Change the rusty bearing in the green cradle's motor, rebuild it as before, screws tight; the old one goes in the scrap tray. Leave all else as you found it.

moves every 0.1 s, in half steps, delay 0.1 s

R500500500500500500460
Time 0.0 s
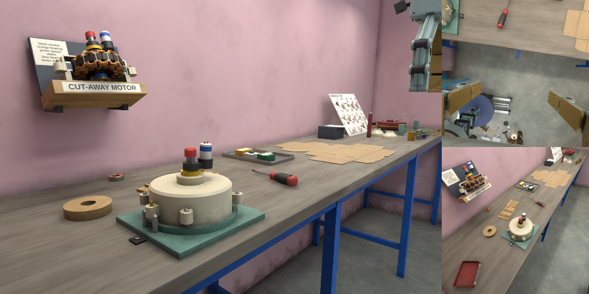C510 R618501429500600500569500572176e631339341

R486500495500500500460
R464500486500500500460
R437500476
R417500468500500500460
R403500463500500500461
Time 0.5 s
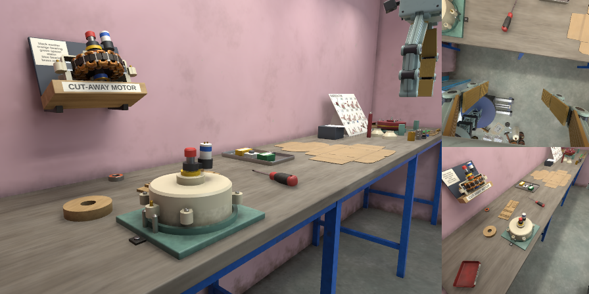C510 R608501426500600500569500572142e627339339

R400502460
R400502460
R401502462
R400502460
R400502460
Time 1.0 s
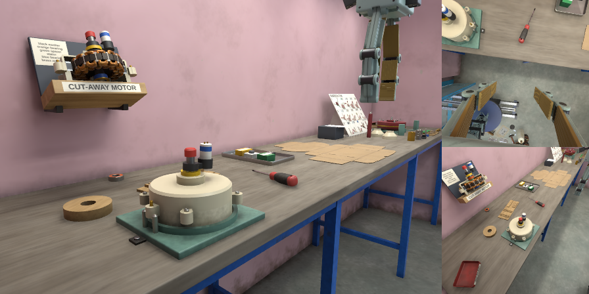C510 R583501416501600501569498572110e612337333

R401502462
R399502462
R401502462
R400500460
R400502460
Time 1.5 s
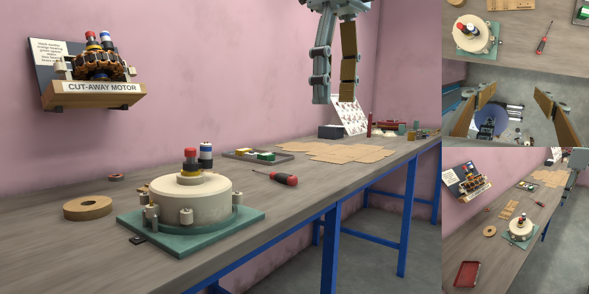C510 R555501406502600501569498572110e597339328

R401502462
R399502464
R399500462
R403502461
R407502462
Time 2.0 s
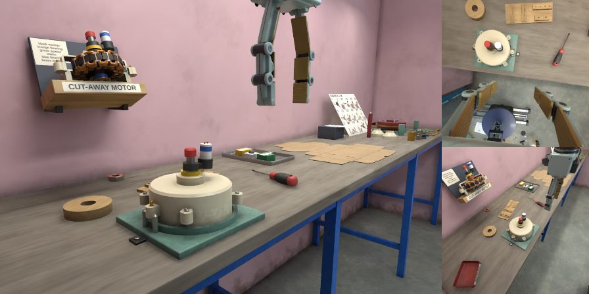C510 R527502395502600500569498572110e581342323

R419502470
R441502477
R466500487
hold
hold
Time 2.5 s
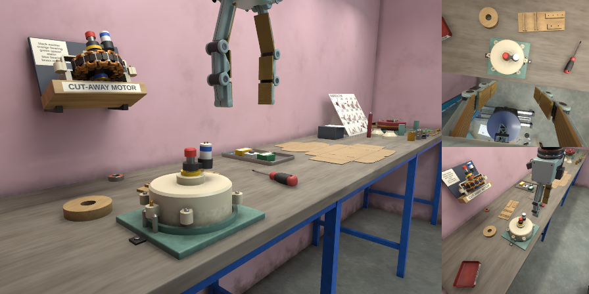C510 R507502387501600500569499572110e571346319

hold
R499500502499502502460
R491504504500516500460
R481508506500532500460
R471510507500544500500
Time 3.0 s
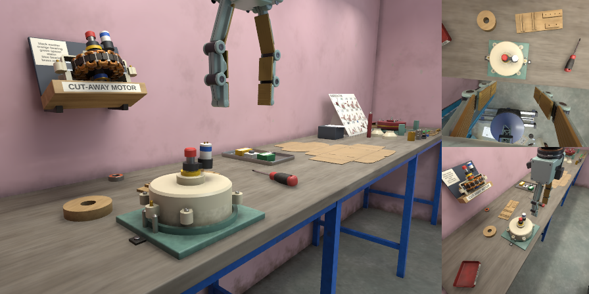C510 R506502388500600500575500566106e571346320

R467512508500554500460
R465514508500558502460
R465514510500558502500
R465512510500558502500
R463514509502558501500
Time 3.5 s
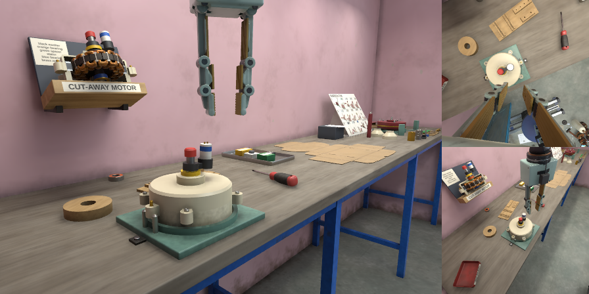C510 R497506391500600499598500519046e565352323

R463512509502558501500
R465514510500558500500
R466516512500558500500
R465514510500558502500
R465512508502558501500
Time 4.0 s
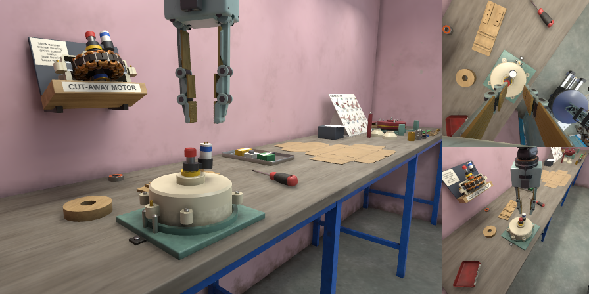C510 R487509394501600499593499463046e558359326

R467514510502554501500
R475520506500538502500
R486526503500522502500
R494518501502510501500
hold
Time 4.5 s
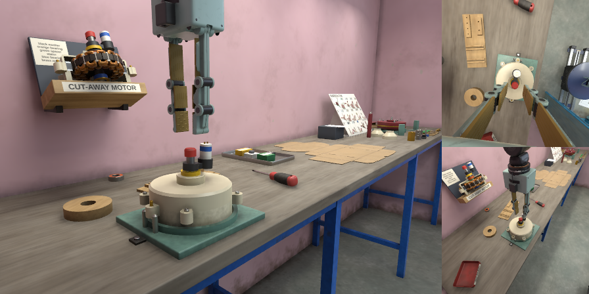C510 R481515395501600499573499431046e552366328

R500498500500500502500
hold
hold
R500516500
R502532500500502500500
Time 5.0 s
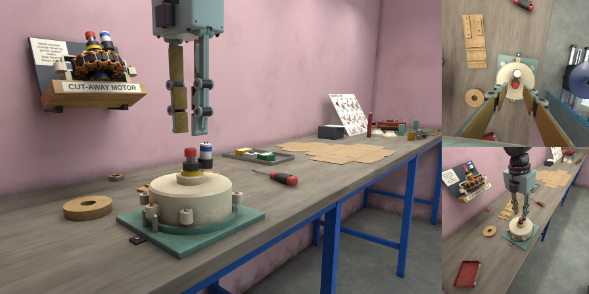C510 R480515396500600500572500431046e552366328

R500542500
R500540500
R500532500
R500524500
R500510500
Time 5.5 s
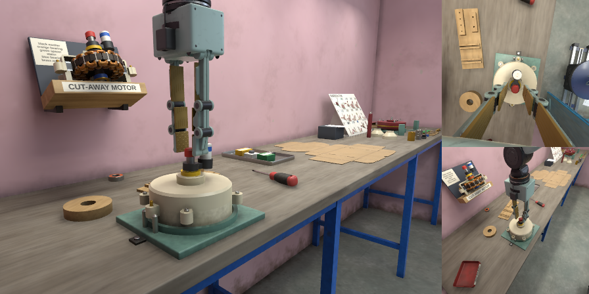C510 R480525395500600500572499430046e550371330

hold
hold
R500498500500502500460
R500500500500502500460
R500500500500500500460
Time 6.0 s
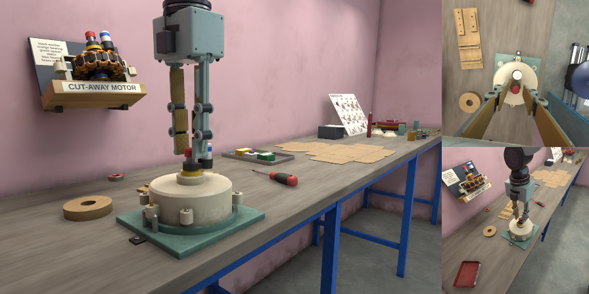C510 R480526396500600500571500430039e550371331

R500500500500500500467
hold
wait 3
R500492500
R500482500
R500474500
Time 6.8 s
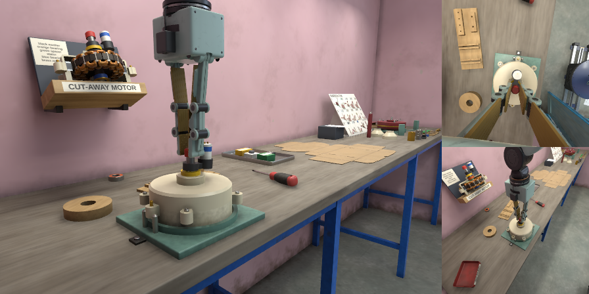C510 R480526395500600500571500430022e550371331

R500478500
R500484500
R500482500
R500488500
hold
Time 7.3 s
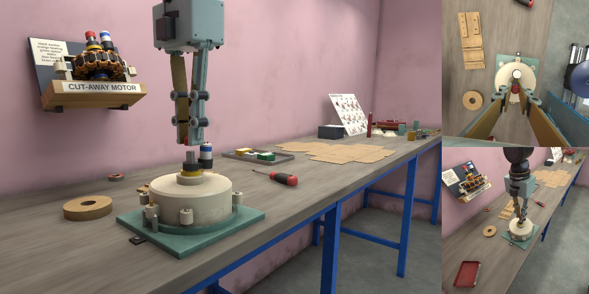C510 R480520395500600500571500430022e551368329

hold
R507480503
R516460507
R543460519
R571482533
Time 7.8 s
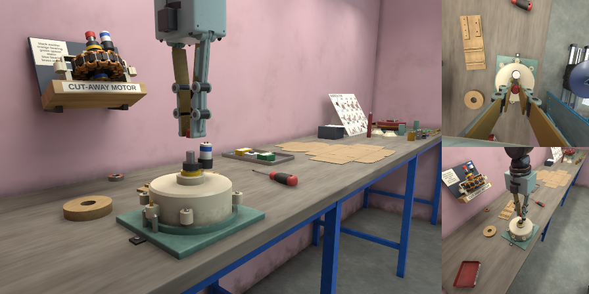C510 R482515396500600500571500430022e553365328

R588498541
R592510540
R582538536
R571562531
R560578527
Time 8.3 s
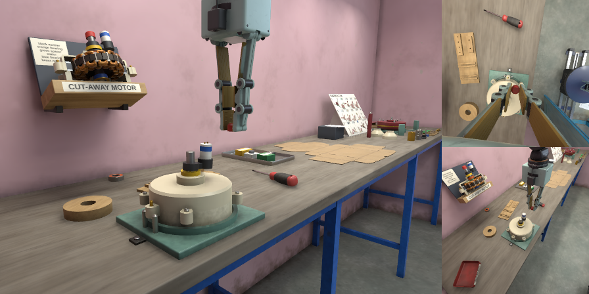C510 R504516406499600499571500429022e566360335

R555582524
R548586522
R543590519
R534590515
R526584513
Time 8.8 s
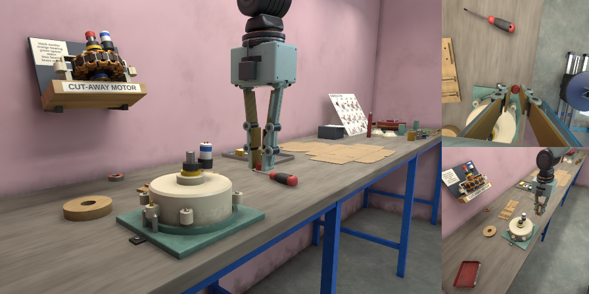C510 R519540412500600499571499430022e568371346

R516568509
R509548502
R504522499
R500508500
hold
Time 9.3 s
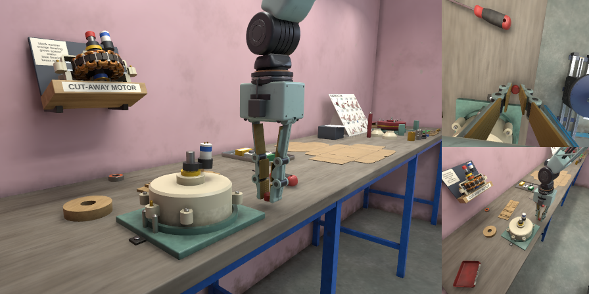C510 R523556414500600500571500430022e566380353

hold
R500508500
R500520500
R500524500
R500516500500500500519
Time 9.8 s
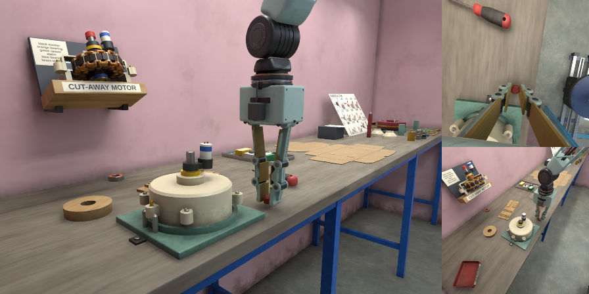C510 R523558414500600500571499430022e566381354

R500508500
hold
hold
hold
hold
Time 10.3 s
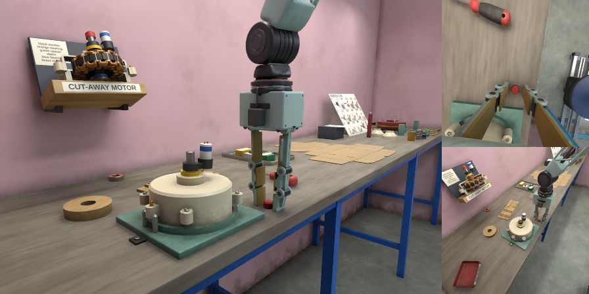C510 R523560414500600500571499430042e565383354

hold
hold
R498478499
R496452499500500500510
R489424496
R482412492
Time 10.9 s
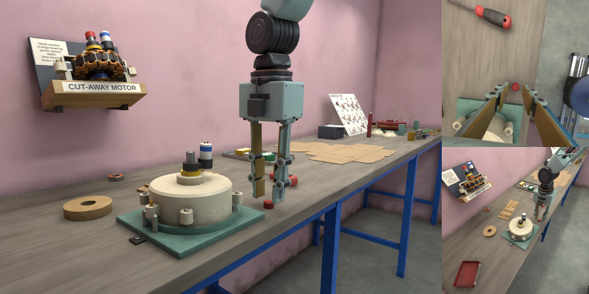C510 R523555414500600500571500430042e566379353

R470406486
R461406482
R454410480
R447410475
R443414474
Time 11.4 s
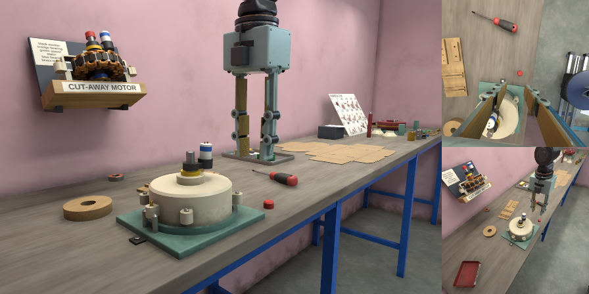C510 R512527409500600500571500429052e567365341

R438424473
R424450466
R411478461
R406498458
R413506463
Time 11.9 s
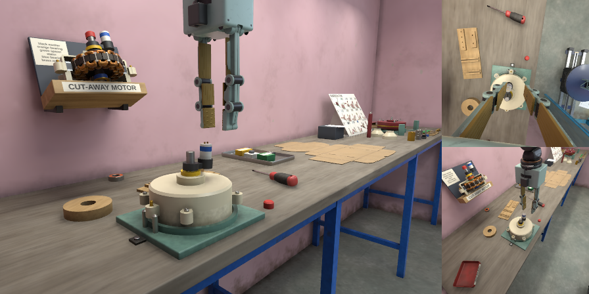C510 R492513400501600500571499429052e561361331

R438520473
R468530487
R491522496
hold
R502500500
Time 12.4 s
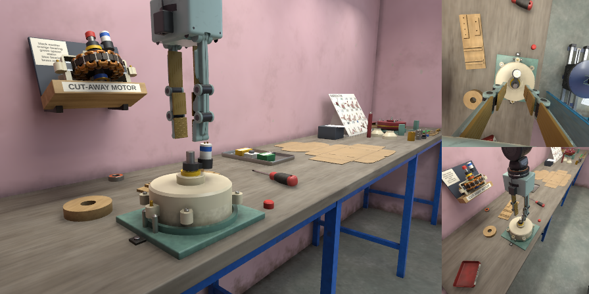C510 R480517395501600500571499430052e551368328

hold
R500502500500500502500
hold
R500512500500498500500
R500534502500496500500
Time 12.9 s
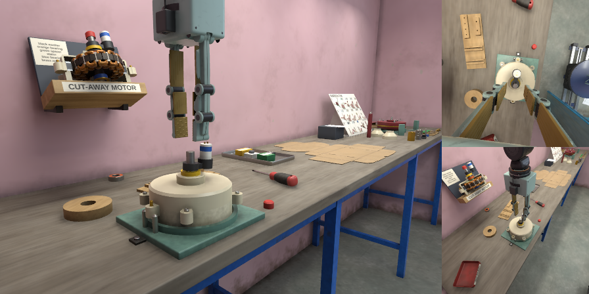C510 R480517395500600500571500430052e552367328

R499550502
R500556500
R500552500
R500540500
R500522500
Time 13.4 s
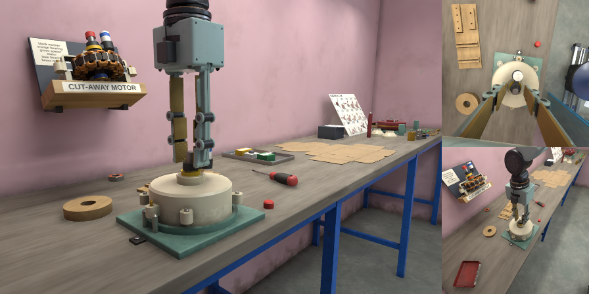C510 R480531396500600500572500431052e548373332

hold
R500502500
hold
R500500500500500500460
R500500500500500500460
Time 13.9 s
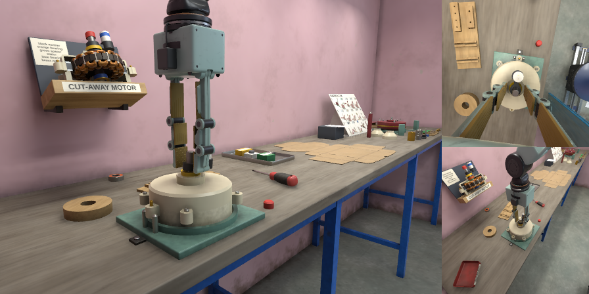C510 R480533396500600500572500431052e548375332

R500500500500500500460
R500500500500500500460
R500500500500500500468
hold
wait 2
R500478500
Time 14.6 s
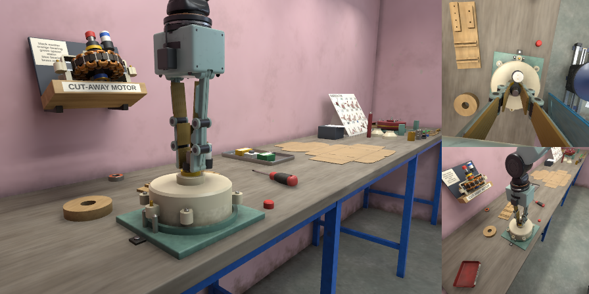C510 R480533396500600500572500431030e548375332

R500456500
R500442500
R499442502
R503440514
R509446529
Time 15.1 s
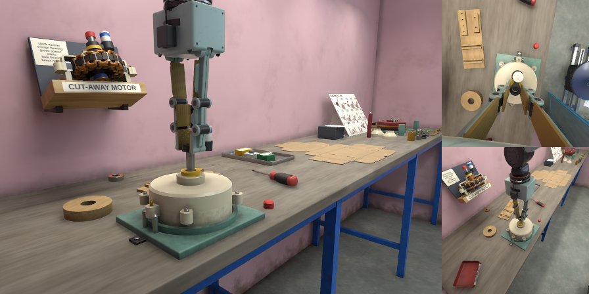C510 R480522396500600500572501431030e551369330

R520478559501500498500
R528518586503500497500
R531550596503500497500
R530560592503500497500
R529564588506500499500
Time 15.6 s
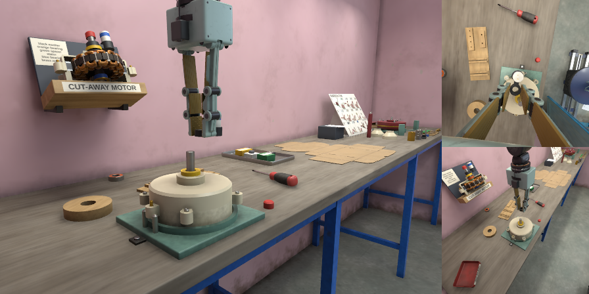C510 R486519413502600500572499431030e554374338

R526568586508500498500
R525574580
R523582573508500498500
R521590563
R516588550
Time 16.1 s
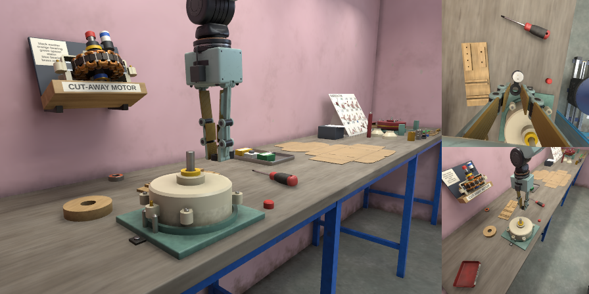C510 R494539435504600502572498431030e554394354

R510574533
R506554515
R501528506
R500512500504500499500
hold
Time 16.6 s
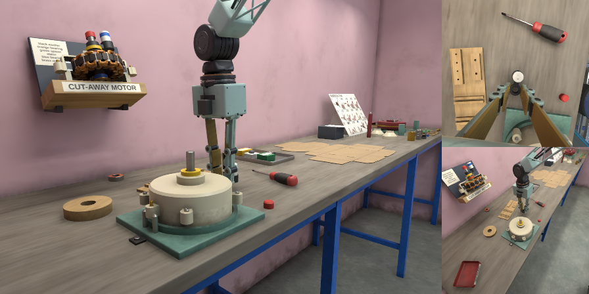C510 R496556443504600504572500431030e553407361

hold
R500512502
R500522502
R500524500
R500516500500500500517
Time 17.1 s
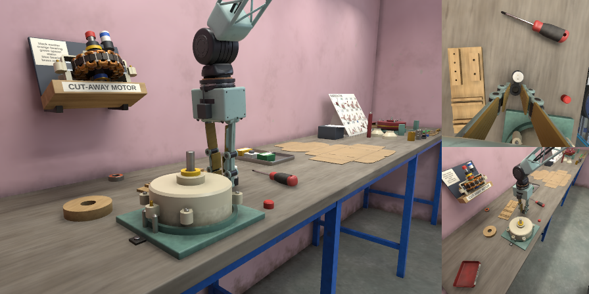C510 R496557443505600505572500431030e553409361

R500508500
hold
hold
hold
hold
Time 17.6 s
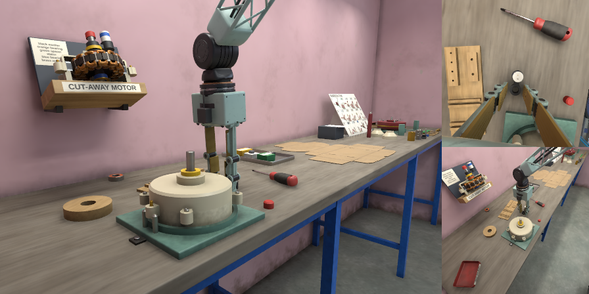C510 R496560443505600505572500431048e552410361

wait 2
R500478500
R502452500
R502428500
R504424501495502503518
R520438499476508510500
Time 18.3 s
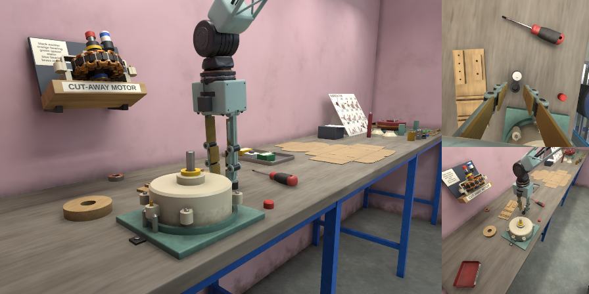C510 R497553443505600505572500431048e554404359

R537452500457514518500
R546476502444518525500
R548488501439522531500
R549494501441524536500
R551494500444528542500
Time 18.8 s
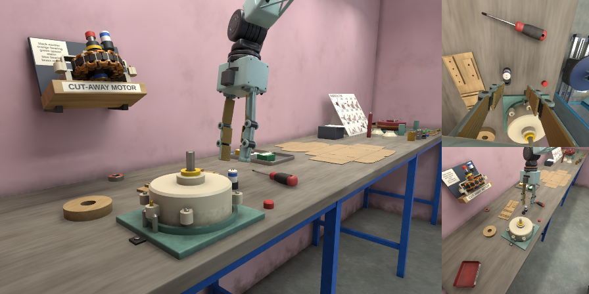C510 R506539443486595471563486424066e570410374

R553494500451532546500
R552498502458538549500
R552500502466544549500
R555508506474550547500
R555512506483554541500
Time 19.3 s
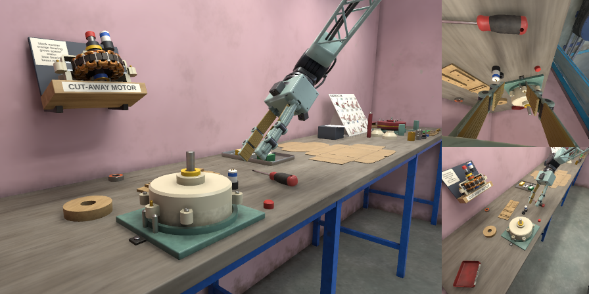C510 R519538443440564452545477414066e599419389

R553512506488554538500
R550512505495554532500
R548516505498556525500
R546512502502556518500
R544512504505552511500
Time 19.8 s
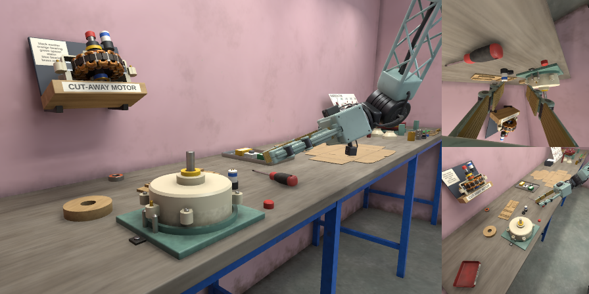C510 R533541444406534489503479402066e622412392

R540512505506550509500
R536512506507550504500
R536512504508550498500
R534512504509548494500
R532514505510546489500
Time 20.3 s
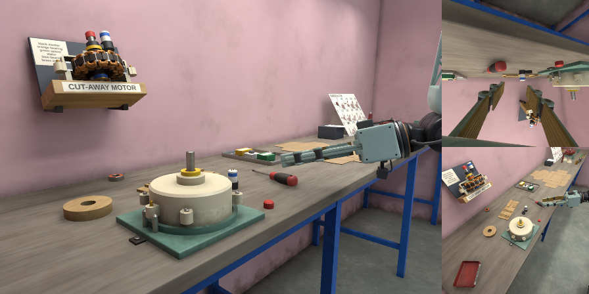C510 R545545445412526539457485411066e623407390

R532516505509546488500
R528516504509544486500
R524516505507538486500
R513508503504524491500
hold
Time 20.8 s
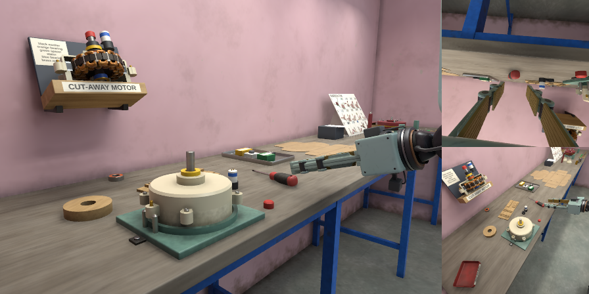C510 R554549445437531571425498434066e607405386

R495500503502504500500
hold
hold
R500498502
hold
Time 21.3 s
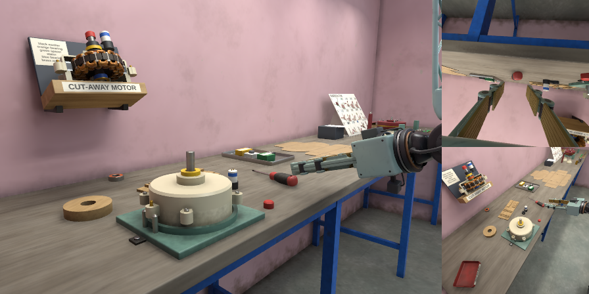C510 R554549445441531575422500438066e603405385

hold
R500500502
hold
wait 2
R490510511
R480522521
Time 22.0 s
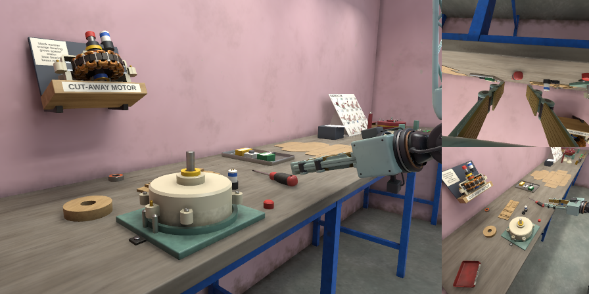C510 R554549446441530575422500438066e604405385

R474530529
R475528533
R471526535
R471526534498500499500
R477520526
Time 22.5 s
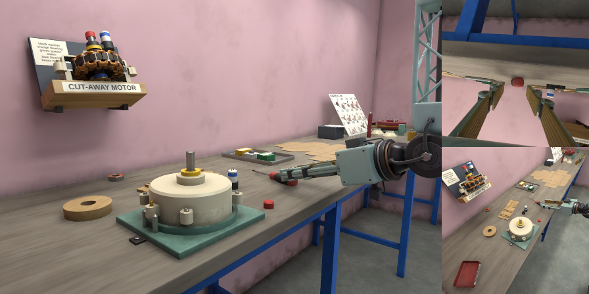C510 R548556454441530575422500438066e599413387

R484514518
R487510515
R489508513
R494504508
hold
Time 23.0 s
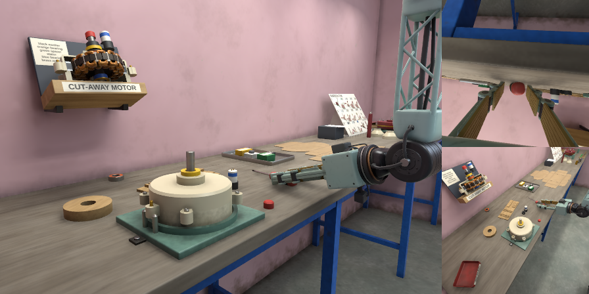C510 R543560460441531574422500438066e597416387

R500500500
R500500500500500500460
R500500500500500500460
R500500500500500500460
R500500500500500500460
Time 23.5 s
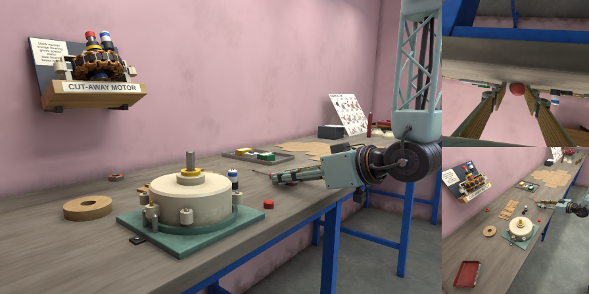C510 R543560460441531574422500438047e596416387

R500500500500500500460
hold
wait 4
R500502500
hold
hold
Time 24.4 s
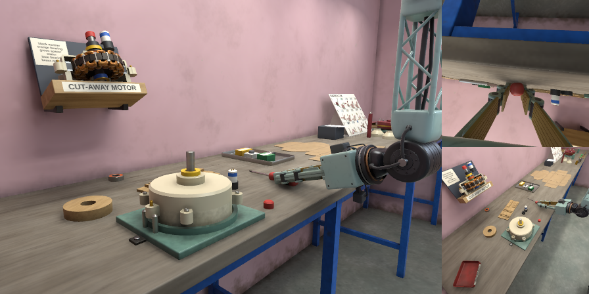C510 R543560460441531574422500438032e596417387

R500486498
R500470498
R500464500
R500468502
R500480500
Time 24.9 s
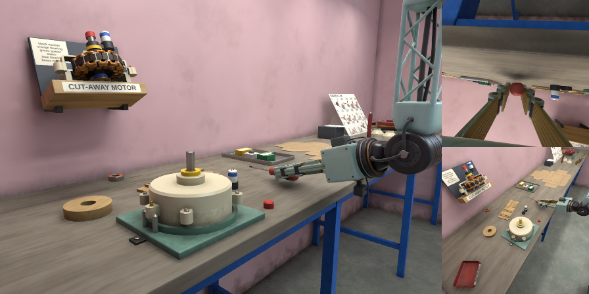C510 R543556460441531574422500438032e597411386

hold
hold
R500500500502500501500
hold
hold
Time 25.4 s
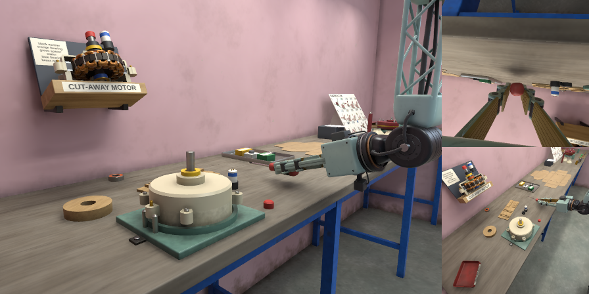C510 R543553460441531574422500438032e597409385

R491484490492488510500
R482468477484474518500
R480456468479462523500
R475452463478456528500
R476448460475452526500
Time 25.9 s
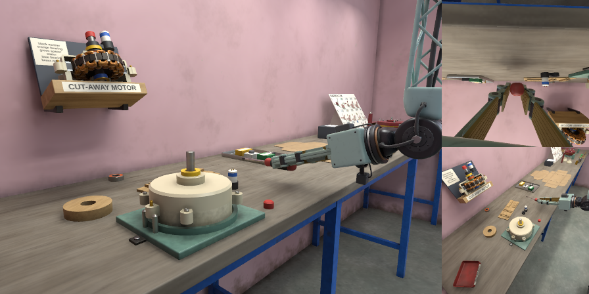C510 R539547456428530562432485428032e605405386

R476446458473450525500
R476444458472450519500
R474444457470450513500
R473442455468450505500
R472440451467450498500
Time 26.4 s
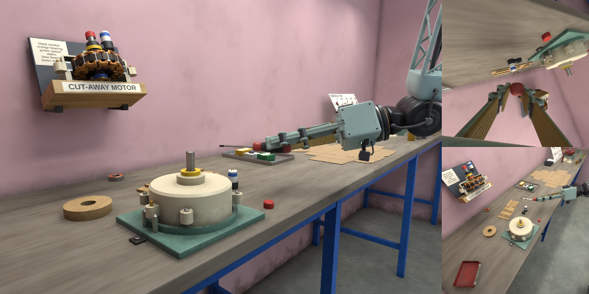C510 R532533444405524518472455415032e620402388

R470436450465450490500
R469434448466450479500
R467434448470452470500
R467434448475456463500
R467436448478460458500
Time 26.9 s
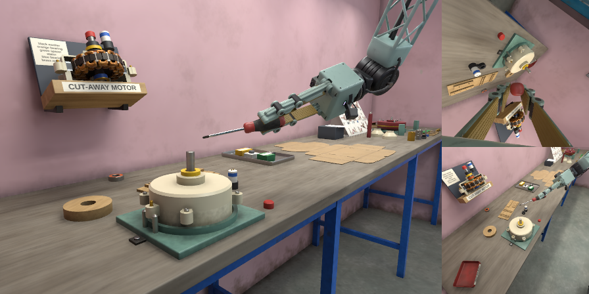C510 R524516431413536465500430428032e614396384

R467438448483464455500
R468444450490468449500
R468456450499476445500
R468470450509482440500
R468480450517488441500
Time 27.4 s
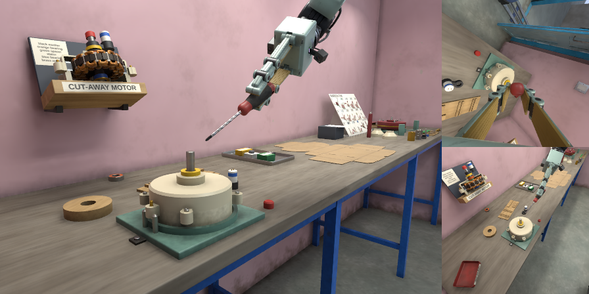C510 R515501417452562438485425436032e593389374

R469490454526496443500
R471494455533502447500
R471494455540506450500
R472494457544508453500
R472500461545508457500
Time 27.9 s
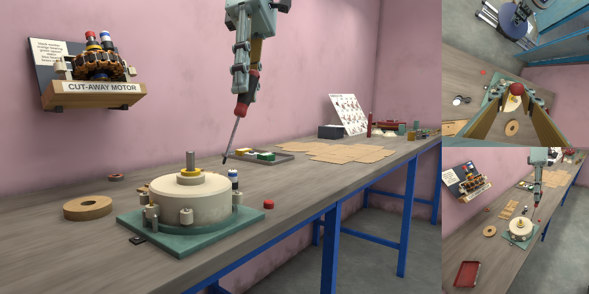C510 R508498406489587452457452424032e572374352

R478518468535506465500
R483534479525504474500
R491542490511502487500
R497536495503502497500
R500520500
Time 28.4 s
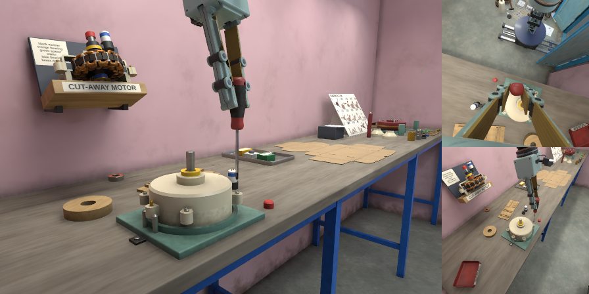C510 R502504397518596481443495418032e558369336

hold
hold
hold
R500508500
R500514500
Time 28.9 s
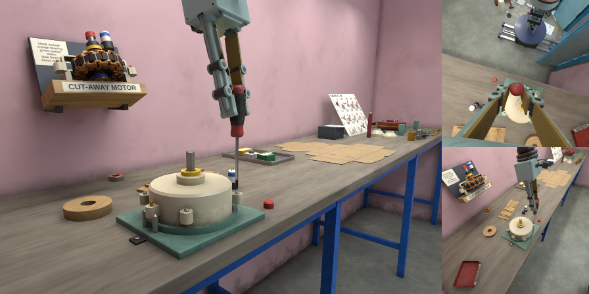C510 R502507397517597481442495419032e558369337

R500512500
R500506500
R500506500
R500506500
hold
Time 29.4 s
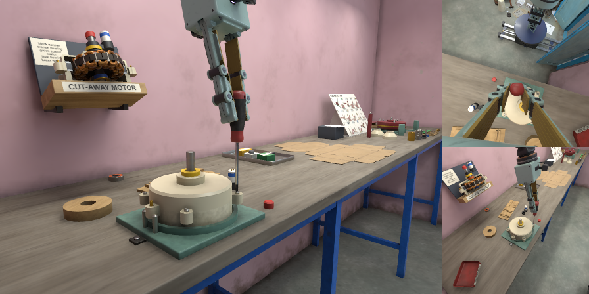C510 R502510397518597481442495419032e557370337

hold
R500504500502500501500
R500506500505500505500
R500506498513500513500
R501504498519500520500
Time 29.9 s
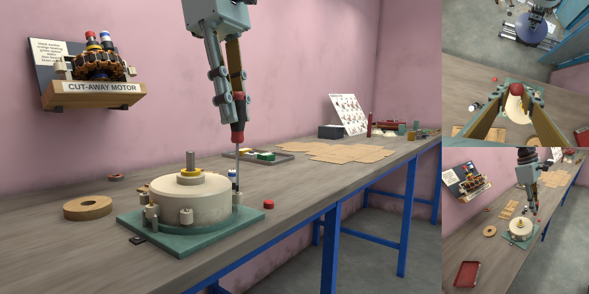C510 R502510397516597484442496419032e557369337

R501504496520500522500
R500504498517500519500
R500504498514500517500
R500504498512500516500
R500504498509500510500
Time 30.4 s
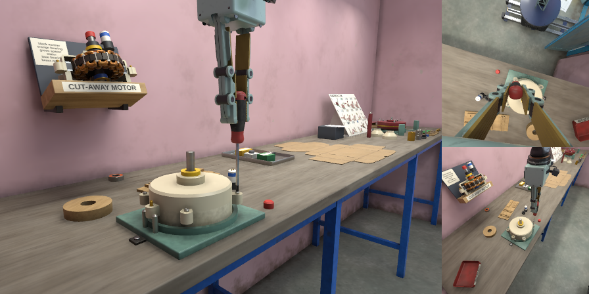C510 R503509397503600498442500418032e565356328

hold
R499504502498500500500
R499506502496500499500
hold
hold
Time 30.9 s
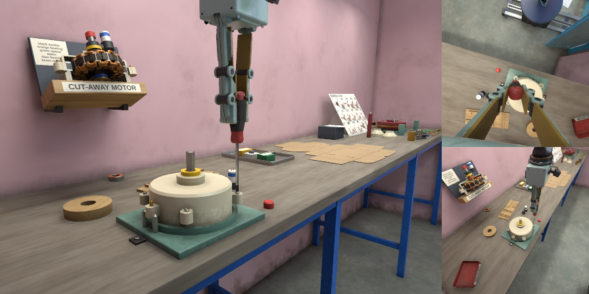C510 R503509397500600501443501418031e566354327

R501506498498466500500
R500508498498430500500
R499510496498420500500
R499510494500420500500
R499510494500420500500
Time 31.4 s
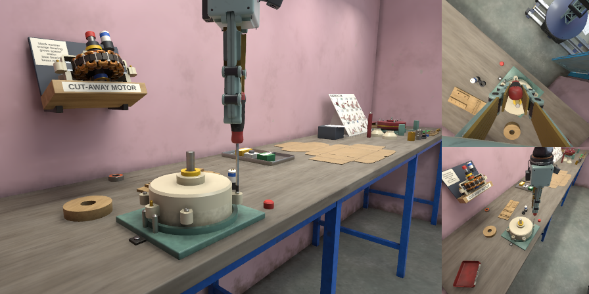C510 R502509396500600500488500401031e566354327

R501510496500420500500
R503510495500420500500
R503510495500420500500
R503510497500420500500
R501508498500420498500
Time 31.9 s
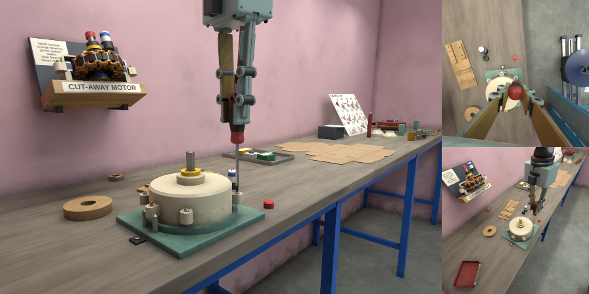C510 R503510395499600501560501420031e567353326

R503508497500420498500
R505508497500420500500
R506508499500420500500
R504508499500420500500
R504508499502420500500
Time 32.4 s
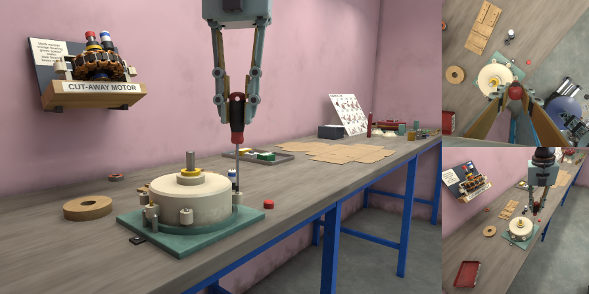C510 R504510394500600500599500485031e567353326

R506508501502420500500
R504508501500418500500
R505508503500420500500
R504508501500420500500
R504508501502420500500
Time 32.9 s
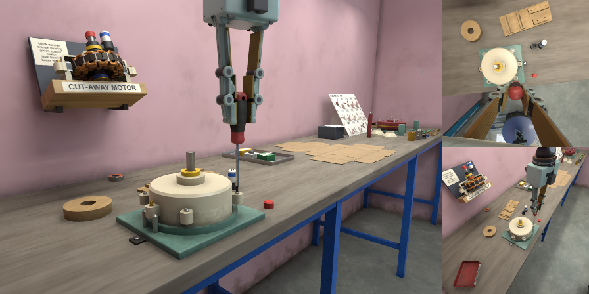C510 R505510395500600500582501558031e568352326

R503508503502420500500
R503508503500420500500
R501508506500420500500
R501508504500420500500
R501508504502420500500
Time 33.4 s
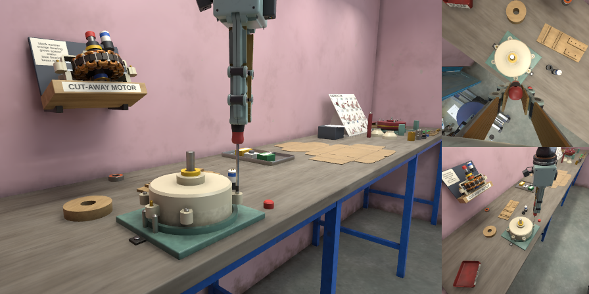C510 R506510396500600500518500598031e568352327

R501508504502420500500
R501508504500420500500
R499508506500420500500
R499508504500420500500
R497508505502420500500
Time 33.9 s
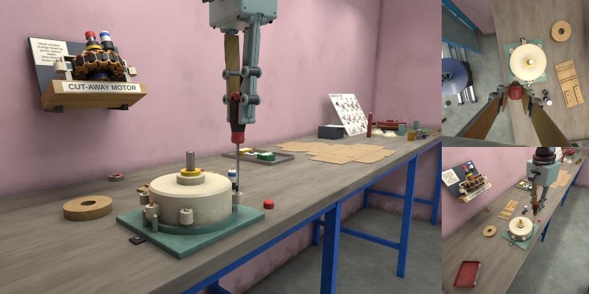C510 R505510397500600499445500583031e568353327

R497508503502420500500
R497508503500420500500
R497508503500420502500
R497508503500420502500
R496508501500418502500
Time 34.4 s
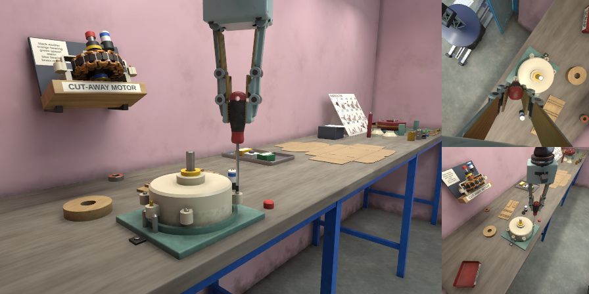C510 R504510398500600499402500521031e567354328

R496508499502420501500
R496508499502420501500
R496508499500430502500
R498508500500460500500
R500508500500488502500
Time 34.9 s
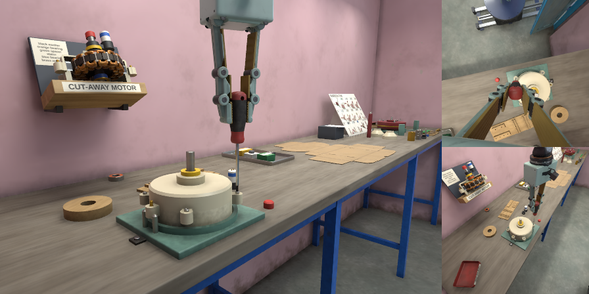C510 R503509398501600500410501456031e566354328

hold
hold
R500500500
R502494500500506502500
R504494501500536502500
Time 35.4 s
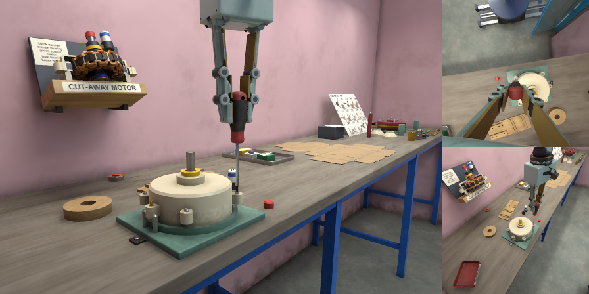C510 R503509398500600500412500452031e567354328

R504496501500566500500
R504498501500578498500
R504498499500580498500
R504500499500580500500
R504500499500578500500
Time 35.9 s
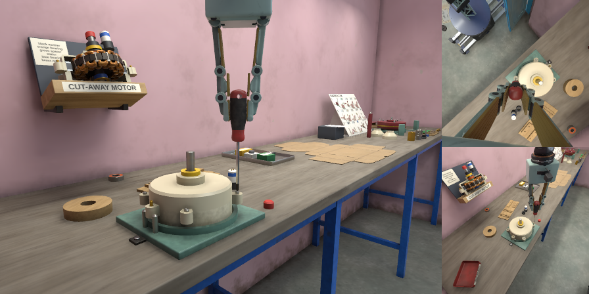C510 R504509398500600500401500515031e567353327

R506498499500578500500
R503498497500578500500
R503500497500578500500
R501500496500576500500
R501500496500576500500
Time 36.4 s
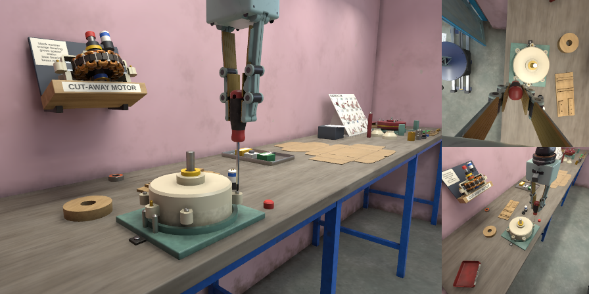C510 R505509397500600500433500574031e568353327

R501498496500578500500
R501500496500578500500
R501500494498578500500
R501500494498578500500
R499500496500578500500
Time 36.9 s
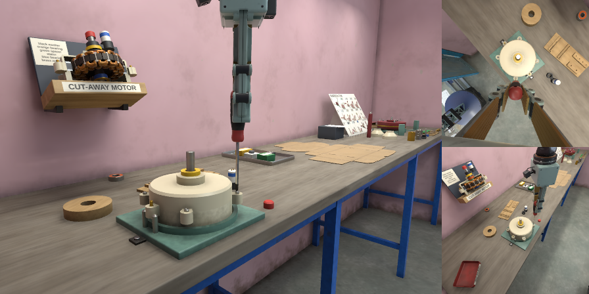C510 R506509396500600500510500600031e568352326

R497500497500576500500
R497500497500576498500
R497500497500578500500
R495500497500578500500
R497498497500578500500
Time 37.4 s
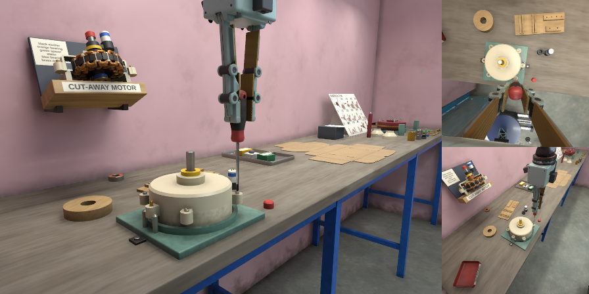C510 R505509395500600500575500566031e568352326

R495500497500578500500
R496500499500578500500
R494500501500578500500
R496500501500576502500
R496498501500576502500
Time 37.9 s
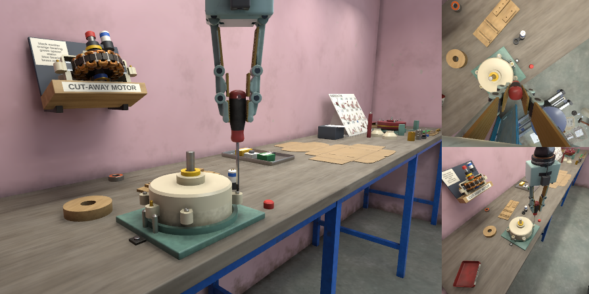C510 R504509394501600500600499496031e567352325

R496498501500578502500
R495500503500578500500
R497500503500578500500
R497500503500578500500
R497498505500578500500
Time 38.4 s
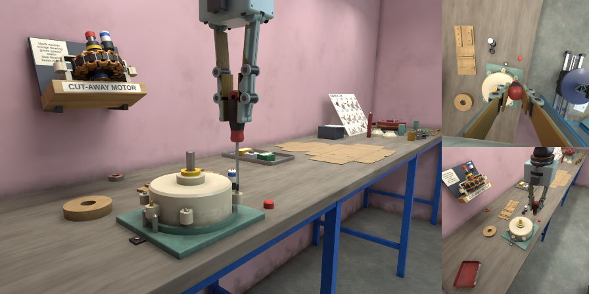C510 R503509395500600500570500429031e567353326

R497500505500576500500
R499504502500550500500
R500508500
R501508498500476500500
R503506497500440500500
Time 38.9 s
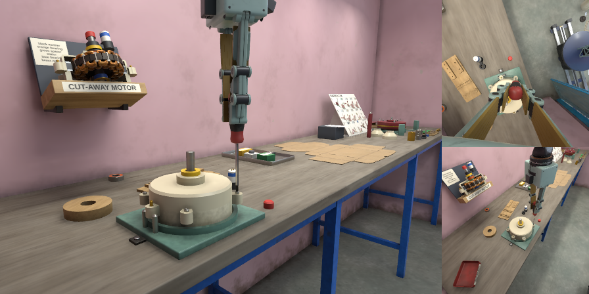C510 R502509396500600500534500406031e566354326

R503504497500424500500
R503504497500420500500
R503504497500420500500
R503504497502420500500
R503504497501420498500
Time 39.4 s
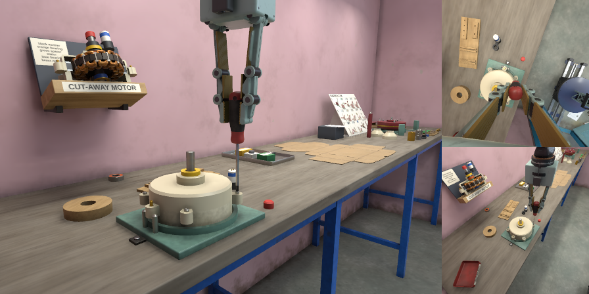C510 R503509395499600500588501452031e567353326

R504504499502420500500
R504504499500420500500
R504504501500422500500
R504504501502422500500
R504504501502420500500
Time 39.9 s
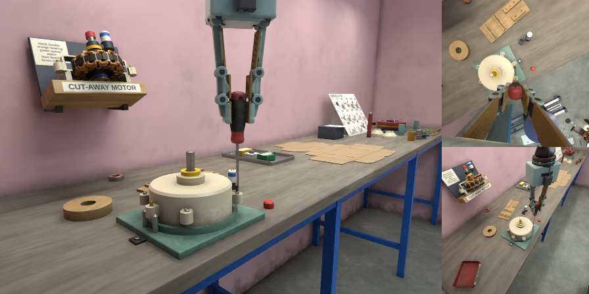C510 R504509394500600499597500525031e567352326

R504504501502420500500
R503504503500420500500
R503504503500420500500
R503504503502420500500
R503504503502422500500
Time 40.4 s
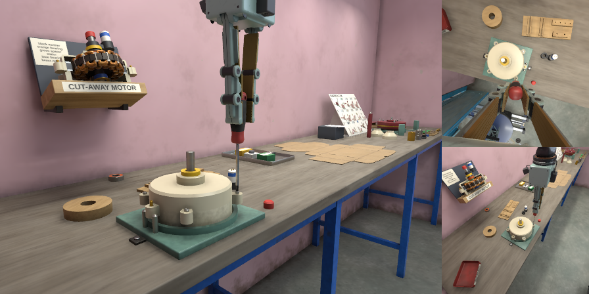C510 R505509395500600499553501585031e568352326

R503504503502420500500
R501504504500420500500
R501504504502420500500
R501504504502420500500
R499504504502422500500
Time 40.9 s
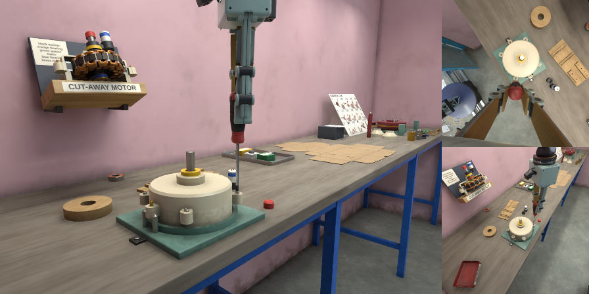C510 R506509396500600500480500598031e568353327

R499504504500420500500
R499504504500420500500
R499504504502422500500
R497504503502420500500
R495504503500420500500
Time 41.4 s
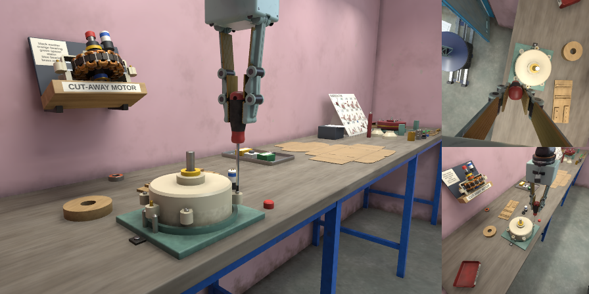C510 R505509397500600500419500558031e568353327

R497504503500420500500
R496504501500418502500
R496504499502418501500
R496504499502418501500
R496504499500418500500
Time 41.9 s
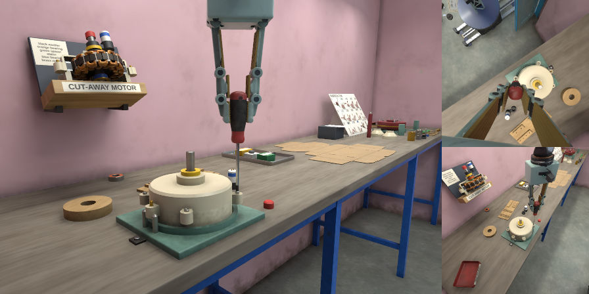C510 R504509397500600500400500492031e567354327

R496504501500440500500
R498504500500472502500
hold
hold
hold
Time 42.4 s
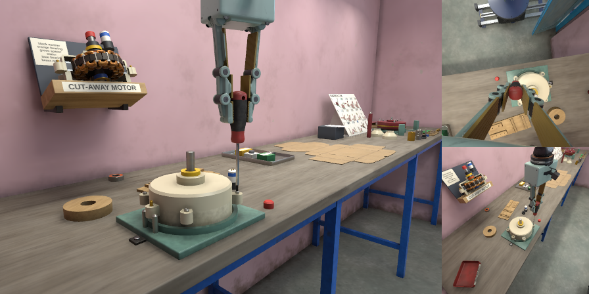C510 R503509397500600500413500451031e567354327

R500498500
R500494500500506500500
R502494500500534500500
R504498501500566500500
R504500501500580500500
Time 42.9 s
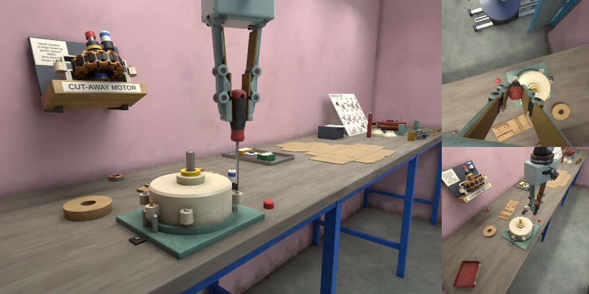C510 R503509397500600500408500462031e567354327

R504498501500580500500
R504498499500580500500
R506498499500578500500
R503500497500578500500
R503500497500578500500
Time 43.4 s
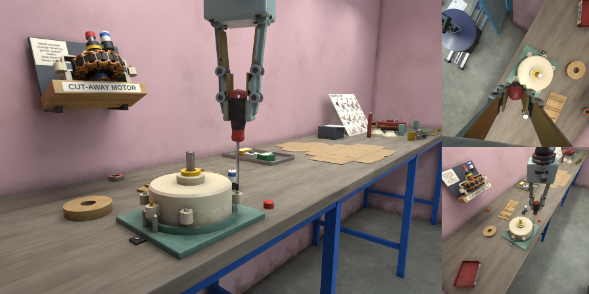C510 R505509397500600500410500544031e568353327

R503500497500578500500
R503498497500578500500
R501498496498576500500
R501500496498576499500
R501502496500578498500
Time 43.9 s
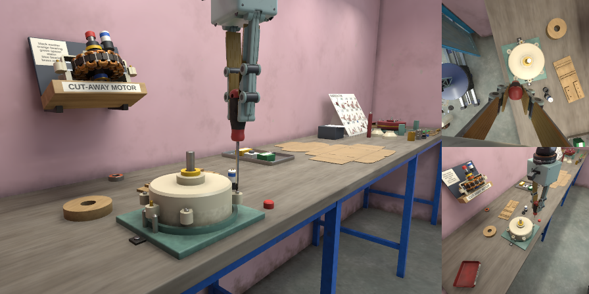C510 R506508396500600500465500594031e569352326

R499500496500578500500
R499498494500578500500
R499498494500578500500
R499500496500578500500
R499500496500578500500
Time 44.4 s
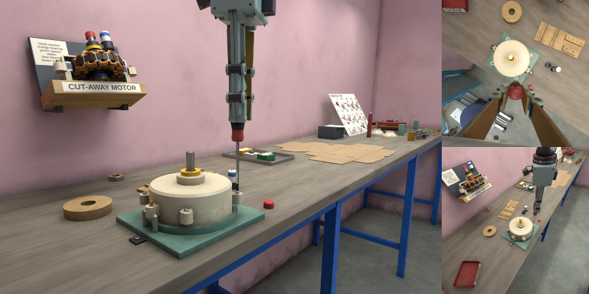C510 R505509395500600500532500595031e568352326

R497500497500576500500
R495500497500576500500
R495500497500578500500
R496500499500578500500
R496500499500578500500
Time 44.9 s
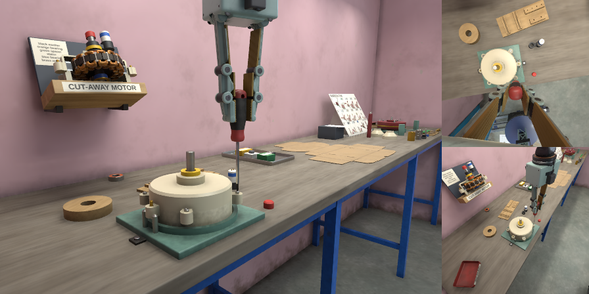C510 R504509394500600500592500540031e568352325

R496500499500578502500
R496500501500578502500
R496498501500578500500
R494500501500576500500
R495500503500576500500
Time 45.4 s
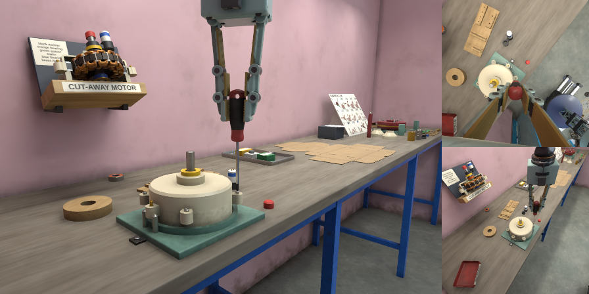C510 R503509394500600500594500466031e567352325

R497498503500578500500
R497498505500578500500
R497500505500578502500
R499500504500576502500
R500504502500550500500
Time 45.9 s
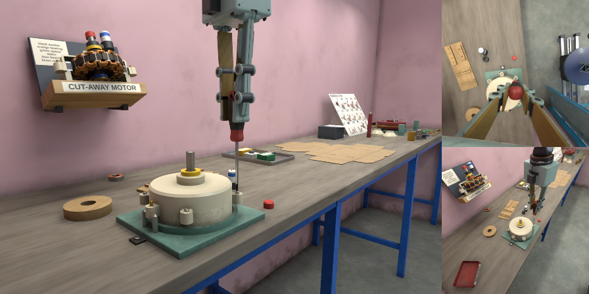C510 R502509395500600500546500411031e567353326

R500508500
R500508498500476500500
R501504496500440500500
R503504495500424500500
R503504497500420500500
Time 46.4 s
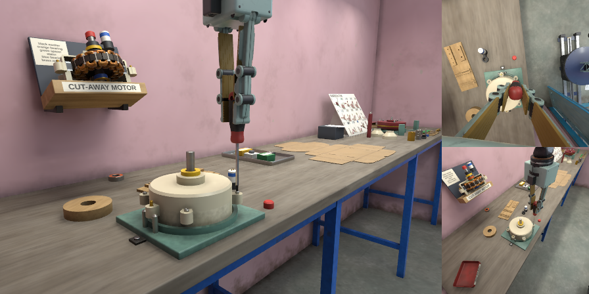C510 R503509395500600500558500418031e566353326

R503504497500420500500
R503504497500422498500
R503504497500420498500
R506504499500420500500
R506504499500420500500
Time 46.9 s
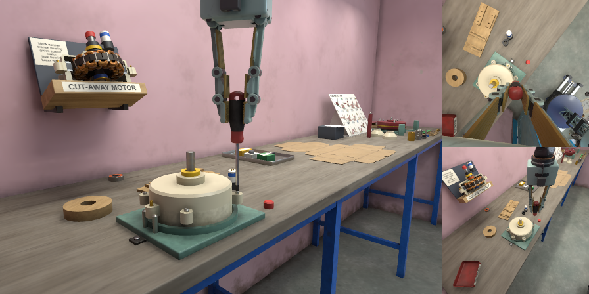C510 R503509394500600500598500480031e567353326

R504504499500420500500
R504504499501420498500
R504504501502422500500
R505504503500420500500
R503504503500420500500
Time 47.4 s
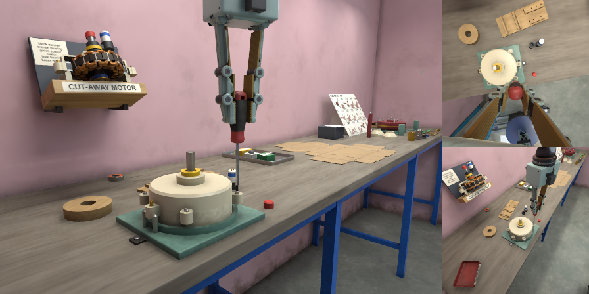C510 R505509394499600500585500553031e568352326

R503504503502422500500
R502504501502420500500
R503504503502420500500
R501504504500420500500
R503504503500420500500
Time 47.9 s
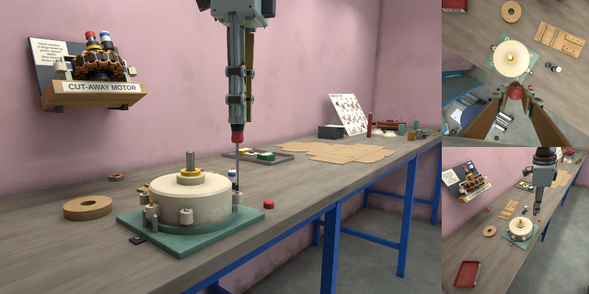C510 R505509395500600500533500595031e568352326

R501504504502422500500
R501504504502422500500
R499504504500420500500
R499504504500420500500
R499504502502420500500
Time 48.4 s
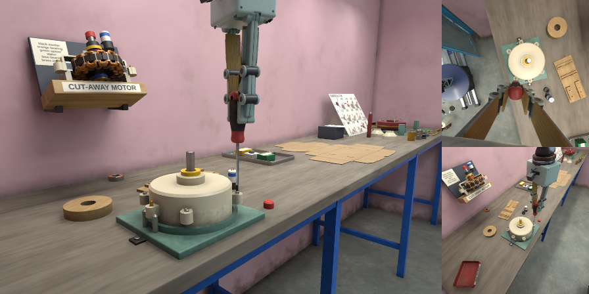C510 R505509397500600500459500591031e568353327

R499504502502420500500
R497504505500422500500
R497504505500422500500
R496504501500420500500
R496504501502418501500
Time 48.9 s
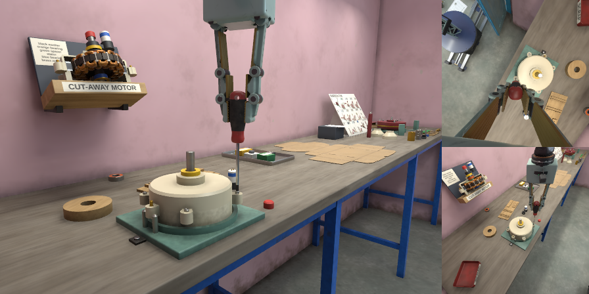C510 R505509398500600499405500531031e568354328

R496504501502418501500
R496504499500418500500
R496504499500418500500
R498504499500438502500
R500504498500472502500
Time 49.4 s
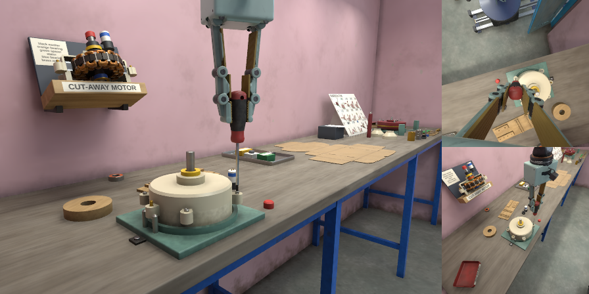C510 R503509397500600500410500457031e567354327

hold
hold
R500504500
R500500500
R500494502500506500500
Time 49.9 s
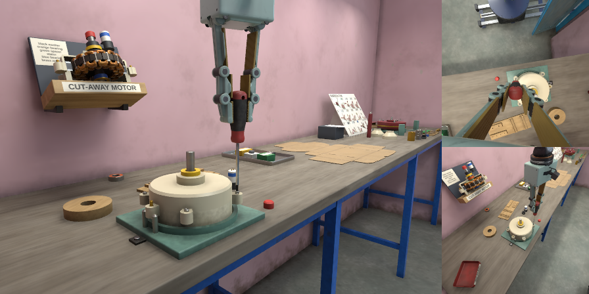C510 R503509397500600500413500451031e567354327

R502494501500534500500
R504496501500566500500
R504500499500580500500
R504500499500580500500
R504500499500580500500
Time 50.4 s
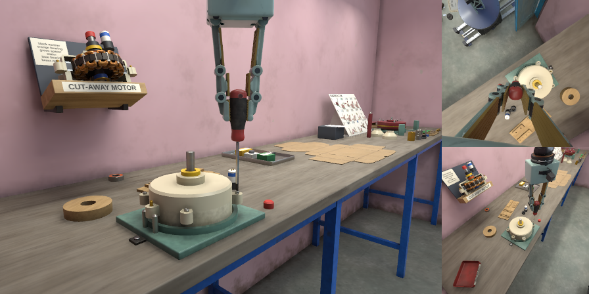C510 R504508398500600500400500492031e567353327

R504498499500578500500
R504498499500578500500
R504500499500578500500
R503500497500578500500
R503498495500578500500
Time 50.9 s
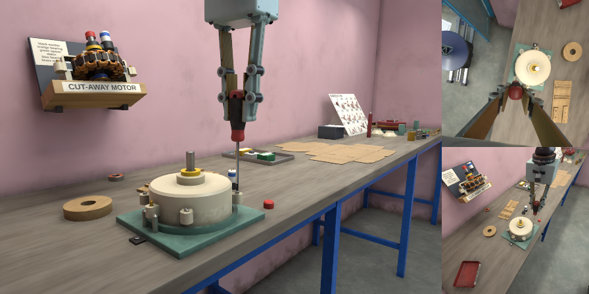C510 R505509397500600500423500563031e568353327

R501498496500576500500
R501500496500576498500
R501500496498578499500
R499500496500578500500
R499500496500578500500
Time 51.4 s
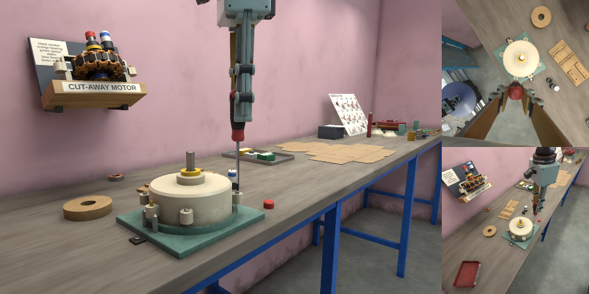C510 R506508396500600500494500600031e568352326

R499500496500578500500
R499500496500576500500
R497498497500578500500
R497500497500578500500
R497500497500576500500
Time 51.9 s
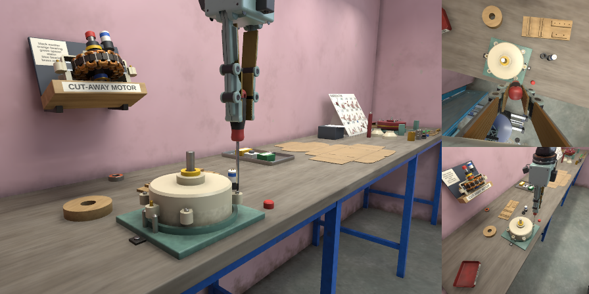C510 R505508395500600500565500576031e568352326

R497500497500576500500
R496498499500578500500
R496500499500578500500
R496500499500578500500
R496500501500578502500
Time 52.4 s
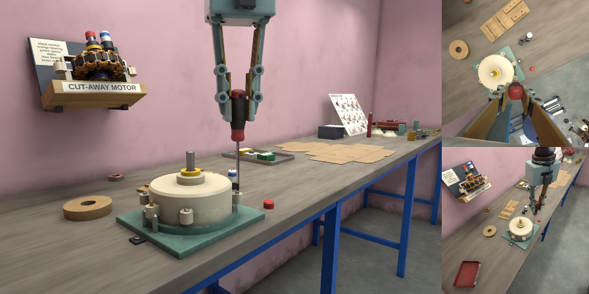C510 R504509394500600500599500511031e567352325

R496498501500578502500
R496500501500578500500
R496500501500578500500
R495500503500578500500
R497498505500576500500
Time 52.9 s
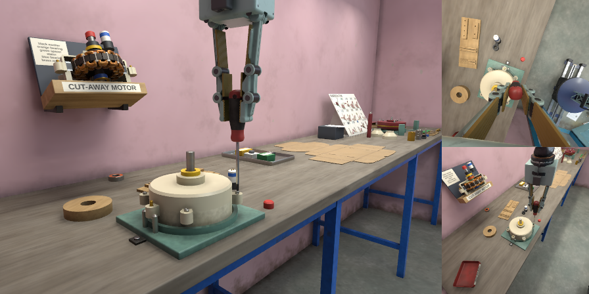C510 R503509395500600500580500440031e567353326

R497500505500576500500
R499500504500576500500
R500504502500552502500
R500508500500516502500
R500508498500474500500
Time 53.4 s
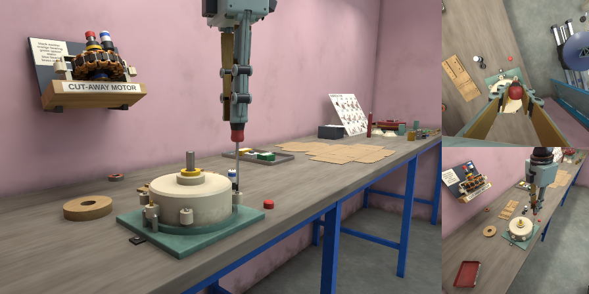C510 R503509396500600500531500405031e567353326

R501504496500440500500
R503504495500424500500
R503504497500422500500
R501504498500422498500
R503504497500420500500
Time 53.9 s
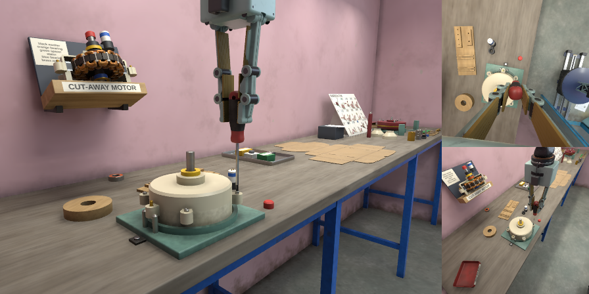C510 R503509395500600500579500439031e567353326

R505504497502420500500
R504504499500420498500
R502504501500420498500
R504504501500422500500
R506504501502422500500
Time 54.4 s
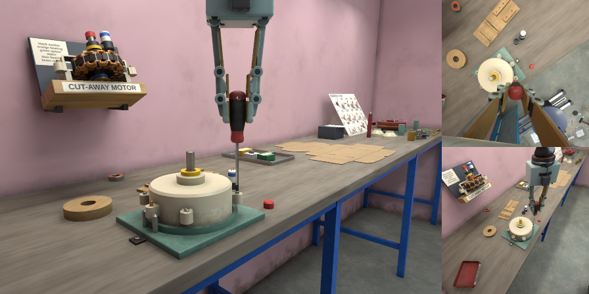C510 R504509395500600499599500511031e567353326

R504504501502420500500
R504504501502420500500
R505504503502420500500
R503504503502420500500
R501504504501422498500
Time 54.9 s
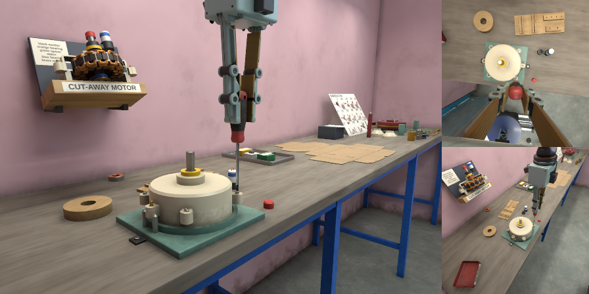C510 R505509395499600500565501576031e568352326

R501504504501422498500
R503504503502420500500
R503504503500420500500
R501504506500422500500
R499504504502422500500
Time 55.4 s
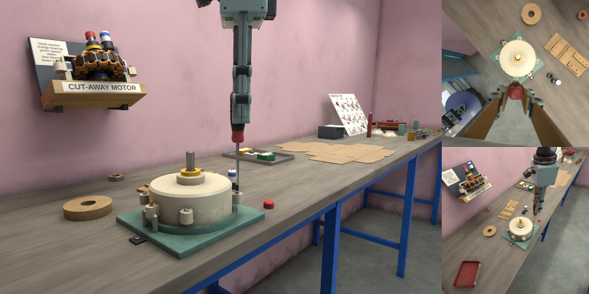C510 R505509396500600499495501600031e568352327

R501504504502420500500
R499504504502420500500
R499504504500420500500
R499504504502422500500
R497504503502422500500
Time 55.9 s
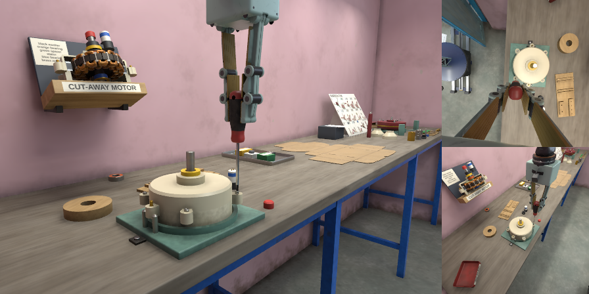C510 R505509397500600500428500569031e568353327

R497504503502420500500
R497504503502420500500
R497504503500418500500
R496504501500418500500
R496504501502418501500
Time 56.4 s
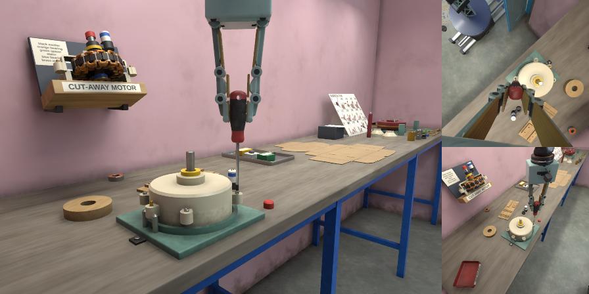C510 R504509397500600499400500507031e567354328

R496504499502418501500
R496504499500440500500
R498504500500474500500
hold
hold
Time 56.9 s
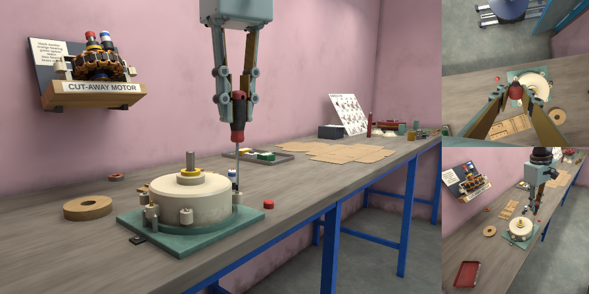C510 R503509397500600500413500451031e567354328

hold
R500500500
R500494500502504501500
R502494500500534502500
R504496499500566500500
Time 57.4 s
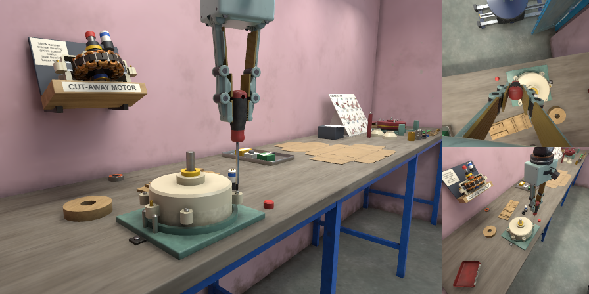C510 R503509397500600500412500453031e567354327

R504500501500578500500
R504498501500580500500
R504498501500580500500
R504500499500580500500
R503500497500578498500
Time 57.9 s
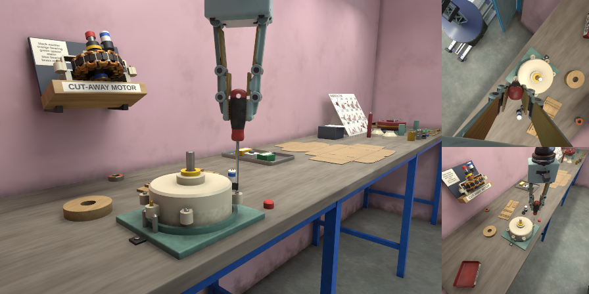C510 R505508397500600500405500530031e568353327

R503498497500578498500
R501498498500578500500
R501500498500578500500
R501500498500578500500
R501500496500576500500
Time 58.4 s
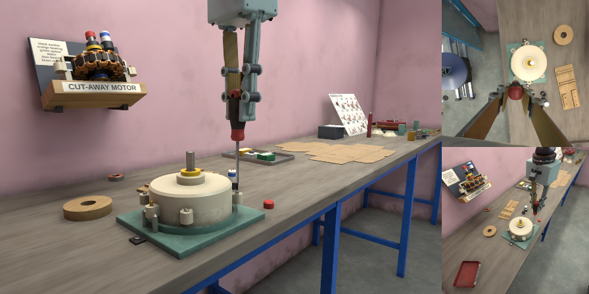C510 R505508397500600500445500583031e568352327

R501498496500576500500
R501500496500578500500
R499500496498578500500
R499500496500578500500
R499500496500578500500
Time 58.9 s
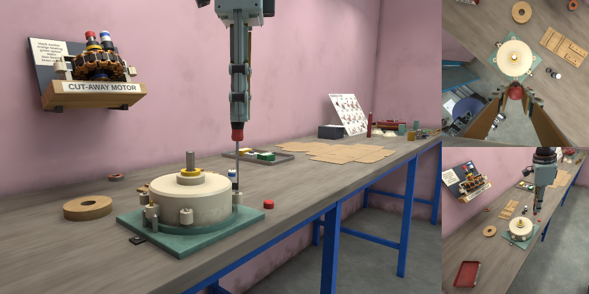C510 R505508396500600500524500597031e568352326

R497500495500578500500
R497500497500578500500
R497500497500576500500
R498500499500576500500
R496498499500578500500
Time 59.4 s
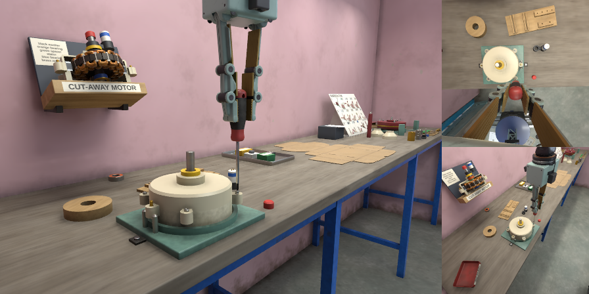C510 R505508395500600500580500560031e568352325

R496500499500578500500
R496500499500578502500
R496500501500578502500
R496498501500578500500
R496500501500578500500
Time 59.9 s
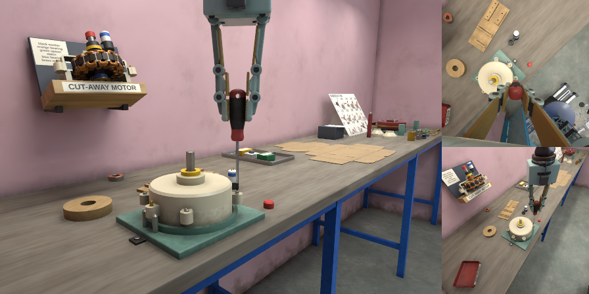C510 R504508395500600500598500481031e567352325

R496500501500576500500
R497498503500576500500
R497498505500578500500
R497500505500578500500
R499500502500576502500
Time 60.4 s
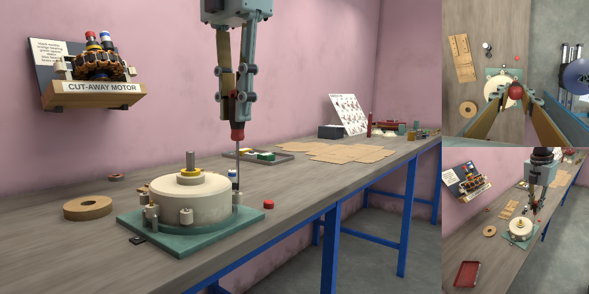C510 R503508395500600500558500419031e567353326

R500504502500550502500
R500508500
R500508498500476500500
R501504496500440500500
R503504495500424500500
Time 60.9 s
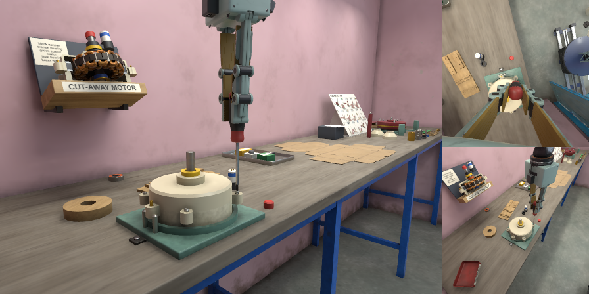C510 R503509395500600500545500411031e567353326

R501504498500422498500
R501504498500420498500
R503504497500420500500
R506504499500420500500
R504504499500420500500
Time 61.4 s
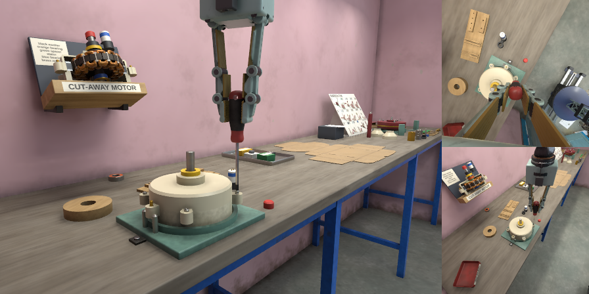C510 R503509395499600500594501465031e567353326

R504504499502420500500
R504504499502420500500
R504504501502420500500
R505504503500420500500
R505504503500422500500
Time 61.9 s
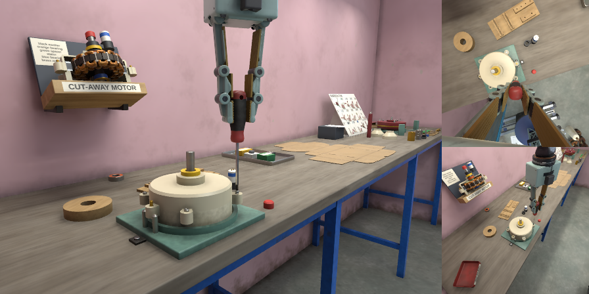C510 R504509395500600500592500540031e568352326

R502504501502422500500
R502504501502420500500
R503504503502420500500
R501504506500420500500
R501504504502420500500
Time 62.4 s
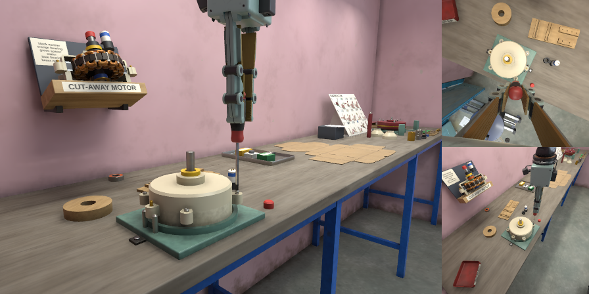C510 R505509395500600499540501592031e568352326

R501504504502420500500
R501504504502422500500
R501504504500422500500
R499504504500420502500
R499504504502420500500
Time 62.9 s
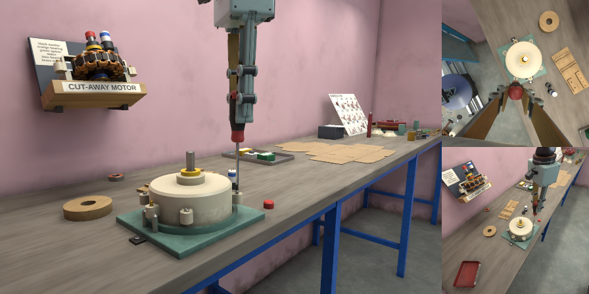C510 R505509396500600499473500596031e568353327

R497504505502420500500
R497504503502420500500
R497504503500422502500
R497504503500422502500
R497504503500420502500
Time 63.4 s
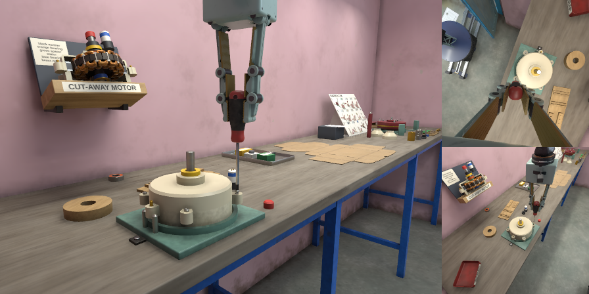C510 R505509397500600500411500545031e568353327

R496504501502418501500
R496504501502418501500
R496504499500418502500
R496504499500418500500
R496504499500438502500
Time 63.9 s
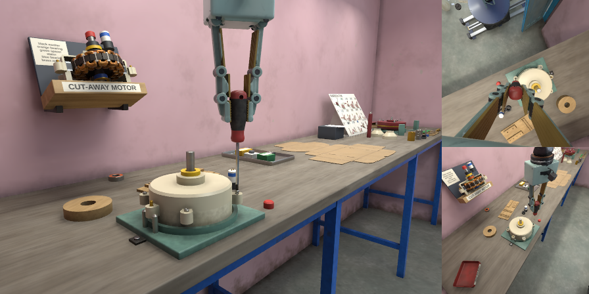C510 R504509398500600500405500469031e567354327

R498504500500472502500
hold
hold
R500504498
R500500498
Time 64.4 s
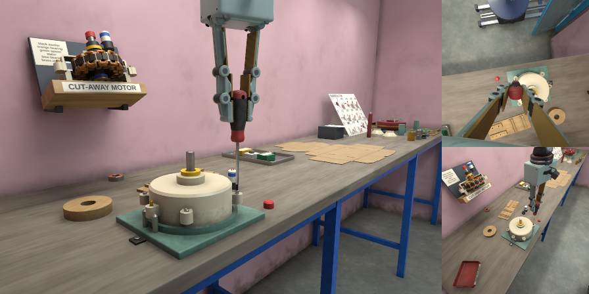C510 R503509398500600499413500451031e567354328

R500494500500506500500
R502494500500534500500
R504496501500566500500
R504500501500580500500
R504500499500580500500
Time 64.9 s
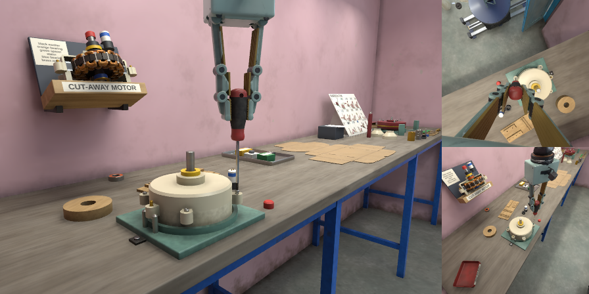C510 R504508397500600500403500476031e567353327

R504500499500580500500
R504498499500580500500
R504498499500578500500
R503500497500576500500
R501500498500576500500
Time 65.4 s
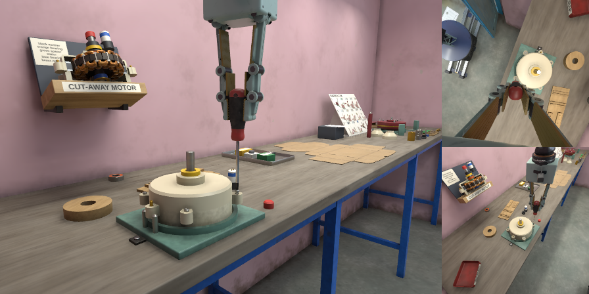C510 R505508397500600500414500551031e568353327

R501500498500578500500
R501498498500578500500
R501498496500578500500
R501500496500578500500
R501500496500578500500
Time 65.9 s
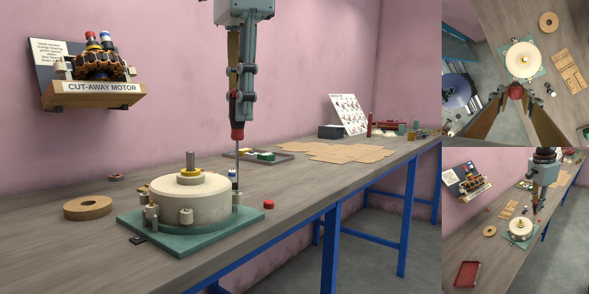C510 R505508396500600500480500598031e568352326

R499500496498578500500
R499500494498576500500
R499500496500576500500
R499500496500578500500
R497500497500578500500
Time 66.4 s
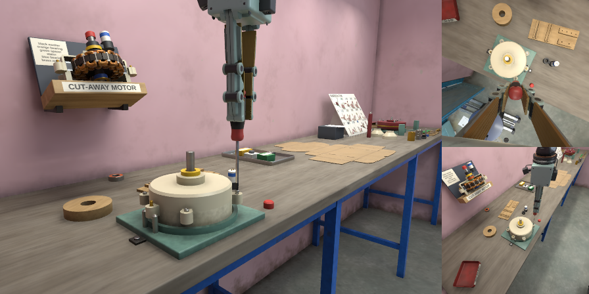C510 R505508395500600500552500585031e568352326

R495500497498578500500
R495498497500578500500
R498500499500576500500
R496500499500578500500
R496500501500578500500
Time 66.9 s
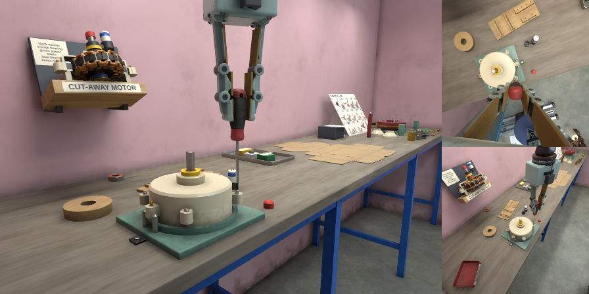C510 R504508394500600500596500526031e568352325

R496500501500578500500
R496500501500578500500
R496498501500576500500
R497498503500576502500
R497498503500578502500
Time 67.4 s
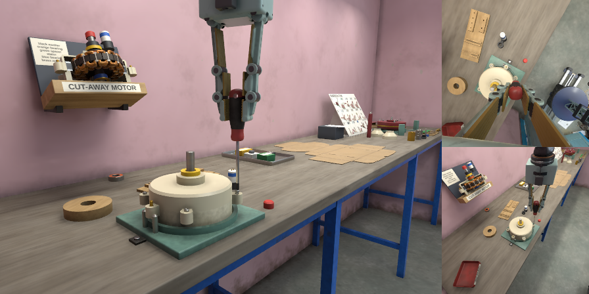C510 R503508395500600500588500453031e567352326

R497500503500578500500
R497500503500578500500
R499500504500576500500
R500502502500550500500
R500510500500516500500
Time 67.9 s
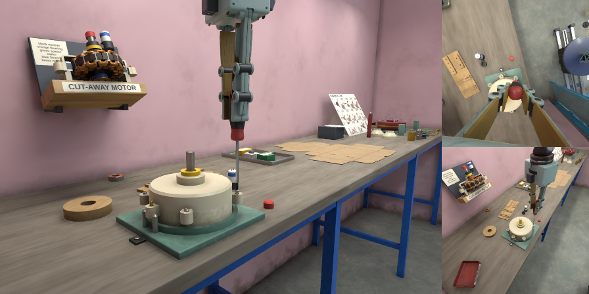C510 R503508396500600500539500408031e567353326

R500508498500476500500
R501504496500440500500
R501504496500424500500
R503504497500422500500
R503504497498420500500
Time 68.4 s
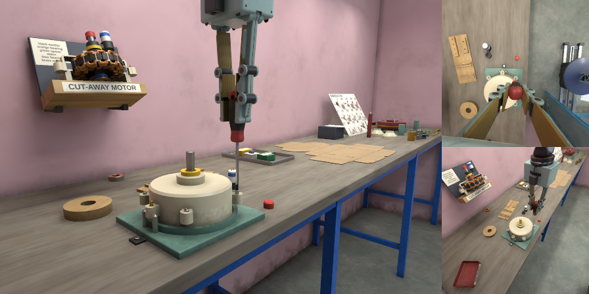C510 R503509395500600501569500428031e567353326

R504504499500420500500
R504504499500420500500
R504504499500420498500
R504504499500420500500
R504504499502420500500
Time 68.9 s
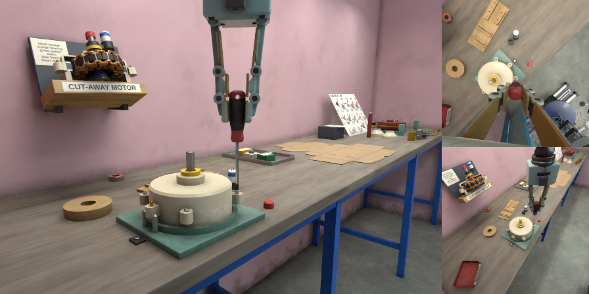C510 R504509395500600500600500495031e567353326

R504504499502420500500
R502504501500420500500
R504504501500422500500
R505504503500422500500
R502504501502420500500
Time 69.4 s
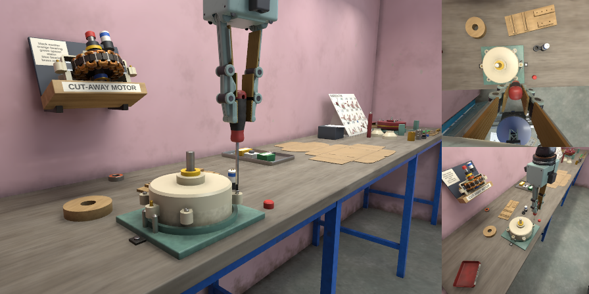C510 R505509395500600500576501565031e568352326

R503504503502420500500
R503504503500420500500
R501504504500420500500
R501504504502420500500
R501504504502420500500
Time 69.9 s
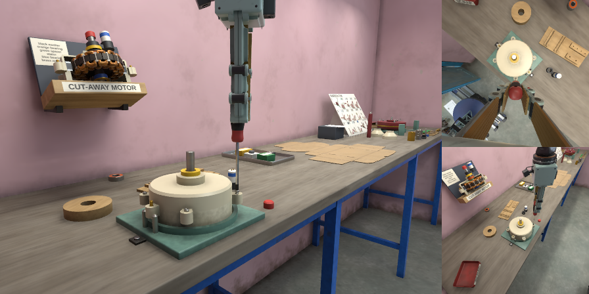C510 R505509396500600499511501599031e568352327

R501504504500420500500
R499504504500420500500
R499504504502420500500
R499504504502422500500
R497504505500422500500
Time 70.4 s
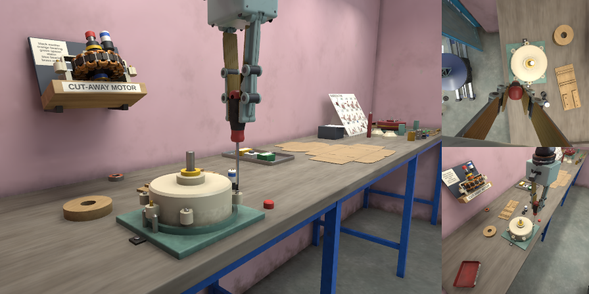C510 R505509397500600500439500579031e568353327

R497504503500420500500
R497504503502420501500
R498504500502420501500
R496504501500418502500
R496504501500418500500
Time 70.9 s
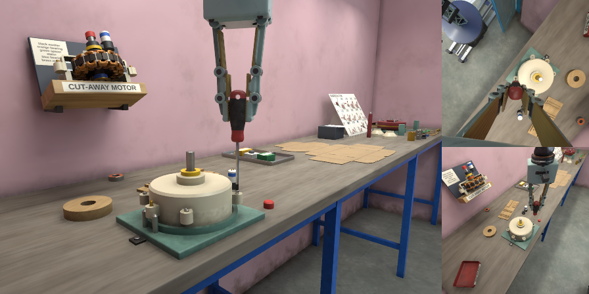C510 R504509397500600500401500516031e567353327

R496504499500418502500
R496504499500418502500
R498504499500438502500
R498504499500472500500
hold
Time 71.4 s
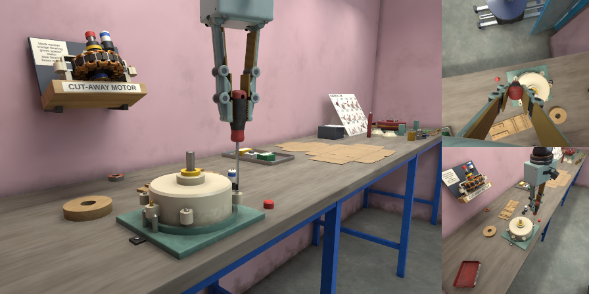C510 R503509397500600500412500452031e567354327

hold
hold
R502500500
R502494500500506502500
R502494500500534502500
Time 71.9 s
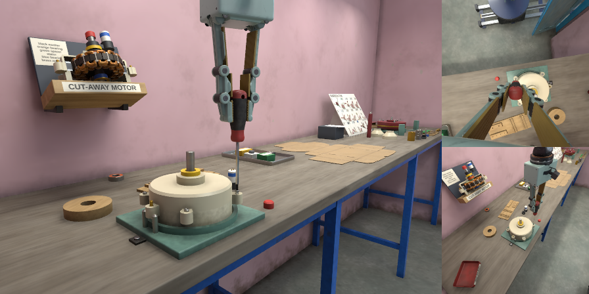C510 R503509397500600500413500451031e567354327

R502496501500566500500
R502500501500580498500
R504498501500580498500
R504498499500580500500
R506500499500580500500
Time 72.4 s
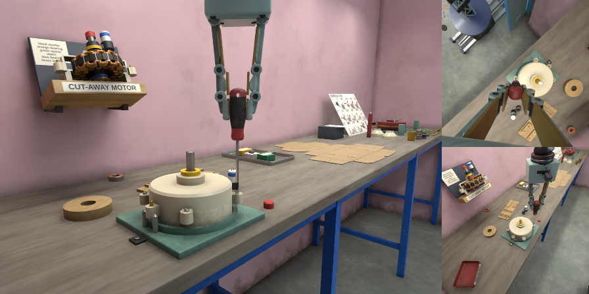C510 R504508397500600500401500515031e567353327

R503500497500578500500
R503500497500576500500
R501498498500576500500
R501498498500578500500
R501500498500578500500
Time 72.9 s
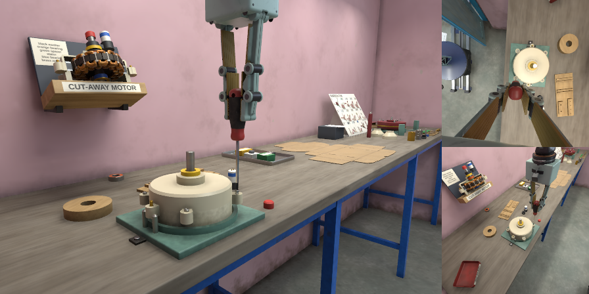C510 R505508397500600500438500579031e568352327

R501500498500578500500
R501500496500578500500
R501500496500578500500
R499500496500578500500
R499500496498578500500
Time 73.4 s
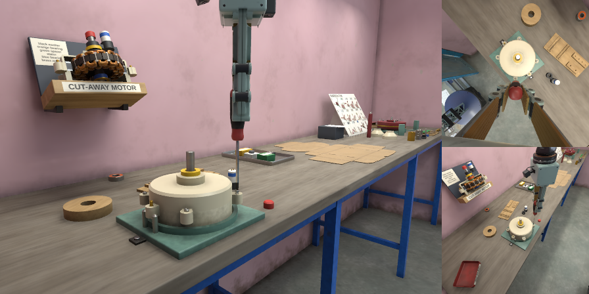C510 R505508396500600500502500600031e568352326

R499500496498576500500
R497500497500578500500
R497500497500578500500
R497498497500576500500
R498498499500578500500
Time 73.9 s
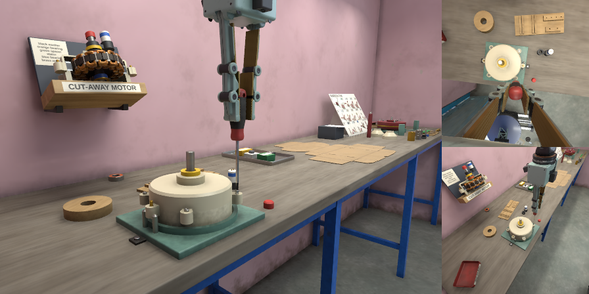C510 R505508395500600500575500566031e568352326

R496500499500578500500
R496502499500578500500
R496500499500578500500
R496498499500576500500
R496498501500576500500
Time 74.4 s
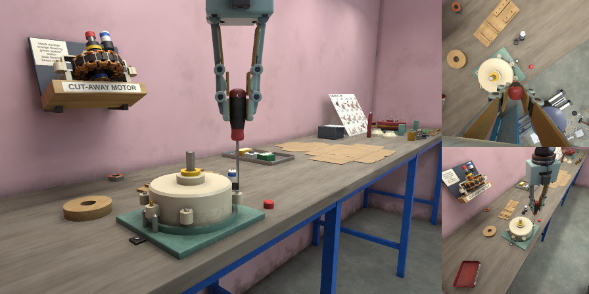C510 R504508395500600500600500496031e567352325

R497500503500578500500
R497500503500578502500
R497500503500578502500
R499498502500578500500
R497498503500578500500
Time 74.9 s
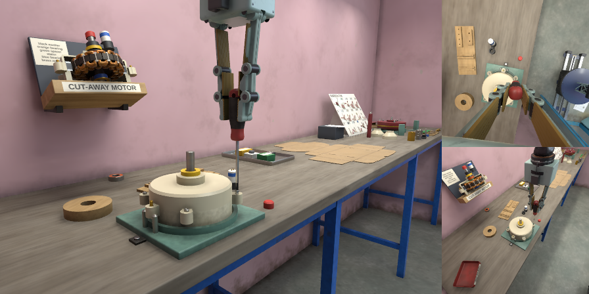C510 R503508395500600500570500428031e567353326

R497500503500574500500
R499504502500550500500
R500510502
R501508498500476500500
R503504495500440500500
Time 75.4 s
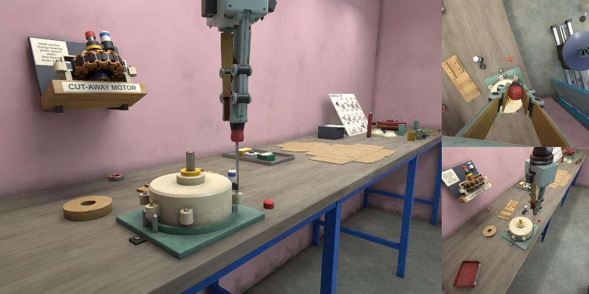C510 R502509396500600500534500406031e566354326

R503504495500424500500
R503504497500420500500
R501506498500420500500
R503506497500420500500
R504506499500420498500
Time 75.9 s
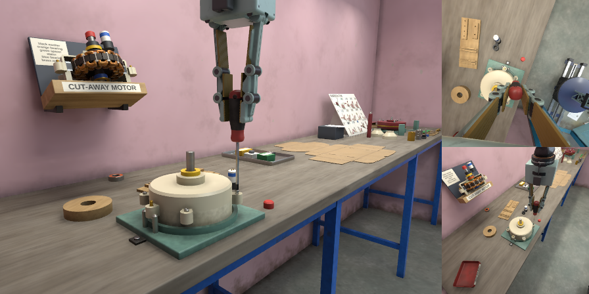C510 R503509395499600500588500452031e567353326

R504506499500420500500
R504506499500420500500
R504506499502420500500
R504506501502422500500
R504506501500422500500
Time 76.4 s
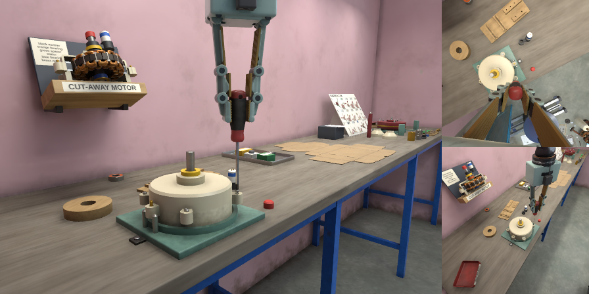C510 R504509394500600500597500525031e568352326

R502506501500420500500
R502506501502420500500
R502506501502420500500
R503506503500420500500
R503506503500420500500
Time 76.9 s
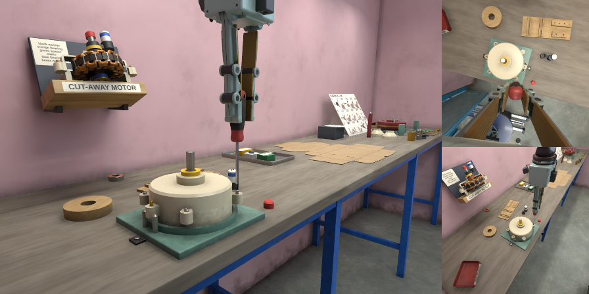C510 R505509395500600500560500580031e568352326

R503506503500420500500
R501506504502420500500
R501506504502420500500
R501506504502420500500
R499506504500420500500
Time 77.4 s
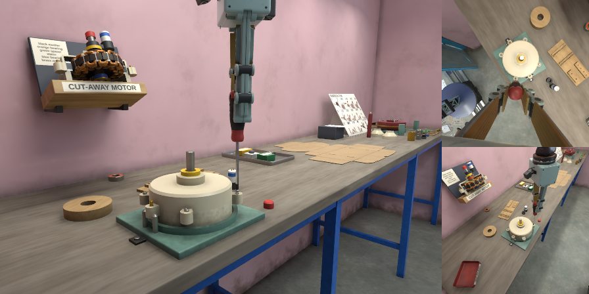C510 R505509396500600500480500598031e568352327

R499506504500422500500
R499506504502420500500
R499506502502420500500
R497506503500420500500
R497506503500420500500
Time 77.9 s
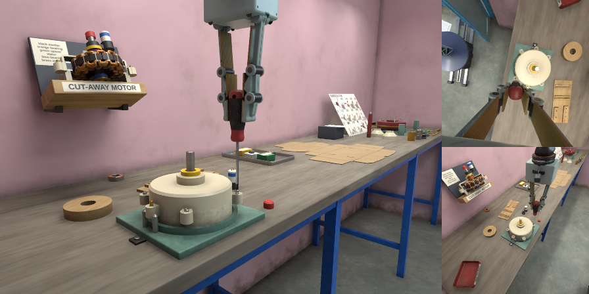C510 R505509397500600500419500558031e568353327

R497506503500420500500
R496506501502418501500
R498506500502418501500
R498506499500418502500
R496506499500418500500
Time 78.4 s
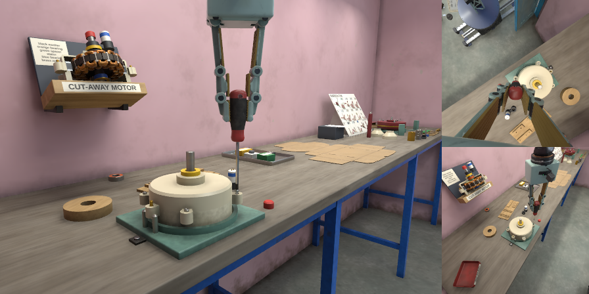C510 R504509397500600500401500485031e567354327

R496506499500438500500
R498506500500472500500
hold
hold
R501504498
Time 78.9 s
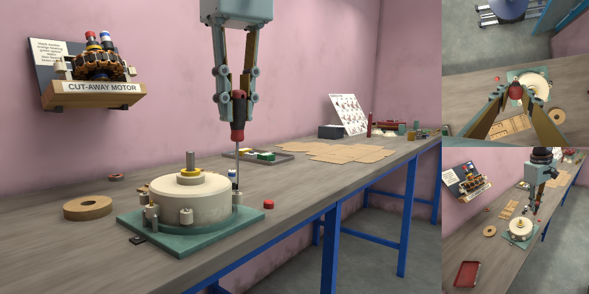C510 R503509398500600499413500451031e567354328

R501500498
R501494498502504501500
R502494500500534500500
R502496501500564500500
R503500503500576500500
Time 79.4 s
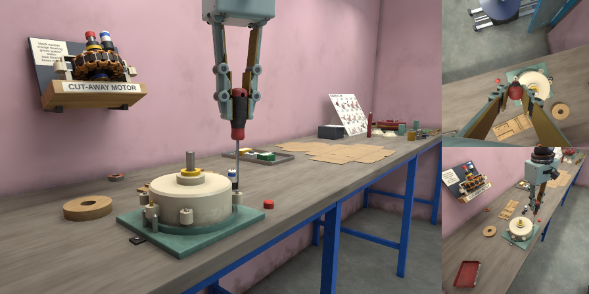C510 R504508397500600500405500468031e567353327

R504500499500578500500
R504498499500578500500
R504500499500578500500
R504498499500580500500
R504500499500580500500
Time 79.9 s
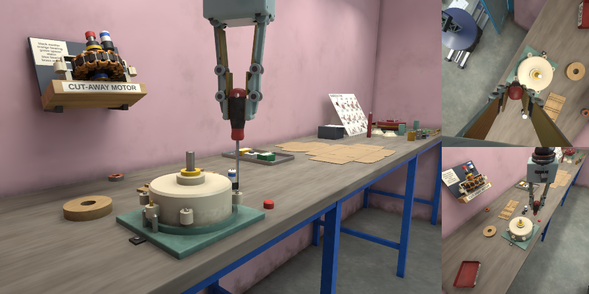C510 R505508397500600500406500535031e568353327

R503500497498578500500
R501500498498578500500
R501498498500578500500
R501502498500560500500
R501508498500528500500
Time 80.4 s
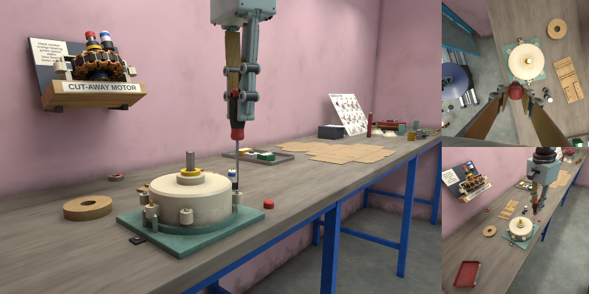C510 R505508396500600500462500593031e568352326

R500510500500488500500
R499506502500448500500
R499506504500426500500
R497504505500418500500
R497504503500414500500
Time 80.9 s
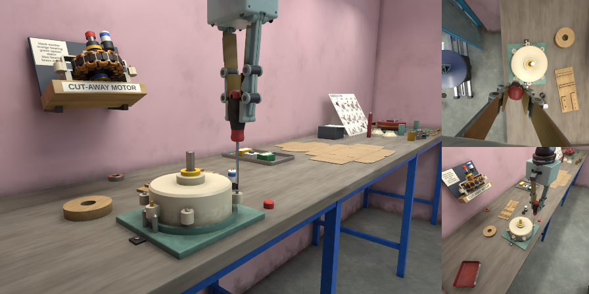C510 R505509397500600500441500581031e568353327

R498504500502430500500
R500504500502462500500
hold
hold
R500504500500524500500
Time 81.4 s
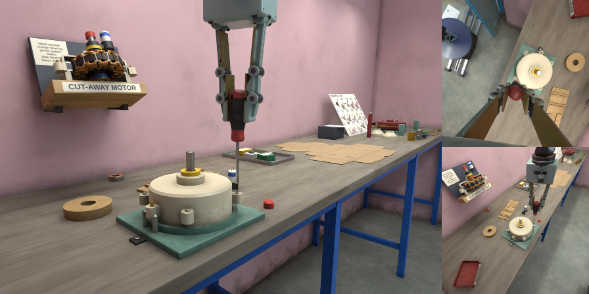C510 R505509397500600500413500549032e568353327

R502504500500552500500
R502504500500564500500
R502504500500562500500
R500504500500540500500
R500504500
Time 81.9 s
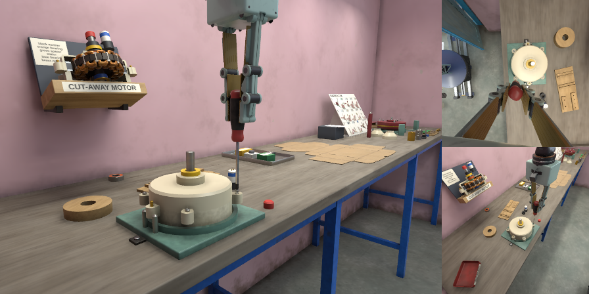C510 R505509397500600500444500583032e568353327

hold
hold
R500504500500532500500
R501504498500566500500
R501504496500578500500
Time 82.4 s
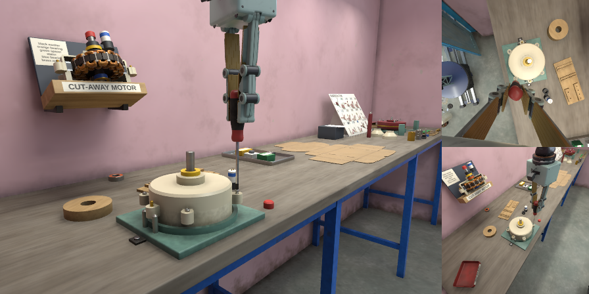C510 R505509397500600500462500593032e568353327

R501504496500578500500
R499504496500578498500
R499504496500578500500
R499504496500578500500
R499504496500578500500
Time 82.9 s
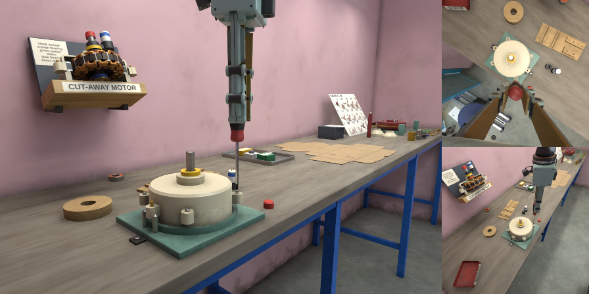C510 R505509396500600500536500593032e568352326

R497504497500578500500
R497504497500578500500
R498504499500578500500
R498504499500578500500
R498504499500576500500
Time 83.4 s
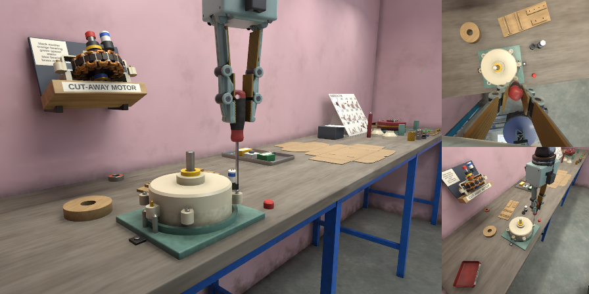C510 R504509395500600500587500550032e568352326

R498504499500576500500
R496504499500578500500
R496504499500576500500
R498504499500552500500
hold
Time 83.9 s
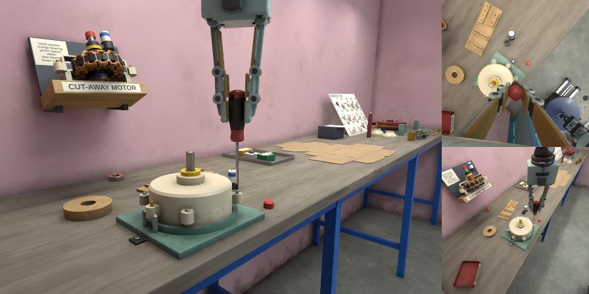C510 R503509395500600500598500478032e567353326

hold
hold
R502504500498466499500
R504504499500432500500
R504504499500422500500
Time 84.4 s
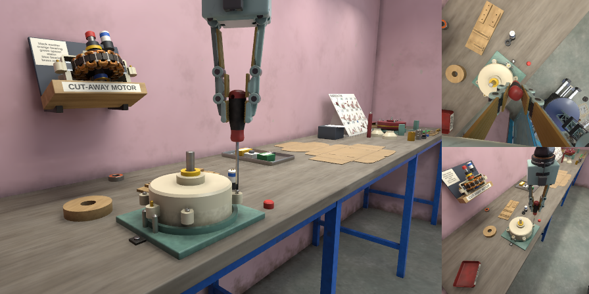C510 R504509395500600500598500480032e567353326

R504504499500422498500
R502504500500420498500
R504504499500420500500
R504504501500420500500
R502504501500420498500
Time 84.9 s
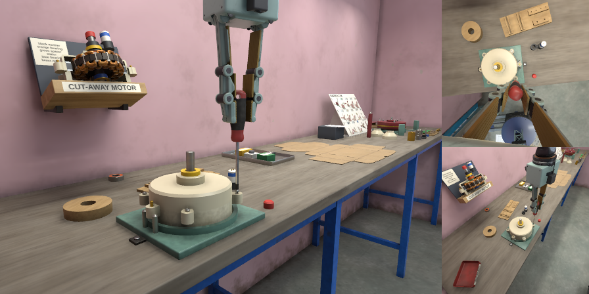C510 R505509395500600500585500552032e568352326

R502504501500420498500
R502504501500420500500
R503504503500420500500
R501504504500420500500
R500504502500420500500
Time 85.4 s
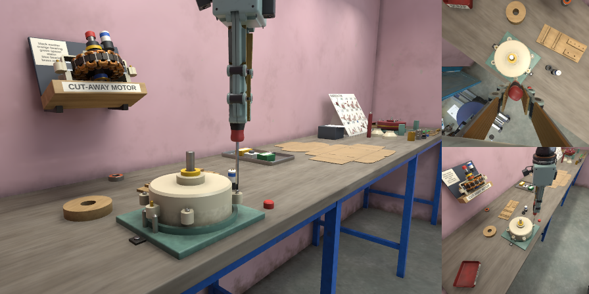C510 R505509396500600500518500598032e568352327

R500504502502420500500
R499504502500422500500
R499504504500422500500
R499504504500420500500
R499504502500420500500
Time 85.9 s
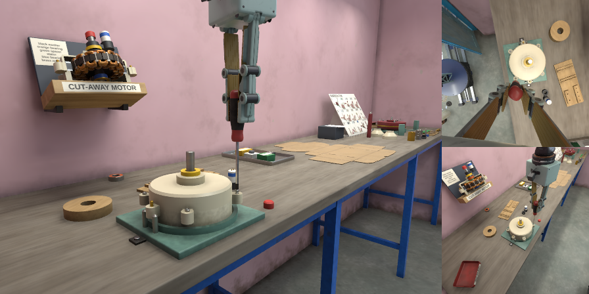C510 R505509397500600500446500584032e568353327

R497504503500420500500
R497504503500420500500
R498504500500420500500
R498504500502422501500
R498504500500442500500
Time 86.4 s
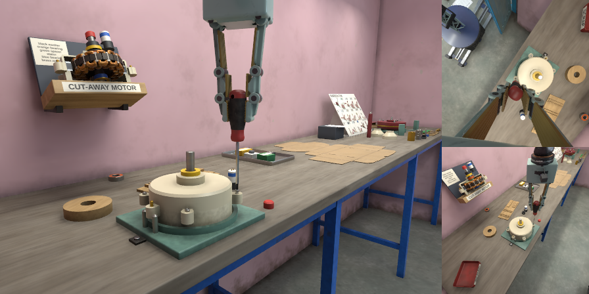C510 R504509398500600500403500523032e567354328

R498504500500474500500
hold
hold
R501490498
R501478498500504500500
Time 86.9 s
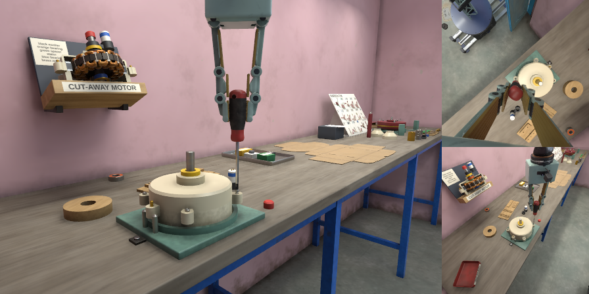C510 R504509398500600500400500505032e567354328

R503474495500534500500
R503482495500564500500
R506488490500576500500
R507494484500578500500
R506498480500578500500
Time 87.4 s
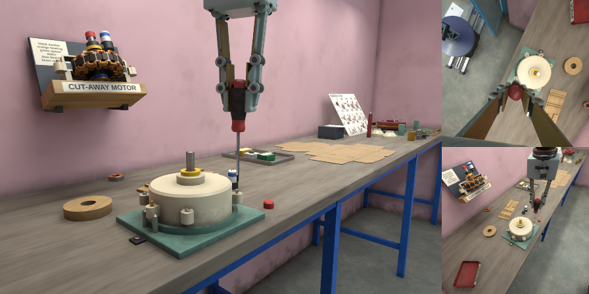C510 R505504396500600500414500551032e569350325

R505500476500578498500
R504498472498578499500
R501498469498576500500
R499500467498574500500
R494500466500574498500
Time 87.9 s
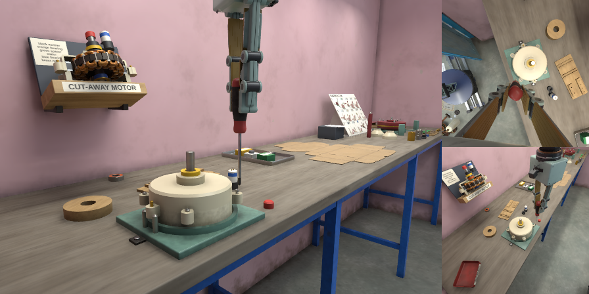C510 R506504388500600500472500596032e570347321

R492500465500574498500
R489500463498574500500
R484498465498572500500
R480498468498572500500
R476500469498574500500
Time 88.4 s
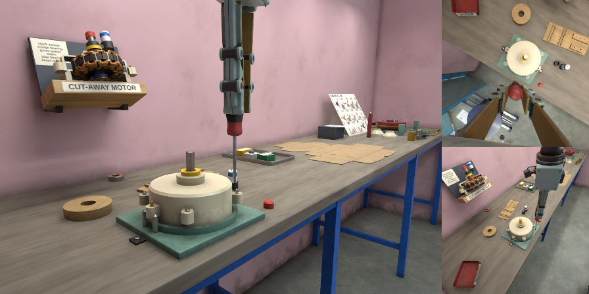C510 R503504379500600500542500591032e569345316

R471500472498574500500
R469500474498574500500
R468500479500574500500
R465500483500572500500
R464500488500572502500
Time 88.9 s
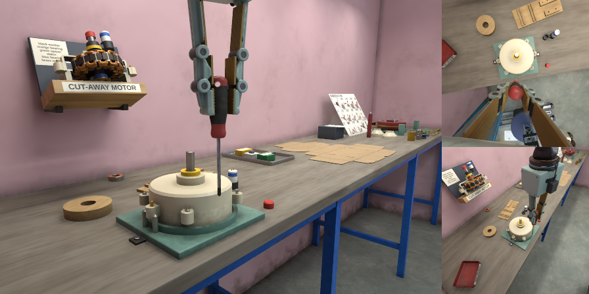C510 R494504372500600500591500541032e564345312

R467500489500574502500
R468498493500576502500
R469500497499576502500
R471502501498576500500
R476500504500578500500
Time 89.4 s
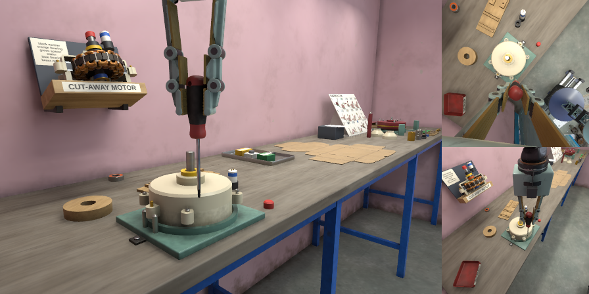C510 R486504370500600500597500477032e559348311

R478498503500578502500
R482498504500578502500
R487500505500578502500
R491502504500578500500
R497506503502578500500
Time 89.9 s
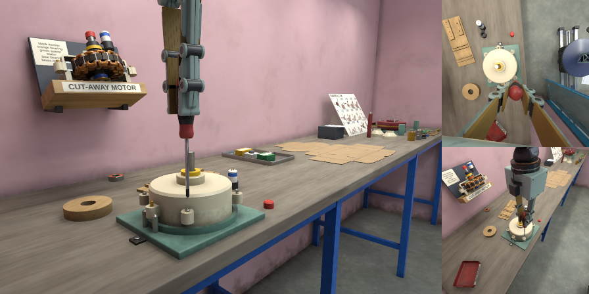C510 R480504371500600499548499412032e556351312

R499512502502578500500
R501514504500578502500
R501512504500580502500
R501512504500580500500
R500510502500562500500
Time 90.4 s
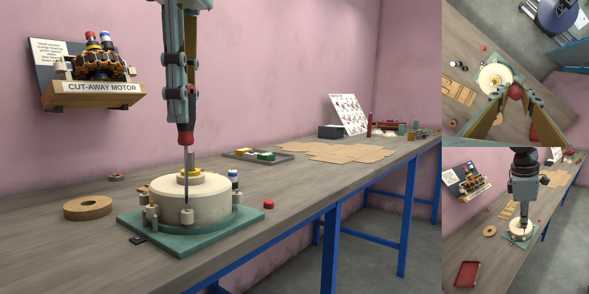C510 R480507372499600500481500402032e555352313

R500506502500530500500
R502500500500508500500
hold
hold
R500504500
R500508500
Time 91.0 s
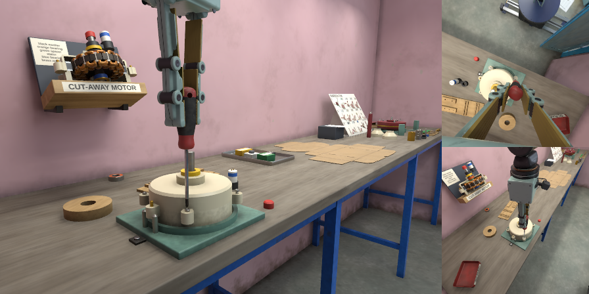C510 R480508372500600500453500412032e555353313

R500508500500502500500
R500506500
hold
hold
R500506498500464500500
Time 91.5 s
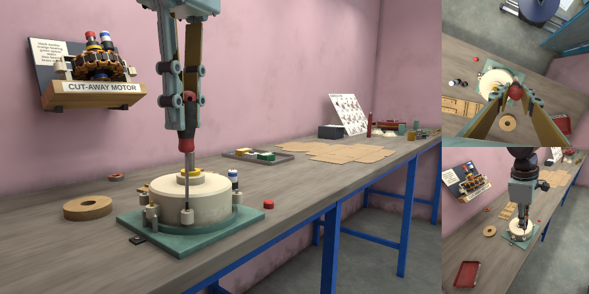C510 R480510373500600500453500412032e554354314

R497508497500430500500
R497510497500420500500
R499508496500420498500
R501508496500420500500
R501508496500420500500
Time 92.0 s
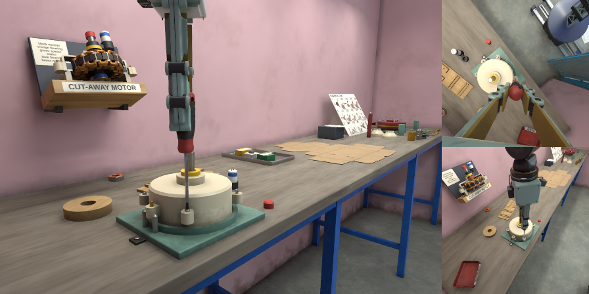C510 R480510372500600500508500400032e553354313

R501508496500418500500
R501508498500418498500
R503508497500420500500
R504508499498420500500
R504508499500420500500
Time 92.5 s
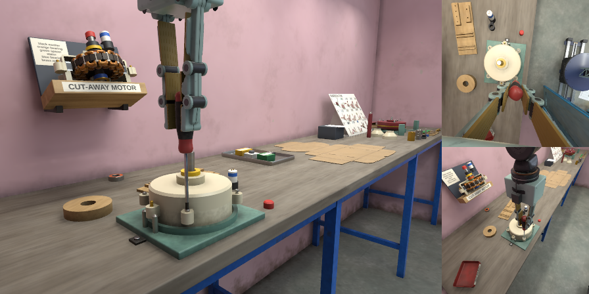C510 R480510371500600501575500434032e554353313

R504508499500420498500
R503508497502418500500
R504508499500418500500
R504508501500420500500
R504508501500420498500
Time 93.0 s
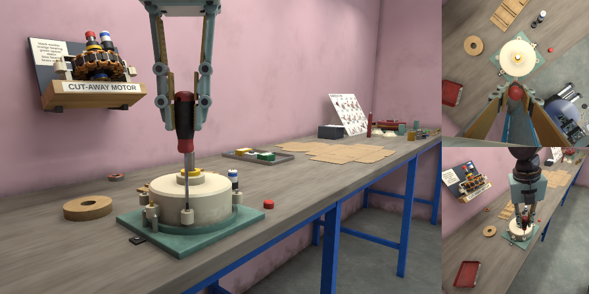C510 R481510370500600500600500506032e555353313

R504508501500418500500
R504508501502418500500
R503508503500420500500
R503508503500420500500
R503508503500420500500
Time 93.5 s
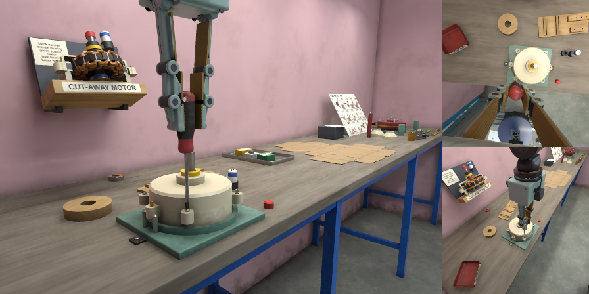C510 R482510371500600500567500574032e555353313

R502510501502420500500
R500508502502418500500
R501508504500418500500
R501508504500420500500
R499508504500420500500
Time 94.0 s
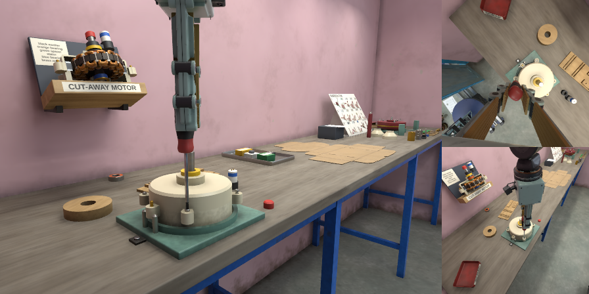C510 R483510372500600500503500600032e555353314

R499508502502420500500
R499508502500420500500
R499508502500418500500
R497508503500418500500
R497508503500420500500
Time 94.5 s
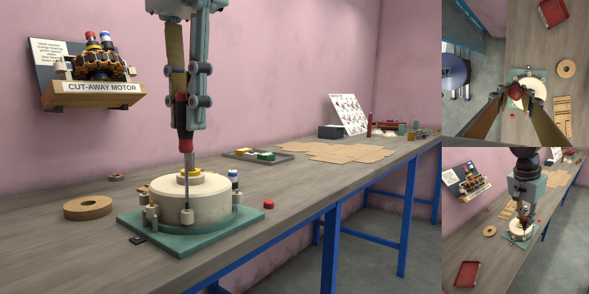C510 R482510373500600500427500568032e555353314

R499510502500420500500
R496510501500420500500
R498508500500420500500
R498508499500418500500
R498508499500418502500
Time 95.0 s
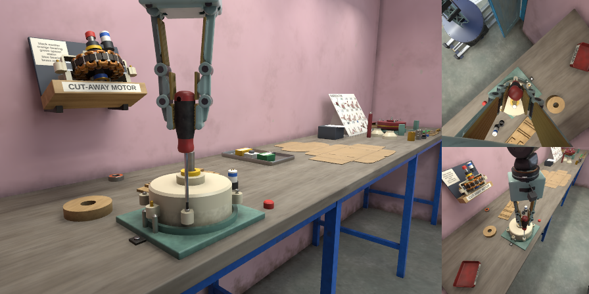C510 R481510373500600500400500498032e554354314

R498508499500420500500
R496510499500430500500
R498510499500460500500
hold
hold
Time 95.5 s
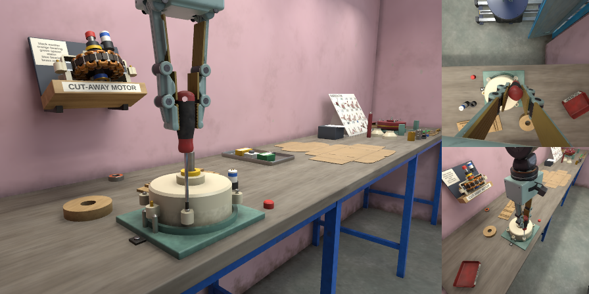C510 R480510373500600500421500439032e554354314

hold
R500502500
R500496500500506500500
R502494501500536500500
R502496501500566500500
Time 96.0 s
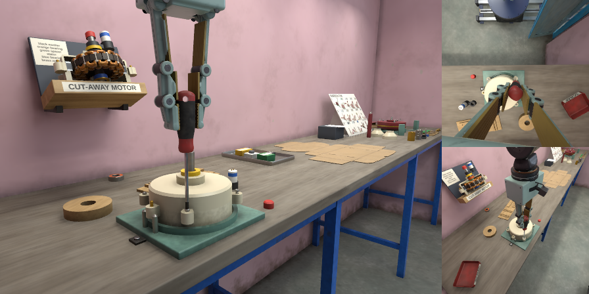C510 R480510373500600500421500439032e554354314

R504498501500578500500
R504498501500580500500
R504498501500580500500
R504500499500578500500
R504500499500578500500
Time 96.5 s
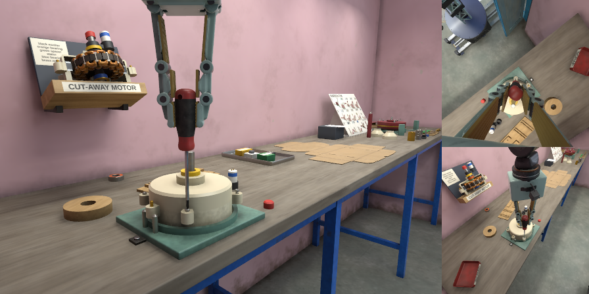C510 R482509373500600500400500507032e555353314

R502498500500578500500
R501498498500576500500
R501500498500576500500
R503500497500578500500
R501500498500578500500
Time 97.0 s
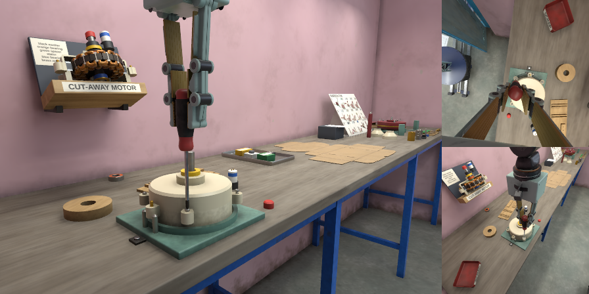C510 R482509373500600500432500574032e555353313

R501500496500578500500
R501500496500578500500
R501500496500576500500
R499498496498576500500
R499500496498578500500
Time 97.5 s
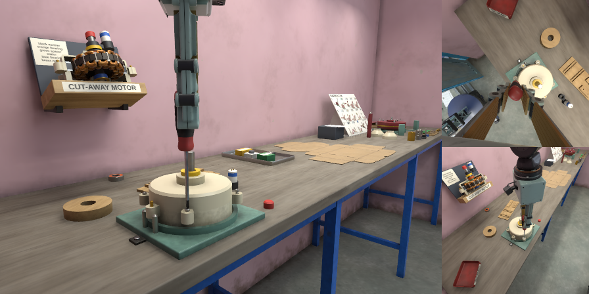C510 R483509372500600500501500600032e555352313

R499500496500578500500
R497500497500578500500
R497498497500578500500
R498500499500578500500
R498500499500578500500
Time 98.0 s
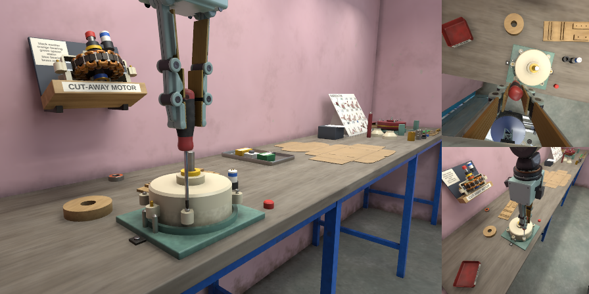C510 R482509371500600500570500572032e555352312

R498500499500578500500
R496500499500576500500
R496500499500576500500
R496500501500578500500
R496498501500578502500
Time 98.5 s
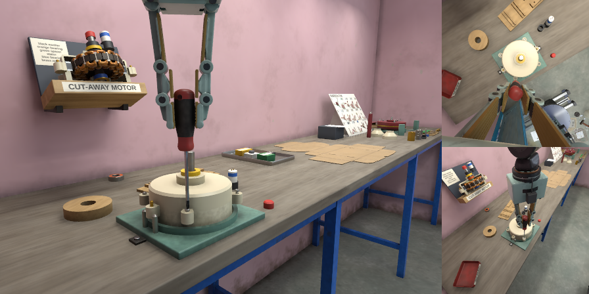C510 R481509370500600500600500505032e554353312

R496498501500578502500
R496500501500578500500
R497500503500578500500
R499500502500578500500
R499498502500576500500
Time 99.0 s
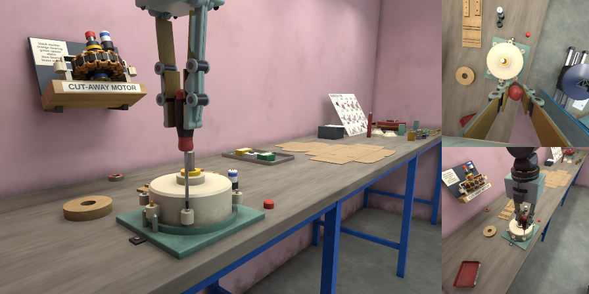C510 R480509371500600500576500434032e554353313

R499504502500550500500
R500510502500516500500
R502508500500476502500
R501504498500440500500
R501504496500424498500
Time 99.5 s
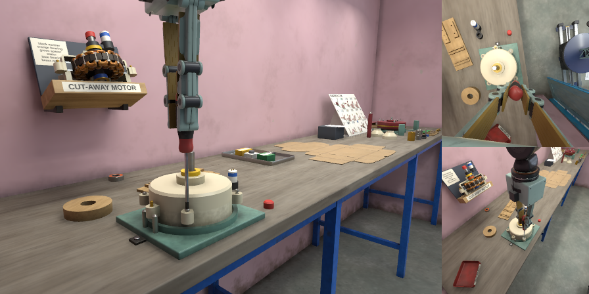C510 R480510371499600500553501415032e554353313

R501504496500420498500
R505504497500420500500
R504504499500420500500
R504504499500420500500
R504504499500420498500
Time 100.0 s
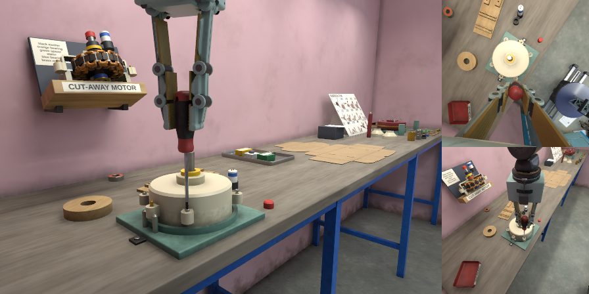C510 R481510371499600500596501473032e554353313

R504504499500420500500
R504504501500420500500
R504504501500422500500
R504504501502420500500
R504504501502420500500
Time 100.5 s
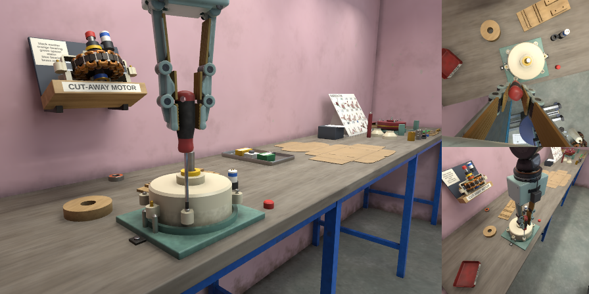C510 R482510371499600500588501547032e555353313

R502504501502420500500
R501504504500420498500
R501504504500422498500
R503504503502422500500
R502504501502420501500
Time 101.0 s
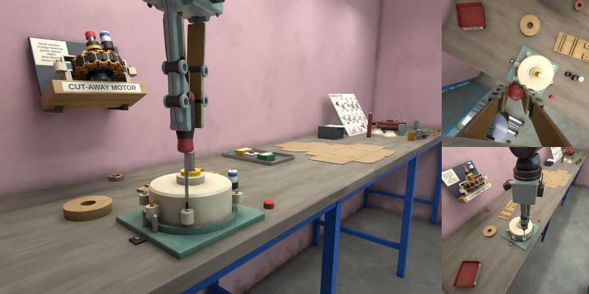C510 R482510371500600499532501595032e555353313

R501504504502420500500
R501504504500420500500
R499504504500420500500
R499504502502420500500
R499504502502420500500
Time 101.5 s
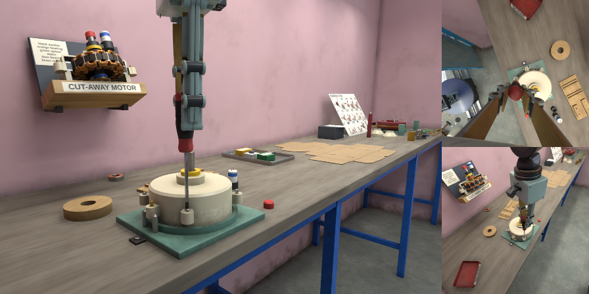C510 R483510372500600499465500594032e555353314

R499504502502420500500
R499504502500420500500
R497504503500422500500
R497504503502422500500
R496504501502420500500
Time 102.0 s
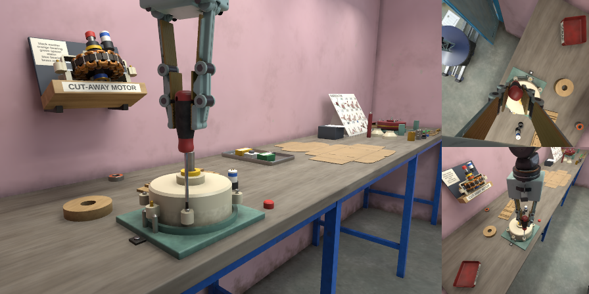C510 R482510373500600500407500538032e555354314

R496504501500418500500
R498504500500416502500
R498504499500416502500
R497504497502418501500
R496504499502440500500
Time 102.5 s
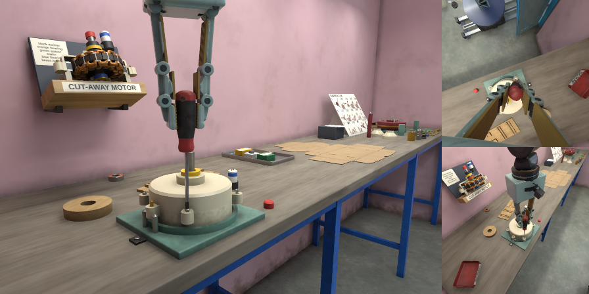C510 R481510373500600500408500461032e554354314

R498506500500474500500
hold
hold
R500504500
R500500500
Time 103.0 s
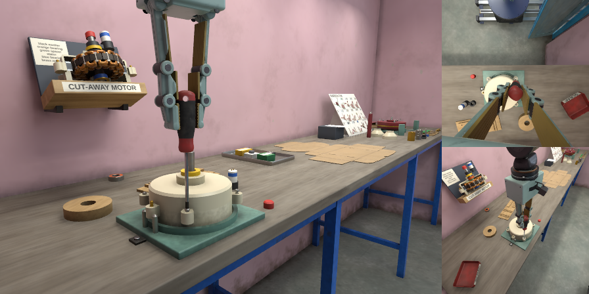C510 R481510373500600500421500438032e554354314

R500494500500504500500
R502494500500534500500
R504496499500566500500
R504500501500578500500
R504498501500578500500
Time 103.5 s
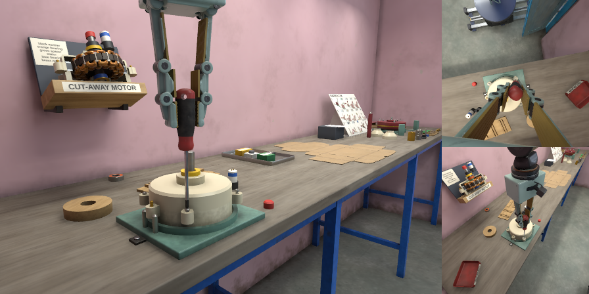C510 R481509373500600500408500461032e555354314

R502500500500578500500
R502500500500578500500
R504500499500576500500
R504498499500576500500
R501498498500578500500
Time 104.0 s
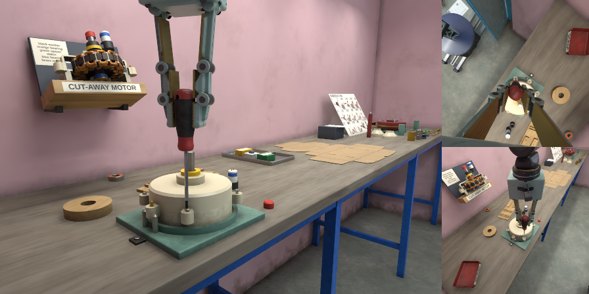C510 R482509373500600500406500535032e555353314

R501498498500578498500
R503500497500578498500
R501500498500578500500
R501500496500578500500
R501498496500576500500
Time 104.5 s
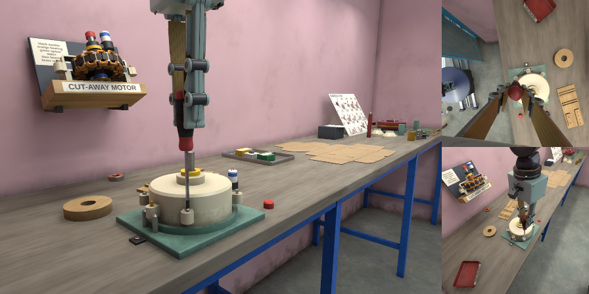C510 R482509372500600500456500590032e555353313

R499500496500576500500
R499500496500578500500
R499500496500578500500
R499500496500578500500
R499500496500578500500
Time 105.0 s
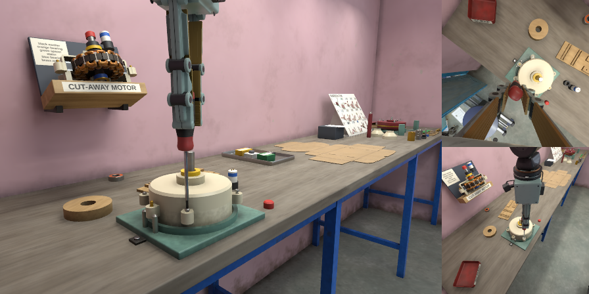C510 R482509371500600500522500597032e555352313

R498500499500578500500
R498498499500576500500
R498500499500576500500
R496500499500578500500
R496500499500578502500
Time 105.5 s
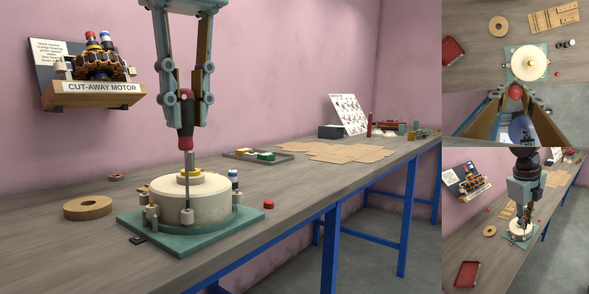C510 R482509371500600500583500556032e555352312

R496498499500578502500
R498498500500578500500
R498500500498578500500
R496500501500578500500
R497498503500576500500
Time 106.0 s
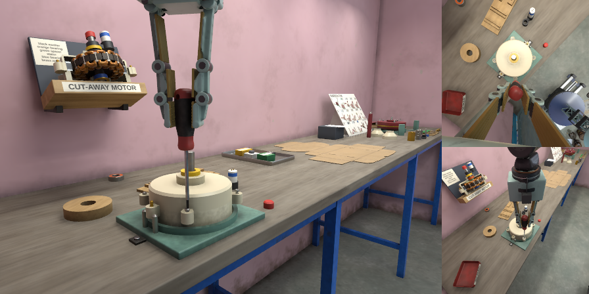C510 R481509370500600500597500476032e555353312

R497500503500576500500
R497500503500578500500
R497500503500578500500
R499504502500554500500
R500510500
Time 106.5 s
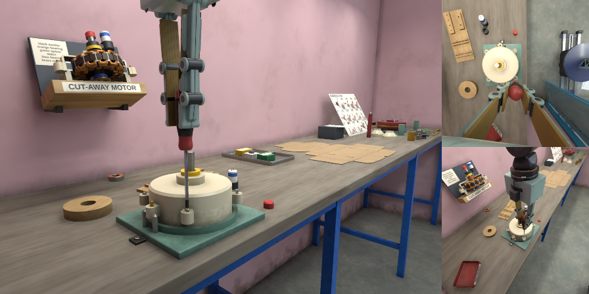C510 R480509371500600500560500420032e554354313

R501508498500480502500
R503504495500444502500
R501504498500424500500
R501504498500420498500
R501504498500420500500
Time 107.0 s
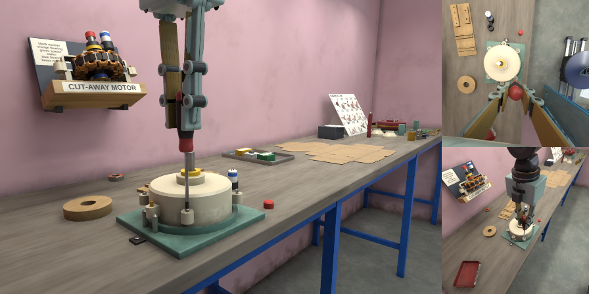C510 R480510371500600500574500433032e554353313

R503504497500420500500
R504504499500420500500
R504504499500420500500
R504504501500420500500
R502504501500420498500
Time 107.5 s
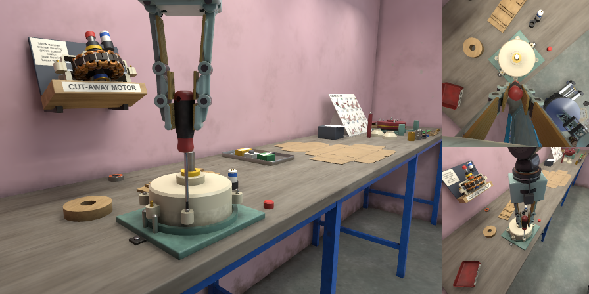C510 R481510370499600500600501502032e555353312

R504504501500420500500
R504504501502420500500
R502504501502422500500
R502504501500422498500
R503504503500420500500
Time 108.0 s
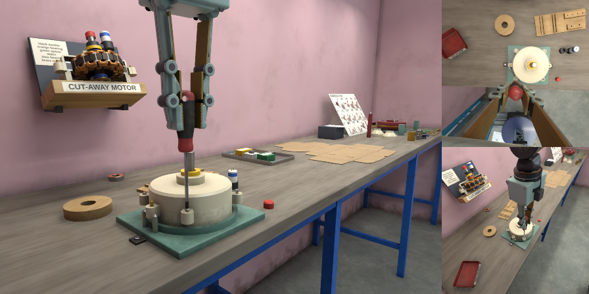C510 R482510371500600500572500570032e555352313

R503504503500420500500
R501504504502420500500
R500504502502420500500
R501504504502420500500
R501504504500420500500
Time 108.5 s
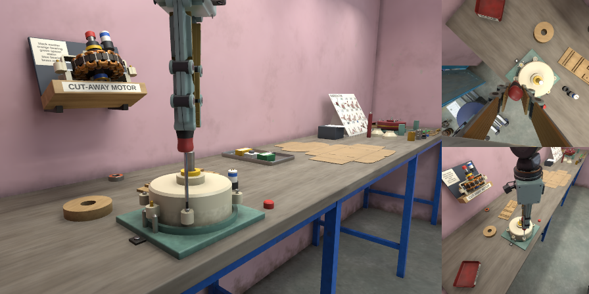C510 R482510372500600500504500600032e555353313

R501504504500420500500
R499504502502420500500
R499504502502422500500
R499504502500422500500
R499504504500420500500
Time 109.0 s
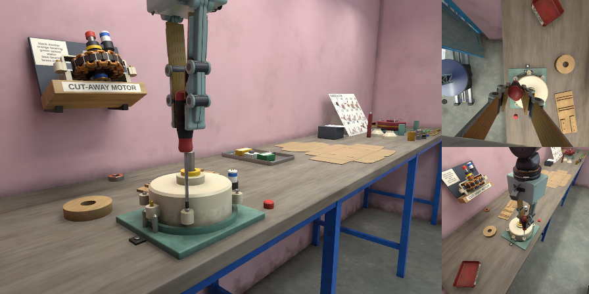C510 R482510372500600500434500575032e555353314

R497504503500420500500
R496504501502420500500
R496504501502420500500
R496504501500418500500
R496504501500418500500
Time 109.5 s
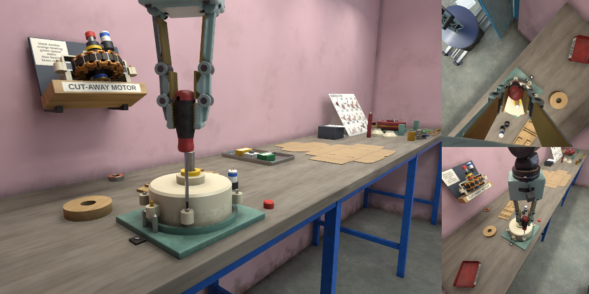C510 R481510373500600500400500509032e554354314

R498504499500418502500
R498504499500418502500
R496504499500436500500
R498504500500468500500
R500504500
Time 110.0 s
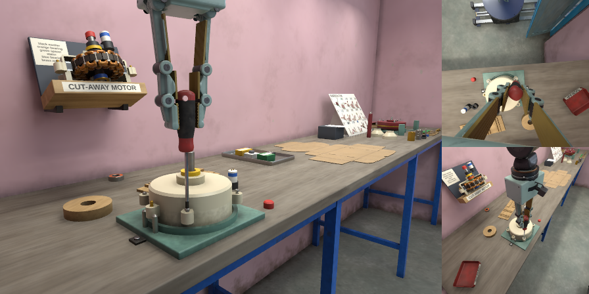C510 R481509373500600500417500444032e554354314

hold
hold
R500500500
R502494500500506502500
R502494500500534500500
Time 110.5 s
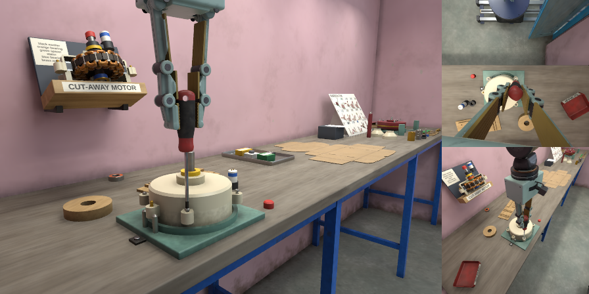C510 R480509373500600500422500438032e554354314

R502496501500566500500
R502500501500578498500
R504498501500578500500
R502498500500578500500
R504500499500578500500
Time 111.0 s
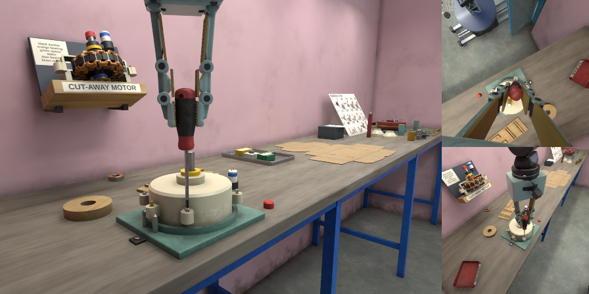C510 R481509373500600500400500490032e555353314

R502500500500578500500
R502498500500578500500
R501498498500578500500
R503500497500576500500
R503500497500576500500
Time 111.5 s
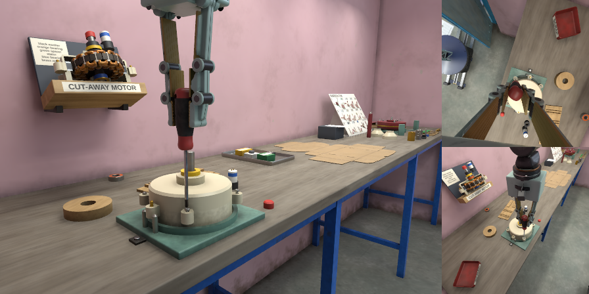C510 R482509373500600500421500562032e555353313

R501500498500578498500
R501500496500578498500
R499500496500578500500
R499498496500578500500
R499498496500578500500
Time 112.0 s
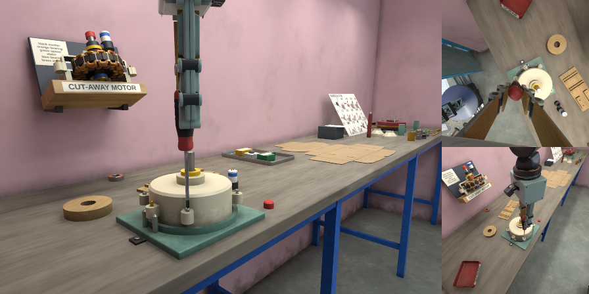C510 R482509372500600500485500599032e555352313

R499500496500576500500
R499500496500576500500
R500500498500578500500
R498500499500578500500
R498500499500578502500
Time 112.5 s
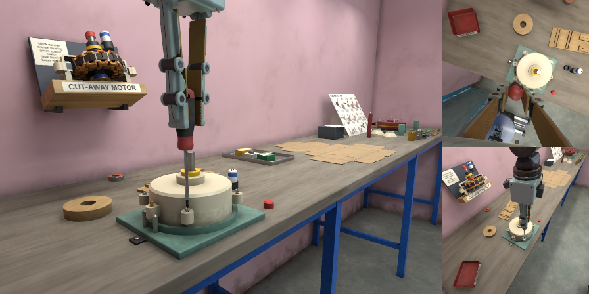C510 R482509371501600500557500582032e555352313

R498500499500578502500
R498498499500578500500
R496498499498578500500
R496500499500576500500
R498500500500576500500
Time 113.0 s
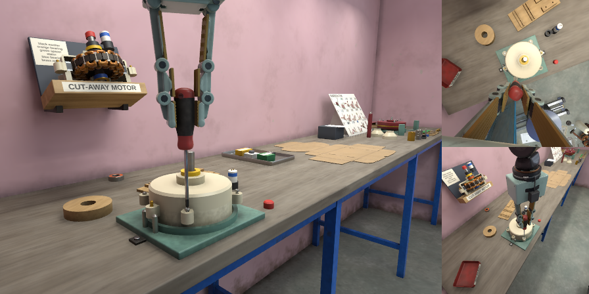C510 R481509371500600500598500521032e555352312

R496500501500578500500
R496500501500578500500
R496500501500578500500
R497498503500578500500
R499498502500576502500
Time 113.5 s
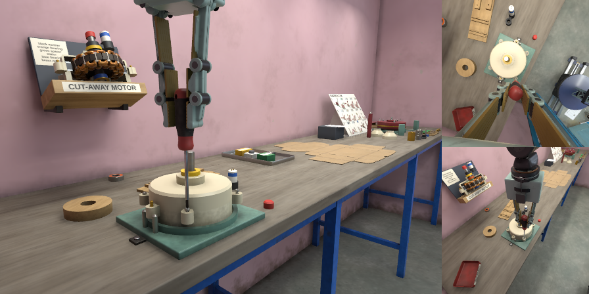C510 R480509371500600500585500448032e554353313

R499500502500576502500
R499504502500554500500
R499510502
R502508500500480500500
R503506495500444500500
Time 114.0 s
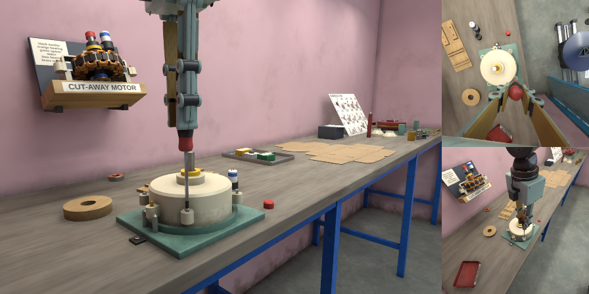C510 R480509372500600500546500411032e554354313

R503504495500426500500
R501504498500420498500
R503504497500420500500
R503504497500422500500
R504504499500422500500
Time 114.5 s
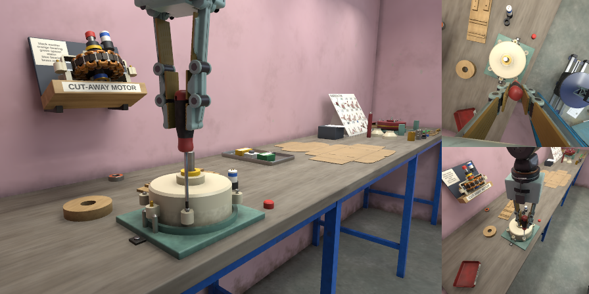C510 R481509371500600500591500458032e554353313

R502504500500420498500
R504504499500420500500
R504504499500420500500
R504504501500420500500
R504504501500420500500
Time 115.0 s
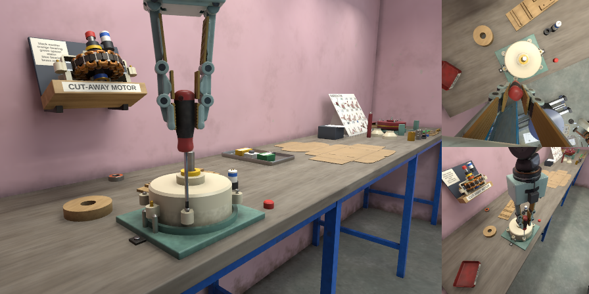C510 R481509371500600500595500532032e555353313

R502504501500422500500
R502504501502422500500
R502504501502420500500
R503504503500420500500
R501504504500420500500
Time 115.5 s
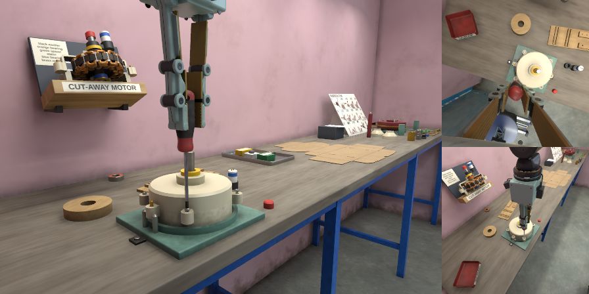C510 R482509371500600500547500588032e555352313

R501504504500420500500
R500504502502422500500
R501504504502422500500
R501504504500420500500
R499504504500420500500
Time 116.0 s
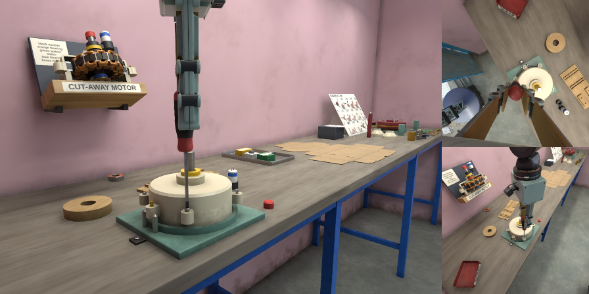C510 R482509372500600500474500597032e555353313

R499504502502420500500
R499504502502420500500
R499504502500420500500
R497504503500422500500
R496504501500422500500
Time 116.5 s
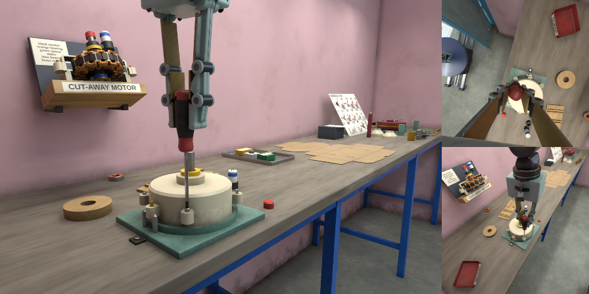C510 R482509373500600500415500552032e555353314

R496504501502420501500
R496504501500418500500
R496504501500418502500
R498504499500418502500
R498504499500418502500
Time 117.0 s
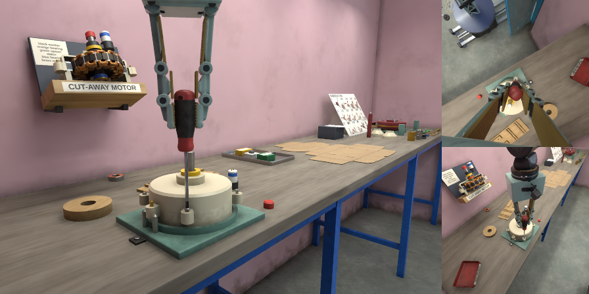C510 R481509373501600499403500478032e554354314

R498504499500438502500
R498504499500470500500
hold
hold
hold
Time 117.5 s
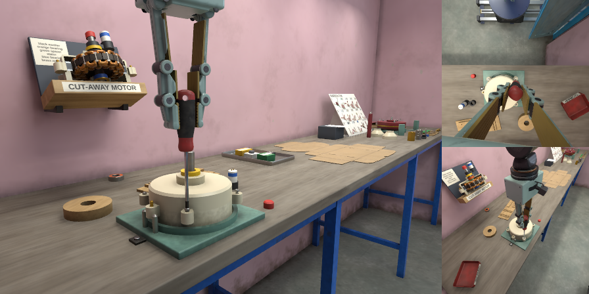C510 R480509373501600500422500438032e554354314

R500500500
R502494500500506502500
R502494500500536502500
R502496500500566500500
R502500501500578498500
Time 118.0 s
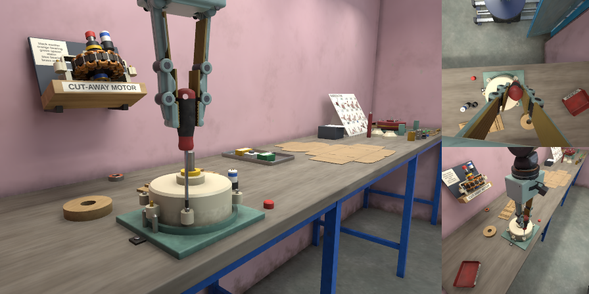C510 R481509373500600500418500442032e555353314

R504498501500578498500
R504498501500578500500
R504500499500578500500
R503500497500578500500
R501498498500576500500
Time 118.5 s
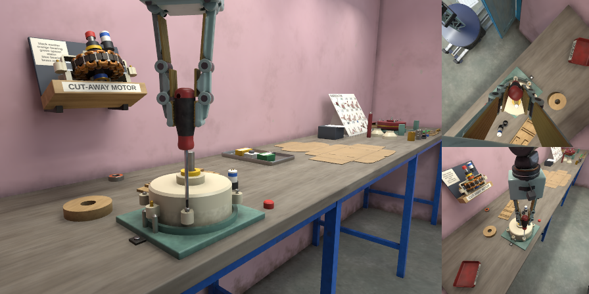C510 R482509373500600500402500521032e555353314

R502498500500576500500
R502500500500578500500
R501500498500578500500
R501500496500578500500
R501500496500578500500
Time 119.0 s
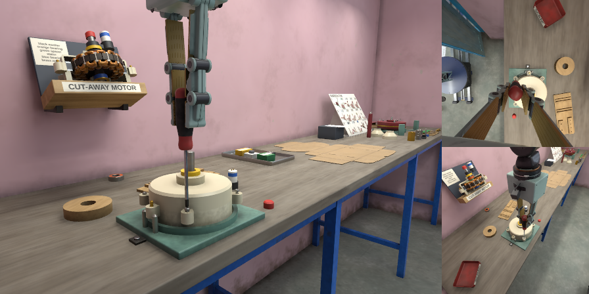C510 R482509372500600500443500582032e555353313

R501500496500578500500
R501498496500576500500
R499498496500576500500
R499500496498578500500
R500502498498578500500
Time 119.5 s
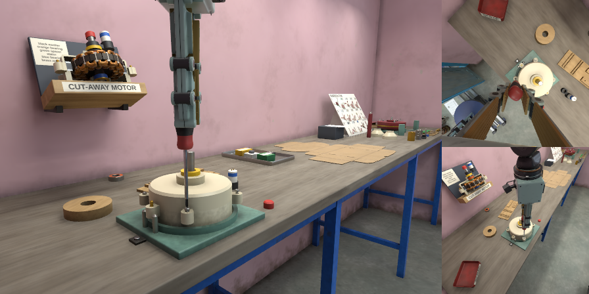C510 R482508371500600500515500599032e556352312

R500500498500578500500
R497498497500578500500
R497500497500576500500
R498500499500576500500
R496500499500578500500
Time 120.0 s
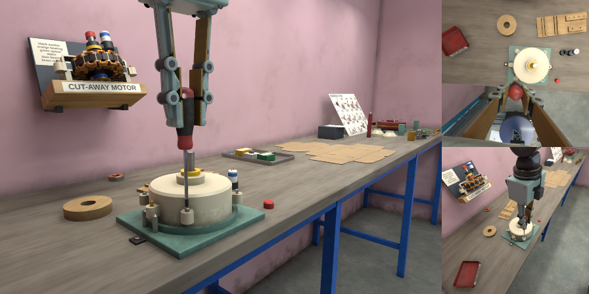C510 R482508371500600500574500567032e555352312

R496498499500578500500
R496500501500578500500
R496500501500578500500
R496500501500578500500
R496498501500578500500
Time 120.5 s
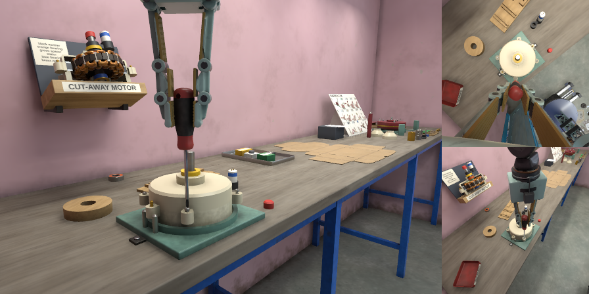C510 R481509371500600500600500491032e554353312

R499498502500576502500
R499500502500576502500
R499500502500578500500
R497500503500576500500
R499504502500554500500
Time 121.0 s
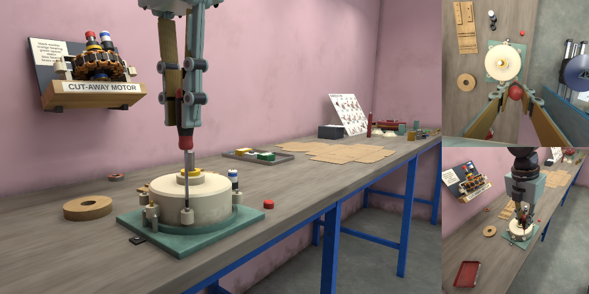C510 R480509371500600500566500425032e554353313

R500508500
R500508498500480500500
R501504498500444500500
R503504497500426500500
R503504497500420500500
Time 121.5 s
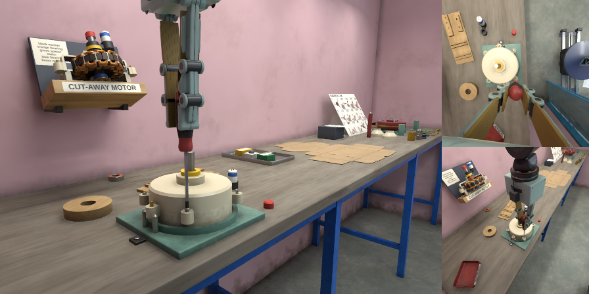C510 R480509371500600500563500422032e554353313

R501504498500420500500
R501504498500420500500
R504504499500420500500
R504504499500420500500
R504504501500420500500
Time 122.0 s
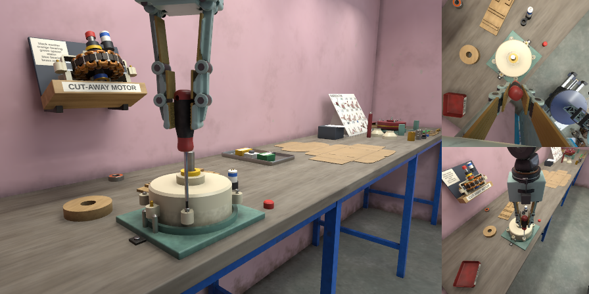C510 R481509370500600500599500487032e554353312

R504504501500422500500
R504504501500422500500
R502504501500420500500
R502504501502420500500
R502504501502420500500
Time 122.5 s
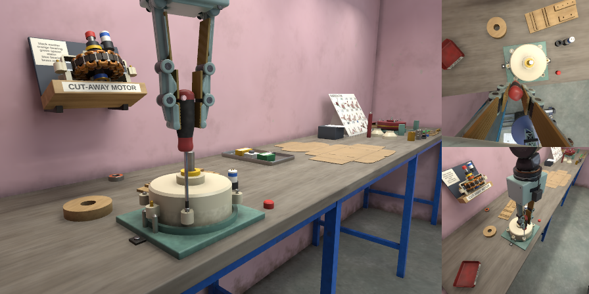C510 R482509371500600500586501552032e555353313

R502504501500420500500
R503504503500420500500
R502504501500420500500
R500504502502420500500
R500504502502420500500
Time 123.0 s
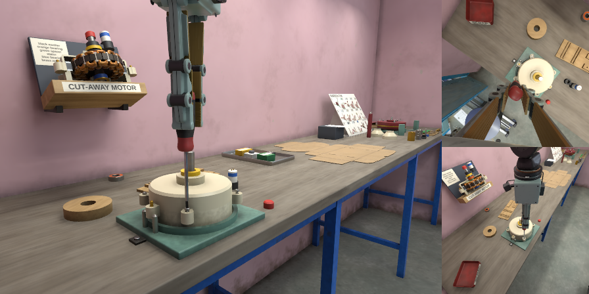C510 R482509372500600500519500598032e555353313

R501504504500422500500
R499504504500422500500
R499504504500420500500
R499504502502420500500
R499504502502420500500
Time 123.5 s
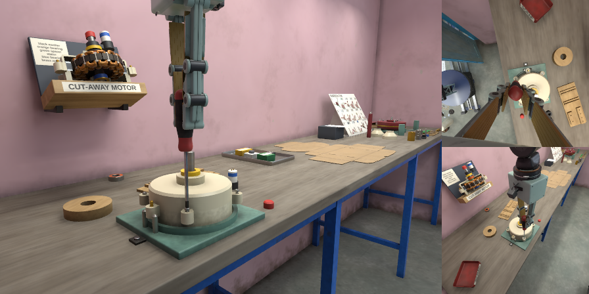C510 R482509372500600500447500584032e555353314

R497504503500420500500
R497504503500420500500
R497504503500420502500
R498504500502420501500
R496504501500418502500
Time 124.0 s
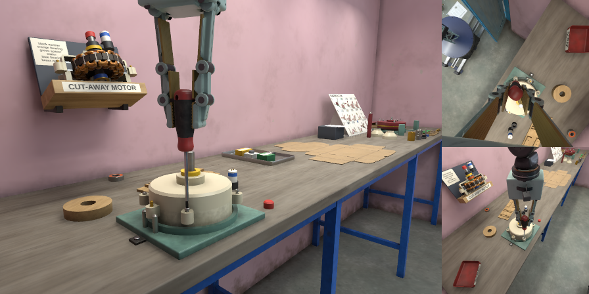C510 R481509373500600500403500524032e555354314

R496504499500418500500
R496504499500418500500
R497504497500418502500
R498504499500436502500
R498504500500470502500
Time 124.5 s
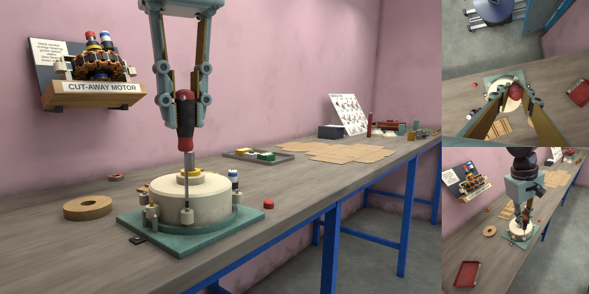C510 R481509373501600500410500456032e554354314

R500504500500492502500
hold
hold
R500500500
R500494500500506500500
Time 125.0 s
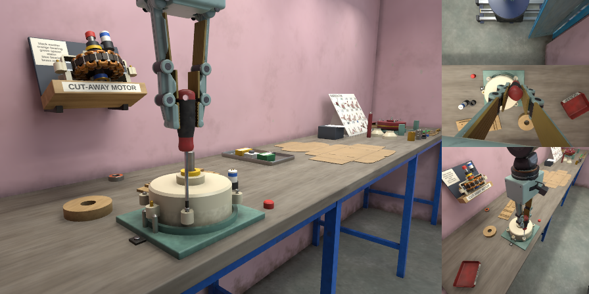C510 R480509373500600500421500438032e554354314

R502494500500534500500
R502496501500566500500
R504500501500578500500
R504500501500578500500
R504500499500578500500
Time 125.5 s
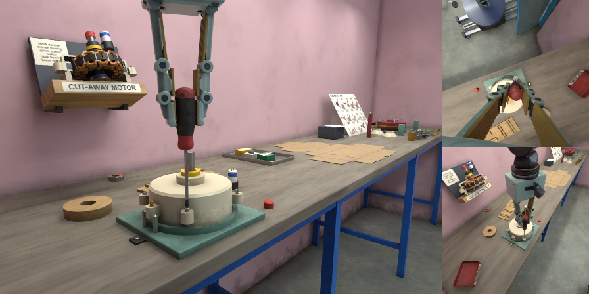C510 R481508373500600500403500476032e555353314

R502498500500578500500
R502498500500578500500
R504498499500576500500
R503500497500576500500
R501500498500578500500
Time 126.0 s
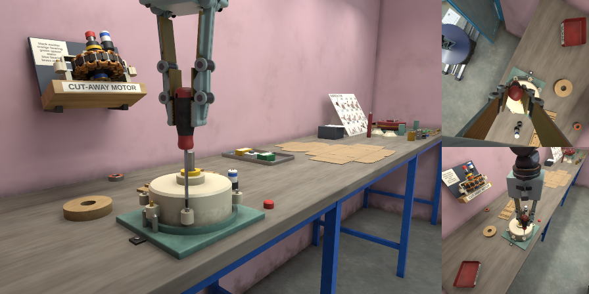C510 R482508373500600500413500549032e555353313

R501500498500578500500
R501500498500578500500
R501498496500578500500
R501500496498578500500
R501500496498576500500
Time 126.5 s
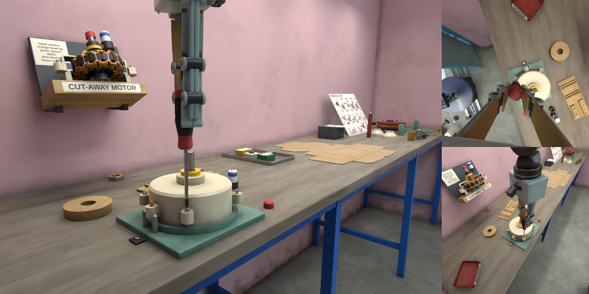C510 R482508372500600501470499596032e556352313

R500500498500576500500
R499500496500578498500
R499500496500578500500
R497500497500578500500
R497498497500578500500
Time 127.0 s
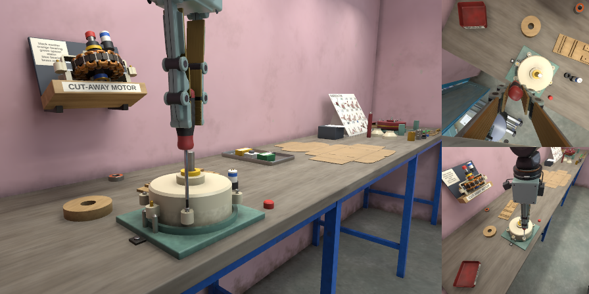C510 R482509371500600500544500590032e555352313

R498500499500578500500
R498500499500578500500
R496498499500578500500
R496500499500576500500
R498500500500576500500
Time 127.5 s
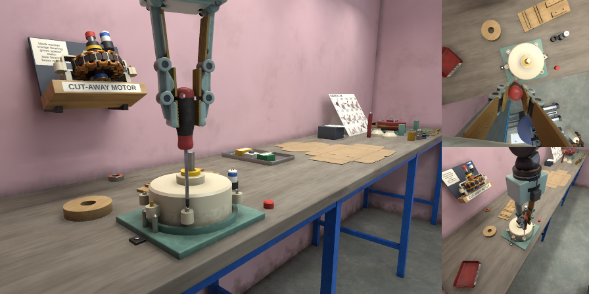C510 R481508371500600500594500535032e555352312

R496500501500578502500
R496498501500578502500
R496498501500578500500
R497500503500578500500
R497500503500576500500
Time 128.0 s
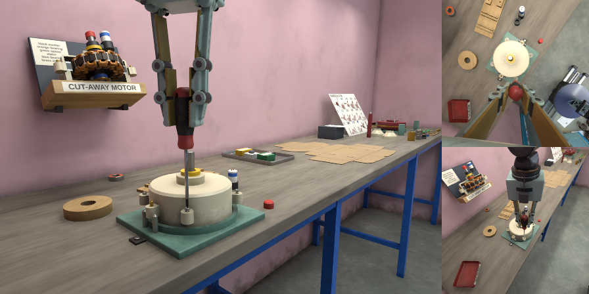C510 R481508371500600500592500461032e554353312

R499498502500576500500
R499500502500576500500
R500506502500554500500
R500510500
R501508498500480502500
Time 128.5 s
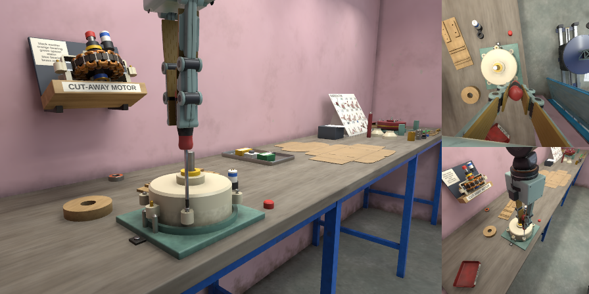C510 R480509371500600500548500412032e554354313

R501504498500444500500
R501504498500426500500
R501504498500420498500
R503504497500420500500
R503504497500420500500
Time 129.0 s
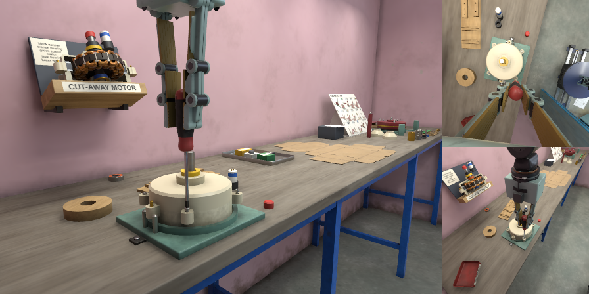C510 R480509371500600500583500445032e554353313

R504504499500420500500
R502504500500420498500
R502504500500420498500
R504504499502420500500
R506504501500420500500
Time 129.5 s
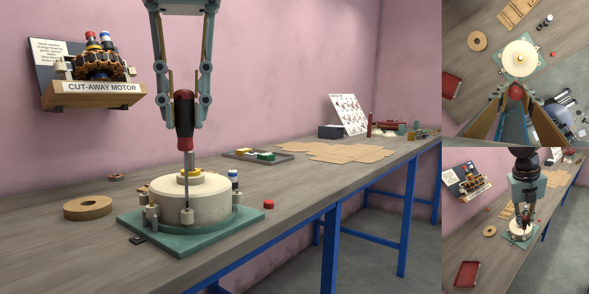C510 R481509371500600500600500510032e555353313

R504504501500420500500
R502504501500422498500
R502504501502420500500
R503504503502420500500
R503504503500420500500
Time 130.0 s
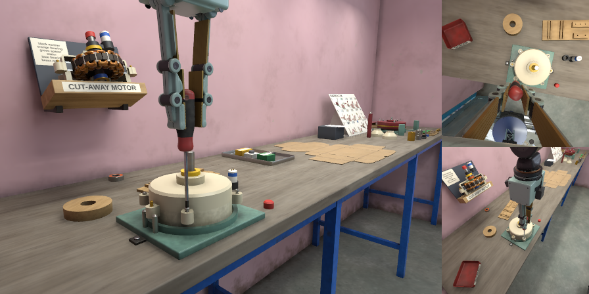C510 R482509371500600500560500580032e555352313

R501504504500420500500
R501504504502420500500
R500504502502420500500
R499504504502422500500
R499504504502422500500
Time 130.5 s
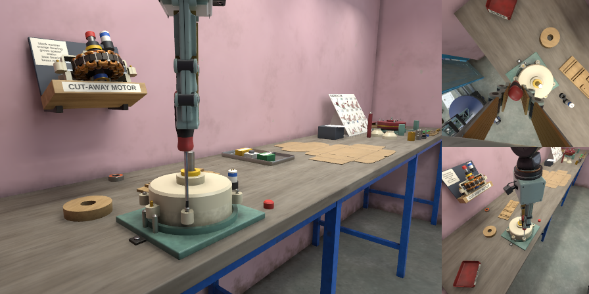C510 R483509372500600500488500599032e555352313

R499504504500420500500
R499504504502420500500
R497504503502420500500
R499504502502420500500
R497504503500422500500
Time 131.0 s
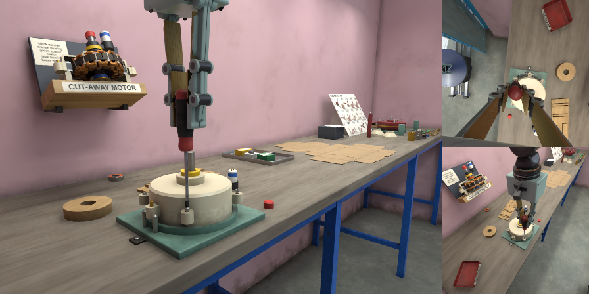C510 R482509373500600500423500564032e555353314

R497504503500422500500
R496504501502420500500
R496504501502418501500
R498504500500416502500
R498504499500416502500
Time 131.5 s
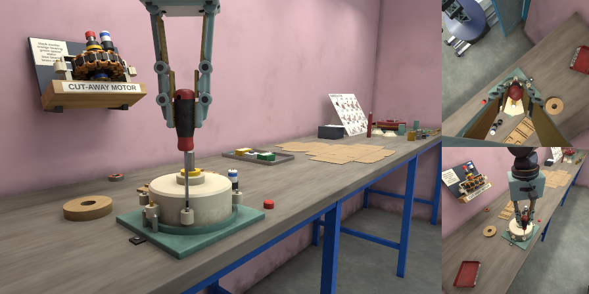C510 R481509373500600500400500494032e554354314

R496504499502418500500
R496504499502436500500
R498504500500470500500
hold
hold
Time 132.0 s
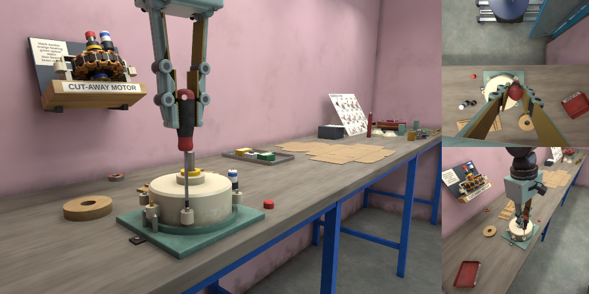C510 R480509373501600500421500438032e554354314

hold
R500500500
R500494500500504500500
R502494500500532500500
R502496501500564500500
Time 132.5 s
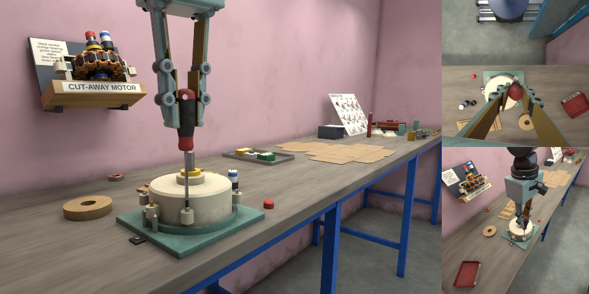C510 R480509373500600500420500439032e554354314

R502500501500578500500
R504500499500578500500
R504500499500578500500
R504498499500578500500
R504498499500578500500
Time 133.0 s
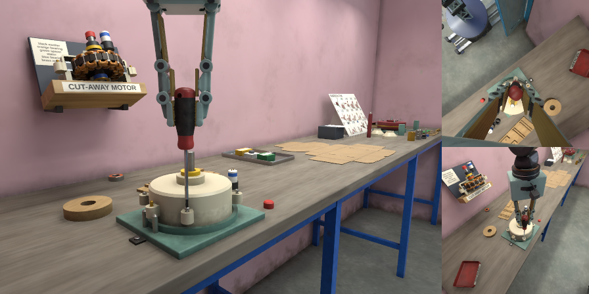C510 R481508373500600500400500505032e555353314

R504498499500578500500
R502500500500578500500
R501500498500578500500
R501500498500580500500
R501502498500560500500
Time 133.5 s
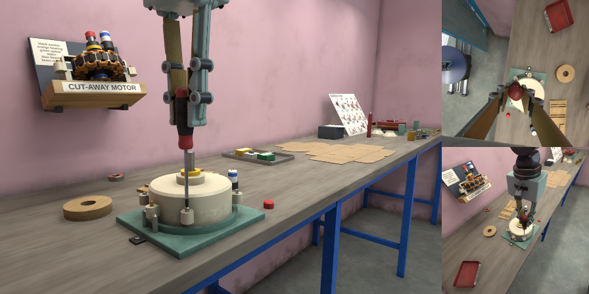C510 R482508373500600500431500573032e556352313

R500508498500528500500
R500508500500488500500
R499506502500448500500
R499504504500426500500
R497504503500422500500
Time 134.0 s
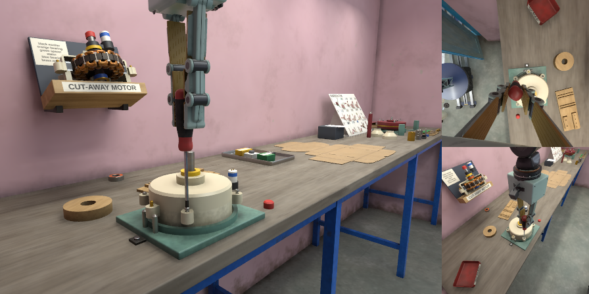C510 R482509372500600500439500579032e555353314

R497504503500420500500
R496504501500418500500
R496504501500420500500
R498504500500420502500
R498504500500420502500
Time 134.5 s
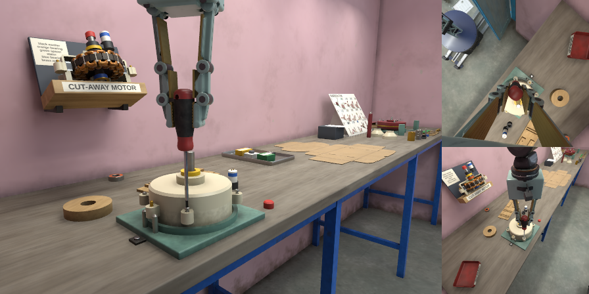C510 R481509373501600499401501515032e554354314

R498504499500420502500
R495504497500420502500
R496504499500424500500
R498504499500452500500
hold
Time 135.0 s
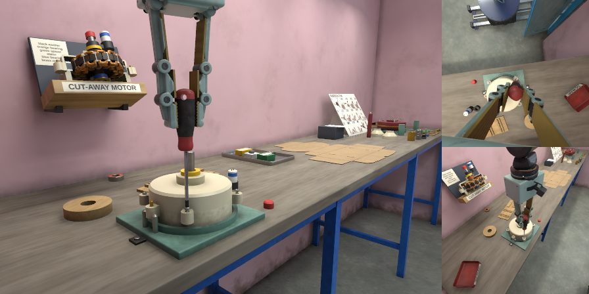C510 R480509373501600500417500444032e554354314

hold
hold
R500500500
R502494500500506502500
R502494500500534500500
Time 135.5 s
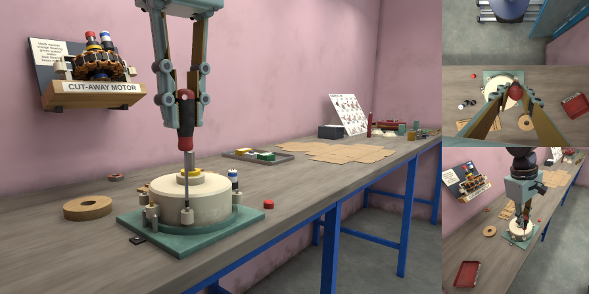C510 R480509373500600500421500438032e554354314

R502496500500566500500
R502500501500578500500
R504498501500580500500
R504498501500580500500
R504500499500578500500
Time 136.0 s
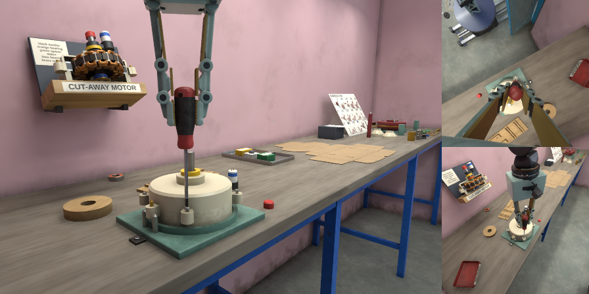C510 R481508373500600500400500491032e555353314

R504500499500578500500
R504500499500578500500
R501498498500578500500
R501498498500578500500
R501500498500578500500
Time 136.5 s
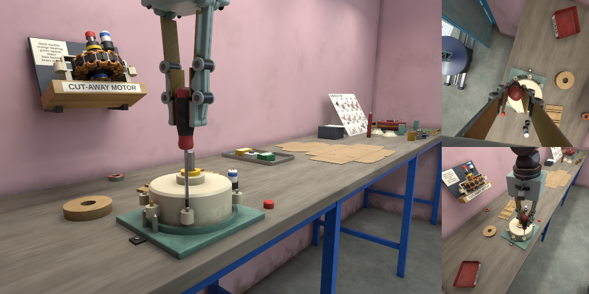C510 R482508373500600500422500563032e556352313

R501500498500578500500
R501498496500576500500
R501500496500576500500
R501500496498578500500
R501500496498578500500
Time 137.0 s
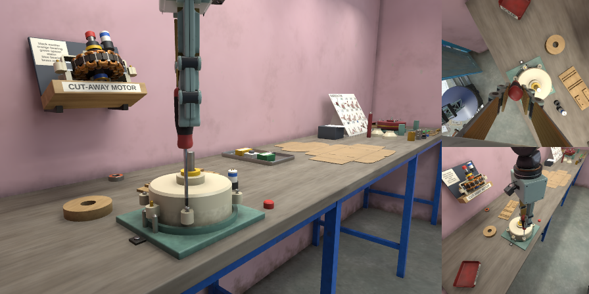C510 R482508372500600501486499599032e556352313

R499500496500578500500
R497500497500578500500
R497500497500576498500
R500500498500576500500
R498500499500578500500
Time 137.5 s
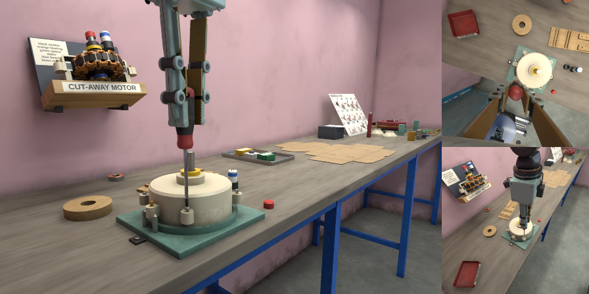C510 R482508371500600500558500582032e555352312

R498498499500578500500
R496500499500578500500
R496500499500578500500
R496498499500578502500
R496498501500578502500
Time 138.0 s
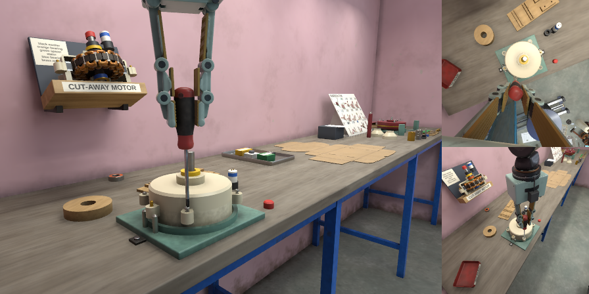C510 R481508370501600500598499519032e555352312

R496500501500576500500
R496500501500576500500
R496500501500578500500
R499498502500578502500
R499500504500578500500
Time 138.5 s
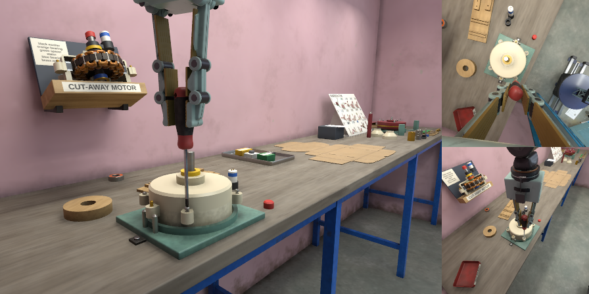C510 R480508371500600500585500447032e554353312

R499500502500576500500
R499504502500550500500
R500508500
R500508498500476500500
R501506496500440500500
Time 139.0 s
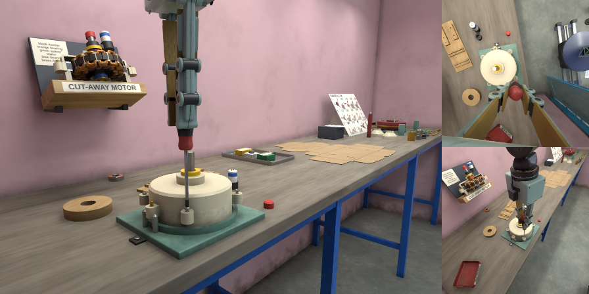C510 R480509371500600500546500411032e554353313

R501504498500422500500
R503504497498420500500
R504504499498420500500
R504504499500418500500
R504504499500418500500
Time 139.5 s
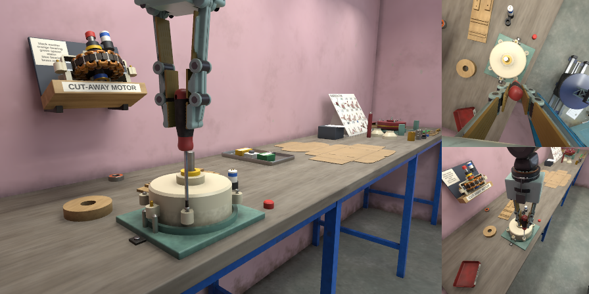C510 R481509371500600500592500460032e555353312

R502504500500420498500
R504506499500420500500
R504506499500420500500
R504504501500420500500
R502504501500418500500
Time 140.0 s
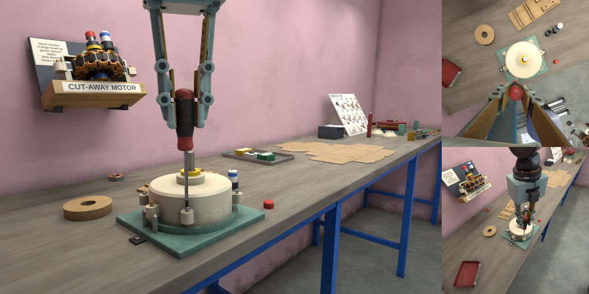C510 R482509370500600500594500535032e555352312

R504504501500418500500
R502504501500420500500
R503504503500420500500
R503504503500420500500
R503504503502420500500
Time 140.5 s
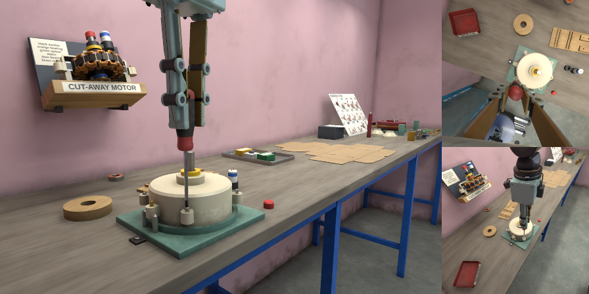C510 R482509371500600500543500590032e555352313

R500504502502418500500
R499504504500418500500
R499504504500420500500
R499504504500420500500
R499504502502420500500
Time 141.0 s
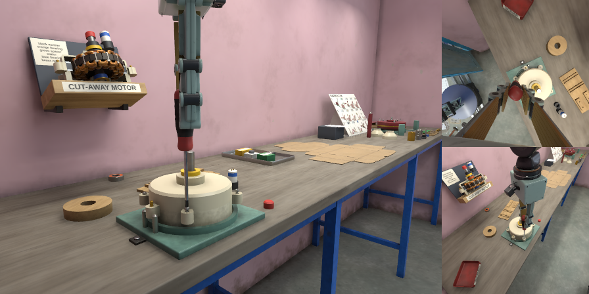C510 R482509372500600500468500595032e555353314

R499504502502420500500
R499504502500418500500
R497504503500420500500
R497504503500442500500
R498504500500472500500
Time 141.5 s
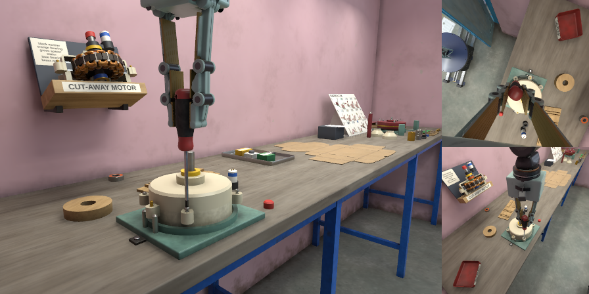C510 R482509373500600500411500546032e555353314

hold
hold
R500490500
R500478500500506500500
R500474498500534500500
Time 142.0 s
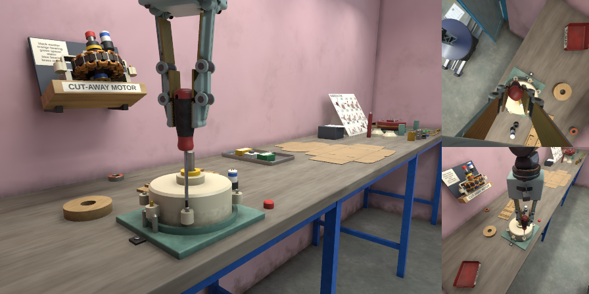C510 R482509373500600500407500535032e555353314

R497482497500562500500
R493490496500574500500
R488494493500576500500
R484498491500576500500
R478500495500576500500
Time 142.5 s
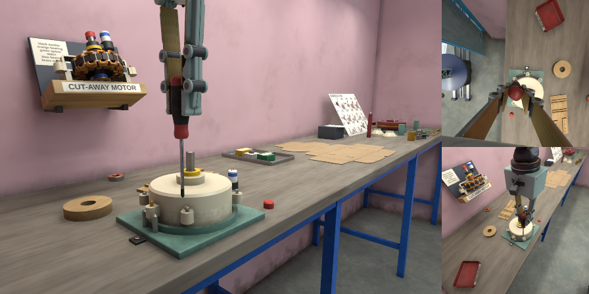C510 R480504372500600500439500579032e556351312

R472500496498576500500
R470500497498578500500
R469500501500578500500
R464500504500576502500
R463502507500576502500
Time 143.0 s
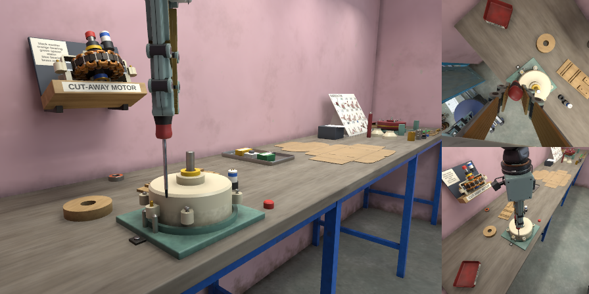C510 R473504371501600500510500600032e551355312

R464500513500576502500
R463498519500576502500
R464500523500578502500
R468502528500578502500
R472500531502580500500
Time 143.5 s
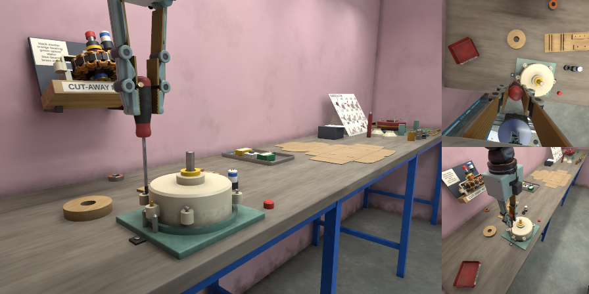C510 R463504375500600499575500567032e545362314

R475500535502580501500
R479500534502580501500
R485500534500580502500
R490500535500580502500
R494500534502582501500
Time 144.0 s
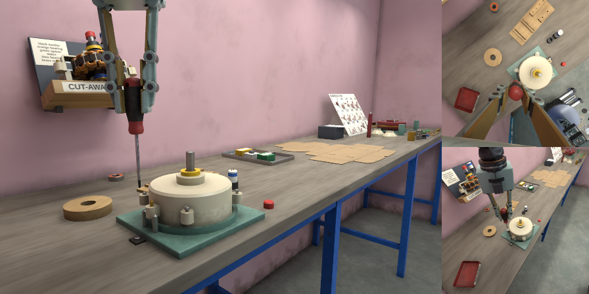C510 R456504385501600499600499495032e541370320

R495502530502582501500
R498500525502580501500
R499498521500580500500
R499500515500580500500
R499502513500580500500
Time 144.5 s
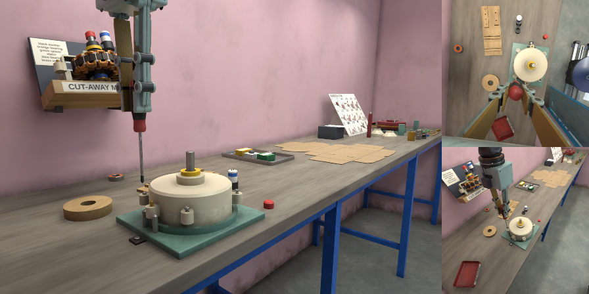C510 R455504392500600500567500426032e541375324

R500504508502580500500
R501508506502580500500
R501514504502580500500
R501514504500578502500
R500514502500578502500
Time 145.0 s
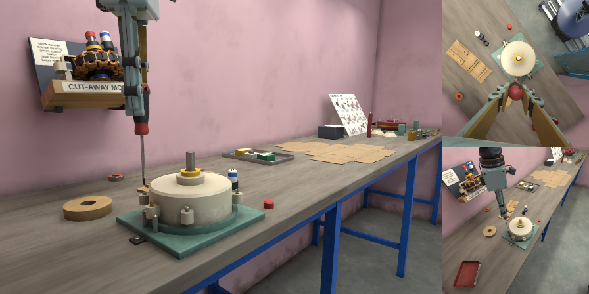C510 R455505395500600500503500400032e540377326

R500510502500564500500
R500506502500532500500
hold
R500498500500500500500
hold
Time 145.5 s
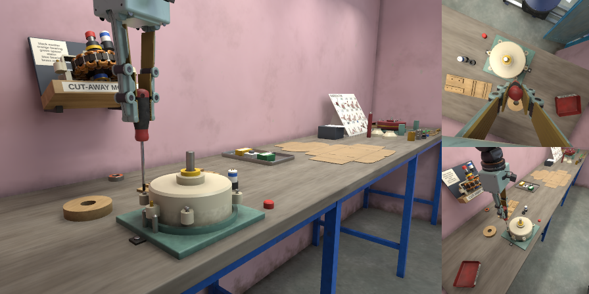C510 R456508395500600500452500412032e540378327

R500500500
R500502500
R500506502500502500500
R500508502
R500508502
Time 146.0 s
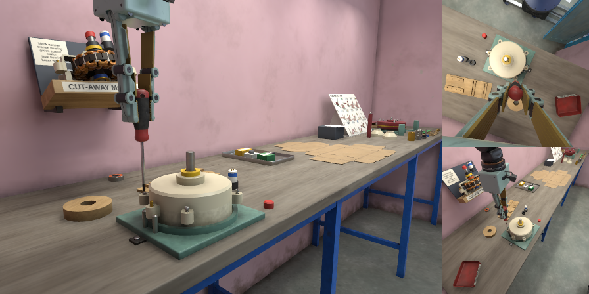C510 R456509395500600500452500412032e540378327

R502506500
hold
hold
hold
R500506498500466500500
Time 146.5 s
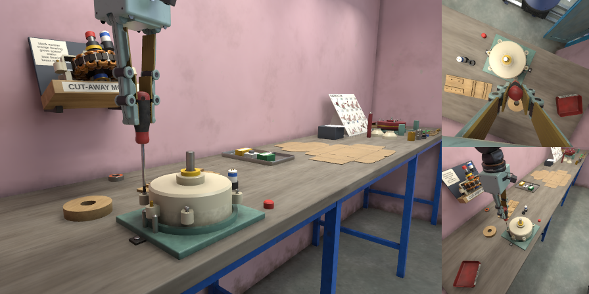C510 R456510395500600500452500412032e540378327

R497508497500430500500
R497510497500420498500
R499508496500420498500
R501508496500418500500
R501508496500418500500
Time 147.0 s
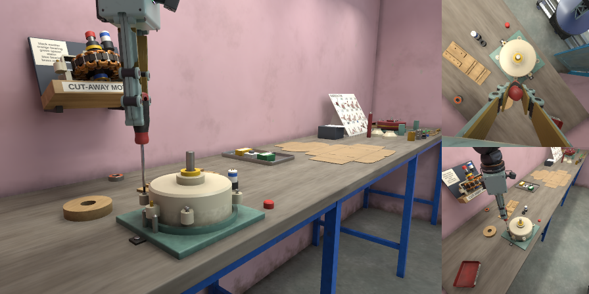C510 R455510395500600500507500400032e539379327

R501508496500420500500
R501508496500420500500
R503508497500420500500
R501508498500418500500
R503508497500418500500
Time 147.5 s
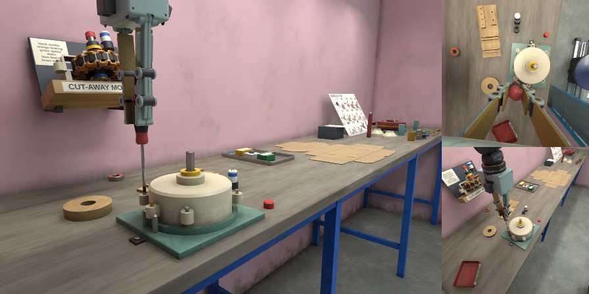C510 R456510394500600500569500428032e540377326

R503508497500420500500
R504508499500420500500
R502508501500420498500
R502508501500420498500
R504508501500418500500
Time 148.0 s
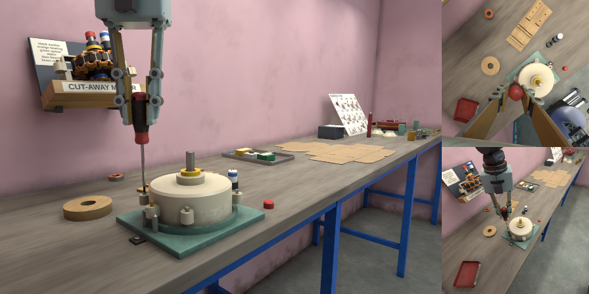C510 R457510393500600500600500505032e540377326

R504508501502418500500
R504508501502420500500
R502508501500420498500
R503508503500420500500
R503510503500420500500
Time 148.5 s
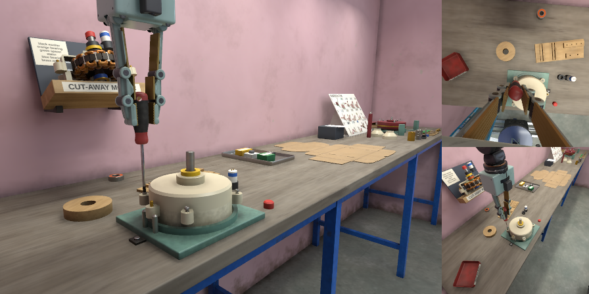C510 R458510394500600500568500574032e541376326

R501510504500418498500
R501508504502420500500
R501508504502420500500
R501510504502420500500
R499510504500420498500
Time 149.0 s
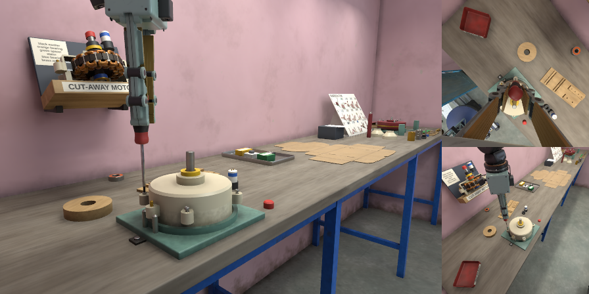C510 R458510394500600500497500600032e541376326

R499510504500420500500
R499510502502418500500
R499508502502418500500
R497508503502420500500
R499510502500420500500
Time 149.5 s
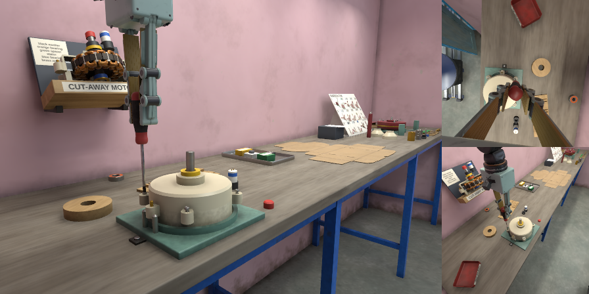C510 R458510395500600500433500574032e540378327

R499510502500420502500
R496510501502420501500
R496508501502418500500
R496508501502418500500
R496510501500420502500
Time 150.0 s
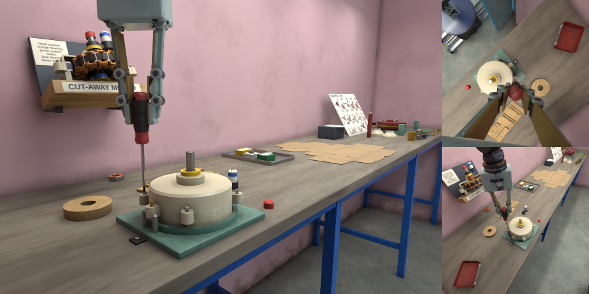C510 R457510396500600500400500499032e540379327

R496510499500420502500
R496510499500430500500
R498510499502460500500
hold
R500510500500498502500
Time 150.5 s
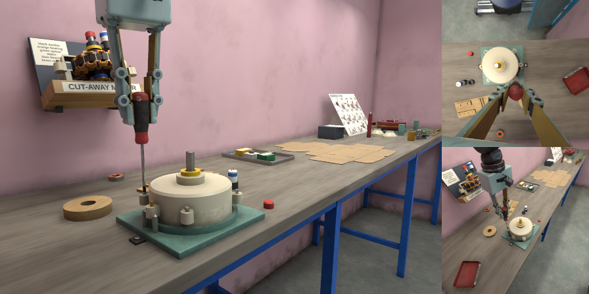C510 R456510396501600500420501440032e539379327

hold
hold
R500502500
R502496500500506502500
R502494501500536502500
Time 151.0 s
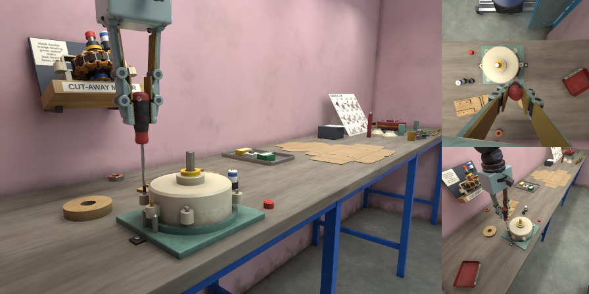C510 R456510396501600500421500439032e539379327

R502494501500566500500
R502498501500578500500
R504500501500578500500
R504498499500576500500
R504500499500576500500
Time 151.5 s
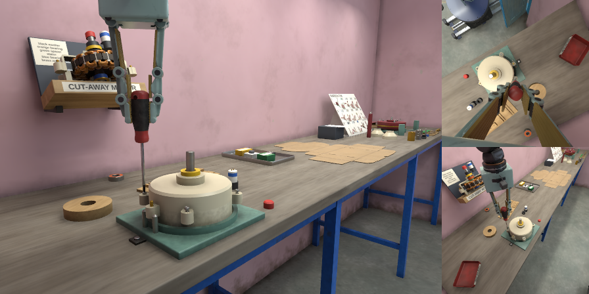C510 R457509396500600500400500492032e540377327

R504500499500578498500
R504498499500578500500
R501500498500578500500
R503498497500578500500
R501500498500576500500
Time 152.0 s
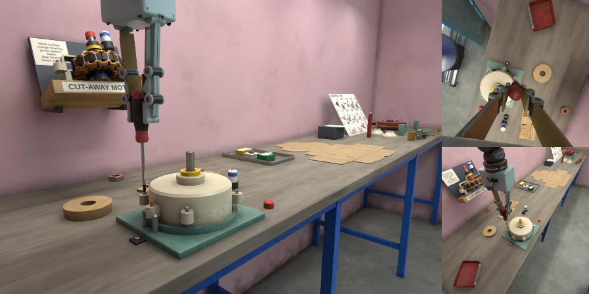C510 R458509396500600500422500562032e541377327

R501500496500576500500
R499500496500578500500
R500498498500578500500
R500498498498578500500
R501500496498578500500
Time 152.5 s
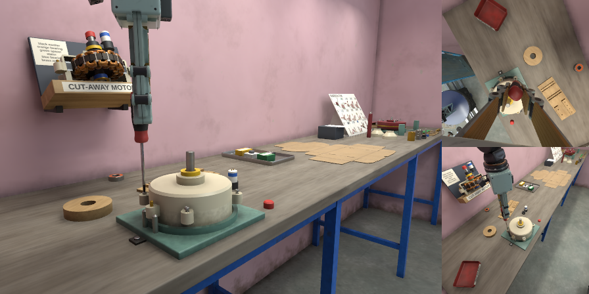C510 R458509395500600500478500598032e541376326

R499500496500576500500
R499498496500576500500
R498498499500578500500
R498500499500578500500
R497500497500578500500
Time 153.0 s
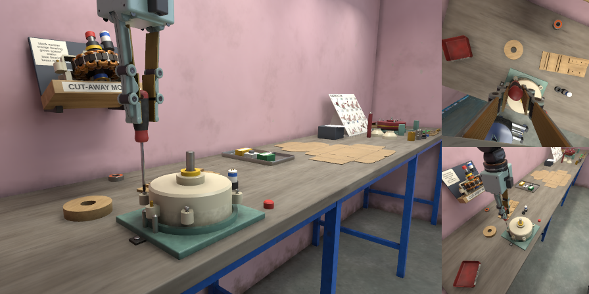C510 R458509394500600500558500582032e541376326

R498500499500578500500
R498500499500578500500
R496500499500578500500
R496500499500578500500
R496500501500576500500
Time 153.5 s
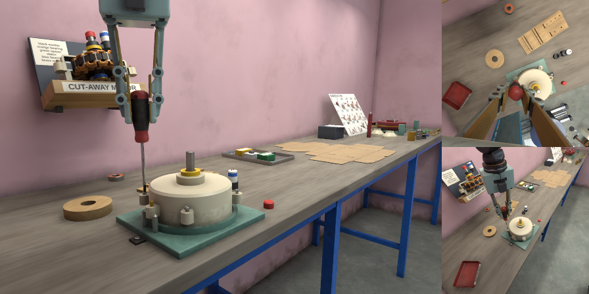C510 R457509393500600500598500519032e540376326

R498500500500576500500
R498498500500578500500
R498500500500578502500
R496500501500578500500
R499500502500578500500
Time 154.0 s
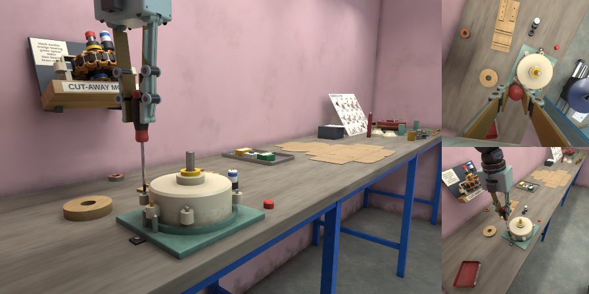C510 R456509394500600500585500447032e540377326

R499500502500576500500
R499504502500552500500
R498508500500520500500
R500510500500480500500
R501506498500444500500
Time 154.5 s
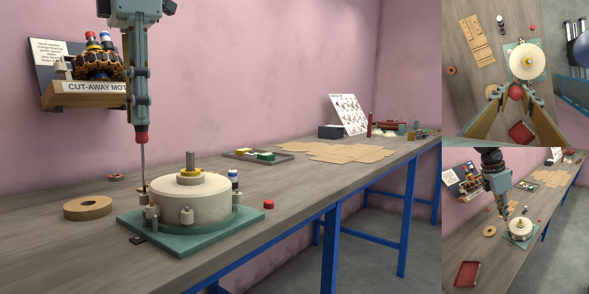C510 R455510394500600500545500411032e539378326

R503506497500426500500
R503506497500420500500
R503506497500420500500
R502506500500420500500
R502506500500420500500
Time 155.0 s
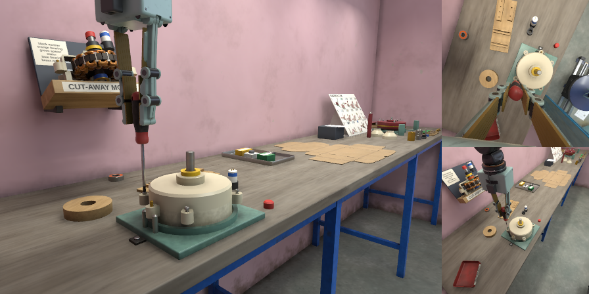C510 R456510394500600500590500457032e540377326

R504506499500420500500
R504506499500420500500
R504506501500420500500
R502506501500420500500
R502506501500422500500
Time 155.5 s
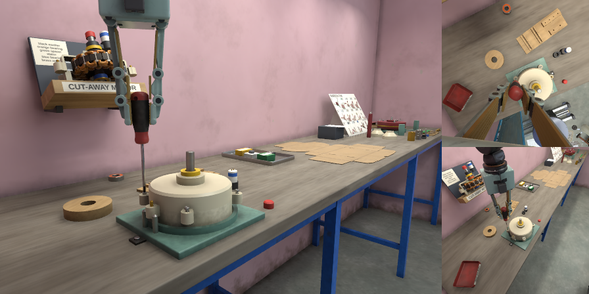C510 R457510393500600500595500531032e541376326

R502506501500422500500
R503506503500420500500
R503506503500420500500
R501506504500420500500
R501506504500420500500
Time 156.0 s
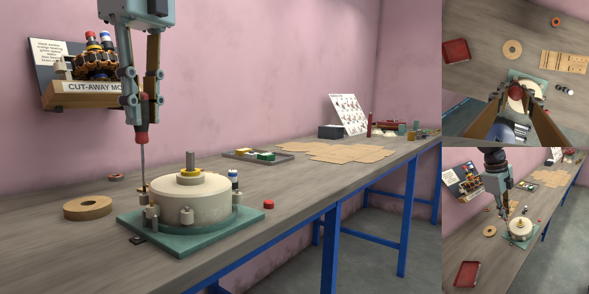C510 R458510394500600500548500588032e541376326

R501506504500420500500
R501506504502420500500
R499506504502420500500
R499506504500420500500
R499506504500420500500
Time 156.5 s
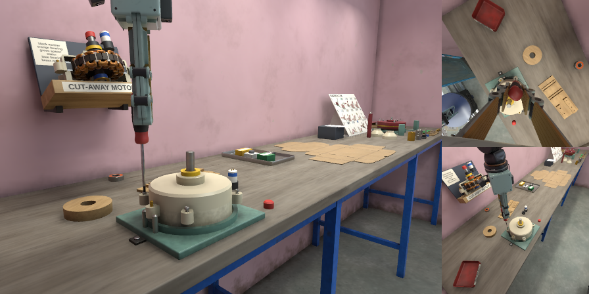C510 R458510395500600500475500597032e541377327

R499506502500422500500
R499506502502420501500
R497506503502420500500
R497506503500420500500
R497506503500420500500
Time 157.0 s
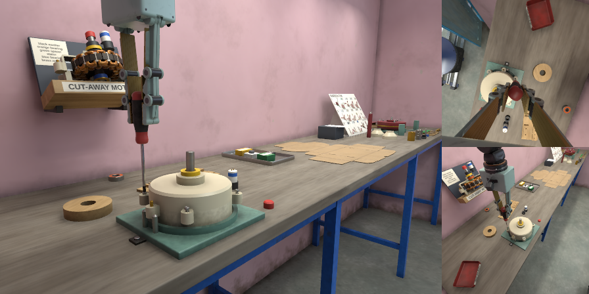C510 R457510396500600500415500553032e540378327

R498506500500420502500
R496506501500420502500
R496506501500420500500
R496506499500420502500
R498506499500418502500
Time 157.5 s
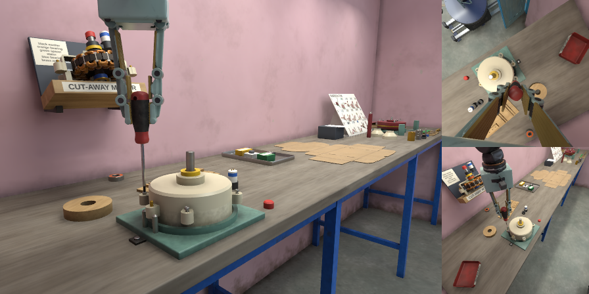C510 R456510396501600500402500480032e540379327

R498506499500434502500
R498506500500466500500
hold
hold
hold
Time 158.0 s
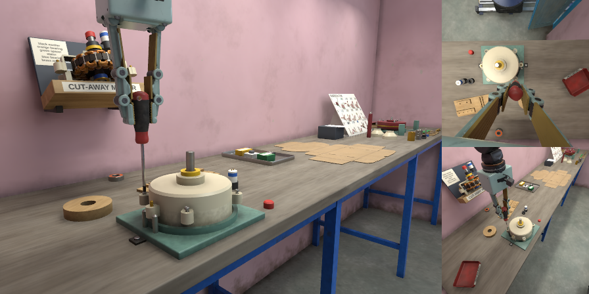C510 R456510396500600500421500439032e540379327

R500500500
R500494500500504500500
R502494501500534500500
R504496501500566500500
R504500501500578500500
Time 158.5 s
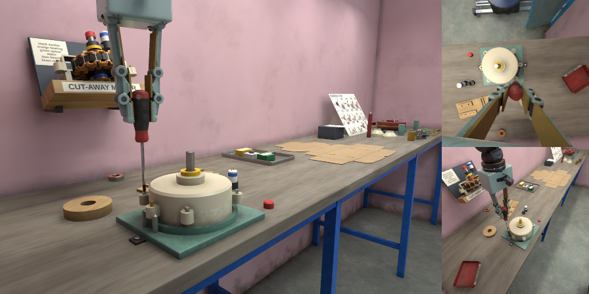C510 R456509396500600500414500448032e540378327

R502500501500580500500
R502500501500578500500
R504500499500576500500
R503498497500578500500
R503498497500578500500
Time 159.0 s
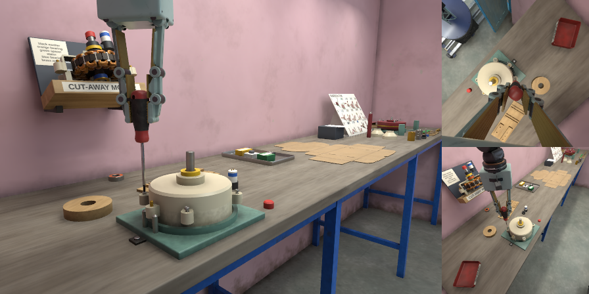C510 R457509396500600500402500521032e541377327

R504500499500578500500
R503500497500578500500
R501498498500576500500
R501498498500576500500
R501498498500578500500
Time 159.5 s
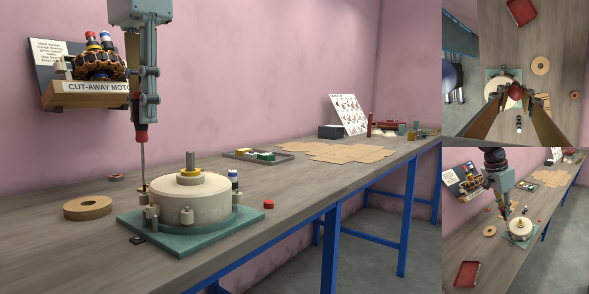C510 R458509395500600500444500583032e541376327

R499500496500578500500
R499500496500578500500
R499500496500578500500
R500498498498578500500
R500500498498578500500
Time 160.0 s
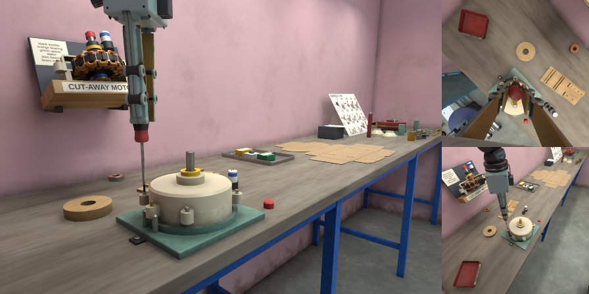C510 R458509394500600500516500599032e541376326

R500502498500578500500
R497500497500576500500
R497498497500576500500
R498500499500578500500
R496500499500578500500
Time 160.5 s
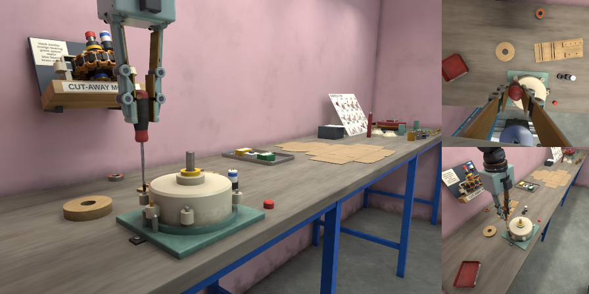C510 R457509394500600500579500561032e541376326

R496498499500578500500
R496498499500578500500
R498500499500576500500
R498500500500578500500
R496500501500578500500
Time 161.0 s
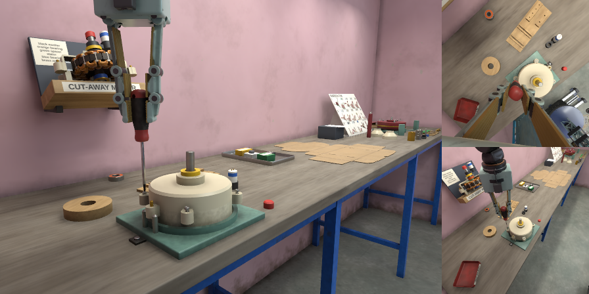C510 R456509393500600500599500490032e540376326

R496498501500578500500
R499500502500578500500
R499500502500576502500
R497500503500576502500
R499504502500554500500
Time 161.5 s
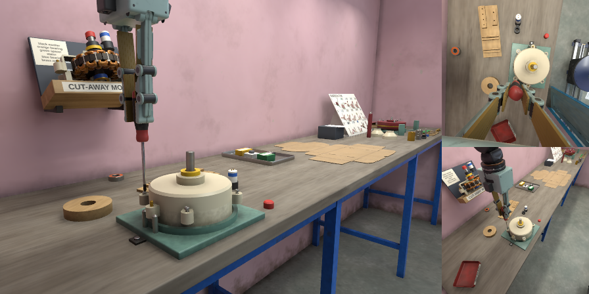C510 R456509394500600500565500424032e540377326

R500510500
R501508498500480500500
R501508498500444500500
R501506498500424500500
R501504498500420500500
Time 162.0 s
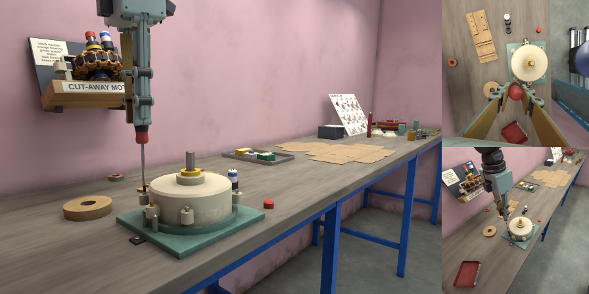C510 R456510394500600500562500422032e540377326

R503504497500420500500
R504504499500420500500
R504504499500420500500
R502504500500422500500
R502504500500422498500
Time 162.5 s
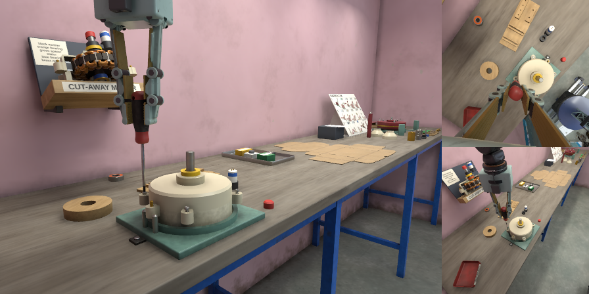C510 R457510393499600500599501486032e541376326

R502504501500420498500
R504504501500420500500
R504504501500420500500
R503504503500422500500
R503504503500422498500
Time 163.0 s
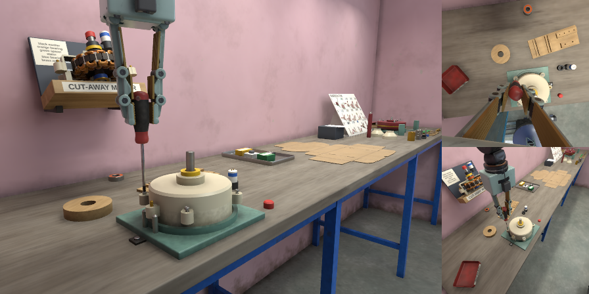C510 R457510393499600500586500551032e541376326

R503504503500420500500
R503504503502420500500
R501504504502420500500
R499504504500420500500
R499504504500422500500
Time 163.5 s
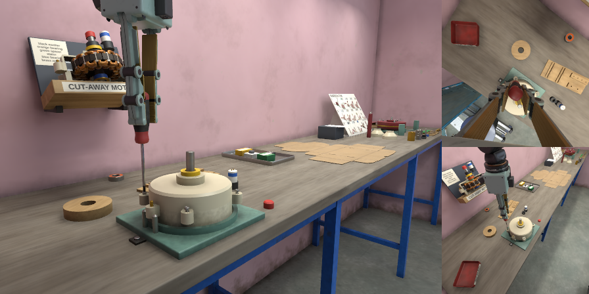C510 R458510394500600500520500598032e541376326

R501504504502422500500
R499504504502420500500
R499504504500420500500
R497504505500422500500
R499504502500422500500
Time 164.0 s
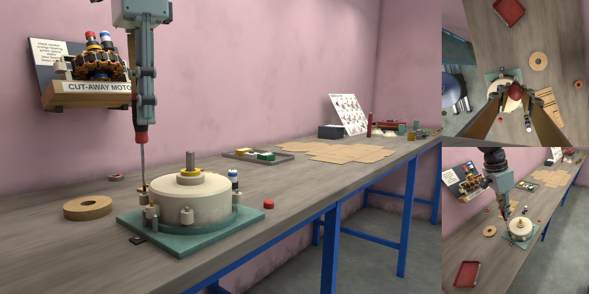C510 R458510395500600500447500585032e541377327

R499504502502420500500
R497504503502420501500
R497504503500420502500
R496504501500420500500
R496504501500422500500
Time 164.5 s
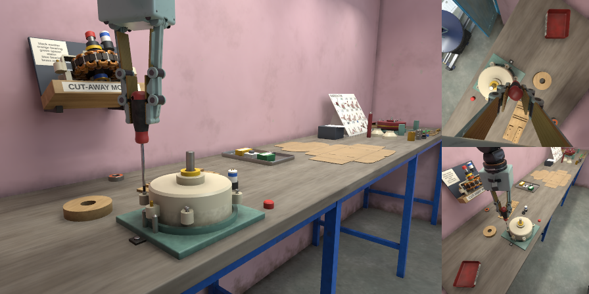C510 R457510396500600500403500525032e540378327

R498504499502422501500
R498504500500420500500
R496504499500418500500
R496504501500434500500
R500504500500466502500
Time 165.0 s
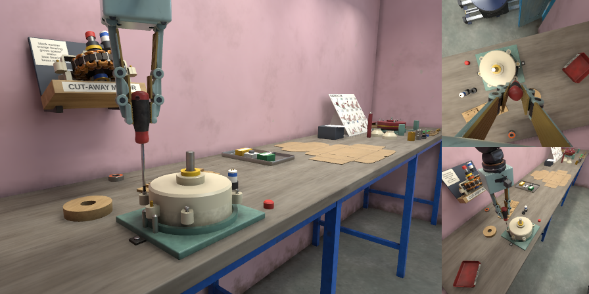C510 R456510396500600500413500451032e540378327

R500504500
hold
hold
R500500500500500500500
R500494500500506500500
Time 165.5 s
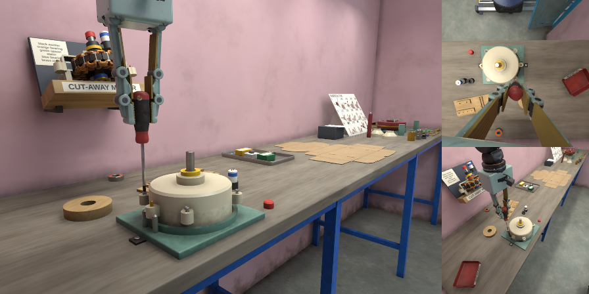C510 R456510396500600500421500439032e540378327

R502494500500534500500
R502496501500566500500
R503500503500578500500
R504500501500578500500
R504498499500578500500
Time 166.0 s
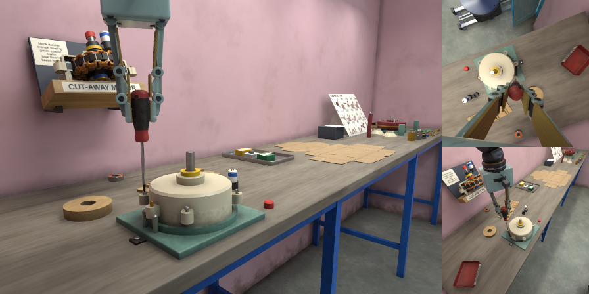C510 R456509396500600500403500477032e540378327

R504498499500578500500
R504500499500578500500
R504500499500578500500
R501498498500578500500
R501498498500576500500
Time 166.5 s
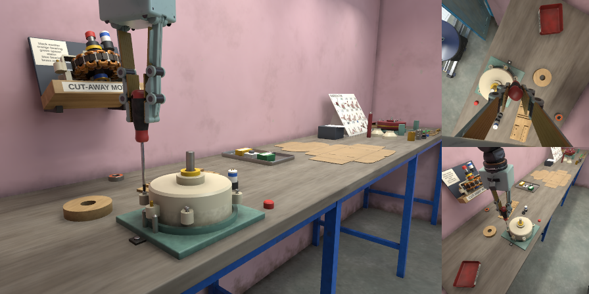C510 R457509396500600500413500550032e541377327

R501500498500576500500
R501500498500578500500
R501500498500578500500
R501498496500578500500
R499498496498578500500
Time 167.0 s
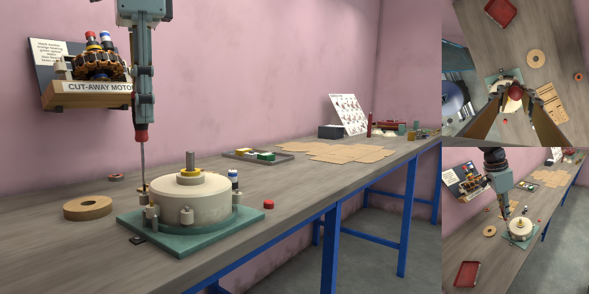C510 R458509395500600500471500596032e541376326

R499498496498576500500
R500502498500576500500
R499500496500578500500
R497500497500578500500
R498498499500578500500
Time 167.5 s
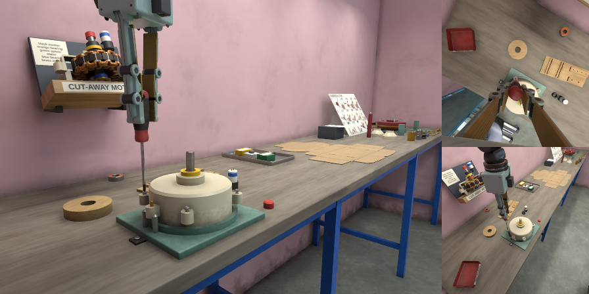C510 R458509394500600500538500593032e541376326

R498500499500578500500
R498500499500578500500
R498500499500576500500
R496500499500576500500
R496498499500578500500
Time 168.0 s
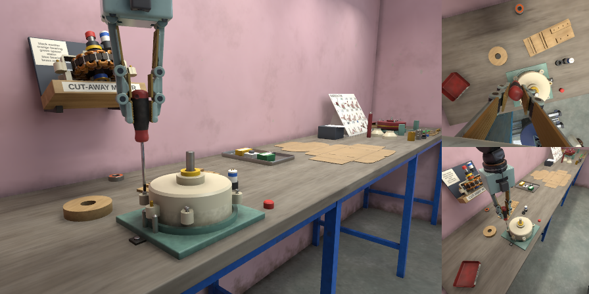C510 R457509394500600500594500534032e541376326

R496500499500578500500
R498500500500578500500
R498500500500578502500
R498500500500578502500
R498498500500578500500
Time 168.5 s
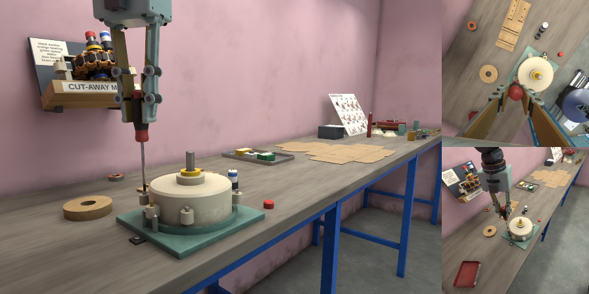C510 R456509394500600500595500468032e540377326

R497498503500576500500
R497500503500576500500
R499504502500554500500
R500510500
R502508500500480500500
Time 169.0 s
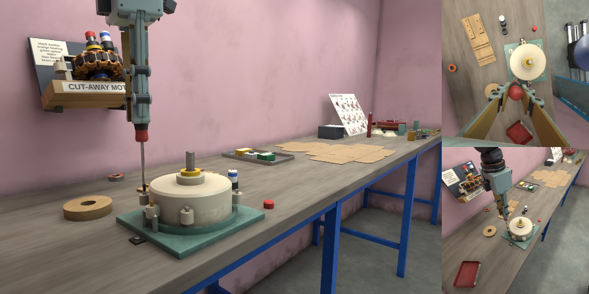C510 R455509394500600500547500412032e540378326

R501504498500444500500
R501504498500426500500
R501504498500420500500
R503504497500420500500
R503504497500420500500
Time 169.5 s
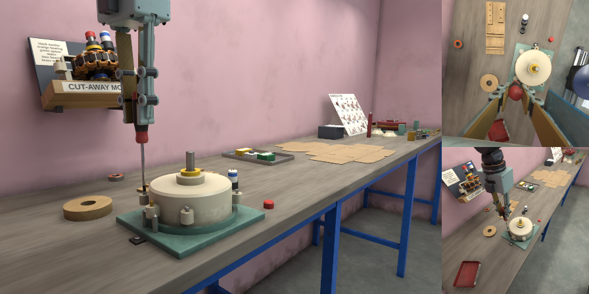C510 R456510394500600500583500444032e540377326

R504504499500420500500
R504504499500420500500
R502504501500420498500
R502504501500420500500
R502504501500422500500
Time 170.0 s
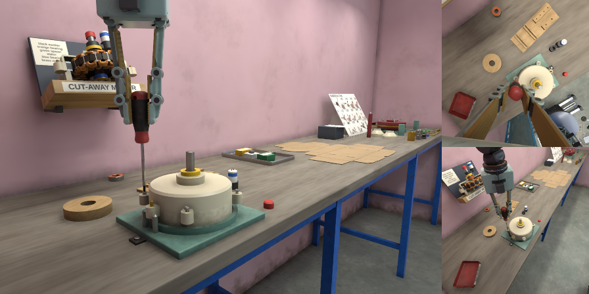C510 R457510393500600500599500516032e541376326

R504504501500422500500
R502504501500420500500
R503504503500420500500
R503504503500420500500
R501504504500422500500
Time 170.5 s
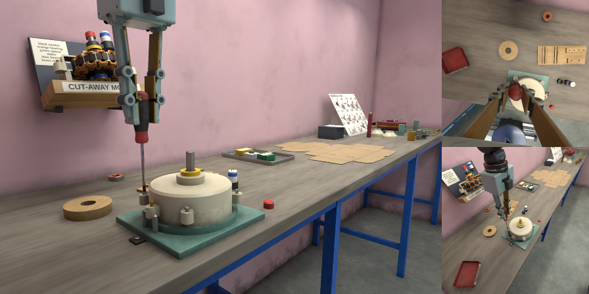C510 R458510394500600500561500579032e541376326

R501504504502422500500
R501504504502420500500
R501504504500420500500
R499504504500420500500
R499504504500422500500
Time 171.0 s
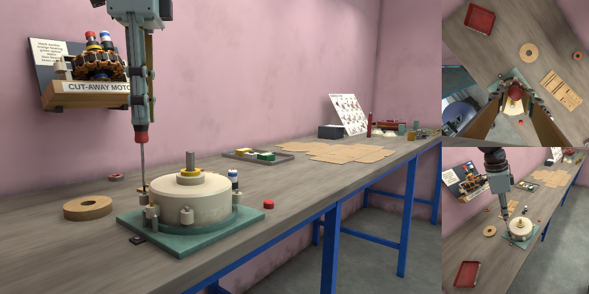C510 R458510395500600500490500599032e541376327

R499504504502422500500
R499504504502420500500
R499504502500420500500
R497504503500420500500
R497504503500420500500
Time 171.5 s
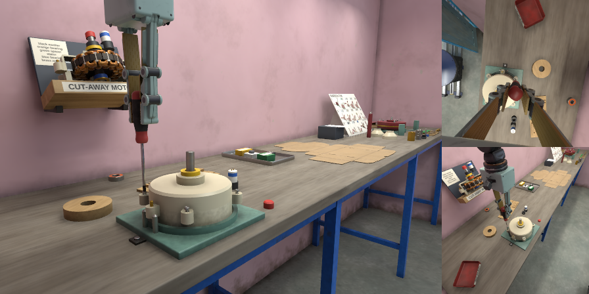C510 R458509396500600500424500565032e541377327

R498504500502422501500
R496504501500422502500
R496504501500420500500
R496504501500420500500
R498504499500420502500
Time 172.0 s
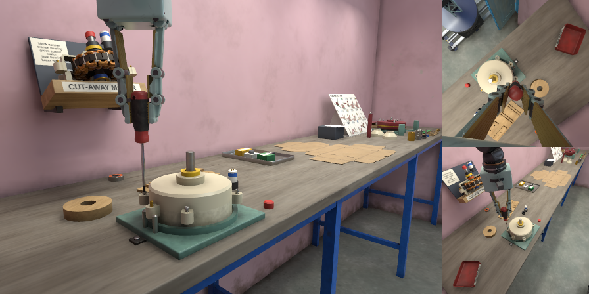C510 R457509396501600500400500495032e540378327

R498504499500420502500
R496506501500434500500
R498506500500466500500
hold
hold
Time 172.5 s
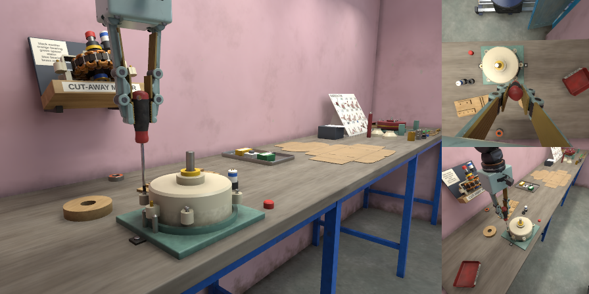C510 R456509396501600500421500439032e540379327

hold
R500500500
R500494500500506500500
R502494501500534500500
R502496501500566500500
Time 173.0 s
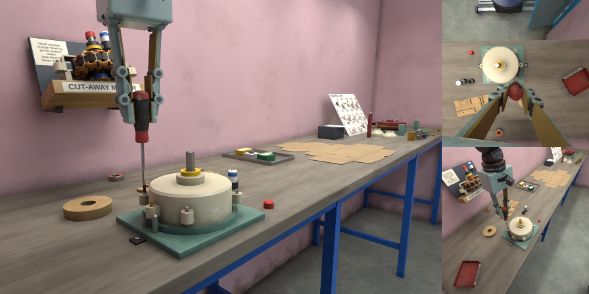C510 R456509396500600500420500440032e540378327

R502500501500578500500
R504500501500578500500
R504500501500578500500
R504498499500578500500
R503498497500578500500
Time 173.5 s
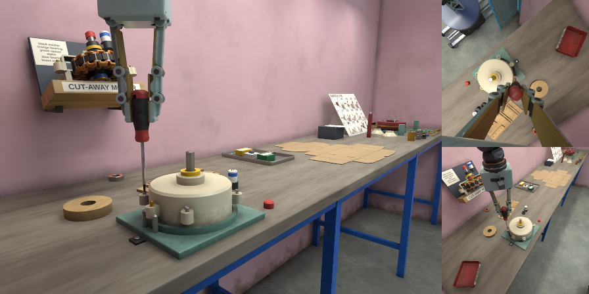C510 R457509396500600500400500499032e541377327

R503498497500578500500
R501500498500578500500
R501500498500576500500
R501500498500576498500
R501498498500578500500
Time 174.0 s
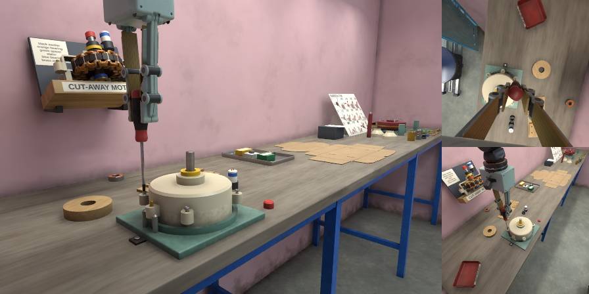C510 R457509395500600500427500568032e541376327

R501500498500578500500
R501498498500578500500
R500500498500578500500
R499500496500576500500
R499500496500576500500
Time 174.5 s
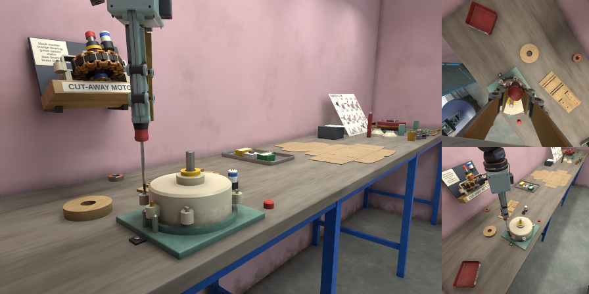C510 R458509395500600500501500600032e541376326

R499498496500578500500
R500498498500578500500
R498500499498578500500
R498500499498578500500
R498500499500578500500
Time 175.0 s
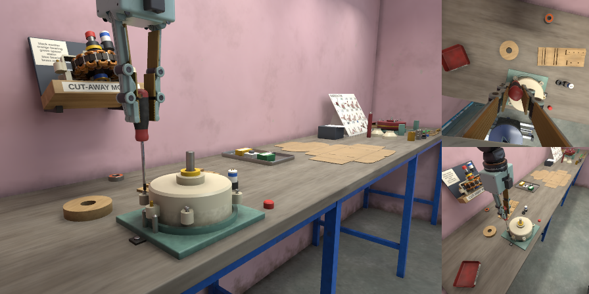C510 R458509394500600500564500577032e541376326

R497498497500578500500
R496500499500576500500
R496500499500576500500
R498500499500578500500
R498500500500578500500
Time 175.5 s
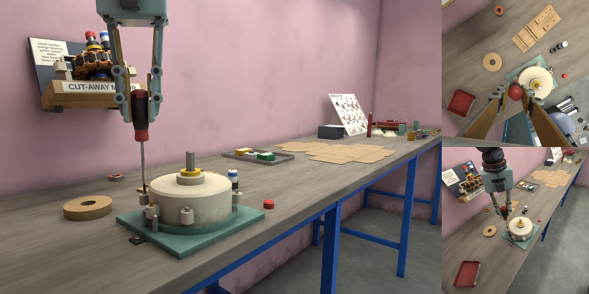C510 R457509394500600500600500505032e540376326

R496500501500578500500
R496500501500578500500
R499498502502576500500
R499500502502576500500
R499500502500578500500
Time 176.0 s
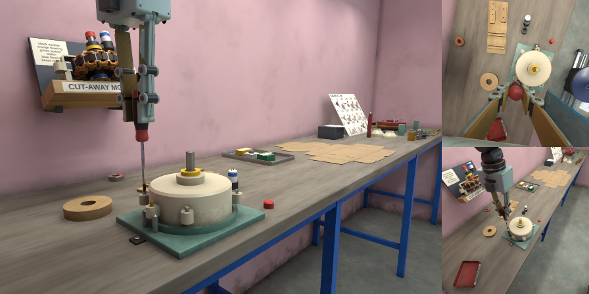C510 R456509394500600500576500435032e540377326

R499504502500554502500
R498508500500520502500
R500508498500480500500
R501506498500444500500
R503506497500424500500
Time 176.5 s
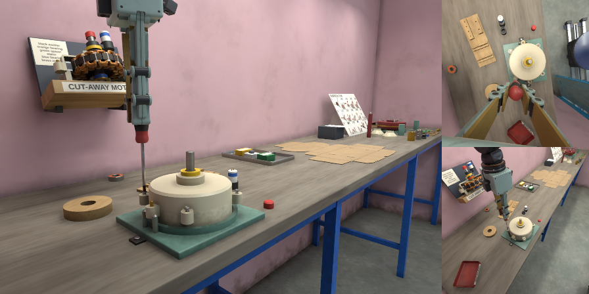C510 R455509394500600500551500414032e540378326

R503506497500420500500
R501506498500420500500
R502506500500420500500
R504506499500420500500
R504506499500420500500
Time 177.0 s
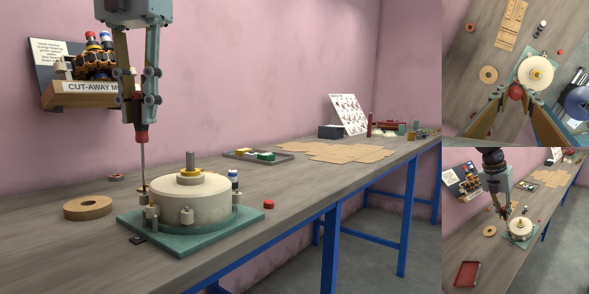C510 R456509393500600500596500471032e540376326

R504506499500422500500
R502506501500422498500
R502506501500420498500
R504506501500420500500
R505506503500420500500
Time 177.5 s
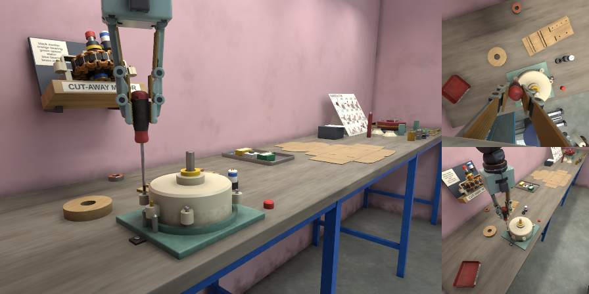C510 R457509393500600500590500544032e541376326

R503506503500420500500
R501506504502420500500
R501506504502420500500
R501506504502420500500
R501506504500420500500
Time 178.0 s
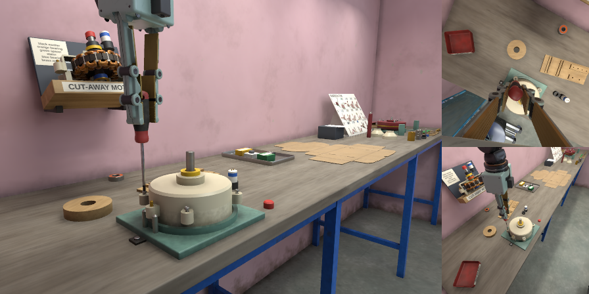C510 R458509394500600500535500594032e541376326

R501506504500420500500
R499506504500420500500
R499506504502422500500
R499506504502420500500
R499506504502420500500
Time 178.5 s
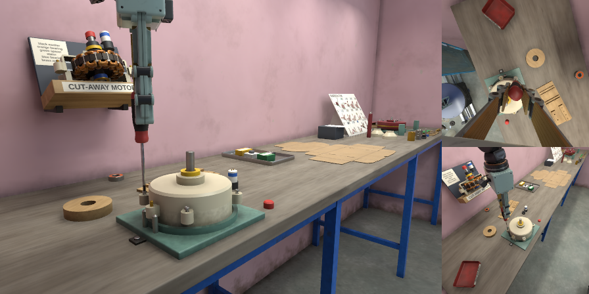C510 R458509395500600500461500592032e541377327

R499506504500420500500
R499506502500420502500
R497506503502420500500
R496506501502420500500
R496506501502422500500
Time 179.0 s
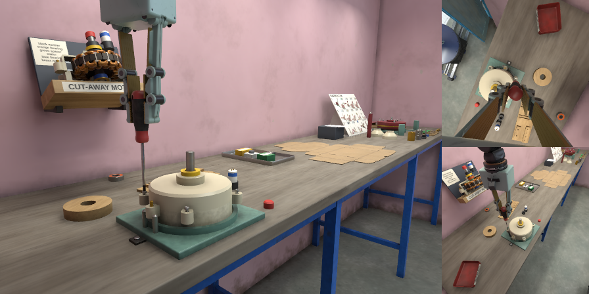C510 R457509396500600499408500540032e541378327

R498506500500422502500
R498506500500420502500
R496506501500418500500
R496506499500418500500
R496506499500434500500
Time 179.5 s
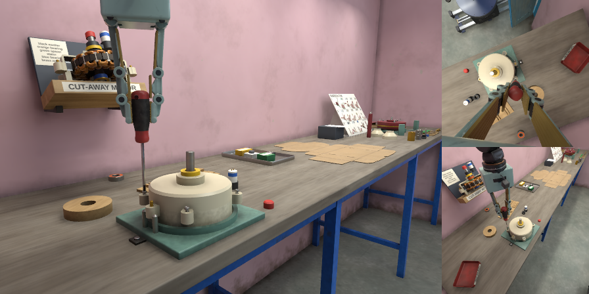C510 R456509396500600500406500466032e540378327

R500506500500466502500
R500506500
hold
R498506500500498500500
hold
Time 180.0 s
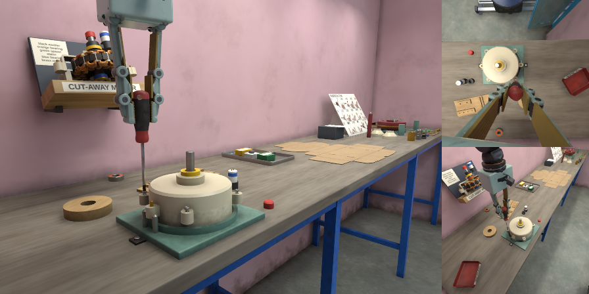C510 R456509396500600500420500439032e540378327

hold
R500500500
R502494500500506500500
R502494501500534500500
R502496501500566500500
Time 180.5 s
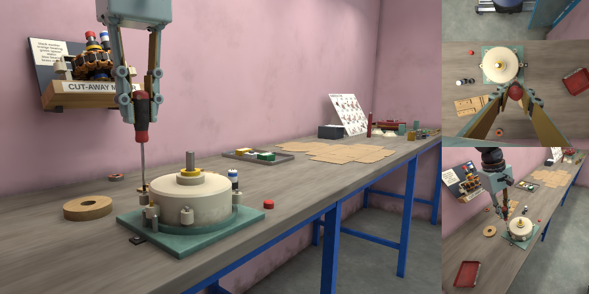C510 R456509396500600500420500440032e540378327

R502500501500578500500
R504500501500578500500
R504498501500578500500
R504500499500578500500
R504500499500578500500
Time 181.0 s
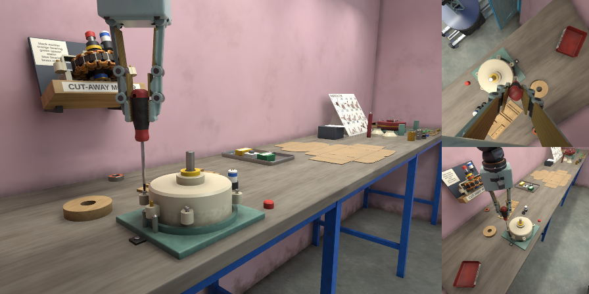C510 R457509396500600500400500507032e541377327

R502500500500578500500
R503498497500576500500
R503498497500576500500
R501498498500578500500
R501500498500578500500
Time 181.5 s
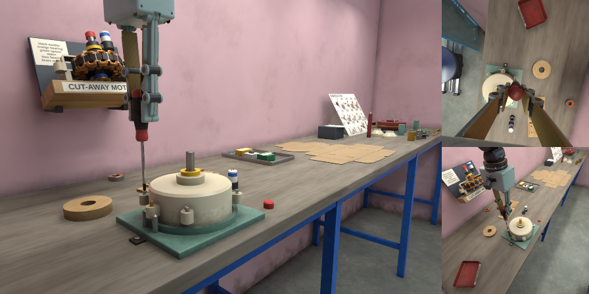C510 R458508395500600500432500573032e541376327

R501500496500578500500
R501500496500578500500
R499500496500578500500
R500500498500576500500
R500498498498576500500
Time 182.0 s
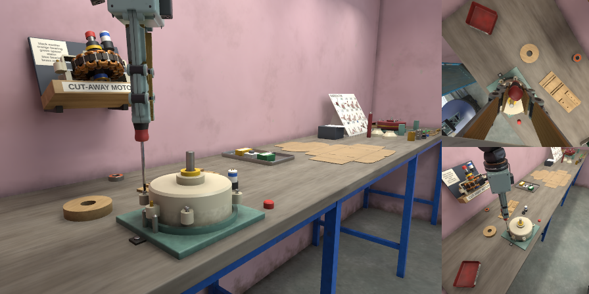C510 R458509394500600500501500600032e541376326

R499498496498578500500
R497500497500578500500
R497500497500578500500
R498500499500578500500
R498500499500576500500
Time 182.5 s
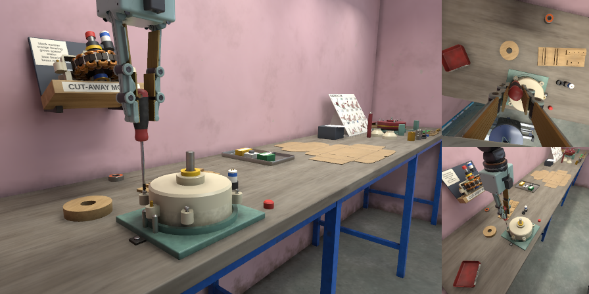C510 R457509394500600500570500572032e541376326

R496500499500576500500
R496500499500578500500
R498498499500578500500
R498498500500578500500
R496500501500578500500
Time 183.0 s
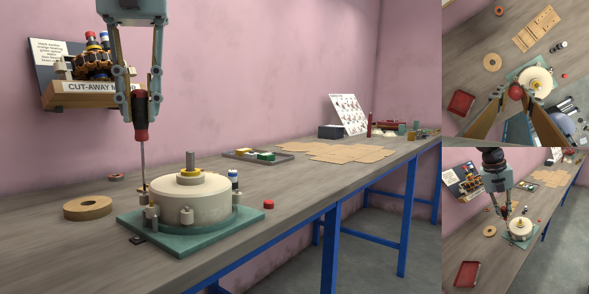C510 R457509393500600500600500505032e540376326

R496500501500578500500
R498500500500578500500
R498498500500578502500
R497500503500576502500
R499500502500576500500
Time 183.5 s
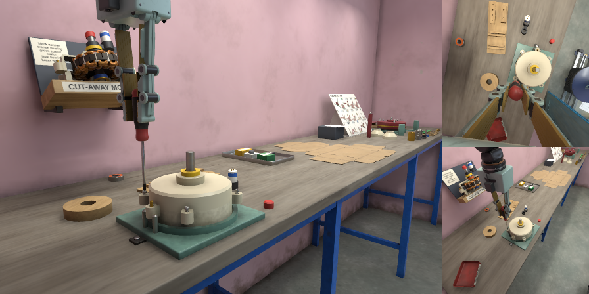C510 R456509394500600500576500435032e540377326

R499504502500554500500
R500510500
R502508500500480500500
R501508498500444500500
R501508498500424500500
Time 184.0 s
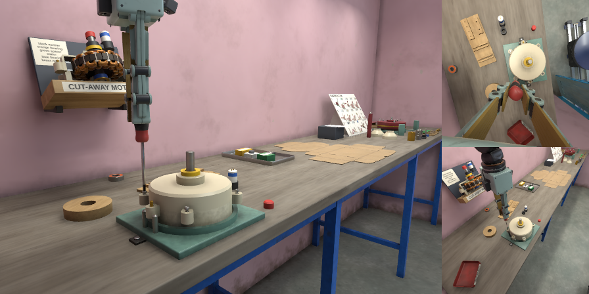C510 R456509394500600500551500414032e540377326

R503506497500420500500
R503506497500420500500
R503506497500420498500
R502506500500422498500
R502506500500420498500
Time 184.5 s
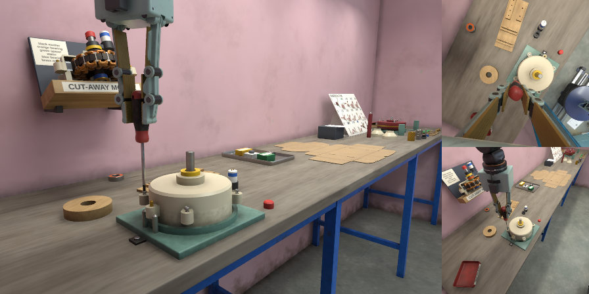C510 R456509393499600500596501471032e541376326

R504506501500420500500
R504506501500420500500
R504504501500420498500
R502506501501420498500
R502506501502420500500
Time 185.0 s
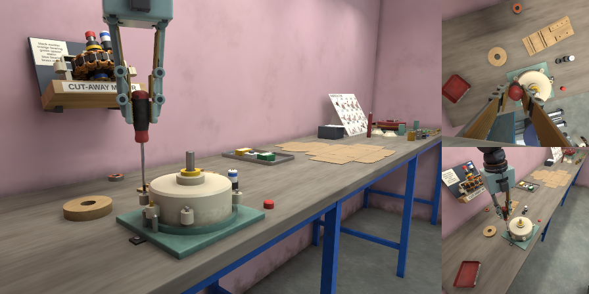C510 R457509394500600500590501545032e541376326

R503506503500420500500
R503504505500422500500
R503504503500422500500
R501504504502420500500
R501506504502420500500
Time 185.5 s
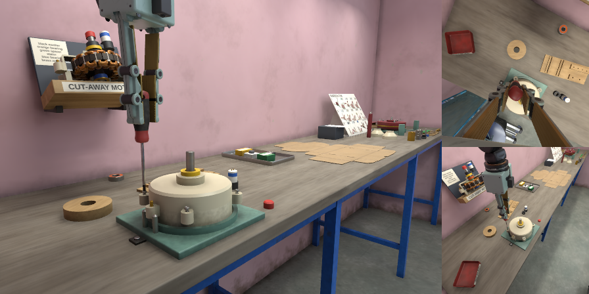C510 R458509394499600500535501594032e541376326

R501506504502420500500
R499506504500420500500
R499504504500420500500
R499504504502420500500
R499504502502422500500
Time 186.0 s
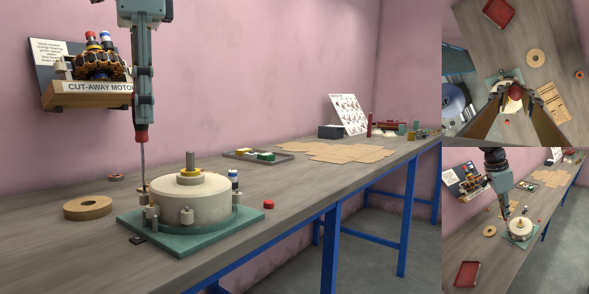C510 R458509395500600499460501592032e541376327

R497506503502422500500
R497506505500420500500
R497506503500420500500
R497506503500420502500
R496504501502420501500
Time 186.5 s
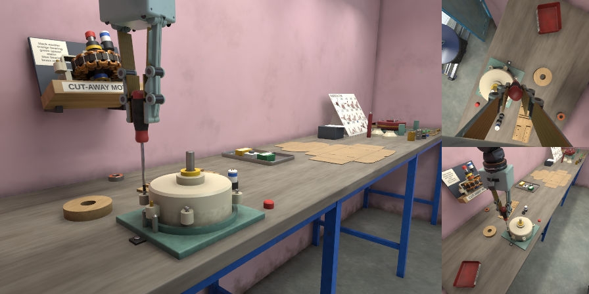C510 R457509396500600499408501540032e541378327

R496506501502422501500
R496506501500422500500
R496506501500418500500
R496506499500418502500
R498504499500434502500
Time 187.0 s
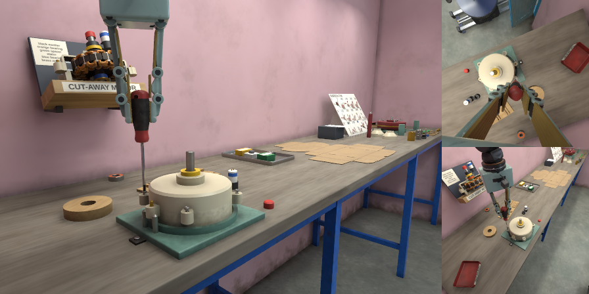C510 R456509396501600500406500465032e540379327

R498506500500466500500
hold
R500506500500498502500
hold
hold
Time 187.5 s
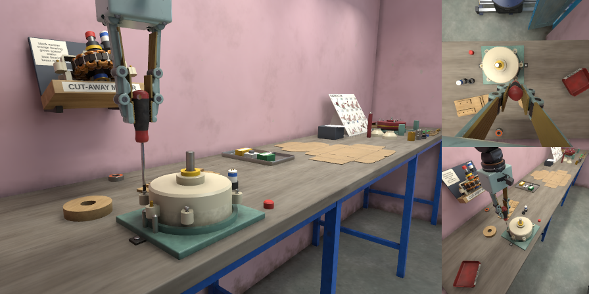C510 R456509396500600500421500439032e540378327

R500500500
R500494500500506500500
R502494500500534500500
R502496501500564500500
R502500501500576500500
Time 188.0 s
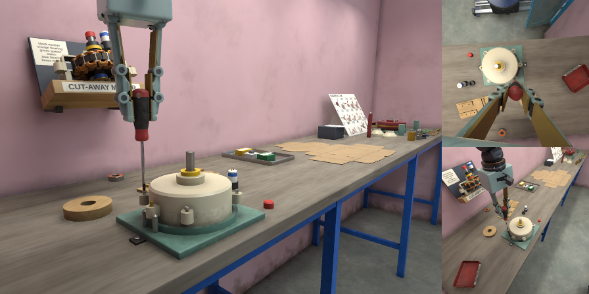C510 R456508396500600500414500449032e540378327

R504500501500578500500
R504500501500578500500
R504498499500578500500
R504498499500578500500
R503500497500578500500
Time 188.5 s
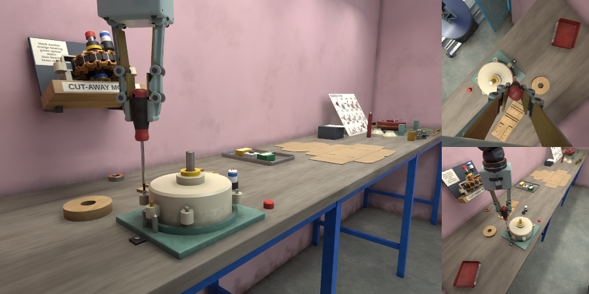C510 R457508396500600500401500514032e541377327

R501500498500578500500
R501500498500580500500
R501498498500580500500
R501502498500560500500
R501508498500526500500
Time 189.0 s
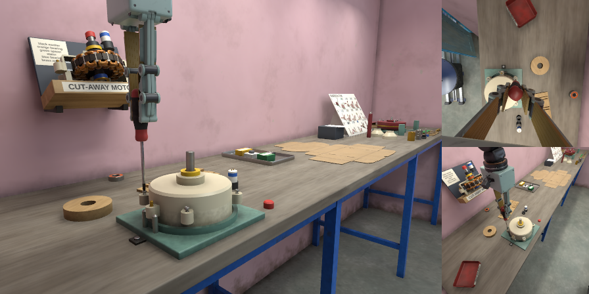C510 R458508395500600500445500583032e541376326

R500510500500488500500
R499506504500450500500
R497504505500426498500
R497506505500420500500
R499506502500420502500
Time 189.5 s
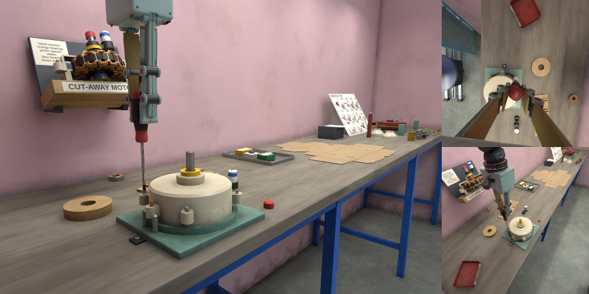C510 R458509396500600499429501570032e541377327

R498504500502420501500
R496504501502420500500
R494504501502418500500
R496506501500418500500
R496506501500420502500
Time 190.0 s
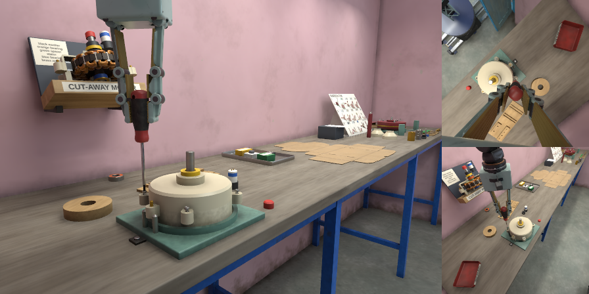C510 R457509396501600500400501509032e540378327

R498506499500420502500
R496506499500424500500
R498506499500454500500
R500506500500484500500
hold
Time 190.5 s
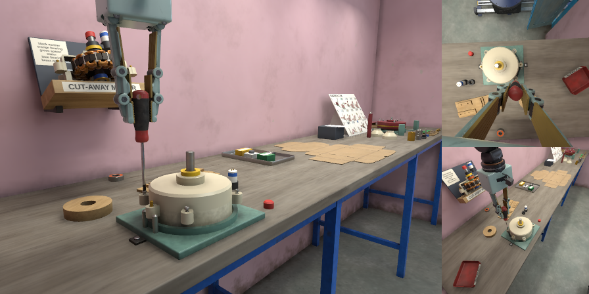C510 R456509396501600500419500441032e540379327

hold
R500500500
R500494500500504500500
R502494500500534500500
R504496501500566500500
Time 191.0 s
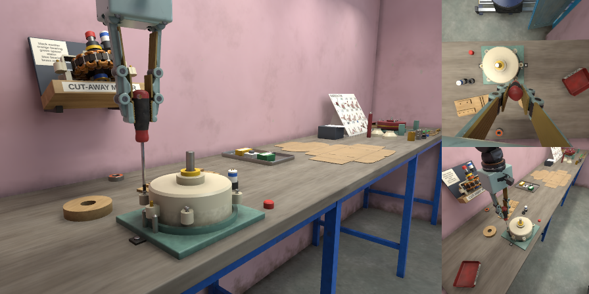C510 R456509396500600500421500439032e540378327

R504500501500578500500
R502500501500578500500
R502500500500578500500
R504498499500578500500
R504498499500578500500
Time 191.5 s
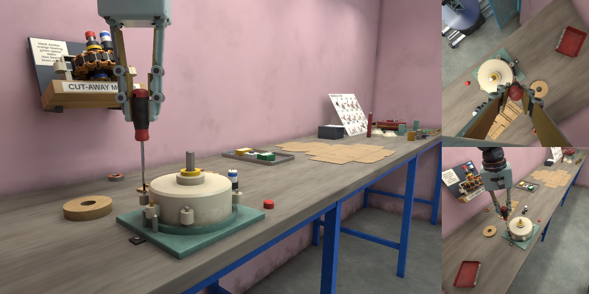C510 R457509396500600500400500507032e541377327

R503498497500578500500
R503500497500576500500
R503500497500576500500
R501500498500578500500
R499500496500578498500
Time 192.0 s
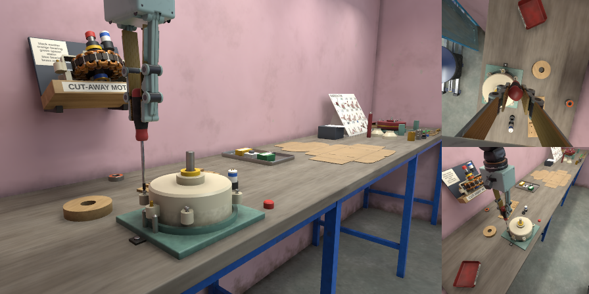C510 R458508395500600500432500573032e541376327

R501498496500578498500
R501500498500578500500
R501498498500578500500
R499498496500578500500
R497500497500576500500
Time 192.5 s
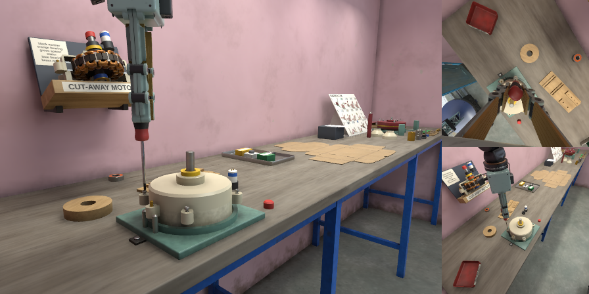C510 R458508394500600500501500600032e541376326

R497500497500576500500
R498500499500578500500
R498500499500578500500
R497500497500578500500
R497500497500578500500
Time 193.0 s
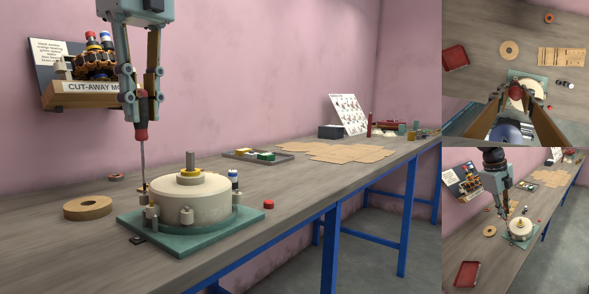C510 R457508394500600500564500577032e541376326

R498498499500578500500
R498498500500576502500
R496500501500576502500
R496500501500578500500
R496500501500578500500
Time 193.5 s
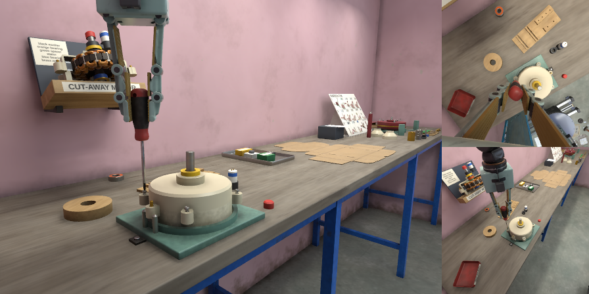C510 R457508393500600500600500505032e541376325

R498500500500578500500
R498498500500578500500
R496500501500576500500
R497500503500576500500
R499500502500576500500
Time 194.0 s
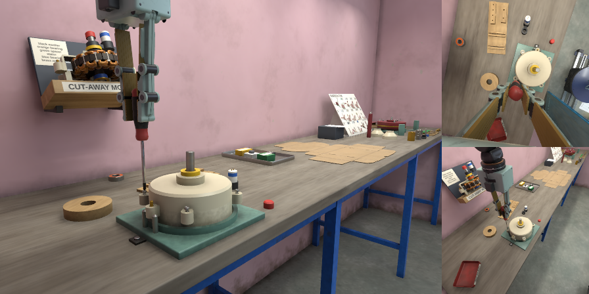C510 R456508394500600500576500435032e540377326

R499504502500554502500
R499508502500522502500
R502508500500480500500
R501506498500442500500
R503506495500424500500
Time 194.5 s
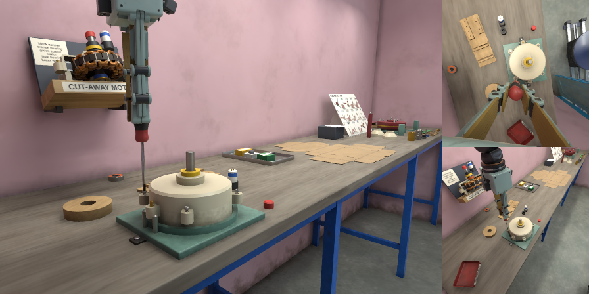C510 R455509394500600500551500414032e540378326

R503506495500420500500
R503506497500420500500
R504506499500420500500
R502506500500418498500
R504506499500418500500
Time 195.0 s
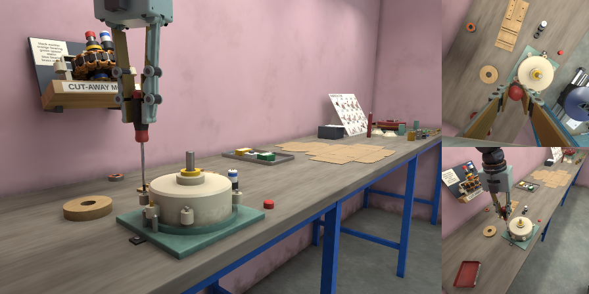C510 R456509393499600500596501472032e540376326

R504506499500420500500
R504506501500420500500
R502506501500420498500
R502506501500420500500
R504506501500418500500
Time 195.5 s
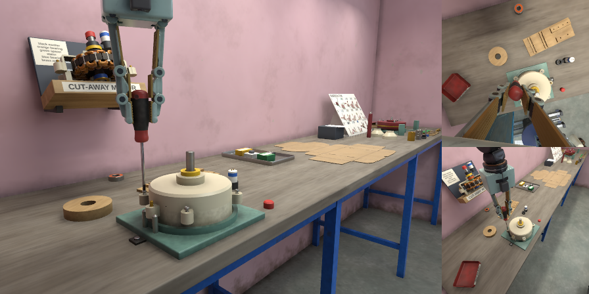C510 R457509393500600500589500547032e541376326

R503506503500418500500
R503506503500420500500
R503506503500420500500
R501506504502420500500
R501506504502420500500
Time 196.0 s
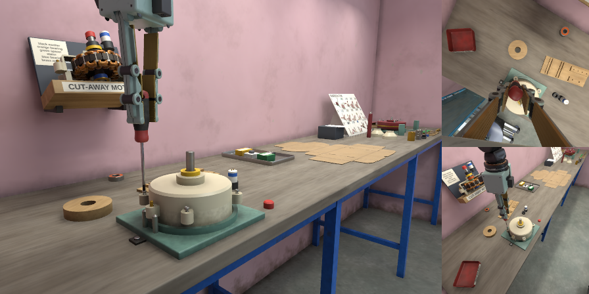C510 R458509394499600500531500595032e541376326

R499506504500420500500
R499506504500420500500
R499506504500420500500
R499506504502418500500
R499506504502418500500
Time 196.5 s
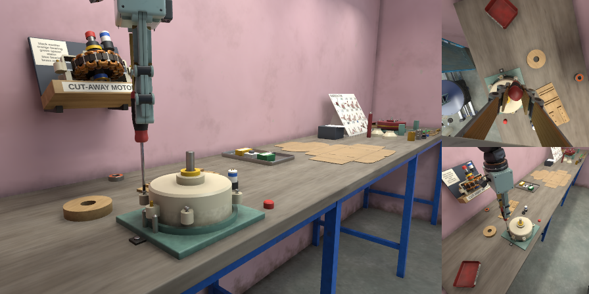C510 R458509395500600500457500590032e541377327

R499506502500420500500
R499506502500420502500
R499506502500438502500
R498506500500470500500
hold
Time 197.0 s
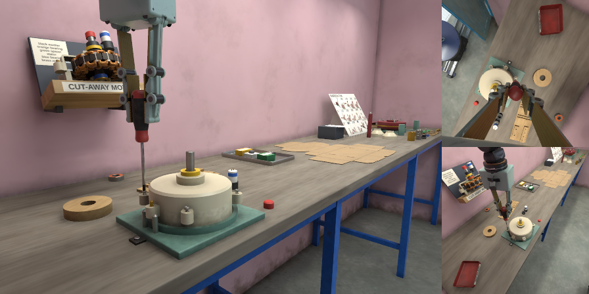C510 R457509396500600500408500540032e541377327

hold
hold
R500490502
R500478502500504502500
R500474502500534502500
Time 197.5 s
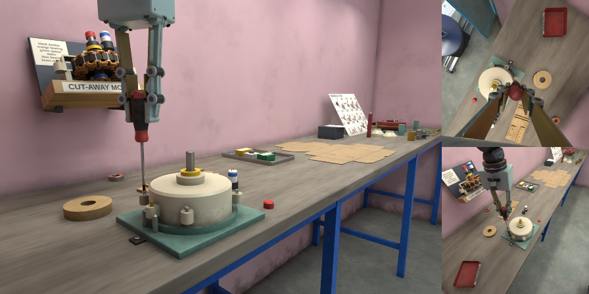C510 R457509396500600500407500537032e541377327

R501480504500566500500
R501488506500578498500
R498494511500578498500
R497500515500578500500
R498502519500580500500
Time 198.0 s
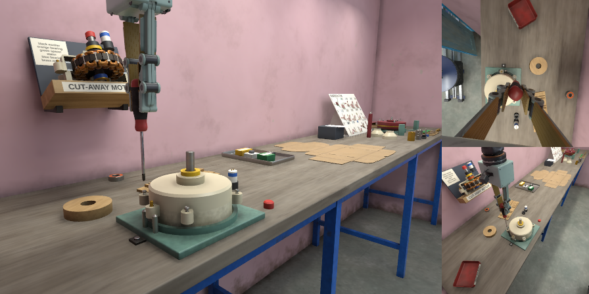C510 R457504397500600500441500581032e542376327

R500498525500580500500
R500500527500580500500
R503502530500582500500
R508500533502582501500
R512498534502580501500
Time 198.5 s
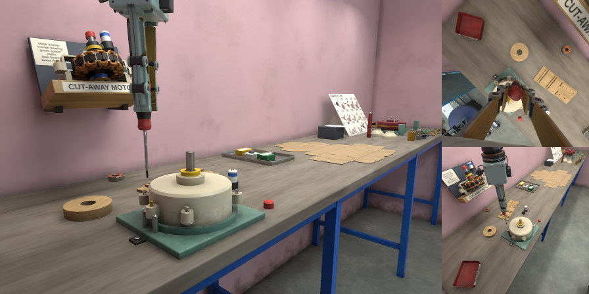C510 R457504403501600499508501600032e541381331

R516500533500582502500
R520502532500582500500
R523500529500582500500
R527498527502580500500
R531498526502582500500
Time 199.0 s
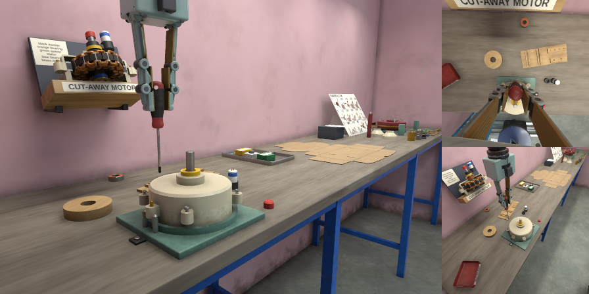C510 R462504413500600500582500558032e544383336

R533500519500582500500
R534500513500582500500
R531498511500582500500
R529498508500580498500
R528500504500580498500
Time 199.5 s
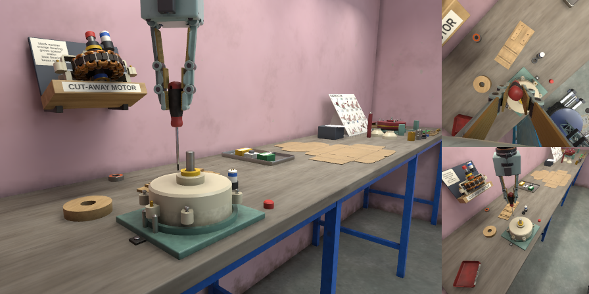C510 R471504418499600500598501482032e549379338

R523500501500582500500
R521498501500582500500
R515500503500580500500
R511500502500580498500
R507500503500580498500
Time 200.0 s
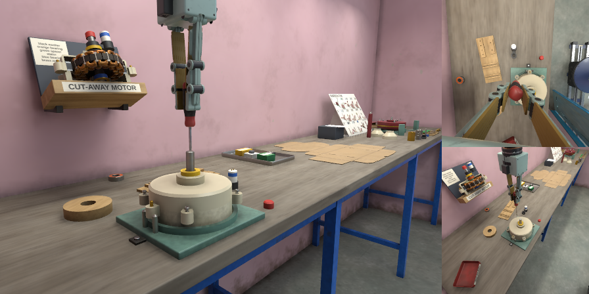C510 R477504419500600500563501422032e553376339

R505504503500578500500
R503508503500578500500
R500512502500580500500
R500514502500578500500
R502516501500578500500
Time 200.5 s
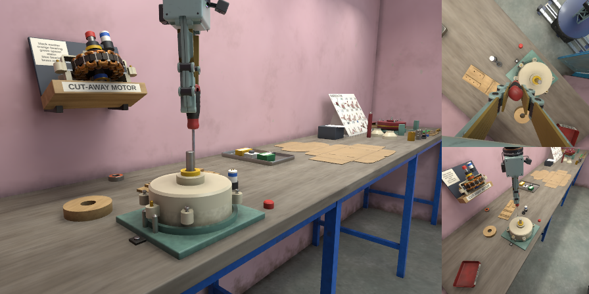C510 R478505419500600500491500400032e553377340

R502512501500566502500
R500506502500536502500
hold
hold
hold
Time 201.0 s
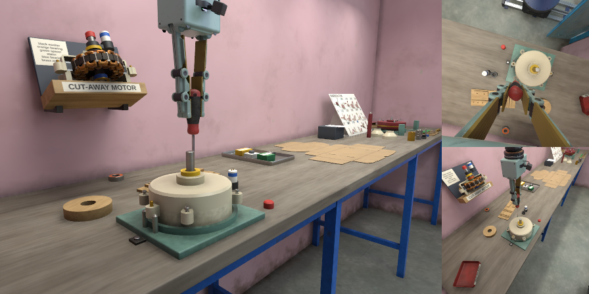C510 R479508420499600500440500420032e553377340

R500504500
R500508500
R500510500
R502506500
R500504500
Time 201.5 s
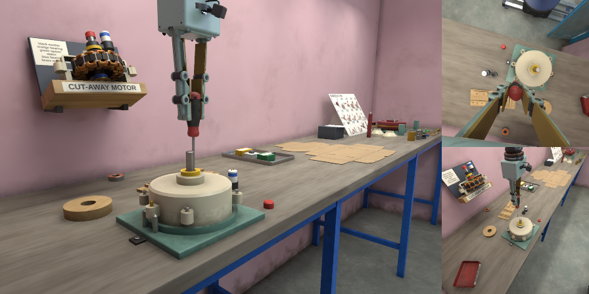C510 R479510420500600500441500419032e553378341

hold
R500504500500502498500
hold
R500504500500500500500
R500504500500494500500
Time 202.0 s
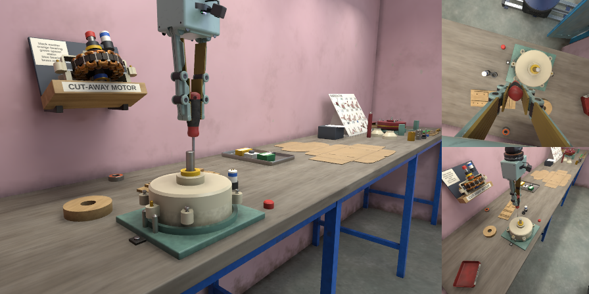C510 R479510420500600500440500420032e553378341

R500506498500466500500
R497510497500434500500
R497512497500420500500
R497512497500420500500
R499510496500420500500
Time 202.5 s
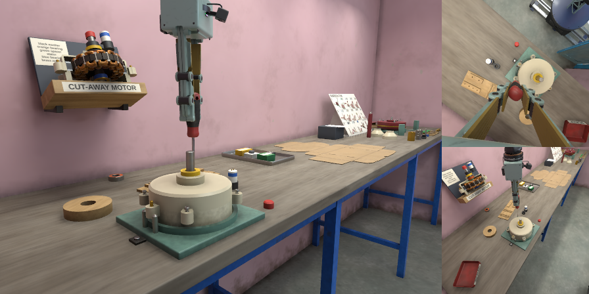C510 R478510419500600500485500401032e552378340

R499510496500420500500
R501510498500418500500
R503510497500418500500
R503510497498420500500
R503510497500420500500
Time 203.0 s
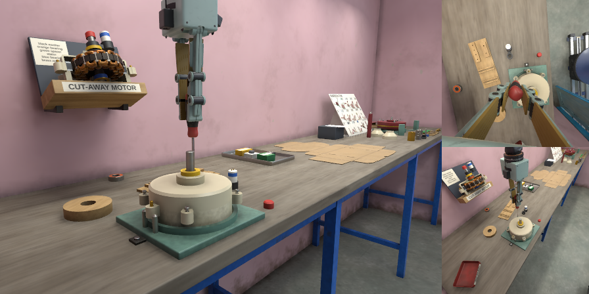C510 R478510418500600500559500419032e552378340

R503510497500418500500
R504510499500418498500
R502510500500420498500
R504510499500420500500
R504510499500418500500
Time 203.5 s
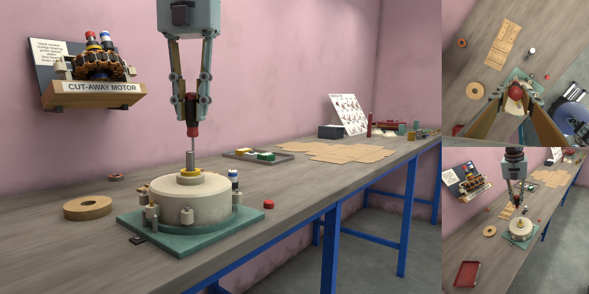C510 R479510418500600500597500476032e553377339

R504510501500418498500
R504510501500420500500
R504510501500420500500
R503510503500420498500
R503510503500418498500
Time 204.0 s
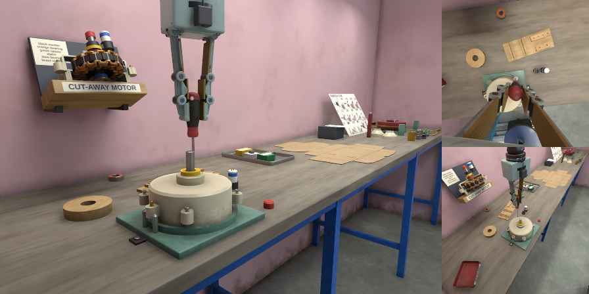C510 R480510418500600500582500557032e554376339

R503510503502418500500
R503510503500420500500
R501510504500420500500
R501510504502418500500
R500510502502418500500
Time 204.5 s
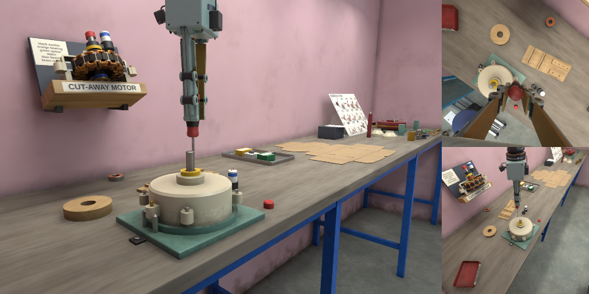C510 R481510419499600499519501598032e554377340

R499510504501420498500
R499510504500420500500
R499510502500418500500
R499510502502418500500
R499510502502420500500
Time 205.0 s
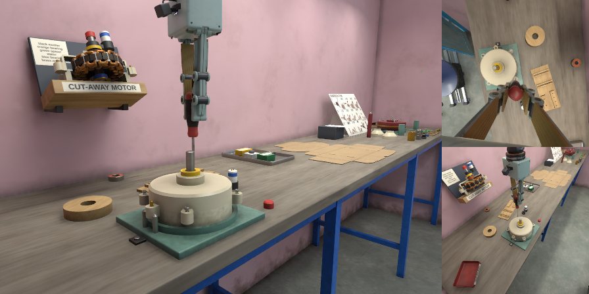C510 R481510420500600499444500583032e554377341

R499510502502420500500
R497510503500418500500
R496510501502418500500
R496510501502420500500
R496510501502420501500
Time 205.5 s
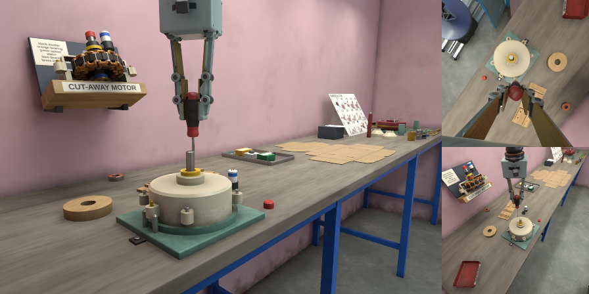C510 R480510420500600500402500520032e553378341

R496510501500418500500
R496510499500418500500
R498510499500430500500
R498510499500460500500
R500510500
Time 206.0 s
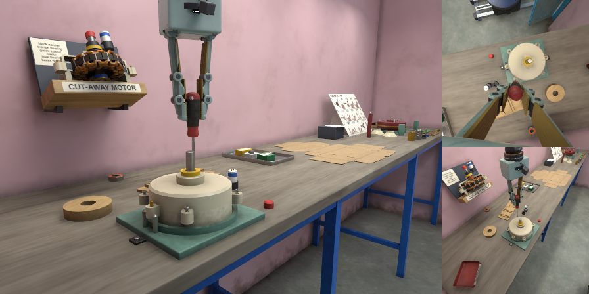C510 R479510420500600500412500453032e552379341

hold
hold
R500502500
R500496500500506500500
R502494500500534500500
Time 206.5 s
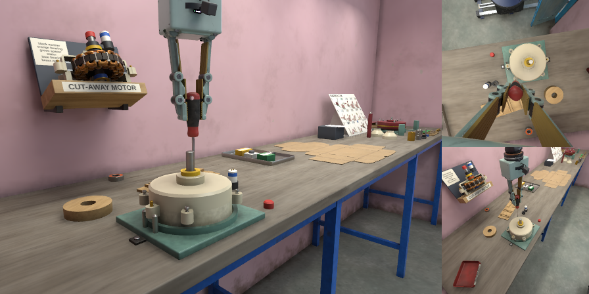C510 R479510420500600500413500451032e552379341

R504494499500566500500
R504498501500578500500
R504500501500578500500
R502500500500576500500
R501500498500576500500
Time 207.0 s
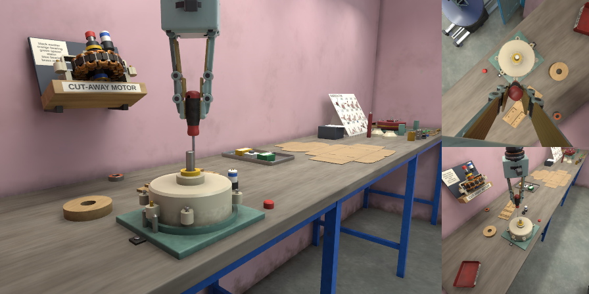C510 R480509420500600500401500513032e553378341

R503500497500578500500
R503498497500578500500
R503498497500576500500
R501500498500578498500
R501500498500578498500
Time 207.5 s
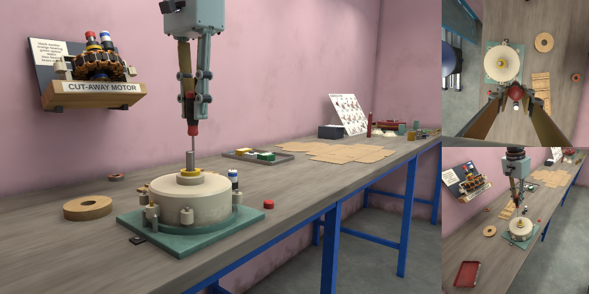C510 R481509420500600500437500577032e554377340

R501500496500578500500
R501498496500576500500
R499498496500576500500
R498500499500578500500
R500500498500578500500
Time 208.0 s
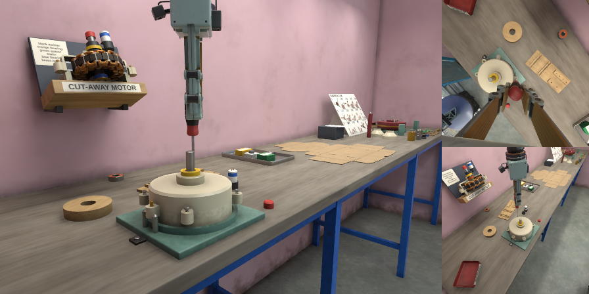C510 R481509419500600500507500600032e554376340

R499500496500578500500
R497498497500578500500
R498498499500576500500
R498500499500576500500
R498500499500578500500
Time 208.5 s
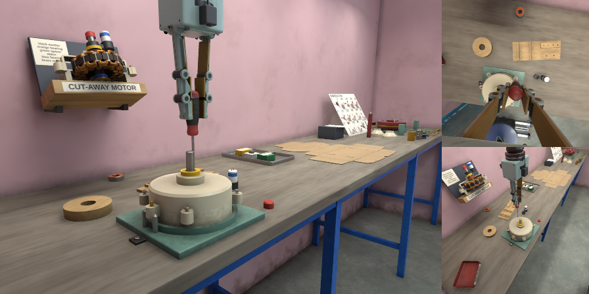C510 R480509418500600500573500568032e553376339

R498500499500578500500
R498500499500578500500
R496500501500578502500
R496500501500578500500
R498498500500576500500
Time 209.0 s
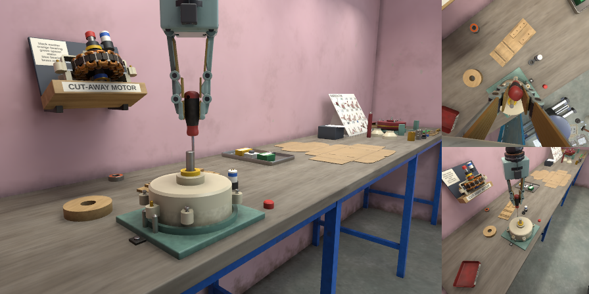C510 R479509418500600500600500498032e553376339

R496500501500576500500
R498498500500578500500
R499500502500578500500
R499500502500578500500
R497500503500578502500
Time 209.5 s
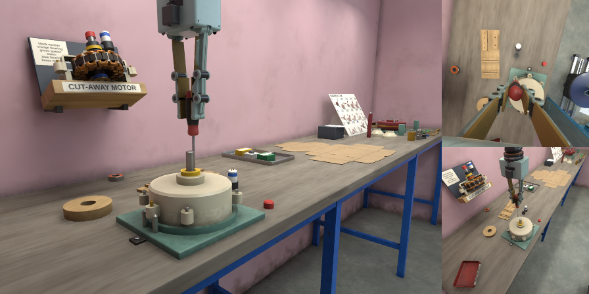C510 R479509418500600500572500430032e552377340

R499500502500576500500
R500504502500554500500
R500510502
R500508500500480500500
R501508496500444500500
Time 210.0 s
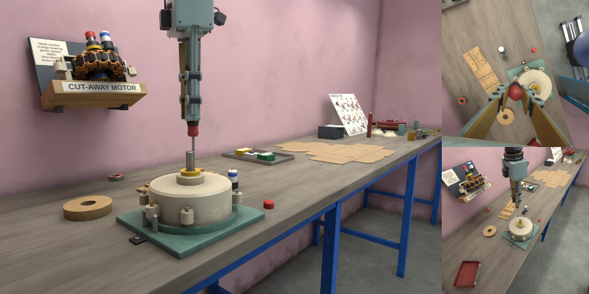C510 R478510419500600500532500405032e552378340

R501506496500424500500
R503506495500420500500
R501506498500420498500
R501506498500420500500
R504506499500422500500
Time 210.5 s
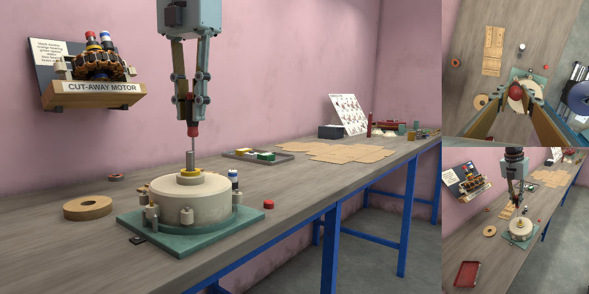C510 R479510418500600500588500452032e553377339

R504506499500422500500
R502506500500420498500
R502506501500420498500
R504506501500420500500
R504506501500420500500
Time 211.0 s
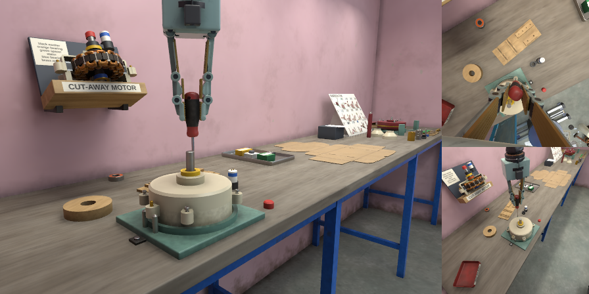C510 R480510418500600500597500525032e553376339

R502506501500420500500
R502506501501422498500
R502506501502422500500
R503506503500420500500
R501506504500420498500
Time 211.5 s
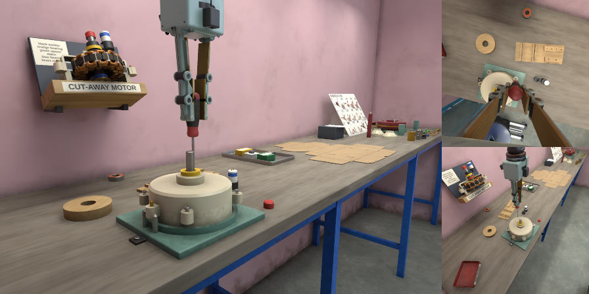C510 R481510418499600500554500584032e554376339

R501506504502420500500
R500506502502420500500
R499506504501420498500
R499506504502420500500
R499506502502422500500
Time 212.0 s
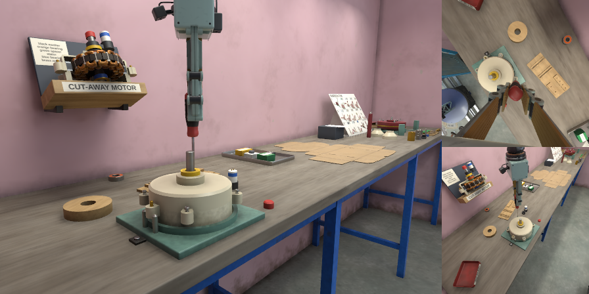C510 R481510419500600500481500598032e554377340

R499506502502420500500
R497506503502420500500
R497506503502420500500
R497506503502420500500
R497506503502422500500
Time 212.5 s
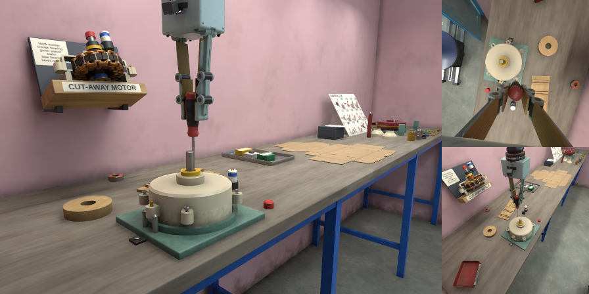C510 R480510420500600500419500558032e553378341

R496506501500422500500
R496506501500420500500
R496506501502420500500
R496506499502418501500
R496506499500418500500
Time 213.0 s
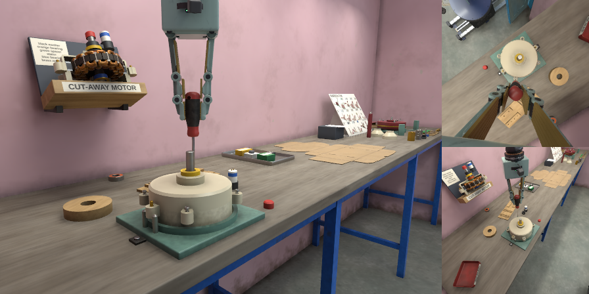C510 R479510420500600500401500487032e553379341

R496506499500434500500
R498506499500466500500
hold
R500506500500498500500
hold
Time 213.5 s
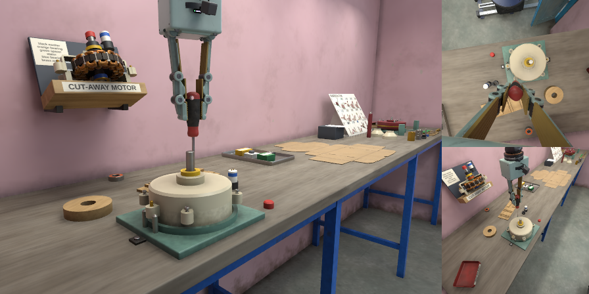C510 R479510420500600500413500451032e552379341

R500502500
R500498500
R500494500500516500500
R502494500500548500500
R504498499500572500500
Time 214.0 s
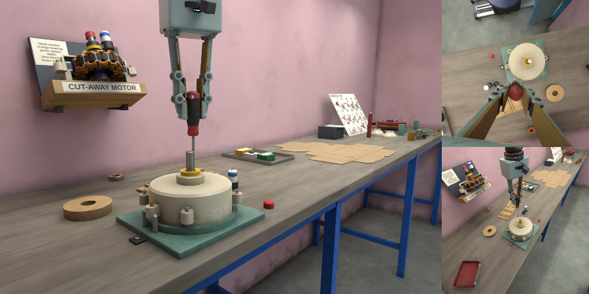C510 R479509420500600500408500460032e553378341

R504500499500578500500
R502498500500578500500
R502498500500578500500
R504500499500578500500
R504500499500578500500
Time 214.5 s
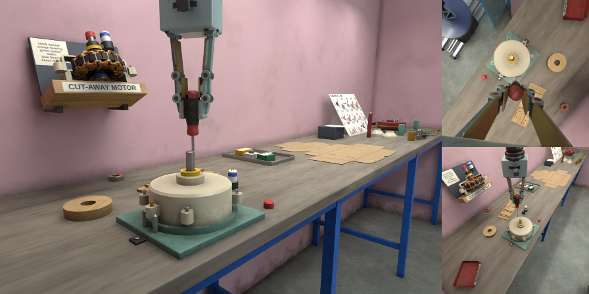C510 R480509420500600500406500534032e553377341

R503500497500578500500
R501500498500576498500
R501498496500576498500
R501500496500578500500
R501500496500578500500
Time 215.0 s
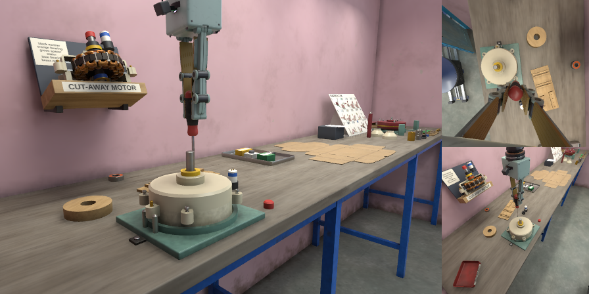C510 R481509419500600500454500589032e554377340

R501498498500578500500
R500498498500578500500
R499498496500576500500
R497500497500576500500
R497500497500578500500
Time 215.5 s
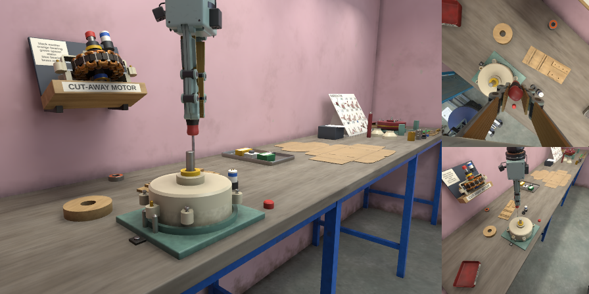C510 R481509418500600500528500596032e554376340

R498500499500578500500
R498500499500578500500
R498500499500578500500
R498498499500578500500
R498498499500578502500
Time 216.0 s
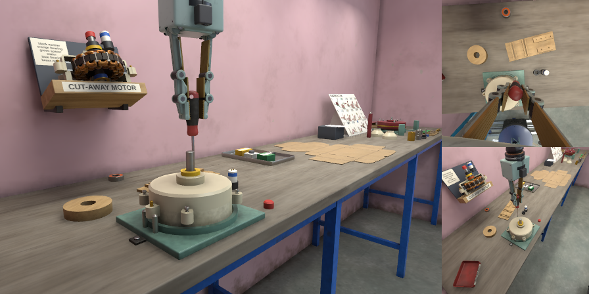C510 R480509418501600500586500551032e553376339

R498500499500578502500
R498500500500576500500
R496500501500576500500
R496500501500578500500
R496498501500578500500
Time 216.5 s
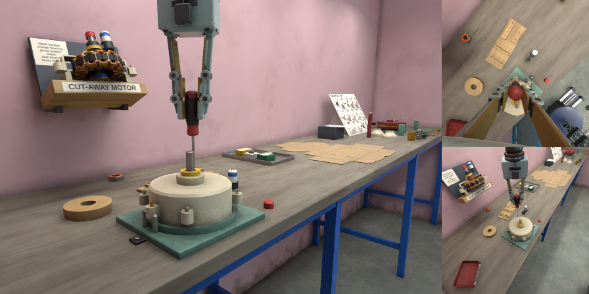C510 R479509418500600500598500478032e553376339

R497500503500578500500
R499500502500578500500
R499500502500578500500
R499500502500578502500
R499502502500570500500
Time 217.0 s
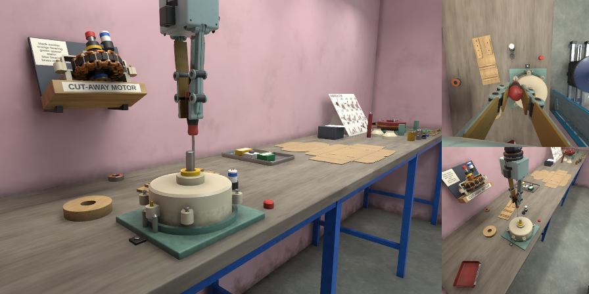C510 R478509419500600500555500417032e552377340

R500504502500540500500
R500510500500504500500
R501508498500464500500
R501508496500434500500
R501506496500422500500
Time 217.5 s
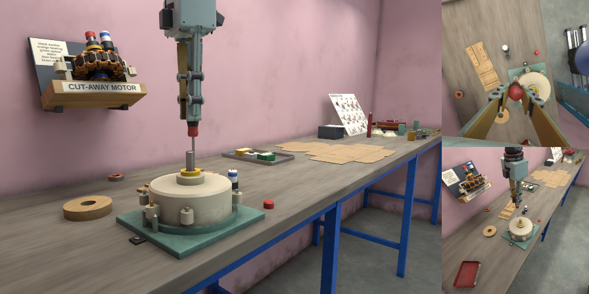C510 R478510419500600500550500413032e552378340

R503506497500420500500
R503506497500420500500
R502506500500422498500
R502506500500422498500
R504506499500420498500
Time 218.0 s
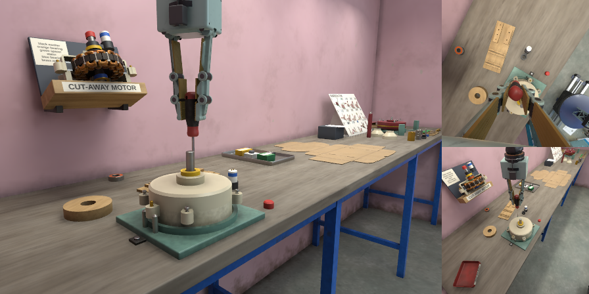C510 R479510418500600500596500471032e553377339

R506506499500420500500
R504506501500420500500
R502506501500420498500
R502506501500420498500
R502506501502422500500
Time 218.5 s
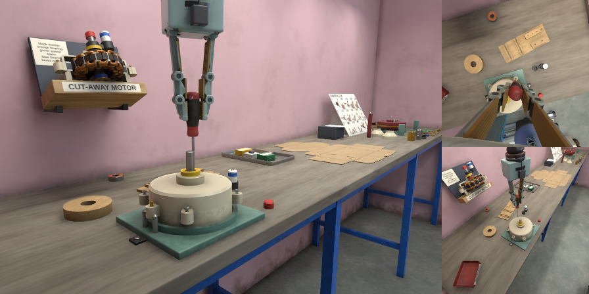C510 R480510418500600500589500545032e553376340

R502506501500422500500
R502506501500420500500
R503506503501420498500
R502506501502420500500
R501506504500420498500
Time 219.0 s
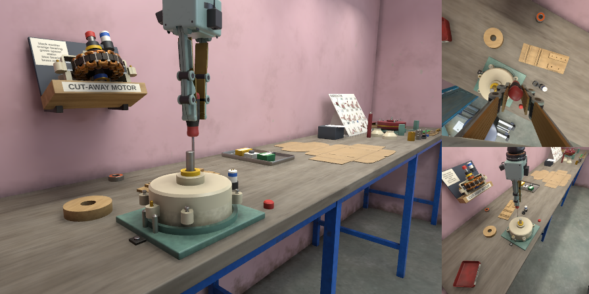C510 R481510418499600500535500594032e554376340

R499506504500420498500
R499506504502420500500
R500506502502420500500
R499506502502420500500
R497506503502420500500
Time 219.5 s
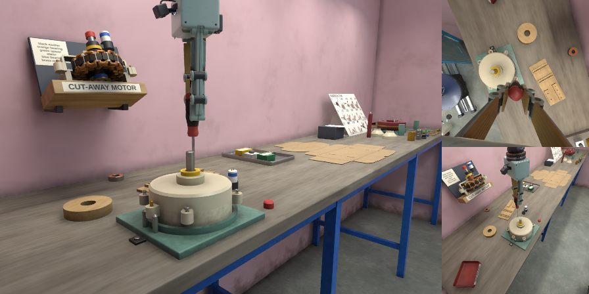C510 R481510419500600500461500592032e554377340

R497506503502422500500
R497506503502422500500
R497506503500420500500
R497506503500420502500
R496506501502420501500
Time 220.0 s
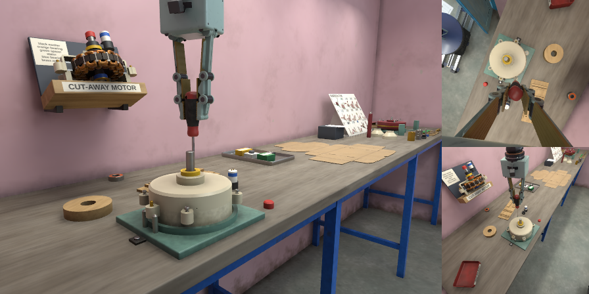C510 R480510420500600499408500540032e553378341

R496506499502420500500
R496506499502420500500
R496506499500418500500
R496506499500420500500
R496506499500446500500
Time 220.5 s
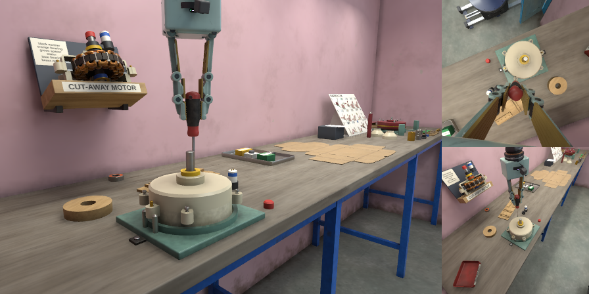C510 R479510420500600500406500465032e553378341

R500506498500478500500
R500506500
hold
hold
R500500500
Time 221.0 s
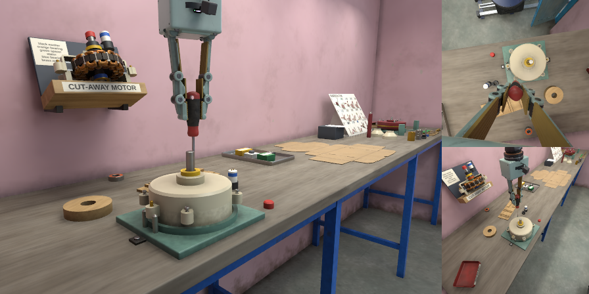C510 R479510420500600500413500450032e552379341

R500496500500502500500
R502494500500528500500
R504496499500560500500
R504498499500576500500
R502500500500578500500
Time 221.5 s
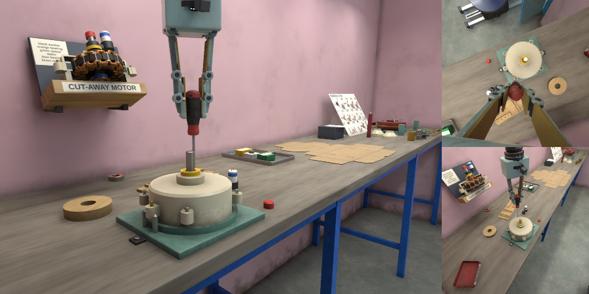C510 R480509420500600500402500479032e553378341

R502500500500578500500
R504500499502578500500
R504498499500578500500
R503498497500578500500
R501500498500578500500
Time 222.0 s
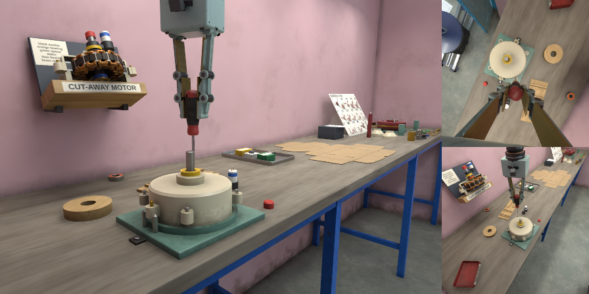C510 R480509420500600500415500553032e554377340

R501500496500576500500
R501498496500576498500
R501498498500578500500
R500500498500578500500
R501500496500578500500
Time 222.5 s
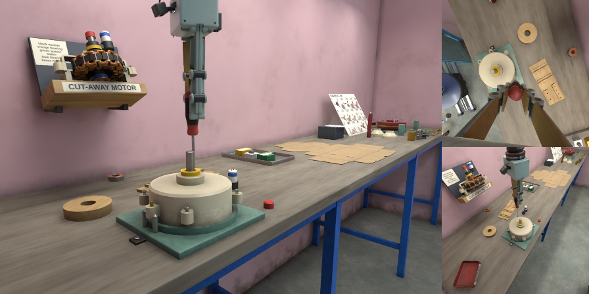C510 R481509419500600500474500597032e554376340

R499500496500578500500
R499498496500578500500
R498498499500576500500
R498500499498576500500
R497500497498578500500
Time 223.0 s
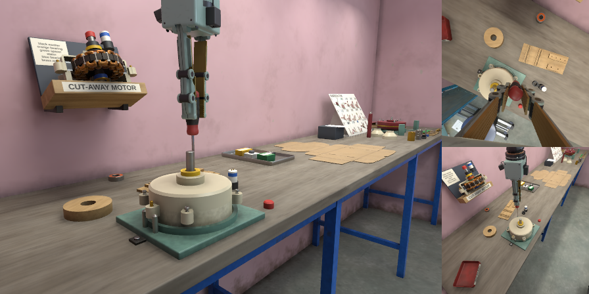C510 R480509418500600500541500591032e554376339

R497500497500578500500
R498500499500578500500
R498500499500578500500
R498500499500578500500
R496498499500576500500
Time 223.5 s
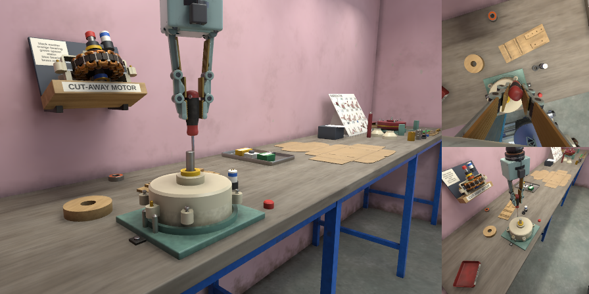C510 R480509418500600500595500531032e553376339

R496498501500576500500
R499500502500578500500
R498500500500578500500
R496500501500578500500
R497500503500578500500
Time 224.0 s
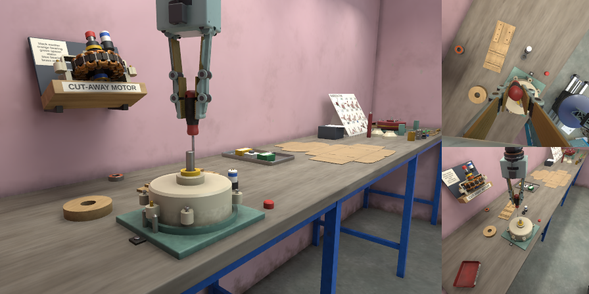C510 R479509418500600500594500465032e553377339

R499500502500578500500
R499500502500578500500
R499500504502576500500
R499502504502558500500
R498506500500528500500
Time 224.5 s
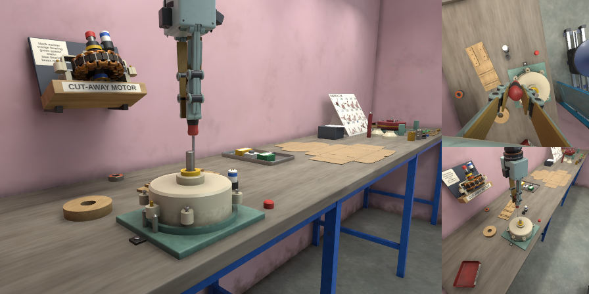C510 R478509419500600500539500408032e552378340

R500508498500488500500
R501508498500450500500
R503506495500428500500
R503506497500422500500
R503506497500420500500
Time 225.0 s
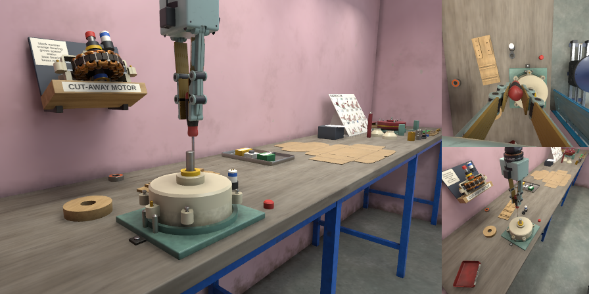C510 R478510418500600500567500425032e552377340

R503506497500420500500
R502506500500422500500
R502506500500420498500
R502506500500420498500
R504506499500420500500
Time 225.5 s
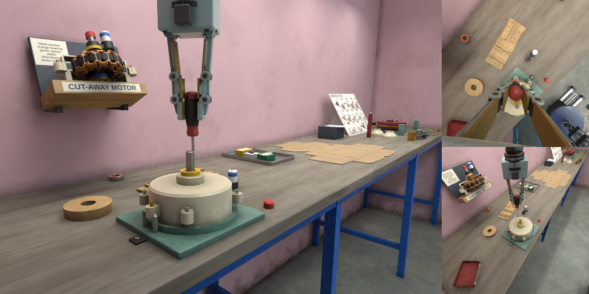C510 R479510418500600500600500492032e553377339

R506506501500420500500
R504506501500422500500
R502506501500422500500
R502506501501420498500
R502506501501420498500
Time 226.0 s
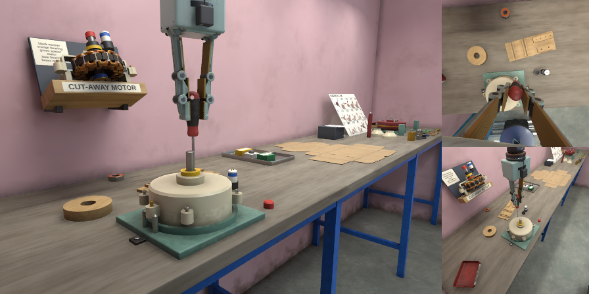C510 R480510418500600500578501562032e554376340

R503506503500420500500
R503506503500420500500
R501506504500420500500
R500506502502420500500
R499506504501420498500
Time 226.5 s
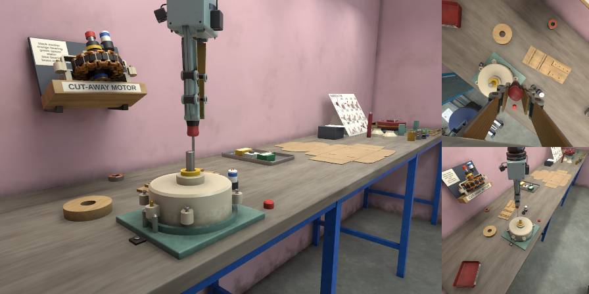C510 R481510419499600500514500599032e554376340

R499506504502422500500
R499506504502422500500
R499506502502420500500
R497506503502420500500
R499506502502420500500
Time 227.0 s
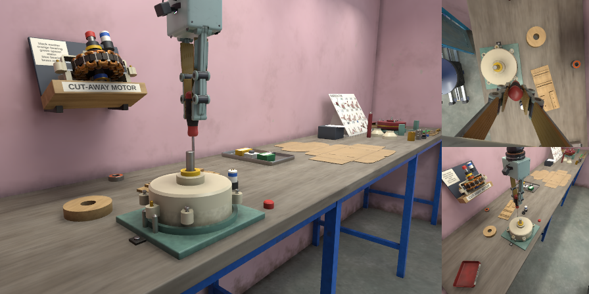C510 R481510420500600499442501582032e554377341

R499506502502420501500
R497506503502420500500
R496506501502420500500
R496506501502422500500
R496506501502422501500
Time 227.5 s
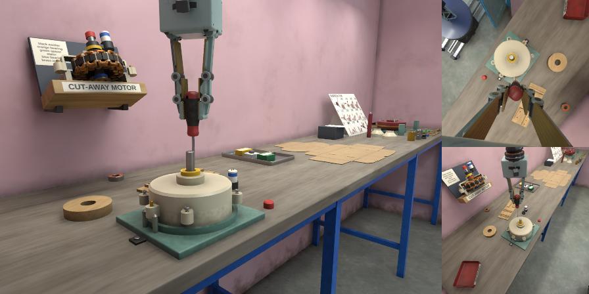C510 R480510420500600500402500519032e553378341

R496506501500420500500
R496506499500418500500
R496506499502428500500
R498506499502458500500
hold
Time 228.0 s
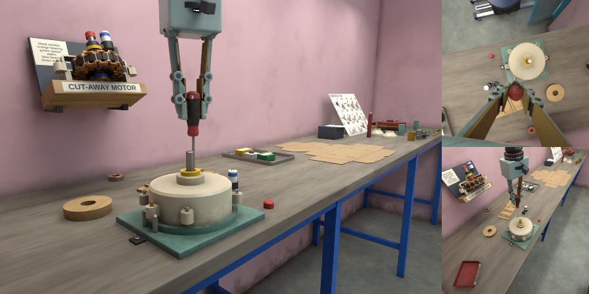C510 R479510420500600500410500455032e553379341

hold
R500500500
R500496500500506500500
R502494500500534500500
R504496501500566500500
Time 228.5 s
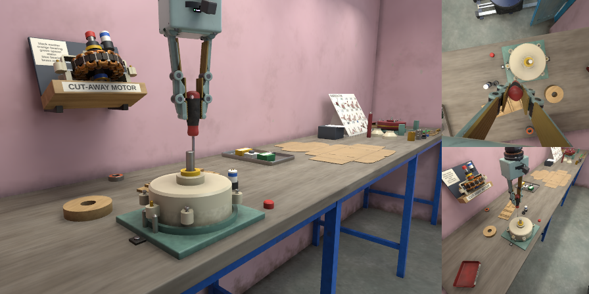C510 R479509420500600500412500452032e553378341

R504498501500578500500
R504500499500578500500
R504498499500578500500
R504500499500578500500
R503500497500578500500
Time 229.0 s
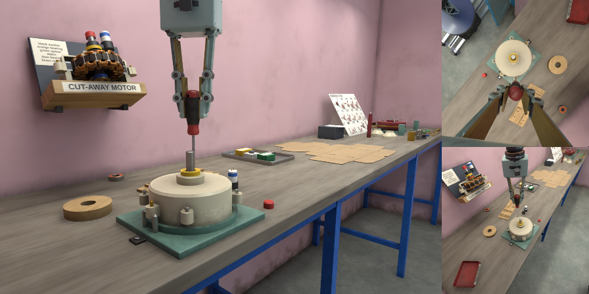C510 R480509420500600500404500528032e554377341

R501500498500576500500
R501498498500576500500
R501498496500578500500
R501498496500578500500
R501500496500578500500
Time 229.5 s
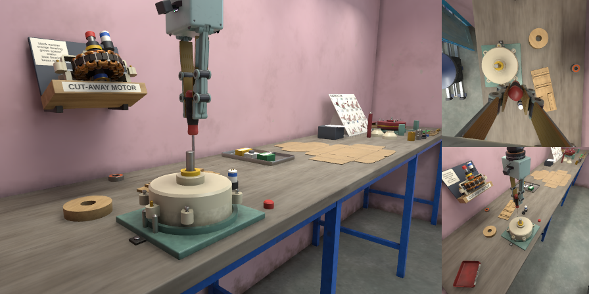C510 R481509419500600500449500586032e554376340

R501500498498578500500
R500500498498576500500
R499500496500576500500
R499500496500578500500
R499498496500578500500
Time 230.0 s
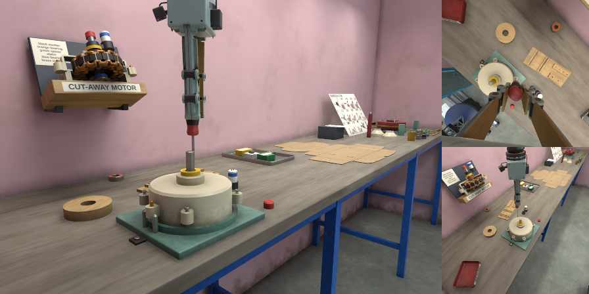C510 R481509419500600500514500599032e554376340

R497498497500578500500
R497500497500578500500
R498500499500576500500
R498500499500576500500
R496500499498578500500
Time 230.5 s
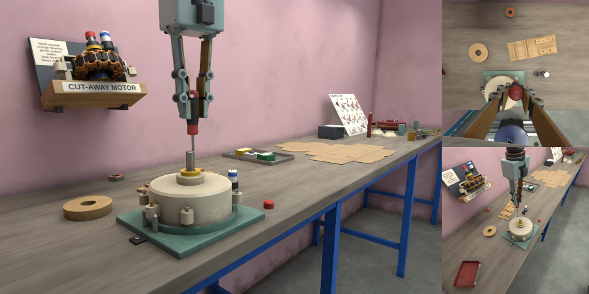C510 R480509418500600500583500556032e554375339

R496500499500578500500
R496500501500578500500
R496498501500578500500
R496498501500578500500
R498500500500578500500
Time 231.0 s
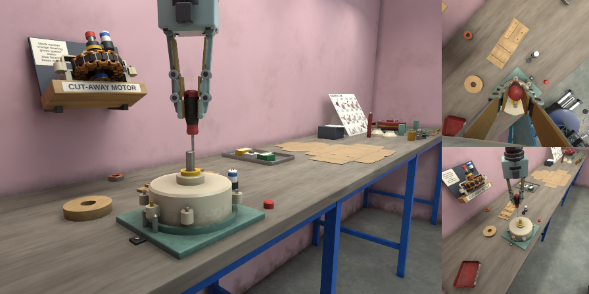C510 R479509418500600500599500483032e553376339

R499500502500578500500
R499500502500578502500
R499500502500576500500
R499498502500576500500
R497500503500576500500
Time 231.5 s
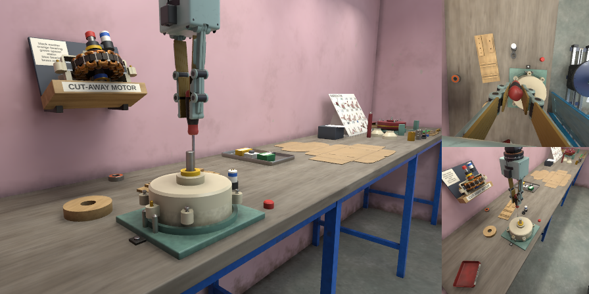C510 R478509418500600500561500420032e553377340

R499504502500554500500
R500510502
R500510500500480500500
R501508498500444500500
R501506496500426500500
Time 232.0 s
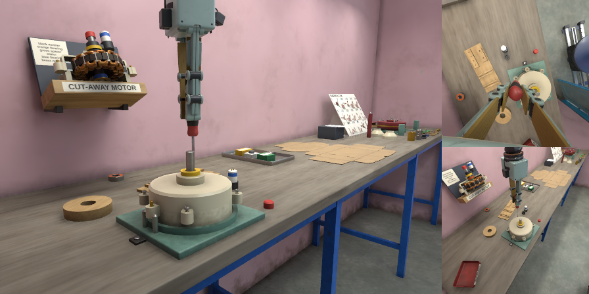C510 R478510419500600500545500411032e552378340

R503506495500422500500
R503506497500420500500
R503506497500420500500
R504506499500420500500
R504506499500420498500
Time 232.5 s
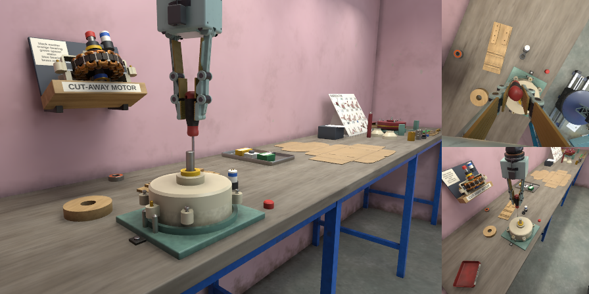C510 R479510418499600500594501465032e553376339

R502506500500420498500
R504506499500420500500
R504506501500422500500
R504506501500422500500
R502506501501420498500
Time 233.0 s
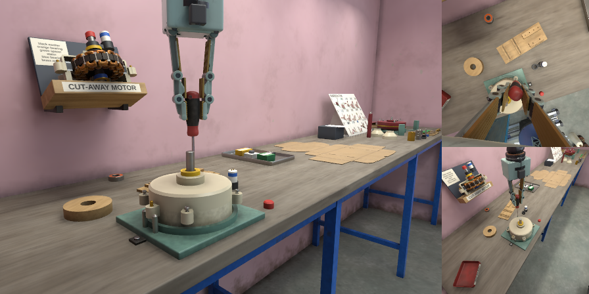C510 R480510418499600500595501532032e554376339

R502506501502420500500
R503506503500420500500
R503506503500420500500
R501506504502420500500
R500506502501420498500
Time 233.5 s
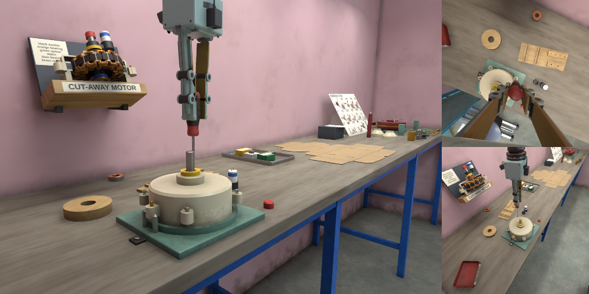C510 R481510418499600499540501591032e554376340

R501506504502420500500
R501506504502420500500
R499506504502420500500
R497506505501422498500
R497506505502422500500
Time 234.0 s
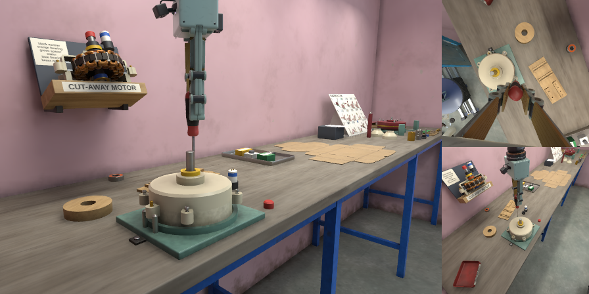C510 R481509419500600500466500594032e554376340

R499506502502420500500
R499506502502420500500
R497506503502420500500
R497506503502420500500
R496506501502420500500
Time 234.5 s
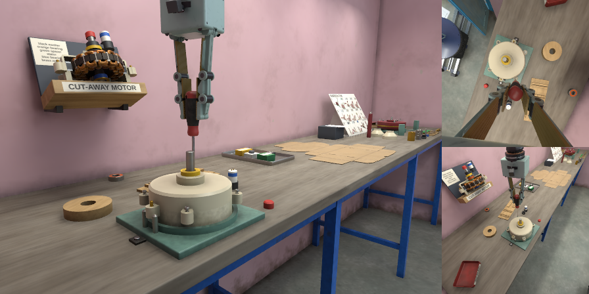C510 R480509420500600499411500545032e553378341

R496506501502420500500
R496506501500420500500
R496506499500420500500
R496506499500418500500
R495506497502432500500
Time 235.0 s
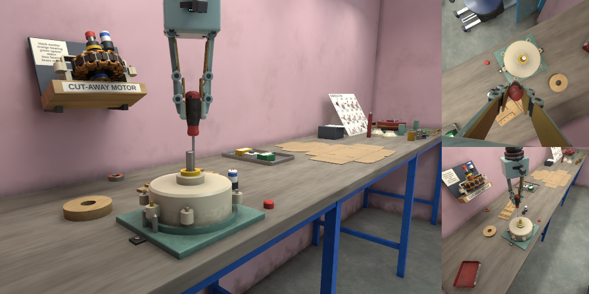C510 R479509421500600500404500472032e553379341

R498506499500466500500
hold
hold
R500506500500498500500
hold
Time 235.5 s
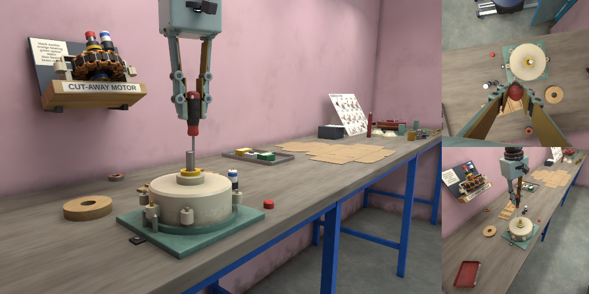C510 R479509420500600500413500451032e553379341

R500502500
R500498500
R502494500500516500500
R502494500500548500500
R504498501500572500500
R504500501500580500500
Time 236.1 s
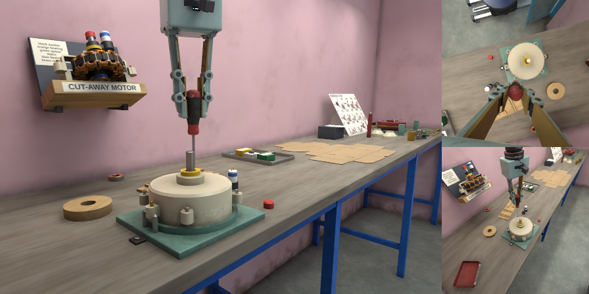C510 R479509420500600500406500466032e553378341

R504498499500578500500
R501498498500576500500
R501500498500578500500
R503500497500578500500
R503498497500576500500
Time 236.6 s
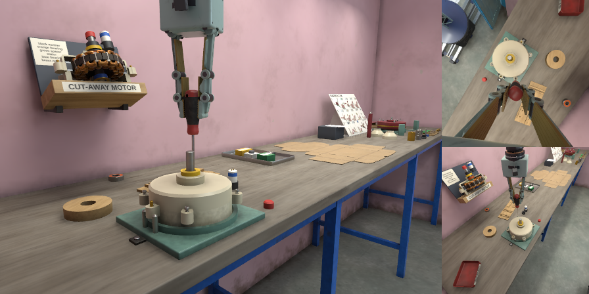C510 R480509420500600500406500533032e554377340

R503498497500578500500
R501500498500578498500
R501500496500578498500
R501500496500576500500
R501498496500576500500
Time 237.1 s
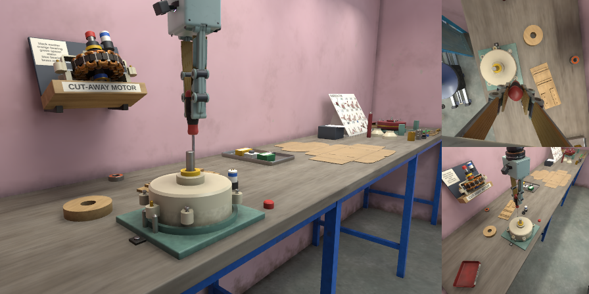C510 R481509419501600500461500592032e554376340

R499498496500578500500
R499500496500578500500
R499500496500578500500
R498500499500578500500
R498500499500578500500
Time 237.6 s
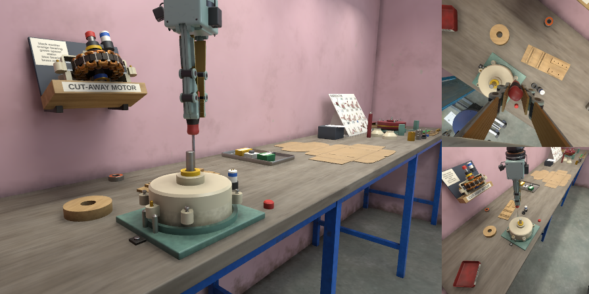C510 R481509418500600500528500596032e554376339

R497500497500578500500
R497498497500578502500
R496500499500576502500
R496500501500576500500
R496500501500578500500
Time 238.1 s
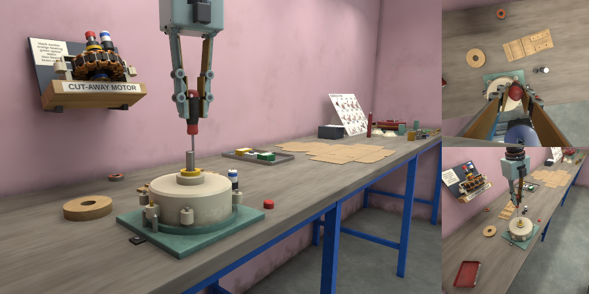C510 R480509418500600500590500544032e553375339

R496500499500578500500
R498498499500578500500
R496500501500578500500
R497500503500578500500
R499500502500578502500
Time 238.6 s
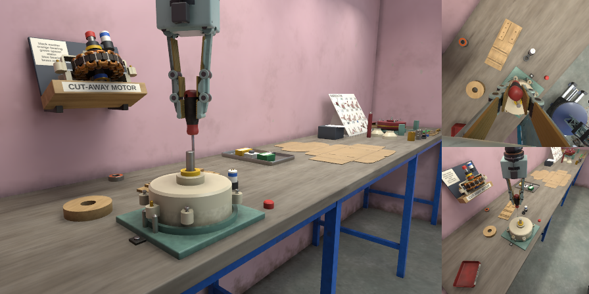C510 R479509418500600500597500477032e553376339

R499500502500576502500
R499498502500576500500
R497500503500578500500
R499502502500570500500
R500504502500540500500
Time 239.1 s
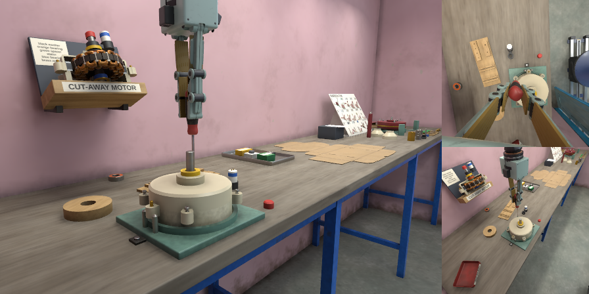C510 R478509418500600500549500413032e552377340

R500508502500504500500
R501508498500466500500
R501508496500436500500
R501506496500422500500
R503506497500420498500
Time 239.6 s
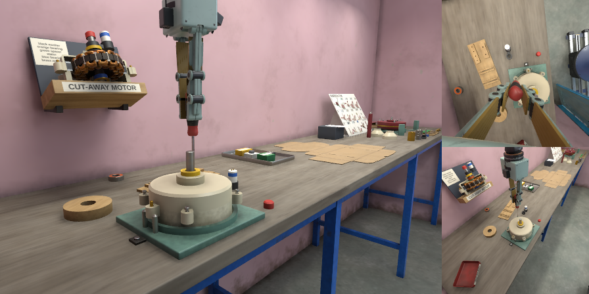C510 R478509418500600500556501417032e552377339

R503506497500420500500
R503506497500420500500
R504506499500420498500
R502506500500422498500
R504506499500422498500
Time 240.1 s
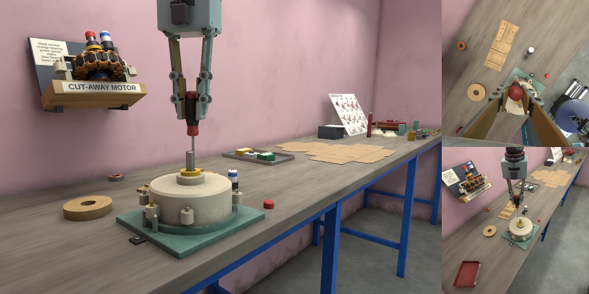C510 R479509418499600500596501471032e553376339

R504506501500420498500
R504506501500420498500
R504506501500420500500
R504506501500420500500
R503506503500420498500
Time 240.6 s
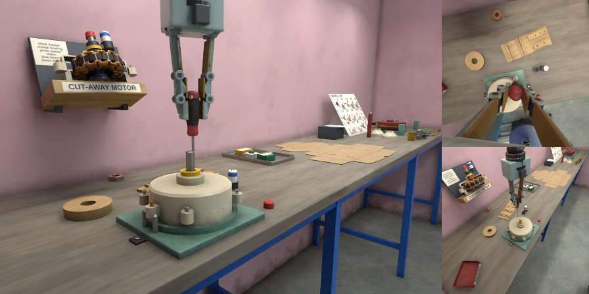C510 R480509418499600500586501551032e554376339

R503506503501420498500
R503506503502422500500
R501506504502422500500
R501506504500420498500
R499506504501420498500
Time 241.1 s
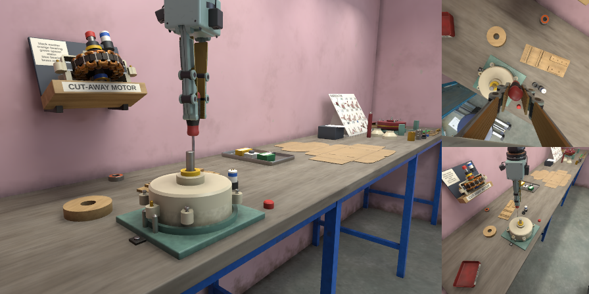C510 R481509419499600500528501596032e554376340

R500506502502420500500
R499506502502420500500
R499506504502420500500
R497506505500420500500
R497506503500420500500
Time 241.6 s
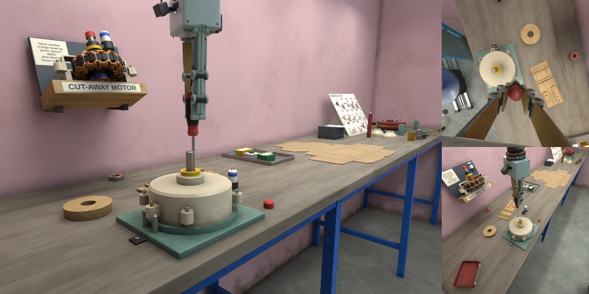C510 R481509420500600500454500589032e554377340

R496506501502420500500
R496506501502420500500
R497506503500420500500
R497506503500422500500
R496506501500422502500
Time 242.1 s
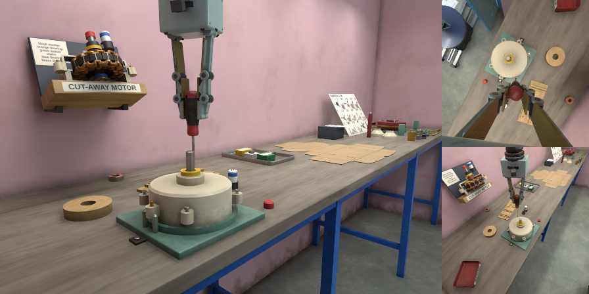C510 R480509420501600500405501533032e553378341

R496506499502420500500
R496506499502418500500
R495506497500420500500
R498506499500446500500
R498506500500478500500
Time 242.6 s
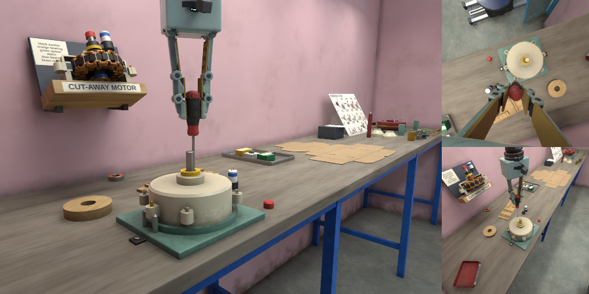C510 R479509420500600500409500459032e553378341

hold
hold
R500500500
R500496500500504500500
R502494500500534500500
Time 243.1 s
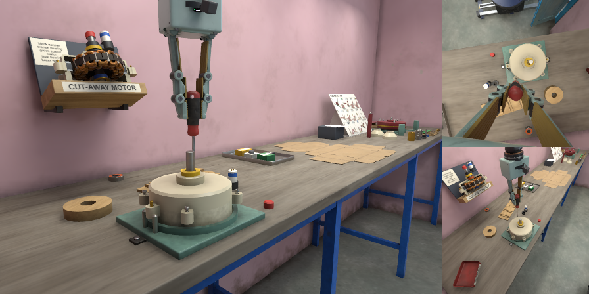C510 R479509420500600500413500451032e553378341

R504496499500564500500
R504498499500576500500
R502500501500578500500
R504500499500578500500
R503500497500578500500
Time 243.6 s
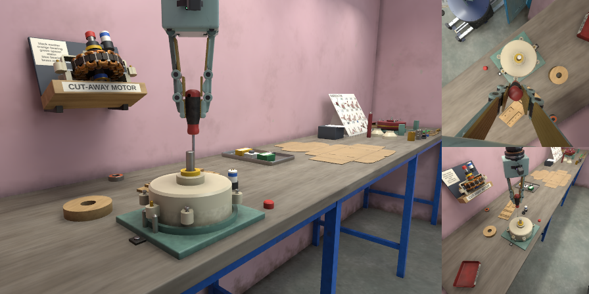C510 R480509420500600500400500505032e553378341

R503498497500578500500
R503498497500578500500
R503498497500578500500
R501500498500580500500
R501500496500580498500
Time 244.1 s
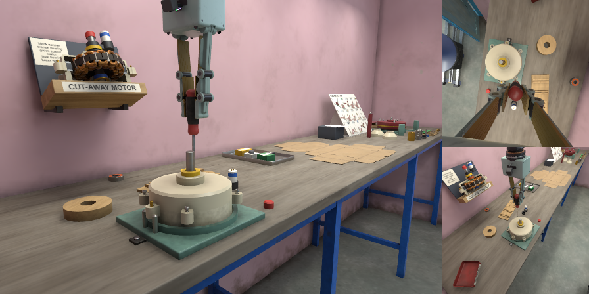C510 R481509420500600500431500572032e554376340

R499502496500560498500
R500508498500526500500
R500510502500488500500
R501506504498450500500
R499506504500426500500
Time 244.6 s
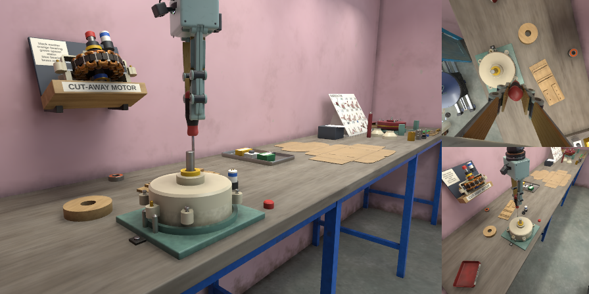C510 R481509419500600500463500593032e554376340

R499506502500420500500
R497506503502420500500
R497506503500420500500
R496506501500420500500
R496506501500418500500
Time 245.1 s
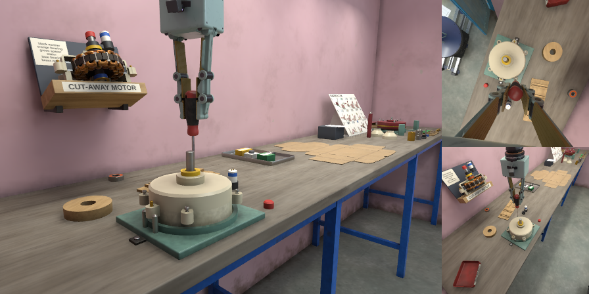C510 R480509420500600500410501544032e553378341

R496506501500418500500
R496506501500420500500
R498506499500420502500
R496506499500424500500
R498506499500452500500
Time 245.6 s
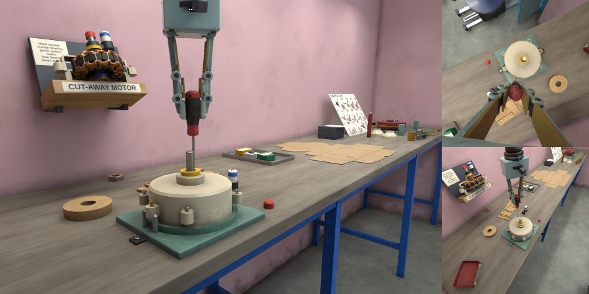C510 R479509420500600500405500469032e553378341

hold
hold
hold
R500500502
R502496501500504500500
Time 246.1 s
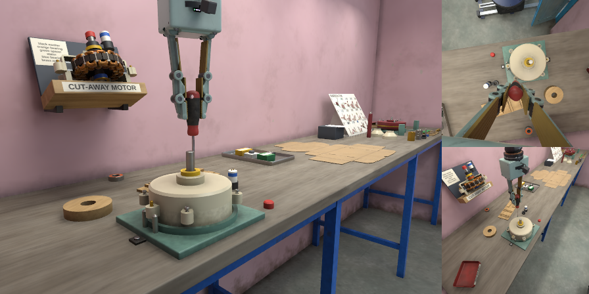C510 R479509420501600500413501451032e552378341

R502494501500534500500
R504496501500566500500
R504500499500578500500
R504500499500578500500
R502498500500578500500
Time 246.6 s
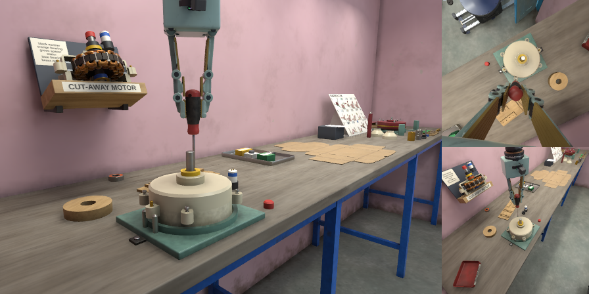C510 R480509420500600500400500490032e553378341

R504498499500578500500
R503500497500578500500
R503500497500578500500
R501500498500576500500
R501498496500576500500
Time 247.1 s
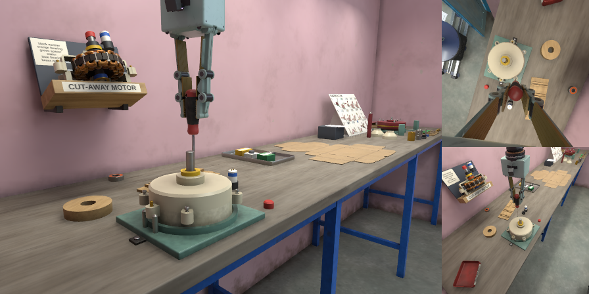C510 R481509420500600500421500562032e554377340

R501498496500578500500
R501498496500578500500
R501500498500578500500
R499500496500578500500
R499500496500576500500
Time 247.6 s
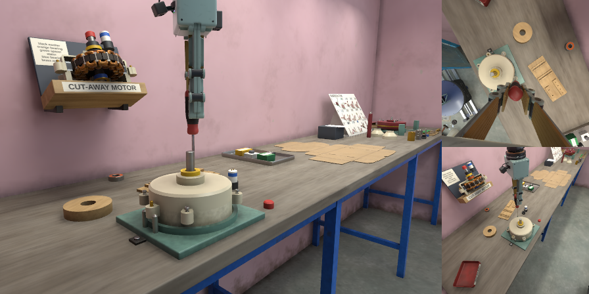C510 R481509419500600500485500599032e554376340

R499498496500576500500
R498500499500578500500
R498500499498578500500
R497500497498578500500
R498498499500578500500
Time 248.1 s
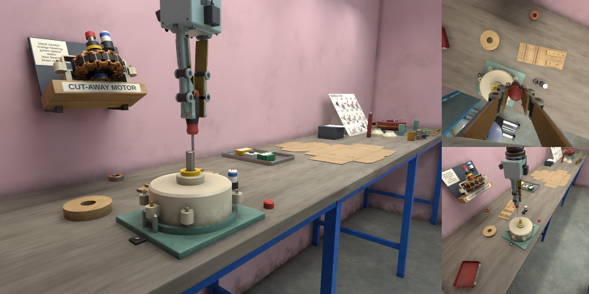C510 R480509418500600500556500583032e554376339

R498500499500578500500
R498500499500578500500
R496500499500578500500
R496498499500578500500
R496500501500576500500
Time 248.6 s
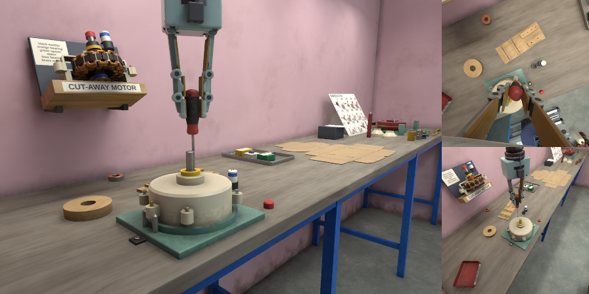C510 R479509418500600500598500521032e553376339

R496500501500576500500
R496500501500578500500
R499500502500578500500
R499498502500578502500
R499500502500578502500
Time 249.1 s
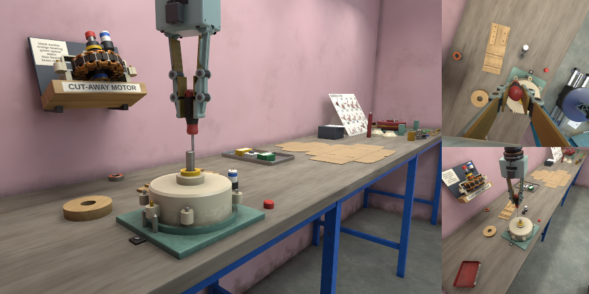C510 R478509418500600500589500455032e552377339

R499500502500576500500
R499500504500576500500
R499504502500554500500
R500508500
R500508500500480500500
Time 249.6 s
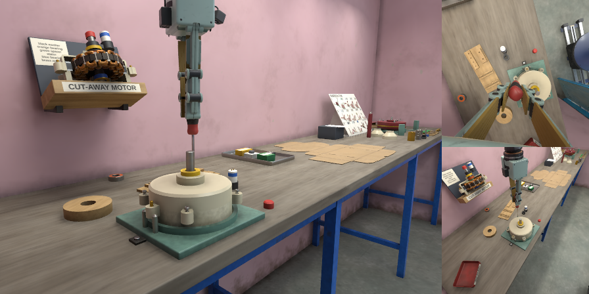C510 R478509419500600500534500406032e552377340

R501506498500444500500
R501506496500424500500
R503506495500418500500
R503506497500420500500
R504506499500420500500
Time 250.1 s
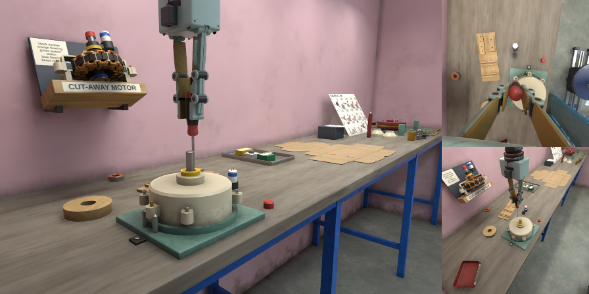C510 R478509418500600500575500434032e553377339

R504506499500420498500
R502506500500420498500
R504506499500418500500
R504506499500418500500
R504506501500420500500
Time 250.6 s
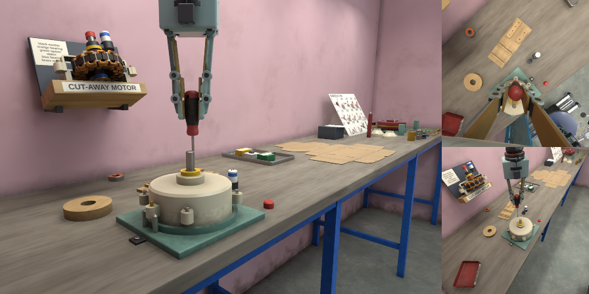C510 R479509418500600500600500504032e553376339

R502506501500420498500
R502506501500420500500
R502506501502420500500
R503506503502418500500
R503506503500418498500
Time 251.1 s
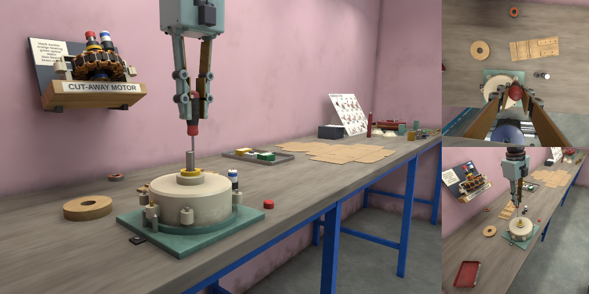C510 R480509418500600500569500572032e554376339

R503506503500420500500
R501506504500420500500
R501506504502420500500
R499506504501420498500
R499506504502418500500
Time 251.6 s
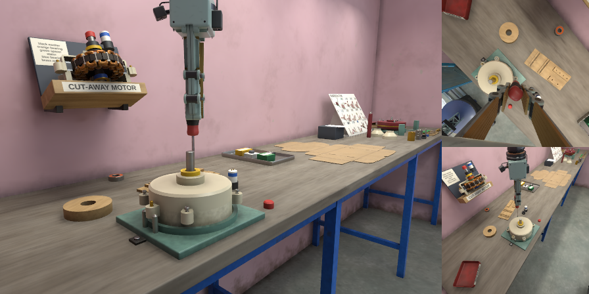C510 R481509419500600500500500600032e554376340

R499506504500418500500
R499506502500420500500
R497506503502420500500
R497506503502420500500
R499506502502438500500
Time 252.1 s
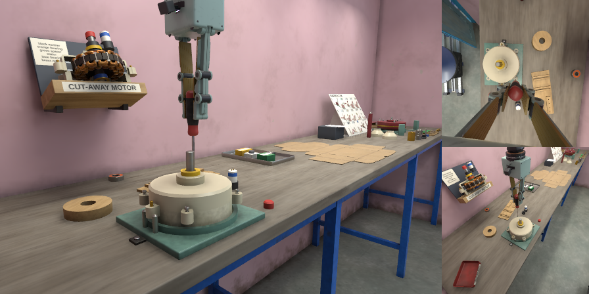C510 R481509420500600500430500572032e554377341

R500506500502470500500
hold
R500506500500498500500
hold
hold
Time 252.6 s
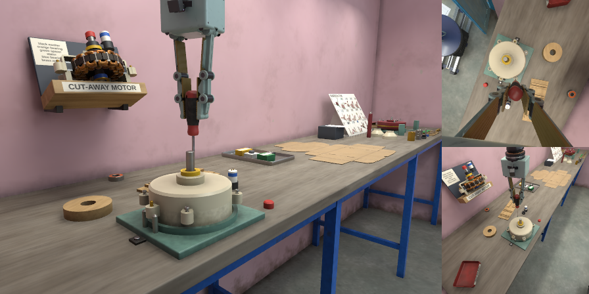C510 R480509420500600500413500549032e554377341

R500486498
R500466500
R504446501496508501500
R510446506486520503500
R520472514475534506500
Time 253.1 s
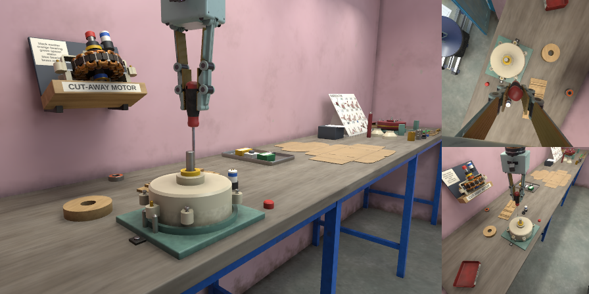C510 R481503420499600499414500551032e555375340

R527502518467546508500
R529516520462552511500
R531514519462554513500
R532514521463556511500
R531516519461554509500
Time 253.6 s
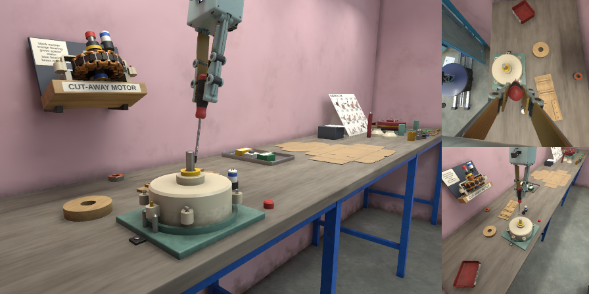C510 R487501424487596475443513581032e564383354

R529516520461554509500
R530514522461554509500
R530512522463554507500
R531514519460552505500
R531514517460552503500
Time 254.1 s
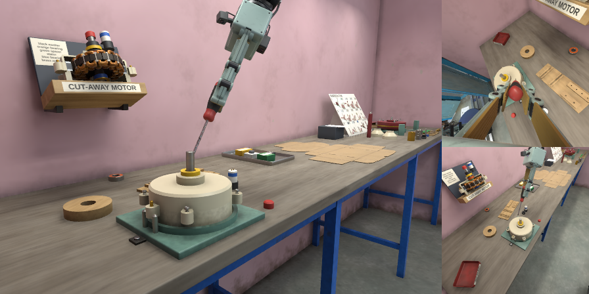C510 R495504429465583458482538591032e578392369

R529514520460552503500
R529512520460550503500
R530512522460550503500
R529512520460550503500
R531512519458550504500
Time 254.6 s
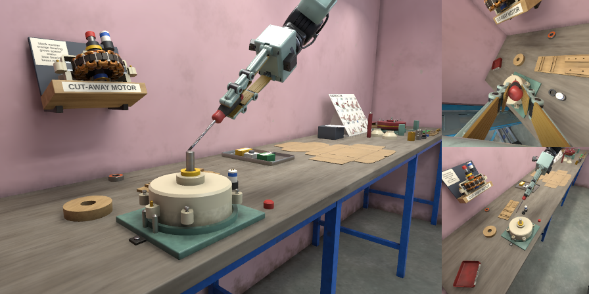C510 R503508435437563453524572564032e593397378

R531514519457548502500
R529514520457548502500
R529512520457546502500
R529512520458546504500
R529512520458546504500
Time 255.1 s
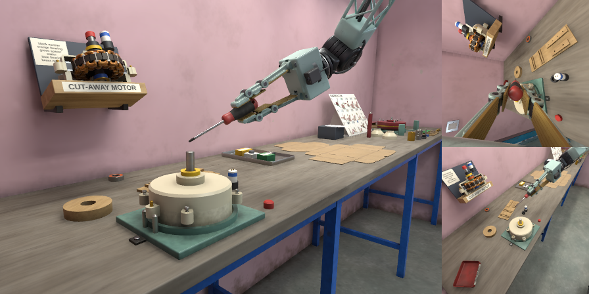C510 R511511440416543467541590513032e606397382

R529512518458546504500
R529512520458546504500
R529512520456544506500
R529512520457544508500
R529512520457544508500
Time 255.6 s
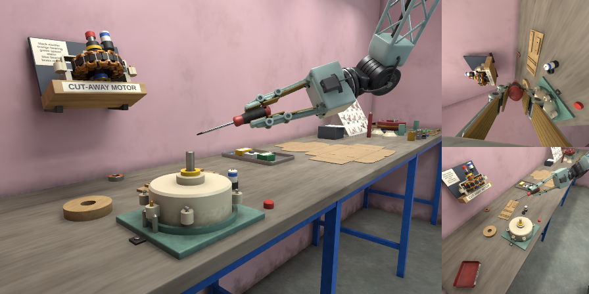C510 R519515446405529493529586458032e615395383

R527512518457546508500
R529512520457546510500
R529512520460546511500
R529514520460546511500
R527512520460546513500
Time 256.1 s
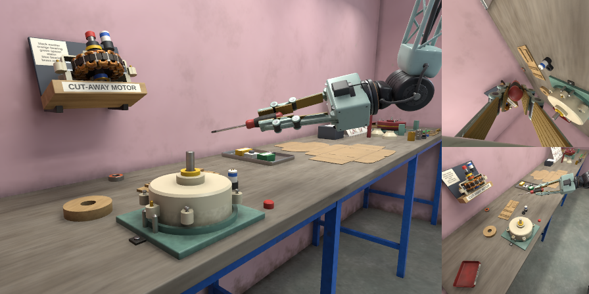C510 R528518451406522526493562422032e617392382

R527512520460548515500
R527514520463550517500
R529512520465550516500
R529512520465550516500
R525512521465548516500
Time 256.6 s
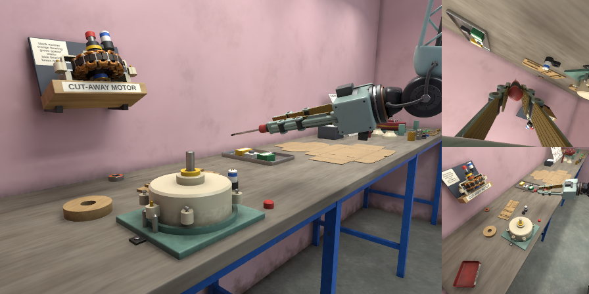C510 R537522457422523557448525418032e611388379

R521510518472542513500
R515506511479532509500
R505502505489518505500
R499500502
R497498503500502500500
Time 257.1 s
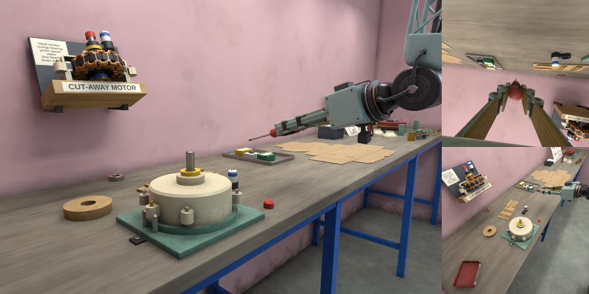C510 R543525460440531574422500437032e602383373

R498498500
hold
R498504500
R497524503
R497548505
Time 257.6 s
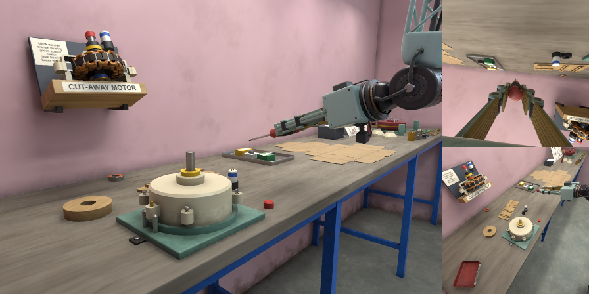C510 R542525460441531574422500438032e601383373

R497574505
R497590505
R497584505
R498568500
R500550498
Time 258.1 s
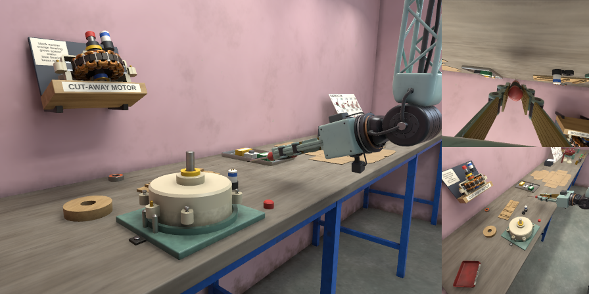C510 R541543462440531574422500437032e598402382

R501542498
R503536497
R505534495
R505536495
R503530497498500499526
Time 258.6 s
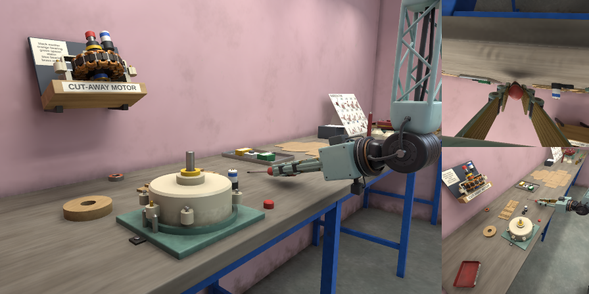C510 R542556461440530574422500437032e596413386

R501520498
hold
hold
hold
hold
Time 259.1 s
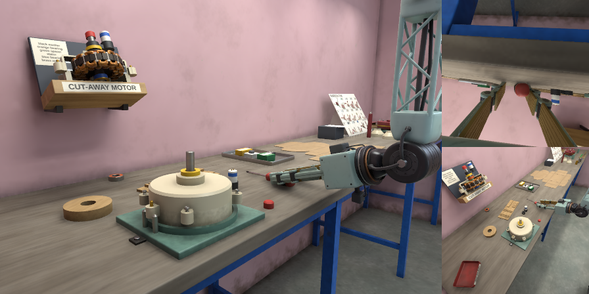C510 R542560461440531574422500437058e596417388

hold
hold
R510486483500500500512
R521470466
R528454454
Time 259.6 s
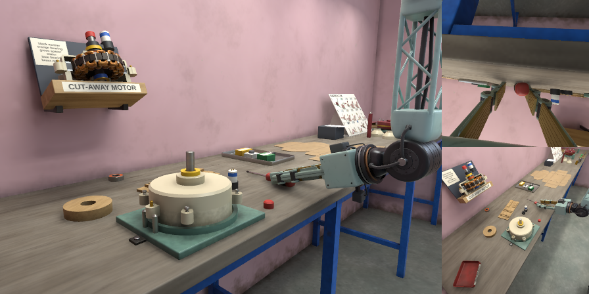C510 R543559459440531574422500437059e597415387

R525450449502498500508
R504450454504480499500
R475456465506458501500
R462468470507446503500
R459474466509440502500
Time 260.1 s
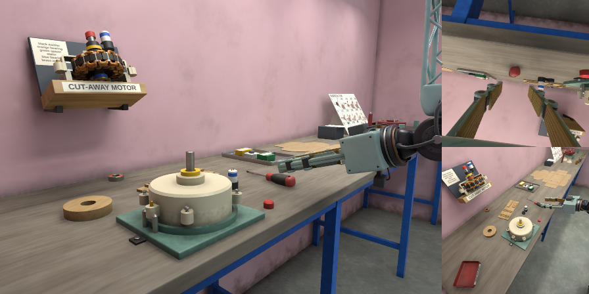C510 R545547447431530566431502428077e604403385

R459478464510438500500
R458478462510436498500
R456476461511434495500
R454476461515432492500
R454476461517432492500
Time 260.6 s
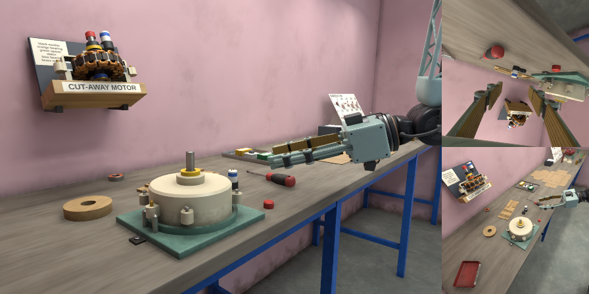C510 R533540437407528524479512403077e617402387

R456476459518434490500
R456476459522436487500
R454476459524438486500
R452478462525440486500
R452478462527442485500
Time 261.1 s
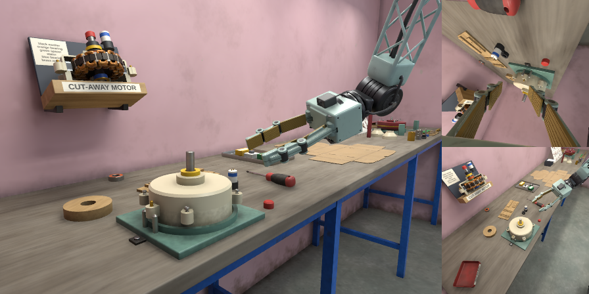C510 R520533426412539473540529413077e610402386

R454478461529444485500
R454478461531446484500
R452476462533448484500
R452476462538448485500
R452476462540450485500
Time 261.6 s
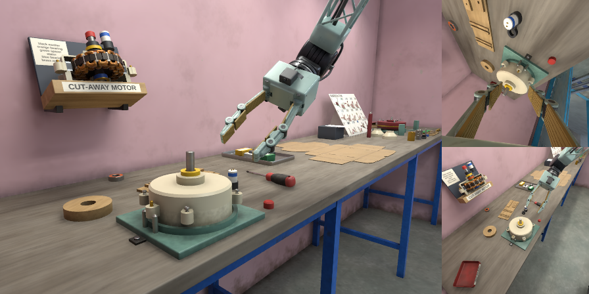C510 R507527416442562447581538456077e590398377

R454478461540450485500
R454478461541450484500
R454478461543452484500
R452476462544454486500
R453482464546454487500
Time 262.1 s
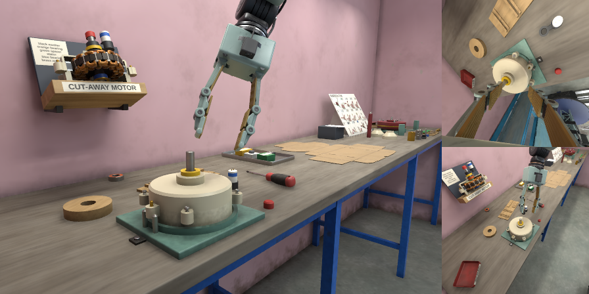C510 R494521406477587457594532514077e569385358

R454486461548456487500
R454486461551458488500
R462496468543464490500
R472510478531474493500
R485518489518486496500
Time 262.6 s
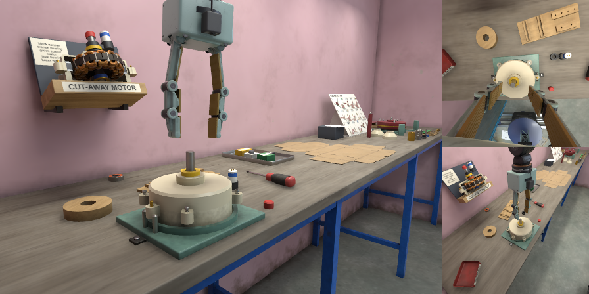C510 R482517397498600492581506558077e554369333

R494508493
hold
hold
hold
hold
R502518500
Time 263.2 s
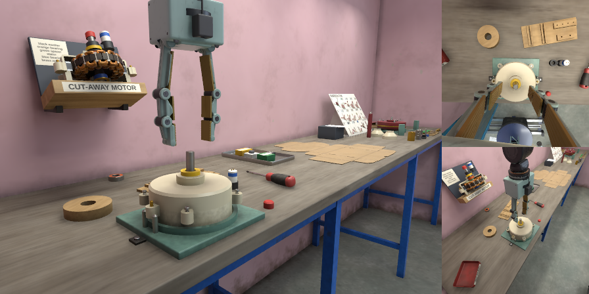C510 R480519395500600500577500564077e551368329

R502538501
R500552502
R500554500
R500552500
R500546500
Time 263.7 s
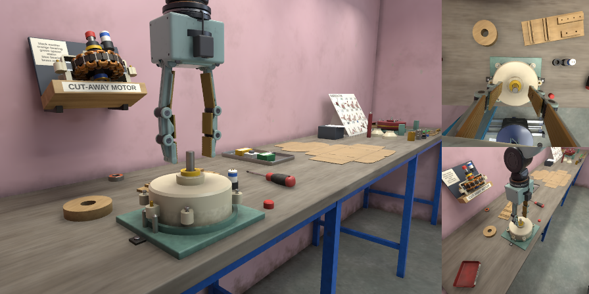C510 R480530395501600499577500564077e548373332

R500536500
R500526500
R500512500
hold
hold
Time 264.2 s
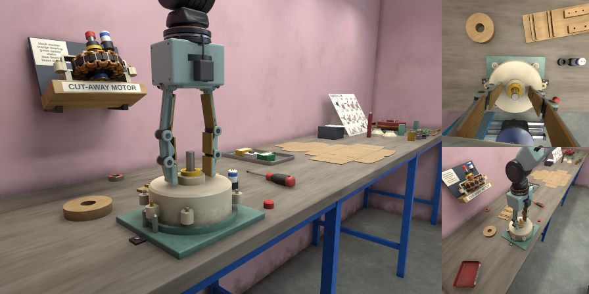C510 R480538395500600500577500564077e546378334

R500500500500500500460
R500500500500500500460
R500500500500500500460
R500500500500500500460
R500500500500500500490
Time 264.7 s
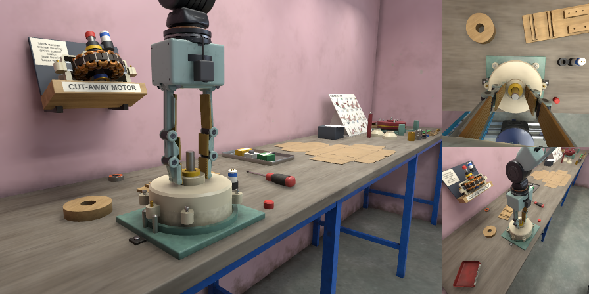C510 R480538395500600500577500564057e546378334

R500500500500500500490
R500500500500500500490
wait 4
R500494500
R500486500
R500480500
R500478500
R500478500
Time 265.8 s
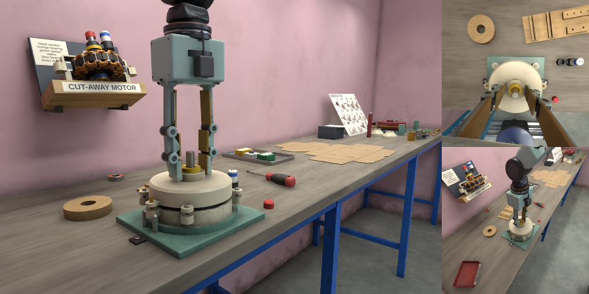C510 R480536395500600500577500563056e547377333

R500480500
R498486500
hold
R500498500
hold
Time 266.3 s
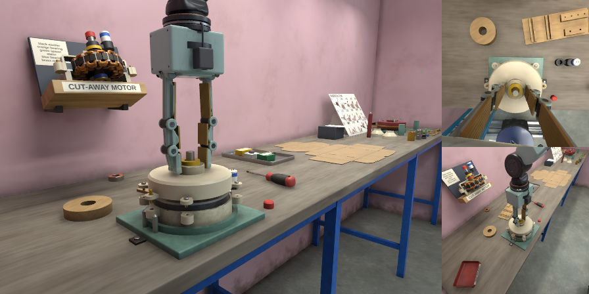C510 R480533395500600500577500564056e547375332

hold
R500474500
R500452500
R502438500
R500438500
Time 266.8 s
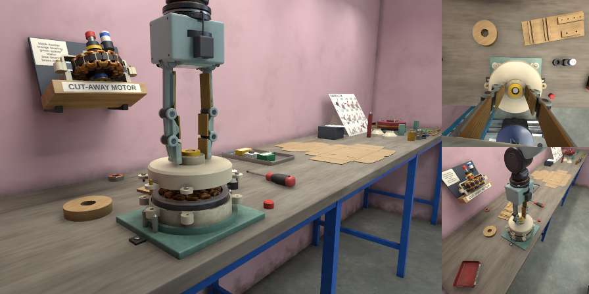C510 R480527395500600500577500564056e549372331

R500434500
R498432500
R497432495
R490434484
R472454457
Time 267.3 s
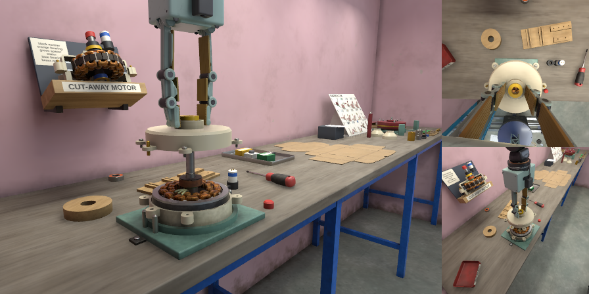C510 R480509395500600500577500563056e553364327

R455478430
R446496416
R445498412
R445508414
R448520418
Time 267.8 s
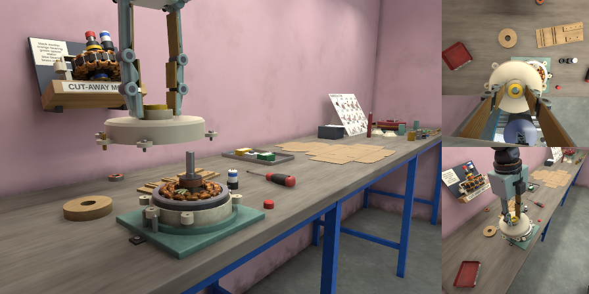C510 R466505375501600501577499563056e548360315

R451536423
R454550427
R457562432
R460566435
R464572445
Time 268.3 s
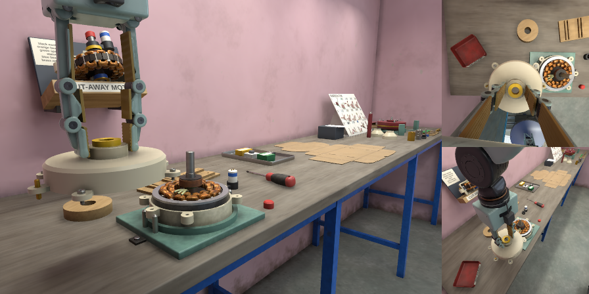C510 R453519354501600500577499563056e537365306

R471582453
R477586464
R483582473
R490566484
R496548493
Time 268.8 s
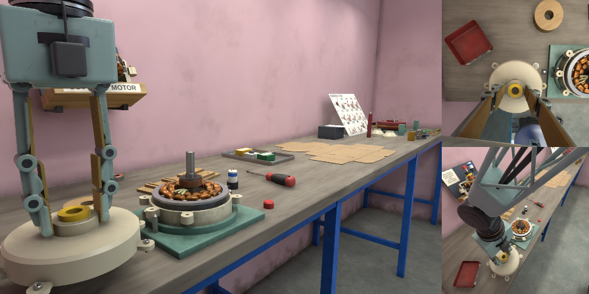C510 R446541343501600500577499564056e525377303

R500520498
R500502502
hold
hold
R500498500
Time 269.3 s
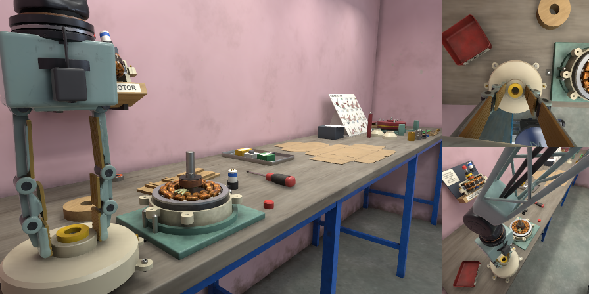C510 R446546343500600500577500564056e523381304

hold
R500504500
R500512500
R500518500
R500518500
R500516500
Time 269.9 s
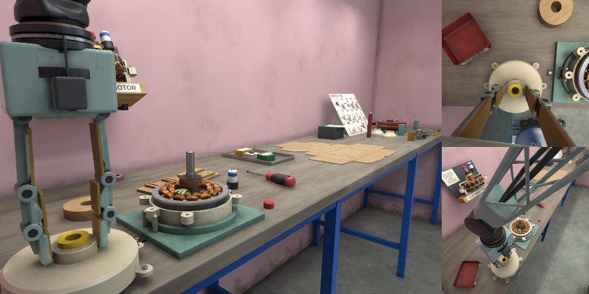C510 R446549343500600500577500564056e522383304

R501520498
R501516498
hold
hold
R500502500
R500502500500500500521
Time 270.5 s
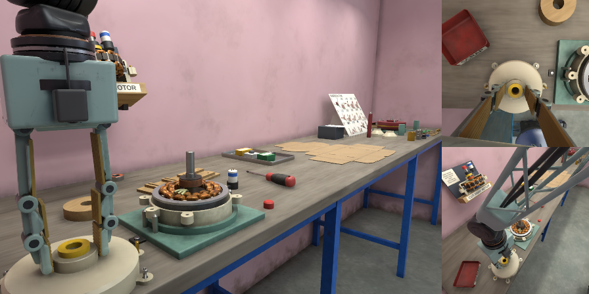C510 R446552343500600500577500563056e521384305

hold
hold
R500500500
hold
hold
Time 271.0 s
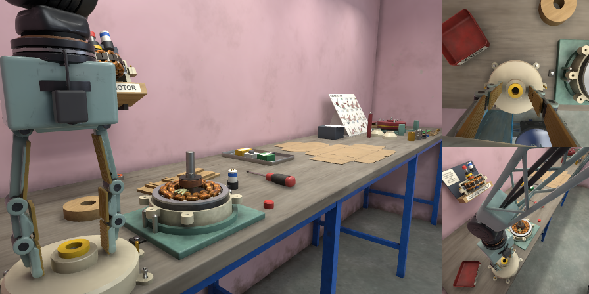C510 R446552343500600500577500563078e521384305

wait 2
R502476501
R506452509500500500478
R517436527
R529440547
R542442564
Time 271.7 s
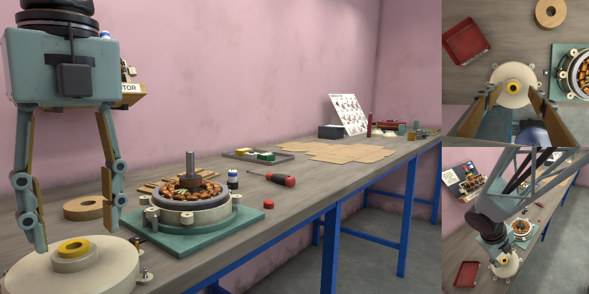C510 R447543346500600500577500563073e525379305

R548446575
R549450579
R549450577
R549448577
R549450579
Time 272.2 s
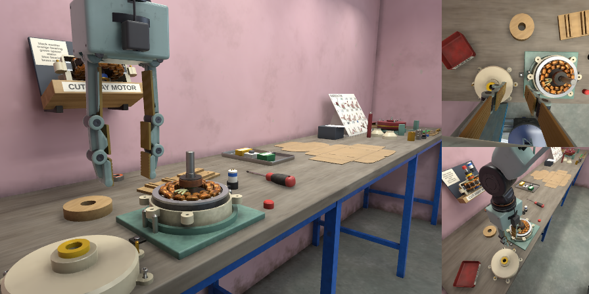C510 R460528365499600500577501563056e538370314

R552454580
R552460582
R552478582
R549498577
R533516554
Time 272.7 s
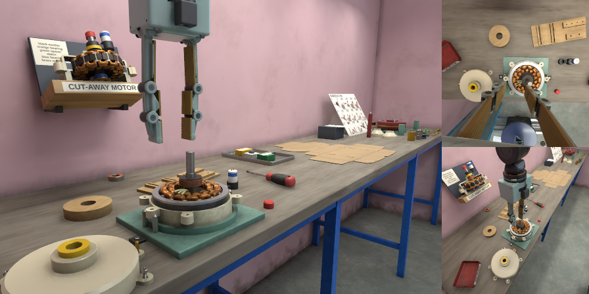C510 R475516388499600499577501563056e549366324

R517528529
R506522509
hold
hold
R500500500
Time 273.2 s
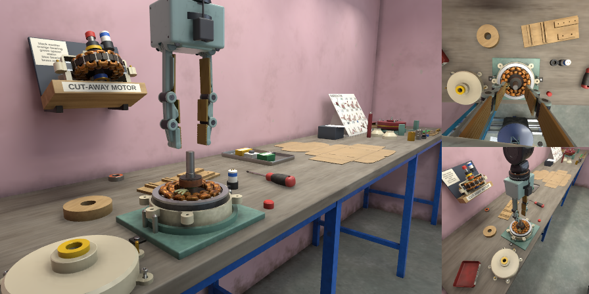C510 R480521395500600499577501563056e551369330

hold
hold
R498524500
R500548500
R500564500
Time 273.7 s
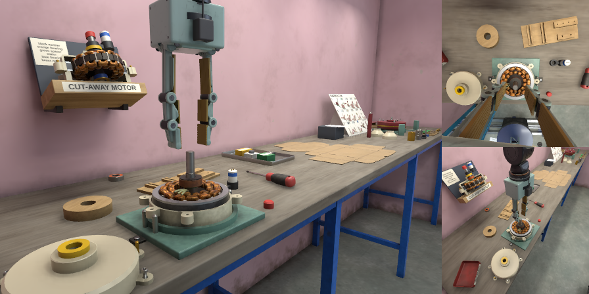C510 R480522395500600500577500563056e550369330

R500562500
R499550502
R500536500
R500514500
R500504500
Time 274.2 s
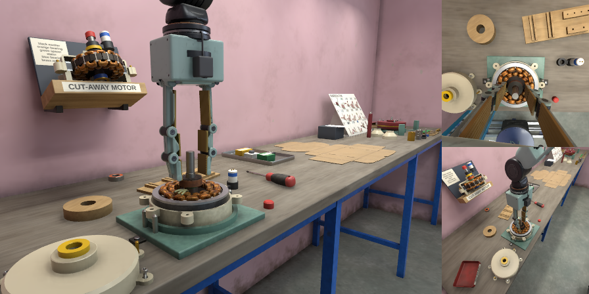C510 R480537396501600500577500563056e546377334

hold
R500500500500500500483
hold
hold
hold
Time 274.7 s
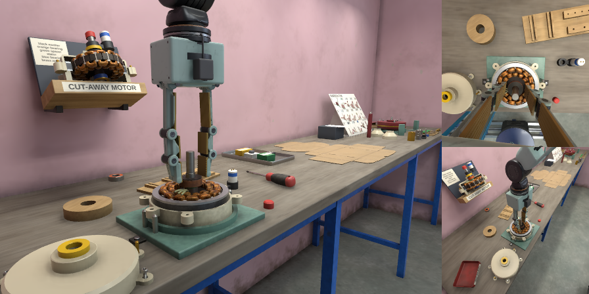C510 R480538396500600500577500563054e546378334

hold
hold
R500502500500500500494
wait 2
R500482500
R500462500
R502446500
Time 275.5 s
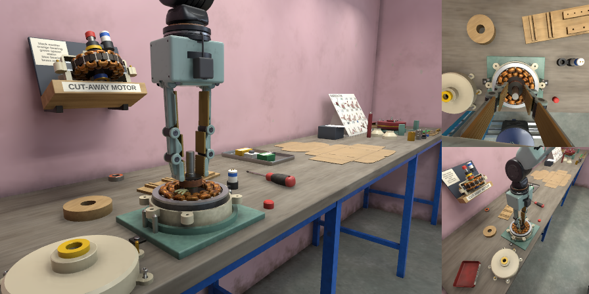C510 R480536396500600500577500563043e547377333

R500446500
R500446500
R497446495
R481458472
R463476445
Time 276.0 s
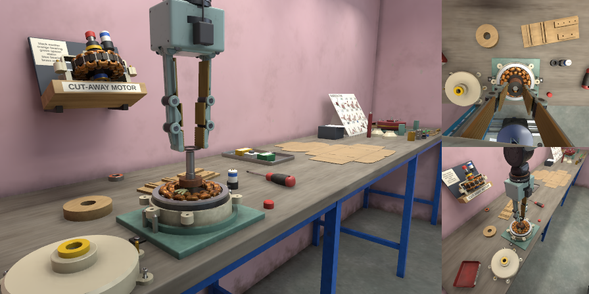C510 R480521395500600500577500563043e551368329

R452496425
R448514418
R446526418
R448532418
R448534418
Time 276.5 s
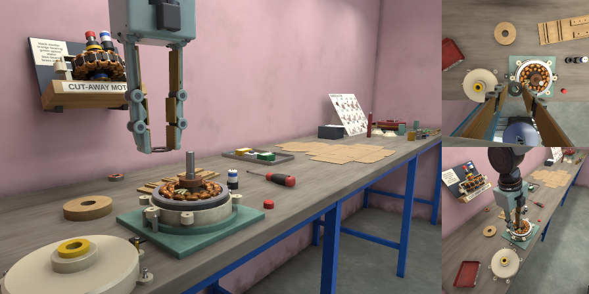C510 R467521376501600501577499563043e543367318

R448534420
R448532420
R448534420
R451536423
R455536432
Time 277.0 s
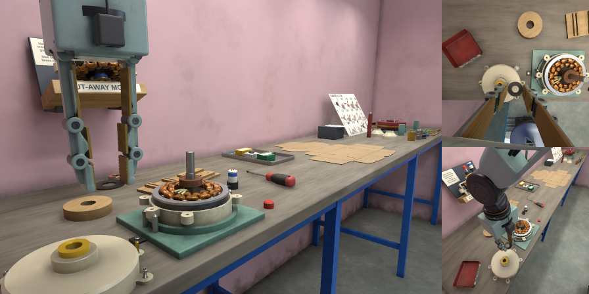C510 R453530353501600501577499563043e531372307

R471536455
R487538480
R497524497
R500506500
hold
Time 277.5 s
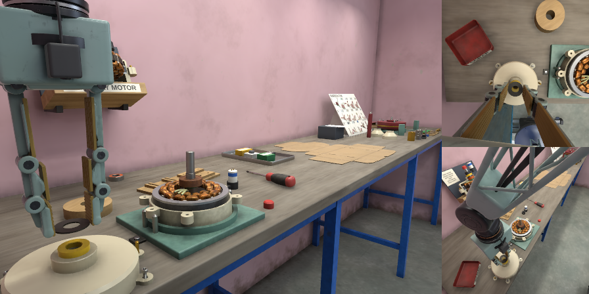C510 R446540343501600500577499563043e524378302

hold
R500512500
R500524502
R500528502
R502520500
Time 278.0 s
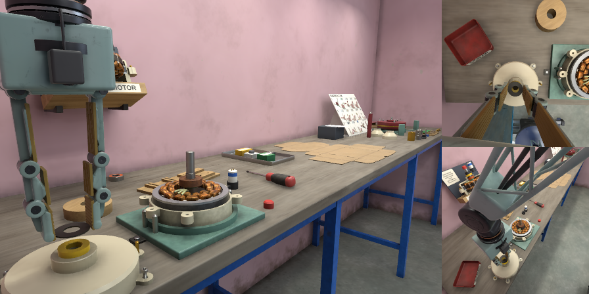C510 R446542343500600500577500563043e524379303

R500516500
R500514500500500500514
R500508500
R500502500
hold
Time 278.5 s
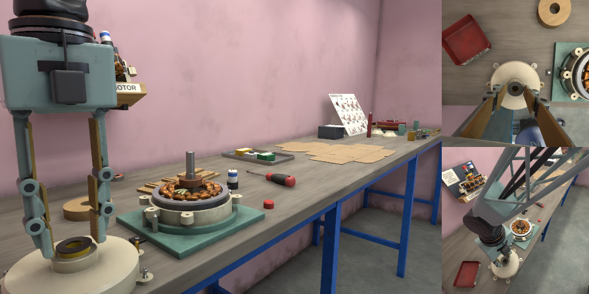C510 R446547343501600500577500563057e522382304

hold
hold
R503480505500500500504
R510462516502498501500
R525450537
R540454556500496502500
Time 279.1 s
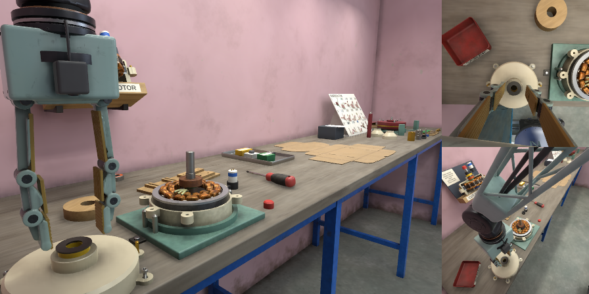C510 R447542345500600501577500564062e524379304

R547456571500494502500
R550452573500494502500
R550454573502496500500
R550454573502496500500
R547454571502494500500
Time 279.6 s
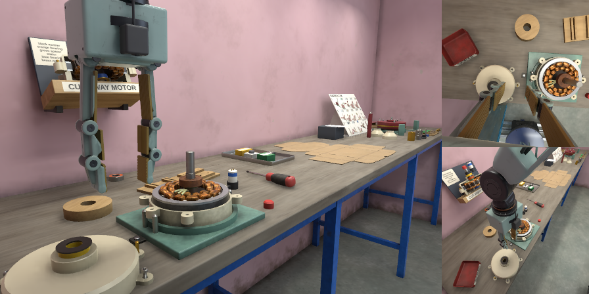C510 R459529363497600502574501567062e537369312

R549454571502494500500
R550460573504496501500
R551466576504496501500
R551480576504494499500
R547496571504496499500
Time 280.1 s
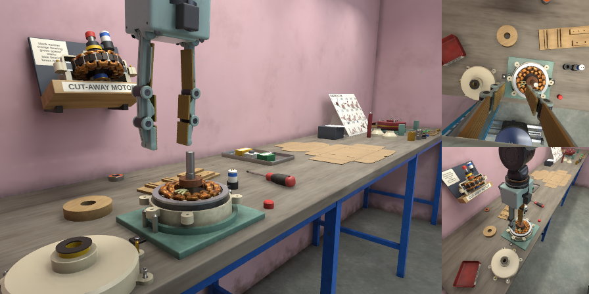C510 R473518383495600503570501571062e550362320

R534514548502498500500
R518522525502498500500
R504518509
R500506502
hold
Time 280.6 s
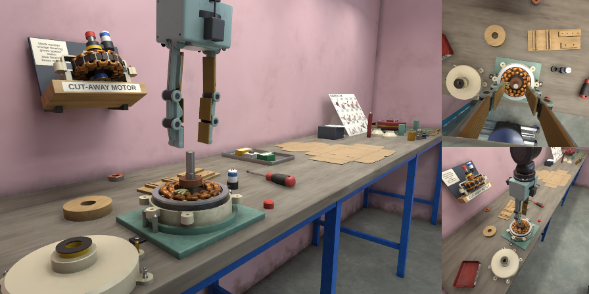C510 R481520394495600503568501573062e554364327

R500500500
R500504500
R500518500
R499536502
R497552503
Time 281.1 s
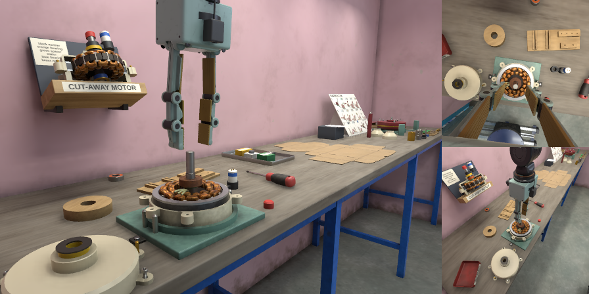C510 R481522394495600504568500573061e553365327

R497558503
R497556503
R499550502
R499540502
R500528500
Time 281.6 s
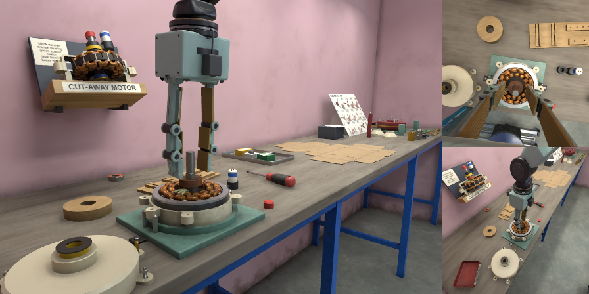C510 R480536395495600504568500573062e548373332

R500512500
hold
R500500500
R500500500500500500460
R500500500500500500460
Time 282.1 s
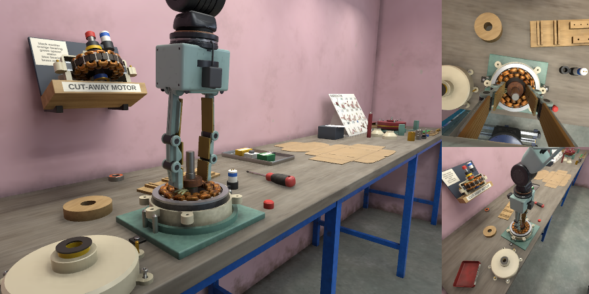C510 R480540395495600504568500573062e547375333

R500500500500500500460
R500500500500500500460
R500500500500500500460
R500500500500500500490
R500500500500500500490
R500500500500500500490
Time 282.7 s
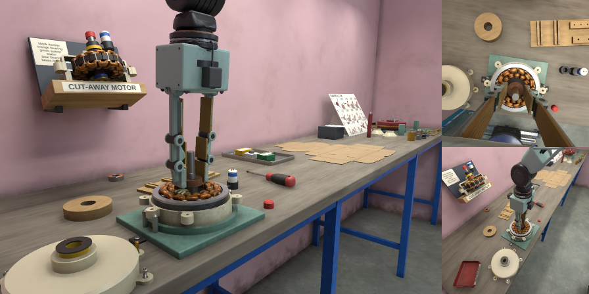C510 R480540395495600505568500573046e547375333

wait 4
R500492500
R500484500
R500474500
R500468500
R500466500
R500468500
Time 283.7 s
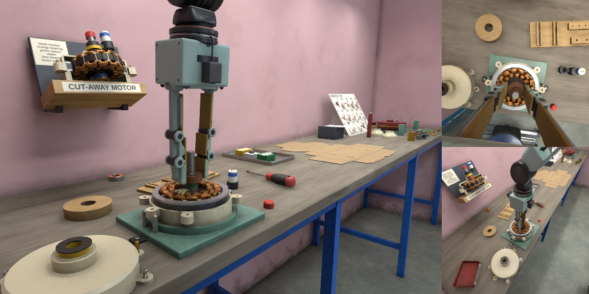C510 R480537395495600504568500573046e548373332

R500460500
R500464500
R502484500500500500500
R500512500
hold
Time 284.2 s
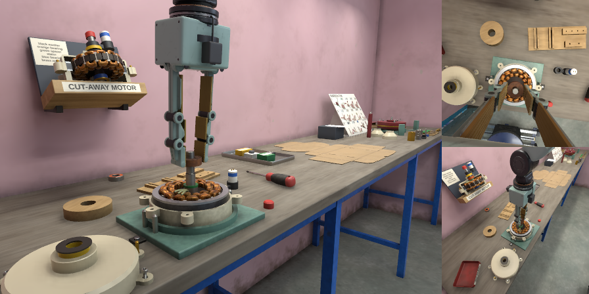C510 R480530395495600505568500573046e551369330

hold
R500476500
R500452500
R500434498
R492436494
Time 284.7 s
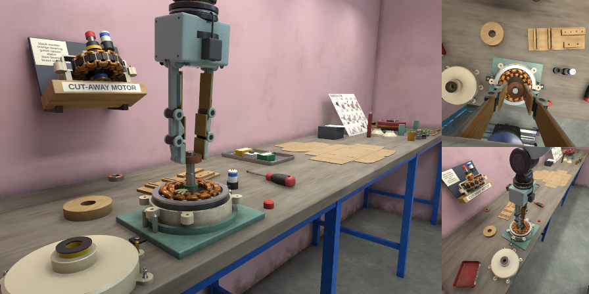C510 R480526395495600505568500573046e552367329

R464462476500496498500
R432490456500490498500
R413514444500488498500
R410522441500490500500
R412526440501490504500
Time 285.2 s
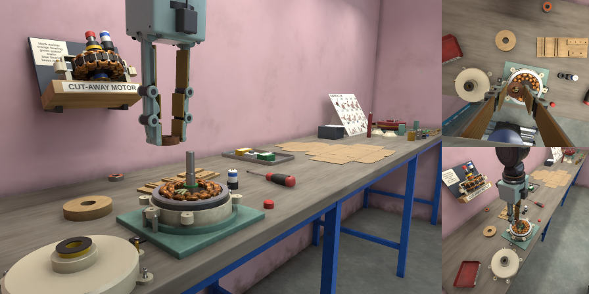C510 R468518387496600504564499577046e546367322

R413528442501488504500
R413526442501488504500
R411526443499488504500
R412526440499488504500
R412526440499490504500
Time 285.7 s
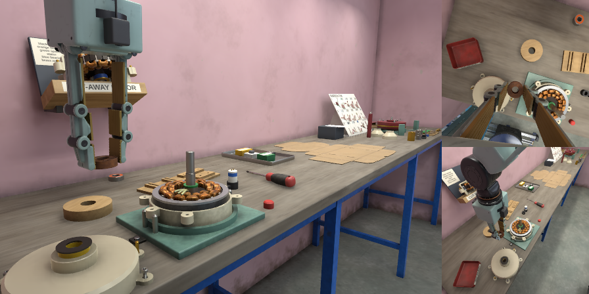C510 R446525373496600504557499582046e531378314

R413528442500490502500
R413526442500488502500
R411526443501488504500
R413526442499488504500
R413526442499490504500
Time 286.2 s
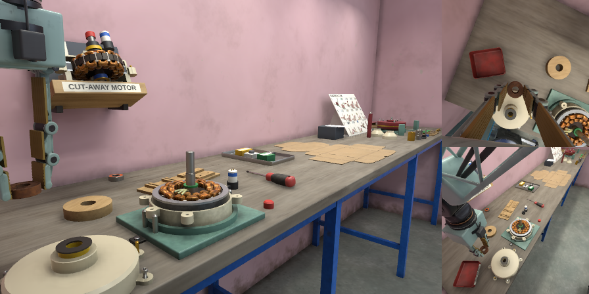C510 R418533355496600504546499589046e516393306

R411528443499490504500
R415528444501488504500
R420528449501490504500
R445532466501494504500
R470536484499496504500
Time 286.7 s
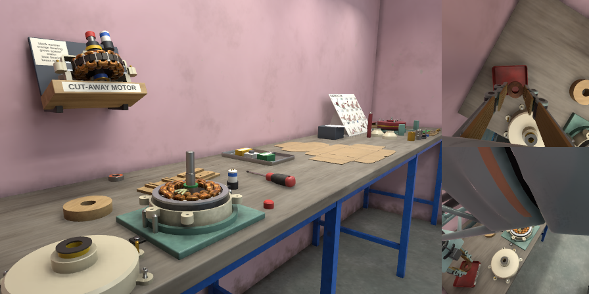C510 R397539341496600503538499593046e502415297

R489522496
R498506500499500504500
hold
hold
R487518499
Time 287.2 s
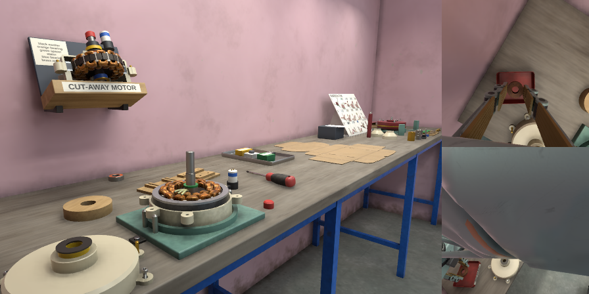C510 R391545338493600503536500593046e500419296

R474538496
R477556497
R487554499
R494540501
R498528500500500502512
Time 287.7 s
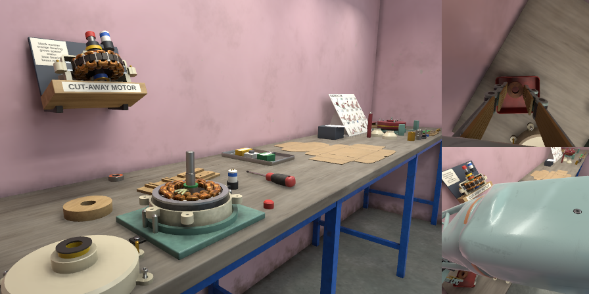C510 R387554337495600502536500593046e496433296

R500510500
hold
hold
R500502500
hold
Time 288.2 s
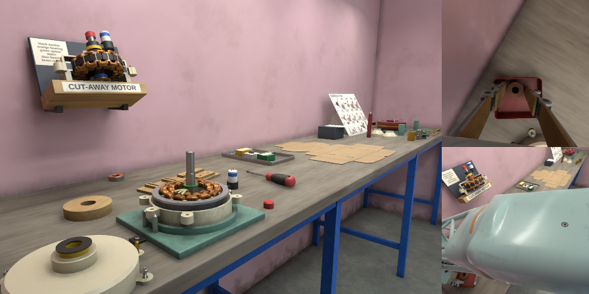C510 R387559337494600503536500593058e496434296

hold
hold
R502476500
R502450500
R503426497
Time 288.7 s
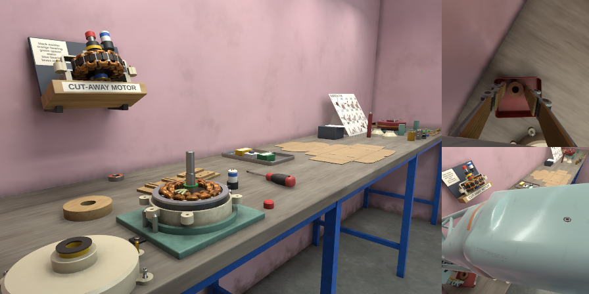C510 R387556337493600503536500593058e496433296

R507424503500502500510
R516440533507508503500
R524464568514516505500
R531486589518522508500
R533490599521526510500
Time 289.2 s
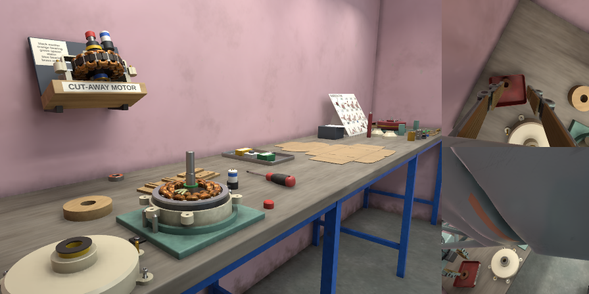C510 R391541347490599510544495590068e501417297

R536488602523526509500
R534492603523524511500
R536492602522522513500
R536488602522522513500
R536492602522520513500
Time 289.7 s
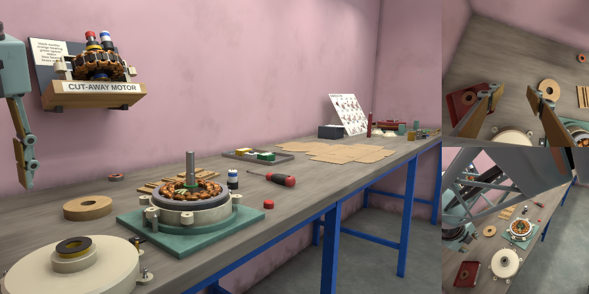C510 R400539372485595529562486577068e508405304

R534492603520518514500
R536490602518516514500
R536490602518516516500
R534494603516514517500
R534494603514512517500
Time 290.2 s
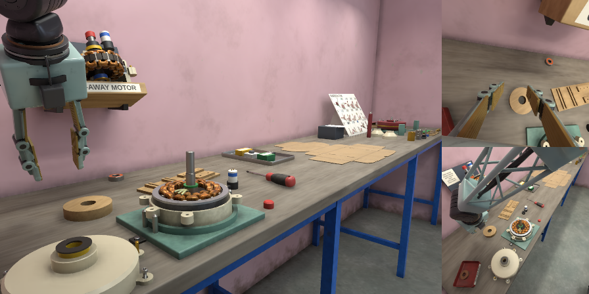C510 R411536403478585548577485562068e516400313

R536492602512512518500
R536490602512510518500
R534492603510508516500
R534494603508506517500
R532496603508506517500
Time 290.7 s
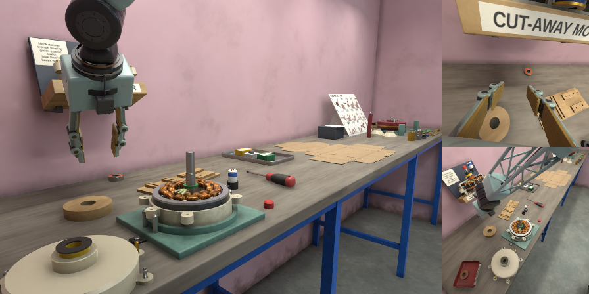C510 R421534431471576557584493553068e524400325

R525504599506506517500
R504524585505502513500
R484542573504500507500
R472556564
R469558559
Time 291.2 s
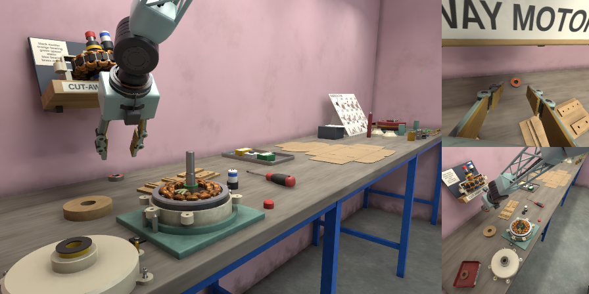C510 R424540454465572560586500550068e529410339

R470548548
R478536536
R486516520
R494506510
hold
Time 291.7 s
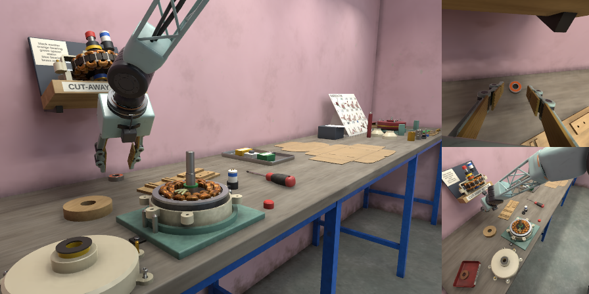C510 R419550462465572560586500550068e526430345

hold
hold
hold
R493514512
R485528524
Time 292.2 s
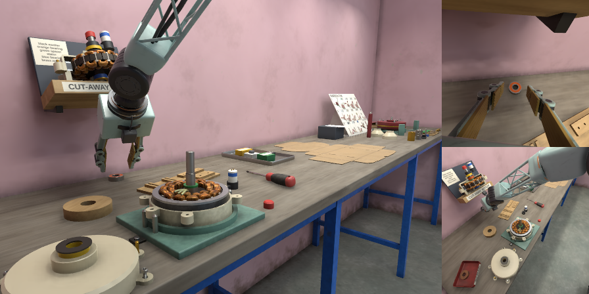C510 R419550463464571561586500550068e526430345

R483538531
R484530530
R486524526
R490520517
R494508510
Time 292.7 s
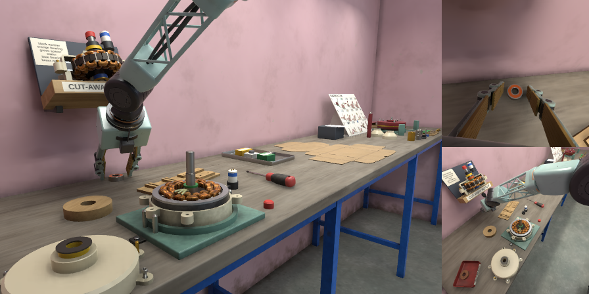C510 R415558470465572560586500550068e525446348

hold
hold
R500500500500500500460
R500500500500500500460
R500500500500500500460
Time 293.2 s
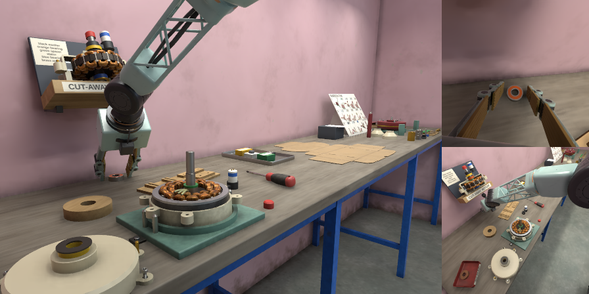C510 R415559471465571561586500550068e525449348

R500500500500500500460
R500500500500500500460
R500500500500500500490
R500500500500500500490
R500500500500500500490
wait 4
R506482488
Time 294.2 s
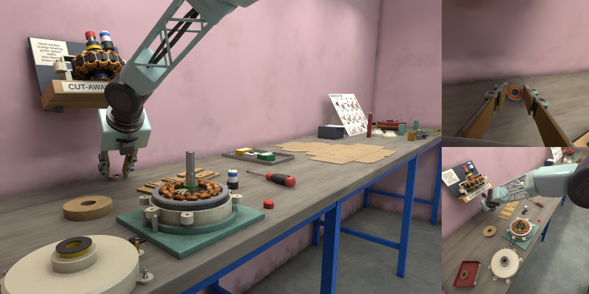C510 R415559471465571561586500550045e525449348

R513462476
R524442462
R531438450498502499500
R536434444
R539434446
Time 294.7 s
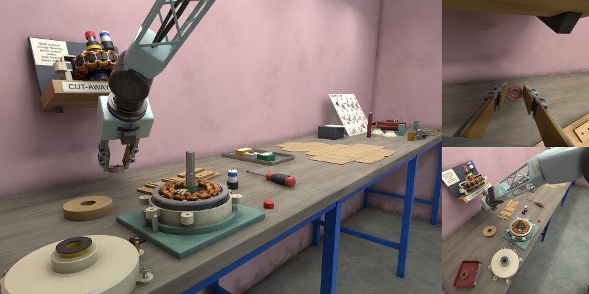C510 R417551465463570562586501551045e526429345

R542444449494506493500
R546448450494510493500
R556460442492514494500
R568468431492518494500
R573470427492518492500
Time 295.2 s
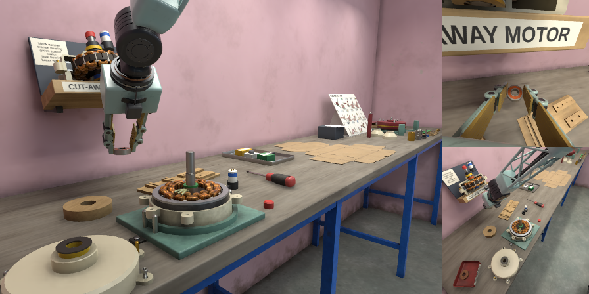C510 R428534451466571562588501547045e530403336

R573472427494518491500
R573474427494520491500
R573472427496520493500
R575472427498518492500
R573472427499518494500
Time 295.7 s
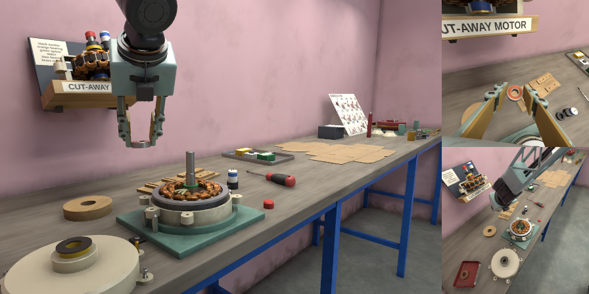C510 R448525428479574563595500532045e535381323

R571472428499518496500
R574472429501516496500
R573470427503516497500
R571472428501516498500
R570482432502514500500
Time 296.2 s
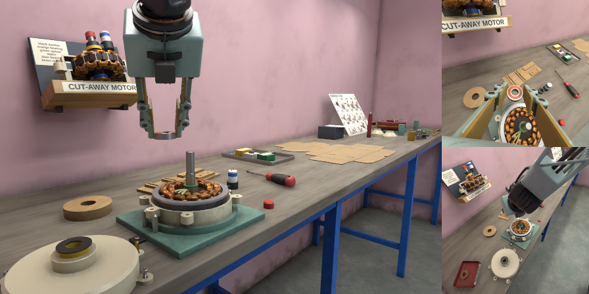C510 R467517408486573567598500520045e540364310

R564494438504512499500
R542516459503510497500
R521532483
R506526499500504498500
hold
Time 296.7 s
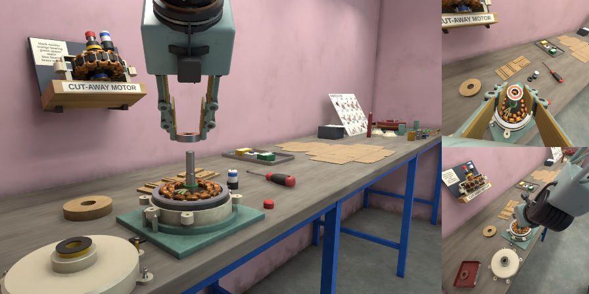C510 R480518394491571570599500513045e541358303

R502498500
hold
hold
R500500500
R500508500
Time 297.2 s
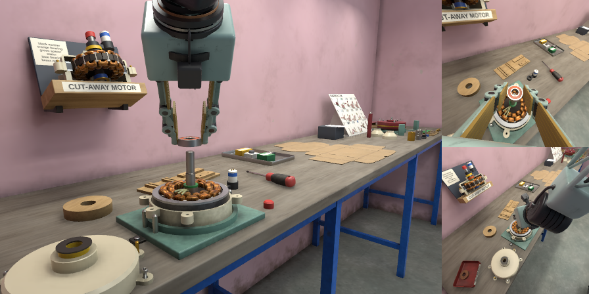C510 R480519394491571570599500512045e541359303

R500518500
R500526500
R500528500
R500532500
R500544500
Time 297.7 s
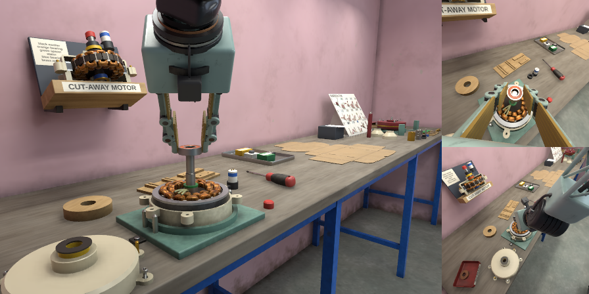C510 R480524394492571570599500512045e538362304

R500544500
R500534500
R500524500
R500520500
R500516500
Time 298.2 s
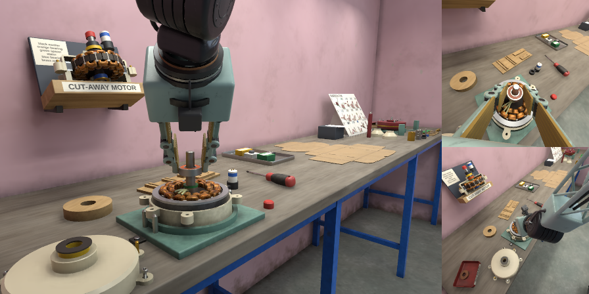C510 R480534394492570571599500512045e533369307

hold
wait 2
R500506500
R500502500498500499513
hold
R502500500
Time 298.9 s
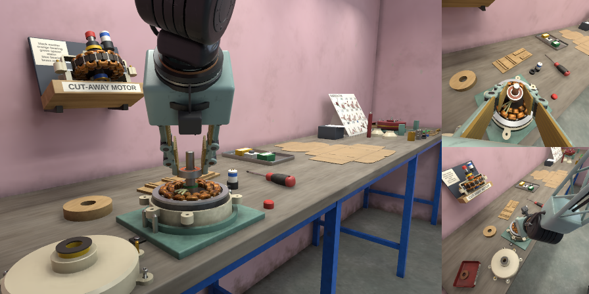C510 R480535394492570571599500512045e533370307

hold
R500498500498500500500
R500494502494500499500
R500486502485498497500
R500486502479498497500
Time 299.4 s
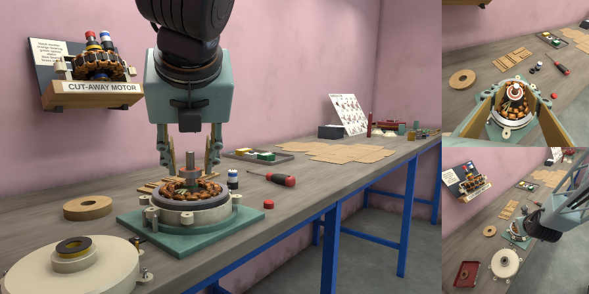C510 R480535394492572569599500512058e534369308

R500494502474498496500
R500498502474498496500
R500498500477498497500
R498496500477498497500
R499498504479498497500
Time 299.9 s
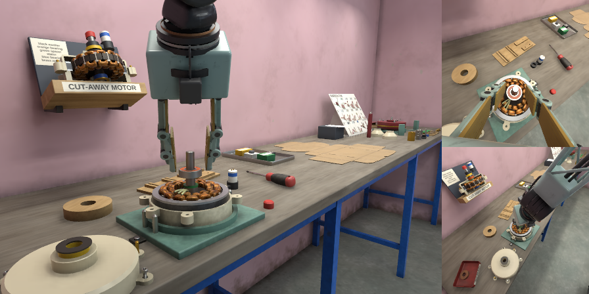C510 R481532394494585552599499514058e541364312

R500498502479496499500
R500500500479496499500
R500498502479498497500
R500500502476498495500
R502500501474498496500
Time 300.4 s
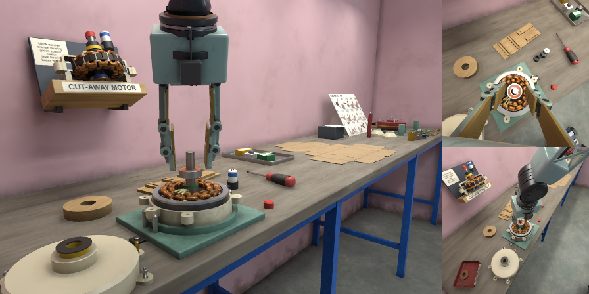C510 R480532395496594535599499516058e546364318

R500500502473498498500
R500500500472496496500
R500498500472496496500
R500500500472498496500
R502500501475498498500
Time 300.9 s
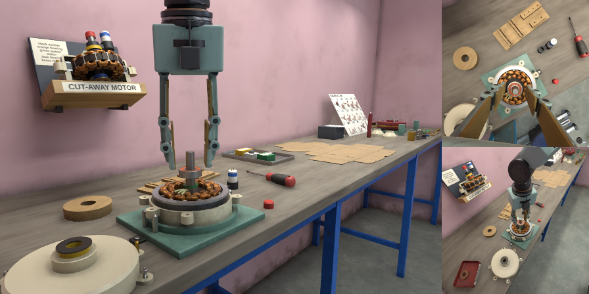C510 R480531395499599512598499519058e548369327

R500502502485498499500
R502500500
hold
R502502500500500500465
hold
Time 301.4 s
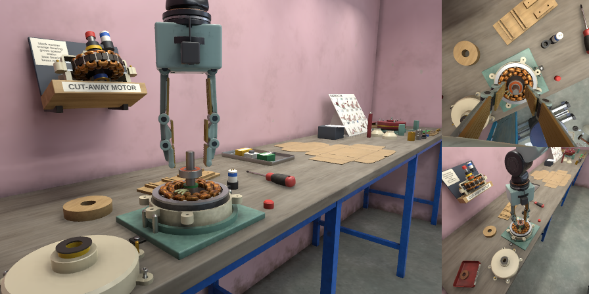C510 R480531395500600500598500520058e548373332

hold
hold
hold
hold
hold
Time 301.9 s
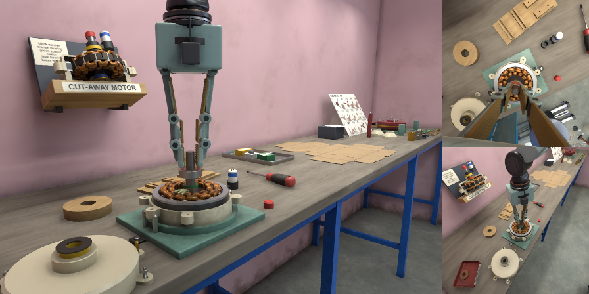C510 R480531395500600500598500520023e548374332

hold
R500508500
R500518500
R500522500
R500520500
R500528500
R500536500
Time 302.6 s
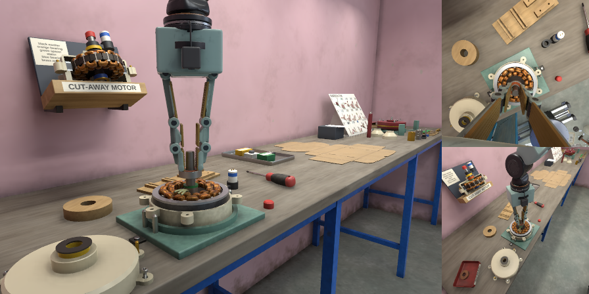C510 R480533395500600500598500520023e548375332

R500538500
R500542500
R500544500
R500542500
hold
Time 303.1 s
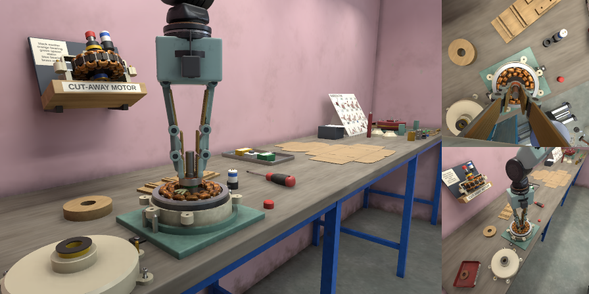C510 R480537395500600500598500520023e546377333

R500532500
hold
hold
R500510500
R500486500
R500456500
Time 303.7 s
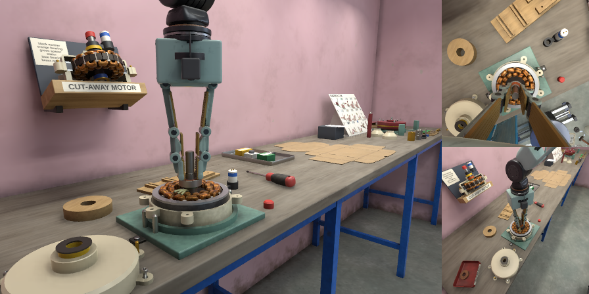C510 R480537395500600500598500520023e546377333

R500430500
R497424497
R493432487500496498537
R477446464500486498500
R462468441500476498500
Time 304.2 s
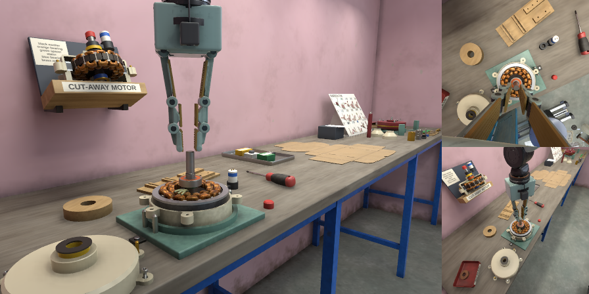C510 R480521394500600501598500521023e550368328

R449492424500468498500
R446508418498466500500
R448520418498466500500
R450530419498466500500
R448536420498468500500
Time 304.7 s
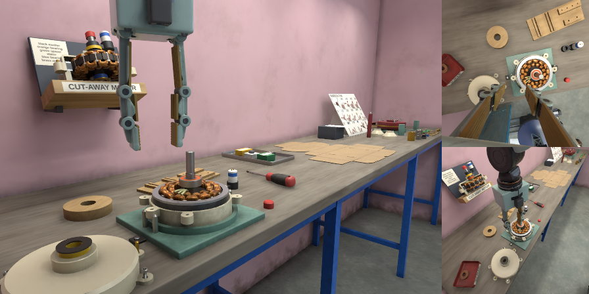C510 R467519375500600501588500548060e543366317

R449536422498470500500
R449534422499468502500
R449536424499468502500
R454538427498470500500
R458540436498474500500
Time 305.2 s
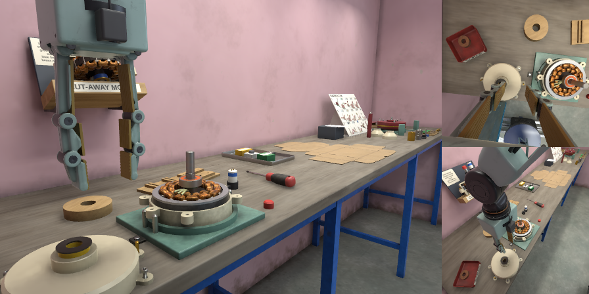C510 R454528355500600500571499571060e532371306

R474540459499484502500
R490536482499492502500
R497524497
hold
R500498500
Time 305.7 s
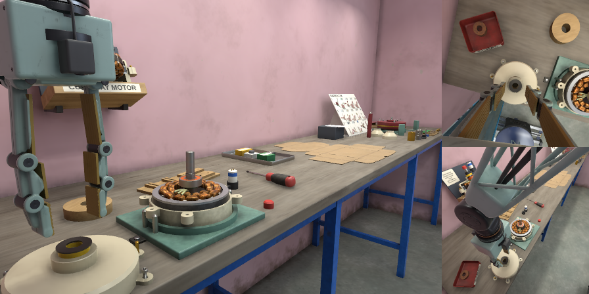C510 R446539343501600500558499582060e525377302

hold
R500504500
R500520502
R500538500
R500540500
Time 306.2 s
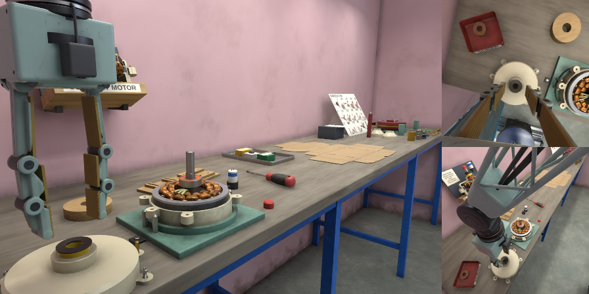C510 R446539343500600500558500582060e524378303

R502532500
R502516500
R500504500
hold
R500500500500500500476
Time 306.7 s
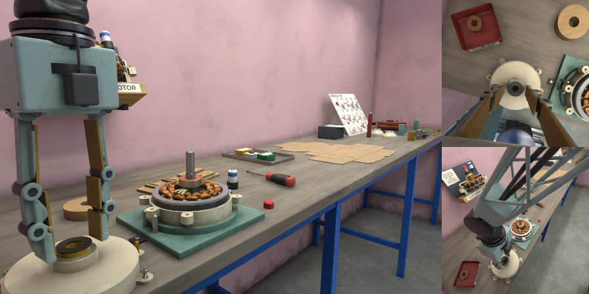C510 R446547343500600500558500582060e522382304

hold
hold
hold
hold
hold
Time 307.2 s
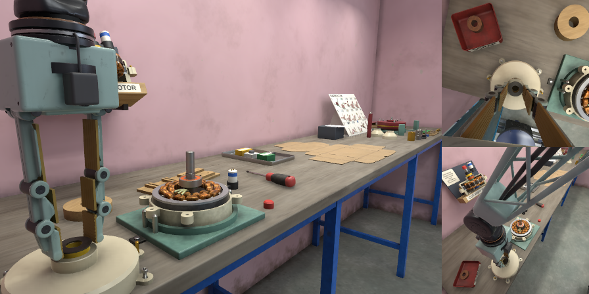C510 R446547343500600500558500582043e522382304

R500500500500500500491
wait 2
R503478503
R507456513
R523444536
R538450559500500500500
R548452573
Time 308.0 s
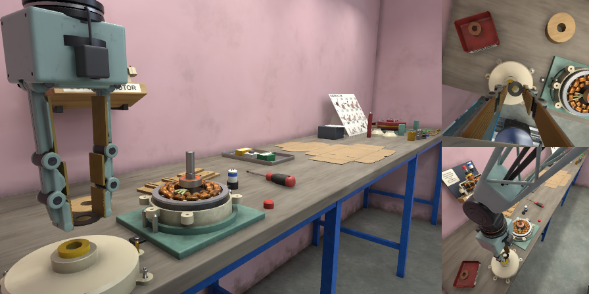C510 R449538348500600500558500582043e526376305

R549450577
R549454579
R551454576
R549456577
R549456577
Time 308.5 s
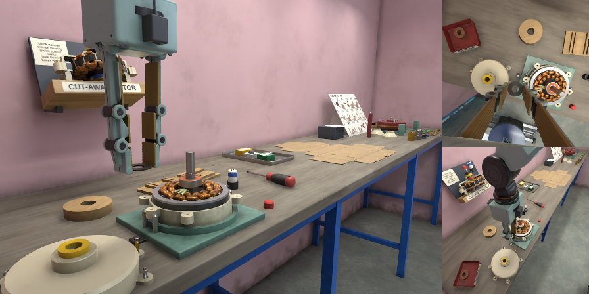C510 R463525370499600500558501582043e539369315

R551456578
R549462579
R549482579
R545502572
R530524548
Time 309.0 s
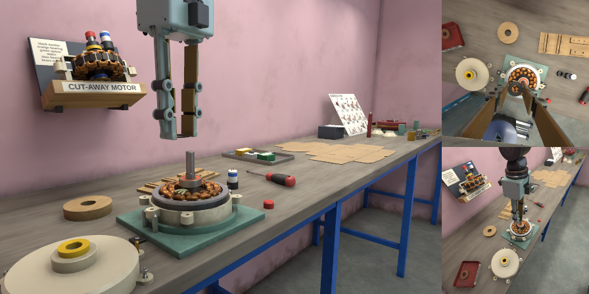C510 R477516391499600499558501582043e550365325

R513536520
R503526503
hold
hold
hold
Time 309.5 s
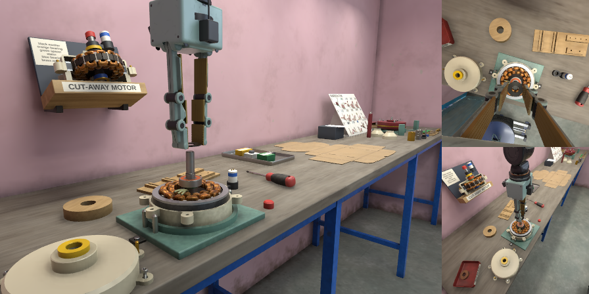C510 R480521395500600500558500582043e551369329

R499510502
R499518502
R500522502
R500522500
R500530500
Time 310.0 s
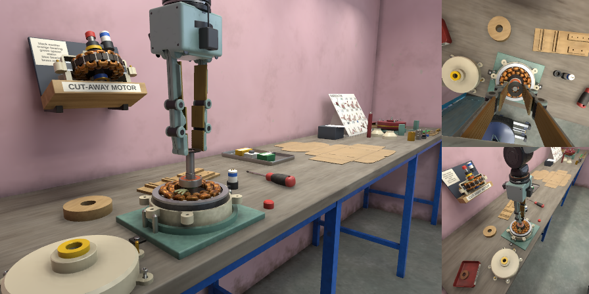C510 R480524396500600500558500582043e550370330

R500542498
R500544500
R500540500
R500534500
R500524500
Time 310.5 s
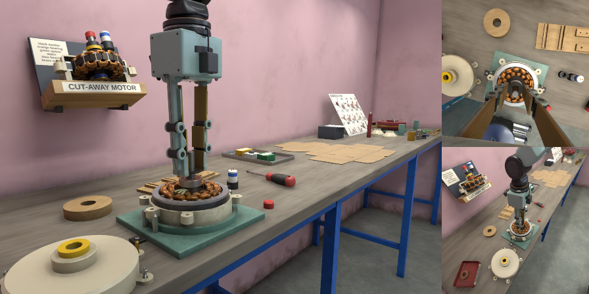C510 R480536395500600500558500582043e547376333

R500510500
hold
hold
hold
R500500500500500500515
hold
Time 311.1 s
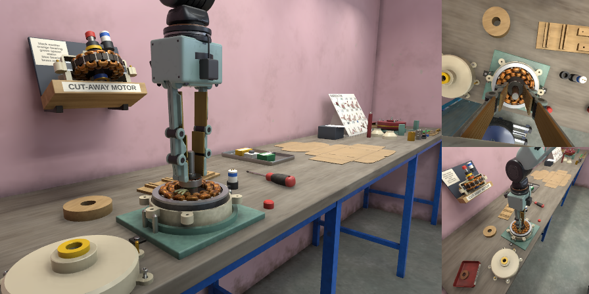C510 R480537396500600500558500582043e546377333

hold
hold
hold
hold
R500476500
R500450500
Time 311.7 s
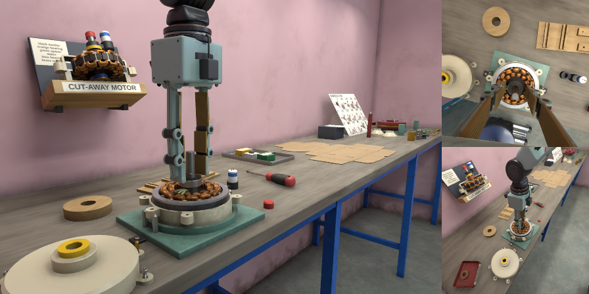C510 R480537396500600500558500582058e546377333

R501430498
R497428497500500500520
R484436477500504498500
R471448453500506498500
R455476430500510498500
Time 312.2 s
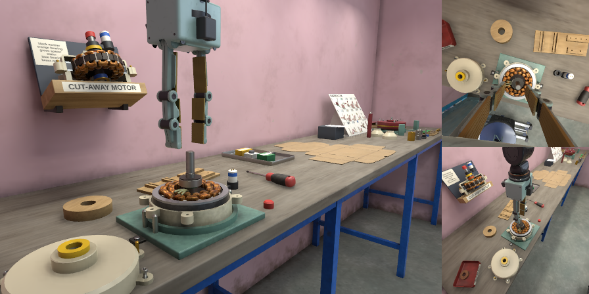C510 R478519392500600501559500580066e550368328

R446498416500512498500
R440518411498512500500
R445526412498512500500
R447534416498512500500
R446544416498512500500
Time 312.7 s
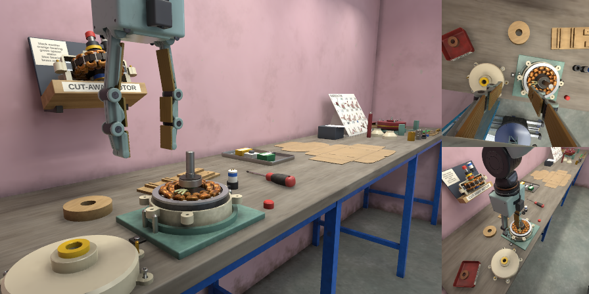C510 R463521369500600501568499573078e542366315

R448548418498510500500
R448546420499510502500
R452548425499510502500
R455550432499510502500
R469548456499506502500
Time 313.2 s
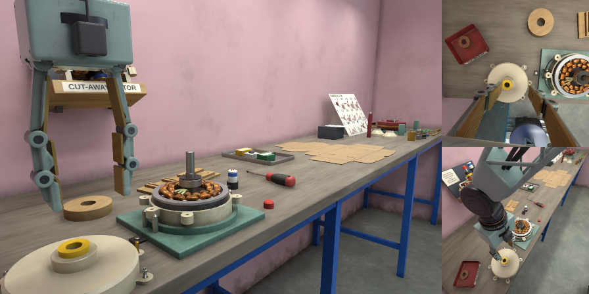C510 R449534348501600501576499565078e529373305

R487542478
R497524495
hold
R502500501
hold
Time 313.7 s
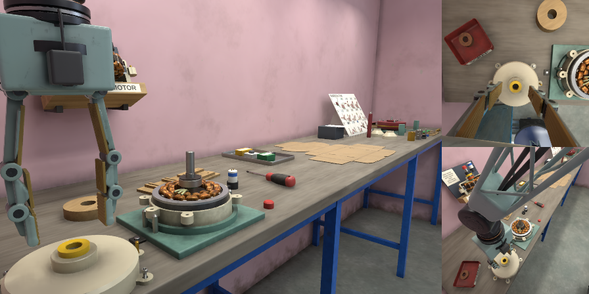C510 R446541343500600500577499564078e524378303

hold
hold
R500514500500502500500
R500530500
R500540500
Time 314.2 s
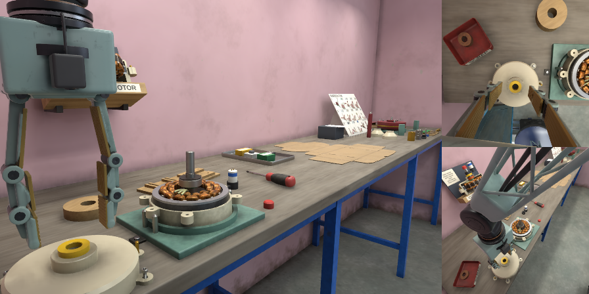C510 R446543343500600500577500563078e524379303

R500536500
R498526500
R500520500
R500510500
R500504500
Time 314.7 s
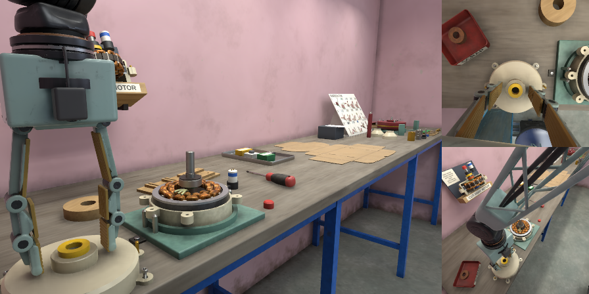C510 R446551343500600500577500563078e521384305

R500500500
hold
R500498500500500500460
R500500500500500500460
R500500500500500500460
R500500500500500500460
R500500500500500500460
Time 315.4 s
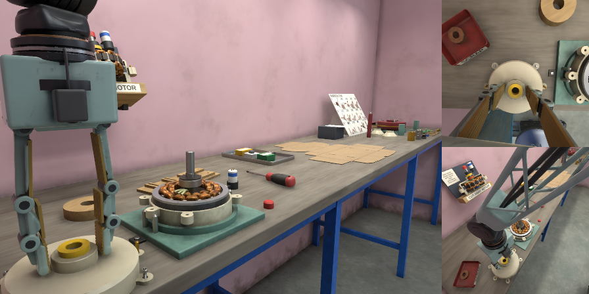C510 R446552343500600500577500563057e521384305

R500500500500500500490
R500500500500500500490
R500500500500500500490
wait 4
R500496500
R498494500
hold
R500494500
hold
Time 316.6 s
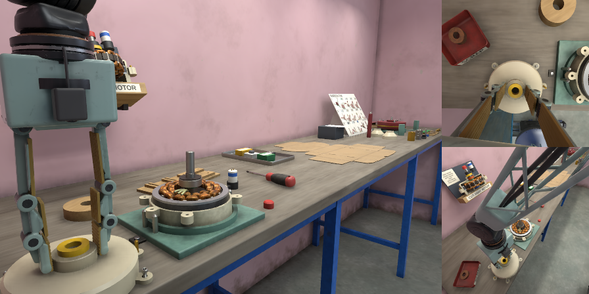C510 R446551343500600500577500563056e521384305

hold
hold
R500488502
R500476502
R502458501
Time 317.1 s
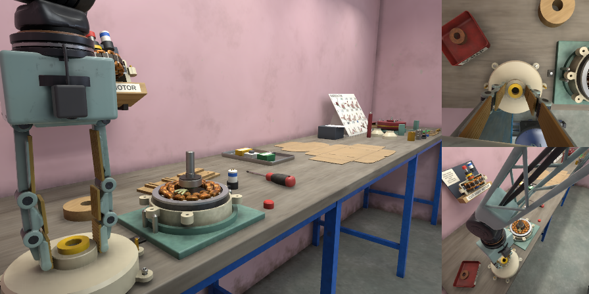C510 R446550343500600500577500563056e521384304

R503440505
R509418514
R516402523
R522398534
R526402543
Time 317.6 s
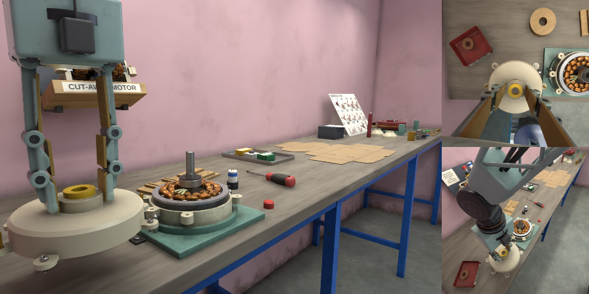C510 R448530347500600500577500564056e528373303

R534412556
R540420565
R547430571
R551440576
R553460584
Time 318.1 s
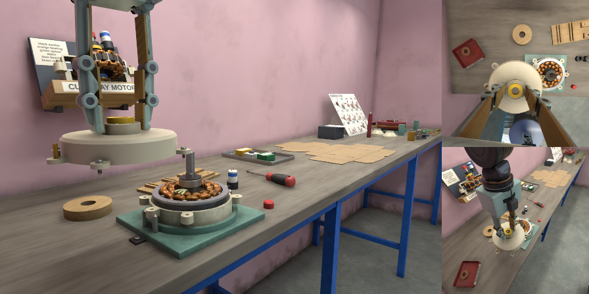C510 R459508364500600500577501564056e542361308

R556478590
R558492591
R558498589
R552512582
R543532568
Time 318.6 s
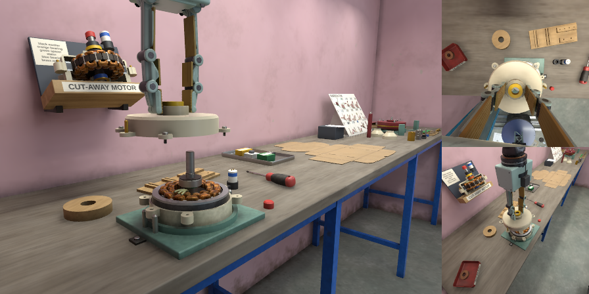C510 R475504388500600499577501564056e552360320

R526558539
R509576514
R500570500
R499550496
R499524496
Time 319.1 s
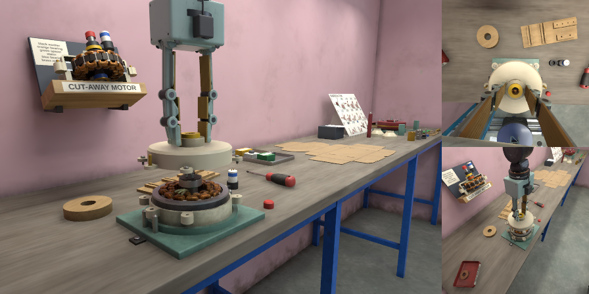C510 R480520396500600500577500563056e551368329

R500506498
hold
hold
R500506500
R500516500
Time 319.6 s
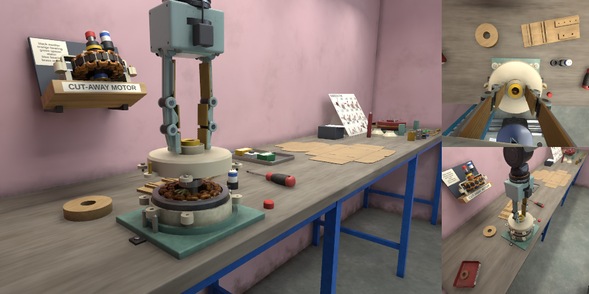C510 R480523395500600500577500563056e550370330

R500522500
R500520500
R500520500
R500524500
R500524500
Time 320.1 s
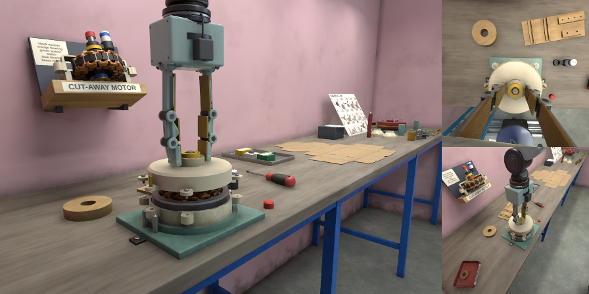C510 R480530396500600500577500563056e548373331

R500520500
R500516500
R500514500
hold
hold
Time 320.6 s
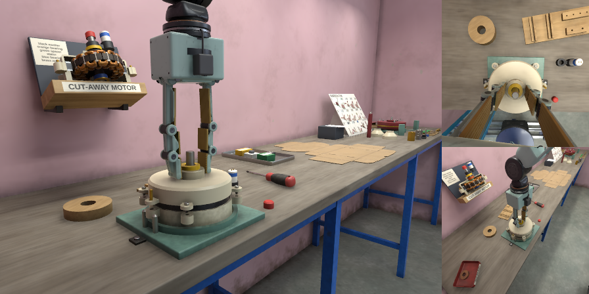C510 R480536396500600500577500563056e547376333

hold
R500498500
hold
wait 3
R502498500
hold
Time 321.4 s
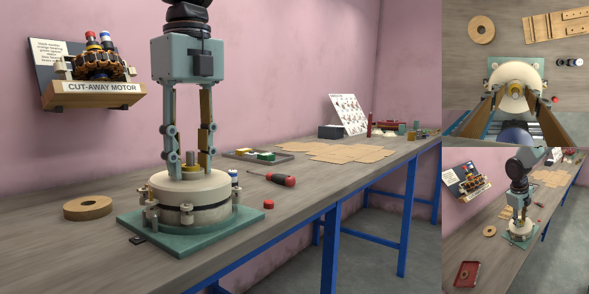C510 R480536396500600500577500563056e547376333

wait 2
R500498500
R500500500
R500502500
R500502500
hold
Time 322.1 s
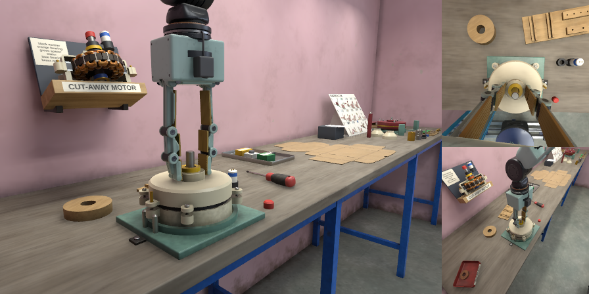C510 R480537396500600500577500563056e547377333

hold
R500496500
hold
hold
hold
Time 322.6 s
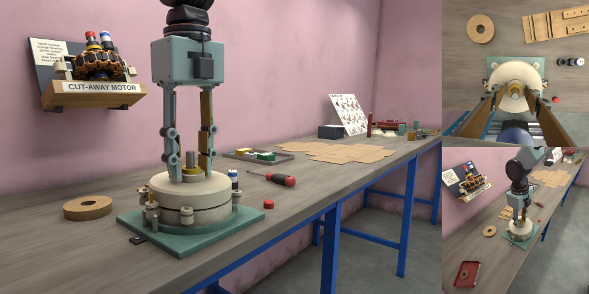C510 R480537396500600500577500563056e546377333

hold
R502498500
R502500500
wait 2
R500498500
hold
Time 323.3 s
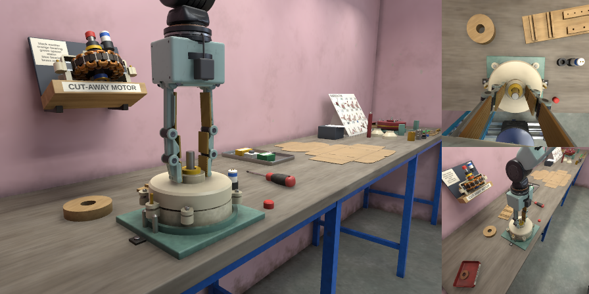C510 R480537395500600500577500563056e547377333

R500500500
hold
hold
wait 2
R500498498500502500500
hold
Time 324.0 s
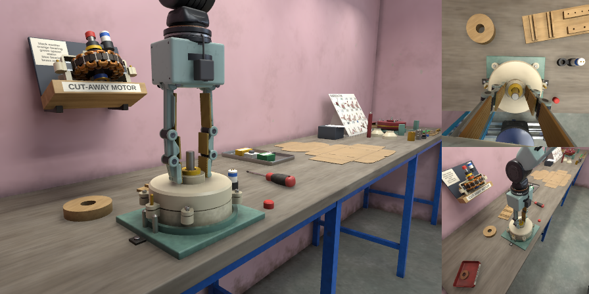C510 R480538395500600500577500563056e546377334

R500500500
R500500500
R500500500
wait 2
R500502500500500500521
hold
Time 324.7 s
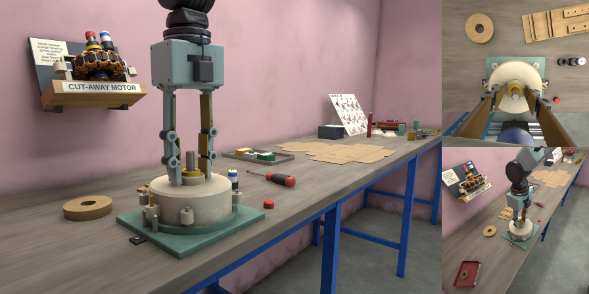C510 R480538395500600500578500563056e546378334

hold
hold
R502500500
hold
hold
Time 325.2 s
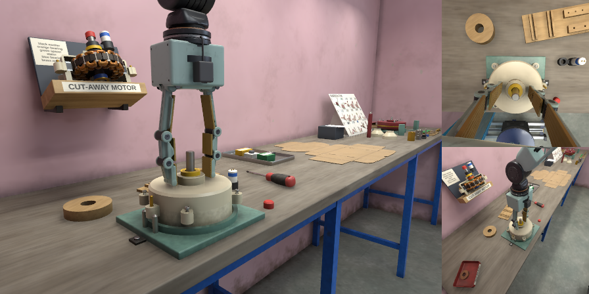C510 R480539395500600500578500563078e546378334

hold
R500478500
R500454500
R500434498
R496430499500504500460
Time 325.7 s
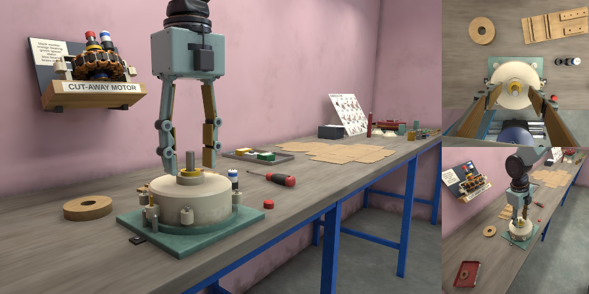C510 R480532395500600500578500563078e547375332

R489438490500524500460
R481452482500544500460
R476476475498554499460
R473492471498560499460
R472500469500562500462
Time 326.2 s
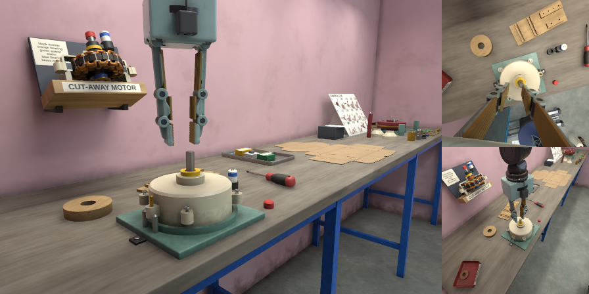C510 R477519392500600500592500538038e549368327

R475504471500562500500
R475510473500562500500
R473522471498562500500
R474532469498562500500
R475544473500562502500
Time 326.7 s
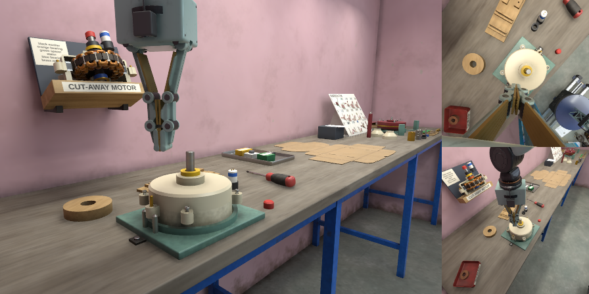C510 R469522383501600500596499473000e544370323

R473554473500560502500
R476558475500554502500
R486554483500536502500
R494544491500518502500
R498522499
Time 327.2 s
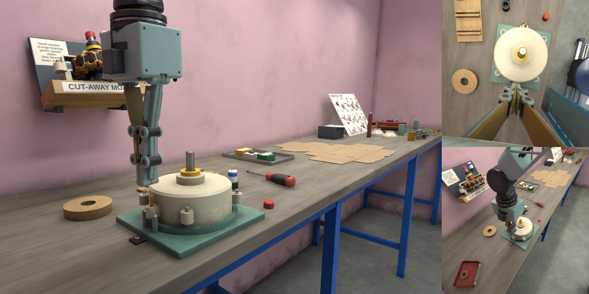C510 R463537377501600500574500432000e537377322

hold
hold
hold
hold
R500508498
R500516498
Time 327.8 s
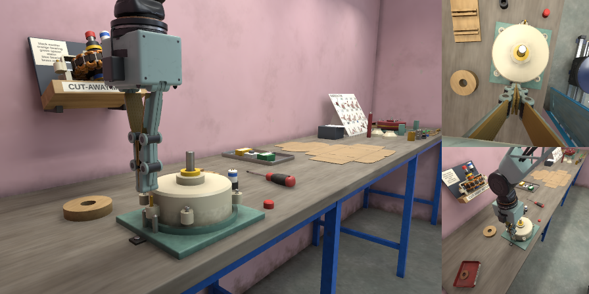C510 R463539377500600500573500432000e536379322

R500520500
R500516500
R500512500500500500500
R500520500
R500526500
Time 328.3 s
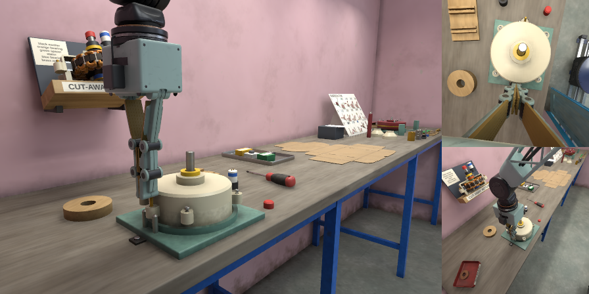C510 R463542377500600501573500432000e535380323

R500530500
hold
hold
hold
R502490500
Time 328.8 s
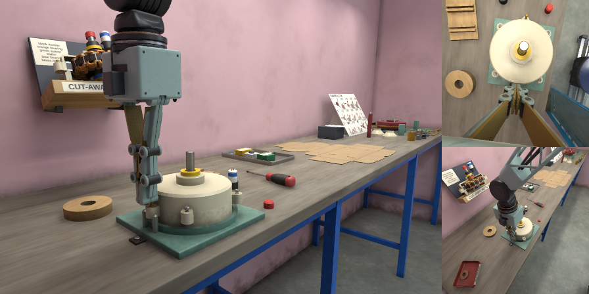C510 R463544377500600501573501432000e534382323

R505464503
R513434511
R520418522
R533420535
R544426549
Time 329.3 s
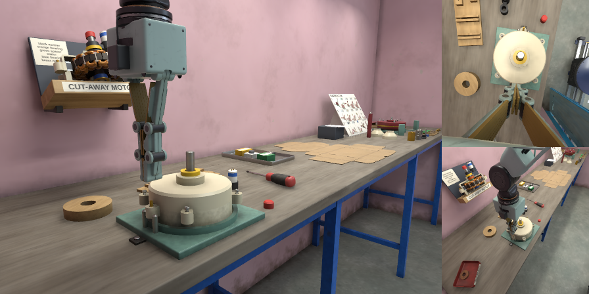C510 R465532379500600501573501432000e539374322

R556448563
R564472571
R569490576
R569498576
R566518573
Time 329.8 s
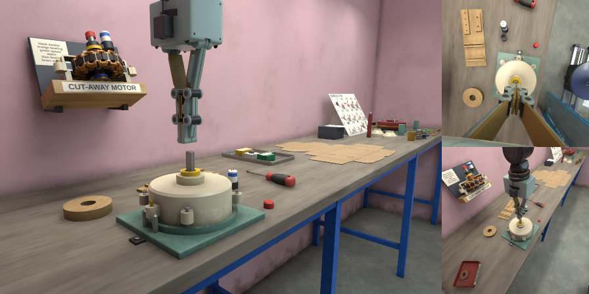C510 R481520396499600500573500432000e552368330

R561542568
R550566556
R536574541
R521566522
R510548508
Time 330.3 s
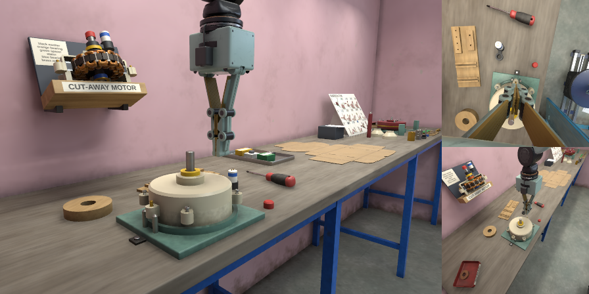C510 R496532413499600499573500432000e558375343

R502524500
R500508500
hold
hold
R498510499
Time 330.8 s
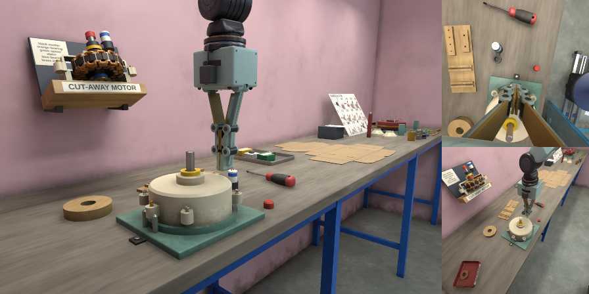C510 R498539414500600500573500432000e557379345

R498516499
R500518500
R500514500
R500514500
R500520500
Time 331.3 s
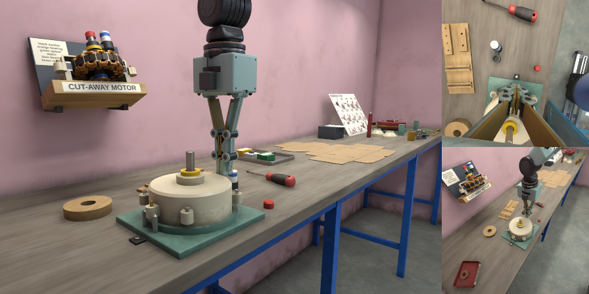C510 R498542414500600500573500432000e556381346

R500526500
R500528500
R500518500
hold
hold
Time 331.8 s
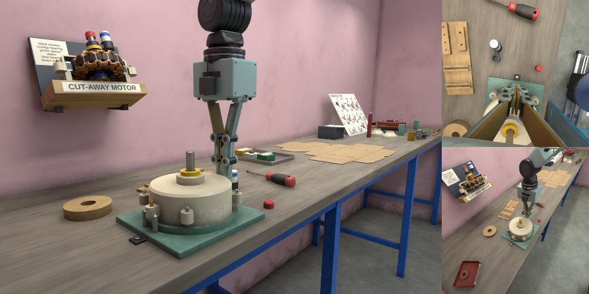C510 R497544414500600500573500432000e555382346

R501488498
R504464499498502500540
R514442505485506506540
R524442515472512511540
R540470521455520517540
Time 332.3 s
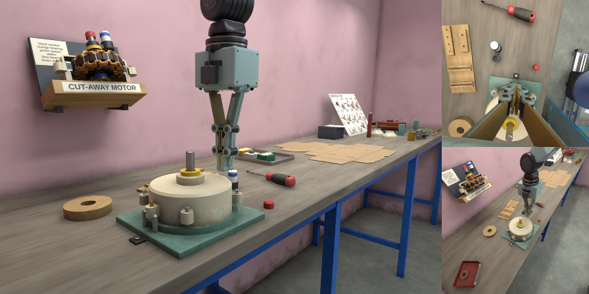C510 R498539414499600499572500431000e559378346

R546492522444526523540
R550510529444530532535
R551512527447532537500
R551514527452536542500
R551518527457540543500
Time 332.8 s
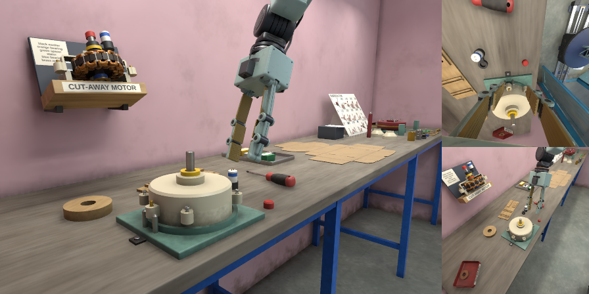C510 R511534420471587459556480419065e579392369

R552516529465544545500
R552518531474550545500
R552518531483554543500
R552518531491556539500
R550516529496558534500
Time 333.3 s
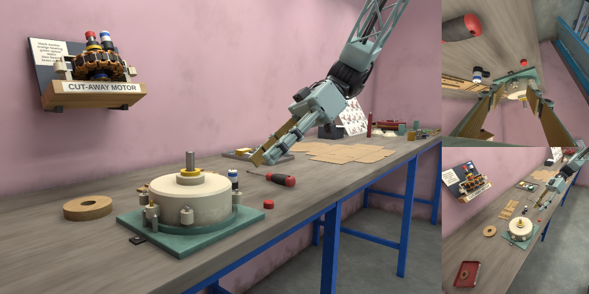C510 R524539428425554462528474408065e607403385

R548516530501558529500
R545514526506554519500
R542514523508552515500
R538514522509550510500
R536516524511550504500
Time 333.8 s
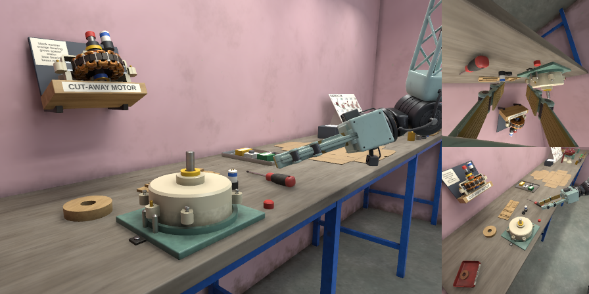C510 R537543435406533509483478404065e622404389

R534512521512550499500
R534514521514550497500
R534516521514548491500
R531514519514548489500
R527512518511544487500
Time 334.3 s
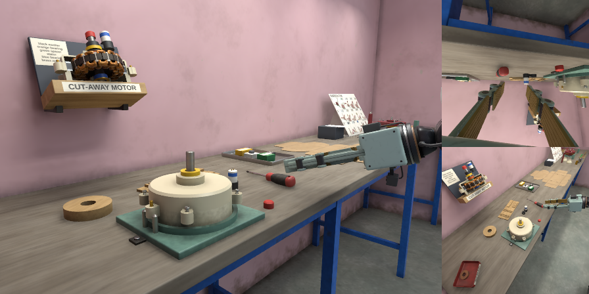C510 R548547441421530554442490420065e616404388

R520512516509536488500
R508504508506522492500
hold
hold
R498500500
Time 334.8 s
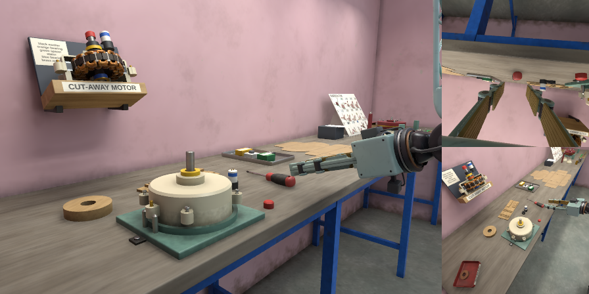C510 R553549443440531573423500436065e603405385

R497502503
R489512513
R479522523
R472528531
R469528534
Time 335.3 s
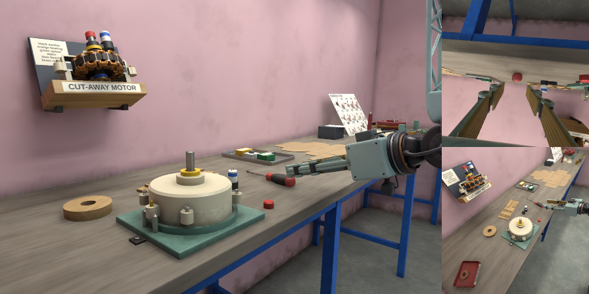C510 R550552446440531574423500436065e601407385

R469526534
R472524531
R478518528
R482514521
R487512515
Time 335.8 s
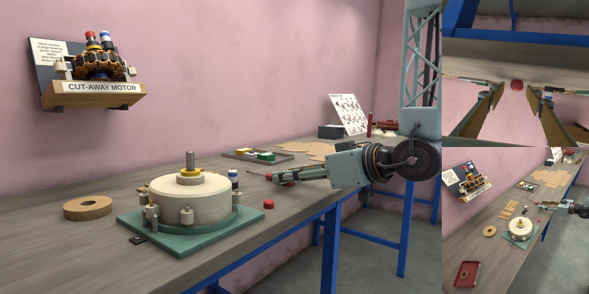C510 R542559455440531574423500436065e596415387

R489510513
hold
R498500500
R500498500500502500460
R498500500500500500460
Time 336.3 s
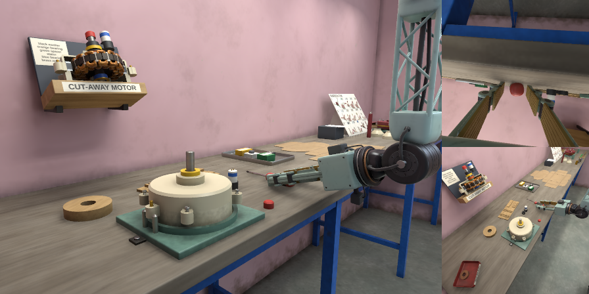C510 R540561458440531574423500437065e594417387

R500500500500500500460
hold
R500500500500500500460
R500500500500500500460
R500500500500500500490
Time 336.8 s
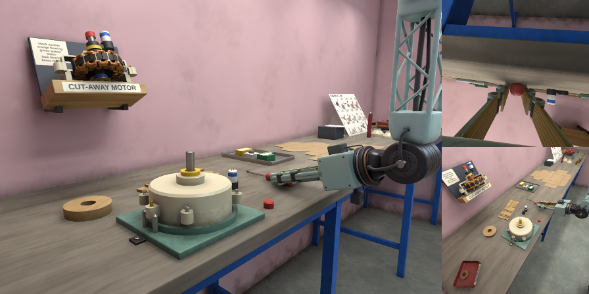C510 R540561458440531574422500437033e594417387

R500500500500500500490
R500500500500500500490
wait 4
R500484500
R500468500
R500464500
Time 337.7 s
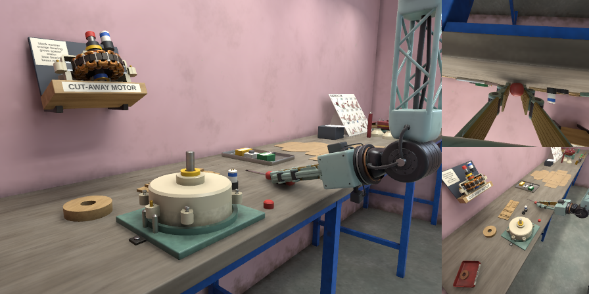C510 R540559458440530574422500437032e594416386

R500470500
R500482500
R500494500
hold
hold
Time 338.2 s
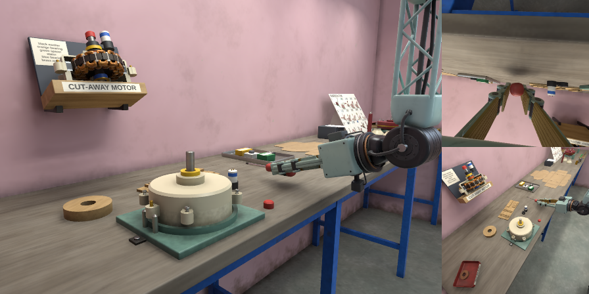C510 R540553458440531574422500437032e595409384

R494490493511488495500
R490482484524474490500
R487476478534462486500
R484472477541454482500
R483470473543450482500
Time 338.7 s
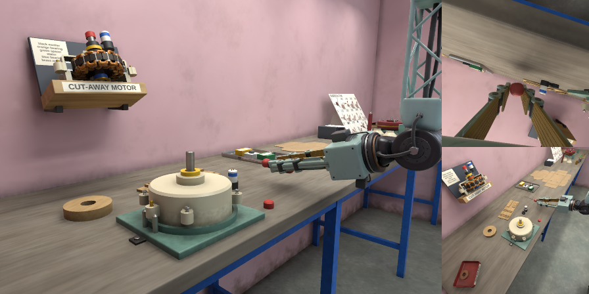C510 R538549455429524566437521425032e600411386

R485470471541450482500
R485470473541450484500
R485470473543452484500
R485470473546452485500
R485470473546454487500
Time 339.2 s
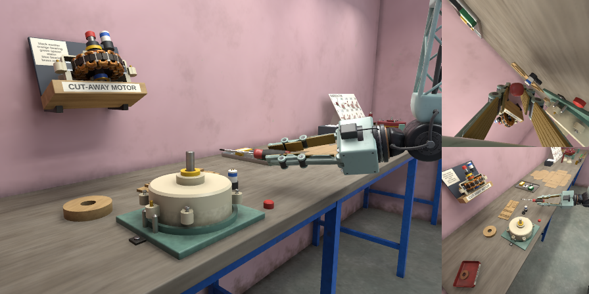C510 R533541447409518538480561424032e614410390

R485470473547456489500
R485470473549456491500
R486470475550456494500
R484470475550456494500
R483470473551458496500
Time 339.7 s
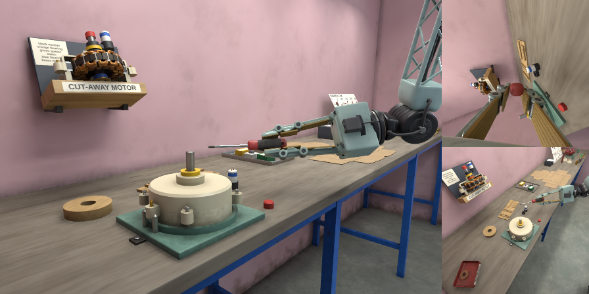C510 R528533440402517506513590458032e619409390

R485470473551458496500
R486472475549458497500
R483472473549458499500
R483472473548458501500
R486472475548458503500
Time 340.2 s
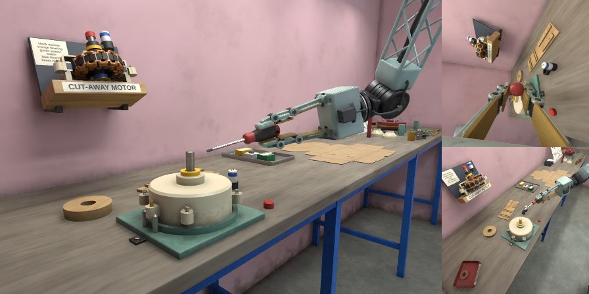C510 R524525432406526476523596513032e617405388

R486470476546458506500
R484472475546458506500
R484474475547456508500
R484476475545456508500
R484478475543456510500
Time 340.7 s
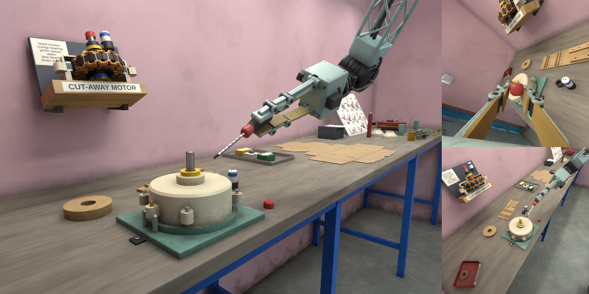C510 R520517426420538454503579561032e609401385

R484478475542454511500
R484478475542452511500
R484478475540452511500
R485480473538452512500
R486482475538450512500
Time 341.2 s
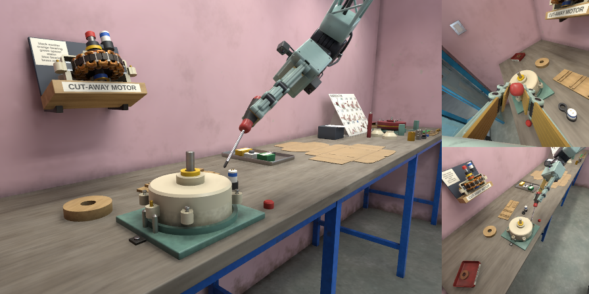C510 R516511419440553441463548580032e599396380

R484482475537450510500
R484480475537450510500
R484478475538448512500
R486480475537448510500
R486480475537448508500
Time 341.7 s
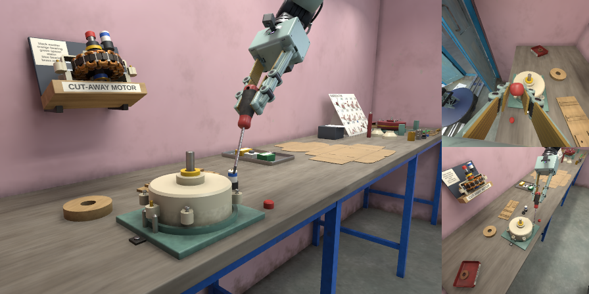C510 R512506413461569439427517566032e587389371

R484480475535448508500
R484480475532446507500
R484482475532444507500
R484480475532444505500
R486482475530444503500
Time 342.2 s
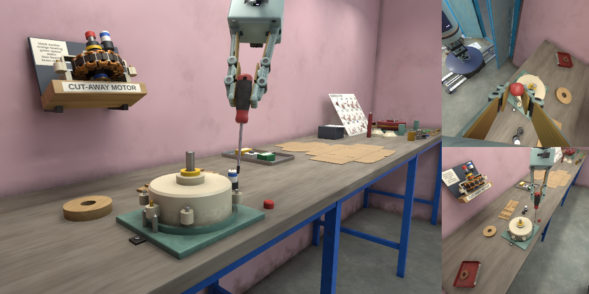C510 R508501406483585450403494522032e576377357

R484484475529442501500
R484488475529442499500
R487502478524452498500
R490522484518464498500
R494538491510478498500
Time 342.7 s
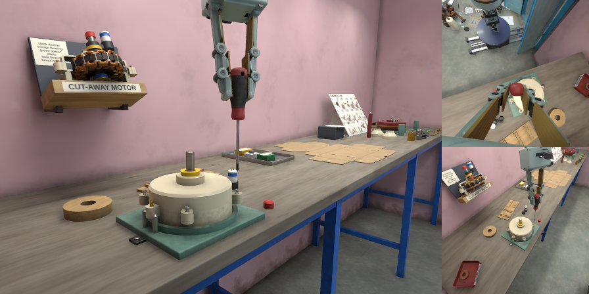C510 R504499399504596472407494465032e567366341

R497540497
R500526500500498502500
hold
hold
hold
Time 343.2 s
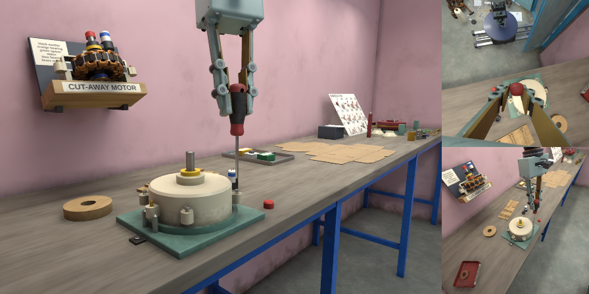C510 R503506398506597475409495458032e563367340

R500506500
R500512500
R500514500
R502508500
R500504500
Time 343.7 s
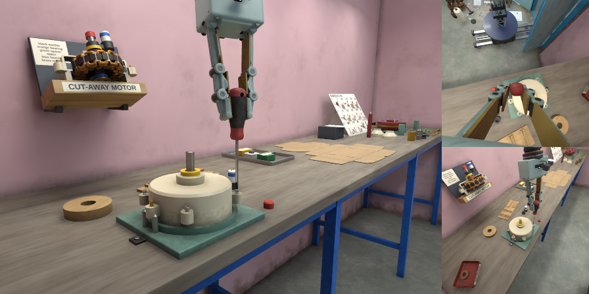C510 R503508398506597475409495458032e563368340

R500504500
hold
hold
R500504500502500500500
R500506498506500501500
R500506498517500504500
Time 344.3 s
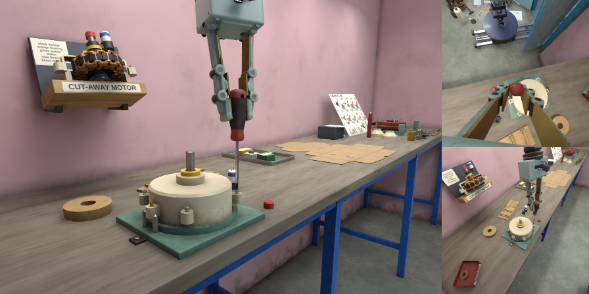C510 R503509398507597476409496458032e563368340

R500504498527500508500
R500504498529500510500
R498504499524500507500
R498504499520500508500
R498504499518500506500
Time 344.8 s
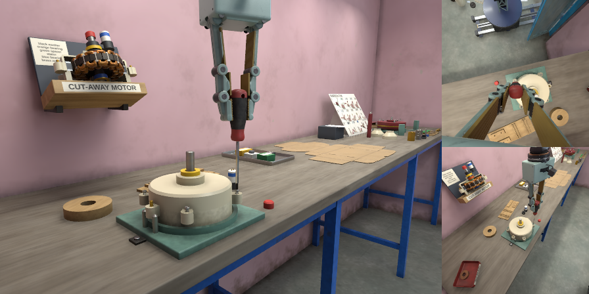C510 R503508398502600494409499458032e566357330

R500504498512500506500
hold
R498506500500500502500
R498506500496500501500
hold
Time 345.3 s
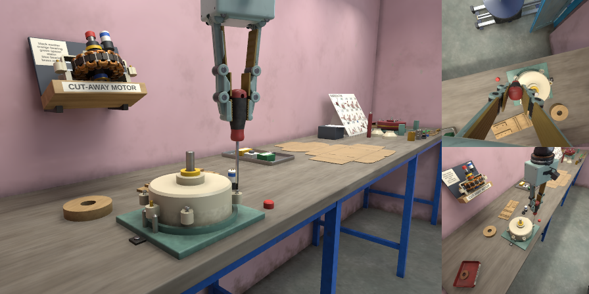C510 R503508397500600502409501458031e567353326

R500506500498500500500
R500506498
hold
R500506498500506500500
R502506500500534500500
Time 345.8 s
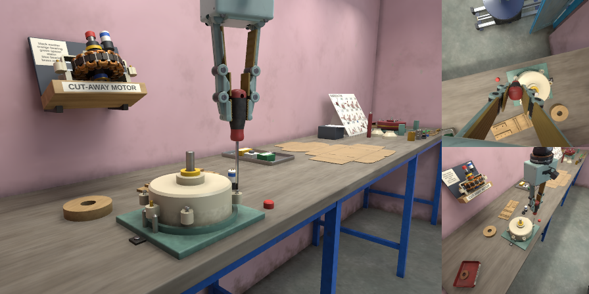C510 R503508398500600500409500458031e567354327

R504506501499564502500
R504506501499578502500
R504506499500580500500
R503506497500580500500
R503506497500580500500
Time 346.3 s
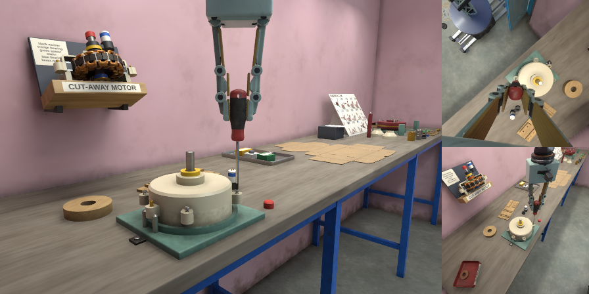C510 R504508398500600500401500513031e567354327

R503506497500580502500
R501506498500580500500
R501506498500580500500
R501506498500580500500
R501506496500580502500
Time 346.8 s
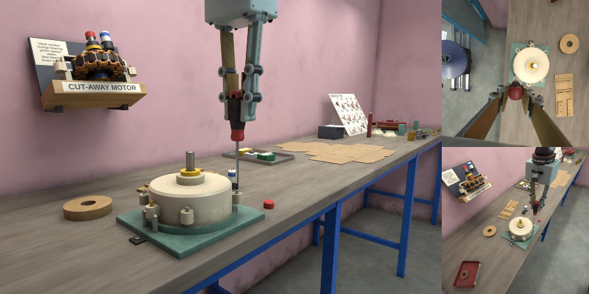C510 R505508397500600500437500578031e568353327

R501506496500580502500
R499506496500580500500
R499506496500580500500
R499506496500580500500
R499506496500580502500
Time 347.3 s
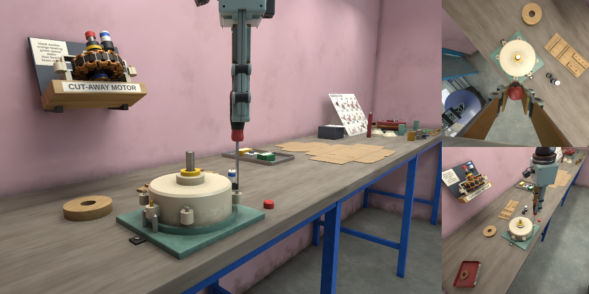C510 R505508396500600500509500600031e568352326

R497506497500580500500
R497506497500580500500
R497506497500580500500
R497506497500580500500
R495506497500580500500
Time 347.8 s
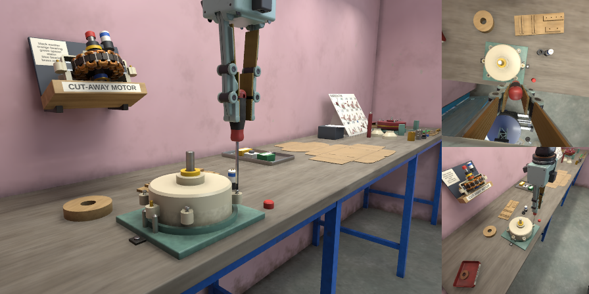C510 R505508395500600500575500566031e568352326

R496506499500580500500
R496506499500580500500
R496506499500580500500
R496504501500580500500
R496504501500580502500
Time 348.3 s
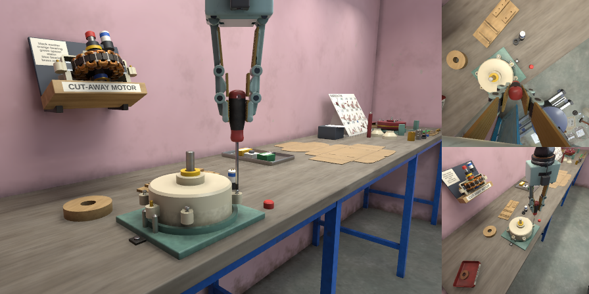C510 R504509395500600500600500495031e567353326

R496504501500580502500
R497504503500580500500
R497504503500580500500
R497504503500580500500
R499504502500580502500
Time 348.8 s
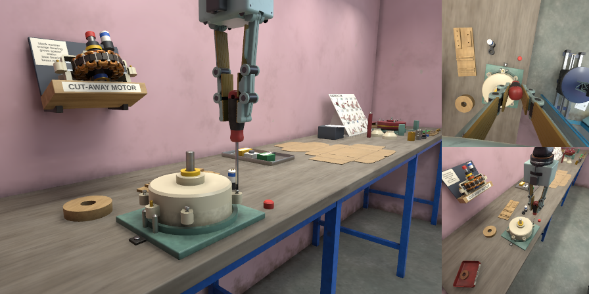C510 R503509395500600500568500427031e566353326

R499504504500580502500
R499504504500578500500
R499504504500578500500
R499504504500580500500
R501504504500580502500
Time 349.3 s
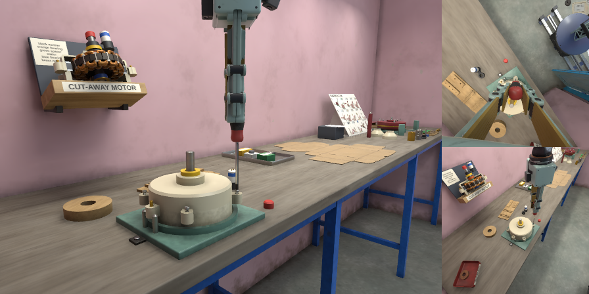C510 R502509396501600500499500400031e566354327

R501504504500580502500
R500504502502570500500
R500504500502540500500
hold
hold
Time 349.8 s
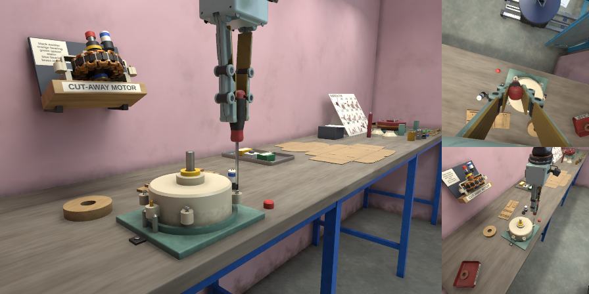C510 R503509397501600500440500420031e566354327

hold
R500498500
R500494500500494500500
R500494498500464500500
R499498496500434500500
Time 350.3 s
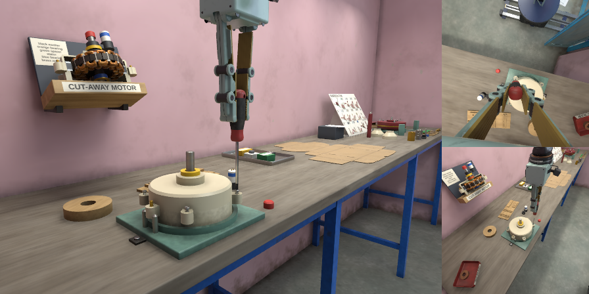C510 R503508397500600500441500419031e567354327

R499500494500422500500
R499498496500420500500
R499498496500420500500
R499500496500422500500
R501500496500424500500
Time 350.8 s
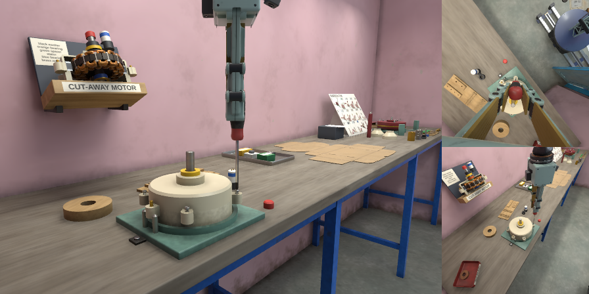C510 R502508396500600500509500400031e567353326

R501498496500422500500
R501498496500422500500
R501500498500422500500
R503500497500422500500
R503498497500424500500
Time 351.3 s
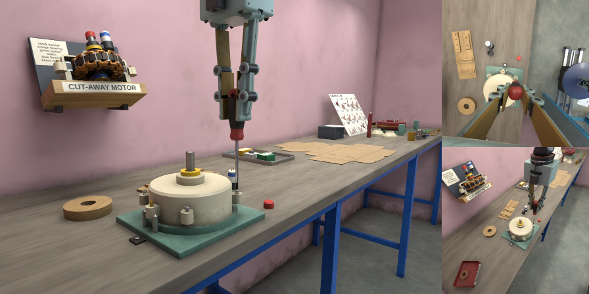C510 R503508395500600500569500428031e567352326

R504498499500424500500
R504500499500422498500
R504502499500422498500
R504500499500422500500
R504500501500422500500
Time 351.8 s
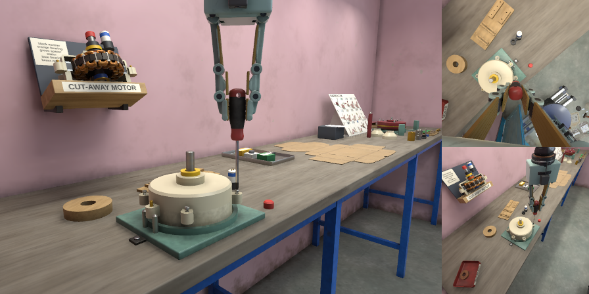C510 R504508395500600500600500503031e567352325

R504498501500424500500
R504500501500424500500
R504500501500422500500
R503500503500422500500
R503500503500422500500
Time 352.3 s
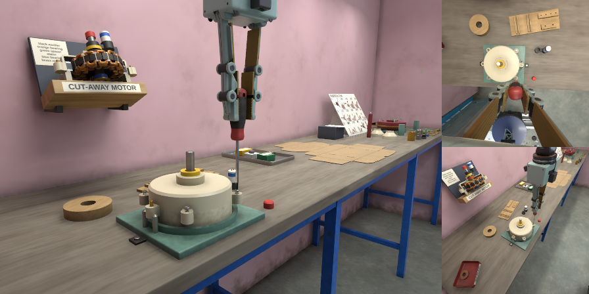C510 R505508395500600500571500570031e568352326

R503500503500422500500
R501500504500422500500
R501500504502422500500
R501498504502422500500
R501498504500422500500
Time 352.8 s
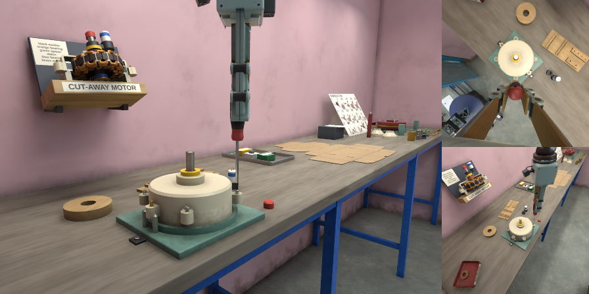C510 R505508396500600500503500600031e568352326

R499500504500424500500
R499500504500424500500
R497498505500422500500
R497498505500422500500
R497500503500424500500
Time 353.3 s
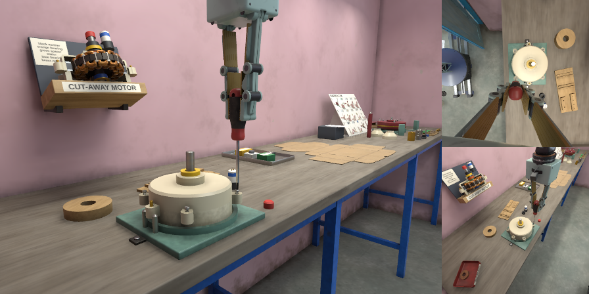C510 R505508397500600500440500580031e568353327

R499504502500450500500
R500510500
R501510498500524500500
R503504497500558500500
R501504498500576500500
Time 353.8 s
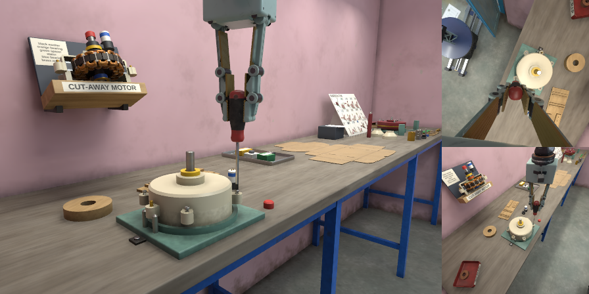C510 R505509397500600500415500552031e568353327

R501506498500580500500
R501504496500580500500
R501504498500580500500
R501506498500580500500
R501506496500580500500
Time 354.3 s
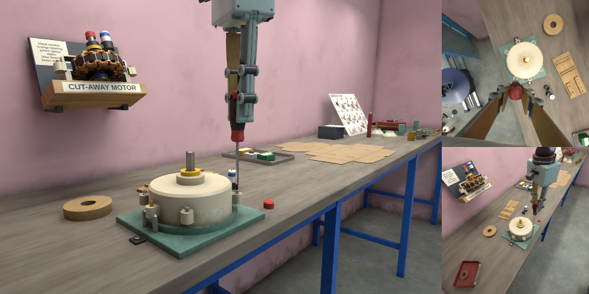C510 R505509396500600500472500596031e568353327

R499504496500580500500
R499504496500580500500
R499504496500580500500
R497504497500578500500
R497504497500580500500
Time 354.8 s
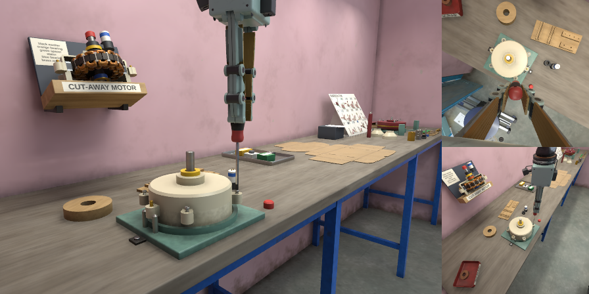C510 R505509395500600500546500589031e568352326

R497506497500580500500
R497504497500580500500
R496504499500580500500
R498504499500578500500
R496504499500580500500
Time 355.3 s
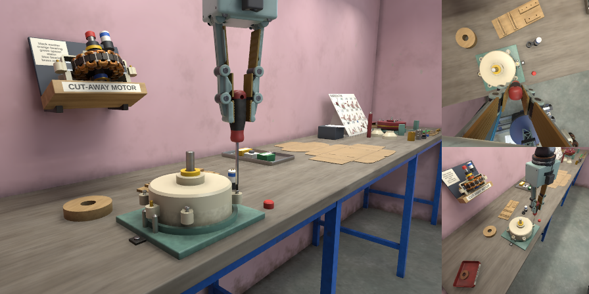C510 R504509395500600500594500533031e567352326

R496504499500580500500
R496504499500580500500
R496504501500580500500
R497504503500580500500
R497504503500580500500
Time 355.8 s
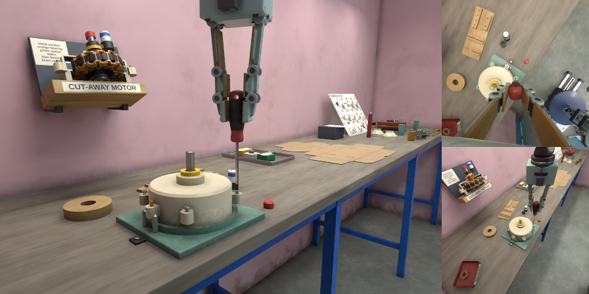C510 R503509395500600500591500459031e567353326

R499504502500578502500
R499504502500578500500
R499504502500580500500
R497504505500580500500
R499504504500582500500
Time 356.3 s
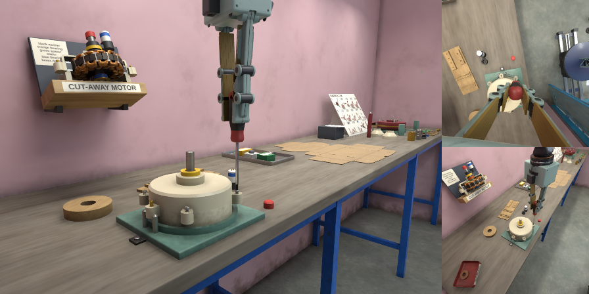C510 R503509396500600500546500411031e567353326

R499504504500582500500
R501504504500582502500
R502504501502582501500
R503504503500582500500
R500504502500562500500
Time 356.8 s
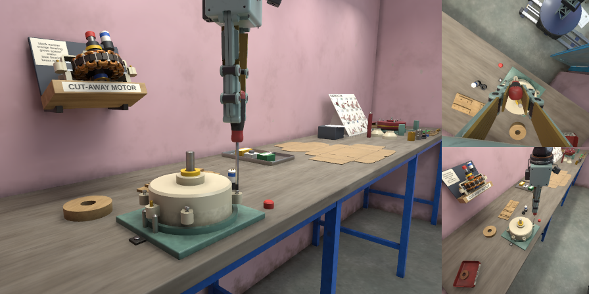C510 R503509397500600500470500405031e567354327

R500504502500528500500
hold
hold
R500500498
R500494498502496500500
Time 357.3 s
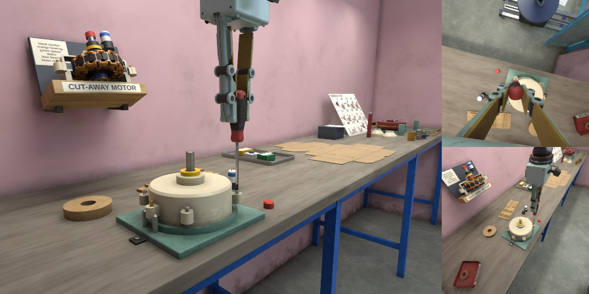C510 R503509397500600500439500421031e567354327

R500494498500466500500
R497496497500434500500
R497500497500420500500
R499500496500420500500
R499500496500420500500
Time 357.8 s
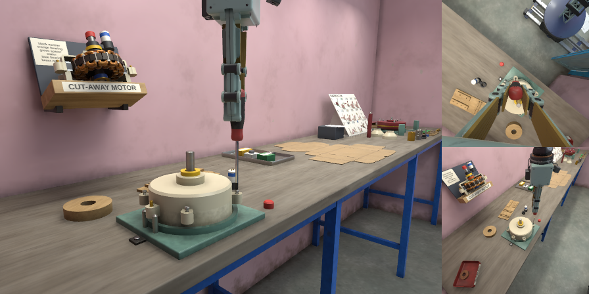C510 R502508396500600500485500401031e567353326

R499500496500420500500
R501498496500422500500
R501498496500424498500
R501498498500422498500
R501500498500422500500
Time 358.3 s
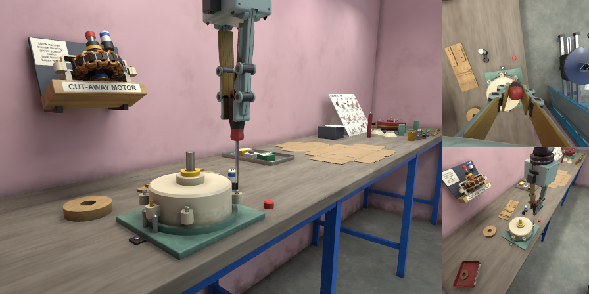C510 R503508395500600500551500414031e567353326

R503500497500422500500
R503500497500422500500
R504500499500424500500
R504500499500424500500
R504498499500422500500
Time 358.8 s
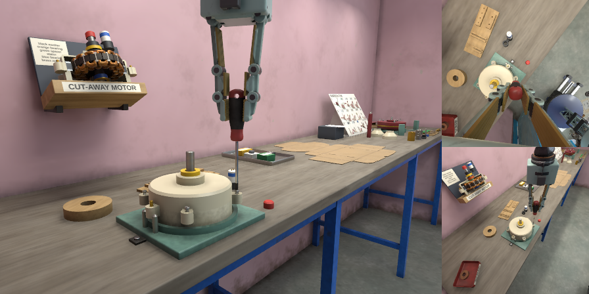C510 R503508395500600500598500480031e567352325

R504498499500422498500
R506500499500422498500
R504502501500422500500
R505500503500422500500
R502500501500422500500
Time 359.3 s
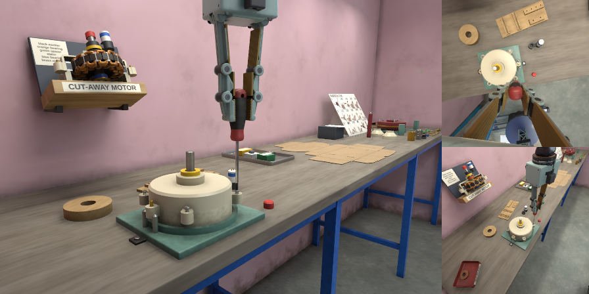C510 R505508395500600500585500553031e568352325

R502500501500422500500
R503498503500424500500
R503498503500424500500
R503500503500422500500
R501500504500422500500
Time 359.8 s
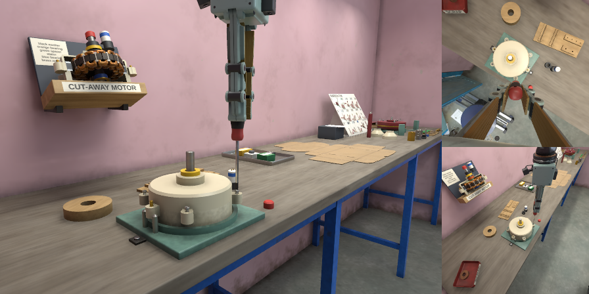C510 R505508396500600500526500597031e568352326

R499500504500422500500
R499500504502422500500
R499500506502422500500
R499498504500424500500
R499498504500422500500
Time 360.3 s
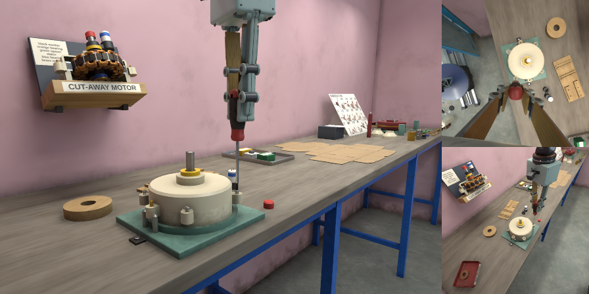C510 R505508397500600500452500588031e568352326

R497500503500422500500
R497500503500426500500
R499504502500450500500
R500508500
R501508498500524502500
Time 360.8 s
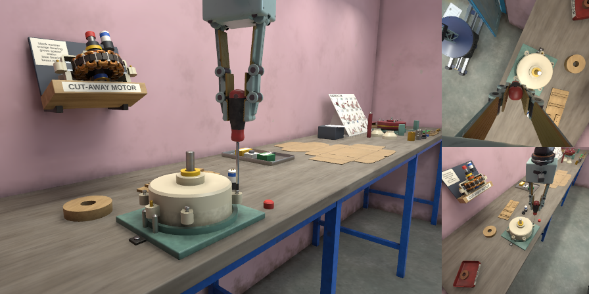C510 R505509398500600500411500545031e568353327

R501506498500560500500
R501506498500576500500
R501506498500578500500
R503506497500580500500
R501506498498580500500
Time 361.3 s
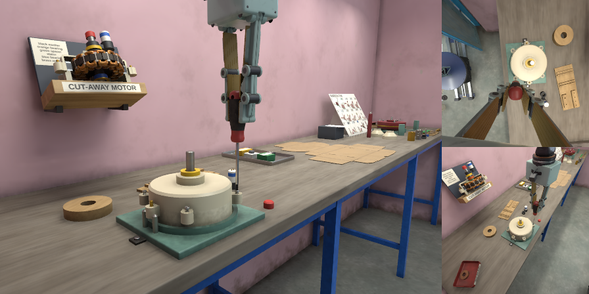C510 R505509397500600501451499587031e568353327

R501506496500580500500
R501506494500580500500
R499506496500580500500
R499506496498580500500
R499506496500580500500
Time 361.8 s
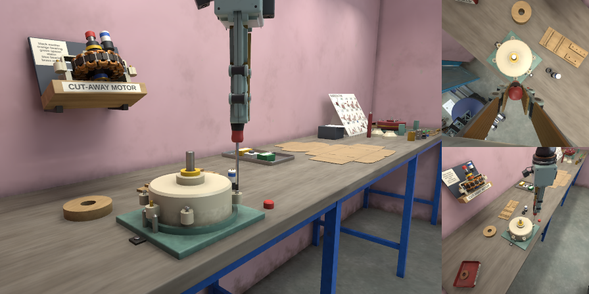C510 R505509396500600500525500597031e568352326

R497506497500580500500
R497506497500580500500
R497506497500580500500
R497506497500580502500
R496506499500578500500
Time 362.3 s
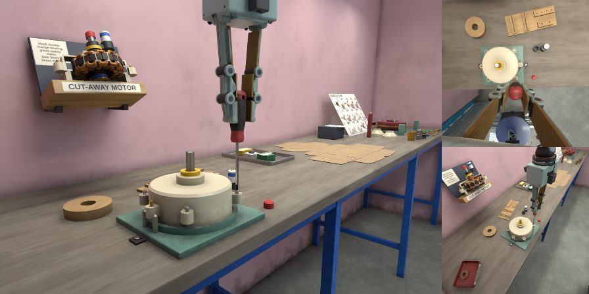C510 R505509395500600500580500560031e568352326

R496506499500578500500
R496506499500580500500
R498506499500580502500
R498506500500580502500
R496506501500580500500
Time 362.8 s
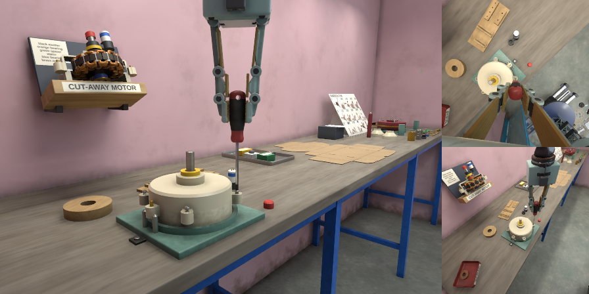C510 R504509395500600500598500481031e567353326

R496506501500580500500
R496506501500580500500
R499506502500580502500
R497506503499580502500
R499506504499580502500
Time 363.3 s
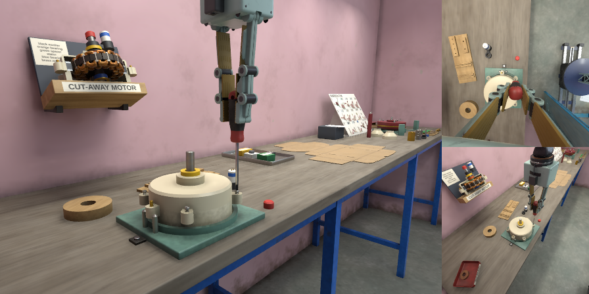C510 R503509395500600501564500423031e566353326

R497506505500580500500
R499506502500580500500
R499506502500582500500
R500506502500582502500
R501506504500582502500
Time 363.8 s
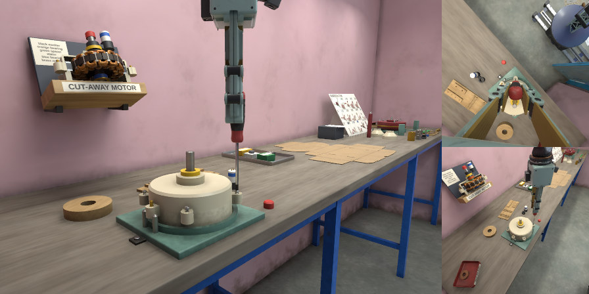C510 R502509397500600500485500401031e566354327

R503506503500582502500
R500506502500562500500
R500506500500528500500
hold
hold
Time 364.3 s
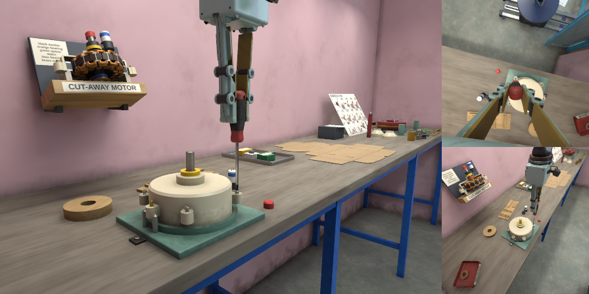C510 R503509397500600500439500421031e566354327

R500504500
R500500500
R500494498502496500500
R499494496502466500500
R499496496500434500500
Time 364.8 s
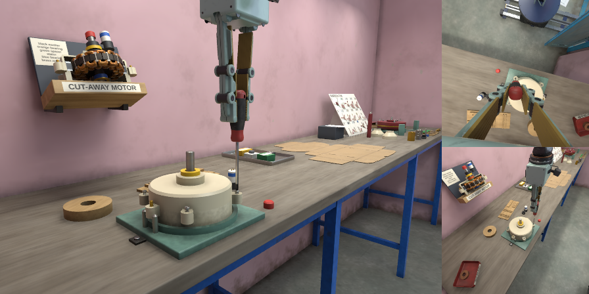C510 R503508397500600500443500418031e567354327

R499500496500420500500
R499500496498420500500
R499500496500420500500
R500500498500422500500
R501498496500422500500
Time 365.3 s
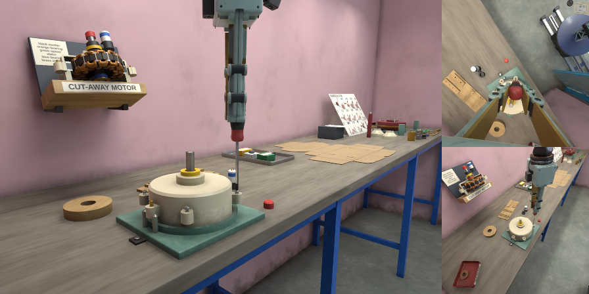C510 R503509396500600500516500401031e567353326

R501498496500422500500
R501500496500422500500
R501500498500422498500
R501500498500424498500
R504500499500424500500
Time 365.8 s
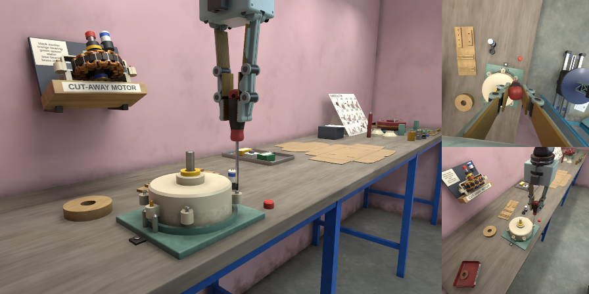C510 R503508395500600500575500434031e567353326

R504498499500422500500
R504498499500422500500
R504500499500422500500
R504500499500422500500
R504500499500424500500
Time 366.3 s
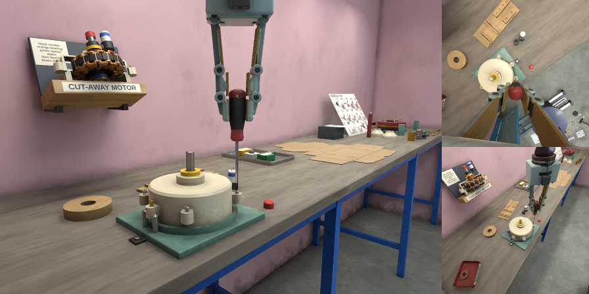C510 R504508395500600500599500510031e567352325

R504500501500422498500
R504500501500422498500
R502500501500422500500
R503500503500422500500
R503498503500422500500
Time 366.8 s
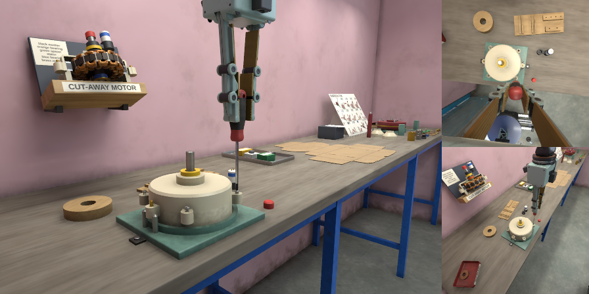C510 R505508395500600500565500576031e568352326

R503500503500424500500
R503498503500424500500
R501500504500422500500
R499500504500422500500
R499500504500422500500
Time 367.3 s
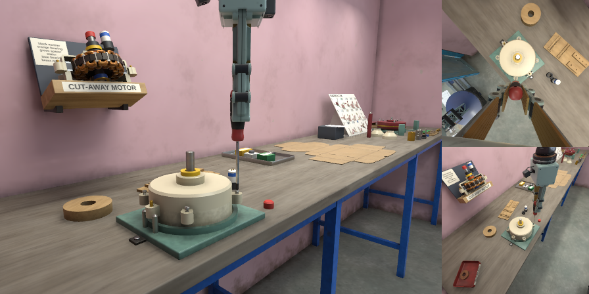C510 R505508396500600500496500600031e568352326

R499500504500422500500
R499498504502424500500
R499498504502424500500
R497498503500422500500
R497500503500424500500
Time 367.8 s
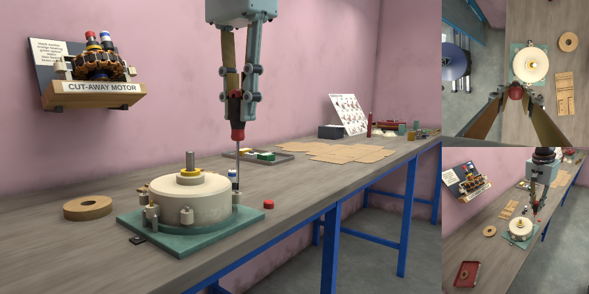C510 R505508397500600500428500570031e568353327

R498506500500450500500
R500510500
R500508500500524502500
R504508499500560500500
R503508497500576500500
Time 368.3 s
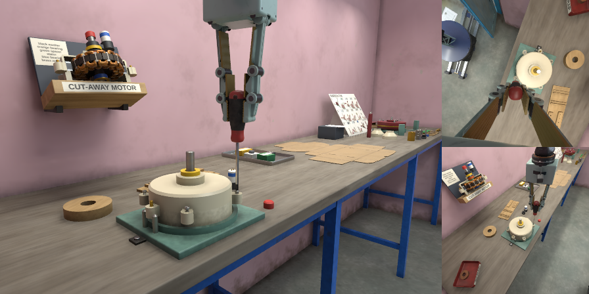C510 R505509397500600500418500558031e568353327

R501506498500578500500
R501506496500580500500
R501506496500580500500
R501506496500580502500
R501506498499580502500
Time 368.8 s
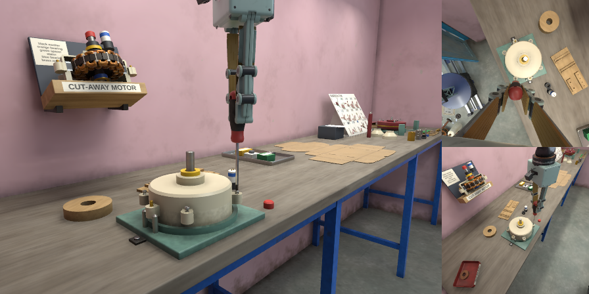C510 R505509396500600501480499598031e568353326

R500506498498580500500
R499506496500578500500
R499506494500578500500
R499506496500580500500
R497506497498580500500
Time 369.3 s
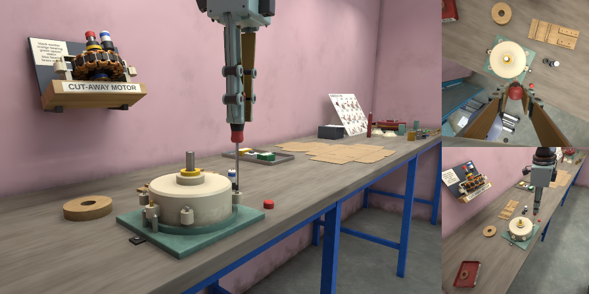C510 R505509395500600501545499589031e568352326

R497506497500580500500
R497506497500580500500
R497506497500580500500
R498506499499580502500
R498506499500578502500
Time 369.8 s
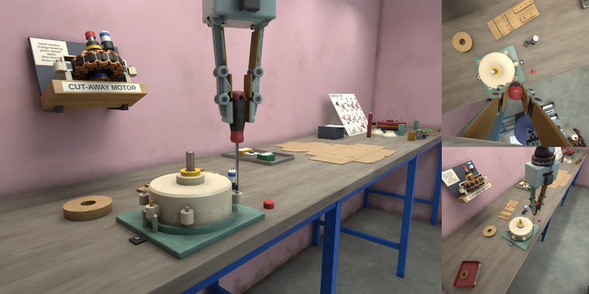C510 R504509395500600501597499526031e567353326

R496506499498578500500
R496506499500580500500
R498506500500580502500
R498506500499580502500
R497506503498580500500
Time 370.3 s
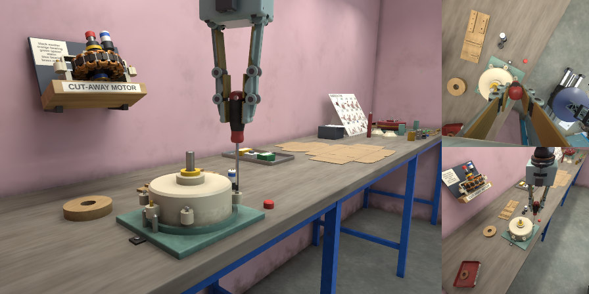C510 R503509395500600501588500453031e567353326

R497506503500580500500
R496506501500578502500
R499506502500578502500
R499506504500580502500
R499506504500582502500
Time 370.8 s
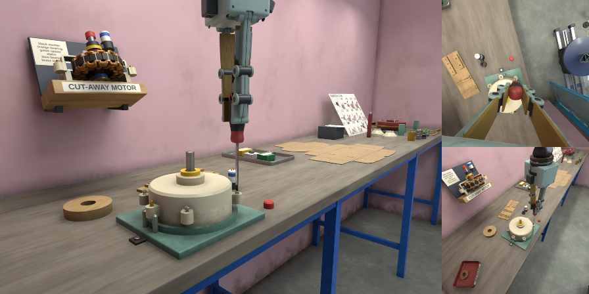C510 R503509396500600500532500405031e566353326

R499506504500582500500
R501506504500582502500
R501506504500582502500
R503506503500582502500
R500506502500560500500
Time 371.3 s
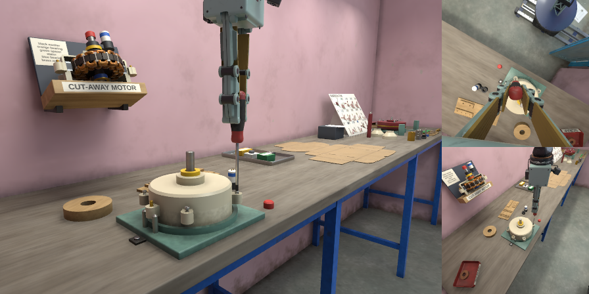C510 R503509397500600500463500407031e566354327

R500506500502528500500
hold
hold
R500504500
R500500500
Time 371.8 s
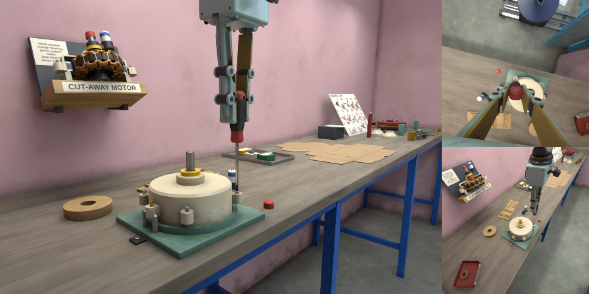C510 R503509397500600500439500421031e566354327

R500496500500494500500
R500494498500466500500
R499496496500434500500
R499498494500420500500
R499500496500420500500
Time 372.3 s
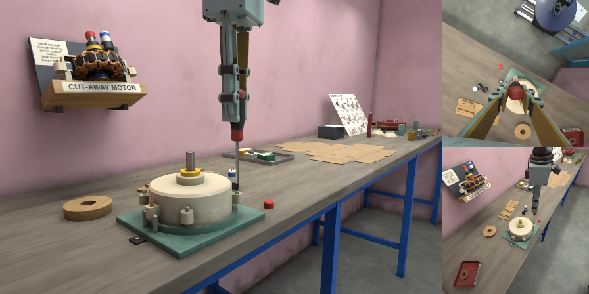C510 R503509397500600500470500405031e567354327

R499500496500420500500
R501500496500420500500
R501498496500422500500
R501498496500424500500
R501500498500422500500
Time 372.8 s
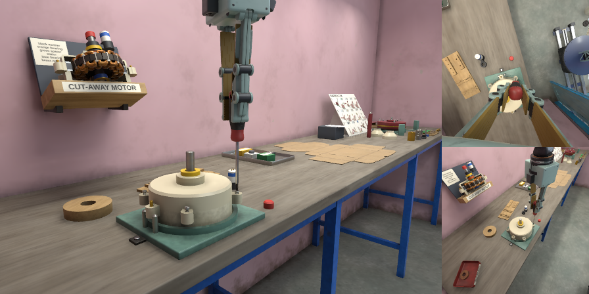C510 R503508395500600500544500410031e567353326

R501500498500422500500
R503498497500422498500
R503498497500422498500
R504500499500422500500
R504500499500422500500
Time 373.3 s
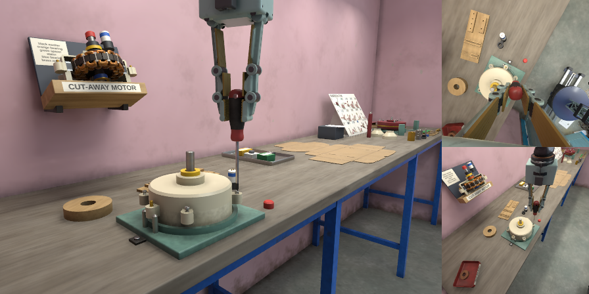C510 R503508395500600500594500466031e567352326

R504500499500424500500
R504500499500424500500
R504500501500422500500
R504500501500422498500
R504500501500422498500
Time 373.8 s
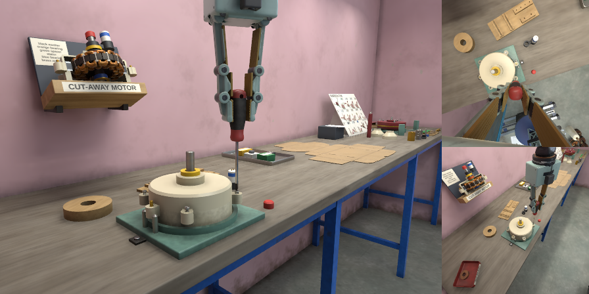C510 R504508395500600500592500539031e568352325

R503500503500422500500
R503498503500422500500
R503500503500424500500
R503500503500424500500
R501500504500422500500
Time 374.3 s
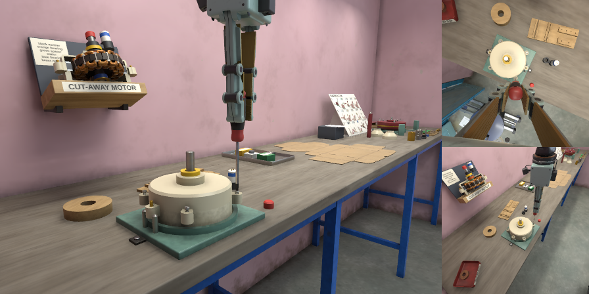C510 R505509395500600500540500592031e568352326

R501498504500422500500
R501500504500422500500
R499500504500422500500
R497500505500424500500
R499498504500424500500
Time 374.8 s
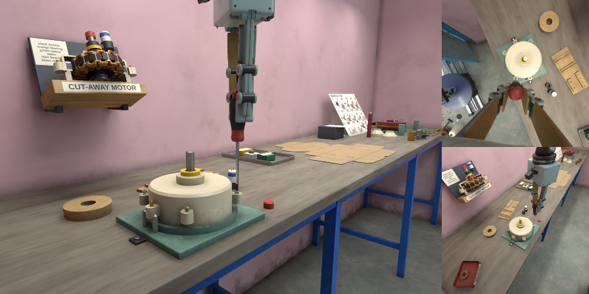C510 R505509396500600500473500596031e568353327

R499498502502422501500
R497500503502422501500
R497500503500424500500
R499504502500450500500
R500508500500484500500
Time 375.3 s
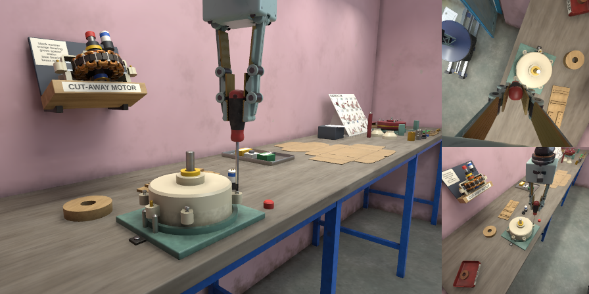C510 R505509397500600500415500552031e568353327

R502508500500524500500
R502508500500560500500
R501506498500576500500
R503506495500578500500
R501506496500580500500
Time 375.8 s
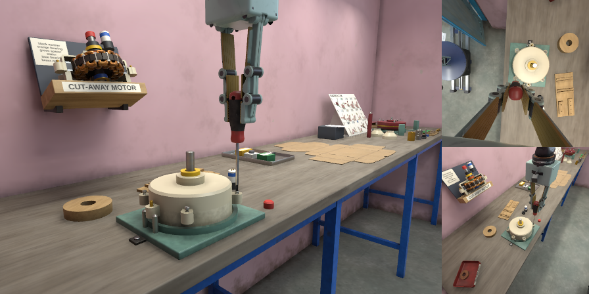C510 R505509397500600500439500579031e568353327

R501506496500580500500
R501506496498580500500
R501506496499580502500
R501506496500580502500
R499506496500580500500
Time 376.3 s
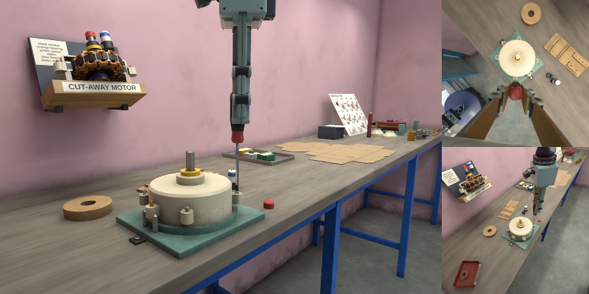C510 R505509396500600500502500600031e568353327

R499506496500580500500
R499506496498578500500
R499506496500578500500
R497506497500580500500
R497506497500580500500
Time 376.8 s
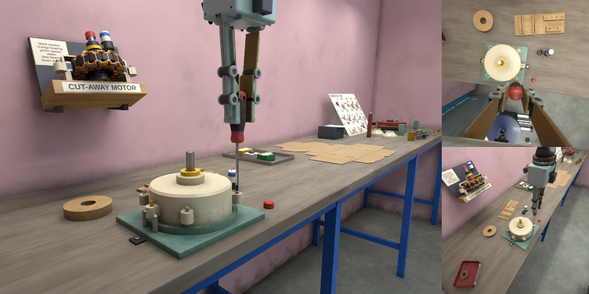C510 R505509395500600500575500566031e568352326

R497506497500580500500
R498506499500580500500
R498506499500580502500
R496506499499580502500
R496506499500580500500
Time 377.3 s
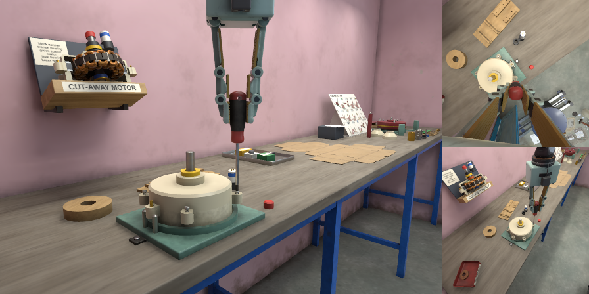C510 R504509395500600500600500496031e567353326

R496506501500580500500
R496506501500578502500
R499506502499578502500
R497506503499580502500
R497506503500580502500
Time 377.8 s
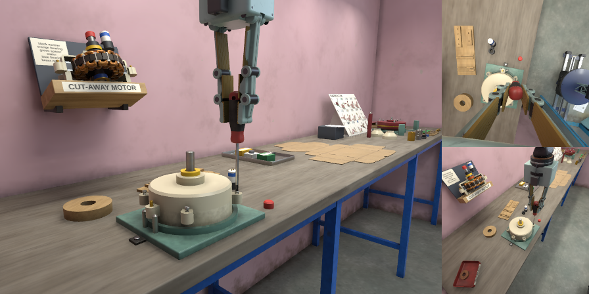C510 R503509395500600500570500429031e566353326

R497506503500580500500
R497506503500580500500
R500506502500580502500
R500506502503582503500
R501506504500582502500
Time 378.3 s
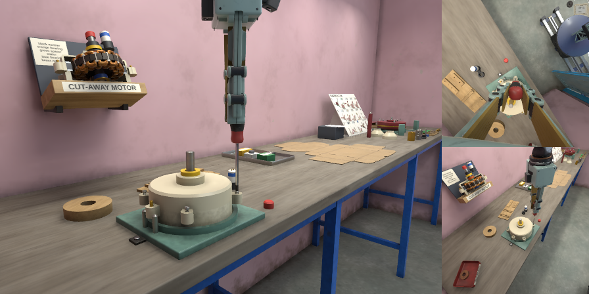C510 R502509396500600500501500400031e566354327

R501506504500582500500
R501506504500582500500
R502506501502562501500
R500506500502528500500
hold
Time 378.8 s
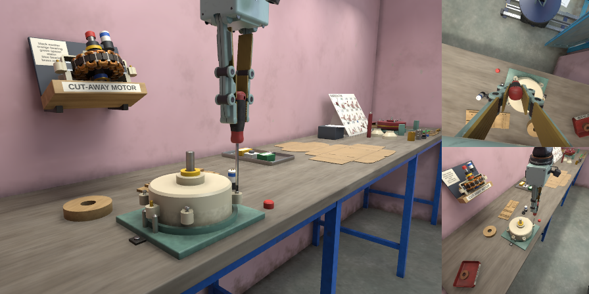C510 R503509397500600500440500420031e566354327

hold
R502504500
R502500500
R500496500500496500500
R498494499500466500500
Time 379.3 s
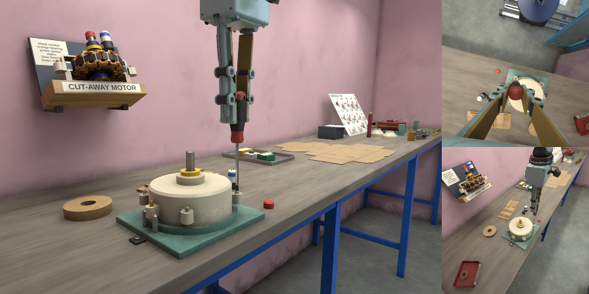C510 R503509397500600500439500420031e567354327

R497496497500434500500
R499500494500420500500
R499500496500420500500
R499498496500420500500
R501498496500420500500
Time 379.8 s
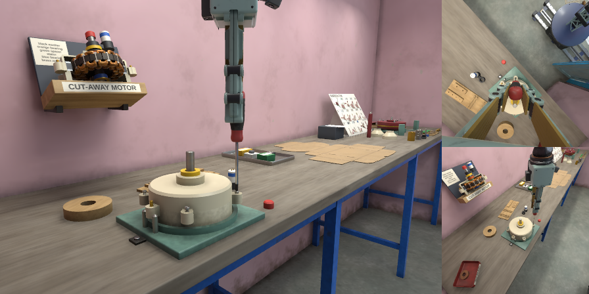C510 R502509396500600500500500400031e566353326

R501500496500422500500
R501500498500422500500
R501500498500422498500
R503498497500424498500
R503498497500422500500
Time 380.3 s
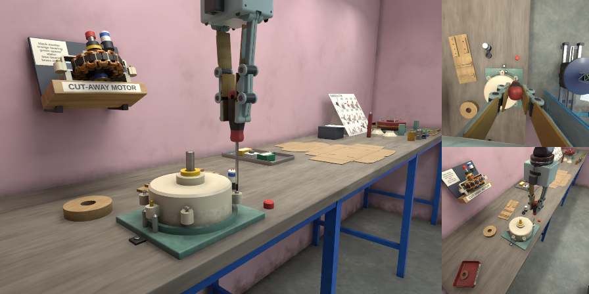C510 R503509395500600500569500428031e567353326

R503500497500422500500
R504500499500422500500
R504500499500422500500
R504498499500424500500
R504500499500424500500
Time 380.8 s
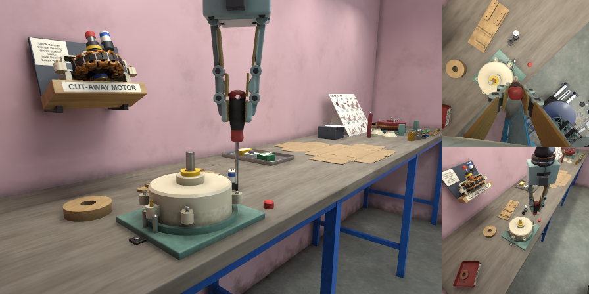C510 R504509395500600500600500495031e567352326

R504500501500422498500
R504500501500422498500
R504500501500422500500
R504500501500422500500
R503498503500422500500
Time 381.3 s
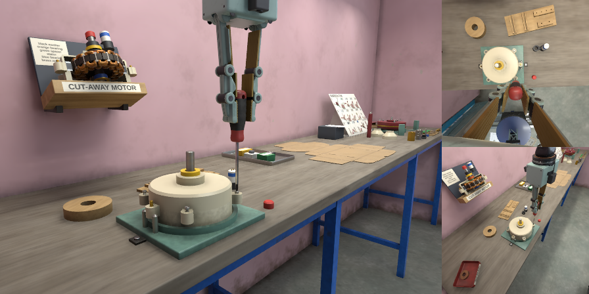C510 R505509395500600500576500565031e568352326

R501500504500422500500
R503500503500424500500
R503500503500424500500
R501498504500422500500
R499500504500422500500
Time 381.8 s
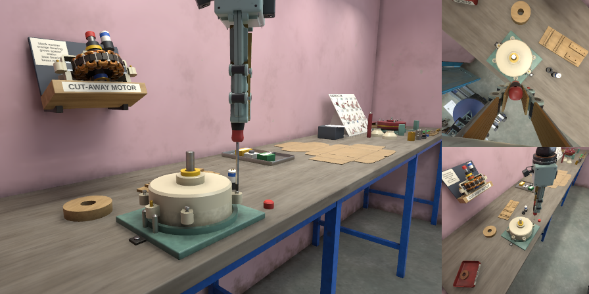C510 R505509396500600500511500599031e568352326

R499500504502422500500
R499500504502422500500
R499498504500422500500
R497500505500422500500
R497500503500424500500
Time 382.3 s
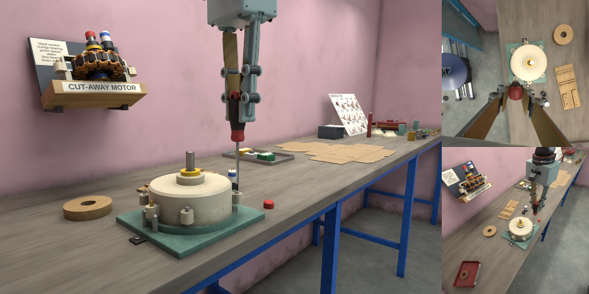C510 R505509397500600500439500579031e568353327

R497500503500426500500
R499504502500450500500
R500508500
R501508498500524502500
R503506497500560500500
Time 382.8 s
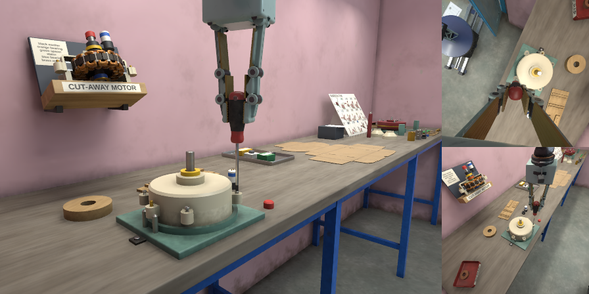C510 R505509397500600500412500548031e567354327

R501506498500578500500
R501506498500582500500
R503506495500582500500
R501506498498582500500
R501506496498582500500
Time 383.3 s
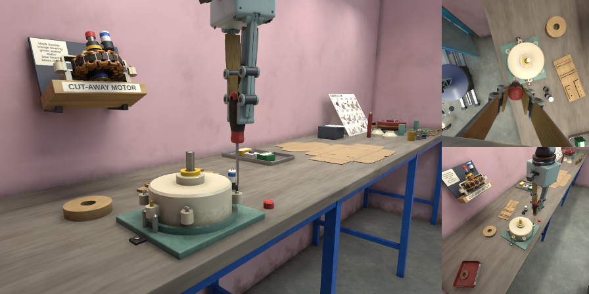C510 R505509397500600500467500594031e568353327

R501506496500582500500
R499506494500582500500
R499506496500582500500
R499506496500582500500
R499506496500582502500
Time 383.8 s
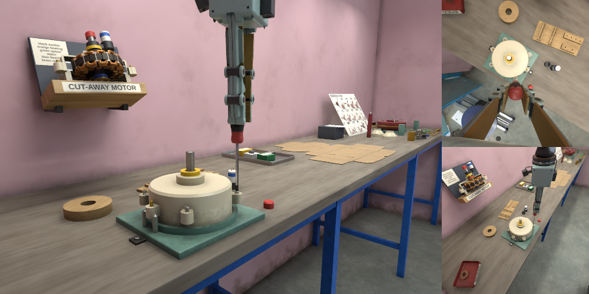C510 R505509395500600500543500590031e568353326

R497506497500582500500
R497506497500582500500
R495506497500582500500
R497506497500580502500
R498506499500582502500
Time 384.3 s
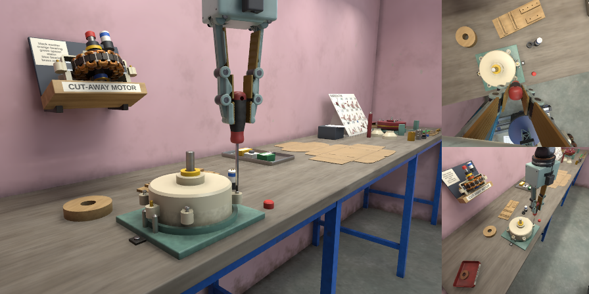C510 R504510395500600501594499534031e567353326

R496506499498582500500
R496506499498582500500
R496506499500582502500
R498506500500582502500
R497506503498582500500
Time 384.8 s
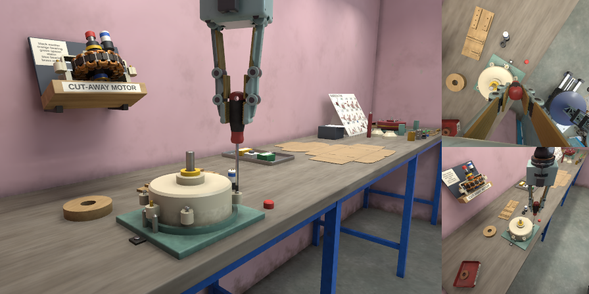C510 R503510395500600501591500459031e567353326

R497506503499582502500
R498506500500582502500
R497506503500582500500
R497506505500582500500
R499506504500582502500
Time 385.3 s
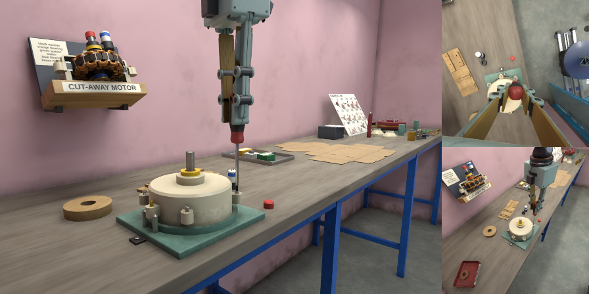C510 R502510396501600500536500407031e566354326

R501506504500582502500
R501506504500582502500
R500506502500582502500
R500506502502580501500
R500506502502560500500
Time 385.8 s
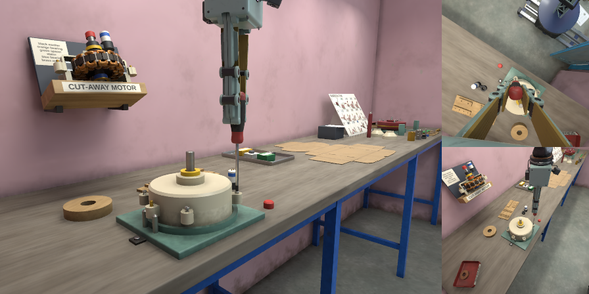C510 R503510397500600500460500408031e566354327

R500506502500528500500
R500506500
hold
hold
R500502500
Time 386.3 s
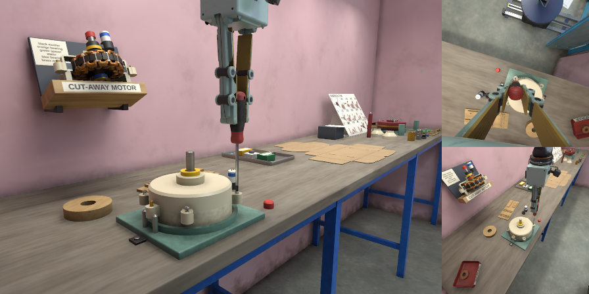C510 R503510397500600500444500417031e566354327

R500496500
R500494498500478500500
R499496496500444500500
R499500496500424500500
R499500496500420500500
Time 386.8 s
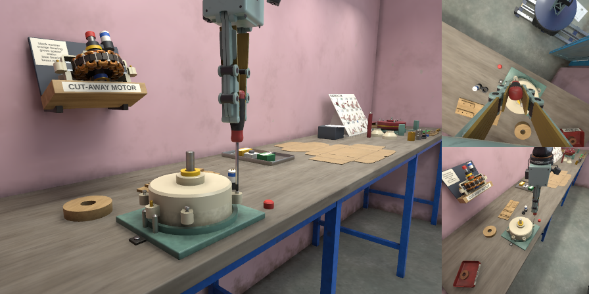C510 R503509397500600500469500405031e567354327

R499498496500420500500
R499498496500420500500
R501498496500422500500
R501500496500424500500
R501500496500422500500
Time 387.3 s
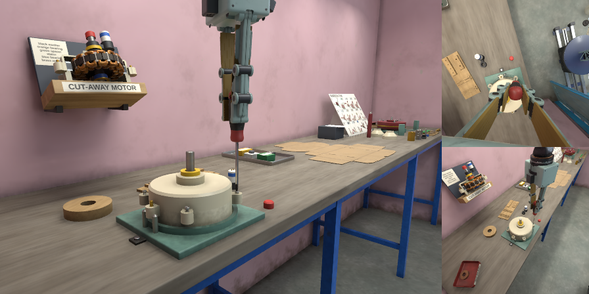C510 R502509396500600500537500407031e567353326

R503500497500422498500
R503498497500422498500
R504498499500422500500
R504500499500424500500
R504500499500424500500
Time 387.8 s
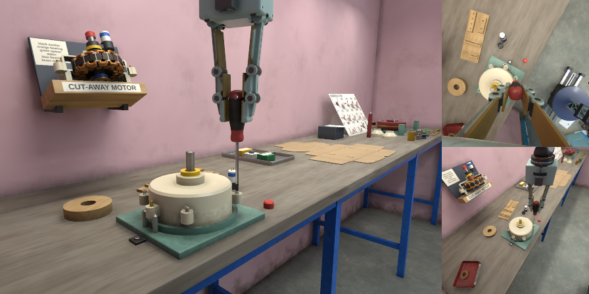C510 R503509395500600500594500465031e567353326

R504500499500422500500
R506498499500422500500
R504500501500422500500
R504500501500422498500
R504500501500424498500
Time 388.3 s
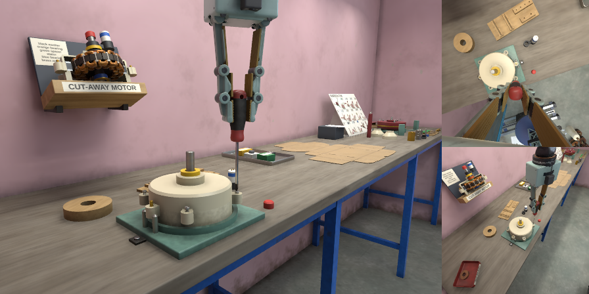C510 R504509395500600500592500539031e568352326

R502500501500424500500
R503500503500422500500
R503500503500422500500
R501500504500422500500
R501500504500422500500
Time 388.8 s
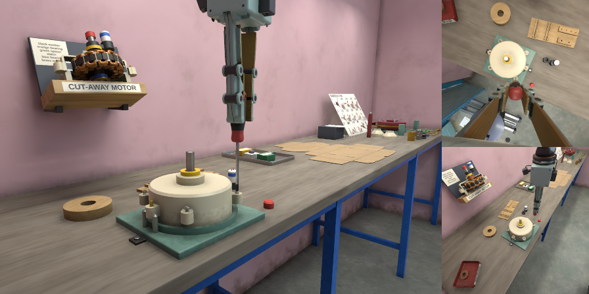C510 R505509395500600500547500588031e568352326

R501500504500422500500
R501498504500424500500
R499498504500424500500
R499500504500422500500
R499500504502422500500
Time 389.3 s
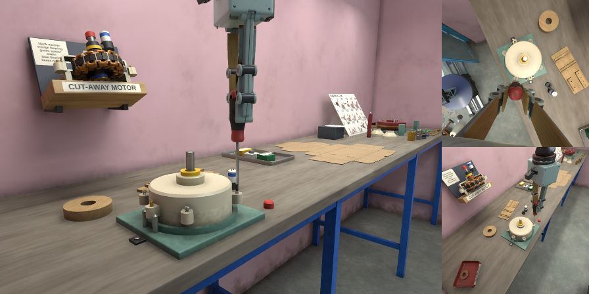C510 R505509396500600500467500594031e568353327

R497500505500422502500
R497498503500422502500
R497500503500422500500
R497502503500438500500
R499510502500470500500
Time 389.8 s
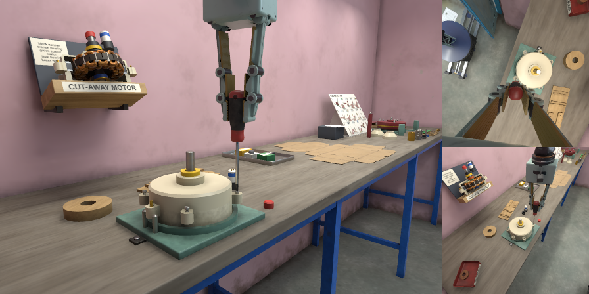C510 R505509397500600500412500547031e568353327

R502512500500508500500
R503510497500548500500
R503510497500572500500
R503510497500580500500
R501510496500582500500
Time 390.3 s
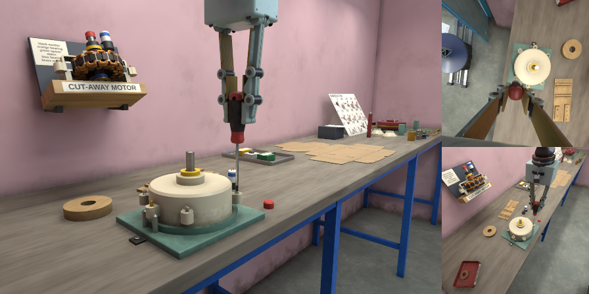C510 R505510397500600500425500566031e568353327

R501510496500580500500
R501510496500580500500
R501510496500582500500
R501510496500582500500
R501510496500570500500
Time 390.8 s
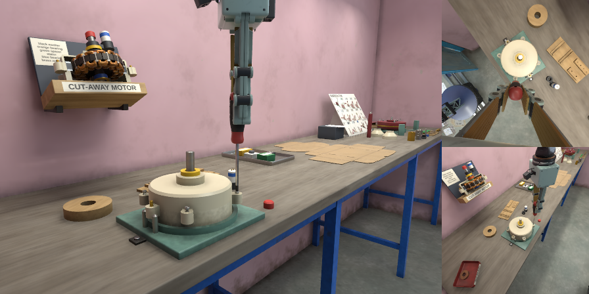C510 R505510396500600500500500600031e568353327

R501510498500540500500
hold
hold
R500510500500502500500
hold
hold
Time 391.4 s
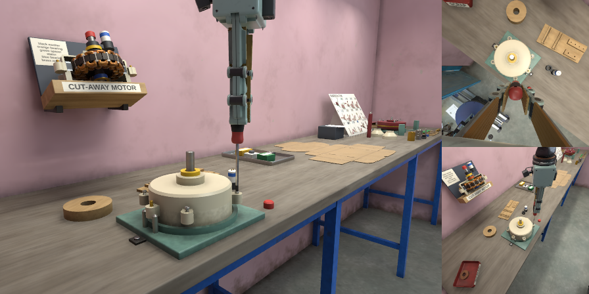C510 R505510396500600500525500597031e568353327

R499510496500534500500
R499510496500568500500
R499510496500578500500
R499510496500578500500
R497510497500580500500
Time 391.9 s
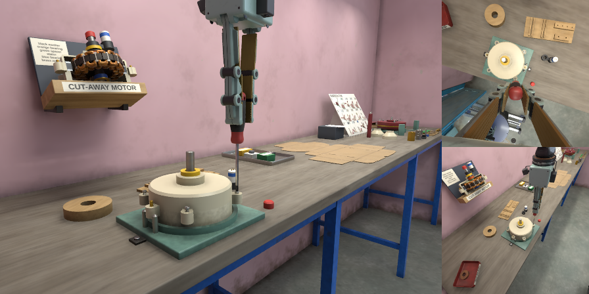C510 R505510395500600500560500580031e567353326

R497510497500580500500
R497510497500580500500
R497510497500576500500
R498510499500550500500
hold
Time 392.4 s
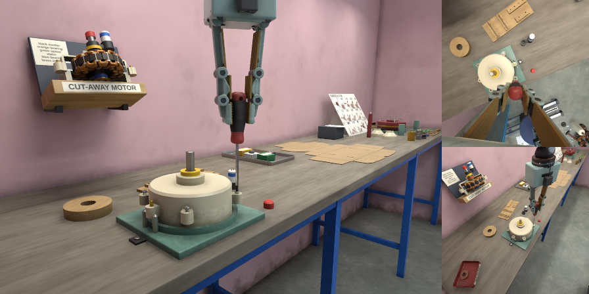C510 R504510395500600501598500517031e567353326

hold
hold
R500510498500536500500
R498510499500570500500
R496510499500580500500
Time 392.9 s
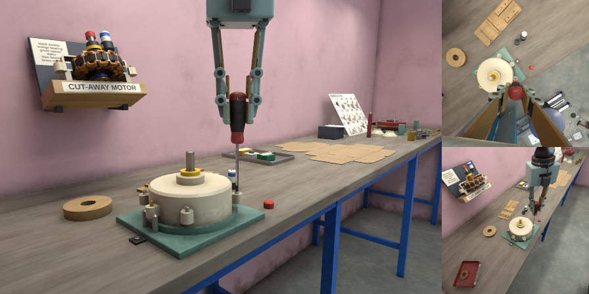C510 R504510395500600500600500507031e567353326

R496510501499580502500
R496510501499580502500
R498510500499580502500
R496510501500580502500
R498510500500562502500
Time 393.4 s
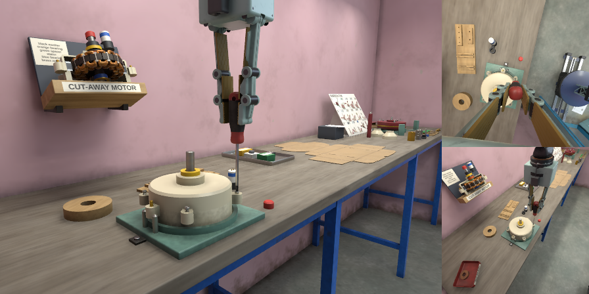C510 R503510395501600500572500431031e566354326

R498510500498530500500
hold
hold
R500510498500502502500
hold
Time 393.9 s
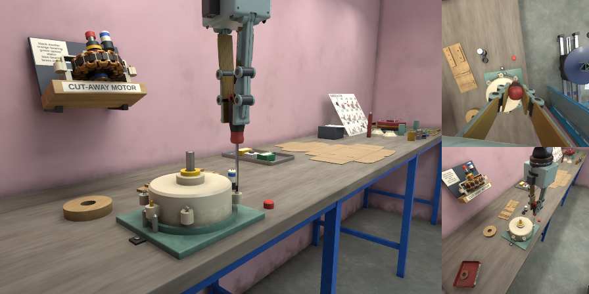C510 R503510395501600500550500414031e566354326

R500510500
R500510502499520502500
R500510502500554502500
R499510504500576500500
R499510504500582500500
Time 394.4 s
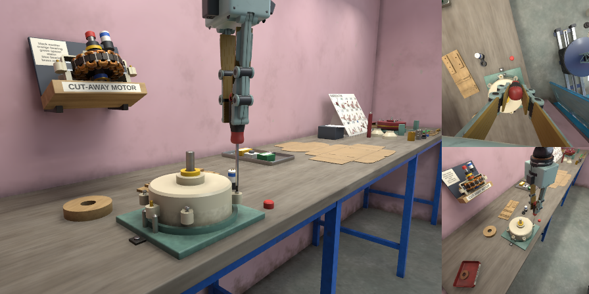C510 R503510396500600500533500406031e566354326

R501510504500584500500
R502510501500584502500
R502510501500584500500
R500510502500580500500
R500510500500552500500
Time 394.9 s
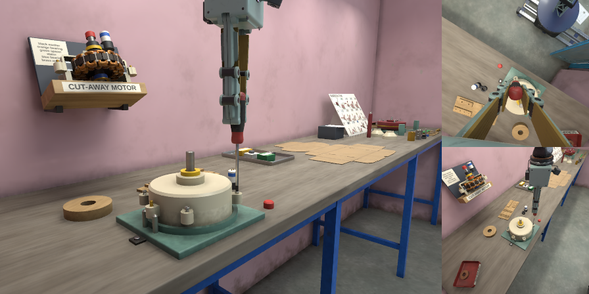C510 R503510397500600500459500409031e566354327

hold
hold
R500510500500506500500
hold
hold
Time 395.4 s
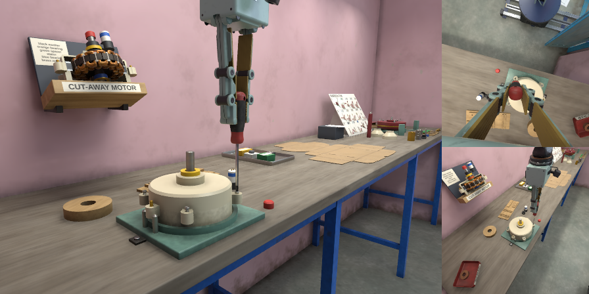C510 R503510397500600500441500420031e566354327

R500508498500498500500
R500506498500492500500
hold
hold
R501500498500500500500
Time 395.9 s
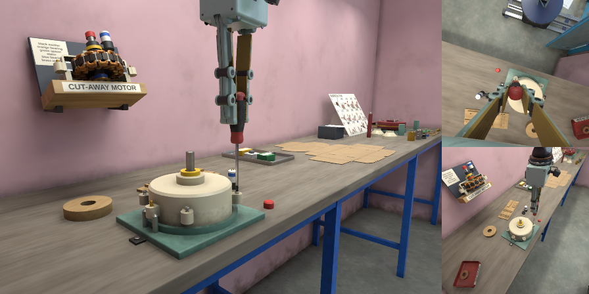C510 R503510397500600500444500417031e566354327

R501496498500494500500
R501494498500466500500
R499496496500436500500
R499500496500424500500
R499500496500424500500
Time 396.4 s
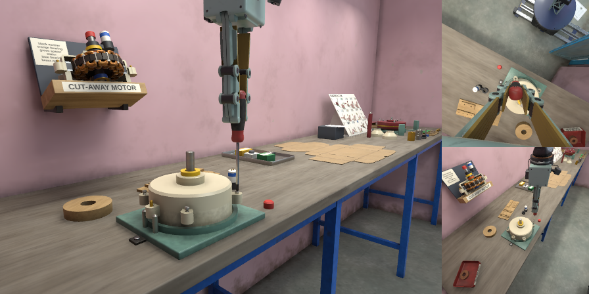C510 R503509396500600500467500406031e567353327

R500498498500422500500
R500498498500422500500
R501500496500422498500
R501500496500422498500
R501500498500422500500
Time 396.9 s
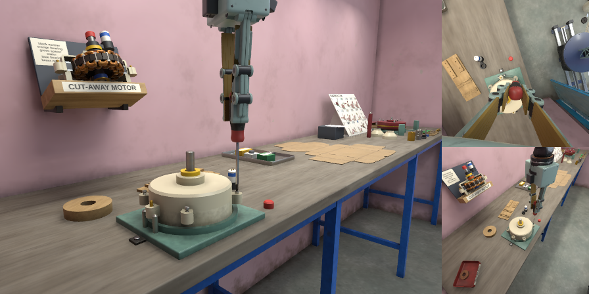C510 R503509396500600500541500409031e567353326

R504498499500422500500
R504500499500424500500
R502506500500450500500
R500512500
R500512500500522500500
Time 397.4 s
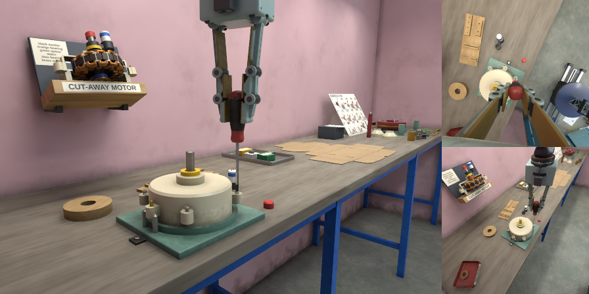C510 R503509395500600500589500454031e567353326

R498510500500552500500
R498510500500566500500
R498510500500566500500
R498510500500548500500
R500510500500524500500
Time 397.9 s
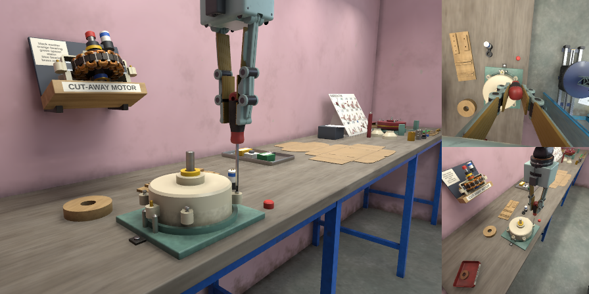C510 R503510395500600501563500423031e566353326

hold
hold
R500508500498500500500
R500506500498494500500
R500506500500494500500
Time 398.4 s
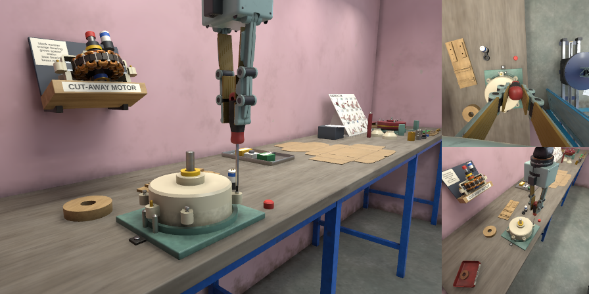C510 R503510395500600500558500418031e566354326

hold
hold
hold
R500508500500524500500
R499508502500542500500
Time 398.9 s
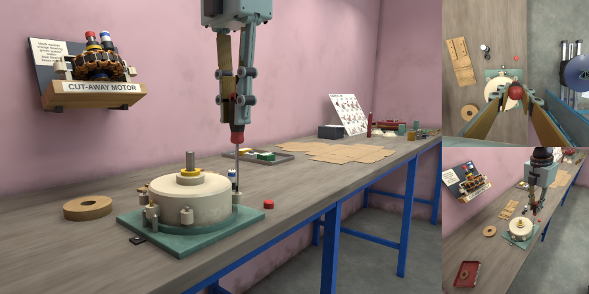C510 R503510395500600500560500420031e566354326

R499510502500532500500
hold
hold
R502508500500500502500
R502506500500494502500
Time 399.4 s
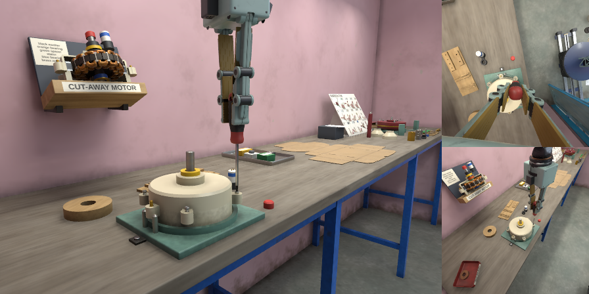C510 R502510396501600500545500411031e566354327

hold
hold
hold
R500486498500500500500
R500470498500494500500
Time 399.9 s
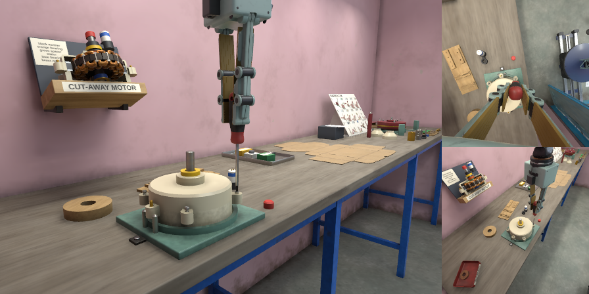C510 R503510396500600500547500412031e566354327

R501468496500466500500
R504480493500436500500
R506490488500424498500
R507494484500422498500
R506500480498420499500
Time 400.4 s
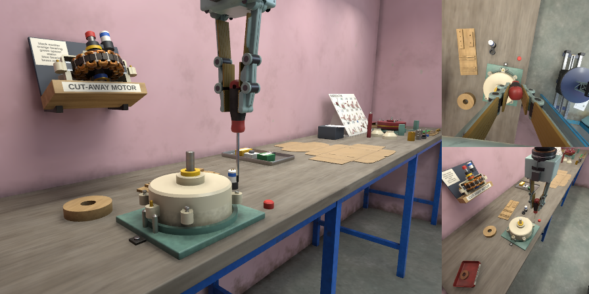C510 R503504394500600500579500439031e568350323

R507500476498420500500
R506498472500420500500
R503498469500418500500
R498500466500416498500
R496500464498416499500
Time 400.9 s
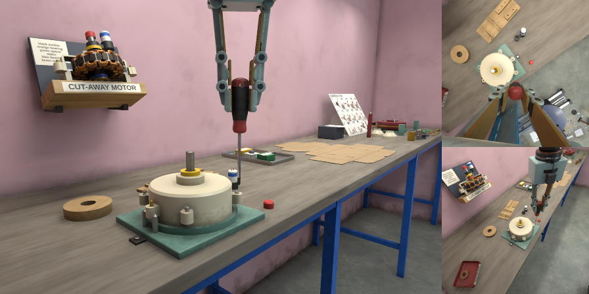C510 R505504388500600501600500504031e570346319

R489500462498416499500
R482500465498416500500
R478500468500416500500
R473500471500416500500
R467500475498416500500
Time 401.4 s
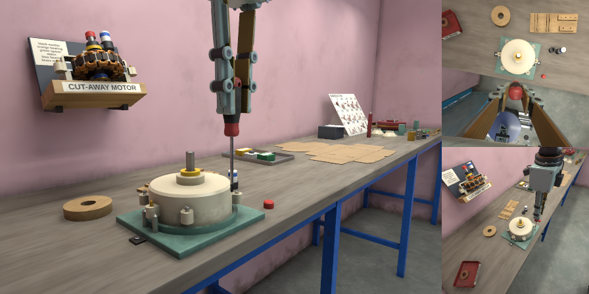C510 R502504378500600500565500576031e567345314

R466500479498416500500
R464500486498416500500
R463498490500416502500
R464500496500418502500
R467498498500420502500
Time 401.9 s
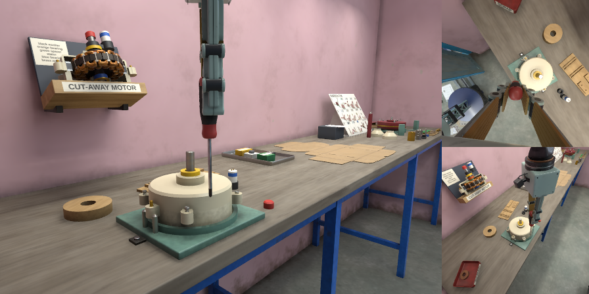C510 R491504372501600500481500598031e562347312

R469500501499420502500
R474502504500418500500
R477500505500418502500
R480500503500420502500
R486498503500422502500
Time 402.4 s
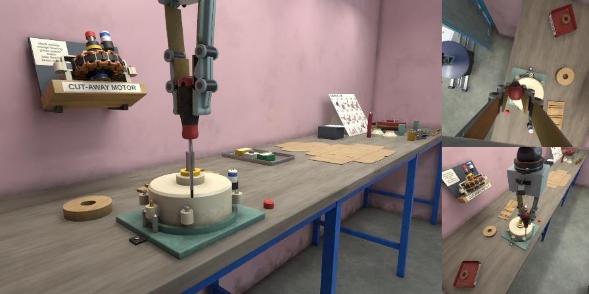C510 R484504373501600500421501561031e557351312

R490502502500424502500
R494506501500422502500
R496510499500422500500
R498510499500422500500
R498510499500422500500
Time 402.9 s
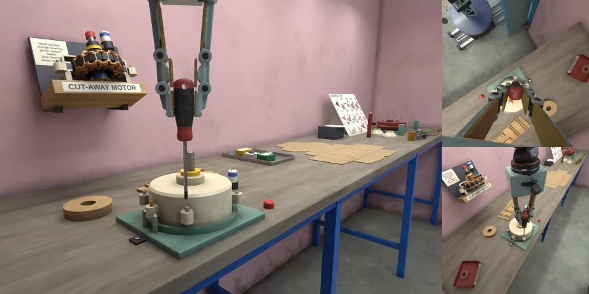C510 R481505373500600500402500483031e556352313

R498510499500424502500
R498506499500450502500
R500502498500482500500
hold
hold
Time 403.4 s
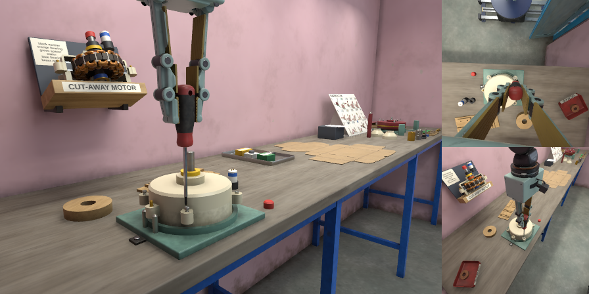C510 R480507373500600500424500435031e555353313

R502504500500500500500
R502508500500498500500
R502508500
R500504500
R500502500
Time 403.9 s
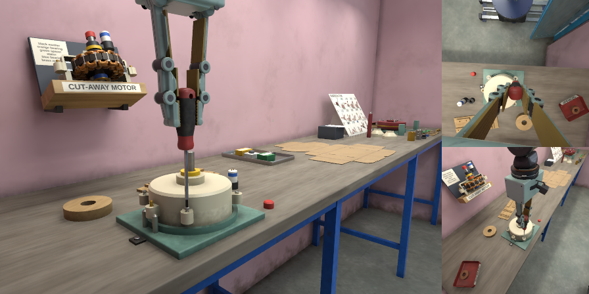C510 R480509373500600500425500434031e555353313

hold
hold
hold
R500504500500536500500
R500506502500570500500
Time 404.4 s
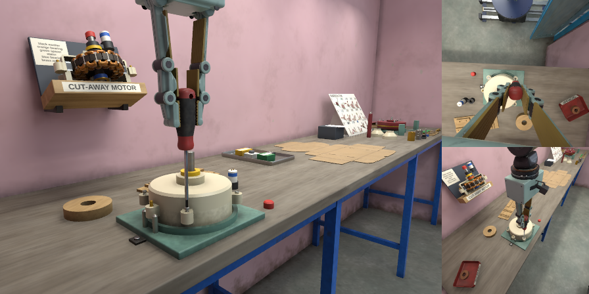C510 R480509373500600500425500434031e554353313

R502506501500580500500
R502506501500580500500
R504506501500580500500
R504506501500580500500
R504506499500582500500
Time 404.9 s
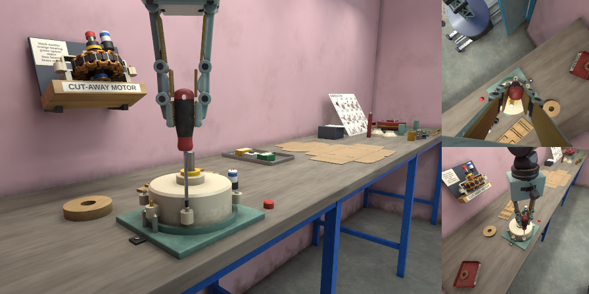C510 R481509373500600500400500502031e554354314

R504506499500582500500
R504506499500580500500
R504506499500578500500
R501506498500578500500
R501506498500578498500
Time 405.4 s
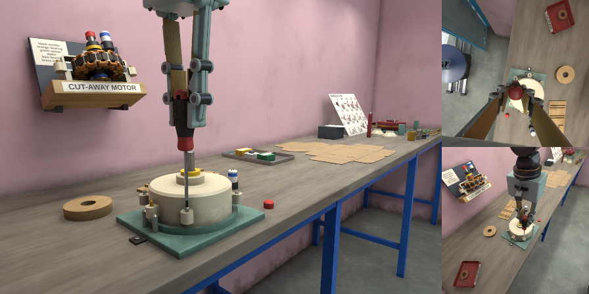C510 R482509373500600500430499571031e555353313

R501506498500578500500
R501506498500578500500
R501506498500578500500
R499506496500578500500
R499506496500578500500
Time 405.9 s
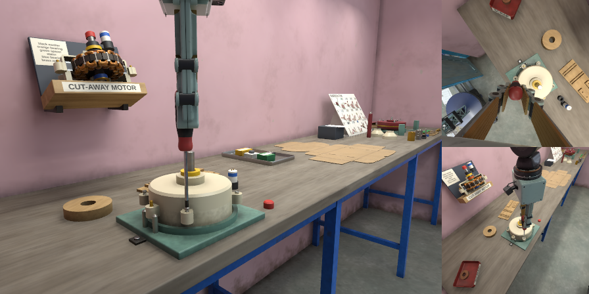C510 R482509372500600500498500600031e555352313

R499506496500578500500
R500506498498578500500
R500506498498578500500
R498506499500578500500
R497506497500578500500
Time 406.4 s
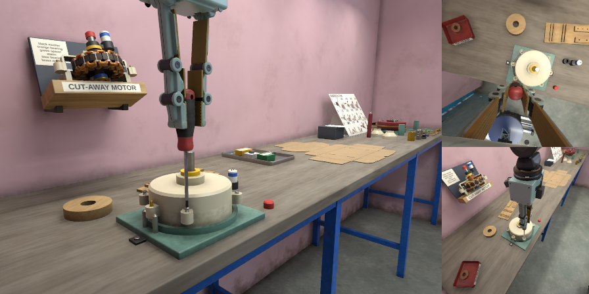C510 R482509371500600500567500574031e555352313

R497506497500578500500
R498506499498578500500
R498506499498578500500
R498506499498578500500
R496506499500578500500
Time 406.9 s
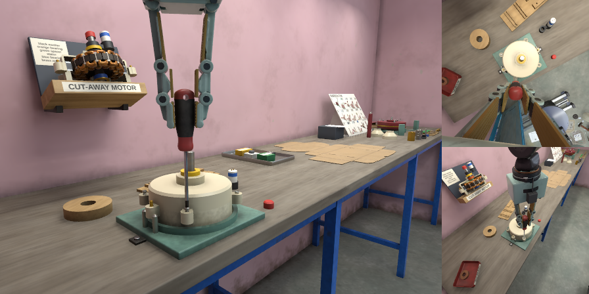C510 R481509371500600500600500508031e555352312

R496506501500578500500
R496506501498578500500
R499506502499578502500
R499506502499578502500
R497506503498578500500
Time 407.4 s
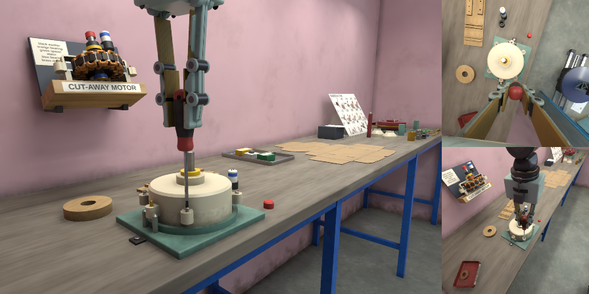C510 R480509371500600501578500437031e554353312

R497506505498580500500
R499506504500582500500
R500506502500582502500
R499506502500580502500
R499506504500580500500
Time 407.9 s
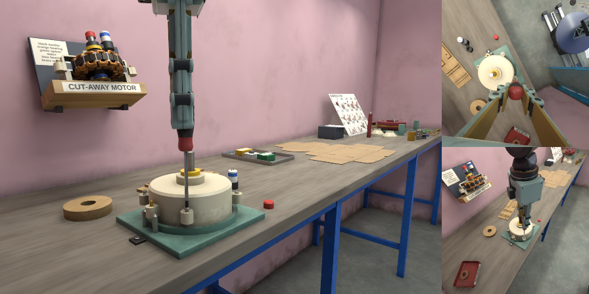C510 R480509372500600500512500401031e554354313

R501506504500582500500
R501506504500566502500
R502506501500532502500
hold
hold
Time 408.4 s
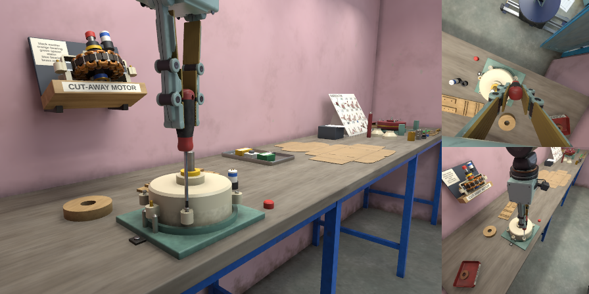C510 R480509372500600500453500412031e554354313

hold
R500500500500500500500
R500494500500494500500
R500494498500464500500
R499496496500434500500
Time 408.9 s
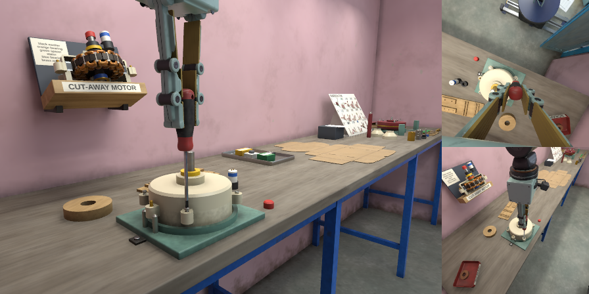C510 R480509372500600500454500411031e554354313

R499500496500422500500
R499500496500420500500
R501498496500420500500
R501498498500420500500
R501498498500422500500
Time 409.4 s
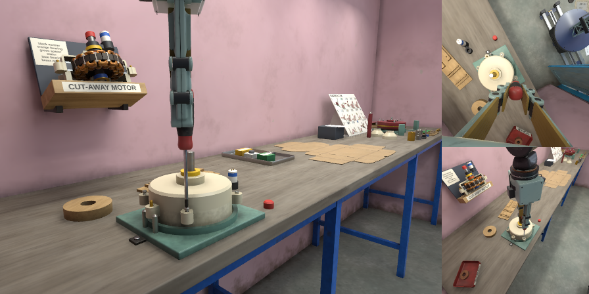C510 R480508371500600500524500403031e554353312

R501500498500424500500
R501500498500424500500
R501500498500422500500
R504500499500422498500
R504500499500422498500
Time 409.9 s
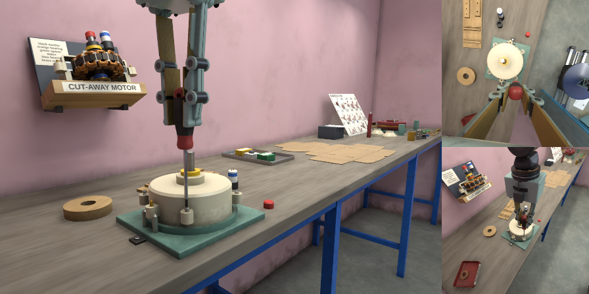C510 R480508371500600500584501446031e555352312

R502498500500422500500
R502498500500422500500
R504500501500424500500
R504502501500424500500
R504500501500422500500
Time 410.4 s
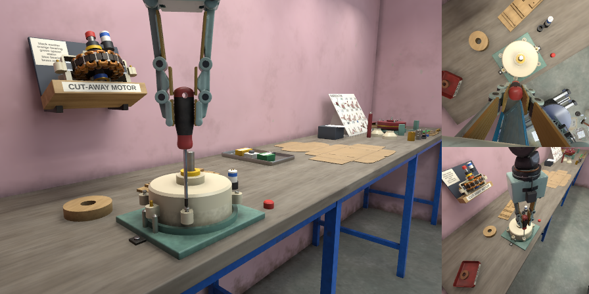C510 R481508371500600500598500518031e555352312

R502498501500422500500
R502500501500422498500
R502500501500422498500
R502500501500422500500
R501498504500422500500
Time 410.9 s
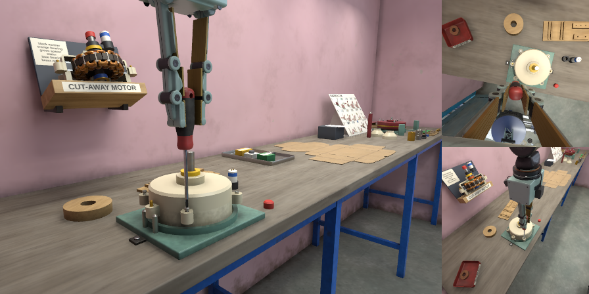C510 R482508371500600500559500581031e555352313

R501500504500424500500
R501500504500424500500
R501500504500422502500
R499498504500422502500
R499500502500422500500
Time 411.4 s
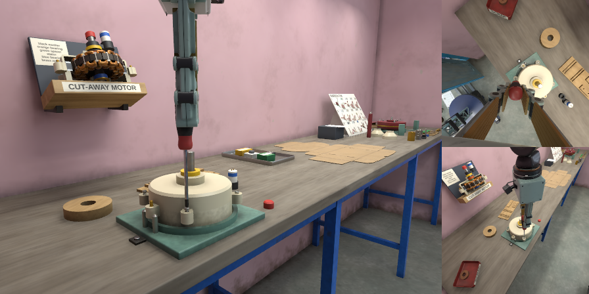C510 R482508372500600500487500599031e556352313

R499500502500422500500
R497500503502422500500
R497498503500422500500
R497498503500424500500
R499500502500426500500
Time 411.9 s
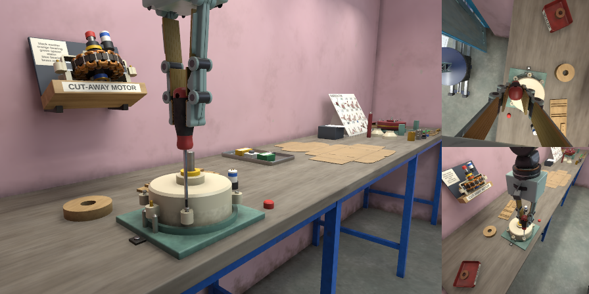C510 R482508373500600500422500563031e555353313

R498504500500450500500
R500510500
R502508500500524500500
R503508497500560502500
R504506499500576500500
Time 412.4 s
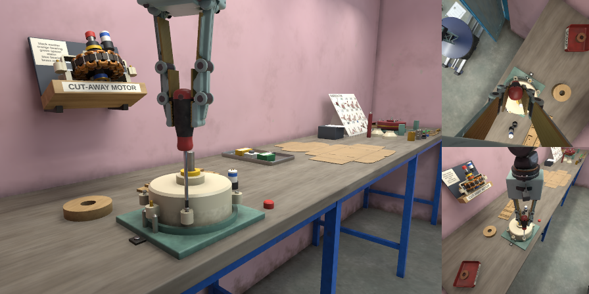C510 R481509373500600500408500538031e555353314

R502506500500578500500
R501506498500578500500
R503506495500580500500
R501506498500580500500
R501506498500580500500
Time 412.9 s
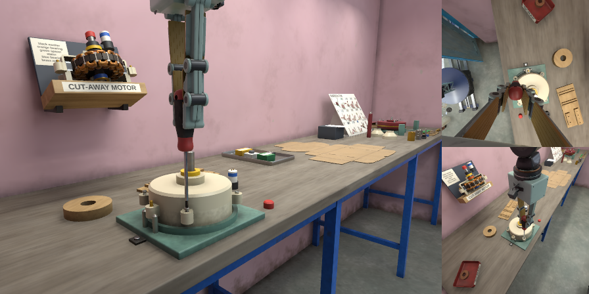C510 R482509372500600501457499590031e555353313

R501506496500580500500
R499506496500580500500
R499506496500578500500
R499506496500578500500
R499506496500580500500
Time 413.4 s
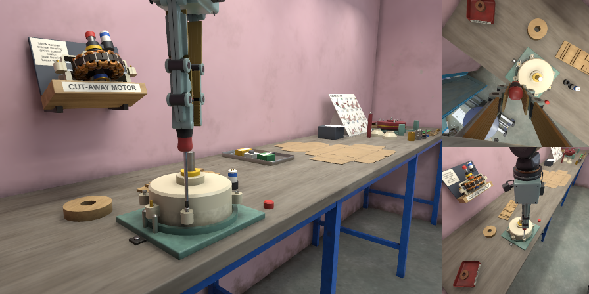C510 R482509371500600500531499595031e555352313

R497506497498580500500
R498506499498580500500
R498506499500580500500
R497506497500580500500
R497506497500578502500
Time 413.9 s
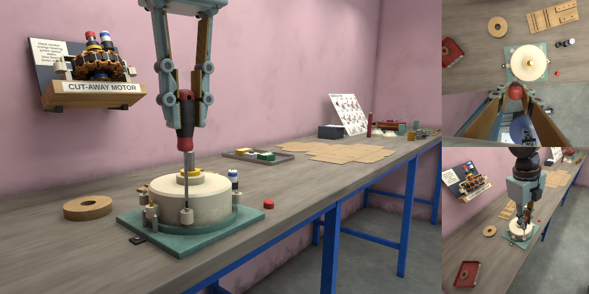C510 R482509371500600500588500547031e555353312

R498506499499578502500
R496506501498580500500
R496506501498580500500
R498506500500580502500
R498506500500578502500
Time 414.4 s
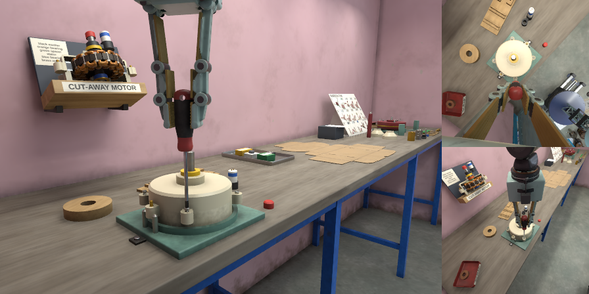C510 R481509371501600500598499481031e554353312

R497506503498578500500
R497506503498580500500
R499506502500580502500
R499506502500580502500
R497506503500580500500
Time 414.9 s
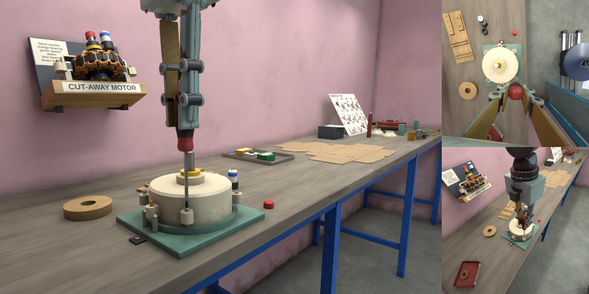C510 R480509371500600500553500415031e554353313

R499506504500582500500
R501506504500582502500
R503506503500582502500
R501506504500582502500
R500506502500562500500
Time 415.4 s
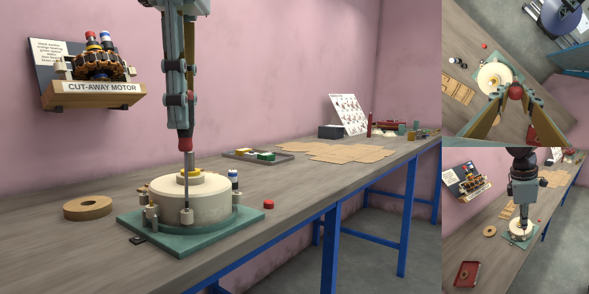C510 R480509372500600500478500402031e554354313

R500506500500528500500
hold
hold
R500500500
R500496500500494500500
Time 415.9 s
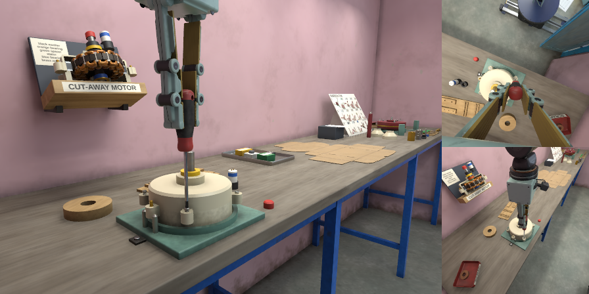C510 R480509372500600500452500412031e554354314

R500494498500466500500
R499496496500434502500
R499498496500422500500
R501500496500420500500
R501500496500420500500
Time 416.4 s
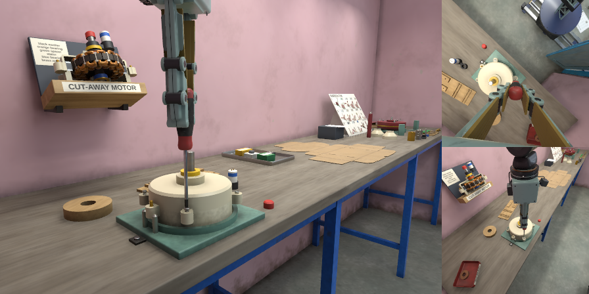C510 R480508372500600500493500400031e554353313

R501500496500420500500
R501498498500422500500
R501498498500422500500
R501498498500422500500
R501500498500424500500
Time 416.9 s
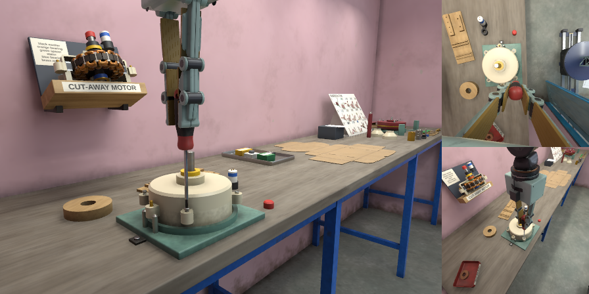C510 R480508371500600500558500419031e554353312

R502500500500422498500
R504500499500422498500
R504500499500424500500
R504500499500422500500
R504498501500422500500
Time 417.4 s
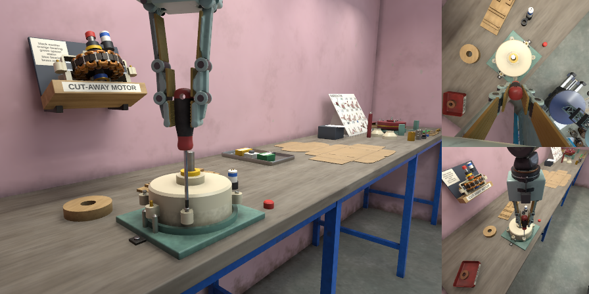C510 R481509370500600500599500488031e555353312

R502500501500422500500
R502500501500422500500
R502500501500424500500
R504498501500424500500
R502498501500422500500
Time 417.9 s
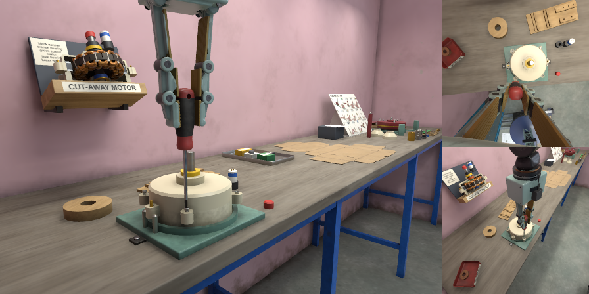C510 R482508371500600500580500560031e555352312

R503500503500422500500
R501502504500422500500
R501500504500422500500
R501498504502422500500
R501498504502422500500
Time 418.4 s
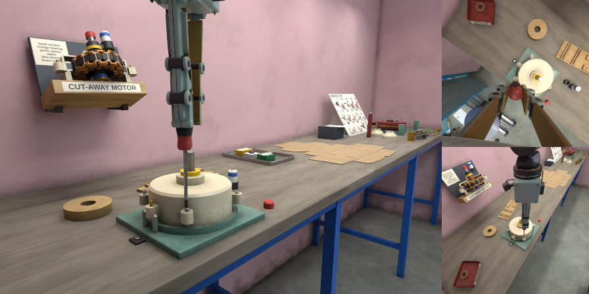C510 R482508372500600500517500598031e556352313

R499500502500424500500
R499500502500424500500
R499500502500422500500
R499498502500422500500
R497500505500422500500
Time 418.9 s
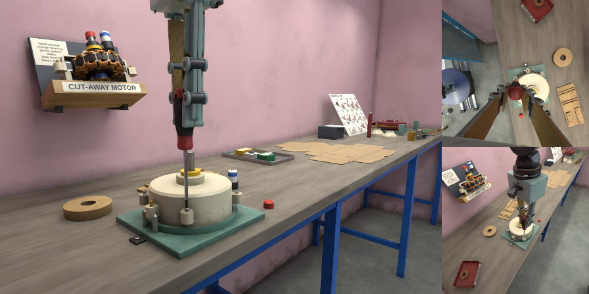C510 R482508372500600500452500587031e555353313

R497500503500422500500
R496500501500426500500
R498504500500450500500
R500510500
R502508500500524502500
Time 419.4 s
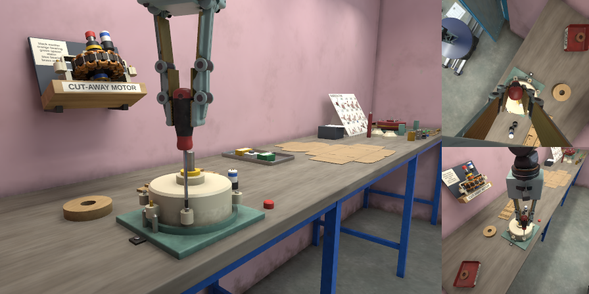C510 R481509373500600500405500531031e555353314

R504508499500560502500
R504506499500576500500
R501506498500580500500
R501506498500580500500
R501506498500578500500
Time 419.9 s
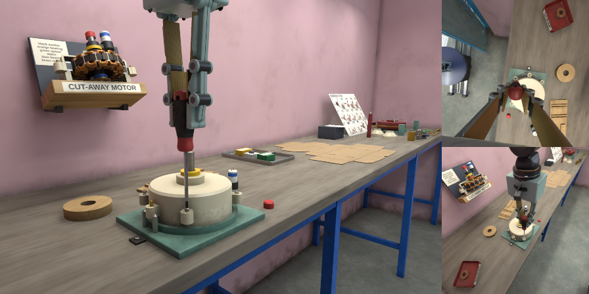C510 R482509373500600500432500574031e555353314

R501506498500580500500
R501506496500580500500
R501506496500580500500
R499506496500580500500
R499506496500580500500
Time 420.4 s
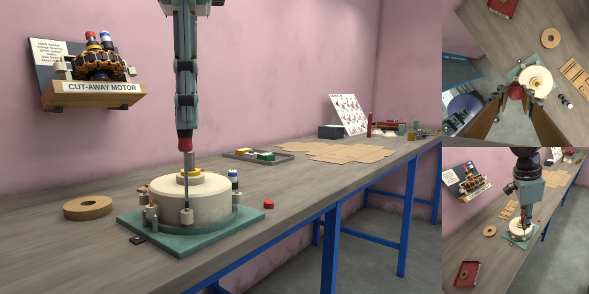C510 R482509372500600500501500600031e555353313

R499506496500580500500
R499506496498580500500
R499506496500578502500
R497506497500580500500
R497506497498580500500
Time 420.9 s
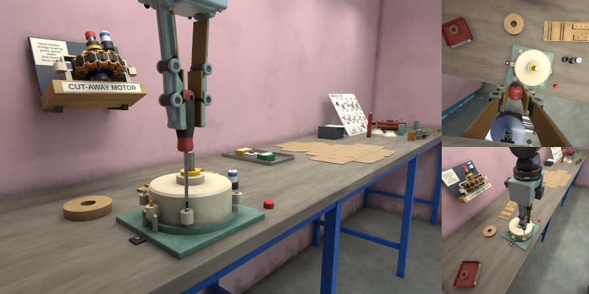C510 R482509371500600501570500572031e555352312

R498506499499578502500
R498506499499578502500
R496506499498580500500
R496506499500580500500
R498506499500580502500
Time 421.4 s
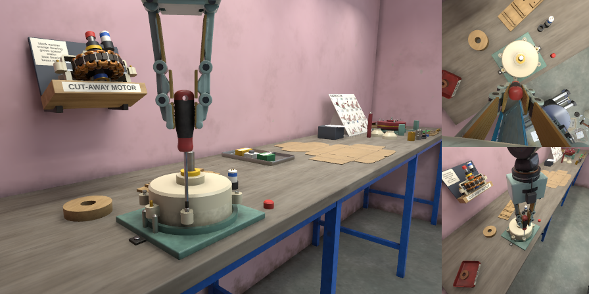C510 R481509371501600500600499504031e554353312

R496506501499580502500
R497506503499580502500
R497506503499580502500
R499506502500580502500
R497506503500578502500
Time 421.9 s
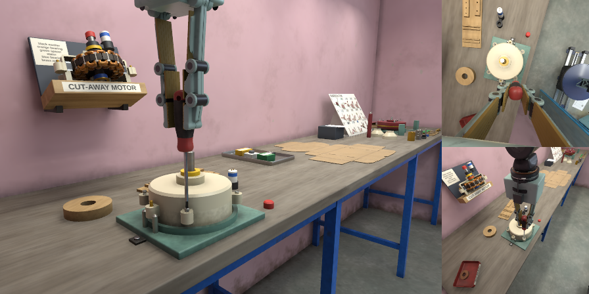C510 R480509371500600500575500434031e554353313

R497506503500578502500
R499506504500580502500
R499506504500582502500
R501506504500584502500
R501506504500584502500
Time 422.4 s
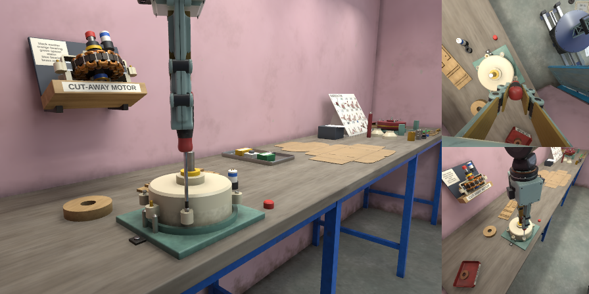C510 R480509372500600500517500402031e554354313

R501506504500582500500
R500506502500560500500
R500506500500528500500
hold
hold
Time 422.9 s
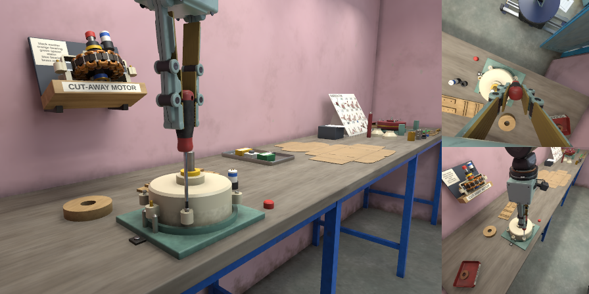C510 R480509373500600500453500412031e554354314

R500504500
R500500500
R501494498500494500500
R501494496500466500500
R499496496500434500500
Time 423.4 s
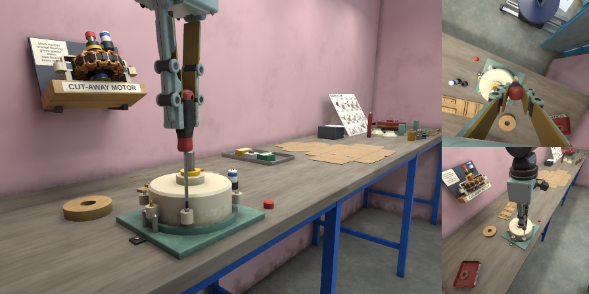C510 R480509372500600500454500411031e554354313

R500500498500420500500
R499500496500420500500
R501500496500420500500
R501500496500420500500
R501498498500422500500
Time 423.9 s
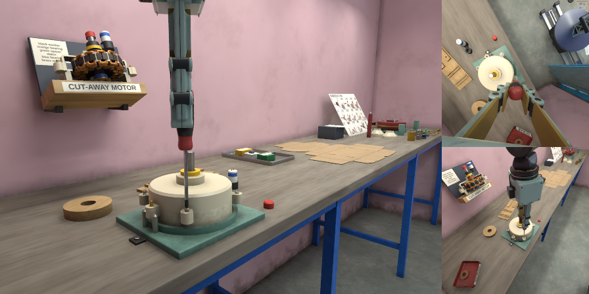C510 R480509371500600500524500403031e554353313

R501498498500424500500
R501500498500422500500
R501500498500422500500
R504498499500422500500
R504498499500422498500
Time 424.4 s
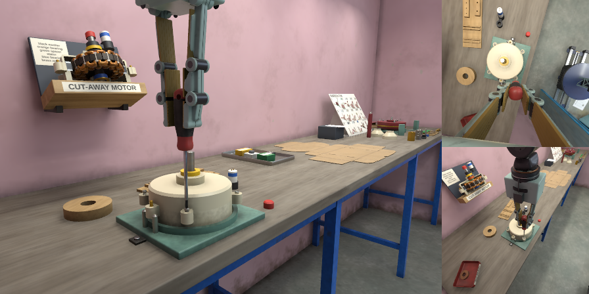C510 R480509371500600500584500446031e554353312

R504500499500424498500
R502500500500422500500
R504500501500422500500
R504498501500424500500
R502500501500422500500
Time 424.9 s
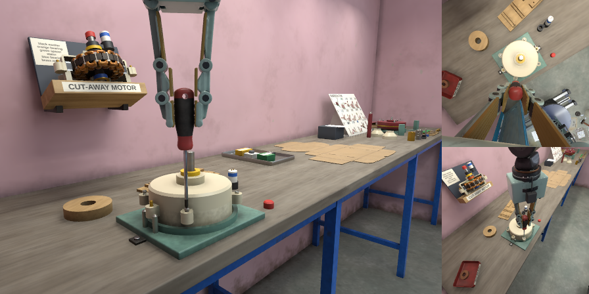C510 R481508370500600500598500518031e555352312

R504500501500422500500
R502500501500422500500
R502500501500422500500
R502500501500424500500
R503500503500424500500
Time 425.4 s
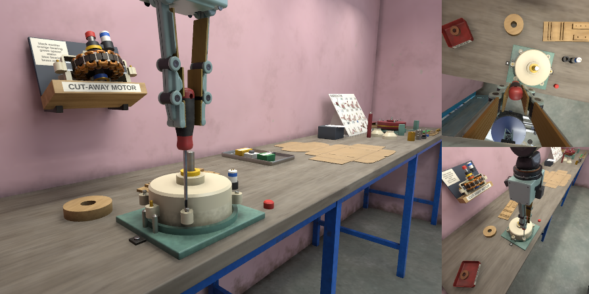C510 R482508371500600500559500581031e555352312

R501500504500422500500
R501500504500422500500
R501500504502422500500
R499498504502422500500
R499498502500422500500
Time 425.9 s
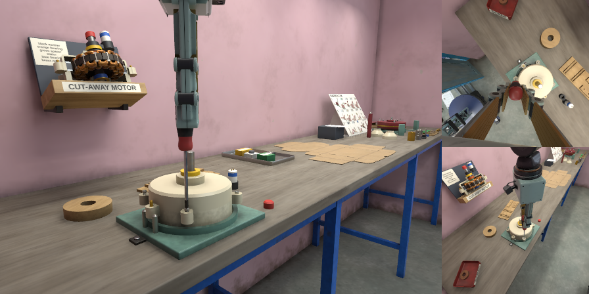C510 R482509372500600500487500599031e556352313

R499500502500422500500
R497500505500424500500
R497500503500424500500
R497500503500422500500
R496498501500424500500
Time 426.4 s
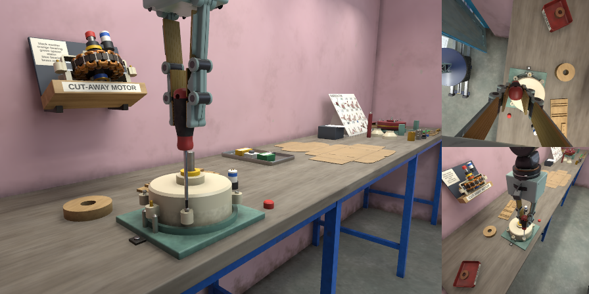C510 R482509373500600500423500564031e555353314

R498504500500450500500
R500510500
R502508500500524502500
R504508499500560500500
R504506499500576500500
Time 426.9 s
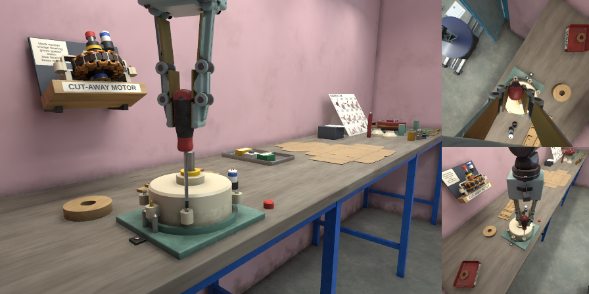C510 R482509373500600500407500538031e555353314

R501506498500578500500
R503506497500578500500
R501506498500580500500
R501506498500580500500
R501506496500580500500
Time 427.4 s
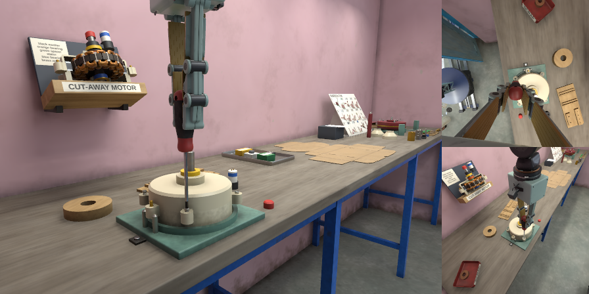C510 R482509372500600500457499590031e555353313

R501506496500580500500
R501506496500580500500
R499506496498578500500
R499506496498578500500
R499506496500580500500
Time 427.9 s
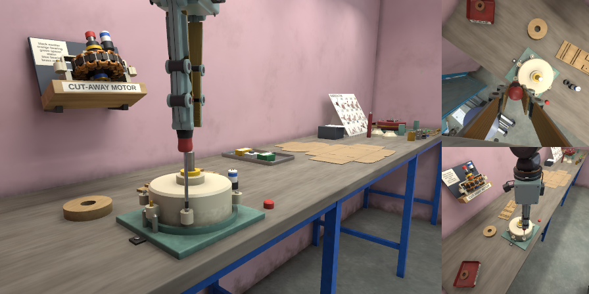C510 R482509371500600500531500595031e555352313

R499506496500580500500
R497506497498578500500
R497506497498578500500
R497506497498580500500
R497506497500580500500
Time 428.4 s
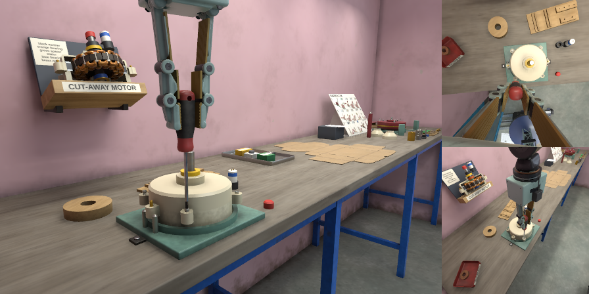C510 R482509371500600500588500548031e555353312

R498506499500578500500
R496506501498578500500
R498506500499580502500
R498506500499580502500
R496506501500578500500
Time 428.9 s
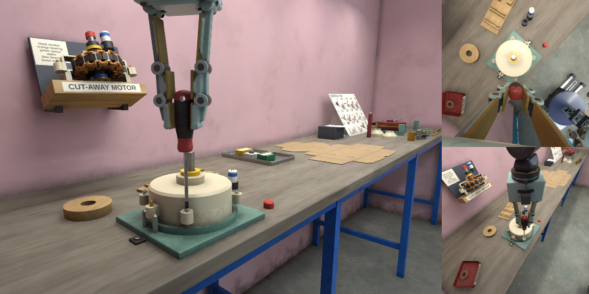C510 R481509370500600500597500474031e554353312

R497506503500580500500
R497506503500580502500
R499506502499580502500
R497506505499578502500
R499506504500580502500
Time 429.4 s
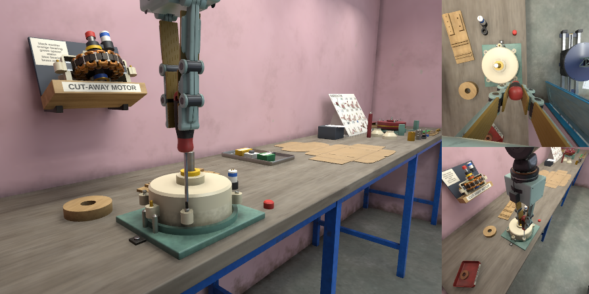C510 R480509371500600500552500415031e554354313

R499506502500582502500
R499506502500582502500
R501506504500582500500
R501506504500582500500
R502506501500560500500
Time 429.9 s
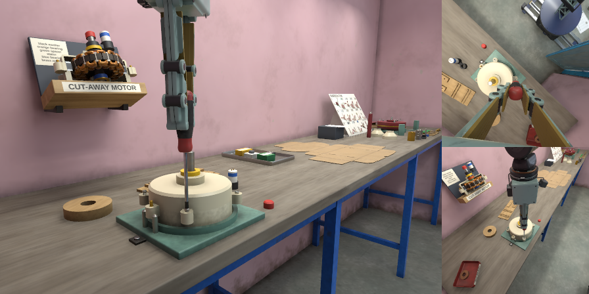C510 R480509372500600500478500402031e553354313

R502506500500528500500
hold
R500506500500500500500
hold
hold
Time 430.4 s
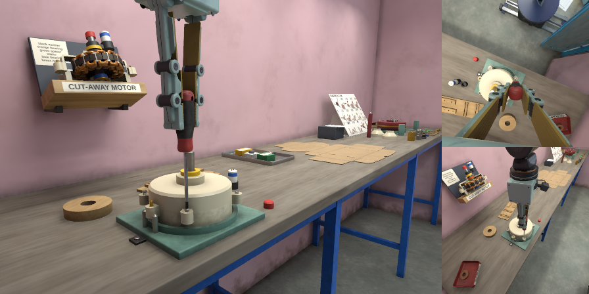C510 R480509372500600500452500412031e554354314

R500502500
R500496500
R500494498500478500500
R499496496500444500500
R499498496500424500500
R499500496500420500500
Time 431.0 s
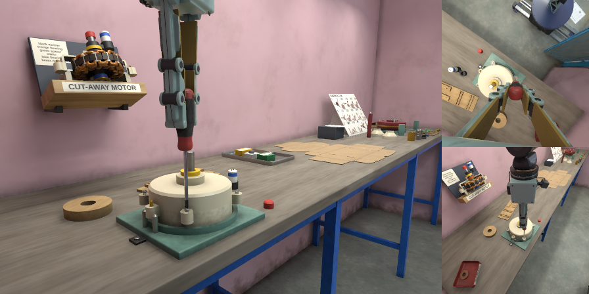C510 R480509372500600500479500402031e554354313

R501498496500420500500
R501500496500422500500
R501498498500422500500
R501500498500422500500
R501500498500422500500
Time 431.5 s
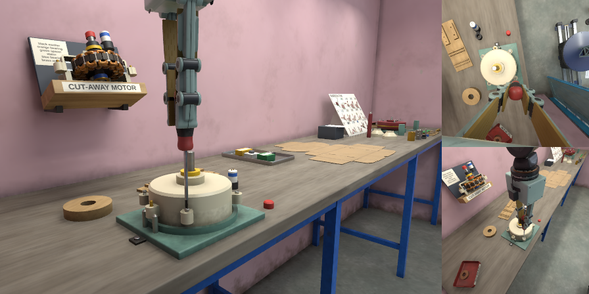C510 R480509371500600500553500415031e554353313

R501500498500422500500
R503498497500424500500
R504498499500422500500
R504498499500422500500
R504500499500422498500
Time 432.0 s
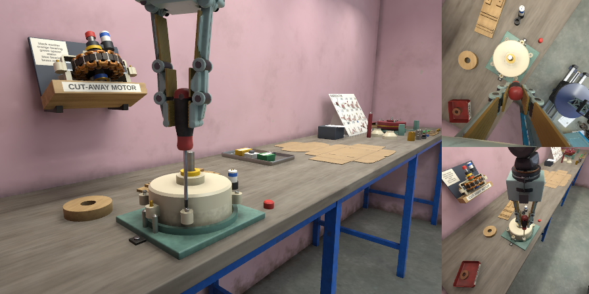C510 R481509370499600500597501475031e555352312

R504500501500422498500
R502500501500424500500
R502500501500424500500
R504500501500422500500
R504500501500422500500
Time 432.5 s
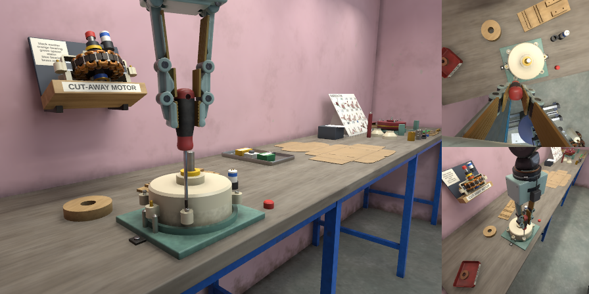C510 R482509371500600500588500548031e555352312

R503500503500422500500
R501498504500422500500
R501500504500422500500
R502500501500422500500
R501500504500424500500
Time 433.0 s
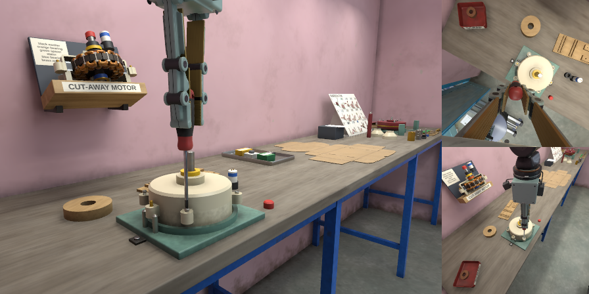C510 R482509371500600500530500595031e555352313

R501498504502424500500
R499500504500422500500
R499500502500422500500
R499500504500422500500
R499498502500422502500
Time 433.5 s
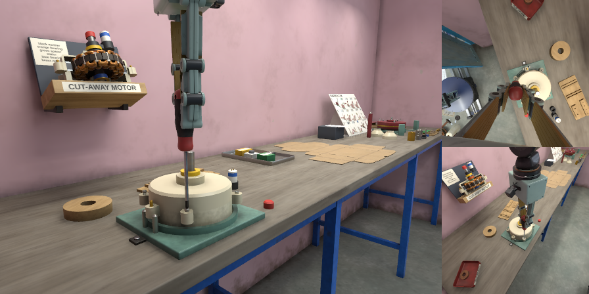C510 R482509372500600500457500590031e555353313

R497498503500422502500
R497500503500424500500
R497500503500424500500
R497502503500438500500
R500506500500468500500
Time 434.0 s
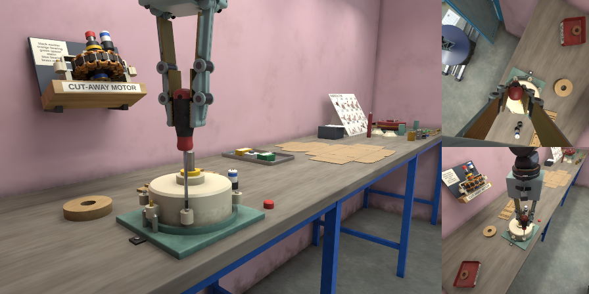C510 R481509373500600500407500538031e555353314

R501510498500508500500
R501508498500546500500
R502506500500570500500
R504506499500578500500
R503506497500580500500
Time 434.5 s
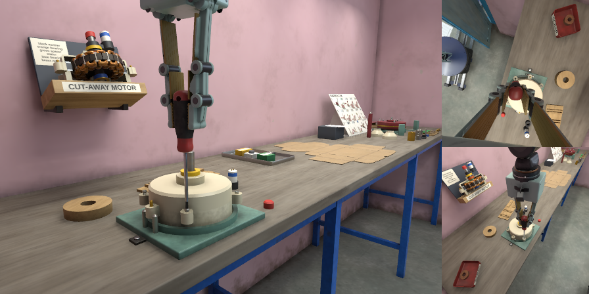C510 R482509373500600500418500558031e555353314

R503506497500580500500
R501506498500580500500
R501506496500580500500
R501506496500580500500
R499506496500580500500
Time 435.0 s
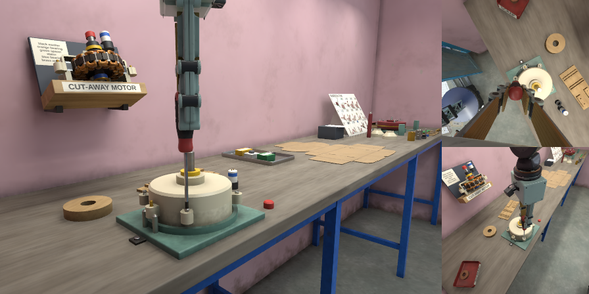C510 R482509372500600500488500599031e555353313

R501506496500580500500
R499506496500580500500
R499506496500578500500
R499506496500578500500
R497506497500580500500
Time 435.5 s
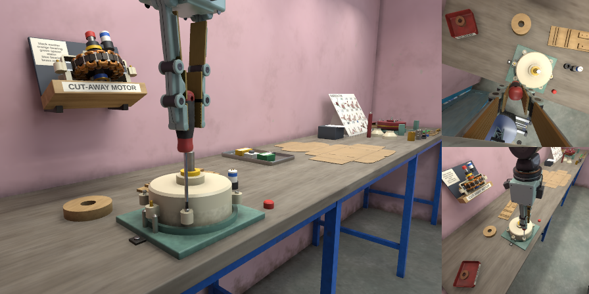C510 R482510371500600500559500581031e555353313

R497506497500580502500
R498506499500580502500
R498506499499580502500
R496506499498580500500
R496506499500578500500
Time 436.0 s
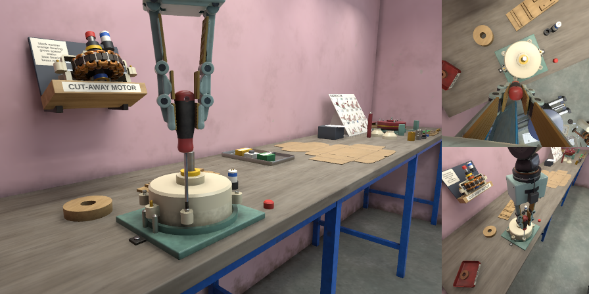C510 R481510371500600500598500518031e554353312

R498506499500578502500
R498506499500580502500
R496506501499580502500
R497506503499580502500
R497506503499580502500
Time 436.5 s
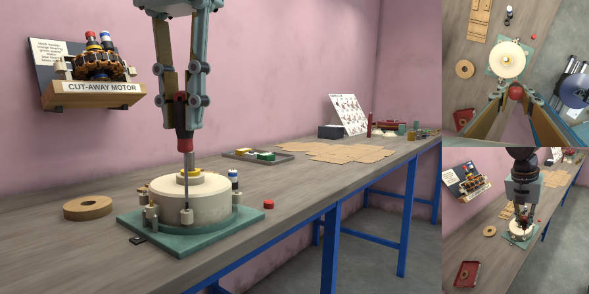C510 R480510371501600501584500446031e554353312

R497506503500580502500
R497506503500580500500
R499506502500580502500
R499506504500580502500
R501506504500582502500
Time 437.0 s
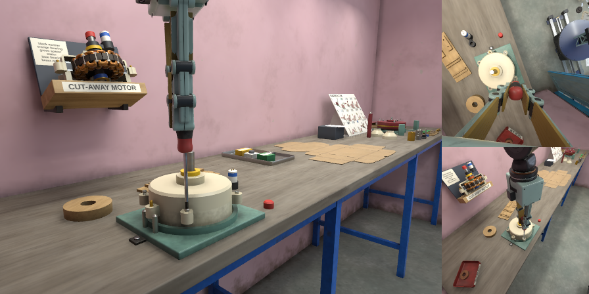C510 R480510371501600500523500403031e553354313

R501506504500582502500
R501506504500582502500
R500506502500574500500
R500506502500542500500
hold
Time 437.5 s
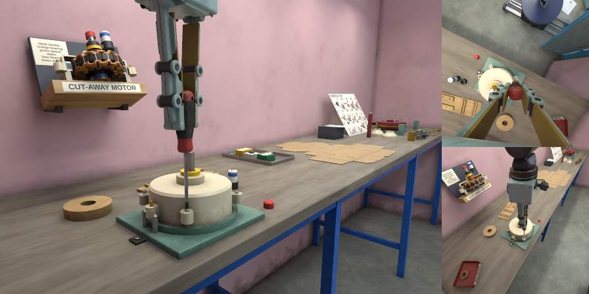C510 R480510373500600500454500411031e553354314

hold
hold
R500500498
R500494498500496500500
R500494498500466500500
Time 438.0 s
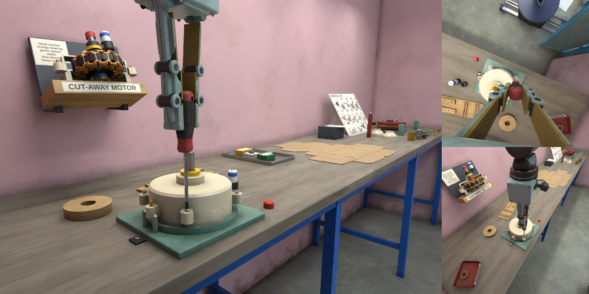C510 R480510373500600500452500412031e554354314

R499498496500434500500
R499500496500420500500
R499498496500420500500
R499498496500420500500
R501500496500420500500
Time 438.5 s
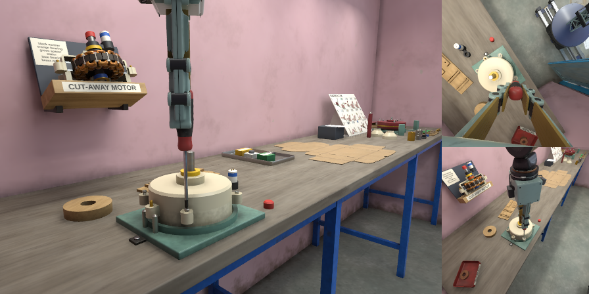C510 R479509372500600500516500401031e554354313

R503500497500422500500
R503500497500424500500
R501500498500424500500
R501498498500422498500
R504498499500422498500
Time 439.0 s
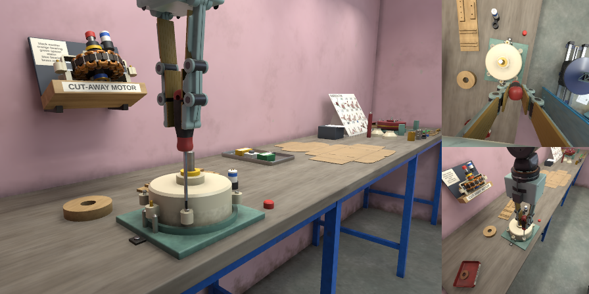C510 R480509371500600500580500439031e554353312

R504500499500422500500
R504500499500422500500
R504498499500422500500
R504500499500422500500
R504500501500424500500
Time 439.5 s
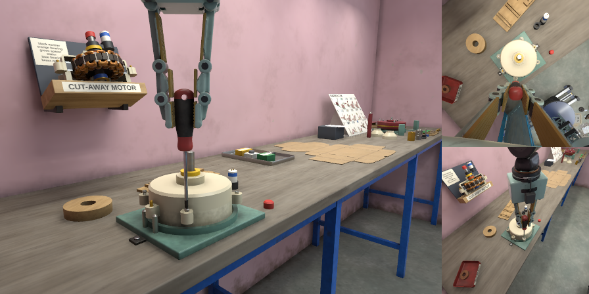C510 R481509370500600500599500511031e555352312

R502500501500424500500
R502498501500422498500
R503500503500422500500
R503500503500422500500
R503500503500422500500
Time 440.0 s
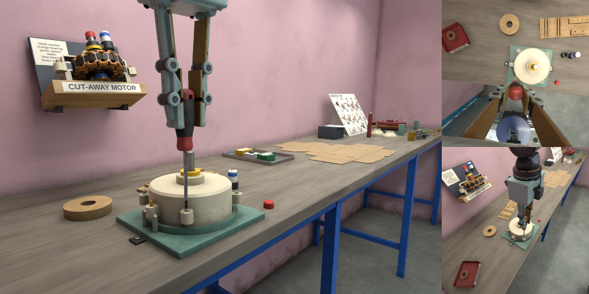C510 R482509371500600500565500576031e555352313

R502500501500422500500
R501500504500422500500
R501498504500422500500
R499500504500424500500
R499500504502424500500
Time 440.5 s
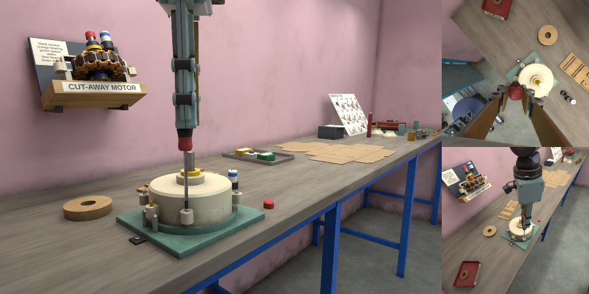C510 R482509372500600500495500600031e555353313

R499500504502422500500
R499498502500422500500
R497498503500422500500
R497500503500422500500
R497500503500422500500
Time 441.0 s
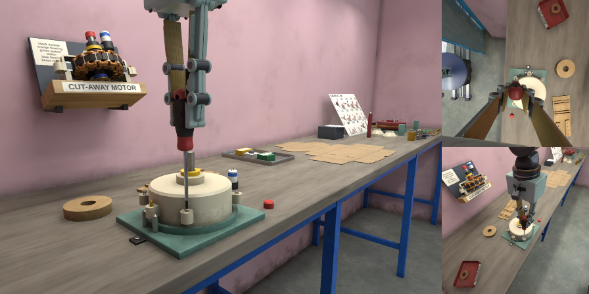C510 R482509373500600500433500574031e555353313

R497500503500426500500
R498504500500450502500
R500510500
R502508500500524500500
R502508500500560500500
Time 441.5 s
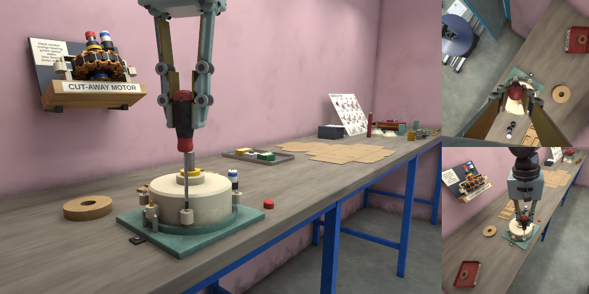C510 R481509373500600500405500533031e555353314

R503506497500576500500
R503506497500580500500
R501506498500580500500
R501506498498580500500
R503506495500580502500
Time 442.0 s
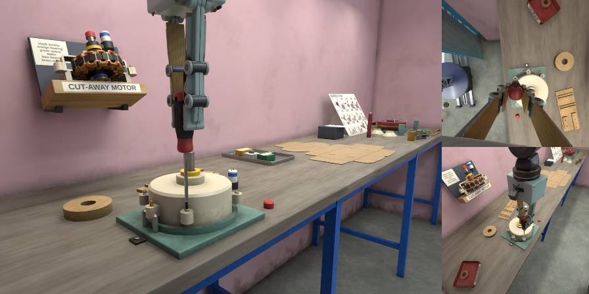C510 R482510372500600500451500587031e555353314

R501506496500580500500
R501506496500580500500
R499506496498578500500
R501506496499578502500
R499506496498580500500
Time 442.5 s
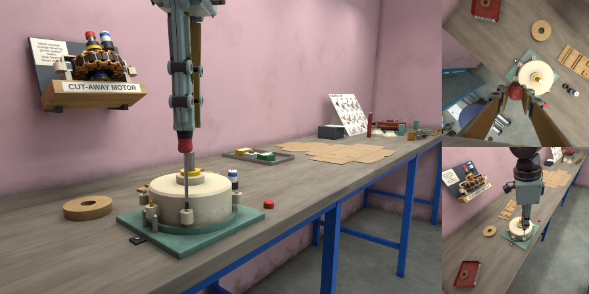C510 R482510372500600501516499599031e555353313

R499506496500580500500
R497506495500580500500
R497506497500580502500
R497506497499580502500
R498506499499580502500
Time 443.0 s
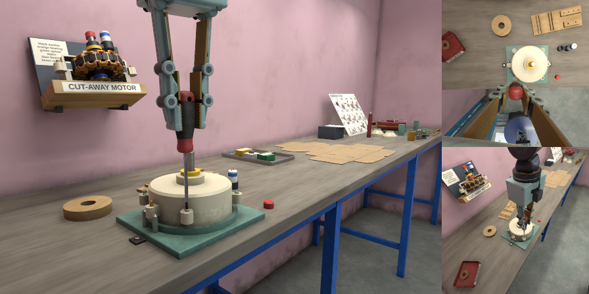C510 R482510371501600501584499554031e554353312

R498506499499578502500
R496506499499578502500
R496506499499580502500
R496506499499580502500
R496506501499580502500
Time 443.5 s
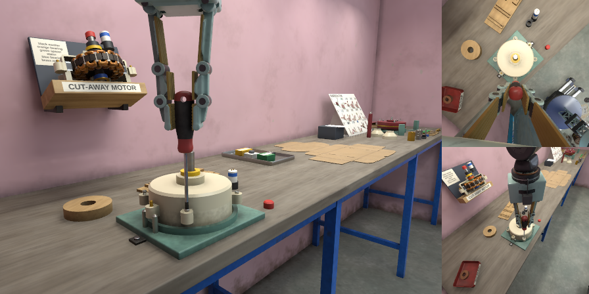C510 R481510370501600500598499482031e554353312

R496506501500580502500
R496506501500580502500
R497506503500580502500
R497504505499580502500
R497506505499580502500
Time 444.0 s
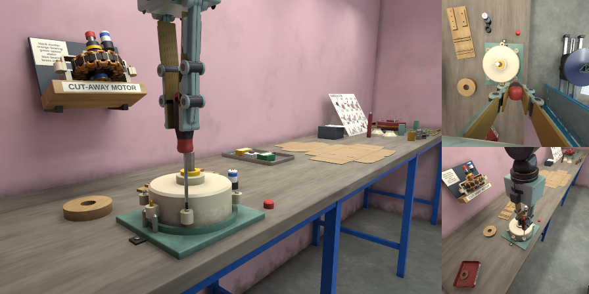C510 R480510371501600501565500424031e553354312

R499506504500580502500
R499506502502582501500
R501506504500582502500
R501506504500582502500
R501506504500582502500
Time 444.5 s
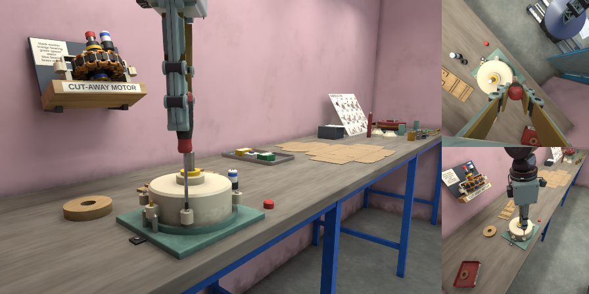C510 R480510372500600500486500401031e553354313

R500506502502562500500
R500506500502528500500
hold
hold
R500504500
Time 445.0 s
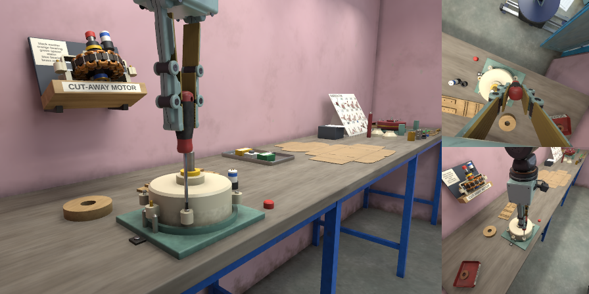C510 R480510372500600500453500412031e553354314

R500500500
R500494500500496500500
R500494498500466500500
R500496498500434500500
R499500496500420500500
R501500496500420500500
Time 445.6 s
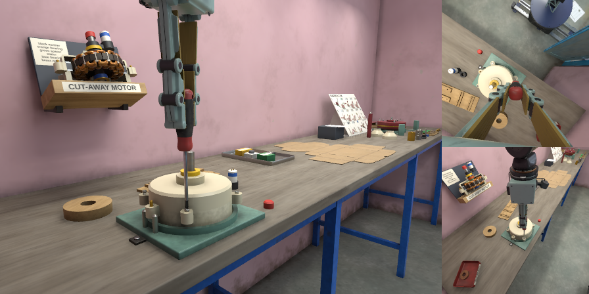C510 R479509372500600500477500403031e554354313

R501500496500420500500
R501500496500420500500
R501498496500422500500
R501498498500424500500
R504498499500424498500
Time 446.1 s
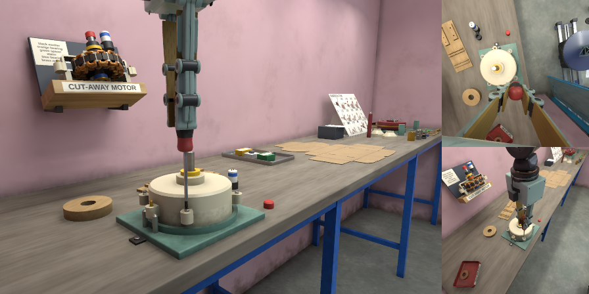C510 R480509371500600500546500411031e554353312

R504500499500422498500
R503500497500422500500
R503500497500422500500
R504498499500422500500
R504500501500424498500
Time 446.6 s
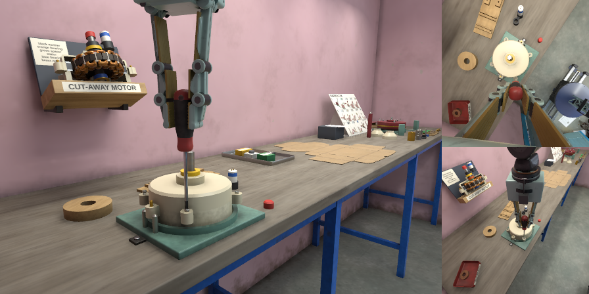C510 R481509370500600500596500474031e554353312

R504500501500424498500
R502500501500422500500
R504498501500422500500
R504500501500422500500
R502500501500422500500
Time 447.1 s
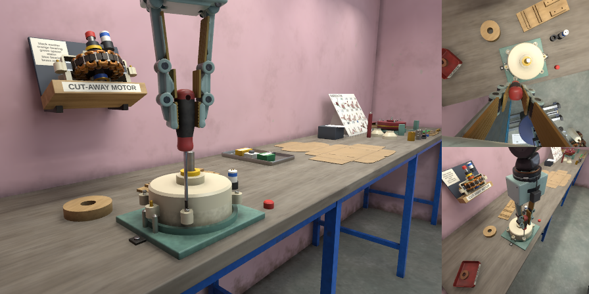C510 R482509371500600500592500540031e555352312

R503500503500422500500
R503500503500424500500
R501500504500424500500
R500500502500422500500
R501498504500422500500
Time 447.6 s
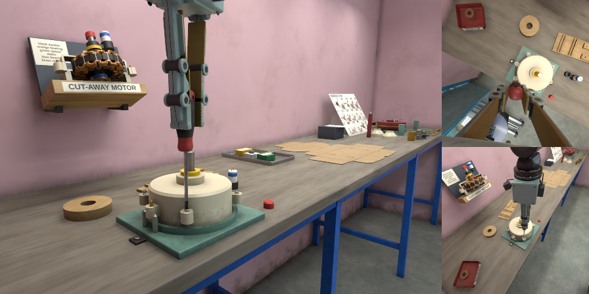C510 R482509371500600500532500595031e555352313

R499500504500422500500
R499500504500422500500
R499500504502422500500
R499498504502424500500
R497498503500424500500
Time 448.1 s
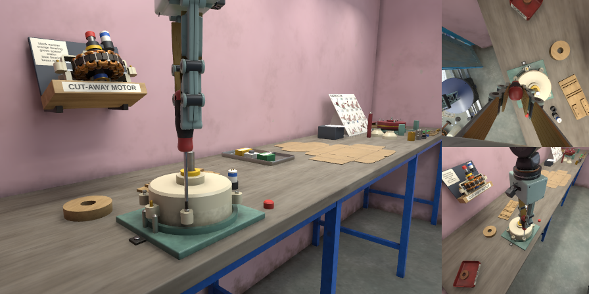C510 R482509372500600500458500591031e555353314

R497500503500422500500
R497500503500422500500
R496500501500424500500
R498504500500450500500
R500510500
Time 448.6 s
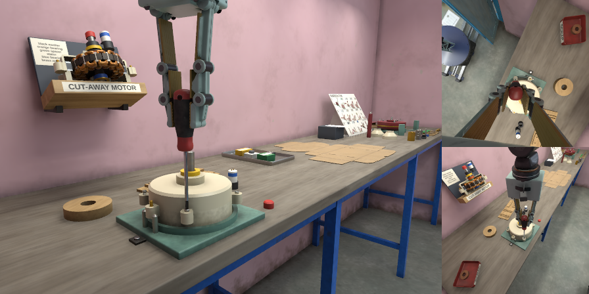C510 R481509373500600500407500538031e555354314

R502508500500524502500
R504508499500560500500
R503506497500578500500
R501506498500580500500
R503506497500580500500
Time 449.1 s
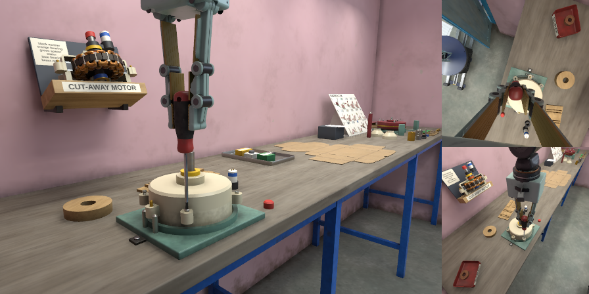C510 R482510373500600500422500563031e555353314

R501506498498580500500
R501506496498580500500
R501506496500580500500
R501506496500582500500
R501506496500582500500
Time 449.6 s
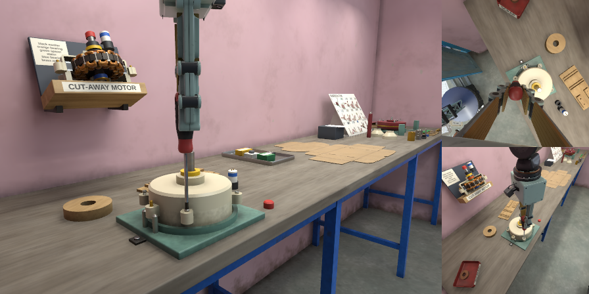C510 R482510372500600501487500599031e555353313

R499506496499580502500
R499506496498580500500
R499506496500580500500
R497506495500580500500
R497506497500578502500
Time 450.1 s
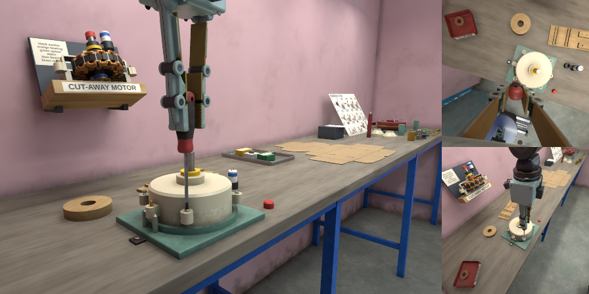C510 R482510371500600500560500580031e555353313

R500506498499554502500
hold
hold
hold
R496506499500536500500
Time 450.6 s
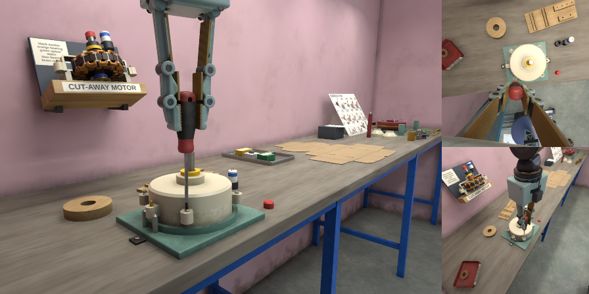C510 R482510371500600500586500552031e555352313

R495508497500570500500
R496510499498580500500
R498510499499580502500
R498510500499580502500
R496510499500582502500
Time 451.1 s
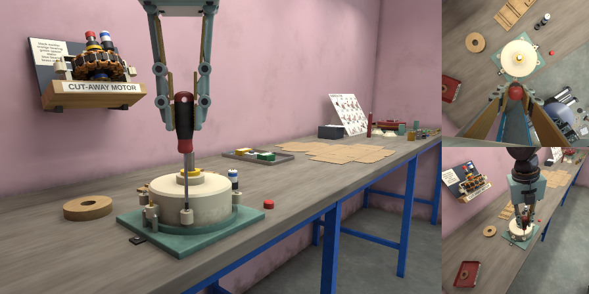C510 R481510370501600500600499498031e554353312

R496510501500580502500
R498510500499554502500
R499510502499524502500
hold
R500510500
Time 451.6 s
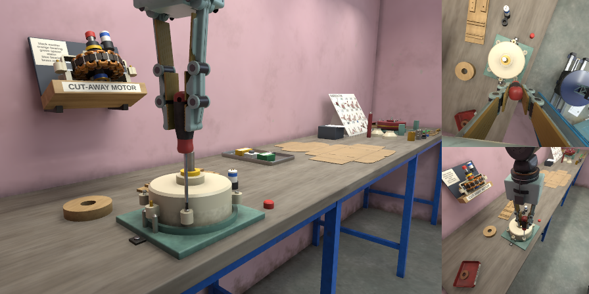C510 R480510371501600500585500448031e554354313

R500510500500506502500
R498510500500530502500
R497510503500562502500
R497510503500578502500
R499510502500578502500
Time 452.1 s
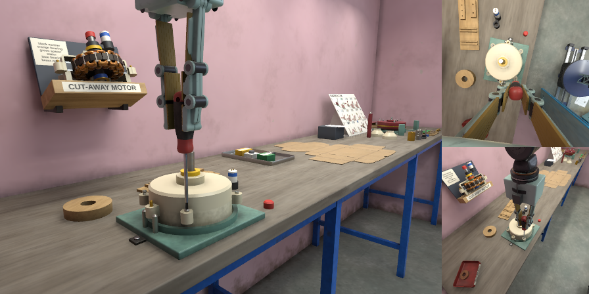C510 R480510371501600500572500431031e553354313

R499510502500556502500
hold
hold
R500508500500500502500
R500506500500494502500
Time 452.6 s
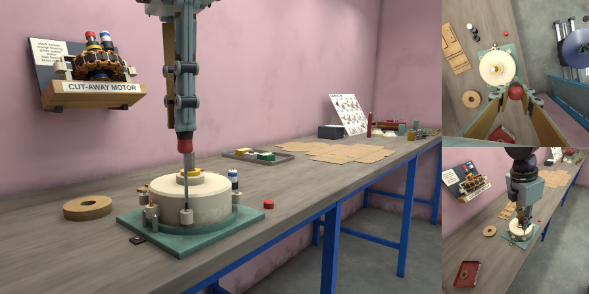C510 R480510371500600500542500409031e553354313

R500506500500494500500
hold
hold
R502506500500500502500
hold
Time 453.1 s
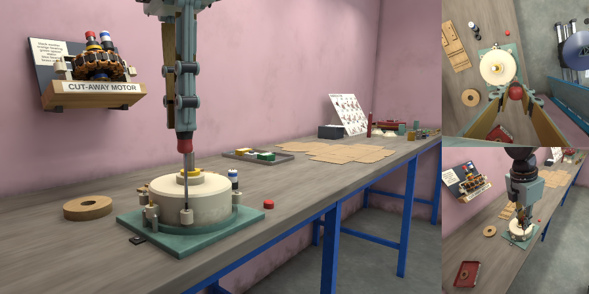C510 R480510371501600500545500411031e553354313

hold
R500488500
R500470500500496500500
R498466499500466500500
R495480497500436500500
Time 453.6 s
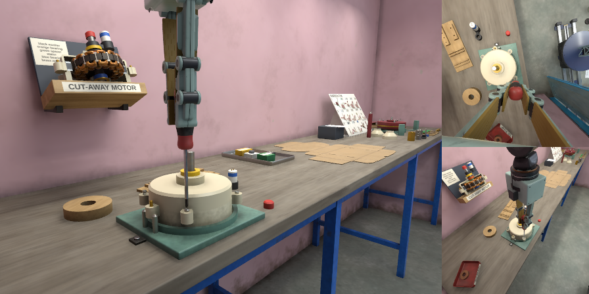C510 R480508371500600500546500411031e555352312

R495492495500424498500
R490494494500420498500
R485498495500418500500
R479502499500420500500
R475500500500420500500
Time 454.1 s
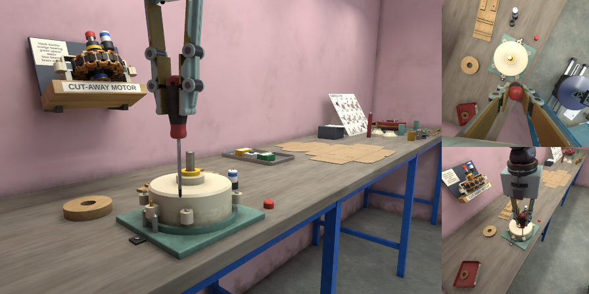C510 R477504370500600500593500464031e554352311

R471500501500418500500
R468500505500418502500
R467500510500420502500
R467500516500420500500
R468500520500420502500
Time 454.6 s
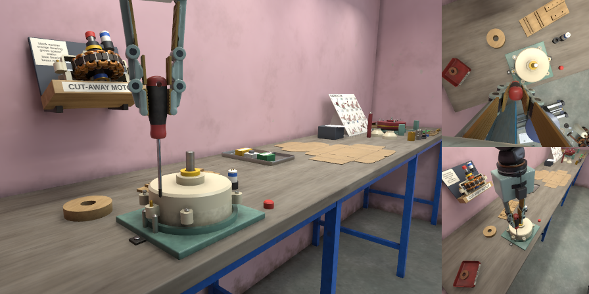C510 R469504371500600500591500541031e550356312

R469500524500422502500
R470500530500422502500
R473500535502422501500
R478502536502422501500
R482500537500424502500
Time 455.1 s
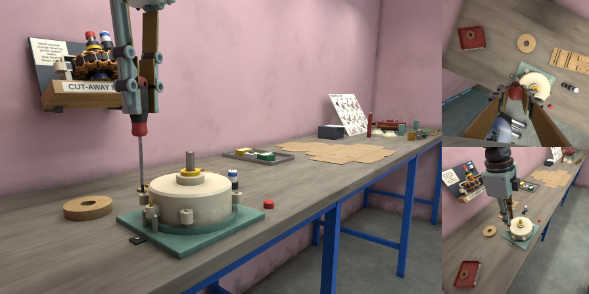C510 R461504378501600499538500593031e544364316

R484500539500424502500
R488502538500424502500
R493500532502424501500
R495500532502426501500
R497498530502424501500
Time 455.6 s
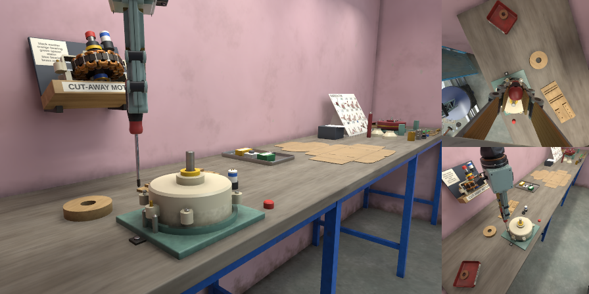C510 R457504388501600499472501596031e542372322

R498500525500424502500
R499500521500422502500
R498500517502422500500
R498500511502422500500
R497500507502422500500
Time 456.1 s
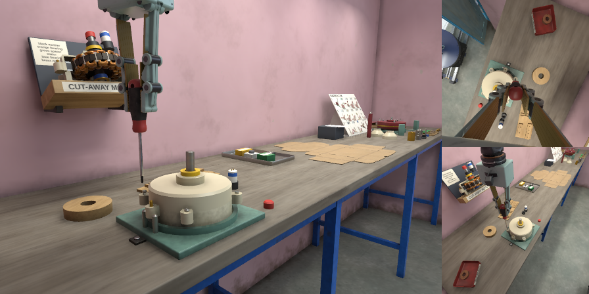C510 R457504395500600500410500545031e541375326

R499506502500422502500
R498508500500422500500
R498510499500422500500
R495510497500422500500
R498510499500424500500
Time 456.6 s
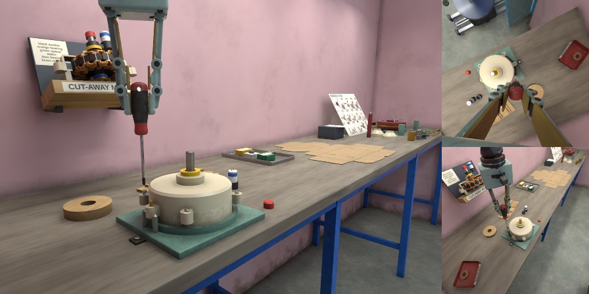C510 R456506396500600500405500470031e541377326

R498508499500446500500
R500504500500478500500
R500500500
hold
R500500500500500500500
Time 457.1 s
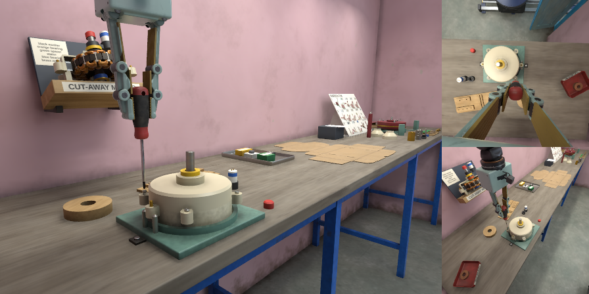C510 R456507396500600500423500436031e540377326

R500502500
R500506500
R500508500
R500508500
hold
hold
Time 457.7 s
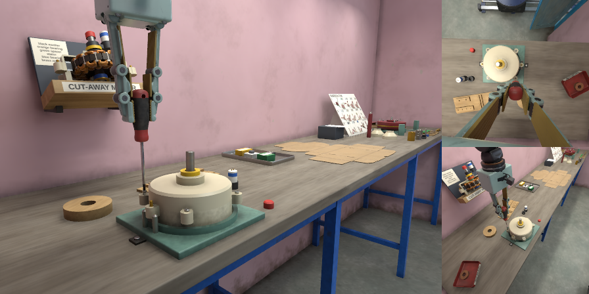C510 R456509396500600500423500436031e540378327

R500504502498534500500
R502506501498568500500
R505508503500580500500
R504508501500582500500
R504508501500582500500
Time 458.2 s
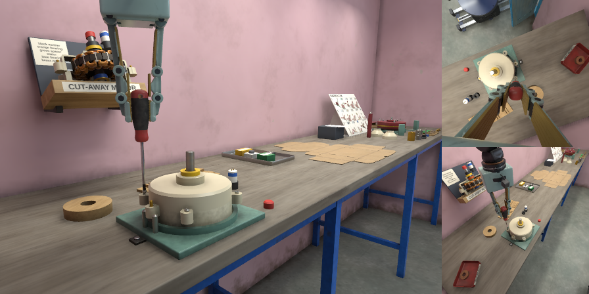C510 R456509396500600500402500479031e540378327

R504508501500582500500
R504508499500582500500
R504508499500582500500
R504508499500580500500
R503508497500580500500
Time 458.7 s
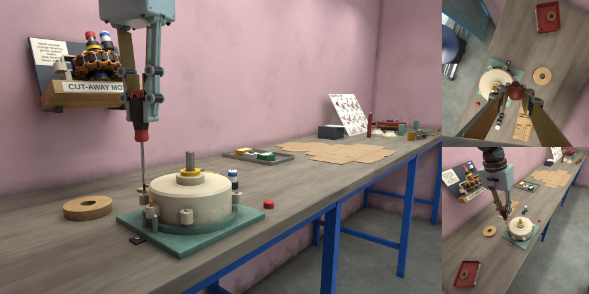C510 R457509396500600500416500554031e541377327

R501508498500580500500
R501508498500578500500
R501508498500578500500
R501508498498580500500
R501508496500580500500
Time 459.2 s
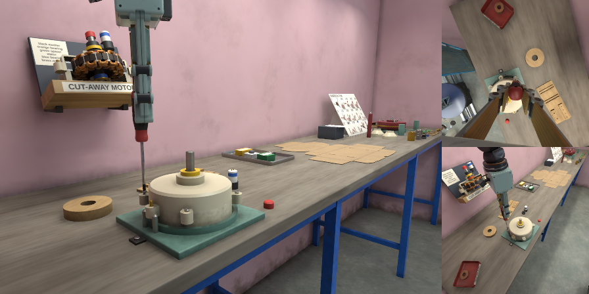C510 R458509395500600500476500597031e541377326

R501508496500578500500
R501508496500578500500
R500508498498578500500
R499508496498580500500
R499508496500580500500
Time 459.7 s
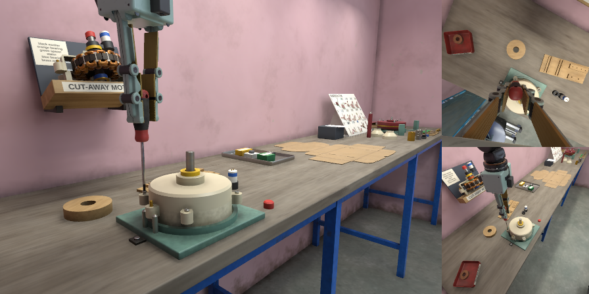C510 R458509394500600500549500587031e541376326

R497508497500578500500
R498508499498578500500
R498508499498578500500
R498508499500580500500
R496508499500580500500
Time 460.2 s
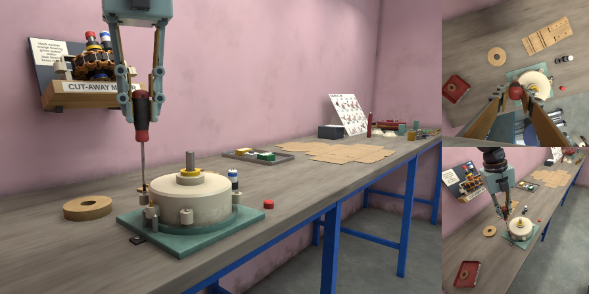C510 R457509393500600500595500530031e541376326

R496508499500578500500
R496508501500578500500
R496508501500578500500
R496508501500578500500
R498508500500580502500
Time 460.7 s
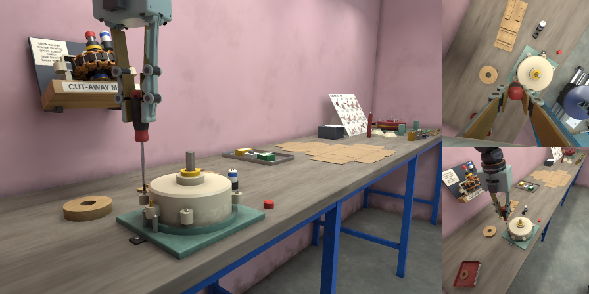C510 R456509394501600500590499457031e540377326

R499508502500580502500
R497508503500580500500
R497508503500582500500
R499508502500582500500
R499508502500582502500
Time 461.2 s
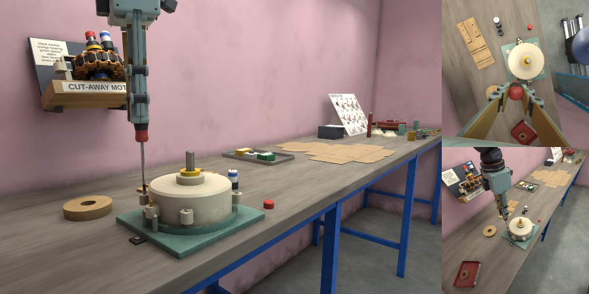C510 R455509394500600500534500406031e539378326

R499508504500582500500
R499508504500582500500
R501508504500582500500
R500506502500566502500
R500506502500532500500
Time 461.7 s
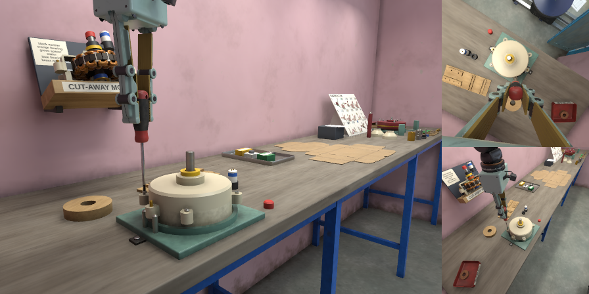C510 R455509395500600500459500409031e539379327

R500506500500508500500
hold
hold
R500500500
R500496500500494500500
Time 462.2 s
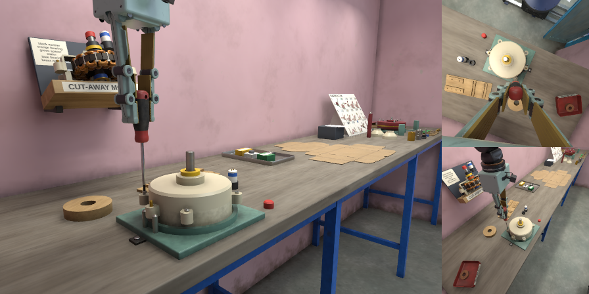C510 R455509395500600500452500412031e540378327

R500494498500466500500
R499494496500434500500
R499498496500422500500
R501500498500422500500
R501500498500422500500
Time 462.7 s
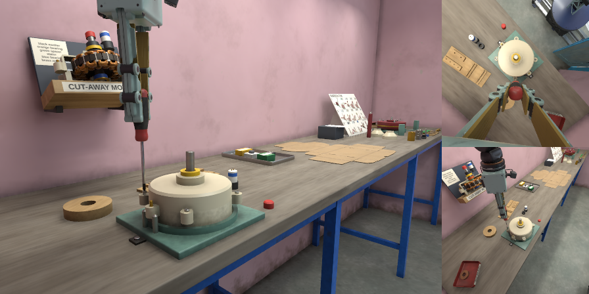C510 R455508395500600500499500400031e540377326

R501500496500422500500
R501498496500424500500
R501498498500424500500
R503500497500422498500
R504500499500422498500
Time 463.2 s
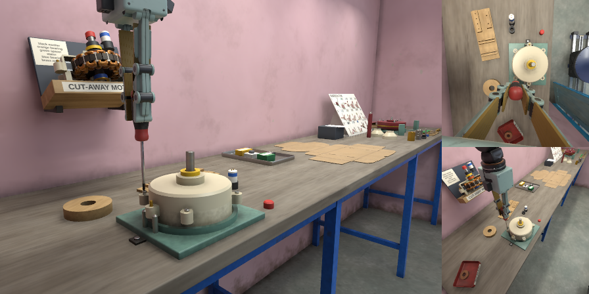C510 R456508394500600500568500426031e540376326

R504500499500422500500
R504498499500422500500
R504498499500424500500
R502500500500424500500
R502500501500422500500
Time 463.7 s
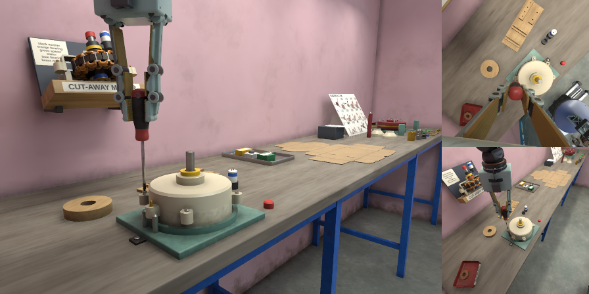C510 R457508393500600500599500485031e541376325

R502500501500422500500
R504498501500422500500
R503500503500422500500
R503500503500422500500
R503500503500424498500
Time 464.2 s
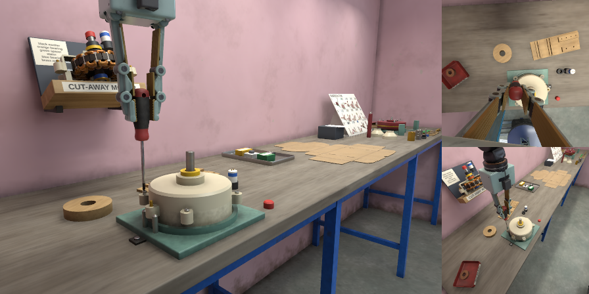C510 R457508394500600500582500558031e541375326

R503498503500424500500
R501500504500422500500
R500500502500422500500
R499500502502422500500
R501498504502422500500
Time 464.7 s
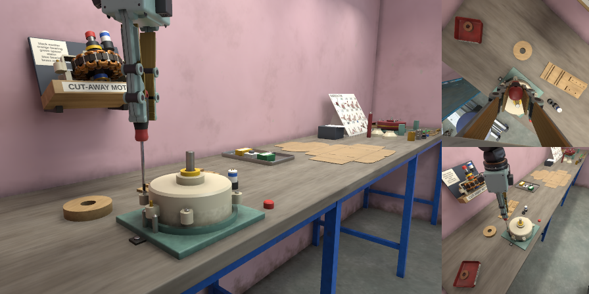C510 R458508395500600500512500599031e541376326

R499500504500422500500
R499500502500424500500
R499500502500424500500
R499498502500422500500
R497500503500422500500
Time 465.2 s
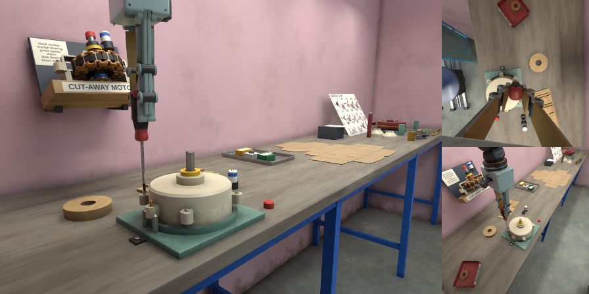C510 R458508396500600500441500581031e541376327

R496500501500422500500
R496500501500424500500
R498504500500446500500
R500510500
R502508500500520502500
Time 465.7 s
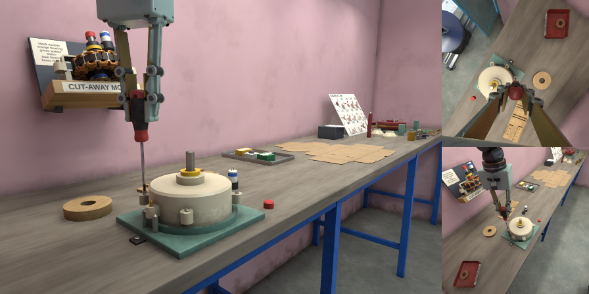C510 R457509396500600500405500531031e540378327

R504508499500556500500
R504508499500576500500
R504506499500580500500
R503506497500580500500
R501506498500580500500
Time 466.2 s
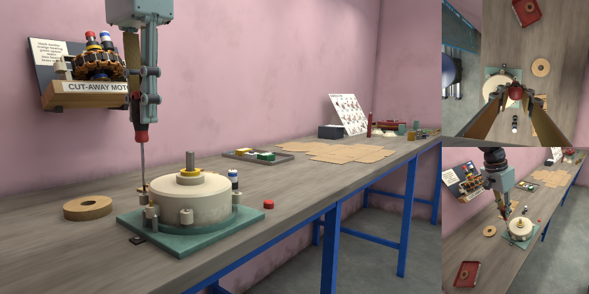C510 R458509396500600500438499578031e541376327

R501506498500580500500
R501506498500580500500
R500506498498578500500
R499506496498578500500
R499506496500580500500
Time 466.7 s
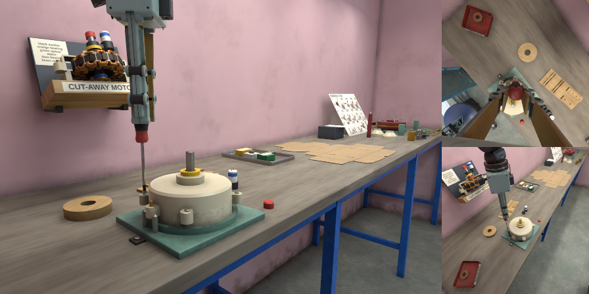C510 R458509395500600500508500600031e541376326

R499506496500580500500
R497506497500580500500
R497506497498580500500
R497506497498580500500
R498506499500580500500
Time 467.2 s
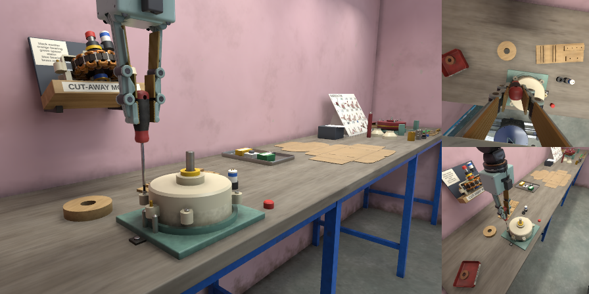C510 R458509394500600500575500567031e541376326

R498506499500580500500
R498506499500580502500
R496506499500580502500
R496506499500580500500
R494506501500578500500
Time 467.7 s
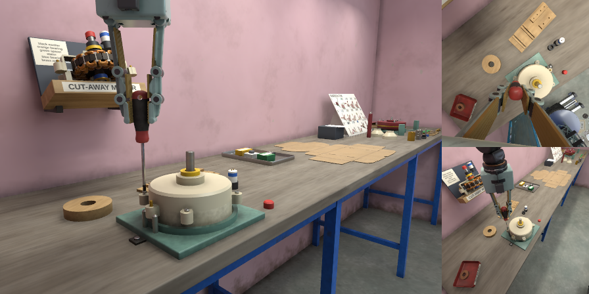C510 R457509393500600500600500497031e541376325

R496506501500578502500
R496506501500580502500
R496506501500580502500
R497506503500580502500
R497506503500580502500
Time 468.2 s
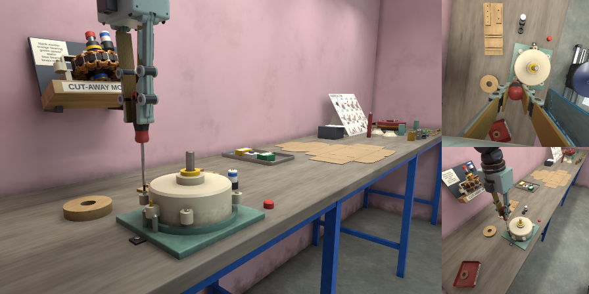C510 R456509394500600500571500429031e540377326

R497506503500580502500
R499506502500578502500
R499506504500578502500
R499506504500580500500
R499506504500582500500
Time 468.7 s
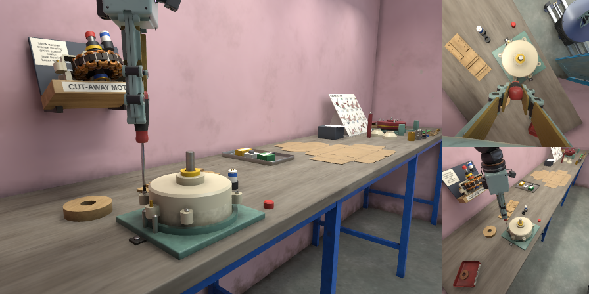C510 R455509395500600500503500400031e540378326

R500506502502582500500
R500506502502566500500
R500506502500534500500
hold
hold
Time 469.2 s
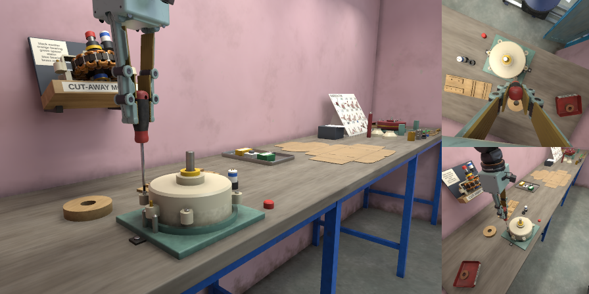C510 R455509395500600500452500412031e539378327

hold
R500500500
R500496498502496500500
R500494498500466500500
R499494496500434500500
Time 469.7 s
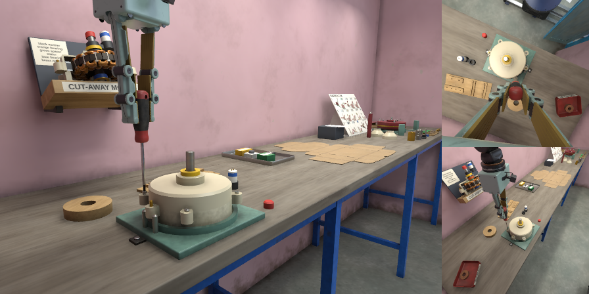C510 R455509395500600500456500410031e540378327

R500500498500422500500
R501500496500422500500
R501500496500422500500
R501498496500422500500
R501498498500422500500
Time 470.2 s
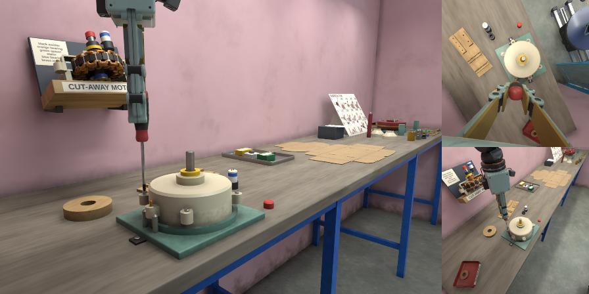C510 R455509394500600500522500402031e540377326

R503500497500424498500
R503500497500424498500
R501500498500422500500
R504498499500422500500
R504498499500422500500
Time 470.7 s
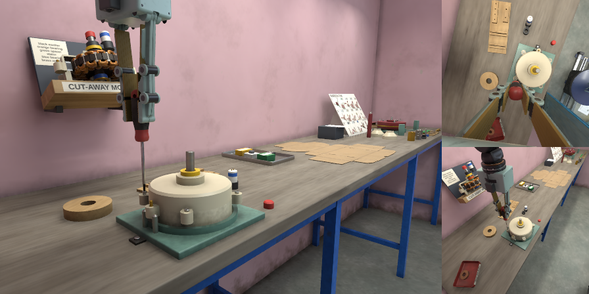C510 R456509394500600500587500450031e540376326

R502500500500422500500
R502500501500422500500
R504500501500422500500
R504498501500424500500
R502498501500424500500
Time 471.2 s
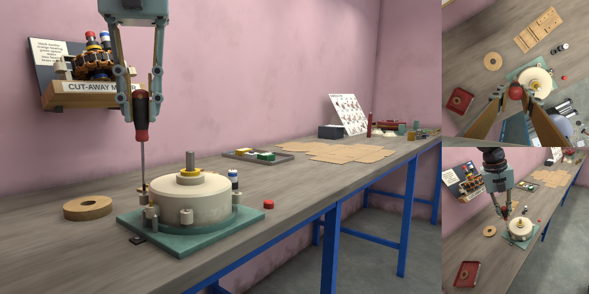C510 R457509393500600500597500524031e541376325

R503500503500422498500
R503502503500422498500
R501500504500422500500
R501498504500422500500
R500498502500424500500
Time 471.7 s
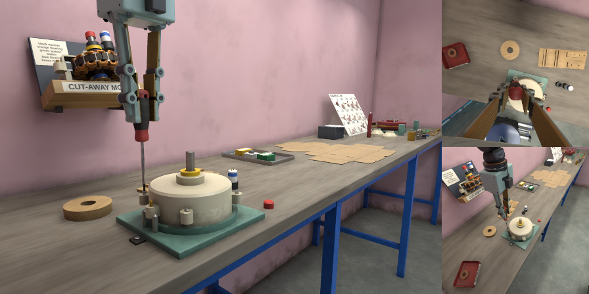C510 R458509394500600500554500584031e541376326

R500500502500424500500
R501500504500422500500
R501500504500422500500
R500500502500422500500
R499498502500422502500
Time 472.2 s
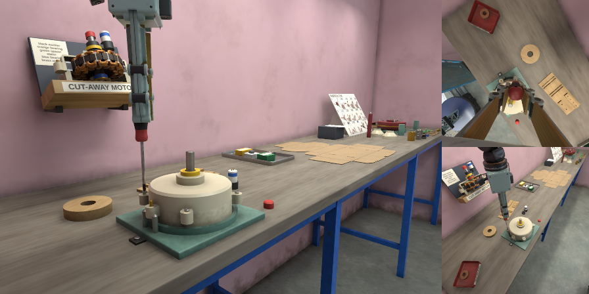C510 R458509395500600500490500599031e541376327

R497500503500422502500
R499500502500424500500
R499500502500424500500
R499498502500422500500
R496500501502422500500
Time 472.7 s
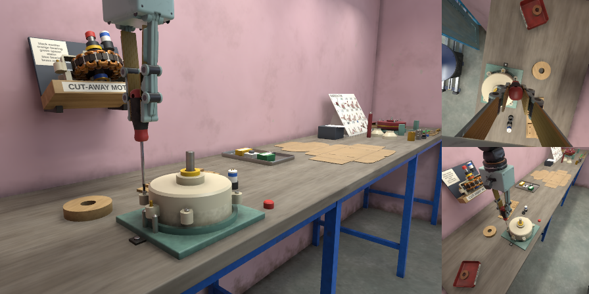C510 R457508396500600500420500560031e541377327

R496504501502446500500
R498508500
R502508500500520500500
R504508499500556502500
R504508499500576500500
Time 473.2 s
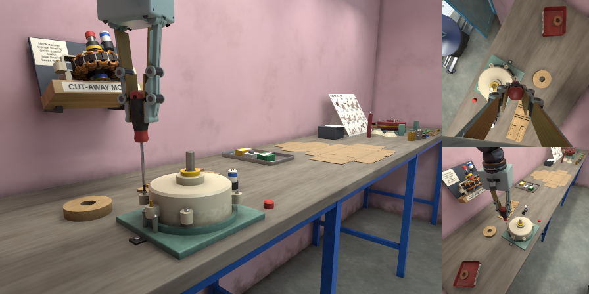C510 R457509396500600500410500543031e540378327

R504506499500580500500
R503506497500580500500
R503506497500578500500
R501506498498578500500
R500506498498580500500
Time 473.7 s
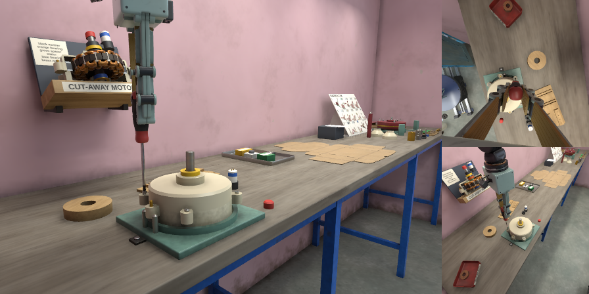C510 R458509395500600500464499593031e541376326

R501506496500580500500
R499506496500580500500
R499506496500580500500
R500506498498580500500
R498506499498580500500
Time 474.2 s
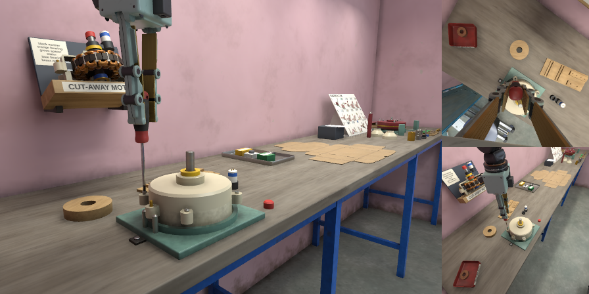C510 R458509394500600501531499595031e541376326

R497506497500580500500
R497506497500578500500
R497506497500578500500
R498506499498580500500
R498506499500580502500
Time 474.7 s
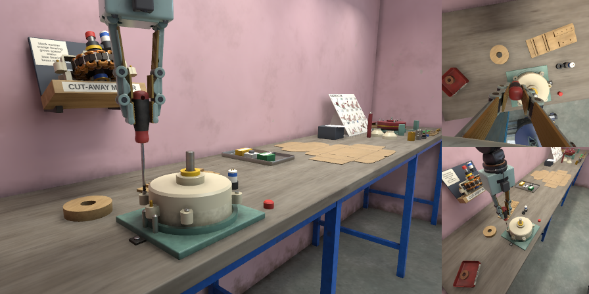C510 R457509394500600500591499541031e540376326

R496506499500580502500
R494506499500580500500
R494506501500578500500
R496506501500578502500
R498506500500580502500
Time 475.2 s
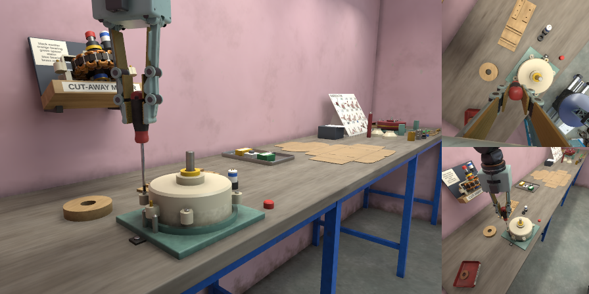C510 R456509393501600500595499468031e540377326

R496506501500580502500
R496506501500580502500
R497506503500580502500
R497506503500580502500
R499506502500580502500
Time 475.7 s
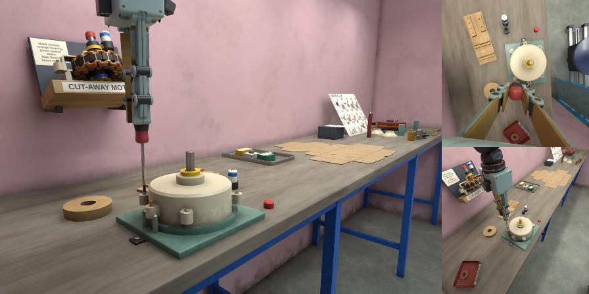C510 R456509394500600500546500411031e539378326

R499506504500580502500
R499506504500578500500
R499506504500580500500
R500506502502582500500
R500506502502566501500
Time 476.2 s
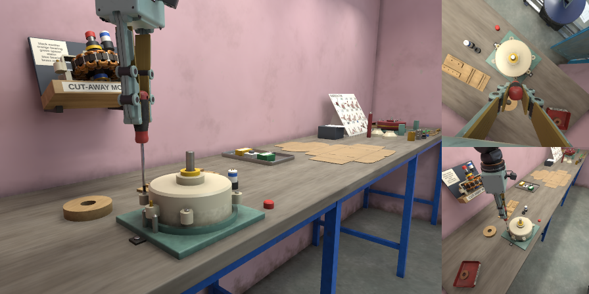C510 R455509395500600500472500404031e539379327

R500506502500534500500
R500506502500510500500
hold
hold
R500500500
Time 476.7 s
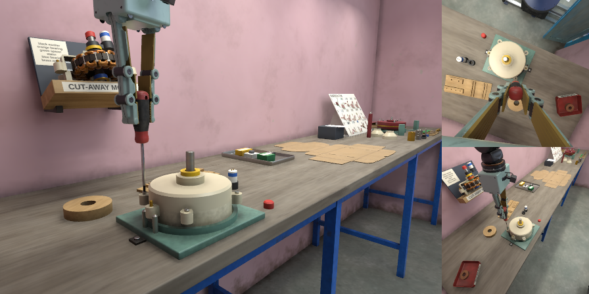C510 R455509395500600500452500413031e540378327

R500494498500496500500
R500494498500466500500
R499496496500434500500
R499500496500422500500
R501500496500422500500
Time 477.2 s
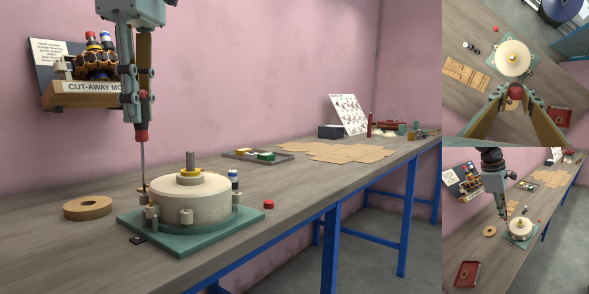C510 R455509395500600500484500401031e540378326

R501498498500422500500
R501500498500422500500
R501498498500422500500
R501500498500422500500
R503500497500424498500
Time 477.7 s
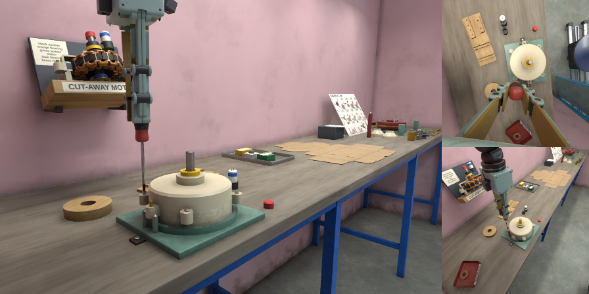C510 R456509394500600500556500417031e540377326

R503500497500424500500
R503500497500422500500
R504498499500422500500
R502498501500422500500
R502498501500422500500
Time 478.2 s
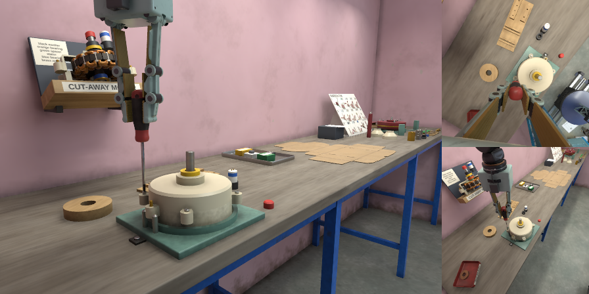C510 R457509393500600500598500478031e541376325

R502500501500422500500
R504500501500424500500
R504500501500424500500
R502498501500422500500
R501500504502422500500
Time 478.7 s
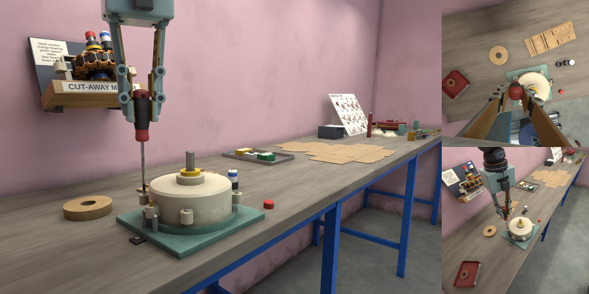C510 R457509394500600500590500544031e541375326

R501500504502422500500
R503500503500422500500
R503500503500424500500
R501500504500422500500
R499498502500422500500
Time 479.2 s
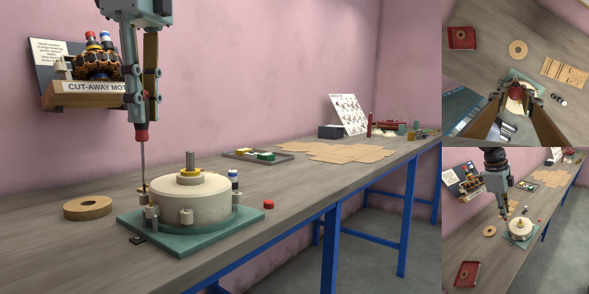C510 R458509395500600500528500596031e541376326

R499500502500422500500
R499500504500422500500
R499500504502424500500
R499498502502424500500
R498498500500422500500
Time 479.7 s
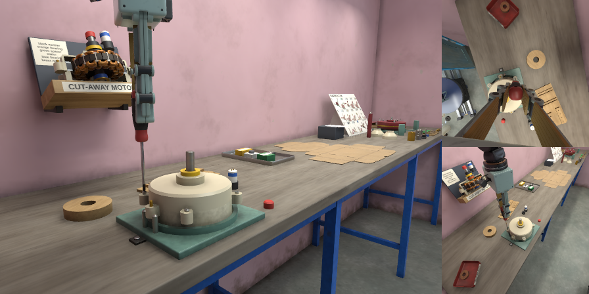C510 R458509396500600500461500592031e541377327

R499500502500422500500
R499502502500422500500
R496500501500424500500
R496502501500446500500
R500508500
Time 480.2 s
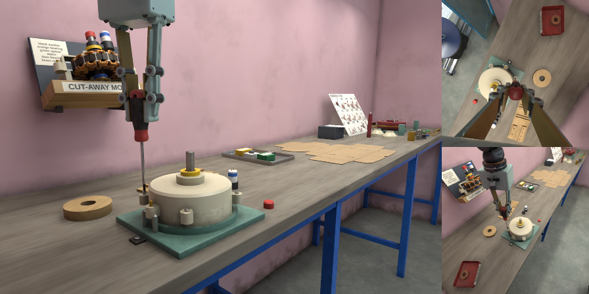C510 R457509396500600500407500536031e541377327

R502508500500520500500
R504508499500556500500
R504508499500576500500
R503506497500580500500
R503506497500580500500
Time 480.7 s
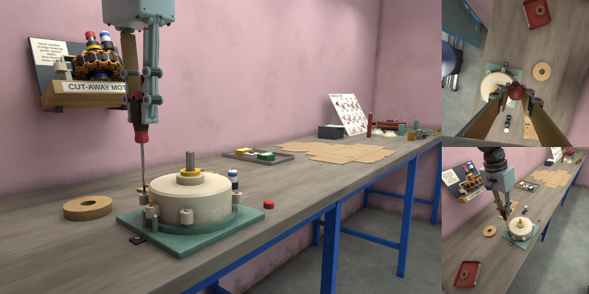C510 R457509396500600500427500568031e541377327

R501506498500580500500
R501506498500580500500
R501506498500578500500
R501506496500580500500
R499506496498580500500
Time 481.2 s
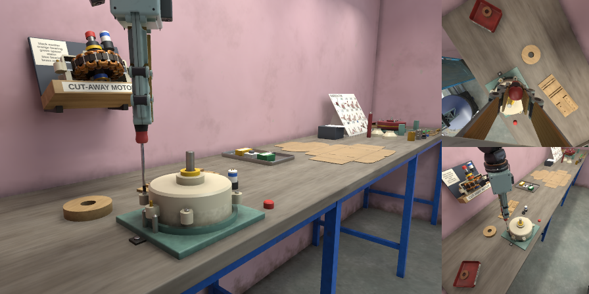C510 R458509395500600501493499600031e541376326

R499506496498580500500
R499506496500580500500
R499506496500578500500
R498506499498578500500
R498506499498580500500
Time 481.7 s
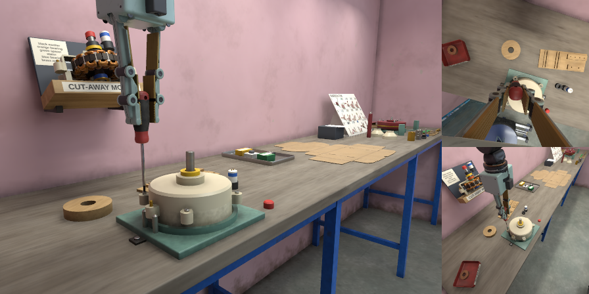C510 R458509394500600501563499577031e541376326

R497506497498580500500
R497506497500580500500
R497506497500580500500
R496506499498580500500
R496506501498580500500
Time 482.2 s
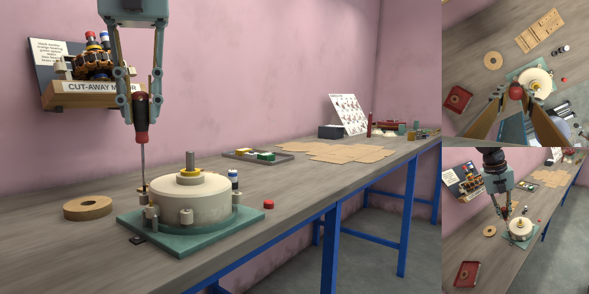C510 R457509393500600501599500512031e540376325

R496506501500580502500
R496506499500578502500
R496506501500578500500
R497506503500580500500
R497506503500580502500
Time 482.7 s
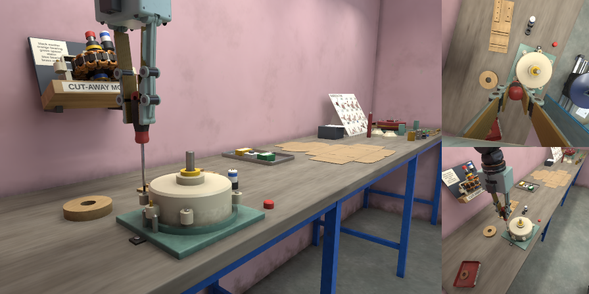C510 R456510394501600500581499441031e540377326

R499506502500580502500
R497506503500580500500
R497506503500580500500
R499506502502578501500
R499506502500580502500
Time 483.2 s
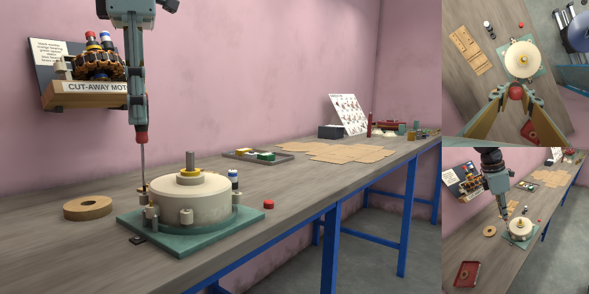C510 R455510394500600500518500402031e539378326

R499506504500582500500
R499506504500582500500
R500506502502566501500
R502506501502534501500
hold
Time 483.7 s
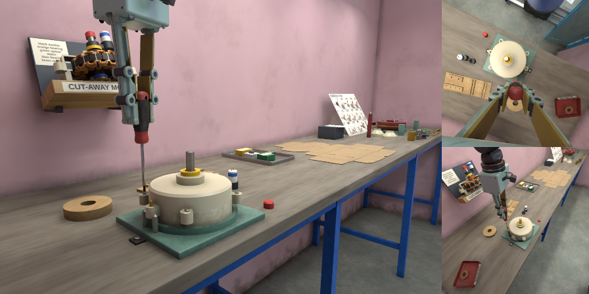C510 R455510395500600500453500412031e539378327

hold
hold
R500500500
R500494500500494500500
R500494498500466500500
R499496496500434500500
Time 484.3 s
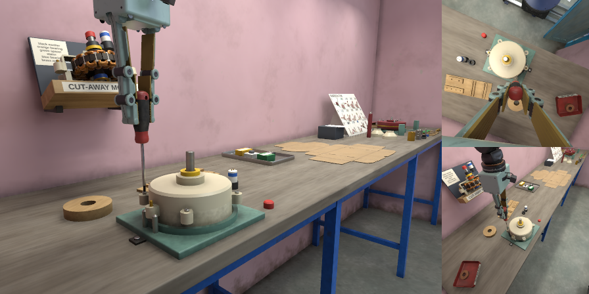C510 R455509395500600500452500412031e540378327

R499500496500422500500
R499500496500422498500
R499498496500422500500
R501500498500422500500
R503498497500422500500
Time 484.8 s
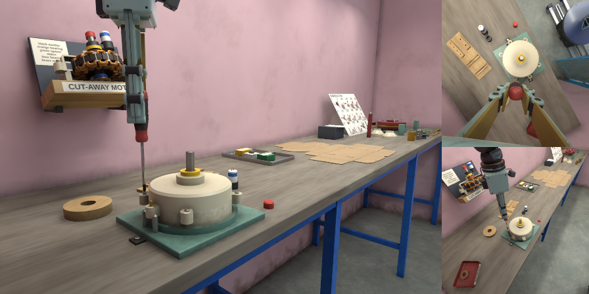C510 R455509394500600500522500402031e540377326

R501500498500424500500
R503500497500424500500
R503500497500422500500
R503498497500422500500
R504498499500422498500
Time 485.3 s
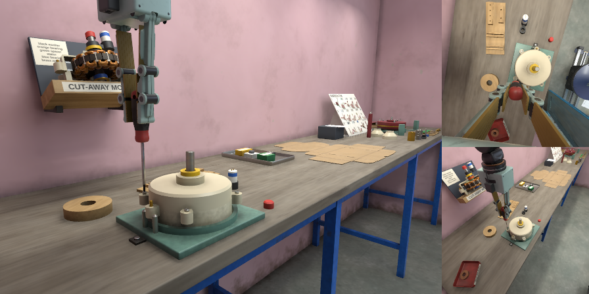C510 R456509394500600500583500444031e540376326

R504500501500422498500
R502500501500422500500
R502500501500424500500
R504498501500424500500
R502500501500422500500
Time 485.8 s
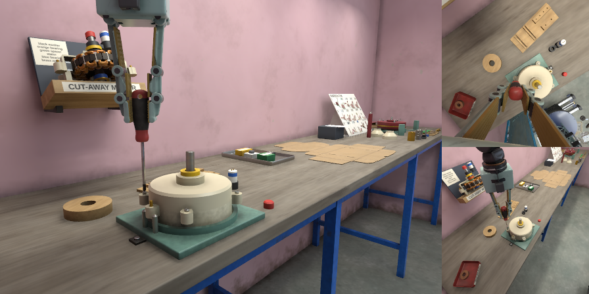C510 R457509394500600500600500509031e541376326

R502498501500422500500
R503500503500422500500
R503500503500422500500
R501500504500422500500
R501500504500424500500
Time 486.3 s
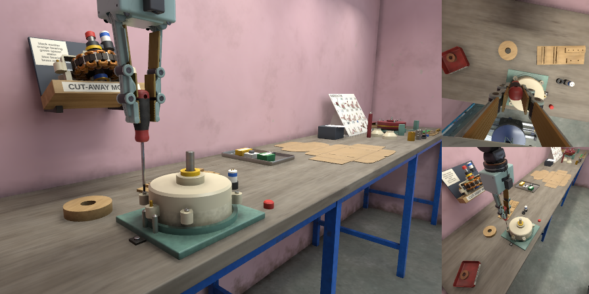C510 R458509394500600500567500575031e541376326

R501500504500424500500
R501498504500422500500
R500498502500422500500
R499500502500422500500
R499500502502422500500
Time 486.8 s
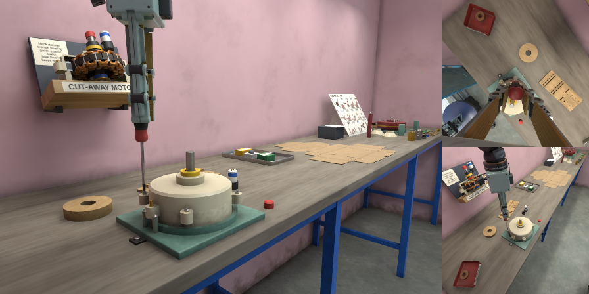C510 R458509395500600500490500599031e541376327

R499500502500422500500
R499500502500424500500
R497500505500424500500
R497500503500422500500
R496500501500422502500
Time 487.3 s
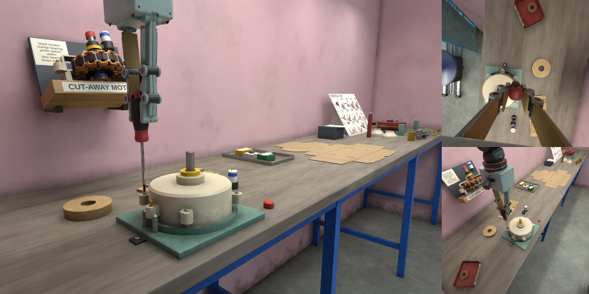C510 R457509396500600500424500566031e541377327

R498504500500446502500
R500508500
R502508500500522500500
R502508500500556500500
R503506497500574500500
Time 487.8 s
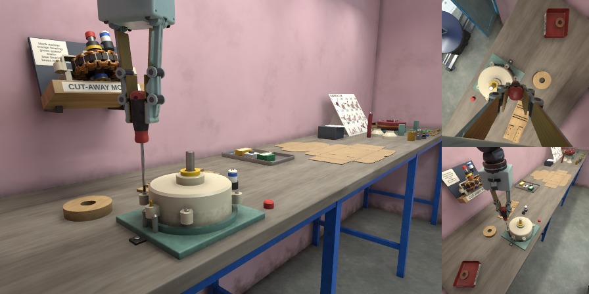C510 R457509396500600500408500538031e540378327

R503506497500580500500
R503506497500580500500
R501506498500578500500
R501506498498580500500
R501506496500580500500
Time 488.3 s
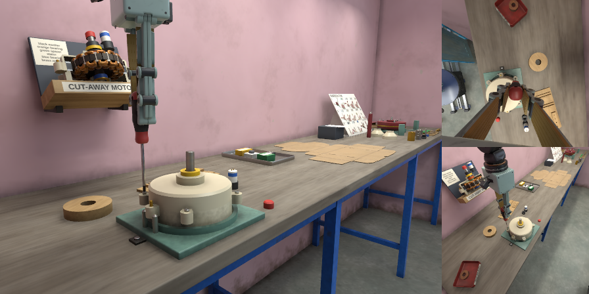C510 R458510395500600501450499587031e541377327

R501506496500580500500
R499506496500580500500
R500506498498580500500
R500506498498580500500
R499506496500580500500
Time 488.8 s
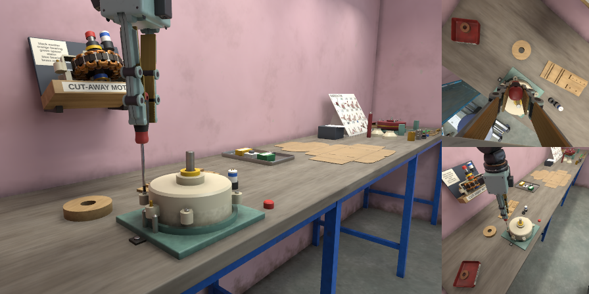C510 R458510394500600500531500595031e541376326

R497506497500578500500
R497506497500578500500
R496506499498580500500
R498506499500580502500
R496506499500580502500
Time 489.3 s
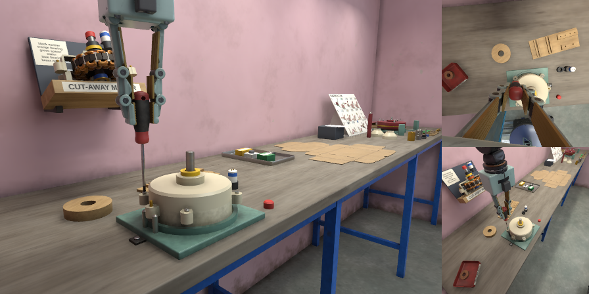C510 R457510394500600500588500548031e540376326

R496506499500580500500
R494506499500580500500
R496506499500578502500
R498506500500578502500
R496506501500580502500
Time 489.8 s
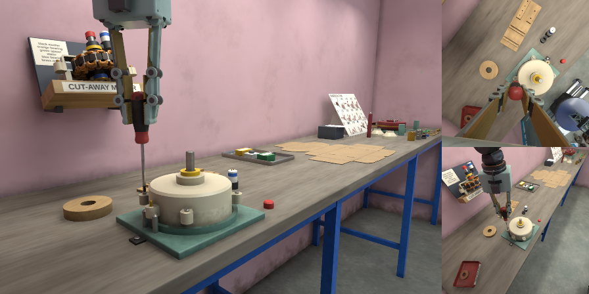C510 R456510393500600500597500475031e540377326

R494506501500580500500
R496506501500580500500
R497506503500580502500
R499506502500580502500
R497506505500580502500
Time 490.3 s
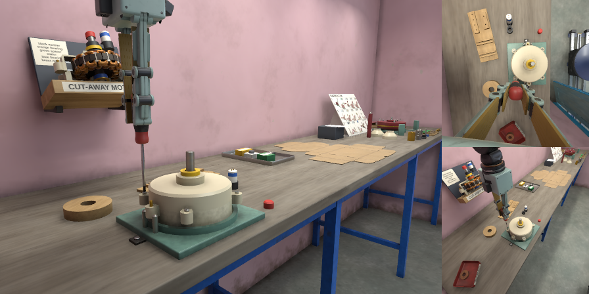C510 R456510394500600500553500415031e539378326

R499506504500582502500
R499506504500582502500
R499506504500582500500
R499506504502582500500
R500506502502564500500
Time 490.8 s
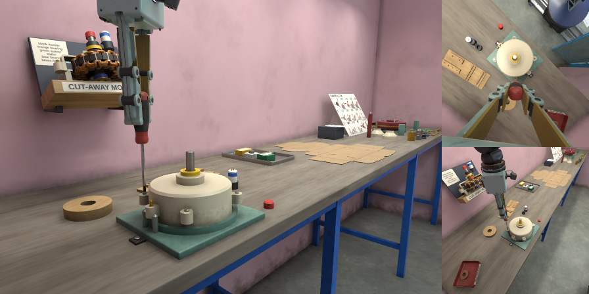C510 R455510395500600499478499402031e539379327

R500506502500530502500
R500506500500508500500
hold
hold
R500500500
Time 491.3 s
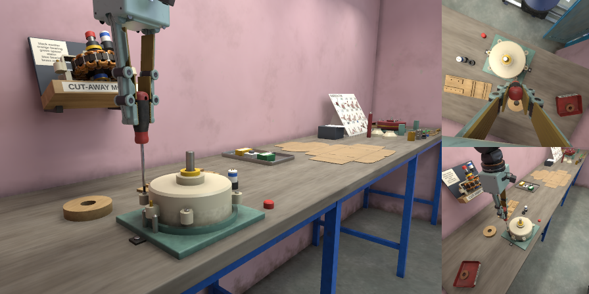C510 R455510395500600500451500413031e539379327

R500494500500496500500
R501494498500466500500
R501496496500434500500
R499500496500422500500
R499500496500420500500
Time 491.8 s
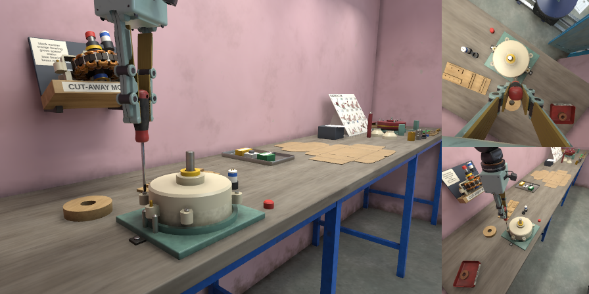C510 R455509395500600500476500403031e540378326

R501498496500422500500
R501498496500424500500
R501498498500422500500
R501500498500422500500
R503500497500422498500
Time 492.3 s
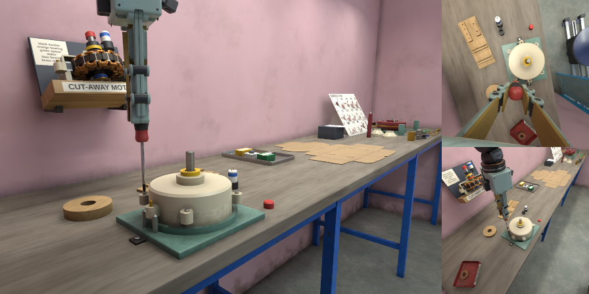C510 R455509394500600500543500410031e540377326

R503500497500422498500
R504500499500424500500
R504500499500424500500
R504498499500422500500
R502498501500422500500
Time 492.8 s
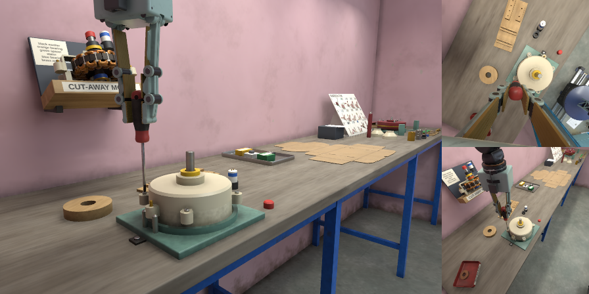C510 R457509393500600500596500471031e540376325

R504498501500422500500
R504500501500422500500
R502500501500422500500
R503500503500424498500
R503500503500424498500
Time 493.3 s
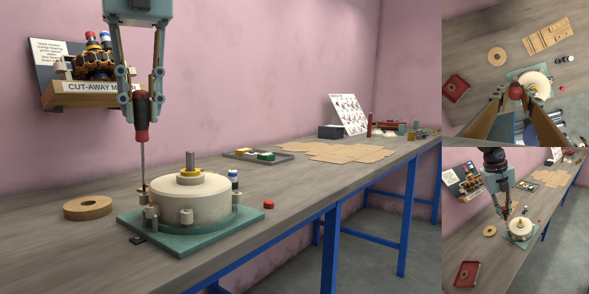C510 R457509394500600500589500545031e541375326

R503500503500422500500
R503500503500422500500
R501498504500422500500
R499500504500422500500
R500500502500422500500
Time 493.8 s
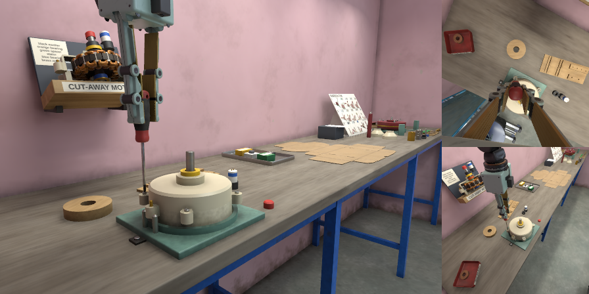C510 R458509395500600500534500594031e541376326

R500500502500424500500
R499498504500424500500
R499498504500422500500
R499500502500422500500
R499500502500422502500
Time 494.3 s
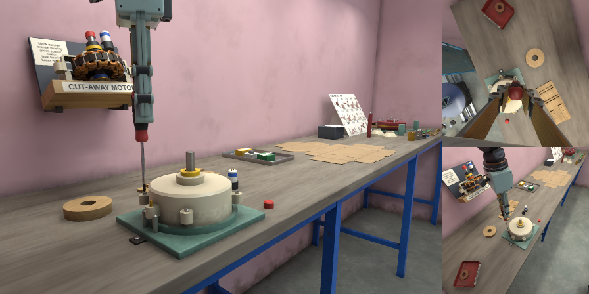C510 R458509396501600500461500592031e541377327

R497500503500422502500
R496500501500424500500
R496500501500424500500
R498504500500446500500
R500508500
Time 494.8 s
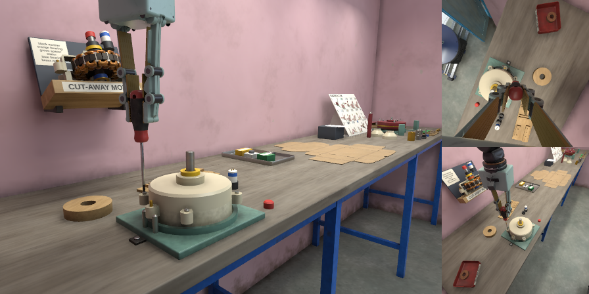C510 R457509396500600500412500547031e541377327

R500510500500520500500
R504508499500556500500
R504506499500574500500
R503506497500580500500
R503506497500580500500
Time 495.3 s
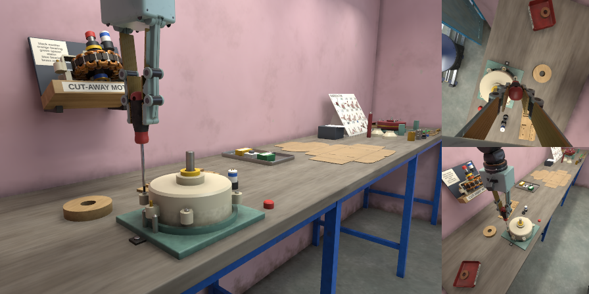C510 R457510396500600500422499562031e541377327

R503506497500580500500
R501506498498580500500
R500506498498580499500
R501506496500580500500
R501506494500578500500
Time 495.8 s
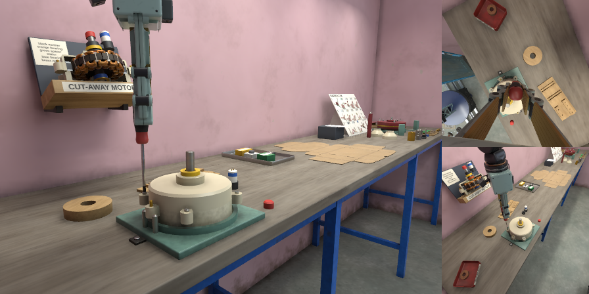C510 R458510395500600500486500599031e541377327

R499506496498578500500
R498506499498580500500
R499506496498580500500
R499506496500580500500
R497506497500580500500
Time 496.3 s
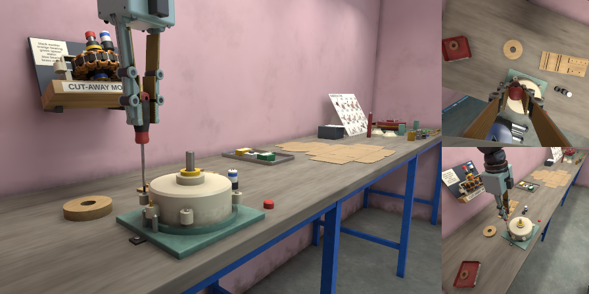C510 R458510394500600500558500582031e541376326

R497506497498580500500
R496506499498578500500
R496506499498578500500
R496506499500580500500
R496506499500580502500
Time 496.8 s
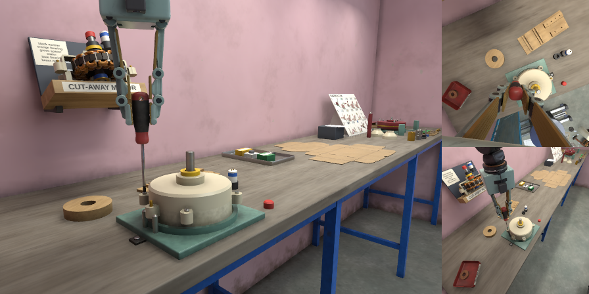C510 R457510393500600500598500520031e540377326

R496506499500580502500
R496506501500580502500
R495506503498580500500
R497506503500578500500
R496506501500578502500
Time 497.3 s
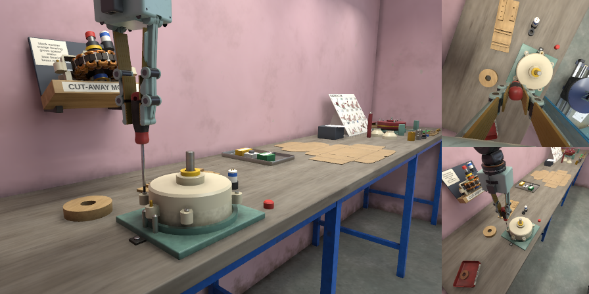C510 R456510394500600500585500447031e540378326

R498506500502580501500
R497506503500580500500
R497506505500580500500
R499506504500582502500
R501506504500582502500
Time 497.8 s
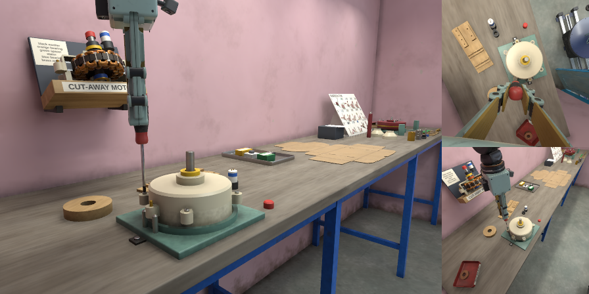C510 R455510394501600500525500403031e539379326

R499506504500582500500
R499506504502582500500
R500506502502564500500
R502506501500530502500
R500506502500508500500
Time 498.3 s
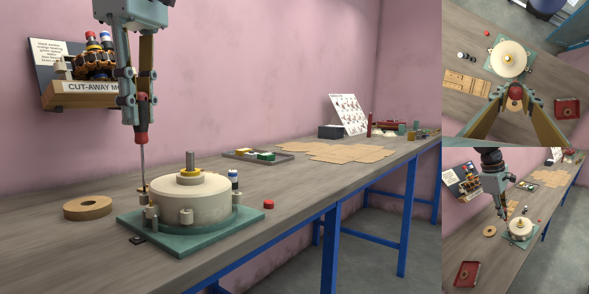C510 R455510395500600500458500409031e539379327

hold
hold
R502500500
R500494500500496500500
R500494498500466500500
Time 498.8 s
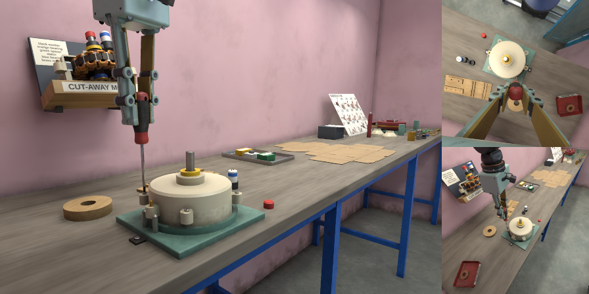C510 R455510395500600500452500413031e539379327

R499496496500434500500
R499500496500422500500
R499500496500422500500
R501500496500422500500
R501498496500422500500
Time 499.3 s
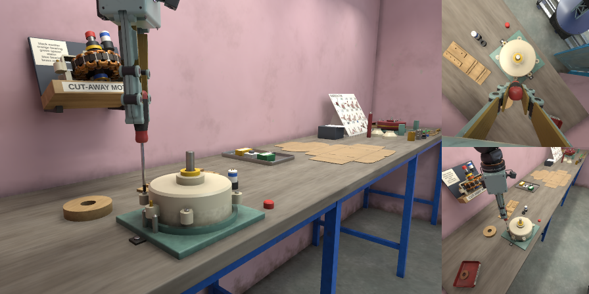C510 R455509395500600500506500400031e540378326

R501498498500422500500
R503500497500422500500
R503500497500422500500
R503498497500422500500
R504498499500424498500
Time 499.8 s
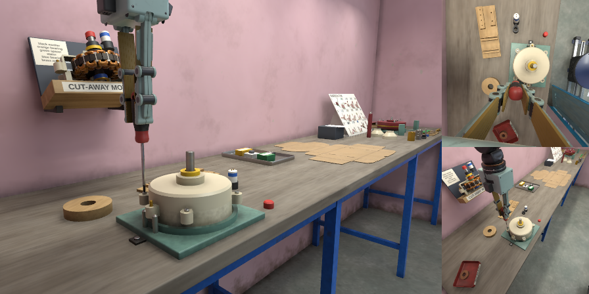C510 R456509394500600500573500432031e540377326

R504500499500424498500
R504500499500422500500
R504500499500422500500
R502498501500422500500
R502500501500422500500
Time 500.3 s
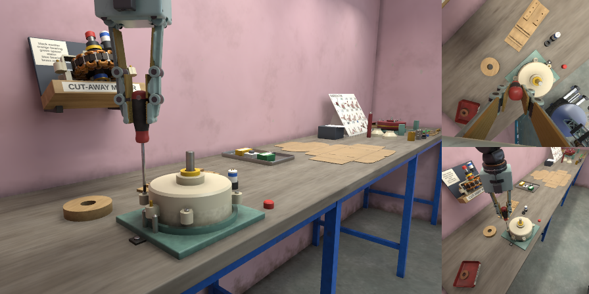C510 R457509393500600500600500501031e541376326

R505500503500422500500
R503498503500424500500
R503498503500424500500
R503500503500422500500
R501500504500422500500
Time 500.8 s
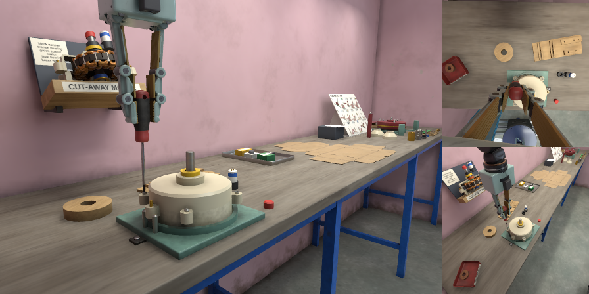C510 R458509394500600500577500563031e541376326

R501500504500422500500
R501500504500422500500
R501500504502422500500
R499500502502424500500
R499498502500422500500
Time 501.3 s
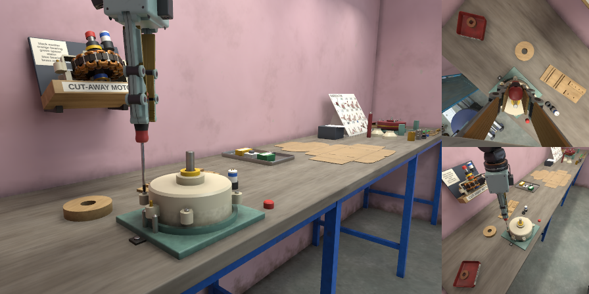C510 R458509395500600500505500600031e541376327

R499498504500422500500
R499500504500422500500
R499500502500422500500
R496500501500424500500
R496500501500424500500
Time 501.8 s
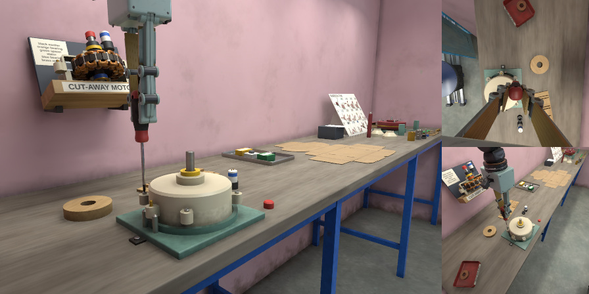C510 R458509396500600500435500576031e541377327

R496500501500422500500
R498504500500446500500
R500508500
R502508500500520500500
R504506499500556500500
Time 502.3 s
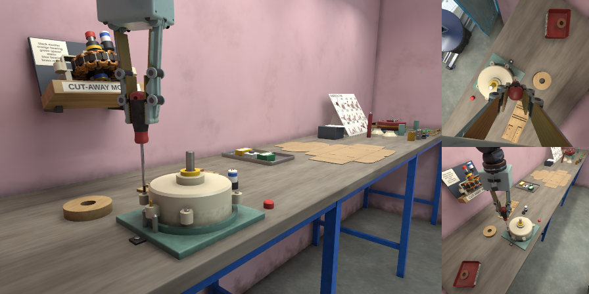C510 R457510396500600500405500532031e540378327

R504506499500576500500
R504506499500580500500
R503506497500580500500
R503506497500580500500
R501506496500582500500
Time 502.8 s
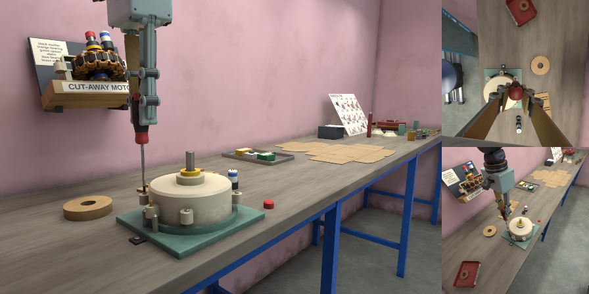C510 R458510396500600500438500579031e541377327

R500506498500582500500
R499506496500580500500
R501506496500580500500
R499506496498580500500
R500506498498580500500
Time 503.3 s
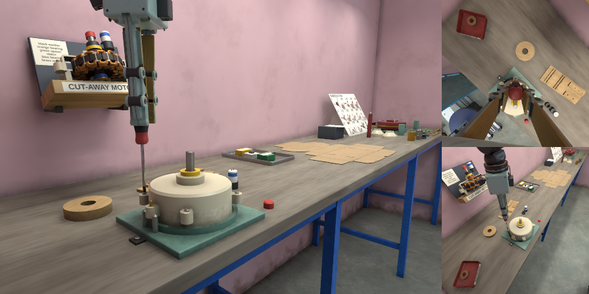C510 R458510394500600501518499598031e541376326

R498506499500580500500
R497506497500580500500
R497506497500580500500
R498506499500556502500
R500506500500524500500
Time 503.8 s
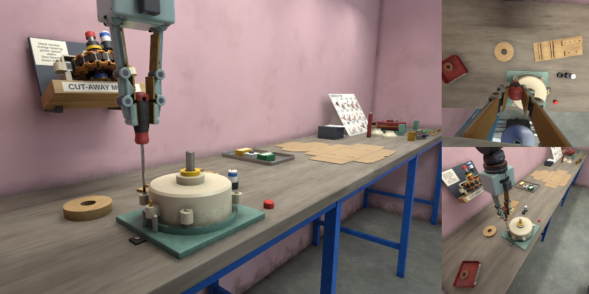C510 R457510394500600500581499559031e541376326

hold
hold
R498506499500534500500
R496508499500568500500
R496510499500578500500
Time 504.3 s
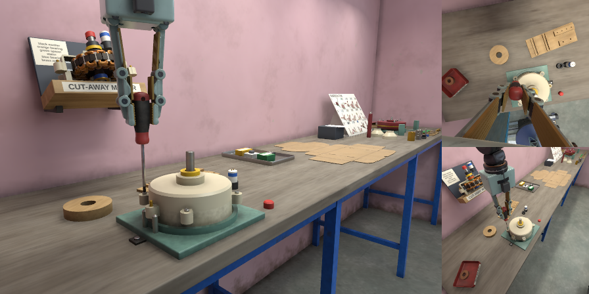C510 R457510394500600500591500541031e541376326

R496510499500578502500
R496510499500580502500
R496510499500580502500
R496510501498578500500
R497510503498576500500
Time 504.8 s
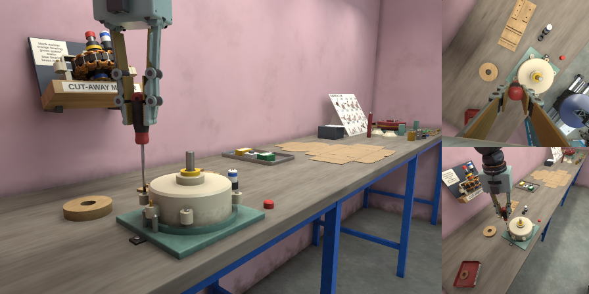C510 R456510393500600501595500468031e540377325

R496510501500550500500
R500510498500518502500
hold
hold
R498510500500536500500
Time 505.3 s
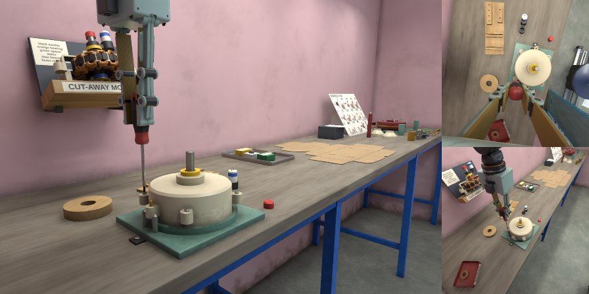C510 R456510394500600500577500437031e540377326

R497510503500570500500
R497510503500582500500
R499510504500582502500
R499510502500582502500
R499510504500584500500
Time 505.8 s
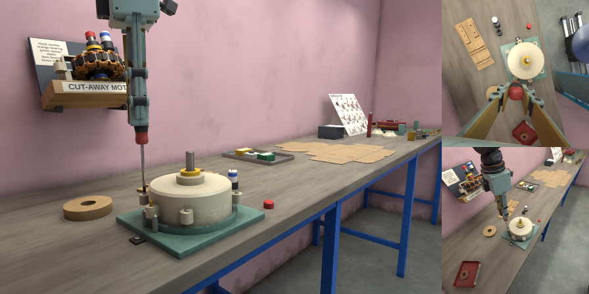C510 R455510394500600500532500405031e539378326

R499510502500568500500
R500510502500536500500
hold
hold
hold
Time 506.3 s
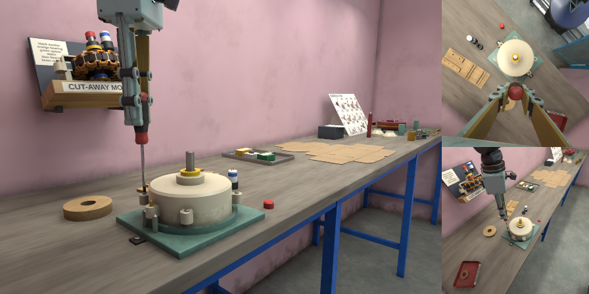C510 R455510395500600500489500401031e539379327

R500508498502500500500
R500506498500494500500
R500506500500494500500
hold
hold
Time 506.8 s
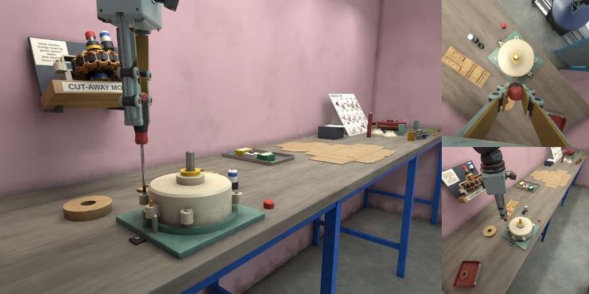C510 R455510395500600500492500400031e539379327

hold
R500488500
R500470500500494500500
R500466500500466500500
R500480500500436500500
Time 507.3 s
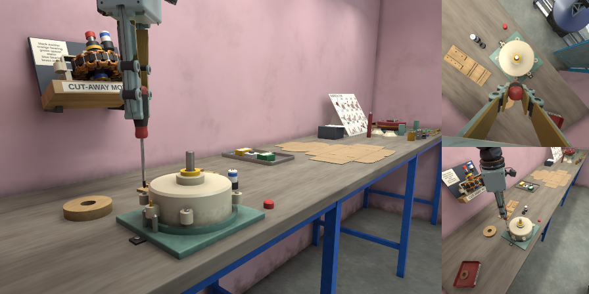C510 R455506395500600500498500400031e540377326

R501492504500422500500
R500494508500422500500
R499496513500422500500
R500500516500422500500
R501500520500424500500
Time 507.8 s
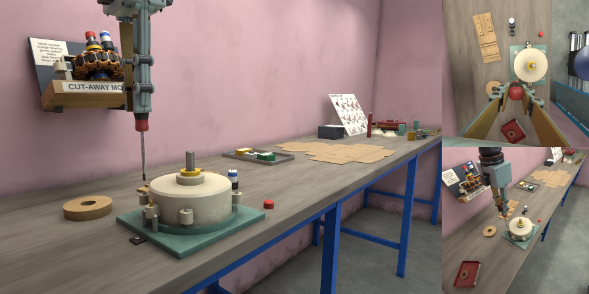C510 R455504397500600500566500425031e541377327

R504500524500426500500
R506502525500426500500
R507500529500424500500
R507500531502424500500
R512500532502426501500
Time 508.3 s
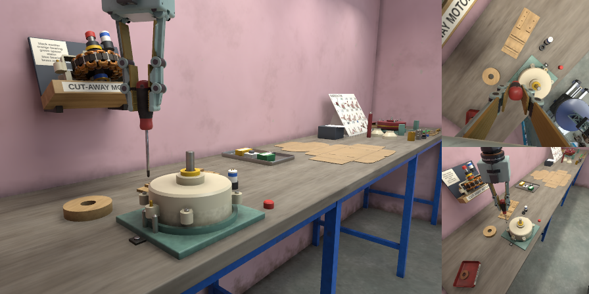C510 R457504404500600499599500488031e541381331

R517498531502426501500
R520500532500424500500
R524500531500424500500
R526502531500424500500
R529498528502426500500
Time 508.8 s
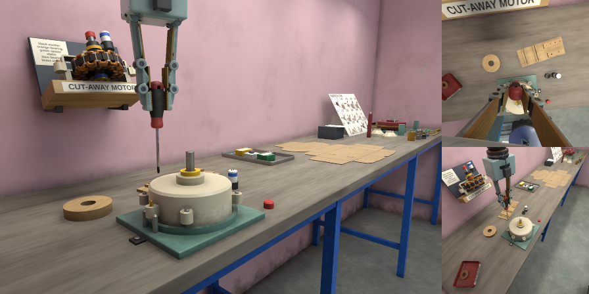C510 R462504413500600500582501558031e544383336

R530500524502426500500
R531500519501424498500
R531498517501424498500
R530498516500424500500
R529498512500424500500
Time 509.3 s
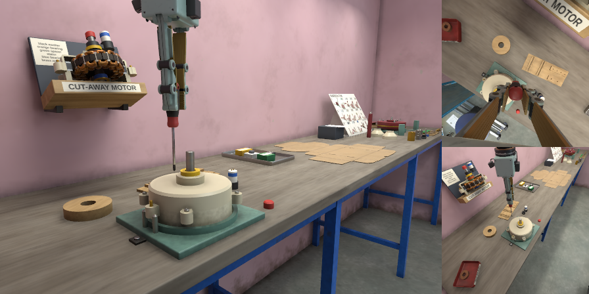C510 R470504419500600500522500598031e548381339

R527500508500426500500
R524500505500426498500
R522498505501424498500
R519500502500422498500
R516500500500422500500
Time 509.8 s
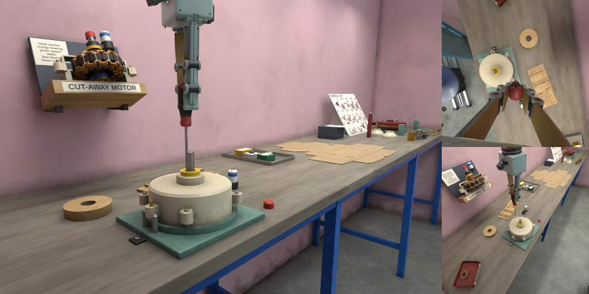C510 R477504420500600500451500587031e552377340

R511498502500422500500
R506498499500422500500
R504500499500422498500
R502502500500422498500
R498506499500422500500
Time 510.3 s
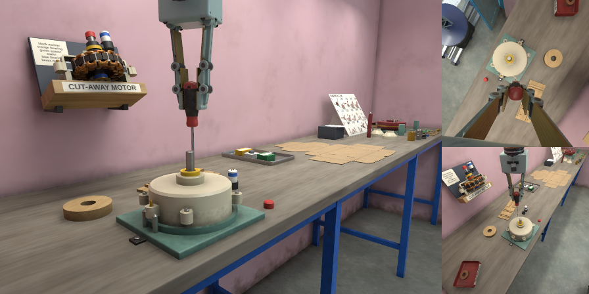C510 R480504421500600500404500529031e554376340

R496512499500422500500
R496512499500422500500
R498510499500422500500
R500508498500432502500
R500506498500464502500
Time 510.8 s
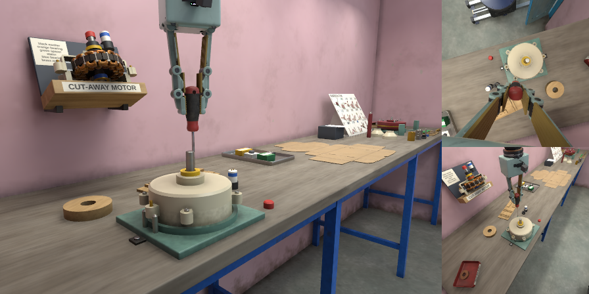C510 R479507420500600500410500456031e553377340

R500502500500490500500
R498498500
hold
R500500500500500500500
R500506500
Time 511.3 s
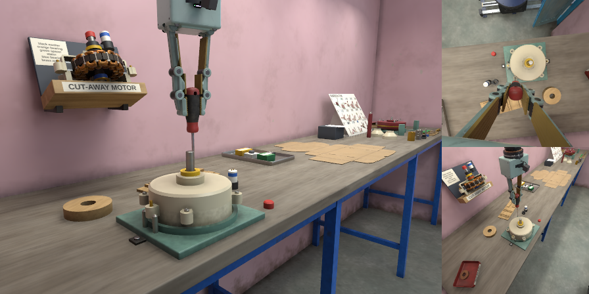C510 R479507420500600500415500447031e553377340

R500508500
R500508500
R500504500
R500502500
hold
hold
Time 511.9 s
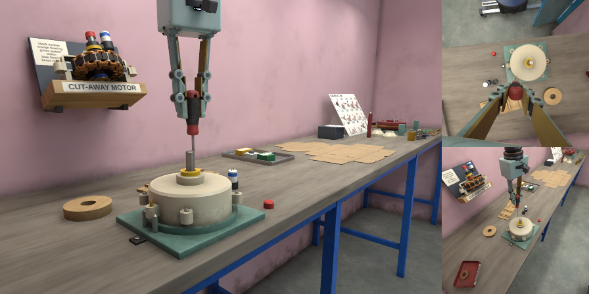C510 R479509420500600500415500447031e552378340

R502504500500534500500
R504506501500568500500
R505508503498580500500
R505508503498582500500
R504508501500582500500
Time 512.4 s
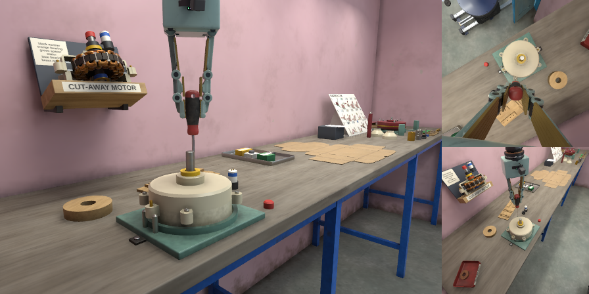C510 R479509421500600500400500493031e553378341

R503506497502582500500
R503506497500582498500
R504506499500580498500
R503506497500580500500
R503506497500580500500
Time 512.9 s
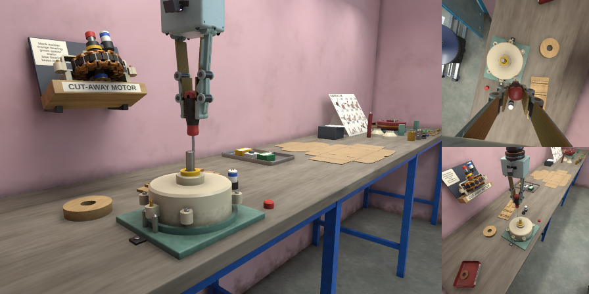C510 R480509420500600500419500559031e554377341

R501506498500578500500
R501506498500578500500
R501506496500578500500
R501506496500578500500
R499506496500578498500
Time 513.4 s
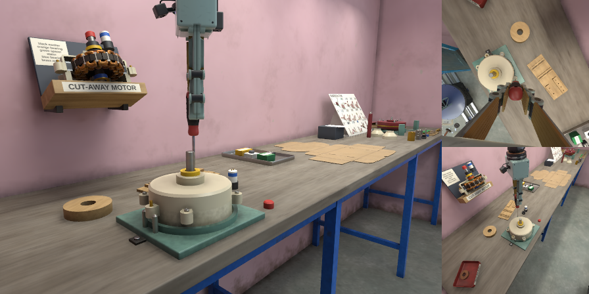C510 R481509419500600500490500599031e554376340

R499506496500578500500
R499506496500578500500
R499506496498580500500
R497506497498580500500
R497506497500578500500
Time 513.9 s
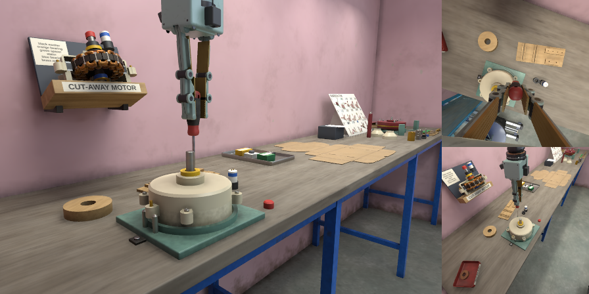C510 R481509418500600500561500579031e554375339

R497506497500578500500
R498506499500578500500
R498506499498578500500
R498506499498580500500
R496506499500578500500
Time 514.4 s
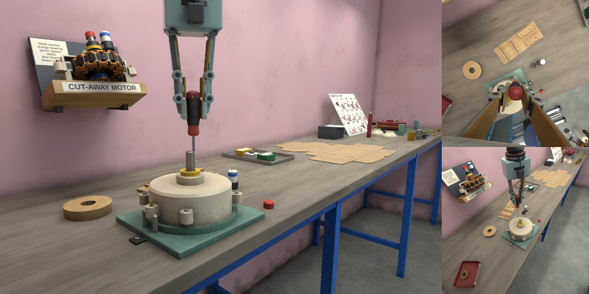C510 R480509418500600500599500516031e553376339

R496506501500578500500
R496506501500578500500
R499506502498578500500
R499506502500580502500
R499506502500580500500
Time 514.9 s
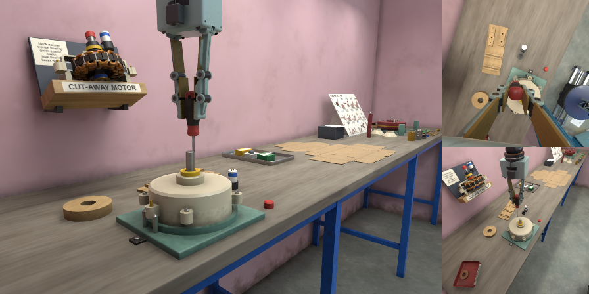C510 R479509418500600500583500444031e553376339

R497506503500578500500
R497506503500580500500
R499506502500582500500
R499506504500582500500
R501506504500582500500
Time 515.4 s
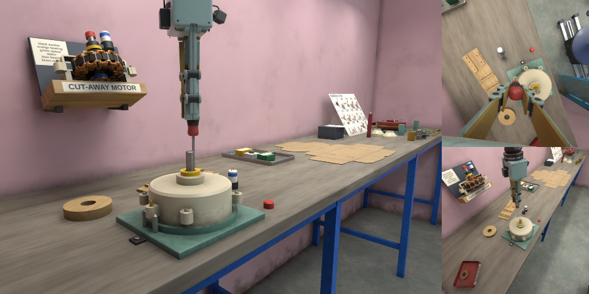C510 R478509419500600500521500402031e552378340

R501506504500582502500
R501506504500580502500
R501506504500580500500
R501506504500566500500
R500504502500534500500
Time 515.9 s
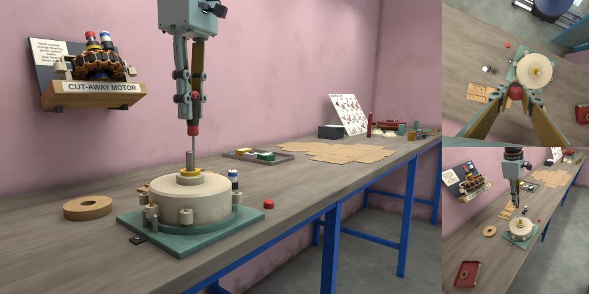C510 R478509420500600500447500415031e553378340

R500504500
hold
hold
R500500500
R500494500500494500500
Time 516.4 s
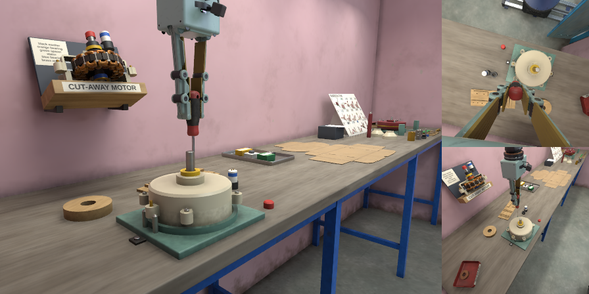C510 R478509420500600500440500420031e553378340

R500494498500466500500
R499496496500434500500
R497500497500422500500
R499498496500422500500
R501498496500422500500
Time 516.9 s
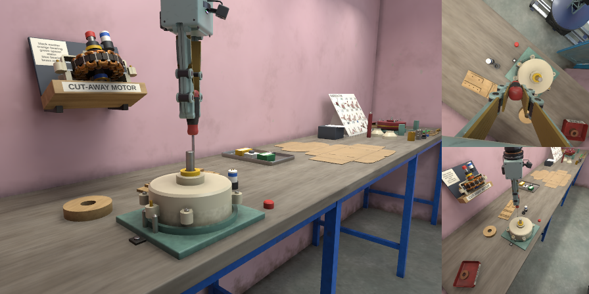C510 R478509419500600500486500401031e553377340

R501500498500424500500
R501500498500424500500
R503500497500422498500
R503498497500422498500
R503498497500422500500
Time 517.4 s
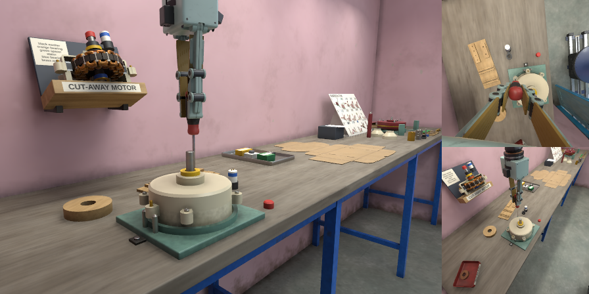C510 R479509418500600500557500418031e553377339

R503500497500424500500
R503500497500424500500
R502500500500422500500
R504498501500422500500
R504498501500422500500
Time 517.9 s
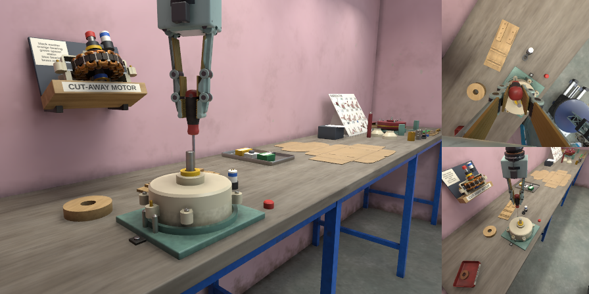C510 R479508418500600500598500480031e553376339

R502500501500422500500
R502500501500422500500
R502500501500422500500
R502500501500422500500
R503500503500424500500
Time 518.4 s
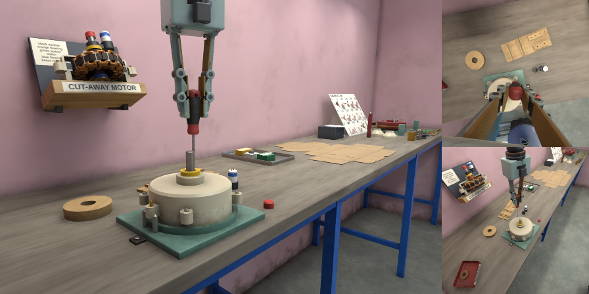C510 R480508418500600500585500553031e554375339

R503500503500424500500
R503498503500422500500
R500498502502422500500
R499500502502422500500
R499500502500422500500
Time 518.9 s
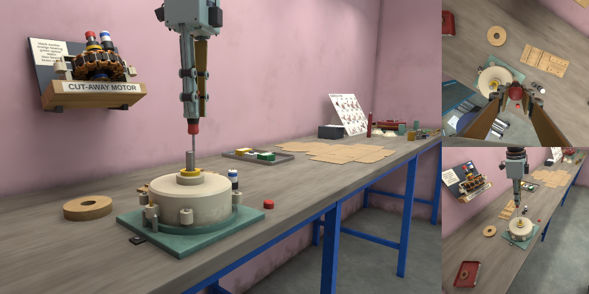C510 R481508419500600500526500597031e554375340

R499500504500422500500
R501500504500422500500
R499498502500424500500
R499500502500424500500
R499500502500422500500
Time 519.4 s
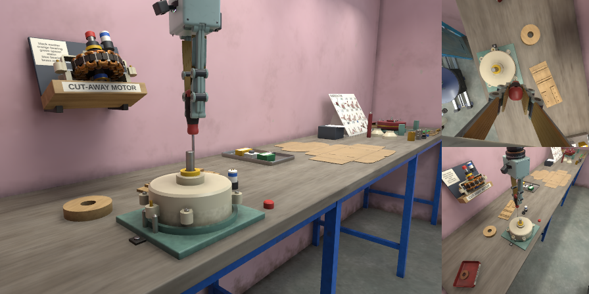C510 R481508420500600500453500588031e554376340

R497500503500422500500
R497500503500424500500
R498504500500446500500
R498508500
R502508500500520500500
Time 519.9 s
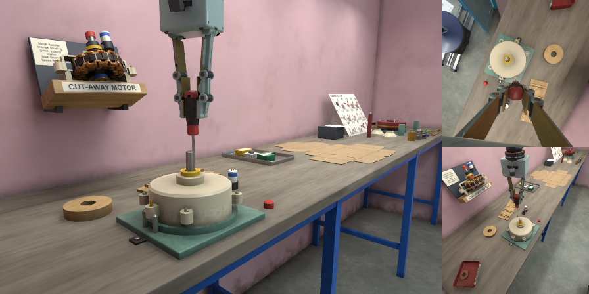C510 R480509420500600500410500544031e553378341

R503508497500556500500
R503506497500576500500
R503506497500580500500
R501506498500578500500
R501506498500578500500
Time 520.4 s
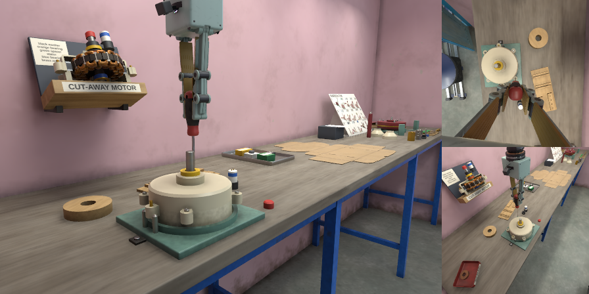C510 R481509420500600500449500586031e554377340

R501506498500580500500
R501506496500580500500
R501506496500580500500
R499506496498580500500
R500506498498580500500
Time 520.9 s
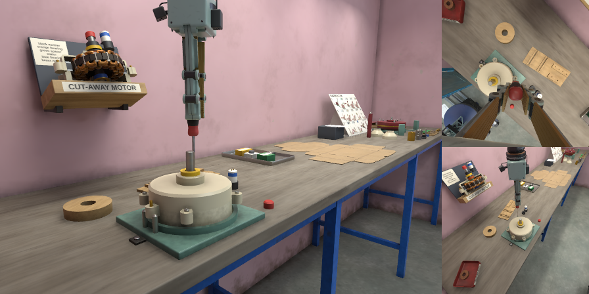C510 R481509419500600501522499597031e554376340

R499506496500580500500
R497506497500578500500
R497506497500578500500
R498506499498580500500
R498506499498580500500
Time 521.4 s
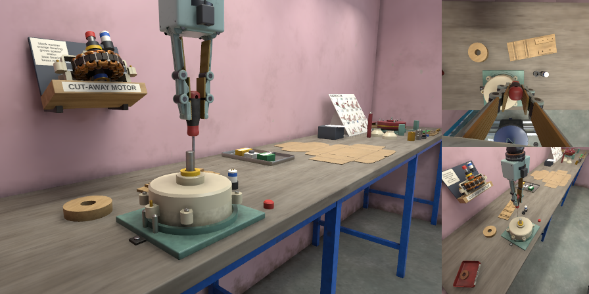C510 R480509418500600501583499556031e553376339

R498506499499580502500
R498506499500580502500
R496506501500580500500
R496506501498580500500
R496506501500580502500
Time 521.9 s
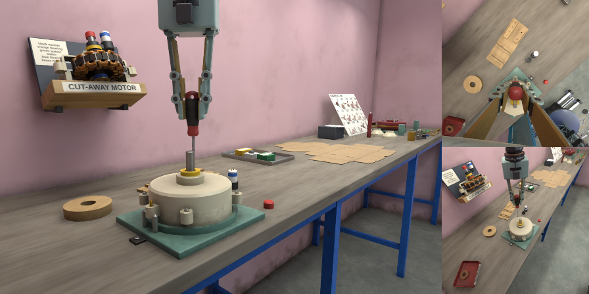C510 R479509418501600500600500491031e553376339

R499504502500580502500
R497504503498580500500
R497506505498578500500
R499506502500578502500
R499506502500580502500
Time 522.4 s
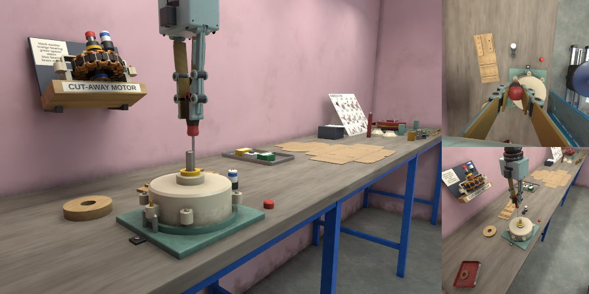C510 R478509418501600500566499425031e552378340

R499506504500580500500
R499506504500580500500
R501506504500582500500
R501506504500584500500
R501506506500584500500
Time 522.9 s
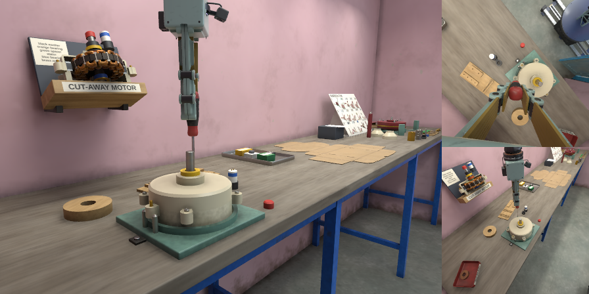C510 R478509419500600500488500401031e552378340

R503506503500582500500
R503504503500564500500
R502504501500530500500
hold
hold
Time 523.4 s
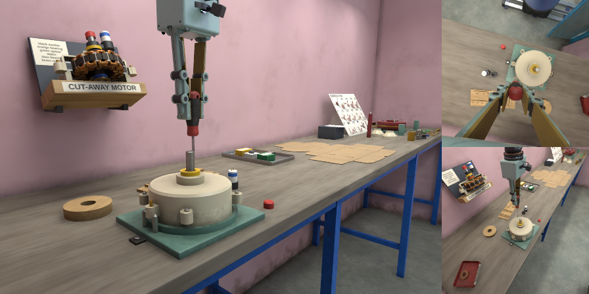C510 R478509420500600500440500420031e552378340

hold
R500500500
R500494500500496500500
R500494498500466500500
R499496496500434500500
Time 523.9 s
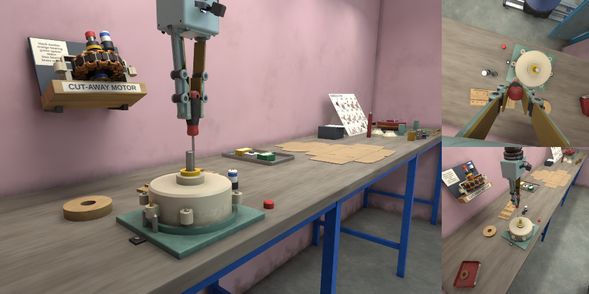C510 R478509420500600500444500417031e553378340

R499500496500422500500
R499500496500422500500
R501498496500422500500
R501498496500422500500
R501498498500424500500
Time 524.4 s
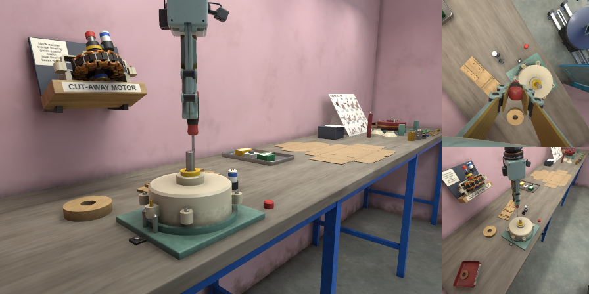C510 R478509419500600500516500401031e553377340

R501500498500424498500
R503500497500422498500
R503500497500422500500
R503500497500422500500
R504500499500422500500
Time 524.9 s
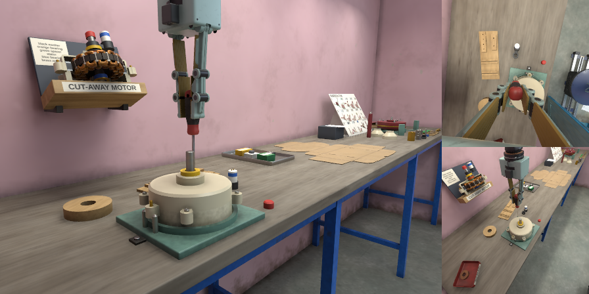C510 R479509418500600500579500439031e553376339

R504500499500424500500
R504498501500424500500
R504498501500422500500
R504500501500422500500
R502500501500422500500
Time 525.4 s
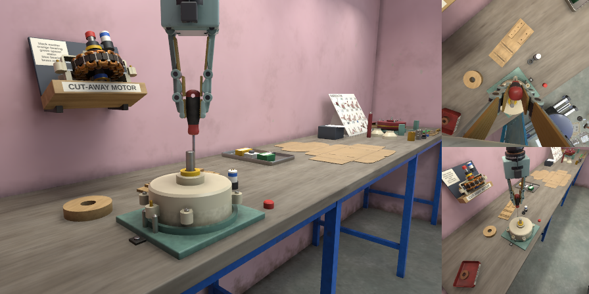C510 R480509418500600500600500510031e554375339

R502500501500422498500
R502500501500424498500
R502500501500422500500
R503498503500422500500
R503498503500422500500
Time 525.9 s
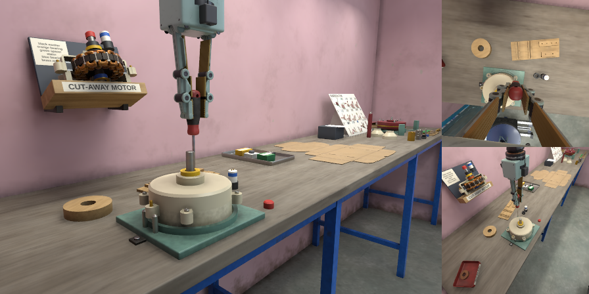C510 R481509418500600500566500576031e554376339

R501500504500422500500
R501500504500422500500
R499500504500424500500
R499500502500424500500
R499500502500422500500
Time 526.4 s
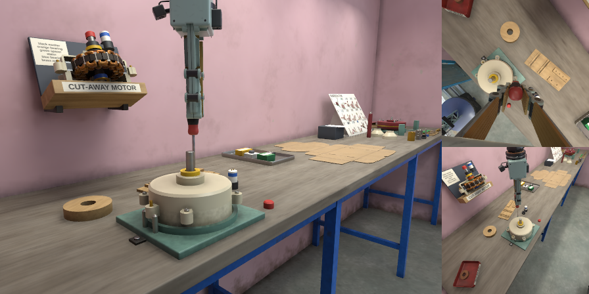C510 R481509419500600500504500600031e554376340

R499498502500422500500
R499498504500422502500
R499500502500422502500
R497500503500422500500
R496500501500424500500
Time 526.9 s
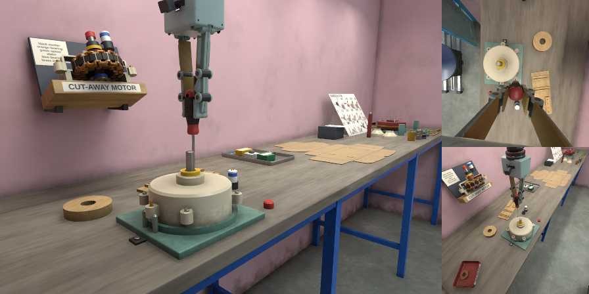C510 R481509420500600500428500570031e554377340

R498504500500448500500
R500508500502480500500
R500508500500520500500
R501506498500556500500
R504506499500574500500
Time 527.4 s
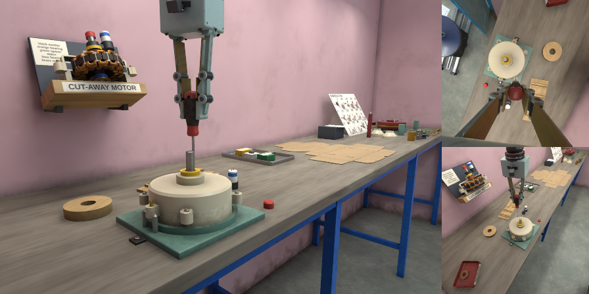C510 R480509420500600500414500551031e553377341

R503506497500578500500
R503506497500580500500
R503506495500580500500
R501506496500580500500
R500506498498580500500
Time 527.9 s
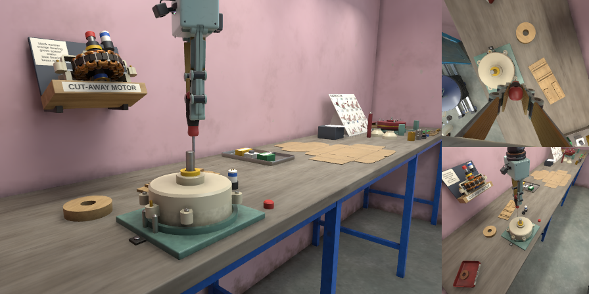C510 R481509419500600501477499597031e554376340

R500506498498580500500
R499506496500578500500
R499506496500578500500
R499506496500580500500
R500506498499580502500
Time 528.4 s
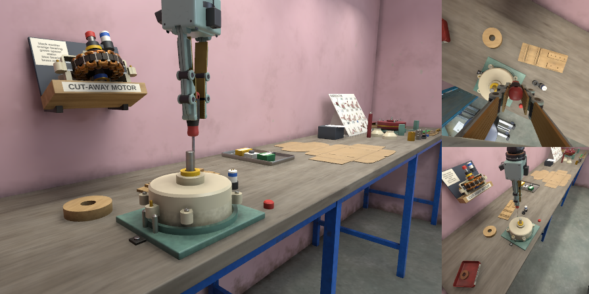C510 R481509418500600501550499587031e554376339

R498506499498580500500
R498506499498580500500
R497506497500580500500
R497506497500580500500
R496506499498578500500
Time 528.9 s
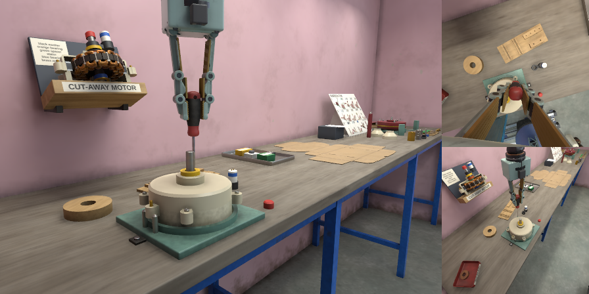C510 R480509418500600501596500528031e553376339

R496506501498578500500
R496506501500580502500
R496506501500580502500
R497506503500580502500
R497506505498580500500
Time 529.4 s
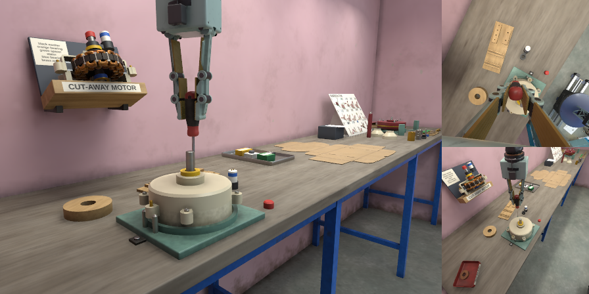C510 R479509417500600501589500455031e553376339

R497504505498580500500
R499506502500580502500
R500506502502578501500
R499506504500578500500
R499506506500580500500
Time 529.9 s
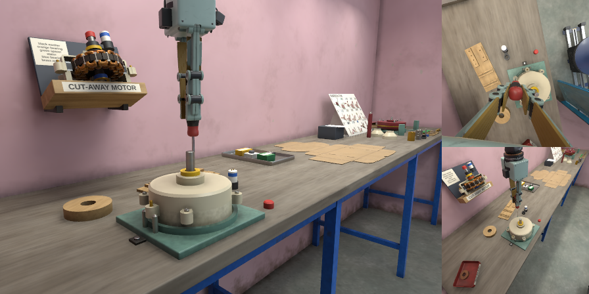C510 R478510418500600500534500406031e552377339

R501506504500582502500
R501506504500584502500
R501506506500584500500
R501506506500582500500
R503506503500564500500
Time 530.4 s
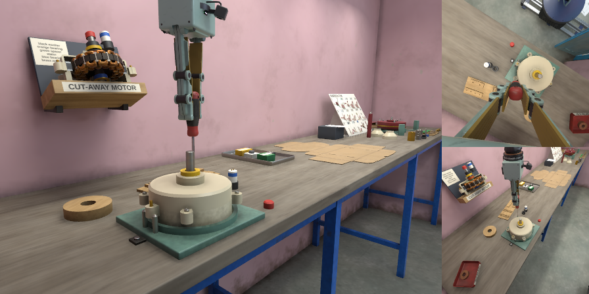C510 R478510420500600500458500409031e552378340

R502506501500530500500
R500506500500508500500
hold
hold
R500500500
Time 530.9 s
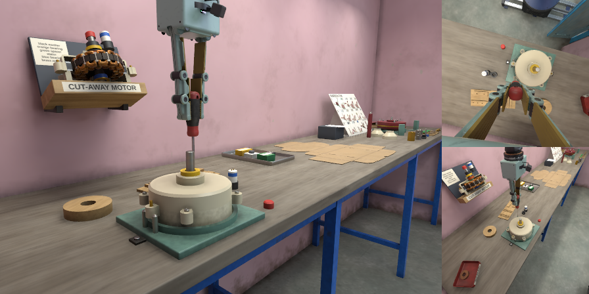C510 R478510420500600500440500420031e552378340

R500494500500494500500
R500494498500466500500
R500496498500434500500
R499500496500422500500
R499500496500422498500
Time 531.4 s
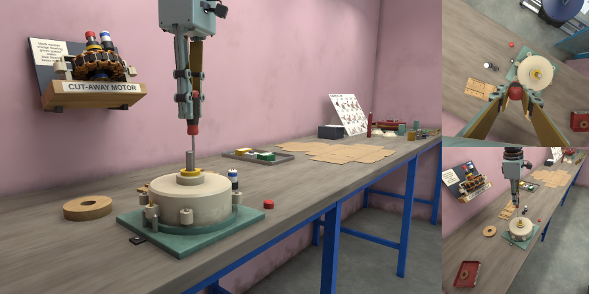C510 R478509419500600500471500404031e553377340

R499500496500422498500
R501500498500422500500
R503498497500424500500
R503498497500424500500
R501500496500422500500
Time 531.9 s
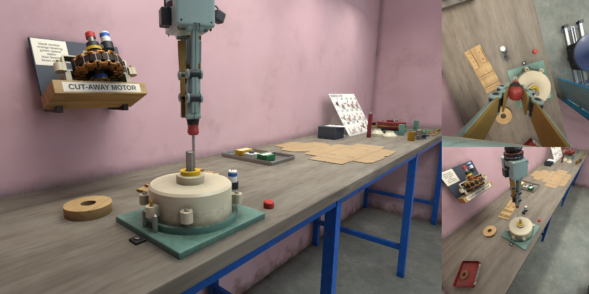C510 R478509418500600500544500410031e552377339

R503500497498422500500
R503498497500422500500
R504500499500424500500
R504498499500424500500
R504500501500422498500
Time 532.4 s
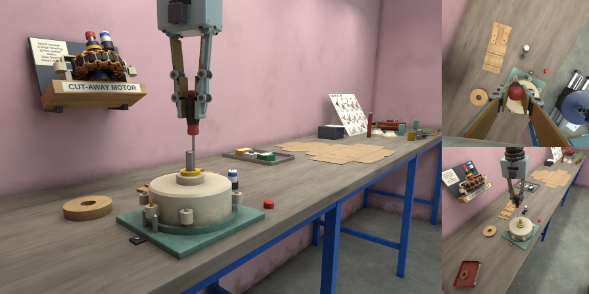C510 R479509418500600500594500465031e553376339

R504500501500422498500
R502500501500422500500
R504498501500422500500
R504498501500422500500
R502500501500424500500
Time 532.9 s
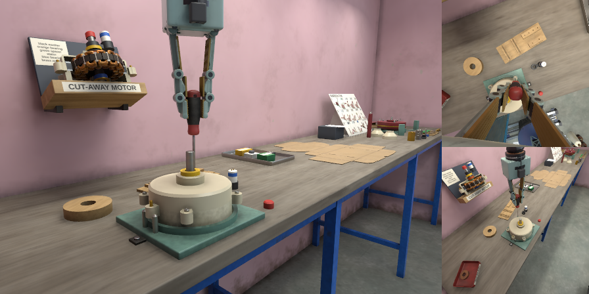C510 R480509418500600500592500539031e554376339

R502500501500424500500
R503500503500422500500
R501500504500422500500
R501500504500422500500
R501500504500422500500
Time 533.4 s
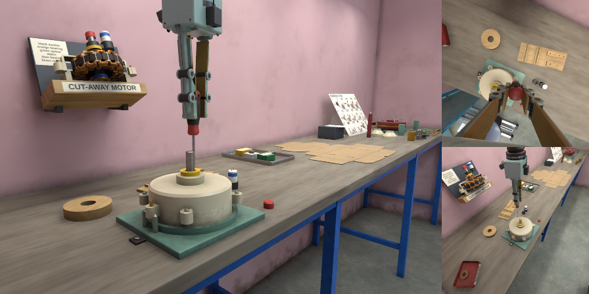C510 R481509419500600500540500592031e554376340

R499498504500422500500
R499500504500422500500
R499500502502422500500
R499500502502424501500
R499498502500424500500
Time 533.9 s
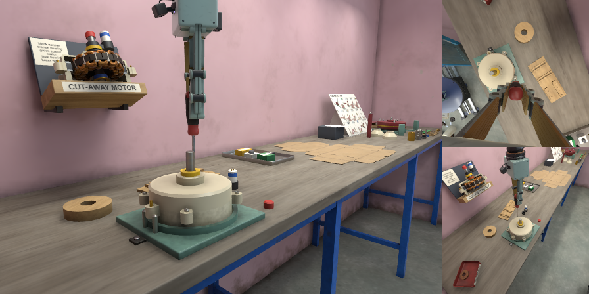C510 R481509420500600500466500594031e554377340

R499498504500422500500
R497500503500422500500
R496500501500424500500
R496504501500446500500
R498510500
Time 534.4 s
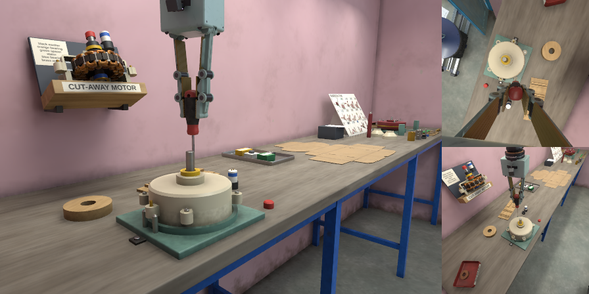C510 R480509420500600500415500552031e554377341

R502508500500520500500
R504506499500556500500
R503506497500576500500
R503506497500580500500
R503506495500580500500
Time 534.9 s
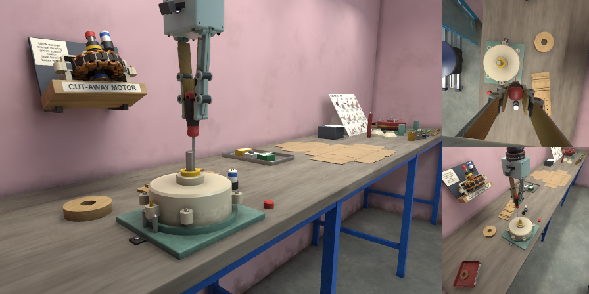C510 R481510420500600500437500578031e554377341

R501506496500578500500
R501506496500578500500
R500506498498580500500
R501506498498580500500
R499506496498580500500
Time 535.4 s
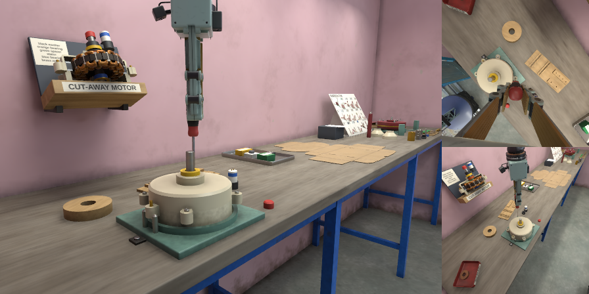C510 R481510419500600500507500600031e554376340

R499506496500580500500
R497506497500580500500
R497506497500578500500
R497506497500578502500
R498506499499580502500
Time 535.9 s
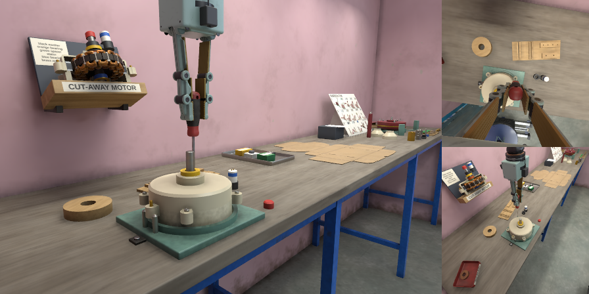C510 R481510418500600501573499568031e553376339

R498506499499580502500
R498506499498580500500
R496506499500580500500
R496506501500580500500
R496506501500580502500
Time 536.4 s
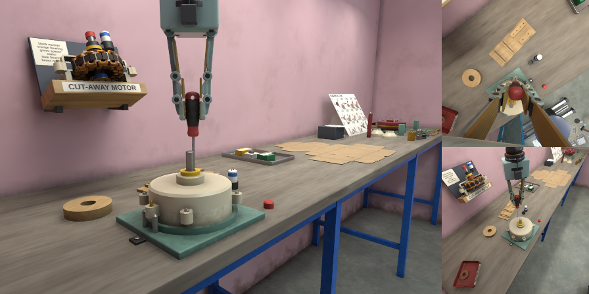C510 R479510417501600501600499498031e553376339

R497506503499580502500
R497506503499578502500
R497506503500580502500
R499506502500580502500
R499506502500580502500
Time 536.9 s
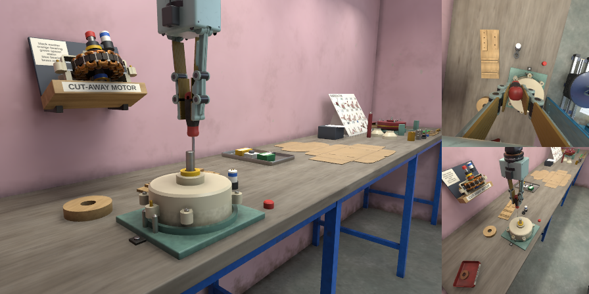C510 R479510418500600500572500430031e552377339

R499506504500580502500
R499506504500580502500
R499506504500580500500
R499506504500582500500
R501506504500582500500
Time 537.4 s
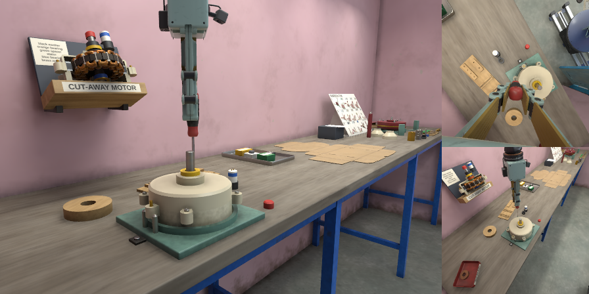C510 R478510419500600500504500400031e552378340

R501506506500582500500
R501506506500582500500
R503506503500564500500
R502506501500532500500
hold
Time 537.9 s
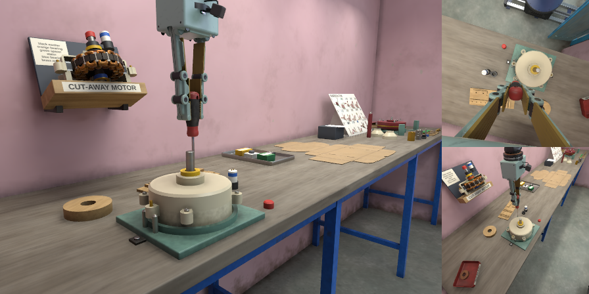C510 R478510420500600500441500419031e552379341

hold
R500500500
R500494500500494500500
R500494498500466500500
R499496496500434500500
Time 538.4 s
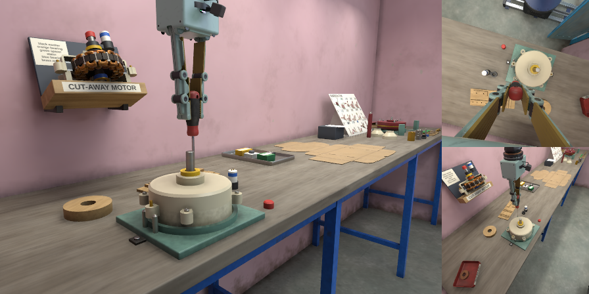C510 R478509420500600500445500417031e552378340

R499500496500422500500
R499500496500422500500
R501500496500422500500
R501500498500422500500
R501498498500424500500
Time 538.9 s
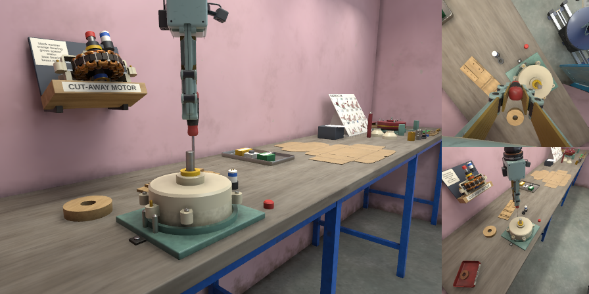C510 R478509419500600500516500401031e552378340

R503498497500424500500
R503498495500422500500
R503500497500422500500
R503500497500422498500
R504500499500422498500
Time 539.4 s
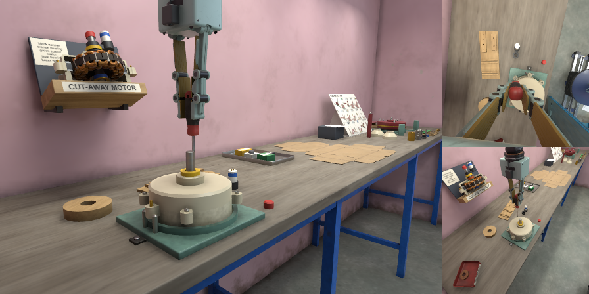C510 R479509418500600500579500439031e553376339

R504498499500424500500
R504498501500424500500
R504498501500422500500
R502500501500422500500
R502500501500422500500
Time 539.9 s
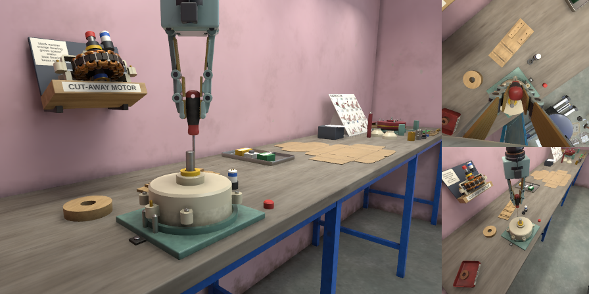C510 R480509418500600500600500510031e553376339

R504500501500422500500
R504500501500422500500
R503500503500422500500
R501500504500424498500
R501500504500424498500
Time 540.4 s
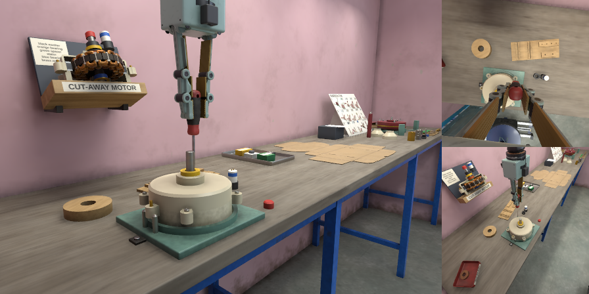C510 R481509418500600500571500570031e554375339

R501500504500422500500
R501498504500422502500
R501500504500422502500
R499498502500422500500
R499500502502422500500
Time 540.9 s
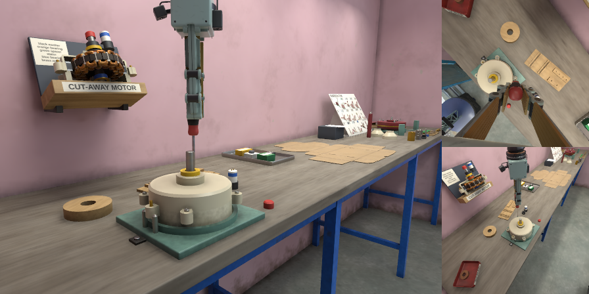C510 R481509419500600500496500600031e554376340

R499500502502422500500
R499500502500422500500
R497498505500424500500
R497500503500424500500
R496500501500424500500
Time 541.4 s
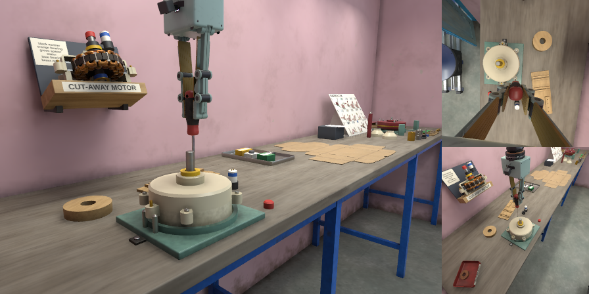C510 R480509420500600500429500570031e554377340

R498504500500446500500
R500508500
R502508500500520500500
R504508499500556500500
R503506497500574500500
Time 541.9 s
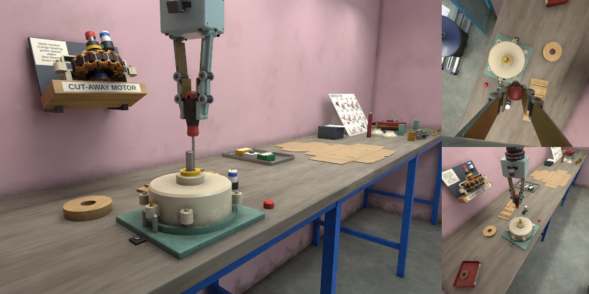C510 R480510420500600500417500556031e553378341

R503506497500578500500
R501506498500580500500
R501506498500580500500
R501506496500580500500
R501506496500580500500
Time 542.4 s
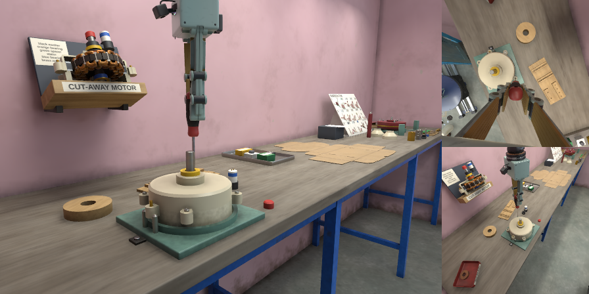C510 R481510420500600500477500597031e554377340

R499506496500580500500
R500506498498578500500
R499506496500578500500
R497506497500580500500
R497506497500580500500
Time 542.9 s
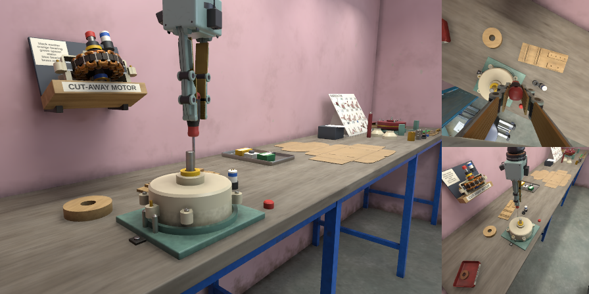C510 R481510418500600500550500587031e554376340

R498506499500580500500
R498506499499580502500
R498506499500580502500
R498506499500578500500
R496506499500578500500
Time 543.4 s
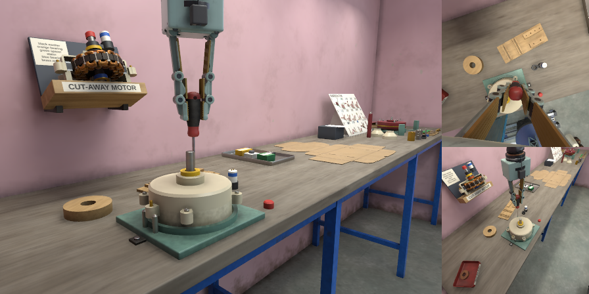C510 R480510418500600500596500528031e553376339

R496506501498580500500
R496506501499580502500
R497506503500580502500
R497506503500580502500
R497506503500578502500
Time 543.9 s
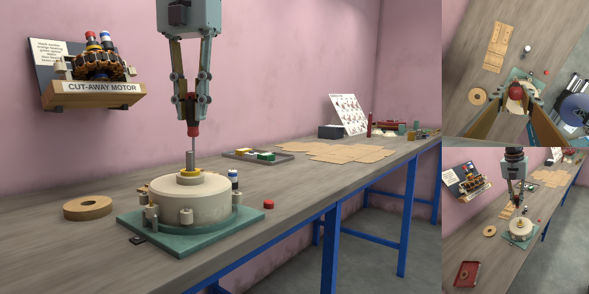C510 R479510418500600500589500455031e553377339

R497506503500578502500
R497506503500580502500
R499506504500580502500
R499506504500580502500
R499506504500580500500
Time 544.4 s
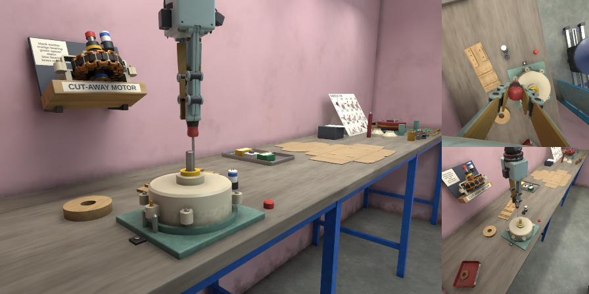C510 R478510418500600500541500409031e552378340

R499506506500582500500
R501506506500582500500
R503506503500582502500
R501506504500584500500
R501506504500564500500
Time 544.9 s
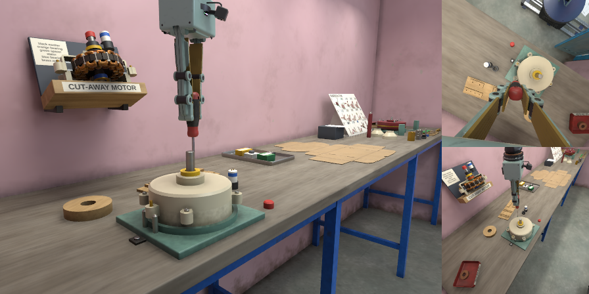C510 R478510420500600500466500406031e552378340

R500506502500530500500
hold
hold
hold
R500500500
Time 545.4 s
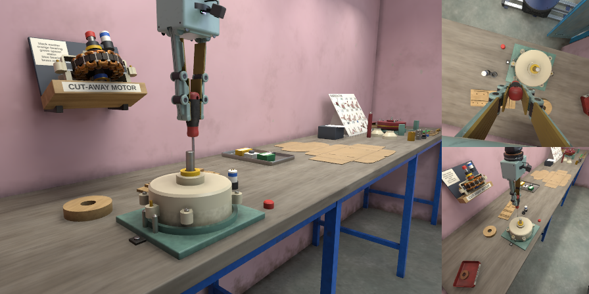C510 R478510420500600500440500420031e552378341

R500494500500496500500
R500494498500466500500
R499496496500434500500
R499500496500420500500
R499500496500420500500
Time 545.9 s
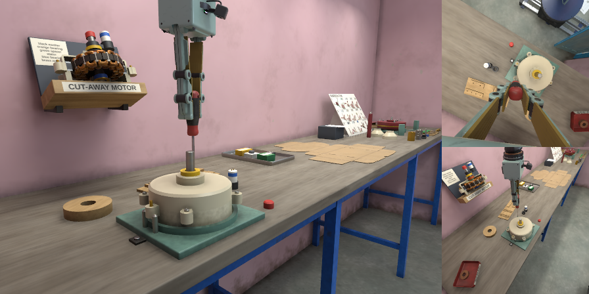C510 R478509419500600500471500404031e553378340

R501498496500420500500
R501498496500420500500
R501500496500422500500
R501500496500424498500
R503500497500424498500
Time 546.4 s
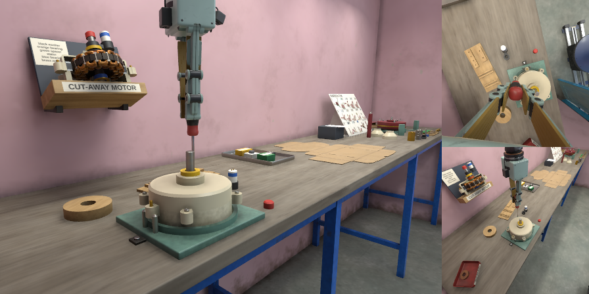C510 R478509418500600500546500411031e553377339

R503498497500422500500
R504500499500422500500
R506498499500422500500
R504500499500422500500
R504498499500424500500
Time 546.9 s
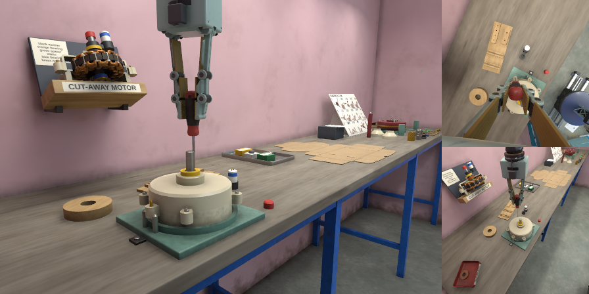C510 R479509417500600500594500467031e553376339

R504500501500424500500
R504500501500422500500
R502500501500422500500
R502500501500422498500
R505500503500422498500
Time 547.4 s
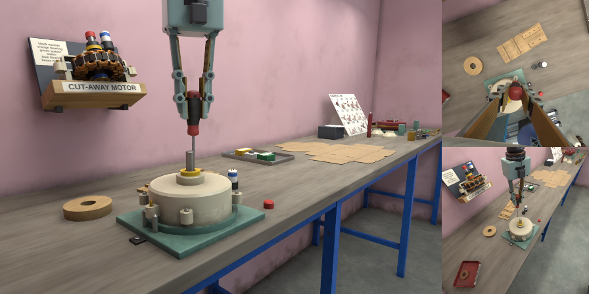C510 R480509418500600500594500533031e554375339

R503500503500422500500
R503498503500424502500
R501498504500422500500
R501500504500422500500
R501500504500422500500
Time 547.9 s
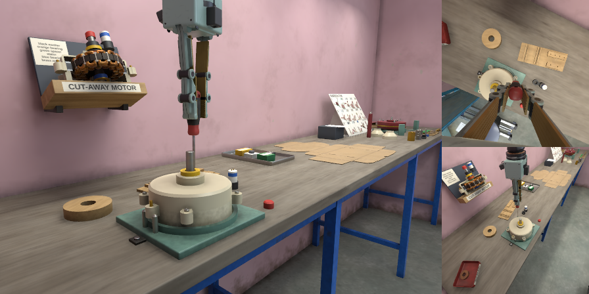C510 R481509419500600500539500592031e554376340

R501500504500422500500
R499498502500424500500
R499500502502424500500
R499500502502422500500
R497500505500422500500
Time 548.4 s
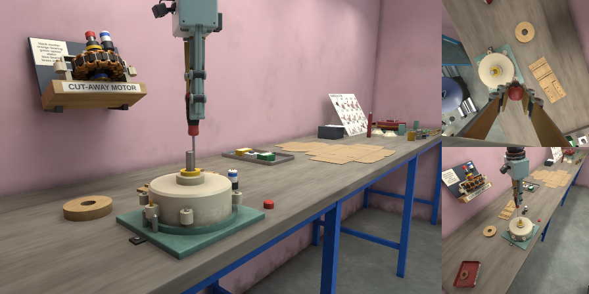C510 R481509420500600500465500594031e554376340

R497500505500422500500
R497500503500422500500
R496500501500426502500
R498504500500450500500
R500508500
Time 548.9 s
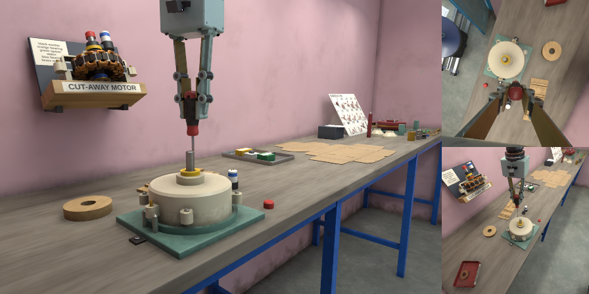C510 R480509421500600500412500547031e553377341

R502508500500524500500
R503508497500560500500
R503506497500576500500
R503506497500578500500
R501506498498580500500
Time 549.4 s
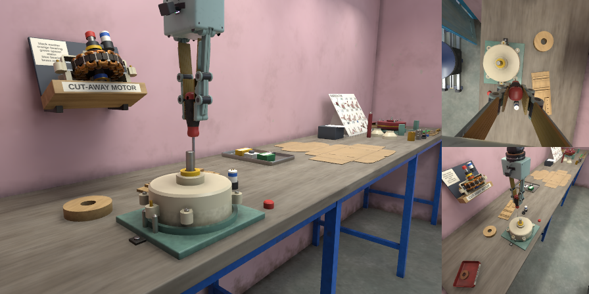C510 R481510420500600501438500578031e554377340

R501506496498580500500
R501506496500580500500
R501506496500580500500
R499506496498580500500
R499506496498578500500
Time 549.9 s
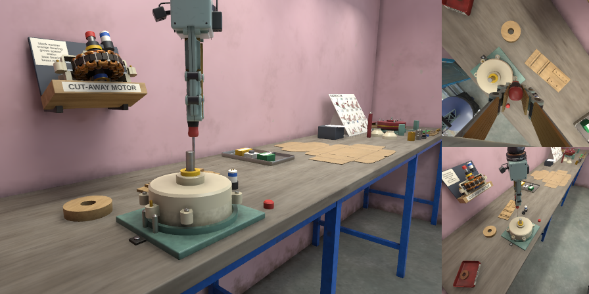C510 R481510419500600501509499600031e554376340

R499506496500578500500
R497506497500580500500
R497506497498580500500
R497506497499578502500
R498506499500580502500
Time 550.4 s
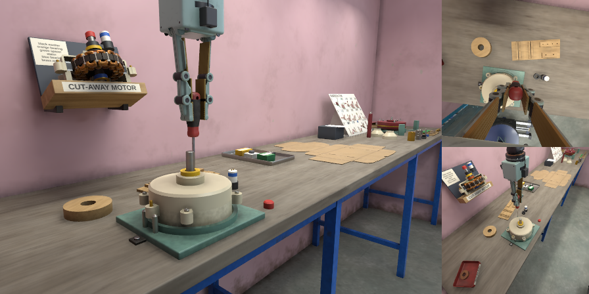C510 R481510418501600500570499572031e553376339

R496506499500580500500
R496506499500580500500
R498506500499580502500
R498506500499578502500
R496506501499578502500
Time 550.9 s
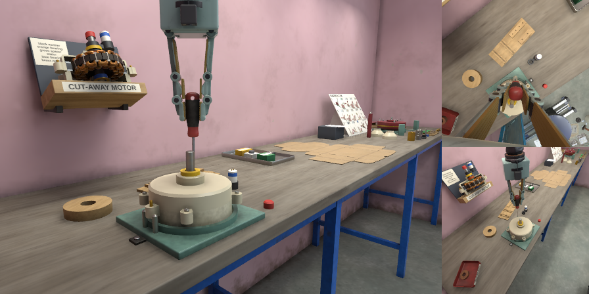C510 R480510417500600500600500497031e553376339

R496506501500580500500
R497506503500580500500
R497506503500580500500
R497506503500580502500
R499506502500578502500
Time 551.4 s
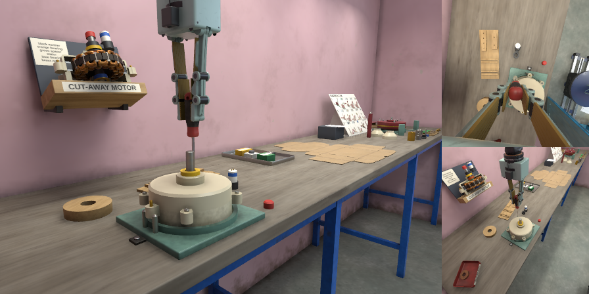C510 R478510418500600500571500429031e552377339

R499506504500580500500
R497506507500580500500
R499506506500580500500
R501506504500582502500
R501506504500582502500
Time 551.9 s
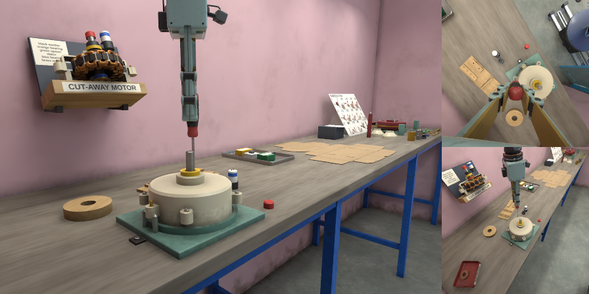C510 R478510419500600500502500400031e552378340

R501506504500582500500
R501506506500582500500
R503506503500560500500
R502506501500528500500
hold
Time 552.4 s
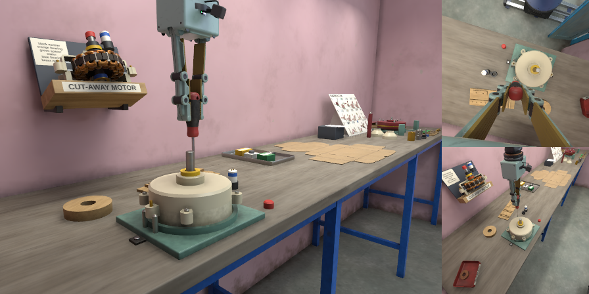C510 R478510420500600500442500418031e552379341

hold
R500500500
R500494500500494500500
R500494498500466500500
R499496496500434500500
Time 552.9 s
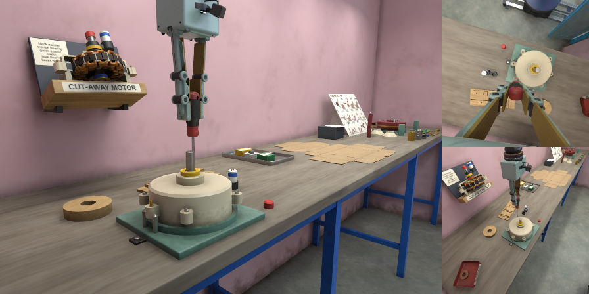C510 R478509420500600500444500417031e552378340

R497500497500422500500
R499500496500422500500
R501500498500422500500
R501498498500422500500
R501498496500422500500
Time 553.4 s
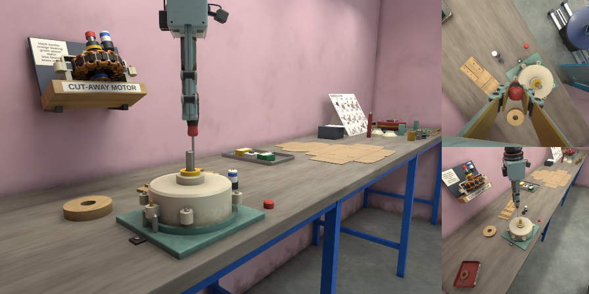C510 R478509419500600500516500401031e552377340

R503500495500422498500
R503500497500422498500
R503500497500424500500
R503498497500424500500
R504498499500422500500
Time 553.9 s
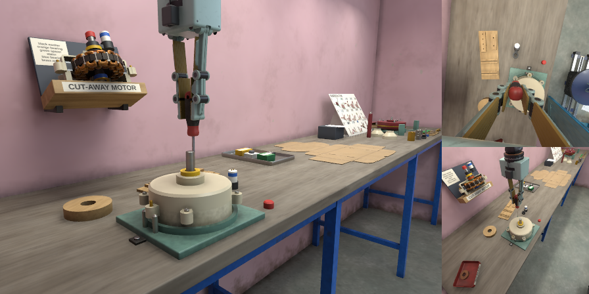C510 R479509418500600500579500439031e553377339

R504500499500422500500
R504500501500424500500
R504498501500424500500
R504498501500422498500
R504500501500422500500
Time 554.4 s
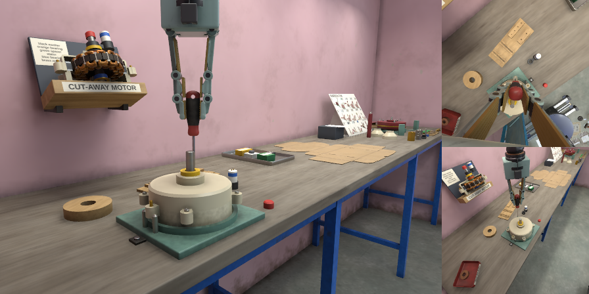C510 R480509418500600500600500502031e553376339

R502500501500422500500
R502500501500422500500
R502500501500422500500
R503500503500422500500
R501498504500422500500
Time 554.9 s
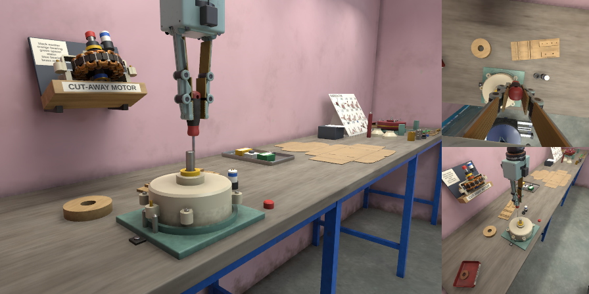C510 R481509418500600500566500575031e554376339

R501500504500422500500
R501500504500422500500
R501500504502424500500
R499500504502424500500
R497498505500422500500
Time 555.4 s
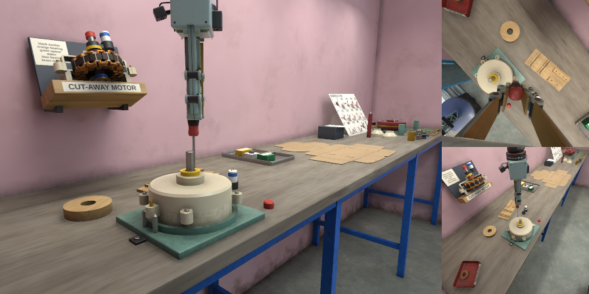C510 R481509419500600500496500600031e554376340

R497498505500422500500
R499500502500422500500
R499500502500422500500
R497500503500422500500
R496500501500424500500
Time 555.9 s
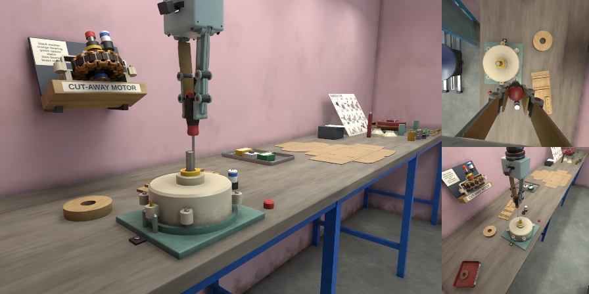C510 R480509420500600500428500570031e554377341

R498504500500448500500
R500510500500480500500
R502510500500520500500
R503506497500556500500
R503506497500576500500
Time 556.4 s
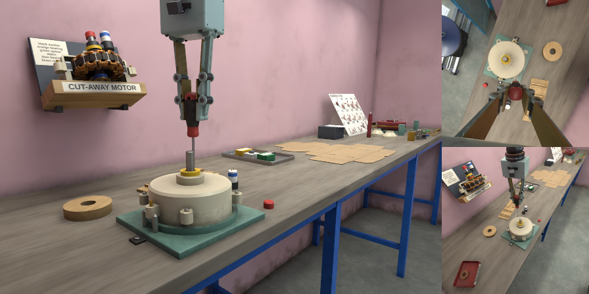C510 R480510420500600500417500556031e553378341

R503506497500580500500
R503506497500580500500
R501506498500582500500
R501506496500582500500
R499506496500580500500
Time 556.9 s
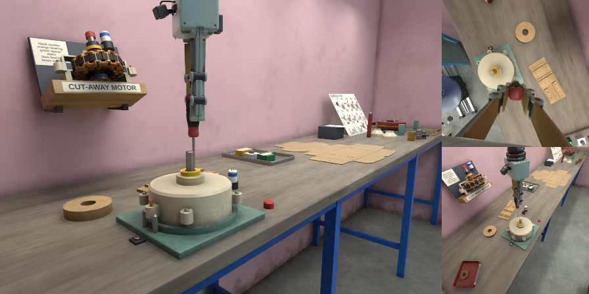C510 R481510419500600500479500598031e554376340

R499506496500580500500
R499506496498580500500
R499506496498580500500
R499506496500582502500
R497506497500582500500
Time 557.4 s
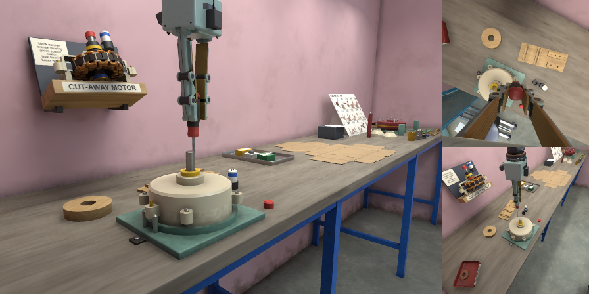C510 R481510418500600500552500586031e554376340

R498506499498580500500
R498506499499578502500
R500506498500556502500
R500506500500524500500
hold
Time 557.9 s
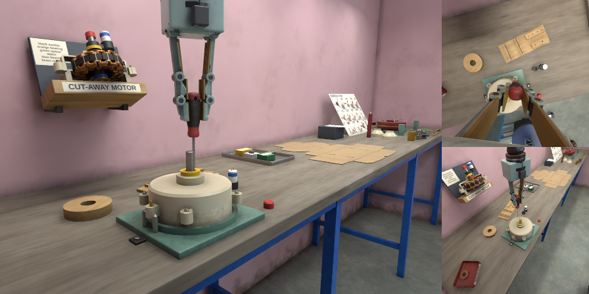C510 R480510418500600501592500540031e553376339

hold
R500506500500536502500
R496508499500568500500
R496510499500578500500
R496510501500580502500
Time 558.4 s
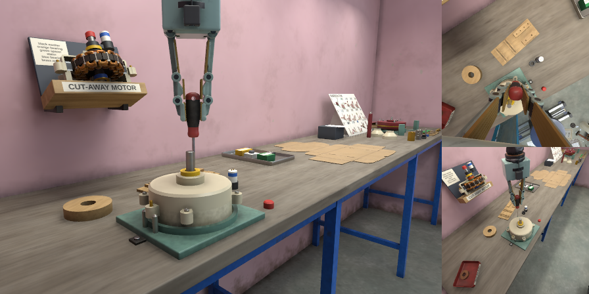C510 R480510418501600501600499506031e553376339

R497510503499580502500
R497510503499580502500
R497510503500580502500
R498510500500570502500
R499510502500540502500
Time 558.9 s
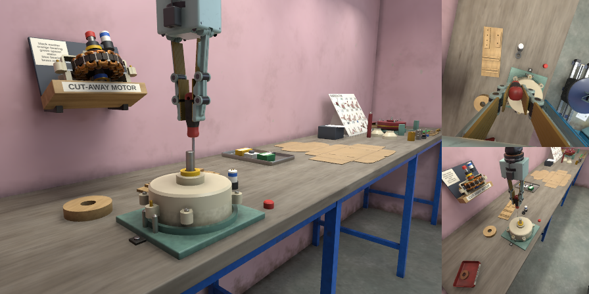C510 R479510418500600500578500437031e552377339

hold
hold
R499510502500538500500
R499510502500570500500
R499510502500580502500
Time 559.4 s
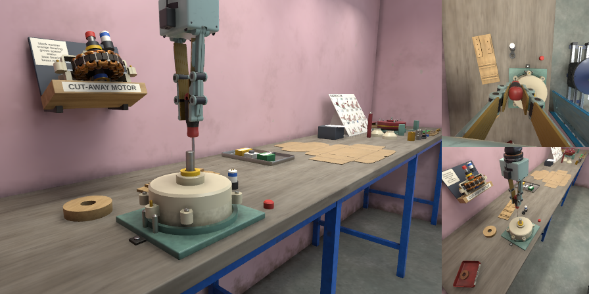C510 R478510418501600500557499418030e552378340

R501510504500582502500
R501510504500562500500
R500510502500530500500
hold
hold
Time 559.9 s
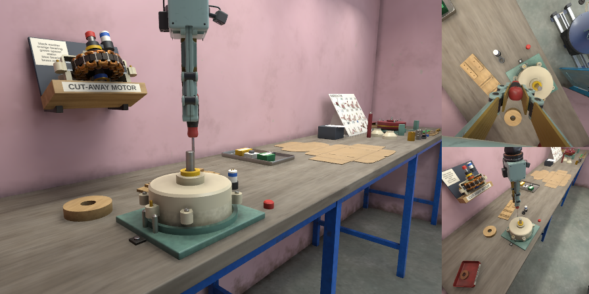C510 R478510419500600500514500401030e552378340

R500510502500512500500
R500510502500540500500
R501510504500568500500
R501510504500560500500
R502510501500532500500
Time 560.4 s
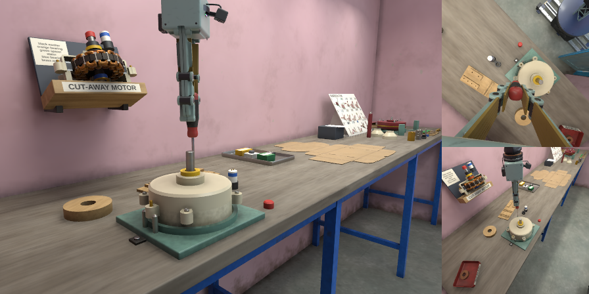C510 R478510419500600500483500401030e552378340

hold
hold
R500510502500510500500
R500510502500530500500
R503510503500548500500
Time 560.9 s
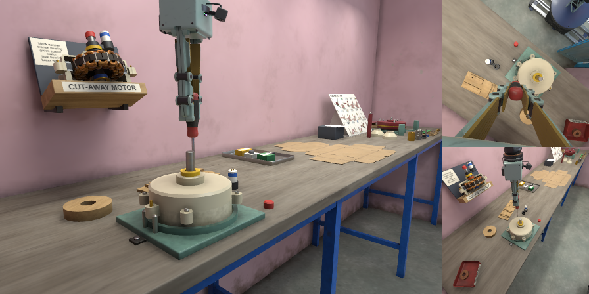C510 R478510419500600500474500404030e552378340

R503510503500536500500
R502510501500518500500
hold
hold
R502508500500500500500
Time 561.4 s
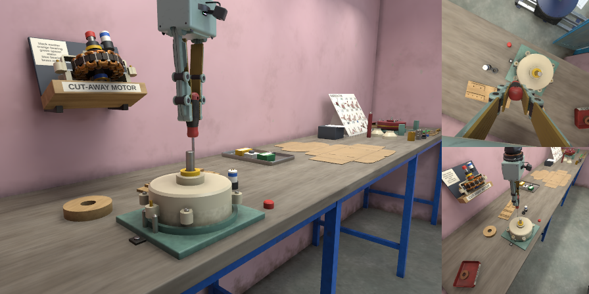C510 R478510420500600500457500410030e552379340

R502506500500494500500
R500506500500494500500
hold
hold
hold
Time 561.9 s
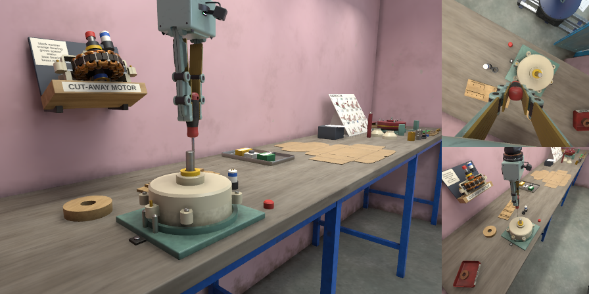C510 R478510419500600500460500408031e552378340

R502486501
R502466501498500500500
R509442504493498506500
R515440511486496511500
R534468521471490523500
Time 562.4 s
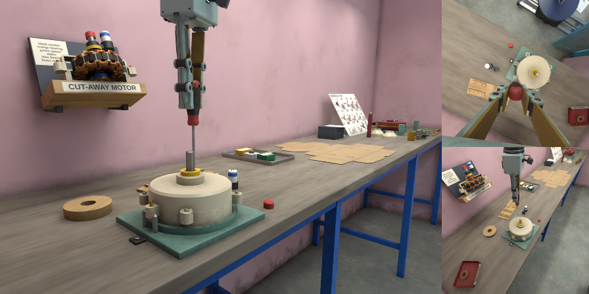C510 R479502420497600498461497408030e554375340

R548504530457486537500
R559524540452486550500
R562524539456490558500
R563524541465496562500
R563526541474504564500
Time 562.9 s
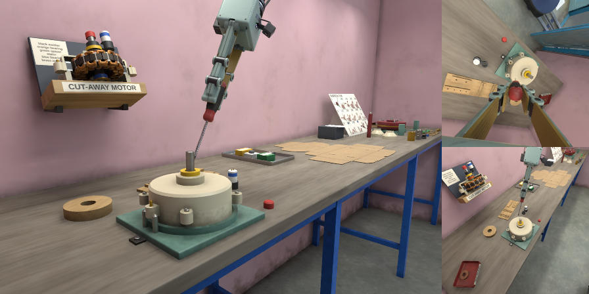C510 R491502427467588466479458411030e575384361

R563526543484514565500
R566528544495522565500
R566528546505530558500
R566528544514538550500
R563526541519542539500
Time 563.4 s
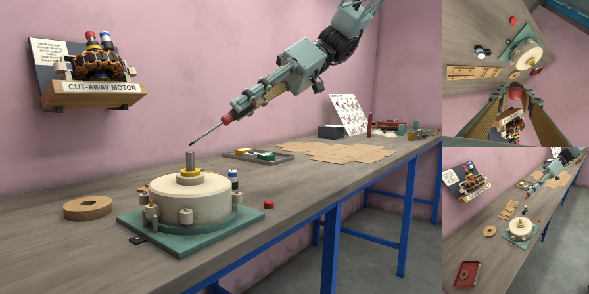C510 R510510440417547472498446416031e603392379

R558524538523544528500
R553524535524542517500
R549522532525542509500
R547522532525544502500
R544520529524544496500
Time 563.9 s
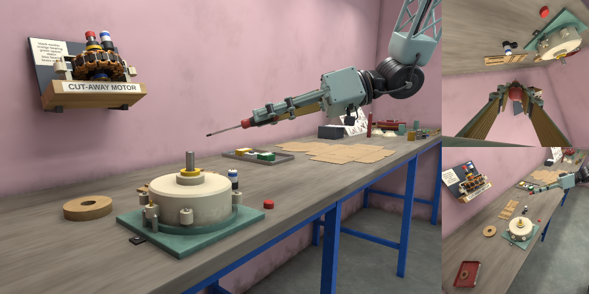C510 R525517450406528519472464411030e616389380

R542520529522544491500
R541520527521542485500
R539520528520542481500
R537516526518542481500
R532514523516540482500
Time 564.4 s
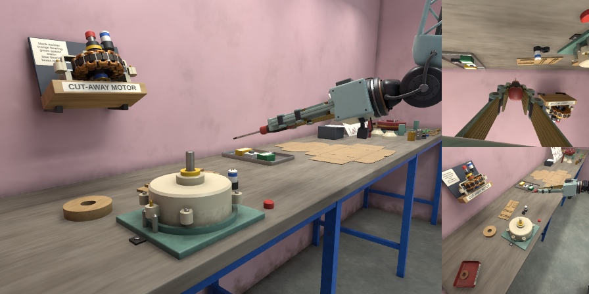C510 R538522457425530559436488424030e611384376

R527512518512534483500
R512508509508522490500
R500502502
hold
hold
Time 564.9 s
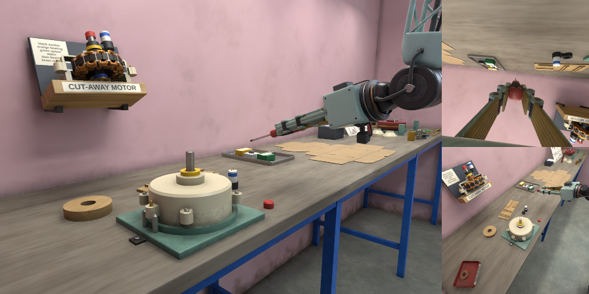C510 R543525460441531575421500438030e601383373

R498498500500498500500
hold
R499510502
R497530503
R497554505
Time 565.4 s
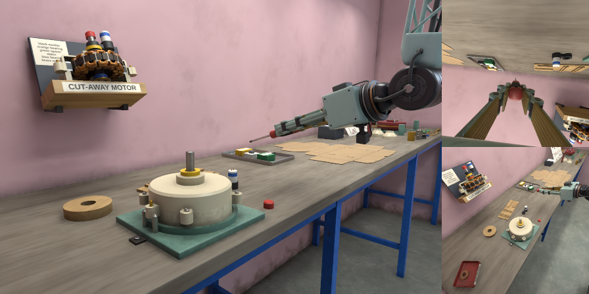C510 R542526461441531574422500438030e601383373

R495572505
R495580505
R497572505
R499560502
R498548500
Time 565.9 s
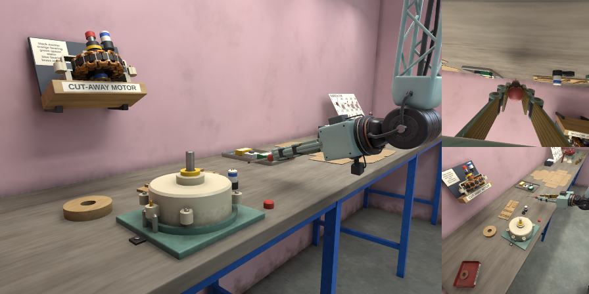C510 R541545462441530575422500438030e597401382

R501538498
R503532495
R503530495
R505532495
R505532497
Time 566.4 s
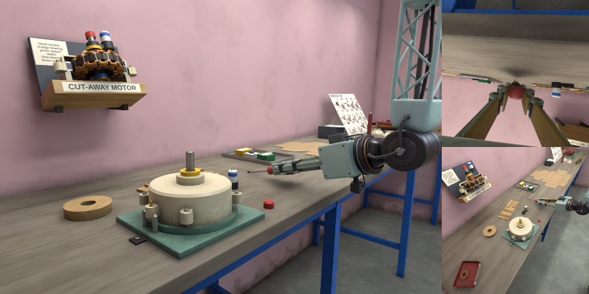C510 R542555461441530575422500438030e596411386

R503530497
R503522497498500499515
R501512498
hold
hold
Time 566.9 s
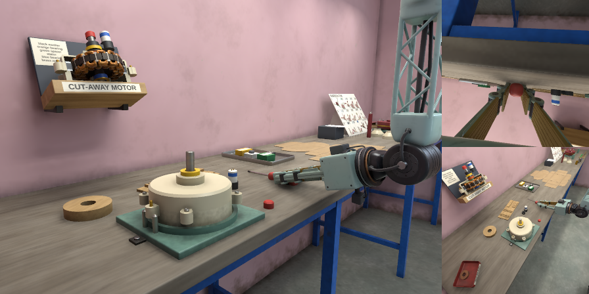C510 R542561461440530575422500438032e596418388

hold
hold
hold
hold
R511484487
R524470472
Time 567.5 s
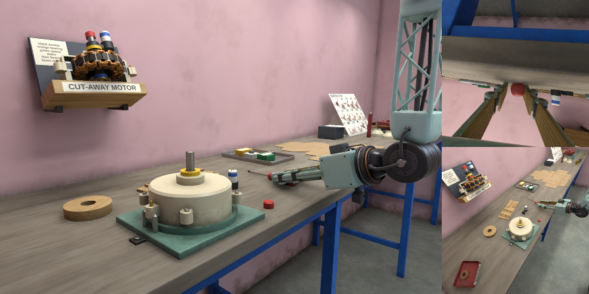C510 R542561461441531574422500438046e596417387

R534456459
R533452457500496500506
R513450468499484504500
R486458485496470509500
R472476494494458512500
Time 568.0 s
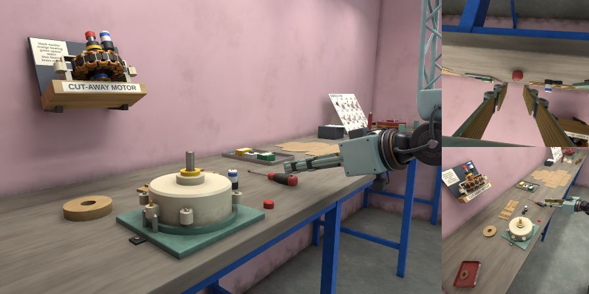C510 R549549451438531572424499435052e603405385

R468484493493450514500
R468492493493446512500
R468492493494446510500
R466492494493444506500
R463494492492444500500
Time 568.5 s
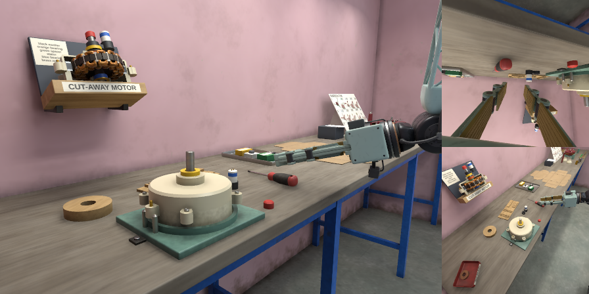C510 R540544449412527538458489410052e619407390

R463492492495442495500
R461492493495442489500
R457492494498442484500
R455490492503444477500
R453494491506446472500
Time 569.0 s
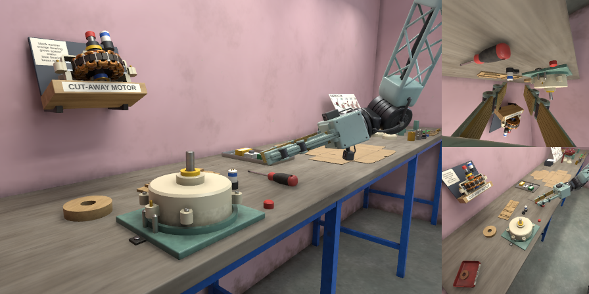C510 R529542447407534486509484402052e619416393

R452490489511448469500
R453492491515452466500
R451492491520456462500
R451494491527462459500
R451494491534468459500
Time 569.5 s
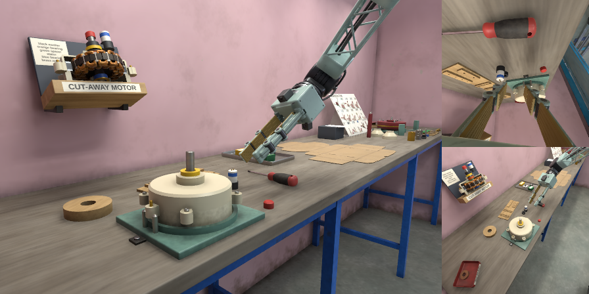C510 R518540445435559453547483413052e598424390

R451494493540472460500
R451496493546476460500
R453494492553480461500
R455496494553482465500
R457498494552484467500
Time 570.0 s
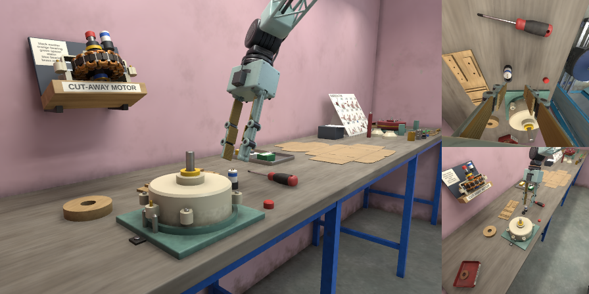C510 R505539444476591466565489424052e573411375

R464510494544488475500
R476524493529492485500
R491528496515496492500
R497516495505498497500
hold
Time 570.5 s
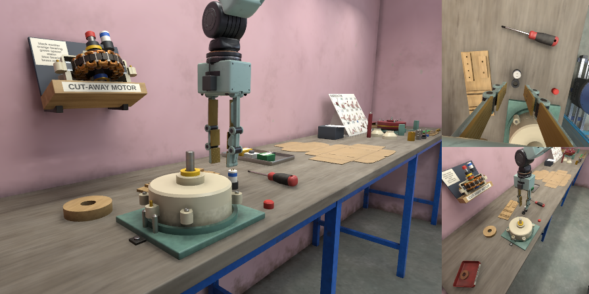C510 R497543444499600499572500430052e558401361

hold
hold
hold
R500524500
R500550500
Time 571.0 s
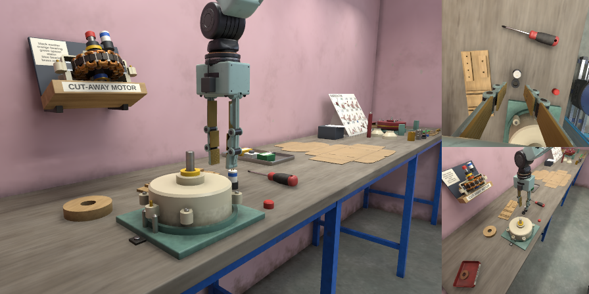C510 R496543443500600500572500430052e558400360

R500568500
R502564500
R500550500
R500536500
R500516500
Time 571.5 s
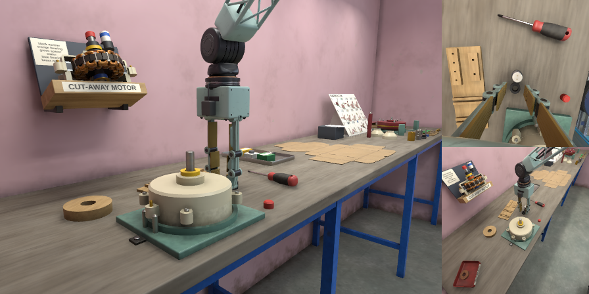C510 R497558443500600500572500430052e555409363

hold
hold
R500500500500500500460
R500500500500500500460
R500500500500500500460
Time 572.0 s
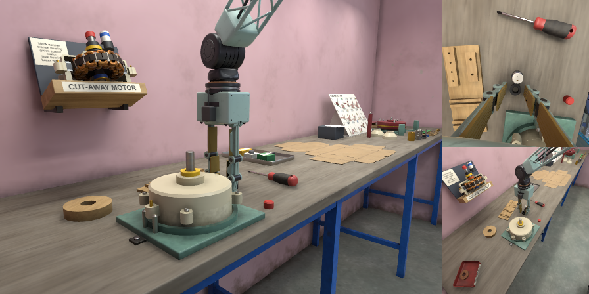C510 R497560443500600500572500430049e555411364

R500500500500500500460
R500500500500500500468
hold
hold
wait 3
R499478496
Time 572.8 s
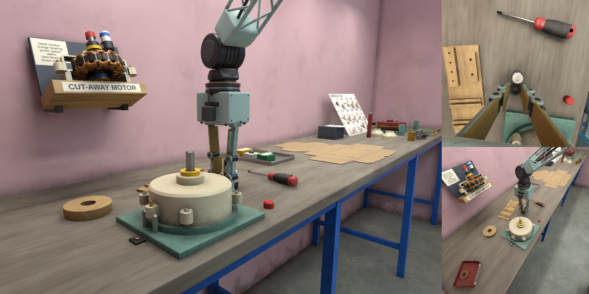C510 R497560443500600500572500430030e555411364

R498452490
R493426477
R488414466
R486408456
R482408451
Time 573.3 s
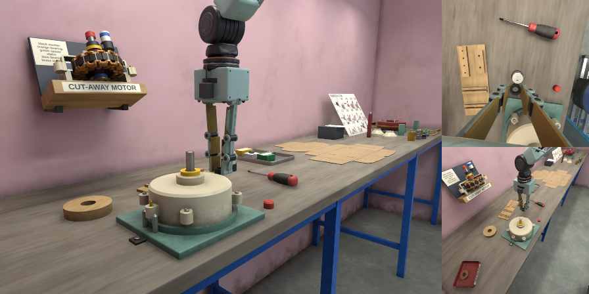C510 R495546439499600501572501430030e556398358

R480422439
R476434425
R473440418
R472440416
R472442416
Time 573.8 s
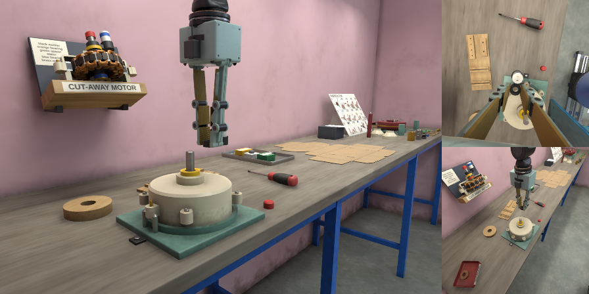C510 R488523419499600502572502430030e556379344

R472448414
R472472414
R473498420
R482524449
R493534479
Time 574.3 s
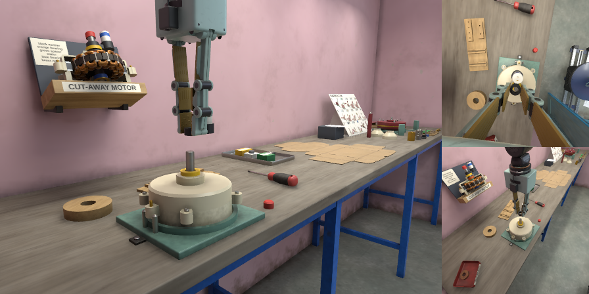C510 R481516397500600502572501430030e553366329

R499528496
hold
hold
hold
R500510500500498500500
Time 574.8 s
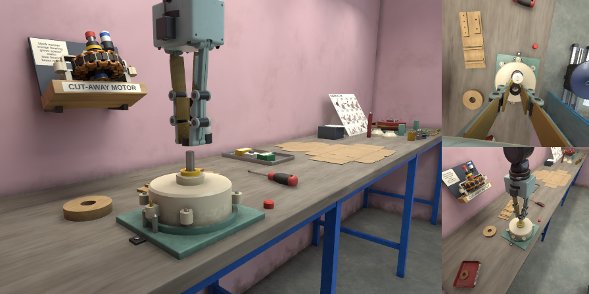C510 R480520395500600500572500430030e551368329

R500516500
R498520500
R500518500
R500520500
R500524500
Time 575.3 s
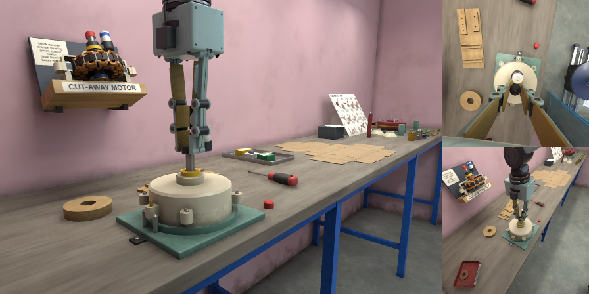C510 R480525395500600500572500431030e550370330

R500528500
R500530500
R500526500
R500520500
R500512500
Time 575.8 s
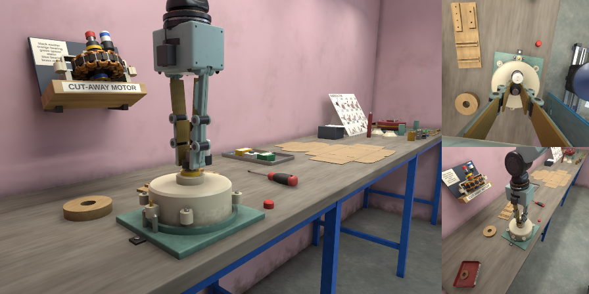C510 R480532395500600500572500431030e548374332

hold
hold
R500500500500500500519
hold
hold
hold
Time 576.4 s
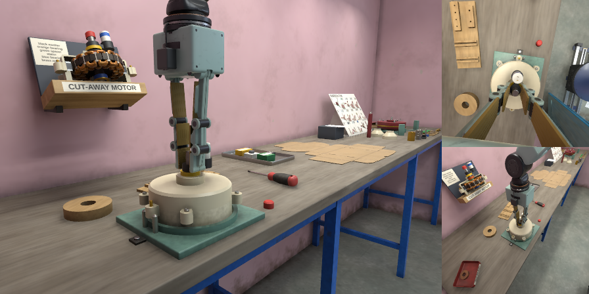C510 R480533395500600500572500431034e548375332

hold
hold
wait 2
R500478500
R500454500
R502434500
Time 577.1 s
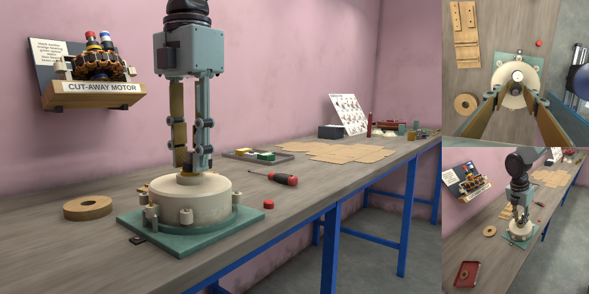C510 R480531396500600500572500431050e548374332

R505432503500500500496
R525438511
R548450522
R571474533
R585494538
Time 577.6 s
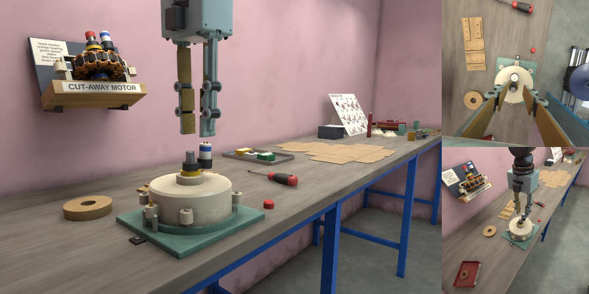C510 R484516397499600501573501431046e556364329

R590512541
R587524539
R575548532
R562572527
R553584525
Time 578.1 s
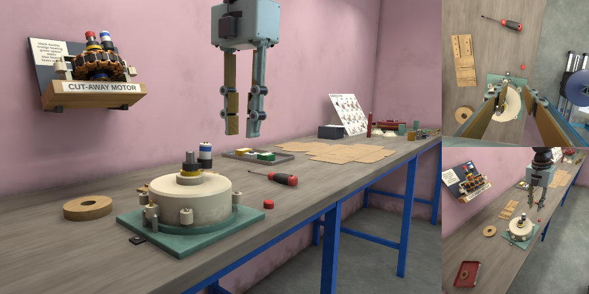C510 R507517407499600500572501431046e568361336

R551584523
R545582518
R537580516
R523564509
R509546502
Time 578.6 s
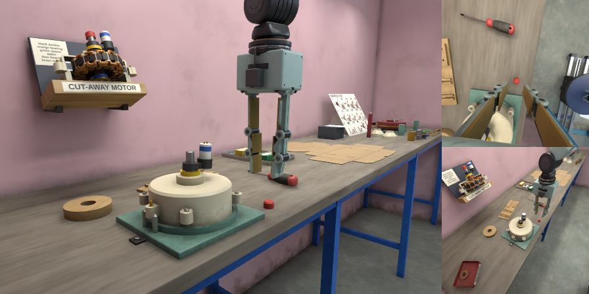C510 R522542413499600499572500431046e569372348

R502524500
hold
R500498500
hold
R500502500
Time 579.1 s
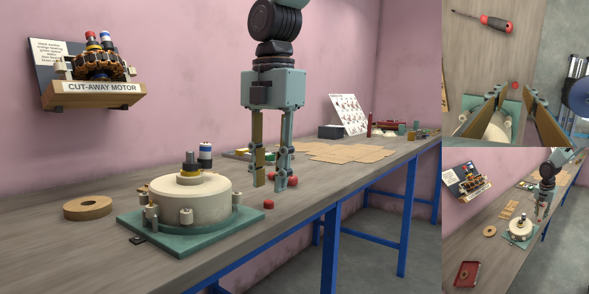C510 R523549414500600500573500431046e568375351

R500516500
R498532500
R498542500
R500540500
R500532500
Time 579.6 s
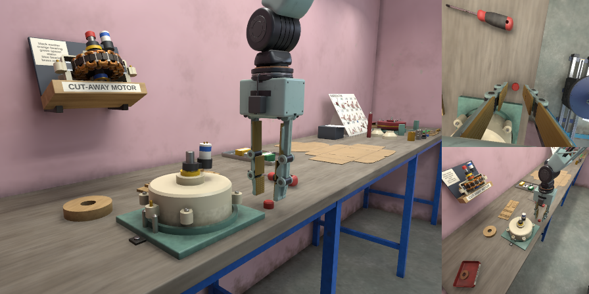C510 R523555414500600500572500431046e567379353

R500522500
R500510500
hold
hold
R500500500500500500460
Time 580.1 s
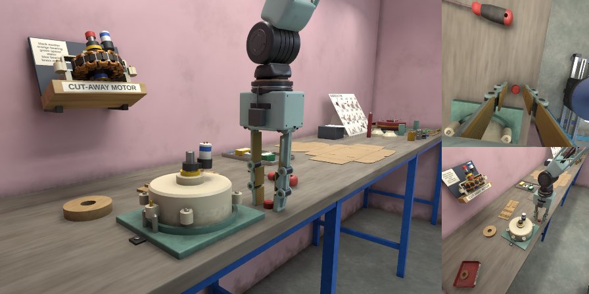C510 R523560414500600500572500431046e565383354

R500500500500500500460
R500500500500500500460
R500500500500500500460
hold
R500500500
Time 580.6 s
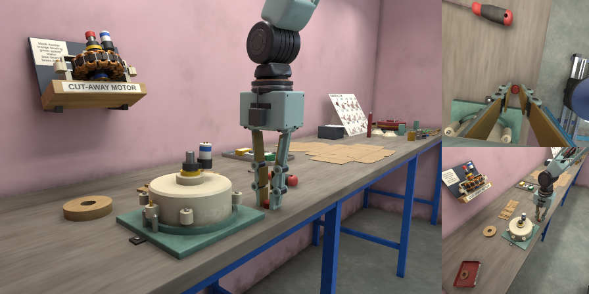C510 R523560414500600500572500431023e565383354

hold
hold
R496476499
R491448496
R479422490
R468410485
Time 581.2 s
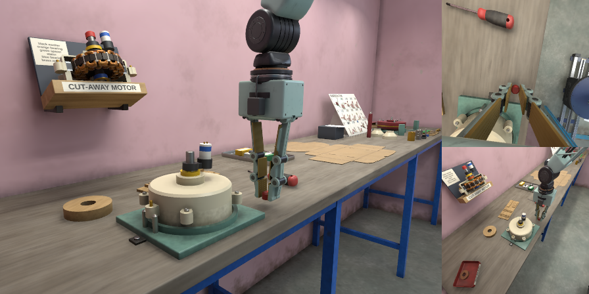C510 R522552413499600501572501431022e566379352

R461404482
R459402481
R456404479
R452404478
R443412476
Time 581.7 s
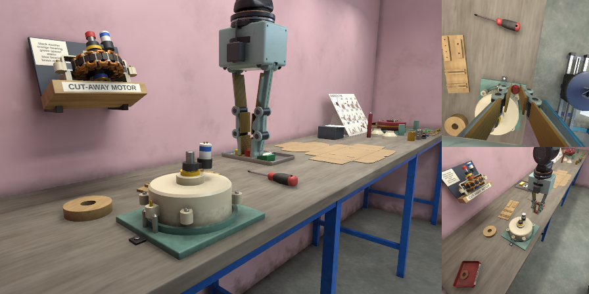C510 R510525408500600501572501431022e567365340

R432428471
R418454464
R408480460
R408508460
R420528465
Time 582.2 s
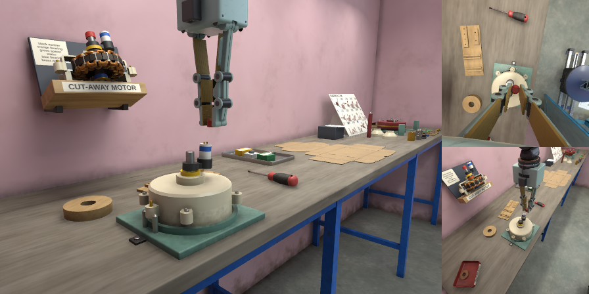C510 R489512399501600500572499431022e559361330

R450544479
R482546492
R498530500
hold
R502500500
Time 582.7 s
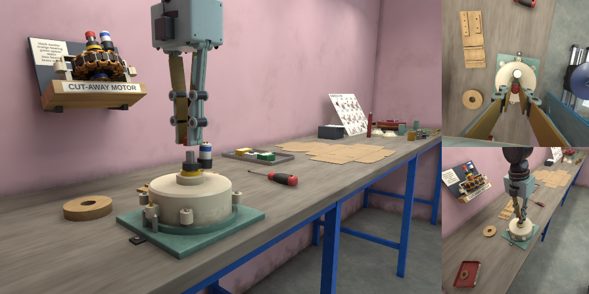C510 R480520395500600500573500431022e551368329

hold
R500502500
R500510500
R500518500
R500520500
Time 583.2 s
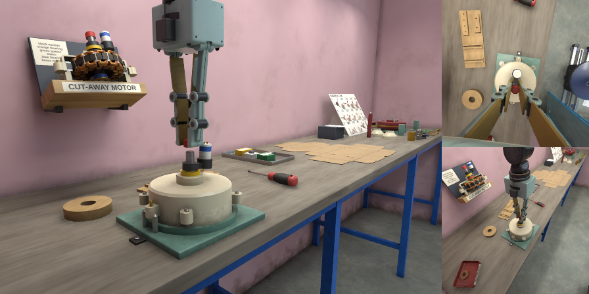C510 R480522395500600500572500431022e551369329

R500518500
R500518500
R500520500
R500518500
R500520500
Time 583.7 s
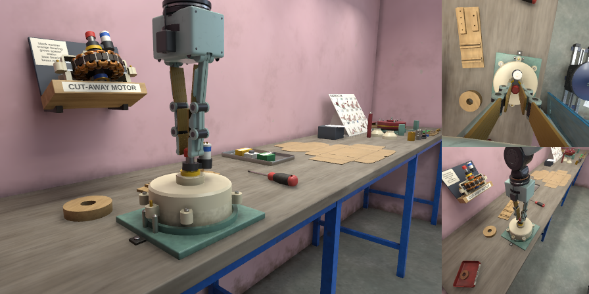C510 R480526395500600500572500431022e550371331

R500522500
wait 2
R500510498
R500498498
R502496500
R500496500
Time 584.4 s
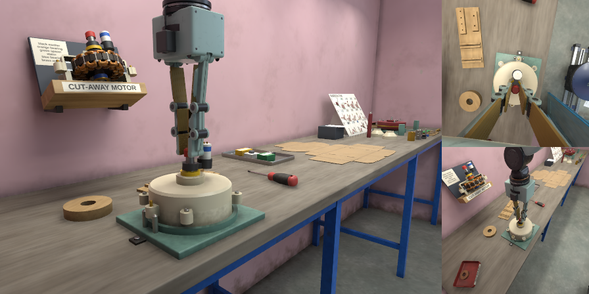C510 R480526395500600500572500431022e550371330

hold
hold
R500496500500500500527
hold
hold
hold
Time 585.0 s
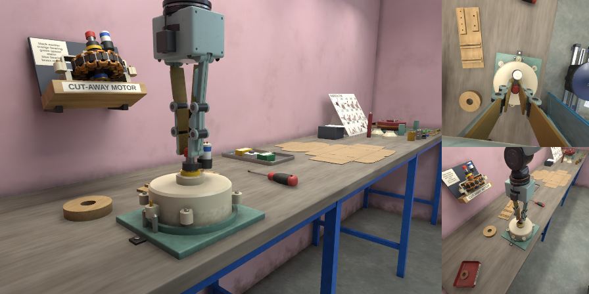C510 R480526395500600500572500431025e550371330

hold
hold
R500488500
R500468500
R503446497500500500540
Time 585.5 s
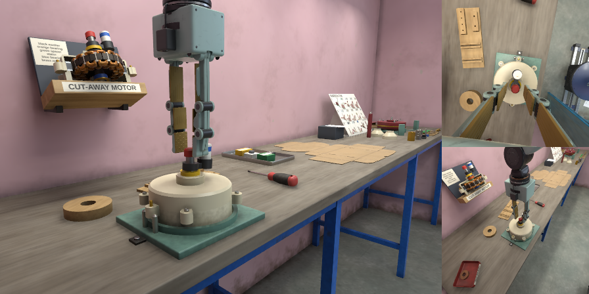C510 R480524395500600500572500431050e550370330

R508430492500500500540
R520424481500500498540
R537424467500500498540
R547430456500500498534
R549434454
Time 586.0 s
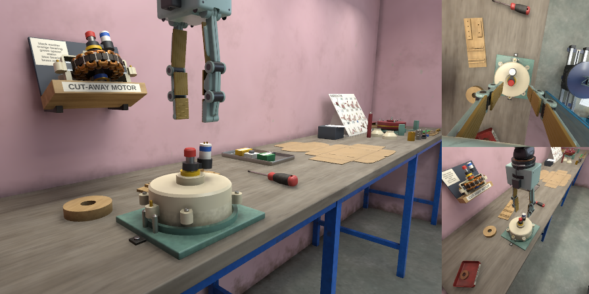C510 R485506391500600501572501431080e558357323

R542446461498500499500
R532462472
R521478483
R506492492
hold
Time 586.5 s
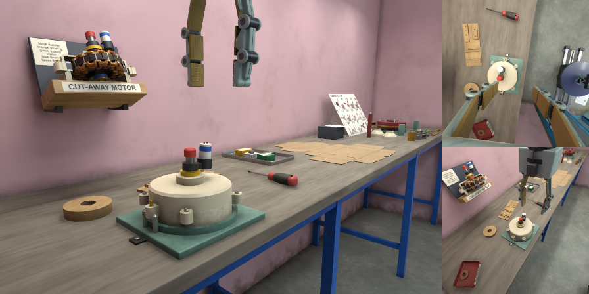C510 R495493382499600501572502431099e568344313

R500502500
hold
hold
hold
hold
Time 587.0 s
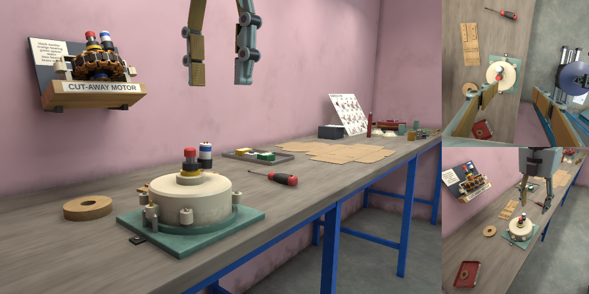C510 R495493382500600500572500431099e568344313

hold
hold
hold
hold
hold
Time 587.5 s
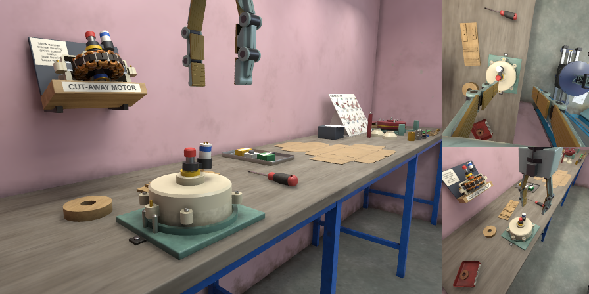C510 R495493382500600500572500431099e567344314

done
